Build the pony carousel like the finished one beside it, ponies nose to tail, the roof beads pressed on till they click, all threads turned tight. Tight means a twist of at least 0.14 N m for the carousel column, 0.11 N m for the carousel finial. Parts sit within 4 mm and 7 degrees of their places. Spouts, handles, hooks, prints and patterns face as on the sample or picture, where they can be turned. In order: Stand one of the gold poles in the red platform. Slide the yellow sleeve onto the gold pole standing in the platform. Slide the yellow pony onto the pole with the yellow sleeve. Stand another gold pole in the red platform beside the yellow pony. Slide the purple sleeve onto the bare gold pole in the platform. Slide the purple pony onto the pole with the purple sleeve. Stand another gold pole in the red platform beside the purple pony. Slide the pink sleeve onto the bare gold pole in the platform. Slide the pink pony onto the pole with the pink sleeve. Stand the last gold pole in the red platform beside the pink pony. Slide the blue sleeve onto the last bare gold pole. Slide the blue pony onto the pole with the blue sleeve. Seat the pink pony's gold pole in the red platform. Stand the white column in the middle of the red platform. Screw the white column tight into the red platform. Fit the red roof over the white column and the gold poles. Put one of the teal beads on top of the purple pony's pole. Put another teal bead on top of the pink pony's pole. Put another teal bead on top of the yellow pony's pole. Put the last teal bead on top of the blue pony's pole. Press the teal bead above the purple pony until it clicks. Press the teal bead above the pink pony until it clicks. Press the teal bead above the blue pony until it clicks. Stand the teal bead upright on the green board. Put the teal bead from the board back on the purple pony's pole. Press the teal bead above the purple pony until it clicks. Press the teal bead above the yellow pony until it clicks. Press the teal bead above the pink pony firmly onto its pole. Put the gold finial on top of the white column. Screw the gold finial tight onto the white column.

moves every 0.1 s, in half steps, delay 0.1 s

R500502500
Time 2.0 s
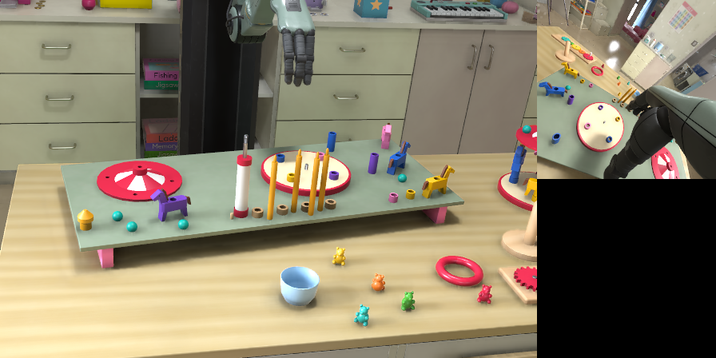C527 R522628644500600500522500403116t519487648i527625649m505626650r484626645e492630733

B500500497
B501500488
B502500475
R498502500 B503500463
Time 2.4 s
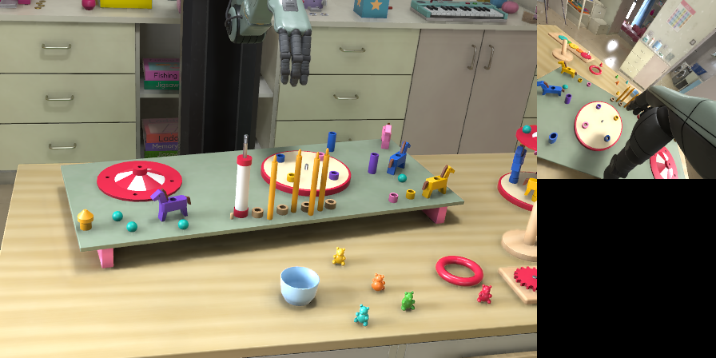C527 R517628642500600500519500402116t519487648i527625649m505626650r484626645e491630732

B504500454
R496502500 B505500447
B505500443
B505500441
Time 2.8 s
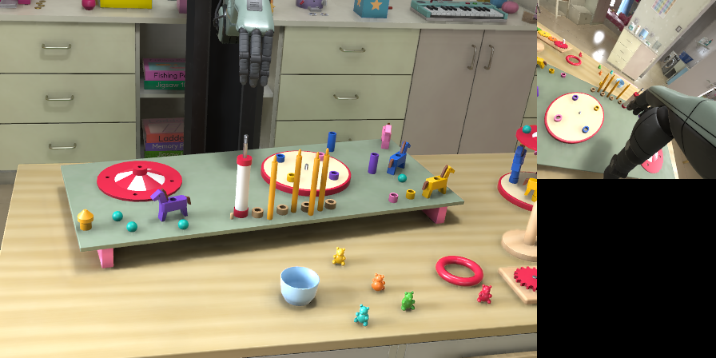C527 R494628636500600500503500400116t519487648i527625649m505626650r484626645e482630729

B506500442
R500502500 B505500445
B504500451
B504500459
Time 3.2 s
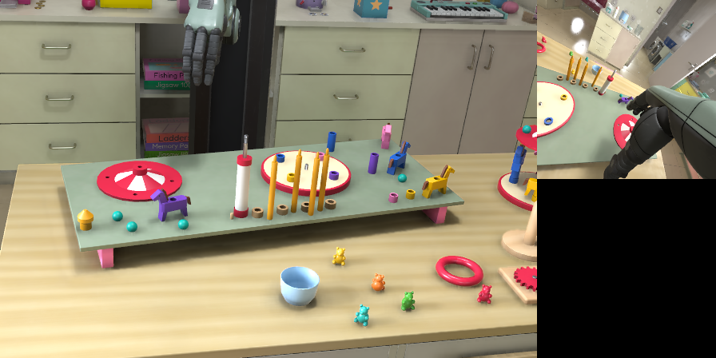C527 R468628633500600500486500401116t519487648i527625649m505626650r484626645e473630727

B503500470
R502502499 B502500482
R504502499 B502500493
B510500500
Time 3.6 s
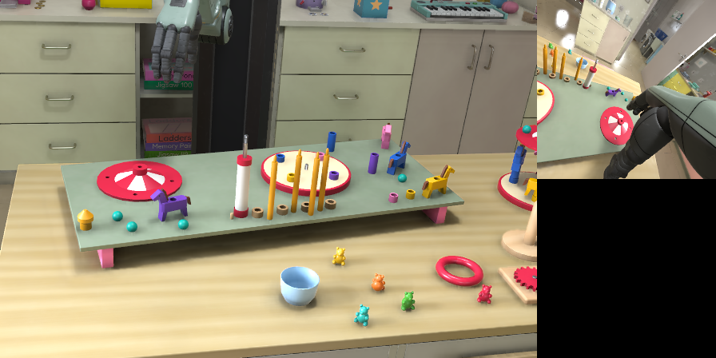C527 R459628633500600500480500402116t519487648i527625649m505626650r484626645e469630726

B523500501
B536500500
B543500500
B543500500
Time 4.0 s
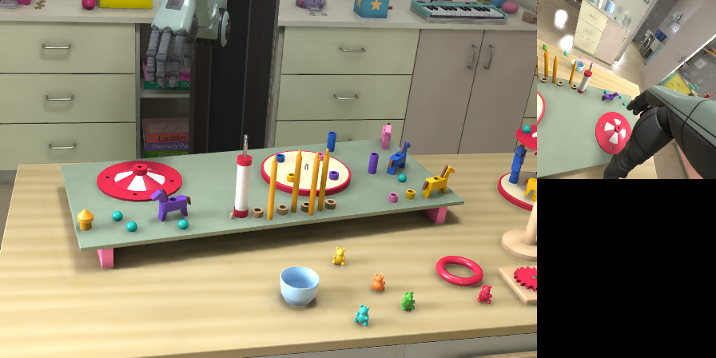C527 R457628622500600500480500402116t519487648i527625649m505626650r484626645e467630718

B537500500
B524500500
B509500501
B501500510
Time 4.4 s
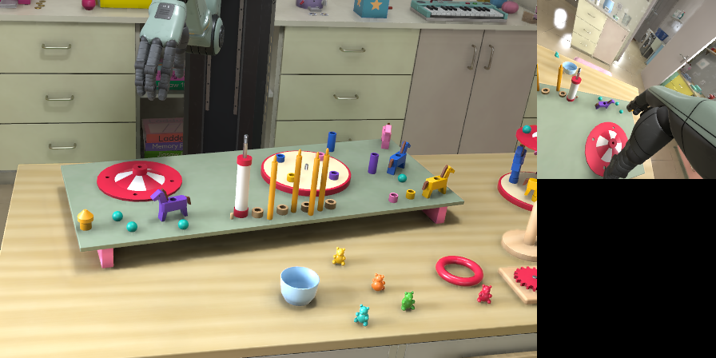C527 R454628608500600501480501402116t519487648i527625649m505626650r484626645e464630701

R502498506 B501500525
R504502501 B503500540
B505500547
B505500546
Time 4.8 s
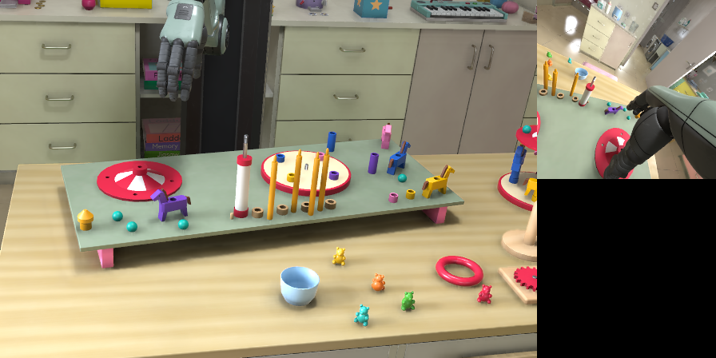C527 R470628606500600500491500400116t519487648i527625649m505626650r484626645e470630700

B504500539
B502500526
hold
R496502498
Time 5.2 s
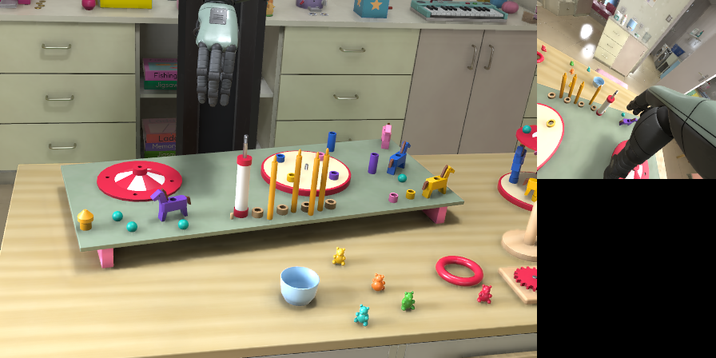C527 R483628605500600500499500400116t519487648i527625649m505626650r484626645e474630699

hold
hold
hold
hold
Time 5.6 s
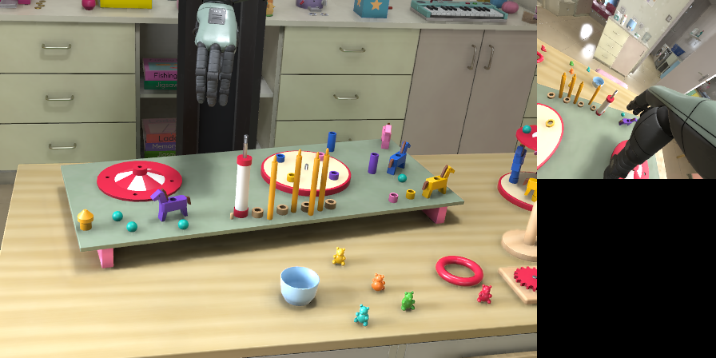C527 R482628605500600500498500400116t519487648i527625649m505626650r484626645e474630699

Rm500498500
Ri497500500m500477498r500488501
Ri495500500m501448482r500451492
Ri493500499m502436455r501430465
Rm502454450r503441438
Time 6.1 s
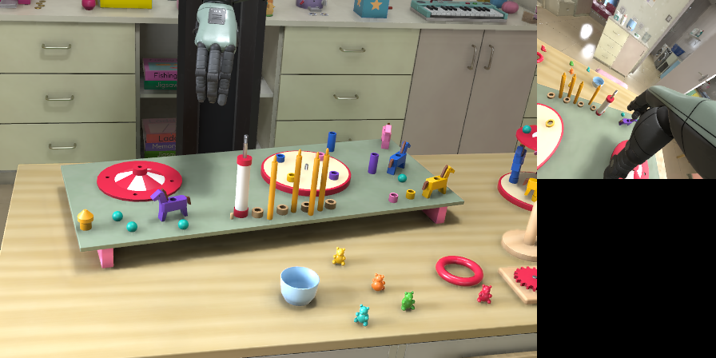C527 R482628605500600500498500400106t519487648i524625649m505598646r484607646e474630699

Rm502480465r502473445
Rm501496486
Rm500498492
Ri500501500m500500494r500500498
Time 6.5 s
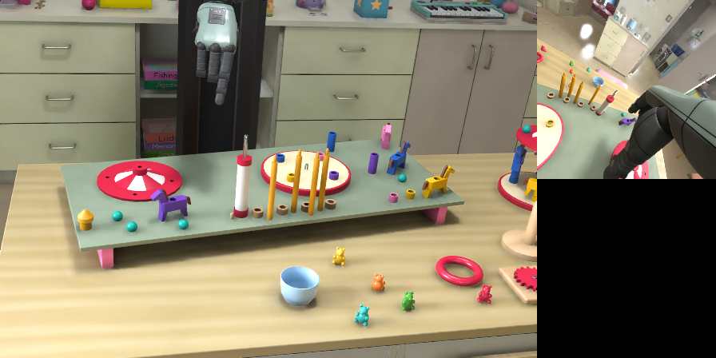C527 R482628605500600500498500400081t520487647i520621650m508553595r487549582e474630699

R507506489t500503501i500497500
R519510472t500507501i500493500
R533510452500492500500t500510501i500491500
R545508433498482500500t500511500i500491500
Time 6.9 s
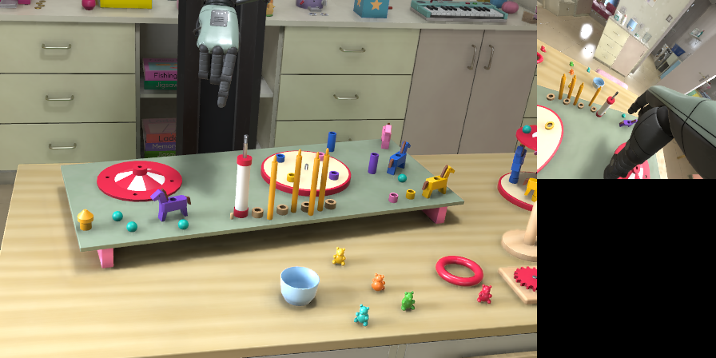C527 R484629603500600500499500400076t520490648i520617650m508553590r487549580e475629697

R554506422496476500500t500510500i500490500
R558502418494472499500t500510500i500489500
R558502418494470499500t500511500i500489500
R558508418494470499500t500511500i500490500
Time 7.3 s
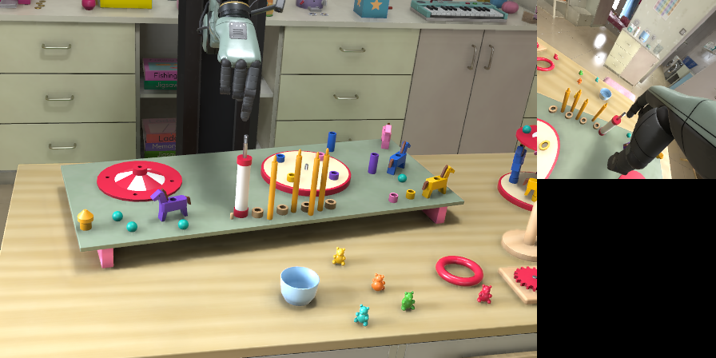C527 R497630584500600498518498402053t520505649i520602650m508553590r487549580e479622682

R551522426496474496500t500511500i500490500
R542538439496478496500t500510500i500489500
R530546459496486498500t500510500i500489500
R516546478496492498500t500510500i500495500
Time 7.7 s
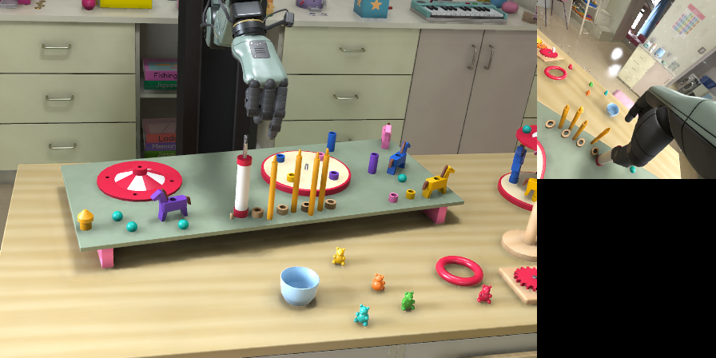C527 R507635569501600497536497407033t520519649i520589650m508553589r487549580e481616674

R505534491t500509500i500496500
R500516498t500508499i501489498m500500499r500500498
Rt500499500i500498500m500500501r500499500
Rt499500500m500500501r500500501
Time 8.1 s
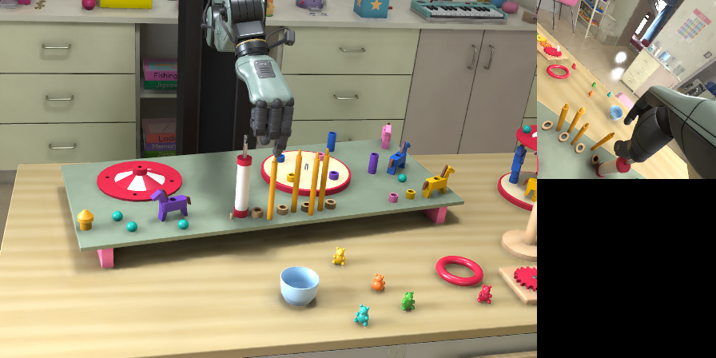C527 R508641567502600496538495408018t520529648i521579649m508552589r487549579e480617675

Rt500500501m500500501r500500501
Rt500502500
hold
R500504500
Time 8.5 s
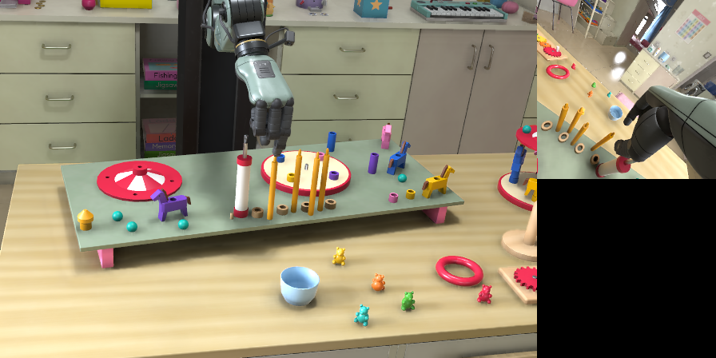C527 R508641567502600495538495408019t519529649i520583650m508552590r487548580e480617675

hold
hold
R502506500i500499500
R504520502t500502500i500498500
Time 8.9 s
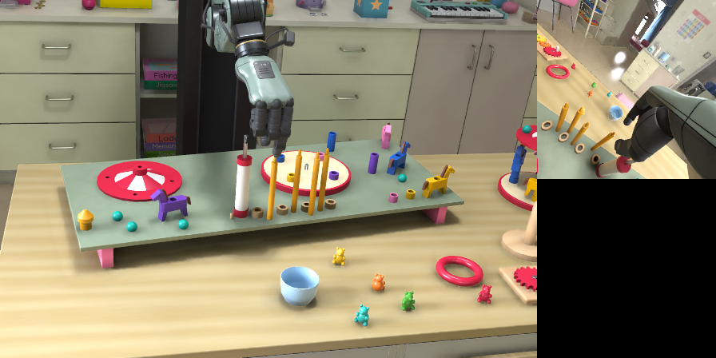C527 R509641567502600495538495408019t520530649i520582650m508552590r487548580e480617675

R506534503t501507499i501493499m500500498r500500498
R511546505t500501500i500499500m500500499r500500499
R511550505r500500501
R509544505t499498500m500500501r500500501
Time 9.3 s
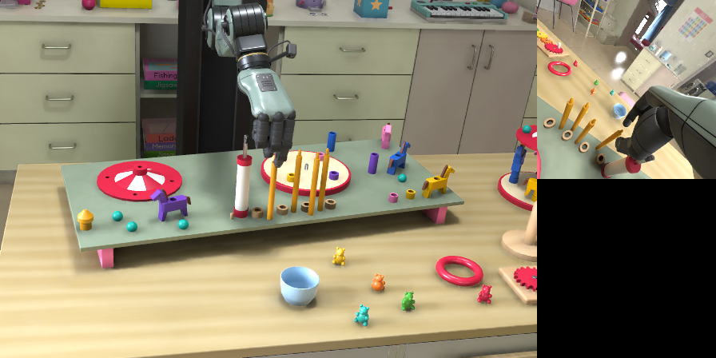C527 R510650568502600496538495408015t520532648i521580650m508552589r487548579e481619678

R504528502498500500500
R502514502
hold
hold
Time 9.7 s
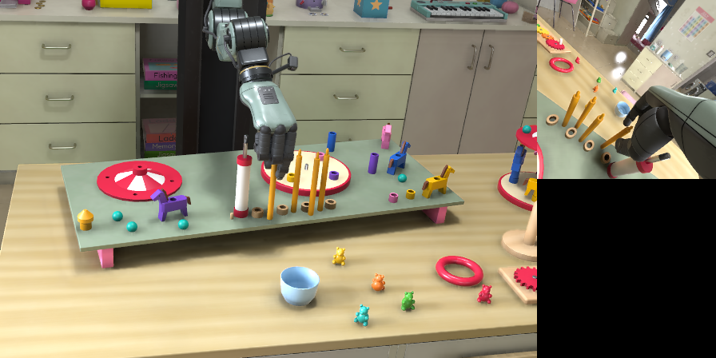C527 R511654568502600495538494408016t519532648i521581650m508552590r487548580e481620680

hold
Rt500501500i500498500
Rt500504500i500495500
Ri500495500
Rt500504500i500495500
Rt500503500i501495500
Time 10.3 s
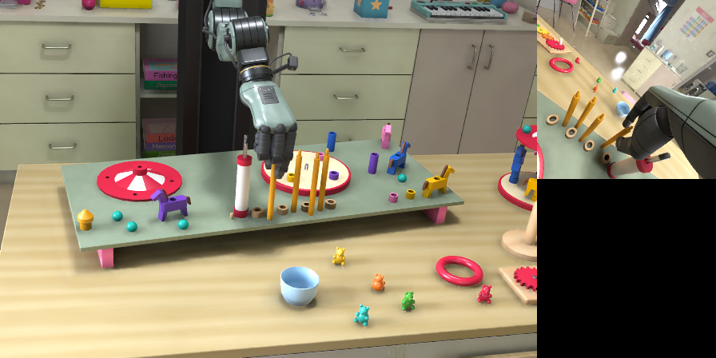C527 R511654568502600495538495408010t520536648i521575650m508552590r487548580e481620680

Rt500503500i501495500
Rt500503500i501495500
Rt500503500i500495500
Rt500503500i500495500
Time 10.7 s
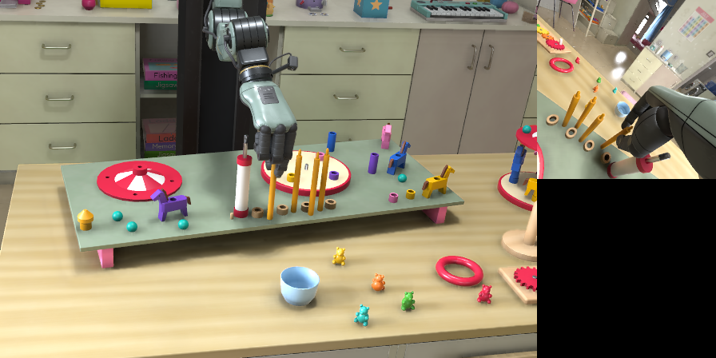C527 R511654568502600495538495408003t520539648i522569650m508552590r487548580e481620680

Rt500503500i501495500
Rt500501500i501498499
Rt500504499i501495498m500500498r500500498
Rt501508497i501492496m500499496r500500496
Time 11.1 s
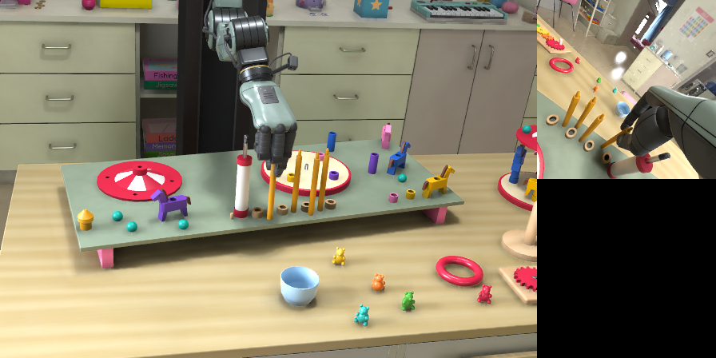C527 R511654568502600495538495408001t520540649i522567650m508552589r487548579e481620680

Ri501492497
R500498500t501509498i501491498m500500496r500500496
R500480500t501509498m500500496r500500497
R500460500i501491497m500500496r500500497
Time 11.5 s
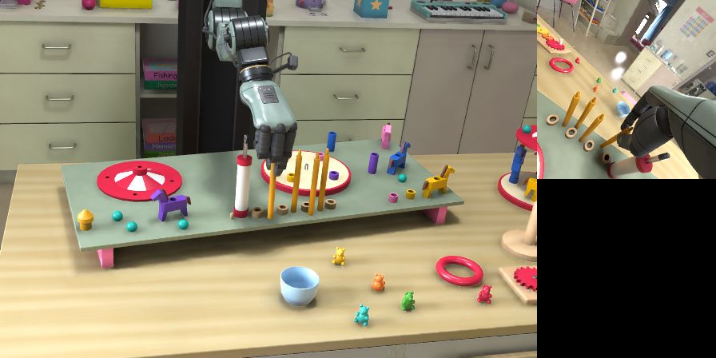C527 R511652568502600495538495408000t519541648i522566651m508552584r487548574e481620679

R502452504m500500496r500501497
R506456516t501509497m500500496r500501497
R514472543m500500496r500501497
R523490568r500501497
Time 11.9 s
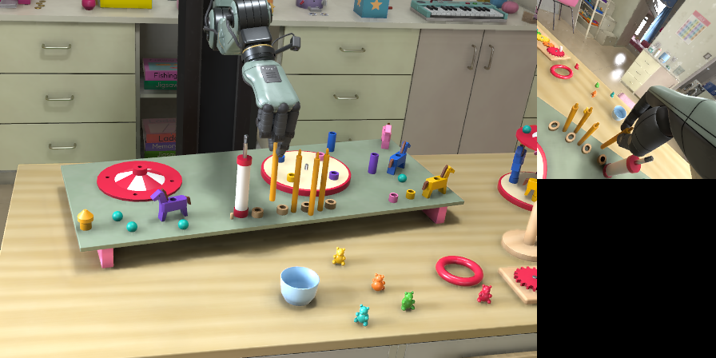C527 R512643571502600494538494408000t519541648i522566650m508552579r487549571e481619678

R529502587t502509498m500501498
R530508597
R532512597m500502498r500502499
R532512593
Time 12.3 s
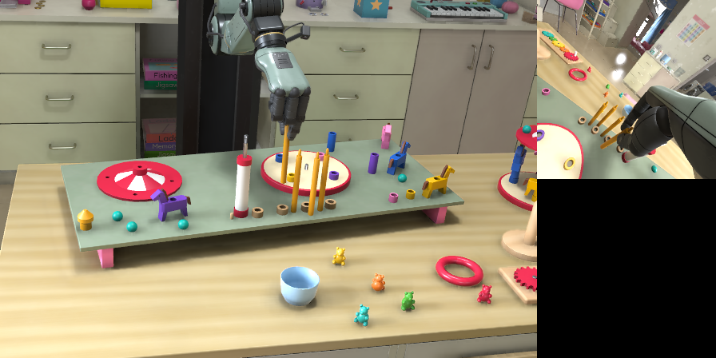C527 R518643590502600494538494408000t520541648i522566650m508553577r486550569e482627692

R524510574
R517508552
R511506527
hold
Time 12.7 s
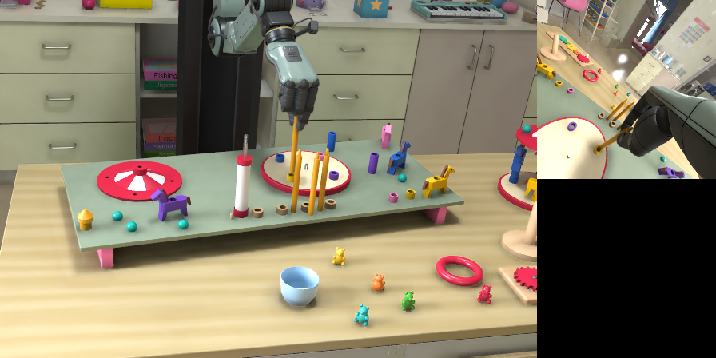C527 R523644605502600494538494408000t520541648i522566650m508554576r486552568e482632705

hold
hold
R500508498506500501500
R502516498510500501500
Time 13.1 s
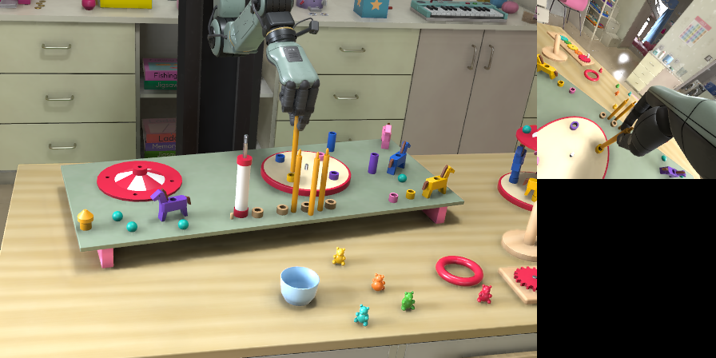C527 R523644605502600495538495408000t520541648i522566650m508554576r486552568e482632705

R502520498
R500520500
R498518502
R500518500
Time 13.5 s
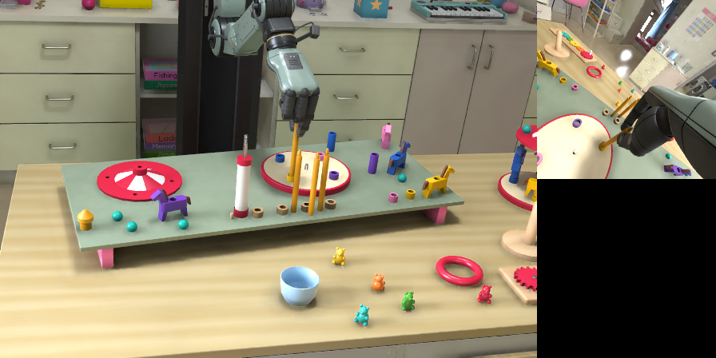C527 R524648605502600499538499408000t520541648i522566650m508554576r486552568e482631704

R500512500
hold
R500502500
hold
Rt501507498i501493498
Rt500502499i500498499
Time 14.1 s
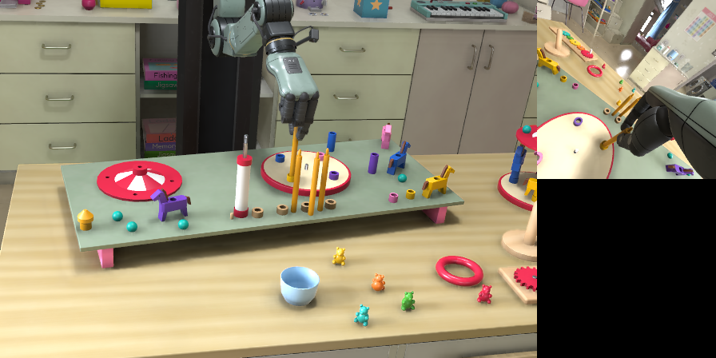C527 R523650605502600499538499408002t519540648i522567650m508554576r486552568e482631705

Rt500499500i500501500
hold
Rt500499500i500501500
Ri500501500
R500500500t500497500i499503500
R500492500t500494500i499508500m500498503r500498503
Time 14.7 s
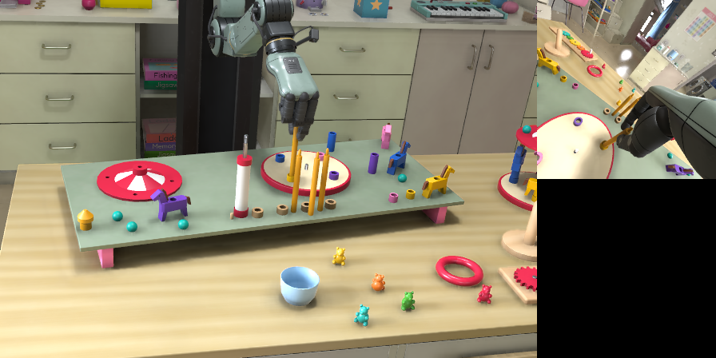C527 R523650605502600499538499408005t519538648i522569650m508554576r486552568e482631705

R502482500t500491500i498512500m500499505r500497507
R508480499502498500500t500489500i498513500m500499509r500497508
R520486496504498496500i499510500m500501506r500499507
R543504492505496491500t500496500m500500503r500500505
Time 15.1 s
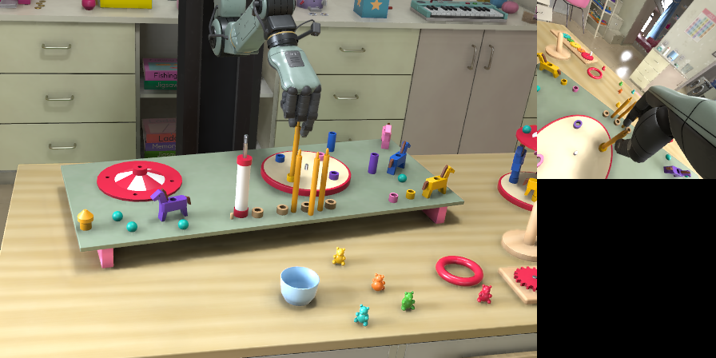C527 R526646605503600500539499408022t519527648i520583650m508553584r487549576e483630702

R565524489507494487500t501500500m500500503r500500503
R581538488508494483500m500500503
R591544485510492479500t500501500
R595546484510492479500m500500503r500500501
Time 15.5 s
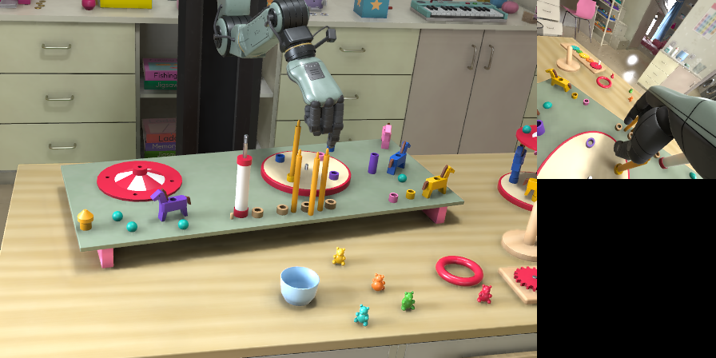C527 R541651603512599506543500410024t520527648i520586650m508553587r487549579e486629699

R593544484508492479500
R595544484510492479500
R595544484510492479500
R593544484510492479500
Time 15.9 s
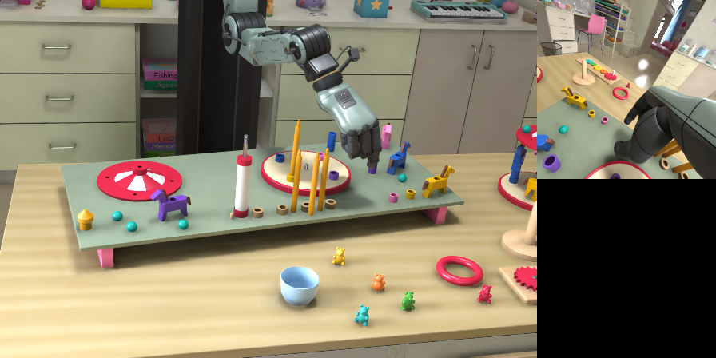C527 R565662599528595517550501413024t519527648i520586650m508553589r487549580e493624690

R585542485510494481500
R569534489506496483500
R547524491503498488500
R522512496501500494500
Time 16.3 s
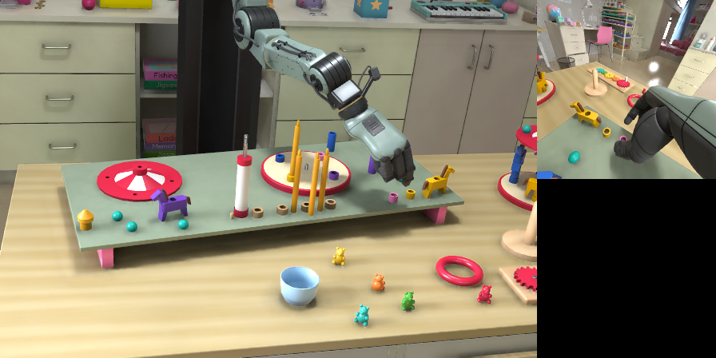C527 R580668597536590524554501416024t519527648i520586650m508553589r487549580e498619683

hold
R500502498
hold
hold
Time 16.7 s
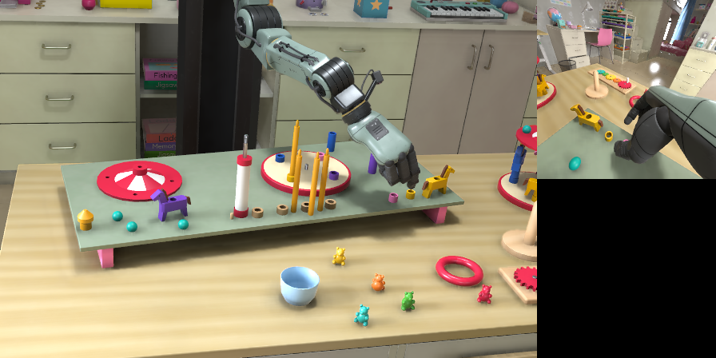C527 R581669597538589525554500416024t519527648i520586650m508553589r487549580e500618682

R513514507500498500500t500501500i500498500
R523528512t500502500i500497499
R528538515t501506500i501493499m500500498r500500498
R528540517t500501500i500499500m500500501r500499500
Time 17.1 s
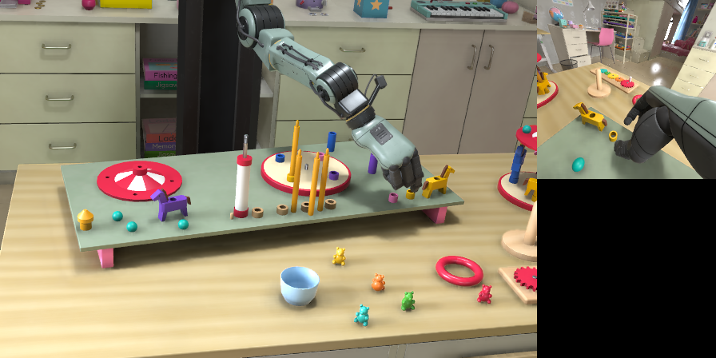C527 R585673598538589525554501416021t520528648i520583650m508553589r487549580e501617682

R524534516t500502500i500498500m499500500r500500499
R515524509t499498500i499502500m499500502r500500501
R506512503m500500501
Rt500499500
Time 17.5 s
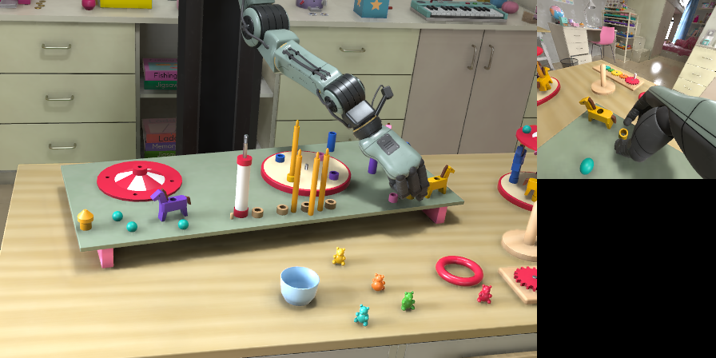C527 R589679601538589525554501416019t519529648i520582650m508553590r487548580e503617682

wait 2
Rt500503500i500498500
Rt500505500i500497500
Ri500497500
Rt500504500i500497500
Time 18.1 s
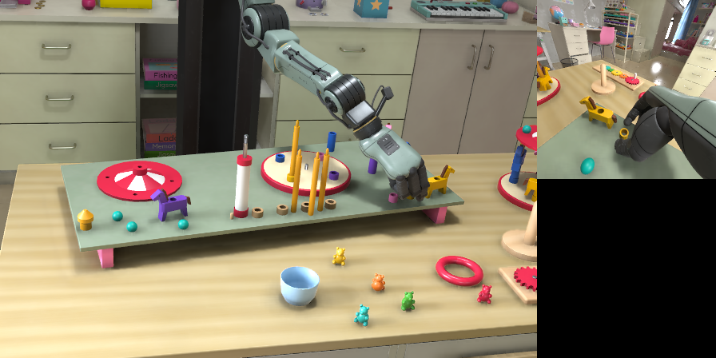C527 R589679601538589525554500416015t520533648i520581650m508553590r487548580e503617683

Rt500503500i501496500
Rt500503500
Rt500503500i501496500
Rt500503500i500497500
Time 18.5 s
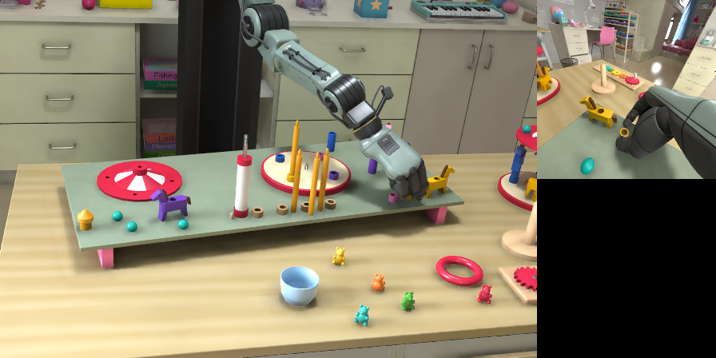C527 R589679601538589525554500416010t520536648i521577650m508553590r487548580e503617683

Rt500503500i500497500
Rt500503500i500497500
Rt499500500i499500500
Rt500503499i500497499m500500499r500500499
Rt500507498i501493498m500499496r500500496
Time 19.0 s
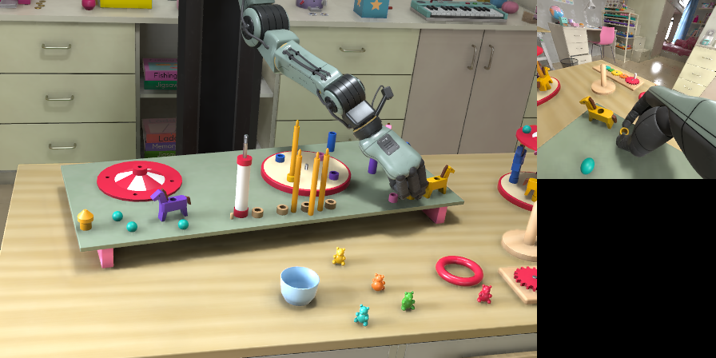C527 R589679601538589525554500416006t520538649i521575650m508553590r487549580e503617683

Rt501509497i501491497
R500490500m500500496r500500496
R500466500t501509498m500500496r500500497
R490444499i501492498m500500496r500500497
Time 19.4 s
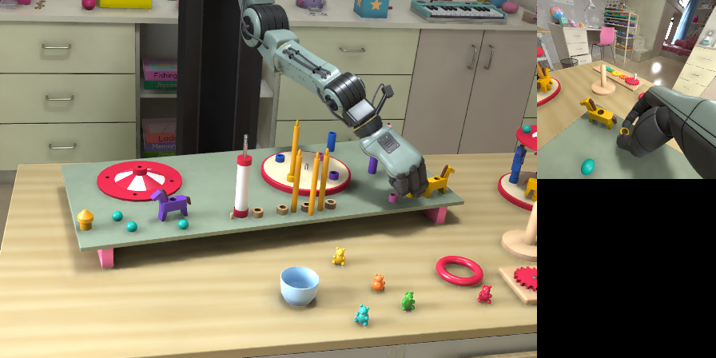C527 R589675601538589525554500416004t520540648i521573649m508552584r487549575e503617683

R472426497m500500496r500501497
R447426495500500498500
R423436494m500500496r500501497
R409448493
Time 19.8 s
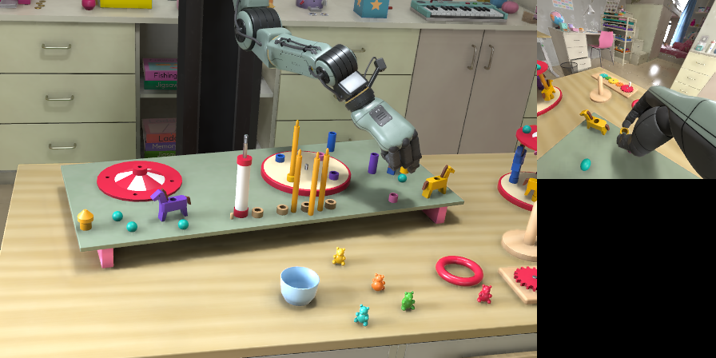C527 R578659600539589524554499416004t520540648i521574650m508552580r487550571e497621686

R402456490m500500497r500501497
R400462490m500501498
R398464490
R398462490m500501498r500501499
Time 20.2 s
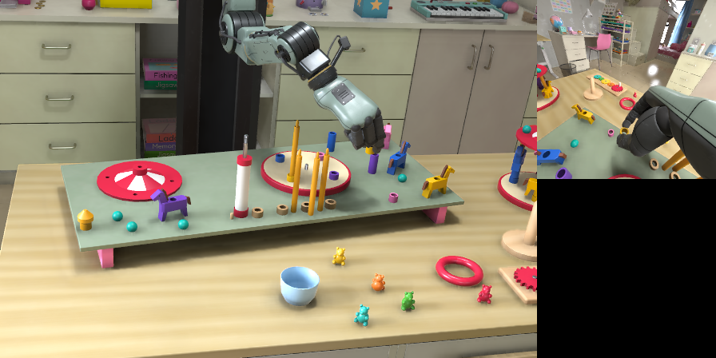C527 R557650598539589524554499416005t520540648i521574650m508553577r487551568e488623687

R398462490
R398464490
R398464490
R411468491
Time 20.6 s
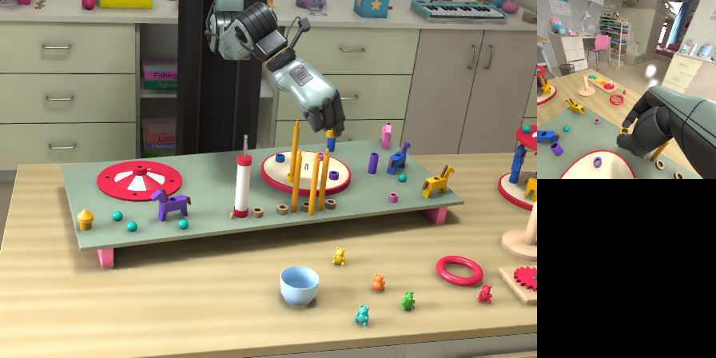C527 R537642597539589524554499416005t520540648i521574650m509554575r486551568e482624686

R433476493500500500500
R459486496
R484496498
hold
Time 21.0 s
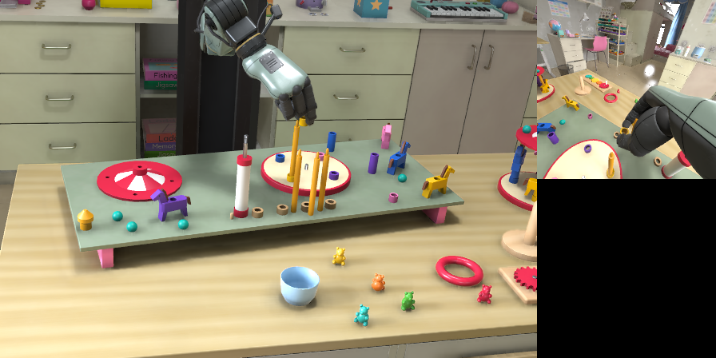C527 R525637596539589523553499415005t520540648i521574650m509554575r486551568e476623685

R500502500
hold
R497502508
R495502527500500502500
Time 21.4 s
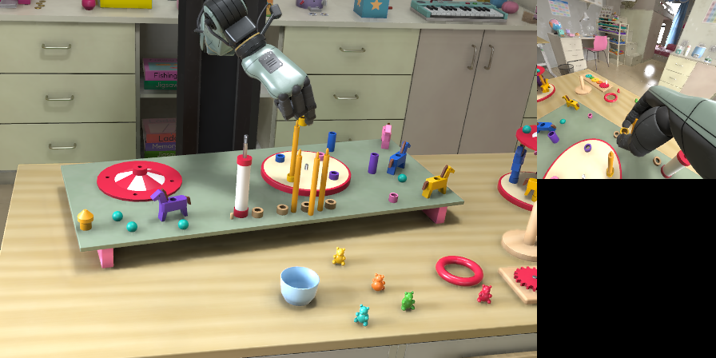C527 R524637596539589524554499416005t520540648i521574650m509554575r486551568e476623684

R492504539
R492506541
R493514531502500500500
R495524515
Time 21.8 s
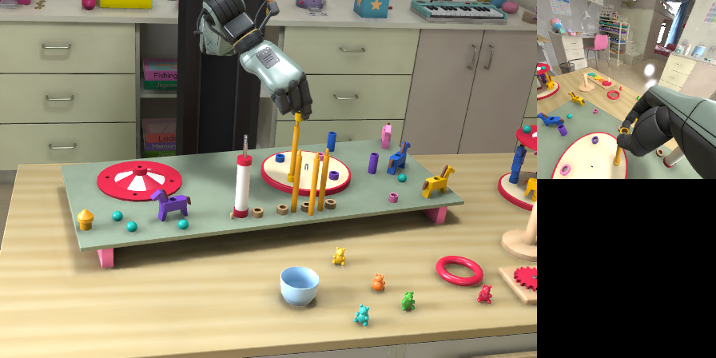C527 R523638604538589524553500415005t520540648i521574650m509554575r486551568e475627692

R498530504
R500528500
R500534500
R500548500
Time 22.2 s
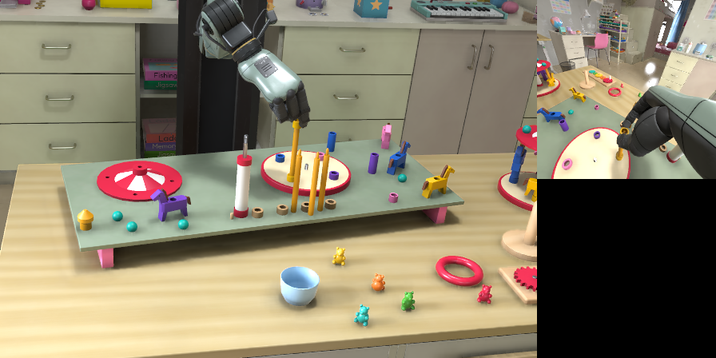C527 R522644605538589524554500416005t520540648i521574650m509554575r486551568e475628693

R500568500
R500586500
R500590500
R498578500
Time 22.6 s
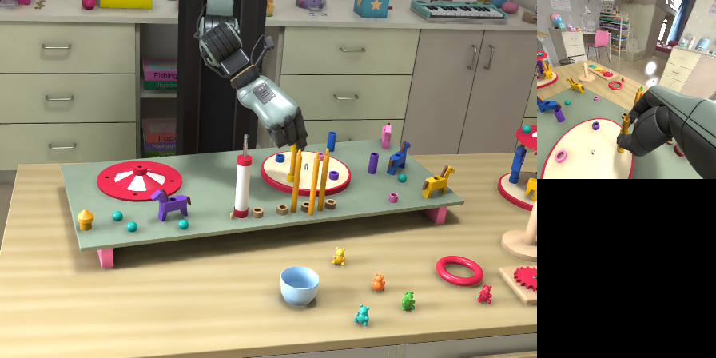C527 R523662605538589525554501416005t520540648i521574650m509554575r486551568e475630698

R498558500
R500542500
R500526500
hold
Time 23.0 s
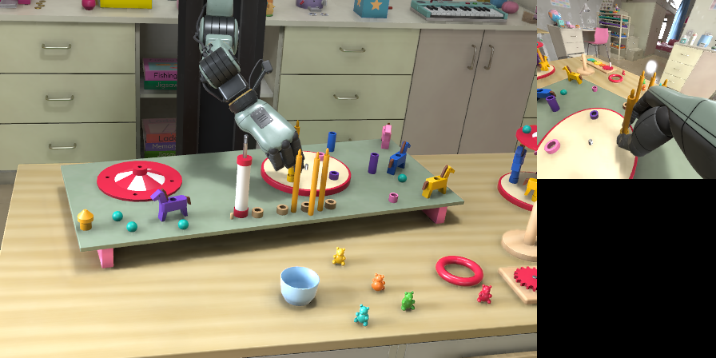C527 R522671605538589525554500416005t520540648i521574650m509554575r486551568e475630699

hold
hold
hold
hold
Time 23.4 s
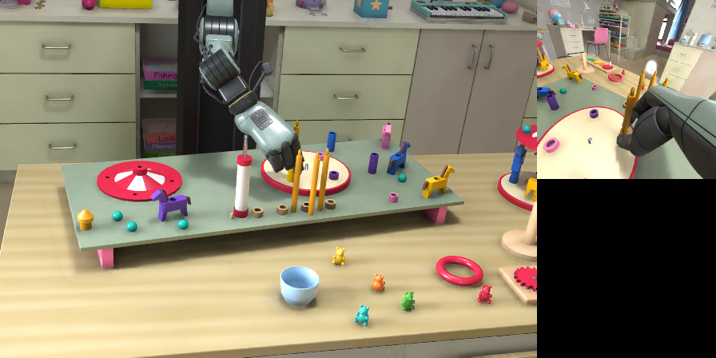C527 R522671605538589524554500416005t520540648i521574650m509554575r486551568e475630700

hold
Rt501506498i501493498
Rt500502499i500498499
Rt500499500i500501500
hold
Rt500499500i500501500
R500500500t500499500i500501500
R496494498t500497500i499503500
R491484495t500493500i499507500m500499503r500499503
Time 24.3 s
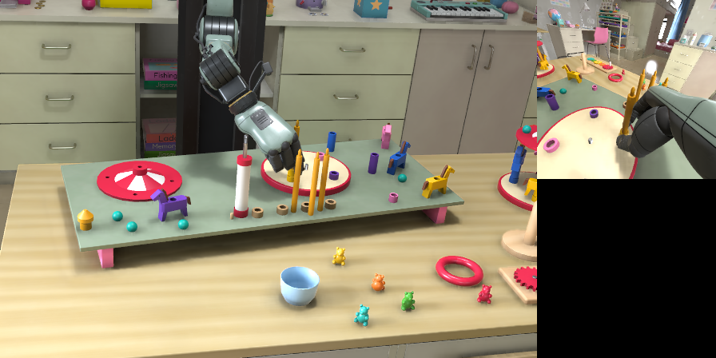C527 R522671605538589524554500416008t519538648i521576650m509554575r486551568e475630700

R489468491t500489500i499510500m500499505r500498507
R489450491m499501509r500497508
R496426496t500494500m500500507r500498507
R504408502m500500507r500499505
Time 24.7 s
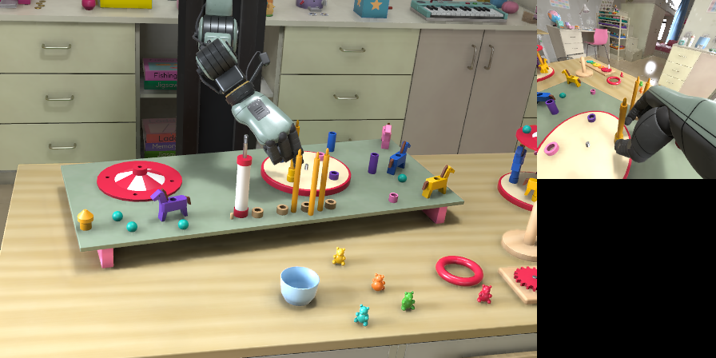C527 R520662603538589524553500415023t519527648i520586650m508553583r487549575e474629697

R515400505m500500503
R525400507m500500503r500500502
R540406514m500500502
R554422521
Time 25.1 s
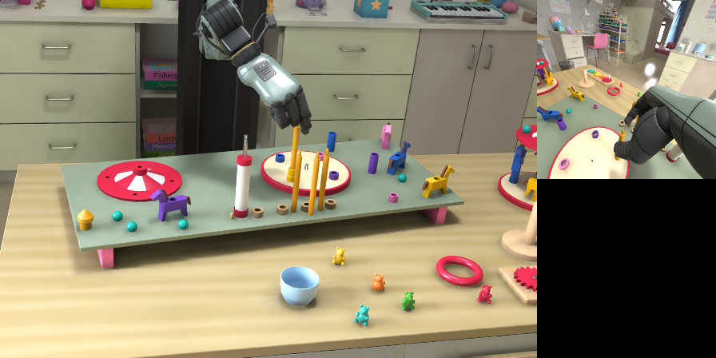C527 R523642604538589524553500415025t519526648i520587650m508553587r487548579e475628693

R573450527m500500502
R586482533498500498500
R592514535
R594536533
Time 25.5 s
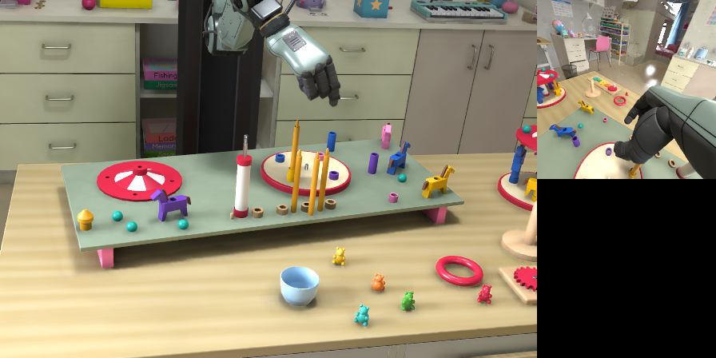C527 R541630611538589523553499415025t519526648i520587650m508552590r487548580e483627694

R595548520500500498500
R595554506498500496500
R594556490
R590556479498502498500
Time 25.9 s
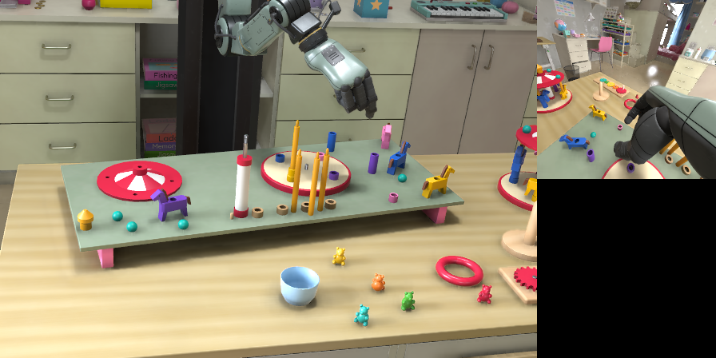C527 R562641615539589523553498415025t519526648i520587650m508553590r487548580e489628697

R589554471
R589554467496502498500
R589554463
R585552463496502498500
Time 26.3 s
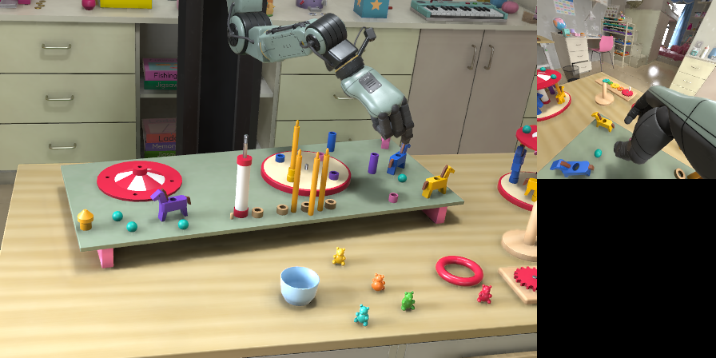C527 R580651609539589522553497415025t519526648i520587650m508553590r487548580e496624692

R567540469
R546528479
R523516488
R506506495498502498500
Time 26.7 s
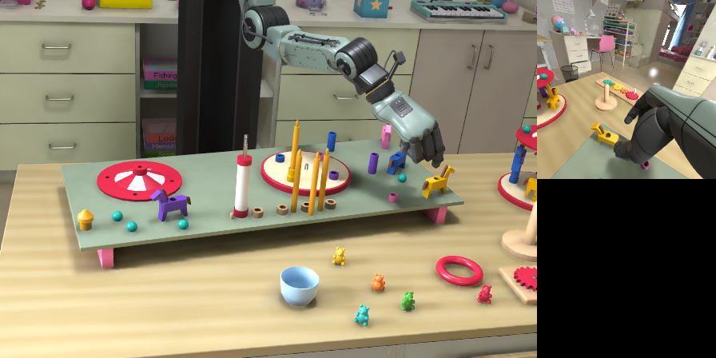C527 R596660603540589521553496415025t519526648i520587650m508553590r487548580e505618685

hold
R498502498
hold
hold
hold
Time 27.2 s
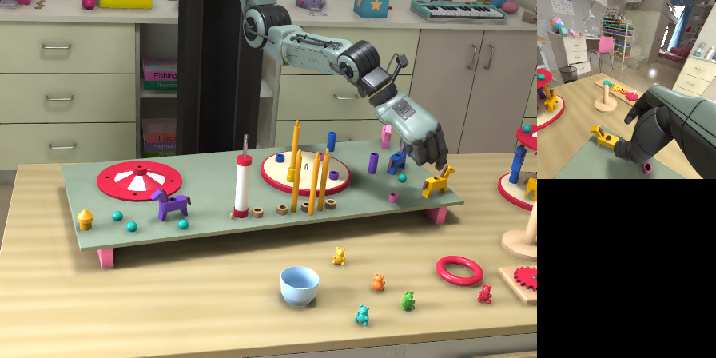C527 R596660602541589520552495415025t519526648i520587650m508553590r487548580e505618686

R498502498
hold
hold
hold
R509522505500502500500i500501500
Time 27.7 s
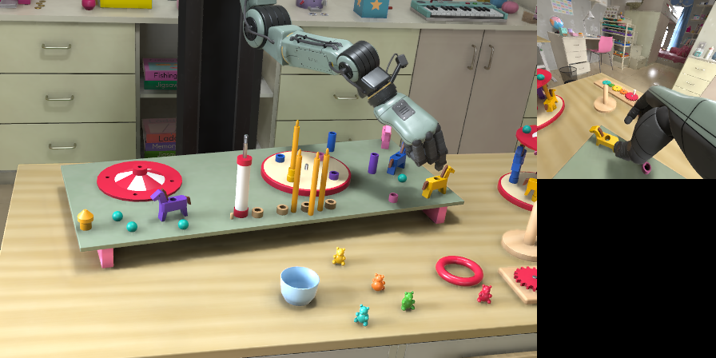C527 R596660602541589520552495415025t519526648i520587650m508553590r487548580e505618685

R517542508500502498500t500504500i500497500m500500499r500500499
R519556512t500501500i500499500m499500500r500501500
R519558510t500501500i500499500
R513546509t500505499i500495499m500500499r500500499
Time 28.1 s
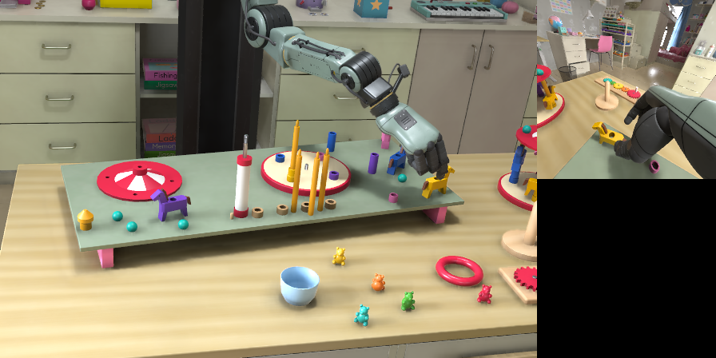C527 R599669604541589520552495415023t519528648i520586650m508552589r487549579e507618686

R509530505498502500500t500501500i500499500m501500500r500499500
R504516504t500504500i500496500m500500499r500500499
Rt500497501i500502501m500500501r500500501
hold
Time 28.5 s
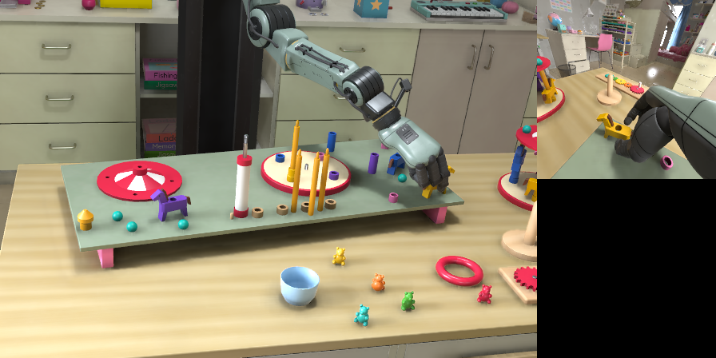C527 R601675605541589519551494414018t519531648i520583650m508552589r487548579e507618687

hold
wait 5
Rt500505500i500495500
Rt500506500i500494500
Rt500506500i500493500
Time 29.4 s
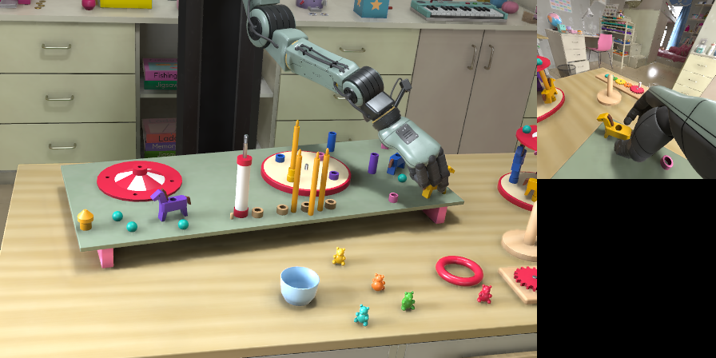C527 R601674605541589519551494414017t519531649i520581650m508552590r487548580e507618687

Rt500505500i501493500
Rt500505500i501493500
Rt500504500i501493500
Rt500505500i501493500
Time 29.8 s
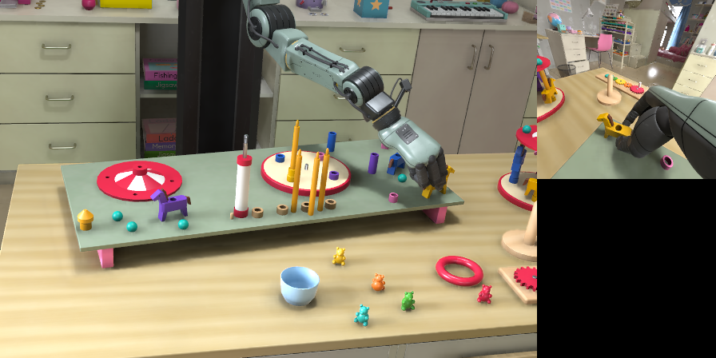C527 R601674605541589519551494414008t520536649i521574651m508552590r487548580e507618687

Rt500504499i500495499
Rt501510497i502490496m500500497r500500497
Rt501515495i502485494m500499496r500500496
R500490500t501516495
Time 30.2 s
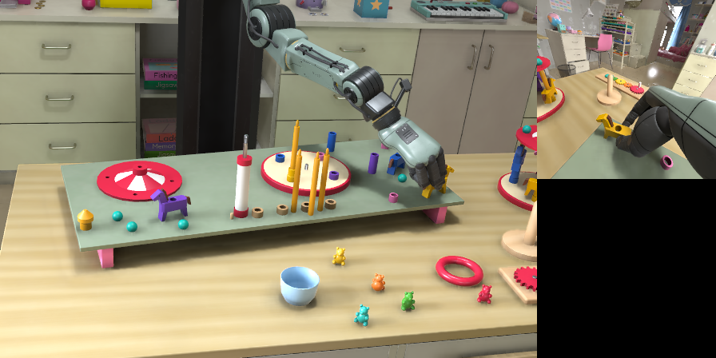C527 R601674605541589519551494414007t520537649i521572650m508552588r487548578e507618687

R500470500t501517495i502485495m500500496r500500497
R492450501500508500500t502517495m500500496r500500497
R478434502500520500500m500500496r500500497
R458432504502528500500t503516495m500500496r500501497
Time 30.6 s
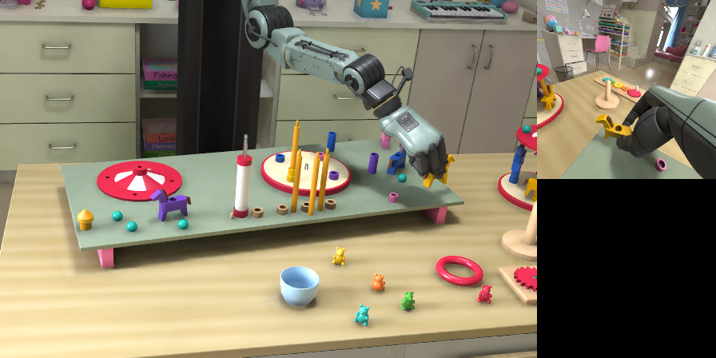C527 R599664605543589515544494411006t519538649i521572650m508552582r487548573e505620690

R436440505502532500500m500500496r500501497
R418452504500534500500
R408462505500532500500m500501497r500501497
R404468504502530502500
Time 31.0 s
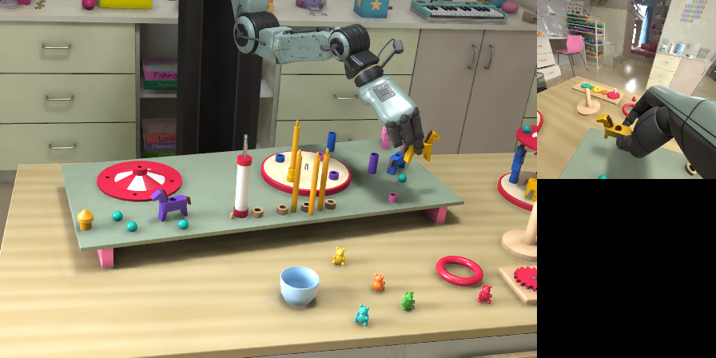C527 R582652606546589504521494402006t519538648i521572650m508552578r487550570e497627700

R402470504502530502500
R404470504500530500500m500501498r500502498
R404472504500530502500
R404472504502530502500
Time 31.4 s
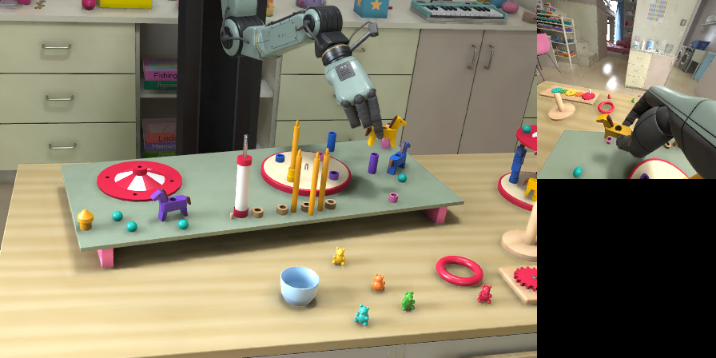C527 R561644606546589494498494400007t519538648i521572650m508554576r486552567e489631708

R404470504502530502500
R404470504500530502500
R404470504500532502500
R404470504502532502500
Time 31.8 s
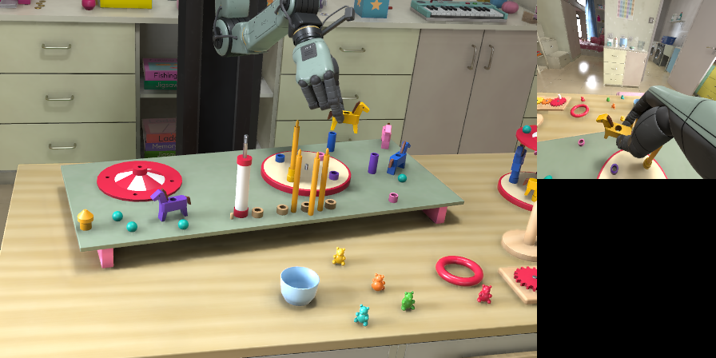C527 R539637607543589483474494404007t519538648i521572650m508554575r487552567e484633713

R406470504502530502500
R410476503500530502500
R418486502500530502500
R438500502500524502500
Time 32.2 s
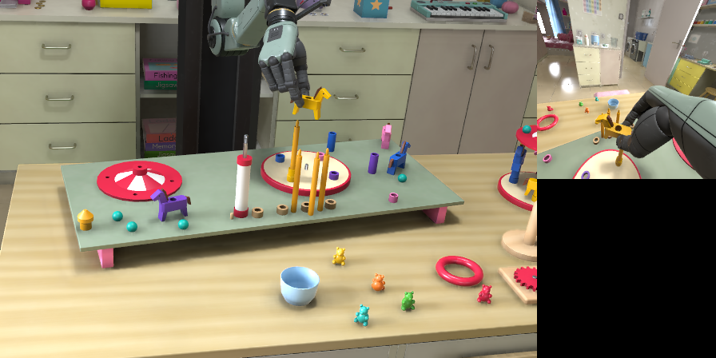C527 R519631607538589474453495412007t519538648i521572650m508554575r487552567e480634715

R464516502500518502500
R486520499500512500500
R496512498500506500500
hold
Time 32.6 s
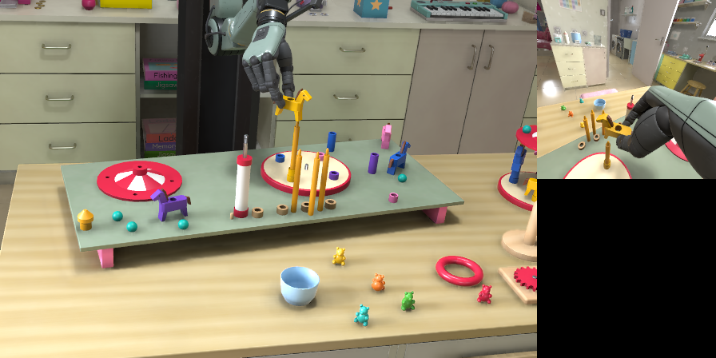C527 R514633607536589471445495417007t519538648i521572650m508554575r487552567e479635718

hold
hold
R516510500502500502500
R530518499
R528526499502500500500
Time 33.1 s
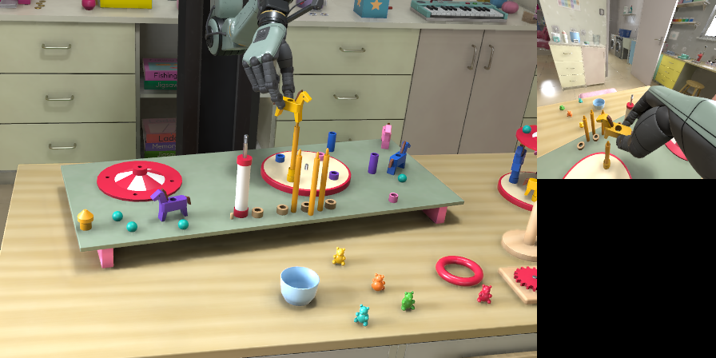C527 R516635607535589471445495417007t519538648i521572650m508554575r487552567e480634717

R516532500
R504534502
R500534500
R500530500
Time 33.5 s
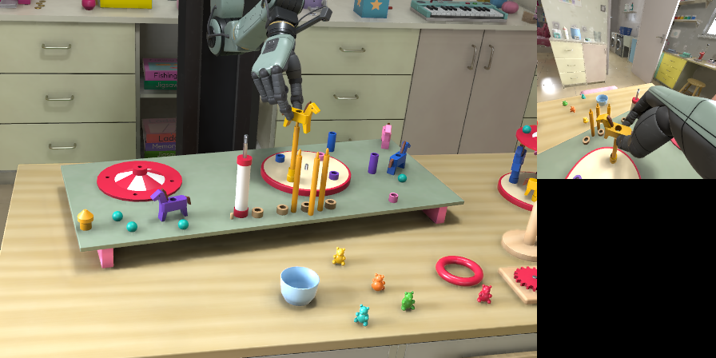C527 R519640607535589472445496417007t519538648i521572650m508554575r487552567e480635719

R500524500
R500514500
hold
hold
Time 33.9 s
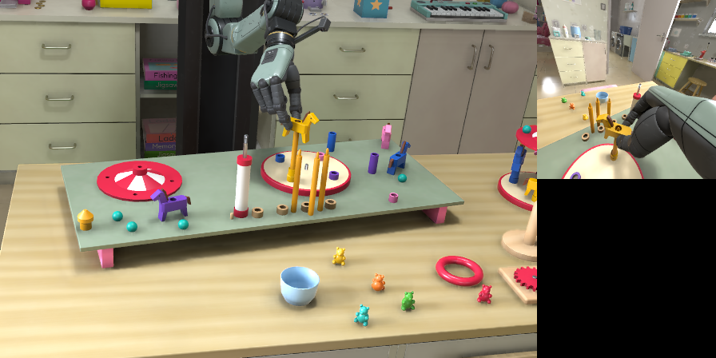C527 R519645607535589472445496417007t519538648i521572650m508554575r487552567e479635721

R500522500
R500546500
R500568500500502498500
R500578500
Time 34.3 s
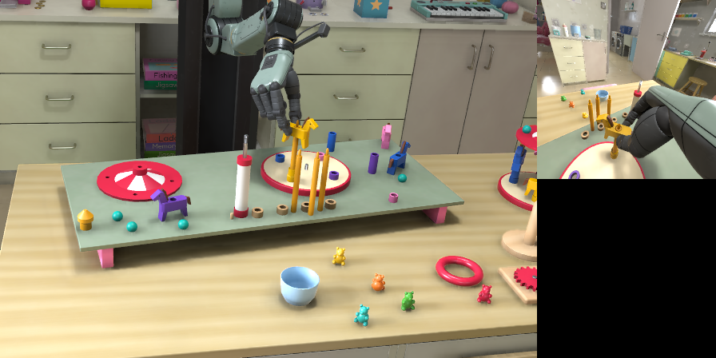C527 R520651607535589472444496417007t519538648i521572650m508554575r487552567e478635723

R500572502
R500556502
R498540502498500500500
R500526500
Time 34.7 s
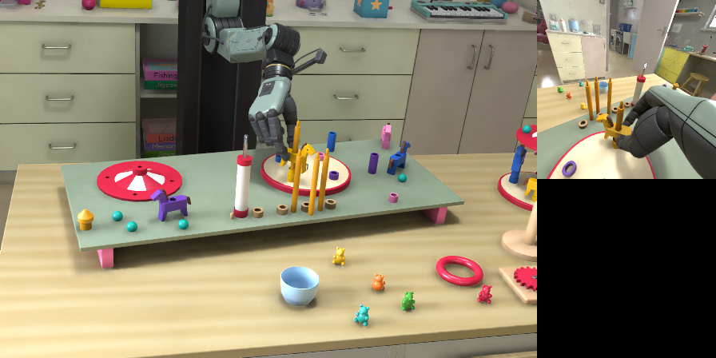C527 R520666607535589472444496417007t519538648i521572650m508554575r487552567e476636727

R500514500
R500506500
hold
hold
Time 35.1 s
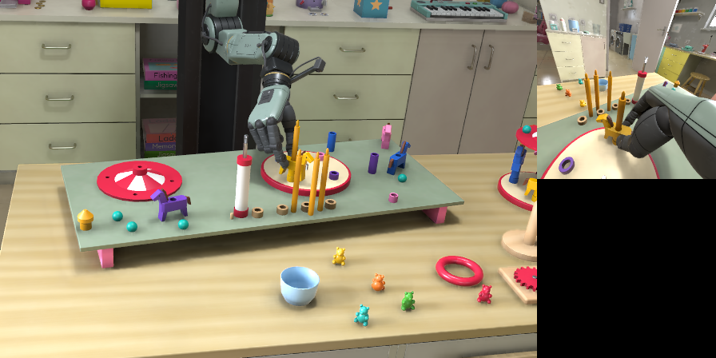C527 R520668607535589471444496417007t519538648i521572650m508554575r487552567e476636727

hold
Rt501508498i501492498
Rt501500500i500499500
Rt500499500i500501500
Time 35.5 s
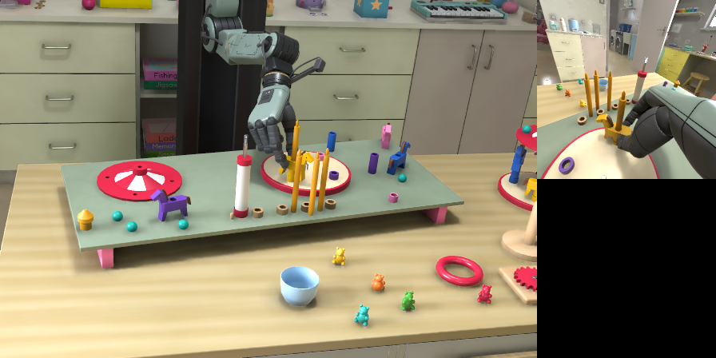C527 R520668607535589471444496417007t519538648i521572650m508554575r487552567e476636727

hold
Rt500500499i500501500
R500500500t500499500
R500492500t500495500i499505500m500500501r500500501
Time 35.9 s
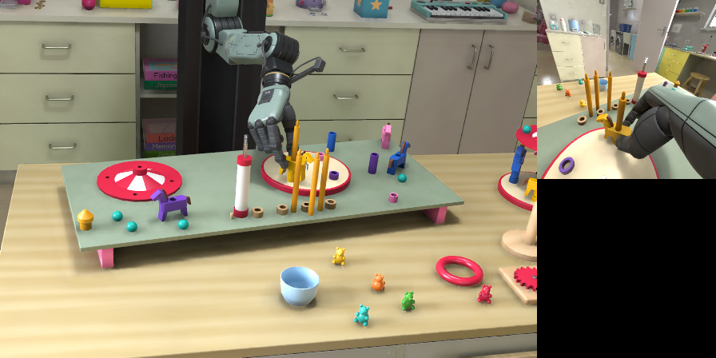C527 R520668607535589471444496417010t519535648i521574651m508554575r487552567e476636727

R498482498t500491500i499510499m500500502r500498505
R491470491502494502500t500494500i499508499m500498508r500498506
R482462482502486504500t500498500m500499506r500499506
R468462467503476508500i500501500m500499509r500499506
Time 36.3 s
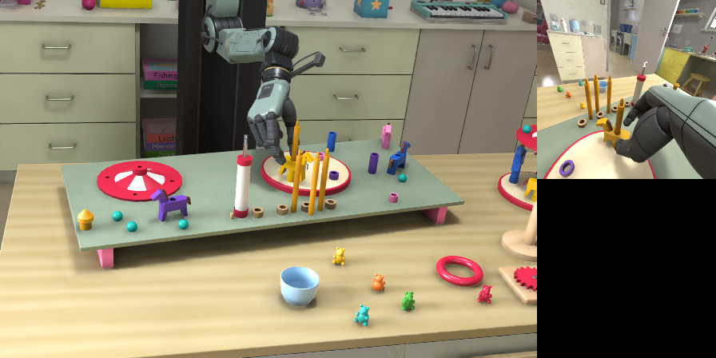C527 R519664607535589472446496416021t519528648i520582650m508553579r487550571e476636726

R457468456505470510500m500498505r500499506
R457468450505466512500m500499504r500498505
R463470452505464512500m499500503
R477470452503464514500
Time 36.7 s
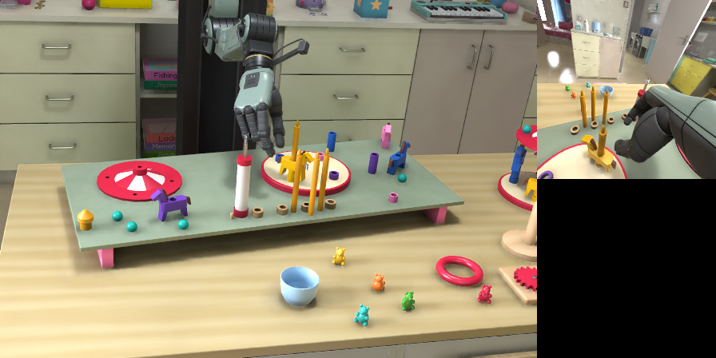C527 R510655597534593485469496405020t519529649i520583650m508551587r487548579e477634713

R493468450501466514500m500501502
R513468448499466514500m500501501
R529470449499466512500
R537470450499466512500
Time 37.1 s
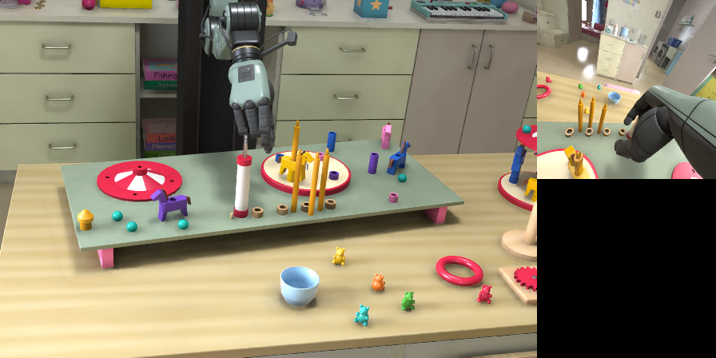C527 R509648588528596493492495400020t519529649i520583650m508552589r487548580e478630700

R541470452499466512500
R536476460499474510500
R525482471499482506500
R513492487498490502500
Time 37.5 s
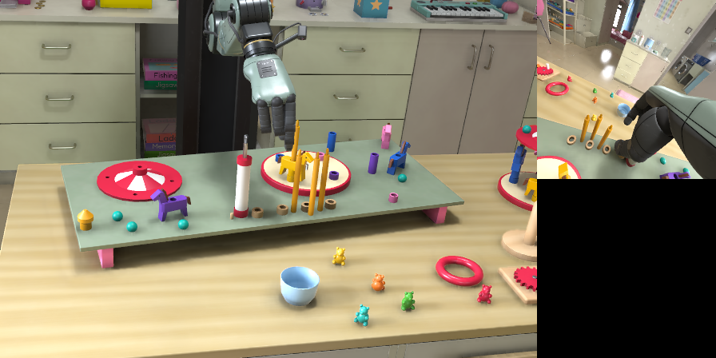C527 R516642577520598499517496402020t519529649i520583650m508552589r487548580e481623685

hold
hold
R500502500
R502506500t500501500
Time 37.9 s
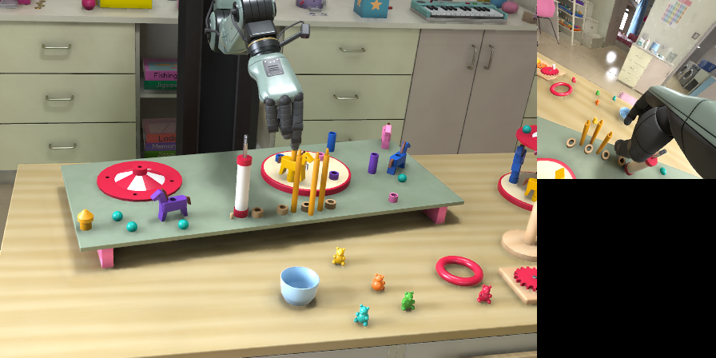C527 R518641576519598499522495402020t519529649i520583650m508552589r487548580e482622682

R506520501
R513536505498500502500t500505499i500496499m500500499r500500499
R519548506t500501500i499500500m500501500r500501500
R521552504
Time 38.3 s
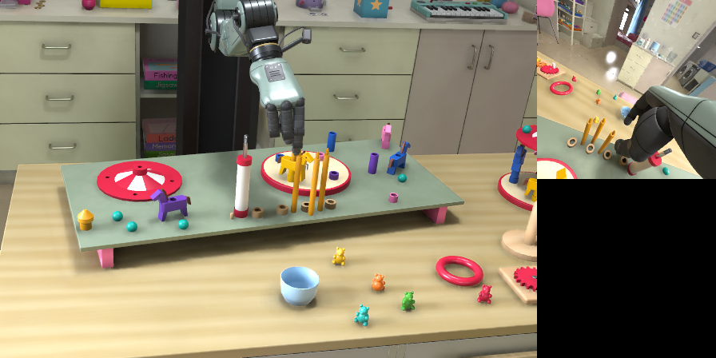C527 R520646576518598499522495402017t519532648i520582649m508552589r487548579e483623685

R516542502t500504499i500496499m500500499r500500499
R510530503t501511498i502489498m500500496r500500496
R504514502t500499500i500501500m500500501r500500501
Rt500496501i499504501r500500502
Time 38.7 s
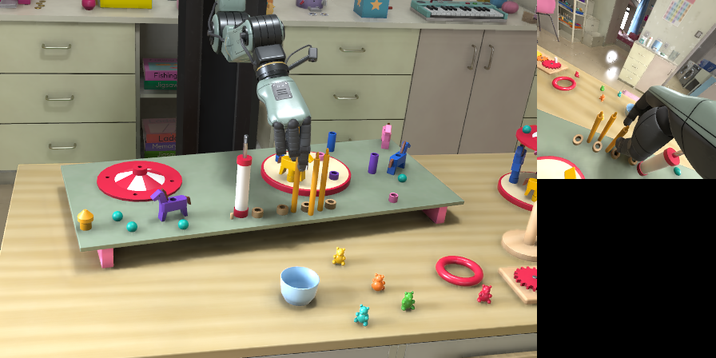C527 R523654577518598499522495402008t520538647i521576648m508552586r487549577e483624687

R500502500i499504502
Ri500500501
Rt500501500i500499500
Rt500504501i500497500
Rt500504500i500494500
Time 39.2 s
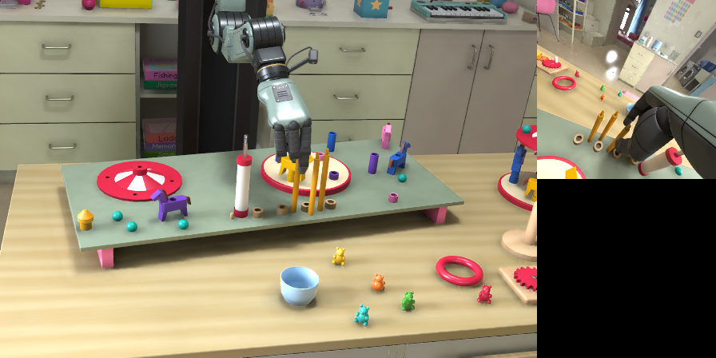C527 R523654577518598498521495402016t520533648i520581650m508552589r487549580e483624687

Rt500504500
Rt500505500i501494500
Ri501494500
Rt500504500i501494500
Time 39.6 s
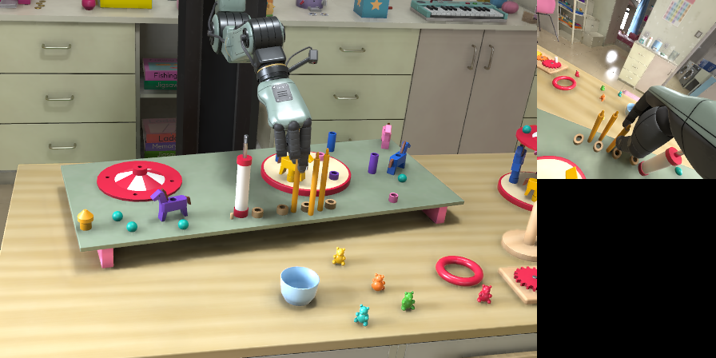C527 R523654577518598498521495402008t520537649i521575650m508552590r487549580e483624687

Rt500505500i501494500
Rt500505500i501494500
Rt500501500i500498500
Rt500504498i500495498m500500499r500500499
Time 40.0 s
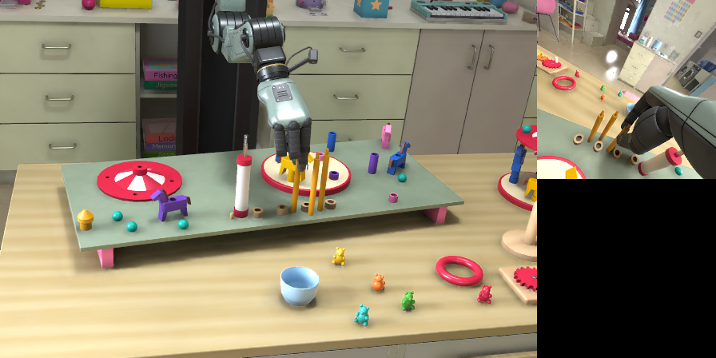C527 R523654577518598498521494402000t520541649i522569651m508553590r487549580e483624687

Rt500508497i501491496m500500496r500500496
R500498500t501511496i502490496
R500478500t501510497m500500496r500500496
R500458500t501510497m500500496r500500497
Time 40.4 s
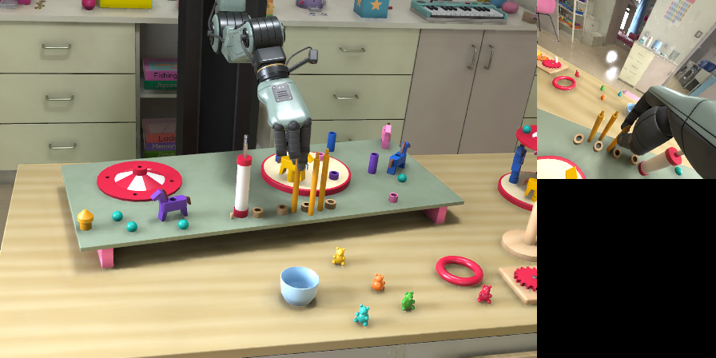C527 R523653577518598499521495402000t519542648i522568650m508553586r487549576e483624686

R505452506i501490497m500500496r500500497
R512458517m500500496r500501497
R528474541
R547490566m500500496r500501497
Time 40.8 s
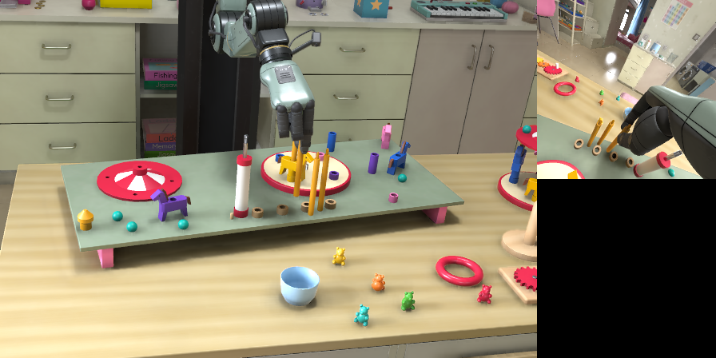C527 R525643580518598498521494402000t519542648i522568650m508553581r487549572e485624687

R557504581
R559508586t502510497m500500497r500501497
R559512586m500501497
R559510582
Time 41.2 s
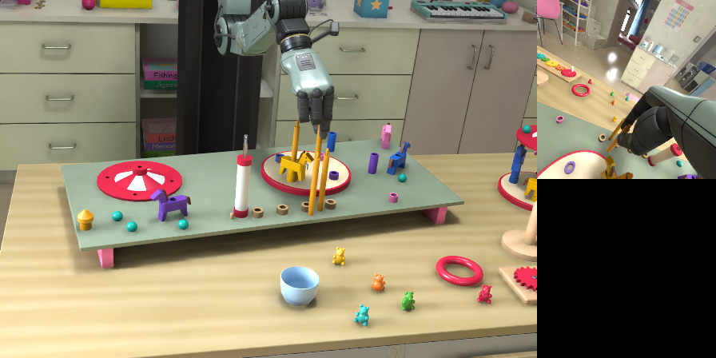C527 R537643598518598498521494402000t519542648i522568650m508553577r487550569e487629700

R547508568r500501499
R533506547
R516506522
hold
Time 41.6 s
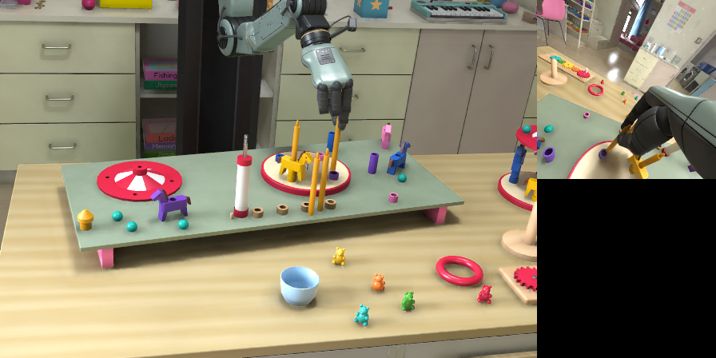C527 R547644611517598498521494402000t520542648i522568650m508554576r487551568e488631707

R500502500
hold
R500502500
R500508502498498498500
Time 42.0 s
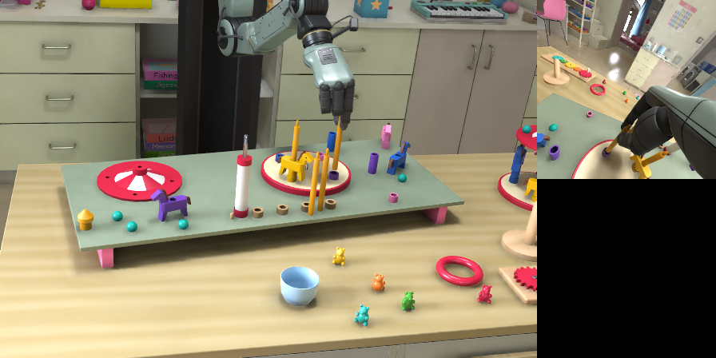C527 R547644611518598498521494402000t520542648i522568650m508554576r487552568e488631707

R500514504496498498500
R500518502
R500518500
R500520500
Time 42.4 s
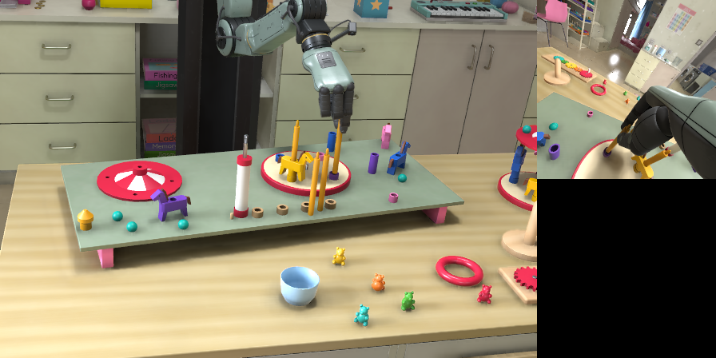C527 R547647611518598497522492403000t520542648i522568650m508554576r487552568e487632709

R500518500
hold
R500504500
R500502500
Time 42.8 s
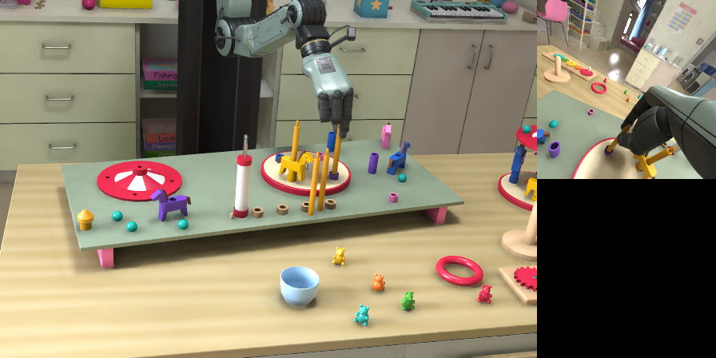C527 R547650611518598497522493403000t520542648i522568650m508554576r487552568e486632710

hold
Rt501507498i501493498
Rt500502499i500497499
Rt500499500i500501500
hold
Ri500501500
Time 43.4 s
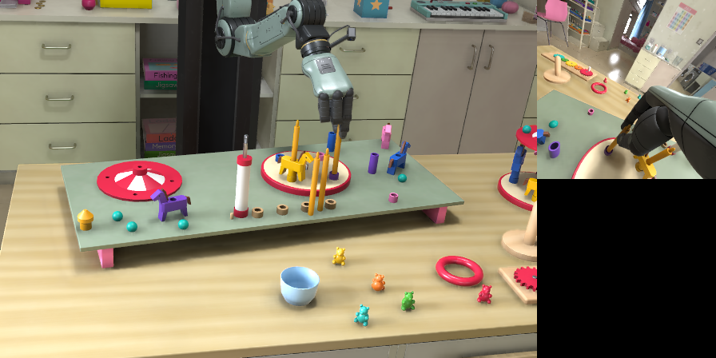C527 R547650611518598497522493403002t519541648i522569650m508554576r487552568e486632710

Rt500499500i500501500
R500500500t500497500i499503500
R500492500t501492500i499509499m500499503r500499503
R500482502t500490500i498511499m500499505r500498507
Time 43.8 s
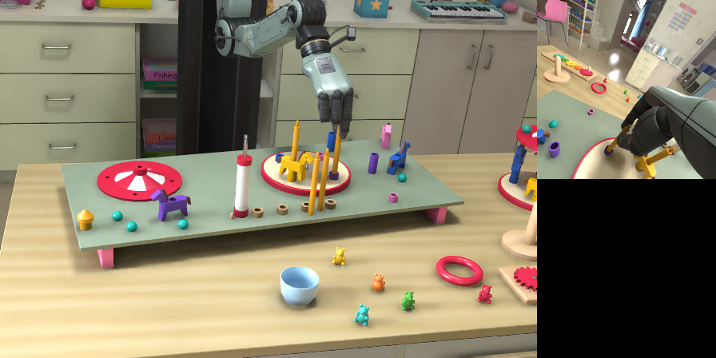C527 R547649611518598497522493403005t519539648i521571650m508554576r487552568e486632710

R507472507500502498500t500489500i499512500m500499509r500497508
R516470516502502496500m500499508r500498507
R530478539503504492500t500497500m500501505r500499505
R544494558504508483500m500500503
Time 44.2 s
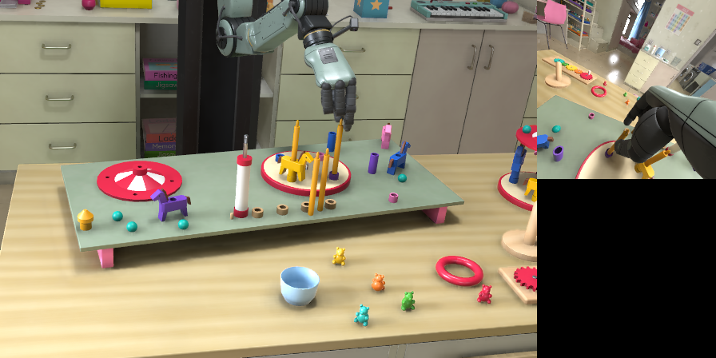C527 R550643614521598497521492402022t519527648i520585650m508552585r487548577e487632710

R549520563506512479500m500500503r500500502
R544544558505512475500m500500503
R533574543505512475500
R519592528504512476500
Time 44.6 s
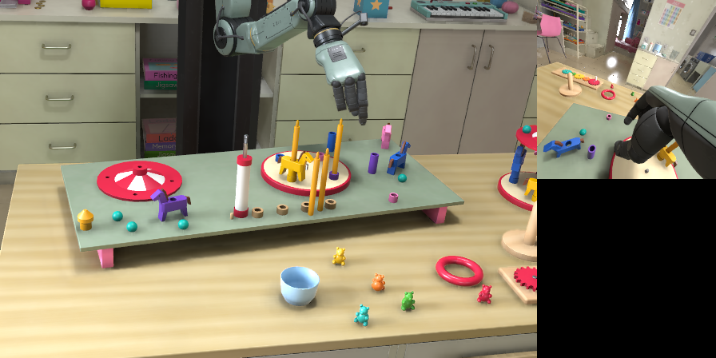C527 R559647626534594498512493401023t519527648i520585650m508552588r487548579e484634718

R507580513502510482500
R501558506501506488500
R498532500
hold
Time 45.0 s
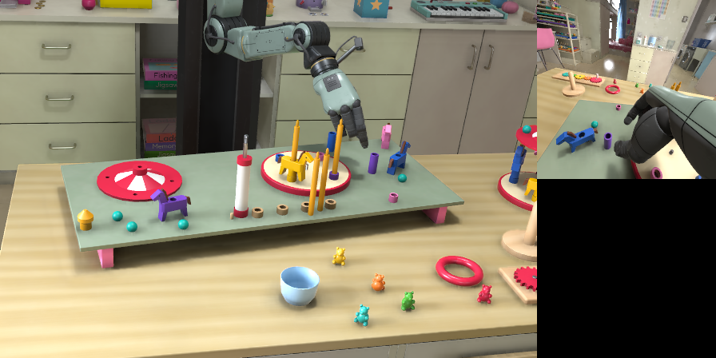C527 R562662630546589497504494400023t519527648i520585650m508553589r487548580e478636727

hold
R500502500
R502504500t500501500i500498500
R512516501502500500500t500502500i500497500
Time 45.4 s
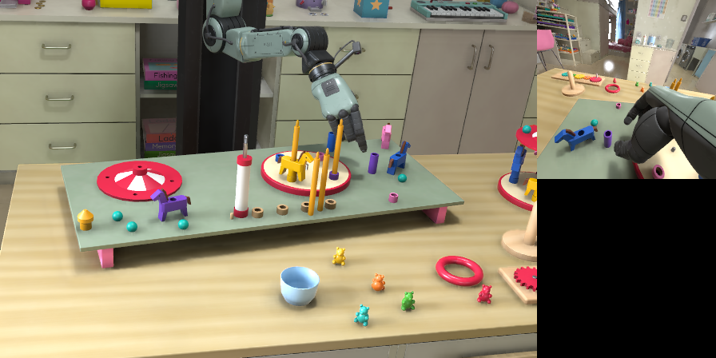C527 R562664630547588497504494400023t519527648i520585650m508553589r487548580e478636728

R524528502t500506499i500493499m500500498r500500498
R534536500t500500501i500499500m500500501r500500501
R534540500t500500501i500501500r500500501
R526534503t500498500r500500501
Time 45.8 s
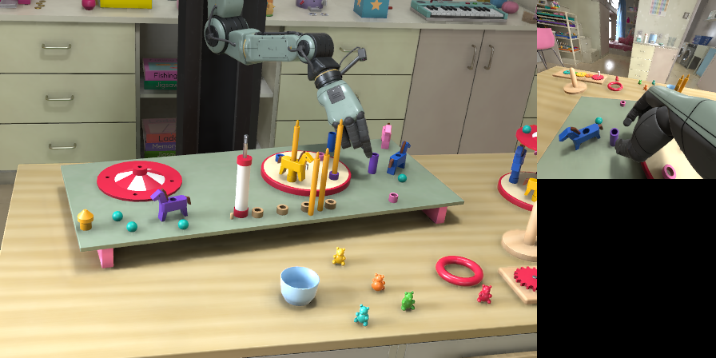C527 R567669630547588498504495400017t519531648i520580650m508553588r487548579e479636726

R518522502500500498500
R510510501
R502506500
hold
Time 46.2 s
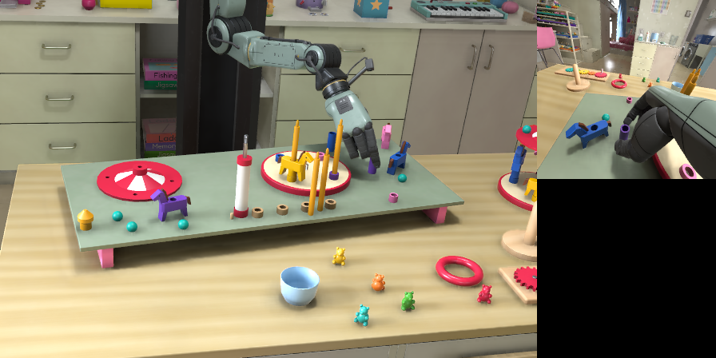C527 R571674631547588498504495400020t519529648i520583650m508553590r487548580e481635725

hold
Rt500501500i500498500
Rt500505500i500495500
hold
Ri500495500
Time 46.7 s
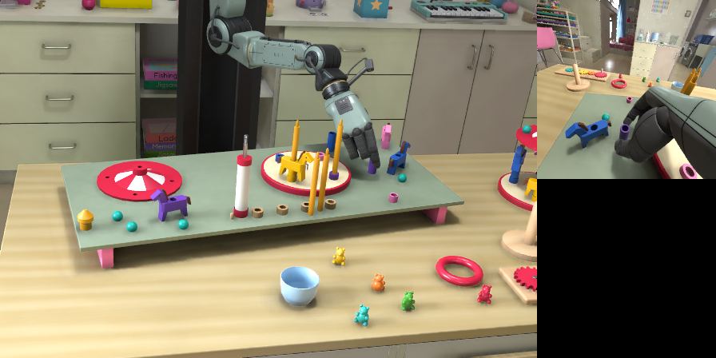C527 R571674630547588498504495400016t519531648i520580650m508553590r487548580e481635725

Rt500503500i501495500
Rt500503500i501495500
Rt500503500i501495500
Rt500503500i500495500
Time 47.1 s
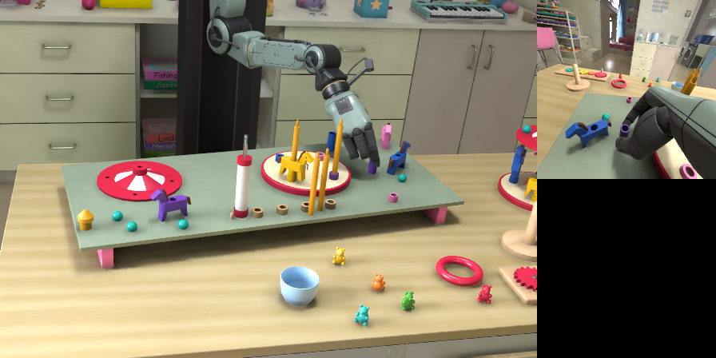C527 R571674630547588498504495400009t520535648i521574650m508553590r487548580e481635725

Rt500503500i500495500
Rt500501500i500498499
Rt500505499i501495498m500500498r500500498
R500502500t500508498i501492497m500499496r500500496
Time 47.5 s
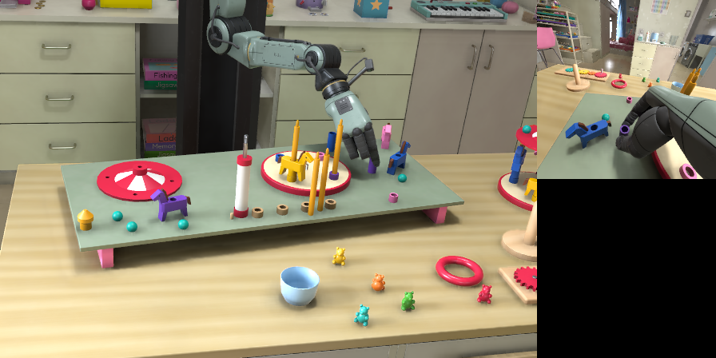C527 R571674630547588498504495400007t520536649i521571650m508553590r487548580e481635725

R500498500
R500480500t501509498i501491498m500500496r500500496
R498456500500504500500t501509498m500500496r500500497
R488432497500516500500t501510497m500500496r500500497
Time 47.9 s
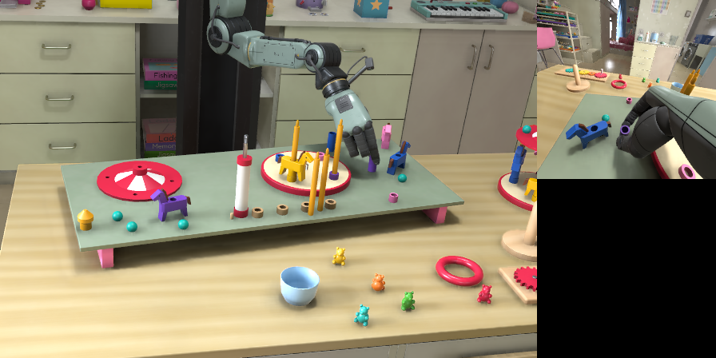C527 R571671630548588497504495400006t519537648i521570650m508552585r487548575e481635725

R475418493500526500500i502490497m500500496r500501497
R456418486500530502500m500500496r500501497
R442422482500530502500t502510498m500500496r500501497
R433428477500530500500m500500496r500501497
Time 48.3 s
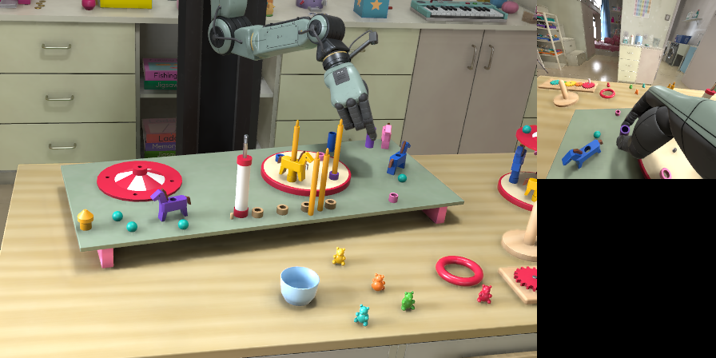C527 R564653628546588488484495401005t519537648i522570650m508552580r487549571e482635724

R429432473500530500500
R427436473500530502500m500501498r500501498
R431442475500528502500
R446456481500522502500
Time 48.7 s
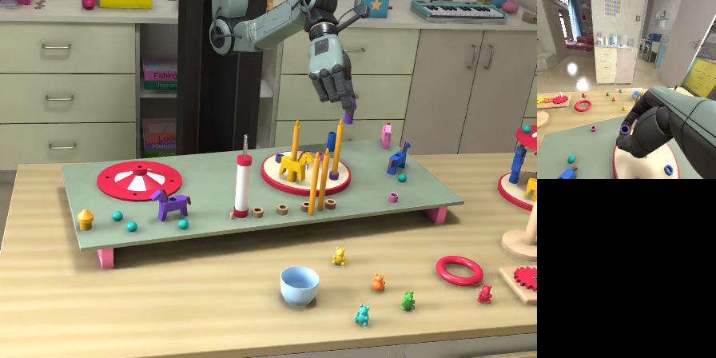C527 R550639623543588479465495406005t519537649i522570650m509553576r487550568e483635722

R465470488500516502500
R481486492
hold
hold
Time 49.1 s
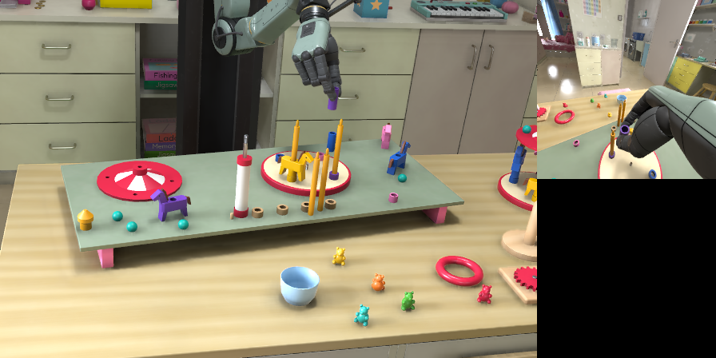C527 R541631620540588474454495411006t519537649i522570650m509553576r487551568e484634719

hold
R509504487
R519506472
R523506466
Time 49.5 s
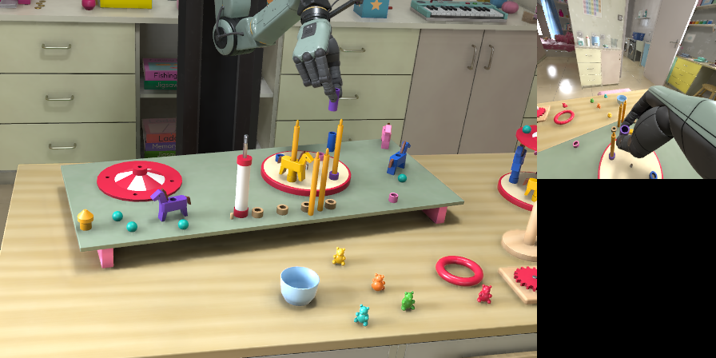C527 R543632618540588474454494411006t519537649i522570650m509553576r487551568e485634718

R521508466500502500500
R514514476
R507522489500500500500
R504524498
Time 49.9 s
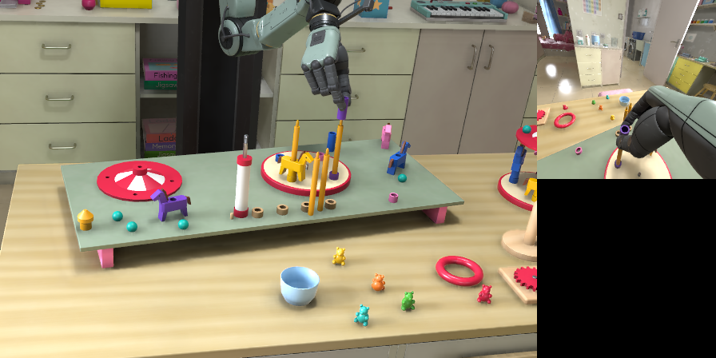C527 R547635611539588474454495411006t519537649i522570650m509553576r487551568e489633713

R500524500
R500526500500500500500
R498532500
R498550500
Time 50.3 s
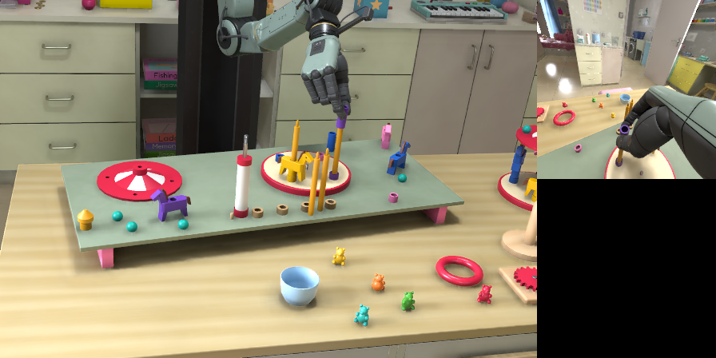C527 R547640611539588474454495411006t520537649i522570650m509553576r487551568e488633714

R500568500
R500580502
R498584502
R498572500
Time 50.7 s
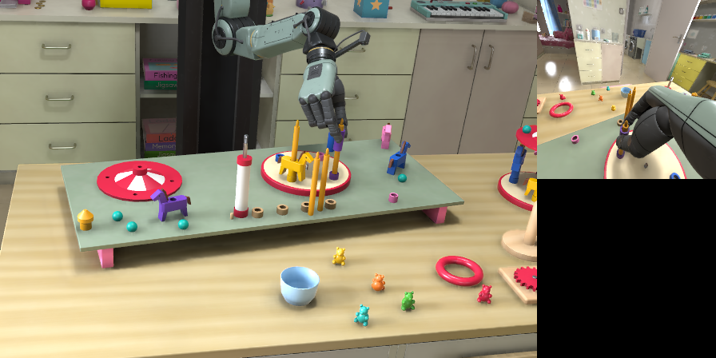C527 R547657612539588475454495411006t520537649i522570650m509553576r487551568e484635720

R500556500
R500538500
R500526502
R498516502
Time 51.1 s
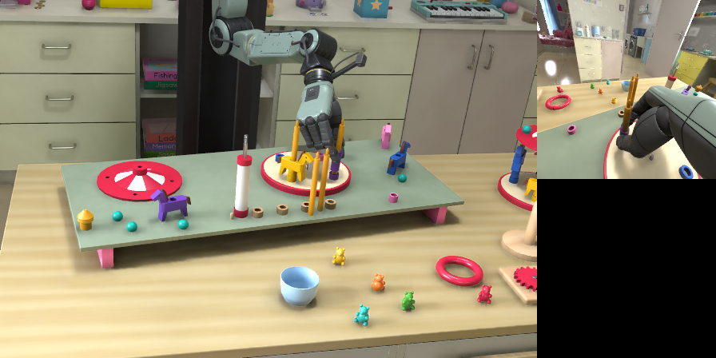C527 R547666612539588474454495411006t520537649i522570650m509553576r487551568e482635722

hold
hold
hold
hold
Rt501505499i500495499r500501500
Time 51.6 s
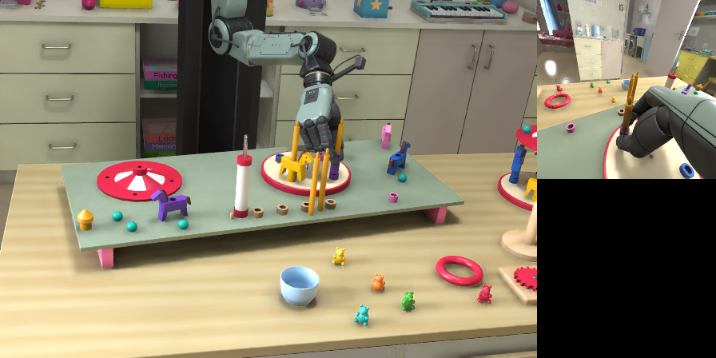C527 R546667612539588474454495411006t520537649i522570650m509553576r487551568e482635722

Rt499500500i500499500r500500499
Rt500499500i500501500r500499500
Rt500499500r500499500
Rt500499500i500501500
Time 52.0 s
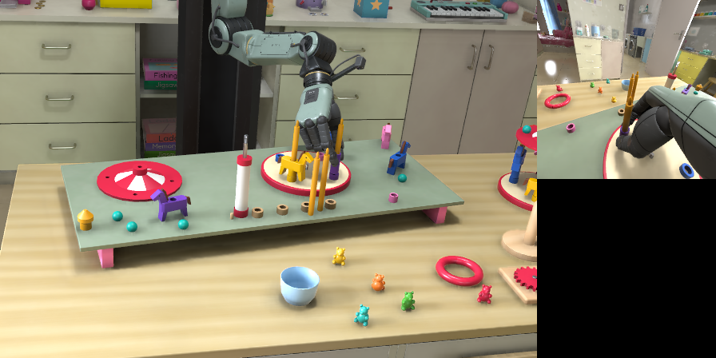C527 R546667612539588474454495411008t519536649i522572651m509553576r487550567e482635722

R500500500t500499500
R496494500t500495500i499505500m500500501r500500501
R492484503t500492500i498510499m500497504r500499506
R489470507t500490500i498512499m500499509r500498507
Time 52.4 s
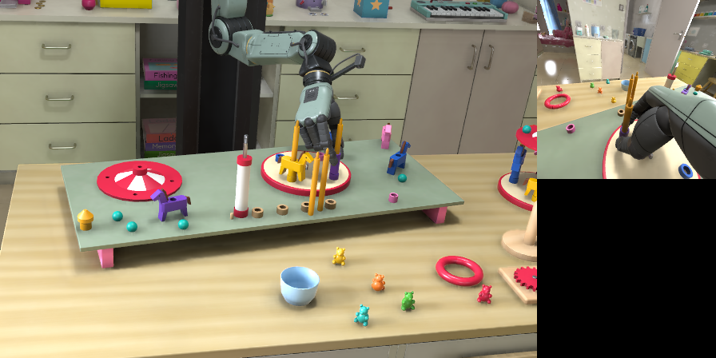C527 R546665612539588474454495411015t519531649i521577651m509552577r487550569e482635722

R487456507t500489500i499512499m500500506r500498507
R488432503500502500500t500489500i499511500m500500504r500500506
R488414499500504500500t500489500i500511500m499501506r500500505
R478408496500508500500t500491500i500509500
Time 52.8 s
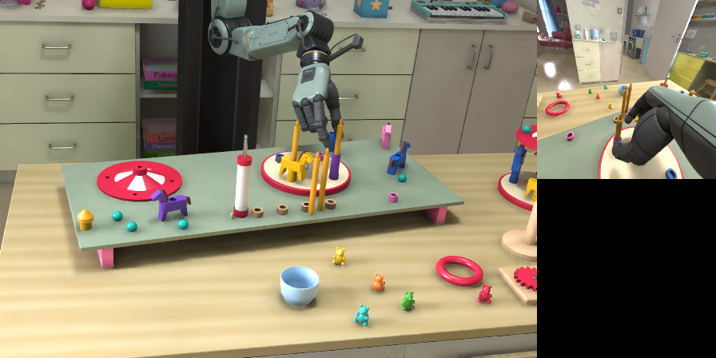C527 R543652613539588474453495412033t519520649i519590650m509552584r487548577e482635722

R463410494500514500500t500495500
R445428492502520502500t500499500
R427452489502528502500
R414480487500534500500
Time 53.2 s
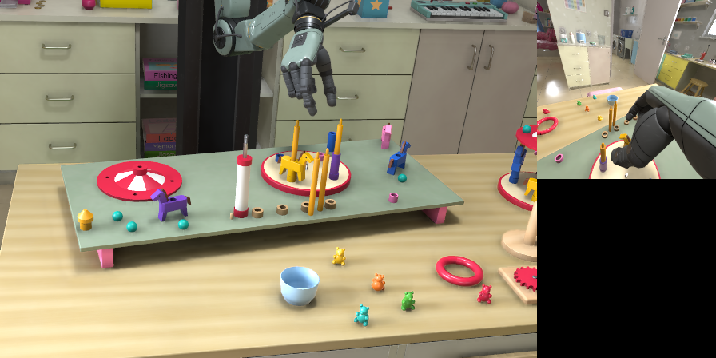C527 R531634611534588468440495420043t519514649i520597650m508553589r487548579e485634716

R406504486500536500500
R404524484500536502500
R405534480500538502500
R411540473500538500500
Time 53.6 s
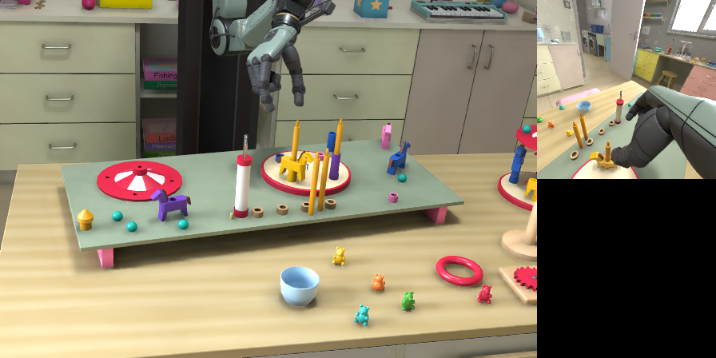C527 R510637607525588460421495440042t519514649i520597650m508553589r487548579e482634717

R416542464500538500500
R419542456500538502500
R422540448500538502500
R426540441498536502500
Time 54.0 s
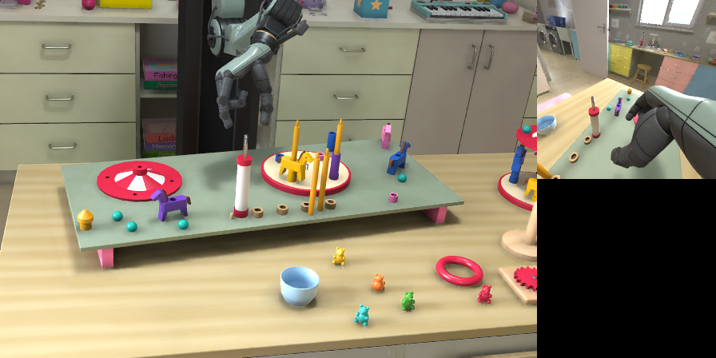C527 R491645598513588455407496464042t519514649i520597650m508553589r487548579e481633711

R427540437498536502500
R431540435500538502500
R435538430500538502500
R436538430500536502500
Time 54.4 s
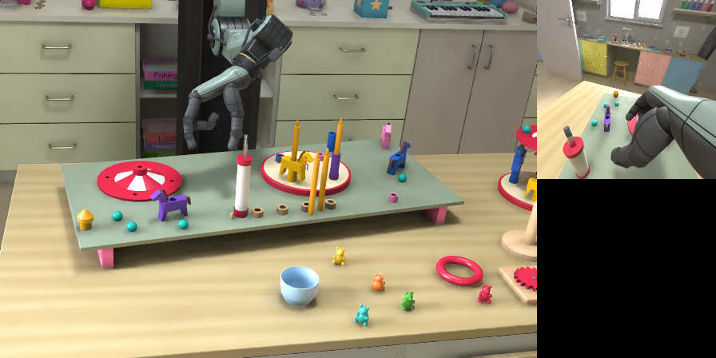C527 R477653585502588453401495488042t519514649i520597650m508553589r487548579e482630701

R441536436498532500500
R455526450498526500500
R468518467500518500500
R484510484
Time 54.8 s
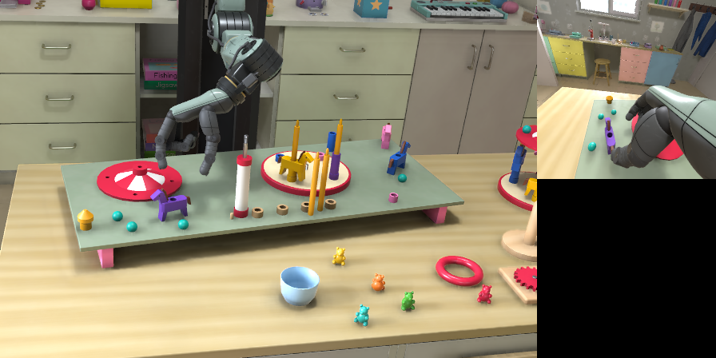C527 R464659572491588454401495511042t519514649i520597650m508553589r487548579e483622683

hold
hold
hold
R497522490t500502500i500498500
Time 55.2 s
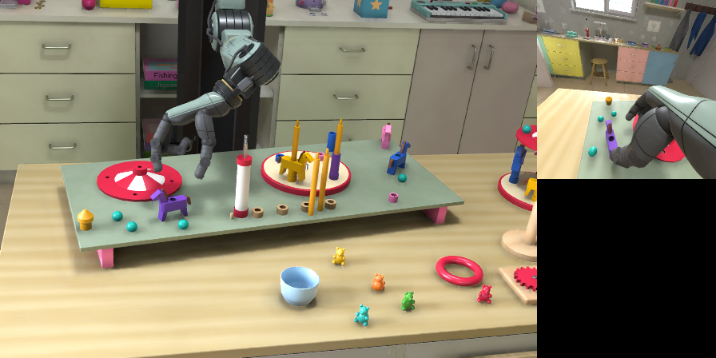C527 R464660572490588454401495511042t519514649i520597650m508553589r487548579e483622682

R494542479t500504500i500497500
R495554474t501508500i501493500m500500498r500501498
R496558476498500502500t500501500i500499500m500500501r500500501
R496548482i500502500r500500501
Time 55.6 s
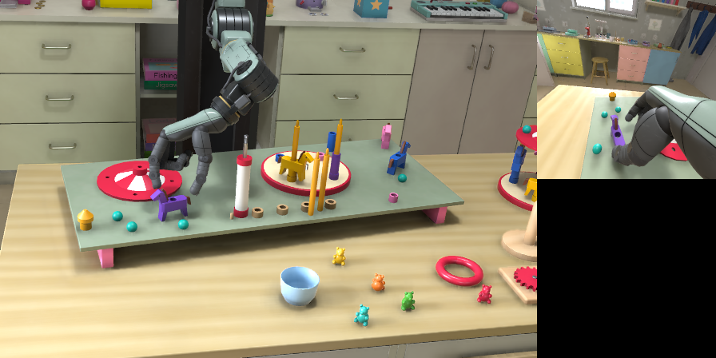C527 R463670567490588454401494511034t520519649i520592650m508553588r487549579e483619678

R499530488
R500516496500500498500
hold
hold
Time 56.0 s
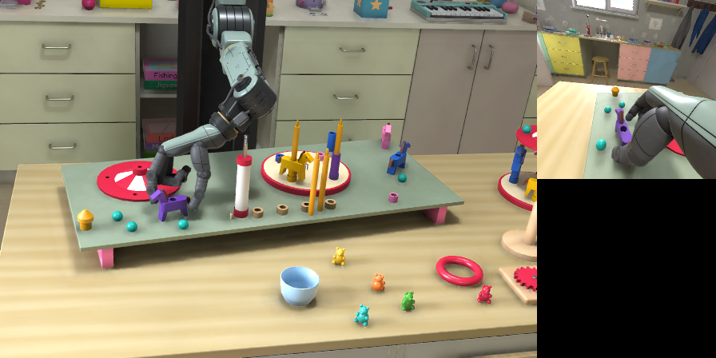C527 R463674565490588454401495511039t519517649i520596650m508553590r487548580e483617676

Rt500502500i499498500
Rt500505500i499495500
Ri500495500
Rt500504500i500495500
Rt500504500i500495500
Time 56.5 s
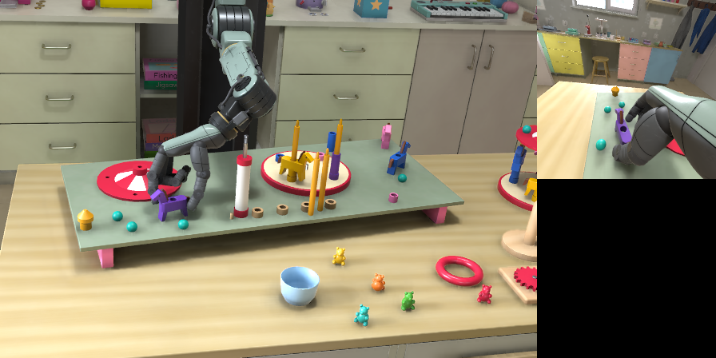C527 R463674565490588454401495511033t519521649i519592650m508553590r487548580e483618676

Rt500504500i500495500
Rt500504500i500495500
Rt500504500i500495500
Rt500505500i500495500
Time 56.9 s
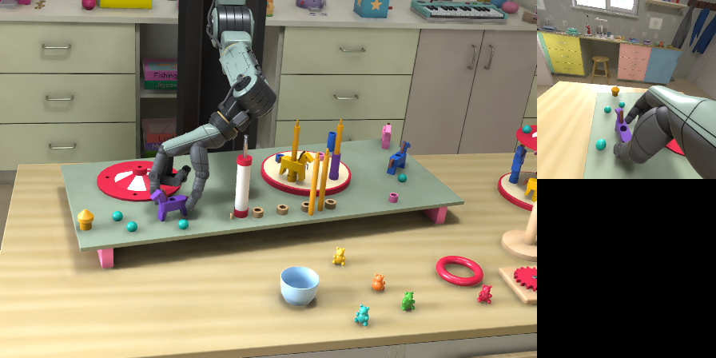C527 R463674565490588454401495511026t519525649i520586650m508553590r487548580e483618676

Rt500505500i500495500
Rt500505500i500495500
Rt500505500i500495500
Rt500505500i500495500
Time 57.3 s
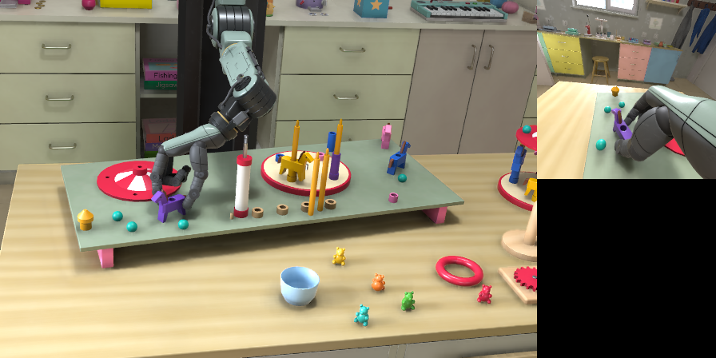C527 R463674565490588454401495511017t519531649i520581650m508553590r487548580e483618676

Rt500505500i500495500
Rt500505500i501494500
Rt500506500i501494500
Rt500504499i500496499m500500499
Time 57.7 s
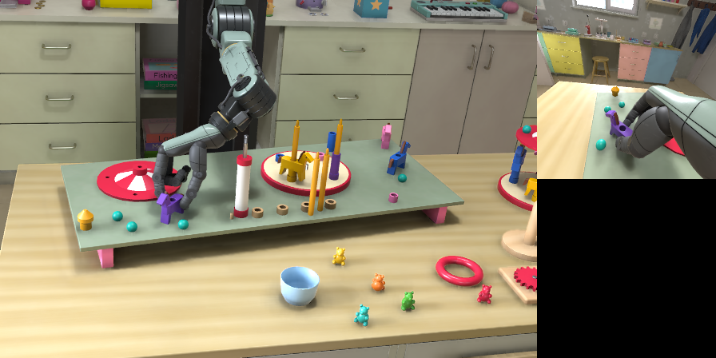C527 R463674565490588454401495511010t519535649i521576650m508553590r487548580e483618676

Rt501509497i501492497m500500497r500500497
Rt502514495i502486495m500499496r500500496
Rt502515495i502486495m500500496
R500500500t502515496i502486496m500500496r500500496
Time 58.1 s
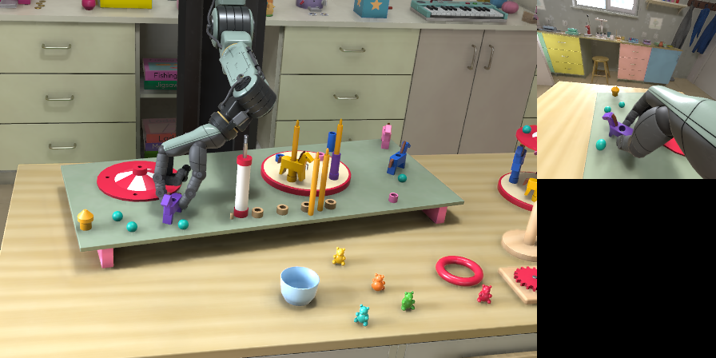C527 R463674565490588454401495511006t519538648i521574650m508553587r487548577e483618676

R500482498500498500500m500500496
R500464498500494500500t503514496m500500496r500500497
R500456502500484500500m500500496r500501497
R503456508500472500500
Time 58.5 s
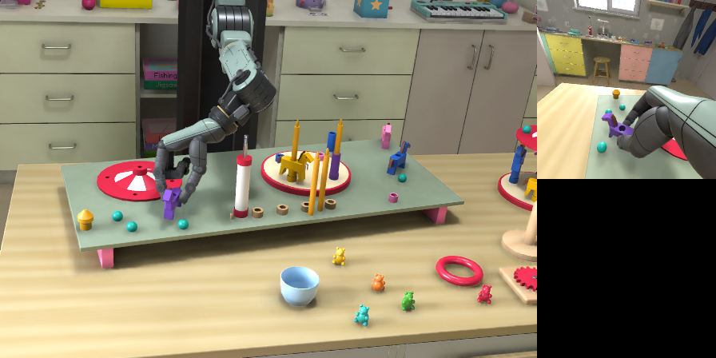C527 R463669565492588453400495507006t518538648i521574650m508553582r487549573e482620679

R509458513500466500500m500500497r500501497
R514462517500464500500m500500497r500501497
R520468520498462500500
R523472524498464500500m500501497r500501498
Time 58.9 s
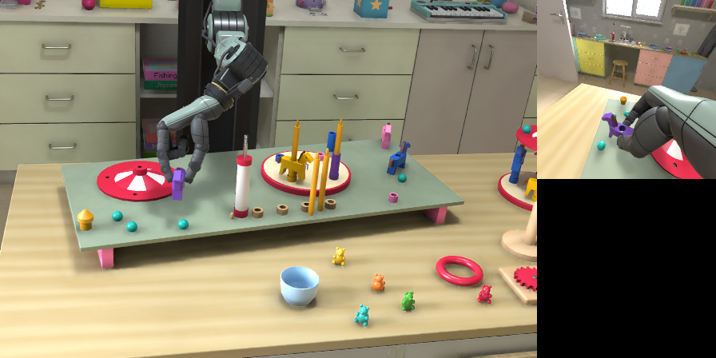C527 R466659568504588453402495481006t518538648i521574650m508553578r487550569e479626690

R527474527500464500500
R531476529500462500500
R533480531500462500500
R534482533500464500500
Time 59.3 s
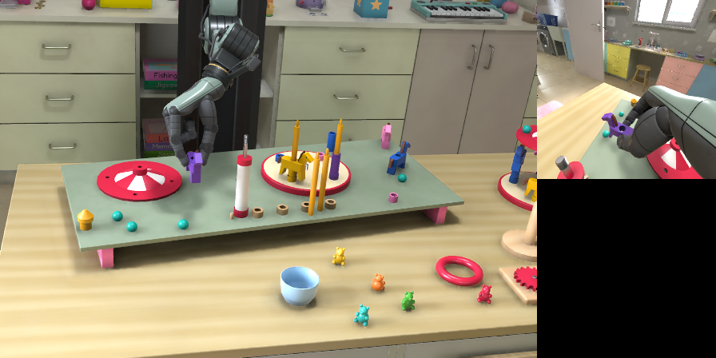C527 R473653575517588456411494454007t518538648i521574650m508554576r487551568e477630701

R536482533500464498500
R537482530500464498500
R537482528500464500500t504514496r500501500
R537484528500462500500
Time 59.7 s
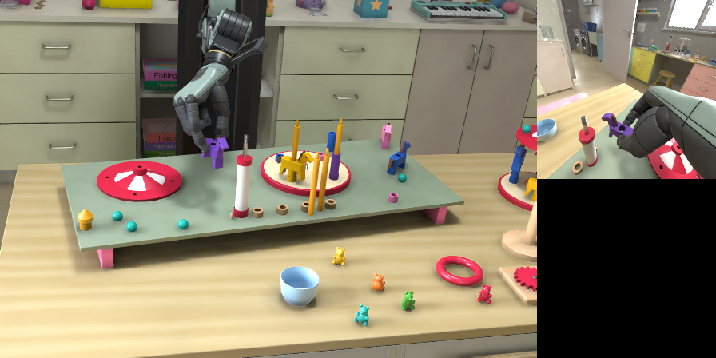C527 R481649582528588462427494432007t518538648i521574650m508554576r487551568e475633708

R539482526500462498500
R541482524500464498500
R540482522500464498500
R542482522502462500500
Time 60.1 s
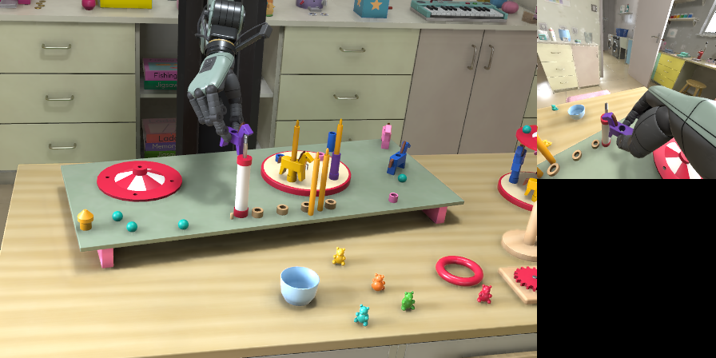C527 R491644588538588472449494414007t519538648i521574650m508554576r487552568e474633711

R544482520502462500500
R544480518500464498500
R544482516500464498500
R546482513500462498500
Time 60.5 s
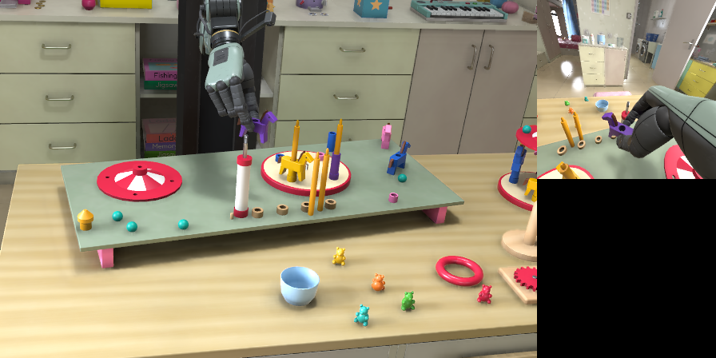C527 R501640593544588484476494403007t519538648i521574650m508554576r487552568e474633709

R547482511502462500500
R547482511502464500500
R549482509502464498500
R551482507500464498500
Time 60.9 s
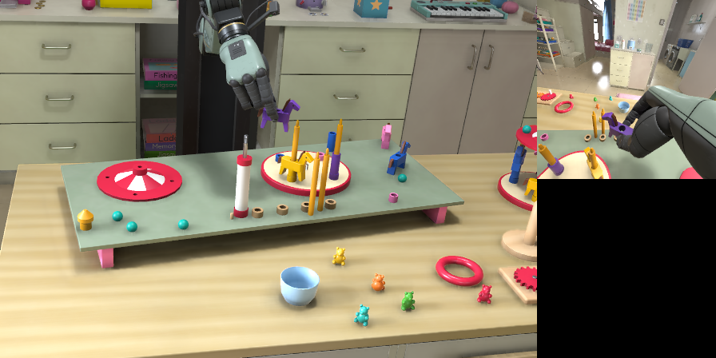C527 R512635597547588497504495400007t519538648i521574650m508554576r487552568e475631702

R551482505500462500500
R553482505502462500500
R555482502502464498500
R555482502500464498500
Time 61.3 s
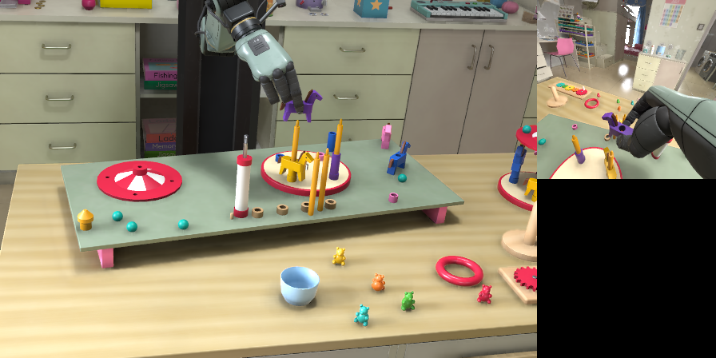C527 R522631598546588509529495404007t519538648i521574650m508554576r487552568e476628695

R553482503500464500500
R550484501500464500500
R548490501500464500500
R544496501500464498500
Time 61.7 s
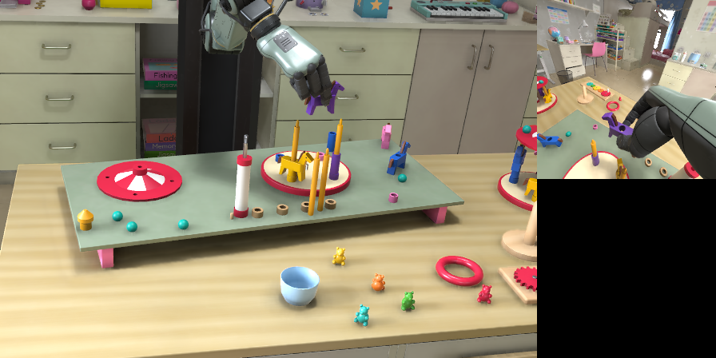C527 R535627599541588523557495418007t519538648i521574650m508554576r487552568e480621682

R540504500500464498500
R536510500502464500500
R530518499500464500500
R524526500500466500500
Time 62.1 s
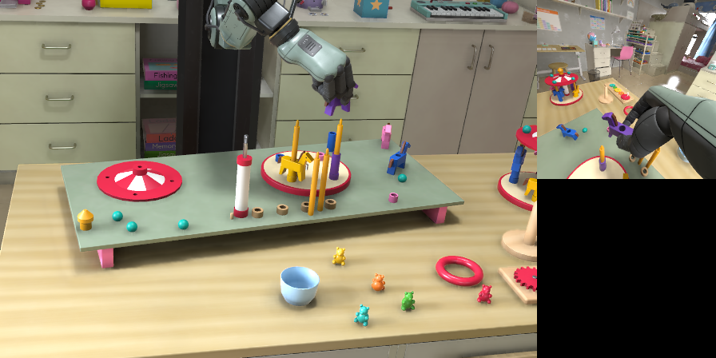C527 R543628600533588534578495438007t519538648i521574650m508554576r487552568e484615673

R514528499500472500500
R506526499500478498500t504514496
R502518500500488498500
hold
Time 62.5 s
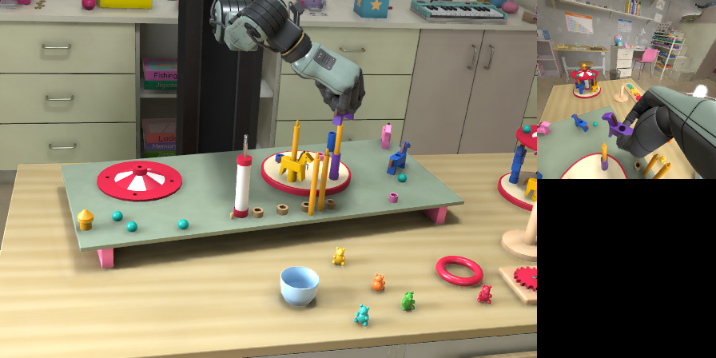C527 R546633600526588540589495455007t520538648i521574650m508554576r487552568e486611668

hold
hold
R501504514500496500500
R503508530500490500500
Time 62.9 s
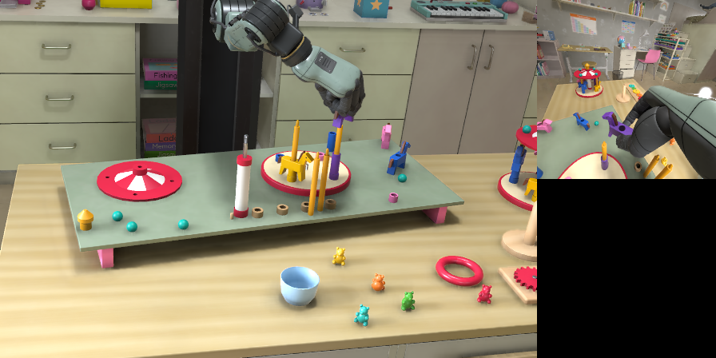C527 R546633600526588540589495455007t520538648i521574650m508554576r487552568e486611668

R504512538500488500500
R504514538500488500500
R503522526500490500500
R501530512
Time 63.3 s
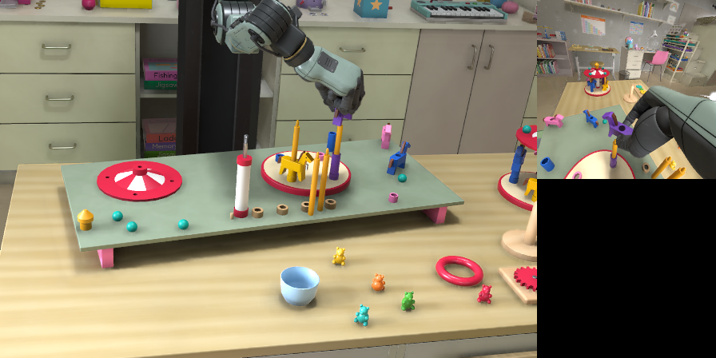C527 R546636608522588542593494463007t520538648i521574650m508554576r487552568e486614672

R500534504502498500500
R498534502
R498528500
R500522500
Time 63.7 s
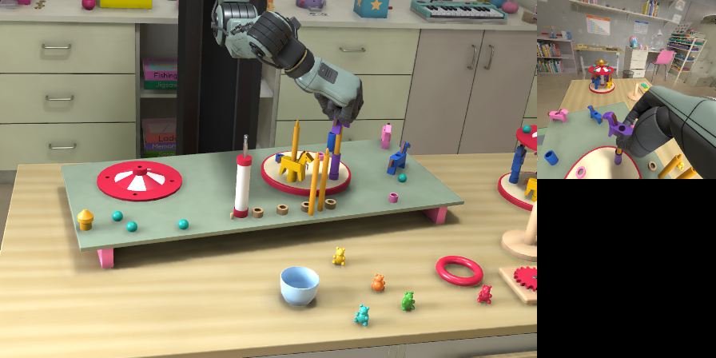C527 R546642609521588543593495465007t520538648i521574650m508554576r487552568e486615673

R500512500
hold
hold
R500524498498500500500
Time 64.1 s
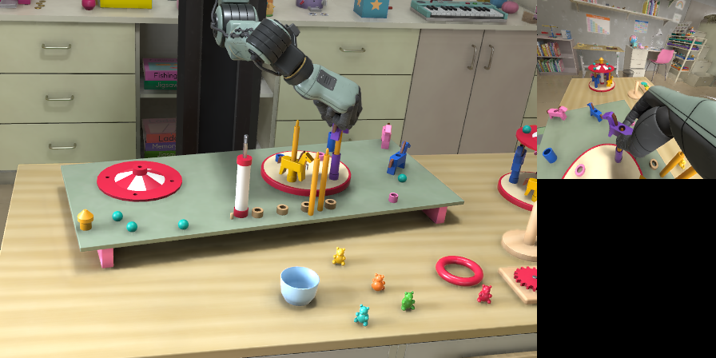C527 R546645610521588543593495465007t520538648i521574650m508554576r487552568e486615674

R500548498
R500560500
R498558500
R498546500
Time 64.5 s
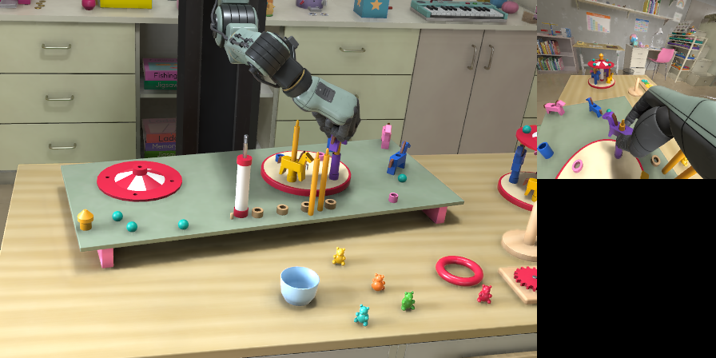C527 R546655609521588543594495465007t520538648i521574650m508554576r487552568e485616675

R500530500
R500514500
R500506500
hold
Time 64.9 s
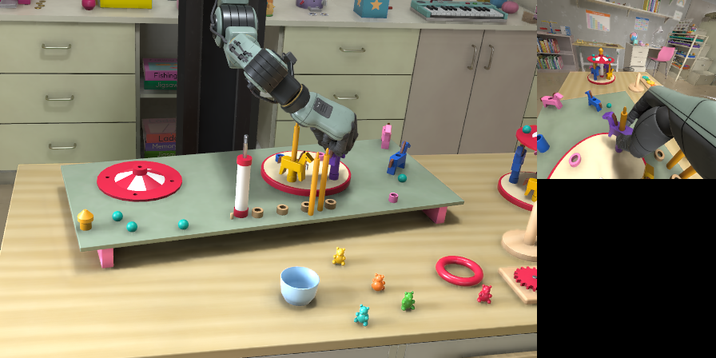C527 R546660609521588543593495465007t520538648i521574650m508554576r487552568e485617675

hold
Rt501507498i501492498
Rt500499500i500499500
Ri500501500
R500502500500498500500
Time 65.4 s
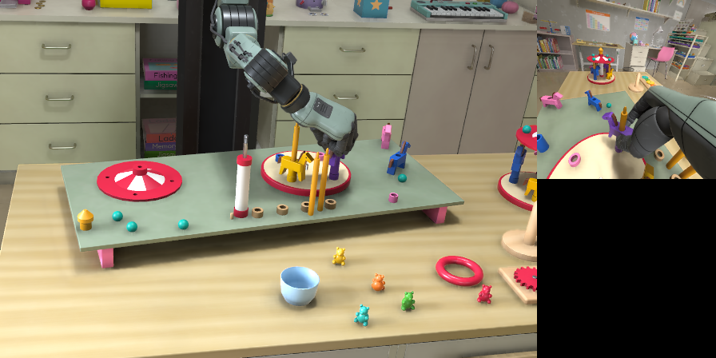C527 R546660609521588542593494465009t520537648i521575650m508554576r487552568e485617675

Rt501500500i500501500
R500500498500500500500t501499500i500501500
R497494494t500495500i499505500m500500501r500500501
R495486490500502500500t500492500i499508499m500500502r500498505
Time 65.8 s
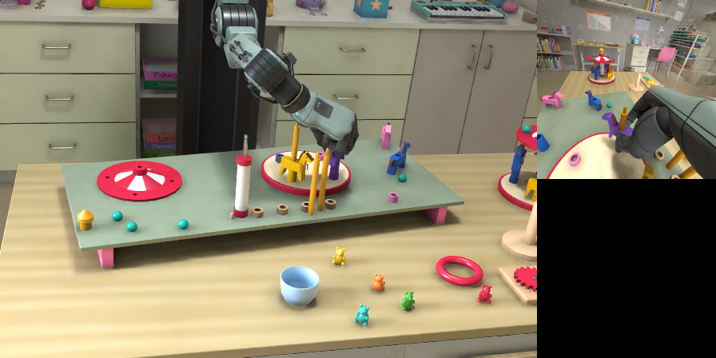C527 R546660609521588543594495465011t521536649i521576650m508554576r487552568e485616675

R492474481498504500500t499494500i499506500m500498508r500497508
R487462467496508502500m500499505r500497508
R477456452492516505500m500499508r500499506
R470454443488526505500m500500506r500500504
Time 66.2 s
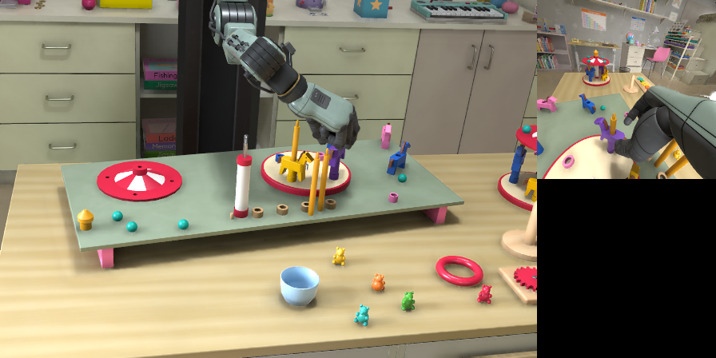C527 R543651601522590538591495459020t520529649i520584650m508552583r487548577e484614672

R465452437488530505500m500500506
R465452435487530507500
R467454435487530509500m500500502r500500501
R469456437489530509500
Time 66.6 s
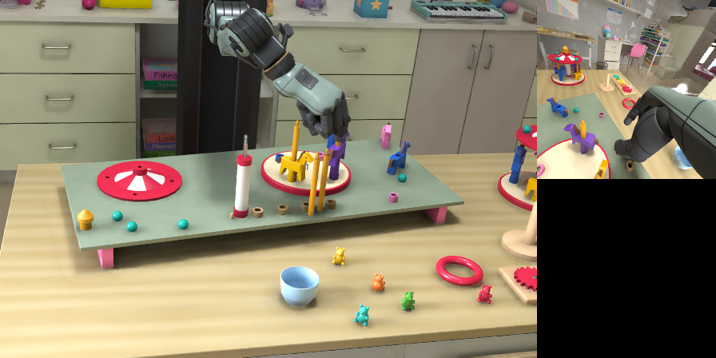C527 R536642589525593526581495442020t520529649i520584650m508552588r487549579e482613670

R472466443489530509500m500500501
R475478448489530511500
R480498458489530511500
R485518469489528511500
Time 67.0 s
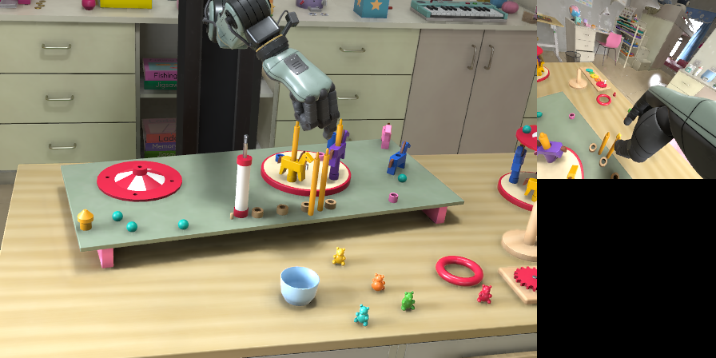C527 R529635574522597511564495423020t520529649i520584650m508552589r487549580e482612668

R492532485493522511500
R497532494495514509500
R500522500496508504500
hold
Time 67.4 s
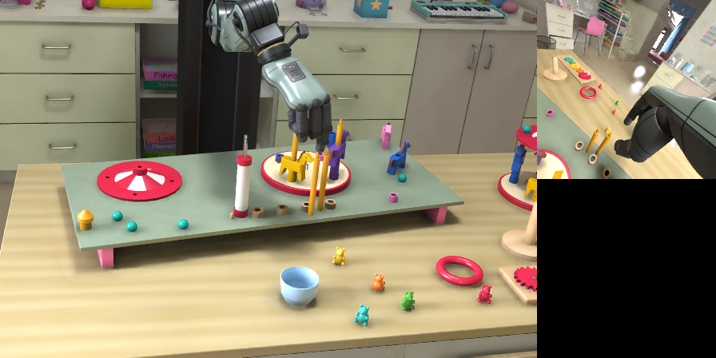C527 R528640572517598505554495416020t520529649i520584650m508552589r487549580e483614671

hold
hold
R507522505t500503500i500497500
R511540509t500504500i501494499r500500499
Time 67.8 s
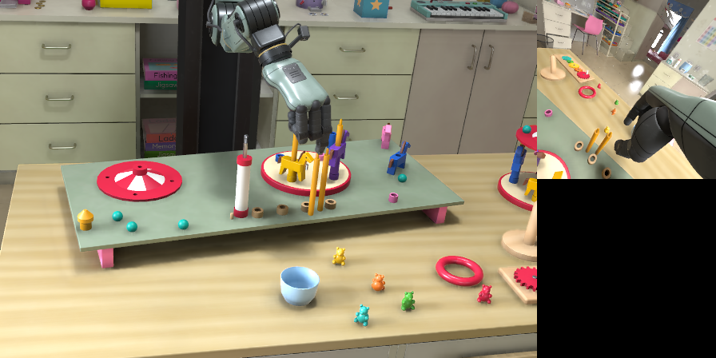C527 R528642572517598505554495416019t520529649i520583650m508552589r487549580e484615673

R515550512t500501500i500498499r500499500
R517552512500500498500t500501500r500499500
R513544511i500501500r500500501
R509528505
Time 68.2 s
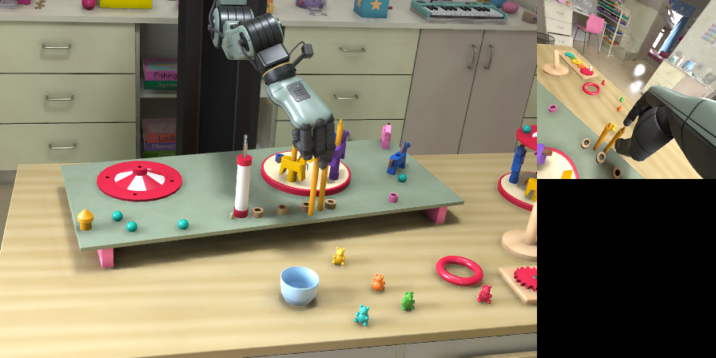C527 R532652575518598505554495416016t520532649i520581650m508552589r487548580e484618677

R504514502
hold
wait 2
Rt500503500i500498500
Rt500505500i500497500
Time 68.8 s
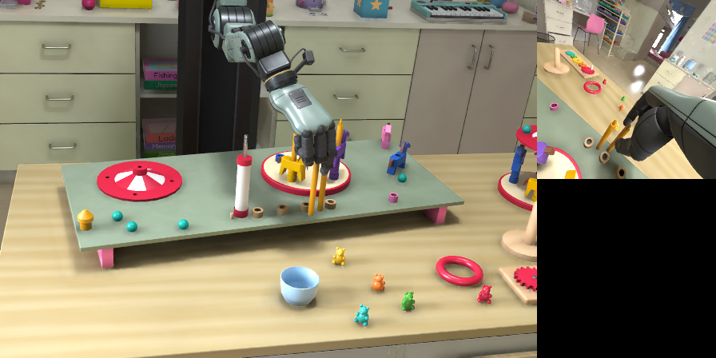C527 R532654575518598505554494416016t520532649i521580650m508552589r487548580e484618678

Ri500497500
Rt500504500i500497500
Rt499504500i500497500
Ri500497500
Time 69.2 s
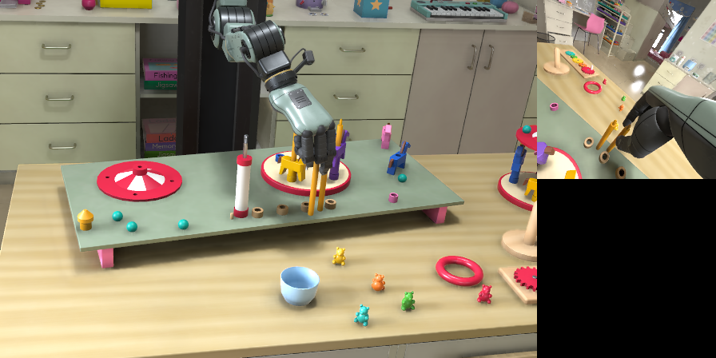C527 R532654575518598505554494416008t520537649i521577650m508552589r487548580e484618678

Rt499504500i500496500
Rt500504500
Rt500504500i500496500
Rt500504500i500496500
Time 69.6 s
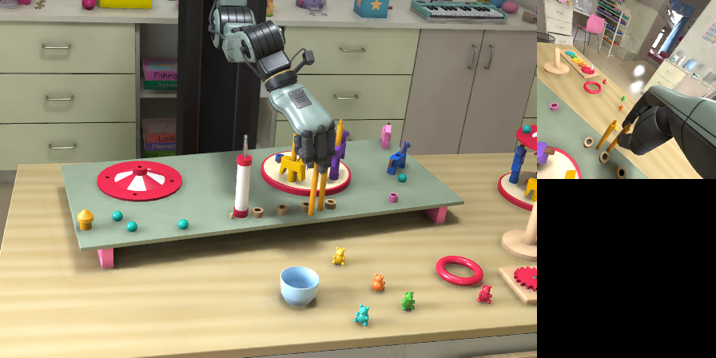C527 R532654575518598505554494416002t519542649i521573650m508552589r487548580e484618678

Rt500504500i500496500
Rt500502499i500498499r500500499
Rt501506498i501495498m500500498r500500497
Rt501509497i501491497m500500496r500500496
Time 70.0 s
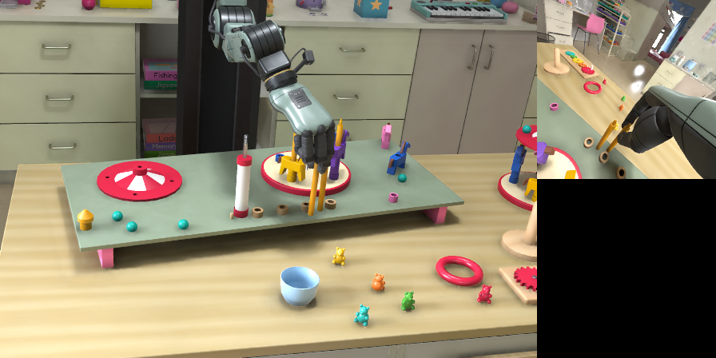C527 R532654575518598505554494416000t519543649i521571650m508552589r487548580e484618678

R500490500t501509497r500500496
R500466500t501510497m500500496r500500496
R498438504i501491497m500500496r500500497
R493418511m500500496r500500497
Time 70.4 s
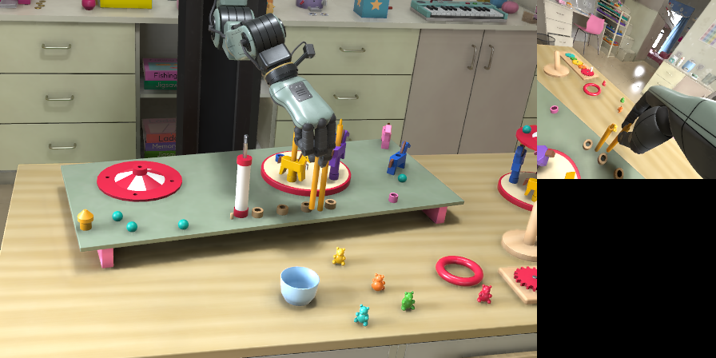C527 R532646575518598504554494416000t519544648i521571650m508552584r487548574e484618677

R478418524m500500496r500501497
R458434545
R442458564m500500496r500501497
R433482575
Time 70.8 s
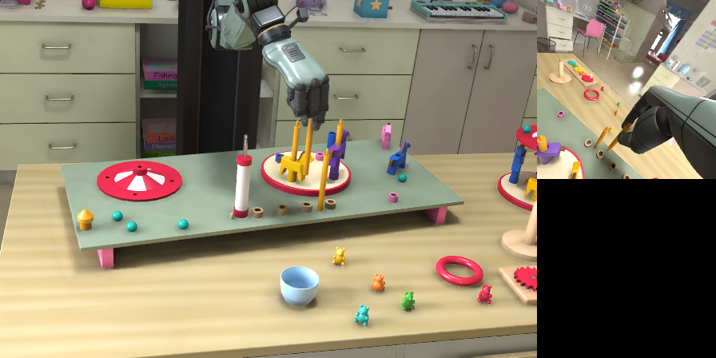C527 R524631585518598504553494416000t519544648i521570650m508553579r487549571e481620680

R432500581m500501497r500501497
R435512587
R453518591
R481520592m500501499r500501499
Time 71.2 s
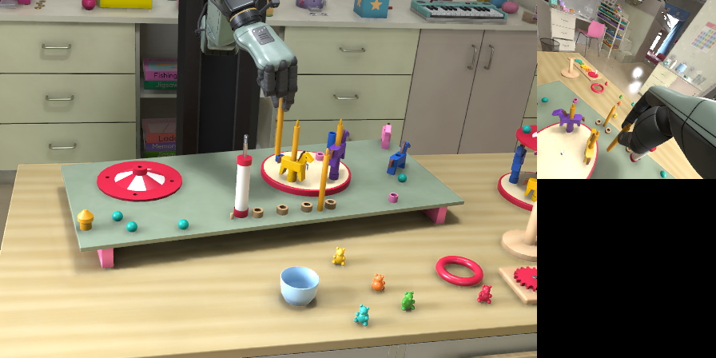C527 R512632601518598503553493416000t519544648i521570650m508554577r487550568e476626691

R517522589
R551522581
R576520573
R585518566
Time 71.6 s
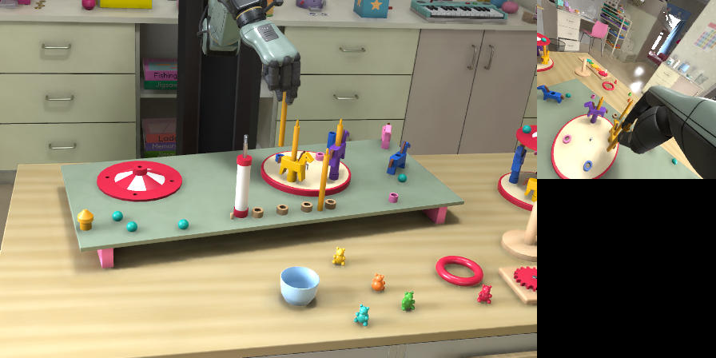C527 R520636621518598504553494416000t519544648i521570650m508554576r487551567e477633711

R589520561
R586522557
R569528545
R541534528
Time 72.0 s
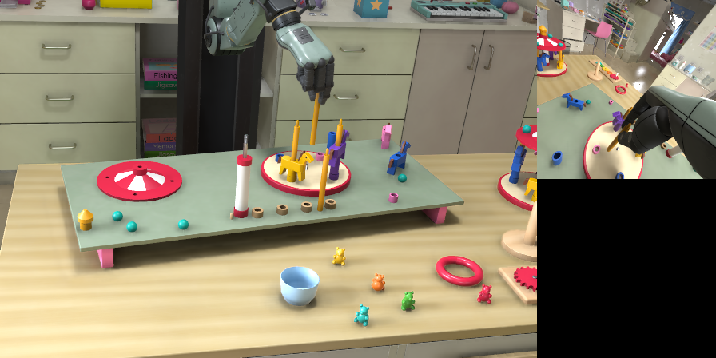C527 R537640633517598504554494416000t519544648i521570650m508554576r487551567e479635718

R517532512
R504516504
hold
R500502500
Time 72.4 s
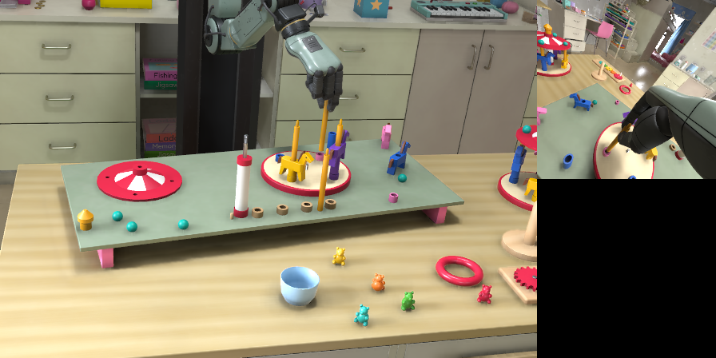C527 R541644635518598505554494416000t519544648i521570650m508554576r487551567e478635722

hold
R500506500
R498514502
R498518502500500498500
R500518500
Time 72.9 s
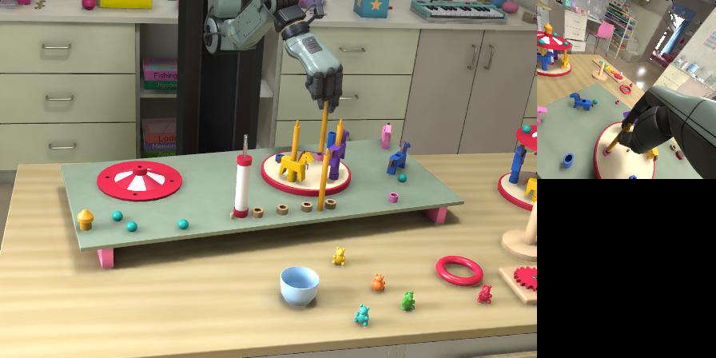C527 R540646636518598505554494416000t519544648i521570650m508554576r487551567e477635724

R500518500
R500520500
R500516500
hold
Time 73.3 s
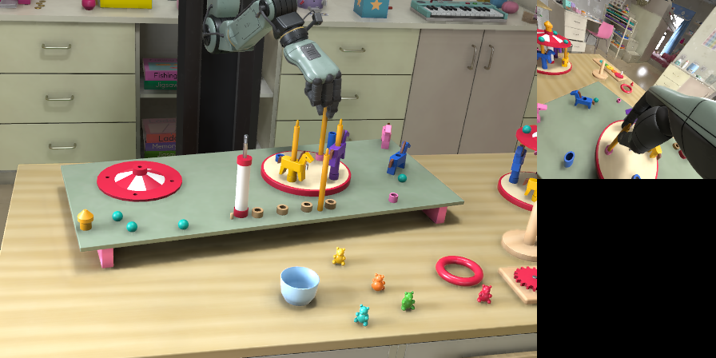C527 R541650636518598505554494416000t519544648i521570650m508554576r487551567e477636725

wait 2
Rt501505499i501496499
Rt499500500i500499500
Rt500499500i500501500
hold
Rt501499500i500501500
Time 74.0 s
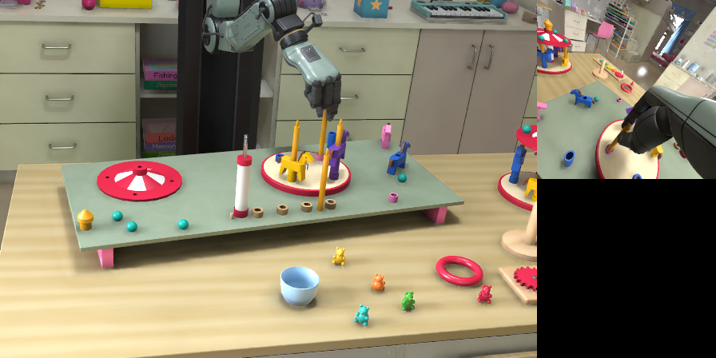C527 R541650636519598505554494416002t519543649i521572650m508554576r487551567e477636725

Ri500501500
R500492500t500495500i499505500m500500501r500500501
R500478500t500490500i499509500m500501504r500498506
R500456498t500488500i498511500m500498508
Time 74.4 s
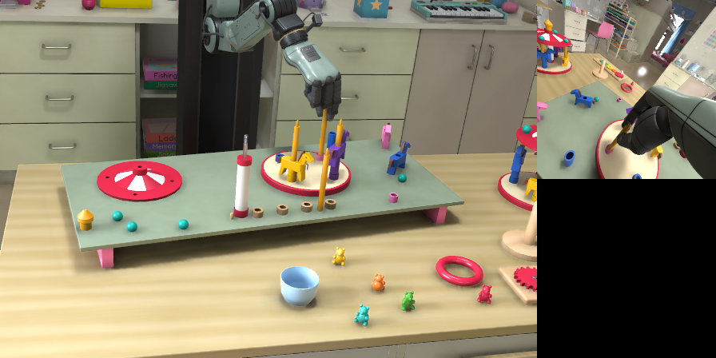C527 R541648636519598504554494416006t519540649i521575650m508554576r487551568e477636724

R504438496t500489500i499509500m500498509r500499506
R512438483502498498500r500499507
R523452466506494495500
R536480442509492493500m499500503
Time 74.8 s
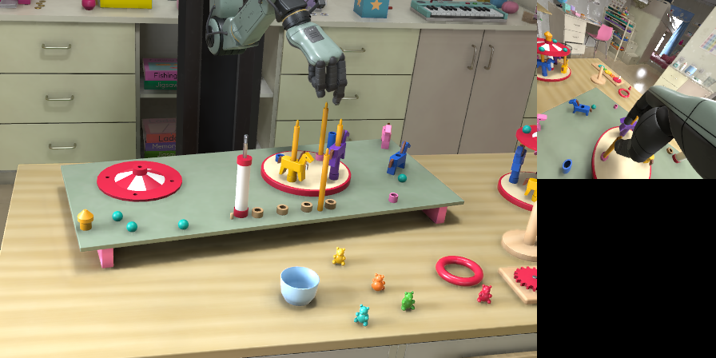C527 R542636633520598505554494416023t519528649i520585650m508552586r487549577e482634713

R549508425509492491500r500500502
R552532420509492491500m500500503r500500501
R552546422509492491500i500499500m500500502
R551550426509492489500
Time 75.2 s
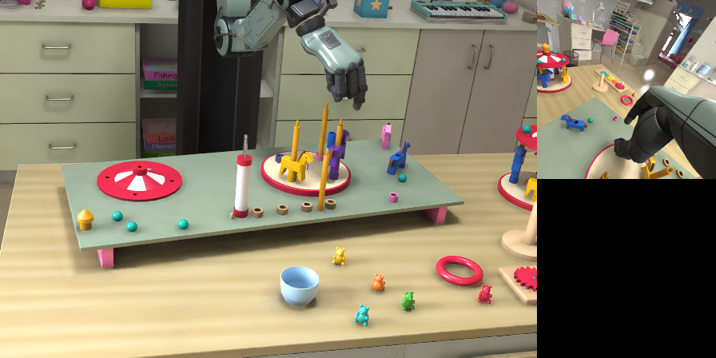C527 R552637619524596513559496419023t519527649i520586650m508552588r487548580e487630701

R547552429509492489500
R543550433507494491500
R540548440505496493500
R536548444505496493500
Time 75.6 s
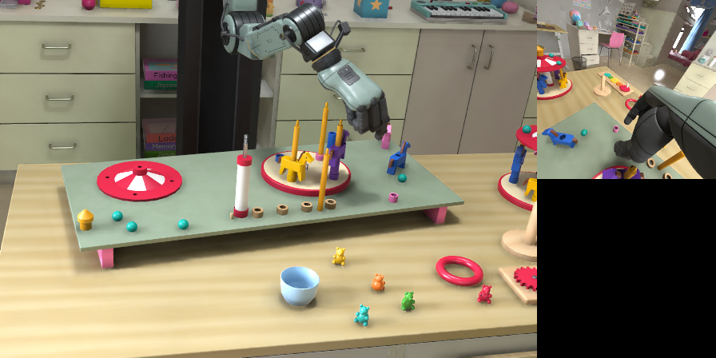C527 R564648603529593524564499424023t519527649i520585650m508552589r487548580e493621684

R531552453505496493500
R526556461503498494500
R523558466502498496500
R517556474502498498500
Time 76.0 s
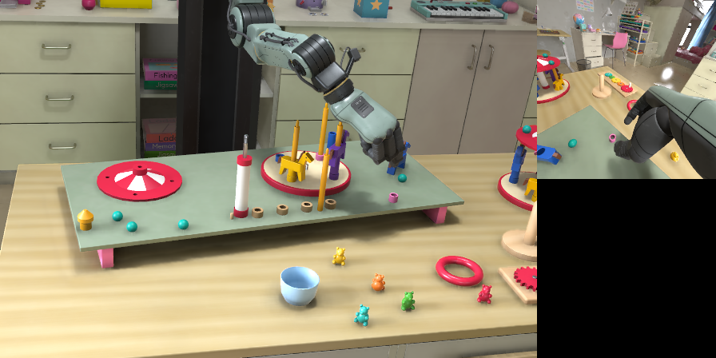C527 R570659593532590530567500426023t519527649i520585650m508552589r487548580e497613674

R511556485500500498500
R503544494
R500522498
hold
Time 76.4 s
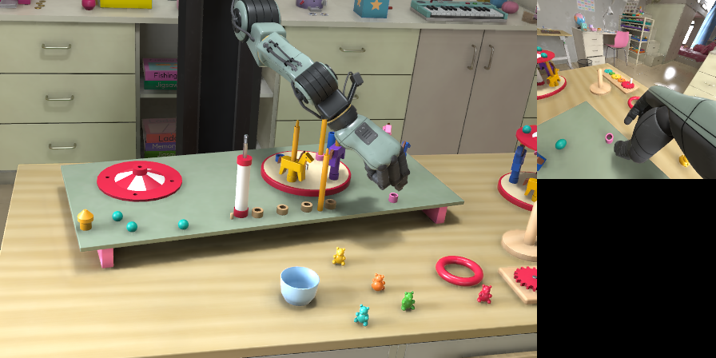C527 R573668590533589531568500427023t519527649i520585650m508552589r487548580e498610671

hold
R500504500500500500500
R500504500t500501500
R505512506t501502500i500498500
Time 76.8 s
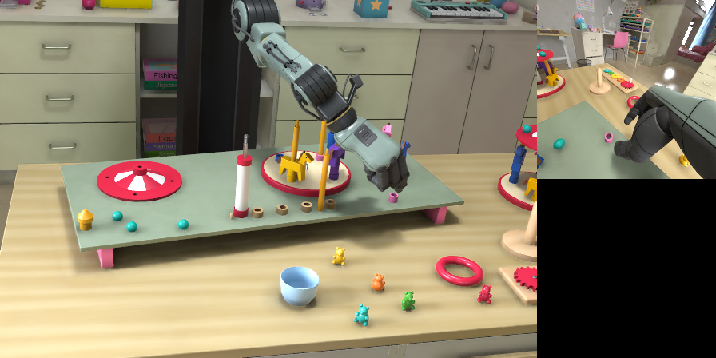C527 R573669590533589530568500426023t519527649i520585650m508552589r487548580e498610671

R511524513502500500500t500506499i500494499m500500498r500500499
R520536520t500501500i500498500m500501500r500500501
R524542522t500502500i500498500r500500499
R522540520t500498500i500501500m500500501r500500501
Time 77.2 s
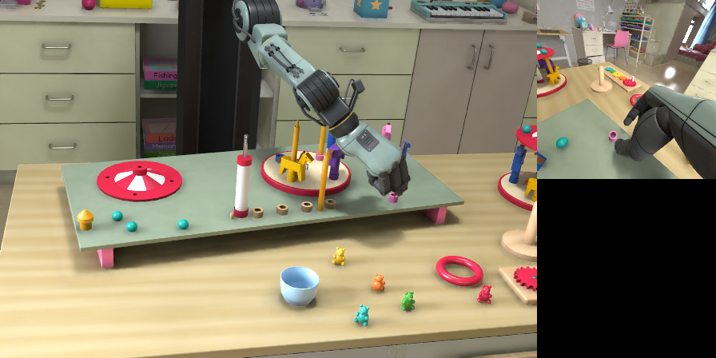C527 R576674593533589531568501427018t519530648i520582650m508552588r487548580e500611672

R516528514t500499500m500500501
R509516509
hold
hold
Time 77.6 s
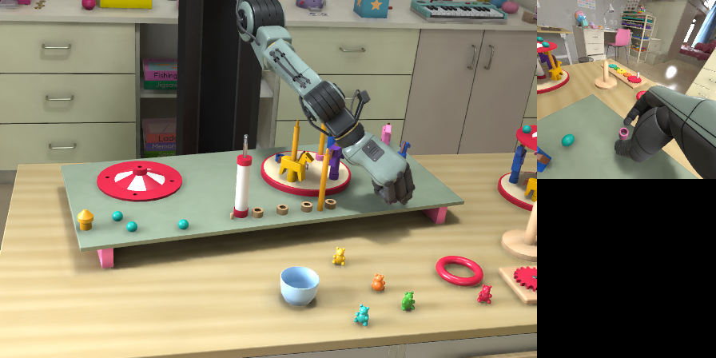C527 R579679596533589531568501426020t519529648i520583650m508553590r487548580e501611673

Ri499501500
Rt500503500i500498500
Rt500504500i500497500
Rt500504500i500496500
Rt500504500i500496500
Rt500503500i500496500
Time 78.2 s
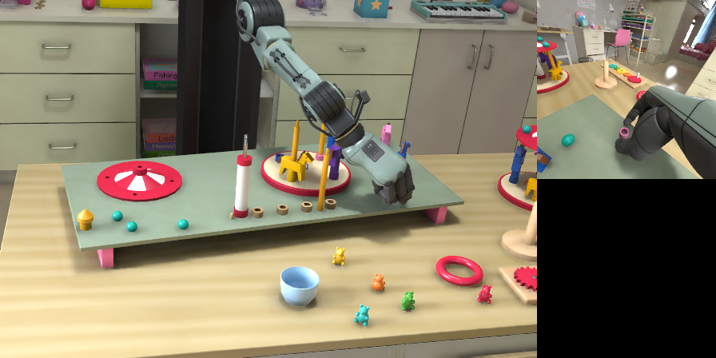C527 R579679596533589531568500426014t519533648i520580650m508553590r487548580e501611673

Rt500503500i500496500
Rt500503500i500496500
Rt500503500i501496500
Rt500503500i501496500
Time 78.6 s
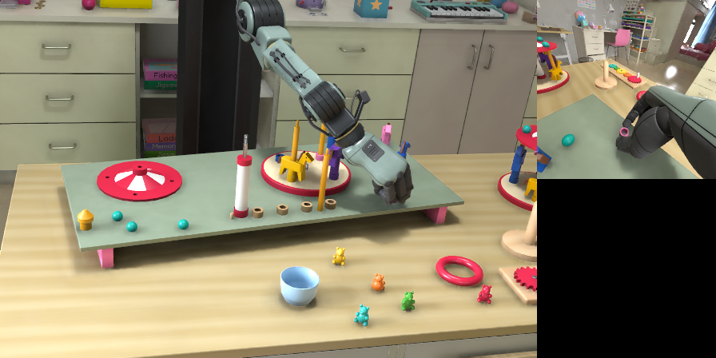C527 R579679596533589531568500426009t520536648i521576650m508553590r487548580e501611673

Rt500504500i501496500
Rt500501499i500498499r500500499
Rt500505498i500495498m500500498r500500497
Rt501509497i501492497m500499496r500500496
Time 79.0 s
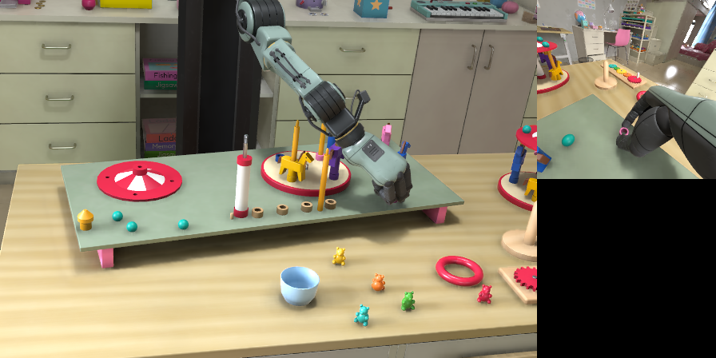C527 R579679596533589531568500426007t520538648i521573650m508553590r487548580e501611673

Ri501492498r500500496
R500488500m500500496r500500496
R500462500m500500496r500500497
R496438502i501492498m500500496r500500497
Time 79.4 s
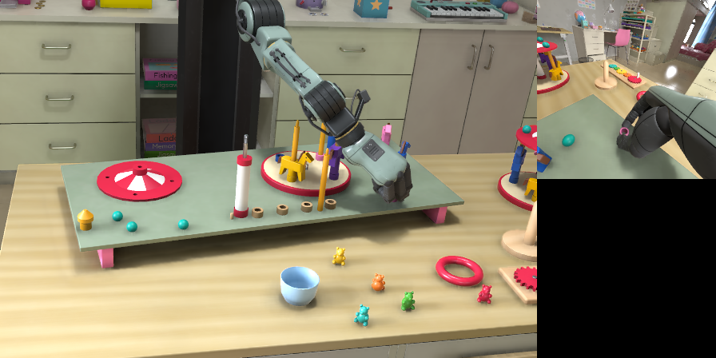C527 R579678596533589531568500426005t519539648i521573650m508552586r487549575e500612674

R489422507m500500496r500501497
R480416516
R468418525m500500496r500501497
R455428535
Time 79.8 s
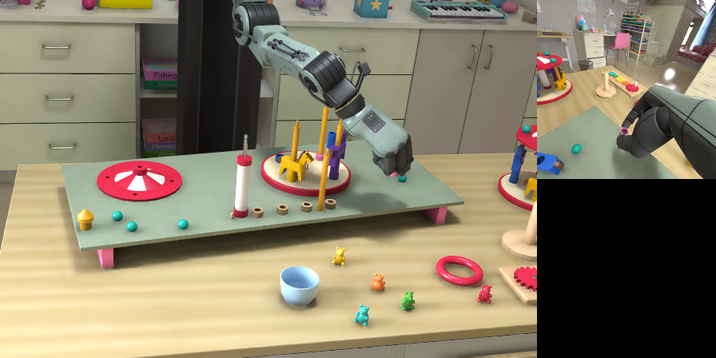C527 R575659598533589530567500426005t519539648i521572650m508553580r487549571e496617680

R442436544m500500497r500501497
R431442551
R424454558m500501498r500502498
R418464561
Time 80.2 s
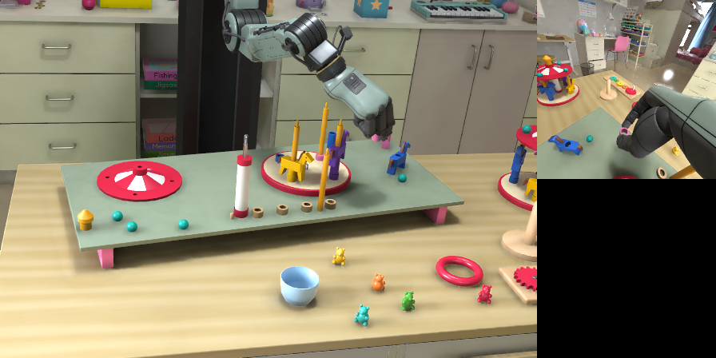C527 R562644608534589530567499426005t519539648i521572650m508553577r487551568e489624689

R416472563502498500500
R420480563
R435486551
R453492535
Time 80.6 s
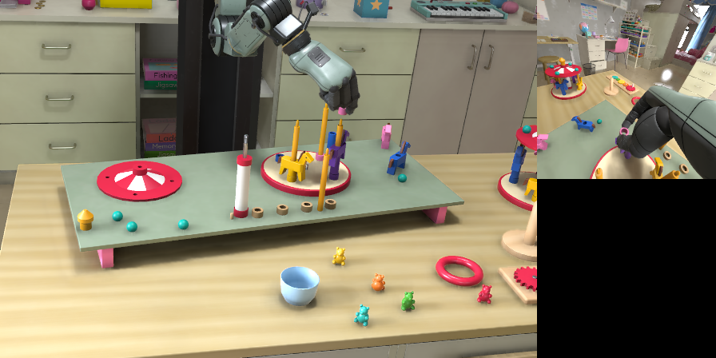C527 R546639620534589529567499426005t519539648i521572650m508553576r487552567e482629698

R476498517
hold
R500504500
hold
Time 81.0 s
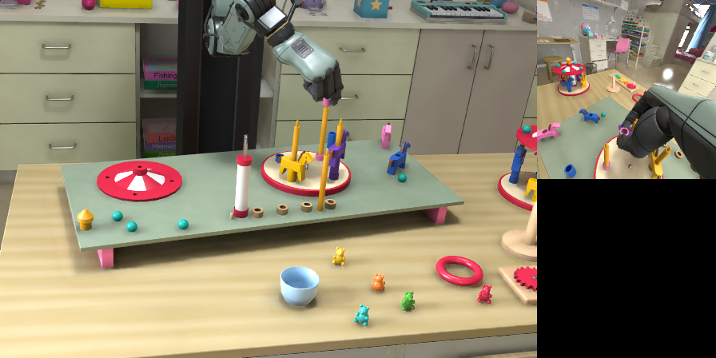C527 R540637625534589530567500426005t519539648i521572650m508553576r487552567e480630701

hold
hold
R502502518
R504504536
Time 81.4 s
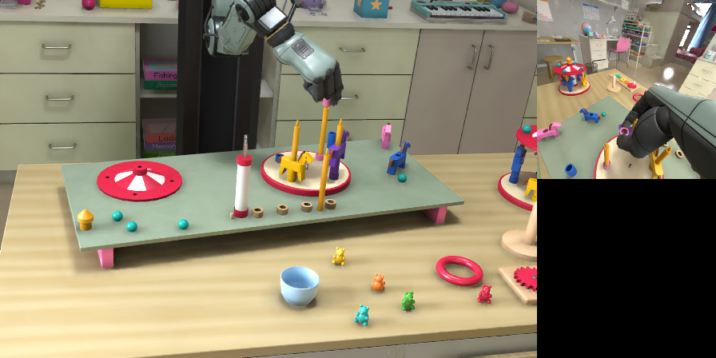C527 R540637627533589531568500426005t519539648i521572650m508553576r487552567e480631702

R504506542
R504510540
R502520524
R501530508
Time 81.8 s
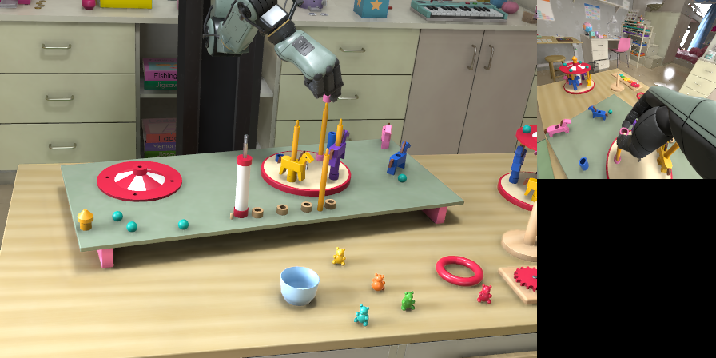C527 R540639635533589530567500426005t519539648i521572650m508553576r487552567e479633709

R500530500
R500528500
R500540500
R500558500
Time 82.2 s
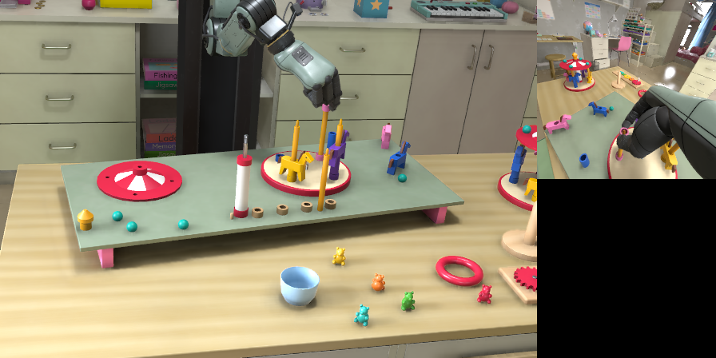C527 R541645635533589531568500426005t519539648i521572650m508553576r487552567e478633711

R500578500
R500590500
R498584502
R498570502
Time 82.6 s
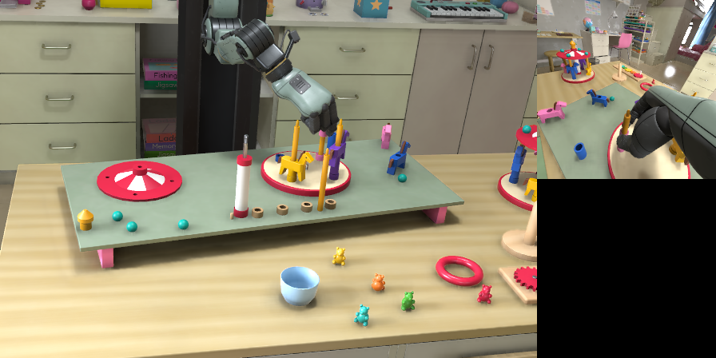C527 R540664635533589531568500427005t519539648i521572650m508553576r487552567e477635718

R500550500
R500532500
R500516500
hold
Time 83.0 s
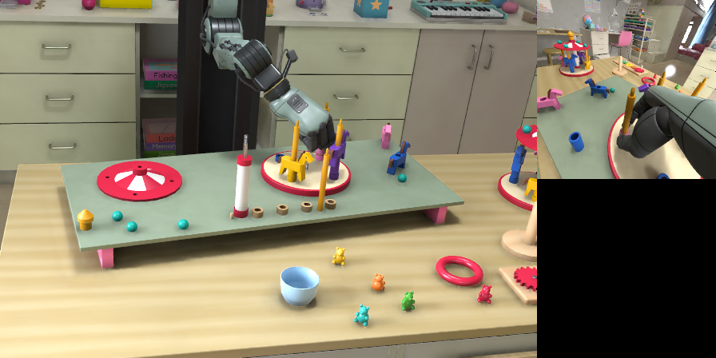C527 R540672635534589531568500426005t519539648i521572650m508553576r487552567e476635719

hold
R500502500
hold
hold
R500502500500502500500t502506499i501494498
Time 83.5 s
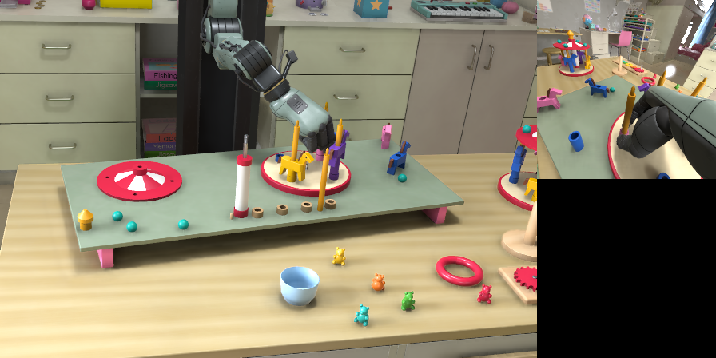C527 R540672635533589531568500426005t519539648i521572650m508553576r487552567e476635719

Rt500502500i500498500
R500502500500500500500t500499500i500501500
R500502500500498500500
Rt500499500i500501500
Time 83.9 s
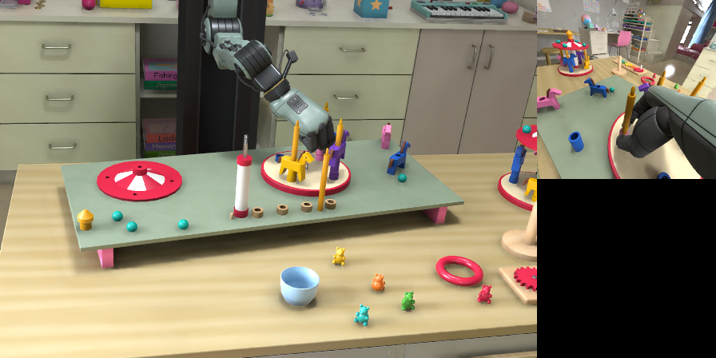C527 R540672635534589531567500426007t520537648i521574650m508553576r487552567e476635719

Ri500501500
R500492500t500497500i500503500
R500480500t500493500i499508500m500499503r500498504
R500458500500498500500t500490500i498511500m500500505r500497507
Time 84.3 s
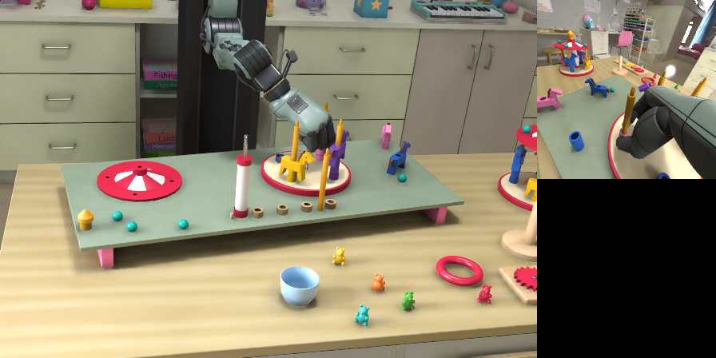C527 R540671635533589531568500426009t519536648i521575650m508553576r487552567e476635719

R500438500500494500500t500492500m500497507r500497509
R502418502500488500500m500500507r500499507
R504402504500482500500i500502500r500500505
R509396509498478500500m500501505r500500503
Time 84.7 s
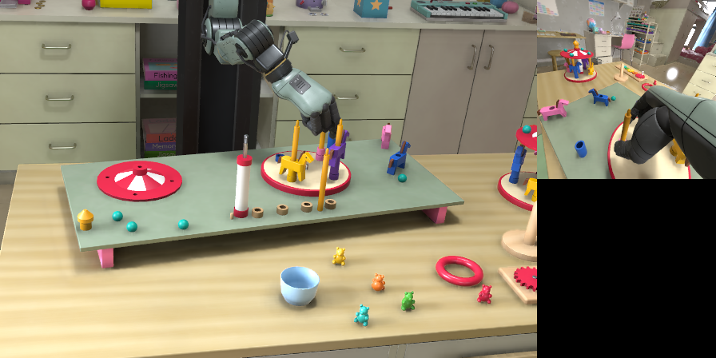C527 R541657635532589532571500429023t519527648i519586650m508551583r487549576e477634715

R512398517498476498500m500500503
R519408532500474498500m500500503r500500501
R527424545500472500500m499500502
R534456559500472500500
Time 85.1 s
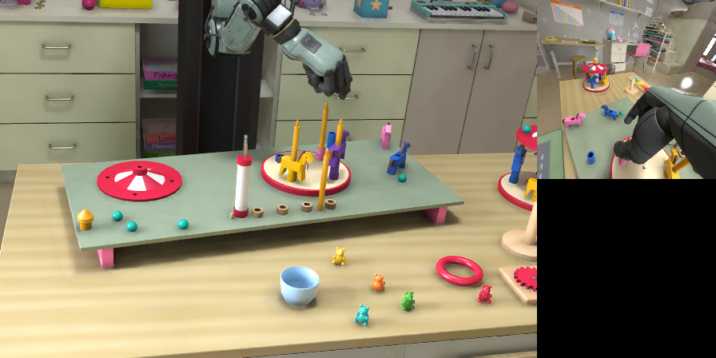C527 R543635639527590535582498443025t519526648i520587650m508552588r487549579e481631704

R539490568500474498500
R544520572500476498500
R549540565500480498500
R563554548500482498500
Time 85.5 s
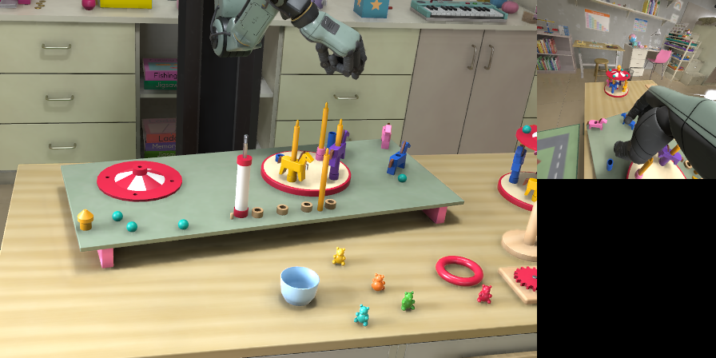C527 R551631654520590538592497460025t519526648i520587650m508552589r487549579e484632706

R578560530500482498500
R588560517500484498500
R591560509500484498500
R587562505498484498500
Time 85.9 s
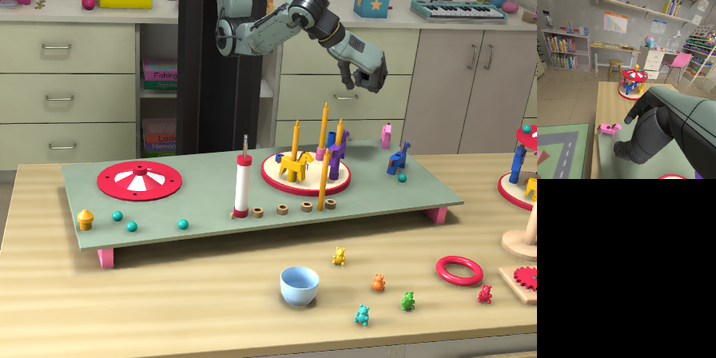C527 R567643662515590540596496473025t519526648i520587650m508552589r487549579e488632709

R581562502498484496500
R556556500498488496500
R528546499498492498500
R510526499
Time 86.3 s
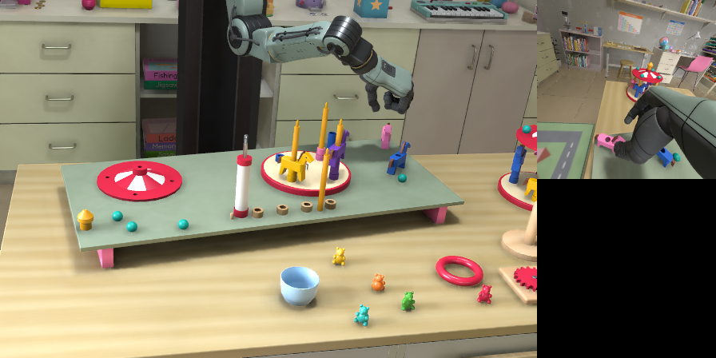C527 R584656663510590542599496485025t519526648i520587650m508552589r487549579e495629705

hold
hold
R502514504500500498500i500498500
R503526510500498498500t500502500i500497499
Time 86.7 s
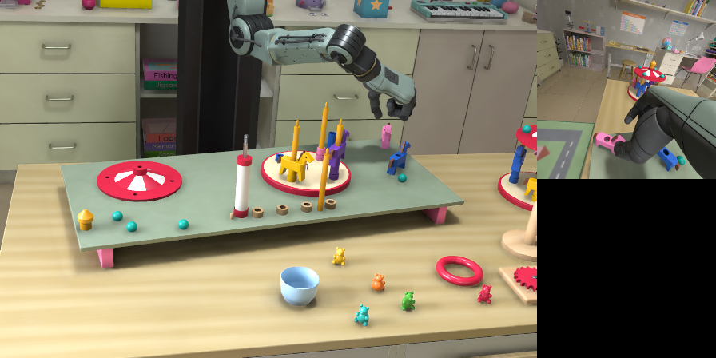C527 R585659663510591541599495487025t519526648i520587650m508552589r487549579e496629705

R501536514t501506500i501493499m500500498r500500498
R501540512t500499500i499500500m500501501r500500501
R501534508t500502500i500497500m500501500r500499500
R500524504t499498500i499502500m500500502r500500501
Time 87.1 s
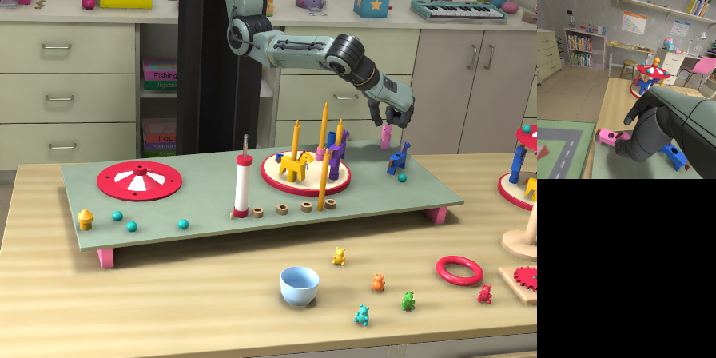C527 R585666666510591541599494488019t520529648i520583650m508552588r487549579e495630707

R500514502m500500501
Rt500499500
hold
hold
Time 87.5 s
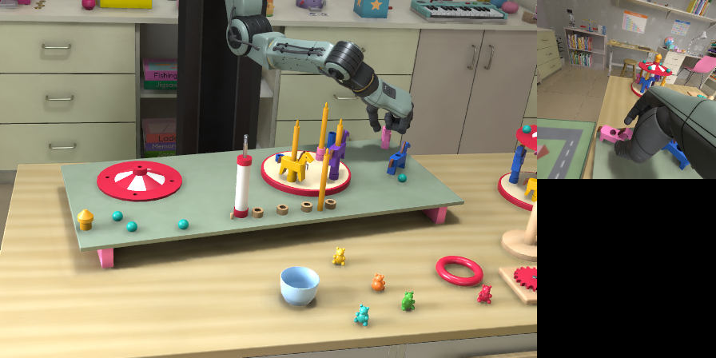C527 R585669666510591541599494488022t519528648i520585650m508552590r487549580e494630707

Rt500503500i500498500
Rt500504500i500496500
Rt500504500
Rt500503500i500496500
Rt500503500i500496500
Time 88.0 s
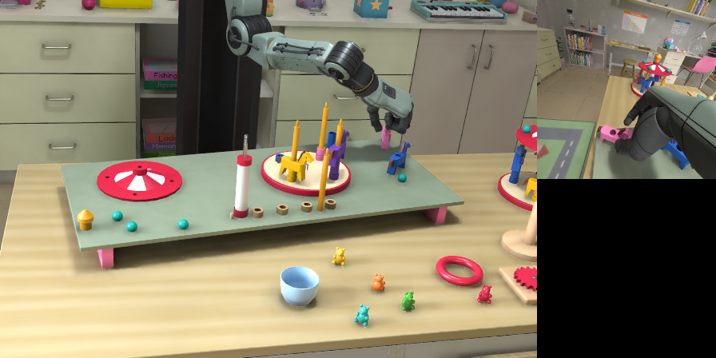C527 R585669666510591541599494488016t520532648i520582650m508552590r487549580e494630707

Rt500503500
Rt500503500i501496500
Rt500503500i501496500
Rt500503500i501496500
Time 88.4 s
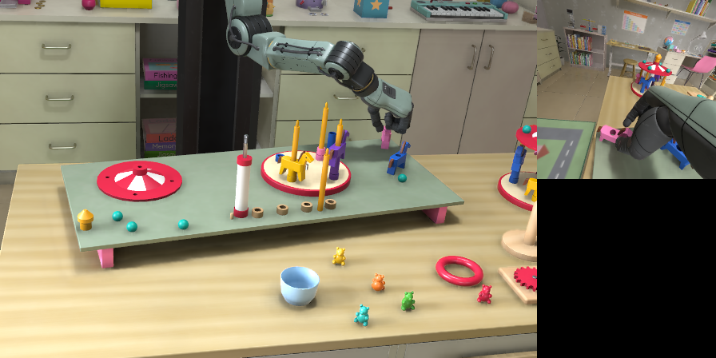C527 R585669666510591541599494488010t520535648i521577650m508552590r487549580e494630707

Rt500503500i500496500
Rt500503500i500496500
Rt500503500i500496500
Rt499503500i500496500
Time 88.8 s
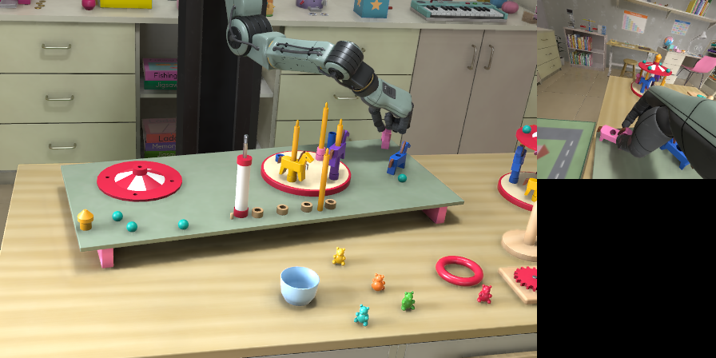C527 R585669666510591541599494488005t520539648i521572650m508552590r487549580e494630707

Rt499503500i500496500
Rt500504500i501496500
Rt501503499i501497499
Rt501508497i501492497m500500497r500500497
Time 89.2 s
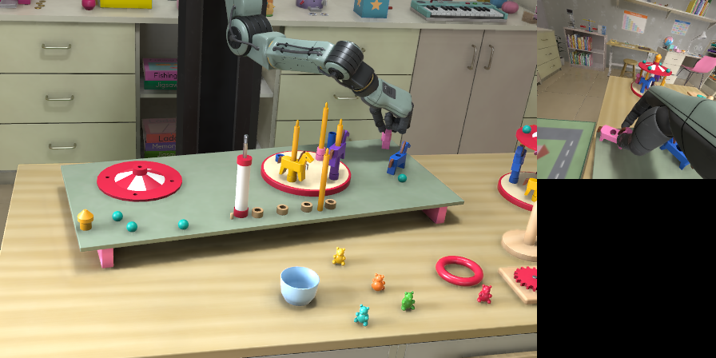C527 R585669666510591541599494488002t519541649i522570651m508552590r487549580e494630707

Rt502513496i502486495m500500496r500500496
R498492498t501514496
R494472497500504500500i502486495m500500496r500500497
R485462491500516500500m500500496r500500497
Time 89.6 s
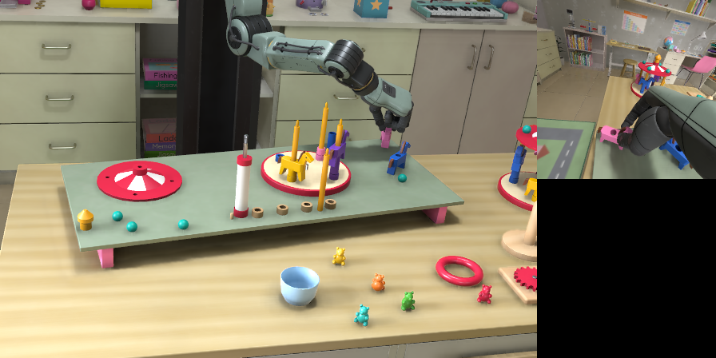C527 R585666666511591541599494486000t519542648i522569650m508553585r487549575e494630708

R471466487500528500500t502513496r500500497
R464470482500534500500m500500496r500501497
R462472480502538500500r500501497
R462474480500538500500m500500496r500501497
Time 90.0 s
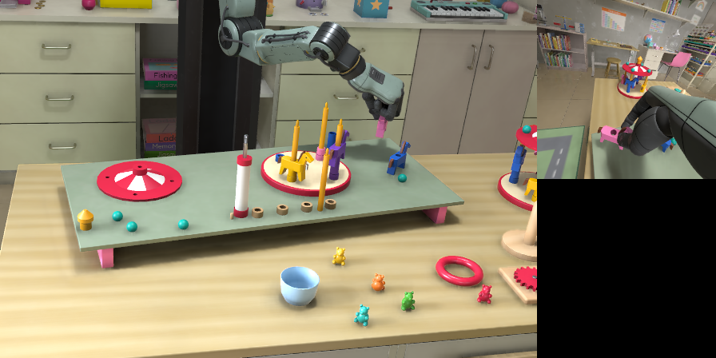C527 R578658662521590537592494462000t519542648i522568650m508553580r487550571e487633714

R464476482500538500500
R464474480500538500500m500500497r500501497
R462474480500536500500
R462474482500536500500m500501498r500501498
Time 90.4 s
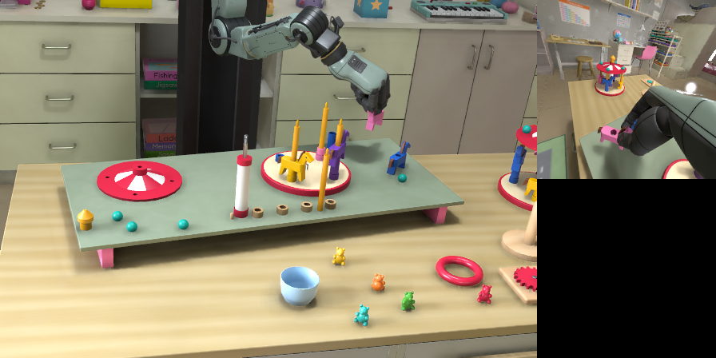C527 R570652657531590530578494437000t520542648i522568650m508553577r487551568e481635722

R464474482500538500500
R464476482500538502500
R464474482500538502500
R464474482500538500500
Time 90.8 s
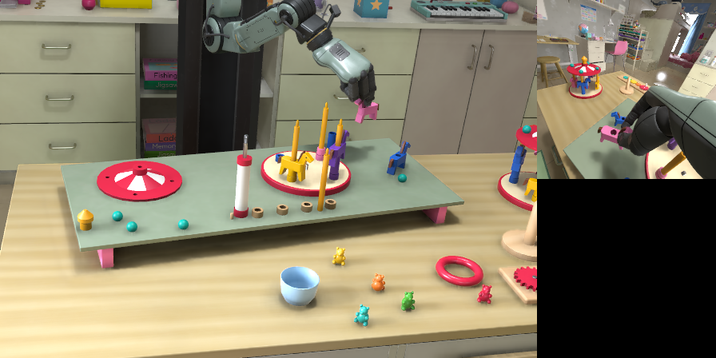C527 R562646652538590519556494417000t520542648i522568650m508554576r487551567e476636728

R466474481500536500500
R466476481500536502500
R466476481500538502500
R466474483500538502500
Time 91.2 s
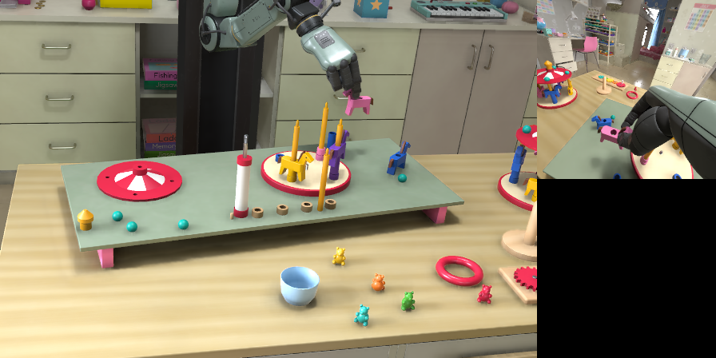C527 R555640648542590509533494406000t520542648i522568650m508554576r487551567e475636731

R466474483500538502500
R466474483500538500500
R466474481500536500500
R466476481500536502500
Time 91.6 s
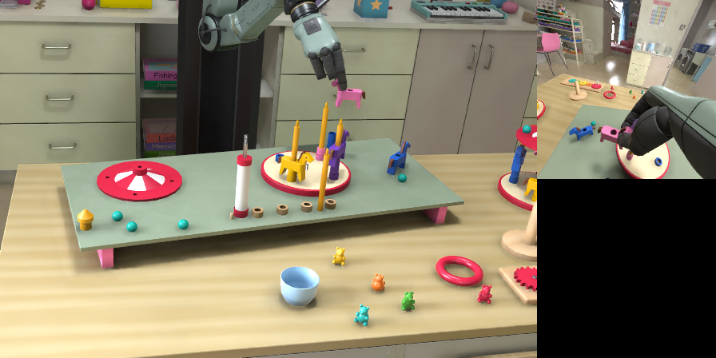C527 R546633643543590495501494400000t520542648i522568650m508554576r487551567e475636731

R466476481500538502500
R468476483500538502500
R470478485500538502500
R474486485500538502500
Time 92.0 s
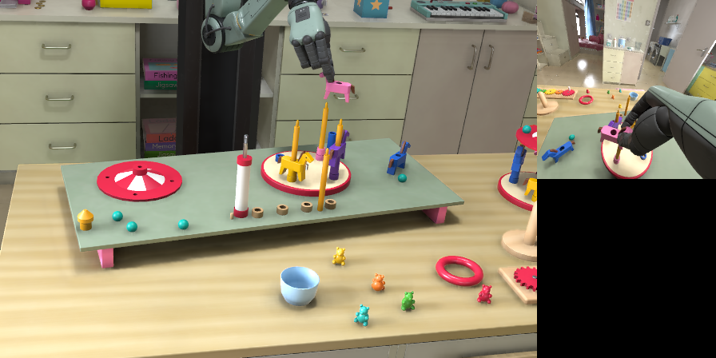C527 R539627639540590483472494404000t520542648i522568650m508554576r487551567e478636728

R478494486500538502500
R485506491500534502500
R491516495500528502500
R496516498500518502500
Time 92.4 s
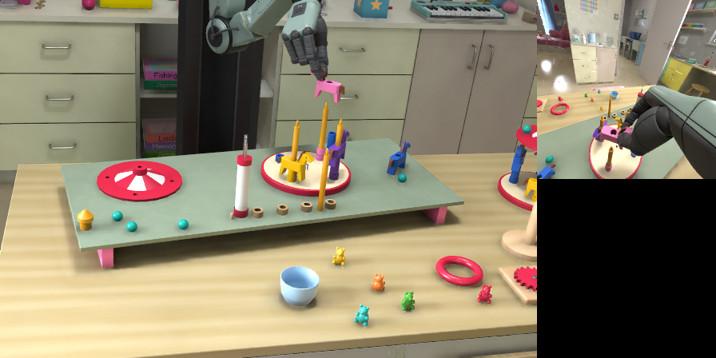C527 R535627636534590473448494415000t520542648i522568650m508554576r487551567e481635726

R500508500500508500500
hold
R500502500
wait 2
R503514508500500502500
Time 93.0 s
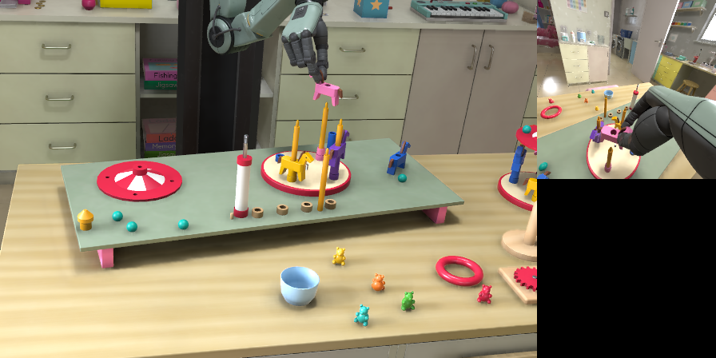C527 R535628636533590472445494417000t520542648i522568650m508554576r487551567e481635726

R506524516
R505532514
R503534508
R500532502
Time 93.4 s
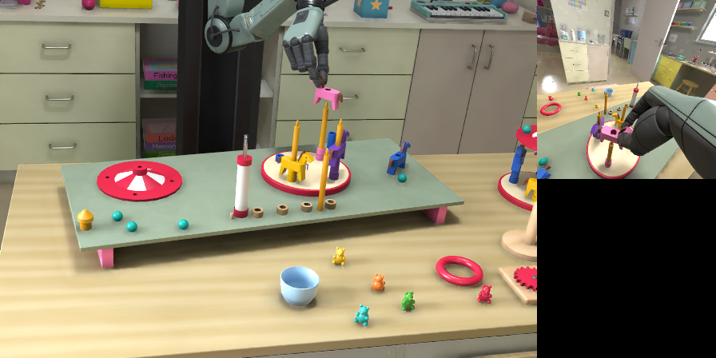C527 R535633639532590472445494417000t520542648i522568650m508554576r487551567e478636729

R498530500
R498526500
R500520500
R500512500
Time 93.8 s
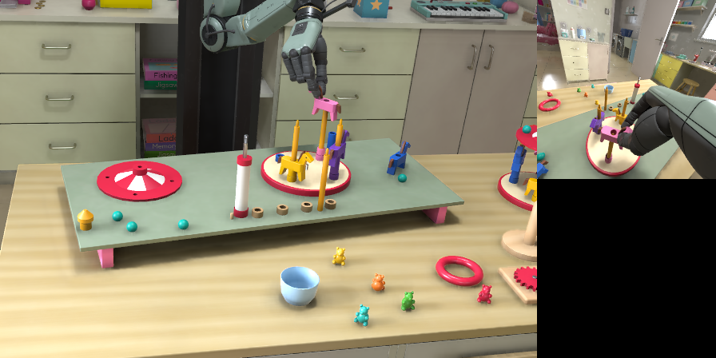C527 R535639639532590472445494417000t520542648i522568650m508554576r487551567e475636732

hold
hold
R500524500
R500546500
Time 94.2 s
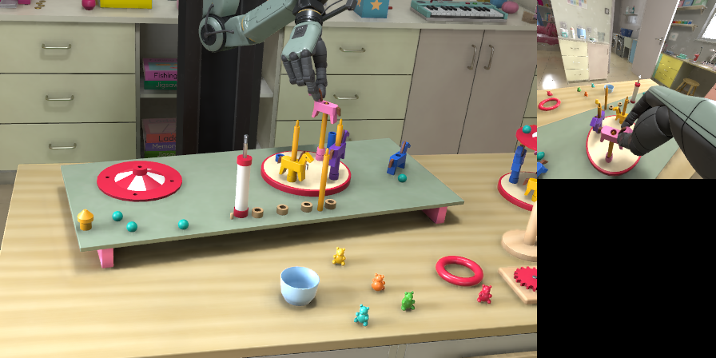C527 R535640639532590472445494417000t520542648i522568650m508554576r487551567e474636732

R500568500t503514496r500501500
R500580500498502500500
R498572502
R498554502
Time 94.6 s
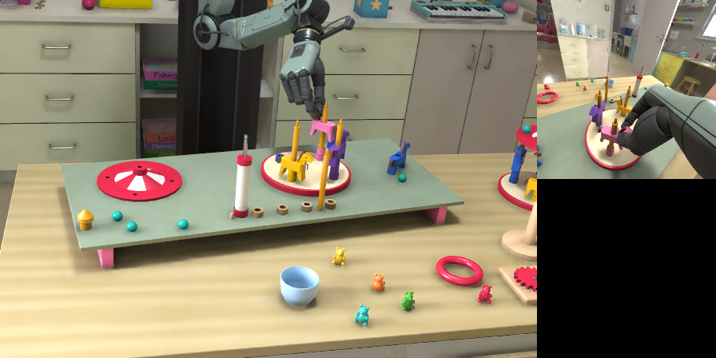C527 R535653638532590471444493417000t520542648i522569650m508554576r487552567e470636736

R500540500
R500528500
hold
R500504500
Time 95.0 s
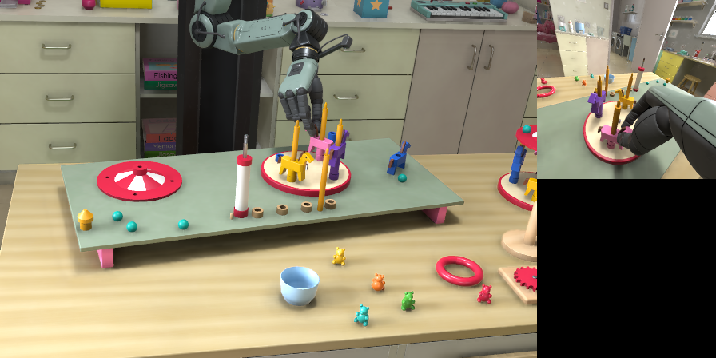C527 R535663639532590471444493417000t520542648i522569650m508554576r487552567e468636738

hold
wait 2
Rt501507498i501493498
Rt500499500i500499500
Ri500501500
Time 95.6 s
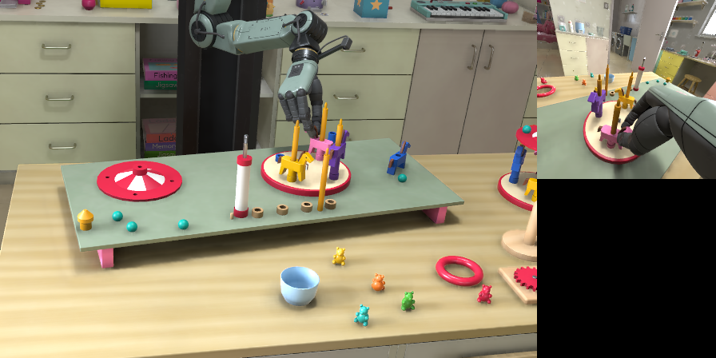C527 R535662639532590471444493417000t520542648i522569650m508554576r487552567e468636738

hold
Rt501500500i500501500
R498502500t501499500i500501500
R492498505t500495500i499505500m500500501r500500501
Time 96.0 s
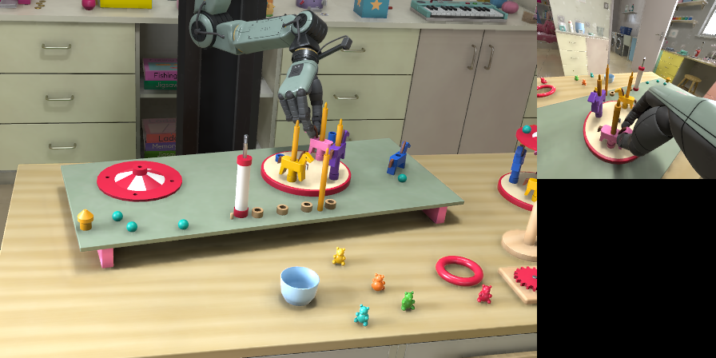C527 R535663639532590471444493417003t520540648i522571650m508554576r487552567e468636738

R487492509t499490500i498511499m500501504r500498505
R481484514500498500500t499490500i498511500m500500506r500498506
R479476512500496502500t500494500m500496507r500499506
R487458493502490504500t500498500m500498507r500499506
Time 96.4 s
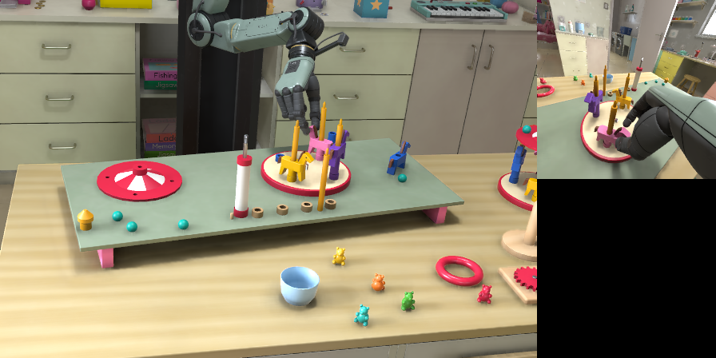C527 R533660641532590471445493417017t519532648i520580650m508554580r487550571e466636740

R497444468505482506500m500500506r500499506
R502444438507476509500m500502504r500499505
R503452413505474512500m500500503
R502466399505474510500m500500502
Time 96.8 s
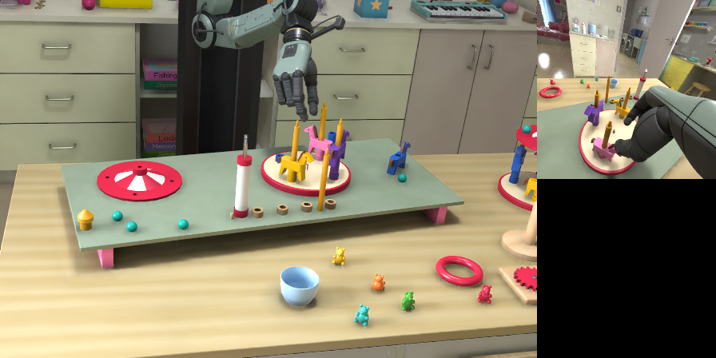C527 R531648632530593480458494409019t519530648i520583650m508553588r487549579e475636731

R501474393503474510500
R503478393503476510500
R503480393503478510500
R503480391501476510500
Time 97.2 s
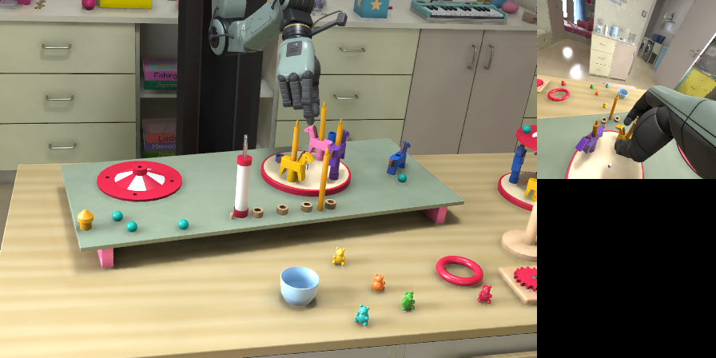C527 R532642609527596489477495403019t519530648i520583650m508552589r487549580e485632709

R503482393499476510500
R504488401499478510500
R505496413501478508500
R504510441501482506500
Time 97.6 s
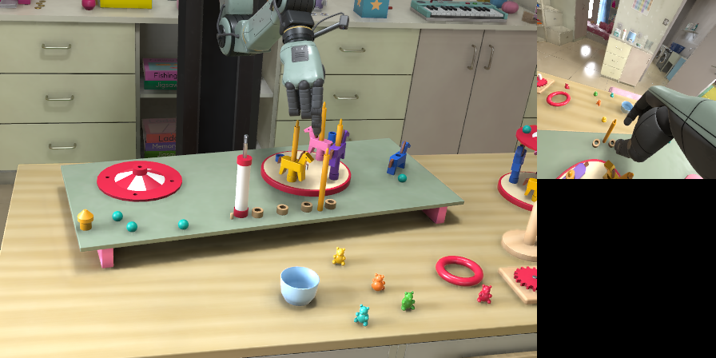C527 R532638587520598495496495400019t519530648i520583650m508552589r487549580e489624689

R503522470499488506500
R503520490
R502508498498498500500
hold
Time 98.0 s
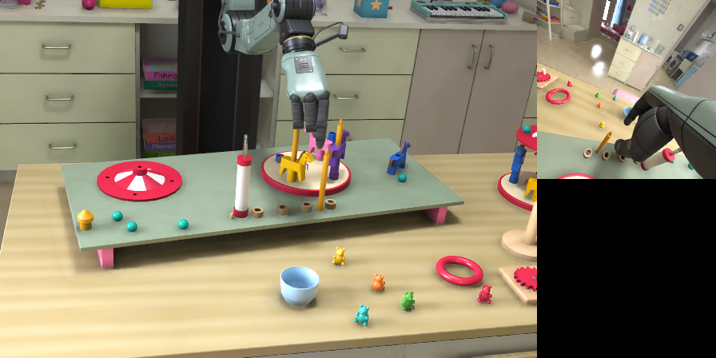C527 R532641580517598496504495400019t519530648i520583650m508552589r487549580e490623686

hold
R508522501t500501500i500498500
R516540500498502500500t500502500i500497500
R520550502t500507499i501492499m500500498r500500498
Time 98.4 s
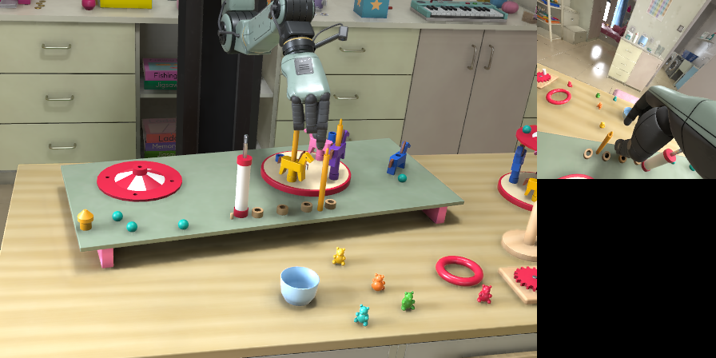C527 R533644580517598496504495400018t520530648i520582650m508552589r487549580e490623688

R520552502t500501500i500498500m500500501r500499500
R516542500i500501500m500500501
R510528501
R506514501
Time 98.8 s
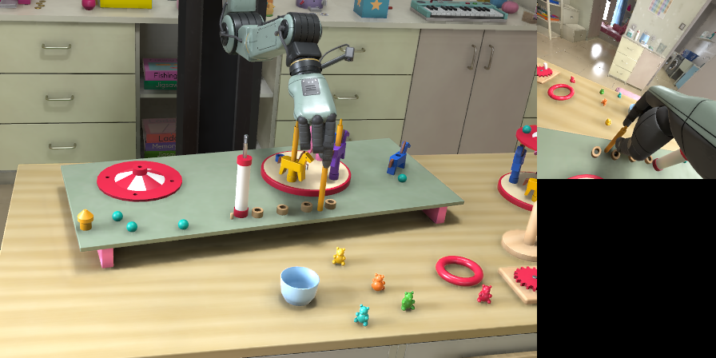C527 R537653580517598495504495400015t519532648i520580650m508552590r487548580e490624690

hold
R500502500
hold
Rt500501500i500499500
Rt500504500i500495500
hold
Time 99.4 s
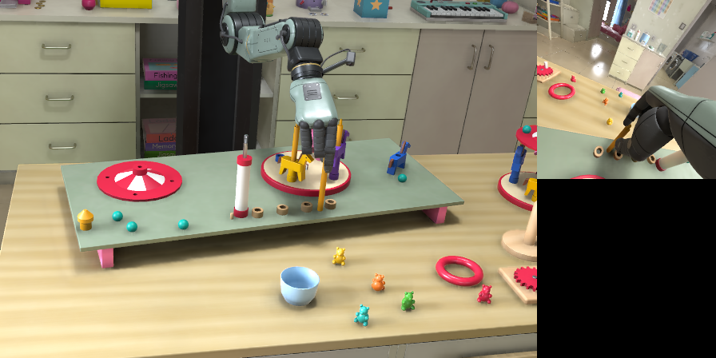C527 R538654580517598495504494400016t519532648i520580650m508552590r487548580e490624690

Rt500504500i501495500
Rt500503500i501495500
Rt500503500i501495500
Rt500503500i500495500
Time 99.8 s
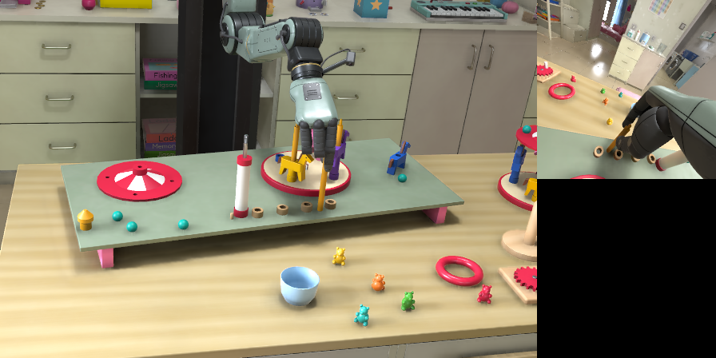C527 R538654580517598495504494400007t520537648i521573650m508552590r487548580e490624690

Rt500504500i500495500
Rt500504500i501495500
Rt500504500i501495500
Rt500502499i500497499
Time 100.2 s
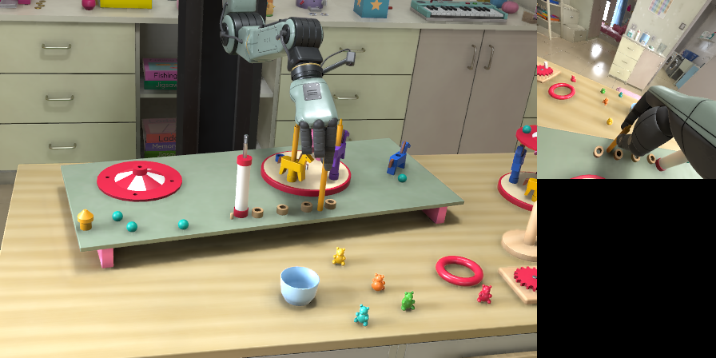C527 R538654580517598495504494400002t520540649i522569651m508552590r487548580e490624690

Rt500505498i500494497m500500497r500501498
Rt501509497i502491496m500499496r500500496
Rt501510497
R500498500m500500496r500500496
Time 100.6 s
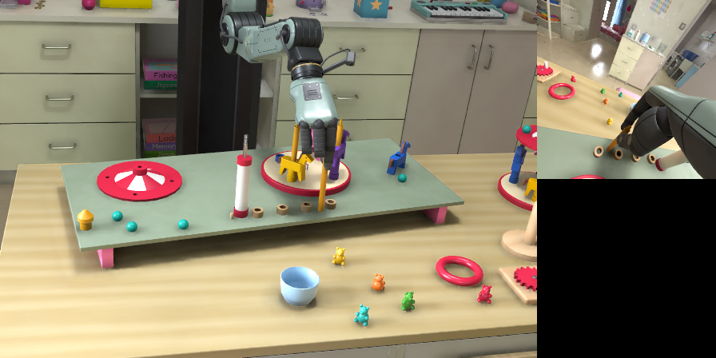C527 R538654580517598495504494400000t520541648i522567650m508552587r487549578e490624690

R500480500m500500496r500500497
R500458500m500500496r500500497
R496434502m500500496r500501497
R491418507
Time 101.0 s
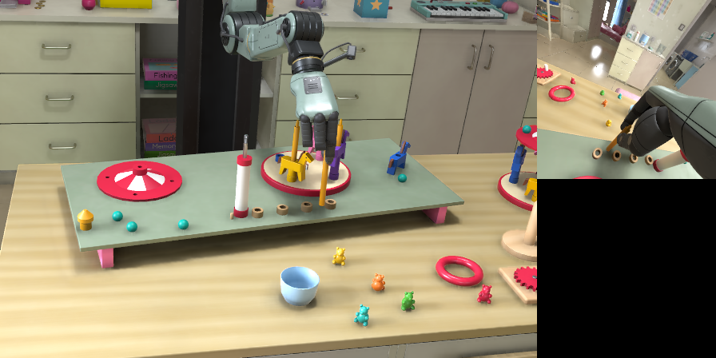C527 R537647581517598495504494400000t520541648i523567650m508552582r487548573e491623688

R476420517m500500496r500501497
R459436528
R442460542m500501497r500501497
R429482556
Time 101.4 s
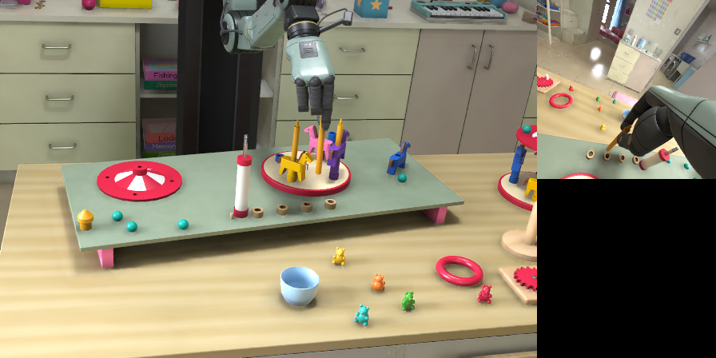C527 R532632584518598495504494400000t520541648i523567650m508552578r487549570e490623687

R429500568
R437510575i500491497m500501499r500502499
R456514585
R478516595
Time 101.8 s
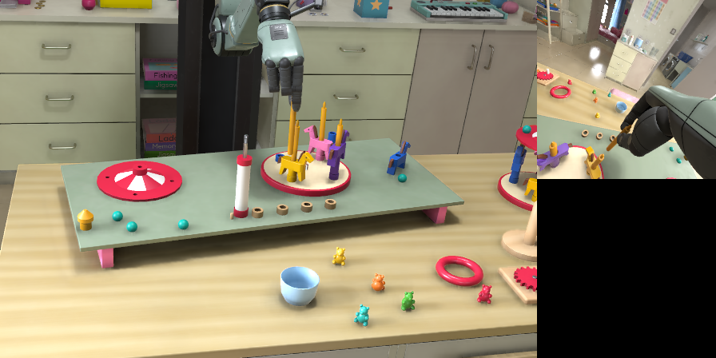C527 R517630600518598494504493400000t520541648i522567650m508554576r487551567e481631702

R494518599
R504524596
R509538584502498500500
R507552564
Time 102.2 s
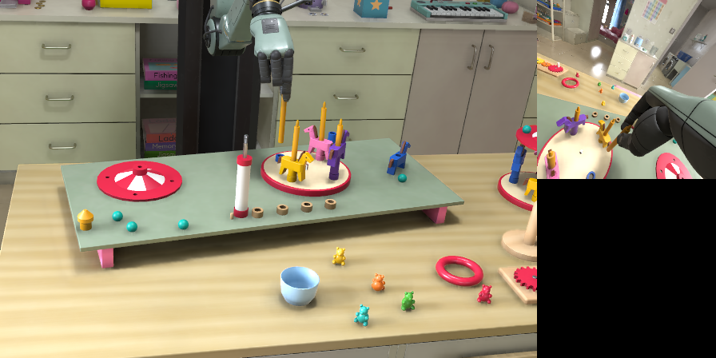C527 R516634621518598494504493400000t520541648i522567650m508554576r487552567e477635721

R504556538
R504548518
R501528506502500500500
hold
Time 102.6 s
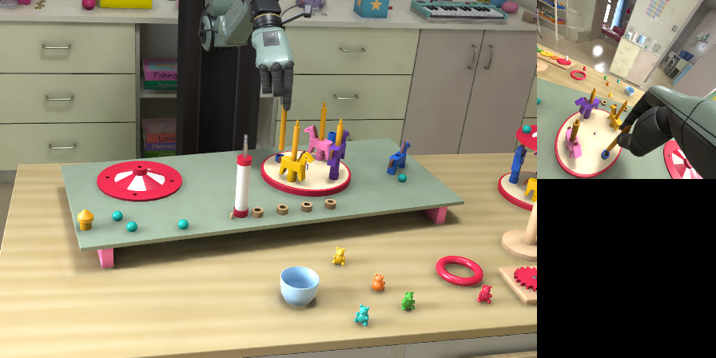C527 R517644629518598495504494400000t520541648i522567650m508554576r487552567e474636730

hold
R500502500
R500504500
R502510502498500502500
R502514502498500504500
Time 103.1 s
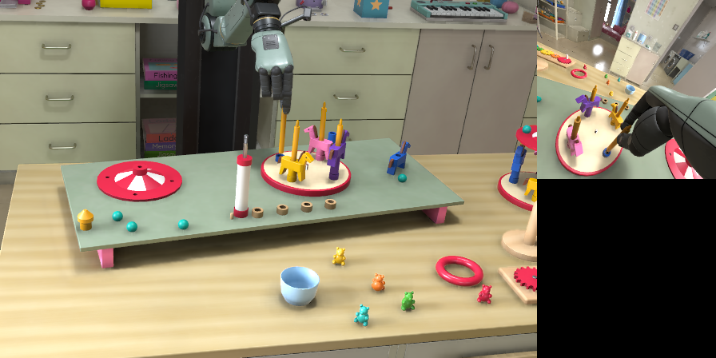C527 R517645629518598495504494400000t520541648i522567650m508554576r487552567e474636731

R500516502
R500518502t502509498
R500518500
R500516500
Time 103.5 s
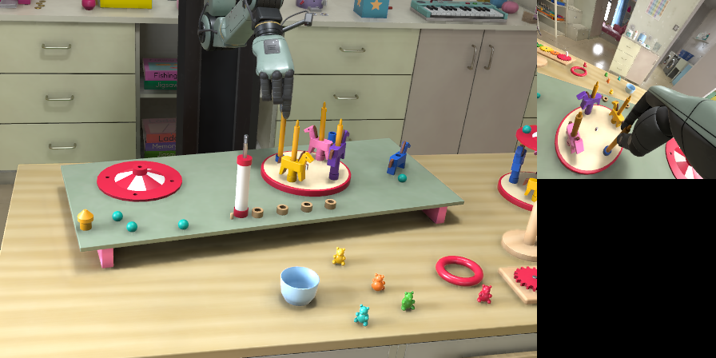C527 R517649629516599495504494400000t520541648i522567650m508554576r487552567e473636732

R500512500
hold
hold
hold
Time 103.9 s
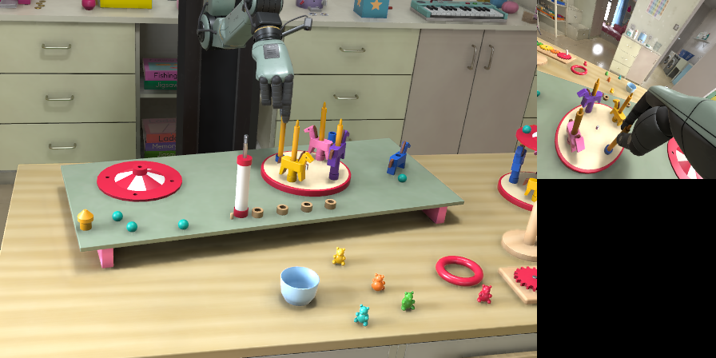C527 R517650629516599495504494400000t521542648i522567650m508554576r487552567e473636733

Rt501504499i501496499
Rt499500500i500499500
Rt500499500i500501500
hold
Rt500499500i500501500
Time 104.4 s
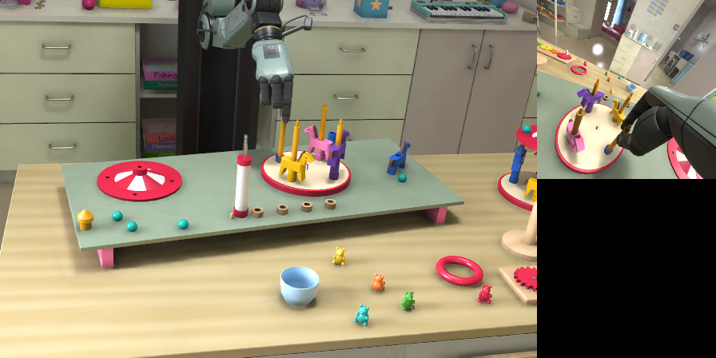C527 R517650629516599495504494400002t520540649i522569650m508554576r487552567e473636733

R500500500t500499500i500501500
R500492500t500495500i499505500m500500501r500500501
R502482500t500492500i499510500m500500502r500498505
R508478501500494500500t500491500i499511500m500499508r500499506
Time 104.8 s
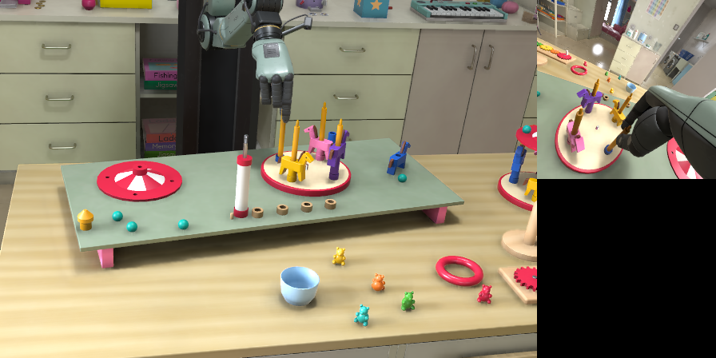C527 R517649629516599495504494400007t520537649i521572650m508554576r487552568e473636732

R516478502500486500500t499495500i499508500m500499505r500499506
R527490505500476500500m500499509r500499506
R535504508502468498500r500498505
R541510508502464498500m499500506r500498505
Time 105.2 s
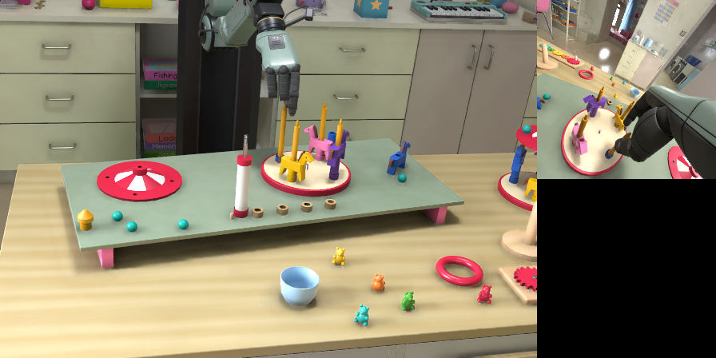C527 R522645630517599497518494402018t519530649i520582650m508552585r487550576e474636729

R541510508500464498500
R541510510500464498500
R541510510502464500500m500500501
R541510508502464500500
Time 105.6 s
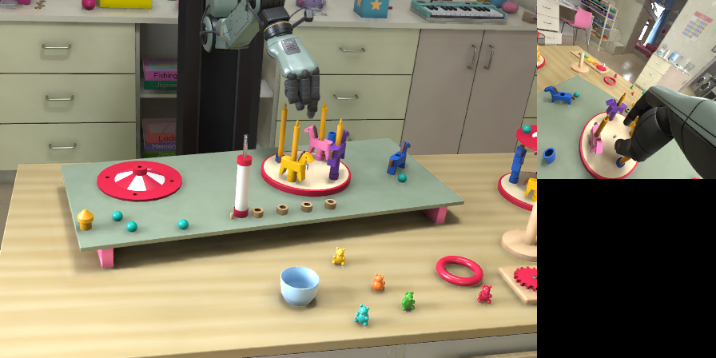C527 R531647632517598502544494411018t519530649i520582650m508552589r487548580e476636725

R539510508502464498500
R533508507500470498500
R525506505500478498500
R514506503502488498500
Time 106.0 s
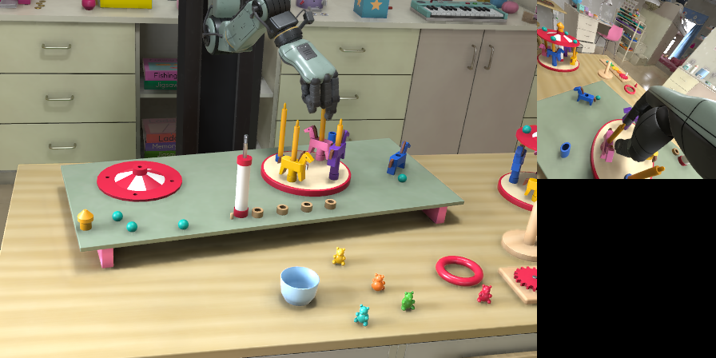C527 R539648634516598507565495424018t519530649i520582650m508552589r487548580e478635720

hold
R500502500500500500500
hold
Rt500502500i500497500
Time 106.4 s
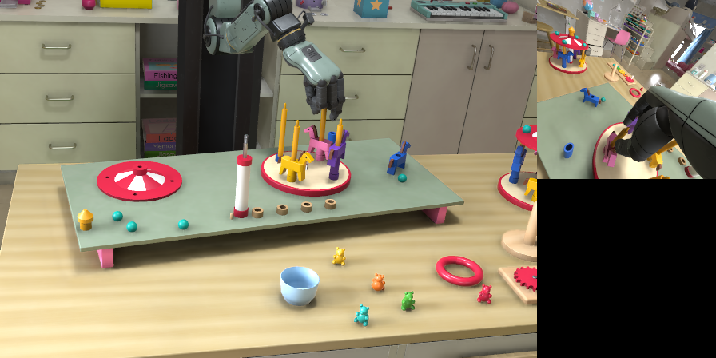C527 R540649635516598508568495427018t519530649i520582650m508552589r487548580e478635720

R498502502t500505500i500494500
Rt500508500i501491500
Rt500510500i501494500
R500502502t500504500i501494500
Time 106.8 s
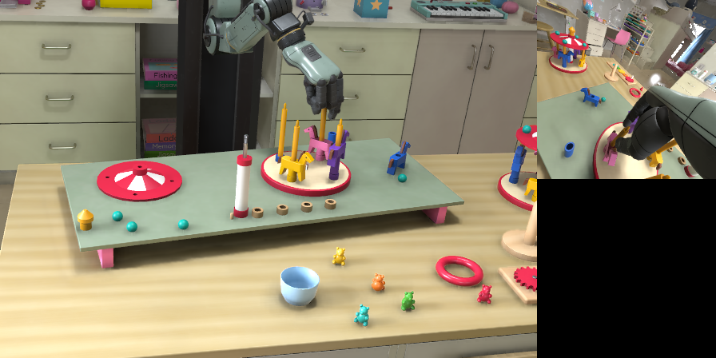C527 R540649635516598508568495426009t519536649i521575650m508552589r487548580e478635720

R504502502t500504500
R506502501t500501499i500496499
R504502502t501506498i501493498m500500498r500500498
Rt500501500i500499500m500501500r500501500
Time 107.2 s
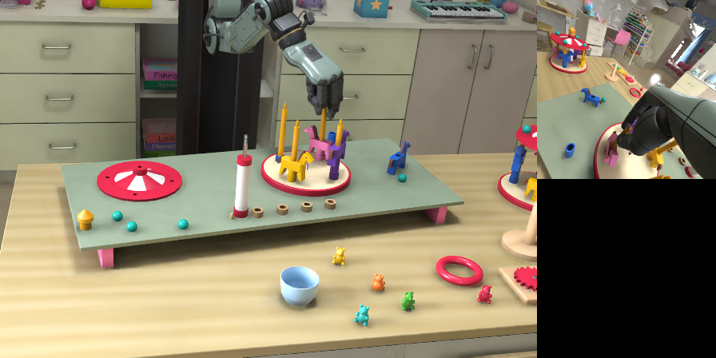C527 R541649635516598508567495426001t520541648i522570650m508552589r487548580e478635720

Rt500501500i500498500
Rt500504499i500496499m500500497r500500497
Rt499497501i499505501m500500501r500499500
Rt500492501i499510501
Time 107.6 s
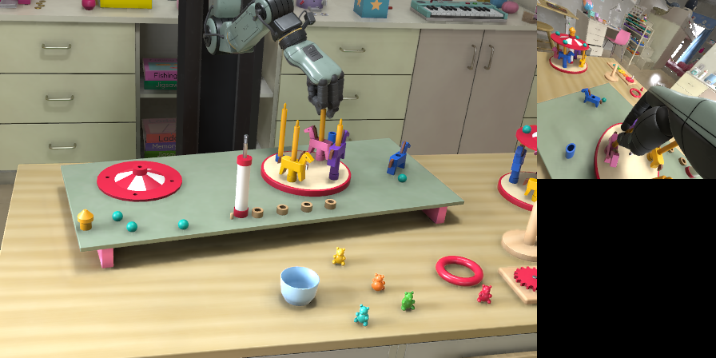C527 R541649635516598508567495426000t520544648i522567649m508553588r487549579e478635720

Rt499488501i498513501m500500502r500500502
Rt500488501i499512500
Rt500490500i499510500
hold
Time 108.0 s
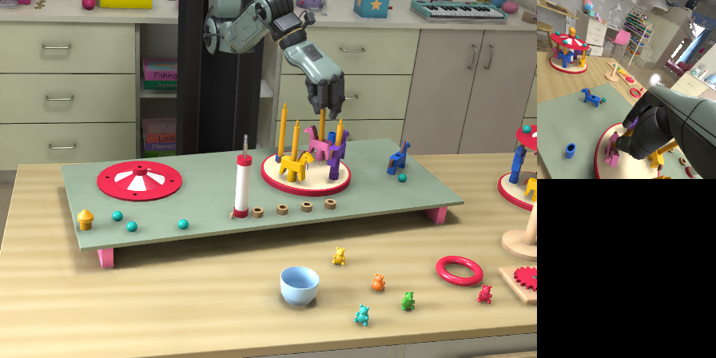C527 R541649635516598508567495426016t519532649i520581650m508553590r487548580e478635720

hold
R500494500
R500482500
R500470500500506500500
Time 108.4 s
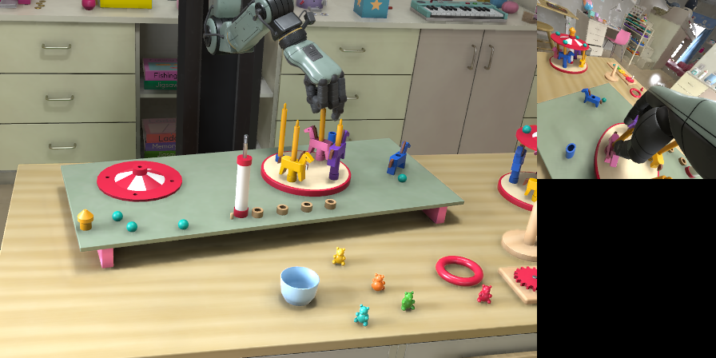C527 R541647635516598508567495426023t519527649i520585650m508553590r487548580e478635720

R502464502502512498500
R507472507504522496500
R511486511504532496500
R518500518504536496500
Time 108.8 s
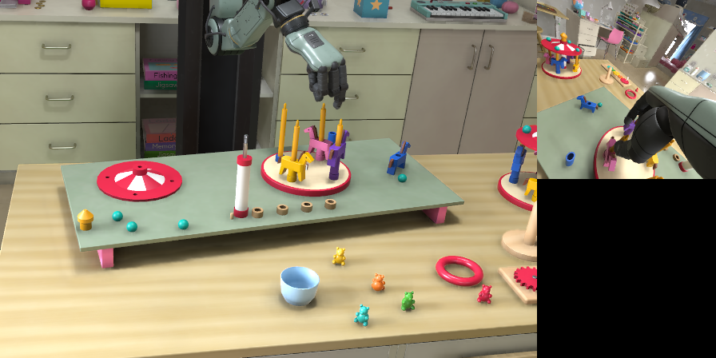C527 R541641636519598507560495420023t519527649i520585650m508553590r487548580e479635719

R524510522503536494500
R527518525503536494500
R527520527503536492500
R527522527501536492500
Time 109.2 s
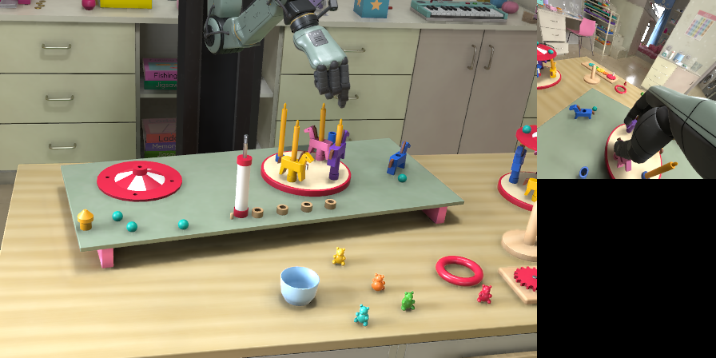C527 R547642641525597503532495405023t519527649i520585650m508553590r487548580e477636728

R527524527501536494500
R521524530501536494500
R513524531499536492500
R503524532499536492500
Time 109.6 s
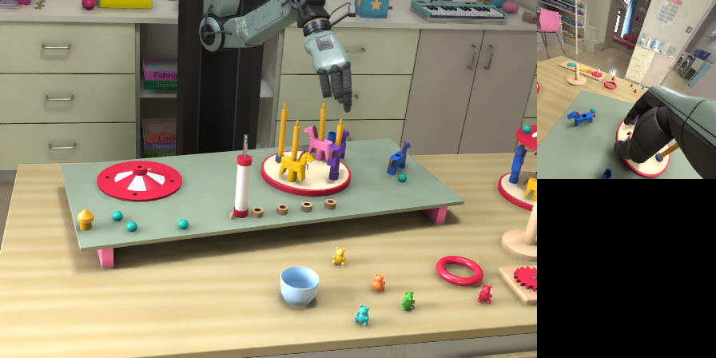C527 R552646646530595497507495400023t519527649i520585650m508553590r487548580e475636732

R497524532499538492500
R489524533499538492500
R483526532499536492500
R477526533499536492500
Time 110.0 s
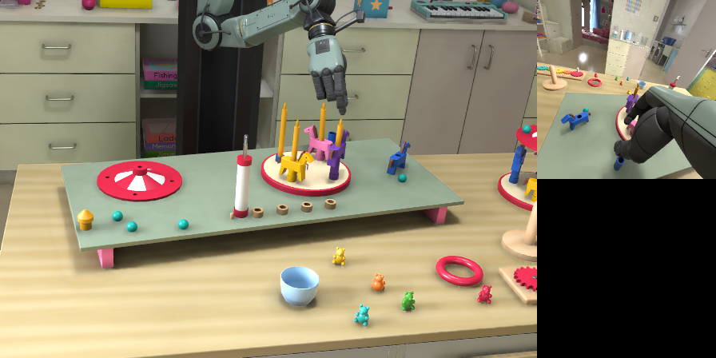C527 R551652654534593485475494403023t519527649i520585650m508553590r487548580e468636737

R473524535499536494500
R473524533497536494500
R477528531497536494500
R481532528497536494500
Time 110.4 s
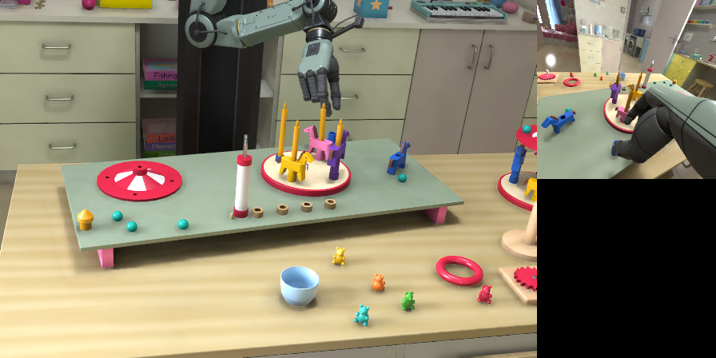C527 R546657661533590474449494414023t519527649i520585650m508553590r487548580e464636738

R484532524497536494500
R489532515498530496500
R497528508500524498500
R500516504500514498500
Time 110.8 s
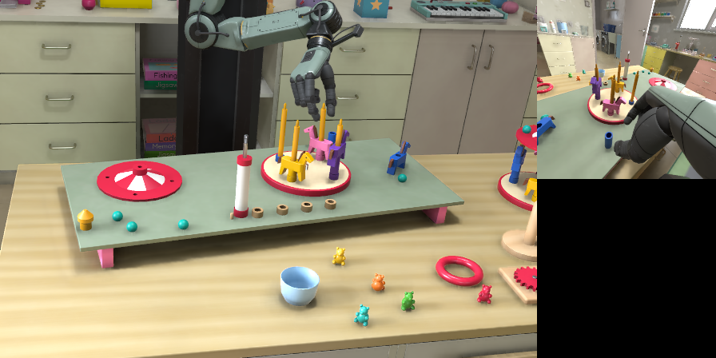C527 R542663665529588463429494430023t519527649i520585650m508553590r487548580e466636736

R500506500
hold
hold
R509514491t500502500i500498500
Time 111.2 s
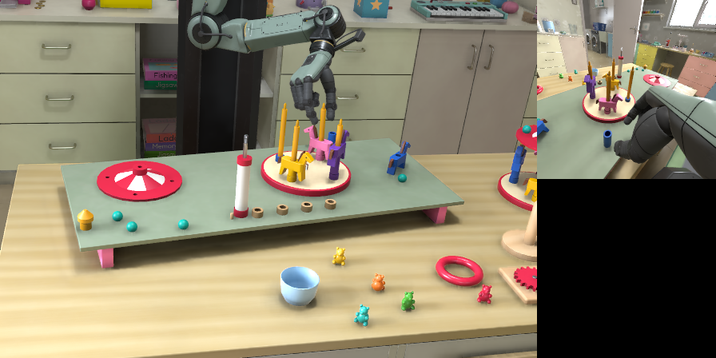C527 R542664665528588462426495433023t519527649i520585650m508553590r487548580e466636736

R518528480502498502500
R524538475
R526540475
R518534480
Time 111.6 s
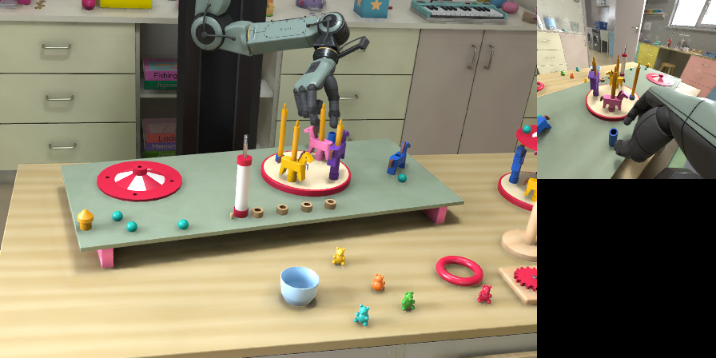C527 R546669661528589463427495432021t520529649i520584650m508553589r487548580e469636735

R511522487
R505512493
hold
hold
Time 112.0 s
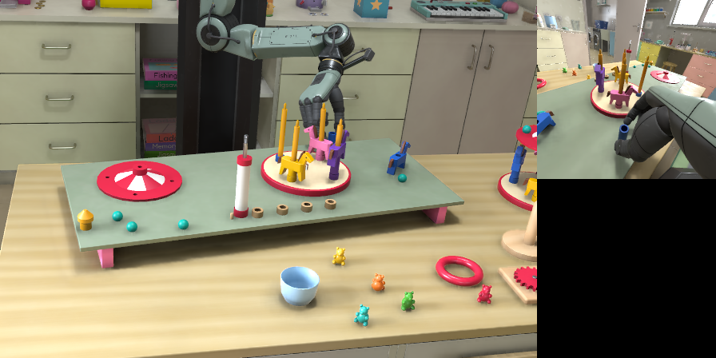C527 R549674658528589463427495432020t520529649i520584650m508553589r487548580e473636734

hold
Rt500503500i500495500
Rt500504500i500494500
Rt500504500i500493500
Rt500504500i501493500
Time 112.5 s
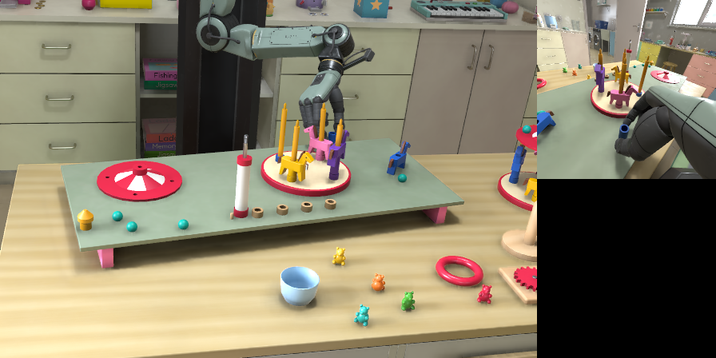C527 R549674658528589463427495432015t520532649i520579650m508553589r487548580e472636734

Rt500504500i501493500
Rt500504500i501493500
Rt500504500i501494500
Rt500501500i500497499
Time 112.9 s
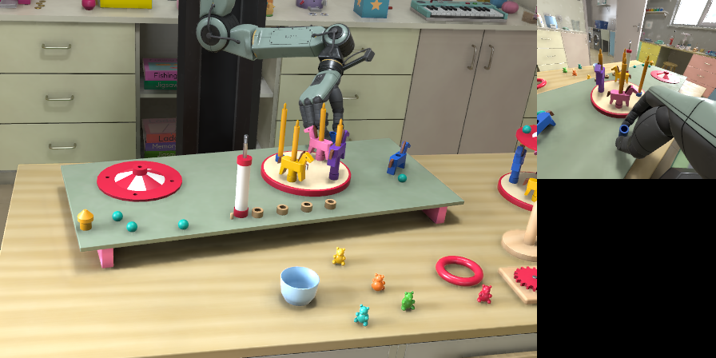C527 R549674658528589463427495432008t520536649i521572651m508553589r487548580e472636734

Rt500505499i501494498m500500499r500500499
Rt500509497i501491496m500500496r500500496
R500490500t501511497i502490497
R500468500500498500500t501511497i502489497m500500496r500500496
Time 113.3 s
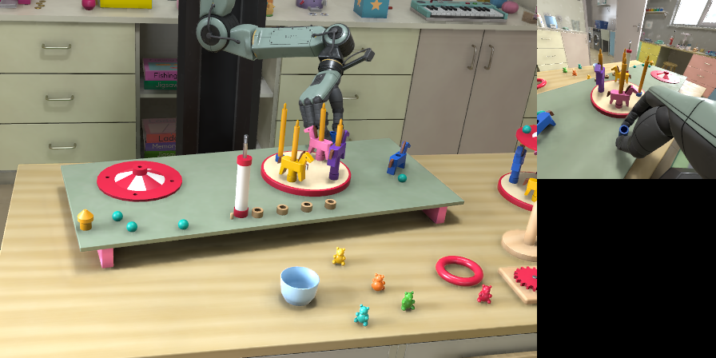C527 R549674658528589463427495432006t520536649i521570650m508553587r487549577e472636734

R500446498500490498500m500500496r500500497
R495430494500476500500m500500496r500500497
R489422487500468500500m500500496r500501497
R486422479500464498500
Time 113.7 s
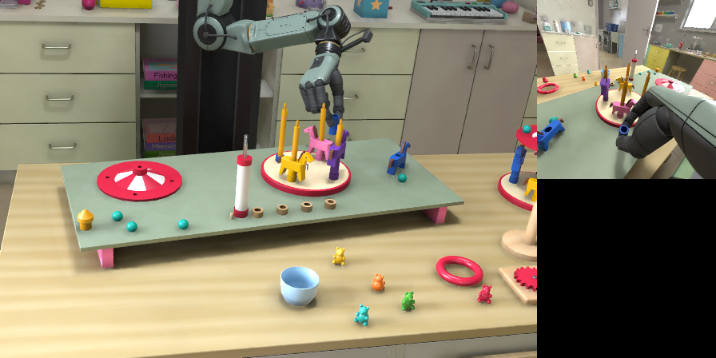C527 R548658657534589468438495421006t520536649i522569650m508553581r487549572e469636735

R481430474500464498500m500500496r500501497
R477438468498464500500
R472448463498466500500m500500497r500501497
R470456459498468498500m500501498
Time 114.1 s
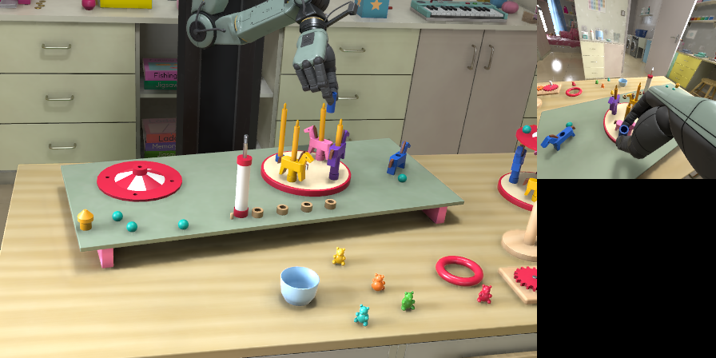C527 R544645652541589478460496409006t520536649i522569650m508553578r487550570e466636738

R469464457498468498500
R467472457498470500500m500501499r500501499
R467476455498472500500
R467480453498474500500
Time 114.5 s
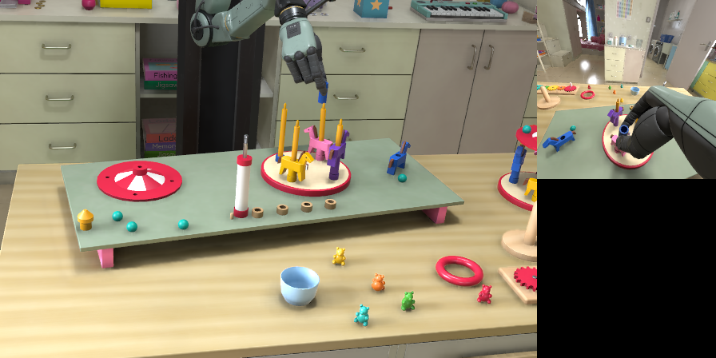C527 R536636641546588489485495401007t520536649i522569650m508554576r487551568e469636738

R465484451498474500500
R463488450500474500500
R460490444500472500500
R455492438498470500500
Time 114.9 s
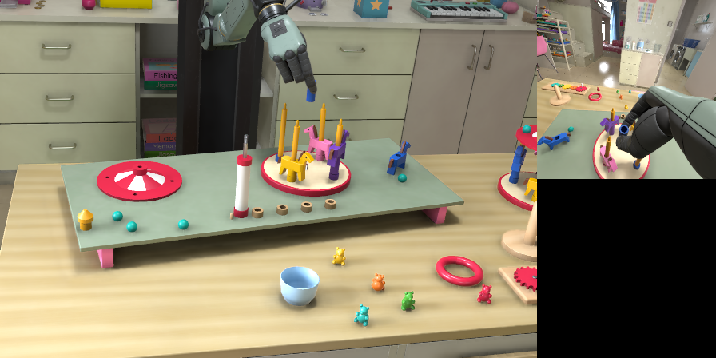C527 R528633630547588499506495400007t520536649i522569650m508554576r487551567e474636728

R458496444498474500500
R467498457500482500500
R484500478500490500500
R495502492
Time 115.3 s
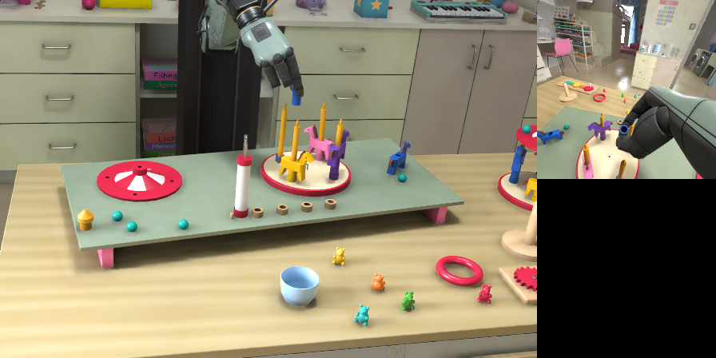C527 R521632621547588506521495402007t520536649i522569650m508554576r487551567e475635717

Rt502511497i501490497
hold
hold
R493504511
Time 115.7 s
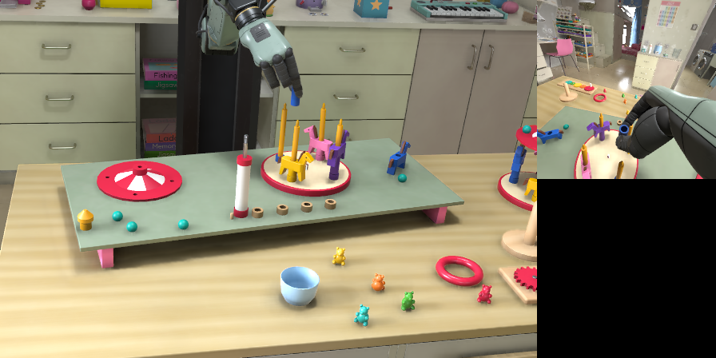C527 R521632621547588505521494402007t520537648i521570651m508554576r487551567e475635717

R485504526
R479508534
R479510534
R486518524
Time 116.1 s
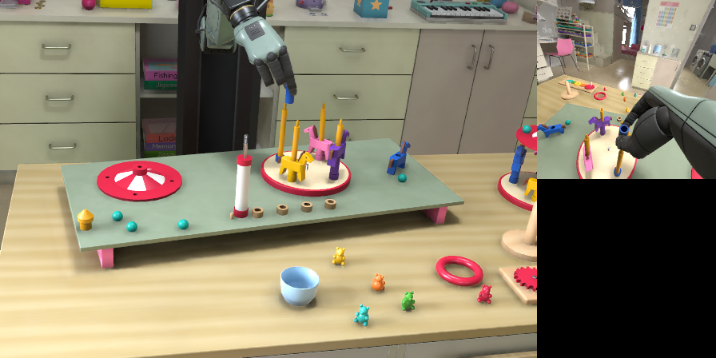C527 R517633627547588505521494402007t520537648i521570651m508554576r487551567e474635722

R495526509
R500530500502498502500
R500528500
R500538500500500500500
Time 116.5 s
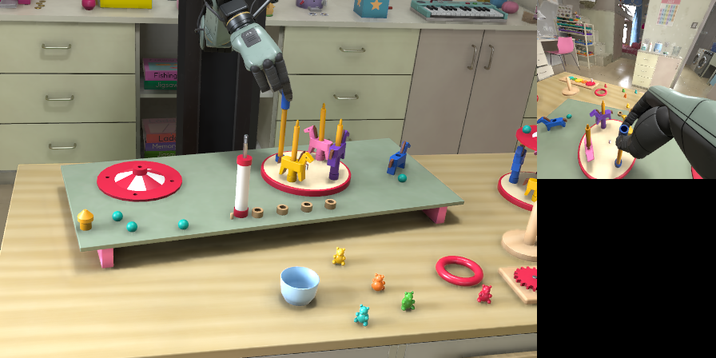C527 R516638629547588506522495403007t520537648i521570651m508554576r487551567e473636728

R500554500
R500572500
R500588500
R500588500
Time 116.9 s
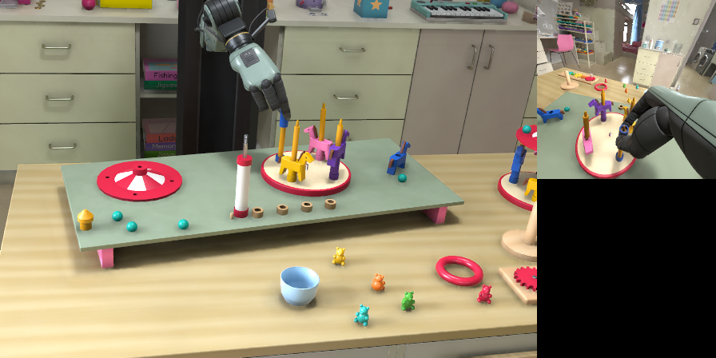C527 R516651629547588506522495403007t520537648i521570651m508554576r487551567e473636732

R498574502
R498554502
R500536500
R500520500
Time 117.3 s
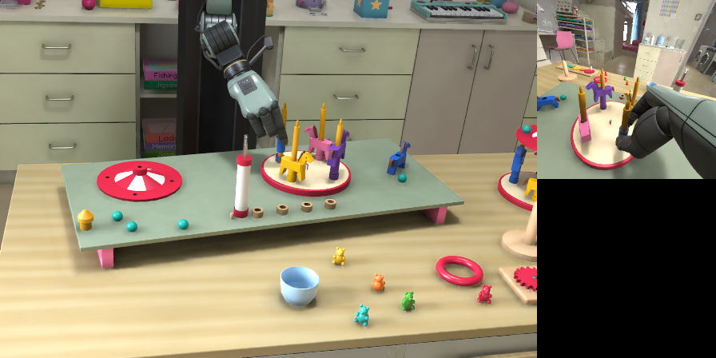C527 R516666629547588506522495403007t520537648i521570651m508554576r487551567e472636738

R500510500
hold
hold
Rt501509498i502490497
Rt501504499i501496499
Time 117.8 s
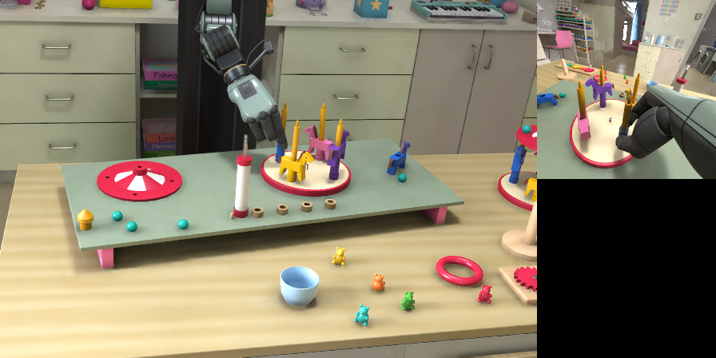C527 R516667629547588506522495403007t520537648i521570651m508554576r487551567e472636738

Rt500499500i499500500
Ri499501500
hold
R498500500t500499500i500501500
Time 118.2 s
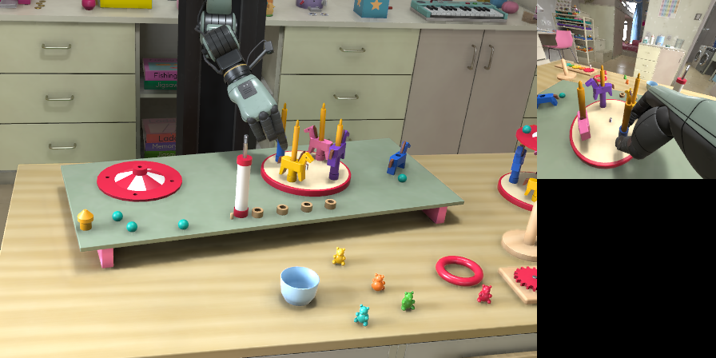C527 R516667629547588506522495403009t520535649i521571651m508554576r487551567e472636738

R492498499t500498500i500502500
R483492496t500494500i499507499m500499502r500499502
R477484494t500492500i499511499m500501505r500498506
R475472495500498502500t500494500m500500506r500499506
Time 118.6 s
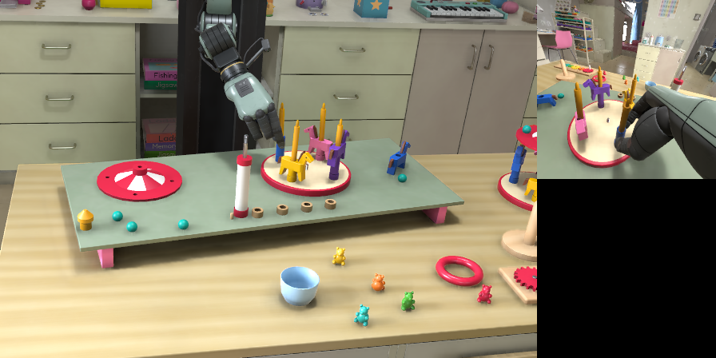C527 R514665628547588506522495403015t520531649i521576650m508554577r487551569e472636738

R488450497499492506500t499498500i499505500m500497507r500499507
R502426498499486508500t499501500m500497506r500499506
R514410501497480510500t500503500m500499506r500499505
R524404504495476515500t500502500m500501504
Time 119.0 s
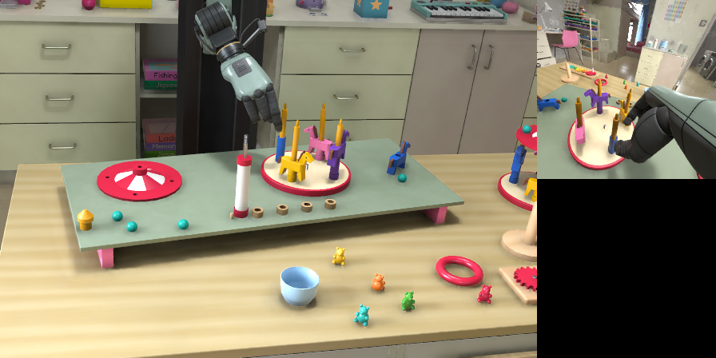C527 R512652628542590508529495404021t519528649i520583650m508551586r487549577e473636732

R537416506494472517500
R551440509494470517500m500501502r500500501
R567476511493470515500
R578512514491470515500
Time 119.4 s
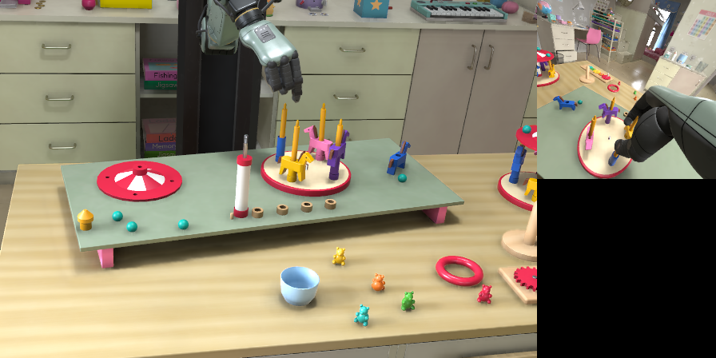C527 R522636630527596510551495414020t520529649i520583650m508553589r487549580e475635717

R580542516491472513500
R574556516493476509500
R558554512494484505500
R537542508494492503500
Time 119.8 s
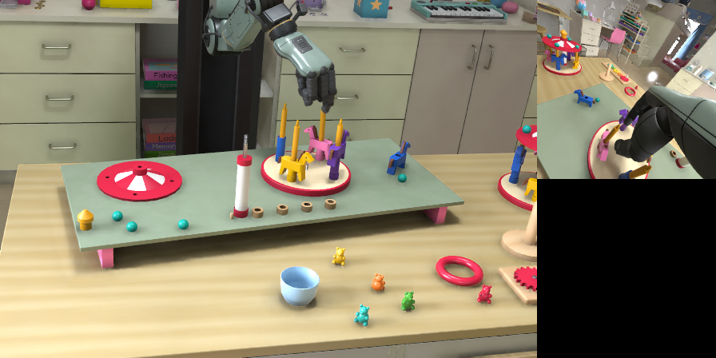C527 R538646633517598509566496425020t520529649i520583650m508553590r487549580e478635718

R519524504496496500500
hold
hold
hold
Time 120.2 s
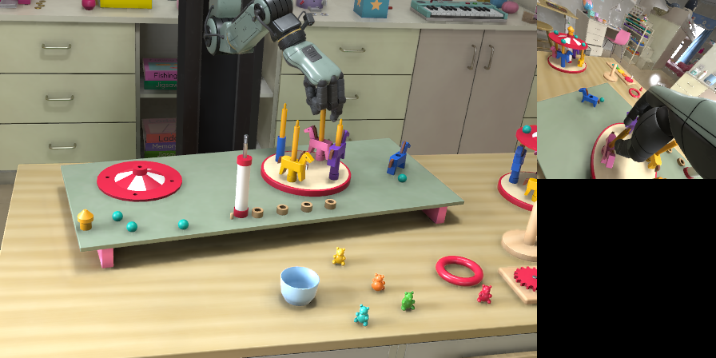C527 R540649633516598508568494426020t520529649i520583650m508553590r487549580e478635719

hold
R498504500t500501500i500498500
R496504498t500505500i501494500
R496504498502500500500t500508500i501491500
R500504500t500510500i501489500
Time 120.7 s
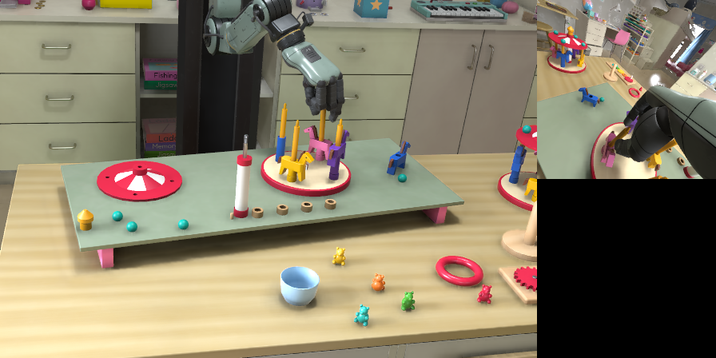C527 R540649633516598508567494426017t520531649i520581650m508553590r487549580e478635719

R502502504t500504500i501494500
R505502508t500503500i501496500
R505502510t500499500
R505502510t500504499i500495499m500500498r500500499
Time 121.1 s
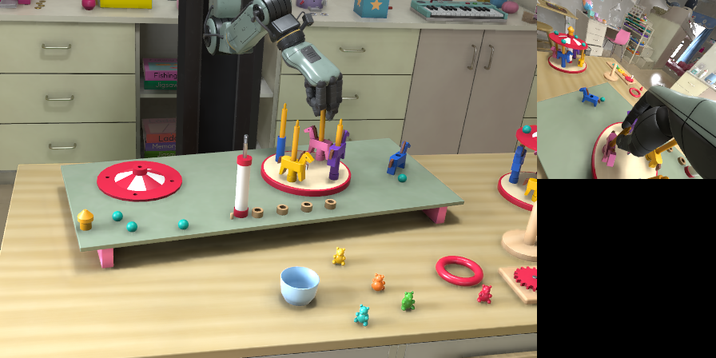C527 R540649634516598508568495426005t520539649i522572650m508553590r487549580e478635720

Rt500501500i500499500m499500500r500499500
R502500502r500499500
Rt500503499i500497499m500499500r500500499
R500502500t500502500i500501500m501500500r500501500
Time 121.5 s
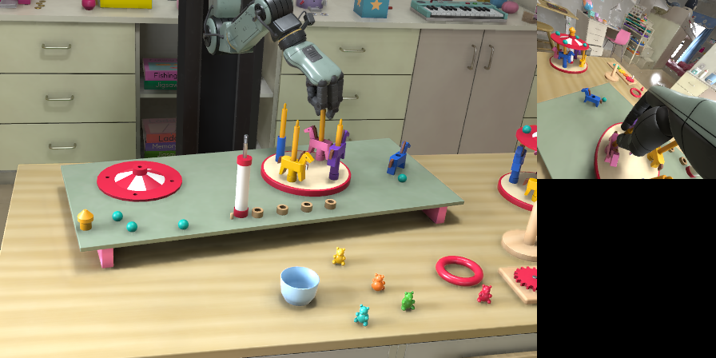C527 R541649635517598508567495426002t520540649i522569650m507553589r487548580e478635720

hold
Rm500500501r500500501
Rt499496500i499506500
Rt500492500i499508500
Rt500489500i499511500
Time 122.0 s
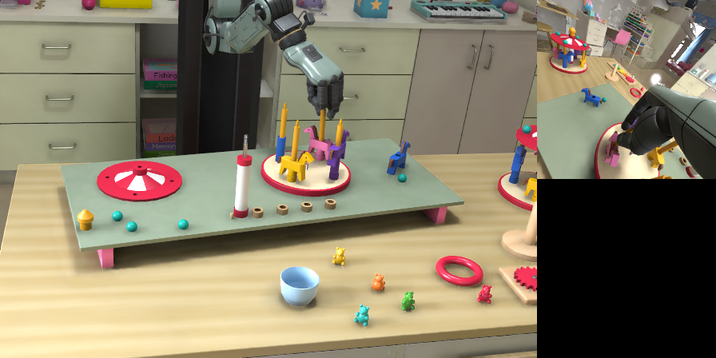C527 R541649635517598508567495426002t520541648i522571650m508552590r487548580e478635720

Rt500489500i498511500
Rt500491500i499509500
Rt500494500
R500496500
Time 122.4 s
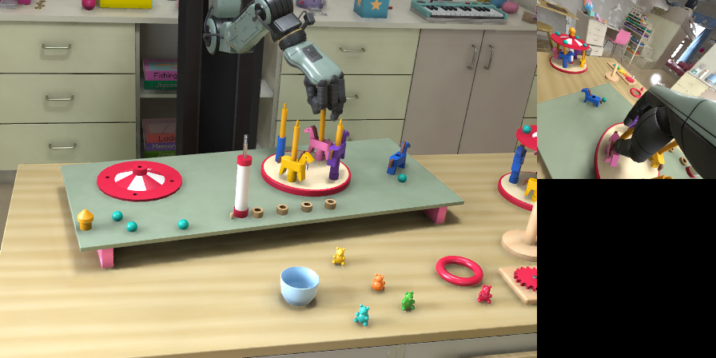C527 R541649635517598508567495426021t519529648i520584650m508552590r487548580e478635720

R500488500
R504480502
R513478507500498500500
R530490517500496500500
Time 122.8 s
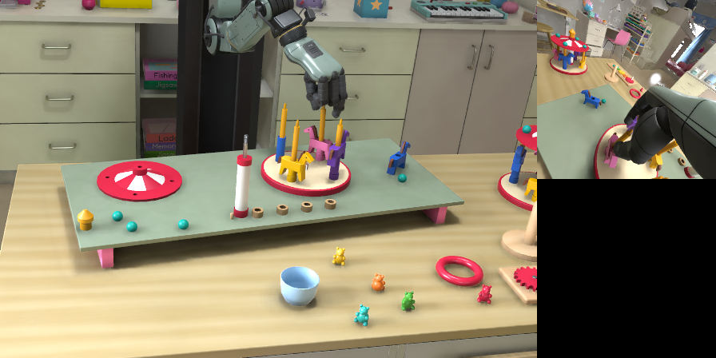C527 R541646635517598508567495426025t519526648i520586650m508552590r487548580e479635719

R551510527502494498500
R572526533504492498500
R586534533504490498500
R592538517504490496500
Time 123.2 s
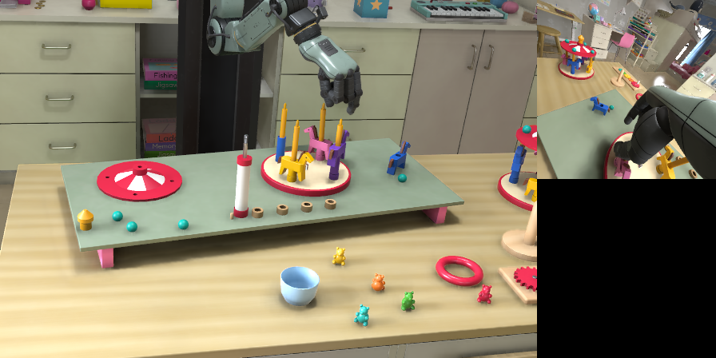C527 R552647641517598510571495429025t519526648i520586650m508552590r487548580e481635719

R594540490503490494500
R589538467503490494500
R581534447504490496500
R567528445502492496500
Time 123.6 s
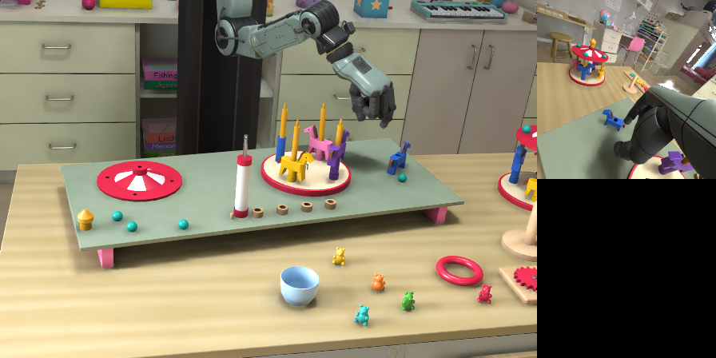C527 R574656639518597515577496436025t519526648i520586650m508552590r487548580e491631709

R550522455502494496500
R529514471
R511504487
R502502498498500498500
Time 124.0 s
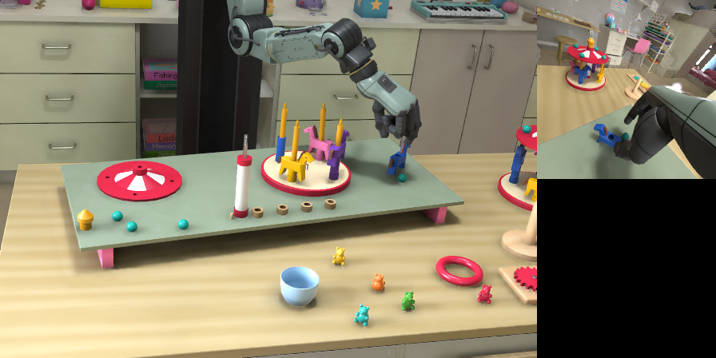C527 R584660631519597518579496439025t519526648i520586650m508552590r487548580e496628702

hold
R498502498
R500512498t500502500i500499500
R500532502t500506499i500495499m500500498r500500498
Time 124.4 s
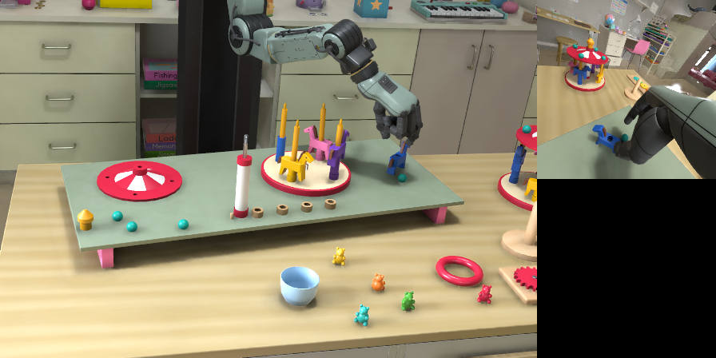C527 R584660631520597517579495439025t519526648i520586650m508552590r487548580e496628703

R503548506500502498500t500501500i500499500m500500499r500500499
R503558506t500504500i500496500m500500499r500500499
R503554506t500498501i500501501m500500501r500500501
R502540504
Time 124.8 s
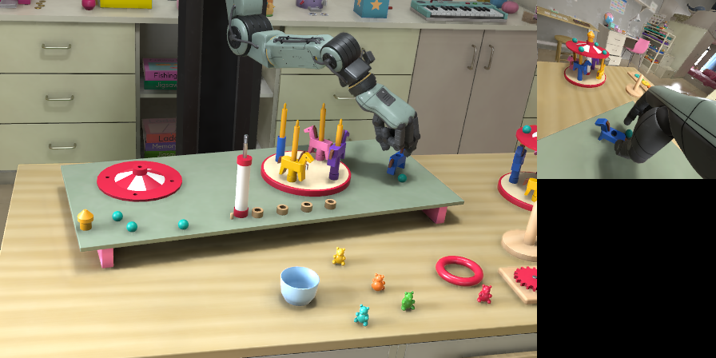C527 R584670632520596517579495438019t520529648i520583650m508552589r487548579e494629705

R502522502t500498500
R500510500
hold
hold
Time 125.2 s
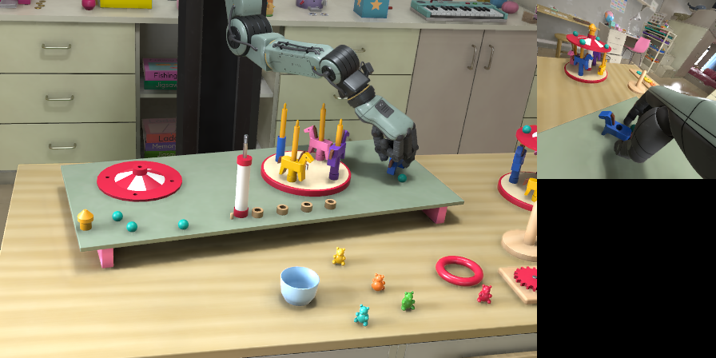C527 R585674632520596517579494439022t519528649i520584651m508552589r487548580e494630705

hold
Rt500503500i500494499
Rt500505500i500493499
Ri500494500
Rt500504500i500496500
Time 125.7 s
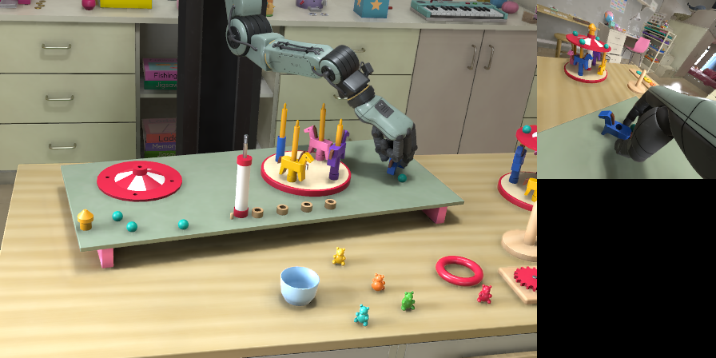C527 R585674632520596517579494438015t520532648i520578650m508552589r487548580e494630705

Rt500504500i501496500
Ri501495500
Rt500504500i501495500
Rt500504500i500495500
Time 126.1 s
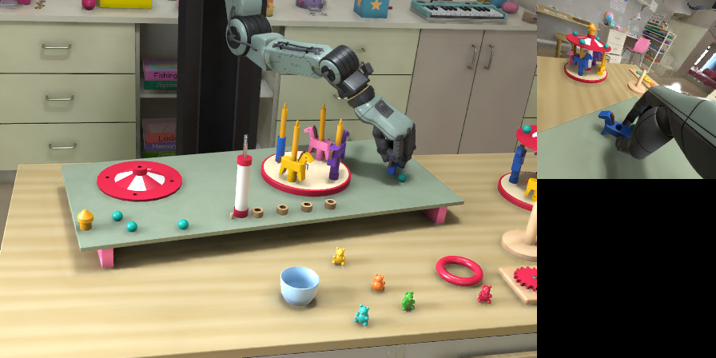C527 R585674632520596517579494438009t520535649i521574650m508552590r487548580e494630705

Rt500501500i500499500
Rt500506498i500494498m500500499r500500499
Rt501511497i502488496m500499496r500500496
Rt501515496i502485495
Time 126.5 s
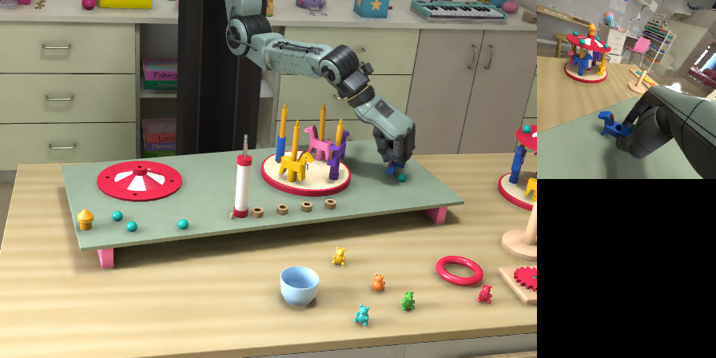C527 R585674632520596517579494438007t519536648i521572650m508552588r487548578e494630705

R500490500m500500496r500500496
R500468500500502500500t501515496i502486495m500500496r500500497
R498446500500512500500t502515496m500500496r500500497
R494430499500524502500m500500496r500500497
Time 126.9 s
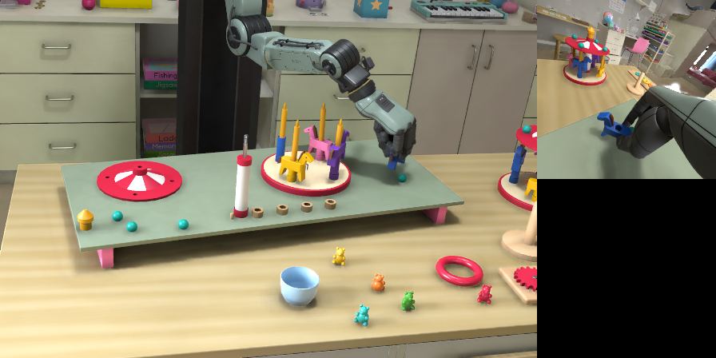C527 R584667632521596516576494435006t519537648i521571650m508552583r487549573e494630706

R488424497500532502500m500500496r500501497
R481426494500534500500
R471432489502536500500m500500496r500501497
R462438484502536500500
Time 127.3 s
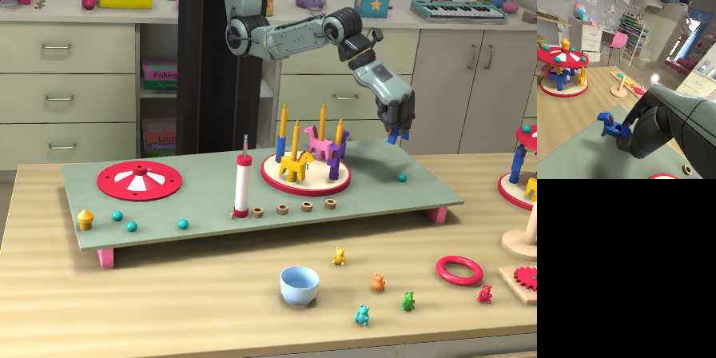C527 R581653631524596511560494420006t519537648i521571650m508552579r487549571e494630708

R454446481500536502500
R443456478500536502500m500502499r500502499
R433466473500536502500
R424474468500536502500
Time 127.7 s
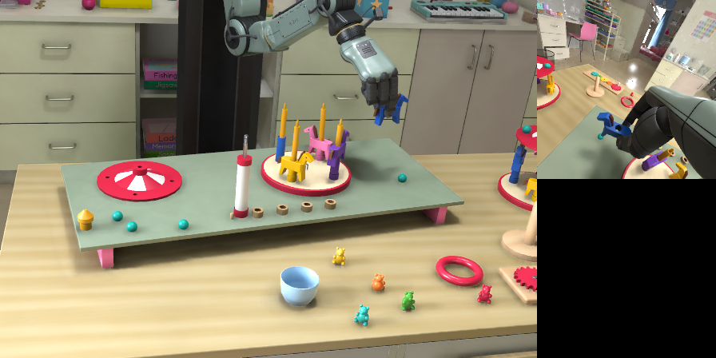C527 R570641626527596504535494407007t519537648i521571650m508553576r487551568e493631709

R419480470500536502500
R411484477500538502500
R410486489500538502500
R409486499500536502500
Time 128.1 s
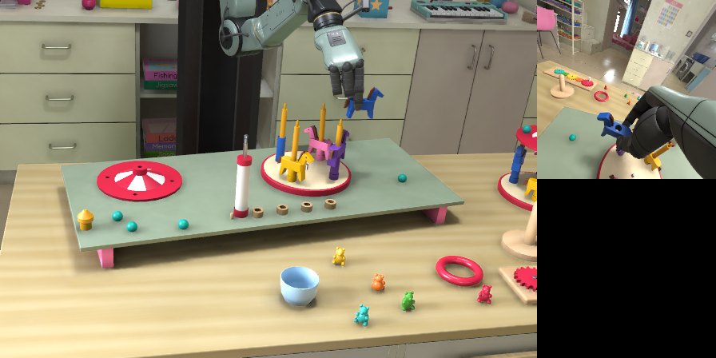C527 R549635620527596496504494400007t519537648i521571650m508554576r487552568e488632711

R408488509500536502500
R409488517500538502500
R410488525500538502500
R411486531500536502500
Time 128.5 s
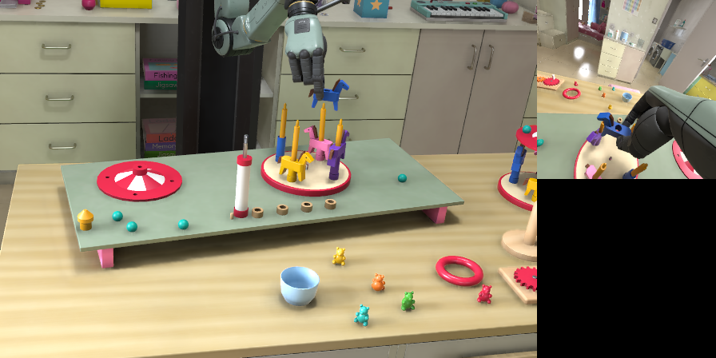C527 R529631623524596488476494403007t519537648i521571650m508554576r487552568e483634717

R413490533502536502500
R421498530502536502500
R438510522500532504500
R463522514500524504500
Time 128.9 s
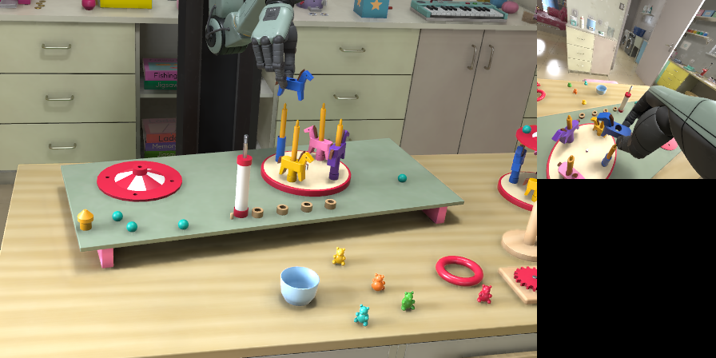C527 R514630629521596483454494411007t519537648i521571650m508554576r487552568e479635722

R485524508502514502500t503516496r499500499
R496514502502506502500
hold
hold
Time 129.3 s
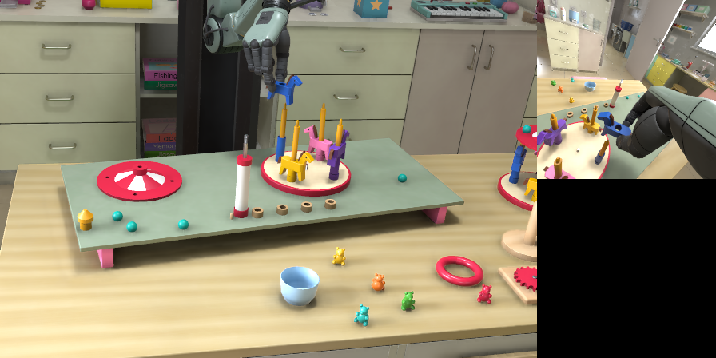C527 R510633630518597482446494416007t519537649i521572650m508554576r486552567e478636726

R508514503502500498500
R517526504502500496500
R513532505
R506534501
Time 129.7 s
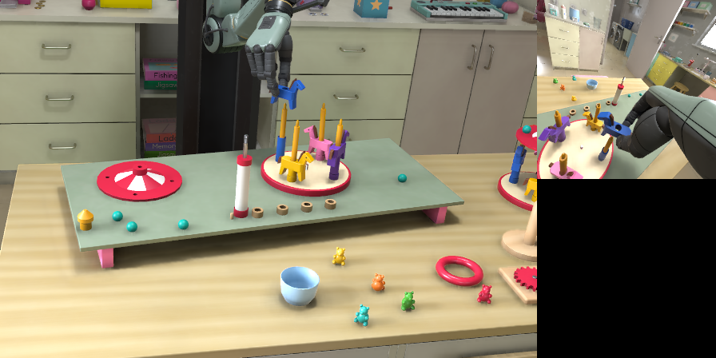C527 R513636631520596482446496416007t519537649i521572650m508554576r486552567e477636727

R502534500
R500530500
R498526502
R500520502
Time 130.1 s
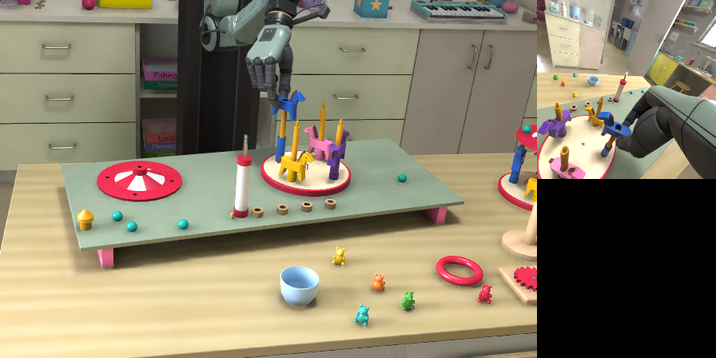C527 R513644631520596483446496416007t519537649i521572650m508554576r486552567e474636731

R500512500
hold
hold
hold
R500526500500500498500
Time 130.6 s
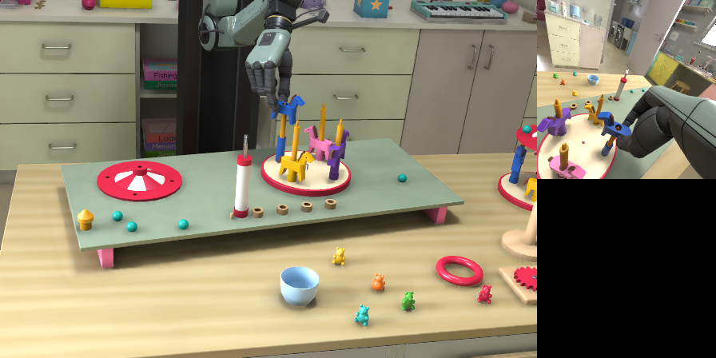C527 R513645631520596482446496416007t519537649i521572650m508554576r486552567e474636732

R500550500
R500558500
R500556502
R500544502
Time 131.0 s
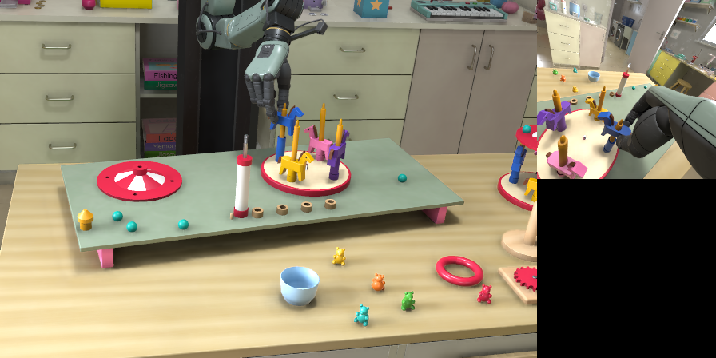C527 R513653631521596483446496416007t520537649i521572650m508554576r486552567e472636735

R500530500
R500516500
hold
hold
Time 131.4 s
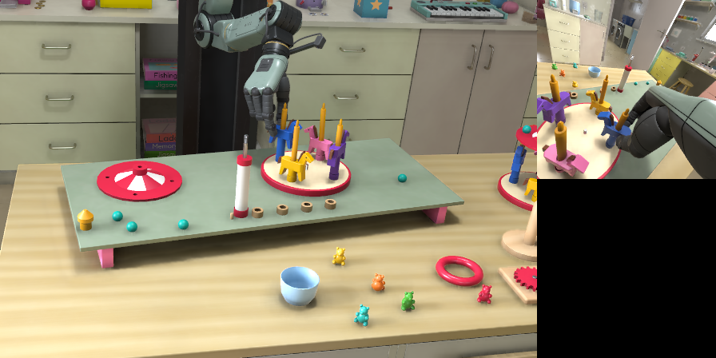C527 R513660631521596482446496416007t520537649i521572650m508554576r486552567e470636738

R500502500502502500500t501508498i501493498
Rt499500500i500499500
R500502500500500500500t500499500i500501500
R500502500
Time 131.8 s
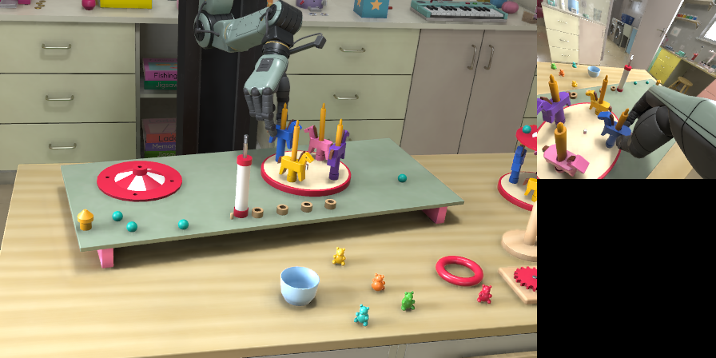C527 R513660631521596483445497416009t519536649i521573650m508554576r486552567e470636737

Rt501500500i500501500
Rt501499500
R499502506t500495500i499505500m500500501r500500501
R497502514t500491499i499511499m500501504r500498506
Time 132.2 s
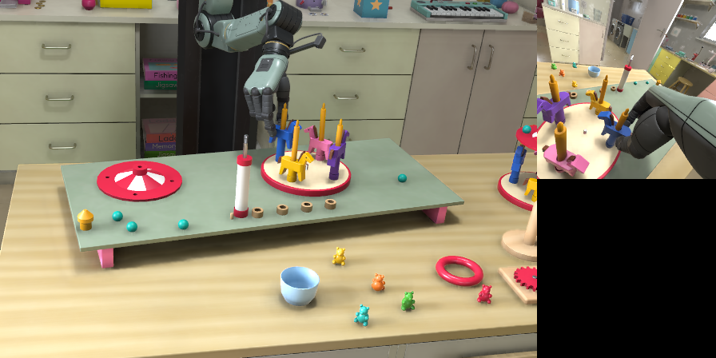C527 R513660631521596483445497416010t520535649i521574650m508554576r486552567e470636737

R500502518t500493500i499510500m500499508
R502502518t500497500i499506500m500496507r501499506
R502502516m499499507r501499506
R504502516m499500506r501499506
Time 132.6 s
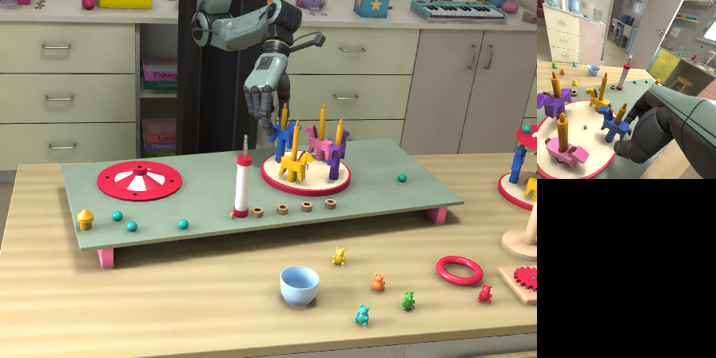C527 R513660635521596483445497416023t520527649i520584650m508553583r486550573e468636740

R506502516
R508502515
R510502515r500500501
R511502513
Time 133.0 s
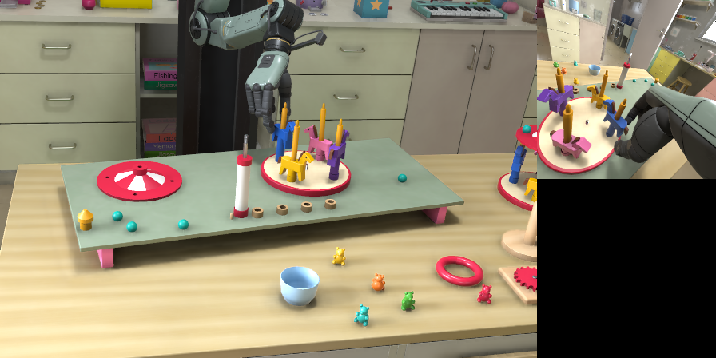C527 R514660639521596483445497416022t520528649i520585650m508552589r487549579e467636742

R513502511
R515502509
R517504506
R515504505
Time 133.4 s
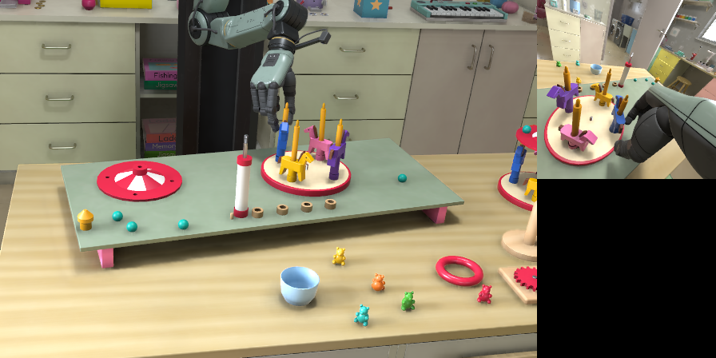C527 R517660641521596482445497416022t520528649i520585650m508552589r487549580e467636741

R510502503
hold
hold
hold
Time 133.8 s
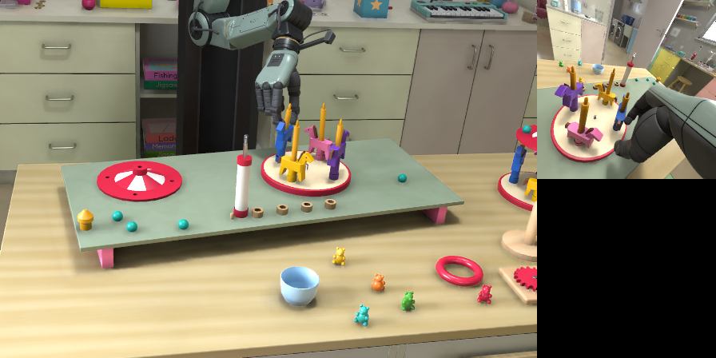C527 R519660641521596483445497416022t520528649i520585650m508552589r487549580e467636740

hold
hold
hold
R502502498
hold
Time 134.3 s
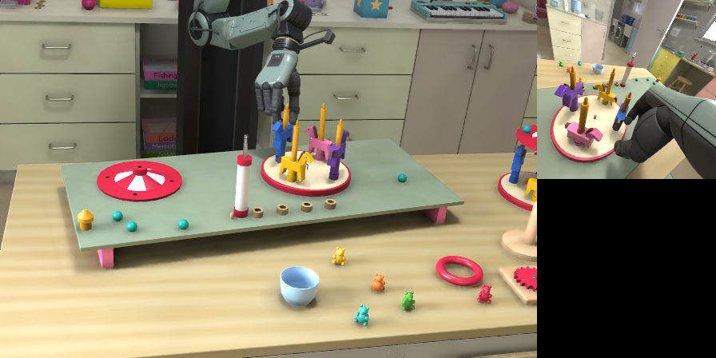C527 R519660641521596483445497416022t520528649i520585650m508552589r487549580e467636740

hold
hold
R489484507
R481464512
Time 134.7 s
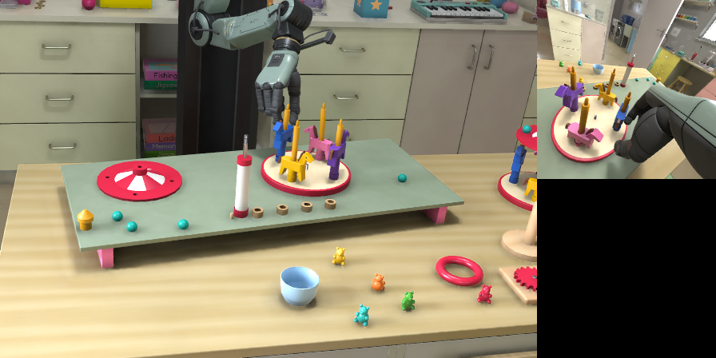C527 R519659641521596483445497416022t520528649i520585650m508552589r487549580e467636741

R487446507
R502434500
R525428491502500504500
R546434481503500506500
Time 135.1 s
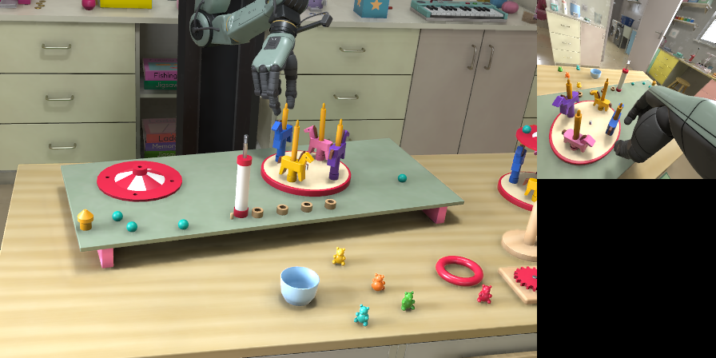C527 R517648643521596482445497416022t520528649i520585650m508552589r487549580e469636738

R569456471503500508500
R583484467505500510500
R575516470505500510500
R558542476503500508500
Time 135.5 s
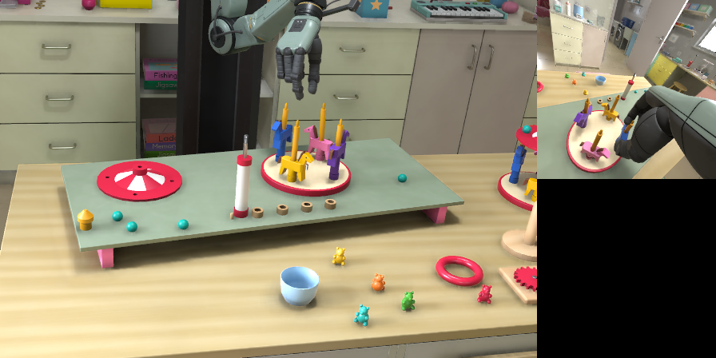C527 R533638636515598485445496416022t520528649i520585650m508552589r487549580e487634720

R533554487
R514550497
R502532500
hold
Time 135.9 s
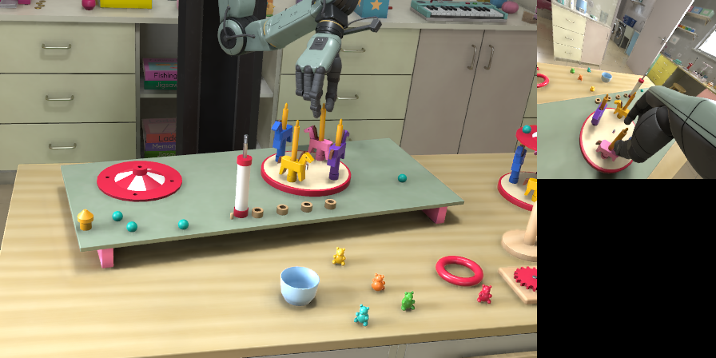C527 R539648634511598486445495416022t520528649i520585650m508552589r487549580e488634720

hold
hold
Rt500503500i500496500
R498502500t500507500i501493500
Rt500510500i501490500
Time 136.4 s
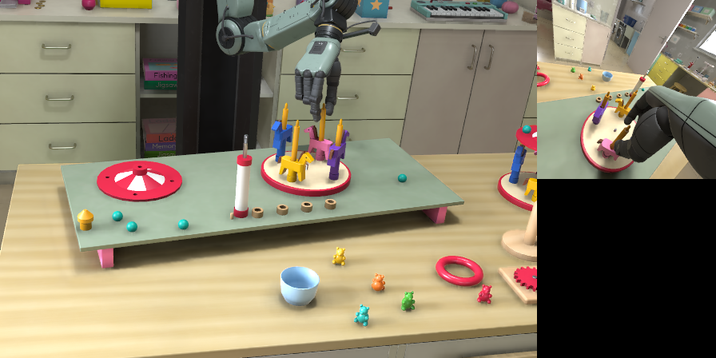C527 R539649634512598486445495416018t520531649i520582650m508552589r487549580e487634721

Rt500511500i501489500
Rt500502499i500497499
Rt500505498i501493498m500500498r500500498
Rt499501500i500498500m500500501r499500500
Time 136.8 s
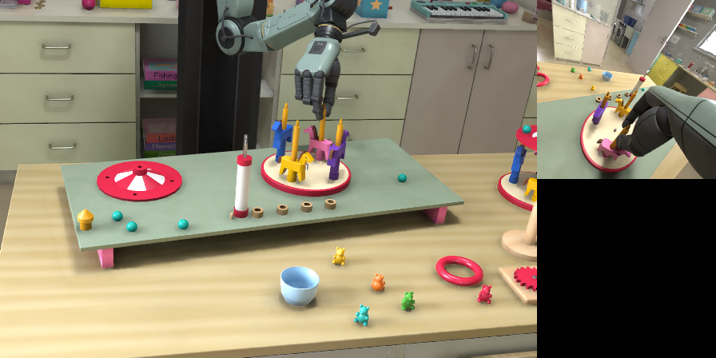C527 R539649634512598486445495416005t520539648i521573649m508553589r487549579e487634721

Rt500501501m500500501r500500501
Rt500501501i500500501
Rt500501500i500499500
Rt501506499i501494499m500500498r500500498
Rt500501500i500499500m501500500r499500500
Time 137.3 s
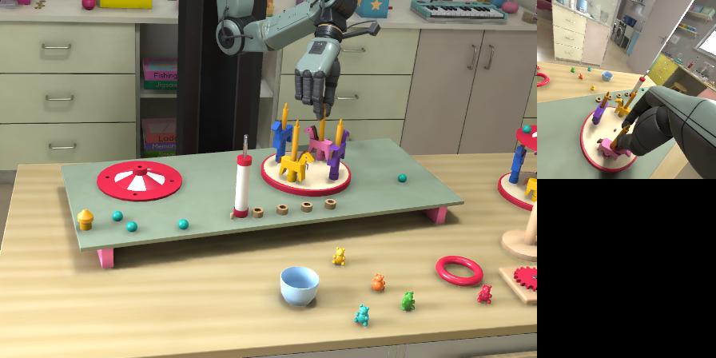C527 R539649634512598486445495416000t520541648i522569650m508553589r487549579e487634721

Rt500504499i500497499m500500499r500500499
Rt500508498i501493498m500500496r500500497
hold
Rm500500496r500500496
Rt501506498i501495498m500500496r500500497
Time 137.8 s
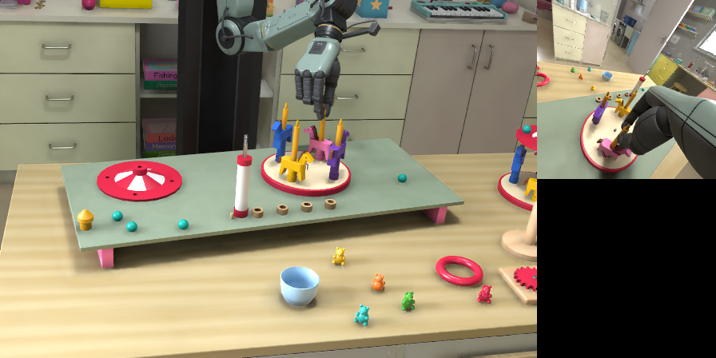C527 R539649634512598486445495416000t519542648i522569650m508553585r487549576e487634721

R502502502500500502500t501504499i501496499m500500496r500500497
R505502506t500503499i500498499m500500496r500501497
R509502507i500497499m500500498
R509502507
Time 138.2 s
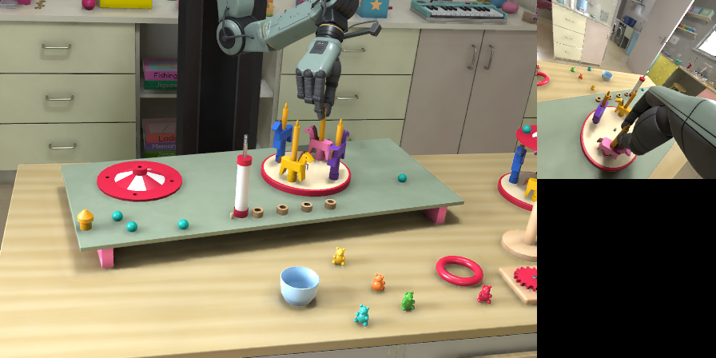C527 R540649635511598486445494416000t519542648i522569650m508553580r487550572e488634721

R507502505t501505499i501496499
Rt501506498i501494498m500500499r500501499
Rt501507498m500500498r500501498
hold
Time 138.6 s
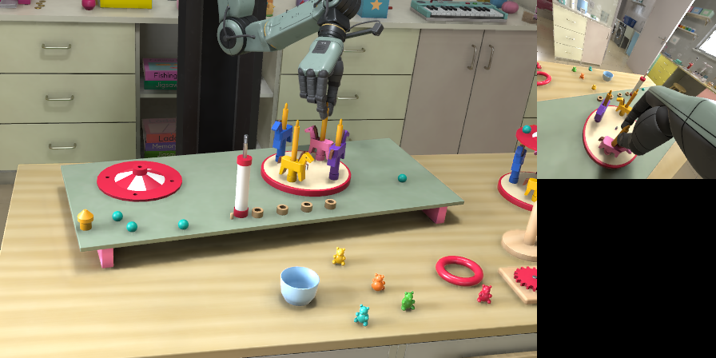C527 R541649636511598486445494416000t519542648i522569649m508553579r487551570e488634721

Rm500501498r500500498
Rt500503499i500497499m500501500r500500499
Rt500499500i500501500m500500501r500500501
hold
Ri500501500
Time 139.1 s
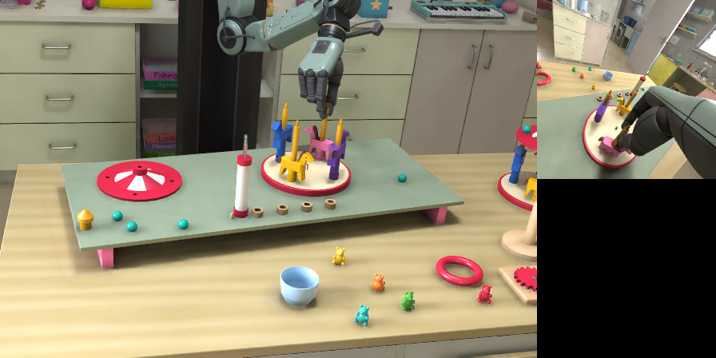C527 R541649635511598486445494416002t519541648i522570650m508553579r487551570e488634721

Rt500499500i500501500
Rt500498500i500502500
R500496500t500495500i499505500m500499501r500500501
R500488500t500492500i498509500m500498504r500498505
R500470498502498500500t500489500i498512500m500499506r500499506
R500450496502494500500t501488500i499513500m500500506r500499506
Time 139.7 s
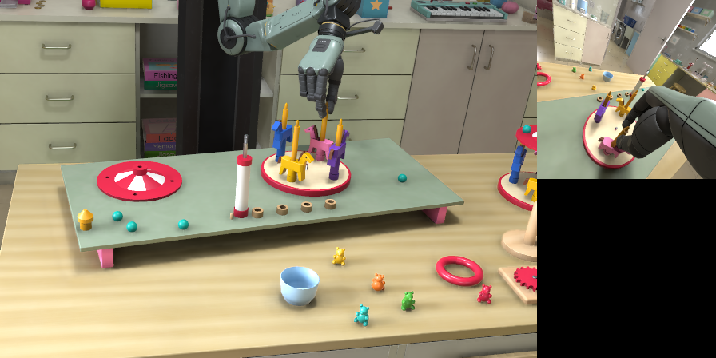C527 R541647636511598486446495416011t519534648i521577650m508552582r487549574e489634720

R490444485502490502500t500490500i499510500m500501505r500499504
R477446468502484504500t500494500m500500503r500499503
R460458446502480502500m500500503
R446476427504478502500
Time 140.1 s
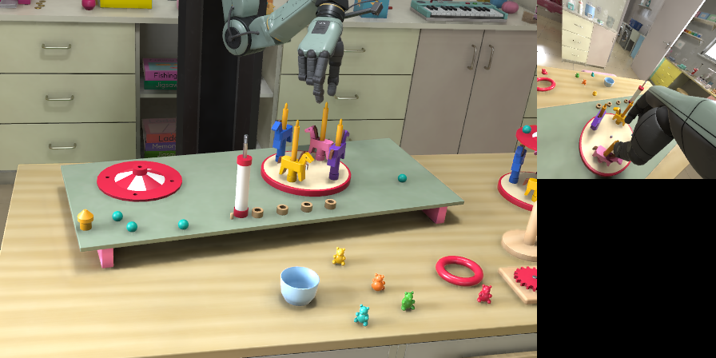C527 R538636632511599489452495412028t519523648i520589650m508552588r487548579e492632715

R437490418504478504500
R437500414502480504500
R437504414500480502500
R437504414500480502500
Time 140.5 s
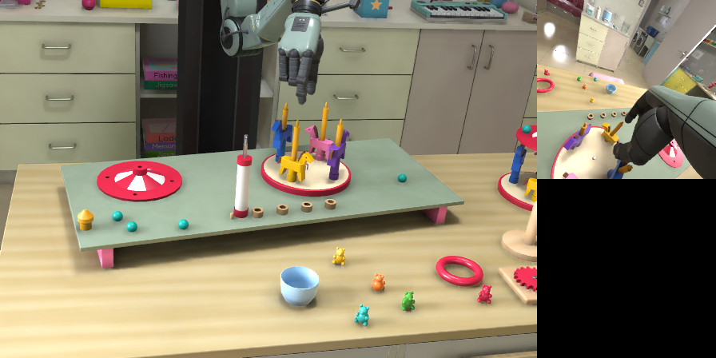C527 R524632612511599495470498405029t519523648i519589650m508552589r487548579e489630703

R437502414500480502500
R437504414500480504500
R437506414500480504500
R437504416500480502500
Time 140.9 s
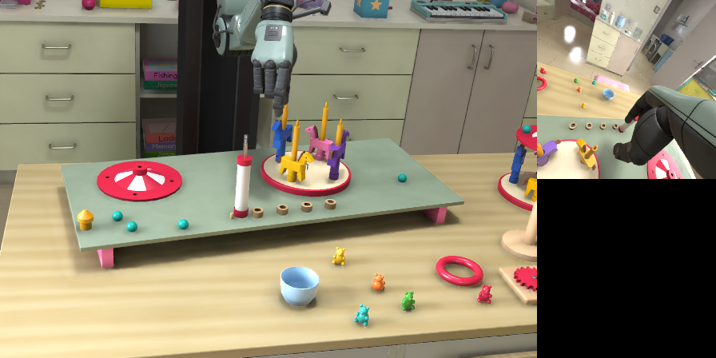C527 R510632594509600498485499401029t519523648i519589650m508552589r487548579e484626691

R437504416500482502500
R439504418500482504500
R449504431500484504500
R465504449500488502500
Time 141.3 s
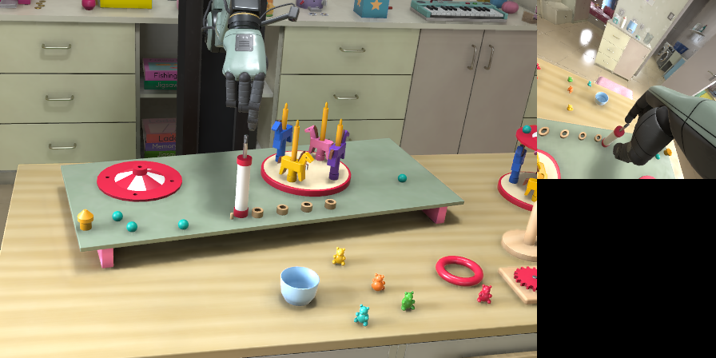C527 R496632576507600501500501400029t519523648i519589650m508552589r487548579e478619678

R481504470498494500500
R493504489498498500500
hold
hold
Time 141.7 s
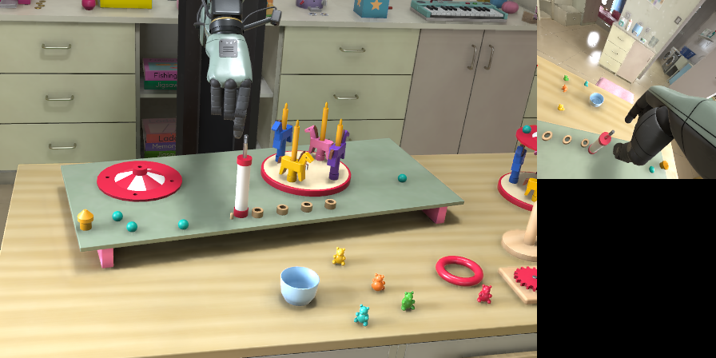C527 R492633570506600501505501400029t519523648i519589650m508552589r487548579e477617675

hold
hold
R504518502t500502500i500499500
R508538503t500503500i500498500
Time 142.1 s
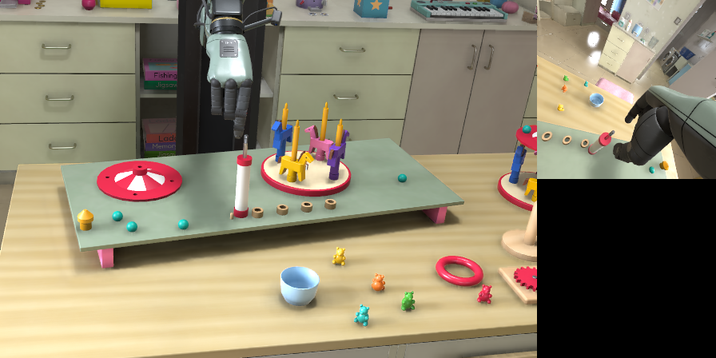C527 R492634570506600501505500400029t519523648i519589650m508552589r487548579e477618676

R512554503t501507499i501494499m500500498r500500498
R514558501t501500500i500501500m500501500r500500501
R512556501498500500500t500503500i500498500r500501500
R508548501t500497501i500502501m500500501r500500501
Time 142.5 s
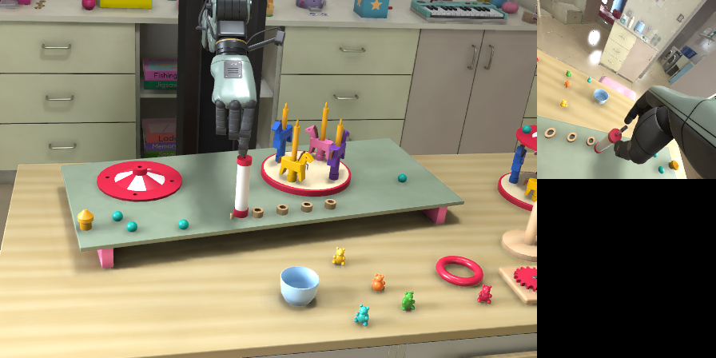C527 R495646570506600501505500400025t520526648i520588649m508553589r487548579e478621680

R506536501
R504524500i500501500
R502514500
hold
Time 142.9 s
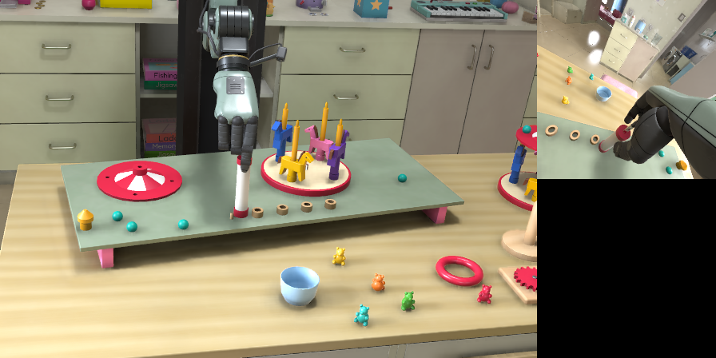C527 R496651570506600500505500400027t520525649i520588650m508552589r487548580e478622682

hold
Rt500503500
Rt500506500i500496500
hold
Rt500505499i500496500
Rt500505500i500496500
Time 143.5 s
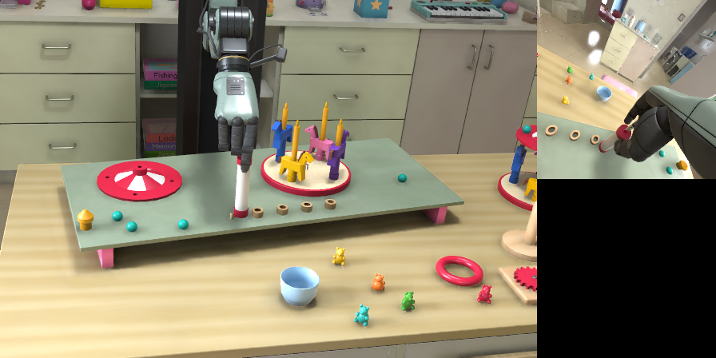C527 R496651570506600500505500400021t520529649i520585650m508552589r487548580e478622682

Ri500496500
Ri500496500
Rt499504500i500496500
Rt499500500i500496500
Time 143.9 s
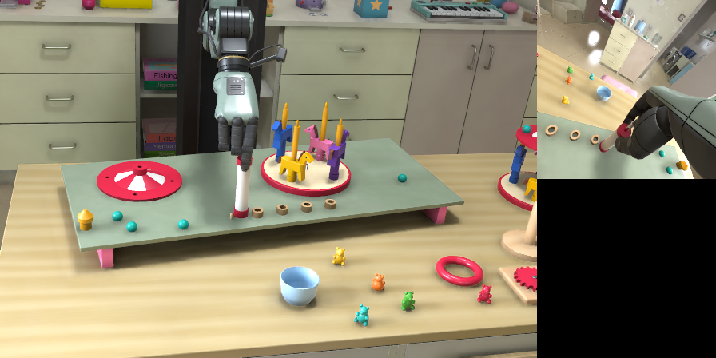C527 R496651570506600500505500400014t520534649i520581650m508552589r487548580e478622682

Rt500504499i500497499
Rt501509497i501492498m500500497r500500497
Rt502516495i502487496m500500496r500500496
R500500500
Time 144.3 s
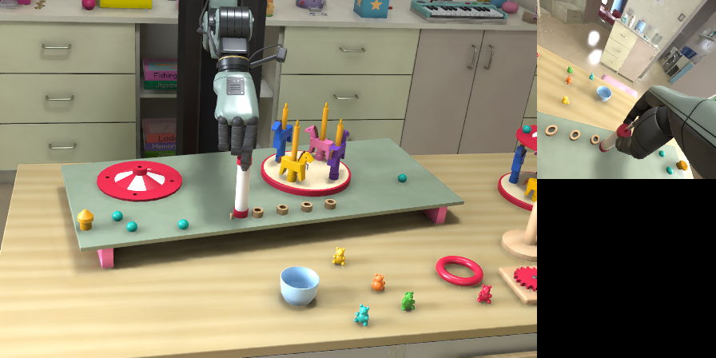C527 R496651570506600500505500400012t520535648i520580650m508552588r487548578e478622682

R500482502i502486496m500500496r500500497
R500462504m500500496r500500497
R504460520m500500496r500500497
R508466541m500500496r500501497
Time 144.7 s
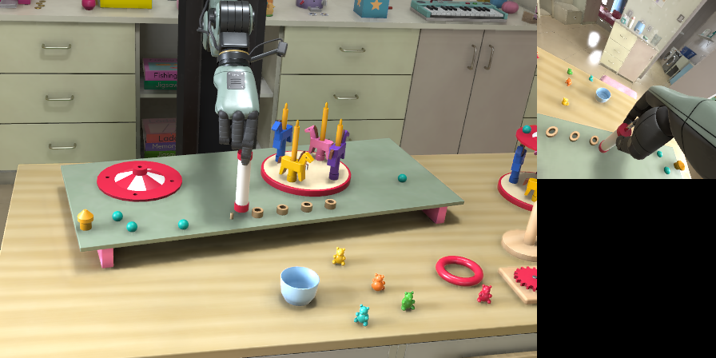C527 R496646571506600500505500400011t520536648i520579650m508552582r487548574e478622682

R513470569m500500496r500501497
R517472589
R524472596m500501497r500501497
R532470595
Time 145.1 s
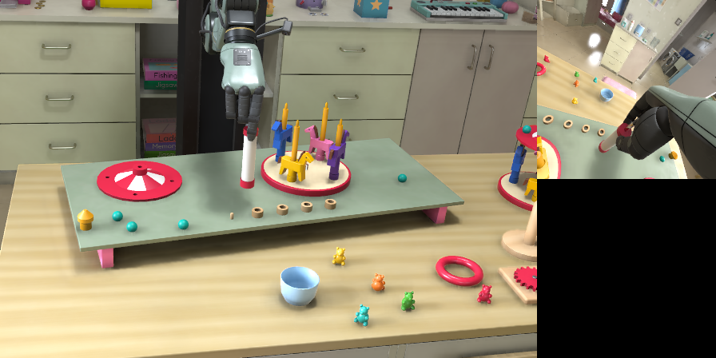C527 R499639587506600499504499400011t520536648i520579650m508553578r487550570e479627693

R543470590
R555470583m500501499r500502498
R570470571
R580474558
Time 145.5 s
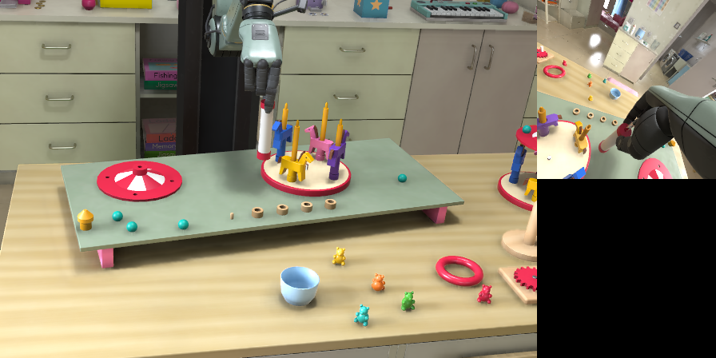C527 R510631606506600499504499400012t520536648i520579650m508554576r487551568e483630701

R586488549
R583506544502500500500
R564534534
R545558524502500500500
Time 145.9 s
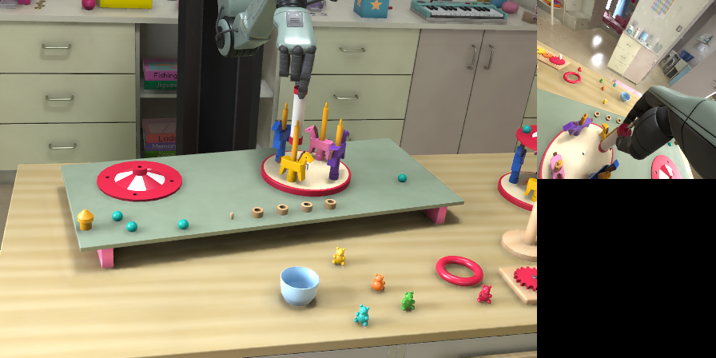C527 R526629616506600499504499400012t520536648i520579650m508554576r487552567e487630704

R524562514
R511552505
R502530502
hold
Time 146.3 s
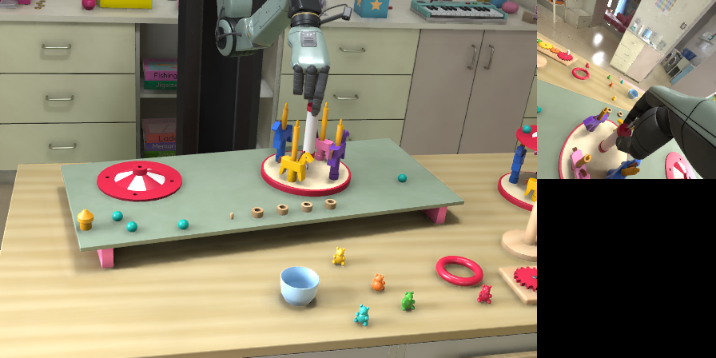C527 R532642620505600501504500400012t520536648i520579650m508554576r487552567e486633711

R500502500
hold
hold
R498504504498500498500
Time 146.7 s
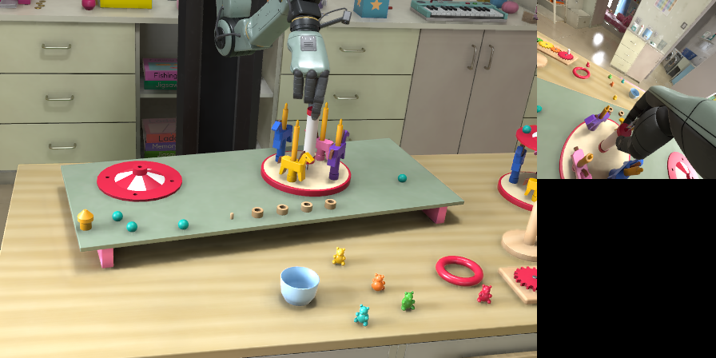C527 R532642620506600500504500400012t520536648i520579650m508554576r487552567e486633712

R497508506494500499500
R497510506
R498510504496500500500
R500512502
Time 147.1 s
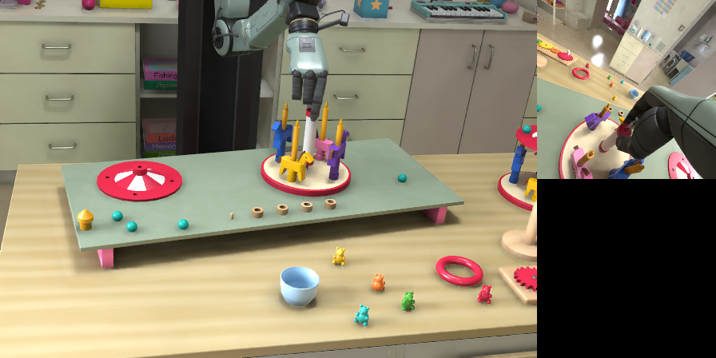C527 R532643621506600498504497400012t520536648i520579650m508554576r487552567e484634714

R500512502
R500510500
R500510500
R500510500
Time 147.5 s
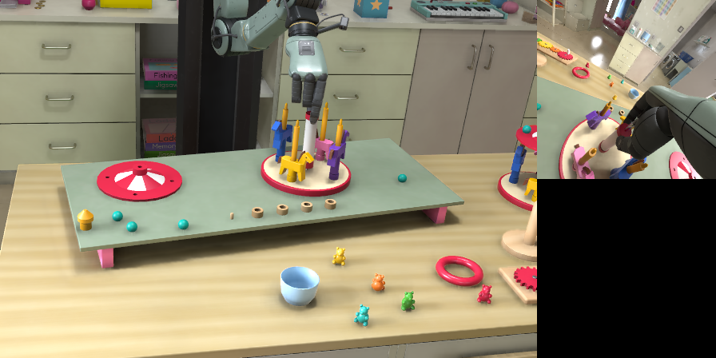C527 R532645621506600497504496400012t520536648i520579650m508554576r487552567e483634716

R500508500
R500508500
R500510500
R500502500
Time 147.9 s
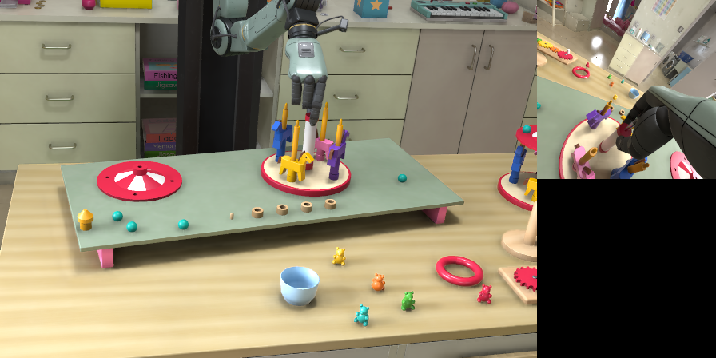C527 R532646621506600496504496400012t520536648i520579649m508554576r487552567e483634717

hold
hold
hold
hold
hold
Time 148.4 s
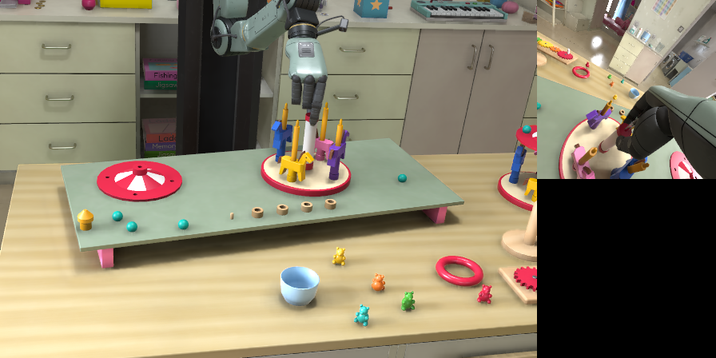C527 R532646621506600497504496400012t520536648i520579649m508554576r487552567e483634716

Rt501512497i502489497
Rt501504499i501496499m500500502r500500501
Rt500495500i500504500m500500503r500499502
Rt497495500i502504500m500500503r500499503
Rt491498500i508502500m500500503r500499503
Rt485504500i515497500r500500503
Rt484509500i516492500m500500502r500500502
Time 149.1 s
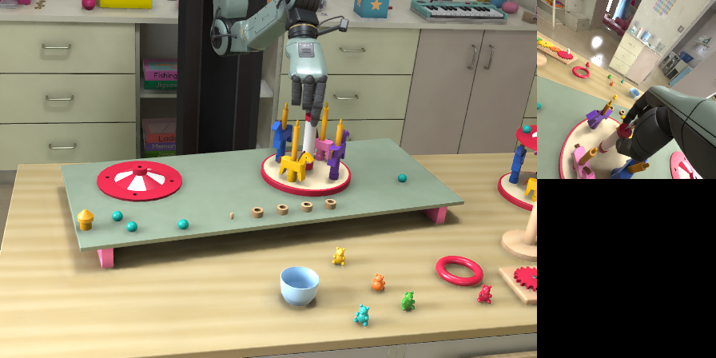C527 R532646621506600497504496400018t514532648i526583650m508554580r487551570e483634716

Rt489509500i510491500m500500502
Rt498510500i501491499r500500501
Rt506511499i495489498
Rt510511499i494489497m500500501r500499501
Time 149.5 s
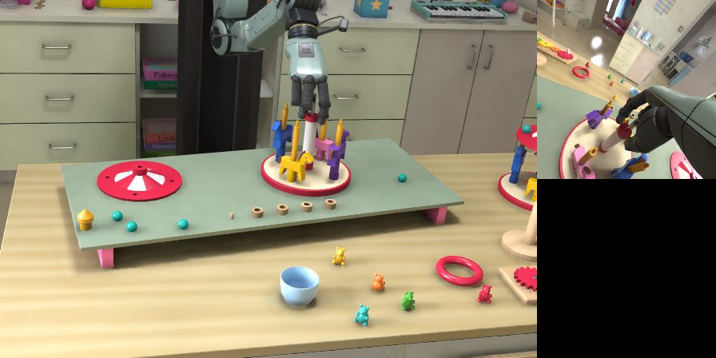C527 R532646621506600497504496400004t501542648i539574650m508554582r487551572e483634716

Rt510507500i495493498
Rt510506499m500500501r500500501
Rt511506499i494494498
Rt512506498i493494497
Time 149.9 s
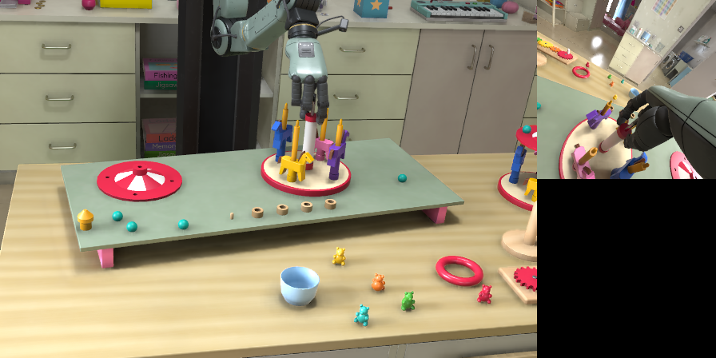C527 R532646621506600497504496400002t504542648i535573650m508554583r487551573e483634716

Rt513507498i493494497m500500501
Rt514508497i493493497
Rt513509497i493491497
Rt512511497i494490497
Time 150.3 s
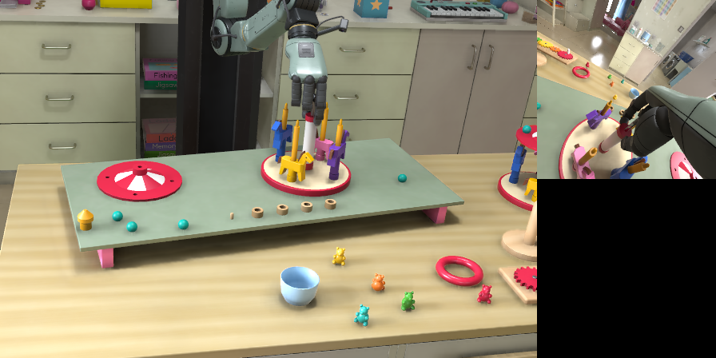C527 R532646621506600496504496400010t512537649i527578650m508554584r487551573e483634717

Rt510512496
Rt504500499i498502500r500500501
Rt502497499i499505500
Rt500496500i500505500
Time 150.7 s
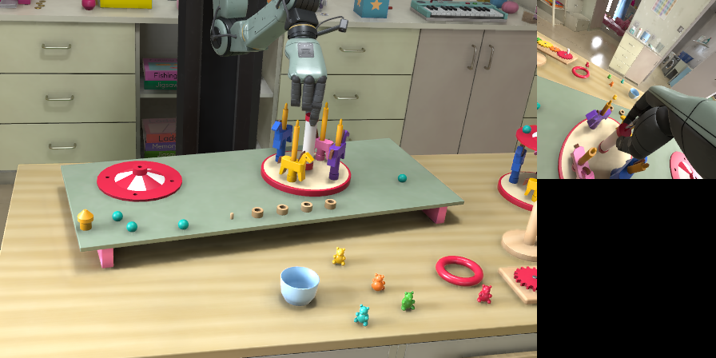C527 R532646621506600496504496400013t519535648i521579650m508554584r487551574e483634717

Rt495498500i506502500
Rt487502500i512498500
Rt483507500i516493500
Rt486509500i513491500
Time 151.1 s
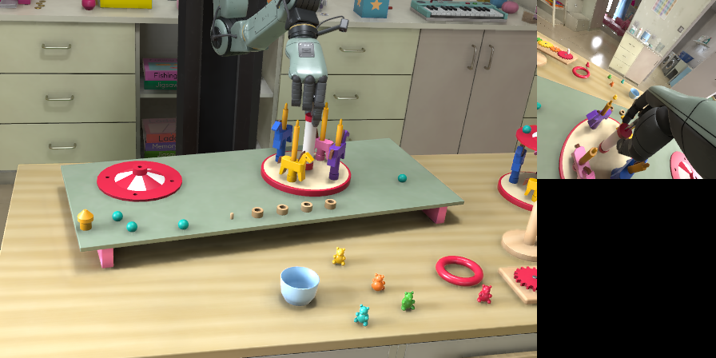C527 R532646621506600497504496400016t510533648i530582650m508554584r487551574e483634716

Rt495510499i505491499
Rt504511499i498490498
Rt509512499i494489497
Rt510507500
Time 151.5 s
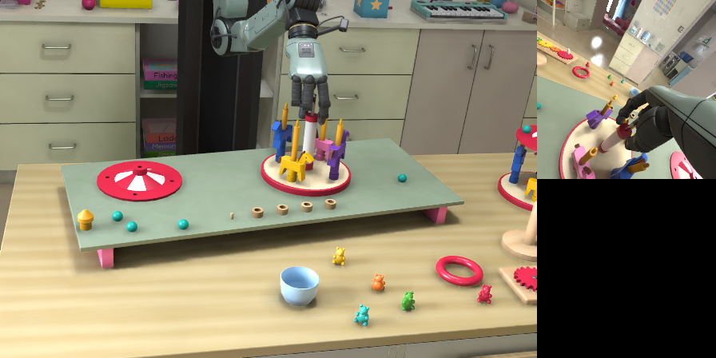C527 R532646621506600497504496400000t502543648i537572649m508554584r487551574e483634716

Rt510506500i495493498
Rt510506499i494494498
Rt511506498i493494497
Rt513507498i493494497
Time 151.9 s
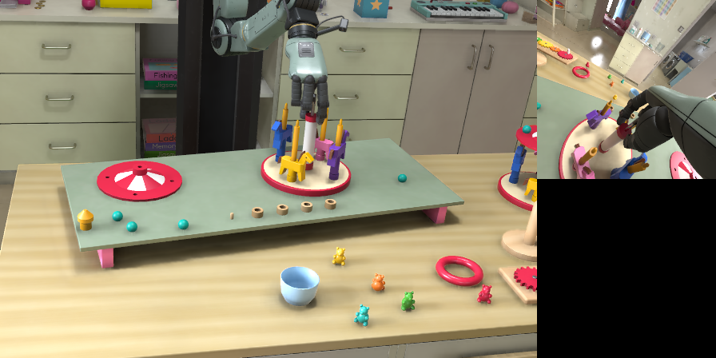C527 R532646621506600497504496400004t505541648i534574650m508554584r487551574e483634716

Rt513508497i493493497
Rt513509497i493492497
Rt512510497i493491497
Rt511511496
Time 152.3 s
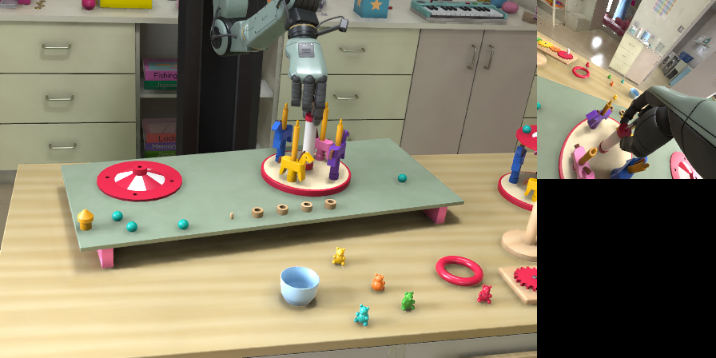C527 R532646621506600496504496400011t514536648i525578650m508554584r487551574e483634717

Rt505500499i497501500
Rt503498499i499503500
Rt501496500i500505500
Rt497497500i503503500
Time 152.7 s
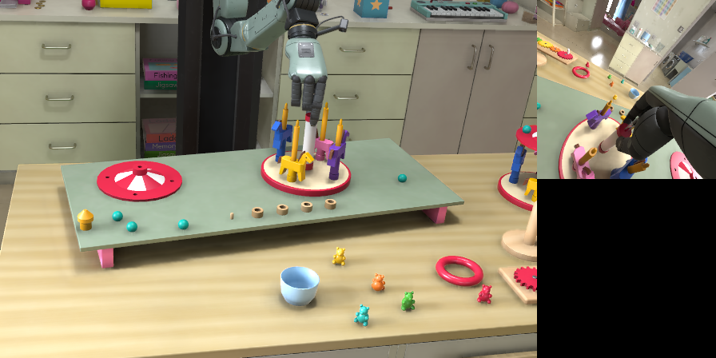C527 R532646621506600496504496400015t519534648i521581650m508554584r487551574e483634717

Rt490500500i510500500
Rt484506500i515495500
Rt484509500i515492500
Rt491510500i508491500
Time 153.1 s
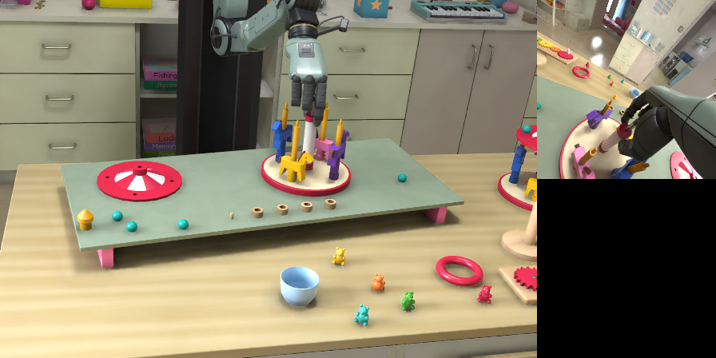C527 R532646621506600497504496400014t507535648i534580650m508554584r487551574e483634716

Rt500510500i500490499
Rt507511499i494489497
Rt509511499i493489497
Rt510507500i495493498
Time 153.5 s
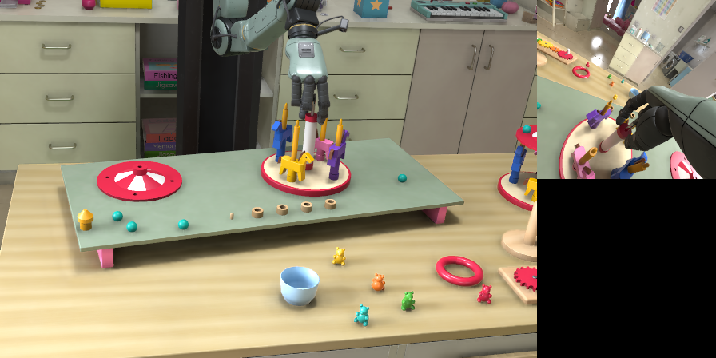C527 R532646621506600497504496400000t502544648i537572649m508554584r487551574e483634716

Rt511506499
Rt512506498i495494497
R500504500t513506498i493494497
Rt513507498i492493497
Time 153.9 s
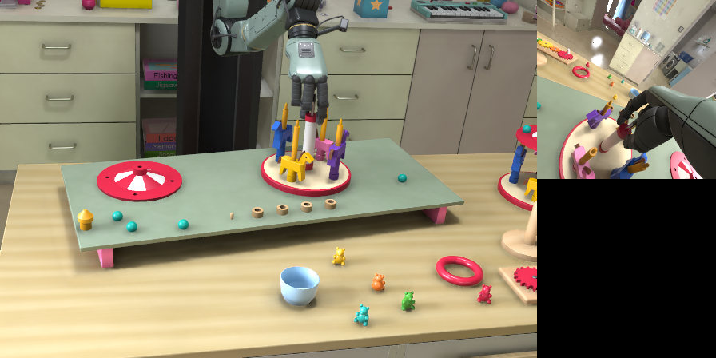C527 R532646621506600497504496400005t506541648i534574650m508554584r487551574e483634717

Rt513508497i492492497
Rt512510497i493491497
Rt512511496i495490497
Ri497490497
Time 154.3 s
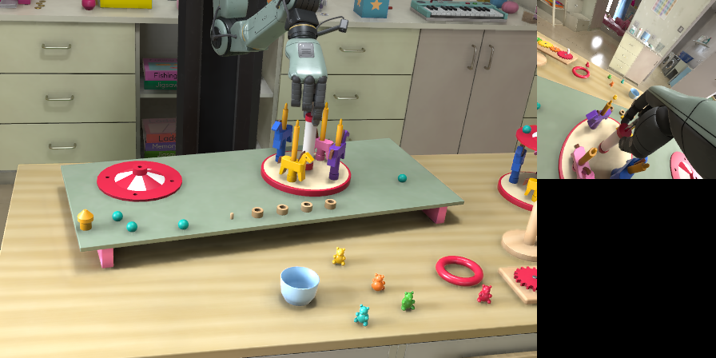C527 R532646621506600496504496400012t515536649i523578650m508554584r487551574e483634717

Rt503499499i498503500
Rt501496500i499505500
Rt499496500i502505500
Rt493499500i507501500
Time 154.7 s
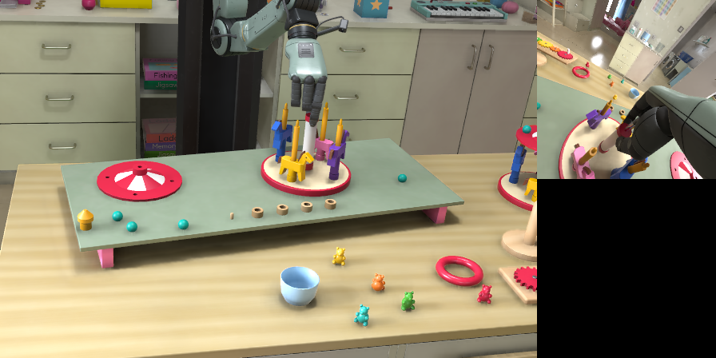C527 R532646621506600496504496400016t519533648i520582650m508554584r487551574e483634717

Rt486503500i513497500
Rt483508500i516492500
Rt488509500i512491500
Rt497510499i504491499
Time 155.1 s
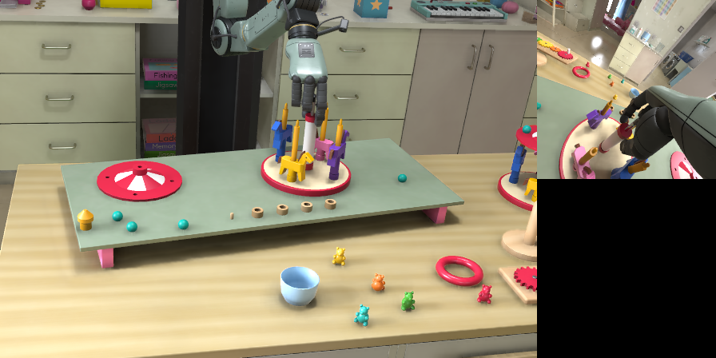C527 R532646621506600497504496400013t506535648i534580650m508554584r487551574e483634717

Rt505511499i496490498
Rt509512499i493489497
Rt510507500i495492498
Ri495493498
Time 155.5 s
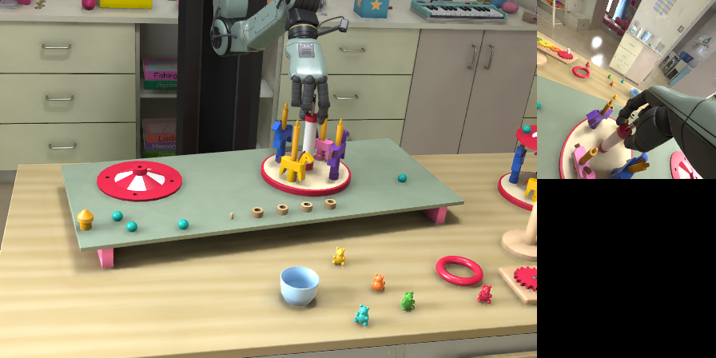C527 R532646621506600497504496400000t503544648i536572649m508554584r487551574e483634717

Rt511506499i495494497
Rt512506498i493494497
Rt513507498i493494497
Rt513508497i492493497
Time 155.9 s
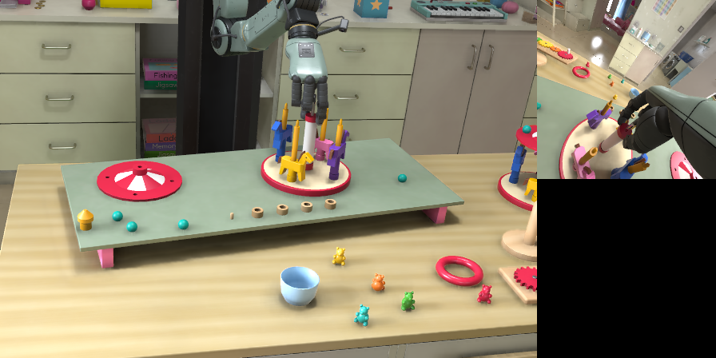C527 R532646621506600497504496400006t507540648i532575650m508554584r487551574e483634717

Rt513509497i493492497
Rt513511497i494490497
Rt510512496i496489497
Rt504500499i497501500
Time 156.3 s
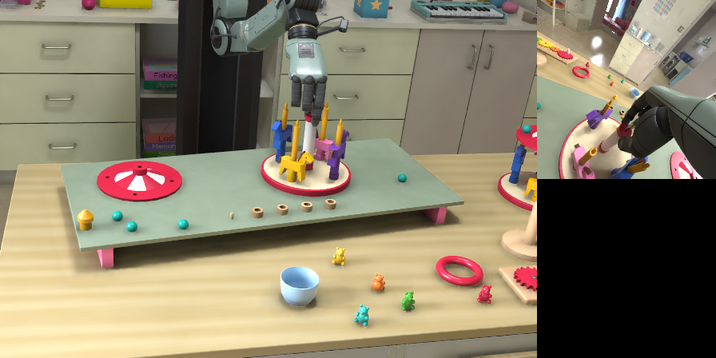C527 R532647621506600496504496400012t517536649i523579650m508554584r487551574e483634717

Rt501497499i498504500
Rt500496500i500505500
Rt496498500i505503500
Rt488501500i511499500
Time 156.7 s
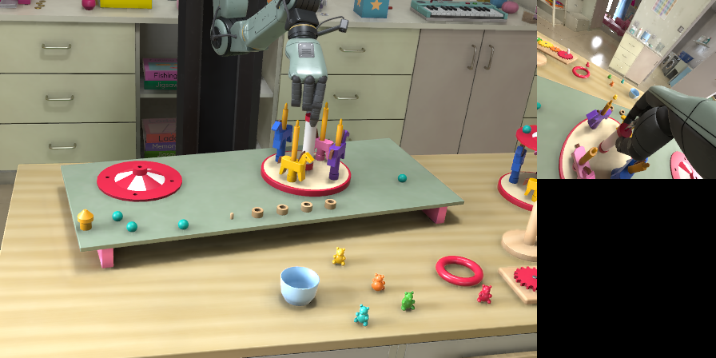C527 R532646621506600496504496400017t519532648i521583650m508554584r487551574e483634717

Rt483506500i515494500
Rt485509500i514491500
Rt493510499i507491499
Rt502511499i499490498
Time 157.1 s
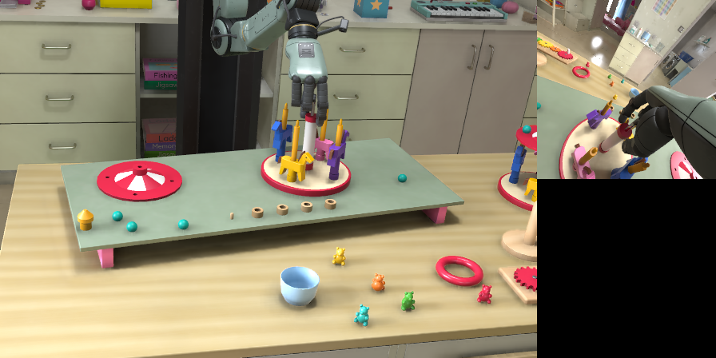C527 R532646621506600497504496400008t501538648i538577650m508554584r487551574e483634717

Rt508512499i494489497
Rt511507500
Ri495493498
Rt511506499i495493498
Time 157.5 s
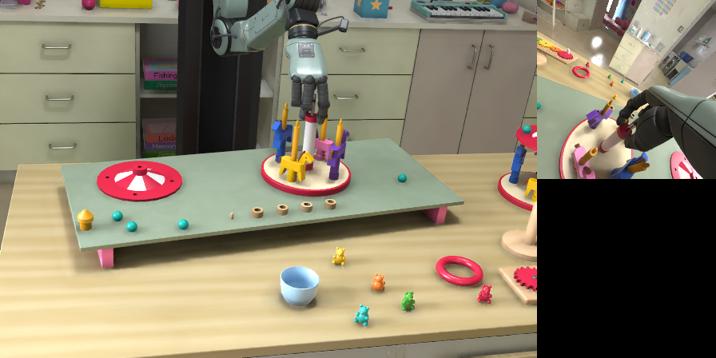C527 R532646621506600497504496400000t503544648i536572649m508554584r487551574e483634717

Rt511506499i494494498
Rt512506498i493494497
Rt513507498i492493497
Rt514508497i493492497
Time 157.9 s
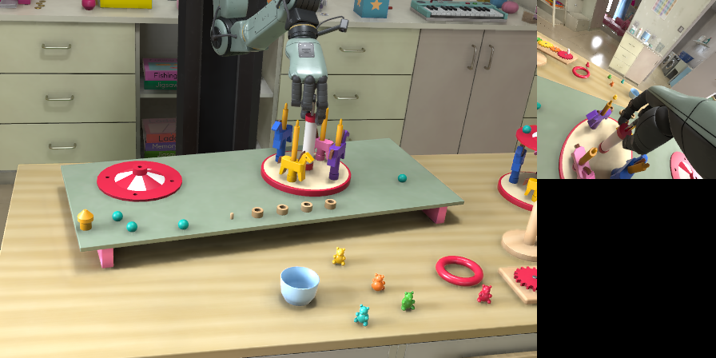C527 R532646621506600496504496400006t507540648i532575650m508554584r487551574e483634716

Rt513510497i494491497
Rt511512496i495490497
Rt506500499i496501499
Rt503498499i498503500
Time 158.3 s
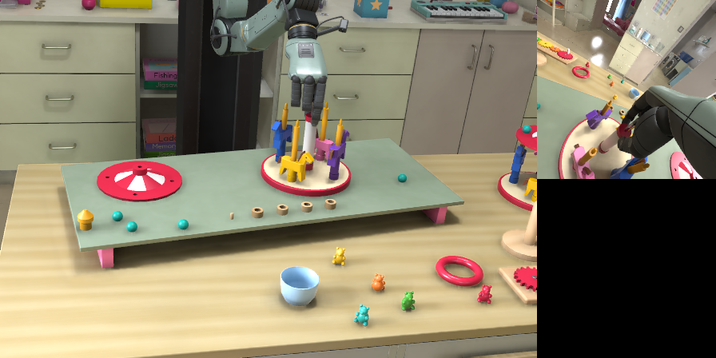C527 R532647621506600496504496400012t518535649i521579650m508554584r487551574e483634717

Rt502496500i500505500
Rt498497500i502503500
Rt491500500i508500500
Rt485505500i514496500
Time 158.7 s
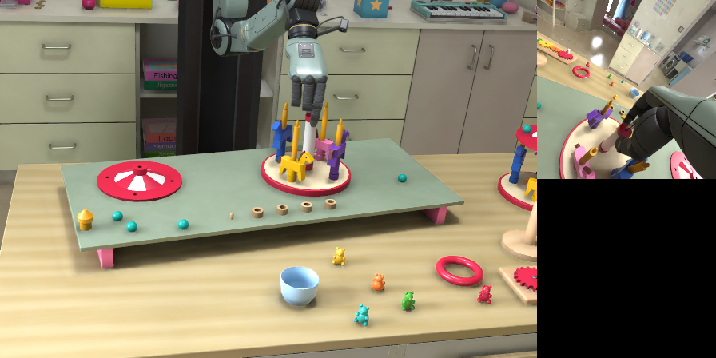C527 R532646621506600497504496400018t518532648i522584650m508554584r487551574e483634717

Rt484509500i516492500
Rt489509500i510491500
Rt499510499i502491499
Rt506511499i495489498
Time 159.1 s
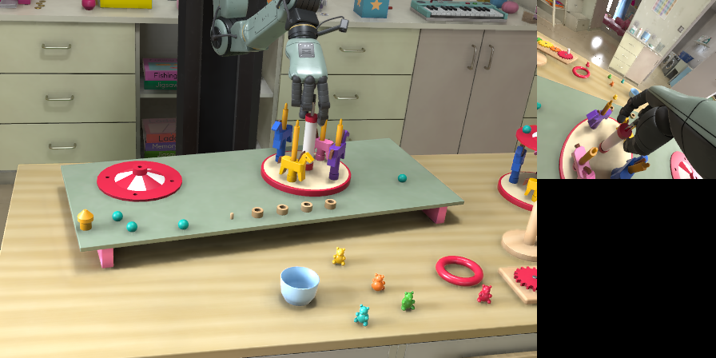C527 R532646621506600497504496400006t500540648i539575650m508554584r487551574e483634717

Rt510511499i494489497
Rt510507500i495493498
Rt510506500i495493498
Rt511506499i494494498
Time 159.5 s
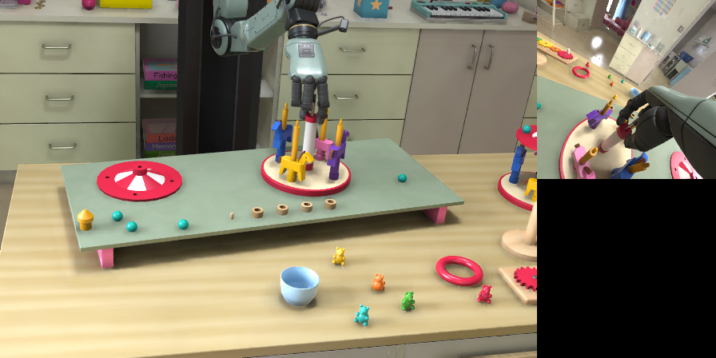C527 R532646621506600497504496400000t503543648i536572649m508554584r487551574e483634717

Rt512506498i493494497
R500504500t513507497i493493496
Rt514508497i493493497
Rt513510497i493492497
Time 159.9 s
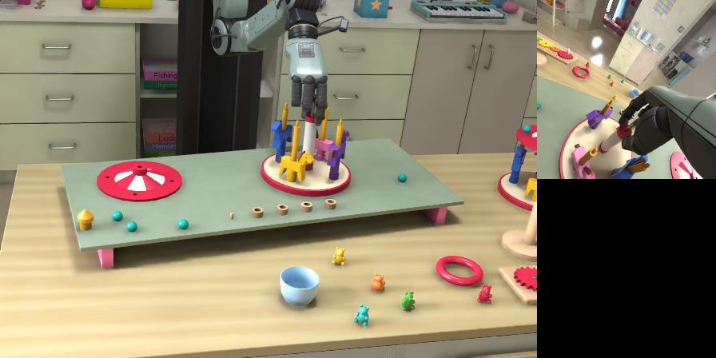C527 R532647621506600497504496400008t510538648i529577650m508554584r487551574e483634717

Rt512511497i494491497
hold
Rt504499499i498501500
Rt502496499i499504500
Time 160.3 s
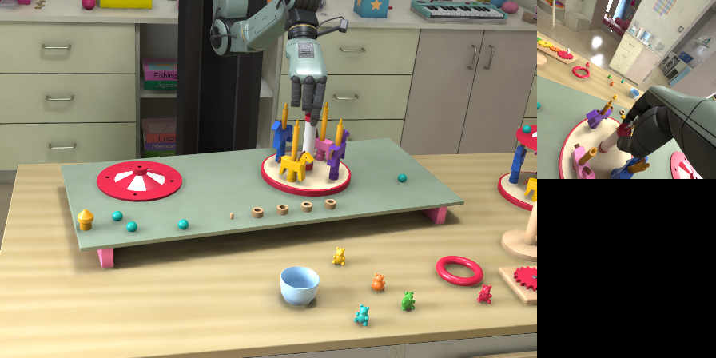C527 R532647621506600496504496400012t518536649i521579649m508554584r487551574e483634717

Rt500496499i500504500
Rt494498500i505502500
Rt487502500i512498500
Rt483507500i516494500
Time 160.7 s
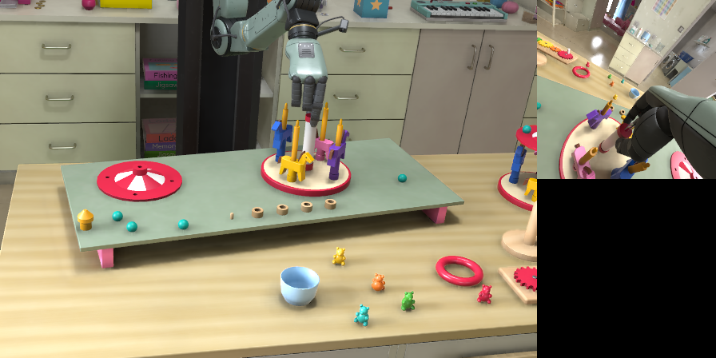C527 R532647621506600497504496400018t518532648i522583650m508554584r487551574e483634717

Rt486509500i514492500
Rt495510500i506491499
Rt504511499i498490498
Rt509512499i493488497
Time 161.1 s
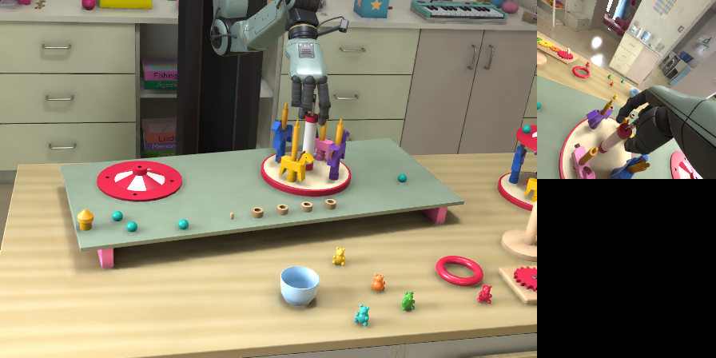C527 R532647621506600497504496400006t500540648i540575650m508554584r487551574e483634717

Rt510507499i494492498
Ri495493498
Rt511506499i495494498
Rt512506499i494494498
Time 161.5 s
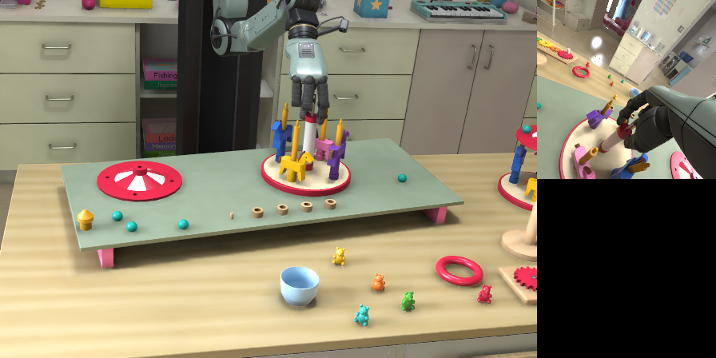C527 R532647621506600497504496400002t504542648i536572649m508554584r487551574e483634717

Rt513507498i493494497
Rt513508498i492493497
Rt513509497i493492497
Rt512511497i494491497
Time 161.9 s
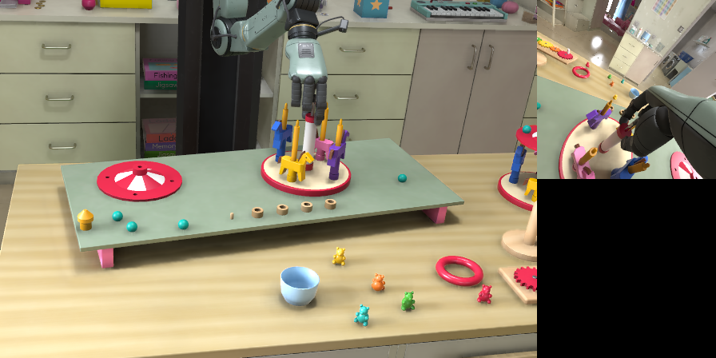C527 R532647621506600496504496400010t512537649i528577650m508554584r487551574e483634717

Rt510512496i495490497
Rt505500499i496501500
Rt502498499i498504500
Rt501496500i500505500
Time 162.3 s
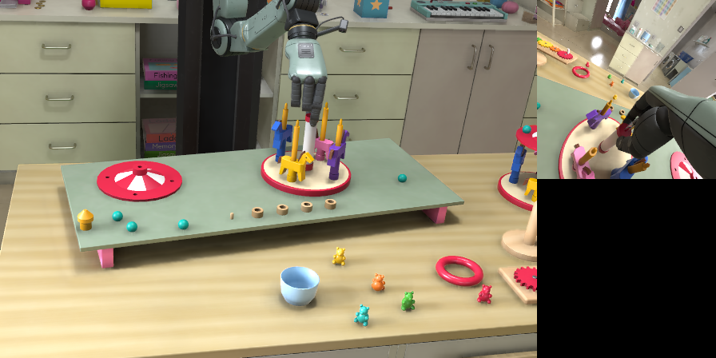C527 R532647621506600496504496400014t519535648i520580650m508554584r487551574e483634717

Rt497497500i503503500
Rt490500500i510500500
Rt484505500i515495500
Rt484509500i515491500
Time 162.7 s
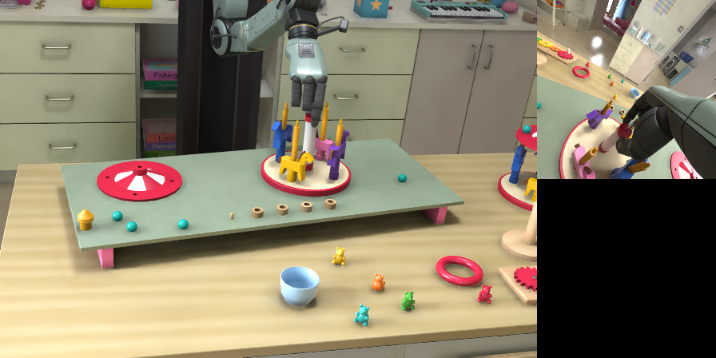C527 R532647621506600497504496400018t516532648i525583650m508554584r487551574e483634717

Rt491510499i508491499
Rt500510499i500491498
Rt508511499i495489498
Rt509511499i494489498
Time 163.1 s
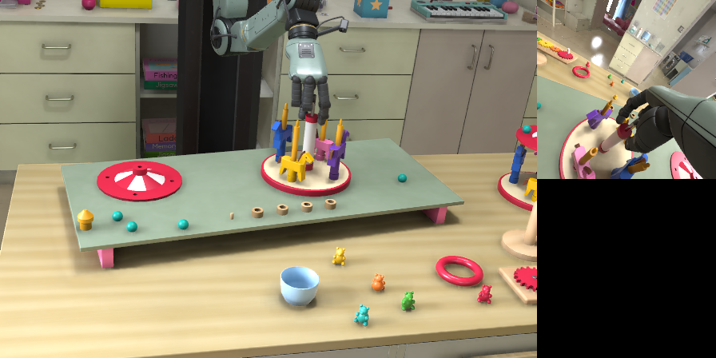C527 R532647621506600497504496400001t502543648i537572649m508554584r487551574e483634717

Rt510507500i495493498
Rt510506499
Rt511506499i494494497
Rt512506498i493494497
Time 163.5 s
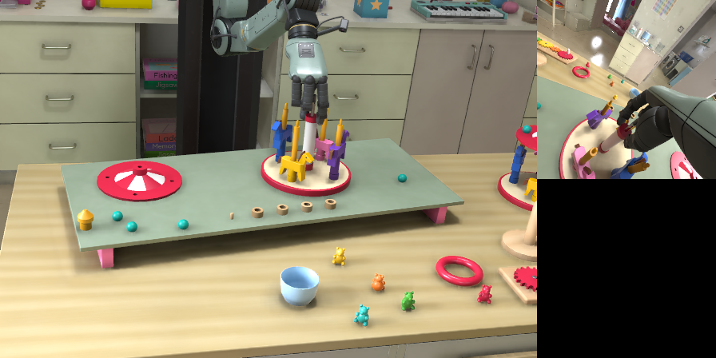C527 R532646621506600496504496400003t504542648i535573650m508554584r487551574e483634717

Rt513507498i492494497
Rt514508497i493492497
Rt514510497i494491497
Ri495490497
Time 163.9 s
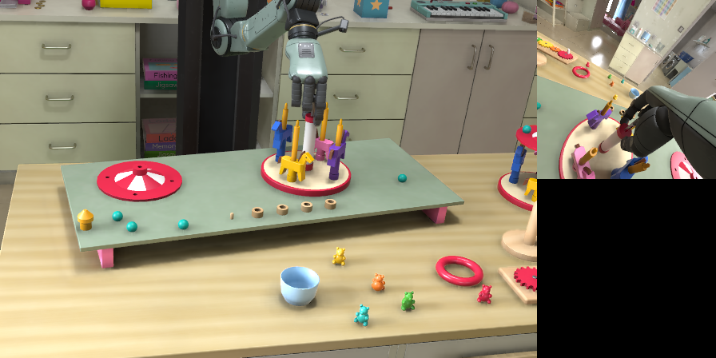C527 R532647621506600496504496400011t512537648i526578650m508554584r487551574e483634717

Rt510512496
Rt503499499i497502500
Rt501496499i499505500
Rt499496500i501505500
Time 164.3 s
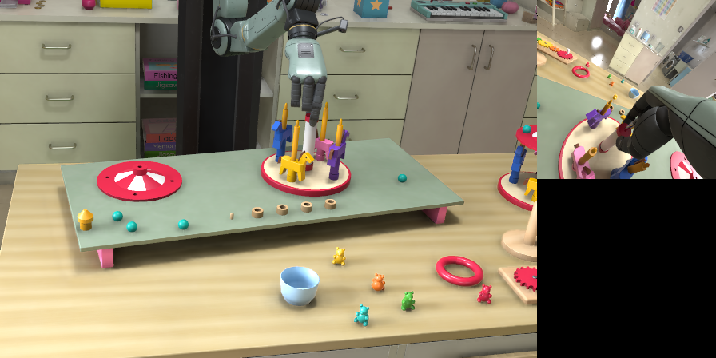C527 R532647621506600496504496400013t519535648i521579650m508554584r487551574e483634717

Rt493499500i507502500
Rt486503500i513497500
Rt483508500i516492500
Rt488509500i512491500
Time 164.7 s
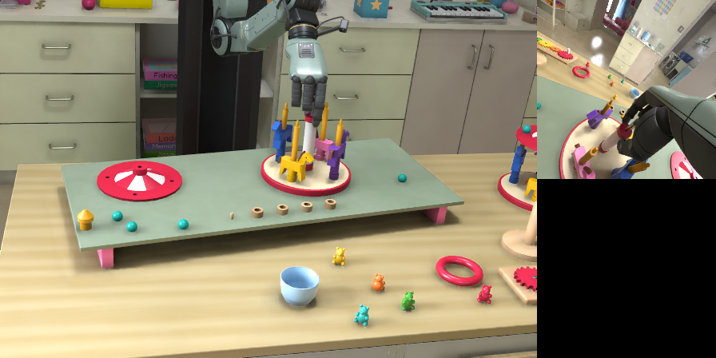C527 R532647621506600497504496400016t509534648i531582650m508554584r487551574e483634717

Rt497510500i504491499
Rt505511499i496490498
Rt509512499i493489497
Rt510507499i495492498
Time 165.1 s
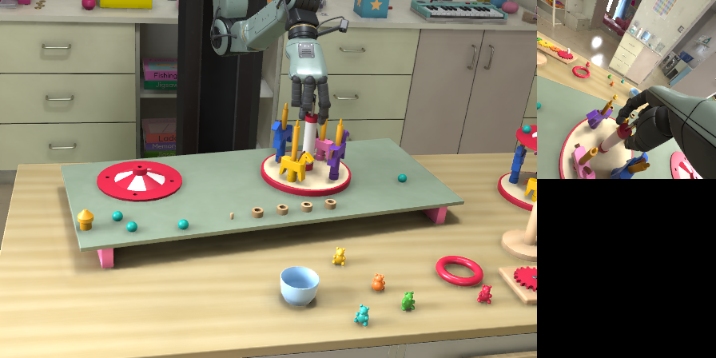C527 R532647621506600497504496400000t503544648i537572649m508554584r487551574e483634717

Rt510506499i495493498
Rt511506499i495494498
Rt512506498i494494497
Rt512507498i493494497
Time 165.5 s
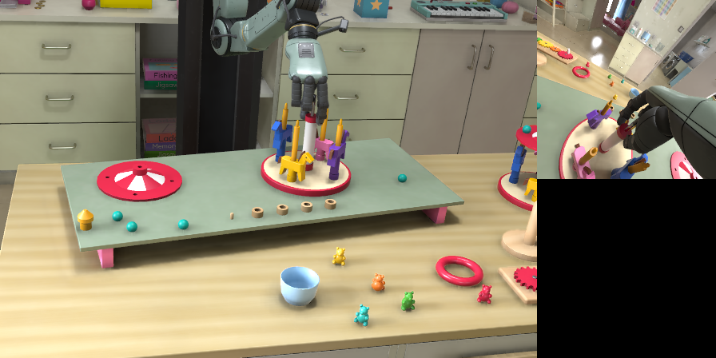C527 R532647621506600496504496400004t506541648i534574650m508554584r487551574e483634717

Rt513508497i493493497
Rt513509497i493492497
Rt512511497i494491497
Rt510512497i495490497
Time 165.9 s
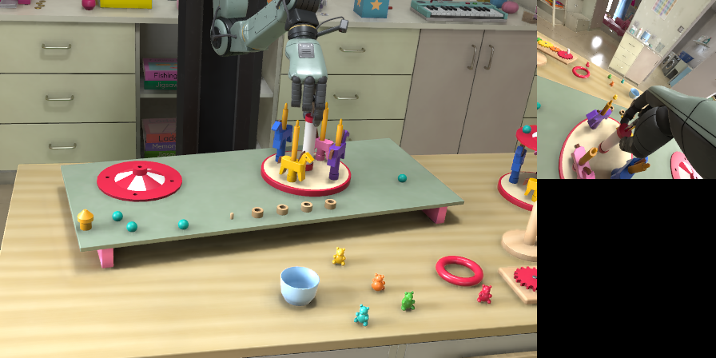C527 R532647621506600496504496400011t513536648i526578650m508554584r487551574e483634717

Rt504500500i496501500
Rt503497499i499504500
Rt501496499i501504500
Rt496498499i505502499
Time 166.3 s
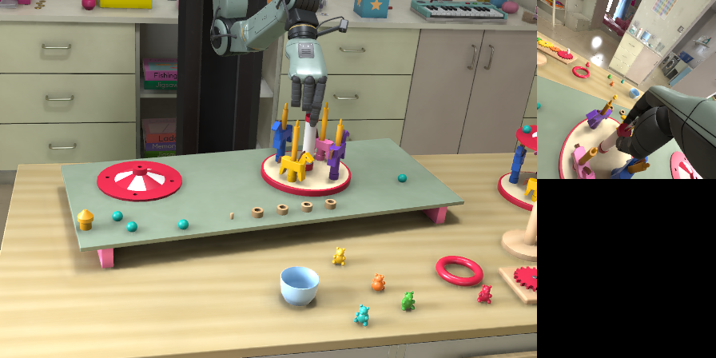C527 R532647621506600496504496400016t520534648i520582650m508554584r487551574e483634717

Rt488501500i511499500
Rt483506500i515494500
Rt485509500i514492500
Rt493510500i507491500
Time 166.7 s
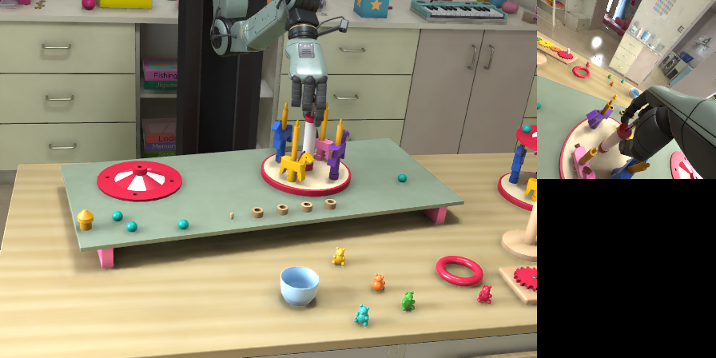C527 R532647621506600497504496400013t505535648i535579650m508554584r487551574e483634717

R500504500t502511500i499491499
Rt508512499i494489498
Rt511508500i494492498
hold
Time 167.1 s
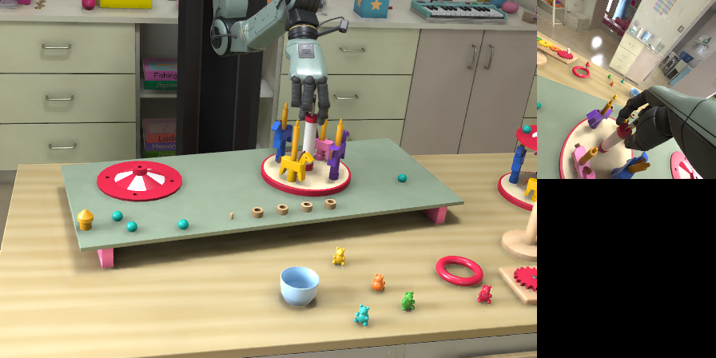C527 R532647621506600497504496400000t502544648i537572649m508554584r487551574e483634717

Rt511506499i495493497
Rt511506498i494493497
Rt513506498i493493497
R500502500t513507497i492493497
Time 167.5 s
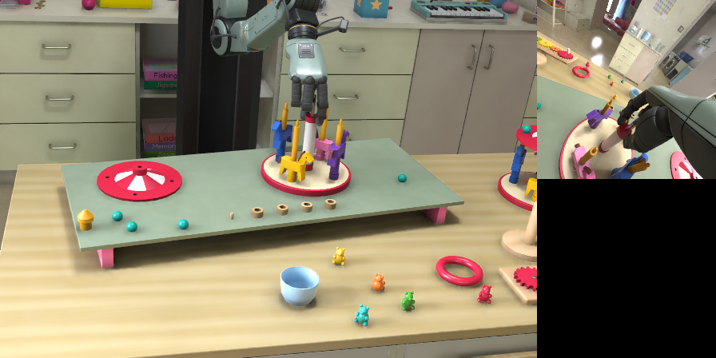C527 R532647621506600497504496400005t506540648i533574650m508554584r487551574e483634717

Rt513509497i493492497
Rt512510497i493491497
Rt511512497i495490497
Rt505500499i496501499
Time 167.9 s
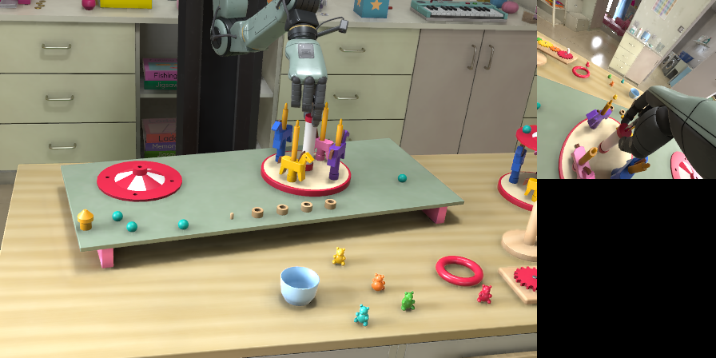C527 R532647621506600496504496400012t516536649i523578650m508554584r487551574e483634717

Rt503498499i499503500
Rt501496499i500505500
Rt498497500i502503500
Rt491500500i508500500
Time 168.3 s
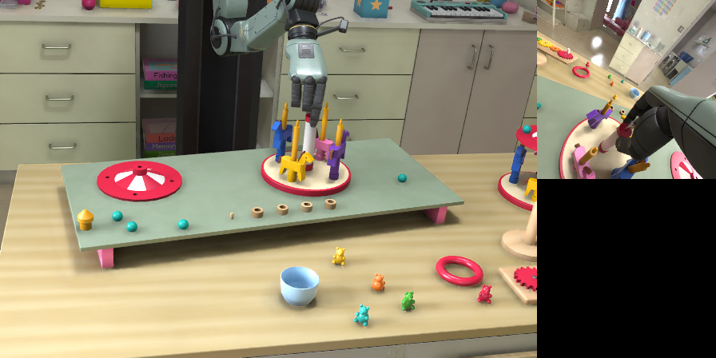C527 R532647621506600497504496400017t520533648i521583650m508554584r487551574e483634717

Rt485505500i514496500
Rt484509500i516492500
Rt489509500i510491500
Rt499510500i502491499
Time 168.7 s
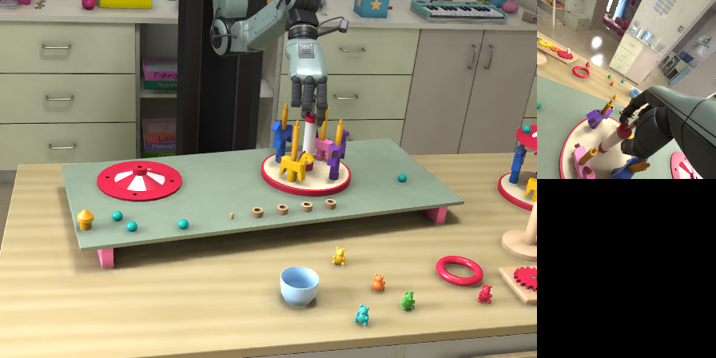C527 R532647621506600497504496400010t503538648i537578650m508554584r487551574e483634717

Rt506511499i495489498
Rt510511499i494489497
Rt510507500i495492498
Rt510506499i495493497
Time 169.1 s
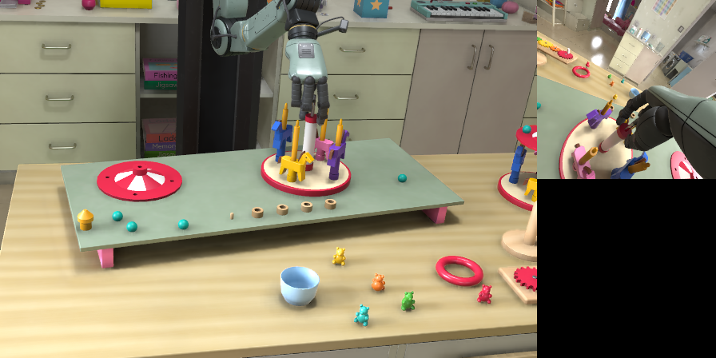C527 R532647621506600497504496400000t503544648i537572650m508554584r487551574e483634717

Rt511506499i494494497
Rt512506498i493494497
Rt513507498i492493497
Rt514508497i493492497
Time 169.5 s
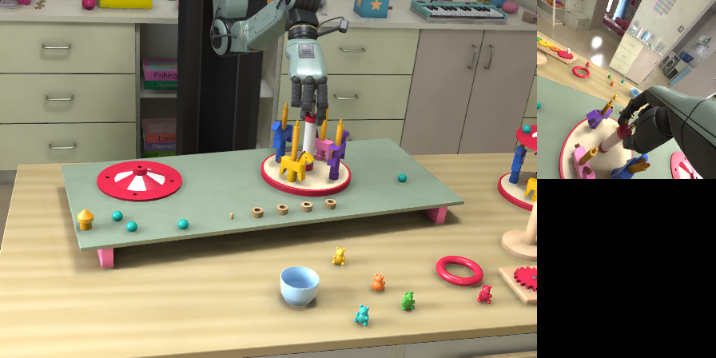C527 R532647621506600497504496400007t507540648i532576650m508554584r487551574e483634717

Rt513510497i493491497
Rt512511496
Ri497490497
Rt503499499i497502499
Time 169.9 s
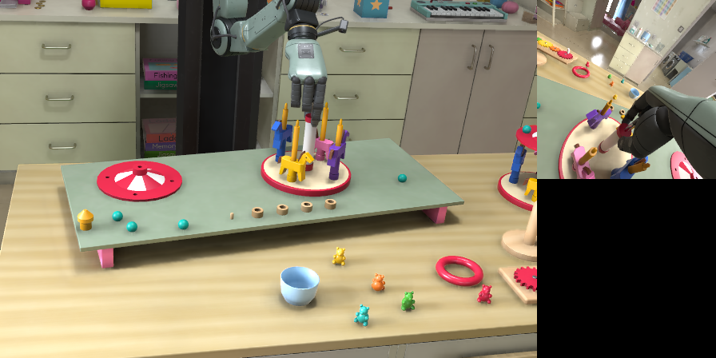C527 R532647621506600496504496400012t516536649i523578650m508554584r487551574e483634717

Rt502496500i499505500
Rt500496500
Rt495498500i506502500
Rt487502500i512498500
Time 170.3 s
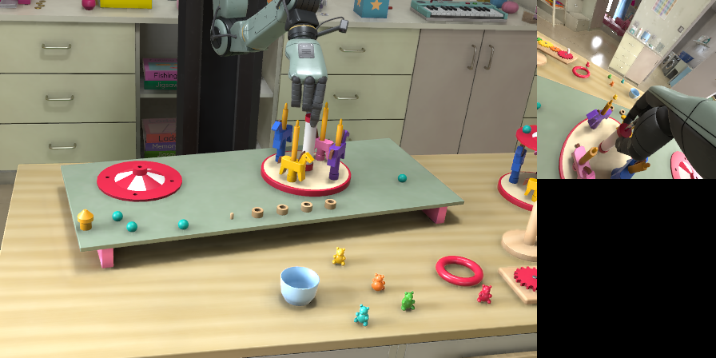C527 R532647621506600496504496400018t519532648i521583650m508554584r487551574e483634717

Rt483507500i516493500
Rt486509500i513492500
Rt495510499i505491499
Rt504511499i497490498
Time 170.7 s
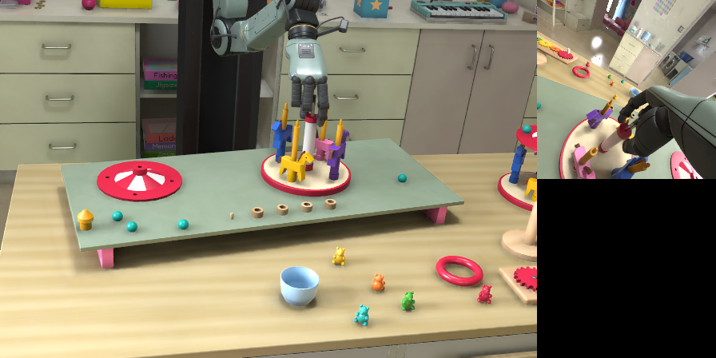C527 R532647621506600497504496400010t502537649i538577650m508554584r487551574e483634717

Rt509512499i494488498
Rt510507500i495492498
Ri495493498
Rt510506499i494494497
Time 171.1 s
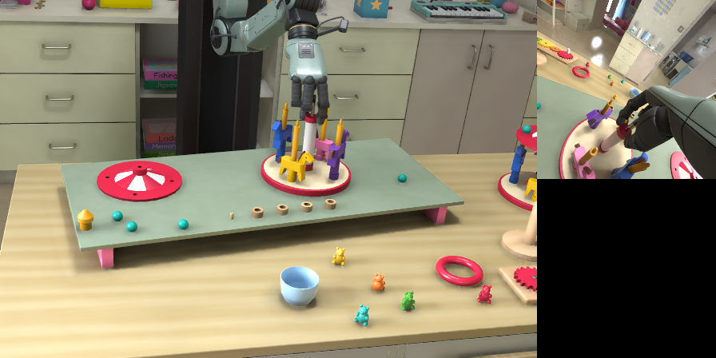C527 R532647621506600496504496400001t504543648i536572650m508554584r487551574e483634717

Rt512506498i494494497
R500504500t513507498i493494497
Rt513507497i492493497
Rt513509497i492492497
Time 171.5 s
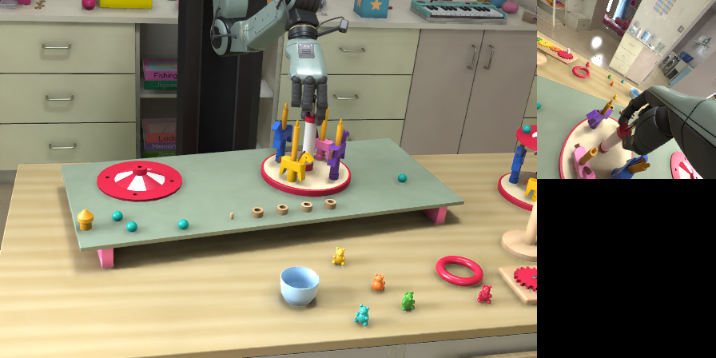C527 R532647621506600496504496400007t507539648i532575650m508554584r487551574e483634717

Rt513510497i494491497
Ri496490497
Rt505500500i497501500
Rt502498499i498503500
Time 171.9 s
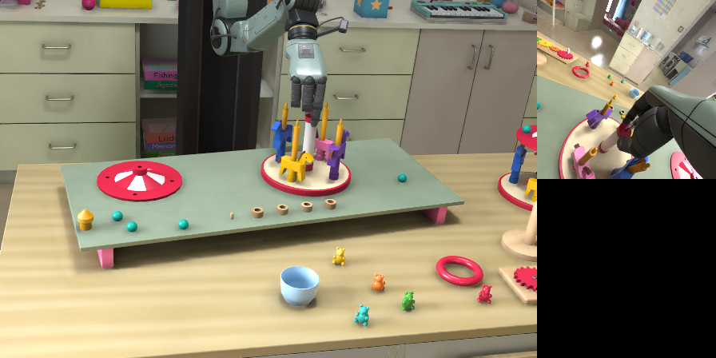C527 R532647621506600496504496400012t518535649i521579650m508554584r487551574e483634717

Rt501496499i500505500
Rt497497499i503503499
Rt490500500i510500500
Rt484505500i515495500
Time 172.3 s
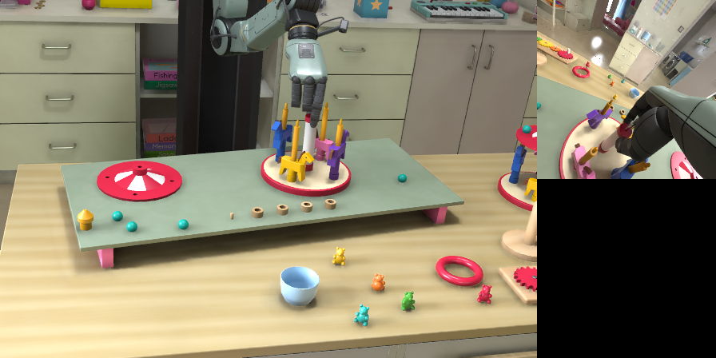C527 R532647621506600497504496400018t519532648i521583649m508554584r487551574e483634717

Rt484509500i515491500
Rt491510500i508491500
Rt500511500i500491499
Rt508512499i495489498
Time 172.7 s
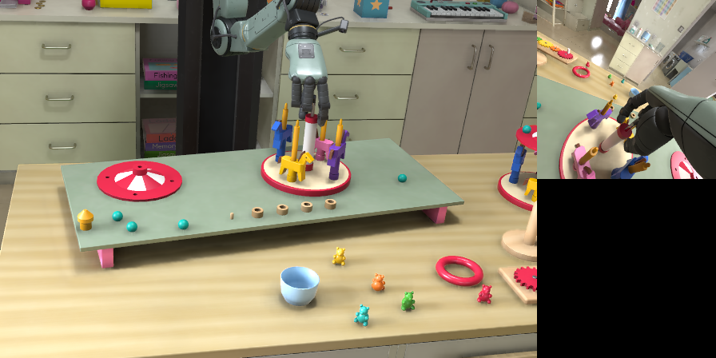C527 R532647621506600497504496400007t501539648i539576650m508554584r487551574e483634717

Rt509511498i494489497
Rt510506499i495493498
Rt511505499
Rt512506499i495494497
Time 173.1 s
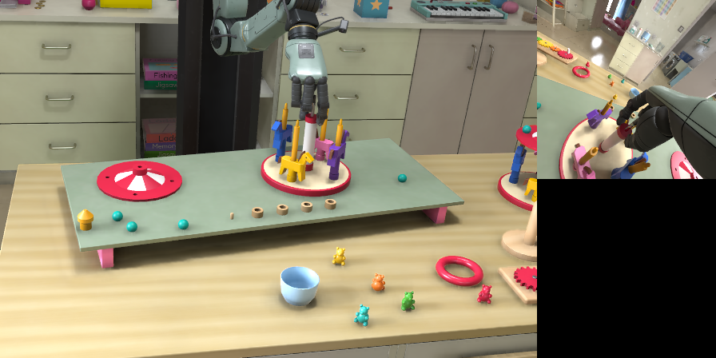C527 R532647621506600497504496400002t503543648i535572650m508554584r487551574e483634717

Rt512506498i493494497
Rt513507498i492494497
Rt513508497i492493497
Rt513510497i494491497
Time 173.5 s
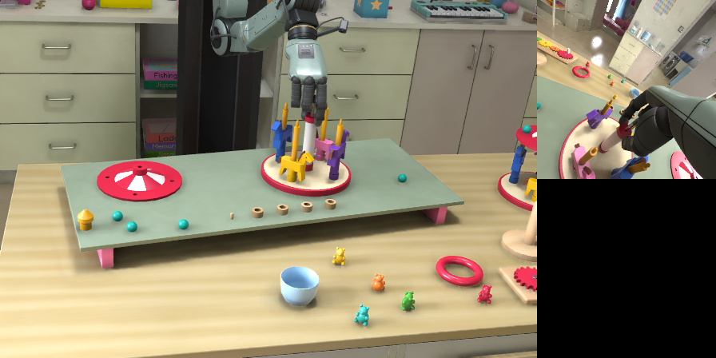C527 R532647621506600496504496400009t510538648i528577650m508554584r487551574e483634717

Rt512511497i495490497
hold
Rt503499499i497502500
Rt501496499i499505500
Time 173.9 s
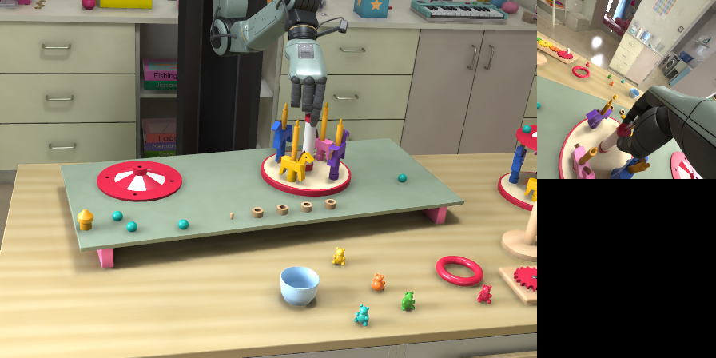C527 R532647621506600496504496400013t519535649i521579650m508554584r487551574e483634717

Rt499496499i501504500
Rt493499500i507502500
Rt486503500i513497500
Rt483508500i516493500
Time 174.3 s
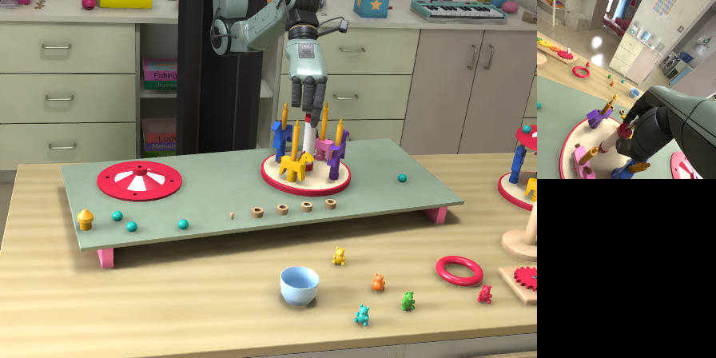C527 R532647621506600497504496400018t515532648i525583650m508554584r487551574e483634717

Rt488509500i512491500
Rt497510500i504491499
Rt506511499i497489498
Rt509512499i493489497
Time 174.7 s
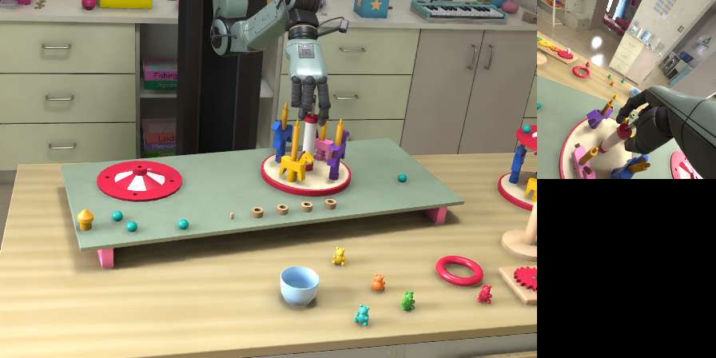C527 R532647621506600497504496400002t501542648i538573649m508554584r487551574e483634717

Rt510507500i494492498
Rt510506500i495493498
Rt511506499i495493497
Rt512507498i494493497
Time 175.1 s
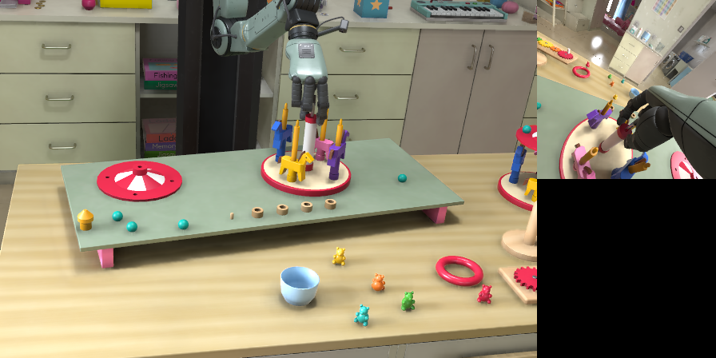C527 R532647621506600497504496400003t504542649i535573650m508554584r487551574e483634717

Rt513507498i493493497
Rt513508497i492493497
Rt513509497i493492497
Rt512511497i494491497
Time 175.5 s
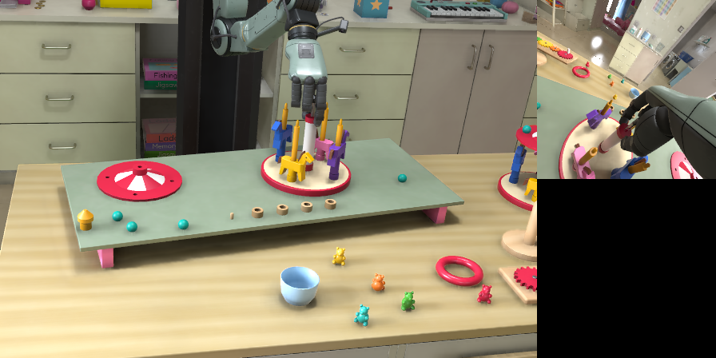C527 R532647621506600496504496400010t512537649i527577650m508554584r487551574e483634717

Rt510512496i496490497
Rt504500499i496501500
Rt502497499i498504500
Rt501496500i500505500
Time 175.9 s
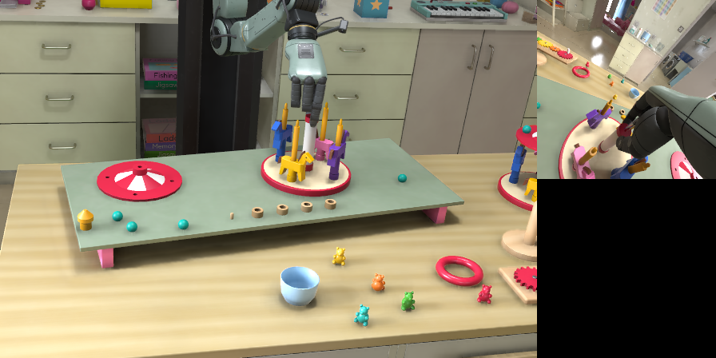C527 R532647621506600496504496400014t519535648i520580650m508554584r487551574e483634717

Rt496498500i505503500
Rt488501500i511499500
Rt483506500i516494500
Rt484509500i514491500
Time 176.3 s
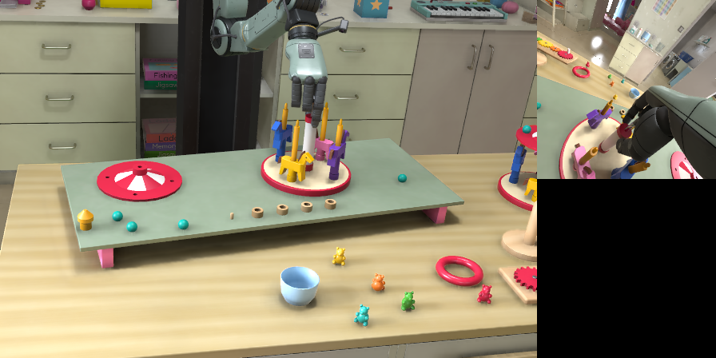C527 R532647621506600497504496400017t511533648i529583650m508554584r487551574e483634717

Rt493509499i507491499
Rt503511499i499490498
Rt509512499i494489497
Rt510508500i494492498
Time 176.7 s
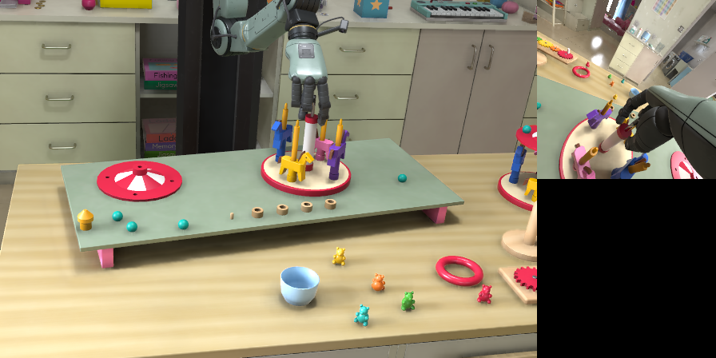C527 R532647621506600497504496400002t502543648i538572649m508554584r487551574e483634717

Rt510507500
Rt511506499i495493498
Rt511506498i494493497
Rt513506498i493494497
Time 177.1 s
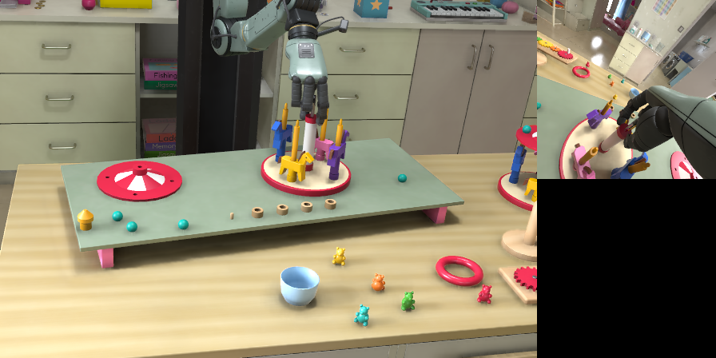C527 R532647621506600497504496400002t504543648i535573650m508554584r487551574e483634717

R500504500t513507498i492493497
Rt514509497i493492497
Rt513510497i494491497
Rt511512496i495490497
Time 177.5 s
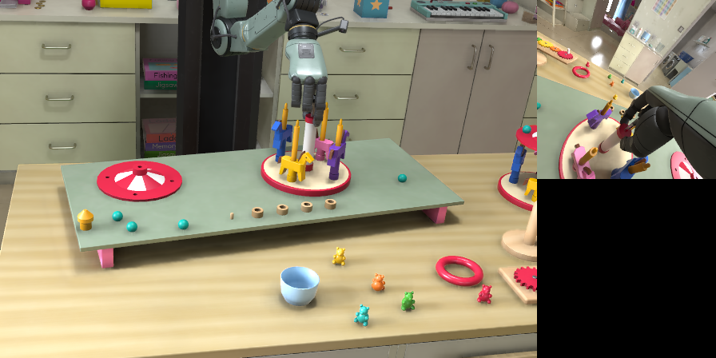C527 R532647621506600496504496400010t512537649i527578650m508554584r487551574e483634717

Rt505500500i496501500
Rt503498499i498503500
Rt501496499i499505500
Rt498497499i502503499
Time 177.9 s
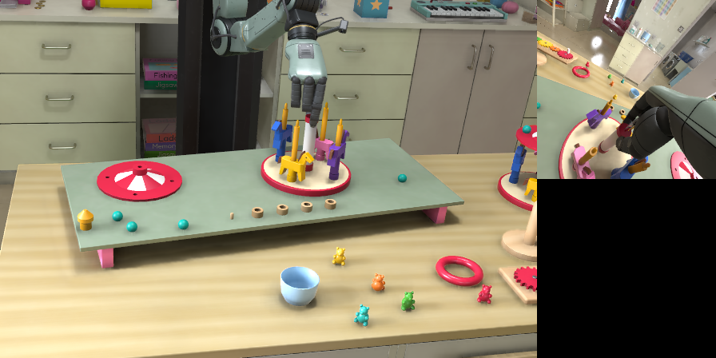C527 R532647621506600496504496400015t519534648i521581650m508554584r487551574e483634717

Rt491500500i508501500
Rt485505500i515496500
Rt484509500i516492500
Rt489509500i510491500
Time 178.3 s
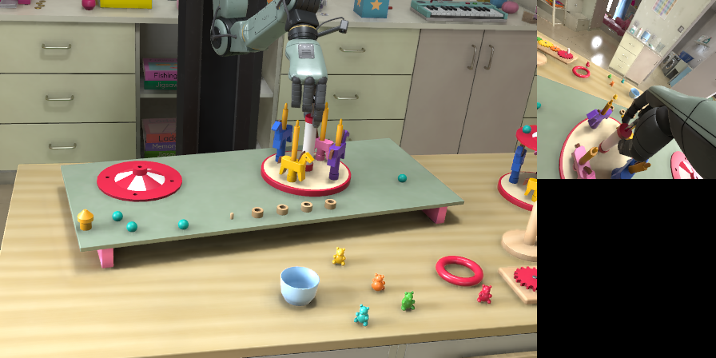C527 R532647621506600497504496400014t508535648i533581650m508554584r487551574e483634717

Rt498510500i501491499
Rt506511499i495489498
Rt510511499i494489497
Rt510507500i495493498
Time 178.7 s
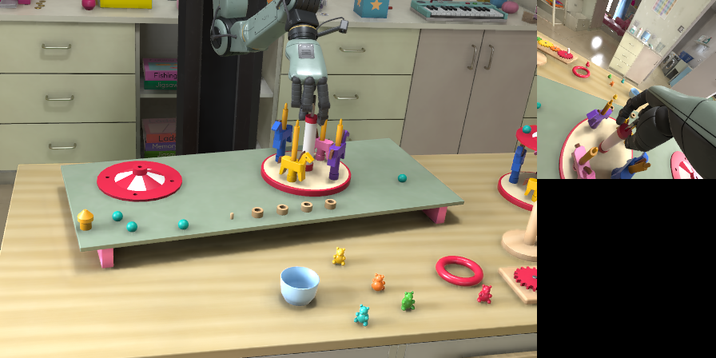C527 R532647621506600497504496400000t502544648i537571649m508554584r487551574e483634717

Rt510506500
Rt511506499i494494498
Rt512506498i493494497
Rt514506498i493494497
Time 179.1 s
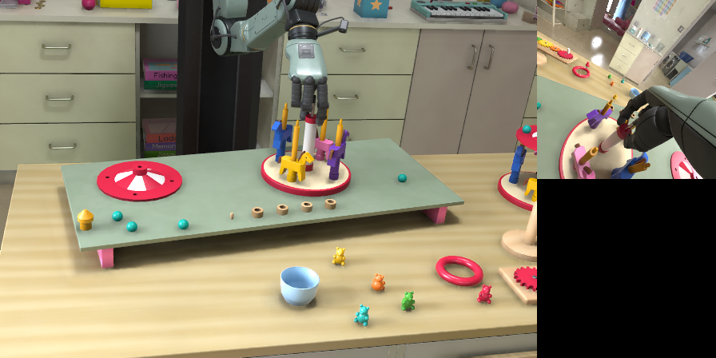C527 R532647621506600497504496400004t505541648i534574650m508554584r487551574e483634717

Rt514508497i493493497
Rt513509497i493492497
Rt512511496i494490497
Rt510512496
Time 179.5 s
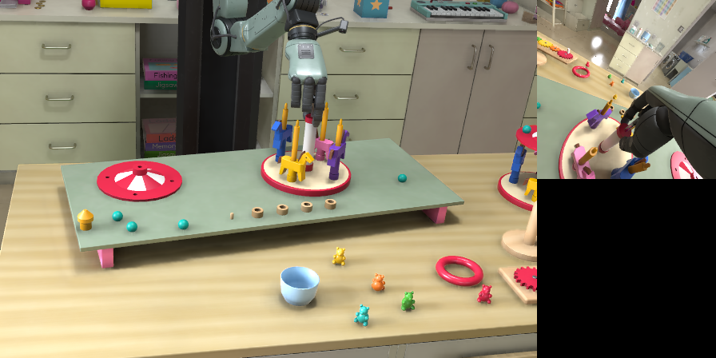C527 R532647621506600496504496400012t514536649i524578650m508554584r487551574e483634717

Rt504499500i497502500
Rt502497500i499505500
Rt500496500i500505500
Rt495498500i506502500
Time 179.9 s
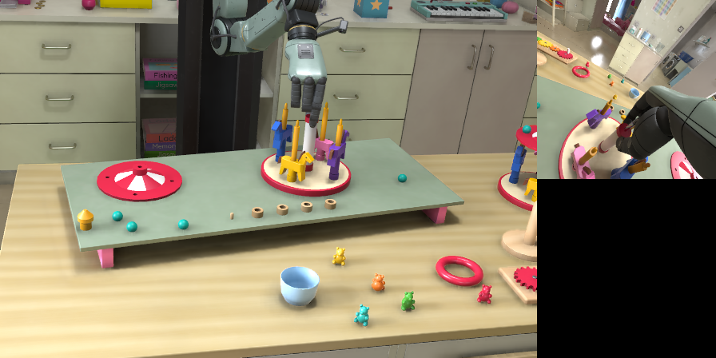C527 R532647621506600496504496400015t519534648i520581650m508554584r487551574e483634717

Rt488502500i513498500
Rt483507500i516493500
Rt486509500i513491500
Rt495510499i505491499
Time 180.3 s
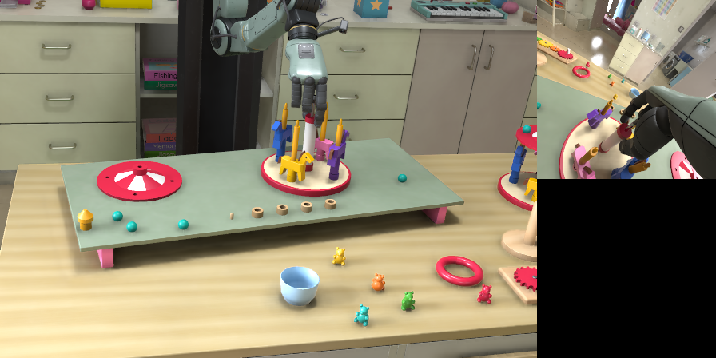C527 R532647621506600497504496400015t507534649i533581650m508554584r487551574e483634717

Rt504511499i498490498
Rt509512498i494489497
Rt510507499i494492498
Rt510506499i495493498
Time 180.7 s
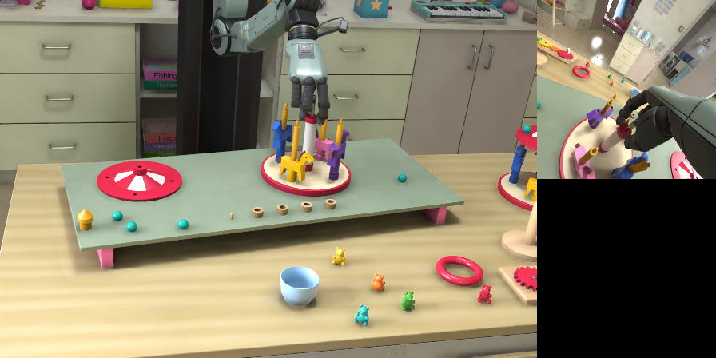C527 R532647621506600497504496400000t503544648i537571649m508554584r487551574e483634717

Rt511506499i495494498
Rt511507498i494494497
Rt512507498i493494497
Rt513508498i493493497
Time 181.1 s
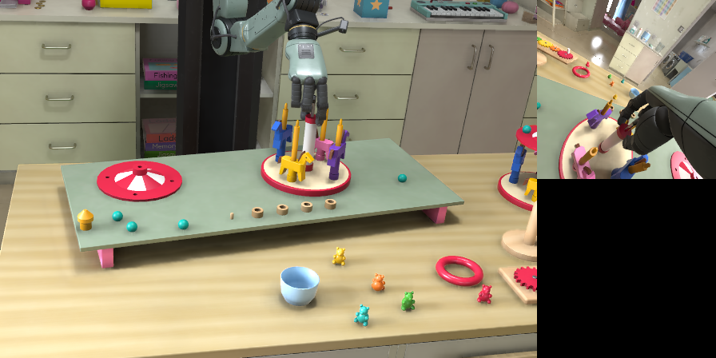C527 R532647621506600496504496400005t506540648i534574650m508554584r487551574e483634717

Rt513509497i493492497
Rt512511497i493491497
Rt511512496
Rt504500499i496501500
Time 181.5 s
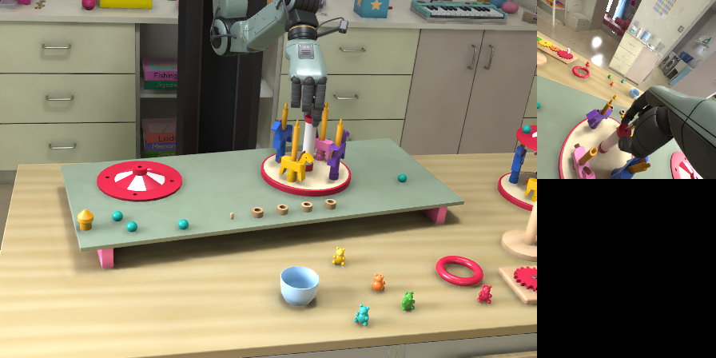C527 R532647621506600496504496400012t517536649i523578649m508554584r487551574e483634717

Rt502498499i498504500
Rt501496500i500505500
Rt497497500i503503500
Rt490500500i510500500
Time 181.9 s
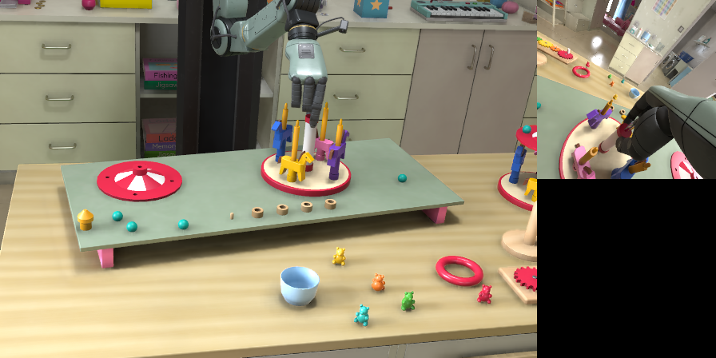C527 R532647621506600496504496400016t519533648i520582650m508554584r487551574e483634717

Rt484505500i515495500
Rt484509500i515491500
Rt491510500i508491500
Rt500511500i500490499
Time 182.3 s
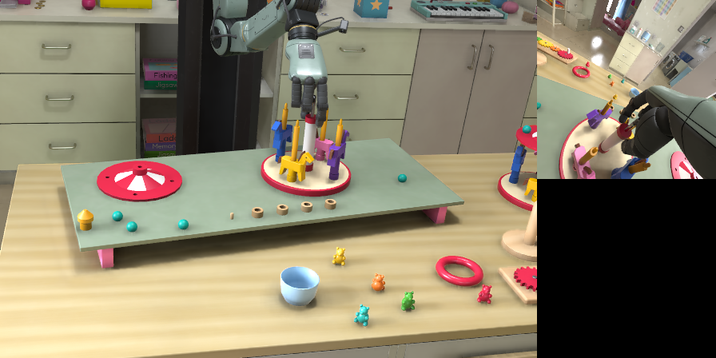C527 R532647621506600497504496400009t502538648i538577650m508554584r487551574e483634717

Rt508512499i495489498
Rt509511498i494489497
Rt510507499i495493497
Rt511506499i495493497
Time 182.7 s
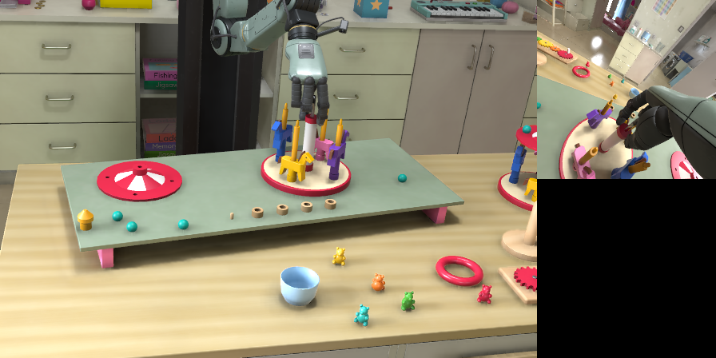C527 R532647621506600497504496400000t503544648i536572650m508554584r487551574e483634717

Rt512506499i494494497
R500502500t513506498i494494497
Rt514507498i493493497
Rt514508497i493492497
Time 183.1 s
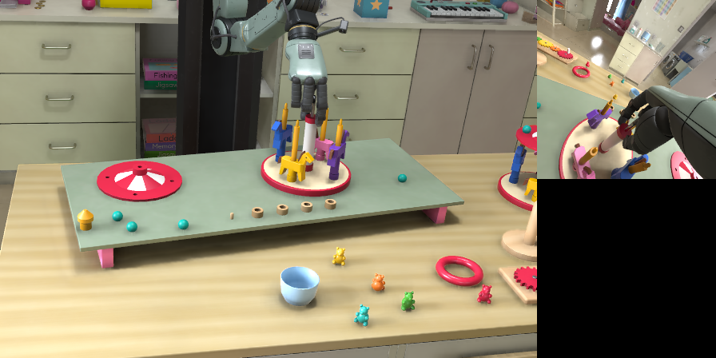C527 R532647621506600497504496400007t508539648i532576650m508554584r487551574e483634717

Rt513510497i493491497
Rt511511496i494490497
Rt509512496
Rt503499499i497503500
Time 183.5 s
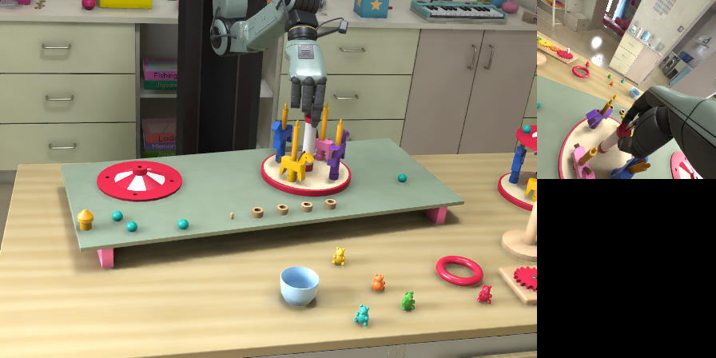C527 R532647621506600496504496400012t517535649i523578650m508554584r487551574e483634717

Rt501496500i499505500
Rt499497500i501505500
Rt493499500i507502500
Rt486503500i513497500
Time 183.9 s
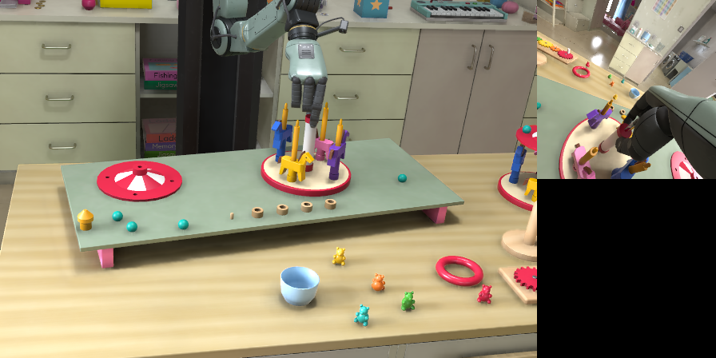C527 R532647621506600496504496400017t519532648i521583650m508554584r487551574e483634717

Rt483508500i516492500
Rt488509500i512491500
Rt497510499i504491499
Rt506511499i497490498
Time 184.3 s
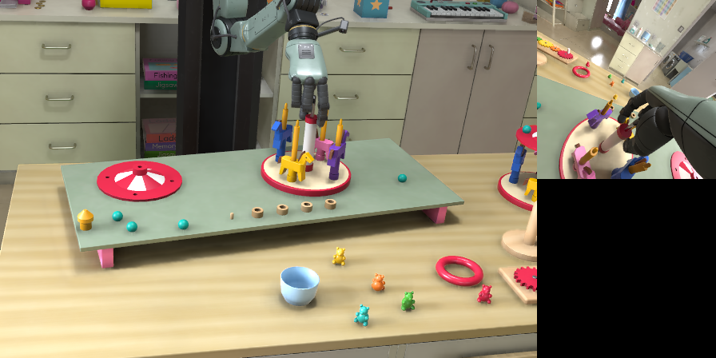C527 R532647621506600497504496400008t501538648i538577650m508554584r487551574e483634717

Rt509511499i493489497
Rt510507500i495493498
Rt510506500i495493498
Rt511506499i495494498
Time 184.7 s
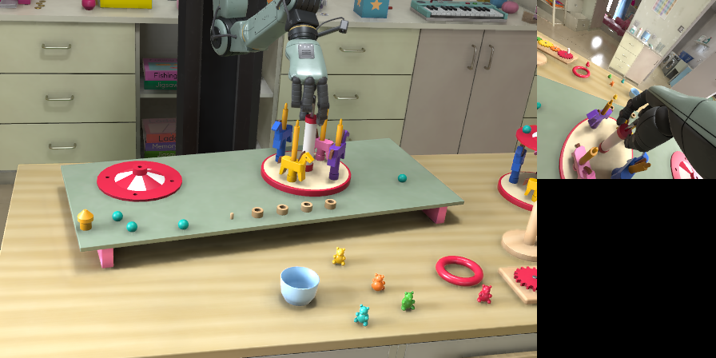C527 R532647621506600497504496400001t503543648i536572649m508554584r487551574e483634717

Rt512506498i494494497
R500504500t513507498i493494497
Rt513508497i492493497
Rt514509497i493492497
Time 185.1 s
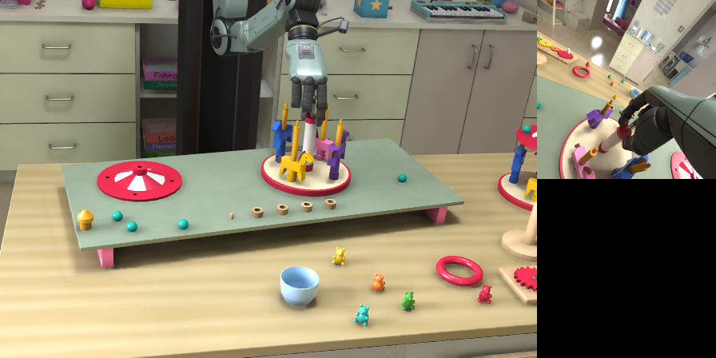C527 R532647621506600496504496400008t509538648i530576650m508554584r487551574e483634717

Rt513511497i494491497
Ri496490497
Rt504500499i497501500
Rt502497499i499504500
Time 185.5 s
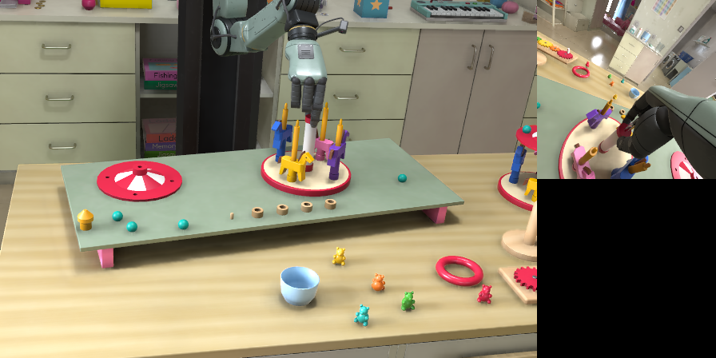C527 R532647621506600496504496400012t519535649i521579649m508554584r487551574e483634717

Rt501496499i500505500
Rt496498500i504503500
Rt488501500i511499500
Rt483506500i516494500
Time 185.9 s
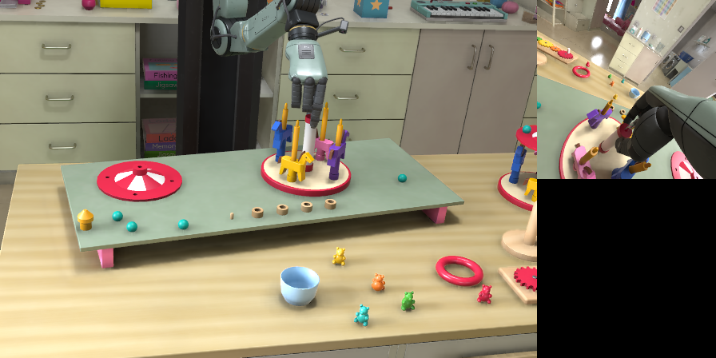C527 R532647621506600497504496400018t517532648i523584650m508554584r487551574e483634717

Rt484509500i514491500
Rt493510500i507491500
Rt503511499i499490498
Rt509512499i494489497
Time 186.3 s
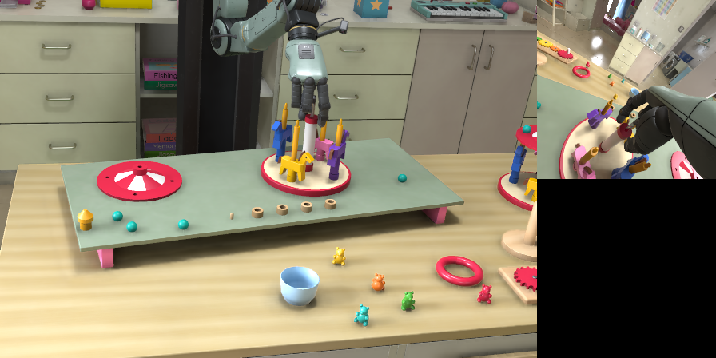C527 R532647621506600497504496400004t501541648i539574650m508554584r487551574e483634717

Rt511507500i494492498
hold
Rt511506499i495494498
Rt511506498i494494497
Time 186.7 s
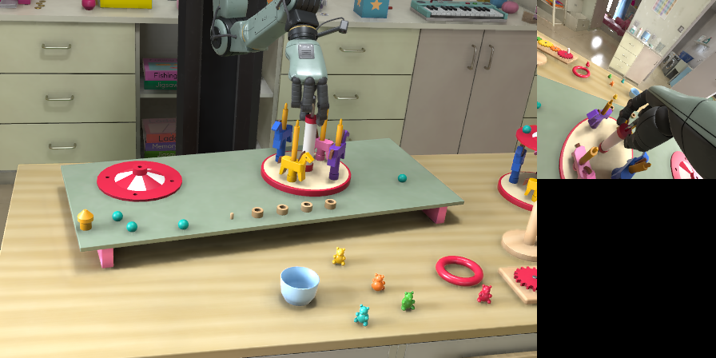C527 R532647621506600497504496400002t504543649i536572650m508554584r487551574e483634717

Rt512507498i493494497
Rt513508497i493493497
Rt513509497i493492497
Rt513510497i494491497
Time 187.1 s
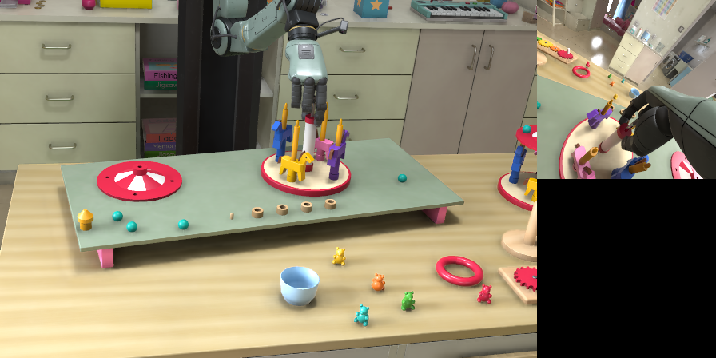C527 R532647621506600497504496400008t509538648i530576650m508554584r487551574e483634717

Rt511511497i494490497
Rt506500500i496501500
Rt503498499i498503500
Rt502497499i500505500
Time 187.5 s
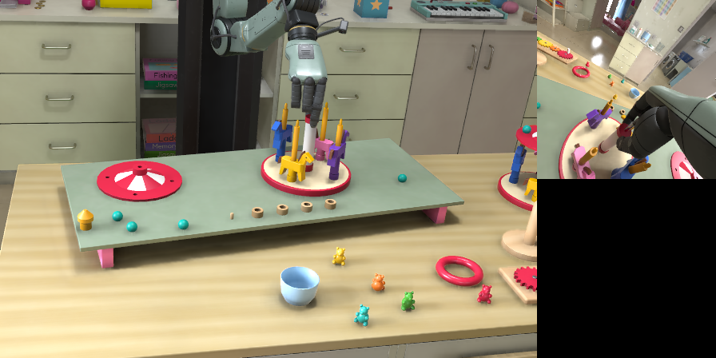C527 R532647621506600496504496400014t519534649i521580650m508554584r487551574e483634717

Rt498498499i502503499
Rt491500500i508500500
Rt485504500i514496500
Rt484508500i516492500
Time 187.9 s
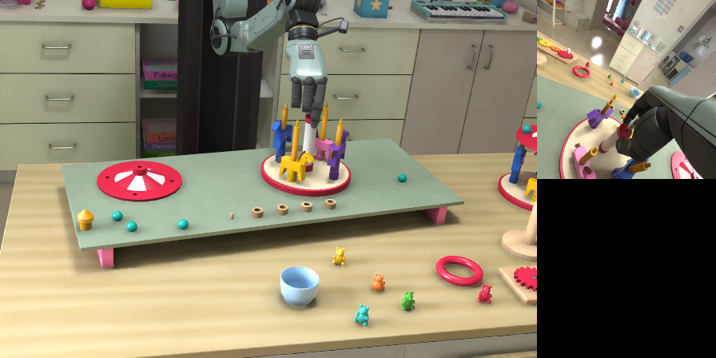C527 R532647621506600497504496400017t514533648i526583650m508554584r487551574e483634717

Rt489509500i510491500
Rt498510500i502491499
Rt506511499i495489498
Rt510511499i494489497
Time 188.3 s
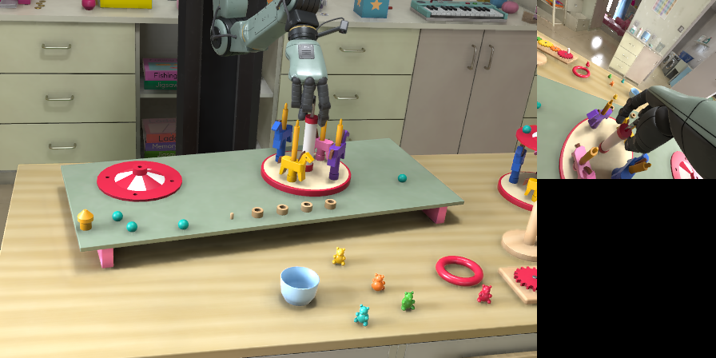C527 R532647621506600497504496400002t501543648i538572649m508554584r487551574e483634717

Rt510507500i495493498
Rt510506500i495494498
Rt511506499i494494498
Rt512506498i494494497
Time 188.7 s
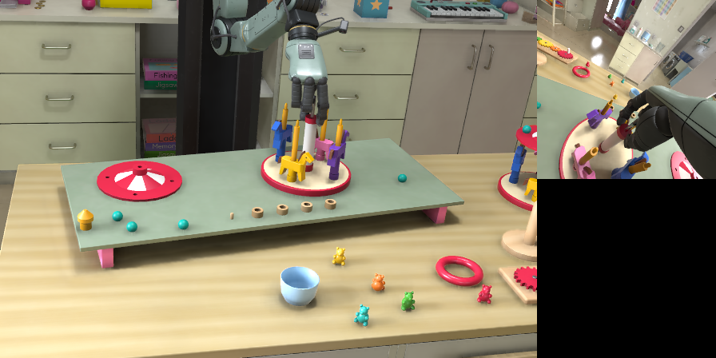C527 R532647621506600497504496400002t504543649i535572650m508554584r487551574e483634717

Rt513507497i493493497
Rt513508497i492493497
Rt513510497i493492497
Rt511511497i494491497
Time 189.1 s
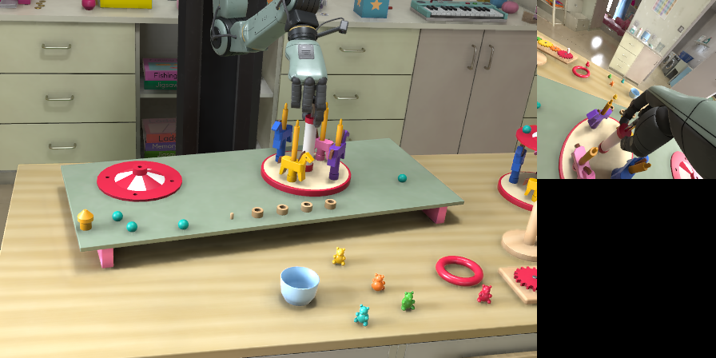C527 R532647621506600496504496400010t512537649i526577650m508554584r487551574e483634717

Rt510512496
Rt504499499i498502500
Rt502496499i499505500
Rt500496500i501505500
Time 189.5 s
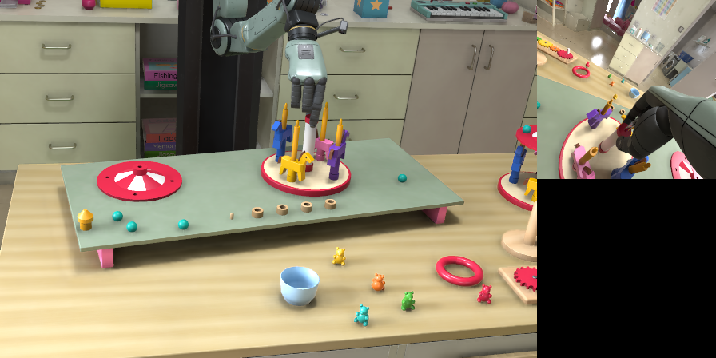C527 R532647621506600496504496400014t519534648i521580650m508554584r487551574e483634717

Rt494498500i505502500
Rt487502500i512498500
Rt483508500i516493500
Rt486509500i514491500
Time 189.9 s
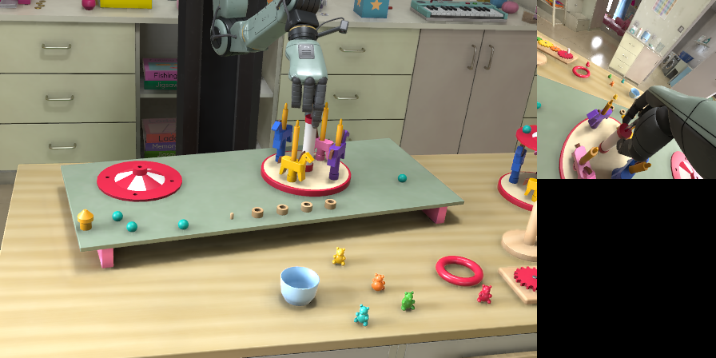C527 R532647621506600497504496400017t510533648i530582650m508554584r487551574e483634717

Rt495510499i505491499
Rt504511499i497490498
Rt509512499i493489497
Rt510507500
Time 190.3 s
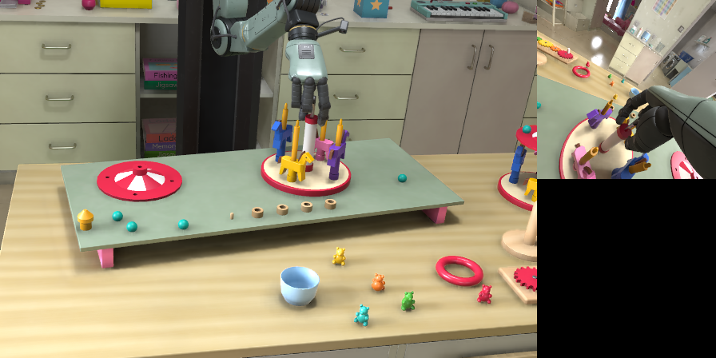C527 R532647621506600497504496400001t502543648i537572649m508554584r487551574e483634717

Rt510507500i495493498
Rt511506499i495493498
Rt512506498i494494497
R500504500t513507498i493494497
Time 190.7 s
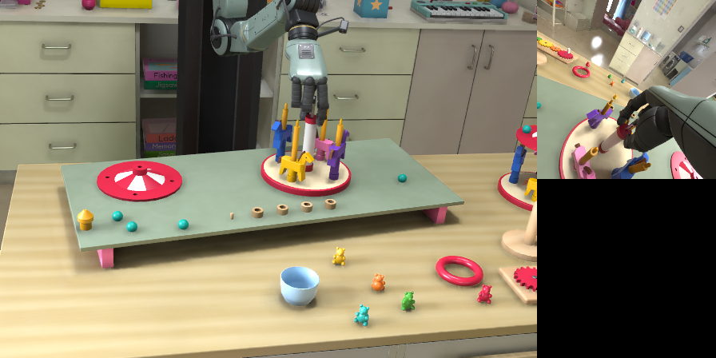C527 R532647621506600497504496400003t504542648i535573650m508554584r487551574e483634717

Rt513508497i492493496
Rt514509497i493492497
Rt513510497i494491497
Ri496490497
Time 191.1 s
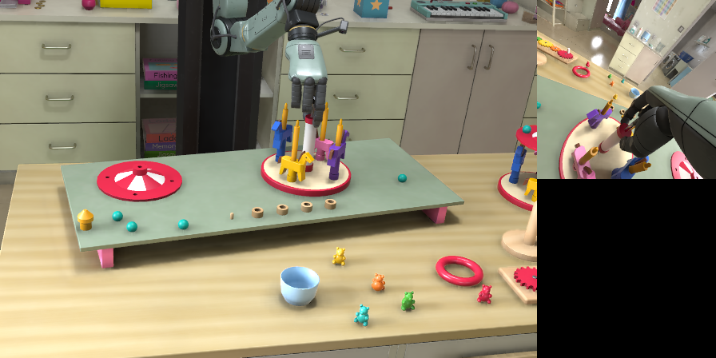C527 R532647621506600496504496400011t514536648i525578649m508554584r487551574e483634717

Rt504500499i496501500
Rt502498499i498504500
Rt501496499i499505500
Rt497497500i503503500
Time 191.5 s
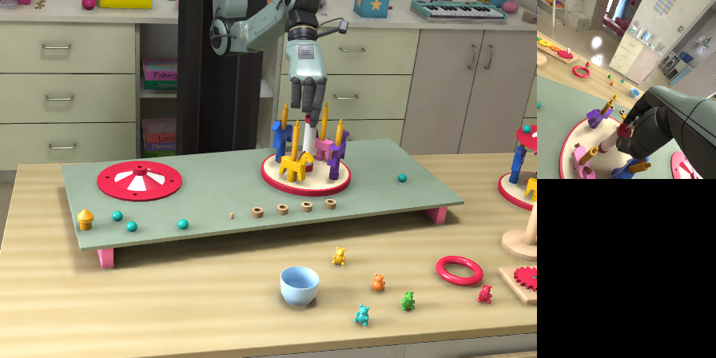C527 R532647621506600496504496400015t519534648i520582649m508554584r487551574e483634717

Rt490500500i510500500
Rt484505500i516495500
Rt484509500i515491500
Rt491510500i508491500
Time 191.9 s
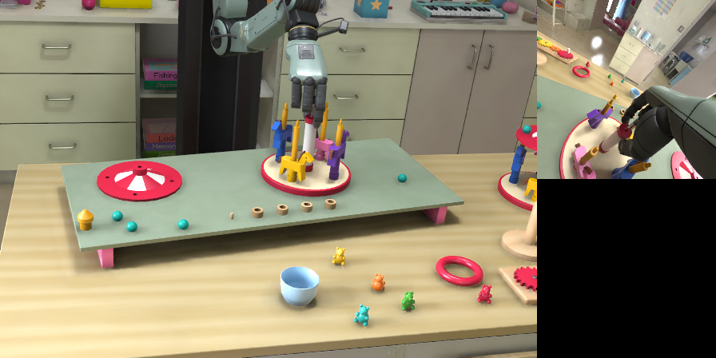C527 R532647621506600497504496400016t510533648i530582650m508554584r487551574e483634717

Rt500510500i500490499
Rt508512499i495489498
Rt509511499i494489497
Rt510507500i495493498
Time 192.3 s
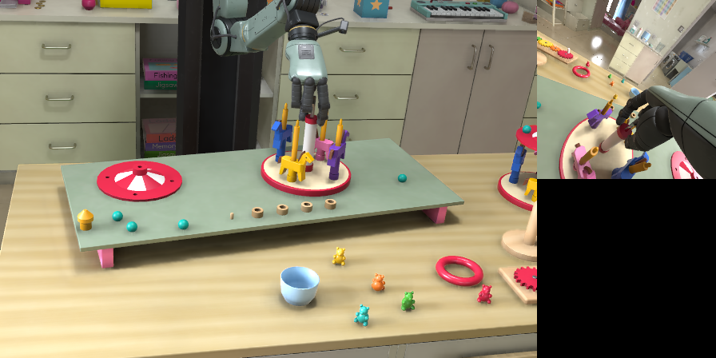C527 R532647621506600497504496400000t503544648i537571649m508554584r487551574e483634717

Rt511506499
Rt512506498i494494497
Rt513506498i493494497
Rt513507498i492494497
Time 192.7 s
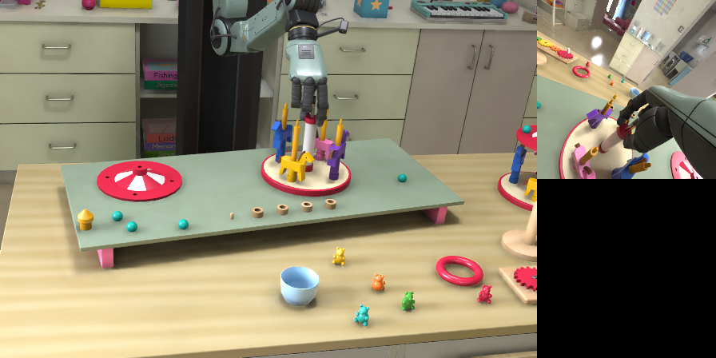C527 R532647621506600497504496400005t506541648i533574650m508554584r487551574e483634717

R500502500t514508497i493493497
Rt513510497i493491497
Rt512511497i495490497
hold
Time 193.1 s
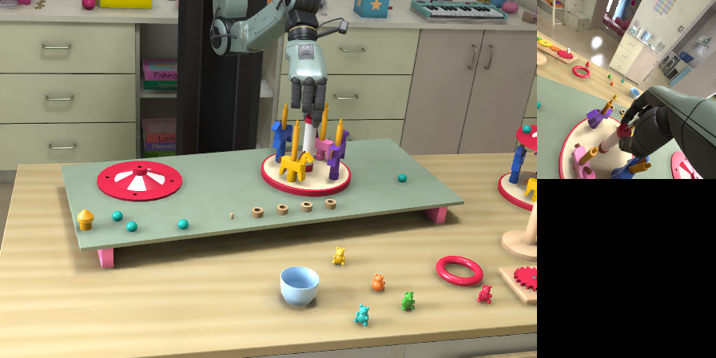C527 R532647621506600496504496400012t514536648i525578650m508554584r487551574e483634717

Rt503499499i498502500
Rt501496499i499505500
Rt499497499i501505500
Rt493499500i507502500
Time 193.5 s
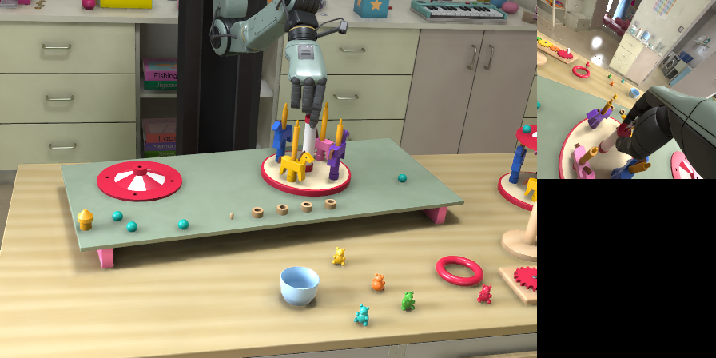C527 R532647621506600496504496400016t519533648i521582650m508554584r487551574e483634717

Rt486503500i513497500
Rt483508500i516492500
Rt488510500i512491500
Rt497510500i504491499
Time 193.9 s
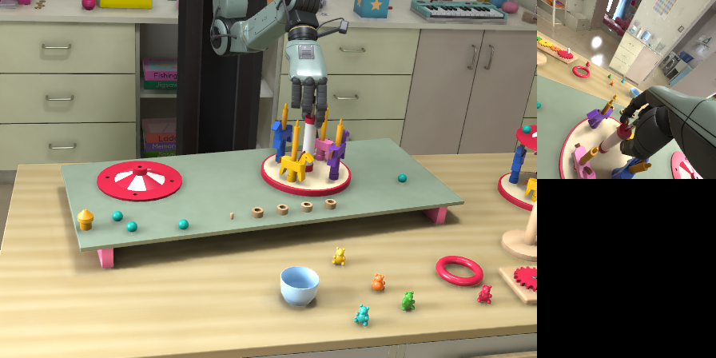C527 R532647621506600497504496400013t506535648i534580650m508554584r487551574e483634717

Rt505511499i496490498
Rt509511499i493489497
Rt510507500i495493498
Ri495493498
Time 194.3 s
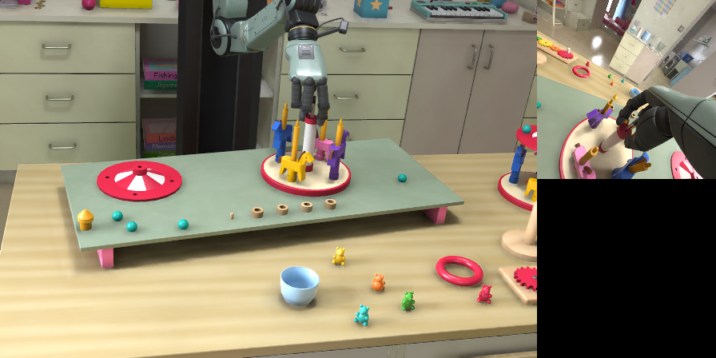C527 R532647621506600497504496400000t503544648i536571649m508554584r487551574e483634717

Rt511506499i495494498
Rt512506498i494494497
Rt514506498i493494497
Rt515507498i492494497
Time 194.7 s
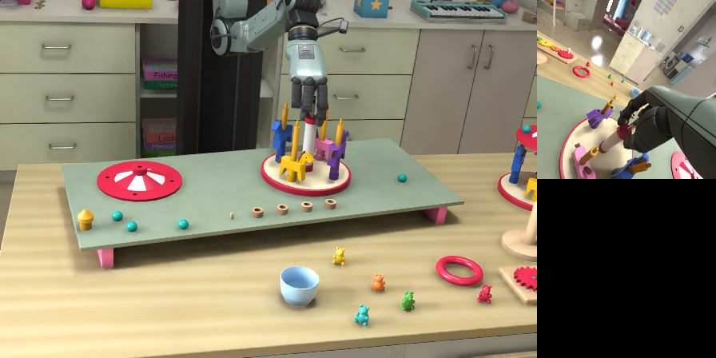C527 R532647621506600497504496400004t505541648i533574650m508554584r487551574e483634717

Rt515508497i492493497
Rt516509497i493492497
Rt515510497
Rt510509498i498491498
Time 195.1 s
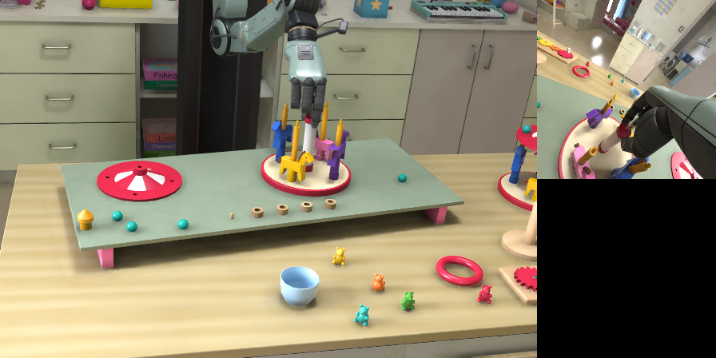C527 R531648620506600497504496400010t511538647i522578649m508554584r487551574e483634717

Rt508502499i500498499
Rt506495500i499505500
Rt506494501i499506500
Ri500504500
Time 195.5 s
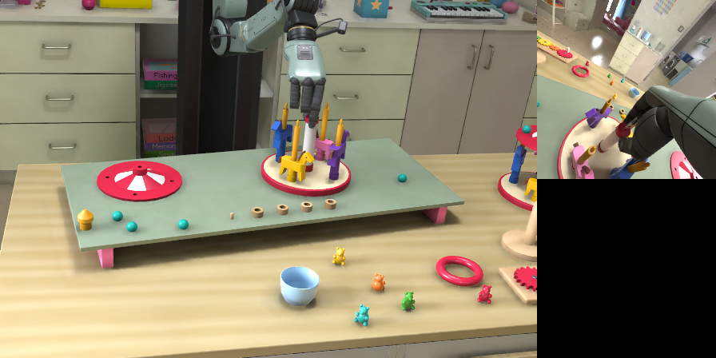C527 R532647621506600497504496400015t518534647i520581649m508554584r487551574e483634717

hold
hold
hold
Ri500499500m500500501
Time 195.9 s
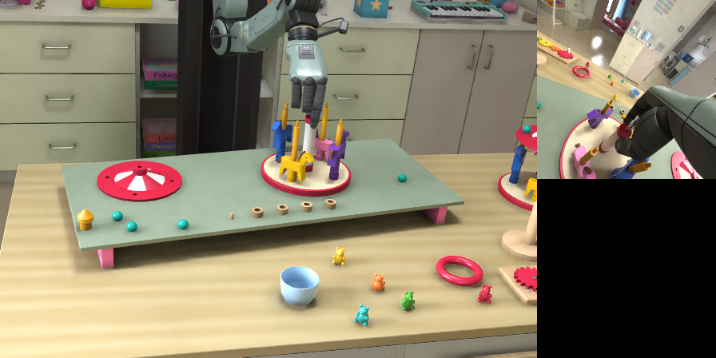C527 R532647621506600497504496400019t519531648i521584649m508554584r487551574e483634717

Rt500499500i499499500m499499505r500498504
Rr500498505
Rt500501500i499501500m500499504
R500502496504496500500t500504500i500497500
R499500494508492499500
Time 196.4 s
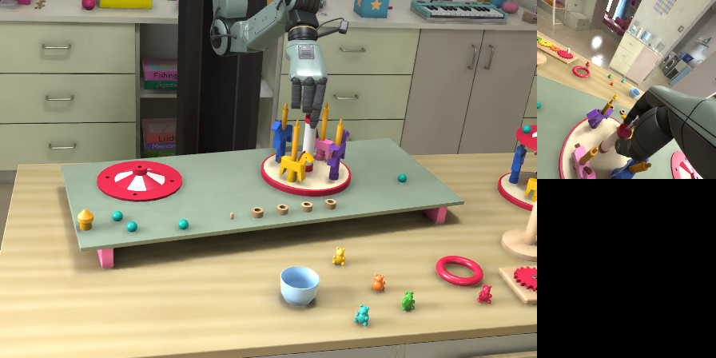C527 R532647621506600498505497400017t519532648i520584650m508553589r487549579e483634716

hold
Rt500498500i500497500
Ri500497501
hold
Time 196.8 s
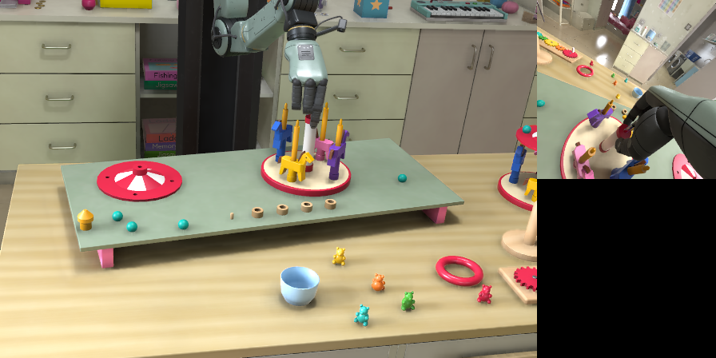C527 R532647620507600500508500400016t519531649i520580650m508553589r487549579e484634715

Ri500496500
Ri501493500
Rt501505499i501493498
R500504500500502500500t502517496i503483494m500500497r500500498
R500504500500514500500t503527492i505473489m500499496r500500496
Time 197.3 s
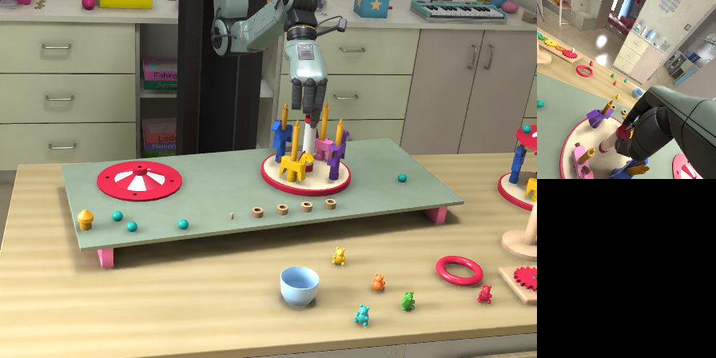C527 R532647620507600500507500400014t519532648i521577650m508553589r487549579e484634714

R500504502500526500500t503530490i505471488m500500496
R500504502500530500500m500500496r500500497
R500504502500530500500i505472489m500500496r500500497
R498504502500532502500t506528491m500500496r500500497
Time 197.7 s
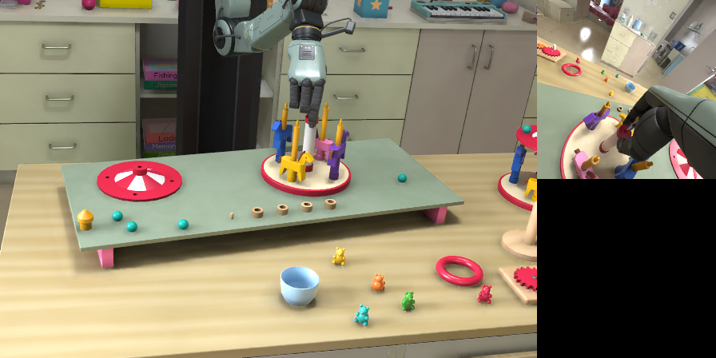C527 R532647620507600499489500401012t516534648i521575650m508553584r487549575e485633714

R498506502500532502500t508528491m500500496r500501497
R498506502502532500500m500500496r500501497
R498506502502532500500t512528491m500500496r500501497
R498506502500532502500
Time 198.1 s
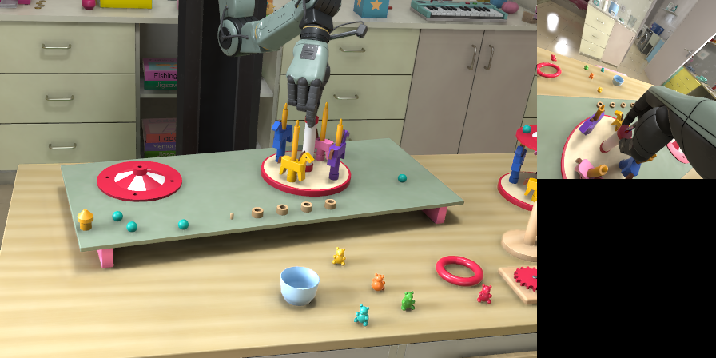C527 R532647620507600497463500407011t513534647i522575650m508553578r487550570e489632712

R498506502500532502500m500501498r500501497
R498508504502532500500t514528491
R498508504502532500500
R498508504502532502500t516527491r500501500
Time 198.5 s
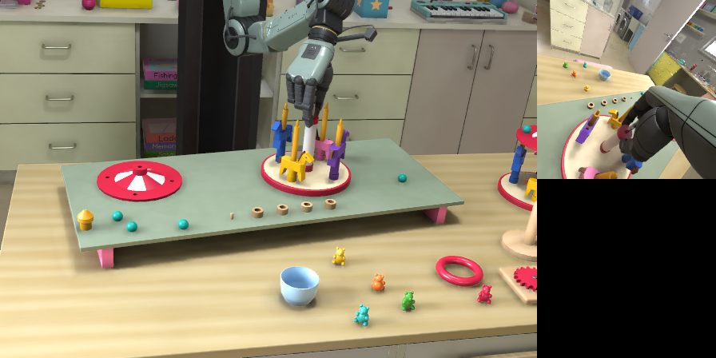C527 R532647620506600495442500418011t511535647i523575650m508554576r487551567e493631709

R498506504502530502500
R500506502502520500500t517527491
R504506500
hold
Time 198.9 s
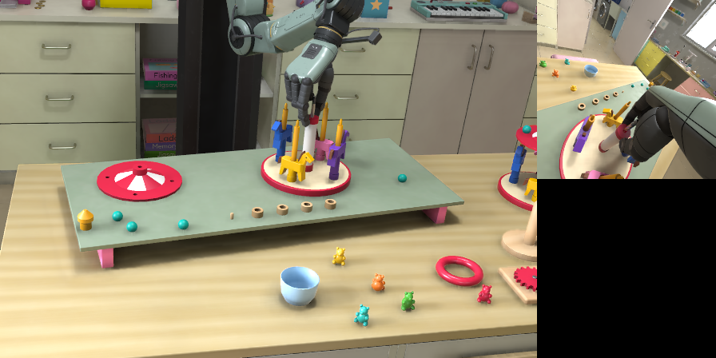C527 R531648621505600495431500428010t513535647i522575650m508554576r487552568e496630707

Rt518527491i503473489
R502502500500500500500
hold
hold
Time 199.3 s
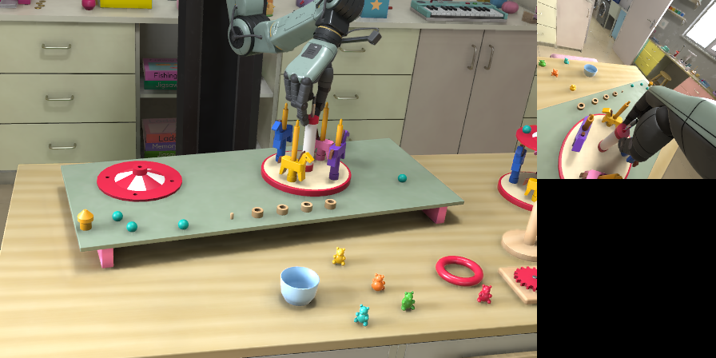C527 R531647621505600496431500427010t517535647i521574649m508554576r487552568e496630707

R506504495i505475491
hold
Rt513526491i504476491
R507506493t505512497i500488496
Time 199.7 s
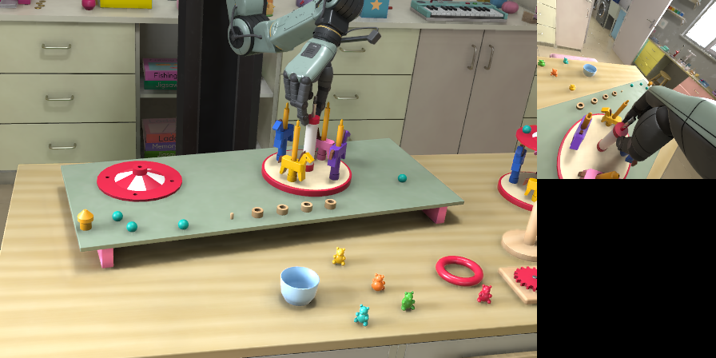C527 R531647621505600496431500428010t520536647i523575650m508554576r487552568e496630707

R509508493500500500500t499500500i499500500
Rt500499500i500501500
Rt501499500
R506506495t502500500
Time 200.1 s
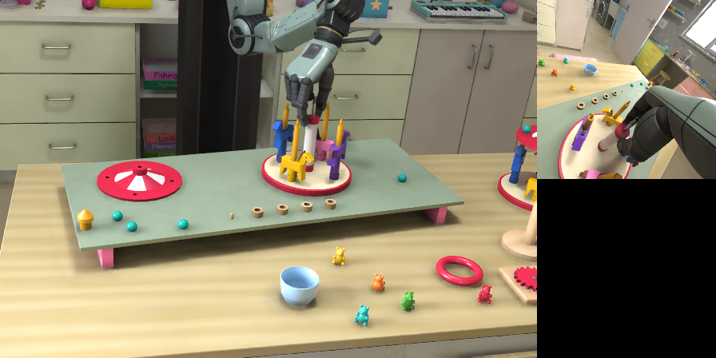C527 R531648621505600496431500428014t516532648i521577650m508554576r487552568e496630707

Rt502500500i500500499
R500500500t502497500i499504500m500500501r500499501
R500496500t502492500i498510499m500499506r500498506
R500496498t502492501i498510500m500498509
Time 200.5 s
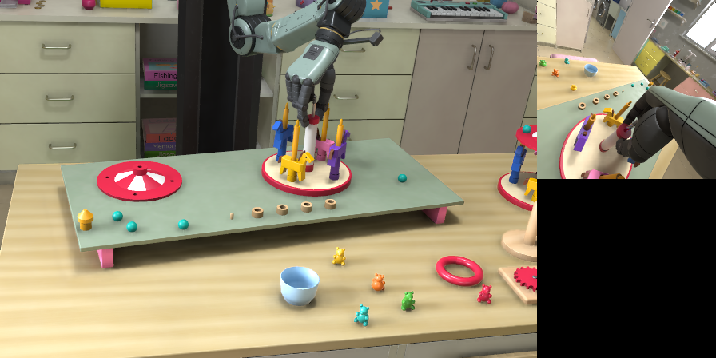C527 R532648621505600496431500428020t518529648i520582650m508553578r487551570e496630707

Rt501496501i499505500m500499509r500499507
Rm499500507r500499506
Rt500501500r500499505
Rr500499503
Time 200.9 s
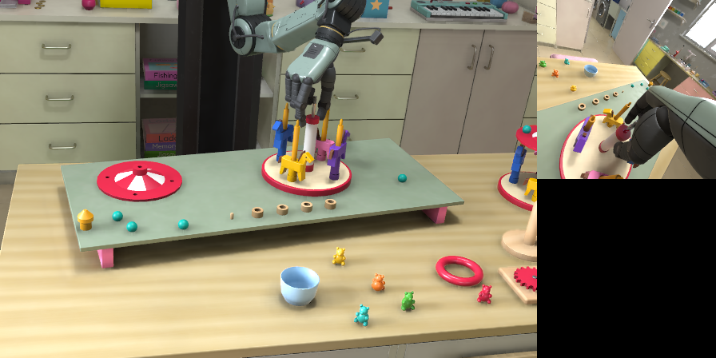C527 R532647620505600496431500428027t519524649i519587650m508552587r487549577e496629706

Rm500501502
Rr500500501
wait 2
R487494511498500502500t500497500i500503500
R476484523t500496500i500504500
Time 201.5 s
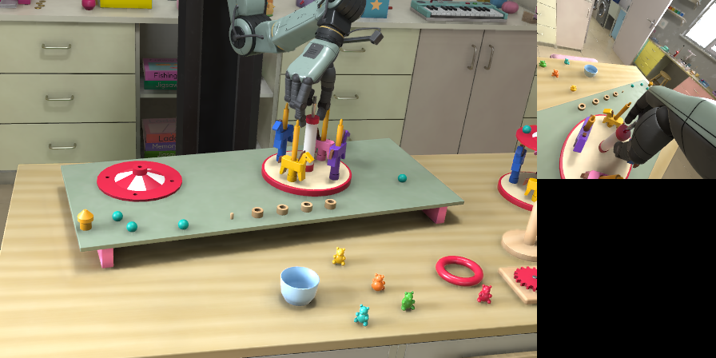C527 R531647621505600495431500428027t519525649i519588650m508553590r487548580e496629706

R478476518496500504500
R479476506495500507500
R466482485493500509500
R446494467493500509500
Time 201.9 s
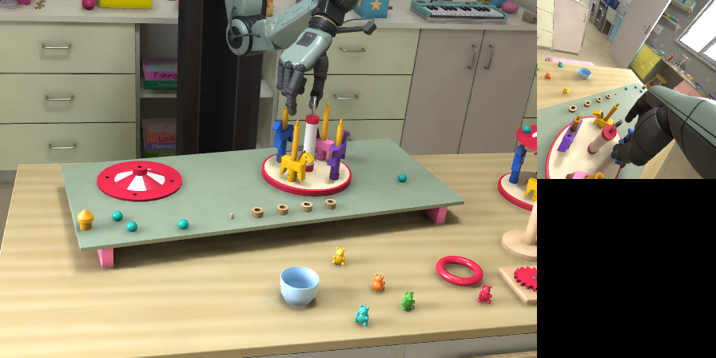C527 R526642623501600492431495428032t519521649i519591650m508553590r487548580e494631709

R429504457495498509500
R418512450495498507500
R412516451496498504500
R411518455500498502500
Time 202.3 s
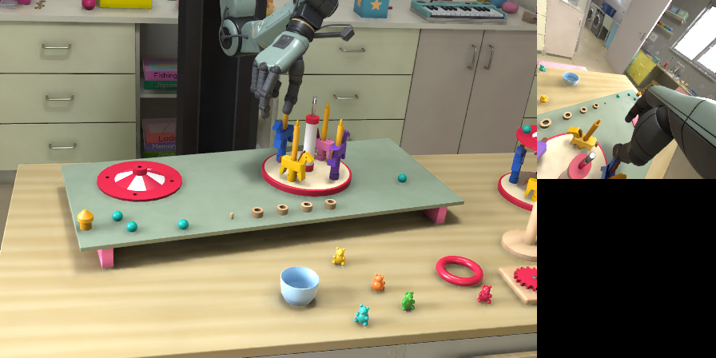C527 R509642613496599488432488427032t519521649i519591650m508553590r487548580e489631709

R407516459500498502500
R406516463500498502500
R404518470500498502500
R401518474500498502500
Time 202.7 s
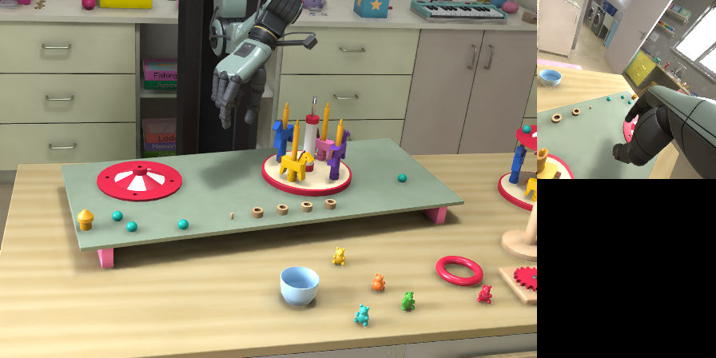C527 R486646604495599490434489426032t519521649i519591650m508553590r487549580e481632708

R399518480498498502500
R400516486498498502500
R399516494500498502500
R399518498500498504500
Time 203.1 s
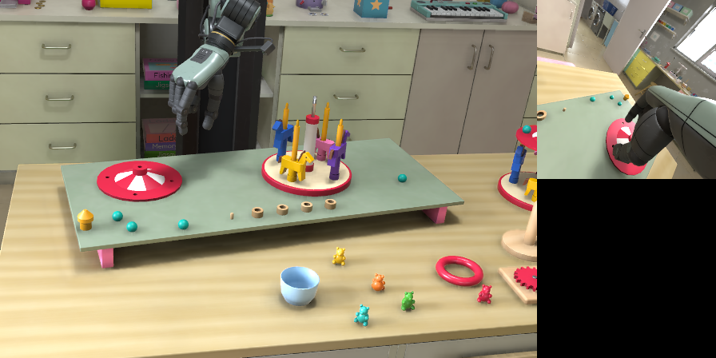C527 R467649600494599490435488425032t519521649i519592650m508553590r487549580e476633709

R400522502502498502500
R404528504504498500500
R416542505508498495500
R432554503509500493500
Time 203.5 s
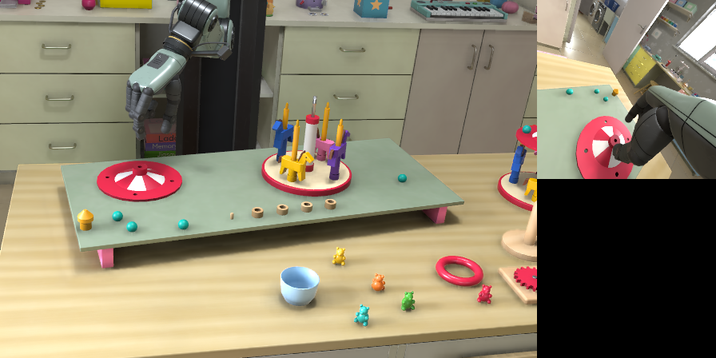C527 R443656601496600494437493423032t519521649i519592650m508553590r487549580e470633710

R458552500509500493500
R484542500508500495500
R496524500
R500510500502500500500
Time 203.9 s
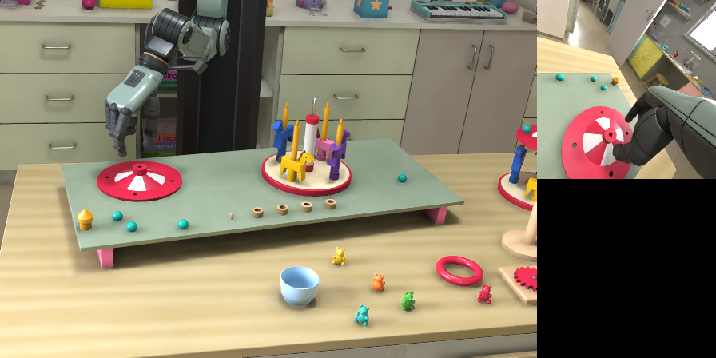C527 R437664602500600500437500422032t519521649i519592650m508553590r487549580e468633709

hold
R500502500
R500504500t500502500i500499500
R504516498t500503500i500498500
R508528495t501509499i501493499m500500498r500500498
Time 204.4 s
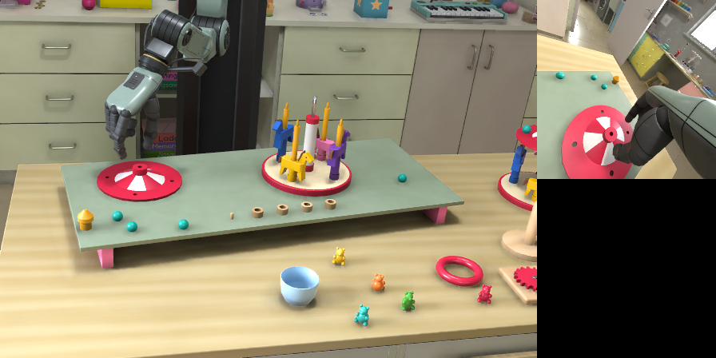C527 R437665601500600500437500422031t519522649i519591650m508553590r487549580e468633709

R509538493t500501500i500498500m500499500r500499500
R509542491t500505500i500496500m500500499r500500499
R507534493t499496501i499502501m500500501r500500501
R506522495
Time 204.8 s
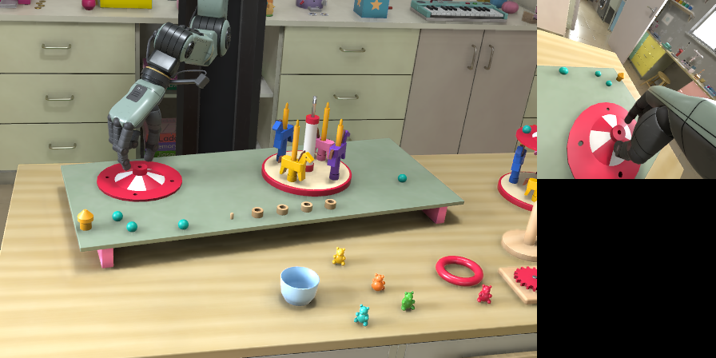C527 R439673600500600501437500422024t520527648i520587650m508552589r487548579e468633709

R504512498t500496500
hold
hold
hold
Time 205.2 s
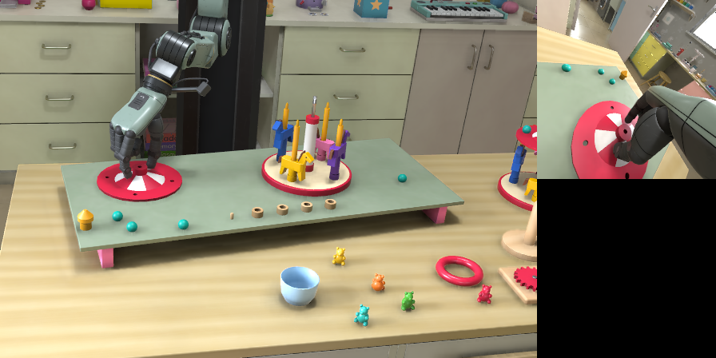C527 R440675599500600500437500422029t519523649i519589650m508552589r487548580e469633709

Rt500503500i500497500
Rt500506500i500494500
hold
Rt500504500i501494500
Rt500504500i501494500
Ri501494500
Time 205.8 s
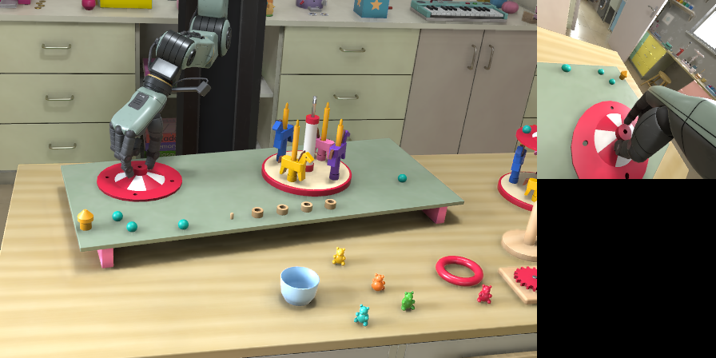C527 R440675599500600500437500422020t520529649i520583650m508552589r487548580e469633709

Rt500504500i501494500
Rt500499500i501494500
Rt501508498i501491497m500500499r500500499
Rt501518495i502482494m500500496r500500496
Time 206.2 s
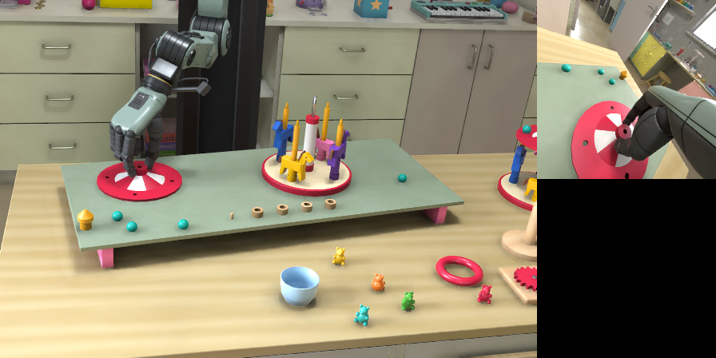C527 R440675599500600500437500422016t520531649i521578651m508553589r487548580e469633709

R500500500t502527492i503477491
R500478500m500500496r500500496
R502452502i504477492m500500496r500500497
R511426507500498500500m500500496r500500497
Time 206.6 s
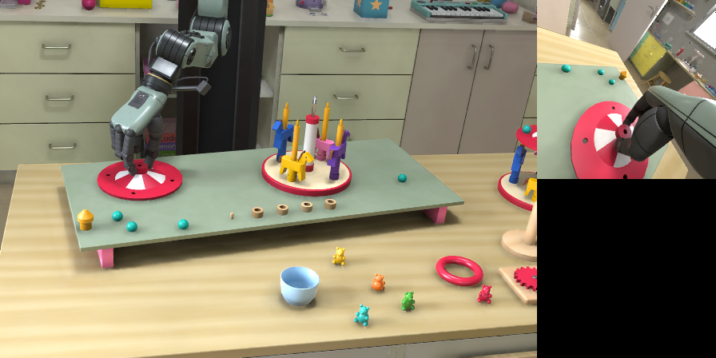C527 R440673599500600500437500422013t520533648i521576650m508553585r487548576e469633709

R524410514500492500500t502522494i504479493m500500496r500501497
R543410524500486500500t502525493i504476492m500500496r500501497
R560420534502480500500m500500496r500501497
R573434541502476500500m500500497r500501497
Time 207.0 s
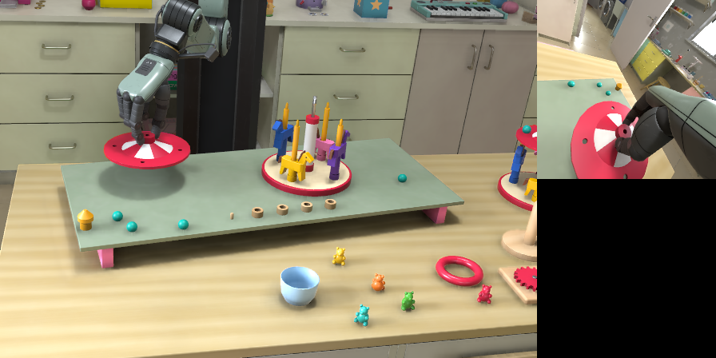C527 R447652603500600499443499418013t520533648i521577650m508553580r487549571e470633709

R581446546502472500500i504475491m500501497
R585456547502470500500
R589462545502470500500t502523493r500502498
R595464541502470498500
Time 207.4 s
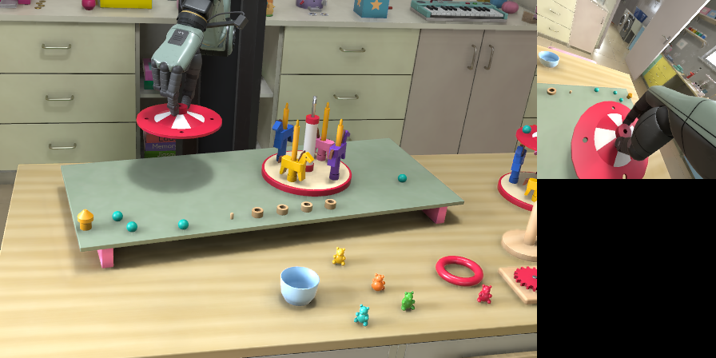C527 R464640613499600499461499408013t520534648i521577650m508554576r487550569e473634714

R596462534502470498500
R597462526502468500500
R601462520502468500500
R602462514502468498500
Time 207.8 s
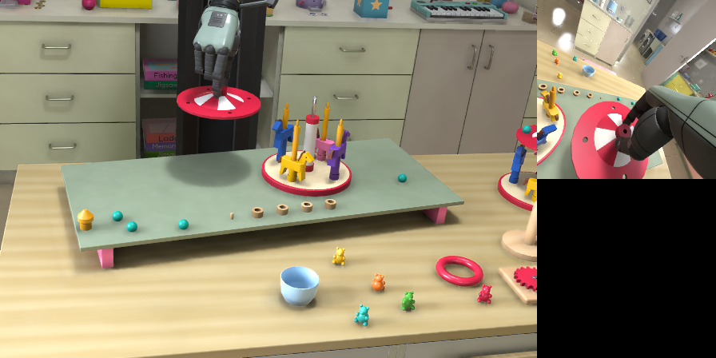C527 R483632620499600499480499402013t520533648i521577650m508554576r487552567e475634714

R601462508502468498500
R603462503502470498500
R602464497502470498500
R604466493502468498500
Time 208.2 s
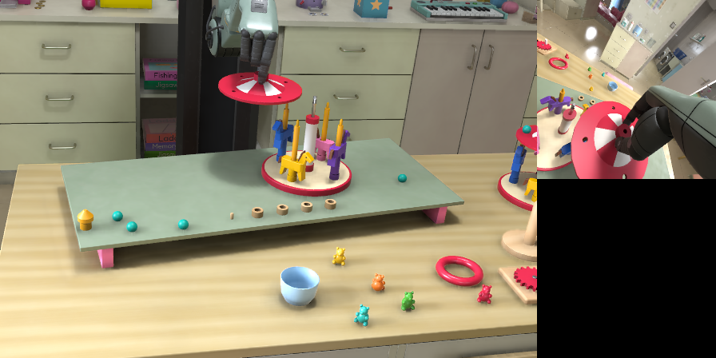C527 R505624622499600499503499400013t520533648i521577650m508554576r487552567e482632706

R602472492500470498500
R588490493500474500500
R570512495500480498500
R544530495500488498500
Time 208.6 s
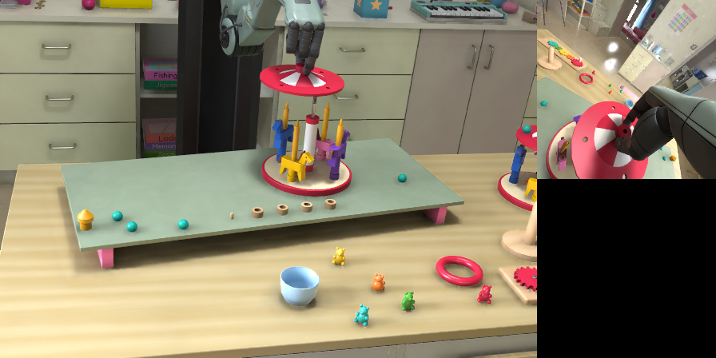C527 R526618620498600500525500403013t520533648i521577650m508554576r487552567e490628698

R520540498500494498500
R508528499500496498500
R502510500
hold
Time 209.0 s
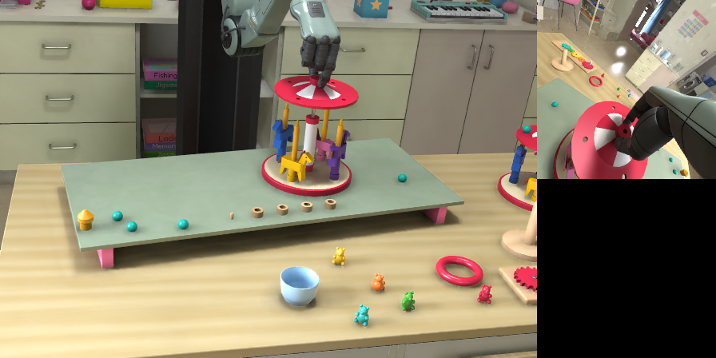C527 R533624620499600500532500405013t520533648i521577650m508554576r487552567e490629700

hold
hold
R498506502498494500500
R498508502498486500500
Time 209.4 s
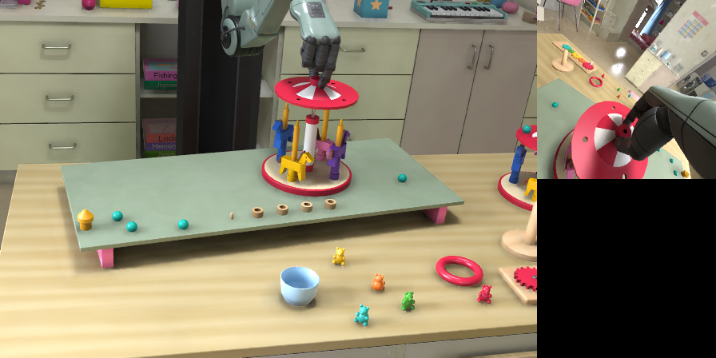C527 R533625620499600499533499406013t520533648i521577650m508554576r487552567e490629701

R498510502498488498500
R498510500
R498512500
R500512500
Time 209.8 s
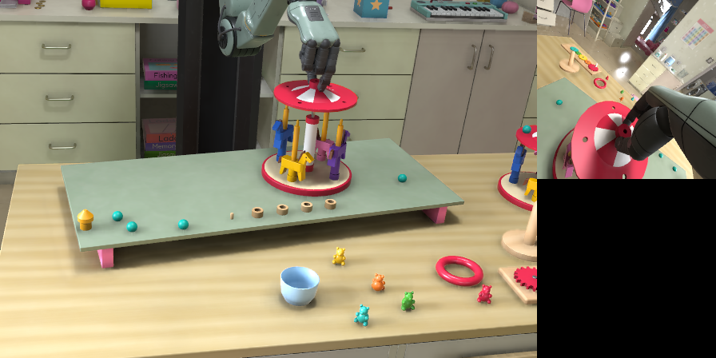C527 R532627620500600498538498408013t520533648i521577650m508554576r487552567e488630703

R500512500
R500512500
R500512500
R500512500
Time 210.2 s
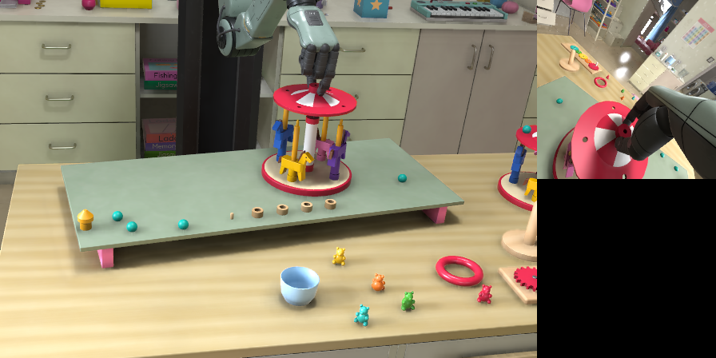C527 R532629620500600498538498408013t520533648i521577650m508554576r487552567e487631704

R500512500
R500512500
R500512500
R500512500t500523493
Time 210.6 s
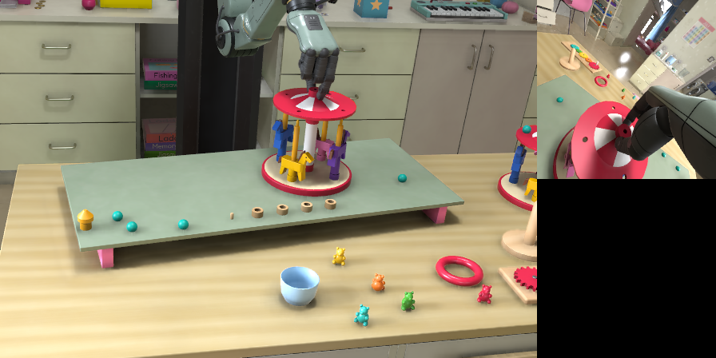C527 R532631620500600498538498408013t520533648i521577650m508554576r487552567e487631706

R500512500
R500514502
R500500500
hold
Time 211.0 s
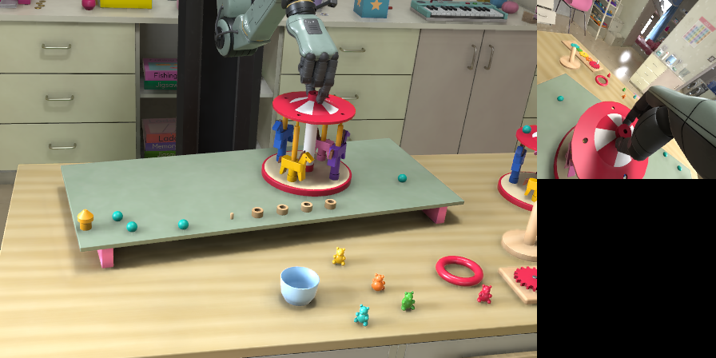C527 R533633620500600498538498408013t520534648i521577650m508554576r487552567e486631706

hold
hold
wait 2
R498504500
R498508500
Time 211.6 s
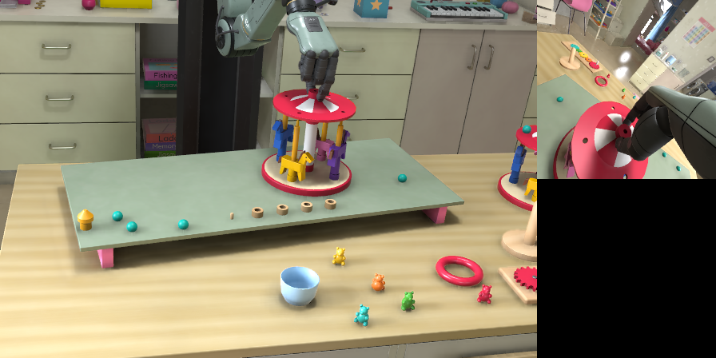C527 R533632620500600498538498408013t519533648i521577650m508554576r487552567e487631706

R500510500
R500512500500502500500
R500512502
R500512502
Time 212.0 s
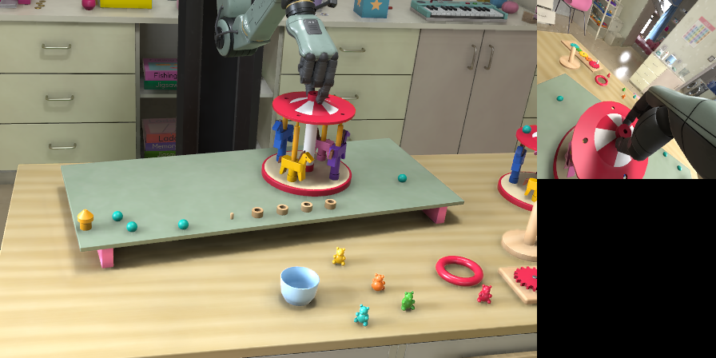C527 R532634620500600498537498407013t519534648i521577650m508554576r487552567e486632708

R500512500
R500514500
R500514500
R500512500
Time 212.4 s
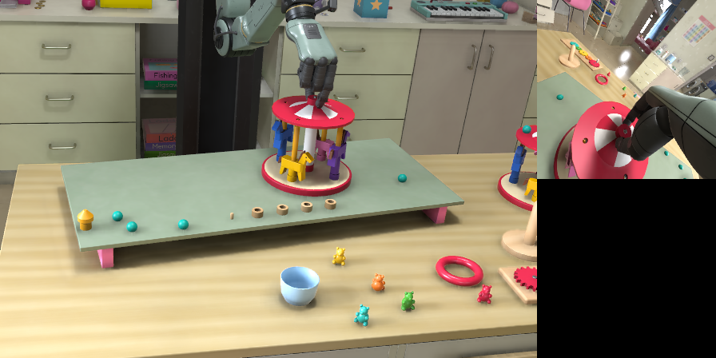C527 R532636620500600498537498407013t519534648i521577650m508554576r487552567e485632709

R500510500t502523493
R498508500
R498506500
R500508500
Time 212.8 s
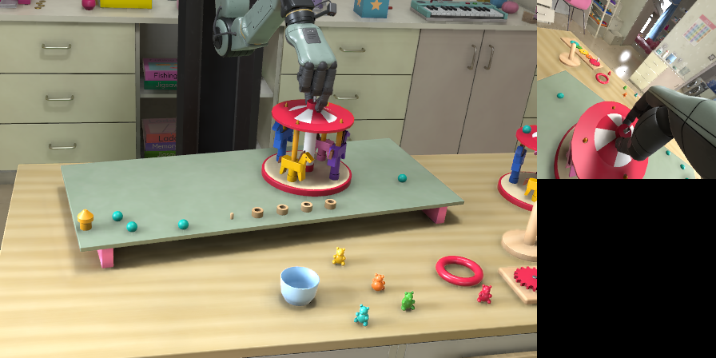C527 R532638620500600498537498407013t520534648i521577650m508554576r487552567e485632710

R500510500
R500502500
hold
hold
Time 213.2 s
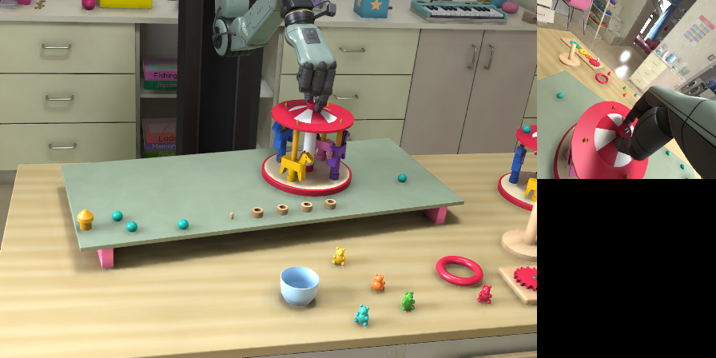C527 R532638620500600498537498407013t520534648i521577650m508554576r487552567e485632710

hold
hold
hold
Rt502521494i503478492
Rt501510498i502490497
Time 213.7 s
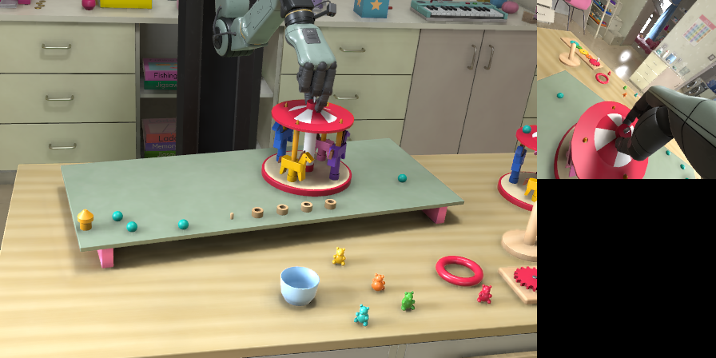C527 R532638620500600498537498407013t520534648i521577650m508554576r487552567e485632710

Rt500499500i501500500
Ri501500500
Ri499500500
Rt500500499i499500500
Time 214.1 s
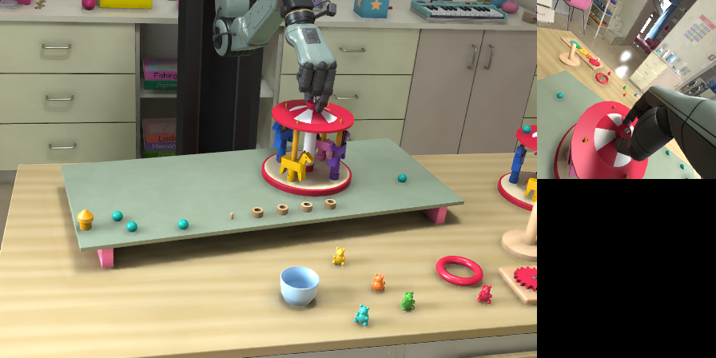C527 R532638620500600498537498407016t520532649i521578650m508554576r487552567e485632710

R492498497t500499500i500502500
R481494492t500495500i500507500m500500502r500499502
R466490477t500491500i499511499m500499506r500498506
R450492463t500493500i499508499m500498509
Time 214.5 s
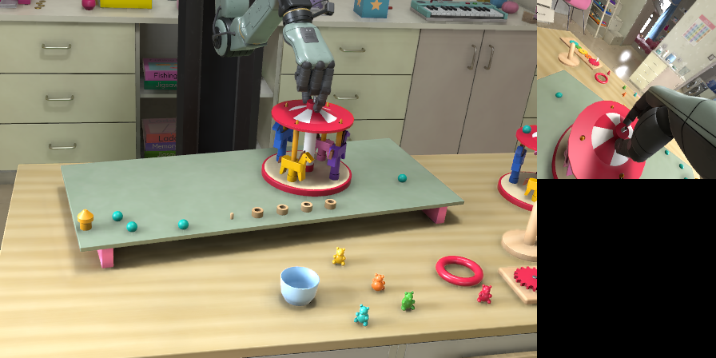C527 R530637619500600498537498407019t520530648i521581650m508554576r487552567e484632709

R438500444t500497500m500499509r500499506
R430508429m500500507r500499506
R426510421500500502500r500499506
R426510421m500500502r500499504
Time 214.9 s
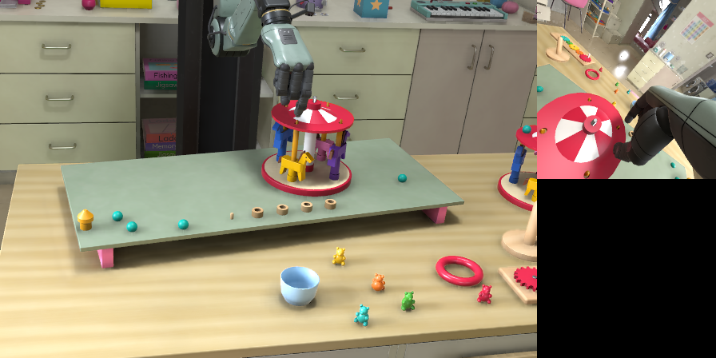C527 R515637606500600499538499407029t520523648i520589649m508552588r487549577e481630699

R426508421500500500500
R426510421
R426510421m500500501
R428510421
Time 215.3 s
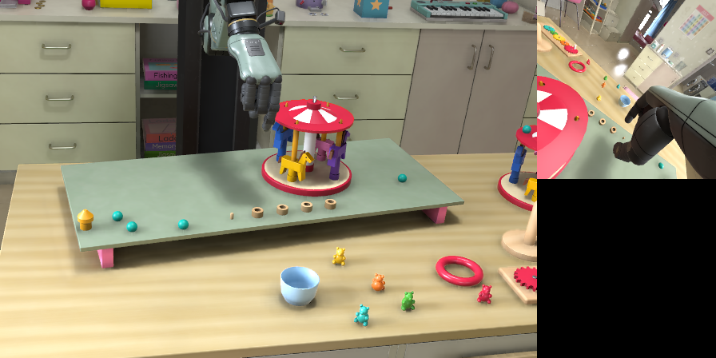C527 R501638590500600500538500408028t520524648i520589649m508552589r487549579e477626690

R428512423
R428518423500500502500
R430528425
R432538427
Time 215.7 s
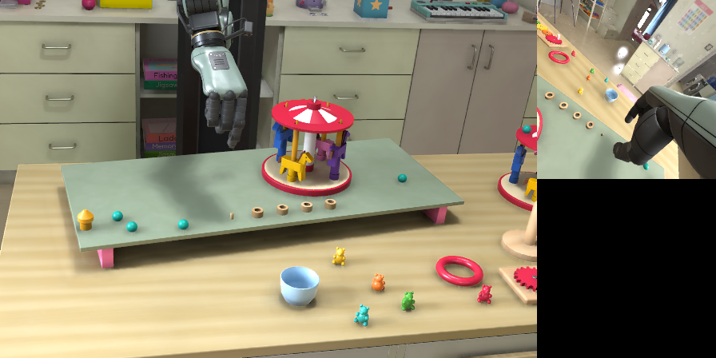C527 R484641573500600500538501408028t520524648i520589649m508552590r487549579e471619677

R437552432
R445566439
R457584454
R471592469
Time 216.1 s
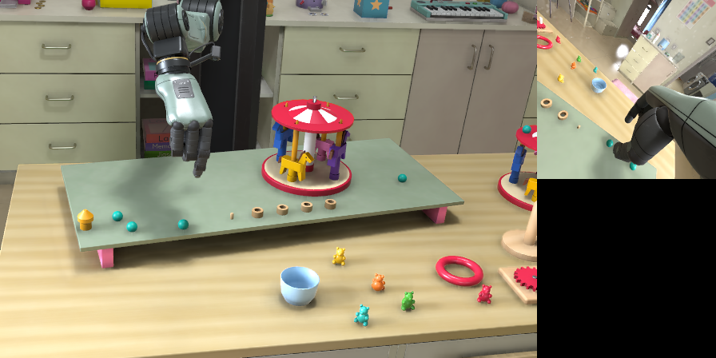C527 R469654556500600501538501408028t520524648i520589649m508552590r487549579e463609665

R484580484
R495560492
R502534498
hold
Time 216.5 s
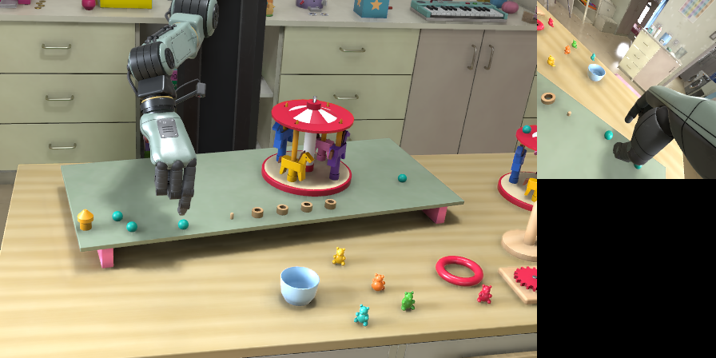C527 R465669553500600501538501408028t520524648i520589649m508552590r487549579e462607664

hold
hold
hold
hold
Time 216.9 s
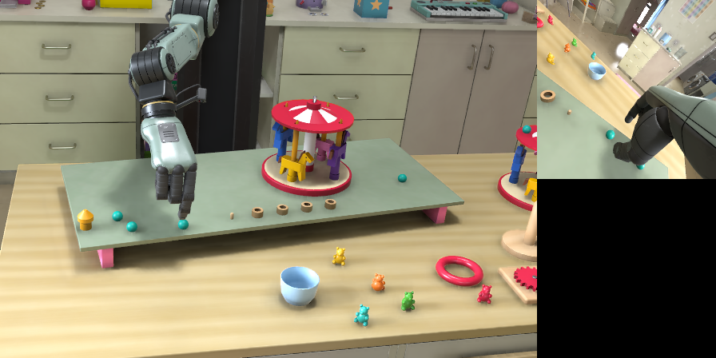C527 R465670553499600500538500408028t520524648i520589649m508552590r487549579e462608664

R502502500
hold
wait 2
R504516500t500503500i500498500
R508530501502500498500t500504500i500497500
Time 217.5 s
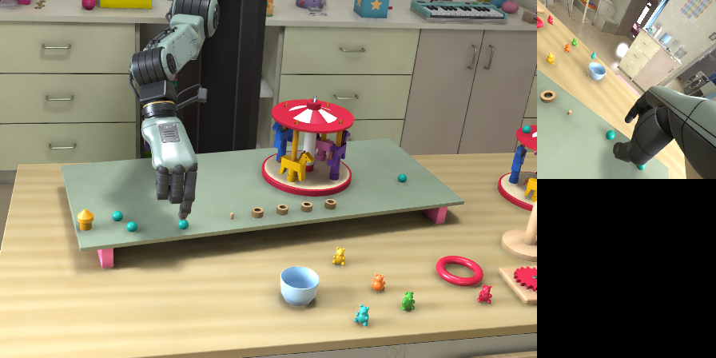C527 R466670553499600500538500408028t520524648i520589649m508552590r487549579e462608664

R510540503
R510542503t500503500i500497500
R508534503t500503500
R506522503i500497500
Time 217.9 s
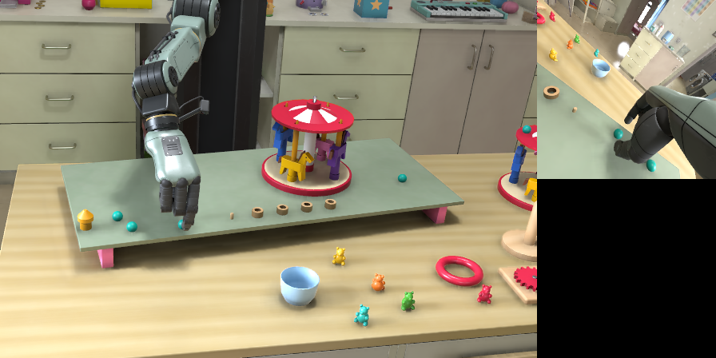C527 R468677553500600501538501408023t520528648i520586649m508552590r487549579e463607663

R502512502i500497500
hold
Rt500504500i500497500m500500499
Rt501513498i501489498m500500497r500500497
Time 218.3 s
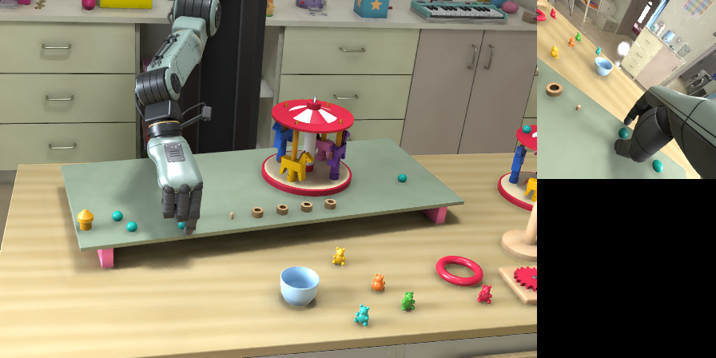C527 R469680554500600501538501408019t520530648i520583649m508552590r487549579e463607663

Rt501516497i502486497m500499496r500500496
Rt500507498i501493498m500500496
R500500502i501494499m500500496r500500497
R498480504m500500496r500500497
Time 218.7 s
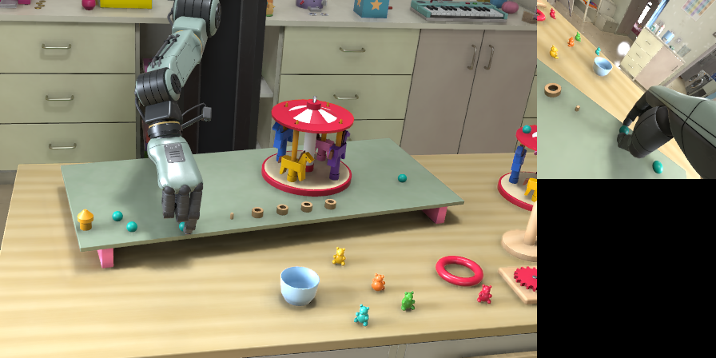C527 R469680553500600500538500408005t520542646i520579649m508552585r487549575e463607663

R500456504t500501500i501495499m500500496r500500497
R506430503t500505500i500496500m500500496r500501497
R515414510m500500496r500501497
R528410521t501506499i500496499m500500496r500501497
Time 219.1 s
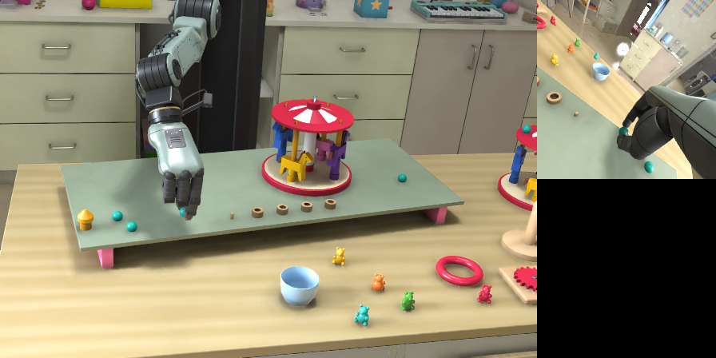C527 R469670554500600500538500408005t520540647i521576649m508552581r487549572e464609665

R543416532t501507499i501494499m500501497r500501497
R558430540i501493499
R567442547m500502499r500501498
R576456552t501507498i501492498r500501499
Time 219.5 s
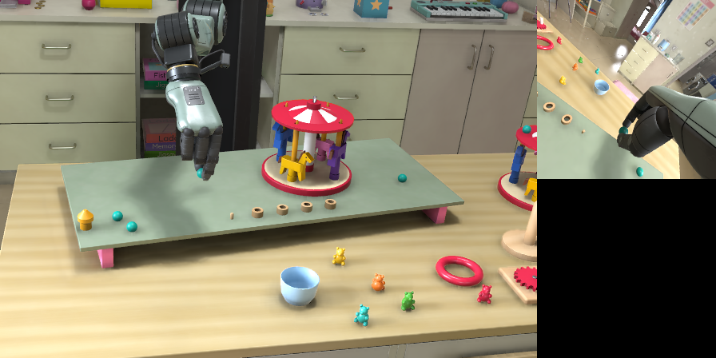C527 R480650562500600500538500407004t520542648i521576650m508553576r487550568e470616673

R580466556t501508498i501491498
R583474560
R583480560
R585486560
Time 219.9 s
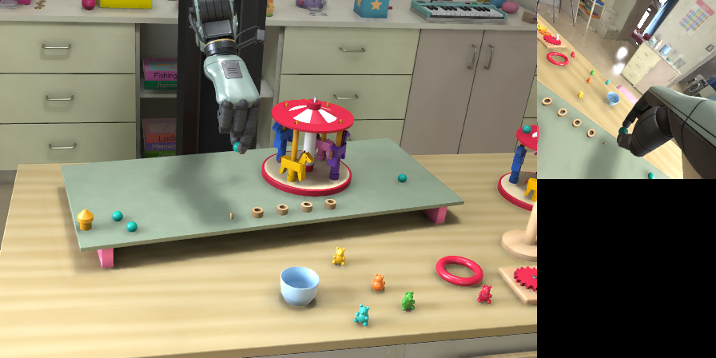C527 R495643573500600500538500407004t520542648i521575650m509554576r487551567e475620679

R585488560
R585488560
R585486560500498500500
R583486560
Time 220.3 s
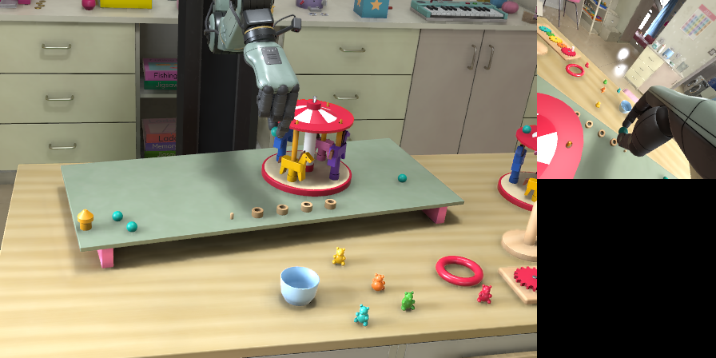C527 R516638588500600500538500407004t520542648i521575650m509554576r487551567e484625688

R583486560
R583488560
R582488558
R578492554
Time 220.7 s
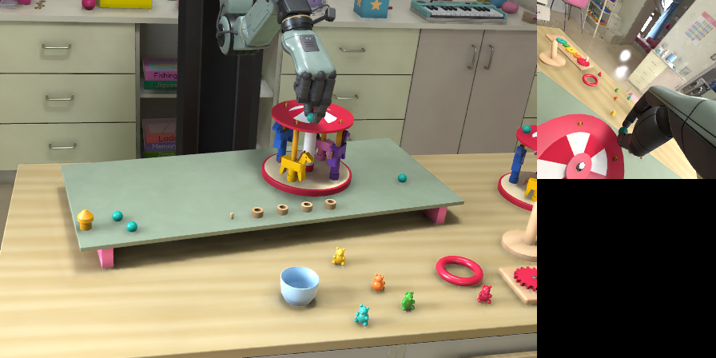C527 R534635601500600499538499408004t520542648i521575650m509554576r487551567e491626694

R567500549
R546516533t501509498
R524524518
R509518505
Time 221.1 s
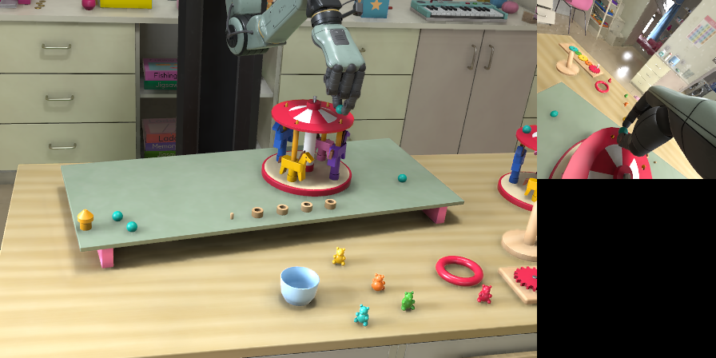C527 R547636611499600500538500408004t520542648i521575650m509554576r487551567e494627699

hold
R500504500
hold
R500504500
R498510500
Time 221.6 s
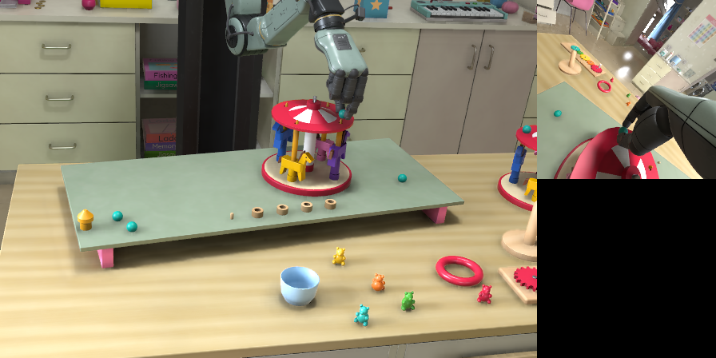C527 R548637611500600500539500408004t520542648i521575650m509554576r487551567e494628699

R494516503500502500500
R496520502
R498520502
R498520500
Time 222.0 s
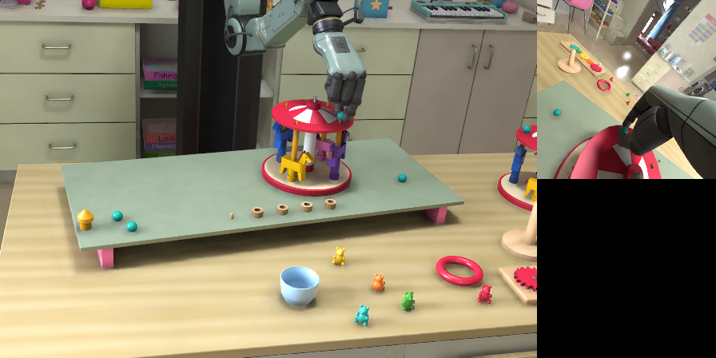C527 R547639611500600499538499407004t520542648i521576650m509554576r487551567e493628700

R500514500t501504499i501495499
R500514500m500499502r500500502
Rm500499503r500499503
hold
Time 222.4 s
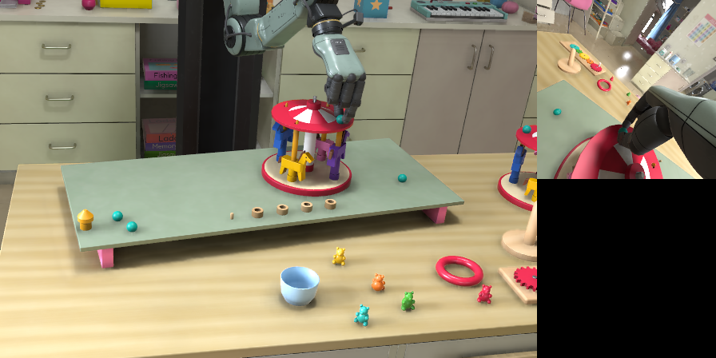C527 R547640611500600499538499407001t520544648i521574650m509553577r487551568e493628701

R500514502i500495499m500500503r500499502
R502514504
hold
hold
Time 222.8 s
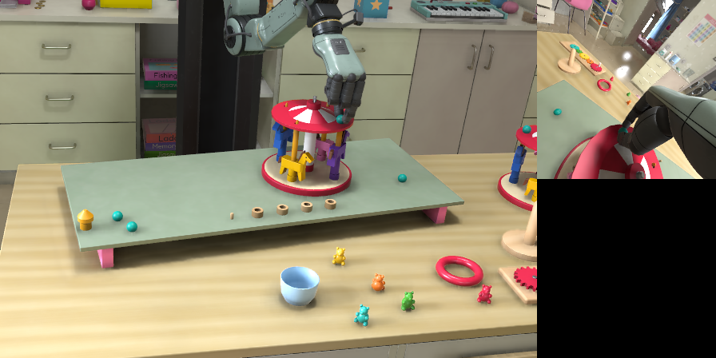C527 R547640611500600499538499407001t520544648i521574650m509553580r487550571e493628701

hold
R500504498500500500500
hold
hold
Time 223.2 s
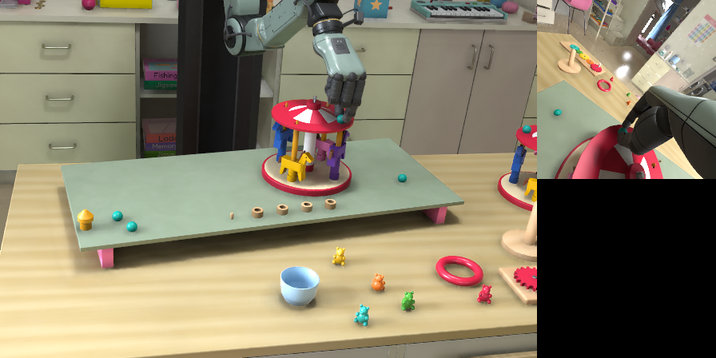C527 R547640611501600499538499407001t520544648i521574650m509553580r487550571e493629701

hold
hold
R500502500
hold
hold
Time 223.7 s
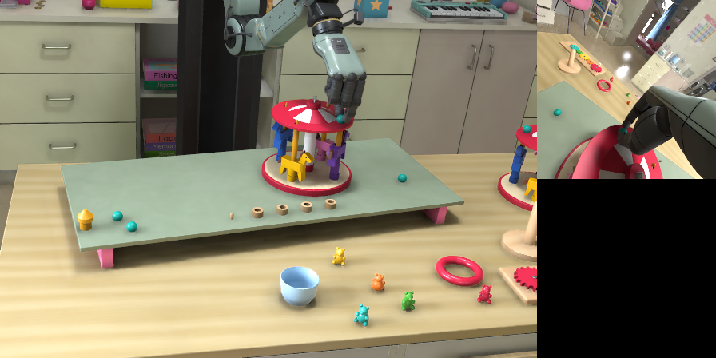C527 R547640611500600499538499407000t520544648i521573650m509553580r487550571e493628701

hold
R500502500
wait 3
R500510500t501505499r500500501
R500516502502500500500t500502500i500498500
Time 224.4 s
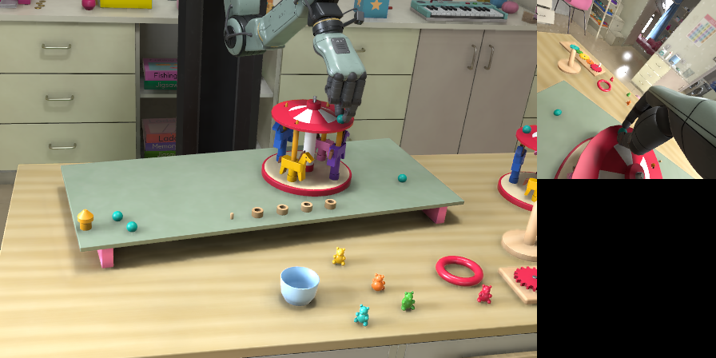C527 R547640611500600499538499407000t520544648i521573650m509553580r487550571e493628701

R498516502t500499500i500501500r500500499
Rr500500499
R500514500t500499500
R500504500t500500499i500500499
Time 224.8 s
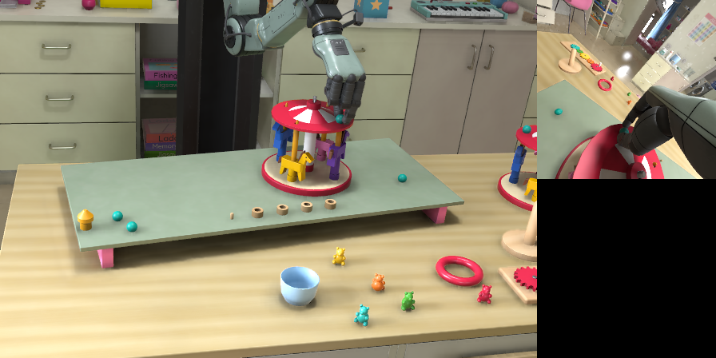C527 R547641612501600500538500407004t520542648i521576650m509553580r487550571e492629701

R500490500t500499500i500501500
R500478500t500493500i499505500m500500501r500500502
R506472501t500487500i499510500m500500503r500499505
R516476502i499508500m499501504r500499506
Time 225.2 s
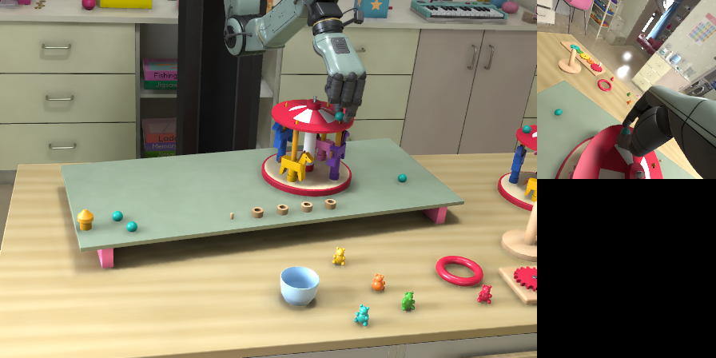C527 R547639612501600500538500407007t520539648i521577650m509553581r487550571e493628700

R539492508i499503500m499501504r500499506
R560512514m500500503
R578526516t499500501i500499500m500500503
R586534519r500500501
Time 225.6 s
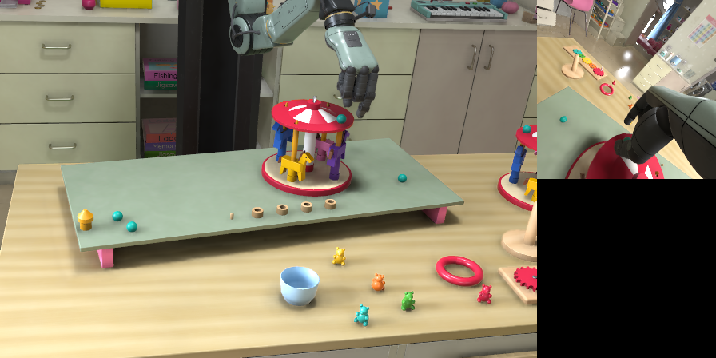C527 R555637613500600500538500407022t520528648i520585650m508554585r487549578e497627699

R586544519500498500500m500500502
R580554518m500500502
R572566517
R562576516m500499502
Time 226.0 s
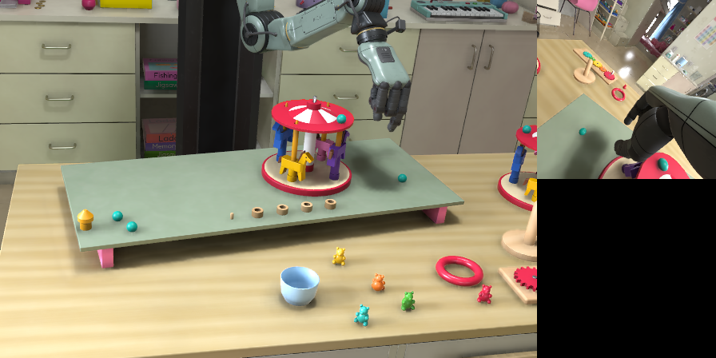C527 R576647618500600501538501408022t519528649i520585650m508553588r487549579e506625701

R545586511
R531588507
R515574505
R504554504
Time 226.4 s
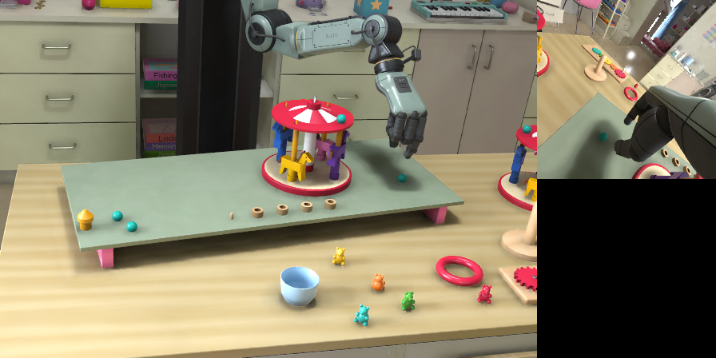C527 R585665620499600501539501408021t519529649i520585650m508552590r487549579e507625703

R500530500
R498510500500500500500
hold
hold
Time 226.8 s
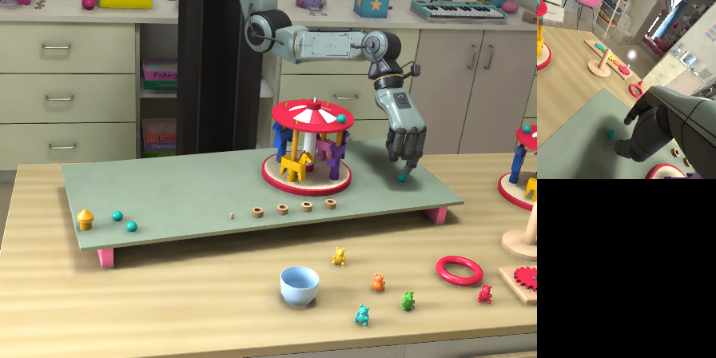C527 R586670621500600501539501408021t519529649i520585650m508552590r487549579e506625703

hold
hold
R504514500t500502500i500498500
R508528499t501506499i501494499m500500498r500500499
R512536501t500502500i500498500m499500500r500500501
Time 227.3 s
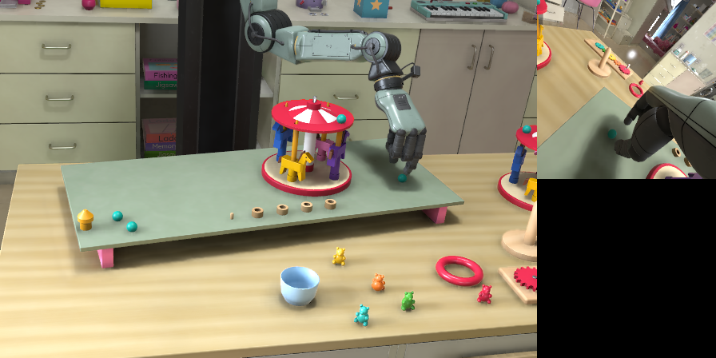C527 R586673620500600501539501408018t520531649i520583650m508552589r487549579e507625703

R512540503498502498500t500499500m500500501
R508534503m500500501r500500501
R504524504500500500500
hold
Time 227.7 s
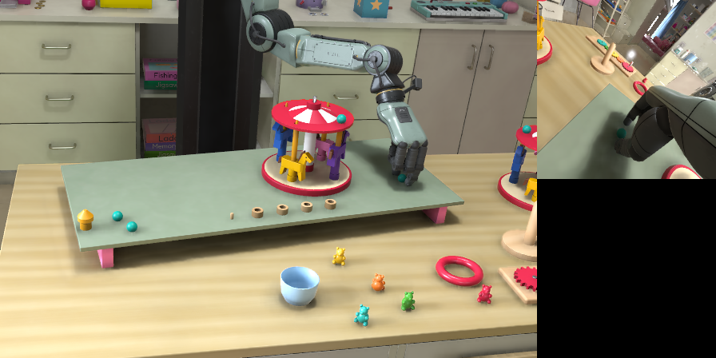C527 R588679621500600500538500407018t519530649i520582650m508552589r487549580e508625703

hold
R500506500t500502500i500498500
Rt500506500i501495500
hold
Rt500505500i501494500
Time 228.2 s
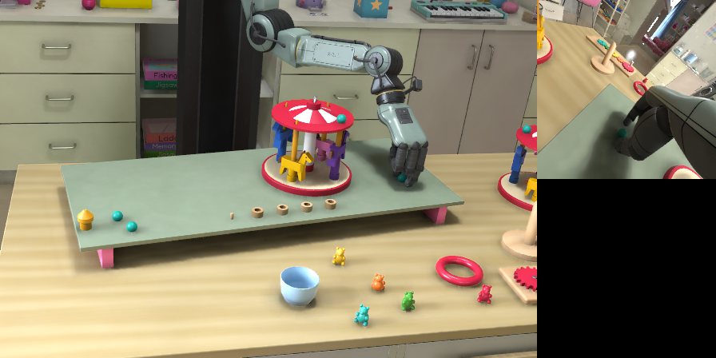C527 R589679621500600500538500407013t520534649i520580650m508552589r487549580e508625703

Rt500504500i501494500
Rt500504500i501494500
Rt500504500i501493500
Rt500505500i501493500
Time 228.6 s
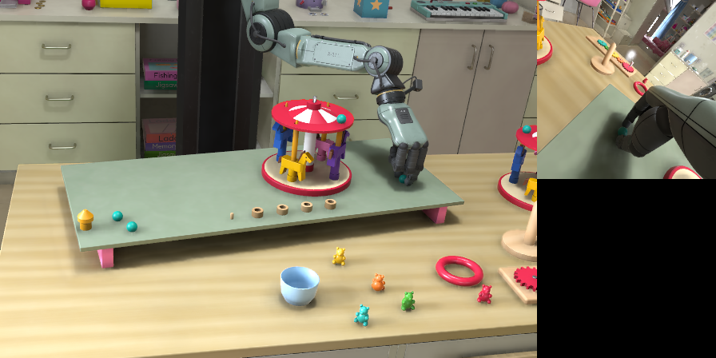C527 R589679621500600499538499407007t520538649i521576651m508552589r487549580e508625703

Rt500502499i500495498
Rt501506498i501492497m500500498r500500498
Rt501510497i502489496m500500496r500500496
Rt501511497
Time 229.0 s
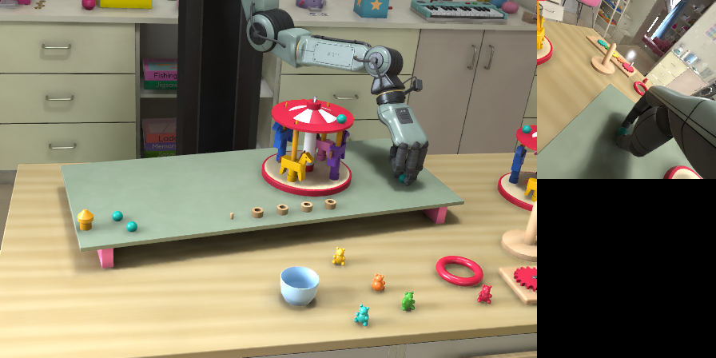C527 R589679621500600500538499408005t520539649i521573650m508552588r487549579e508625703

R498504502m500500496r500500496
R498484502m500500496r500500497
R498458502m500500496r500500497
R496430500m500500496r500500497
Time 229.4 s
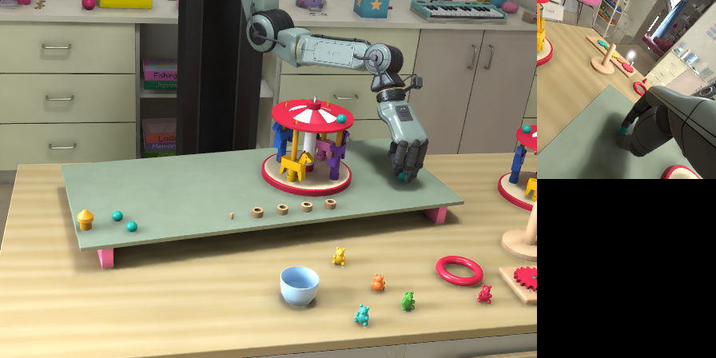C527 R588676621500600500538500408005t519539649i522573650m508552583r487549574e507625704

R490414501
R478410504t502510497m500500496r500501497
R467412509
R451420515m500501497r500501497
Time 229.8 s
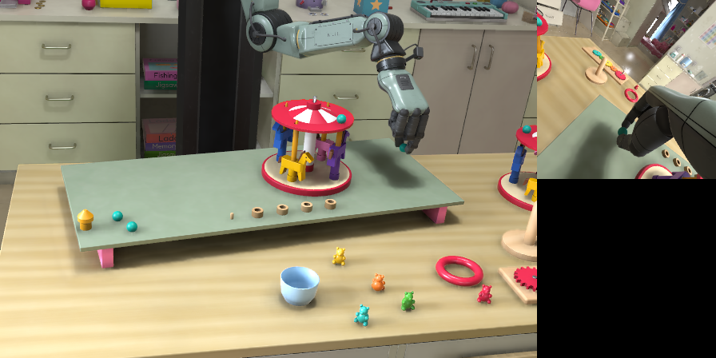C527 R584655622500600500538499408005t519540648i522573650m508553578r487550570e507625703

R438430519
R426444522m500501498r500501498
R418456523
R412466523
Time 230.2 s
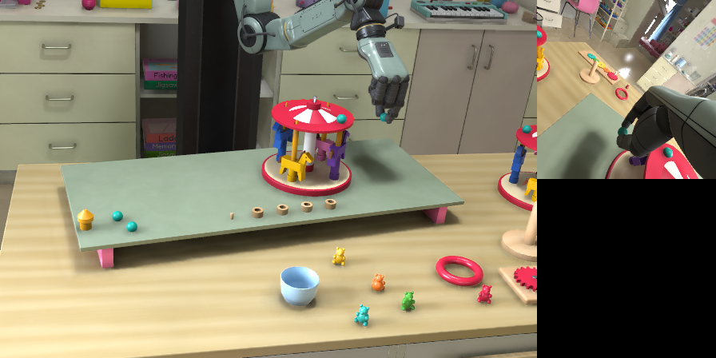C527 R568642627501600499538499408005t520540648i522573650m508554576r487551568e500629706

R408476526
R406486528
R410492527
R430496521
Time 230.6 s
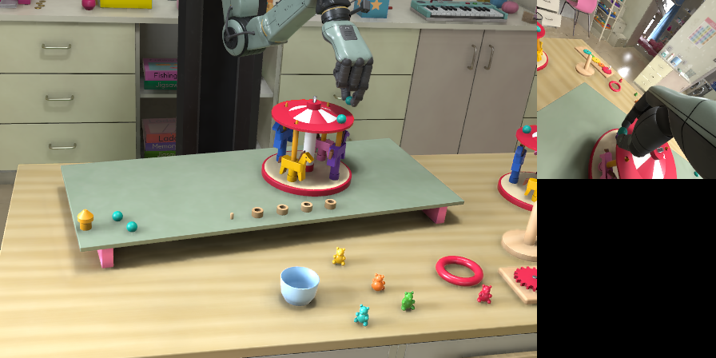C527 R548637633501600499538499408005t520540648i522573650m508554575r487551568e489633713

R451500513
R475502507
hold
hold
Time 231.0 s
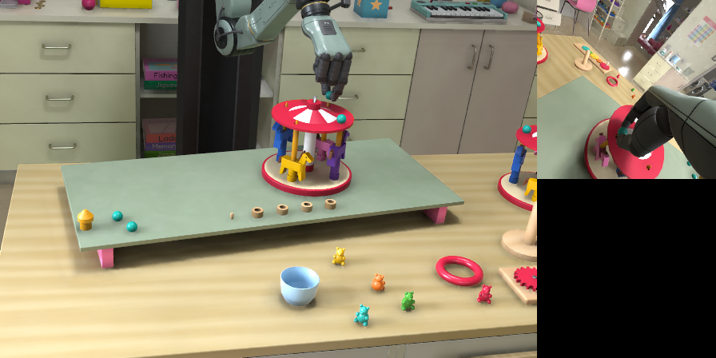C527 R542637635500600500538500408005t520540648i522573650m508554575r487551568e486634716

R500504500
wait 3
R498502500
hold
hold
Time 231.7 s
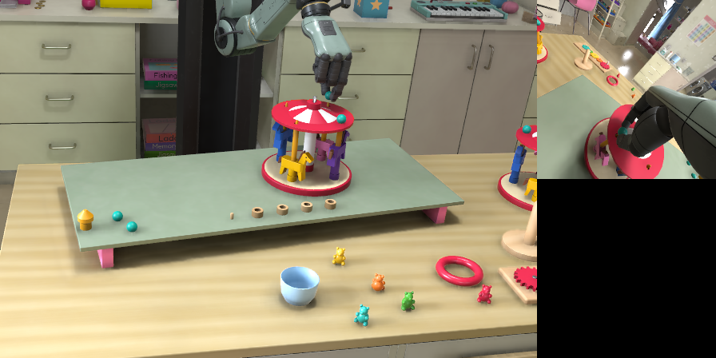C527 R542637635500600500538500408005t520540648i522573650m508554575r487551568e486634716

Rt503510497i501490497r499501500
hold
R500508500
R500516502500498500500
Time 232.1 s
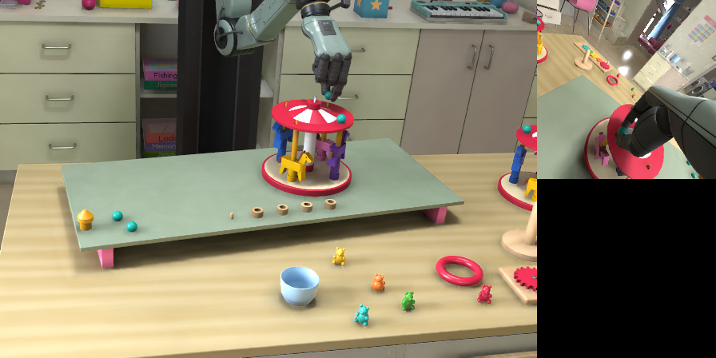C527 R542637635500600500538500408005t521539648i522573650m508554575r486552568e486634716

R500520502
R500520500
R500516500
hold
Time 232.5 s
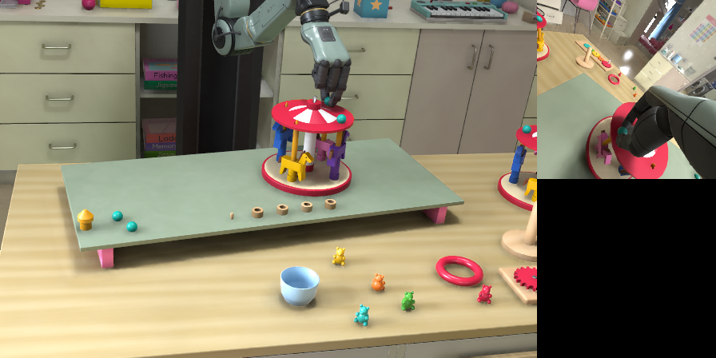C527 R542641635500600500539500408005t521539648i522573650m508554575r486552568e484634718

R500504500
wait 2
Rt500505499i500495499
Rt500500501i500499500
Rt500499500i500501500
hold
Rt500500499i500501499
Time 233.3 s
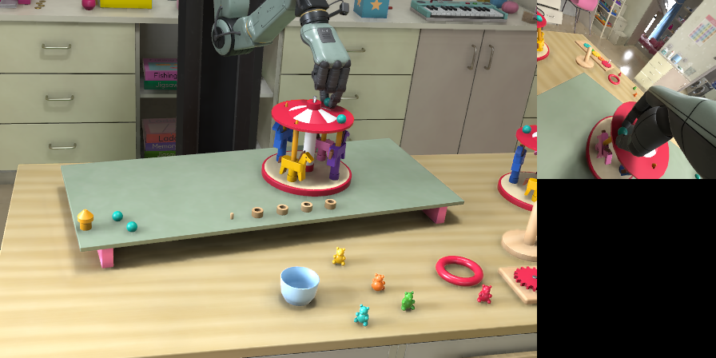C527 R542641635500600500539500408008t520538649i521575651m508554575r486552568e484634718

R500502500t500499500i500501500
R500492500t500495500i499505500m500500501r500500501
R500480500t500490500i499509500m500500502r500498505
R500458498500502500500m500499508r501497508
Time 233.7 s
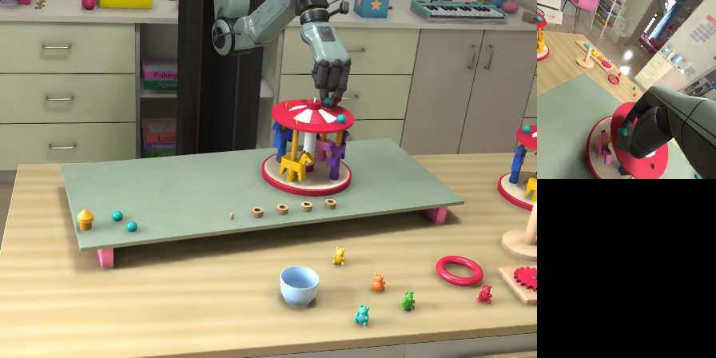C527 R542640635500600500539500408012t520535649i521578650m508554576r486552568e484634718

R498440496500504500500t499495500r501497508
R484436486500508500500m500500507r500499506
R469442473500510500500m500500507r500500504
R449466457500512500500
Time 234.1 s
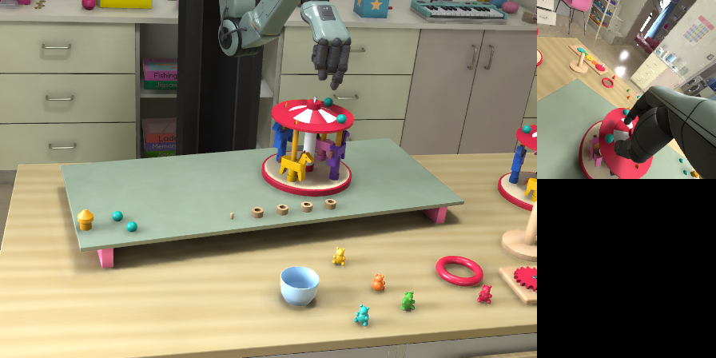C527 R538625632500600500534499406022t519528649i520585650m508553586r486548578e490631708

R432492443500514500500
R423516436502514500500i499499500r500500501
R423530434500512500500m500500501
R425540433498510502500
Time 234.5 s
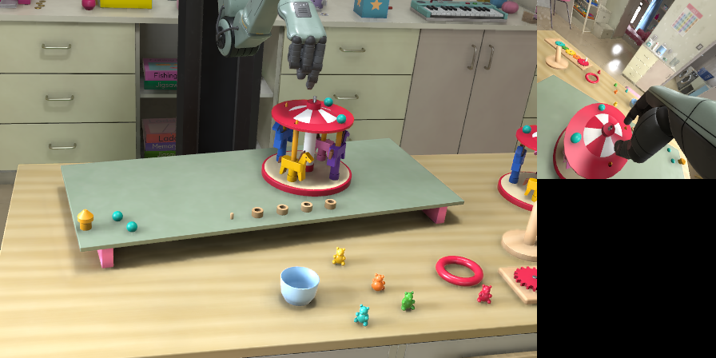C527 R524626620501600501525500403022t519528649i520585650m508552589r487548579e487630704

R425542435498510502500
R425542435498510500500
R425544435498510500500
R425544435498510500500
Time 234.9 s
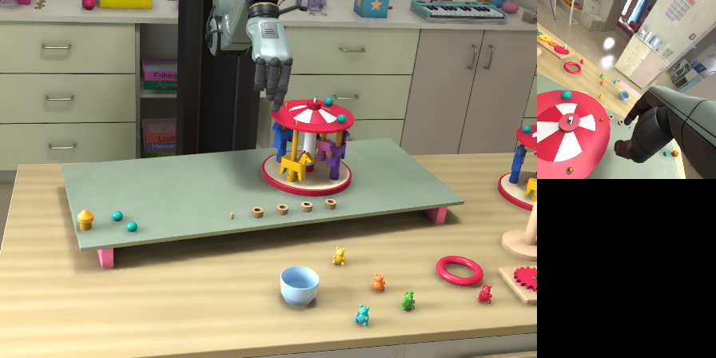C527 R507635606501600501518501402022t519528649i520584650m508552589r487548580e481630701

R425544435498510500500
R425544435498512502500
R425542435498512502500
R425542435498510500500
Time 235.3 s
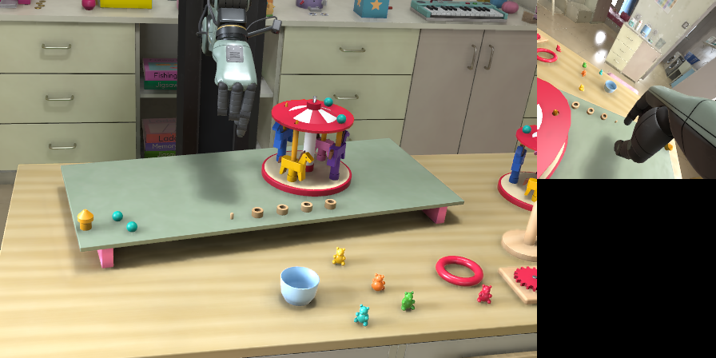C527 R488645590500600501509501400022t519528649i520584650m508552589r487548580e475628695

R425544433498510500500
R425544435498510500500
R427542435496510502500
R427542435496512502500
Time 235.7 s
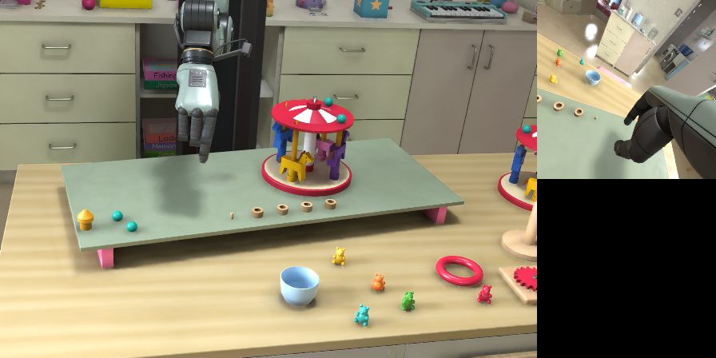C527 R472654575501600501501501400022t519528649i520584650m508552589r487548580e470624686

R425544435498512500500
R425544433498510500500
R427542433498510502500
R431540439498510502500
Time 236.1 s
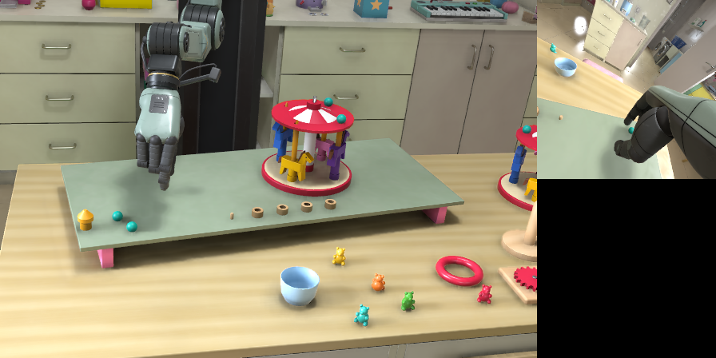C527 R455663561501600501493501400022t519528649i520584650m508552589r487548580e464617675

R436536444496508502500
R447530453496508500500
R460524462498506500500
R477516476498504502500
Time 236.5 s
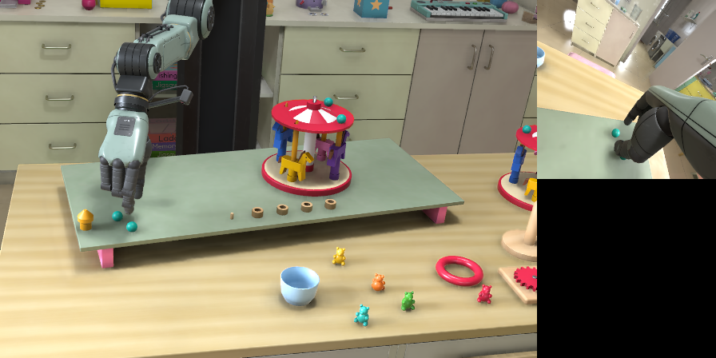C527 R443669551501600501488501401022t519528649i520584650m508552589r487548580e459610667

R495508490
hold
hold
hold
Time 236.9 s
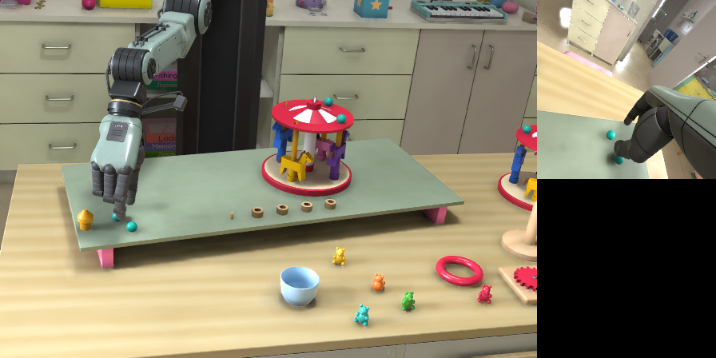C527 R441670549500600500487500401022t519528649i520584650m508552589r487548580e458607663

hold
hold
R502502498
hold
hold
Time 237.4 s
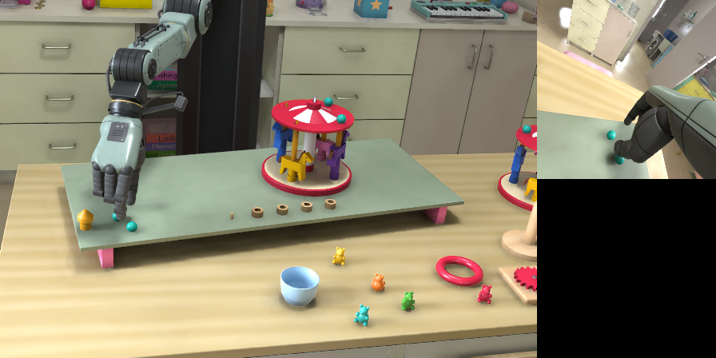C527 R442670549500600500487500401022t519528649i520584650m508552589r487548580e458606663

hold
R506524499t500502500i500498500
R510546499t500503499i500496499r500500499
R512550499t500501500i500498500r500499500
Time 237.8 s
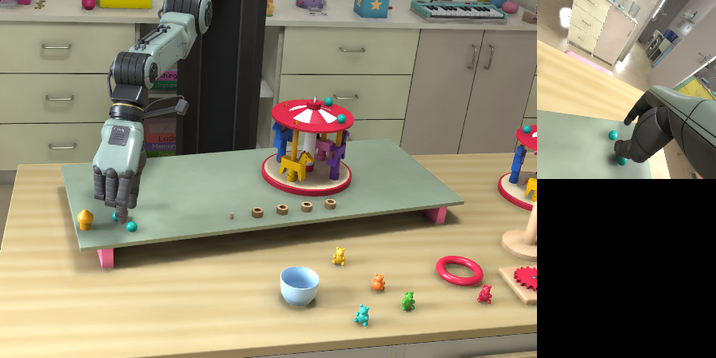C527 R443675549500600500487500401019t519529648i520583650m508552589r487548580e458606663

R510538497t500501500i500498500r500499500
R506522499t500504499i500495499m500500498r500500499
Rt500501500i500501500m499500500r500501500
Ri500502500
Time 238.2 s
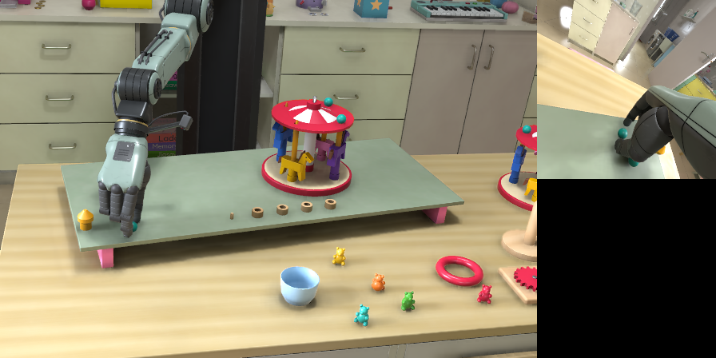C527 R444679548500600500487500401015t520532648i520580650m508552588r487548579e459605662

Rt500498501m500500501r500500501
Ri500501501
Rt500503501i500497501
Rt500504500
Rt500505500i500495500
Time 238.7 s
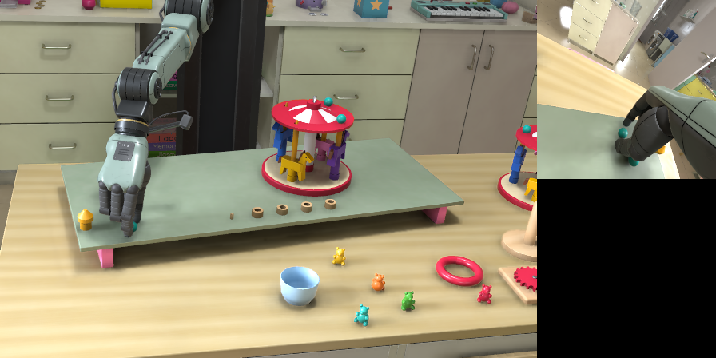C527 R444679548500600500487500401015t520532649i520580650m508552589r487548580e459605662

Rt500505500i501493500
Rt500504500i501493500
Rt500505500i501492500
Rt500505500i501491499
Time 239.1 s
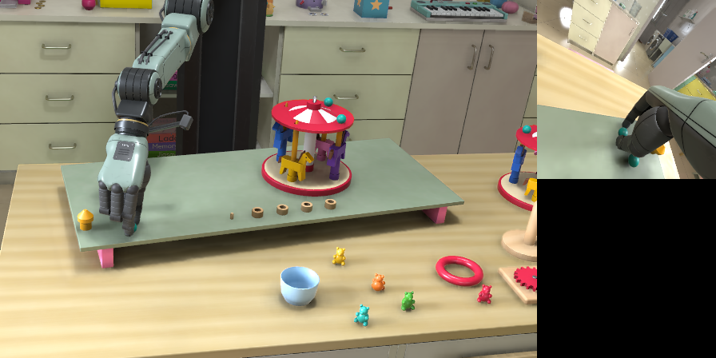C527 R444679548500600499487499401007t520538649i521575651m508552589r487548580e459605662

Rt500501499i501494498
Rt500505498i501492497m500500499r500500499
Rt501510497i502489496m500500496r500500496
Rt501512497i502489497
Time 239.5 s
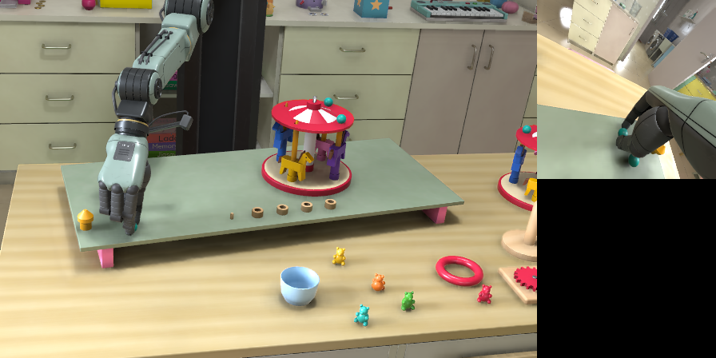C527 R444679548500600499487499401006t519537649i521572650m508553588r487548578e459605662

R500502502m500500496r500500496
R500482500m500500496r500500497
R502456500m500500496r500500497
R509432507m500500496r500501497
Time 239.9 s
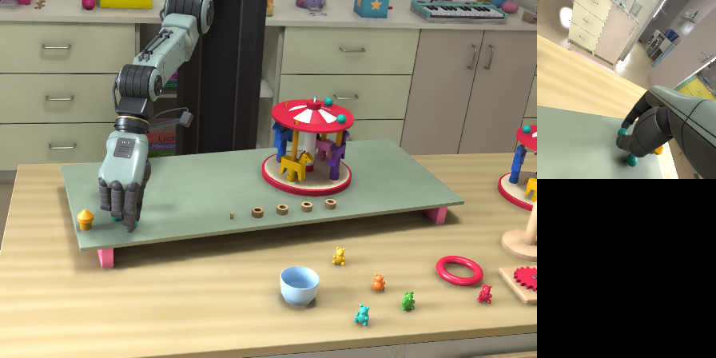C527 R444676548500600500487500401005t519538649i522572651m508553583r487548574e459606662

R520420516m500500496r500501497
R535424525
R552436535502498500500t502511497m500500497r500501497
R565450546
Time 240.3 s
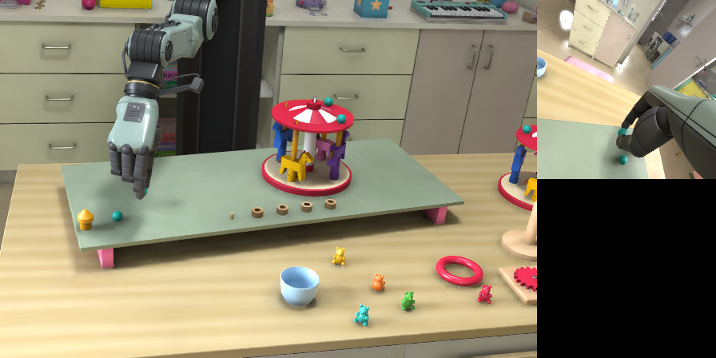C527 R452658554500600499487499401005t519538649i522572651m508553578r487550570e463613669

R574460553m500501498r500501498
R580470558m500501498r500501498
R585476560
R585482562
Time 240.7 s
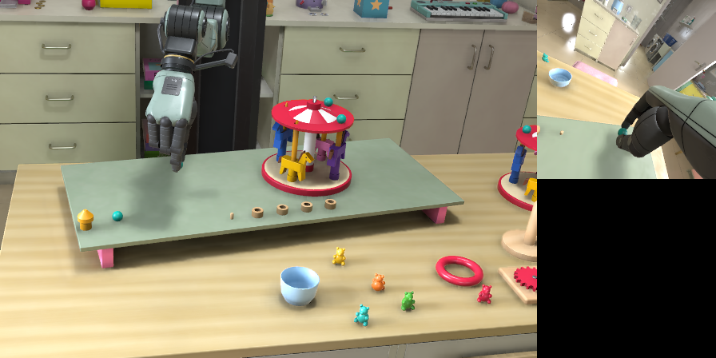C527 R466650565500600499487499401006t520538649i522572651m508554576r486551568e469618677

R585484562
R585482562
R585482562
R585484562
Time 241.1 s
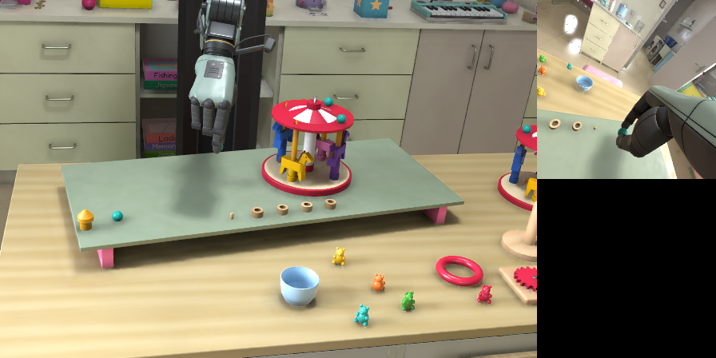C527 R487645580500600499487499401006t520538649i522572651m508554576r486551567e478625689

R585484560
R585482560
R587482561
R585482562
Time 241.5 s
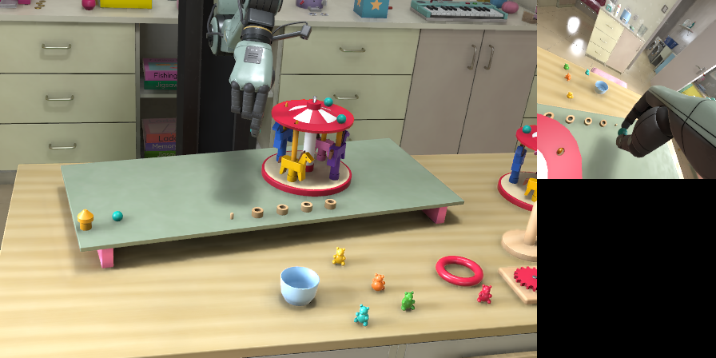C527 R505641593500600499487499401006t520538649i522572651m508554576r486551567e484628696

R583484560
R572486551
R554490539
R533496523
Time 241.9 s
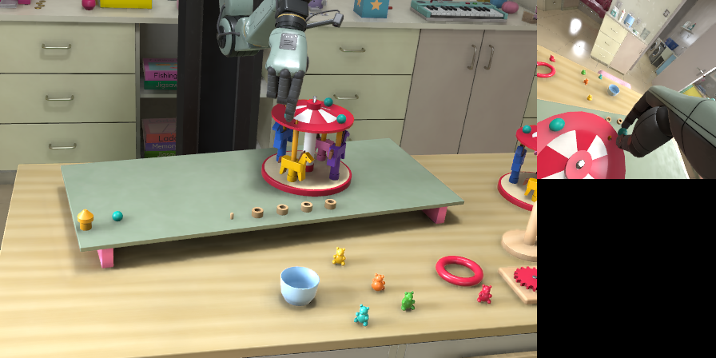C527 R521637605500600499487499401006t520538649i522572651m508554576r486551567e489629700

hold
hold
hold
R500502500
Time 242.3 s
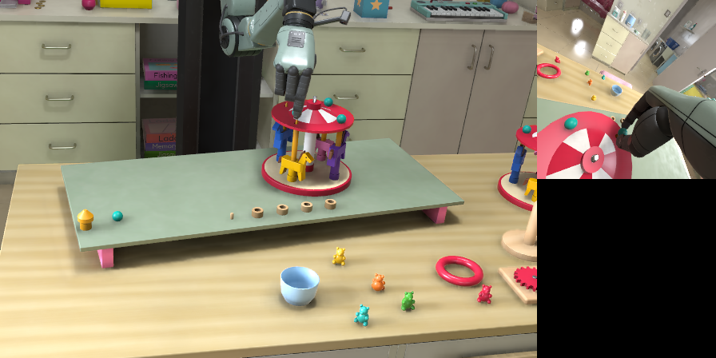C527 R522637606500600500487500401006t520538649i522572651m508554576r486551567e489629700

hold
R500502502
hold
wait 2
R500510500
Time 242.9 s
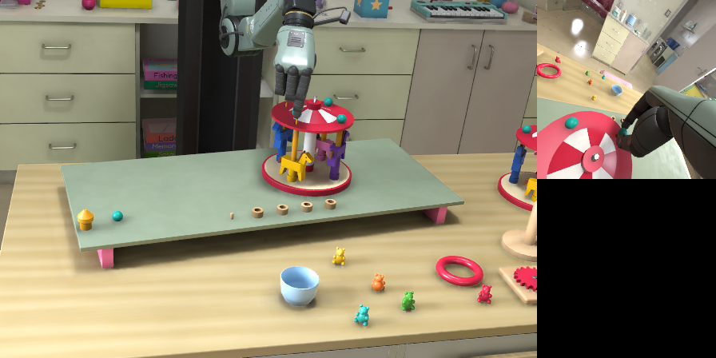C527 R522637606500600500487500401006t520538649i522572651m508554576r486551567e489629700

R502518498
R502522498
R500520500
R500512500t503511497i501490497r500501500
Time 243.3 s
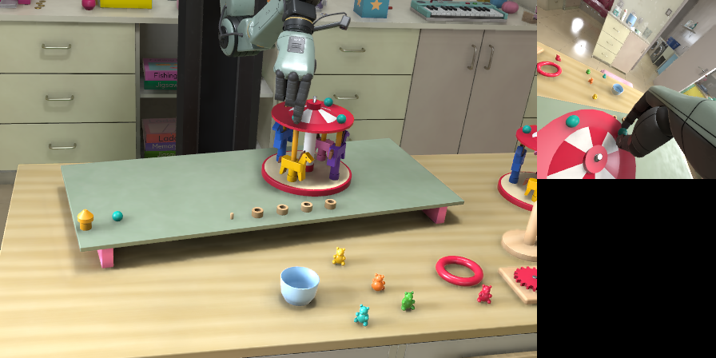C527 R522641606500600500487500401006t520538649i522572651m508554576r486551567e489629702

hold
hold
hold
hold
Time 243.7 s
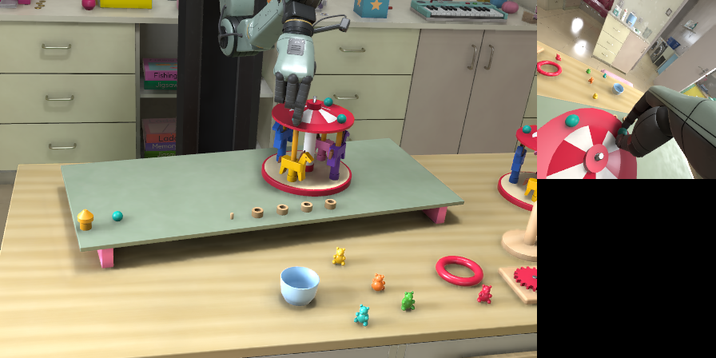C527 R522641606500600500487500401006t521538649i521572651m508554576r486552567e489630702

hold
Rt500506498i501494498
Rt500501500i500499500
Rt500499500i500501500
hold
Rt500499500i500501500
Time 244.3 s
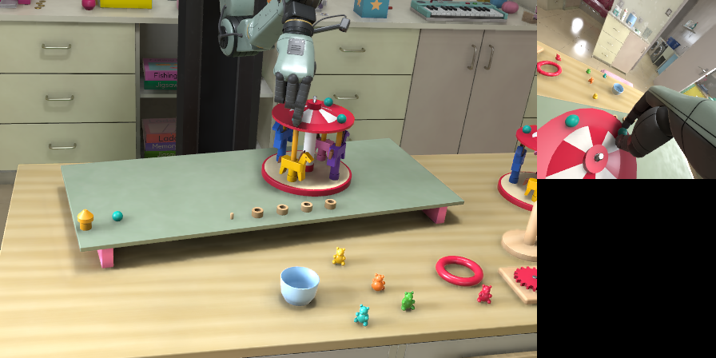C527 R522641606500600500487500401008t521537649i521574651m508554576r486552567e489630702

R498502500t500499500
R494494501t500495500i499504500
R488486501t500490500i499509499m500499506r500498505
R478482496t499490500i499510499m500499505r500497508
R463488490500502500500t499495500m500499509r500497508
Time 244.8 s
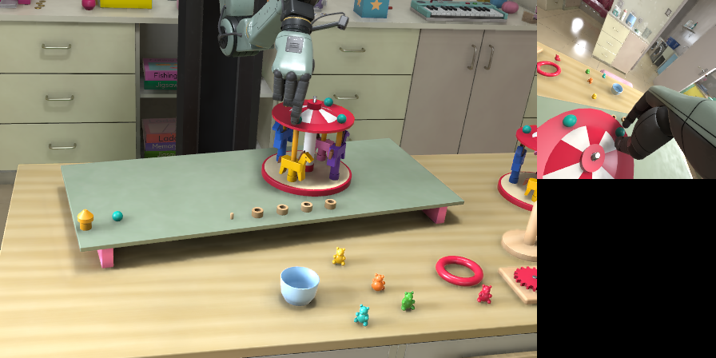C527 R521639606500600500487500401015t521532649i520578651m508553577r487551568e488629701

R443506474500504500500t499500500m500500505r500499506
R426524461500504502500m499501505r500500505
R415536454500506500500i500499500m499500503r500500503
R410538451500506500500i500499500m500500503
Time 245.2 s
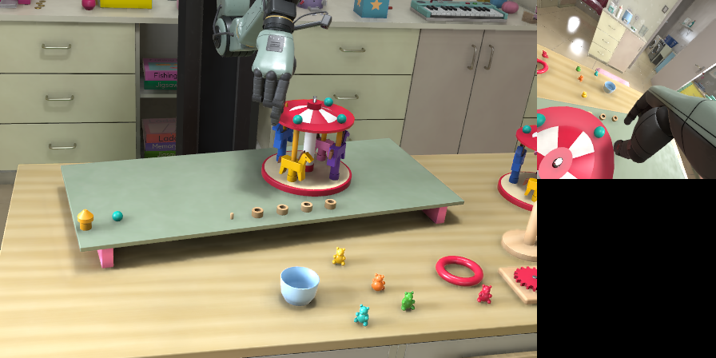C527 R509640601500600500485500401022t520528649i520585650m508553585r487549578e485629699

R409538451498506500500m500500503
R410536451498506500500
R410536451
R409538451498506502500m500500501
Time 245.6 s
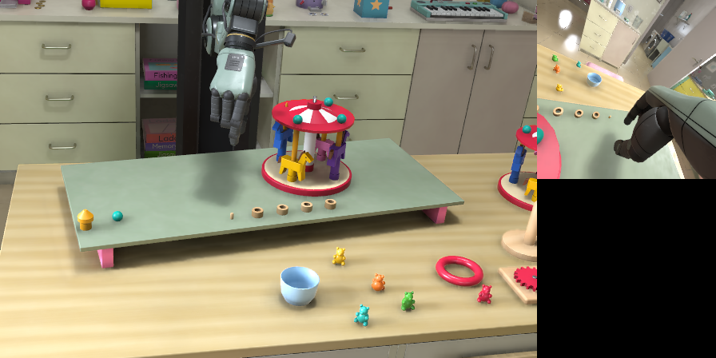C527 R489648590500600501481501402022t520528649i520585650m508553589r487549579e478629696

R409538451
R409536451498506500500
R408536449498506500500
R410538449498506502500
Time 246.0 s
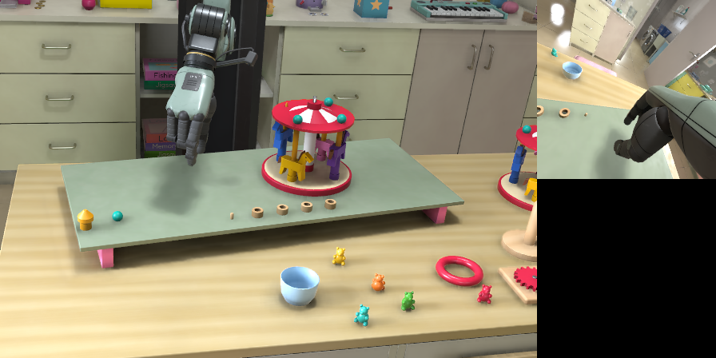C527 R466656577500600501476501403022t520528649i520585650m508552589r487549579e470625688

R410538451498506502500
R409536451498506500500
R410536451498506500500
R415534453498506502500
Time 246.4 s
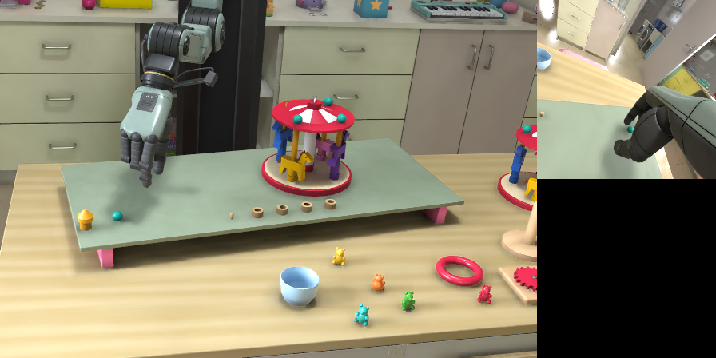C527 R446664566500600501472501404022t520528649i520584650m508552589r487549579e462619679

R432528461
R451520473498502502500
R474512487
hold
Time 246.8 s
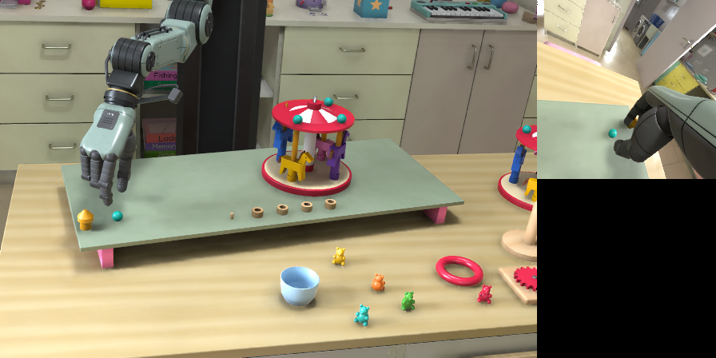C527 R432670559500600501470501405022t520528649i520584650m508552589r487549579e457614672

R502502500498502500500
hold
hold
R506514497500498500500t500502500i500498500
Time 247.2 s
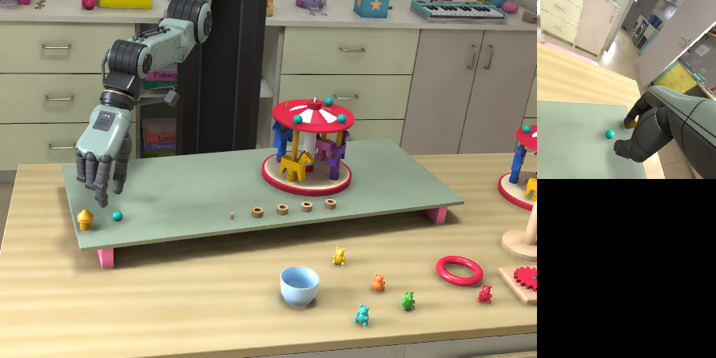C527 R432670559500600500469500405022t520528649i520584650m508552589r487549579e457614673

R510528495t500503499i500497499
R513538493t500507499i501493499m500500497r500500498
R514540495t500501500i500499500m500500501r500500501
R510534497t500503500i500497500m500500499r500500499
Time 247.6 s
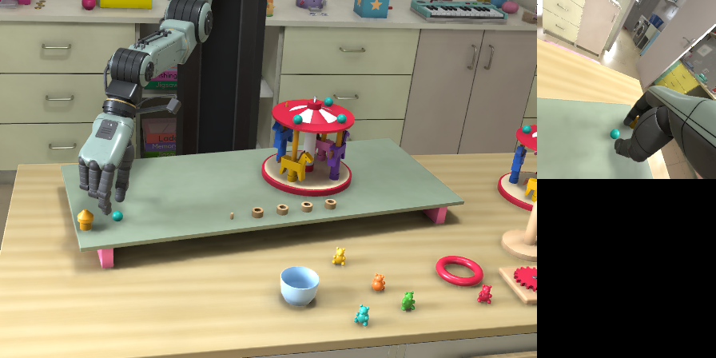C527 R434676558500600501470501405015t520533648i521580649m508552588r487549578e458614671

R506524497t499497501i499502501m500500502r500500501
Rr500500501
hold
R500506500t500499500i500503500
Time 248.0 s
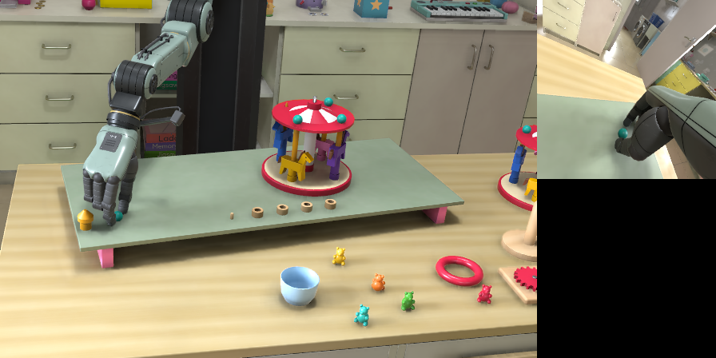C527 R436679557500600500470500405017t519531649i520580650m508552590r487548580e459613671

R500506500
Rt500503500i500499500
Rt500506500i500496500
hold
Rt500506500i500495500
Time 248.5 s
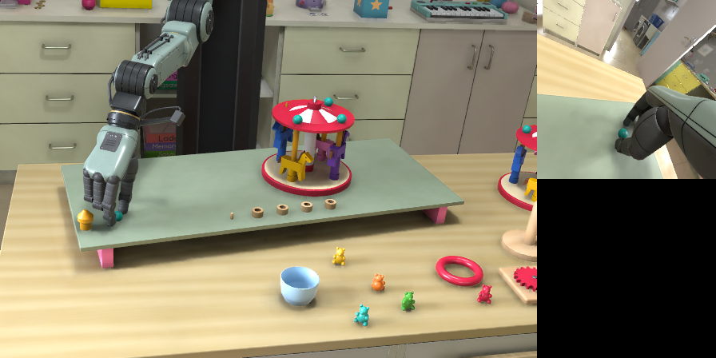C527 R436679557500600500470500405013t519534649i520579650m508552590r487548580e458613671

Rt500506499i500495500
Rt500506499i500495500
Rt500505500i501495500
Rt500499500i500499500
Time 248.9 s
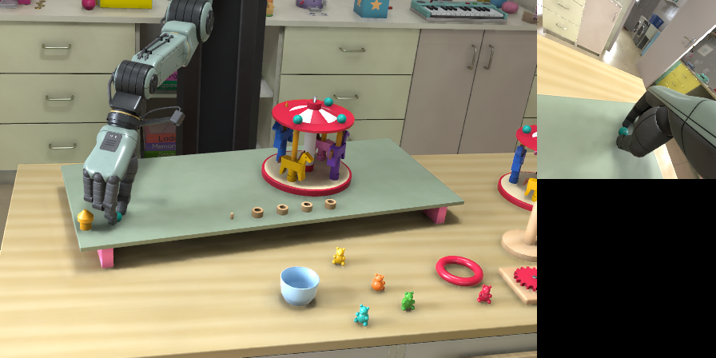C527 R436679557500600500470500405006t519539649i521575651m508552590r487548580e458613671

Rt501503499i501495499m500500499r500500499
Rt501507497i501491497m500500496r500500496
R500504502t501510497i502489497
R505486506m500500496r500500496
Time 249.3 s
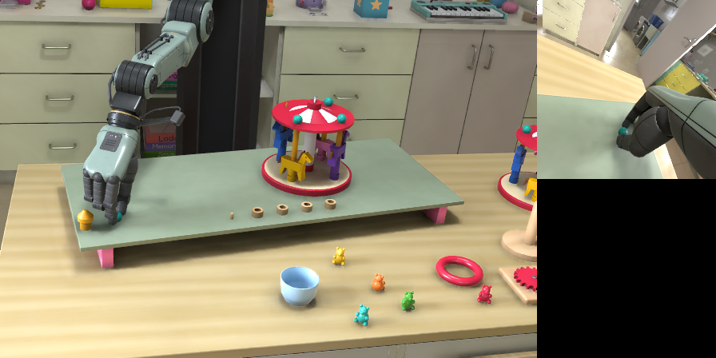C527 R436679557500600500470500405005t520539648i521574650m508552587r487549577e459613671

R511468511500498500500m500500496r500500497
R529462525m500500496r500500497
R549466543500498500500m500500496r500500497
R564466556500496500500m500500496r500501497
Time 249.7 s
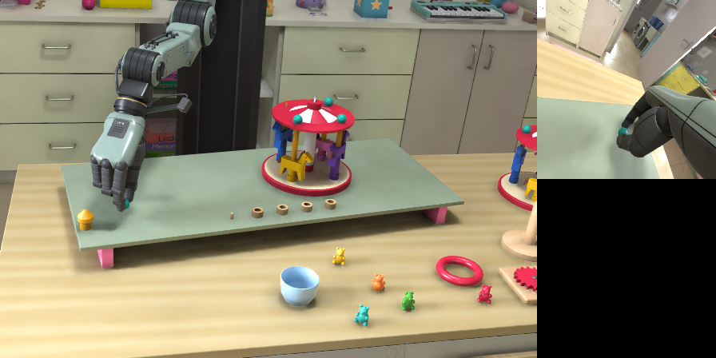C527 R442671563500600499471499404005t520539648i522573650m508553582r487549573e462619678

R571466563502496500500
R575466565502496500500t501510497m500500496r500501497
R575464565502494500500
R575464567
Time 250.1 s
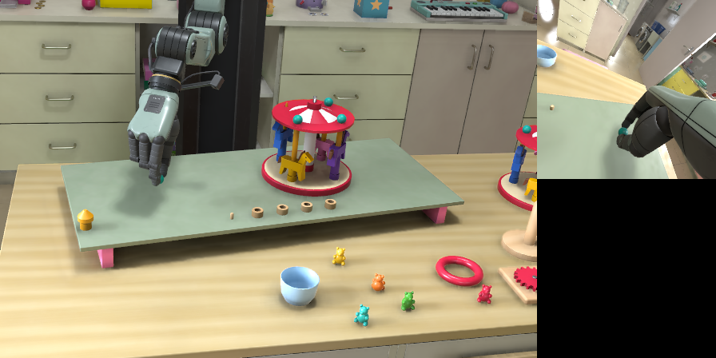C527 R456664575499600499474499403005t520540648i522573650m508553578r487550570e467625688

R575464567502496498500t501509498m500501498r500501498
R577466566502494498500
R575466567502494500500
R575464567502496500500
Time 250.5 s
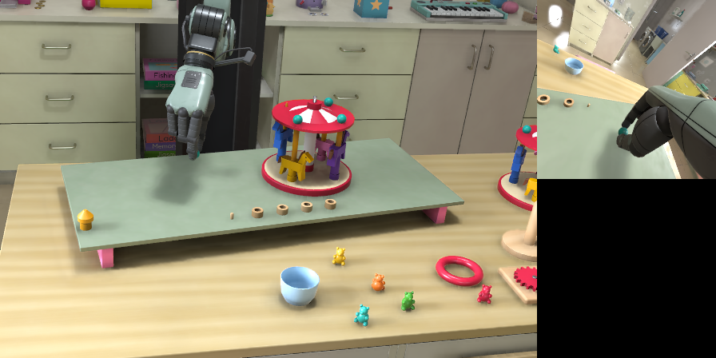C527 R474655592499600498478498402005t520540648i522573650m508554575r487551567e474631703

R577464566504496500500
R577464566504496500500
R575464565502494498500
R575464565502494498500
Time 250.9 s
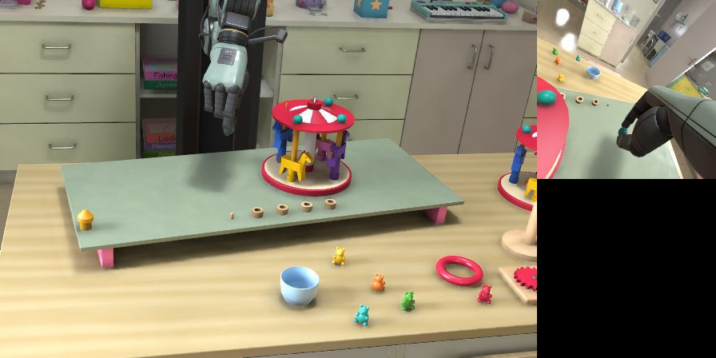C527 R489647605499600499480499402005t520540648i522573650m508554575r487551567e477633709

R575464567502496500500
R577464566502496500500
R575466565502494500500
R571472561
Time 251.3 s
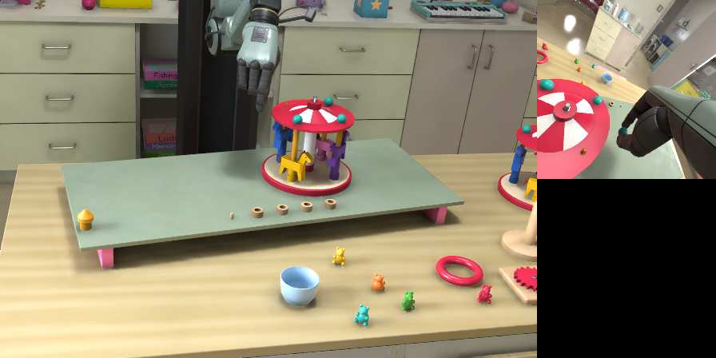C527 R507637621499600498485498401005t520540648i522573650m508554575r487551567e481634715

R564482554502496498500
R544502538
R524518522504496500500
R511516509
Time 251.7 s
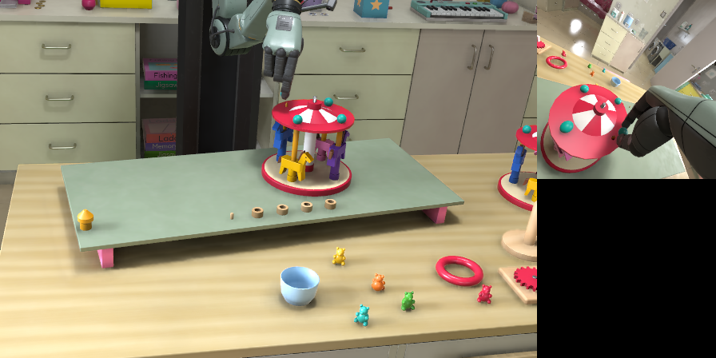C527 R517636630500600499486499401005t520540648i522573650m508554575r487551567e482634718

hold
hold
hold
R500510500
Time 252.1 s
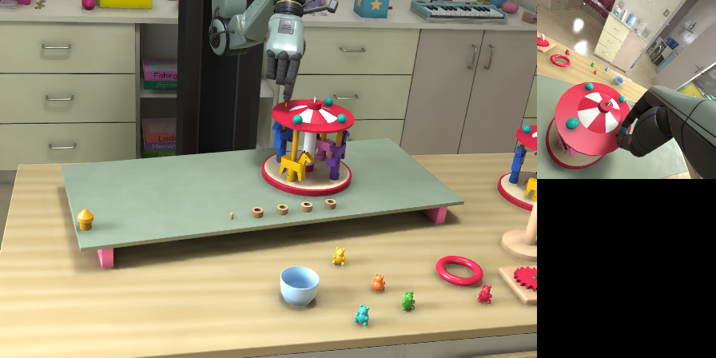C527 R518637630500600500488500401005t520540648i522573650m508554575r487551567e482634718

R502518500500502498500
R502522500
R500518500
R500512500
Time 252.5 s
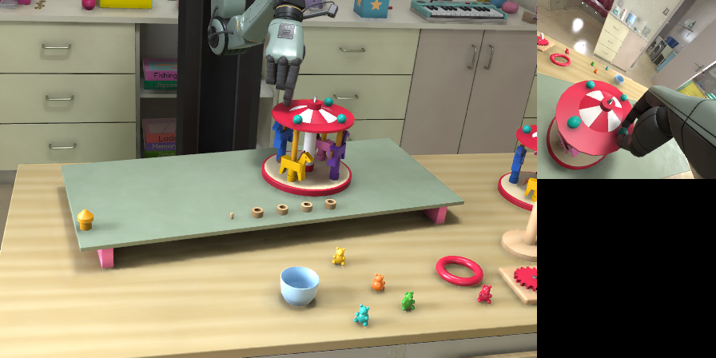C527 R518641630501600500487500401005t520540648i522573650m508554575r487551567e481635720

R500506500
Rt502510497i501491497r500501500
hold
Rt502507498i501493498
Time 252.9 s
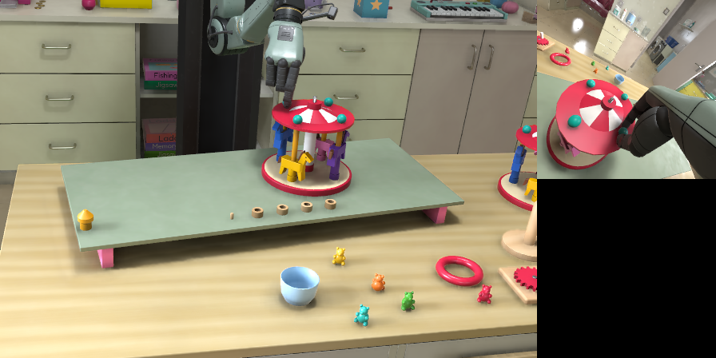C527 R518641630501600500487500401005t520540648i521573650m508554575r487552567e481635720

Rt500502500i500498500
Rt499500500i501500500r500499500
Rt499499500i500501500
hold
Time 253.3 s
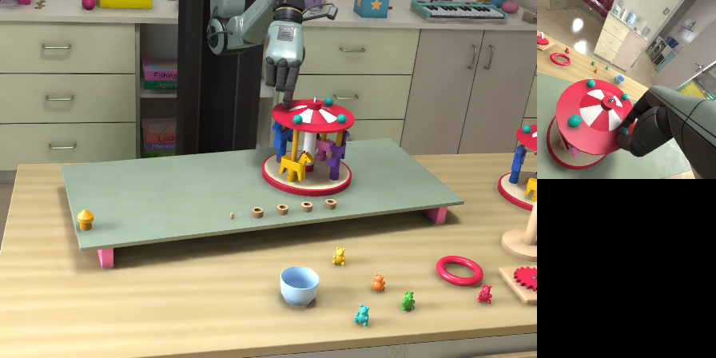C527 R518641630501600500487500401007t520538649i522575650m508554575r487551567e481635720

Rt500499500i500501500
R500500500t500497500i500503500
R500488500t500496500i499504500
R500476500i499503500m500499502r500499502
R500472500i499501500m500499507r500499506
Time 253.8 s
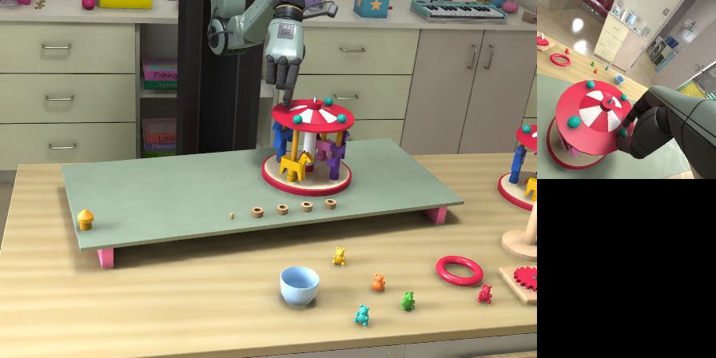C527 R518638630501600500487500401013t519534649i521579650m508553576r487550568e482635719

R500474500m500498509r500499508
R500486500500500502500m500500504r500499507
Rm500500506r500499506
Rm500501506
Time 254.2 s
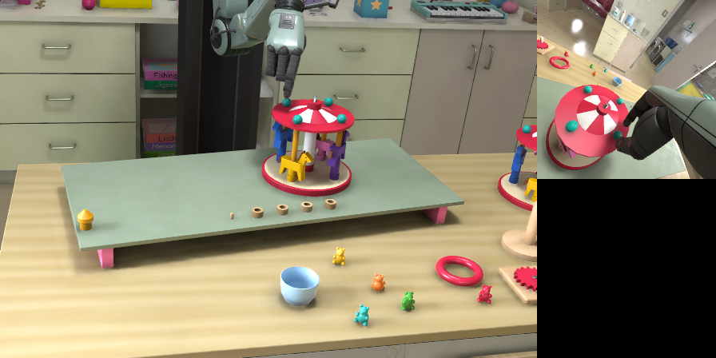C527 R518634630500600500487500401013t519534649i520579650m508552583r487549576e483634717

Rr500500503
Rm499500501
Rt500495501i500507501m499499504
Rt500481503i499522502m499501522
Rt500465501i506536501m498532552
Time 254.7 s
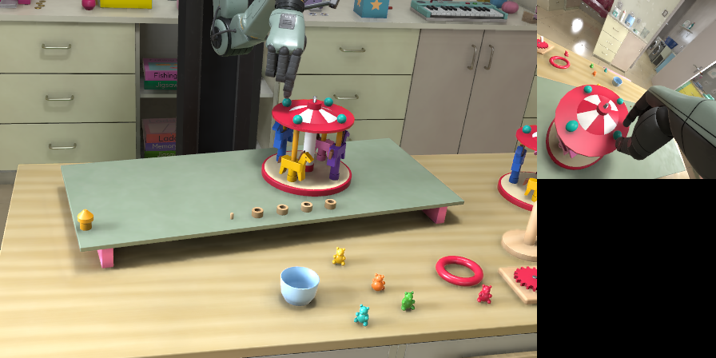C527 R518634630500600500487500401017t519531649i520583651m508551591r487549580e483634717

Rt500461498i509535498m498562554
Rt500471496i509523497m501562534
Ri505511497m503541510
Rm502520500
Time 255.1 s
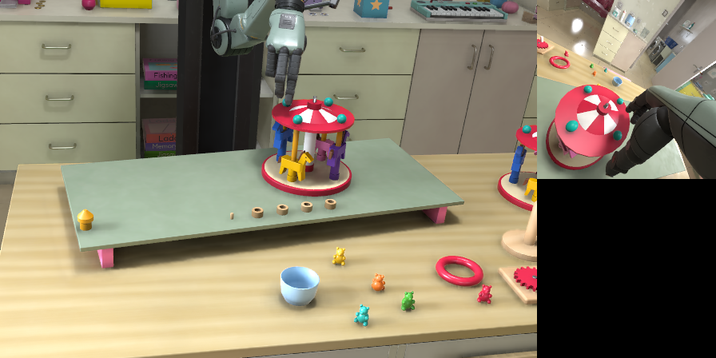C527 R518635630500600500487500401103t519492649i528621650m506606650r487549580e483634717

Ri501502499
hold
hold
R500484500500498500500t500506501i501502499m500498500
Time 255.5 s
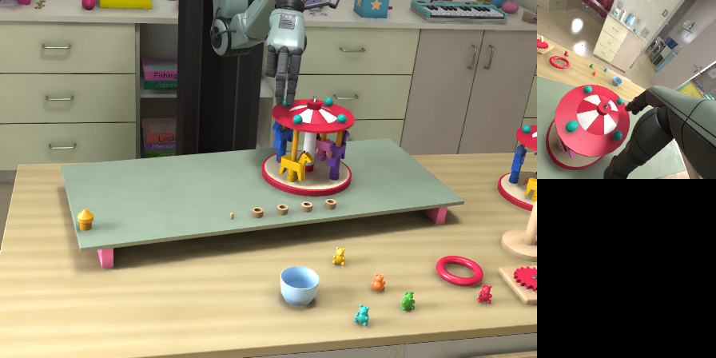C527 R518634630500600500487500401116t519487647i530620651m508625650r487549580e483634717

R504468498500494500500t500509501i501499499m500495500
R517468488500486500500t500511501i501496499m500491500
R534478478500478500500t500511500i500495498m500490500
R557492464500472500500t500511500m500489500
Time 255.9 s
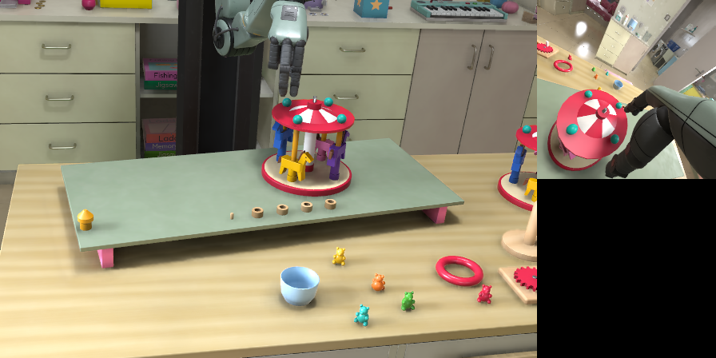C527 R520629629500600500492500400104t519496649i531616652m508620650r487549580e486633712

R575506452500468500500t500511500i500495499m500489500
R583514449500466500500t500511500i500493500m500489500
R583516449500466498500t500511500i500490500m500489500
R570522457498468498500t500511500i500489500m500489500
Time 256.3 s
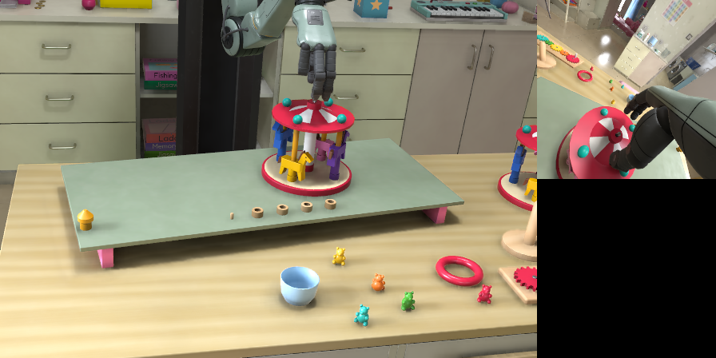C527 R535629620499600500516500401079t519510649i531609650m508606650r487549580e492629703

R553530466498472498500t500510500i500489500m500489500
R530528481500480496500t500509500i500489500m500489500
R511520491500488496500t500508500i500489500m500489500
R502512498t500508500i500489500m500489500
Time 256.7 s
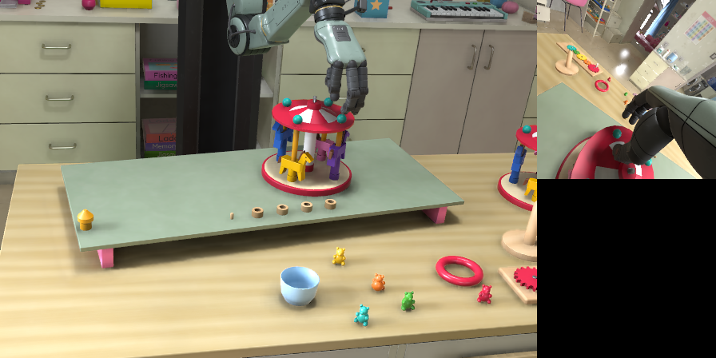C527 R547634612500600501537501407049t519523649i531593650m508590650r487549580e494627698

Rt500509500i500489500m500490500
R500502502498500500500t500509500i500489500m500490500
Rt500510500i500489500
Rt500503500i500495500m500495500
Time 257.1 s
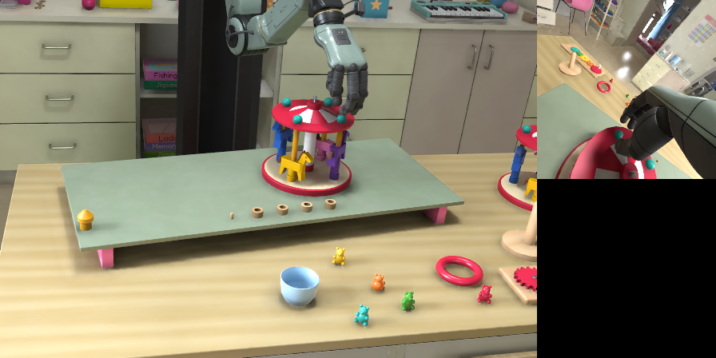C527 R547635612500600500538500408025t519534649i531579650m508577650r487549580e494627699

Rt500503500i500495500m500496500
Rt500501500i500499500m500499500
Rt501506498i500496499m500498499r500500499
Rt500502500i500498500m500499500r500499500
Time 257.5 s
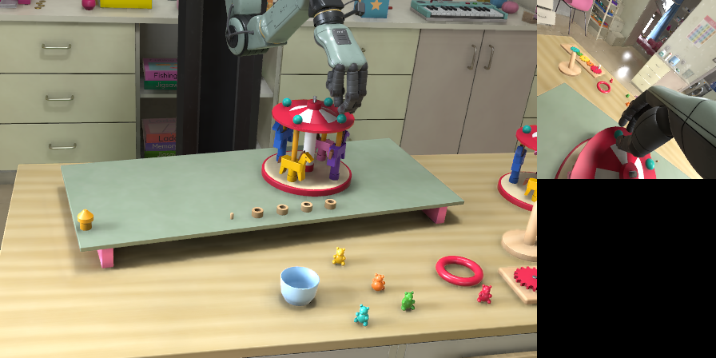C527 R547635612500600499538499408016t520538649i531573650m508573650r487549580e494628699

Rt500503499
Rt500507498i499497499m500497499r500500497
Rt500500501i500501500m501500500r500501500
Rt500502500i500498500m500499500r500501500
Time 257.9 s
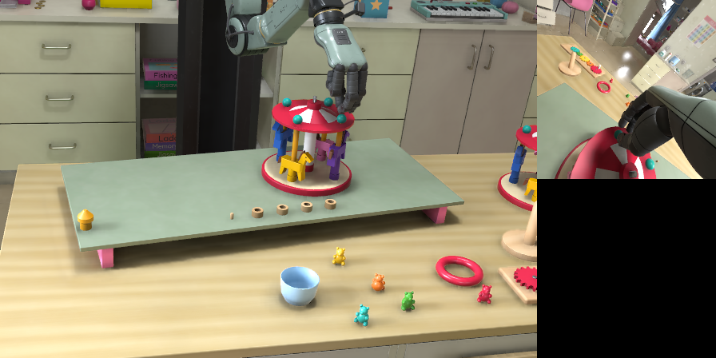C527 R547635612500600499538499408009t520543648i530571650m508571649r487549578e494628699

Rt499496502i501502501m500501501r500500502
Rt500501500i500498500m500497500
Rt500503500i500495500m500495500
Rt500505500
Rt500504500i500495500m500495500
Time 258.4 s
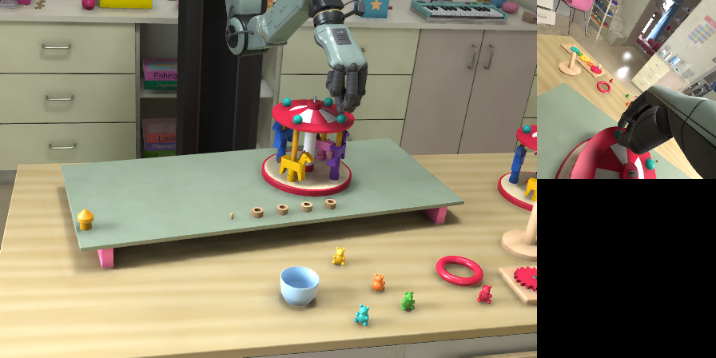C527 R547635612500600499538499408005t520544648i531568650m508568650r487548580e494628699

Rt500504500i500495500m500495500
Rt500504500
Rt500501499i500498499m500499499
Rt500506498i499496498m500497498r500500498
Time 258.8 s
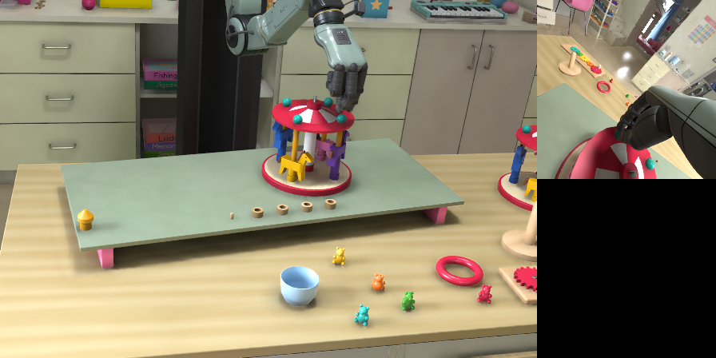C527 R547635612500600499538499408000t520548648i531562650m508563649r487548580e494628699

Rt501512496i498494498m499495498r500500496
Rt501512496i498494498m499494498
Rt500503500i500498500m500499500r500500496
R500508500t500501500r500500497
R500518500502500500500r500500497
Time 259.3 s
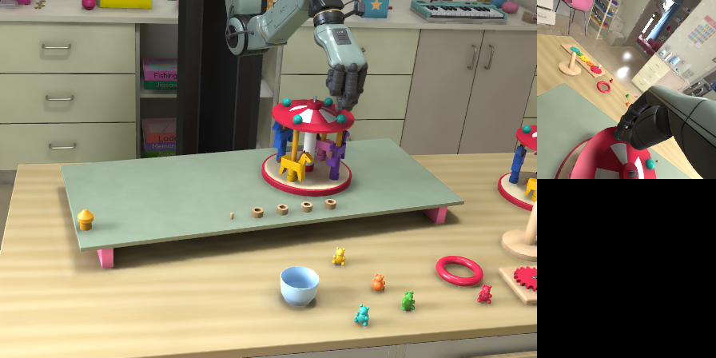C527 R547635612500600499538499408000t519550648i531562650m508561649r487549575e494628699

R498526502t500503499r500501498
R498524502
R500522502r500501500
R500528500t501505499i499498499m500499501r500500501
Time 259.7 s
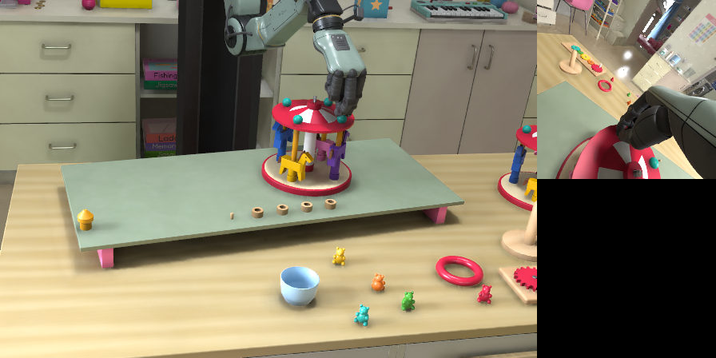C527 R547638612501600500538500408000t519549649i531561650m508560648r487549572e493628700

R500534500t501511496i498495498m500498500r500501500
R500538500t501510497r500501498
R498540502t500507498i499496499m500502502r500500499
R498540502r500499500
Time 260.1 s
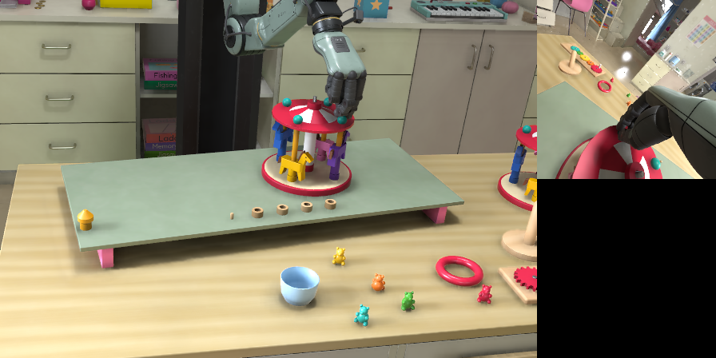C527 R547639612501600499538498408000t520549649i531562650m507557646r487550572e493628701

R498540502r500499502
hold
hold
hold
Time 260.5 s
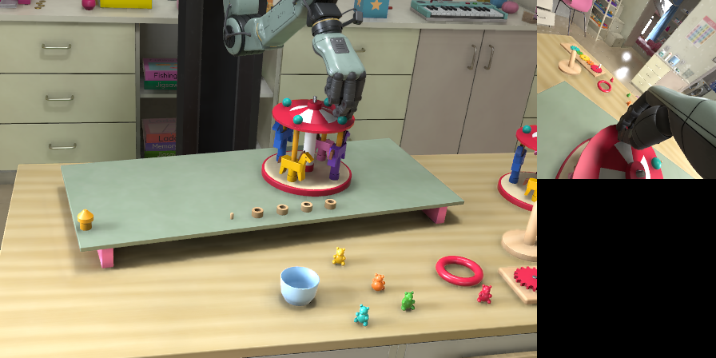C527 R547640612501600498538498408000t520548649i532562651m507554645r487549573e492629701

R500520502
R498504502
R499492506
R495482515i498495498
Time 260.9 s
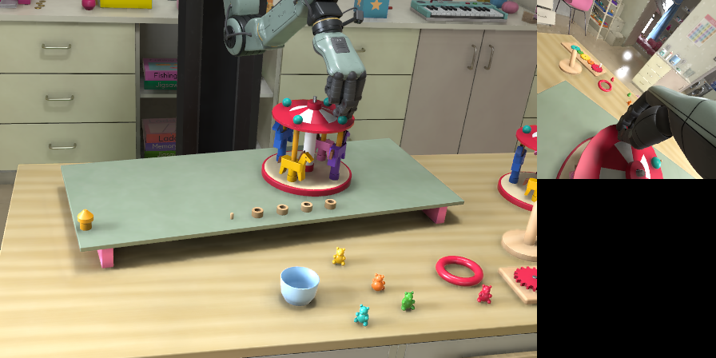C527 R547639612500600500538500408000t521549649i532562651m507556647r487549573e493629701

R492476537t499504499i499498499m501502502r500500501
R488478558502500502500t499505498i499498499m501501501r500500502
R483482572t499506498
R482484578
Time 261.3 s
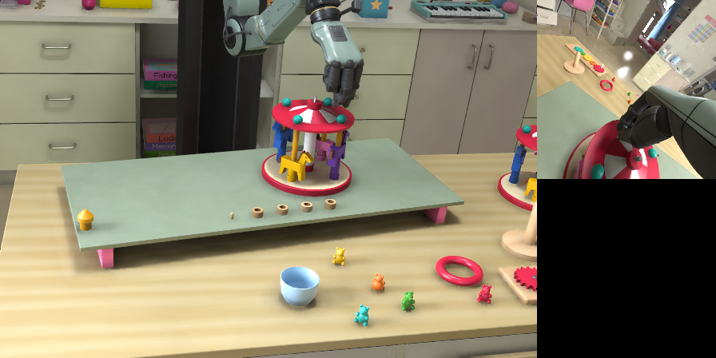C527 R545634622500600501538501407000t521550649i531562650m508558648r487549575e491630706

R483496568502500502500t499508497i499496498r500500499
R487508552m499500500r500500498
R493516531t499503499i499498499m500502501r500500497
R497516512
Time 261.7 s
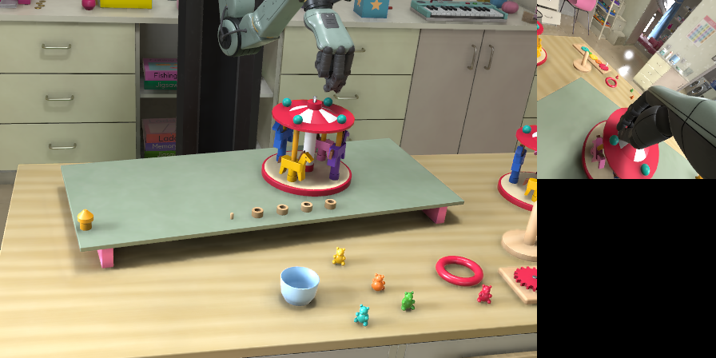C527 R542633635499600501538501407000t521550648i531562650m508558648r487549574e488633713

Rt499503499r500500499
R500504500i500498499m500502501
Rr500500501
hold
Rt499502499
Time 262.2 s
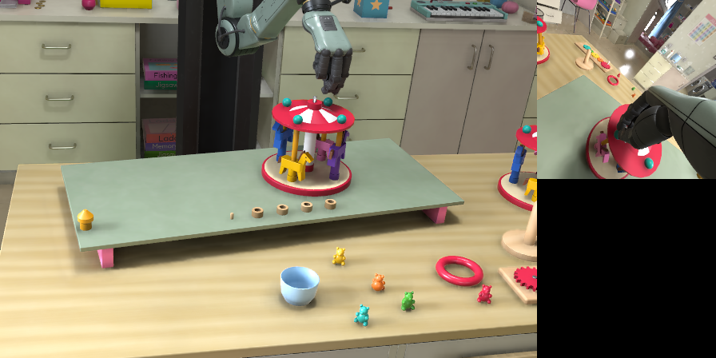C527 R542635636499600502538502408000t521550648i531562650m508560649r487549573e487633714

Rt499499499i499501500m500504501r500500502
Rt499494500i500505500m500509501r500499504
Rt499491500i501510501m500511501r500499506
Rt500492501i500508500m500509501
Rt500495501m500504501
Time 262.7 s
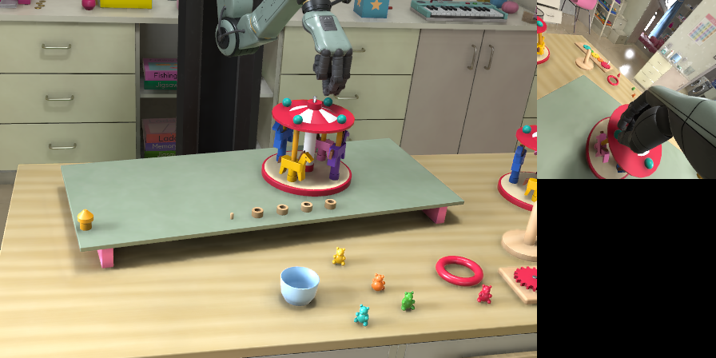C527 R542635636499600502538502408010t520542648i531571650m508571650r487548579e487633714

Rr500500501
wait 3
Rt500505499i500497500m500496499
Rt500507499i500495500m500494499
Rt500506500i500495500
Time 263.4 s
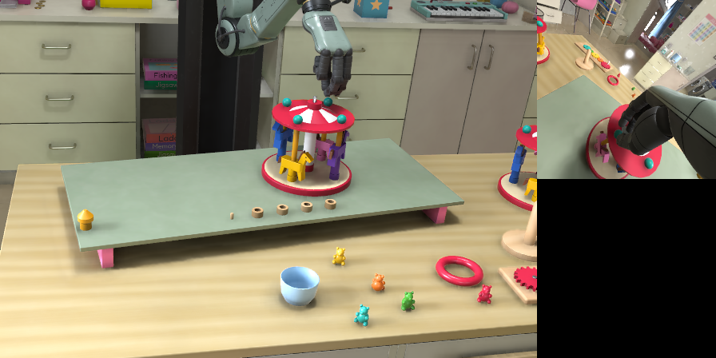C527 R542635636499600502538502408009t520542649i531570650m508570650r487548580e487633714

Rt500504500i500495500m500496500
Rt500503500i500495500m500496500
Ri500497500m500499500
Rt500504499i499498499m500499499r500500499
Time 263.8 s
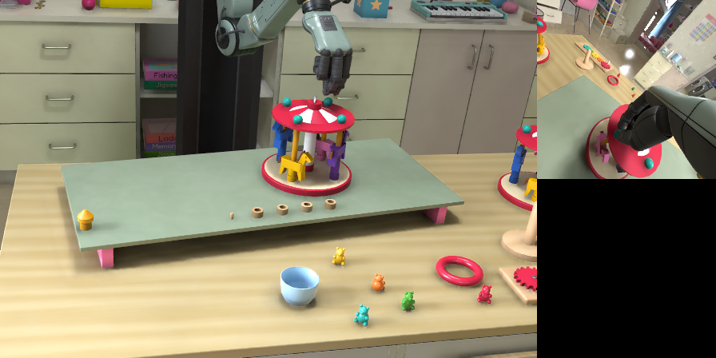C527 R542635636499600502538502408000t520548649i531564650m508564650r487548580e487633714

Rt500509497i499496498m500497498r500500497
Rt501514495i499494497m500494497r500500496
Rt501510496i499495498m500496498r500500496
Rt500501500i500499500m500500501r500500497
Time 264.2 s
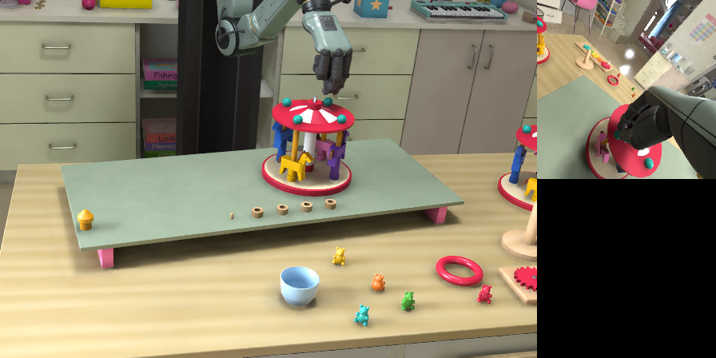C527 R542635636499600502538502408000t520552647i531562649m508562648r487548576e487633714

R500510502t500499500i499500500r500500497
R498520504498500500500r500501497
R498526504498500498500t500501500i500499500
R498524502i500499500
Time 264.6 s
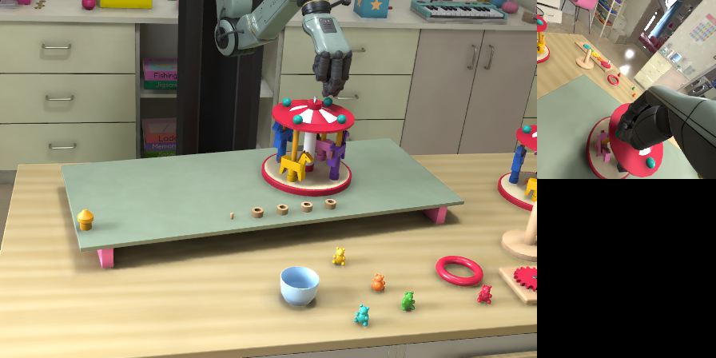C527 R541637637499600501538501408000t520550648i530563649m508563649r487549572e485634717

R498524500m500501500r500501500
R500528500r500500501
R500534500t501505498i500498499m500501501
R498540502t501511496i499495498m500500501
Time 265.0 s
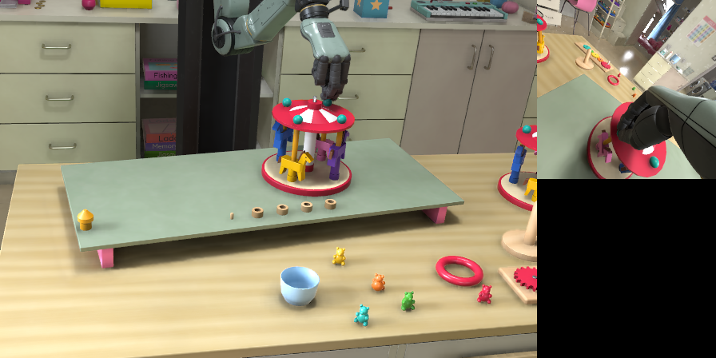C527 R542639637501600499538499408000t519549648i531563650m507560646r487550572e484634718

R498540502t501514495i498493497m500499501r500501498
R498538502t500508498i498494498m501502502
Rt500504499i498496499m501503503
Rr500500501
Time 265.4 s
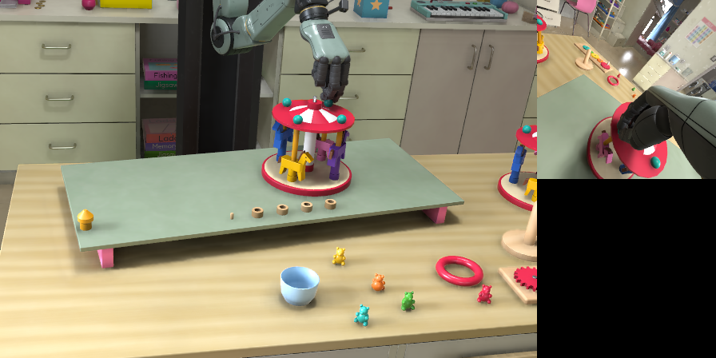C527 R542639637501600498538498408000t520551648i532565650m507559645r487550571e484634719

hold
R498530502
R498514502r500499502
R494498499
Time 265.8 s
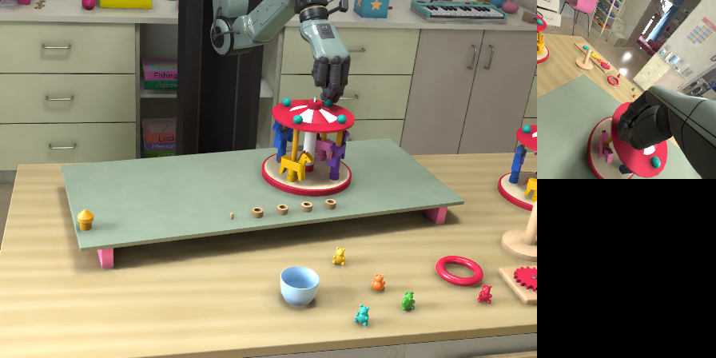C527 R541639637501600499538499408000t521551648i531566651m508558646r487550572e484634718

R486488497
R463484496
R433488491500500502500t500505498r500500499
R418496488502500502500t500506498i499496498m500499500
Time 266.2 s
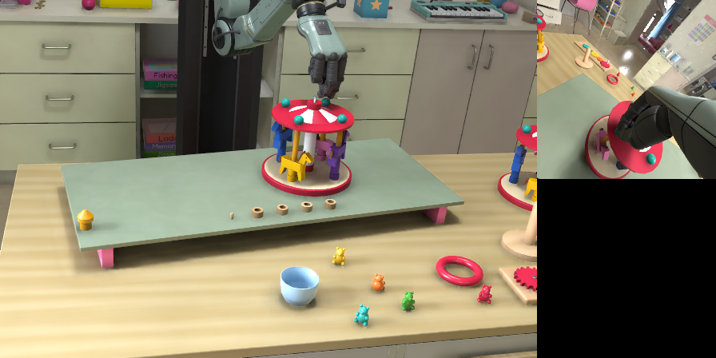C527 R536636636500600500538500408000t521551648i530564650m508561648r487549574e482634718

R418500488t500507498r500501498
R439504492t500508497i499495498
R468514497500500502500t500509497m500498499r500501498
R488520497t500510496i499494498
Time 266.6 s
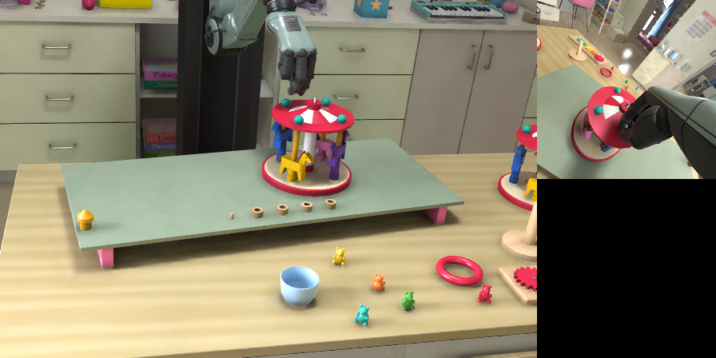C527 R520636634500600501538502408000t521552648i530564650m508561648r487550572e478635720

R496522496t499503499i500497499m500501500r500501497
R495522494t499500500i500499499m500502501r500501498
R493522493r500500501
R491524491m500503502r500499503
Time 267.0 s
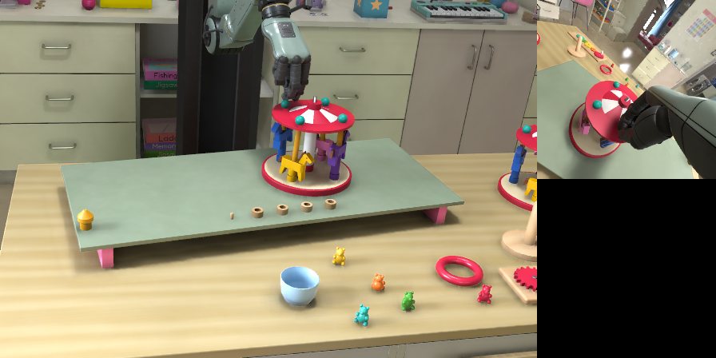C527 R519640633499600501538502408000t521551648i531563650m508560647r487551569e478635722

R491524489
R489522489r500499502
R491522493
hold
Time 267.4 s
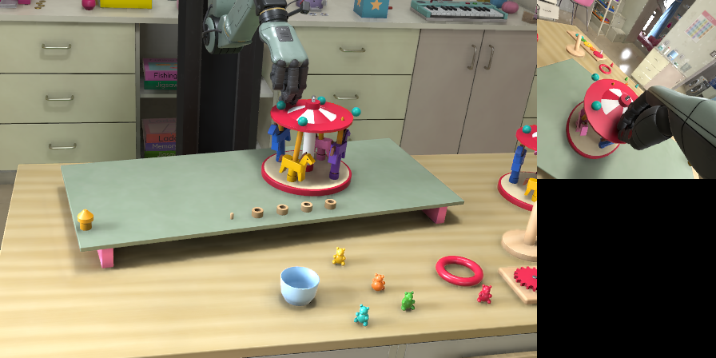C527 R518641632499600500539500408000t521549648i531563649m508557646r487550572e477635723

Rm500507504
Rt499502499
Rt500502499
hold
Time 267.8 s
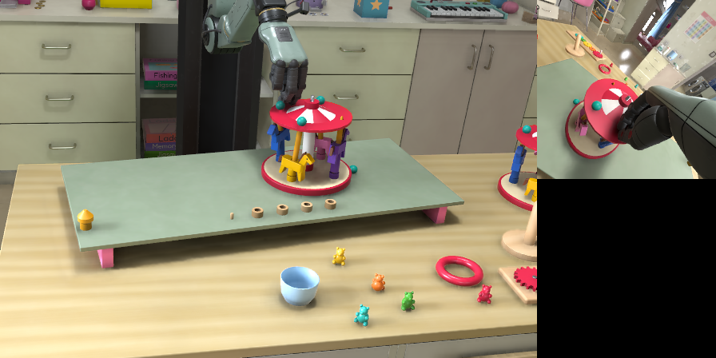C527 R518641632499600500539500408000t520549648i531563649m507557646r487550573e477635723

hold
Ri500499500
hold
Rt500504499i500498500m500507504r500500501
Rt500510497i499496499m500504503
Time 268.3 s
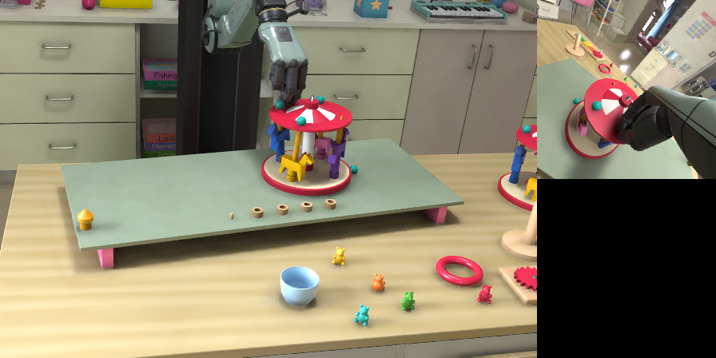C527 R518641632499600500539500408000t521549648i531562649m507556645r487550573e477635723

R495516494t501515495i498494498m500502502r500501498
R495502494r500501497
R495486494m500501501r500501497
R495478494r500501497
R500472498r500501497
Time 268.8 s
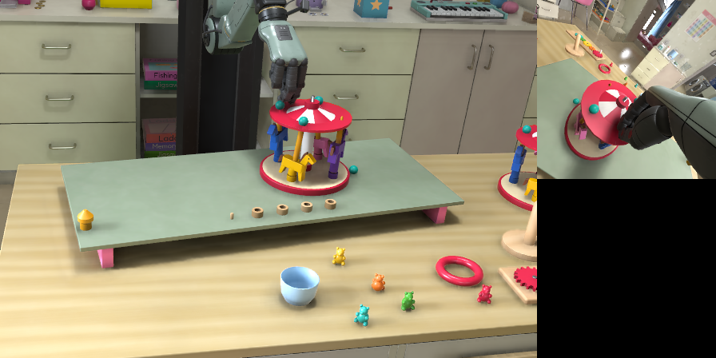C527 R517639631499600501538502408000t521551648i530563650m507559647r487551570e478635719

R502466500
R502464500
R500466498
R500472498t500508497i499496498m501501500r499501498
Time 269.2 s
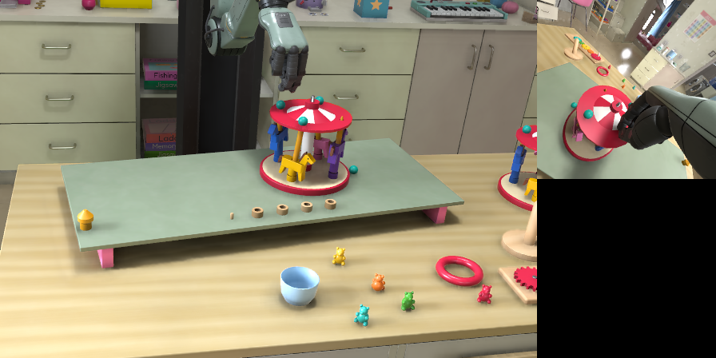C527 R517632631499600501538502408000t521551648i530563650m507559647r487552568e480634715

R500486500t499500500i501500500m501504502
Rr500499501
R500502500m500503502r501498504
Rr501498505
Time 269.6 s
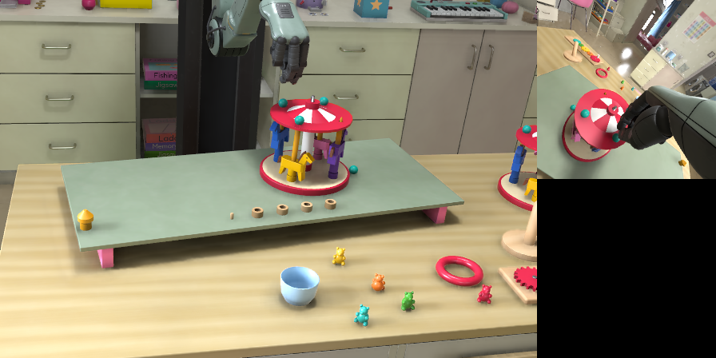C527 R517628631499600501538502408000t521550648i531564650m508562648r486552567e481633712

Rr500499504
Ri499499499
Rr500500502
hold
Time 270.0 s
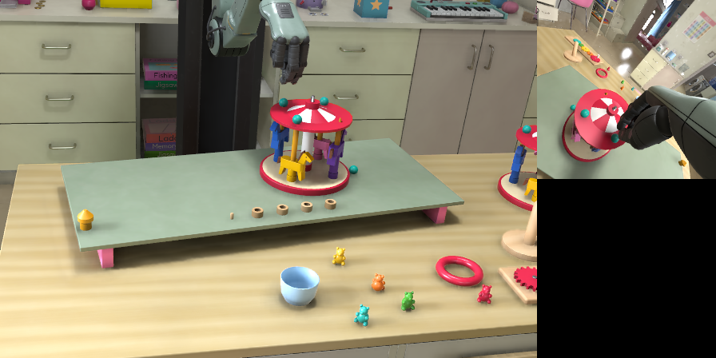C527 R517628631499600502538502408000t520550648i531564649m508563649r486550572e481633712

R500508500t500502500
R498520500i500498500
R494534501
R492540503498500498500t500502499m500499500
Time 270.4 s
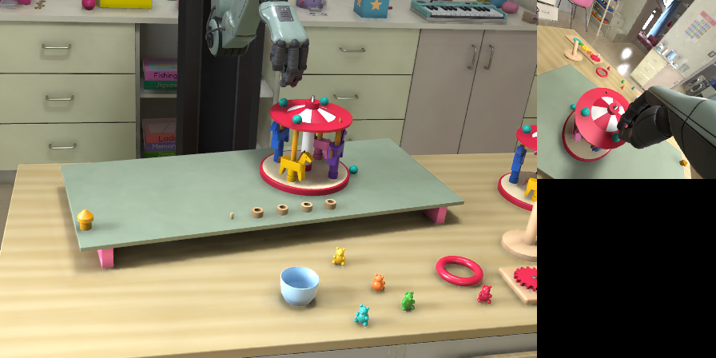C527 R517632631499600502538502408000t520551648i531564650m508563649r487550573e480634715

R494540503
R496534502i499498499
R498530500
R500526500
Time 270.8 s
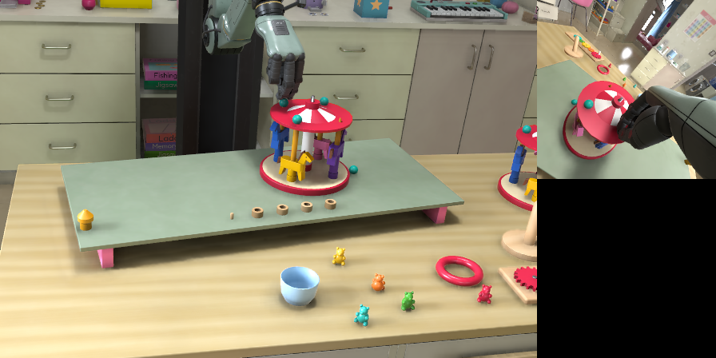C527 R516638631500600500538500408000t520550648i531563650m508560648r487550573e477635721

R500530502
R500536500502500500500
R500538502
R498538502
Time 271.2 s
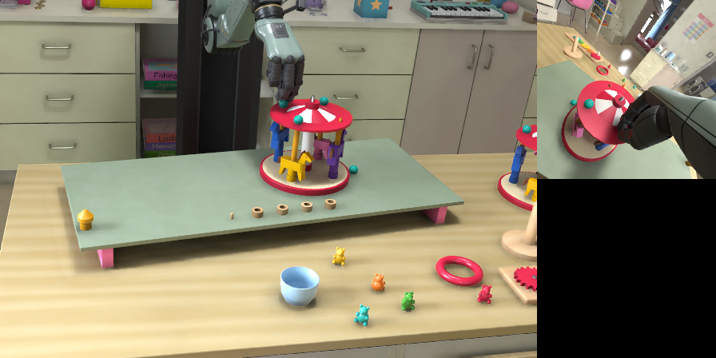C527 R516639631501600498538498408000t520549649i531562649m507556645r487550573e477635722

R498538502
Rt500508498i499498500m501504504
Rt500514496i499496499m501502503r500500499
Rt501516494i499495498m500501502r500500497
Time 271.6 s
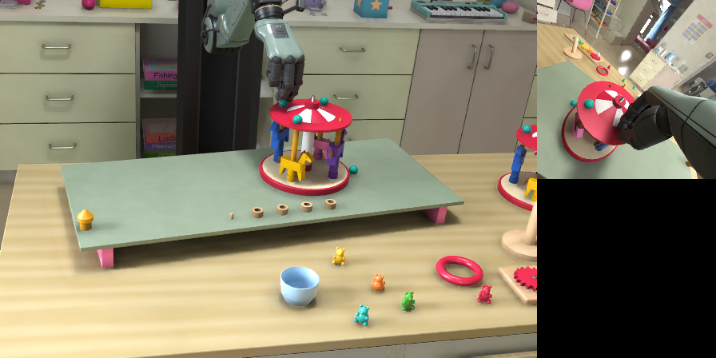C527 R516639631501600498538498408000t520549649i530561649m507555645r487550573e477635723

Rt500512496i499497499m500503503
Rt499506498i499499500m501506504
R502518500t499507498m501508505r500500501
R506500499t499508497i499498499m501507505
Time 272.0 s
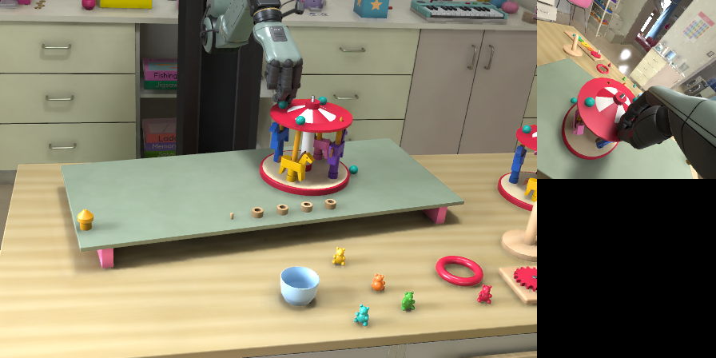C527 R515641631500600499538499407000t521550649i531561649m507553644r487550570e476636723

R506486497t500510497i499497499m501506504
R506474495t500510497m501504503
R502466500t500511496i499495498m500502501r500500499
R500466500m500501501
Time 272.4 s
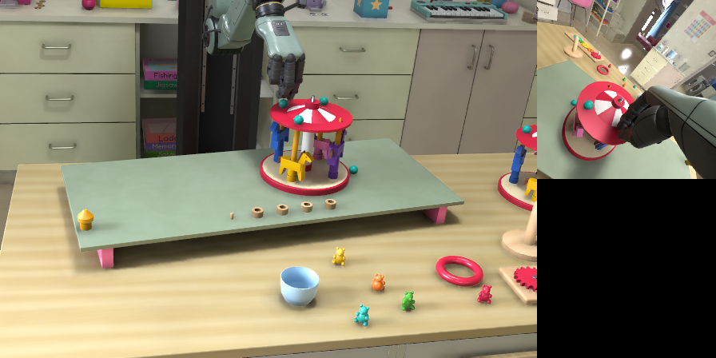C527 R516636631500600500538500408000t521551648i531563650m508557646r487550571e478635719

R500474500t499506498i499496499m500503502r500501497
R500488498t498502499i499498499m501504503r500501498
Rt499502499i499498499m500505503r500500501
Rt499502499r500499503
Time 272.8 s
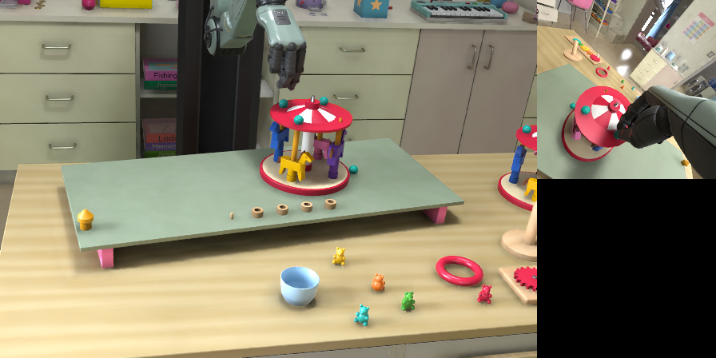C527 R516632631500600500538501408000t521551649i531563650m508557647r487551569e479634716

Ri500498500r500499503
Rt499501499i500500501
Rt499491502i501513503m499498496
Rt499474504i498534504m498488476r500499502
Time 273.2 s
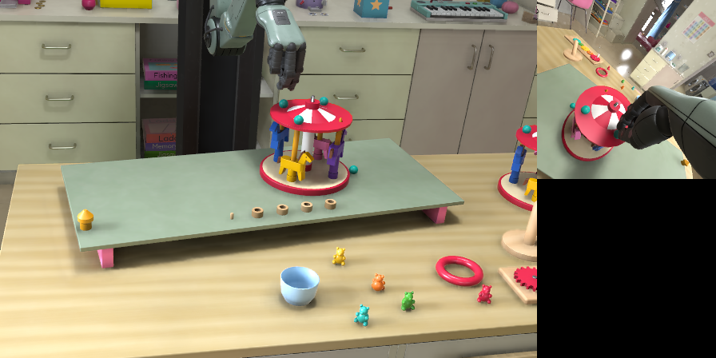C527 R516632631500600501538501408000t521549648i531566651m507560647r487550572e479634716

Rt498457503i492552500m499488456r500499505
Rt500455500i489546496m501497453r500499506
Rt501465496m501504469r500499506
Rt500477495i495511496m502503489
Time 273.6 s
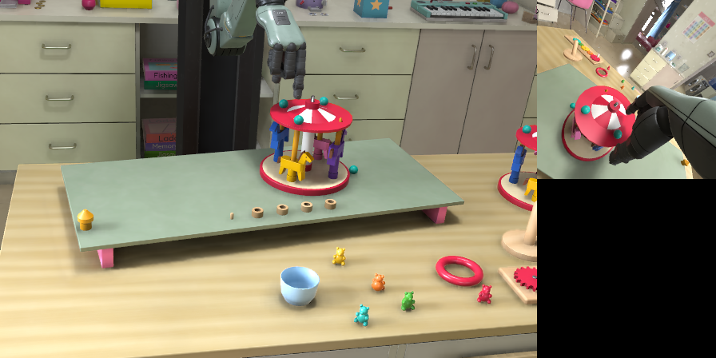C527 R516632631500600501538501408061t520504652i523619651m507549598r487549577e479634716

Rm501502495
hold
hold
hold
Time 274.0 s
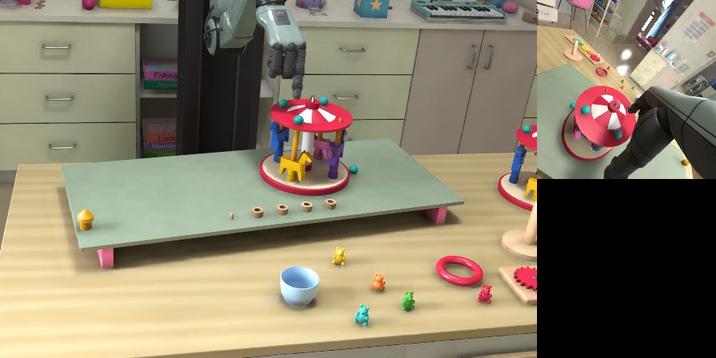C527 R516632631500600501538501408080t519488647i520620650m508553590r487548580e479634716

Rt500499500
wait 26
R502482500t500507501i499500500
R506462499498502502500t500510501i500496500
R522462498497502506500t500512501i500493500
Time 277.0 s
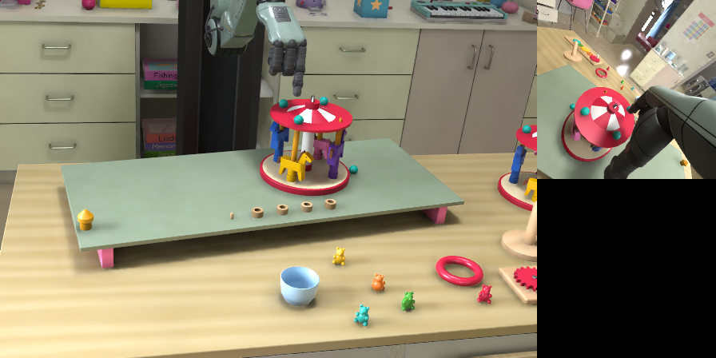C527 R516629631500600500538500407077t519491648i519619650m508553590r487548580e479634715

R542474498495504511500t500511500i500491499
R564480495494506517500t500511500i500491499
R578484494492508521500t500511500i500490500
R588492495493508525500t500511500i500490500
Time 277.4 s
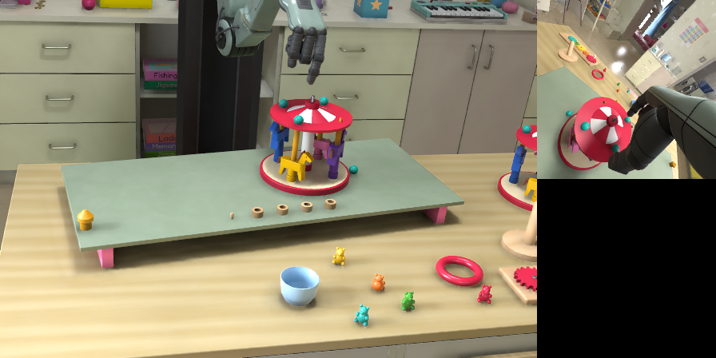C527 R529622630487599495533500406054t519507649i520606650m508553590r487548580e490631706

R596504494493510527500t500511500i500489500
R596522492491510527500t500511500i500489500
R592546493491508525500t500510500i500489500
R582568494492508521500t500509500i500490500
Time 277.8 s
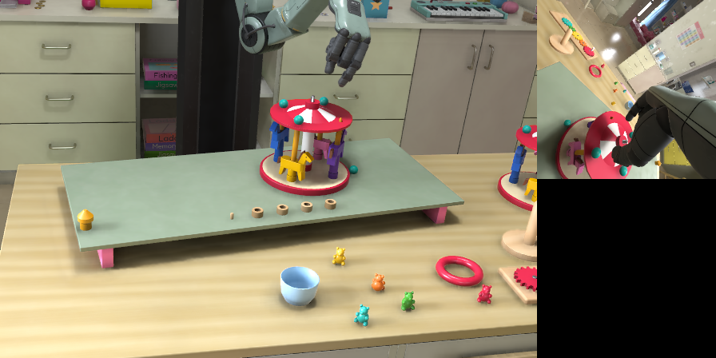C527 R549627628466594492526501403033t519520649i520592650m508553590r487548580e506626705

R564588495494506517500t500508500i500495500
R546600495495504513500t500502500i500496500
R530606497497502508500t500502500i500497500
R520608498498502504500r500500499
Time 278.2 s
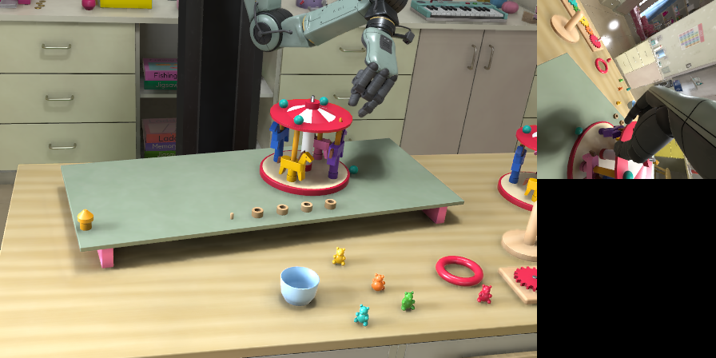C527 R560646627455589490522500402024t519526649i520586650m508553590r487548580e509625708

R512610497t500499500i499500500
R506602497500500500500t500501500i500499500
R500580500t501506499i501494499m500500499r500500499
R498554500t500502500i500499500m499500500r500500501
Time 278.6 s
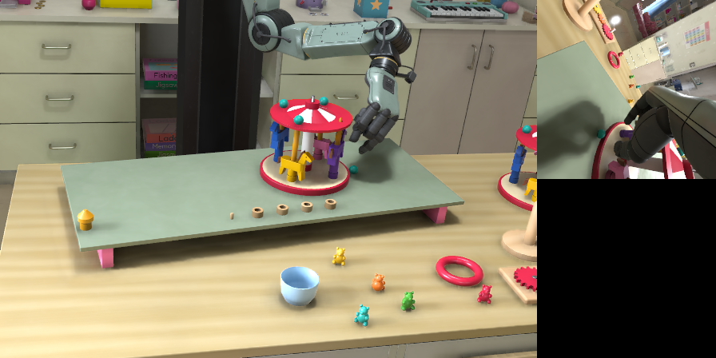C527 R562665627453588490521500402023t519527649i520585650m508553590r487548579e509626709

R498526500t500505499i500496499m500500499r500501500
Rt499498501i499502501m500500501r500500501
hold
hold
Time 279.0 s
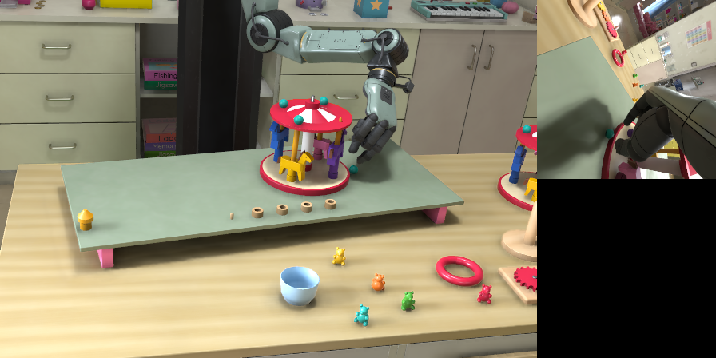C527 R562670627454588490521500402020t519529649i520584650m508552589r487548580e507627710

R498508496506500497500t500502500i500498500
R497514494516502496500t500502500
R495518494524504496500
R495524494525506493500
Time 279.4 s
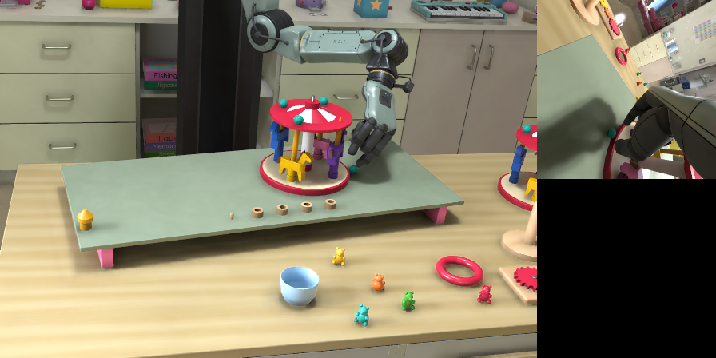C527 R561672626456590500520510403019t519530649i520582650m508552590r487548580e508626707

R497530494519504494500
R498532496514502497500
R498530498
R500522498
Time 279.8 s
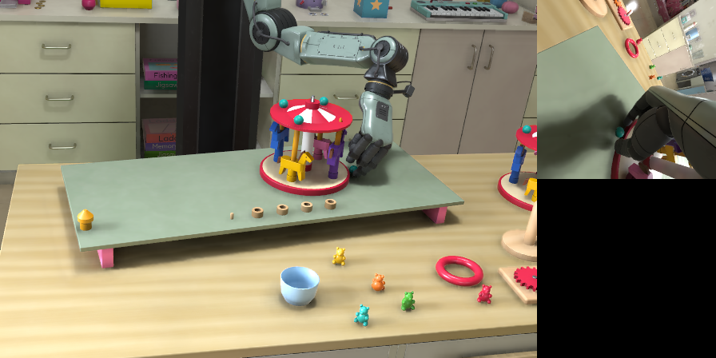C527 R561678626458590511518520404018t519530649i520581650m508552590r487548580e509624703

R500516502i500501500
hold
Ri499503500
Ri499504501
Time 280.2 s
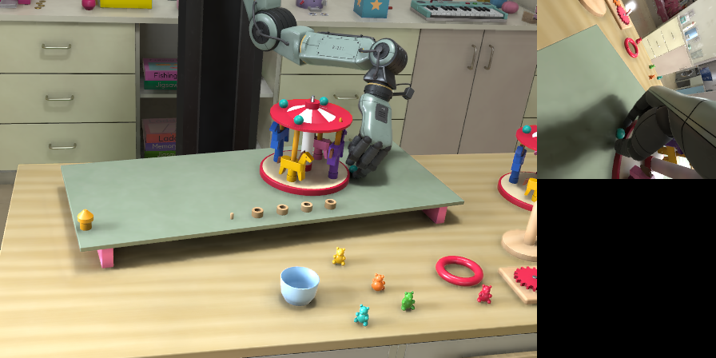C527 R561678625459591510518519403017t519530649i520580649m508552590r487548580e509624703

hold
Ri499505501
Ri499505501
R500514504502500500500i499506501
R501514506492500499500
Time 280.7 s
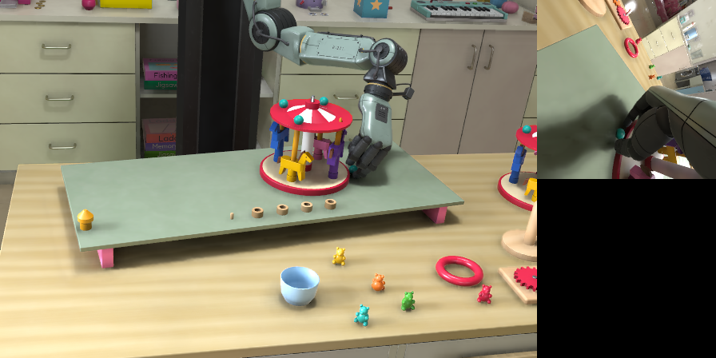C527 R561678626459591510518518403017t519530649i520580650m508552590r487548580e509624703

R499514508481500496500i499506501
R499512508478498496500i499507501
R499510506479498496500
hold
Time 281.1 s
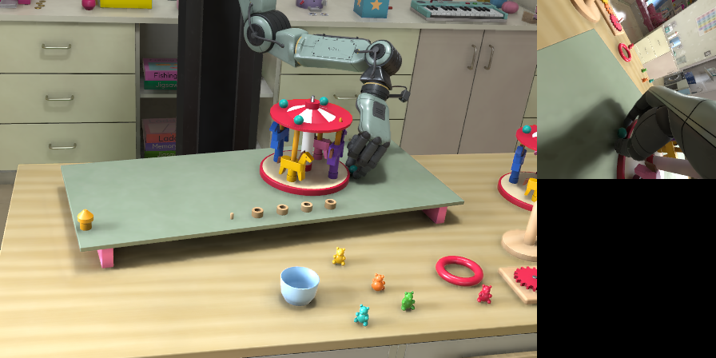C527 R561679626462592495519502402019t519530649i520584650m508553590r487548580e505628710

hold
R500506500500500500500
hold
Rt500503500i500501501
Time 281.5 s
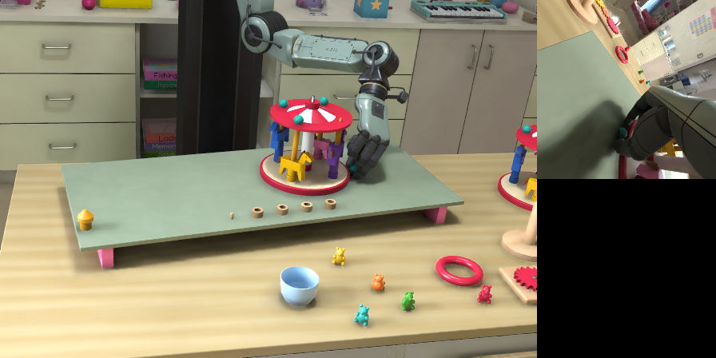C527 R561679626462592494519501402019t519530649i520584650m508553590r487548580e504628710

Rt500507499i500496500
Ri501494500
Rt500505500i501493500
Rt500503500i501493499
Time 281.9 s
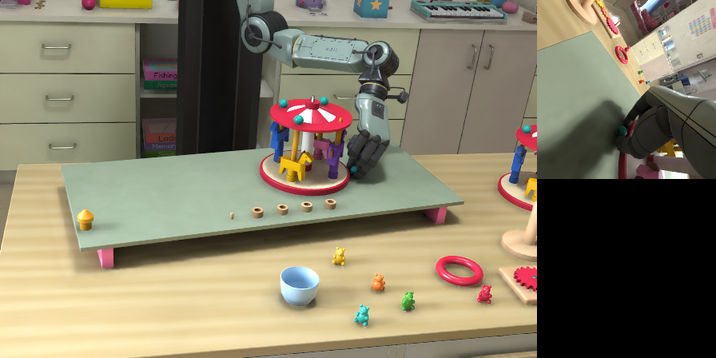C527 R561679626462592493519501402012t519536648i520582651m508552590r487548580e504628710

Rt500503500i501492499
Rt500504500i501492499
Ri501494500
Rt500503500i501494500
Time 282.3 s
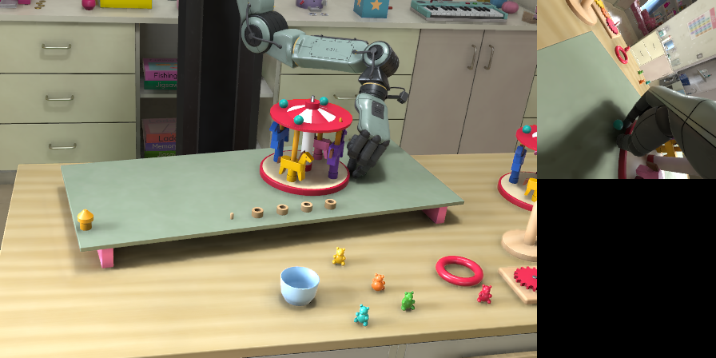C527 R561679626462592493519501402004t520541649i521575651m508552590r487548580e504628710

Rt500504500i501494500
Rt500504500i501492499
Rt500504500i501491499
Rt500504500i501492499
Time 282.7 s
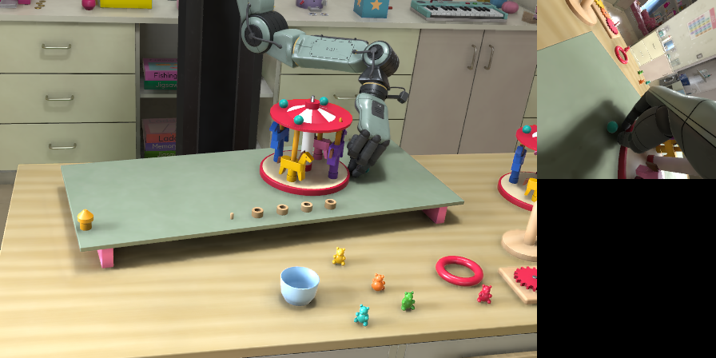C527 R561679626462592493519501402000t520545649i521571651m508552590r487548580e504628710

Rt500504500i501493500
R498506502t500504500i501493499
R500492504500500502500t500503499m500500499r500500499
R504476504499498506500t500507498i502489497m500500497r500501497
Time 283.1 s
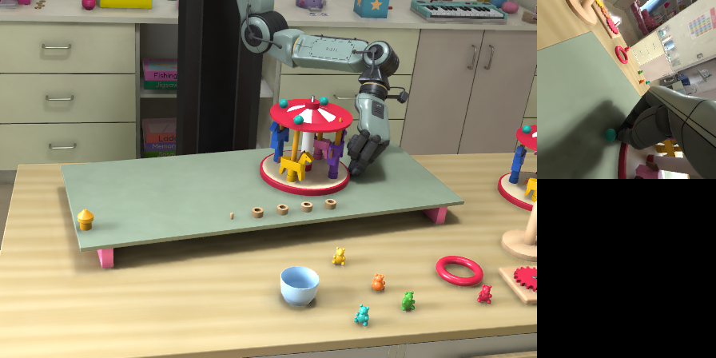C527 R561678626462592494519501402000t520548649i522563650m508552590r487548580e504628710

R514476503495492513500t500505499i500497499m500500496r500500497
R523490506490488523500r500500498
R527504509487486528500t500504499i500499500m500500499
R531510509485486530500t500503499i501500500m500500501r500500501
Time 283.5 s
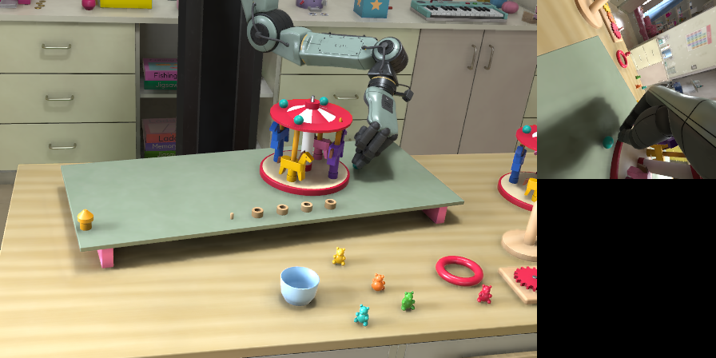C527 R565675627449585484526498404000t519547649i522562650m508552586r487548577e510626711

R529514509485486530500i501500500m500500502
R529512509485484528500t500505499i501496499m500500501
R527514509483484526500t500505498i500494498m500500498r500501498
R527512509481486526500i500495498m500500497r500501497
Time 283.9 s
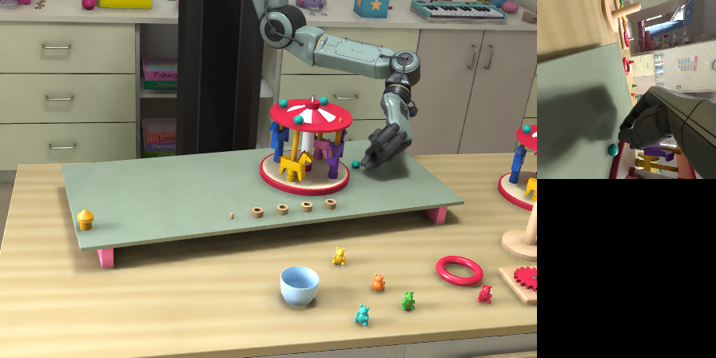C527 R570676628436571470537494407000t519549649i523565651m508552587r487548578e516624711

R525512507484488522500t500503499
R521510506488490517500t500504499m500500498
R510508503493494509500r500500499
Rm500500498r500500499
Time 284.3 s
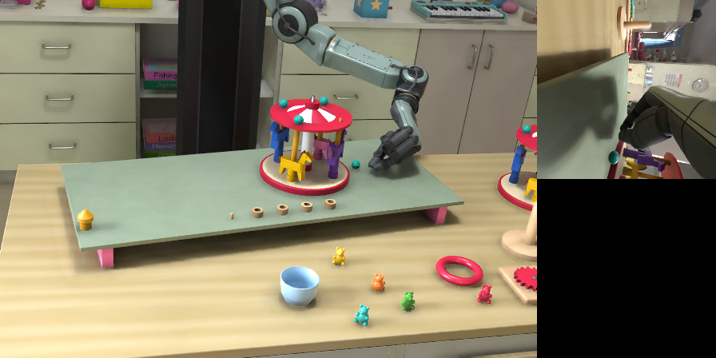C527 R575677629429555457546490412000t519549649i522564651m508553584r487549575e524620712

R500502500500500500500r500500499
Rr500500499
hold
Rt500503498i501496499
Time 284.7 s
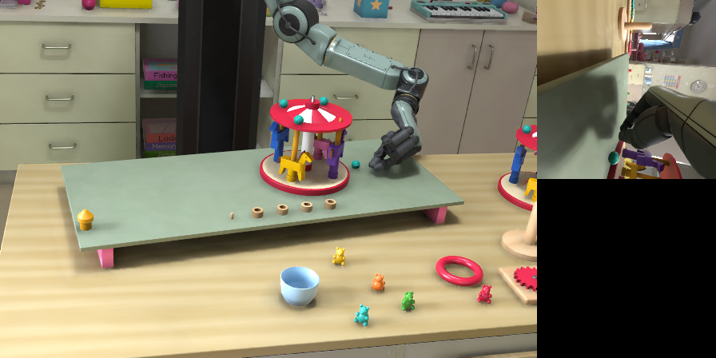C527 R575677629429555457546490412000t519549649i522564651m508553582r487549574e524620712

R496500500504494496500t500498499i500501500m500500501r500500501
R492496503509486489500t500487500i499511501m500500504r500499504
R486492505512482485500t500480500i497521501m500500507r500499506
R486488503514478484500i498517499
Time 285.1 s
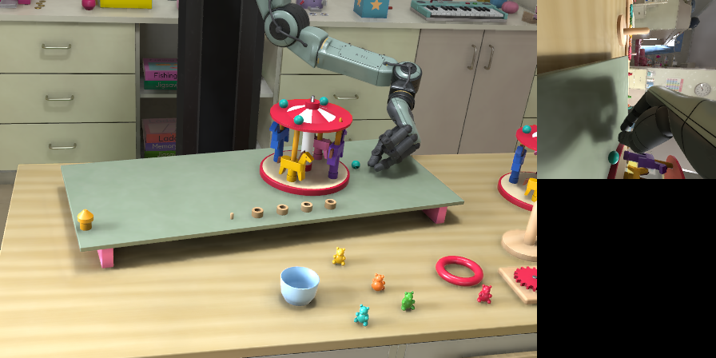C527 R574676630437563454553491415006t519539648i521575651m508552587r487548577e514625715

R486488503516476484500t500490500i499509499
R486488503518476484500
R486488503518476484500t500499500
R486488503520476484500
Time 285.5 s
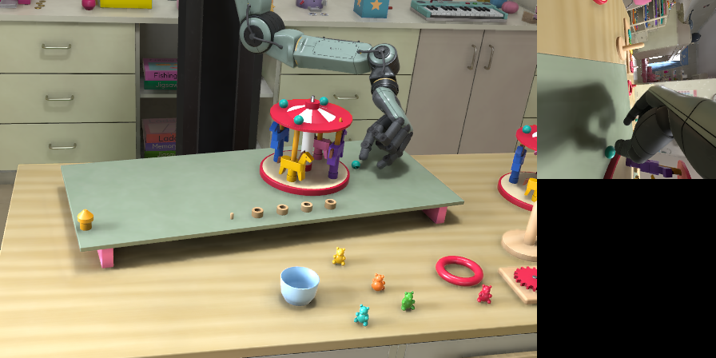C527 R571674631454576454567495426021t519529648i520583650m508553590r487548579e499631719

R486488501521478486500t500501500
R486488501521478488500
R488490501519480488500
R490492501517482490500
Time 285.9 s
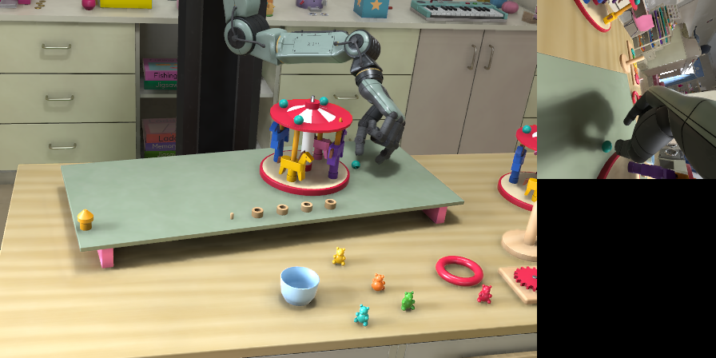C527 R569671631468586459577499437020t519529648i520583650m508553590r487548580e493633720

R494496501512488495500
R498500500
hold
hold
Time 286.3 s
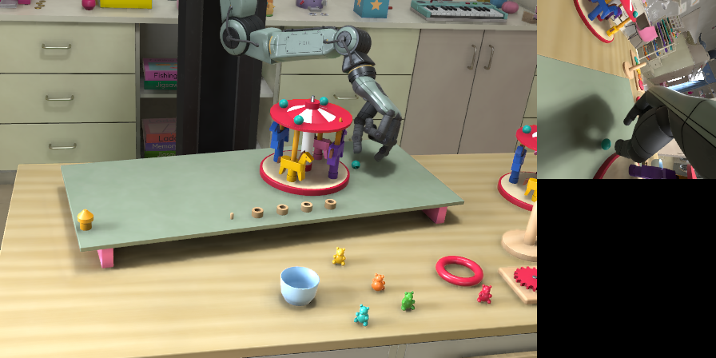C527 R569670632474589463582500442020t519529648i520583650m508553590r487548580e490634720

R500502500496492502500
R500502502490480505500
R498504504489472507500
R498504504487470507500
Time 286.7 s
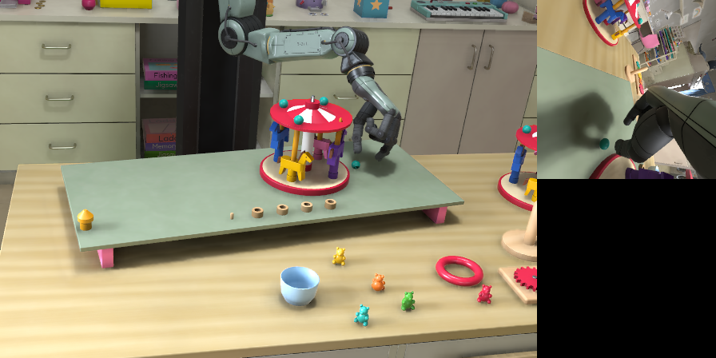C527 R569670632476586455588500453020t519530648i520583650m508553590r487548580e488634722

R498502502484468506500
R498504502484468506500
R498504502484468504500
R498504502484468504500
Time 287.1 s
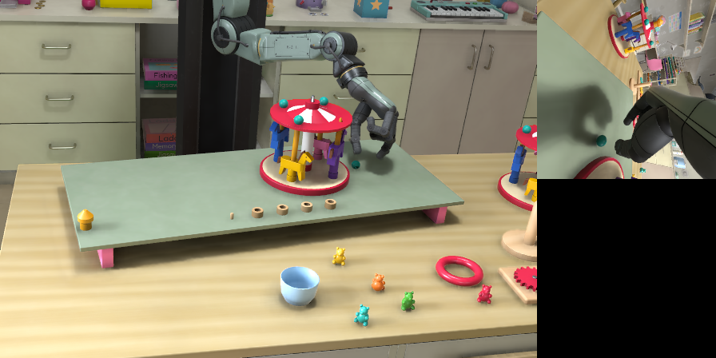C527 R569670632486579440597500477020t519530648i520583650m508553590r487548580e482635725

R496502502484468504500
R496504502484468502500
R496504502484468500500
R494504501484468500500
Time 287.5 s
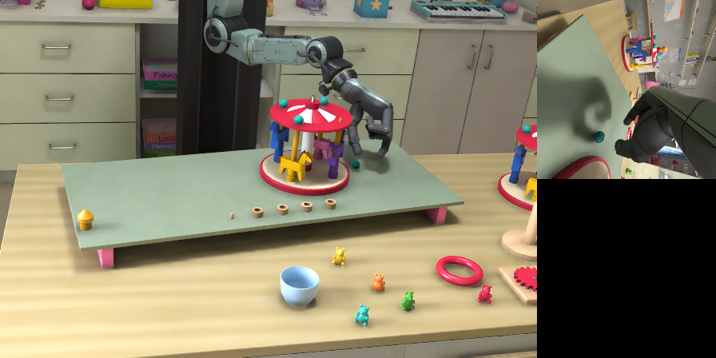C527 R569670632501570429600500501020t519530648i520583650m508553590r487548580e477636729

R496502500486472499500
R498504500488478499500
R498504498494488499500
hold
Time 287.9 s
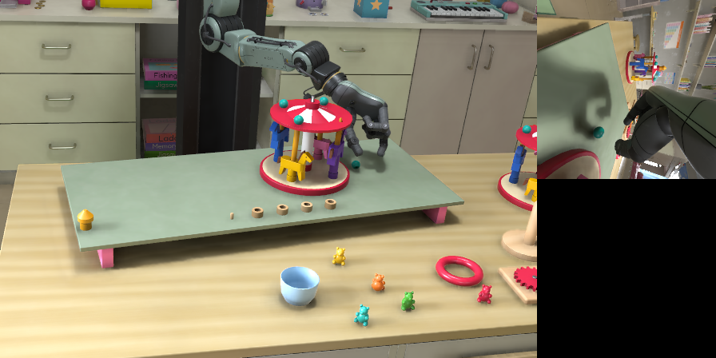C527 R569670632513564424598500517020t519530648i520583650m508553590r487548580e475636731

hold
hold
R500502502504510502500
R498504502510520501500
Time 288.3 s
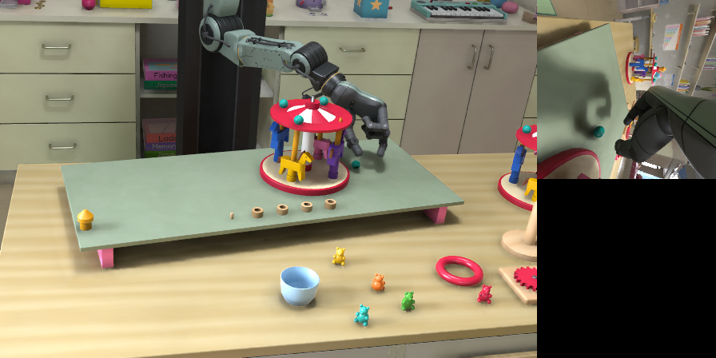C527 R569670632511565425599500515020t519530648i520583650m508553590r487548580e475636731

R498504502514526501500
R496504502516530500500
R496504502516530500500
R496504502516532500500
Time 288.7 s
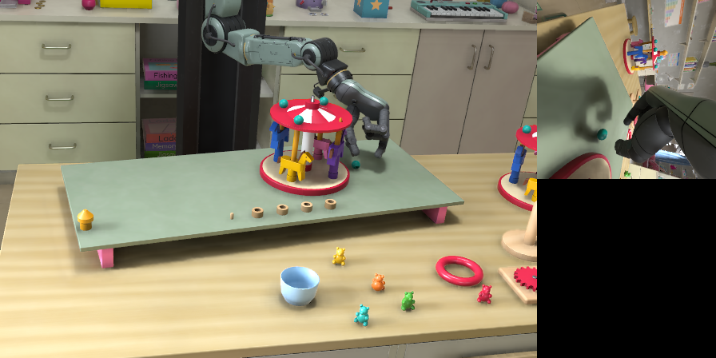C527 R567671633495574432600500493020t519530648i520583650m508553590r487548580e478636729

R494504503516532498500
R494504501516532496500
R494504503516532496500
R494506503516532494500
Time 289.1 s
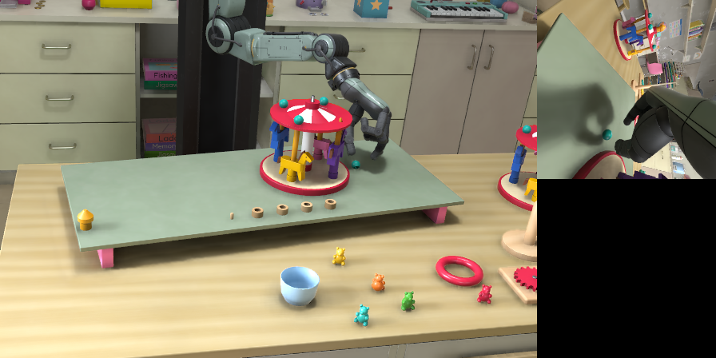C527 R565672634482581445595500469020t519530648i520583650m508553590r487548580e481635726

R494508501516532494500
R494512501514530495500
R494520501510522495500
R496528500508514495500
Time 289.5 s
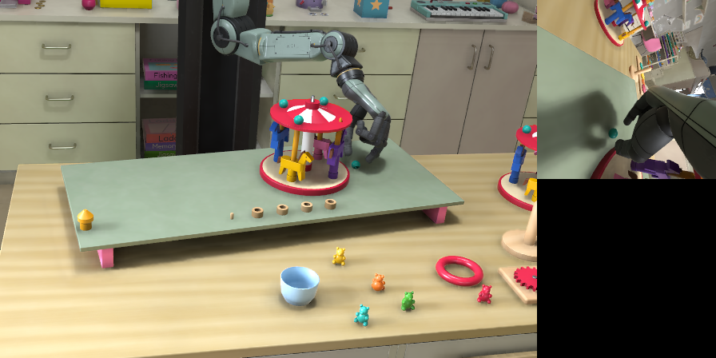C527 R564674634475587457587500450020t519530648i520583650m508553590r487548580e484635725

R498530500
R500526500500502500500
R500518500
hold
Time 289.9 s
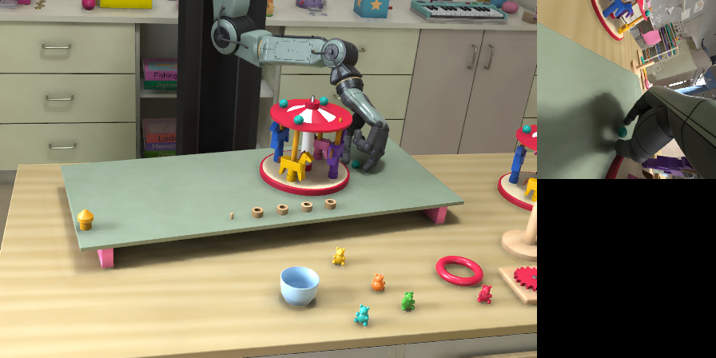C527 R563679634475588460584500446019t519530648i520583650m508553590r487548580e484635724

hold
hold
Ri499501500
hold
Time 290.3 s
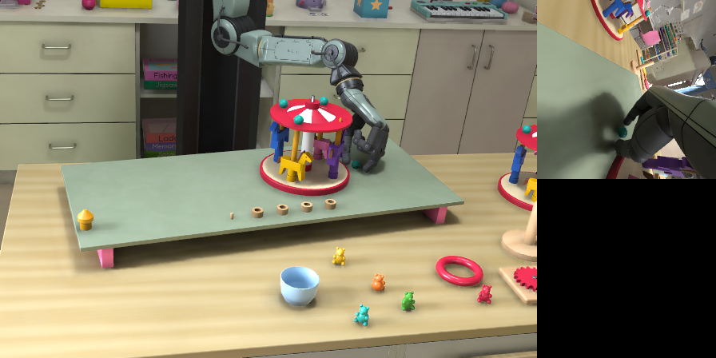C527 R563679634475588460584500446019t519530648i520583650m508553590r487548580e484635724

hold
hold
Ri500500499
hold
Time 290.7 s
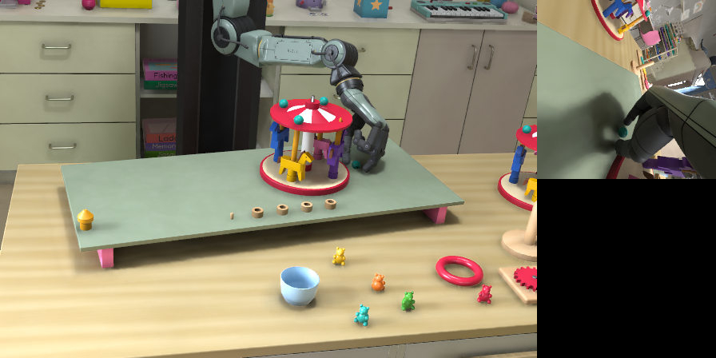C527 R563679634475588460584500446020t519530648i520583650m508553590r487548580e484635725

hold
Rt501499500i500501500
Rt501503500i500498500m500500499r500500499
R500504502t501507499i501494499m500499496r500500496
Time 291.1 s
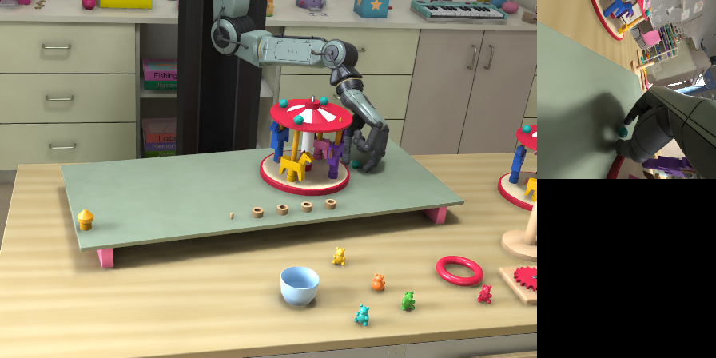C527 R563680634475588460584500446020t519530648i520583649m508553589r487548579e484635724

hold
Rm500500496r500500496
Ri500497500m500500496r500500497
Rm500500496r500500497
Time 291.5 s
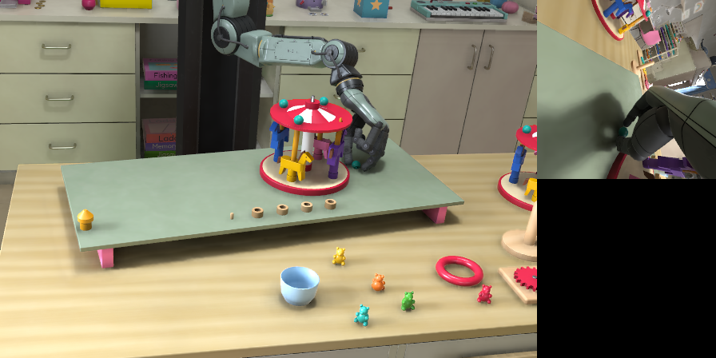C527 R563680635475588460584500446010t520536647i521578649m508552584r487548574e484635725

Rt500501500m500500496r500500497
Rt500502500i500497500m500500496r500501497
Rm500500497r500501497
Rt500502500m500501497
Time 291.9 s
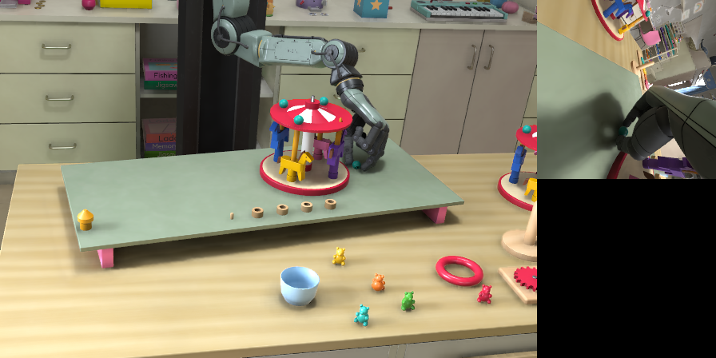C527 R563679635475588460584500446008t520538647i521577649m508552579r487549570e484635725

Rt500502500i500497499r499501498
Rr499502499
R500502500i501497499
Ri500497500
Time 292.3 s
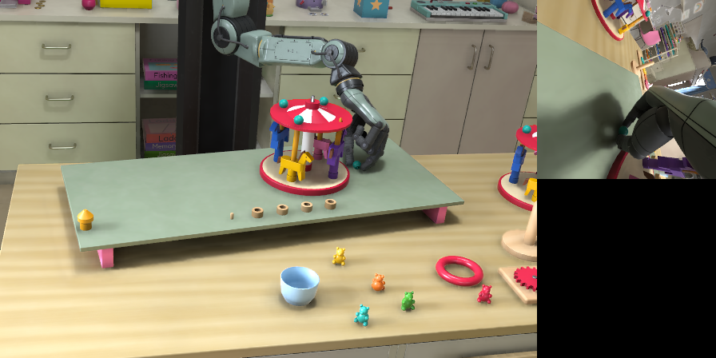C527 R563680635475588460584500446007t520539647i521576649m508553577r486551569e484635725

Rt500502500
hold
Rt500503500
Rt500501500i500499500m500500502r500499501
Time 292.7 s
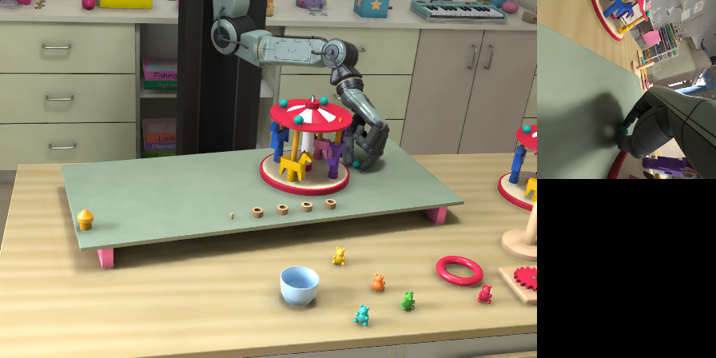C527 R563679635475588460584500446007t520539648i521575649m508553577r486551569e484635725

Rm500500503r501499502
Rt500502500m500500503r501499503
Rm500500503
Ri500498500r500499502
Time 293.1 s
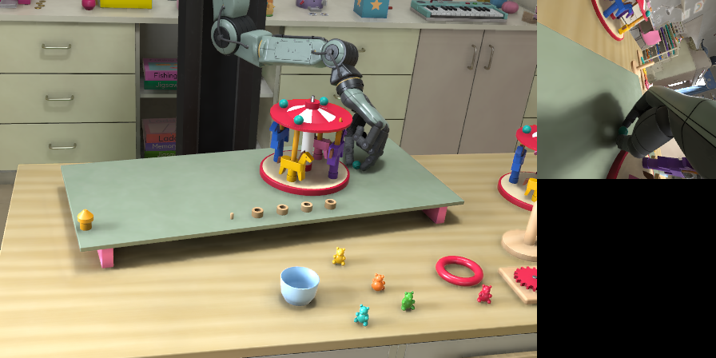C527 R563679635475588460584500446007t520539648i521575650m508553580r487550571e484635725

hold
hold
R500500500t500503499i500497499
R500494500
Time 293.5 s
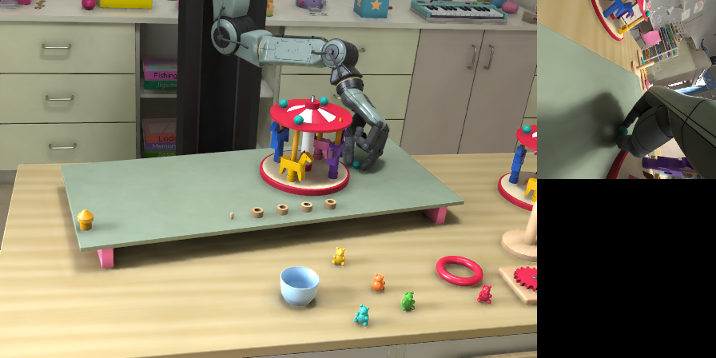C527 R563679635475588460584500446007t520539648i521575650m508553582r487549573e484635725

R500484500
R502476502502502498500
R509478505511506493500
R515484511521510486500
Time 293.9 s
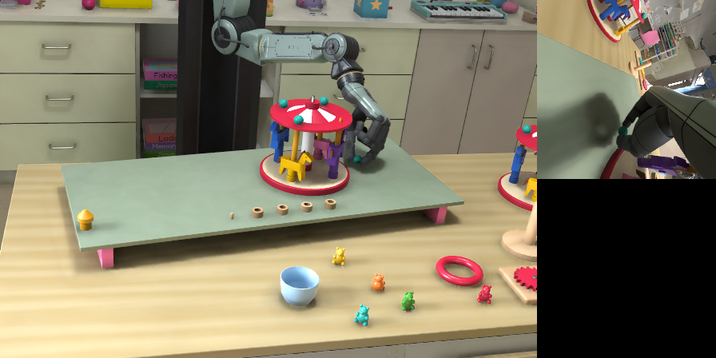C527 R564675636476590464583500445006t520539648i521575650m508553582r487549573e485635724

R518490514524514483500
R518498516524514481500
R520500516526514479500
R518500516526516479500
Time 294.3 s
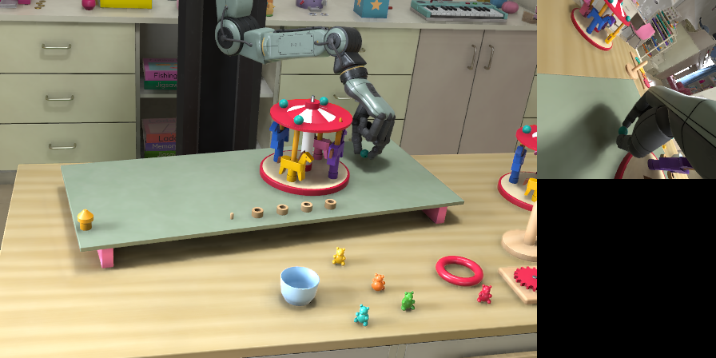C527 R568674639485597481578499437006t520539648i521575650m508553582r487549573e487634722

R516500516524516479500
R518500518524514477500
R516502516524514475500
R514506515522516476500
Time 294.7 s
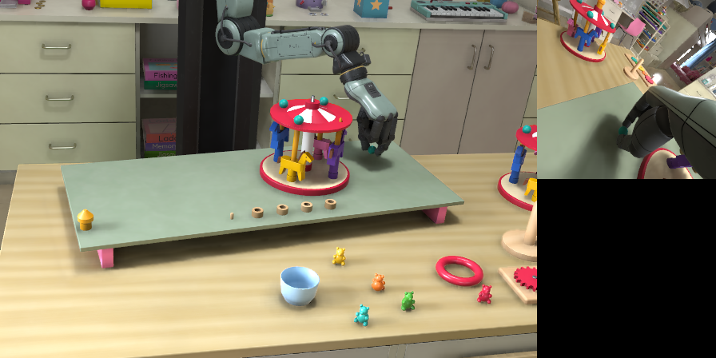C527 R573673644503600503569500428006t520539648i521575650m508553582r487549573e487634720

R512510515522516476500
R509512513522514476500
R507514509519514474500
R505518508517514474500
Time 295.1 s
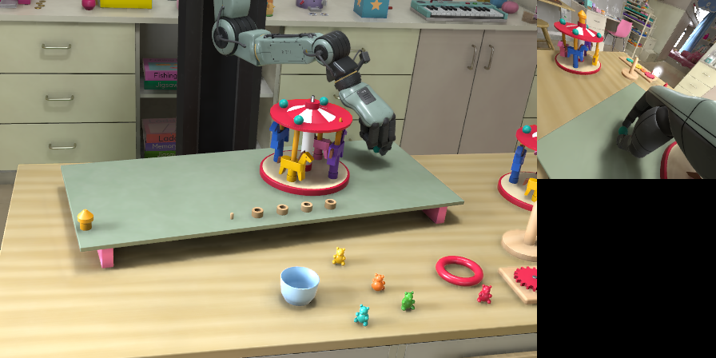C527 R576675648520597516561500421006t520539648i521575650m508553582r487549573e484635721

R501522506516514478500
R500520504512510483500
R500512500507506489500
hold
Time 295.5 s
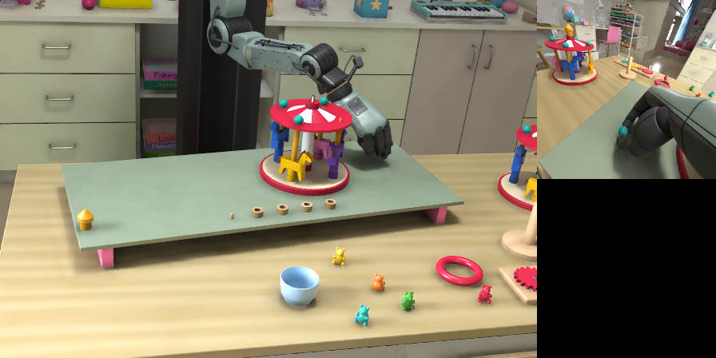C527 R577678649536590523554500416006t520539648i521575650m508553582r487549573e481635724

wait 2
R500504500
R500508500
R500510502
R500510502
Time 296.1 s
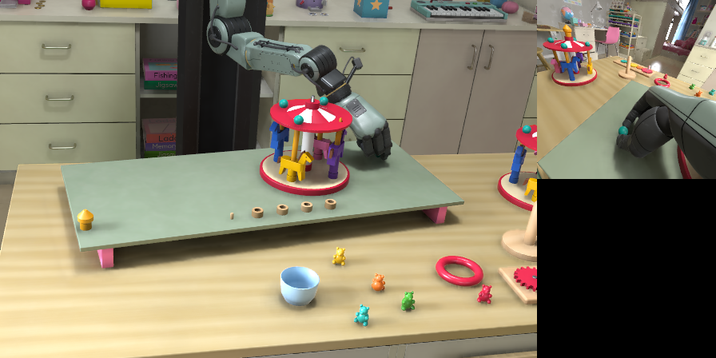C527 R577679649537590524554500416006t520539648i521575650m508553582r487549573e481635724

R500512500498498500500
R500512500t501504500
R500502500500500500500t500505499i500496499m500500499r500501499
Rm500500498
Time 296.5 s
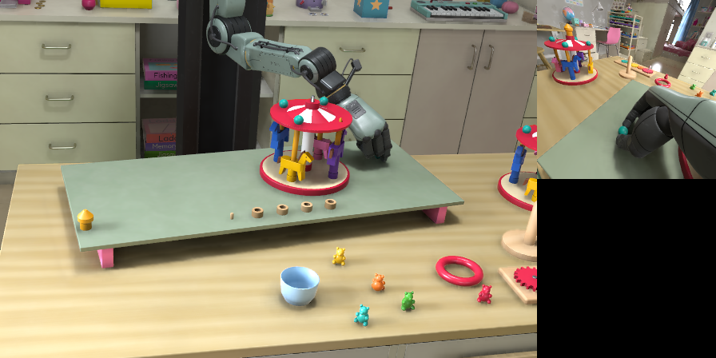C527 R577680649537590523554499416006t521539648i521575650m508553582r487549573e481635724

Rr500501498
hold
Rm500500499
hold
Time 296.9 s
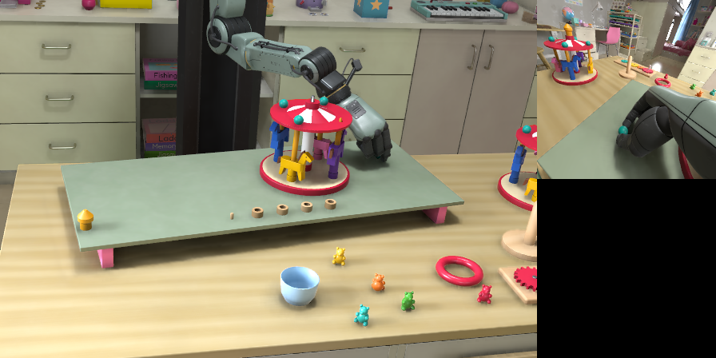C527 R577680649537590523554500416005t521540648i521575650m508553580r487550571e481635724

Rt500502500i501497500
R500506500m500500501r500500501
Rm500500502
R500508500t500503499i500496499r500499501
Rt499504499i500494499
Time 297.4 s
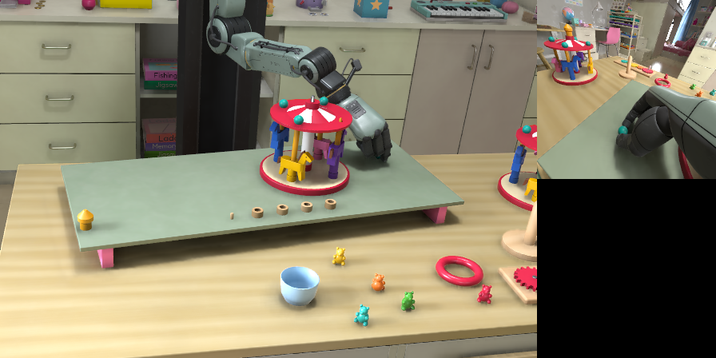C527 R577680649537590523554499416006t521540648i521576650m508553581r487550571e481635724

Rt499505498i500494498m500500499r500500499
Rt500506498i501493498m500500497r500501498
R500502500r500501497
Rt499507498m500501497
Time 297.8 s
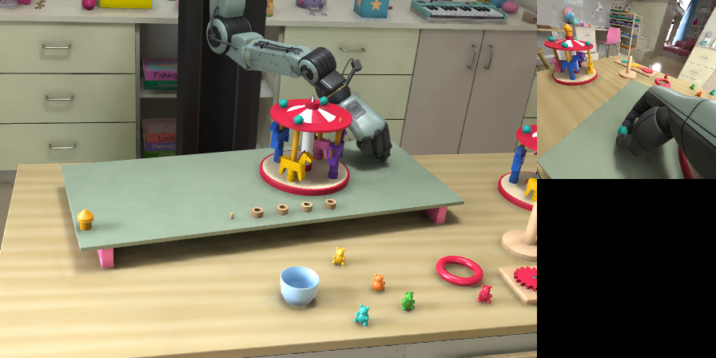C527 R577680649537590523554500416005t521540648i521574650m509553580r487550571e481635724

Rm500501498r500501498
hold
R500504500t500505499i500495499
R500506500t500501500i500499500r500499500
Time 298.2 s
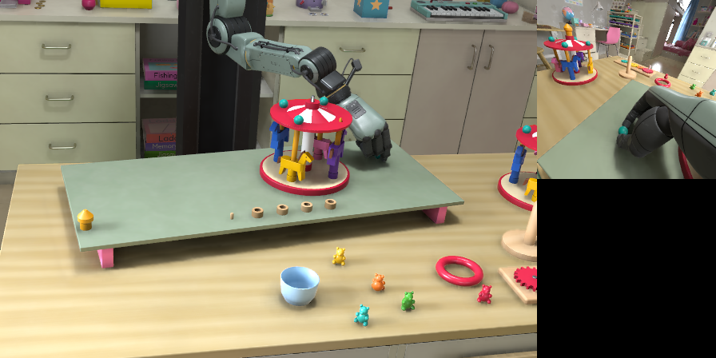C527 R577680649537590523554500416006t520540648i521574650m509554577r487551568e481635724

Rt500499500i500501500m500500501r500499501
hold
Rt500498500
Rt500498500i500501500
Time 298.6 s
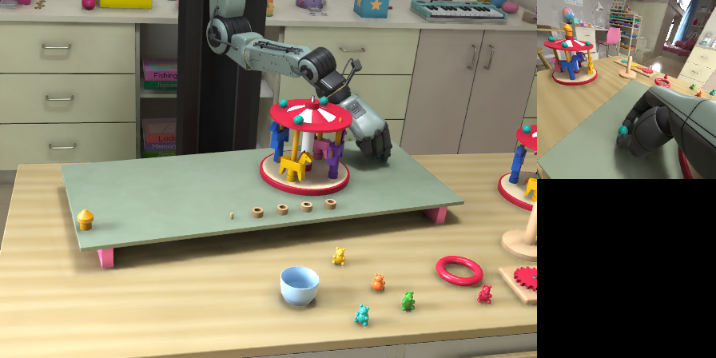C527 R577680649537590523554499416007t520539648i521576650m509554577r487551569e481635724

Rt500495500i499503499
R500496502t500490501i499508500m500500502r500499504
R500484502498500504500t499487501i498510500m500497505r500499506
R502474500495504511500t499492501i499505500m500498506r500498507
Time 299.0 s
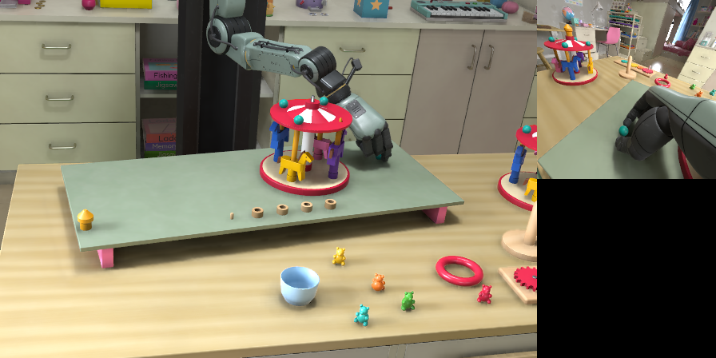C527 R577678649536590523554500416019t520530648i520583650m509553580r487550572e481635724

R502474500490508517500t500497500i500501500m499500507r500499506
R500480502485512526500t500501500m499501507r500499505
R500484502483514530500
R502488500485514532500
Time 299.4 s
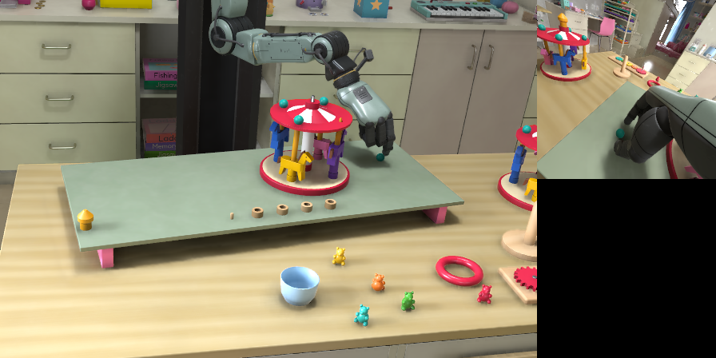C527 R577673649521597511547500411022t520528649i520585650m508552588r487548579e483635724

R504492500485512532500
R502494502487510528500m500500501
R502496500490508521500
R500500500495504513500
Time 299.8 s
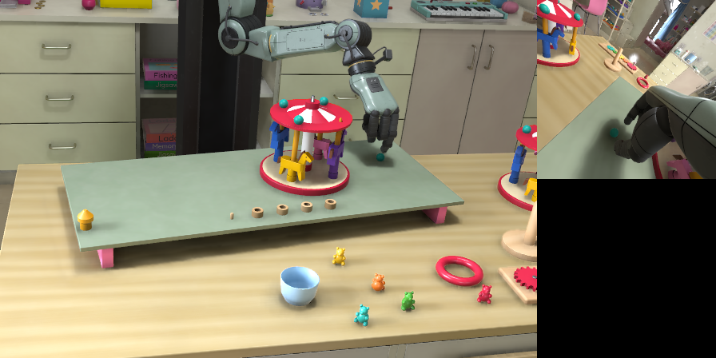C527 R576671649502600500539500408022t520528649i520585650m508552589r487548579e490634722

hold
R500502500
hold
R502502500500500502500
R506502501497500510500
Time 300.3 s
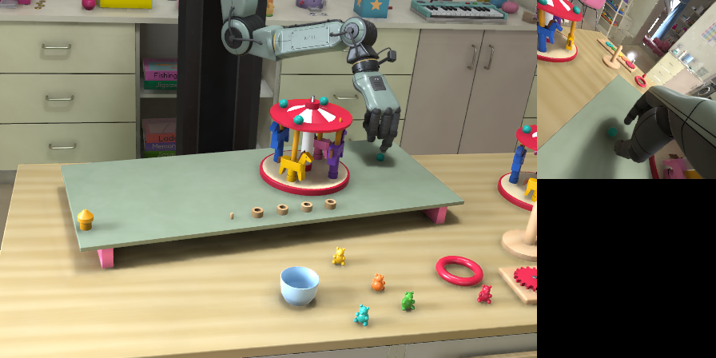C527 R576671649499600500538500408022t520528649i520585650m508552589r487548579e491634721

R510504503492500519500
R514504503489500527500
R516504502487500531500
R518504502487500531500
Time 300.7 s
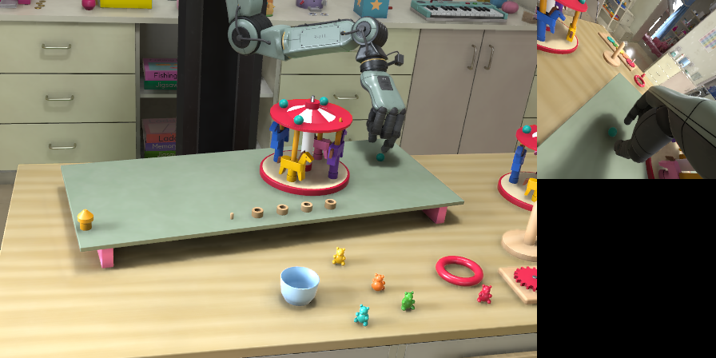C527 R578671649483598493538500408022t520528649i520585650m508552589r487548579e499631719

R516506502487500531500
R516506502487500531500
R516506502487500531500
R516506502487500531500
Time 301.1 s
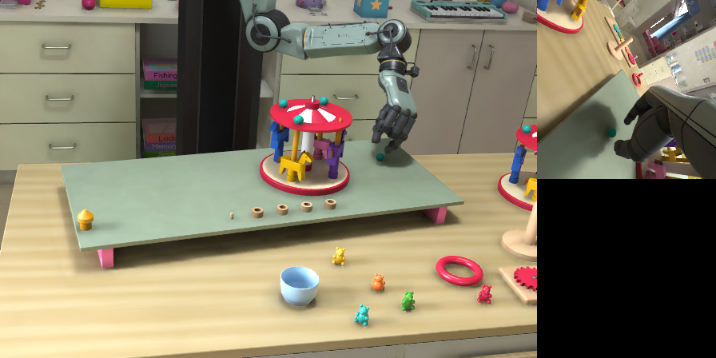C527 R580672649463592485538500408022t520528649i520585650m508552589r487548579e508628718

R516506502487500531500
R516508502487500531500
R514508503489500529500
R512506503491498525500
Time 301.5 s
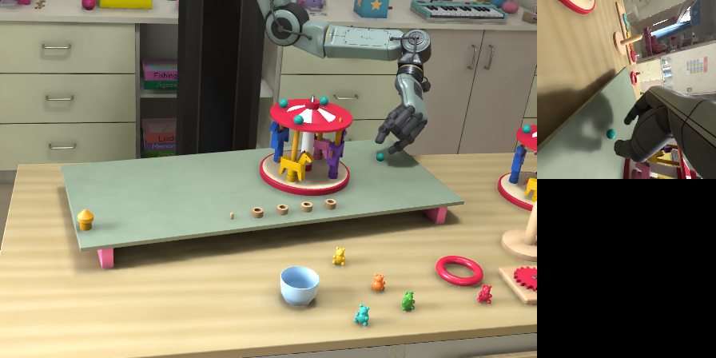C527 R583672649439576476538500407022t520528649i520585650m508552589r487548579e523621717

R510504501492498519500
R504504500495500511500
hold
hold
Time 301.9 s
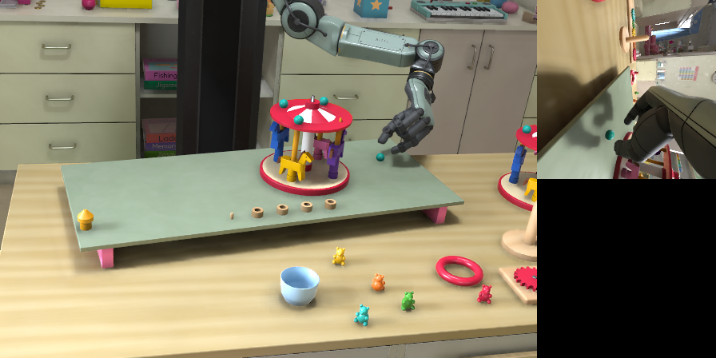C527 R584672649431567472538500408022t520528649i520585650m508552589r487548579e528618717

R500498500
R500486500502500498500
R498474500503500494500
R492476497506500483500
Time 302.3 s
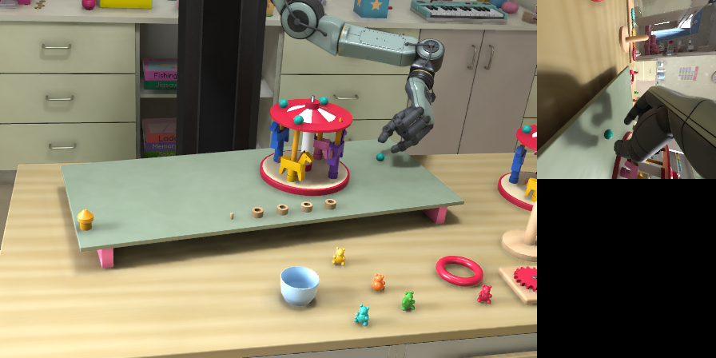C527 R585670649432568472538501408022t520528649i520585650m508552589r487548579e527619717

R485486495511500473500
R483494496513500467500
R483498496514500464500
R483502494514500464500
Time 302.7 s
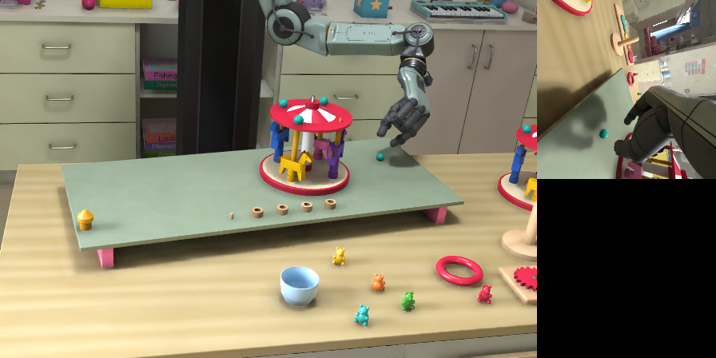C527 R582667649448583479538500408022t520528649i520585650m508552589r487548579e515625717

R483504494515500466500
R481506496515500466500
R481508496514502464500
R481508494514502464500
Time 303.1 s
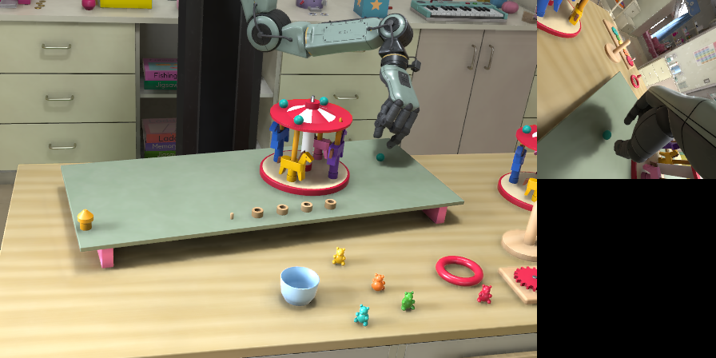C527 R580668648473596489539500408022t520528649i520585650m508552589r487548579e502630718

R483506494513500467500
R485506495511500471500
R487506495509500475500
R492504497507500485500
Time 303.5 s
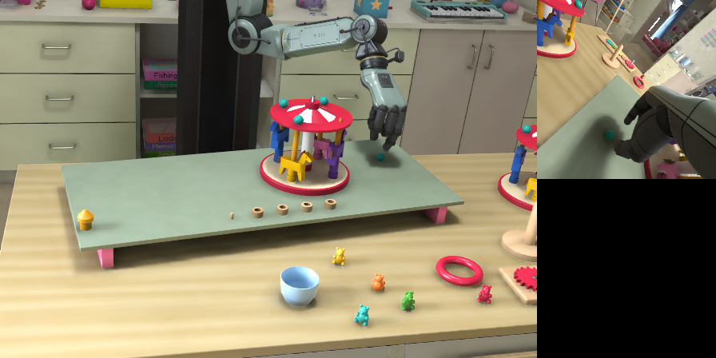C527 R577669647494600498538500408022t520528649i520585650m508552589r487548579e494633720

hold
R500504500
hold
hold
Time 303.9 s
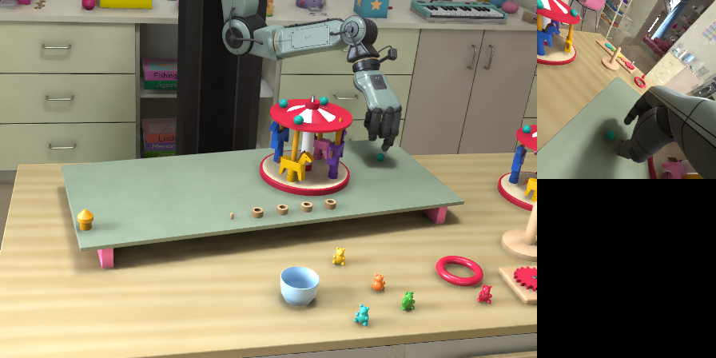C527 R577670647501600501538500408022t520528649i520585650m508552589r487548579e491633721

hold
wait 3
R502516500t500502500i500497500
R506530501498500502500t500504499m500500499
R511538505t500501500i500499500m500501500
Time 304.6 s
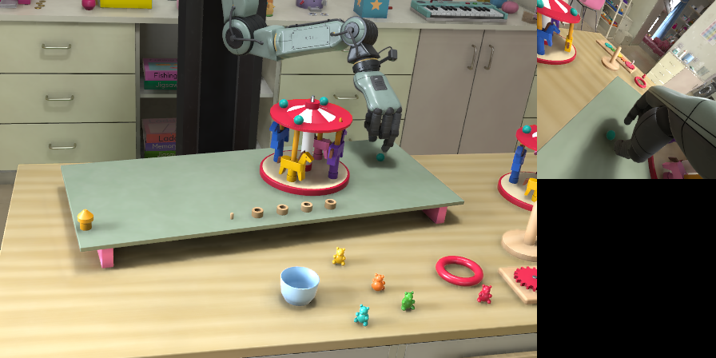C527 R577671647501600501538500408021t520529649i520584650m508552589r487548579e492633721

R513540505t500501500i500498500
R508534503t500504500i500495499m500500499r500500499
R506522501t499500500i500498500m500500501r500500501
R502512502t500499500i500501500
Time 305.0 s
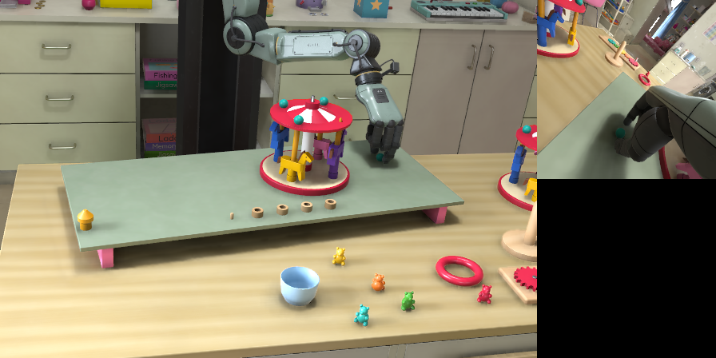C527 R579679648499600500538500408015t520532648i520580650m508553588r487548579e492633721

Rm500500501r500500501
Rt500498501
Rt500498501i499503501
Rt500500501i499501501
Rt500504500i500496500
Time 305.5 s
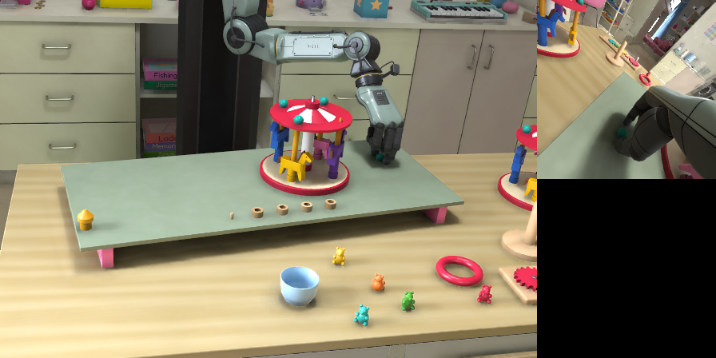C527 R580679648500600500538500408016t519532649i520581650m508552589r487548580e492633721

Rt500506500i500495500
Ri501494500
Rt501506500i501494500
Rt500505500i501493500
Rt500505500i501492500
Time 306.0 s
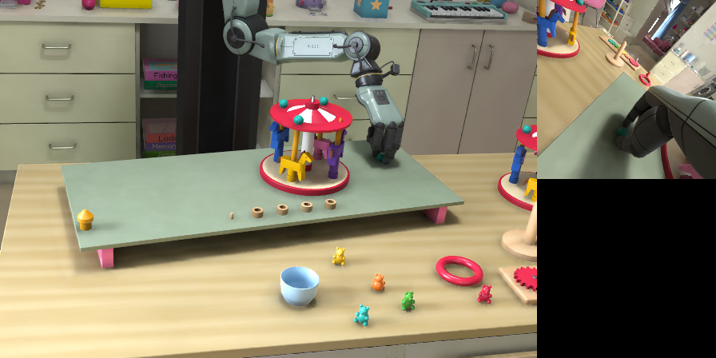C527 R580679648500600499538499408008t519538649i521577651m508552589r487548580e492633721

Rt500505499i501492499
Rt500503499i501493498r500500499
Rt501507498i502490497m500500497r500500497
R498506502t501511497i502488496m500500496r500500496
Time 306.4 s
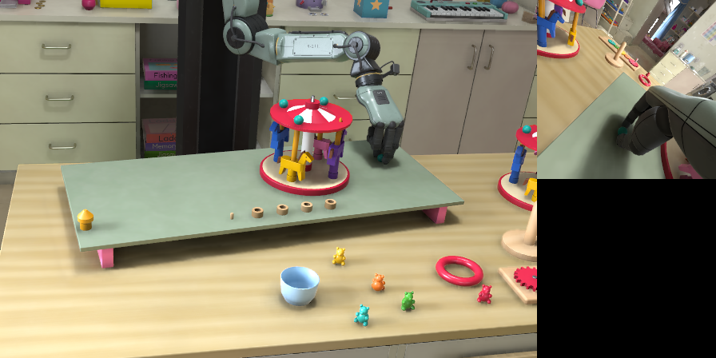C527 R580679648500600499538499408005t519540649i521575651m508552589r487548580e492633721

R498486502r500500496
R498462502t501512496i501488496m500500496r500500496
R498434496m500500496r500500497
R495416492m500500496r500500497
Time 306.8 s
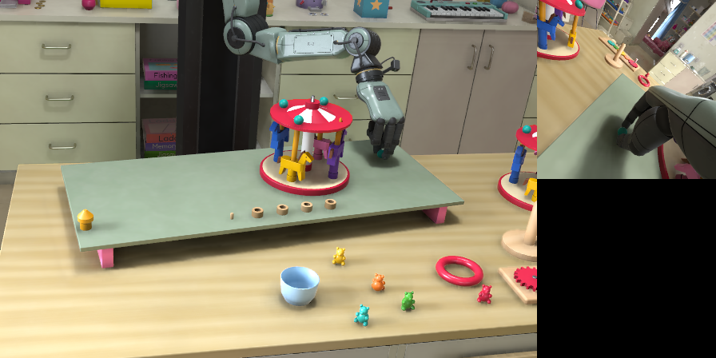C527 R579673648500600500538500408004t519540649i521573650m508553584r487548574e493633720

R486410483t501511497m500500496r500501497
R477412474
R466420461m500500496r500501497
R457430452
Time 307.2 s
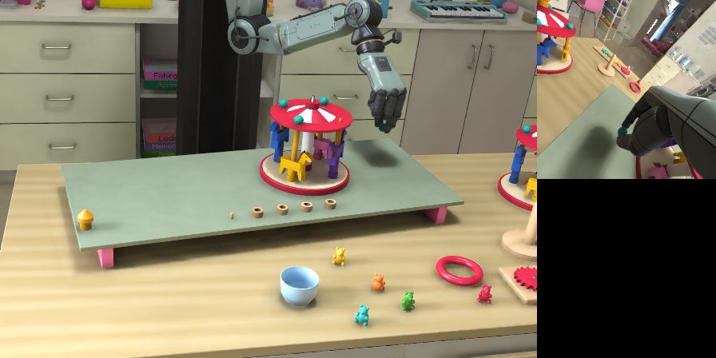C527 R576653644500600499538499408005t519540649i521573650m508553580r487549571e496632716

R448442445i502489497m500501497r500501498
R443454439
R439466434r500502499
R437476432t502512497r500502499
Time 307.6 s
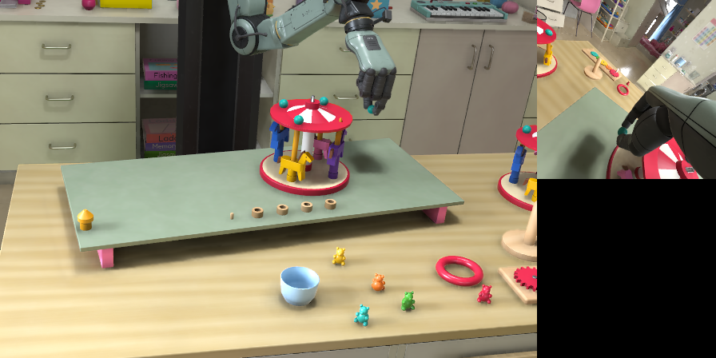C527 R565642633500600500538500408005t519540649i521573650m508554576r487550569e497630710

R437486432
R439490434
R452496449500500500500
R466500465
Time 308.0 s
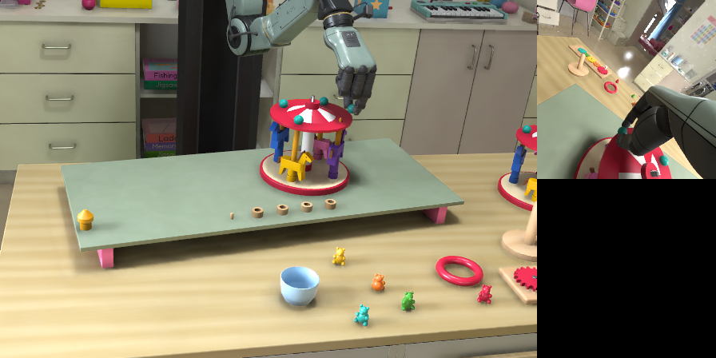C527 R550637616500600500539500408005t520540649i521574651m508554576r487552568e494628701

R484502482
R495502494
hold
hold
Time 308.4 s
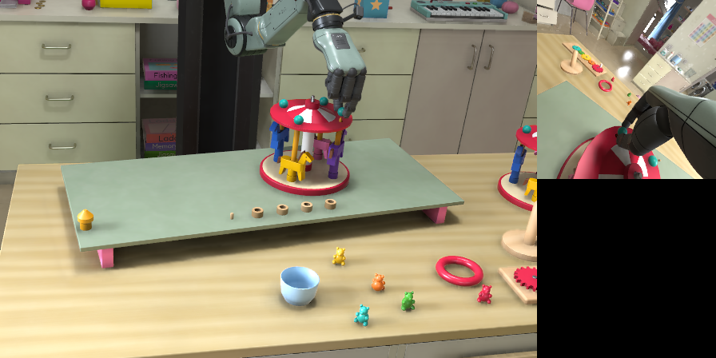C527 R547637613500600500539500408005t520540649i521574651m508554576r487552568e493628700

hold
hold
R500510502500502500500
R498516502
R498520502
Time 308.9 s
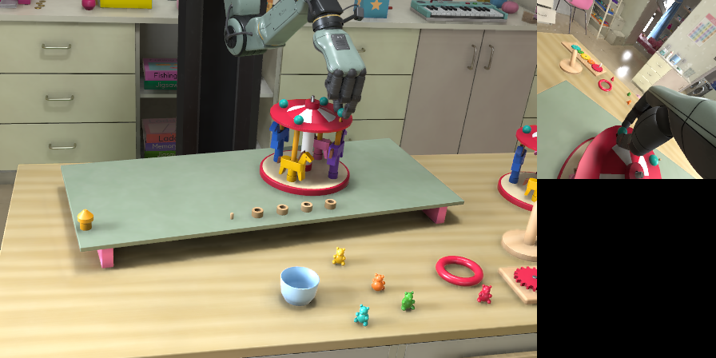C527 R547639613500600500538500407005t520540649i521574651m508554576r487552568e493628701

R498518500
R500512500
hold
hold
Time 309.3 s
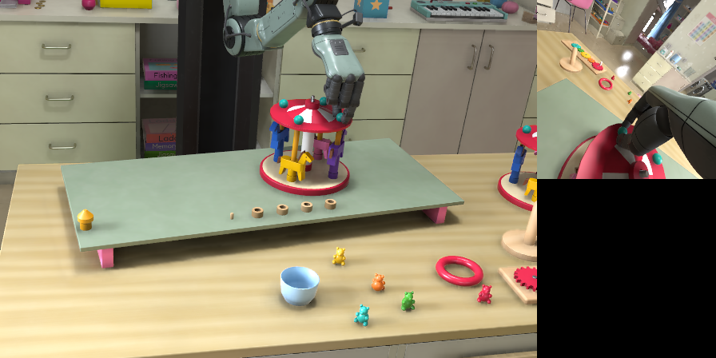C527 R547641613500600500538500407005t520540649i521574651m508554576r487552568e492629702

hold
Rt501506499i501494499
Rt500501500i500499500
Rt500499500i500501500
hold
Rt500499500i500501500
R500502500t500499500
R500490500t500495499i499505499m500500501r500500501
R500476498t500494500m500501504r500498505
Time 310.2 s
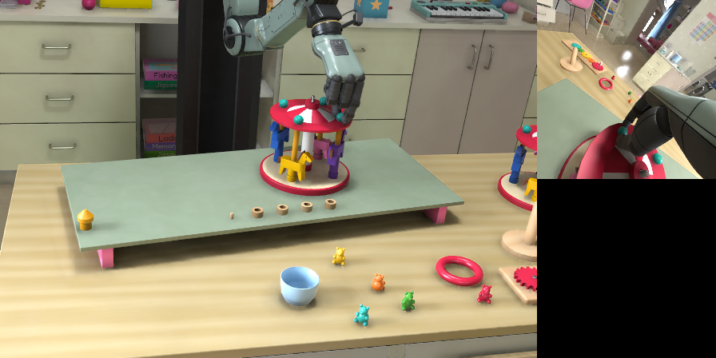C527 R547641613500600500538500407009t520538649i521576651m508554576r487552568e492629702

R500470498t500496500i499503499m500500506r500499506
R500474500t500499500i499500500m500497507r500499506
R500486500i500499500m500499507r500499506
R500496500m500500506r500498505
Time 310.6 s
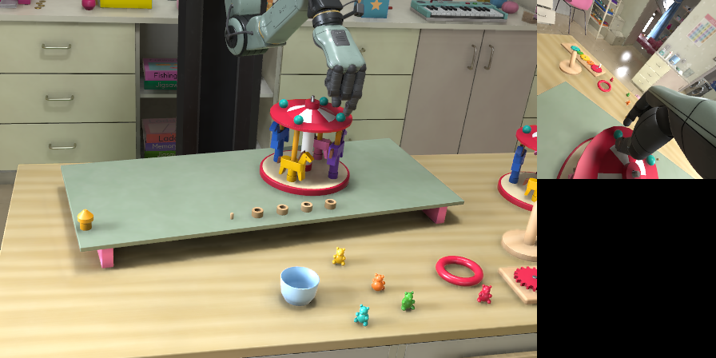C527 R547635613500600500538500407014t520533649i520580650m508552583r487551574e494628699

Ri500499500r500498504
Rm500500503
hold
Rt500495501i500506501m499500506
Rt499481503i499521503m498506527
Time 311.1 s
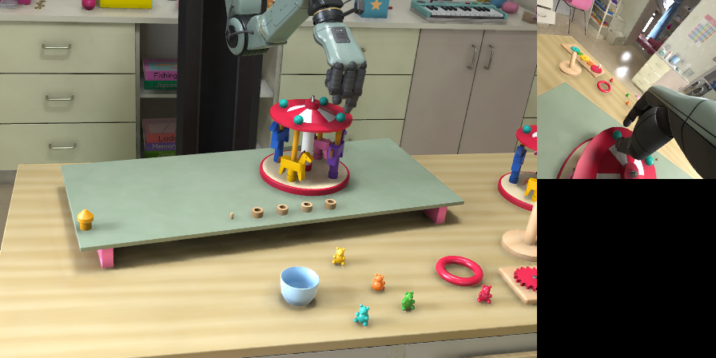C527 R547634613500600500538500407014t520534649i520580650m508552589r487548579e494628699

Rt499465501i506535501m498532550
Rt500461498i506533498m500556550
Rt501472496i509524496m502564531
Rm502540509
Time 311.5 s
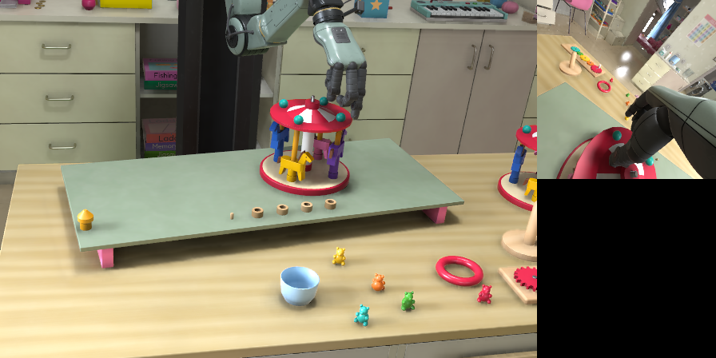C527 R547634613500600500538500407091t519495650i526617651m507594646r487548579e494628699

Rm501521501
hold
Ri501501500
Rt500502500i501499500m500499500
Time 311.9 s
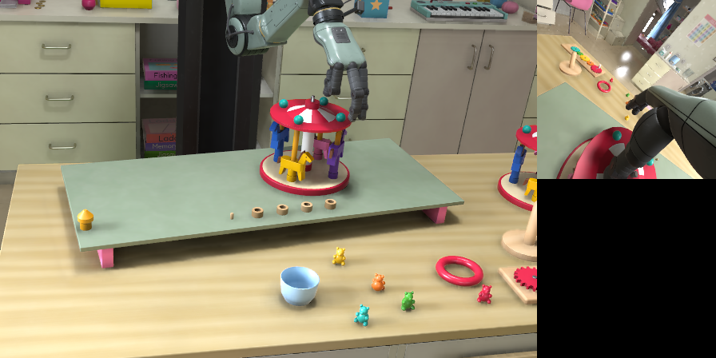C527 R547634613500600500538500407116t520487647i530625649m508625650r487548579e494628699

R500504502t500509501i500493501m500495500
R500506502t500512501i500490501m500492500
R500506502500498500500t500512501i500489500m500490500
Rt500511500i500490500m500489500
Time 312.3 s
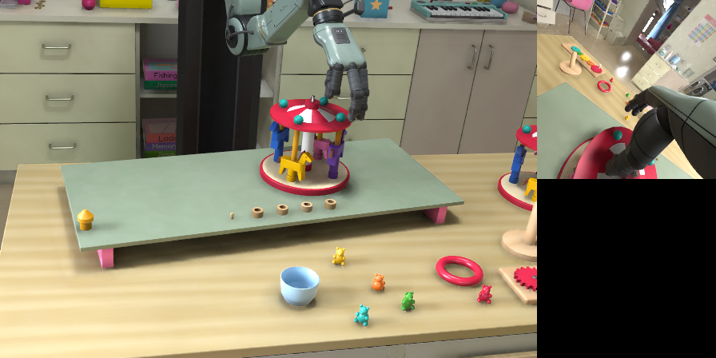C527 R547635614500600500538500408098t520499649i531614650m508617650r487548579e494628700

Rt499511500i500490500m500489500
Rt500511500i500490500m500489500
Rt500511500i500489500m500489500
Rt500511500i500489500m500489500
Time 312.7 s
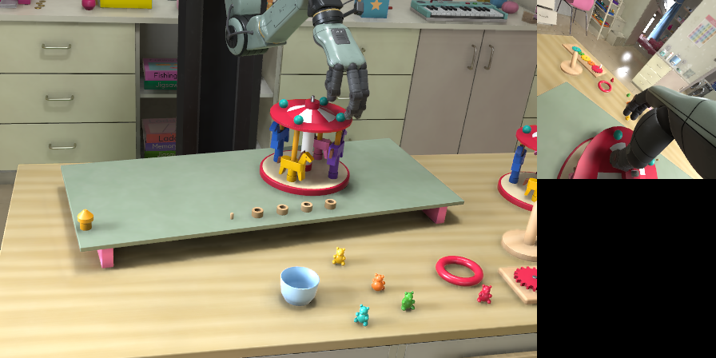C527 R547635614500600500539500408071t520513649i530601650m508603650r487548579e494628700

Rt500510500i500489500m500489500
Rt500509500i500489500m500490500
Rt500509500i500489500m500490500
Rt500509500i500489500m500489500
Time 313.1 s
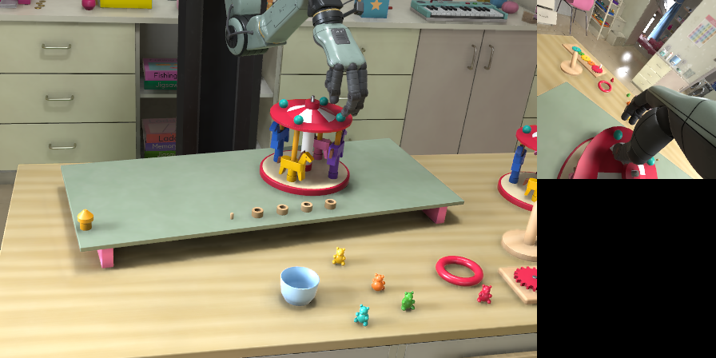C527 R547635614500600500539500408045t520525649i530587650m508590650r487548579e494628700

Rt500509500i500490500m500489500
Rt500509500i500490500m500489500
Rt500510500i500494500m500489500
Rt500503500i500494500m500495500
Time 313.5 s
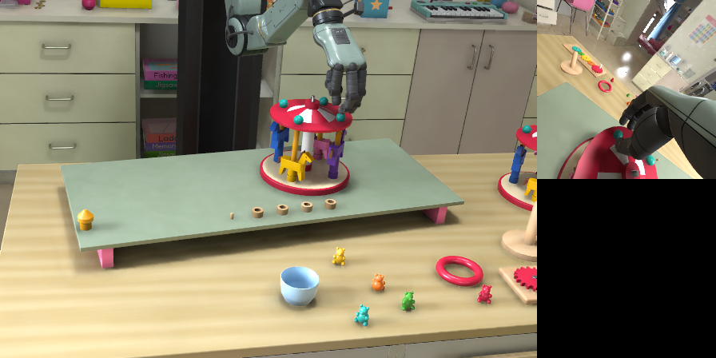C527 R547635614500600500539500408021t520536649i531575650m508575650r487548579e494628700

Rt500503500i500495500m500495500
Rt500504500i500494500m500495500
Ri500494500m500495500
Rt500505500i500494500m500495500
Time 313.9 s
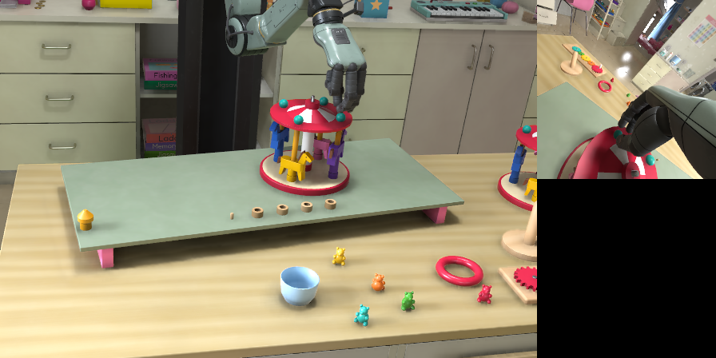C527 R547635614500600500539500408009t520541649i531568650m508569650r487548579e494628700

Rt500505500i500493500m500495500
Rt500505500m500495500
Rt500505500i500497499m500496500
Rt500505500
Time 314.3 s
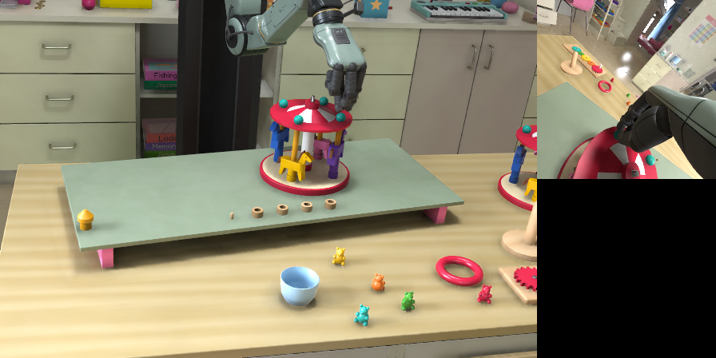C527 R547635614500600500539500408000t520546649i531561650m508563650r487548579e494628700

Rt500502499i500499499m500499499
Rt500506498i499497499m500497498r500500499
Rt501511496i498494498m500494497r500500496
R500504500t501512496i498494498
R500514500t500503499i500498499m500498500r500500496
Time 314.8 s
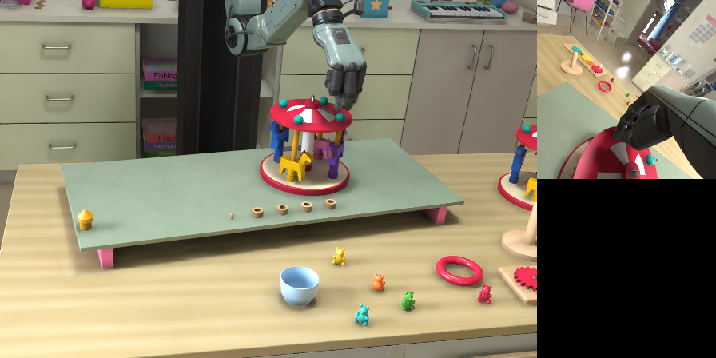C527 R547635614500600500539500408000t520550648i530561650m508561649r487548577e494628700

R500524502498502500500t500501499i500499499m499499500r500500497
R500524502r500500497
R500520500i500498500r500501498
R500524500t500506499i499494499m500499500
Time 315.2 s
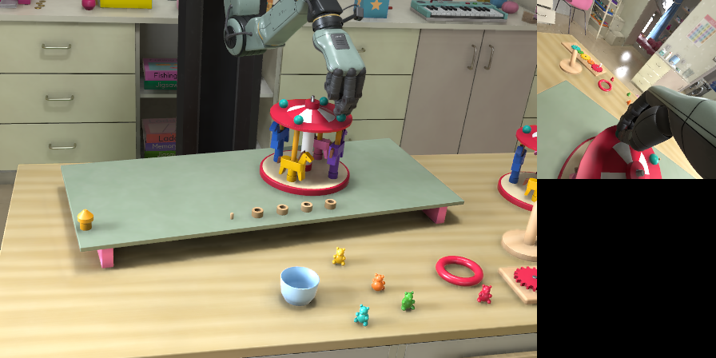C527 R547638614500600499538499407000t520548648i531561649m508559649r487548573e493629702

R498530500502500500500r500501501
R498536500t500507498m500499500
R498542500t501507498i498494498r500501500
Rt501508497m500498499
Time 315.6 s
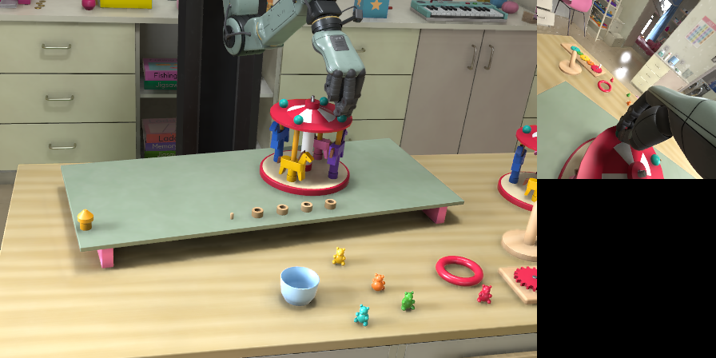C527 R547639613502600498538498407000t520549648i531561650m507559648r487550573e492629702

Rt501509497i498493497r500501498
R498542500
Rt501511497i497492497m500497499r500500498
Rt501512496r500500498
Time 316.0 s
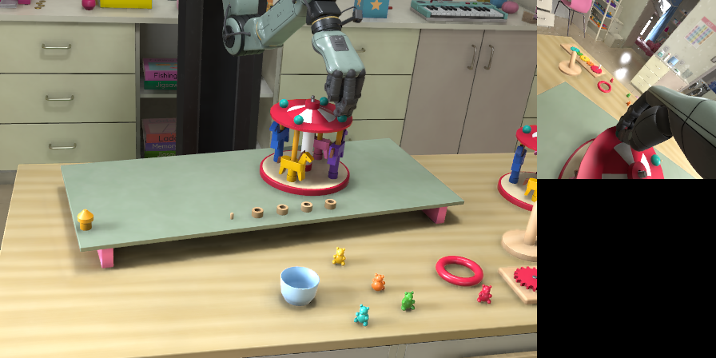C527 R547639613502600498538497407000t520549648i532561650m508559648r487551572e492629702

R498540502
R498526502t501514495i497490496m500496498r499501498
R498508500
R492494497502504504500
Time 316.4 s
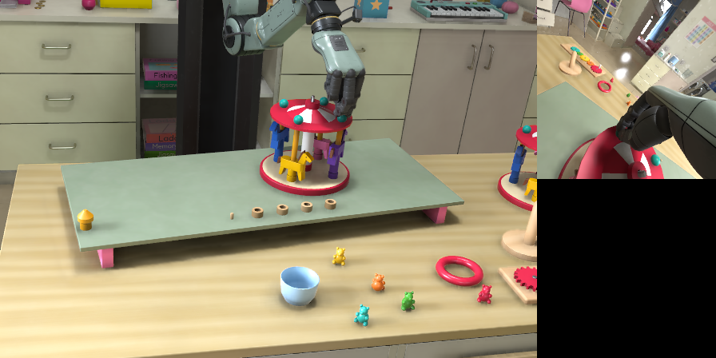C527 R547639614502600498538498407000t520549648i531561651m508559648r487551569e492629702

R483484494502512502500
R467486491500522502500t501510497i498496498m499497499r500500499
R452492487500530502500t501512496m499496498
R446500483502536502500t501513495i498495497
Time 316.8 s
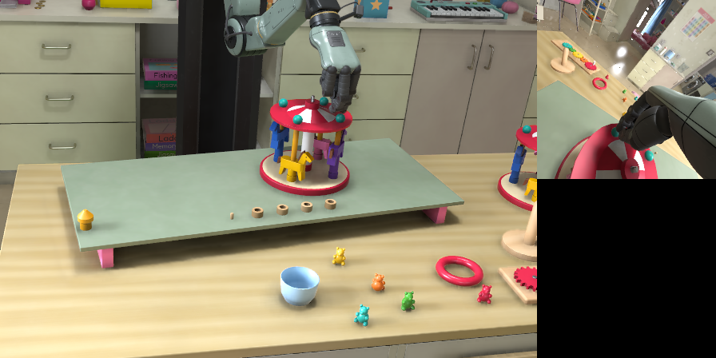C527 R543636612500600500529500404000t520550648i531559650m508559649r486551568e493628701

R446502481502538502500m500495497
R446502481500538504500
R448500483500536504500
R457502488500530502500
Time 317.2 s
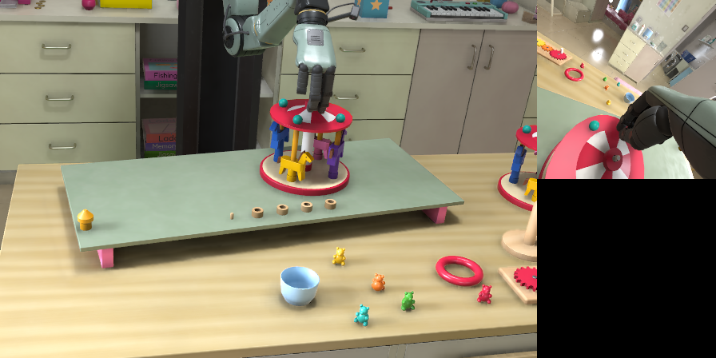C527 R529636608499600501498501400000t520551647i531561649m508560649r486551568e492628699

R467504489500522502500t501505498i499497499m500498499r500501498
R481514494502512502500t501499500i500499500m500501501r500501499
R494524499i500499500r501499502
R500530502i500499500r501498504
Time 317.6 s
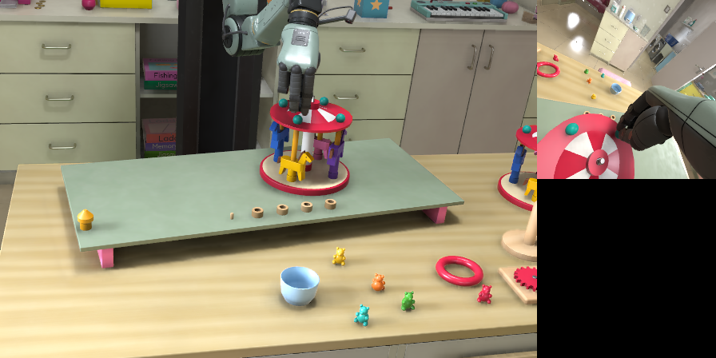C527 R523637606499600502484502401000t520550648i531561650m508561649r486552566e491628699

R500528502r500498505
R500534502t500506498i498493498m500499500
R500540502t500509497i498491497m500499499r500500501
Rt500510497i497491497
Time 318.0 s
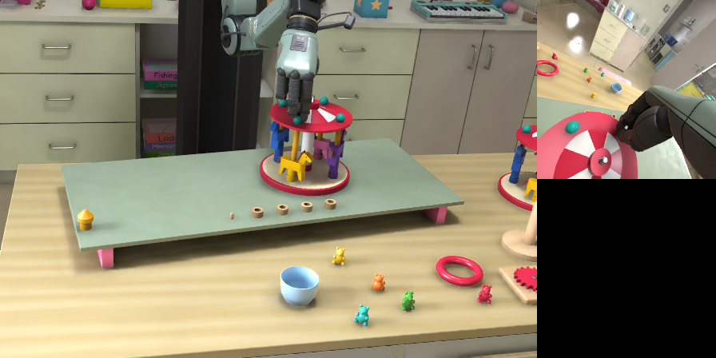C527 R523639606499600501484501401000t520549648i532562650m507558648r486550572e490629700

R498538504t500511497m500498500r500501498
Rt501512496i496491497m500497499
hold
R500536502t501514495i497490496r500501498
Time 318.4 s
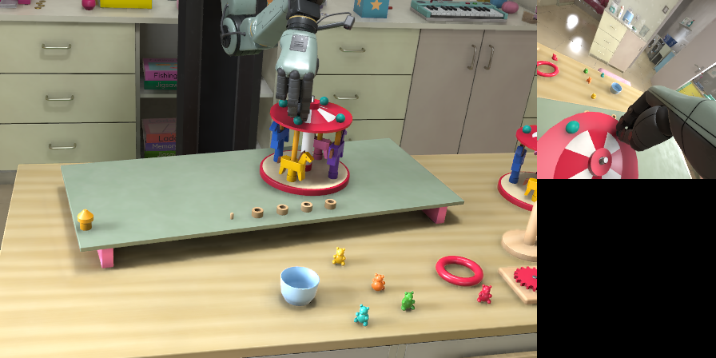C527 R523639606499600500484500401000t520549648i532561651m507558648r486551570e490629700

R500522502
R500504502
R500482500
R500462502r500500499
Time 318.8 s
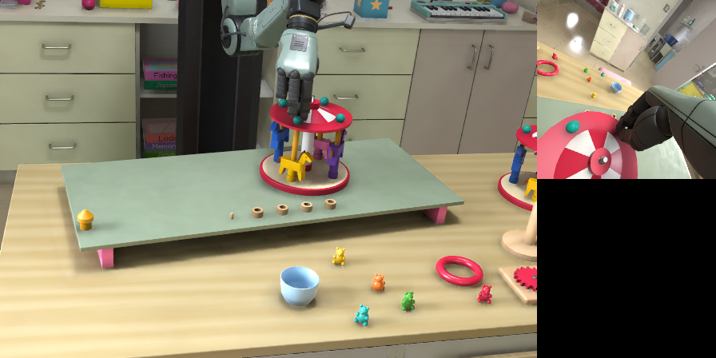C527 R523638607498600502484502401000t520551647i532559650m508559648r486552568e491628699

R505444512t501510496i497496497
R514440523t501512496i497495497m500496498
R524458542500500500500
R534484561
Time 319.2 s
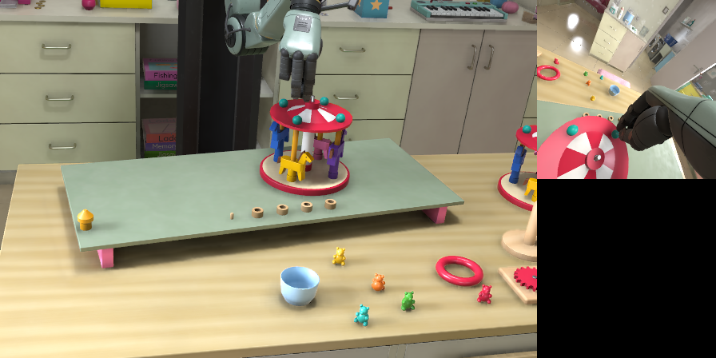C527 R525626610499600502484501401000t520551647i531561650m508559648r486552567e495626696

R540510576500500500500
R543530584
R543542582t501509497i499494498m499496499r500501499
R540544572t500500499i500498499m499500500r500501498
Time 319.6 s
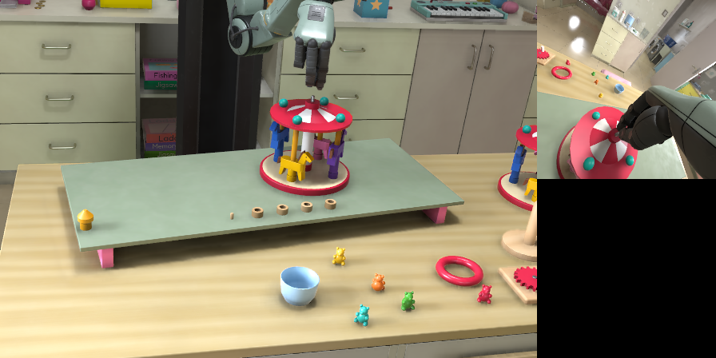C527 R534629627499600501483501401000t520552647i531561650m508560648r486552567e495630708

R528536553t500499500i500499500m499501501r500500501
R518528534502500498500t500499500r500498503
R508526515r500498505
R502528504r500498504
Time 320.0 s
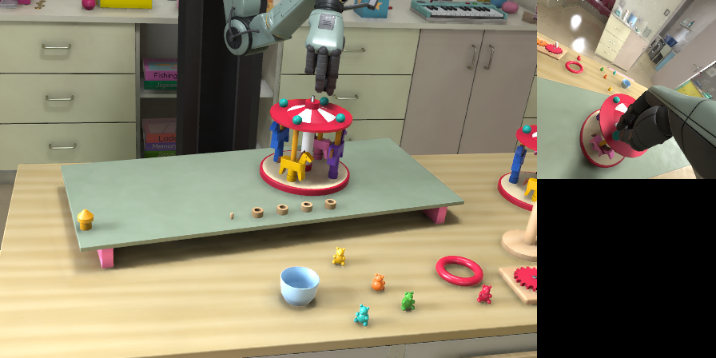C527 R540635637499600501483501401000t520550648i531562650m507560649r486552568e493632714

R500526500r500499503
R500524500
R498530502t500503499i499494498m501501500r500500502
R498536502t500509497i498491497m501498499r500500501
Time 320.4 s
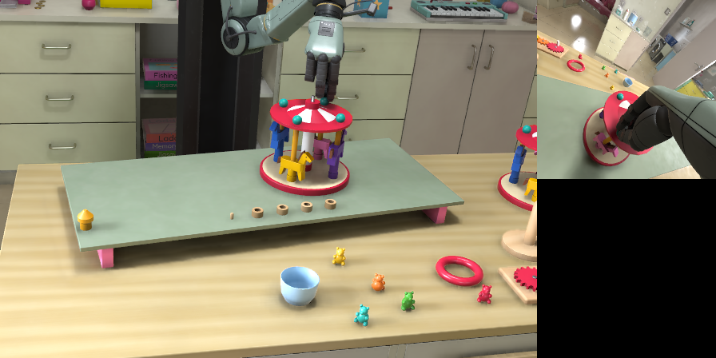C527 R540639638500600501483501401000t520549648i532563651m507558648r486550572e490633716

R500536500t501513496i496489496m500497499r500501498
Rm500497499r500501497
Rr500501497
Rr500501497
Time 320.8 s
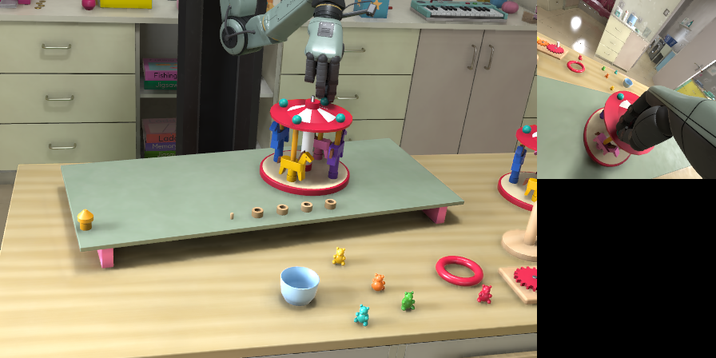C527 R540639638501600500483500401000t521550648i532562651m507558647r486551571e490633717

hold
R496534502
R498518502
R498500500
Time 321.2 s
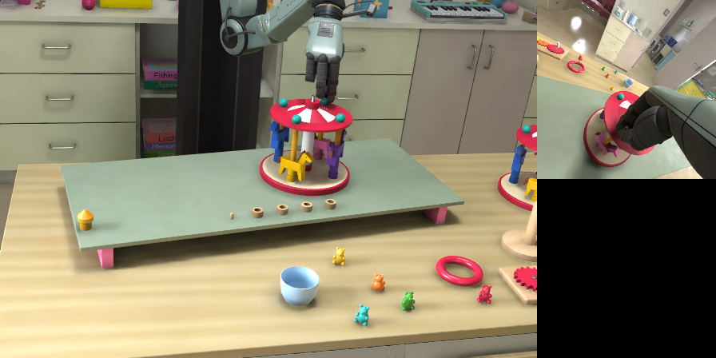C527 R540639638501600500483500401000t521550648i532562651m507557647r486552568e491633716

R500482498
R500464500r500500499
R500452500t500510496i498494497m500497499
R500456500t501512496i498493497
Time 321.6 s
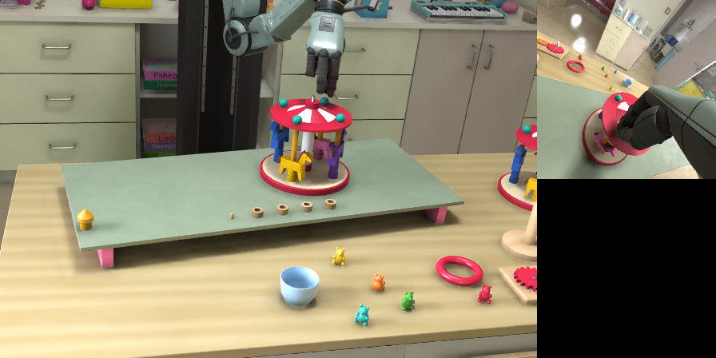C527 R540633638500600502483502401000t521551648i530561650m508558648r486552568e494632713

R500474498m500496498
hold
hold
Rm499496498
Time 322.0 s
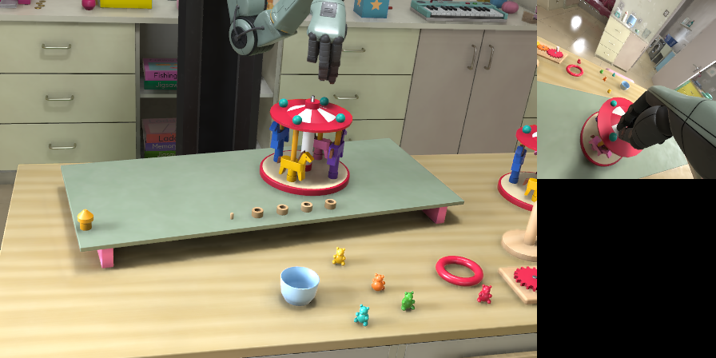C527 R540628638499600502483502401000t521552648i531562650m508559648r486552567e496631711

Rt500505498i499495498m499499499r500501498
Rt499499500i500498499m500502501r500501499
Rt499497500i501502500m500501500
Rt498484503i501516504m499496495r500499501
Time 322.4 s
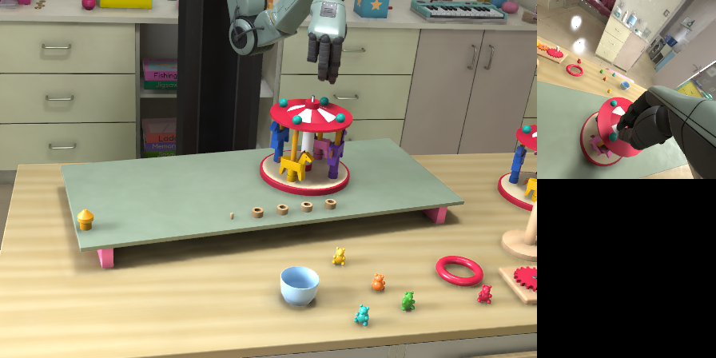C527 R540628638499600502483502401000t521550648i531563650m508560649r486552566e496631711

Rt499471504i498538504m498487472r500498504
Rt497455503i494551500m499490453r500499507
Rt501456499i489542495m501499455r500497510
Rt501467496m501504474r500500508
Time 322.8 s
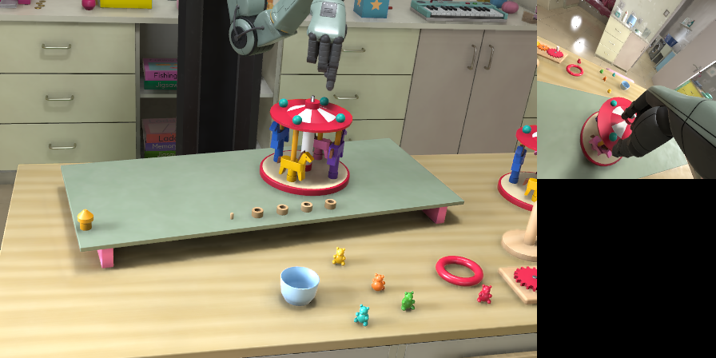C527 R540628638499600502483502401055t519506652i526612653m506548602r486550573e496631711

Rt501481496i494514496m501502491r500499506
Rm501502495r500499503
hold
hold
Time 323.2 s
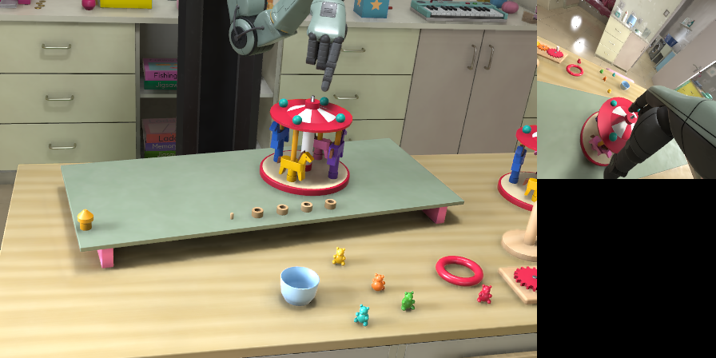C527 R540628638499600502483502401081t520488648i520623649m508552591r486548579e496631711

R506504497494498501500t500504501i500496501
R508504495488498501500t500508501i500493501
R495496494488498503500t500511501i500491500
R477492490488500503500t499511500i499493499
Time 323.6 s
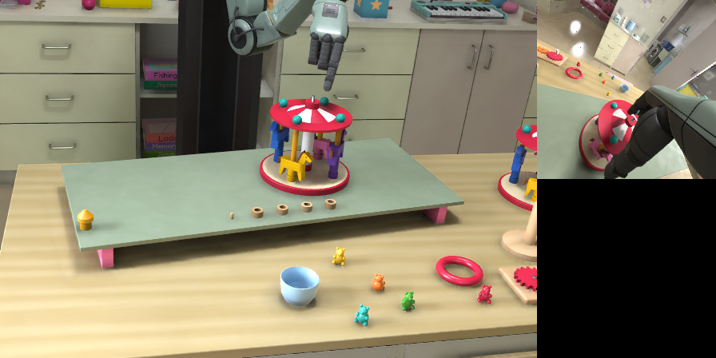C527 R541628637498600496485496401071t520493649i520614652m508552590r486548579e496631712

R450502479488502501500t499511500
R426514467486502501500t500511500i500495499
R412520461490502501500t500511500i500493500
R405520458494504501500t500511500i500490500
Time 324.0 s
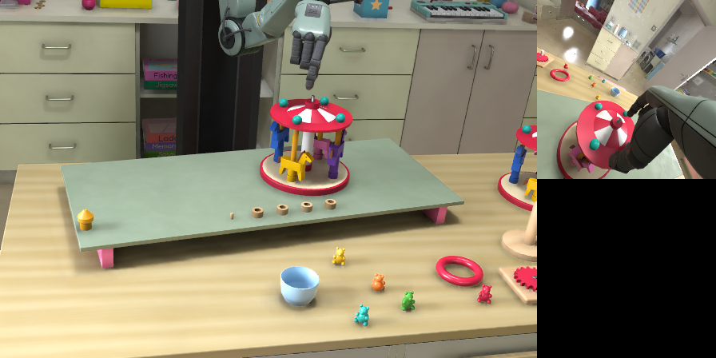C527 R528629631497599488484487402054t519507649i520607650m508552590r486548579e489633716

R403522456496504500500t500510500i500490500
R403524456498504500500t500510500i500489500
R405522454t500499500i500499500
R406522449498504500500t500503500i500495500m500500498r500500499
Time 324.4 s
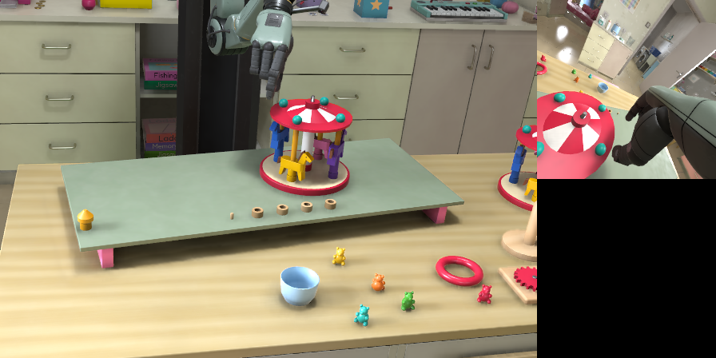C527 R504634620497599486481486403035t519519649i520594650m508552590r486548579e479635720

R408522447t500499500i500498500m500500499r500500501
R408524445500504500500t500504500i500495500r500500501
R410522443
R411522441500504502500t501509499i501491499m500500498r500500497
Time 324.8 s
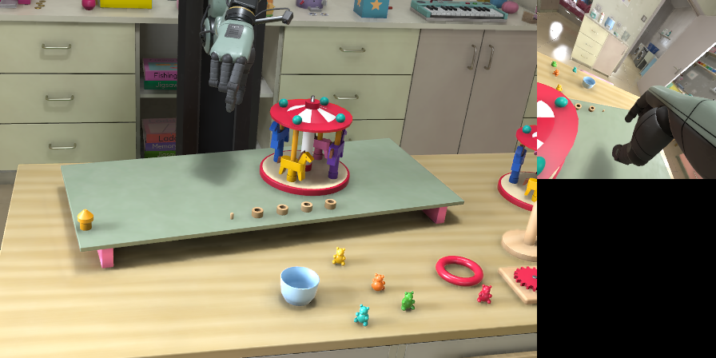C527 R484638608497599487479487403032t519521649i520591650m508552589r486548580e475634716

R413522439498504502500t500501500i500499500m500500501r500500499
R415522436498504500500t500503500i500496500m500500501
R417522432t500498500i499503500r500500502
R416522430500504502500r500500501
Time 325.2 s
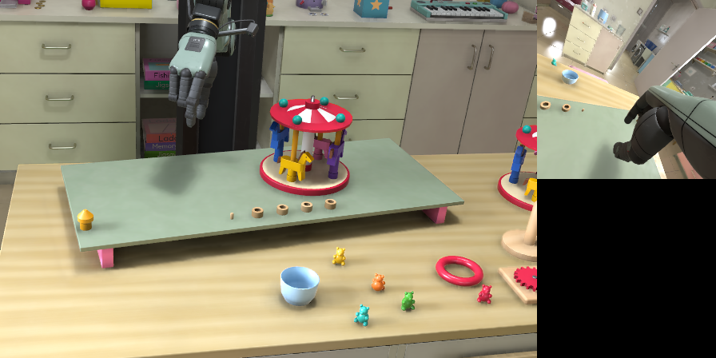C527 R467642596497599487477487404027t520524649i520587650m508552589r486548579e473633709

R418522430t500498500
R422520428498504500500
R424520425498504500500
R424520423
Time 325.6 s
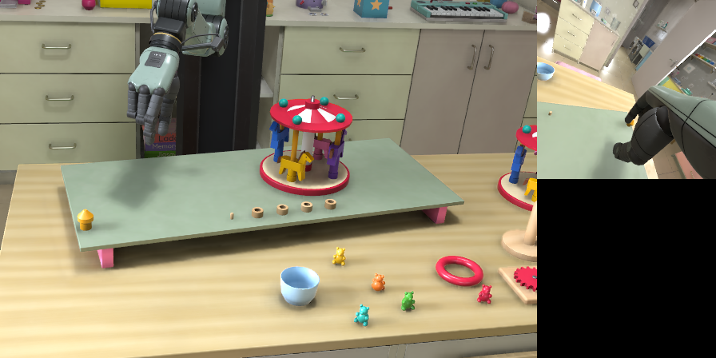C527 R447647578497599488474487404029t519523649i519589650m508552589r486548580e466628694

R426522423498504500500
R428522423
R434522422500502500500
R438524426502502500500
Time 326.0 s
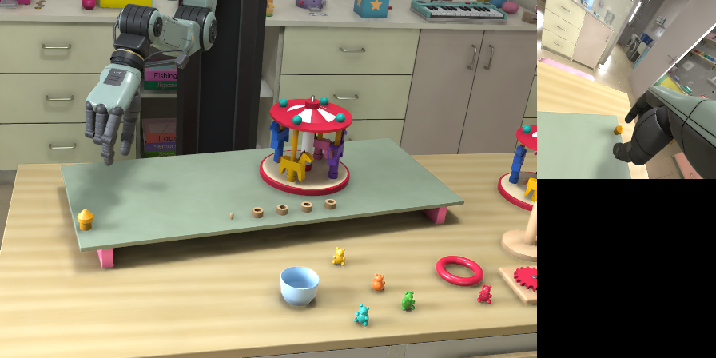C527 R431652561497599489473488405029t519523649i519589650m508552589r486548580e458619679

R447530439504504500500
R461538454508502499500
R468542461508502497500
R479542472508502497500
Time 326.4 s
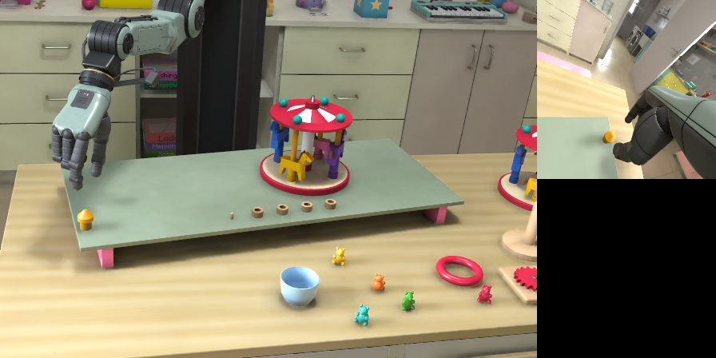C527 R421660550499600495471494405029t519523649i519589650m508552589r486548580e451607666

R490542483510500497500
R497532490
R500512496502500500500
R502504500
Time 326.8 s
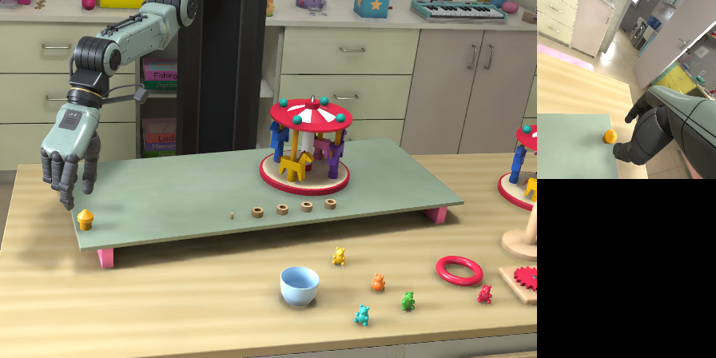C527 R419666548500600500471500404029t519523649i519589650m508552589r486548580e449602661

hold
hold
hold
R504514500t500502500i500498500
R506530499t500504500i500497500
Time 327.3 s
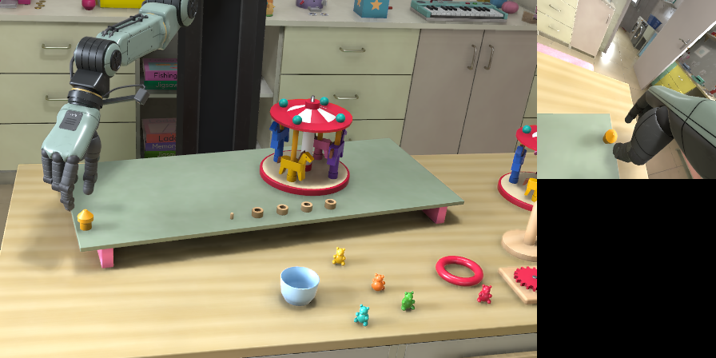C527 R420666548500600500470500404029t519523649i519589650m508552589r486548580e450601661

R508540499t500501500i500499500
R510542497500502500500t500503500i500498500
R510534497t500499500i500500501
R506522497i500500501
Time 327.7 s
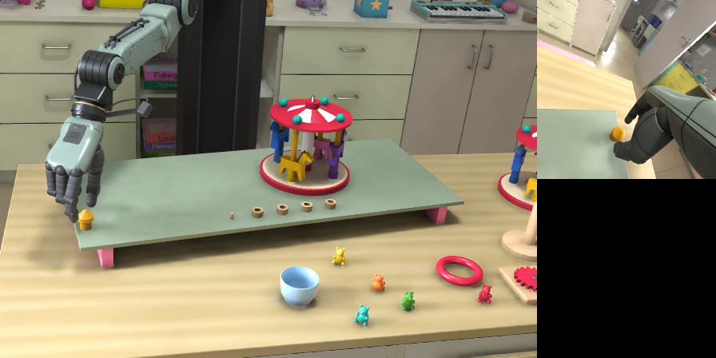C527 R422674548500600500470500405025t520526649i520587650m508552589r486548580e450600659

R502512498i500501500
Ri500500499
hold
hold
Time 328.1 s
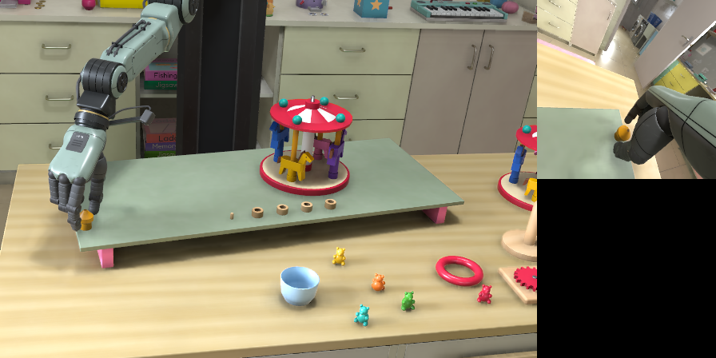C527 R422676548500600500470500405027t519524649i520588650m508552589r486548580e450599658

Rt500502500i500499500
Rt500505500i500496500
hold
Rt500504500i500496500
Rt500504500i500496500
hold
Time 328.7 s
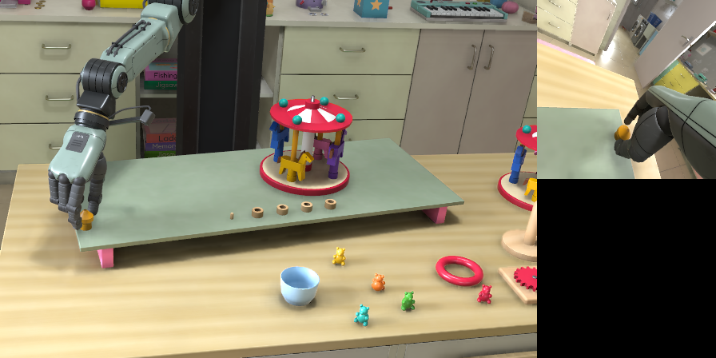C527 R422676548500600500470500405020t520529649i520584650m508552589r486548580e450599658

Rt499504500i500496500
Rt500504500i501496500
Rt500504500
Rt501500500i500499500
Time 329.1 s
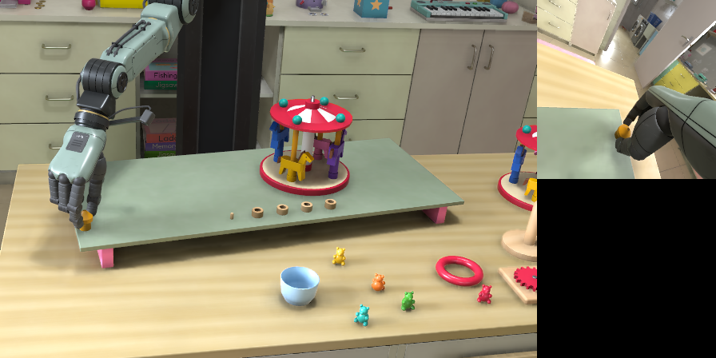C527 R422676548500600500470500405014t519533649i520580650m508552589r486548580e450599658

Rt500505499i500495499m500500499r500500499
Rt501511497i501489497m500500496r500500496
R500500500t501515496i502486496
R500482500m500500496r500500496
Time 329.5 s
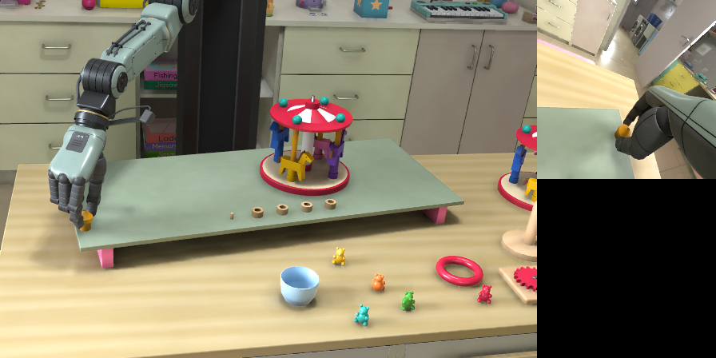C527 R422676548500600500470500405012t519535648i520579650m508552587r486548577e450599658

R502462502500498500500t501514496i502486496m500500496r500500497
R517452510500494500500m500500496r500500497
R532454521500490500500m500500496r500501497
R552464533502488500500m500500496r500501497
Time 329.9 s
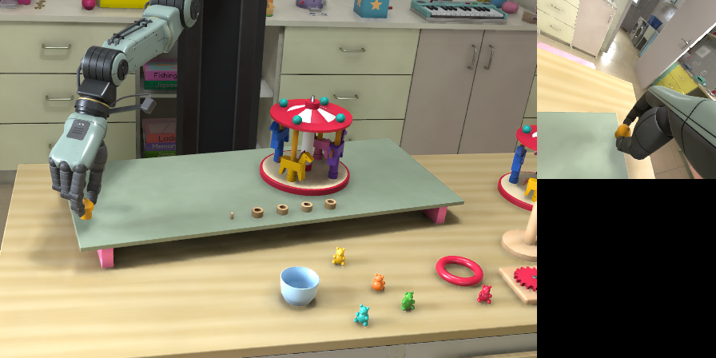C527 R425668549500600499472499404011t519535648i520578650m508553582r486548573e453606664

R565472542502486500500
R575476549502486500500t502514496m500500497r500501497
R580474552502486500500
R584472554502484500500m500501498r500501498
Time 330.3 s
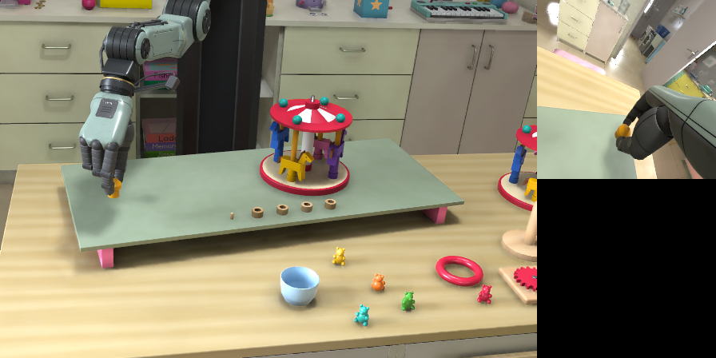C527 R439660559499600500482499402011t519535648i520579650m508553578r486550570e460616675

R586472555502484498500
R586472555502484498500m500501499r500502499
R586472555502484500500
R586472555502484500500
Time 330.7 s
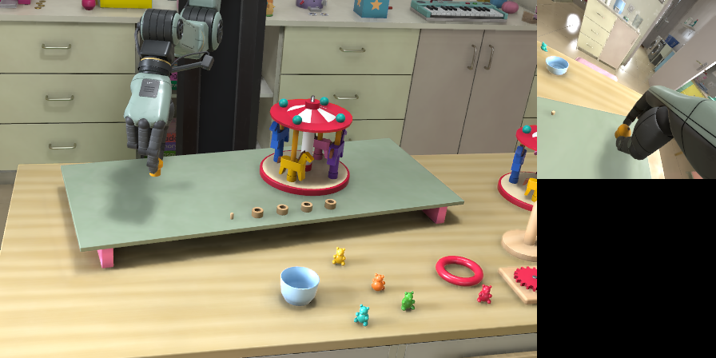C527 R457653571499600499494499400012t519536648i520579650m508554576r486551568e467623685

R584472556502486498500
R584472556502486498500
R586472555502484498500
R586472555502484500500
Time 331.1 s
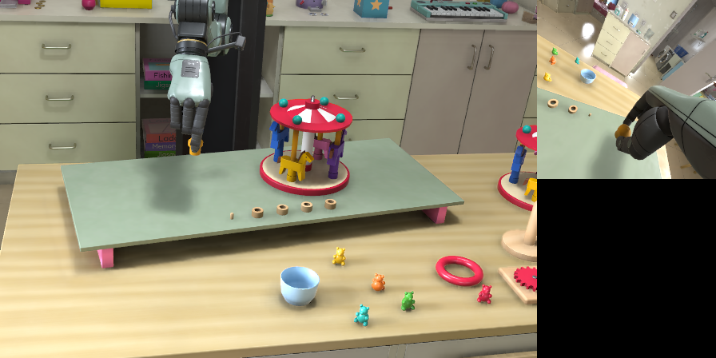C527 R476647584499600499505499400012t519536648i520579650m508554576r486552568e472628693

R586472555502484500500
R586472553504484498500
R586472553504484498500
R586472555502484500500
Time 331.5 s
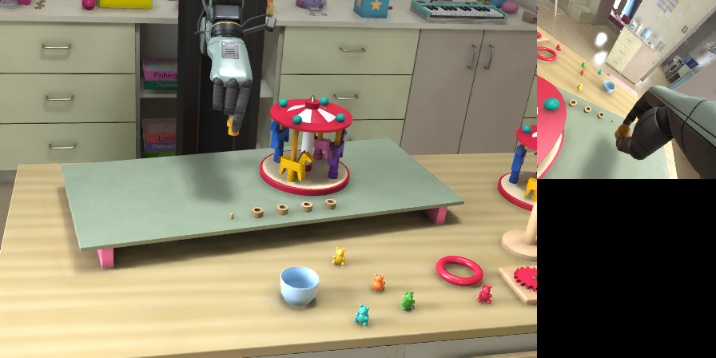C527 R494640596499600499516500401012t519536648i520579650m508554576r486552568e477630698

R584472556502484500500
R584472556502484498500
R586472555502484498500
R586472553502484500500
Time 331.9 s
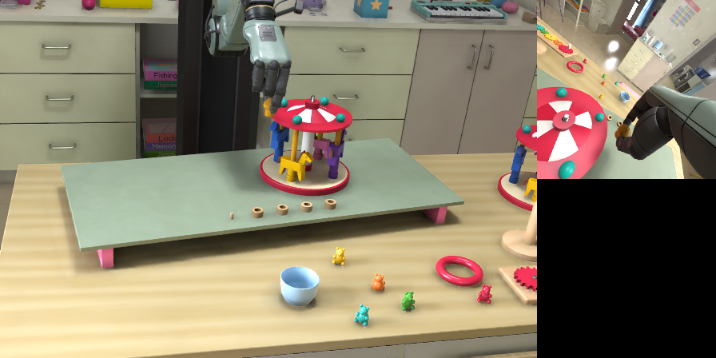C527 R513633609499600499528500404012t519536648i520579650m508554576r486552568e482630701

R584472554502486500500
R571478545502488498500
R554484535502490498500
R530492519
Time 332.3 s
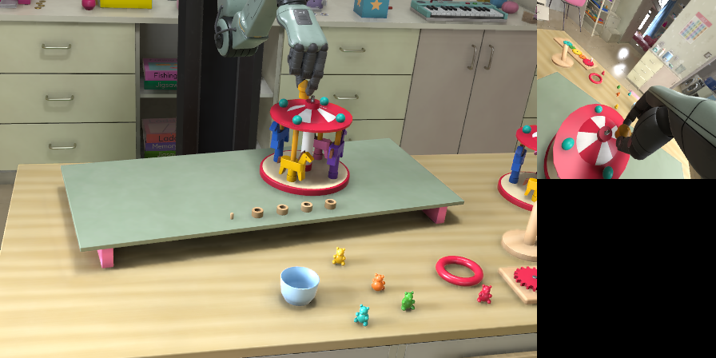C527 R528627619499600500536500407012t519536648i520579650m508554576r486552568e487630702

R511498507
hold
R500502498500498500500
hold
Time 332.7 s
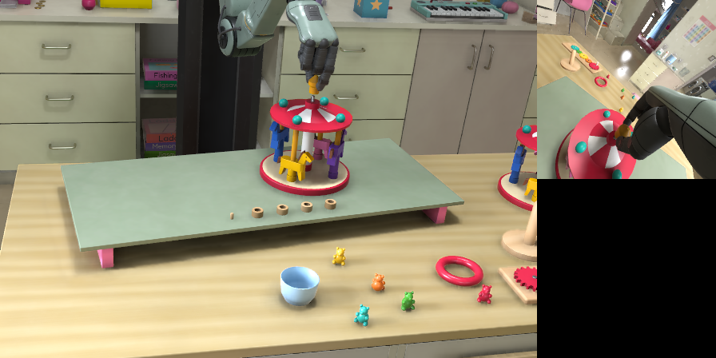C527 R532626621500600500538500408012t519536648i520579650m508554576r486552568e488630702

R500502500
R500504500
R498508500
R498512500500502498500
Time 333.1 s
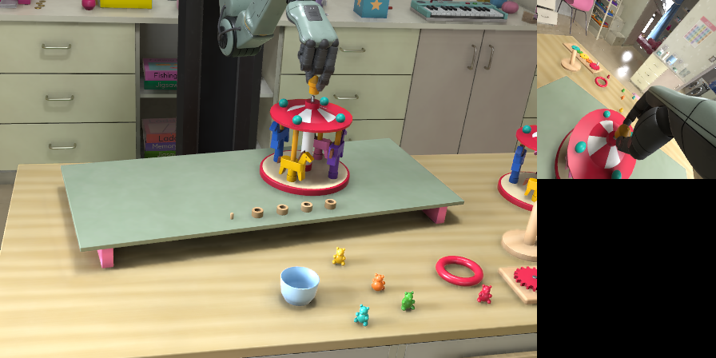C527 R532626621499600500539500408012t519536648i520579650m508554576r486552568e488630702

R498514502
R498512502
R500510500
R500510500
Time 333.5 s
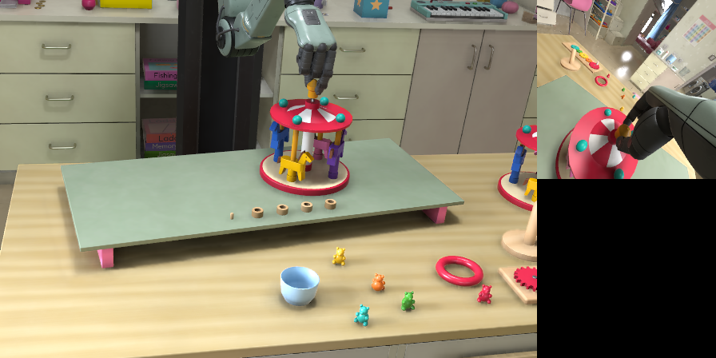C527 R531629621500600500538500408012t519536648i520579650m508554576r486552568e487631704

R500510500
R500510500
R500508500
R500510500
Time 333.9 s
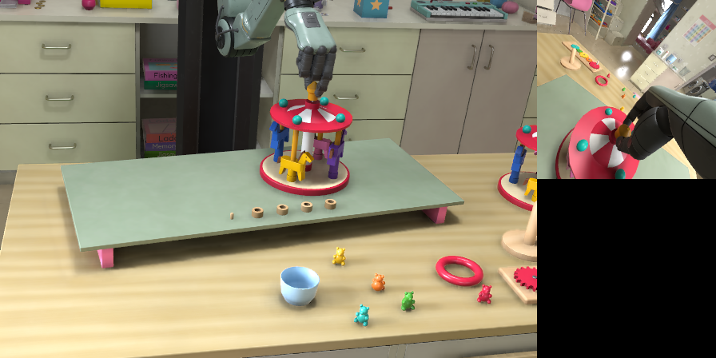C527 R531630621500600500538500408012t519535648i520578649m508554576r486552568e487631705

R500502500
hold
hold
hold
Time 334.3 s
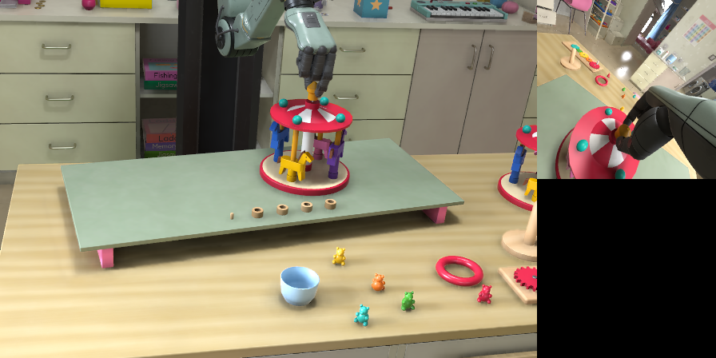C527 R531630621500600500538500408012t519535648i520578649m508554576r486552568e487631705

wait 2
Rt501508498i501492498m500500501r500500501
Rt500497500i500503500m500500502r500499502
Rt499495500i501505500m500500503r500499503
Rt493497500i507503500m500500503r500499503
Rt486502500i513498500m500500503
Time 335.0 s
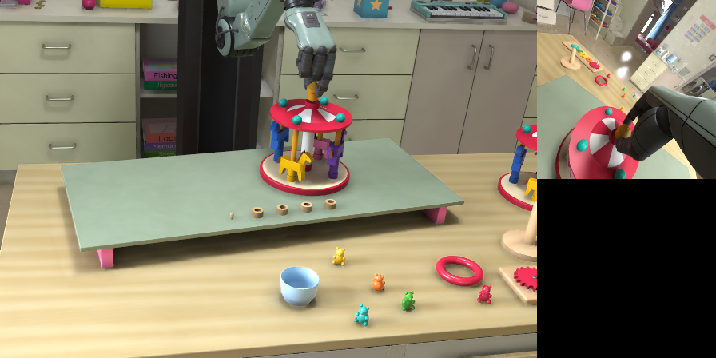C527 R531630621500600500538500408017t519532648i521582649m508554579r486551570e487631705

Rt483508500i516493500m500500503r500500502
Rt488510500i512491500r500500502
Rt496510500i504491499m500500502
Rt505511499i496489498
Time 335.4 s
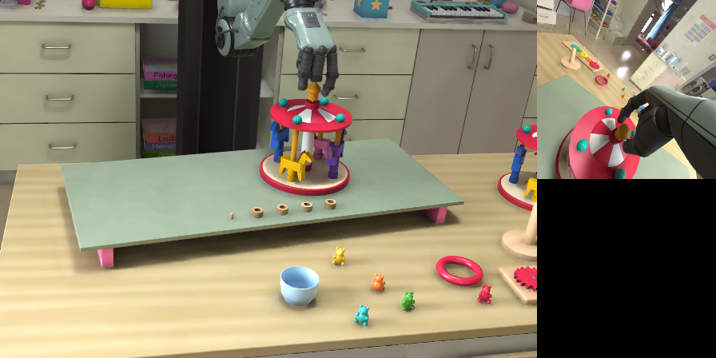C527 R531630621500600500538500408009t502538648i538576650m508554582r486551573e487631705

Rt510512499i493488497r500500501
Rt511507500i494491498m500500501
Rt511507499i495492497
Rt512507499i495492497r500500501
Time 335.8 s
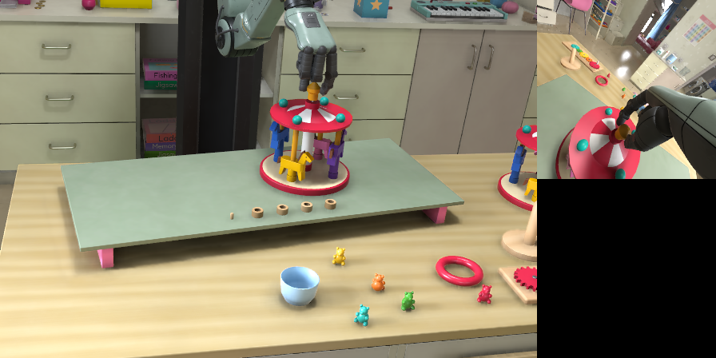C527 R531630621500600500538500408002t503542649i536571650m508554583r486551574e487631705

Rt512508498i494492496
Rt513508497i493492496
Rt513509497i492492496m500500501
Rt513510496i492491496
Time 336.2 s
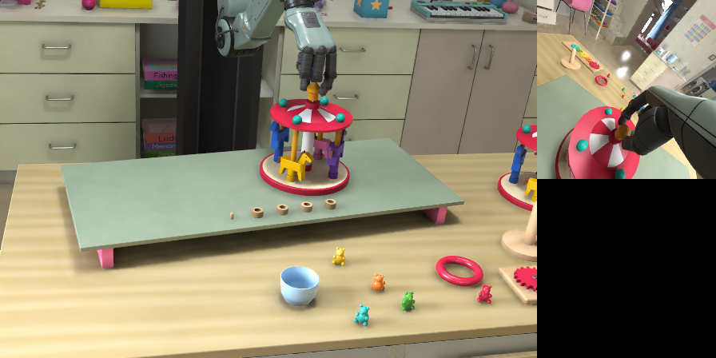C527 R531630621500600500538500408008t509538649i531575650m508554583r486551575e487631705

Rt512512496i494490496
Rt510513496i496489497
Rt503500500i497501500
Rt502497499i499504500
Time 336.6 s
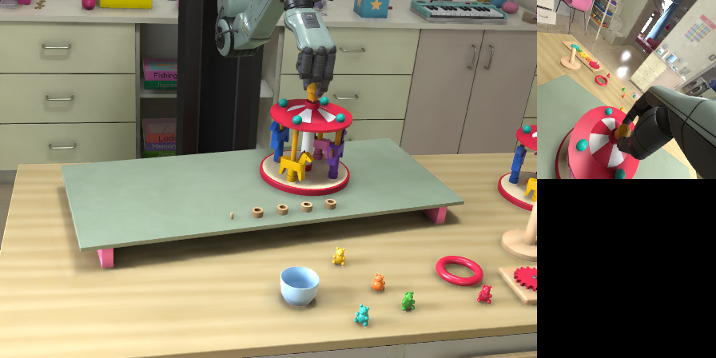C527 R531630621500600500538500408012t518535648i522578649m508554584r486551575e487631705

Rt500496500i500504500
Rt496497500i504502500
Rt489501500i511499500
Rt484506500i516494500
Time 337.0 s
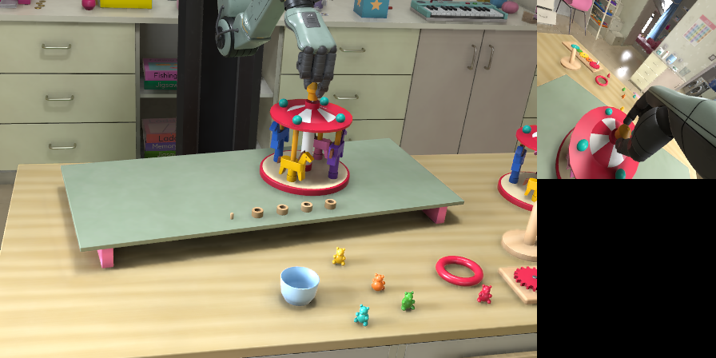C527 R531630621500600500538500408018t517531648i523582649m508554584r486551575e487631705

Rt485509500i515492500
Rt492510500i507491500
Rt502511499i499490498
Rt509512499i493488497
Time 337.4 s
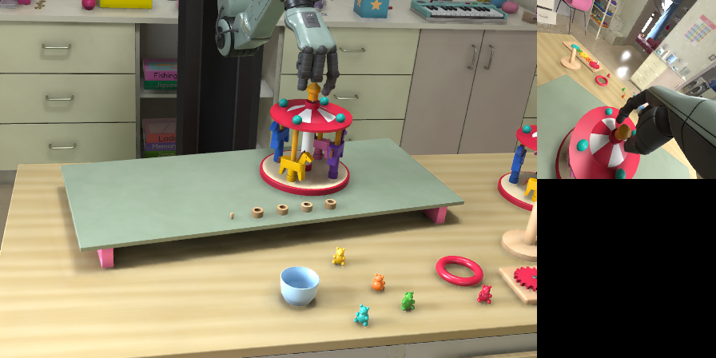C527 R531630621500600500538500408004t500541648i539573650m508554584r486551575e487631705

Rt510511499i493489497
Rt511507500i495492498
Rt512507499i495493497
Rt512507499i494493497
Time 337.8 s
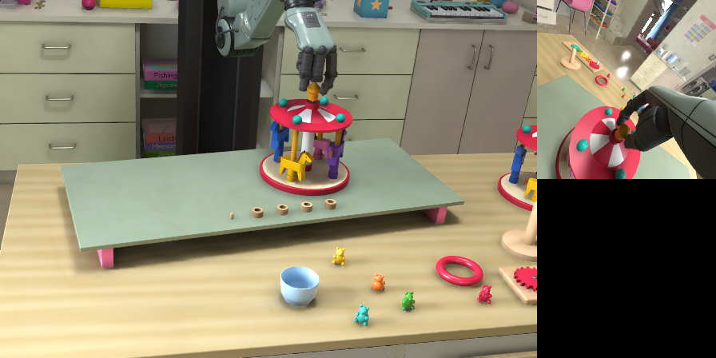C527 R531630621500600500538500408000t503543648i536571650m508554584r486551575e487631705

Rt513507497i493493496
Rt513508497i492492496
Rt514510496i493491496
R500502500t513511497i494490497
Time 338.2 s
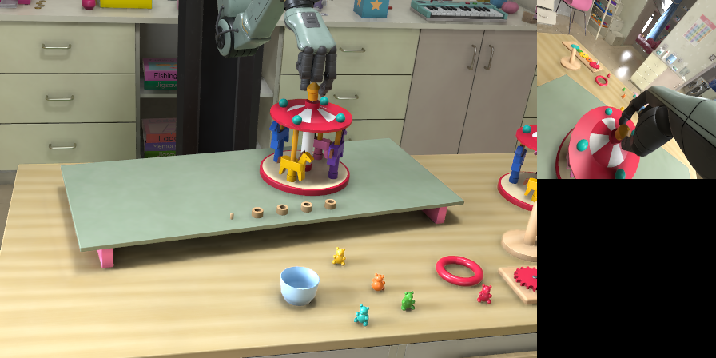C527 R531630621500600500538500408010t511537649i528576649m508554584r486551575e487631705

Ri495489497
Rt509514496
Rt502498499i497503499
Rt500496499i499505500
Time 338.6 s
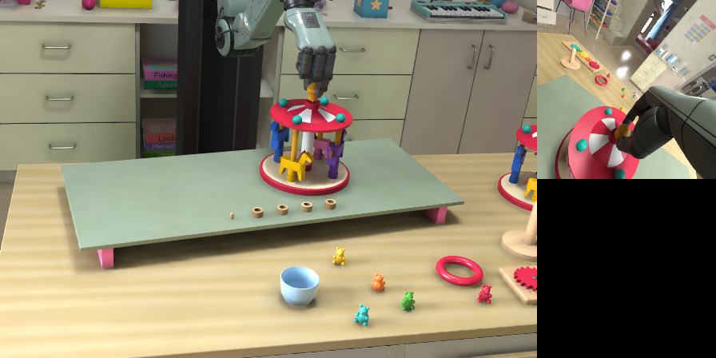C527 R531630621500600500538500408012t519535649i521578650m508554584r486551575e487631705

Rt498496500i502504500
Rt492499500i508501500
Rt485504500i514496500
Rt483509500i516492500
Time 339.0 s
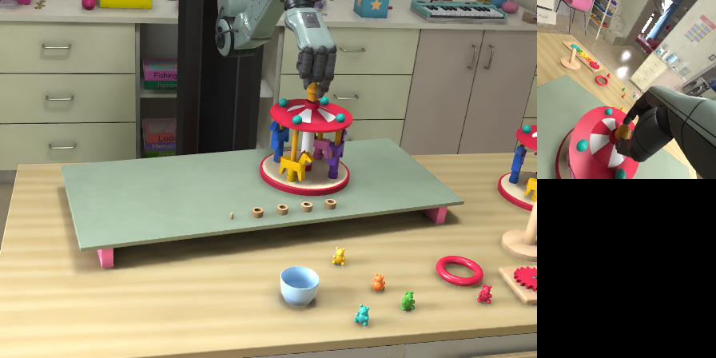C527 R531630621500600500538500408018t514531648i526582649m508554584r486551575e487631705

Rt489510500i511491500
Rt498510500i502491499
Rt507512499i495489498
Rt510512499i493488497
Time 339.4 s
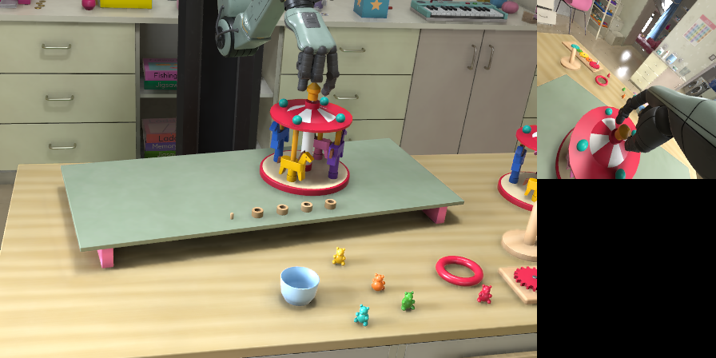C527 R531630621500600500538500408001t501542648i538571649m508554584r486551575e487631705

Rt511507500i495492498
Rt511507499i495492497
Rt512507499i494493497
Rt512507498i493493496
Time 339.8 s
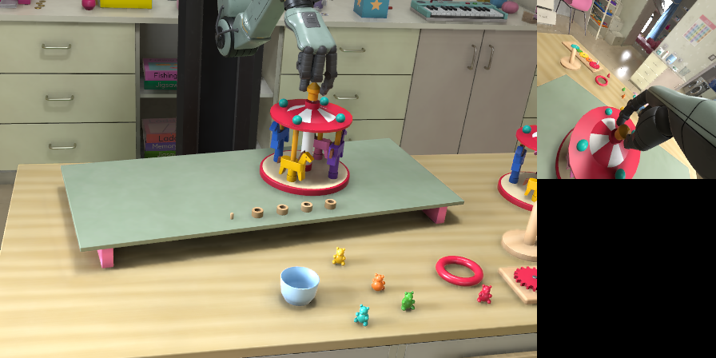C527 R531630621500600500538500408002t504542649i536571650m508554584r486551575e487631705

Rt513508497i492492496
Rt514509496i493492496
Rt514511496i494490496
Rt512513496i495489496
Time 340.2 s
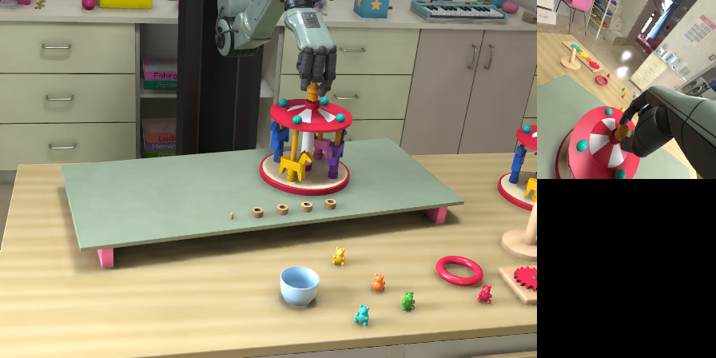C527 R531630621500600500538500408011t512536648i527577649m508554584r486551575e487631705

Rt509513496i496489497
Rt503500499i497502500
Rt501497499i499504500
Rt500496500i501505500
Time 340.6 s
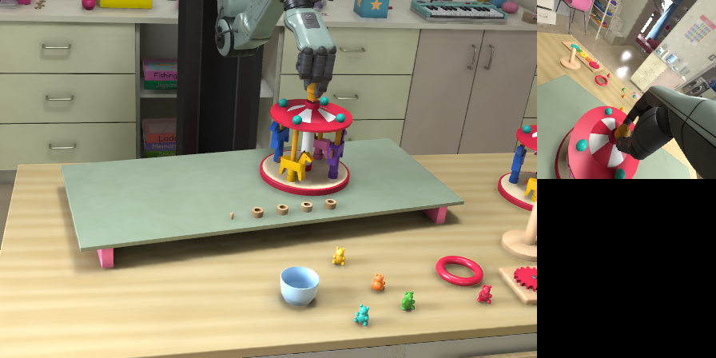C527 R531630621500600500538500408014t519534648i520579649m508554584r486551575e487631705

Rt495498500i505502500
Rt488502500i512498500
Rt483507500i516493500
Rt485509500i514491500
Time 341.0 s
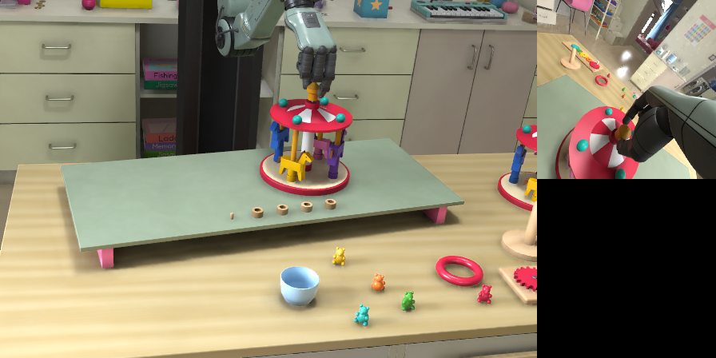C527 R531630621500600500538500408016t511533648i530581650m508554584r486551575e487631705

Rt494510500i506491499
Rt504511499i498490498
Rt510513499i493488497
Rt511508500
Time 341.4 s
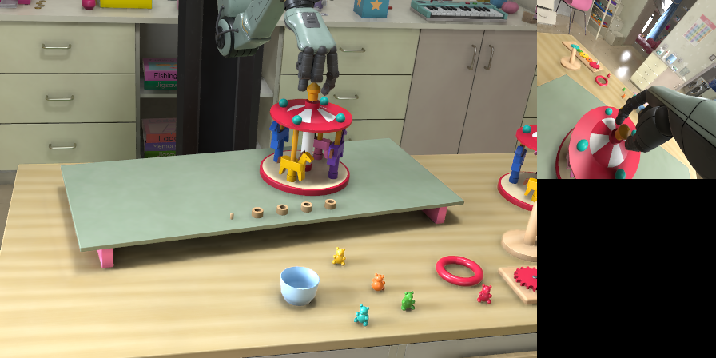C527 R531630621500600500538500408001t501543648i538571649m508554584r486551575e487631705

Rt511507500i494492498
Rt511507499i494493497
R500504500t512507498i493493497
Rt513508497i493493496
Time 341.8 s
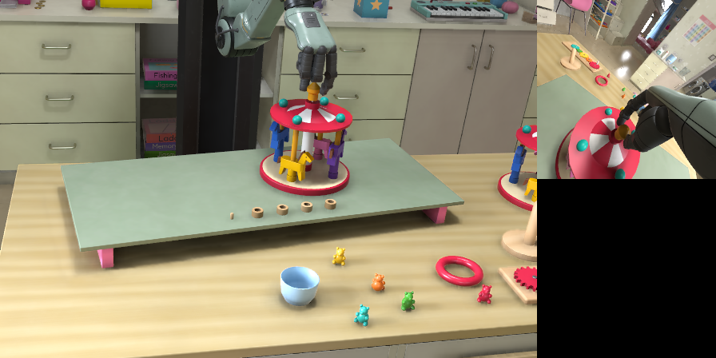C527 R531630621500600500538500408003t504541649i535572650m508554584r486551575e487631705

Rt514509497i493492496
Rt514510497i493491497
Rt513512497i494490497
Rt511513496i496489497
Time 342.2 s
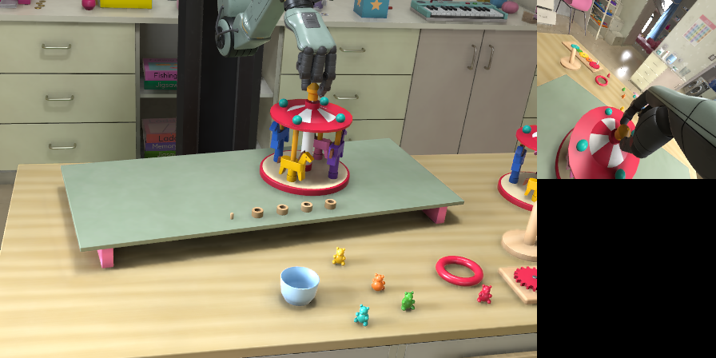C527 R531630621500600500538500408011t514535649i526577650m508554584r486551575e487631705

Rt503500499i496501499
Rt501498499i498503500
Rt500496500i499505500
Rt498497500i503503500
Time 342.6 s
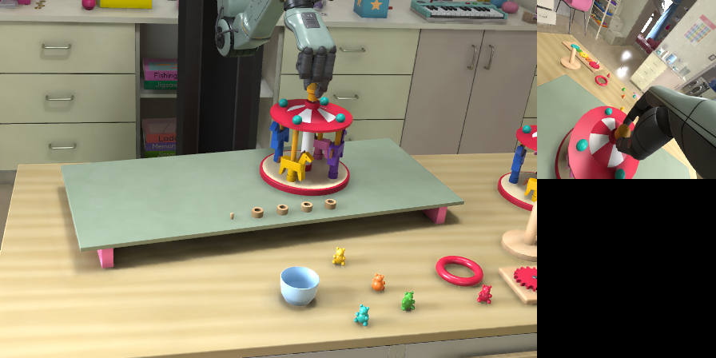C527 R531630621500600500538500408015t519533648i521580650m508554584r486551575e487631705

Rt491500500i509500500
Rt485505500i515495500
Rt483509500i515492500
Rt490510500i509491500
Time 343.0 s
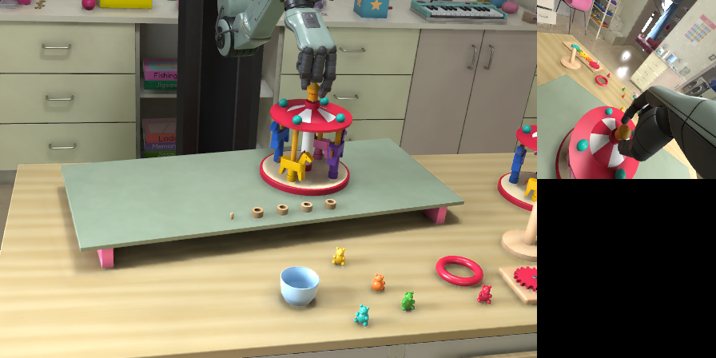C527 R531630621500600500538500408014t507534649i533580650m508554584r486551575e487631705

Rt500511499i501490498
Rt509512499i495488497
Rt511512499i493488497
Rt511507500i494492498
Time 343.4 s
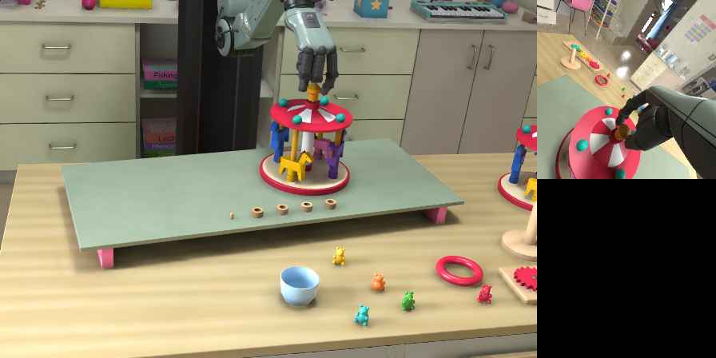C527 R531630621500600500538500408000t502544648i537570649m508554584r486551575e487631705

Rt511506499i494493497
Rt512507499i494493497
Rt513507497i494493496
Rt513509497i493492496
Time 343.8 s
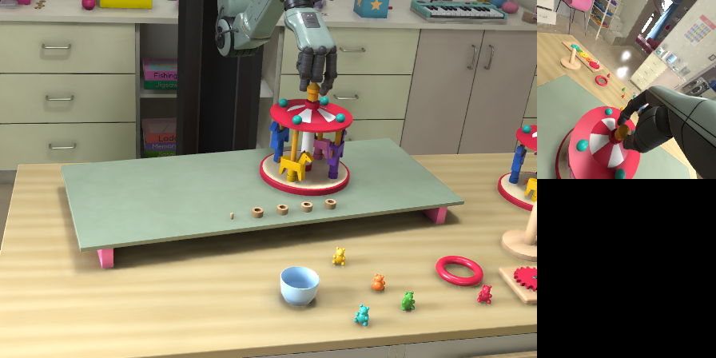C527 R531630621500600500538500408005t506540649i533573650m508554584r486551575e487631705

Rt514510496i493491496
Rt513511497i493490497
Rt512512496i494489497
Rt510514496i497489497
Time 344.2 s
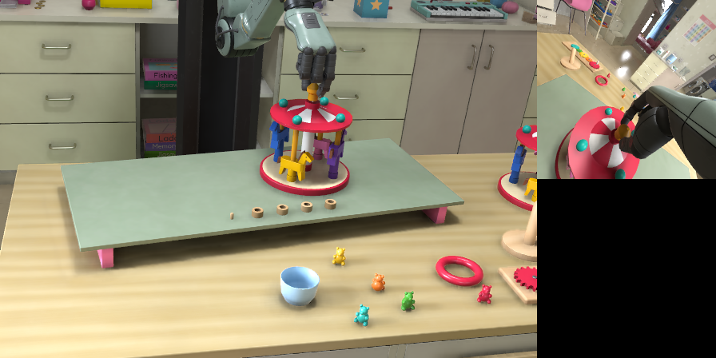C527 R531630621500600500538500408011t514535649i525577650m508554584r486551575e487631705

Rt503499499i498502499
Rt500496500i500505500
Rt499496500i501504500
Rt493499500i506502500
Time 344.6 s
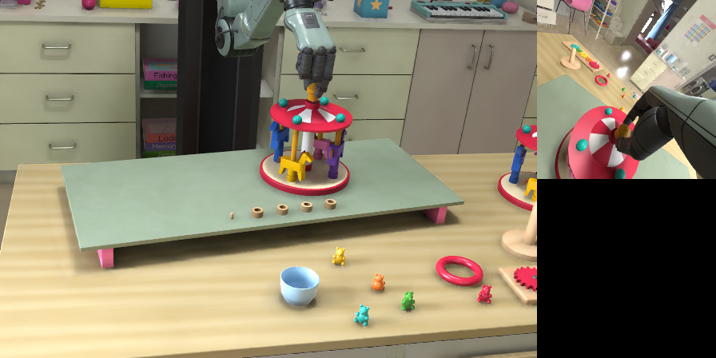C527 R531630621500600500538500408015t519533648i521580649m508554584r486551575e487631705

Rt487503500i513497500
Rt483508500i516493500
Rt487510500i512491500
Rt496510499i504491499
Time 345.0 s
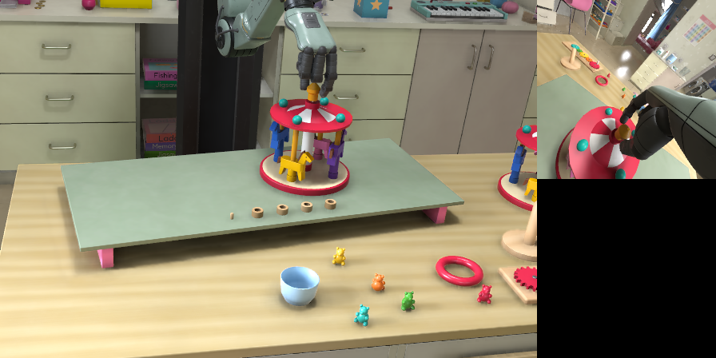C527 R531630621500600500538500408011t503536649i536578650m508554584r486551575e487631705

Rt505511499i496489498
Rt510512499i493488497
Rt511507500i494492498
Rt511507499
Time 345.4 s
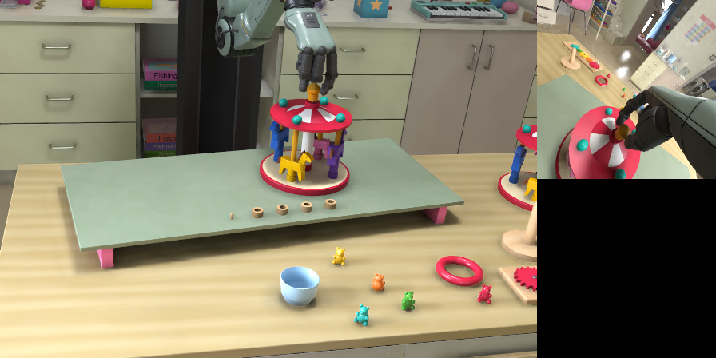C527 R531630621500600500538500408000t502543648i536571649m508554584r486551575e487631705

Rt512507499i495493497
R500504500t512507498i494492496
Rt513508497i493492496
Rt513509497i492492496
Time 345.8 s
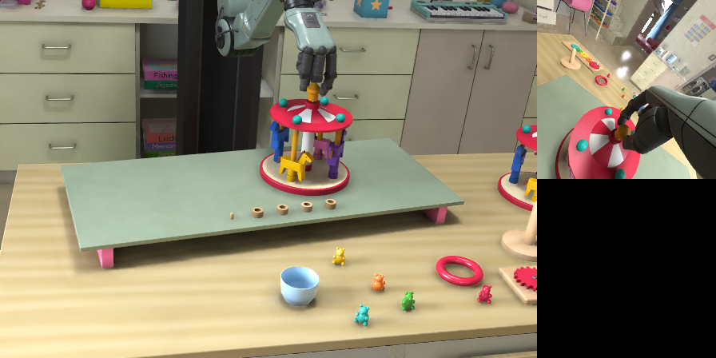C527 R531630621500600500538500408005t506540649i533573650m508554584r486551575e487631705

Rt513510497i493491497
Rt512512497i494490497
Rt511513496
Rt505500499i497501499
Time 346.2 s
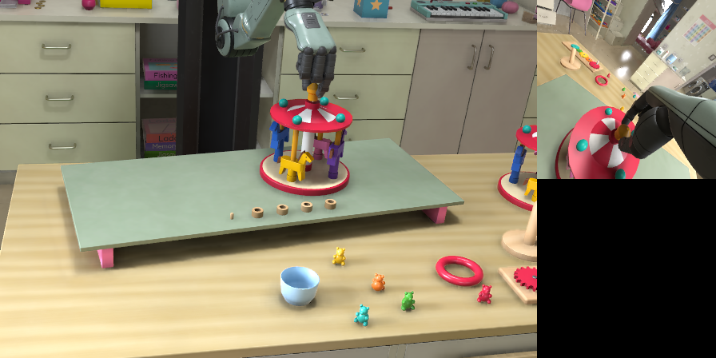C527 R531630621500600500538500408012t516535649i522578650m508554584r486551575e487631705

Rt502497499i499504500
Rt501496500i500504500
Rt496498500i504503500
Rt489501500i510499500
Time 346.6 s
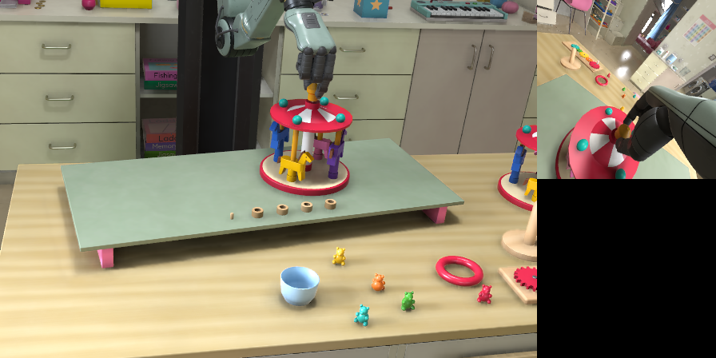C527 R531630621500600500538500408017t519532648i521582650m508554584r486551575e487631705

Rt483506500i515494500
Rt485509500i515491500
Rt492510500i507491500
Rt502511499i499490498
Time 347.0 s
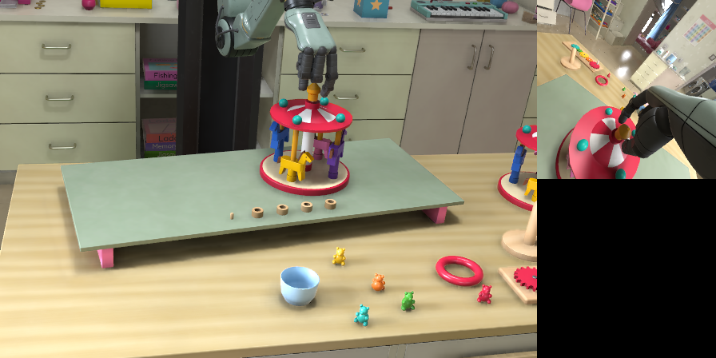C527 R531630621500600500538500408011t503536649i537577650m508554584r486551575e487631705

Rt509512499i494488497
Rt510511499i493489497
Rt511507500i495492498
Rt512506499i495493497
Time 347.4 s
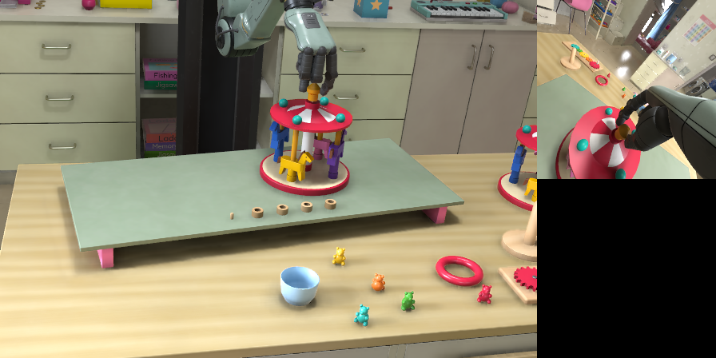C527 R531630621500600500538500408000t503543648i536571650m508554584r486551575e487631705

Rt512507498i494493496
Rt513507497i493493496
Rt513509497i492492496
Rt513510497i493491497
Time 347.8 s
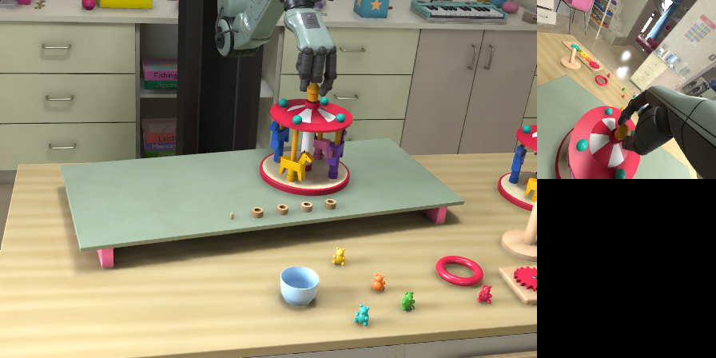C527 R531630621500600500538500408007t508538648i531575649m508554584r486551575e487631705

Rt513511497i494490497
Rt511513496i495489497
Rt509514496
Rt503499499i498503499
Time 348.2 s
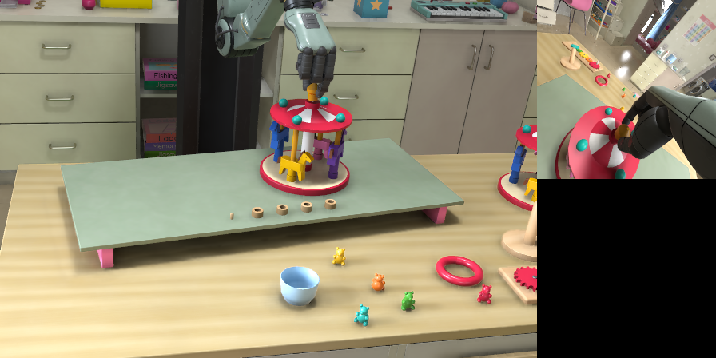C527 R531630621500600500538500408012t517535649i523578650m508554584r486551575e487631705

Rt501496500i500505500
Rt498496500i502504500
Rt492499500i508501500
Rt486504500i514496500
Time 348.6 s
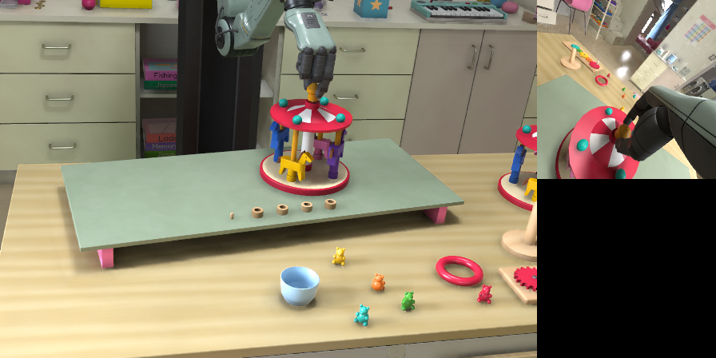C527 R531630621500600500538500408018t518531649i522582650m508554584r486551575e487631705

Rt484509500i516492500
Rt489510500i511491500
Rt498510499i502491499
Rt506512499i495489498
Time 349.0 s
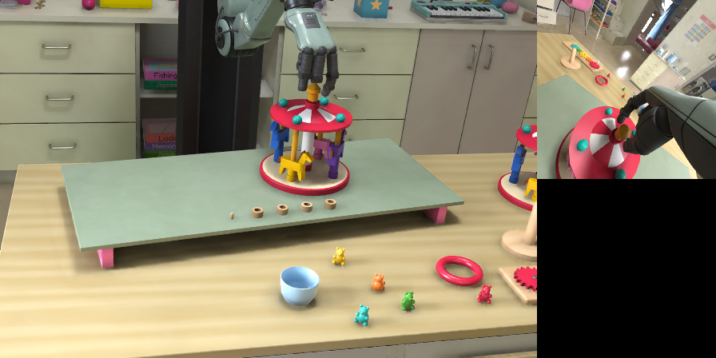C527 R531630621500600500538500408005t501540649i539574650m508554584r486551575e487631705

Rt510512498i493488496
Rt511507500i495492498
Rt511506499i495493497
Rt512506499i494493497
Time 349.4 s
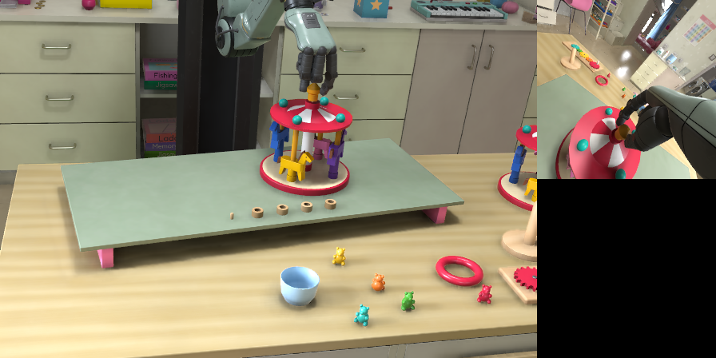C527 R531630621500600500538500408000t504543648i536571650m508554584r486551575e487631705

Rt512507498i493493496
Rt513508497i493492496
Rt513509497i492491497
Rt513510497i493490497
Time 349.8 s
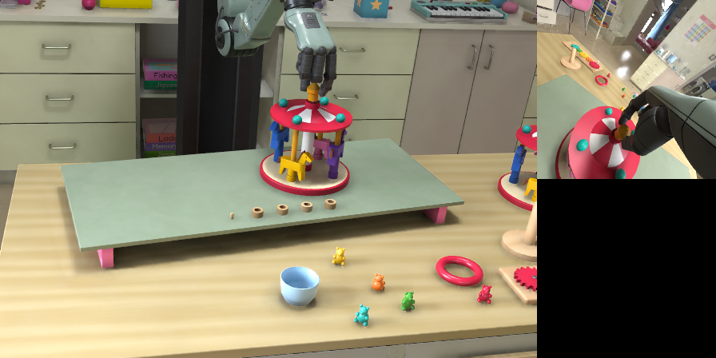C527 R531630621500600500538500408008t510538648i530576649m508554584r486551575e487631705

Rt512512496i494490496
Rt510513496i497489496
Rt503500499i497501499
Rt501497499i499504500
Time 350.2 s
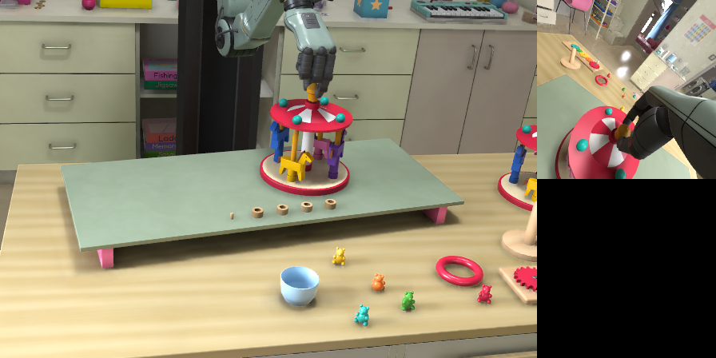C527 R531630621500600500538500408012t518535649i521578649m508554584r486551575e487631705

Rt500496499i501504500
Rt495498500i505502500
Rt488502500i512498500
Rt484507500i516494500
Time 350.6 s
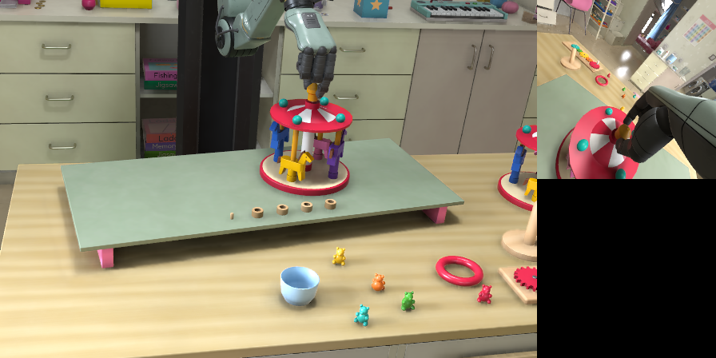C527 R531630621500600500538500408018t516531648i524582649m508554584r486551575e487631705

Rt486509500i514492500
Rt494510500i506491499
Rt503511500i497489499
Rt509513499i493488497
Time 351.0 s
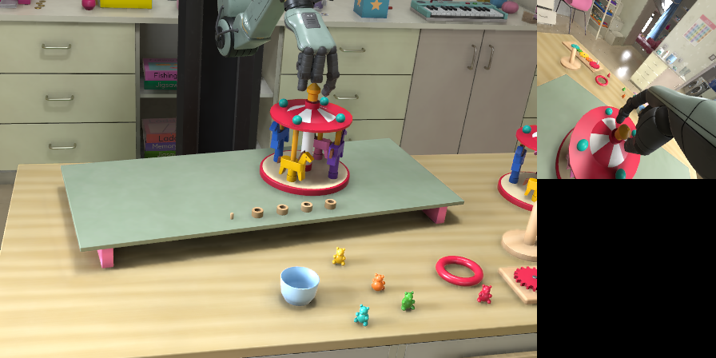C527 R531630621500600500538500408003t501541648i539572649m508554584r486551575e487631705

Rt512508500i494491498
Ri495492497
Rt511507499i494493497
Rt512507498i494493497
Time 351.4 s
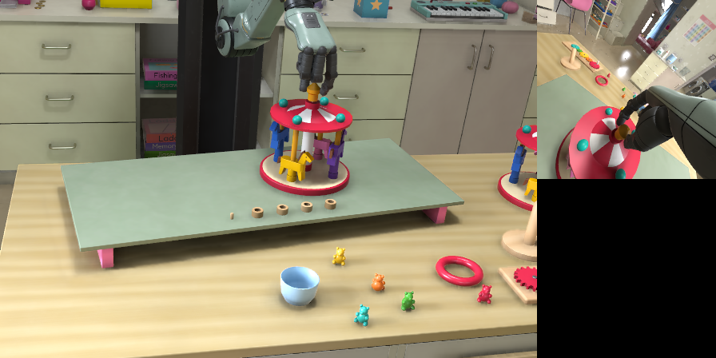C527 R531630621500600500538500408002t504542649i536571650m508554584r486551575e487631705

Rt513508497i493492496
R500504500t513509497i493491496
Rt513510496i493491496
Rt512512496i493490496
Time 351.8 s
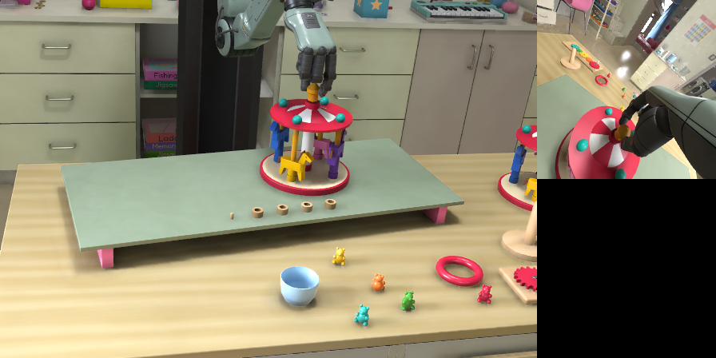C527 R531630621500600500538500408009t510537649i530576650m508554584r486551575e487631705

Rt510513496
Rt504500500i496501500
Rt502498499i499503500
Rt501496499i500505500
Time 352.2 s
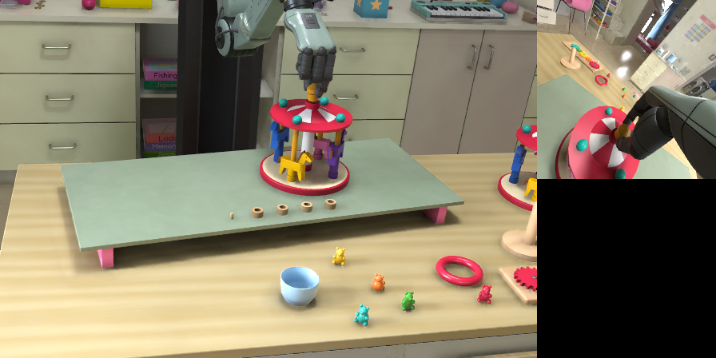C527 R531630621500600500538500408013t518535649i521578649m508554584r486551575e487631705

Rt498497500i503503500
Rt490500500i509500500
Rt484505500i514495500
Rt484509500i515491500
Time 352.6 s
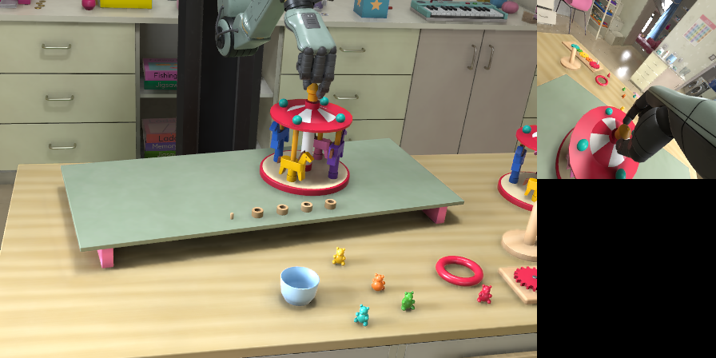C527 R531630621500600500538500408018t516531648i525582649m508554584r486551575e487631705

Rt491509500i509491500
Rt500510500i501490499
Rt508512499i495489497
Rt510512499i493488497
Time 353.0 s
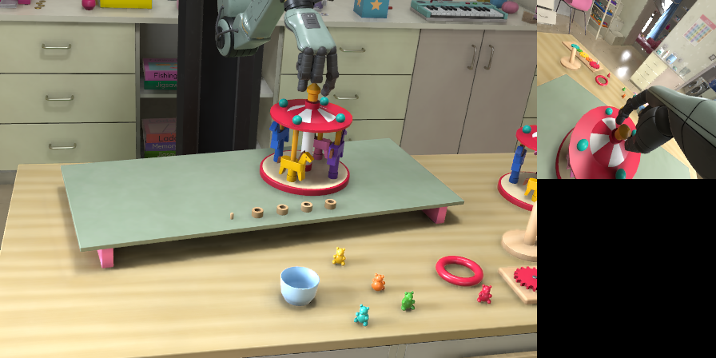C527 R531630621500600500538500408003t501541648i538572649m508554584r486551575e487631705

Rt511507500i495492498
Rt511507499i494492497
Rt512507499i494493497
Rt513507498i493493496
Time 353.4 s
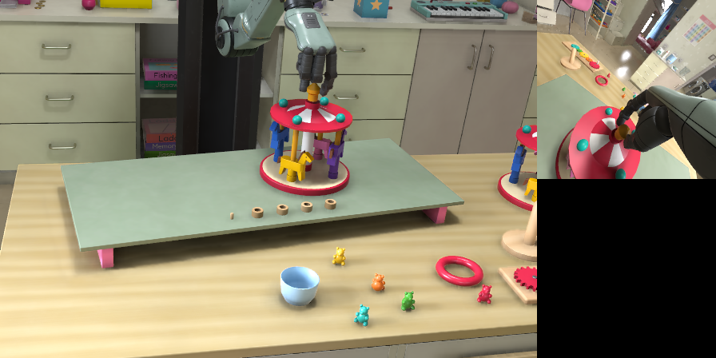C527 R531630621500600500538500408002t504542649i536571650m508554584r486551575e487631705

Rt514508497i493492496
Rt514510497i493491496
Rt513511496i493490496
Rt511513496i494489496
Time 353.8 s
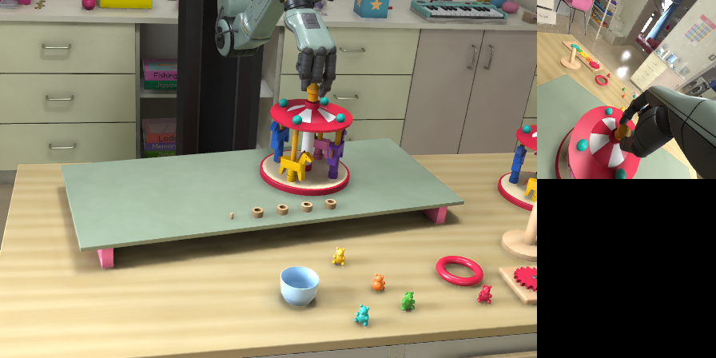C527 R531630621500600500538500408010t512536649i528577650m508554584r486551575e487631705

Ri497488497
Rt502499499i498502500
Rt500496499i499505500
Rt499496500i501504500
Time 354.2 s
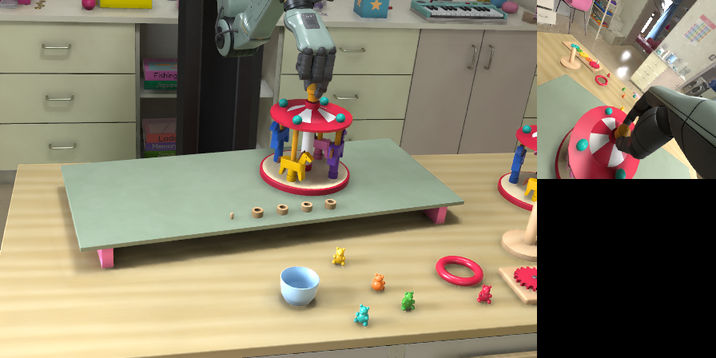C527 R531630621500600500538500408013t519535649i521579650m508554584r486551575e487631705

Rt493498500i506502500
Rt486503500i513497500
Rt483508500i516493500
Rt487510500i512491500
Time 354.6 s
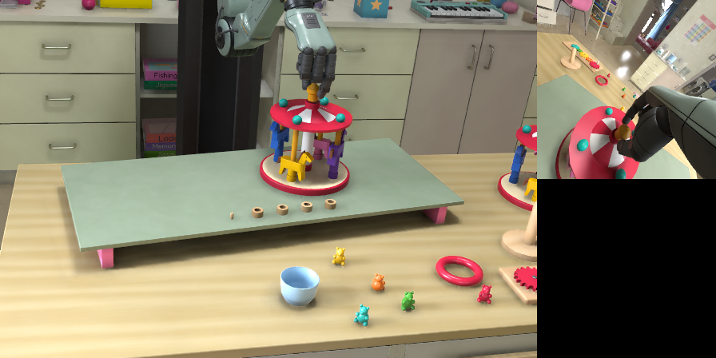C527 R531630621500600500538500408016t509533648i531581650m508554584r486551575e487631705

Rt496510500i504491499
Rt506511499i497489498
Rt510512499i493488497
Rt511507500i494491498
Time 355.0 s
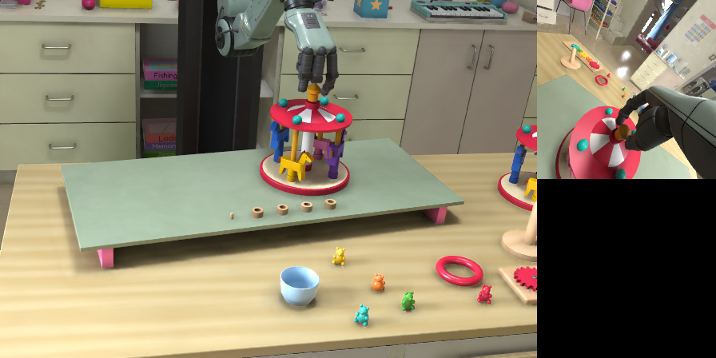C527 R531630621500600500538500408000t502543648i538571649m508554584r486551575e487631705

Rt511507499i495492497
Rt512507499i495493497
R500504500t512507498i494493496
Rt513508497i493492496
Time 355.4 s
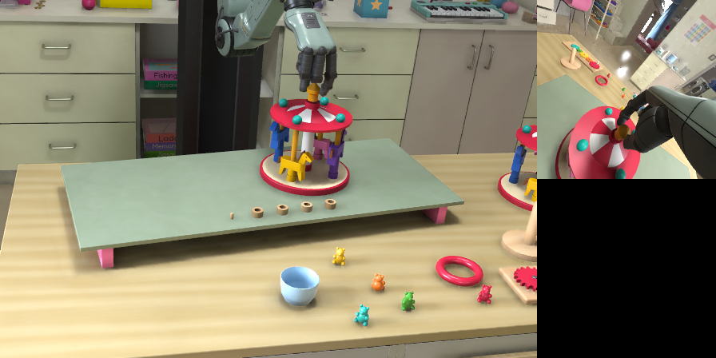C527 R531630621500600500538500408004t505540649i534573650m508554584r486551575e487631705

Rt514509497i493492496
Rt514510497i493491497
Rt513512497i494490497
Rt511513496i496489497
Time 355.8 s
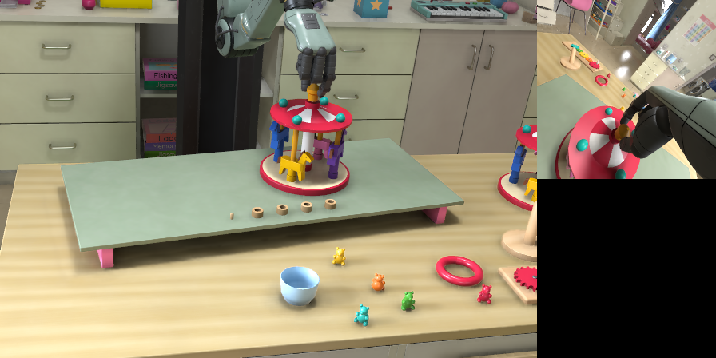C527 R531630621500600500538500407011t514536649i526577650m508554584r486551575e487631705

Rt504500499i496501499
Rt502497499i498504499
Rt500496500i499505500
Rt496497500i504503500
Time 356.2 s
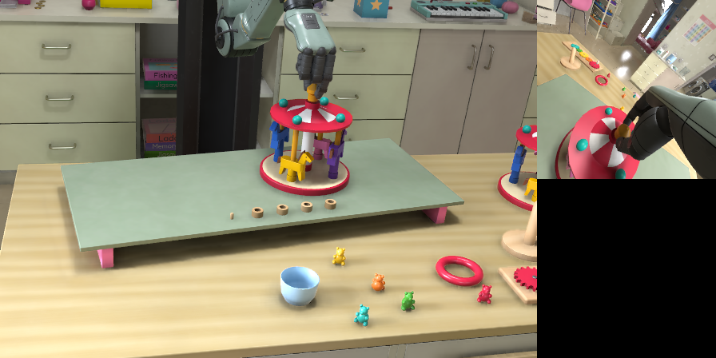C527 R531630621500600500538500408016t519533648i521581649m508554584r486551575e487631705

Rt489501500i511499500
Rt484506500i516494500
Rt484509500i514491500
Rt492510500i507491500
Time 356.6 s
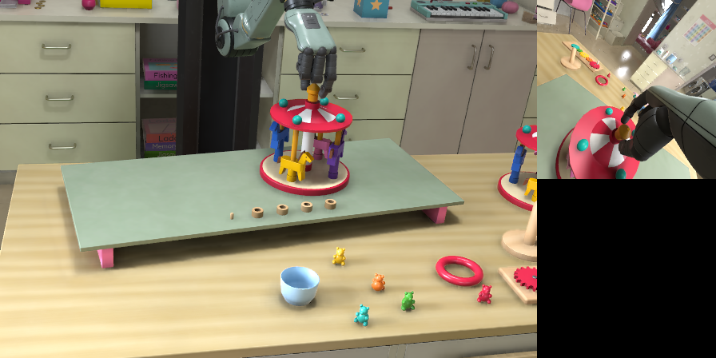C527 R531630621500600500538500408015t508533648i532581649m508554584r486551575e487631705

Rt502511499i499490498
Rt510513499i494488497
Rt510511498i493489497
Rt511507500i495492498
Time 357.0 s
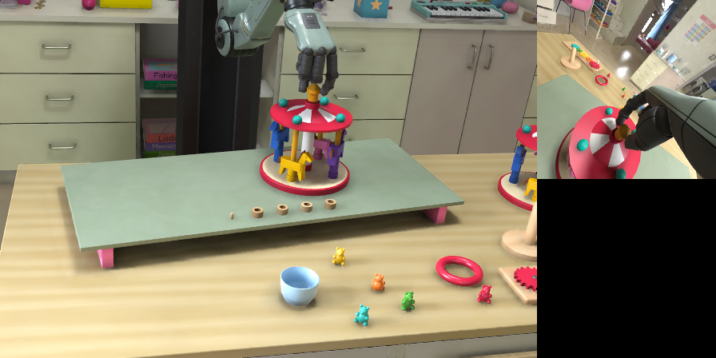C527 R531630621500600500538500408000t502543648i537570649m508554584r486551575e487631705

Rt512506499i495493497
Rt512507499i494493497
Rt513507498i493493497
Rt513508497i492492496
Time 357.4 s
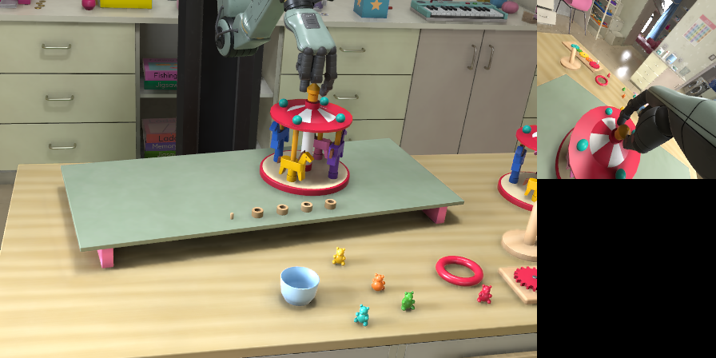C527 R531630621500600500538500408005t506540649i533573650m508554584r486551575e487631705

Rt514510496i493491496
Rt513511496i493490496
Rt512513496i495489497
hold
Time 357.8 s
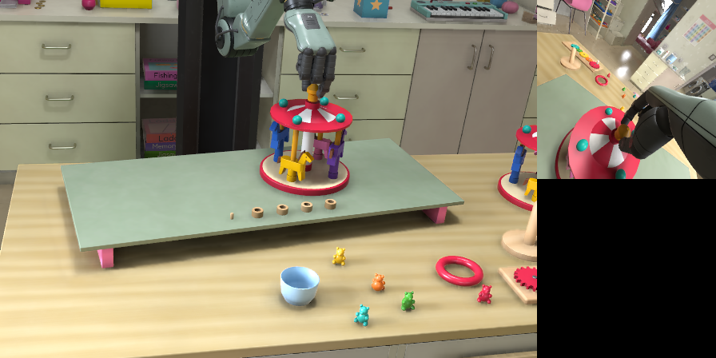C527 R531631621500600500538500408012t516535648i523577649m508554584r486551575e486631705

Rt502499499i499503500
Rt500496500i500505500
Rt498496500i502504500
Rt492499500i508501500
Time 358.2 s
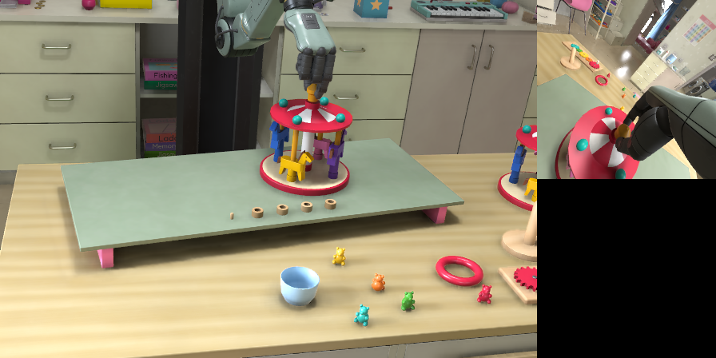C527 R531630621500600500538500408015t519533648i521581649m508554584r486551575e486631705

Rt485504500i514496500
Rt483508500i516492500
Rt488510500i510491500
Rt498510500i502491499
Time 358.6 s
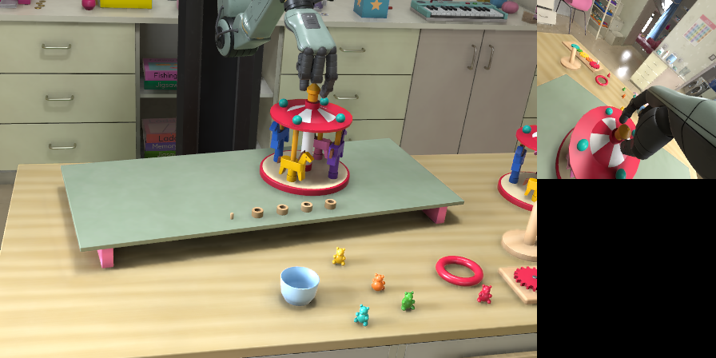C527 R531630621500600500538500408010t502536649i537577650m508554584r486551575e487631705

Rt507512499i495489498
Rt511512498i493488496
Rt511507499i495492497
Rt511506499i495492497
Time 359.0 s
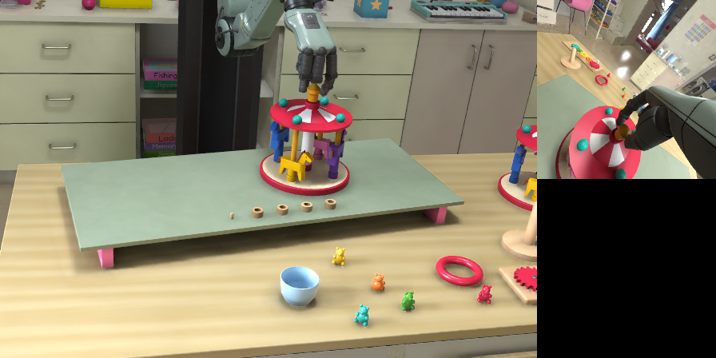C527 R531630621500600500538500408000t503543648i536570649m508554584r486551575e487631705

Rt512507499i495493497
Rt512507498i493493497
Rt513508498i493493497
Rt513509497i492492496
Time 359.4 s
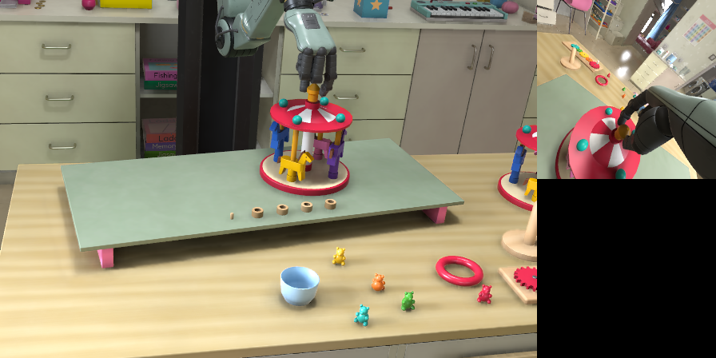C527 R531630621500600500538500408007t507539648i532574650m508554584r486551575e487631705

Rt513511496i493491496
Rt512512496i494490496
Rt511513496
Rt504500500i498501500
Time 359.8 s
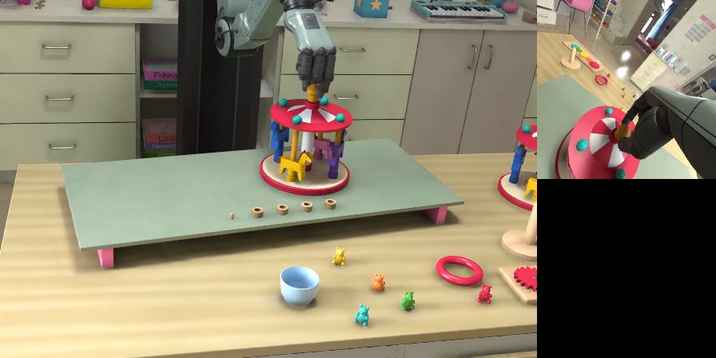C527 R531631621500600500538500408012t517535648i522578649m508554584r486551575e486631705

Rt501497499i499504500
Rt499496499i500504500
Rt495498500i505502500
Rt488502500i512498500
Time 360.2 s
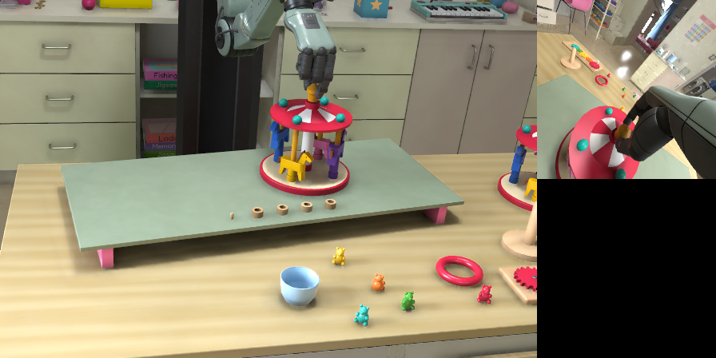C527 R531630621500600500538500408017t519532648i521581649m508554584r486551575e487631705

Rt484507500i516494500
Rt485509500i513491500
Rt494509500i506491500
Rt504511499i498490498
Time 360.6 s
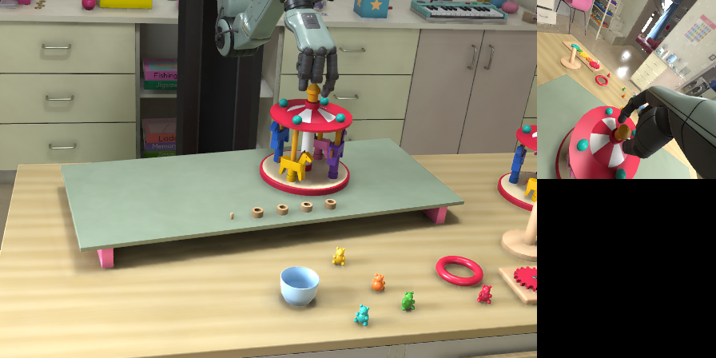C527 R531630621500600500538500408008t500538648i539575650m508554584r486551575e487631705

Rt510513499i493488497
Rt511508500
Rt511507500i495492498
Rt511507499i494493497
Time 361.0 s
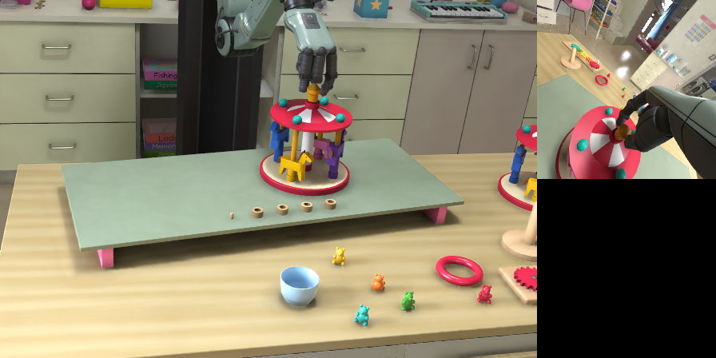C527 R531630621500600500538500408000t503543648i536571649m508554584r486551575e487631705

Rt512507498i494493496
Rt513508497i493492496
Rt513509497i493492496
Rt513510497i493491497
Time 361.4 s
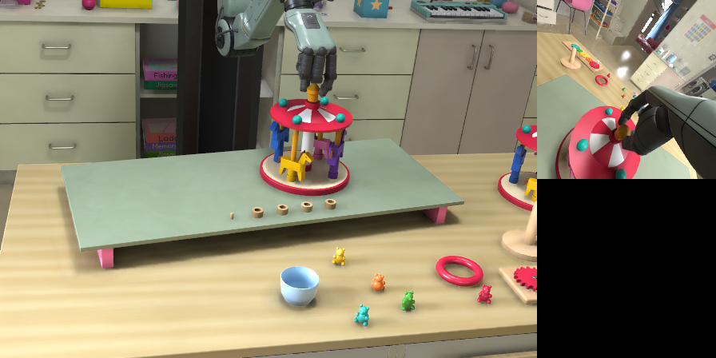C527 R531630621500600500538500408007t508539649i532574649m508554584r486551575e487631705

Rt512512497i493490497
Rt511513496
Rt505500499i496501499
Rt502498499i498503499
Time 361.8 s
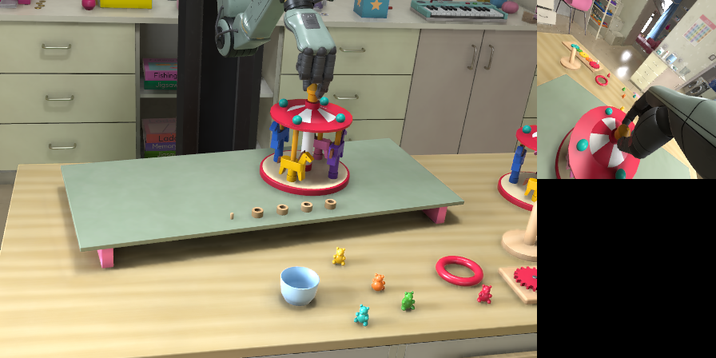C527 R531630621500600500538500408013t518535649i521578650m508554584r486551575e487631705

Rt501496500i500504500
Rt498497500i503503500
Rt491500500i510500500
R500504500t484505500i514495500
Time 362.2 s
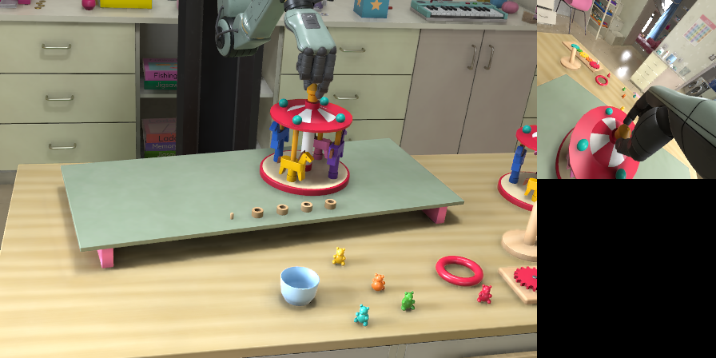C527 R531630621500600500538500408018t518531648i523582649m508554584r486551575e487631705

Rt484509500i515492500
Rt490510500i509491500
Rt500511499i501490499
Rt508512499i495488498
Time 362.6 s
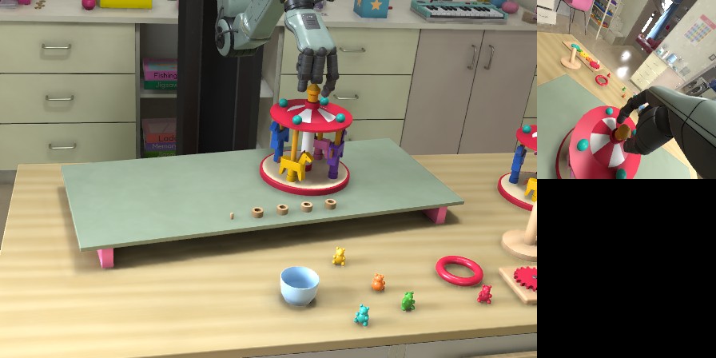C527 R531631621500600500538500408005t500540649i539574649m508554584r486551575e487631705

Rt510512499i493488497
Rt511507500i494492498
Rt511506499i495493497
Rt512506498i494493496
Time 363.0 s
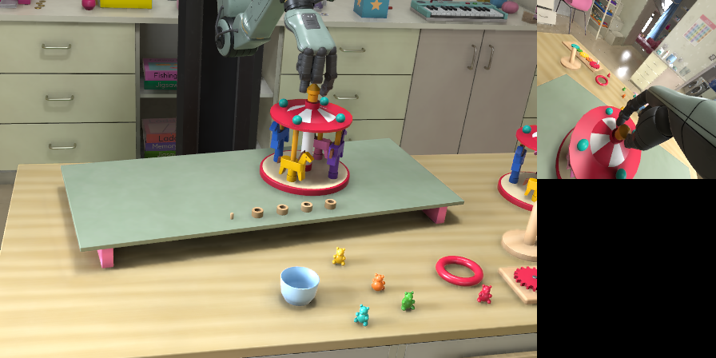C527 R531630621500600500538500408000t503543649i536570650m508554584r486551575e487631705

Rt513507498i493493496
Rt513508497i492492496
Rt513510497i493491497
Rt513511496i494490496
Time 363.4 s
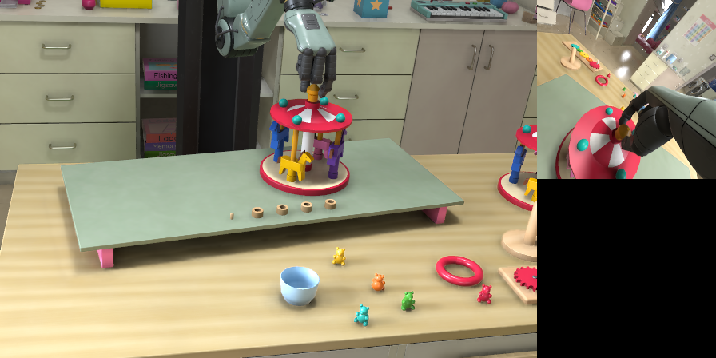C527 R531631621500600500538500408008t509538649i530575650m508554584r486551575e486631705

Rt512512496i495489496
hold
Rt503499500i497502500
Rt501496500i499505500
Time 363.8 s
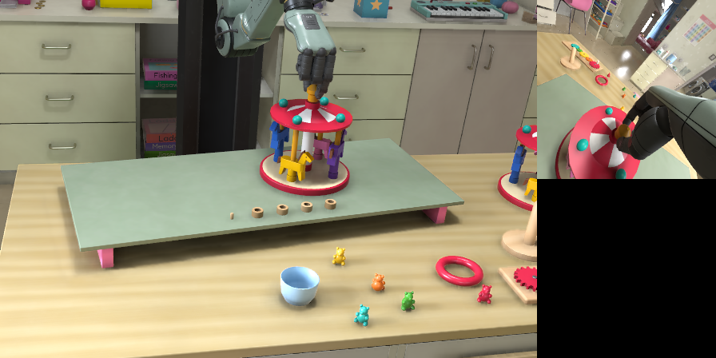C527 R531631621500600500538500408013t519535648i521578649m508554584r486551575e486631705

Rt499496500i501504500
Rt494499500i507502500
Rt487503500i513497500
Rt483508500i516493500
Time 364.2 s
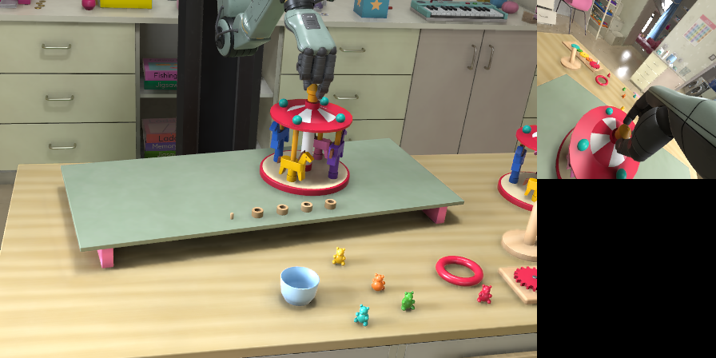C527 R531631621500600500538500408018t515531649i525582650m508554584r486551575e487631705

Rt487510500i512491500
Rt496510499i504491499
Rt505511499i496489498
Rt510512499i493488497
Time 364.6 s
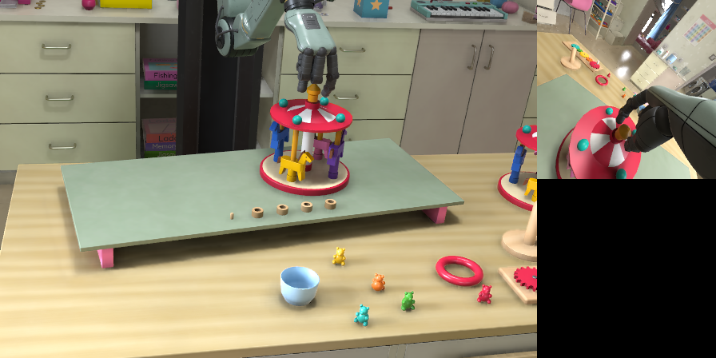C527 R531631621500600500538500408002t501542648i538572649m508554584r486551575e487631705

Rt511507500i494492498
Rt511507499
Rt512507499i495493497
Rt512508498i494493496
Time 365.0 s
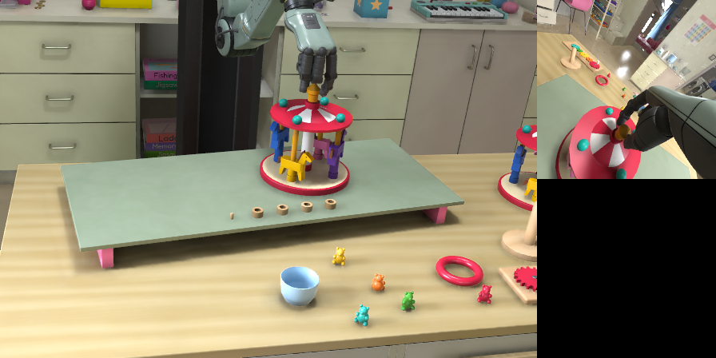C527 R531630621500600500538500408003t504541649i535572650m508554584r486551575e487631705

Rt513508497i493492496
Rt513509496i492492496
Rt513510496i493490496
Rt512512497i494490497
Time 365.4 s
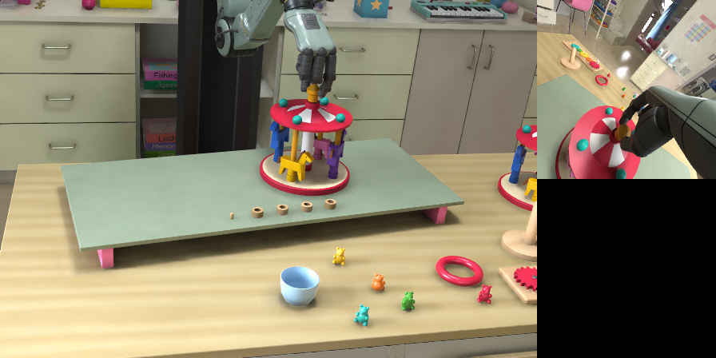C527 R531631621500600500538500408010t512536648i527576649m508554584r486551575e486631705

Rt510513496
Rt503500500i497501500
Rt501497500i499504500
Rt500496500i499505500
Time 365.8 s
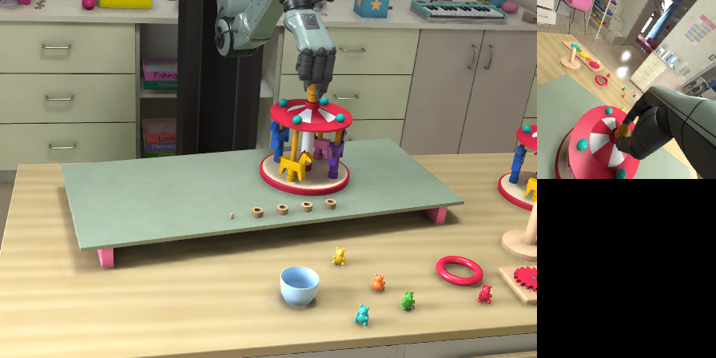C527 R531631621500600500538500408013t519535649i521579650m508554584r486551575e486631705

Rt497497500i504503500
Rt489501500i510499500
Rt484506500i516494500
Rt484510500i514491500
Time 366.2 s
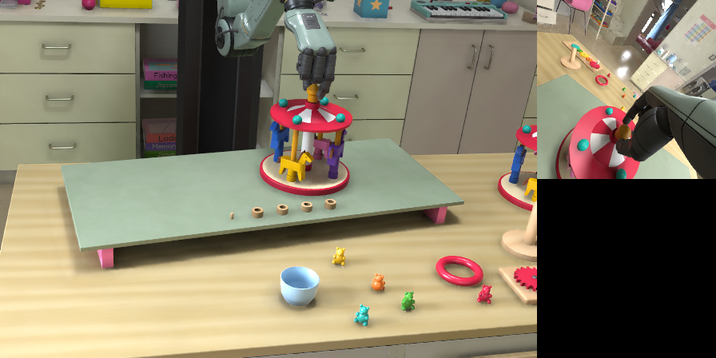C527 R531631621500600500538500408018t515531649i525583650m508554584r486551575e487631705

Rt492510499i507491499
Rt502511499i499490498
Rt509512498i494488497
Rt510511499i494489497
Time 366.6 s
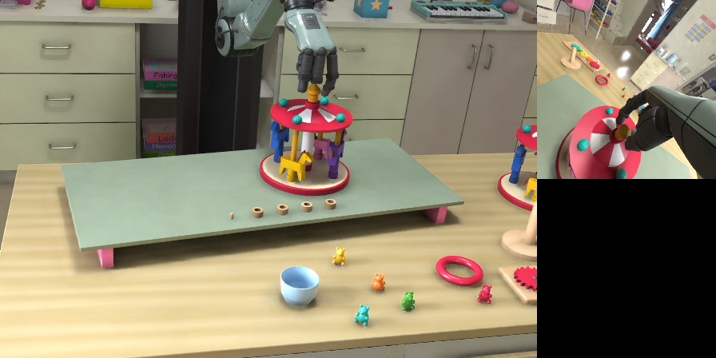C527 R531631621500600500538500408001t501542648i538572649m508554584r486551575e487631705

Rt511507500i495492498
Rt512506499i495493497
Rt513507499i494493497
Rt513507498i493493497
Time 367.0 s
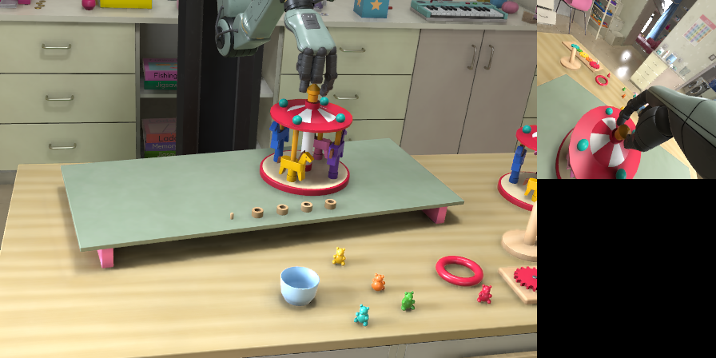C527 R531631621500600500538500408003t505541649i535572650m508554584r486551575e486631705

Rt513509497i492492496
Rt514510496i493491496
Rt513511496i494490496
Rt511513496i495489497
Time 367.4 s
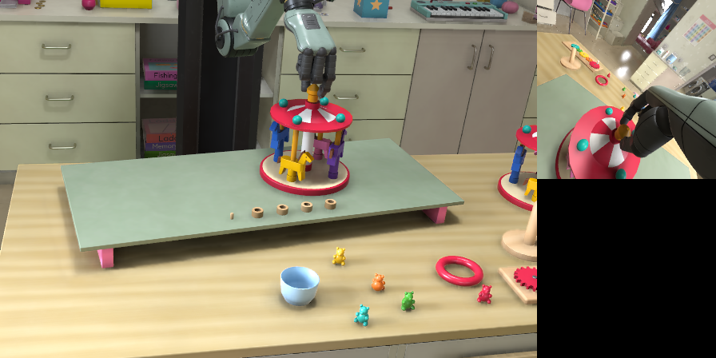C527 R531631621500600500538500408011t513536649i526577649m508554584r486551575e486631705

Rt509513496
Rt502498500i497503500
Rt500496500i499505500
Rt498496500i502504500
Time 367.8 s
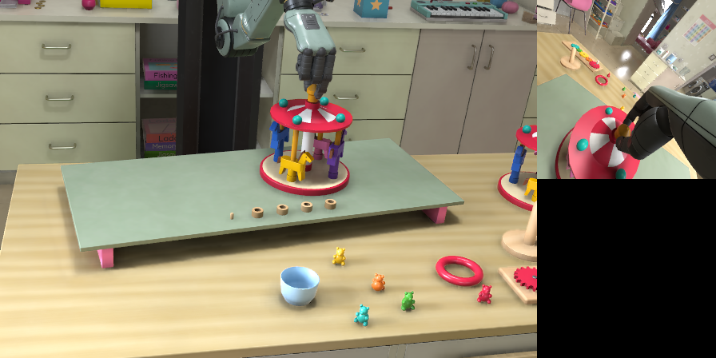C527 R531631621500600500538500408014t519534648i520580650m508554584r486551575e486631705

Rt492499500i508501500
Rt485504500i514496500
Rt483508500i515492500
Rt489510499i511491499
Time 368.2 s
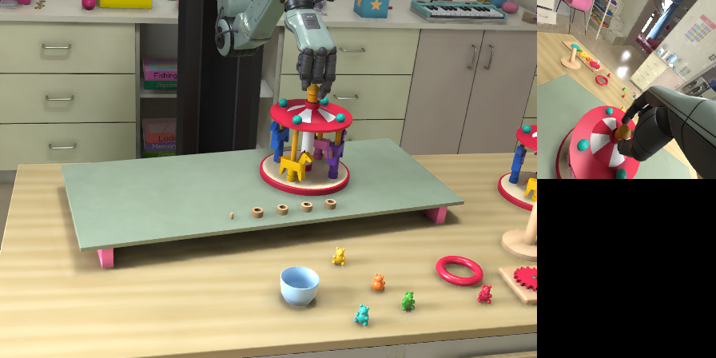C527 R531631621500600500538500408015t508533649i532580650m508554584r486551575e487631705

Rt499510499i503491499
Rt507512499i496489498
Rt510512499i493488497
Rt511507500i494492498
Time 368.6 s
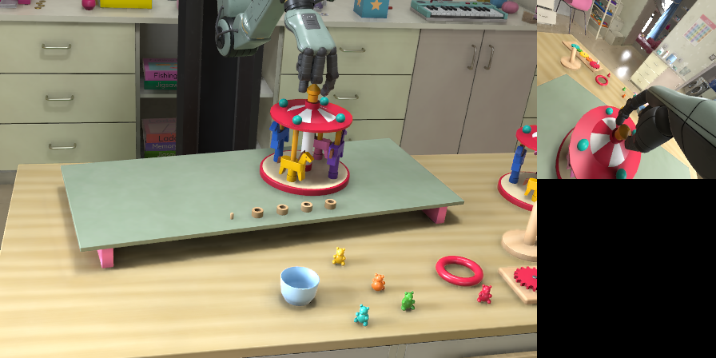C527 R531631621500600500538500408000t503543648i537570649m508554584r486551575e487631705

hold
Rt512507499i494493497
Rt512507498i493493496
Rt513508497i492492496
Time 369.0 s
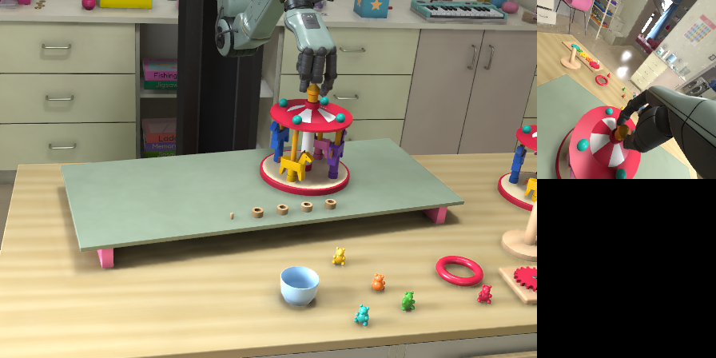C527 R531630621500600500538500408004t505540649i534573650m508554584r486551575e487631705

Rt514509497i493491496
Rt513511496i493490496
Rt512513496
Ri497489497
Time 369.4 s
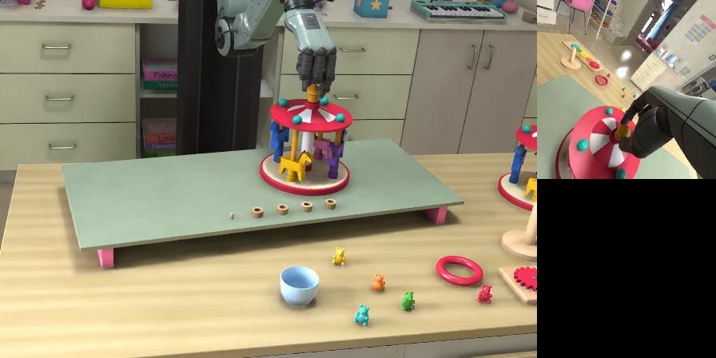C527 R531631621500600500538500408012t516535649i524578650m508554584r486551575e486631705

Rt503500500i498501500
Rt501496499i499504500
Ri500504500
Rt495498500i505502500
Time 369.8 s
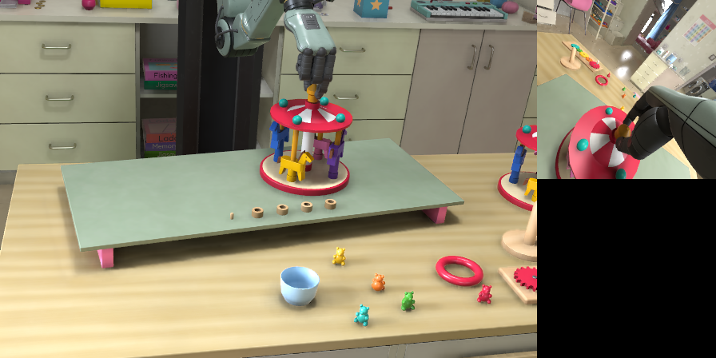C527 R531631621500600500538500408016t519533648i521581650m508554584r486551575e486631705

Rt487502500i511498500
Rt483507500i516494500
Rt485509500i514492500
Rt494509500i506491499
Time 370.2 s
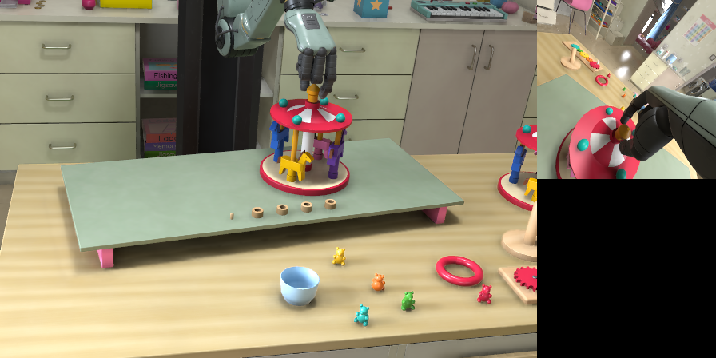C527 R531631621500600500538500408014t507534648i532580650m508554584r486551575e487631705

Rt504511499i498489498
Rt510513499i493488497
Rt512508500
Ri495493498
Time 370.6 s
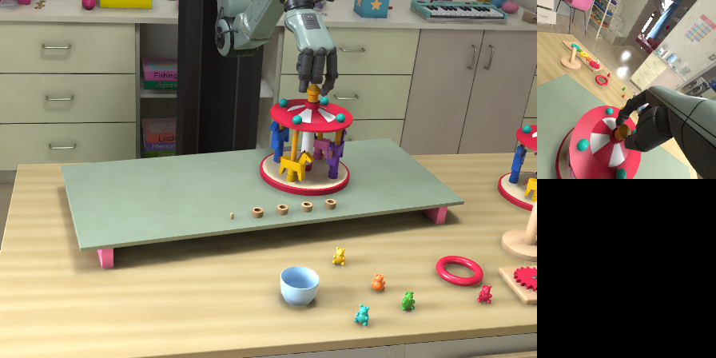C527 R531631621500600500538500408000t503543648i537570649m508554584r486551575e487631705

Rt511507499i494493497
Rt512507498i494493497
Rt513508497i493492496
R500504500t513509497i492492496
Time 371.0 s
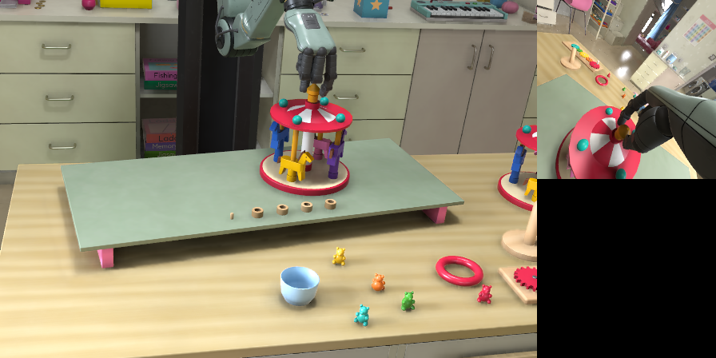C527 R531631621500600500538500408006t507539649i533574650m508554584r486551575e487631705

Rt513510496i492491496
Rt513512496i494490496
Rt511513496i496489497
Rt504500500i497501500
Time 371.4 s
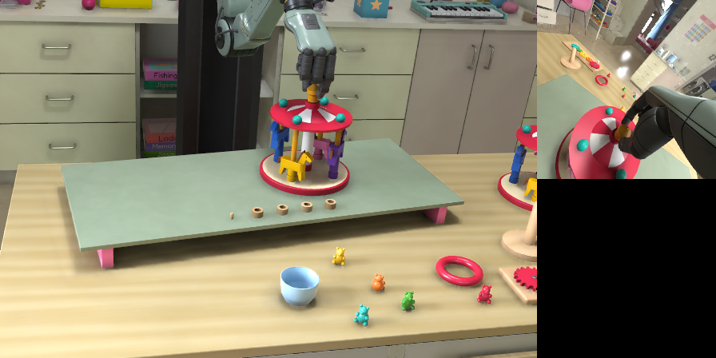C527 R531631621500600500538500408012t515535648i524578649m508554584r486551575e486631705

Rt501498500i498503500
Rt500496500i499505500
Rt498497500i503503500
Rt491500500i510500500
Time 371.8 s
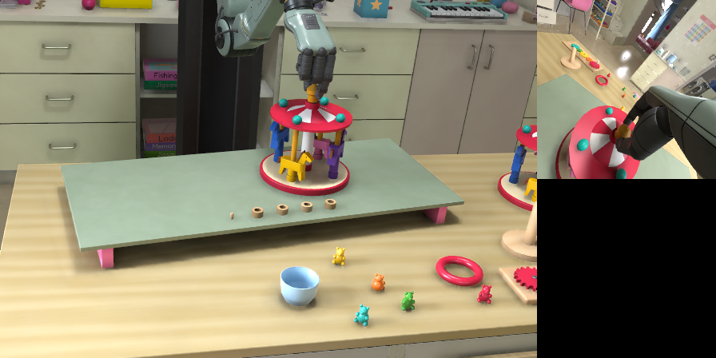C527 R531631621500600500538500408017t519532649i520582649m508554584r486551575e486631705

Rt485505500i515495500
Rt483509500i515491500
Rt490510499i509491499
Rt500511499i501490499
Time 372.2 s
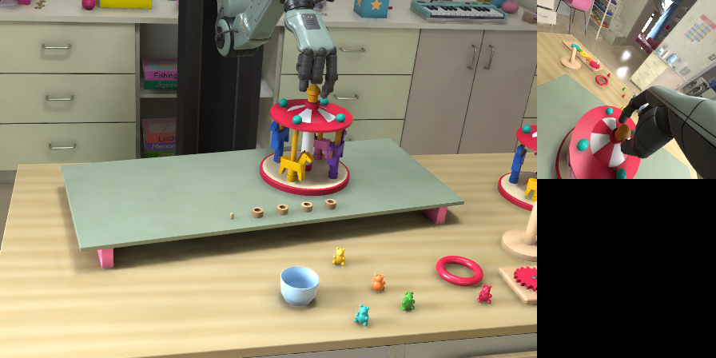C527 R531631621500600500538500408009t501537649i538576650m508554584r486551575e486631705

Rt508512499i494489498
Rt511512499i493488497
Rt511507500i494492498
Rt512507499i495493497
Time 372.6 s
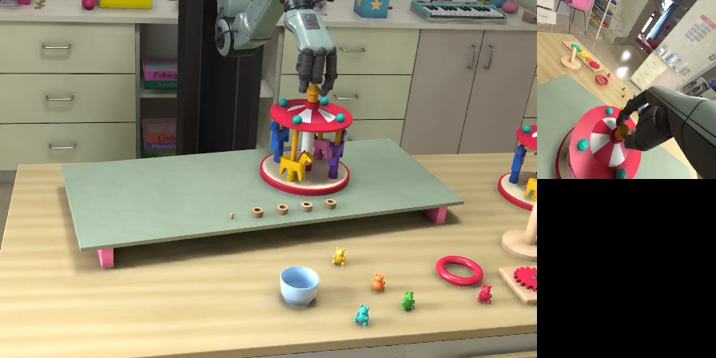C527 R531631621500600500538500408000t502543648i536570650m508554584r486551575e486631705

Rt512506499i494493497
Rt513507498i494493496
Rt513508497i493492496
Rt513510496i492491496
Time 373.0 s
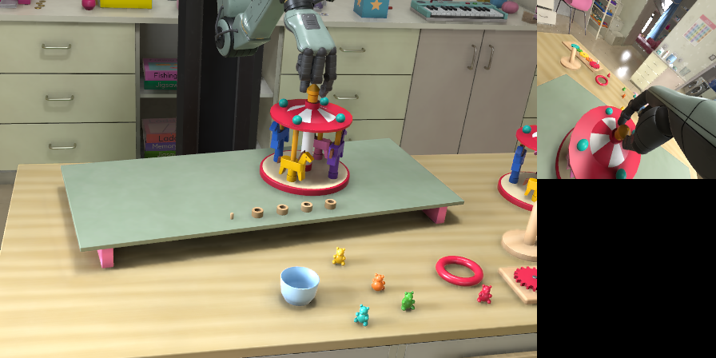C527 R531631621500600500538500408006t507539649i533574650m508554584r486551575e486631705

Rt513511496i493490496
Rt512512496i495489496
hold
Rt503499500i498502500
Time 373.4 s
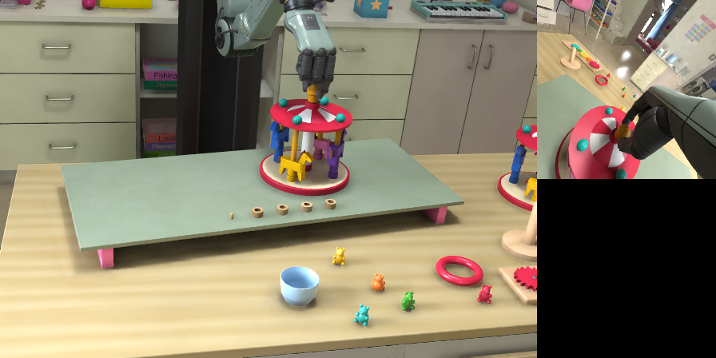C527 R531631621500600500538500408012t516535648i523578649m508554584r486551575e486631706

Rt501496500i499505500
Rt499496500i501505500
Rt493498500i506502500
Rt486503500i512497500
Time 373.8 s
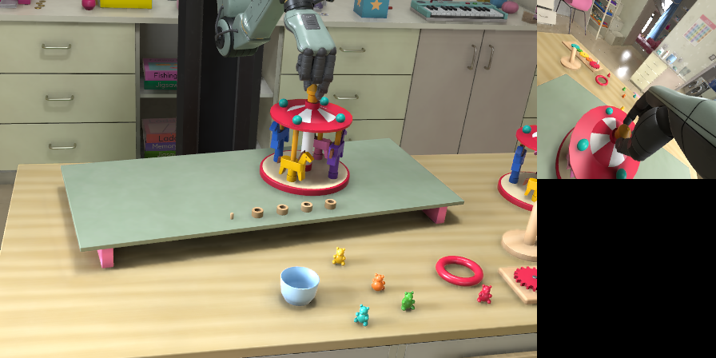C527 R531631621500600500538500408018t519531648i522583649m508554584r486551575e486631705

Rt483508500i516492500
Rt487510500i512491500
Rt496510499i504491499
Rt506512499i497489498
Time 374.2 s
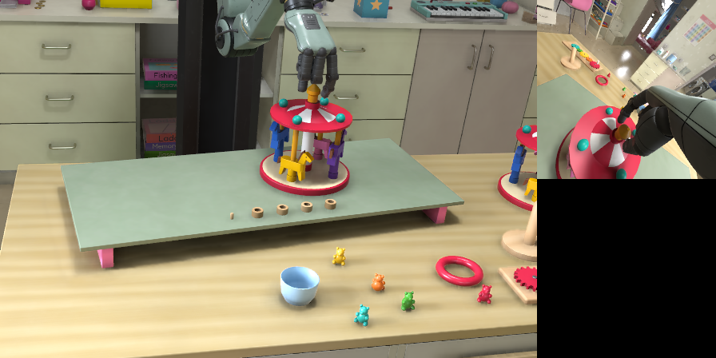C527 R531631621500600500538500408009t501537649i538576650m508554584r486551575e486631705

Rt510512499i493488497
Rt511507500i494492498
Rt511507499
Rt512507499i495493497
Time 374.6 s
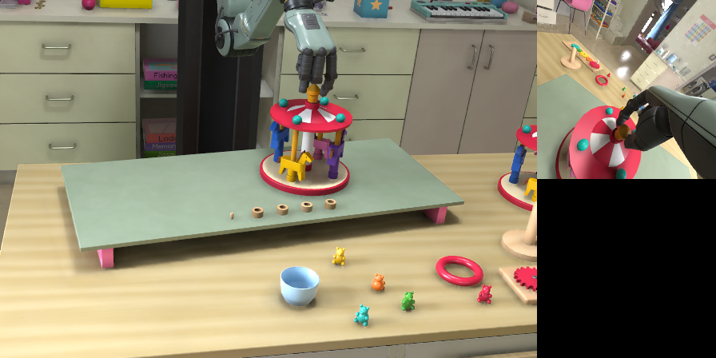C527 R531631621500600500538500408002t503542649i535571650m508554584r486551575e486631705

Rt512507498i494493496
Rt513508497i493493496
Rt513509497i492492497
Rt513510497i493491497
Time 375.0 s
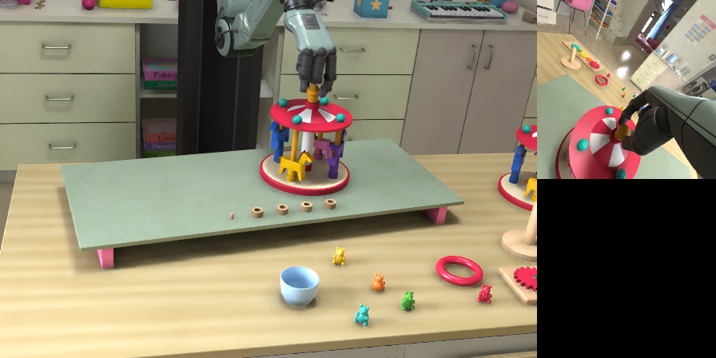C527 R531631621500600500538500408008t509538648i530575649m508554584r486551575e486631705

Rt512512497i494490497
Rt511513496
Rt504500499i497501500
Rt502497499i499504500
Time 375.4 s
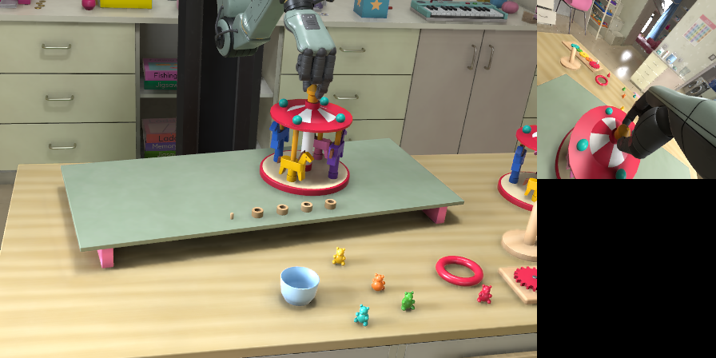C527 R531631621500600500538500408012t517535649i522578650m508554584r486551575e486631705

Rt501496500i500505500
Rt497498500i504503500
Rt489501500i510499500
Rt483506500i515494500
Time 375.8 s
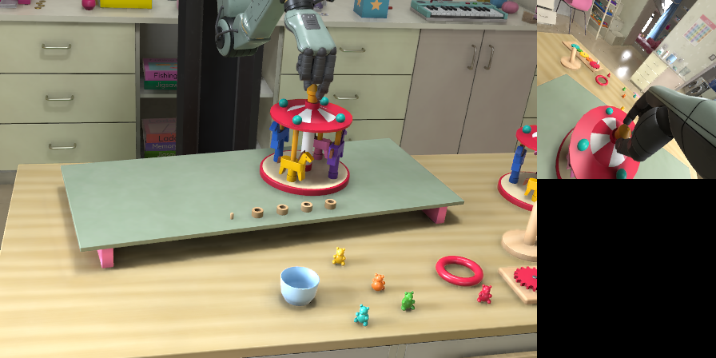C527 R531631621500600500538500408018t517531648i523583650m508554584r486551575e486631705

Rt484509500i514491500
Rt492510499i507491499
Rt502511499i499490498
Rt509512499i494488497
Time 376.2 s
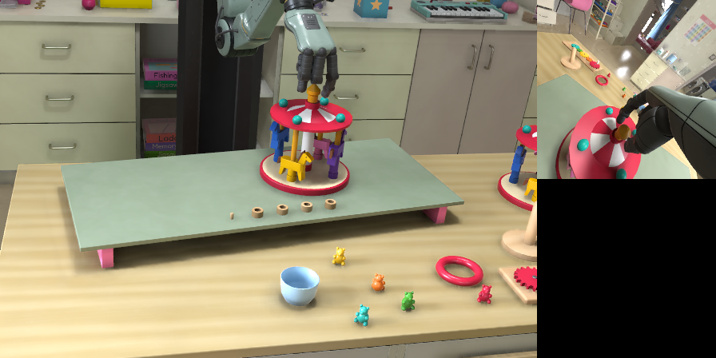C527 R531631621500600500538500408004t500541648i538573649m508554584r486551575e486631705

Rt510511499i494489497
Rt511507500i495492498
Rt511506499i495493497
Rt512506499i494493497
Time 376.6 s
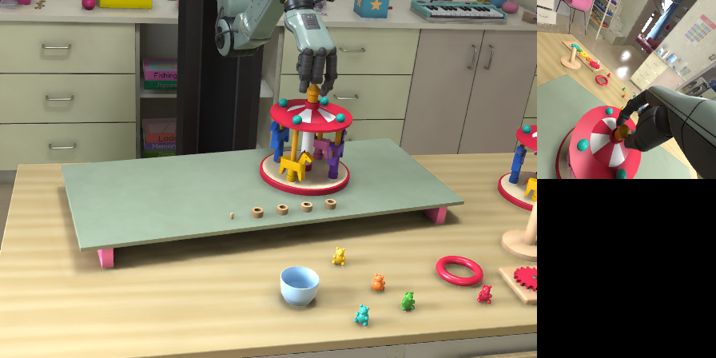C527 R531631621500600500538500408001t504542648i535571650m508554584r486551575e487631705

R500504500t513507498i493493497
Rt513508497i492492496
Rt514510496i493491496
Rt513511496i494490496
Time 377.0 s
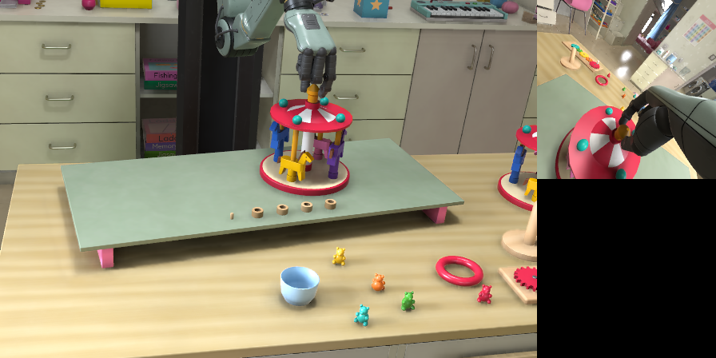C527 R531631621500600500538500408008t509537649i529575650m508554584r486551575e486631705

Rt511513496i495489496
Ri498489497
Rt502499500i498503500
Rt501496500i500505500
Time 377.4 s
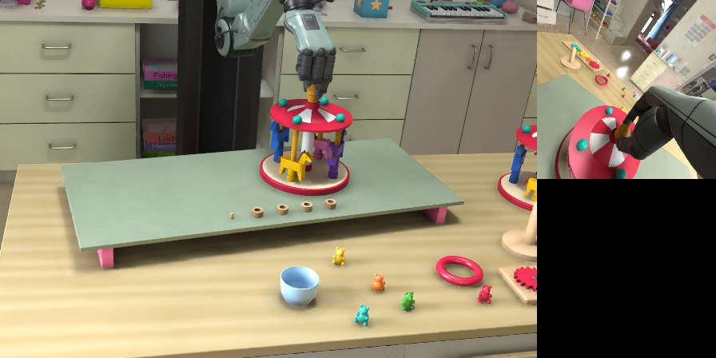C527 R531631621500600500538500407012t519535648i521578649m508554584r486551575e486631706

Rt499496500i502504500
Rt493499500i508501500
Rt486504500i514496500
Rt483508500i515492500
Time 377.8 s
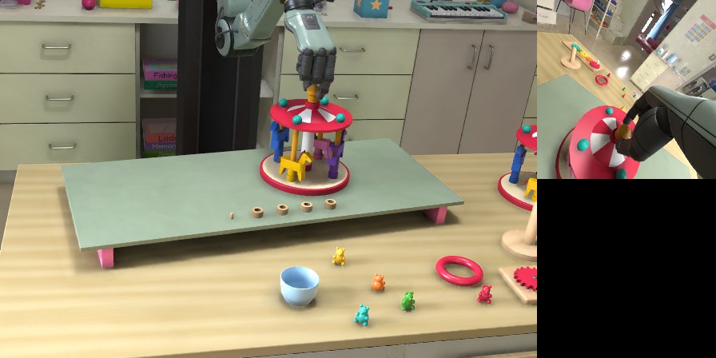C527 R531631621500600500538500408018t517531648i524582649m508554584r486551575e486631706

Rt488510500i510491500
Rt497510499i502491499
Rt507512499i496489498
Rt510512499i493488497
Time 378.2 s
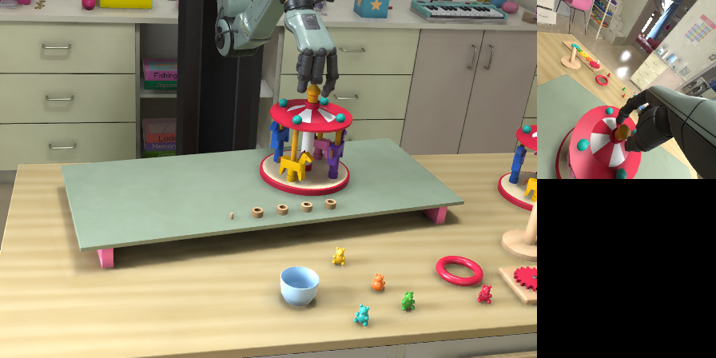C527 R531631621500600500538500408001t501543648i538571649m508554584r486551575e486631706

Rt511506500i495492498
Rt511506499i495493497
Rt511506499i494493497
Rt512507498i493493496
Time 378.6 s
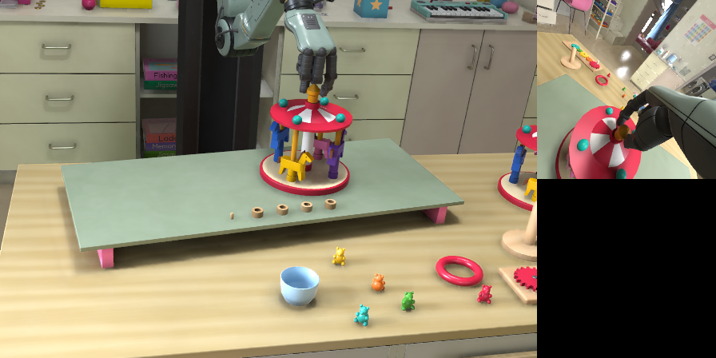C527 R531631621500600500538500408001t504542649i535571650m508554584r486551575e486631705

Rt513508497i493492496
Rt514509497i493491496
Rt514510497i494490497
Rt513512497i494490497
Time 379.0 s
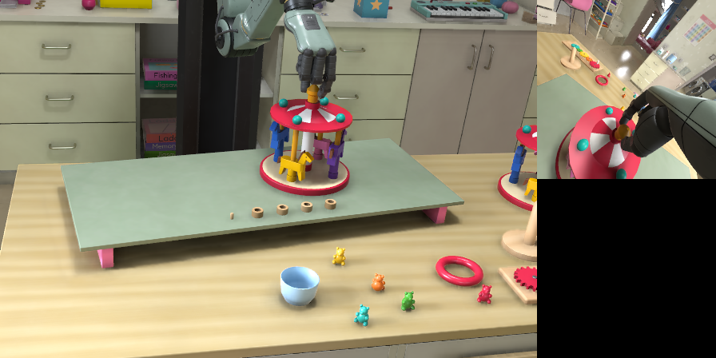C527 R531631621500600500538500408010t511537648i527576650m508554584r486551575e486631706

hold
Rt506499500i497502500
Rt505496500i499505500
R500502500t503496499
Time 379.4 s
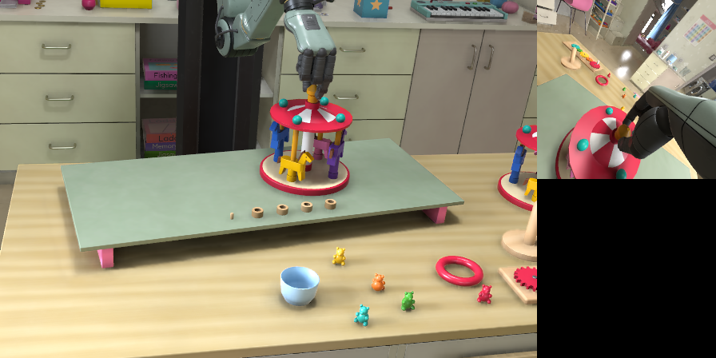C527 R531631621500600500538500408013t516535649i522578650m508554584r486551575e486631706

Rt496498499i504502499
Rt488502500i511498500
Rt483507500i515494500
Rt485509500i514492500
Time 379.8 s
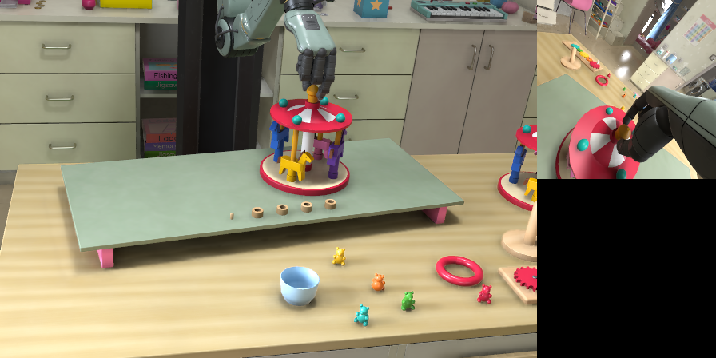C527 R531631621500600500538500408016t510532648i529581650m508554584r486551575e486631705

Rt494510499i506491499
Rt504511499i498489498
Rt510512499i493488497
Rt512508500
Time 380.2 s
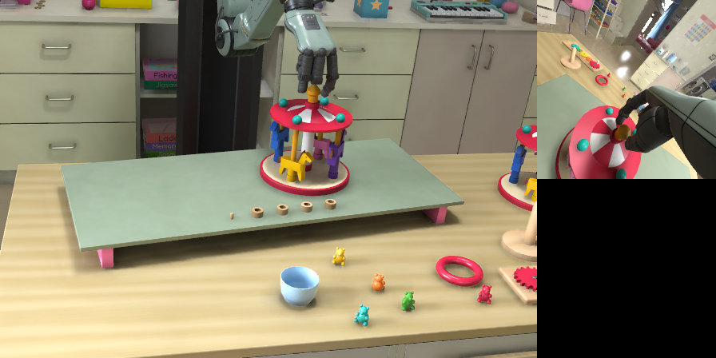C527 R531631621500600500538500408001t501542648i538571649m508554584r486551575e486631705

hold
Rt512507499i495493497
Rt512506499i494493497
Rt514506498i493494497
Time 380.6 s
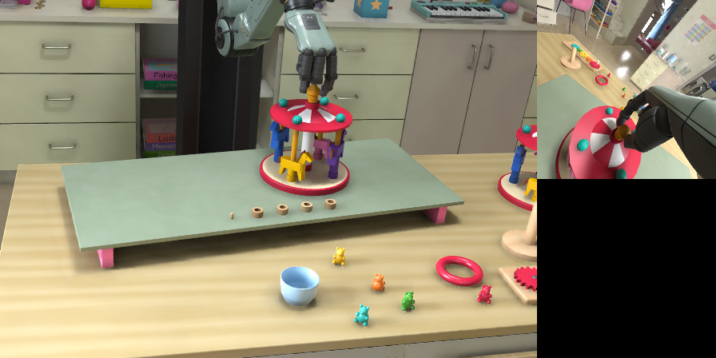C527 R531631621500600500538500408001t503543648i535571649m508554584r486551575e486631705

Rt515507498i492493497
Rt516508498i492493497
Rt517510498i493492497
Rt516511497i495490497
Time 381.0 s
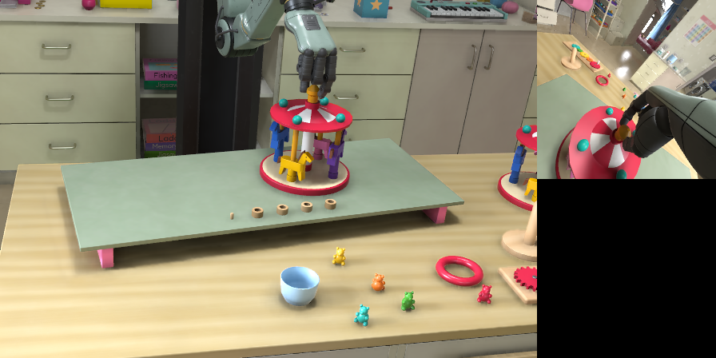C527 R531631621500600500538500408008t507538648i526576649m508554584r486551575e486631705

Rt513510497
Rt509504498i499495498
Rt505495501i500503500
Rt504491501i500507500
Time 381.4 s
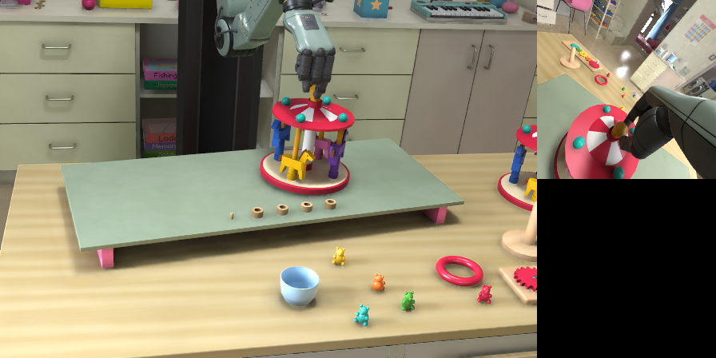C527 R531631621500600500538500407008t515539647i521577649m508554584r486551575e486631705

hold
hold
hold
hold
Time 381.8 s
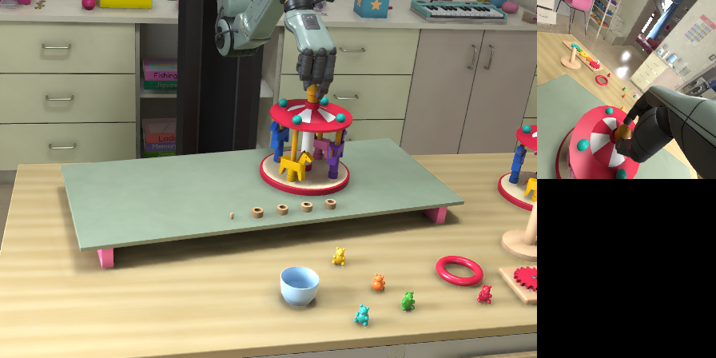C527 R531631621500600500538500408019t519531648i521583649m508554584r486551575e486631706

hold
Ri499499501m500500502r500498503
Rt501499501m499500503r500498505
Ri499502501m499499505
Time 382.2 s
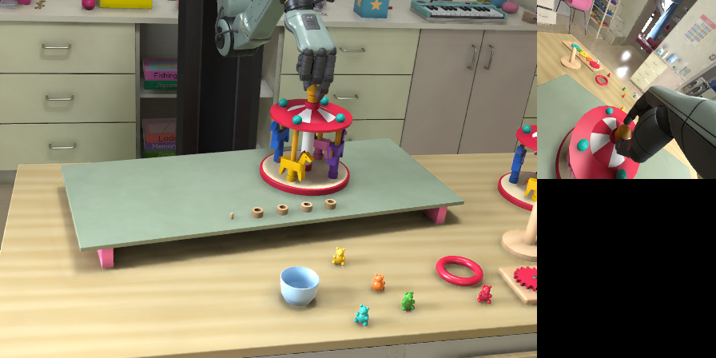C527 R531631621500600500538500408019t519530648i520583650m508554585r486550576e486631705

Rt501503501i500498500r500499502
R500500498t500505500i500495500m500499502
Rt500506500i501493500
R500502498t500502500i501493500
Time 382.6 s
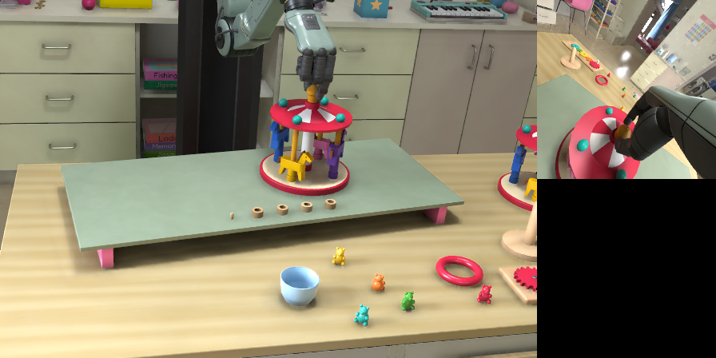C527 R531631621500600500538500408015t520533649i520581650m508552589r486548580e487631705

Rt500500499i501493500
Rt500507498i501493498
Rt501516496i502486496m500500497r500500497
Rt502524493i503480492m500500496r500500496
Ri503480493
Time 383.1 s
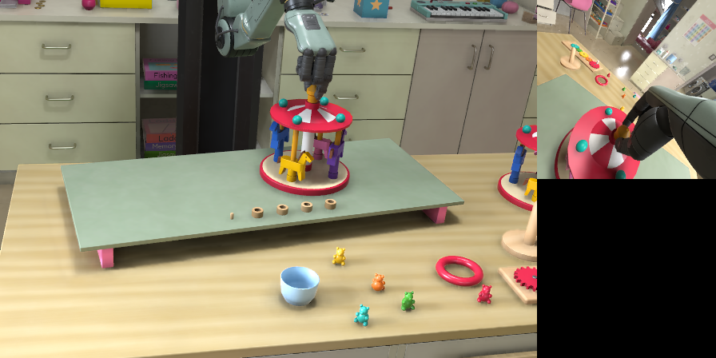C527 R531631621500600500538500407012t520533649i521576650m508552588r486548578e487631705

Rt502524493i503479493m500500496r500500497
R500502500500510500500m500500496r500500497
R500502500500524500500m500500496r500500497
R500502500500532502500t503523493m500500496r500501497
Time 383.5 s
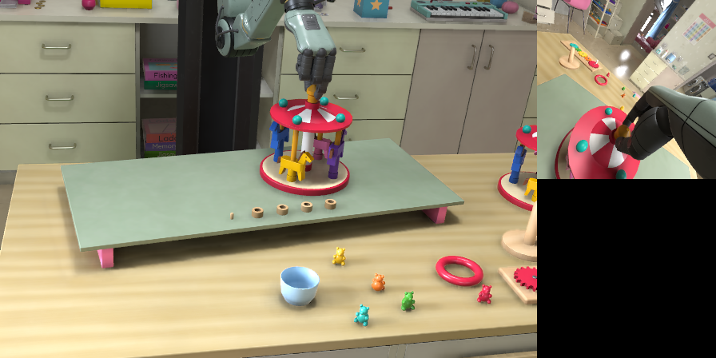C527 R531631621500600500535500406012t519534648i521576650m508553583r486548574e487631705

R500502500500536502500m500500496r500501497
R498504498500536500500
R496504498500536500500t508522494m500500497r500501497
R496504500500536502500
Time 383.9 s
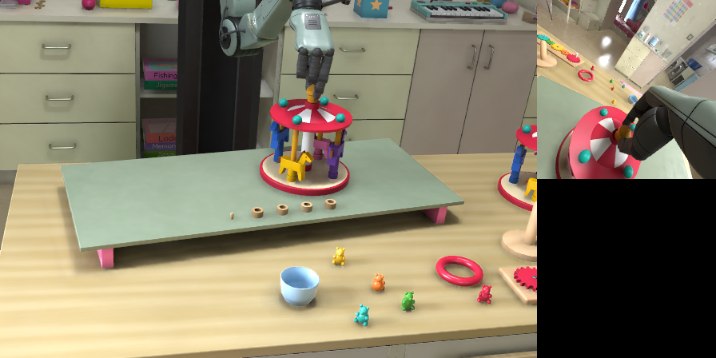C527 R532631621500600500507500400011t514534648i521576650m508553578r486549570e490631706

R496504500500536502500t511523494m500501498r500501498
R496504500500536502500
R496504500502536500500t512523494m500501499r500502499
R496504502502536500500
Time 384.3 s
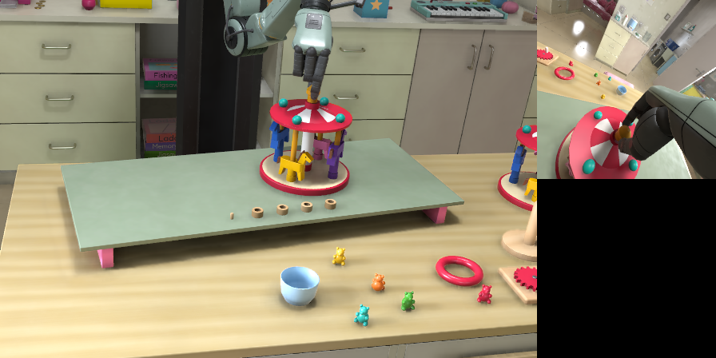C527 R532631621500600500481500402011t513535648i522576650m508554576r486551568e494629705

R496504502500536502500t514523493i502480493
R500504502500526502500
hold
Rt514523493
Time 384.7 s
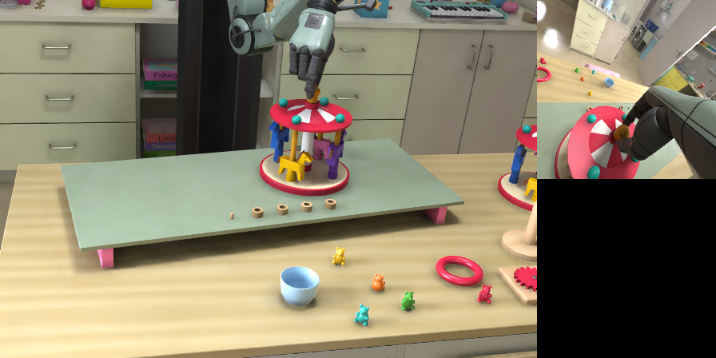C527 R531631621500600500461500408011t514535648i521576650m508554576r486552567e497628703

hold
Rt513521494i502482494
Rt506509498i501492498
Rt500499500i500499500
Ri500501500
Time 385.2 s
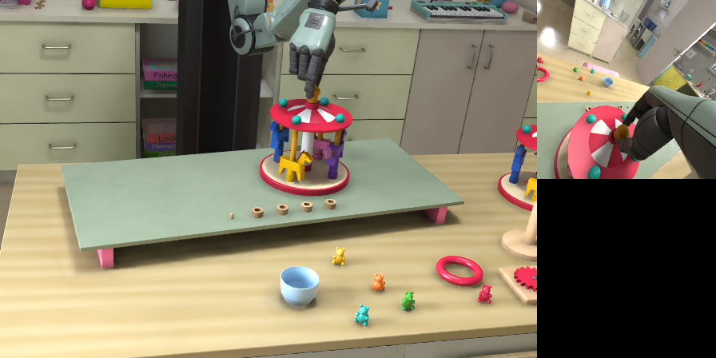C527 R531631621500600500461500408012t514535648i521577650m508554576r486552567e497628703

Rt500499500
hold
Rt501498500i500501500
R500496500t501494500i499505499m500499502r500499502
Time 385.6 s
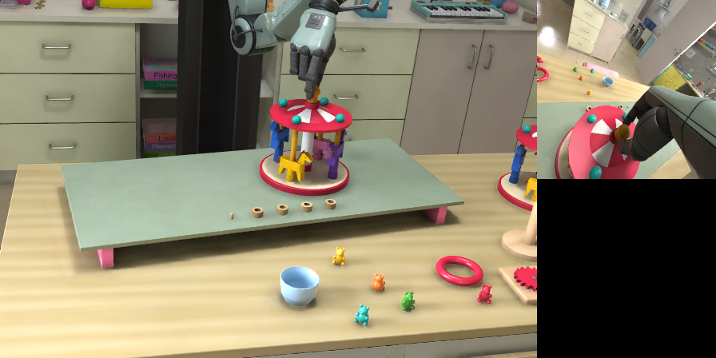C527 R531631621500600500460500408015t514533648i521579650m508554576r486552567e497628703

R500486500t503492500i498509499m500499507r500498506
R498476500498500500500t504490500i499511499m500498509r500499506
R496470500494500503500t503490500i499511500m500499509r500499507
R486480501486496505500t502490500i500510500m500500506r500499506
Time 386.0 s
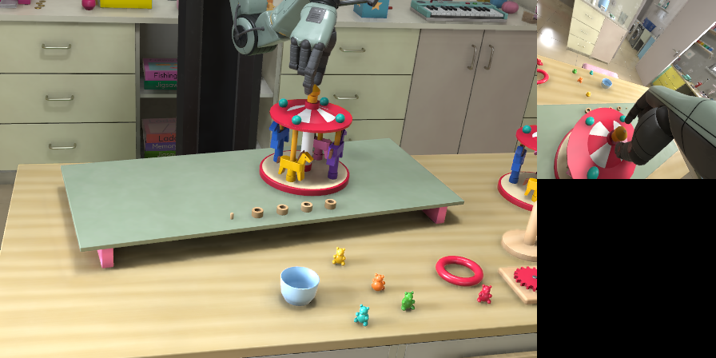C527 R531626621499600498460498408031t518522648i520591649m508552585r486550574e499627702

R470498501479492508500t501489500i500510500m500501504r500498505
R452514501475490511500t501489500i500510500
R438524500473486511500t501491500i500508500m500500502
R423532498475482509500m500500501r500500501
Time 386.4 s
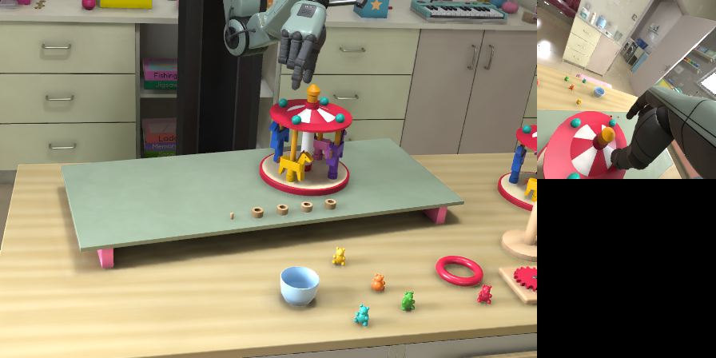C527 R521627620493598480469479407050t519509648i519604650m508552589r486548579e489633714

R413536497479480506500
R409536495484480502500
R411536493490480501500
R415534495492482501500
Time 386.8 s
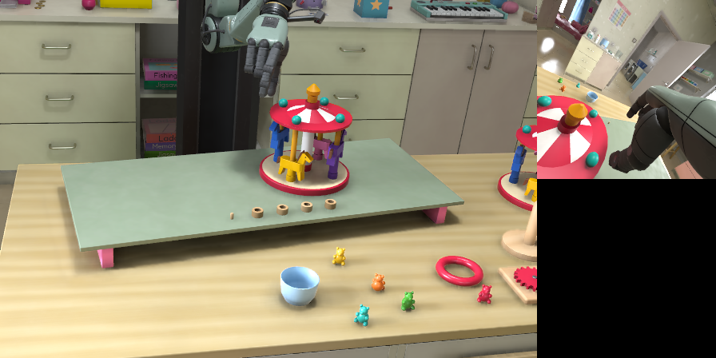C527 R501634618494595468484467407053t520507648i519605650m508552590r486549580e473636732

R423530494492484501500
R427530493494484501500
R429530493494484501500
R431528495494484501500
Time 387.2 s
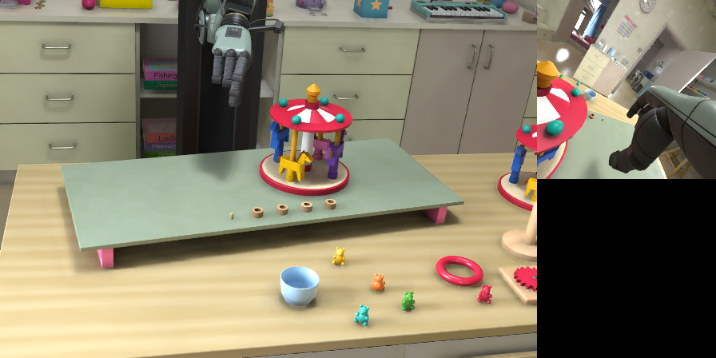C527 R485640617499593463497463407053t520507648i519605650m508552590r486549580e471636743

R431528495494486501500
R431528493498486500500
R429528491504484500500
R429526489510484501500
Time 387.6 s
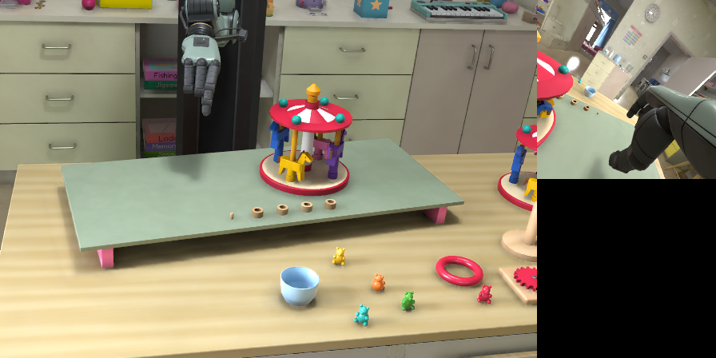C527 R470646615504593463508462408053t520507648i519605650m508552590r486549580e474636744

R426528487519484504500
R432526487523484506500
R449518491521488504500
R469510495516494502500
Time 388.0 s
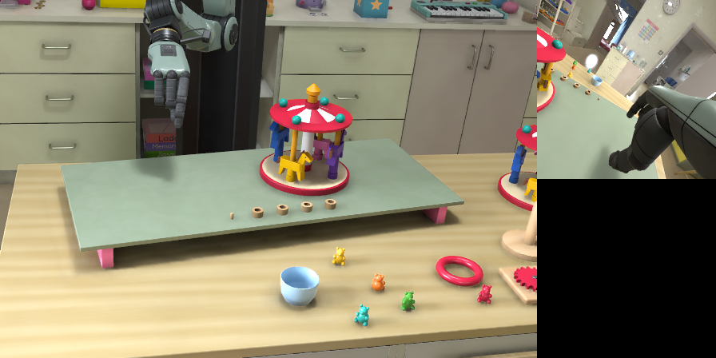C527 R457651614505597475519474405053t520507648i519605650m508552590r486549580e472636732

hold
R498502500502500502500
hold
hold
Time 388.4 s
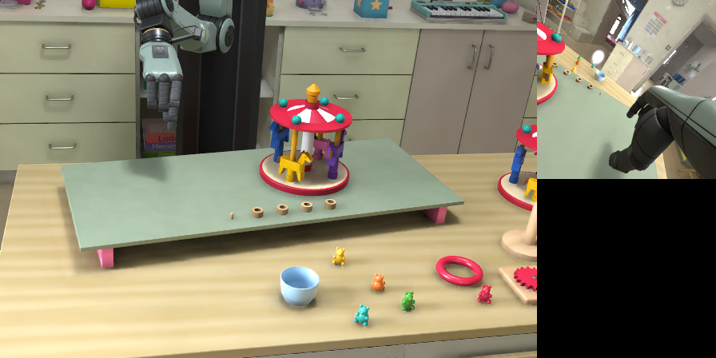C527 R454652614504598480521480404053t520507648i519605650m508552590r486549580e470636727

hold
hold
hold
hold
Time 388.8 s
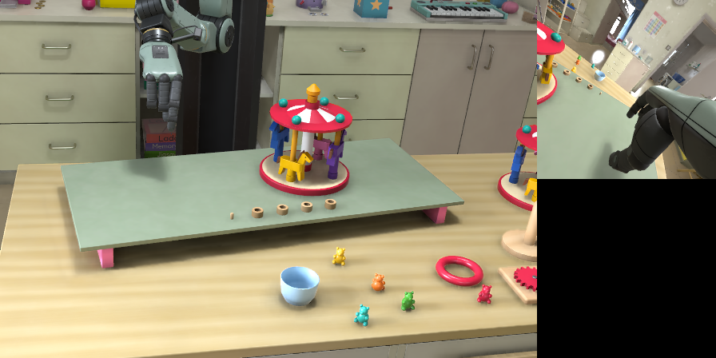C527 R454652613504598480521480404053t520507648i519605650m508552590r486549580e470636727

hold
hold
hold
hold
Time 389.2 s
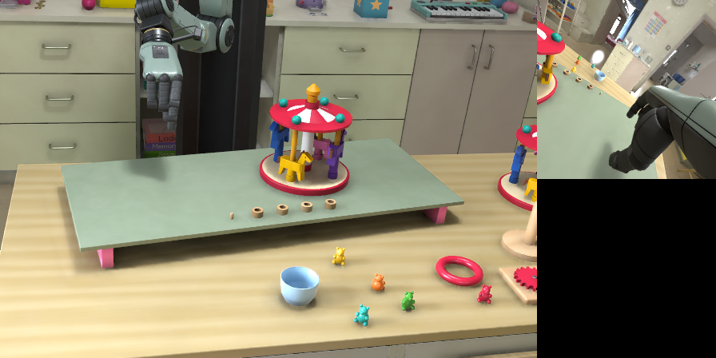C527 R454652613504598480521480404053t520507648i519605650m508552590r486549580e470636727

done
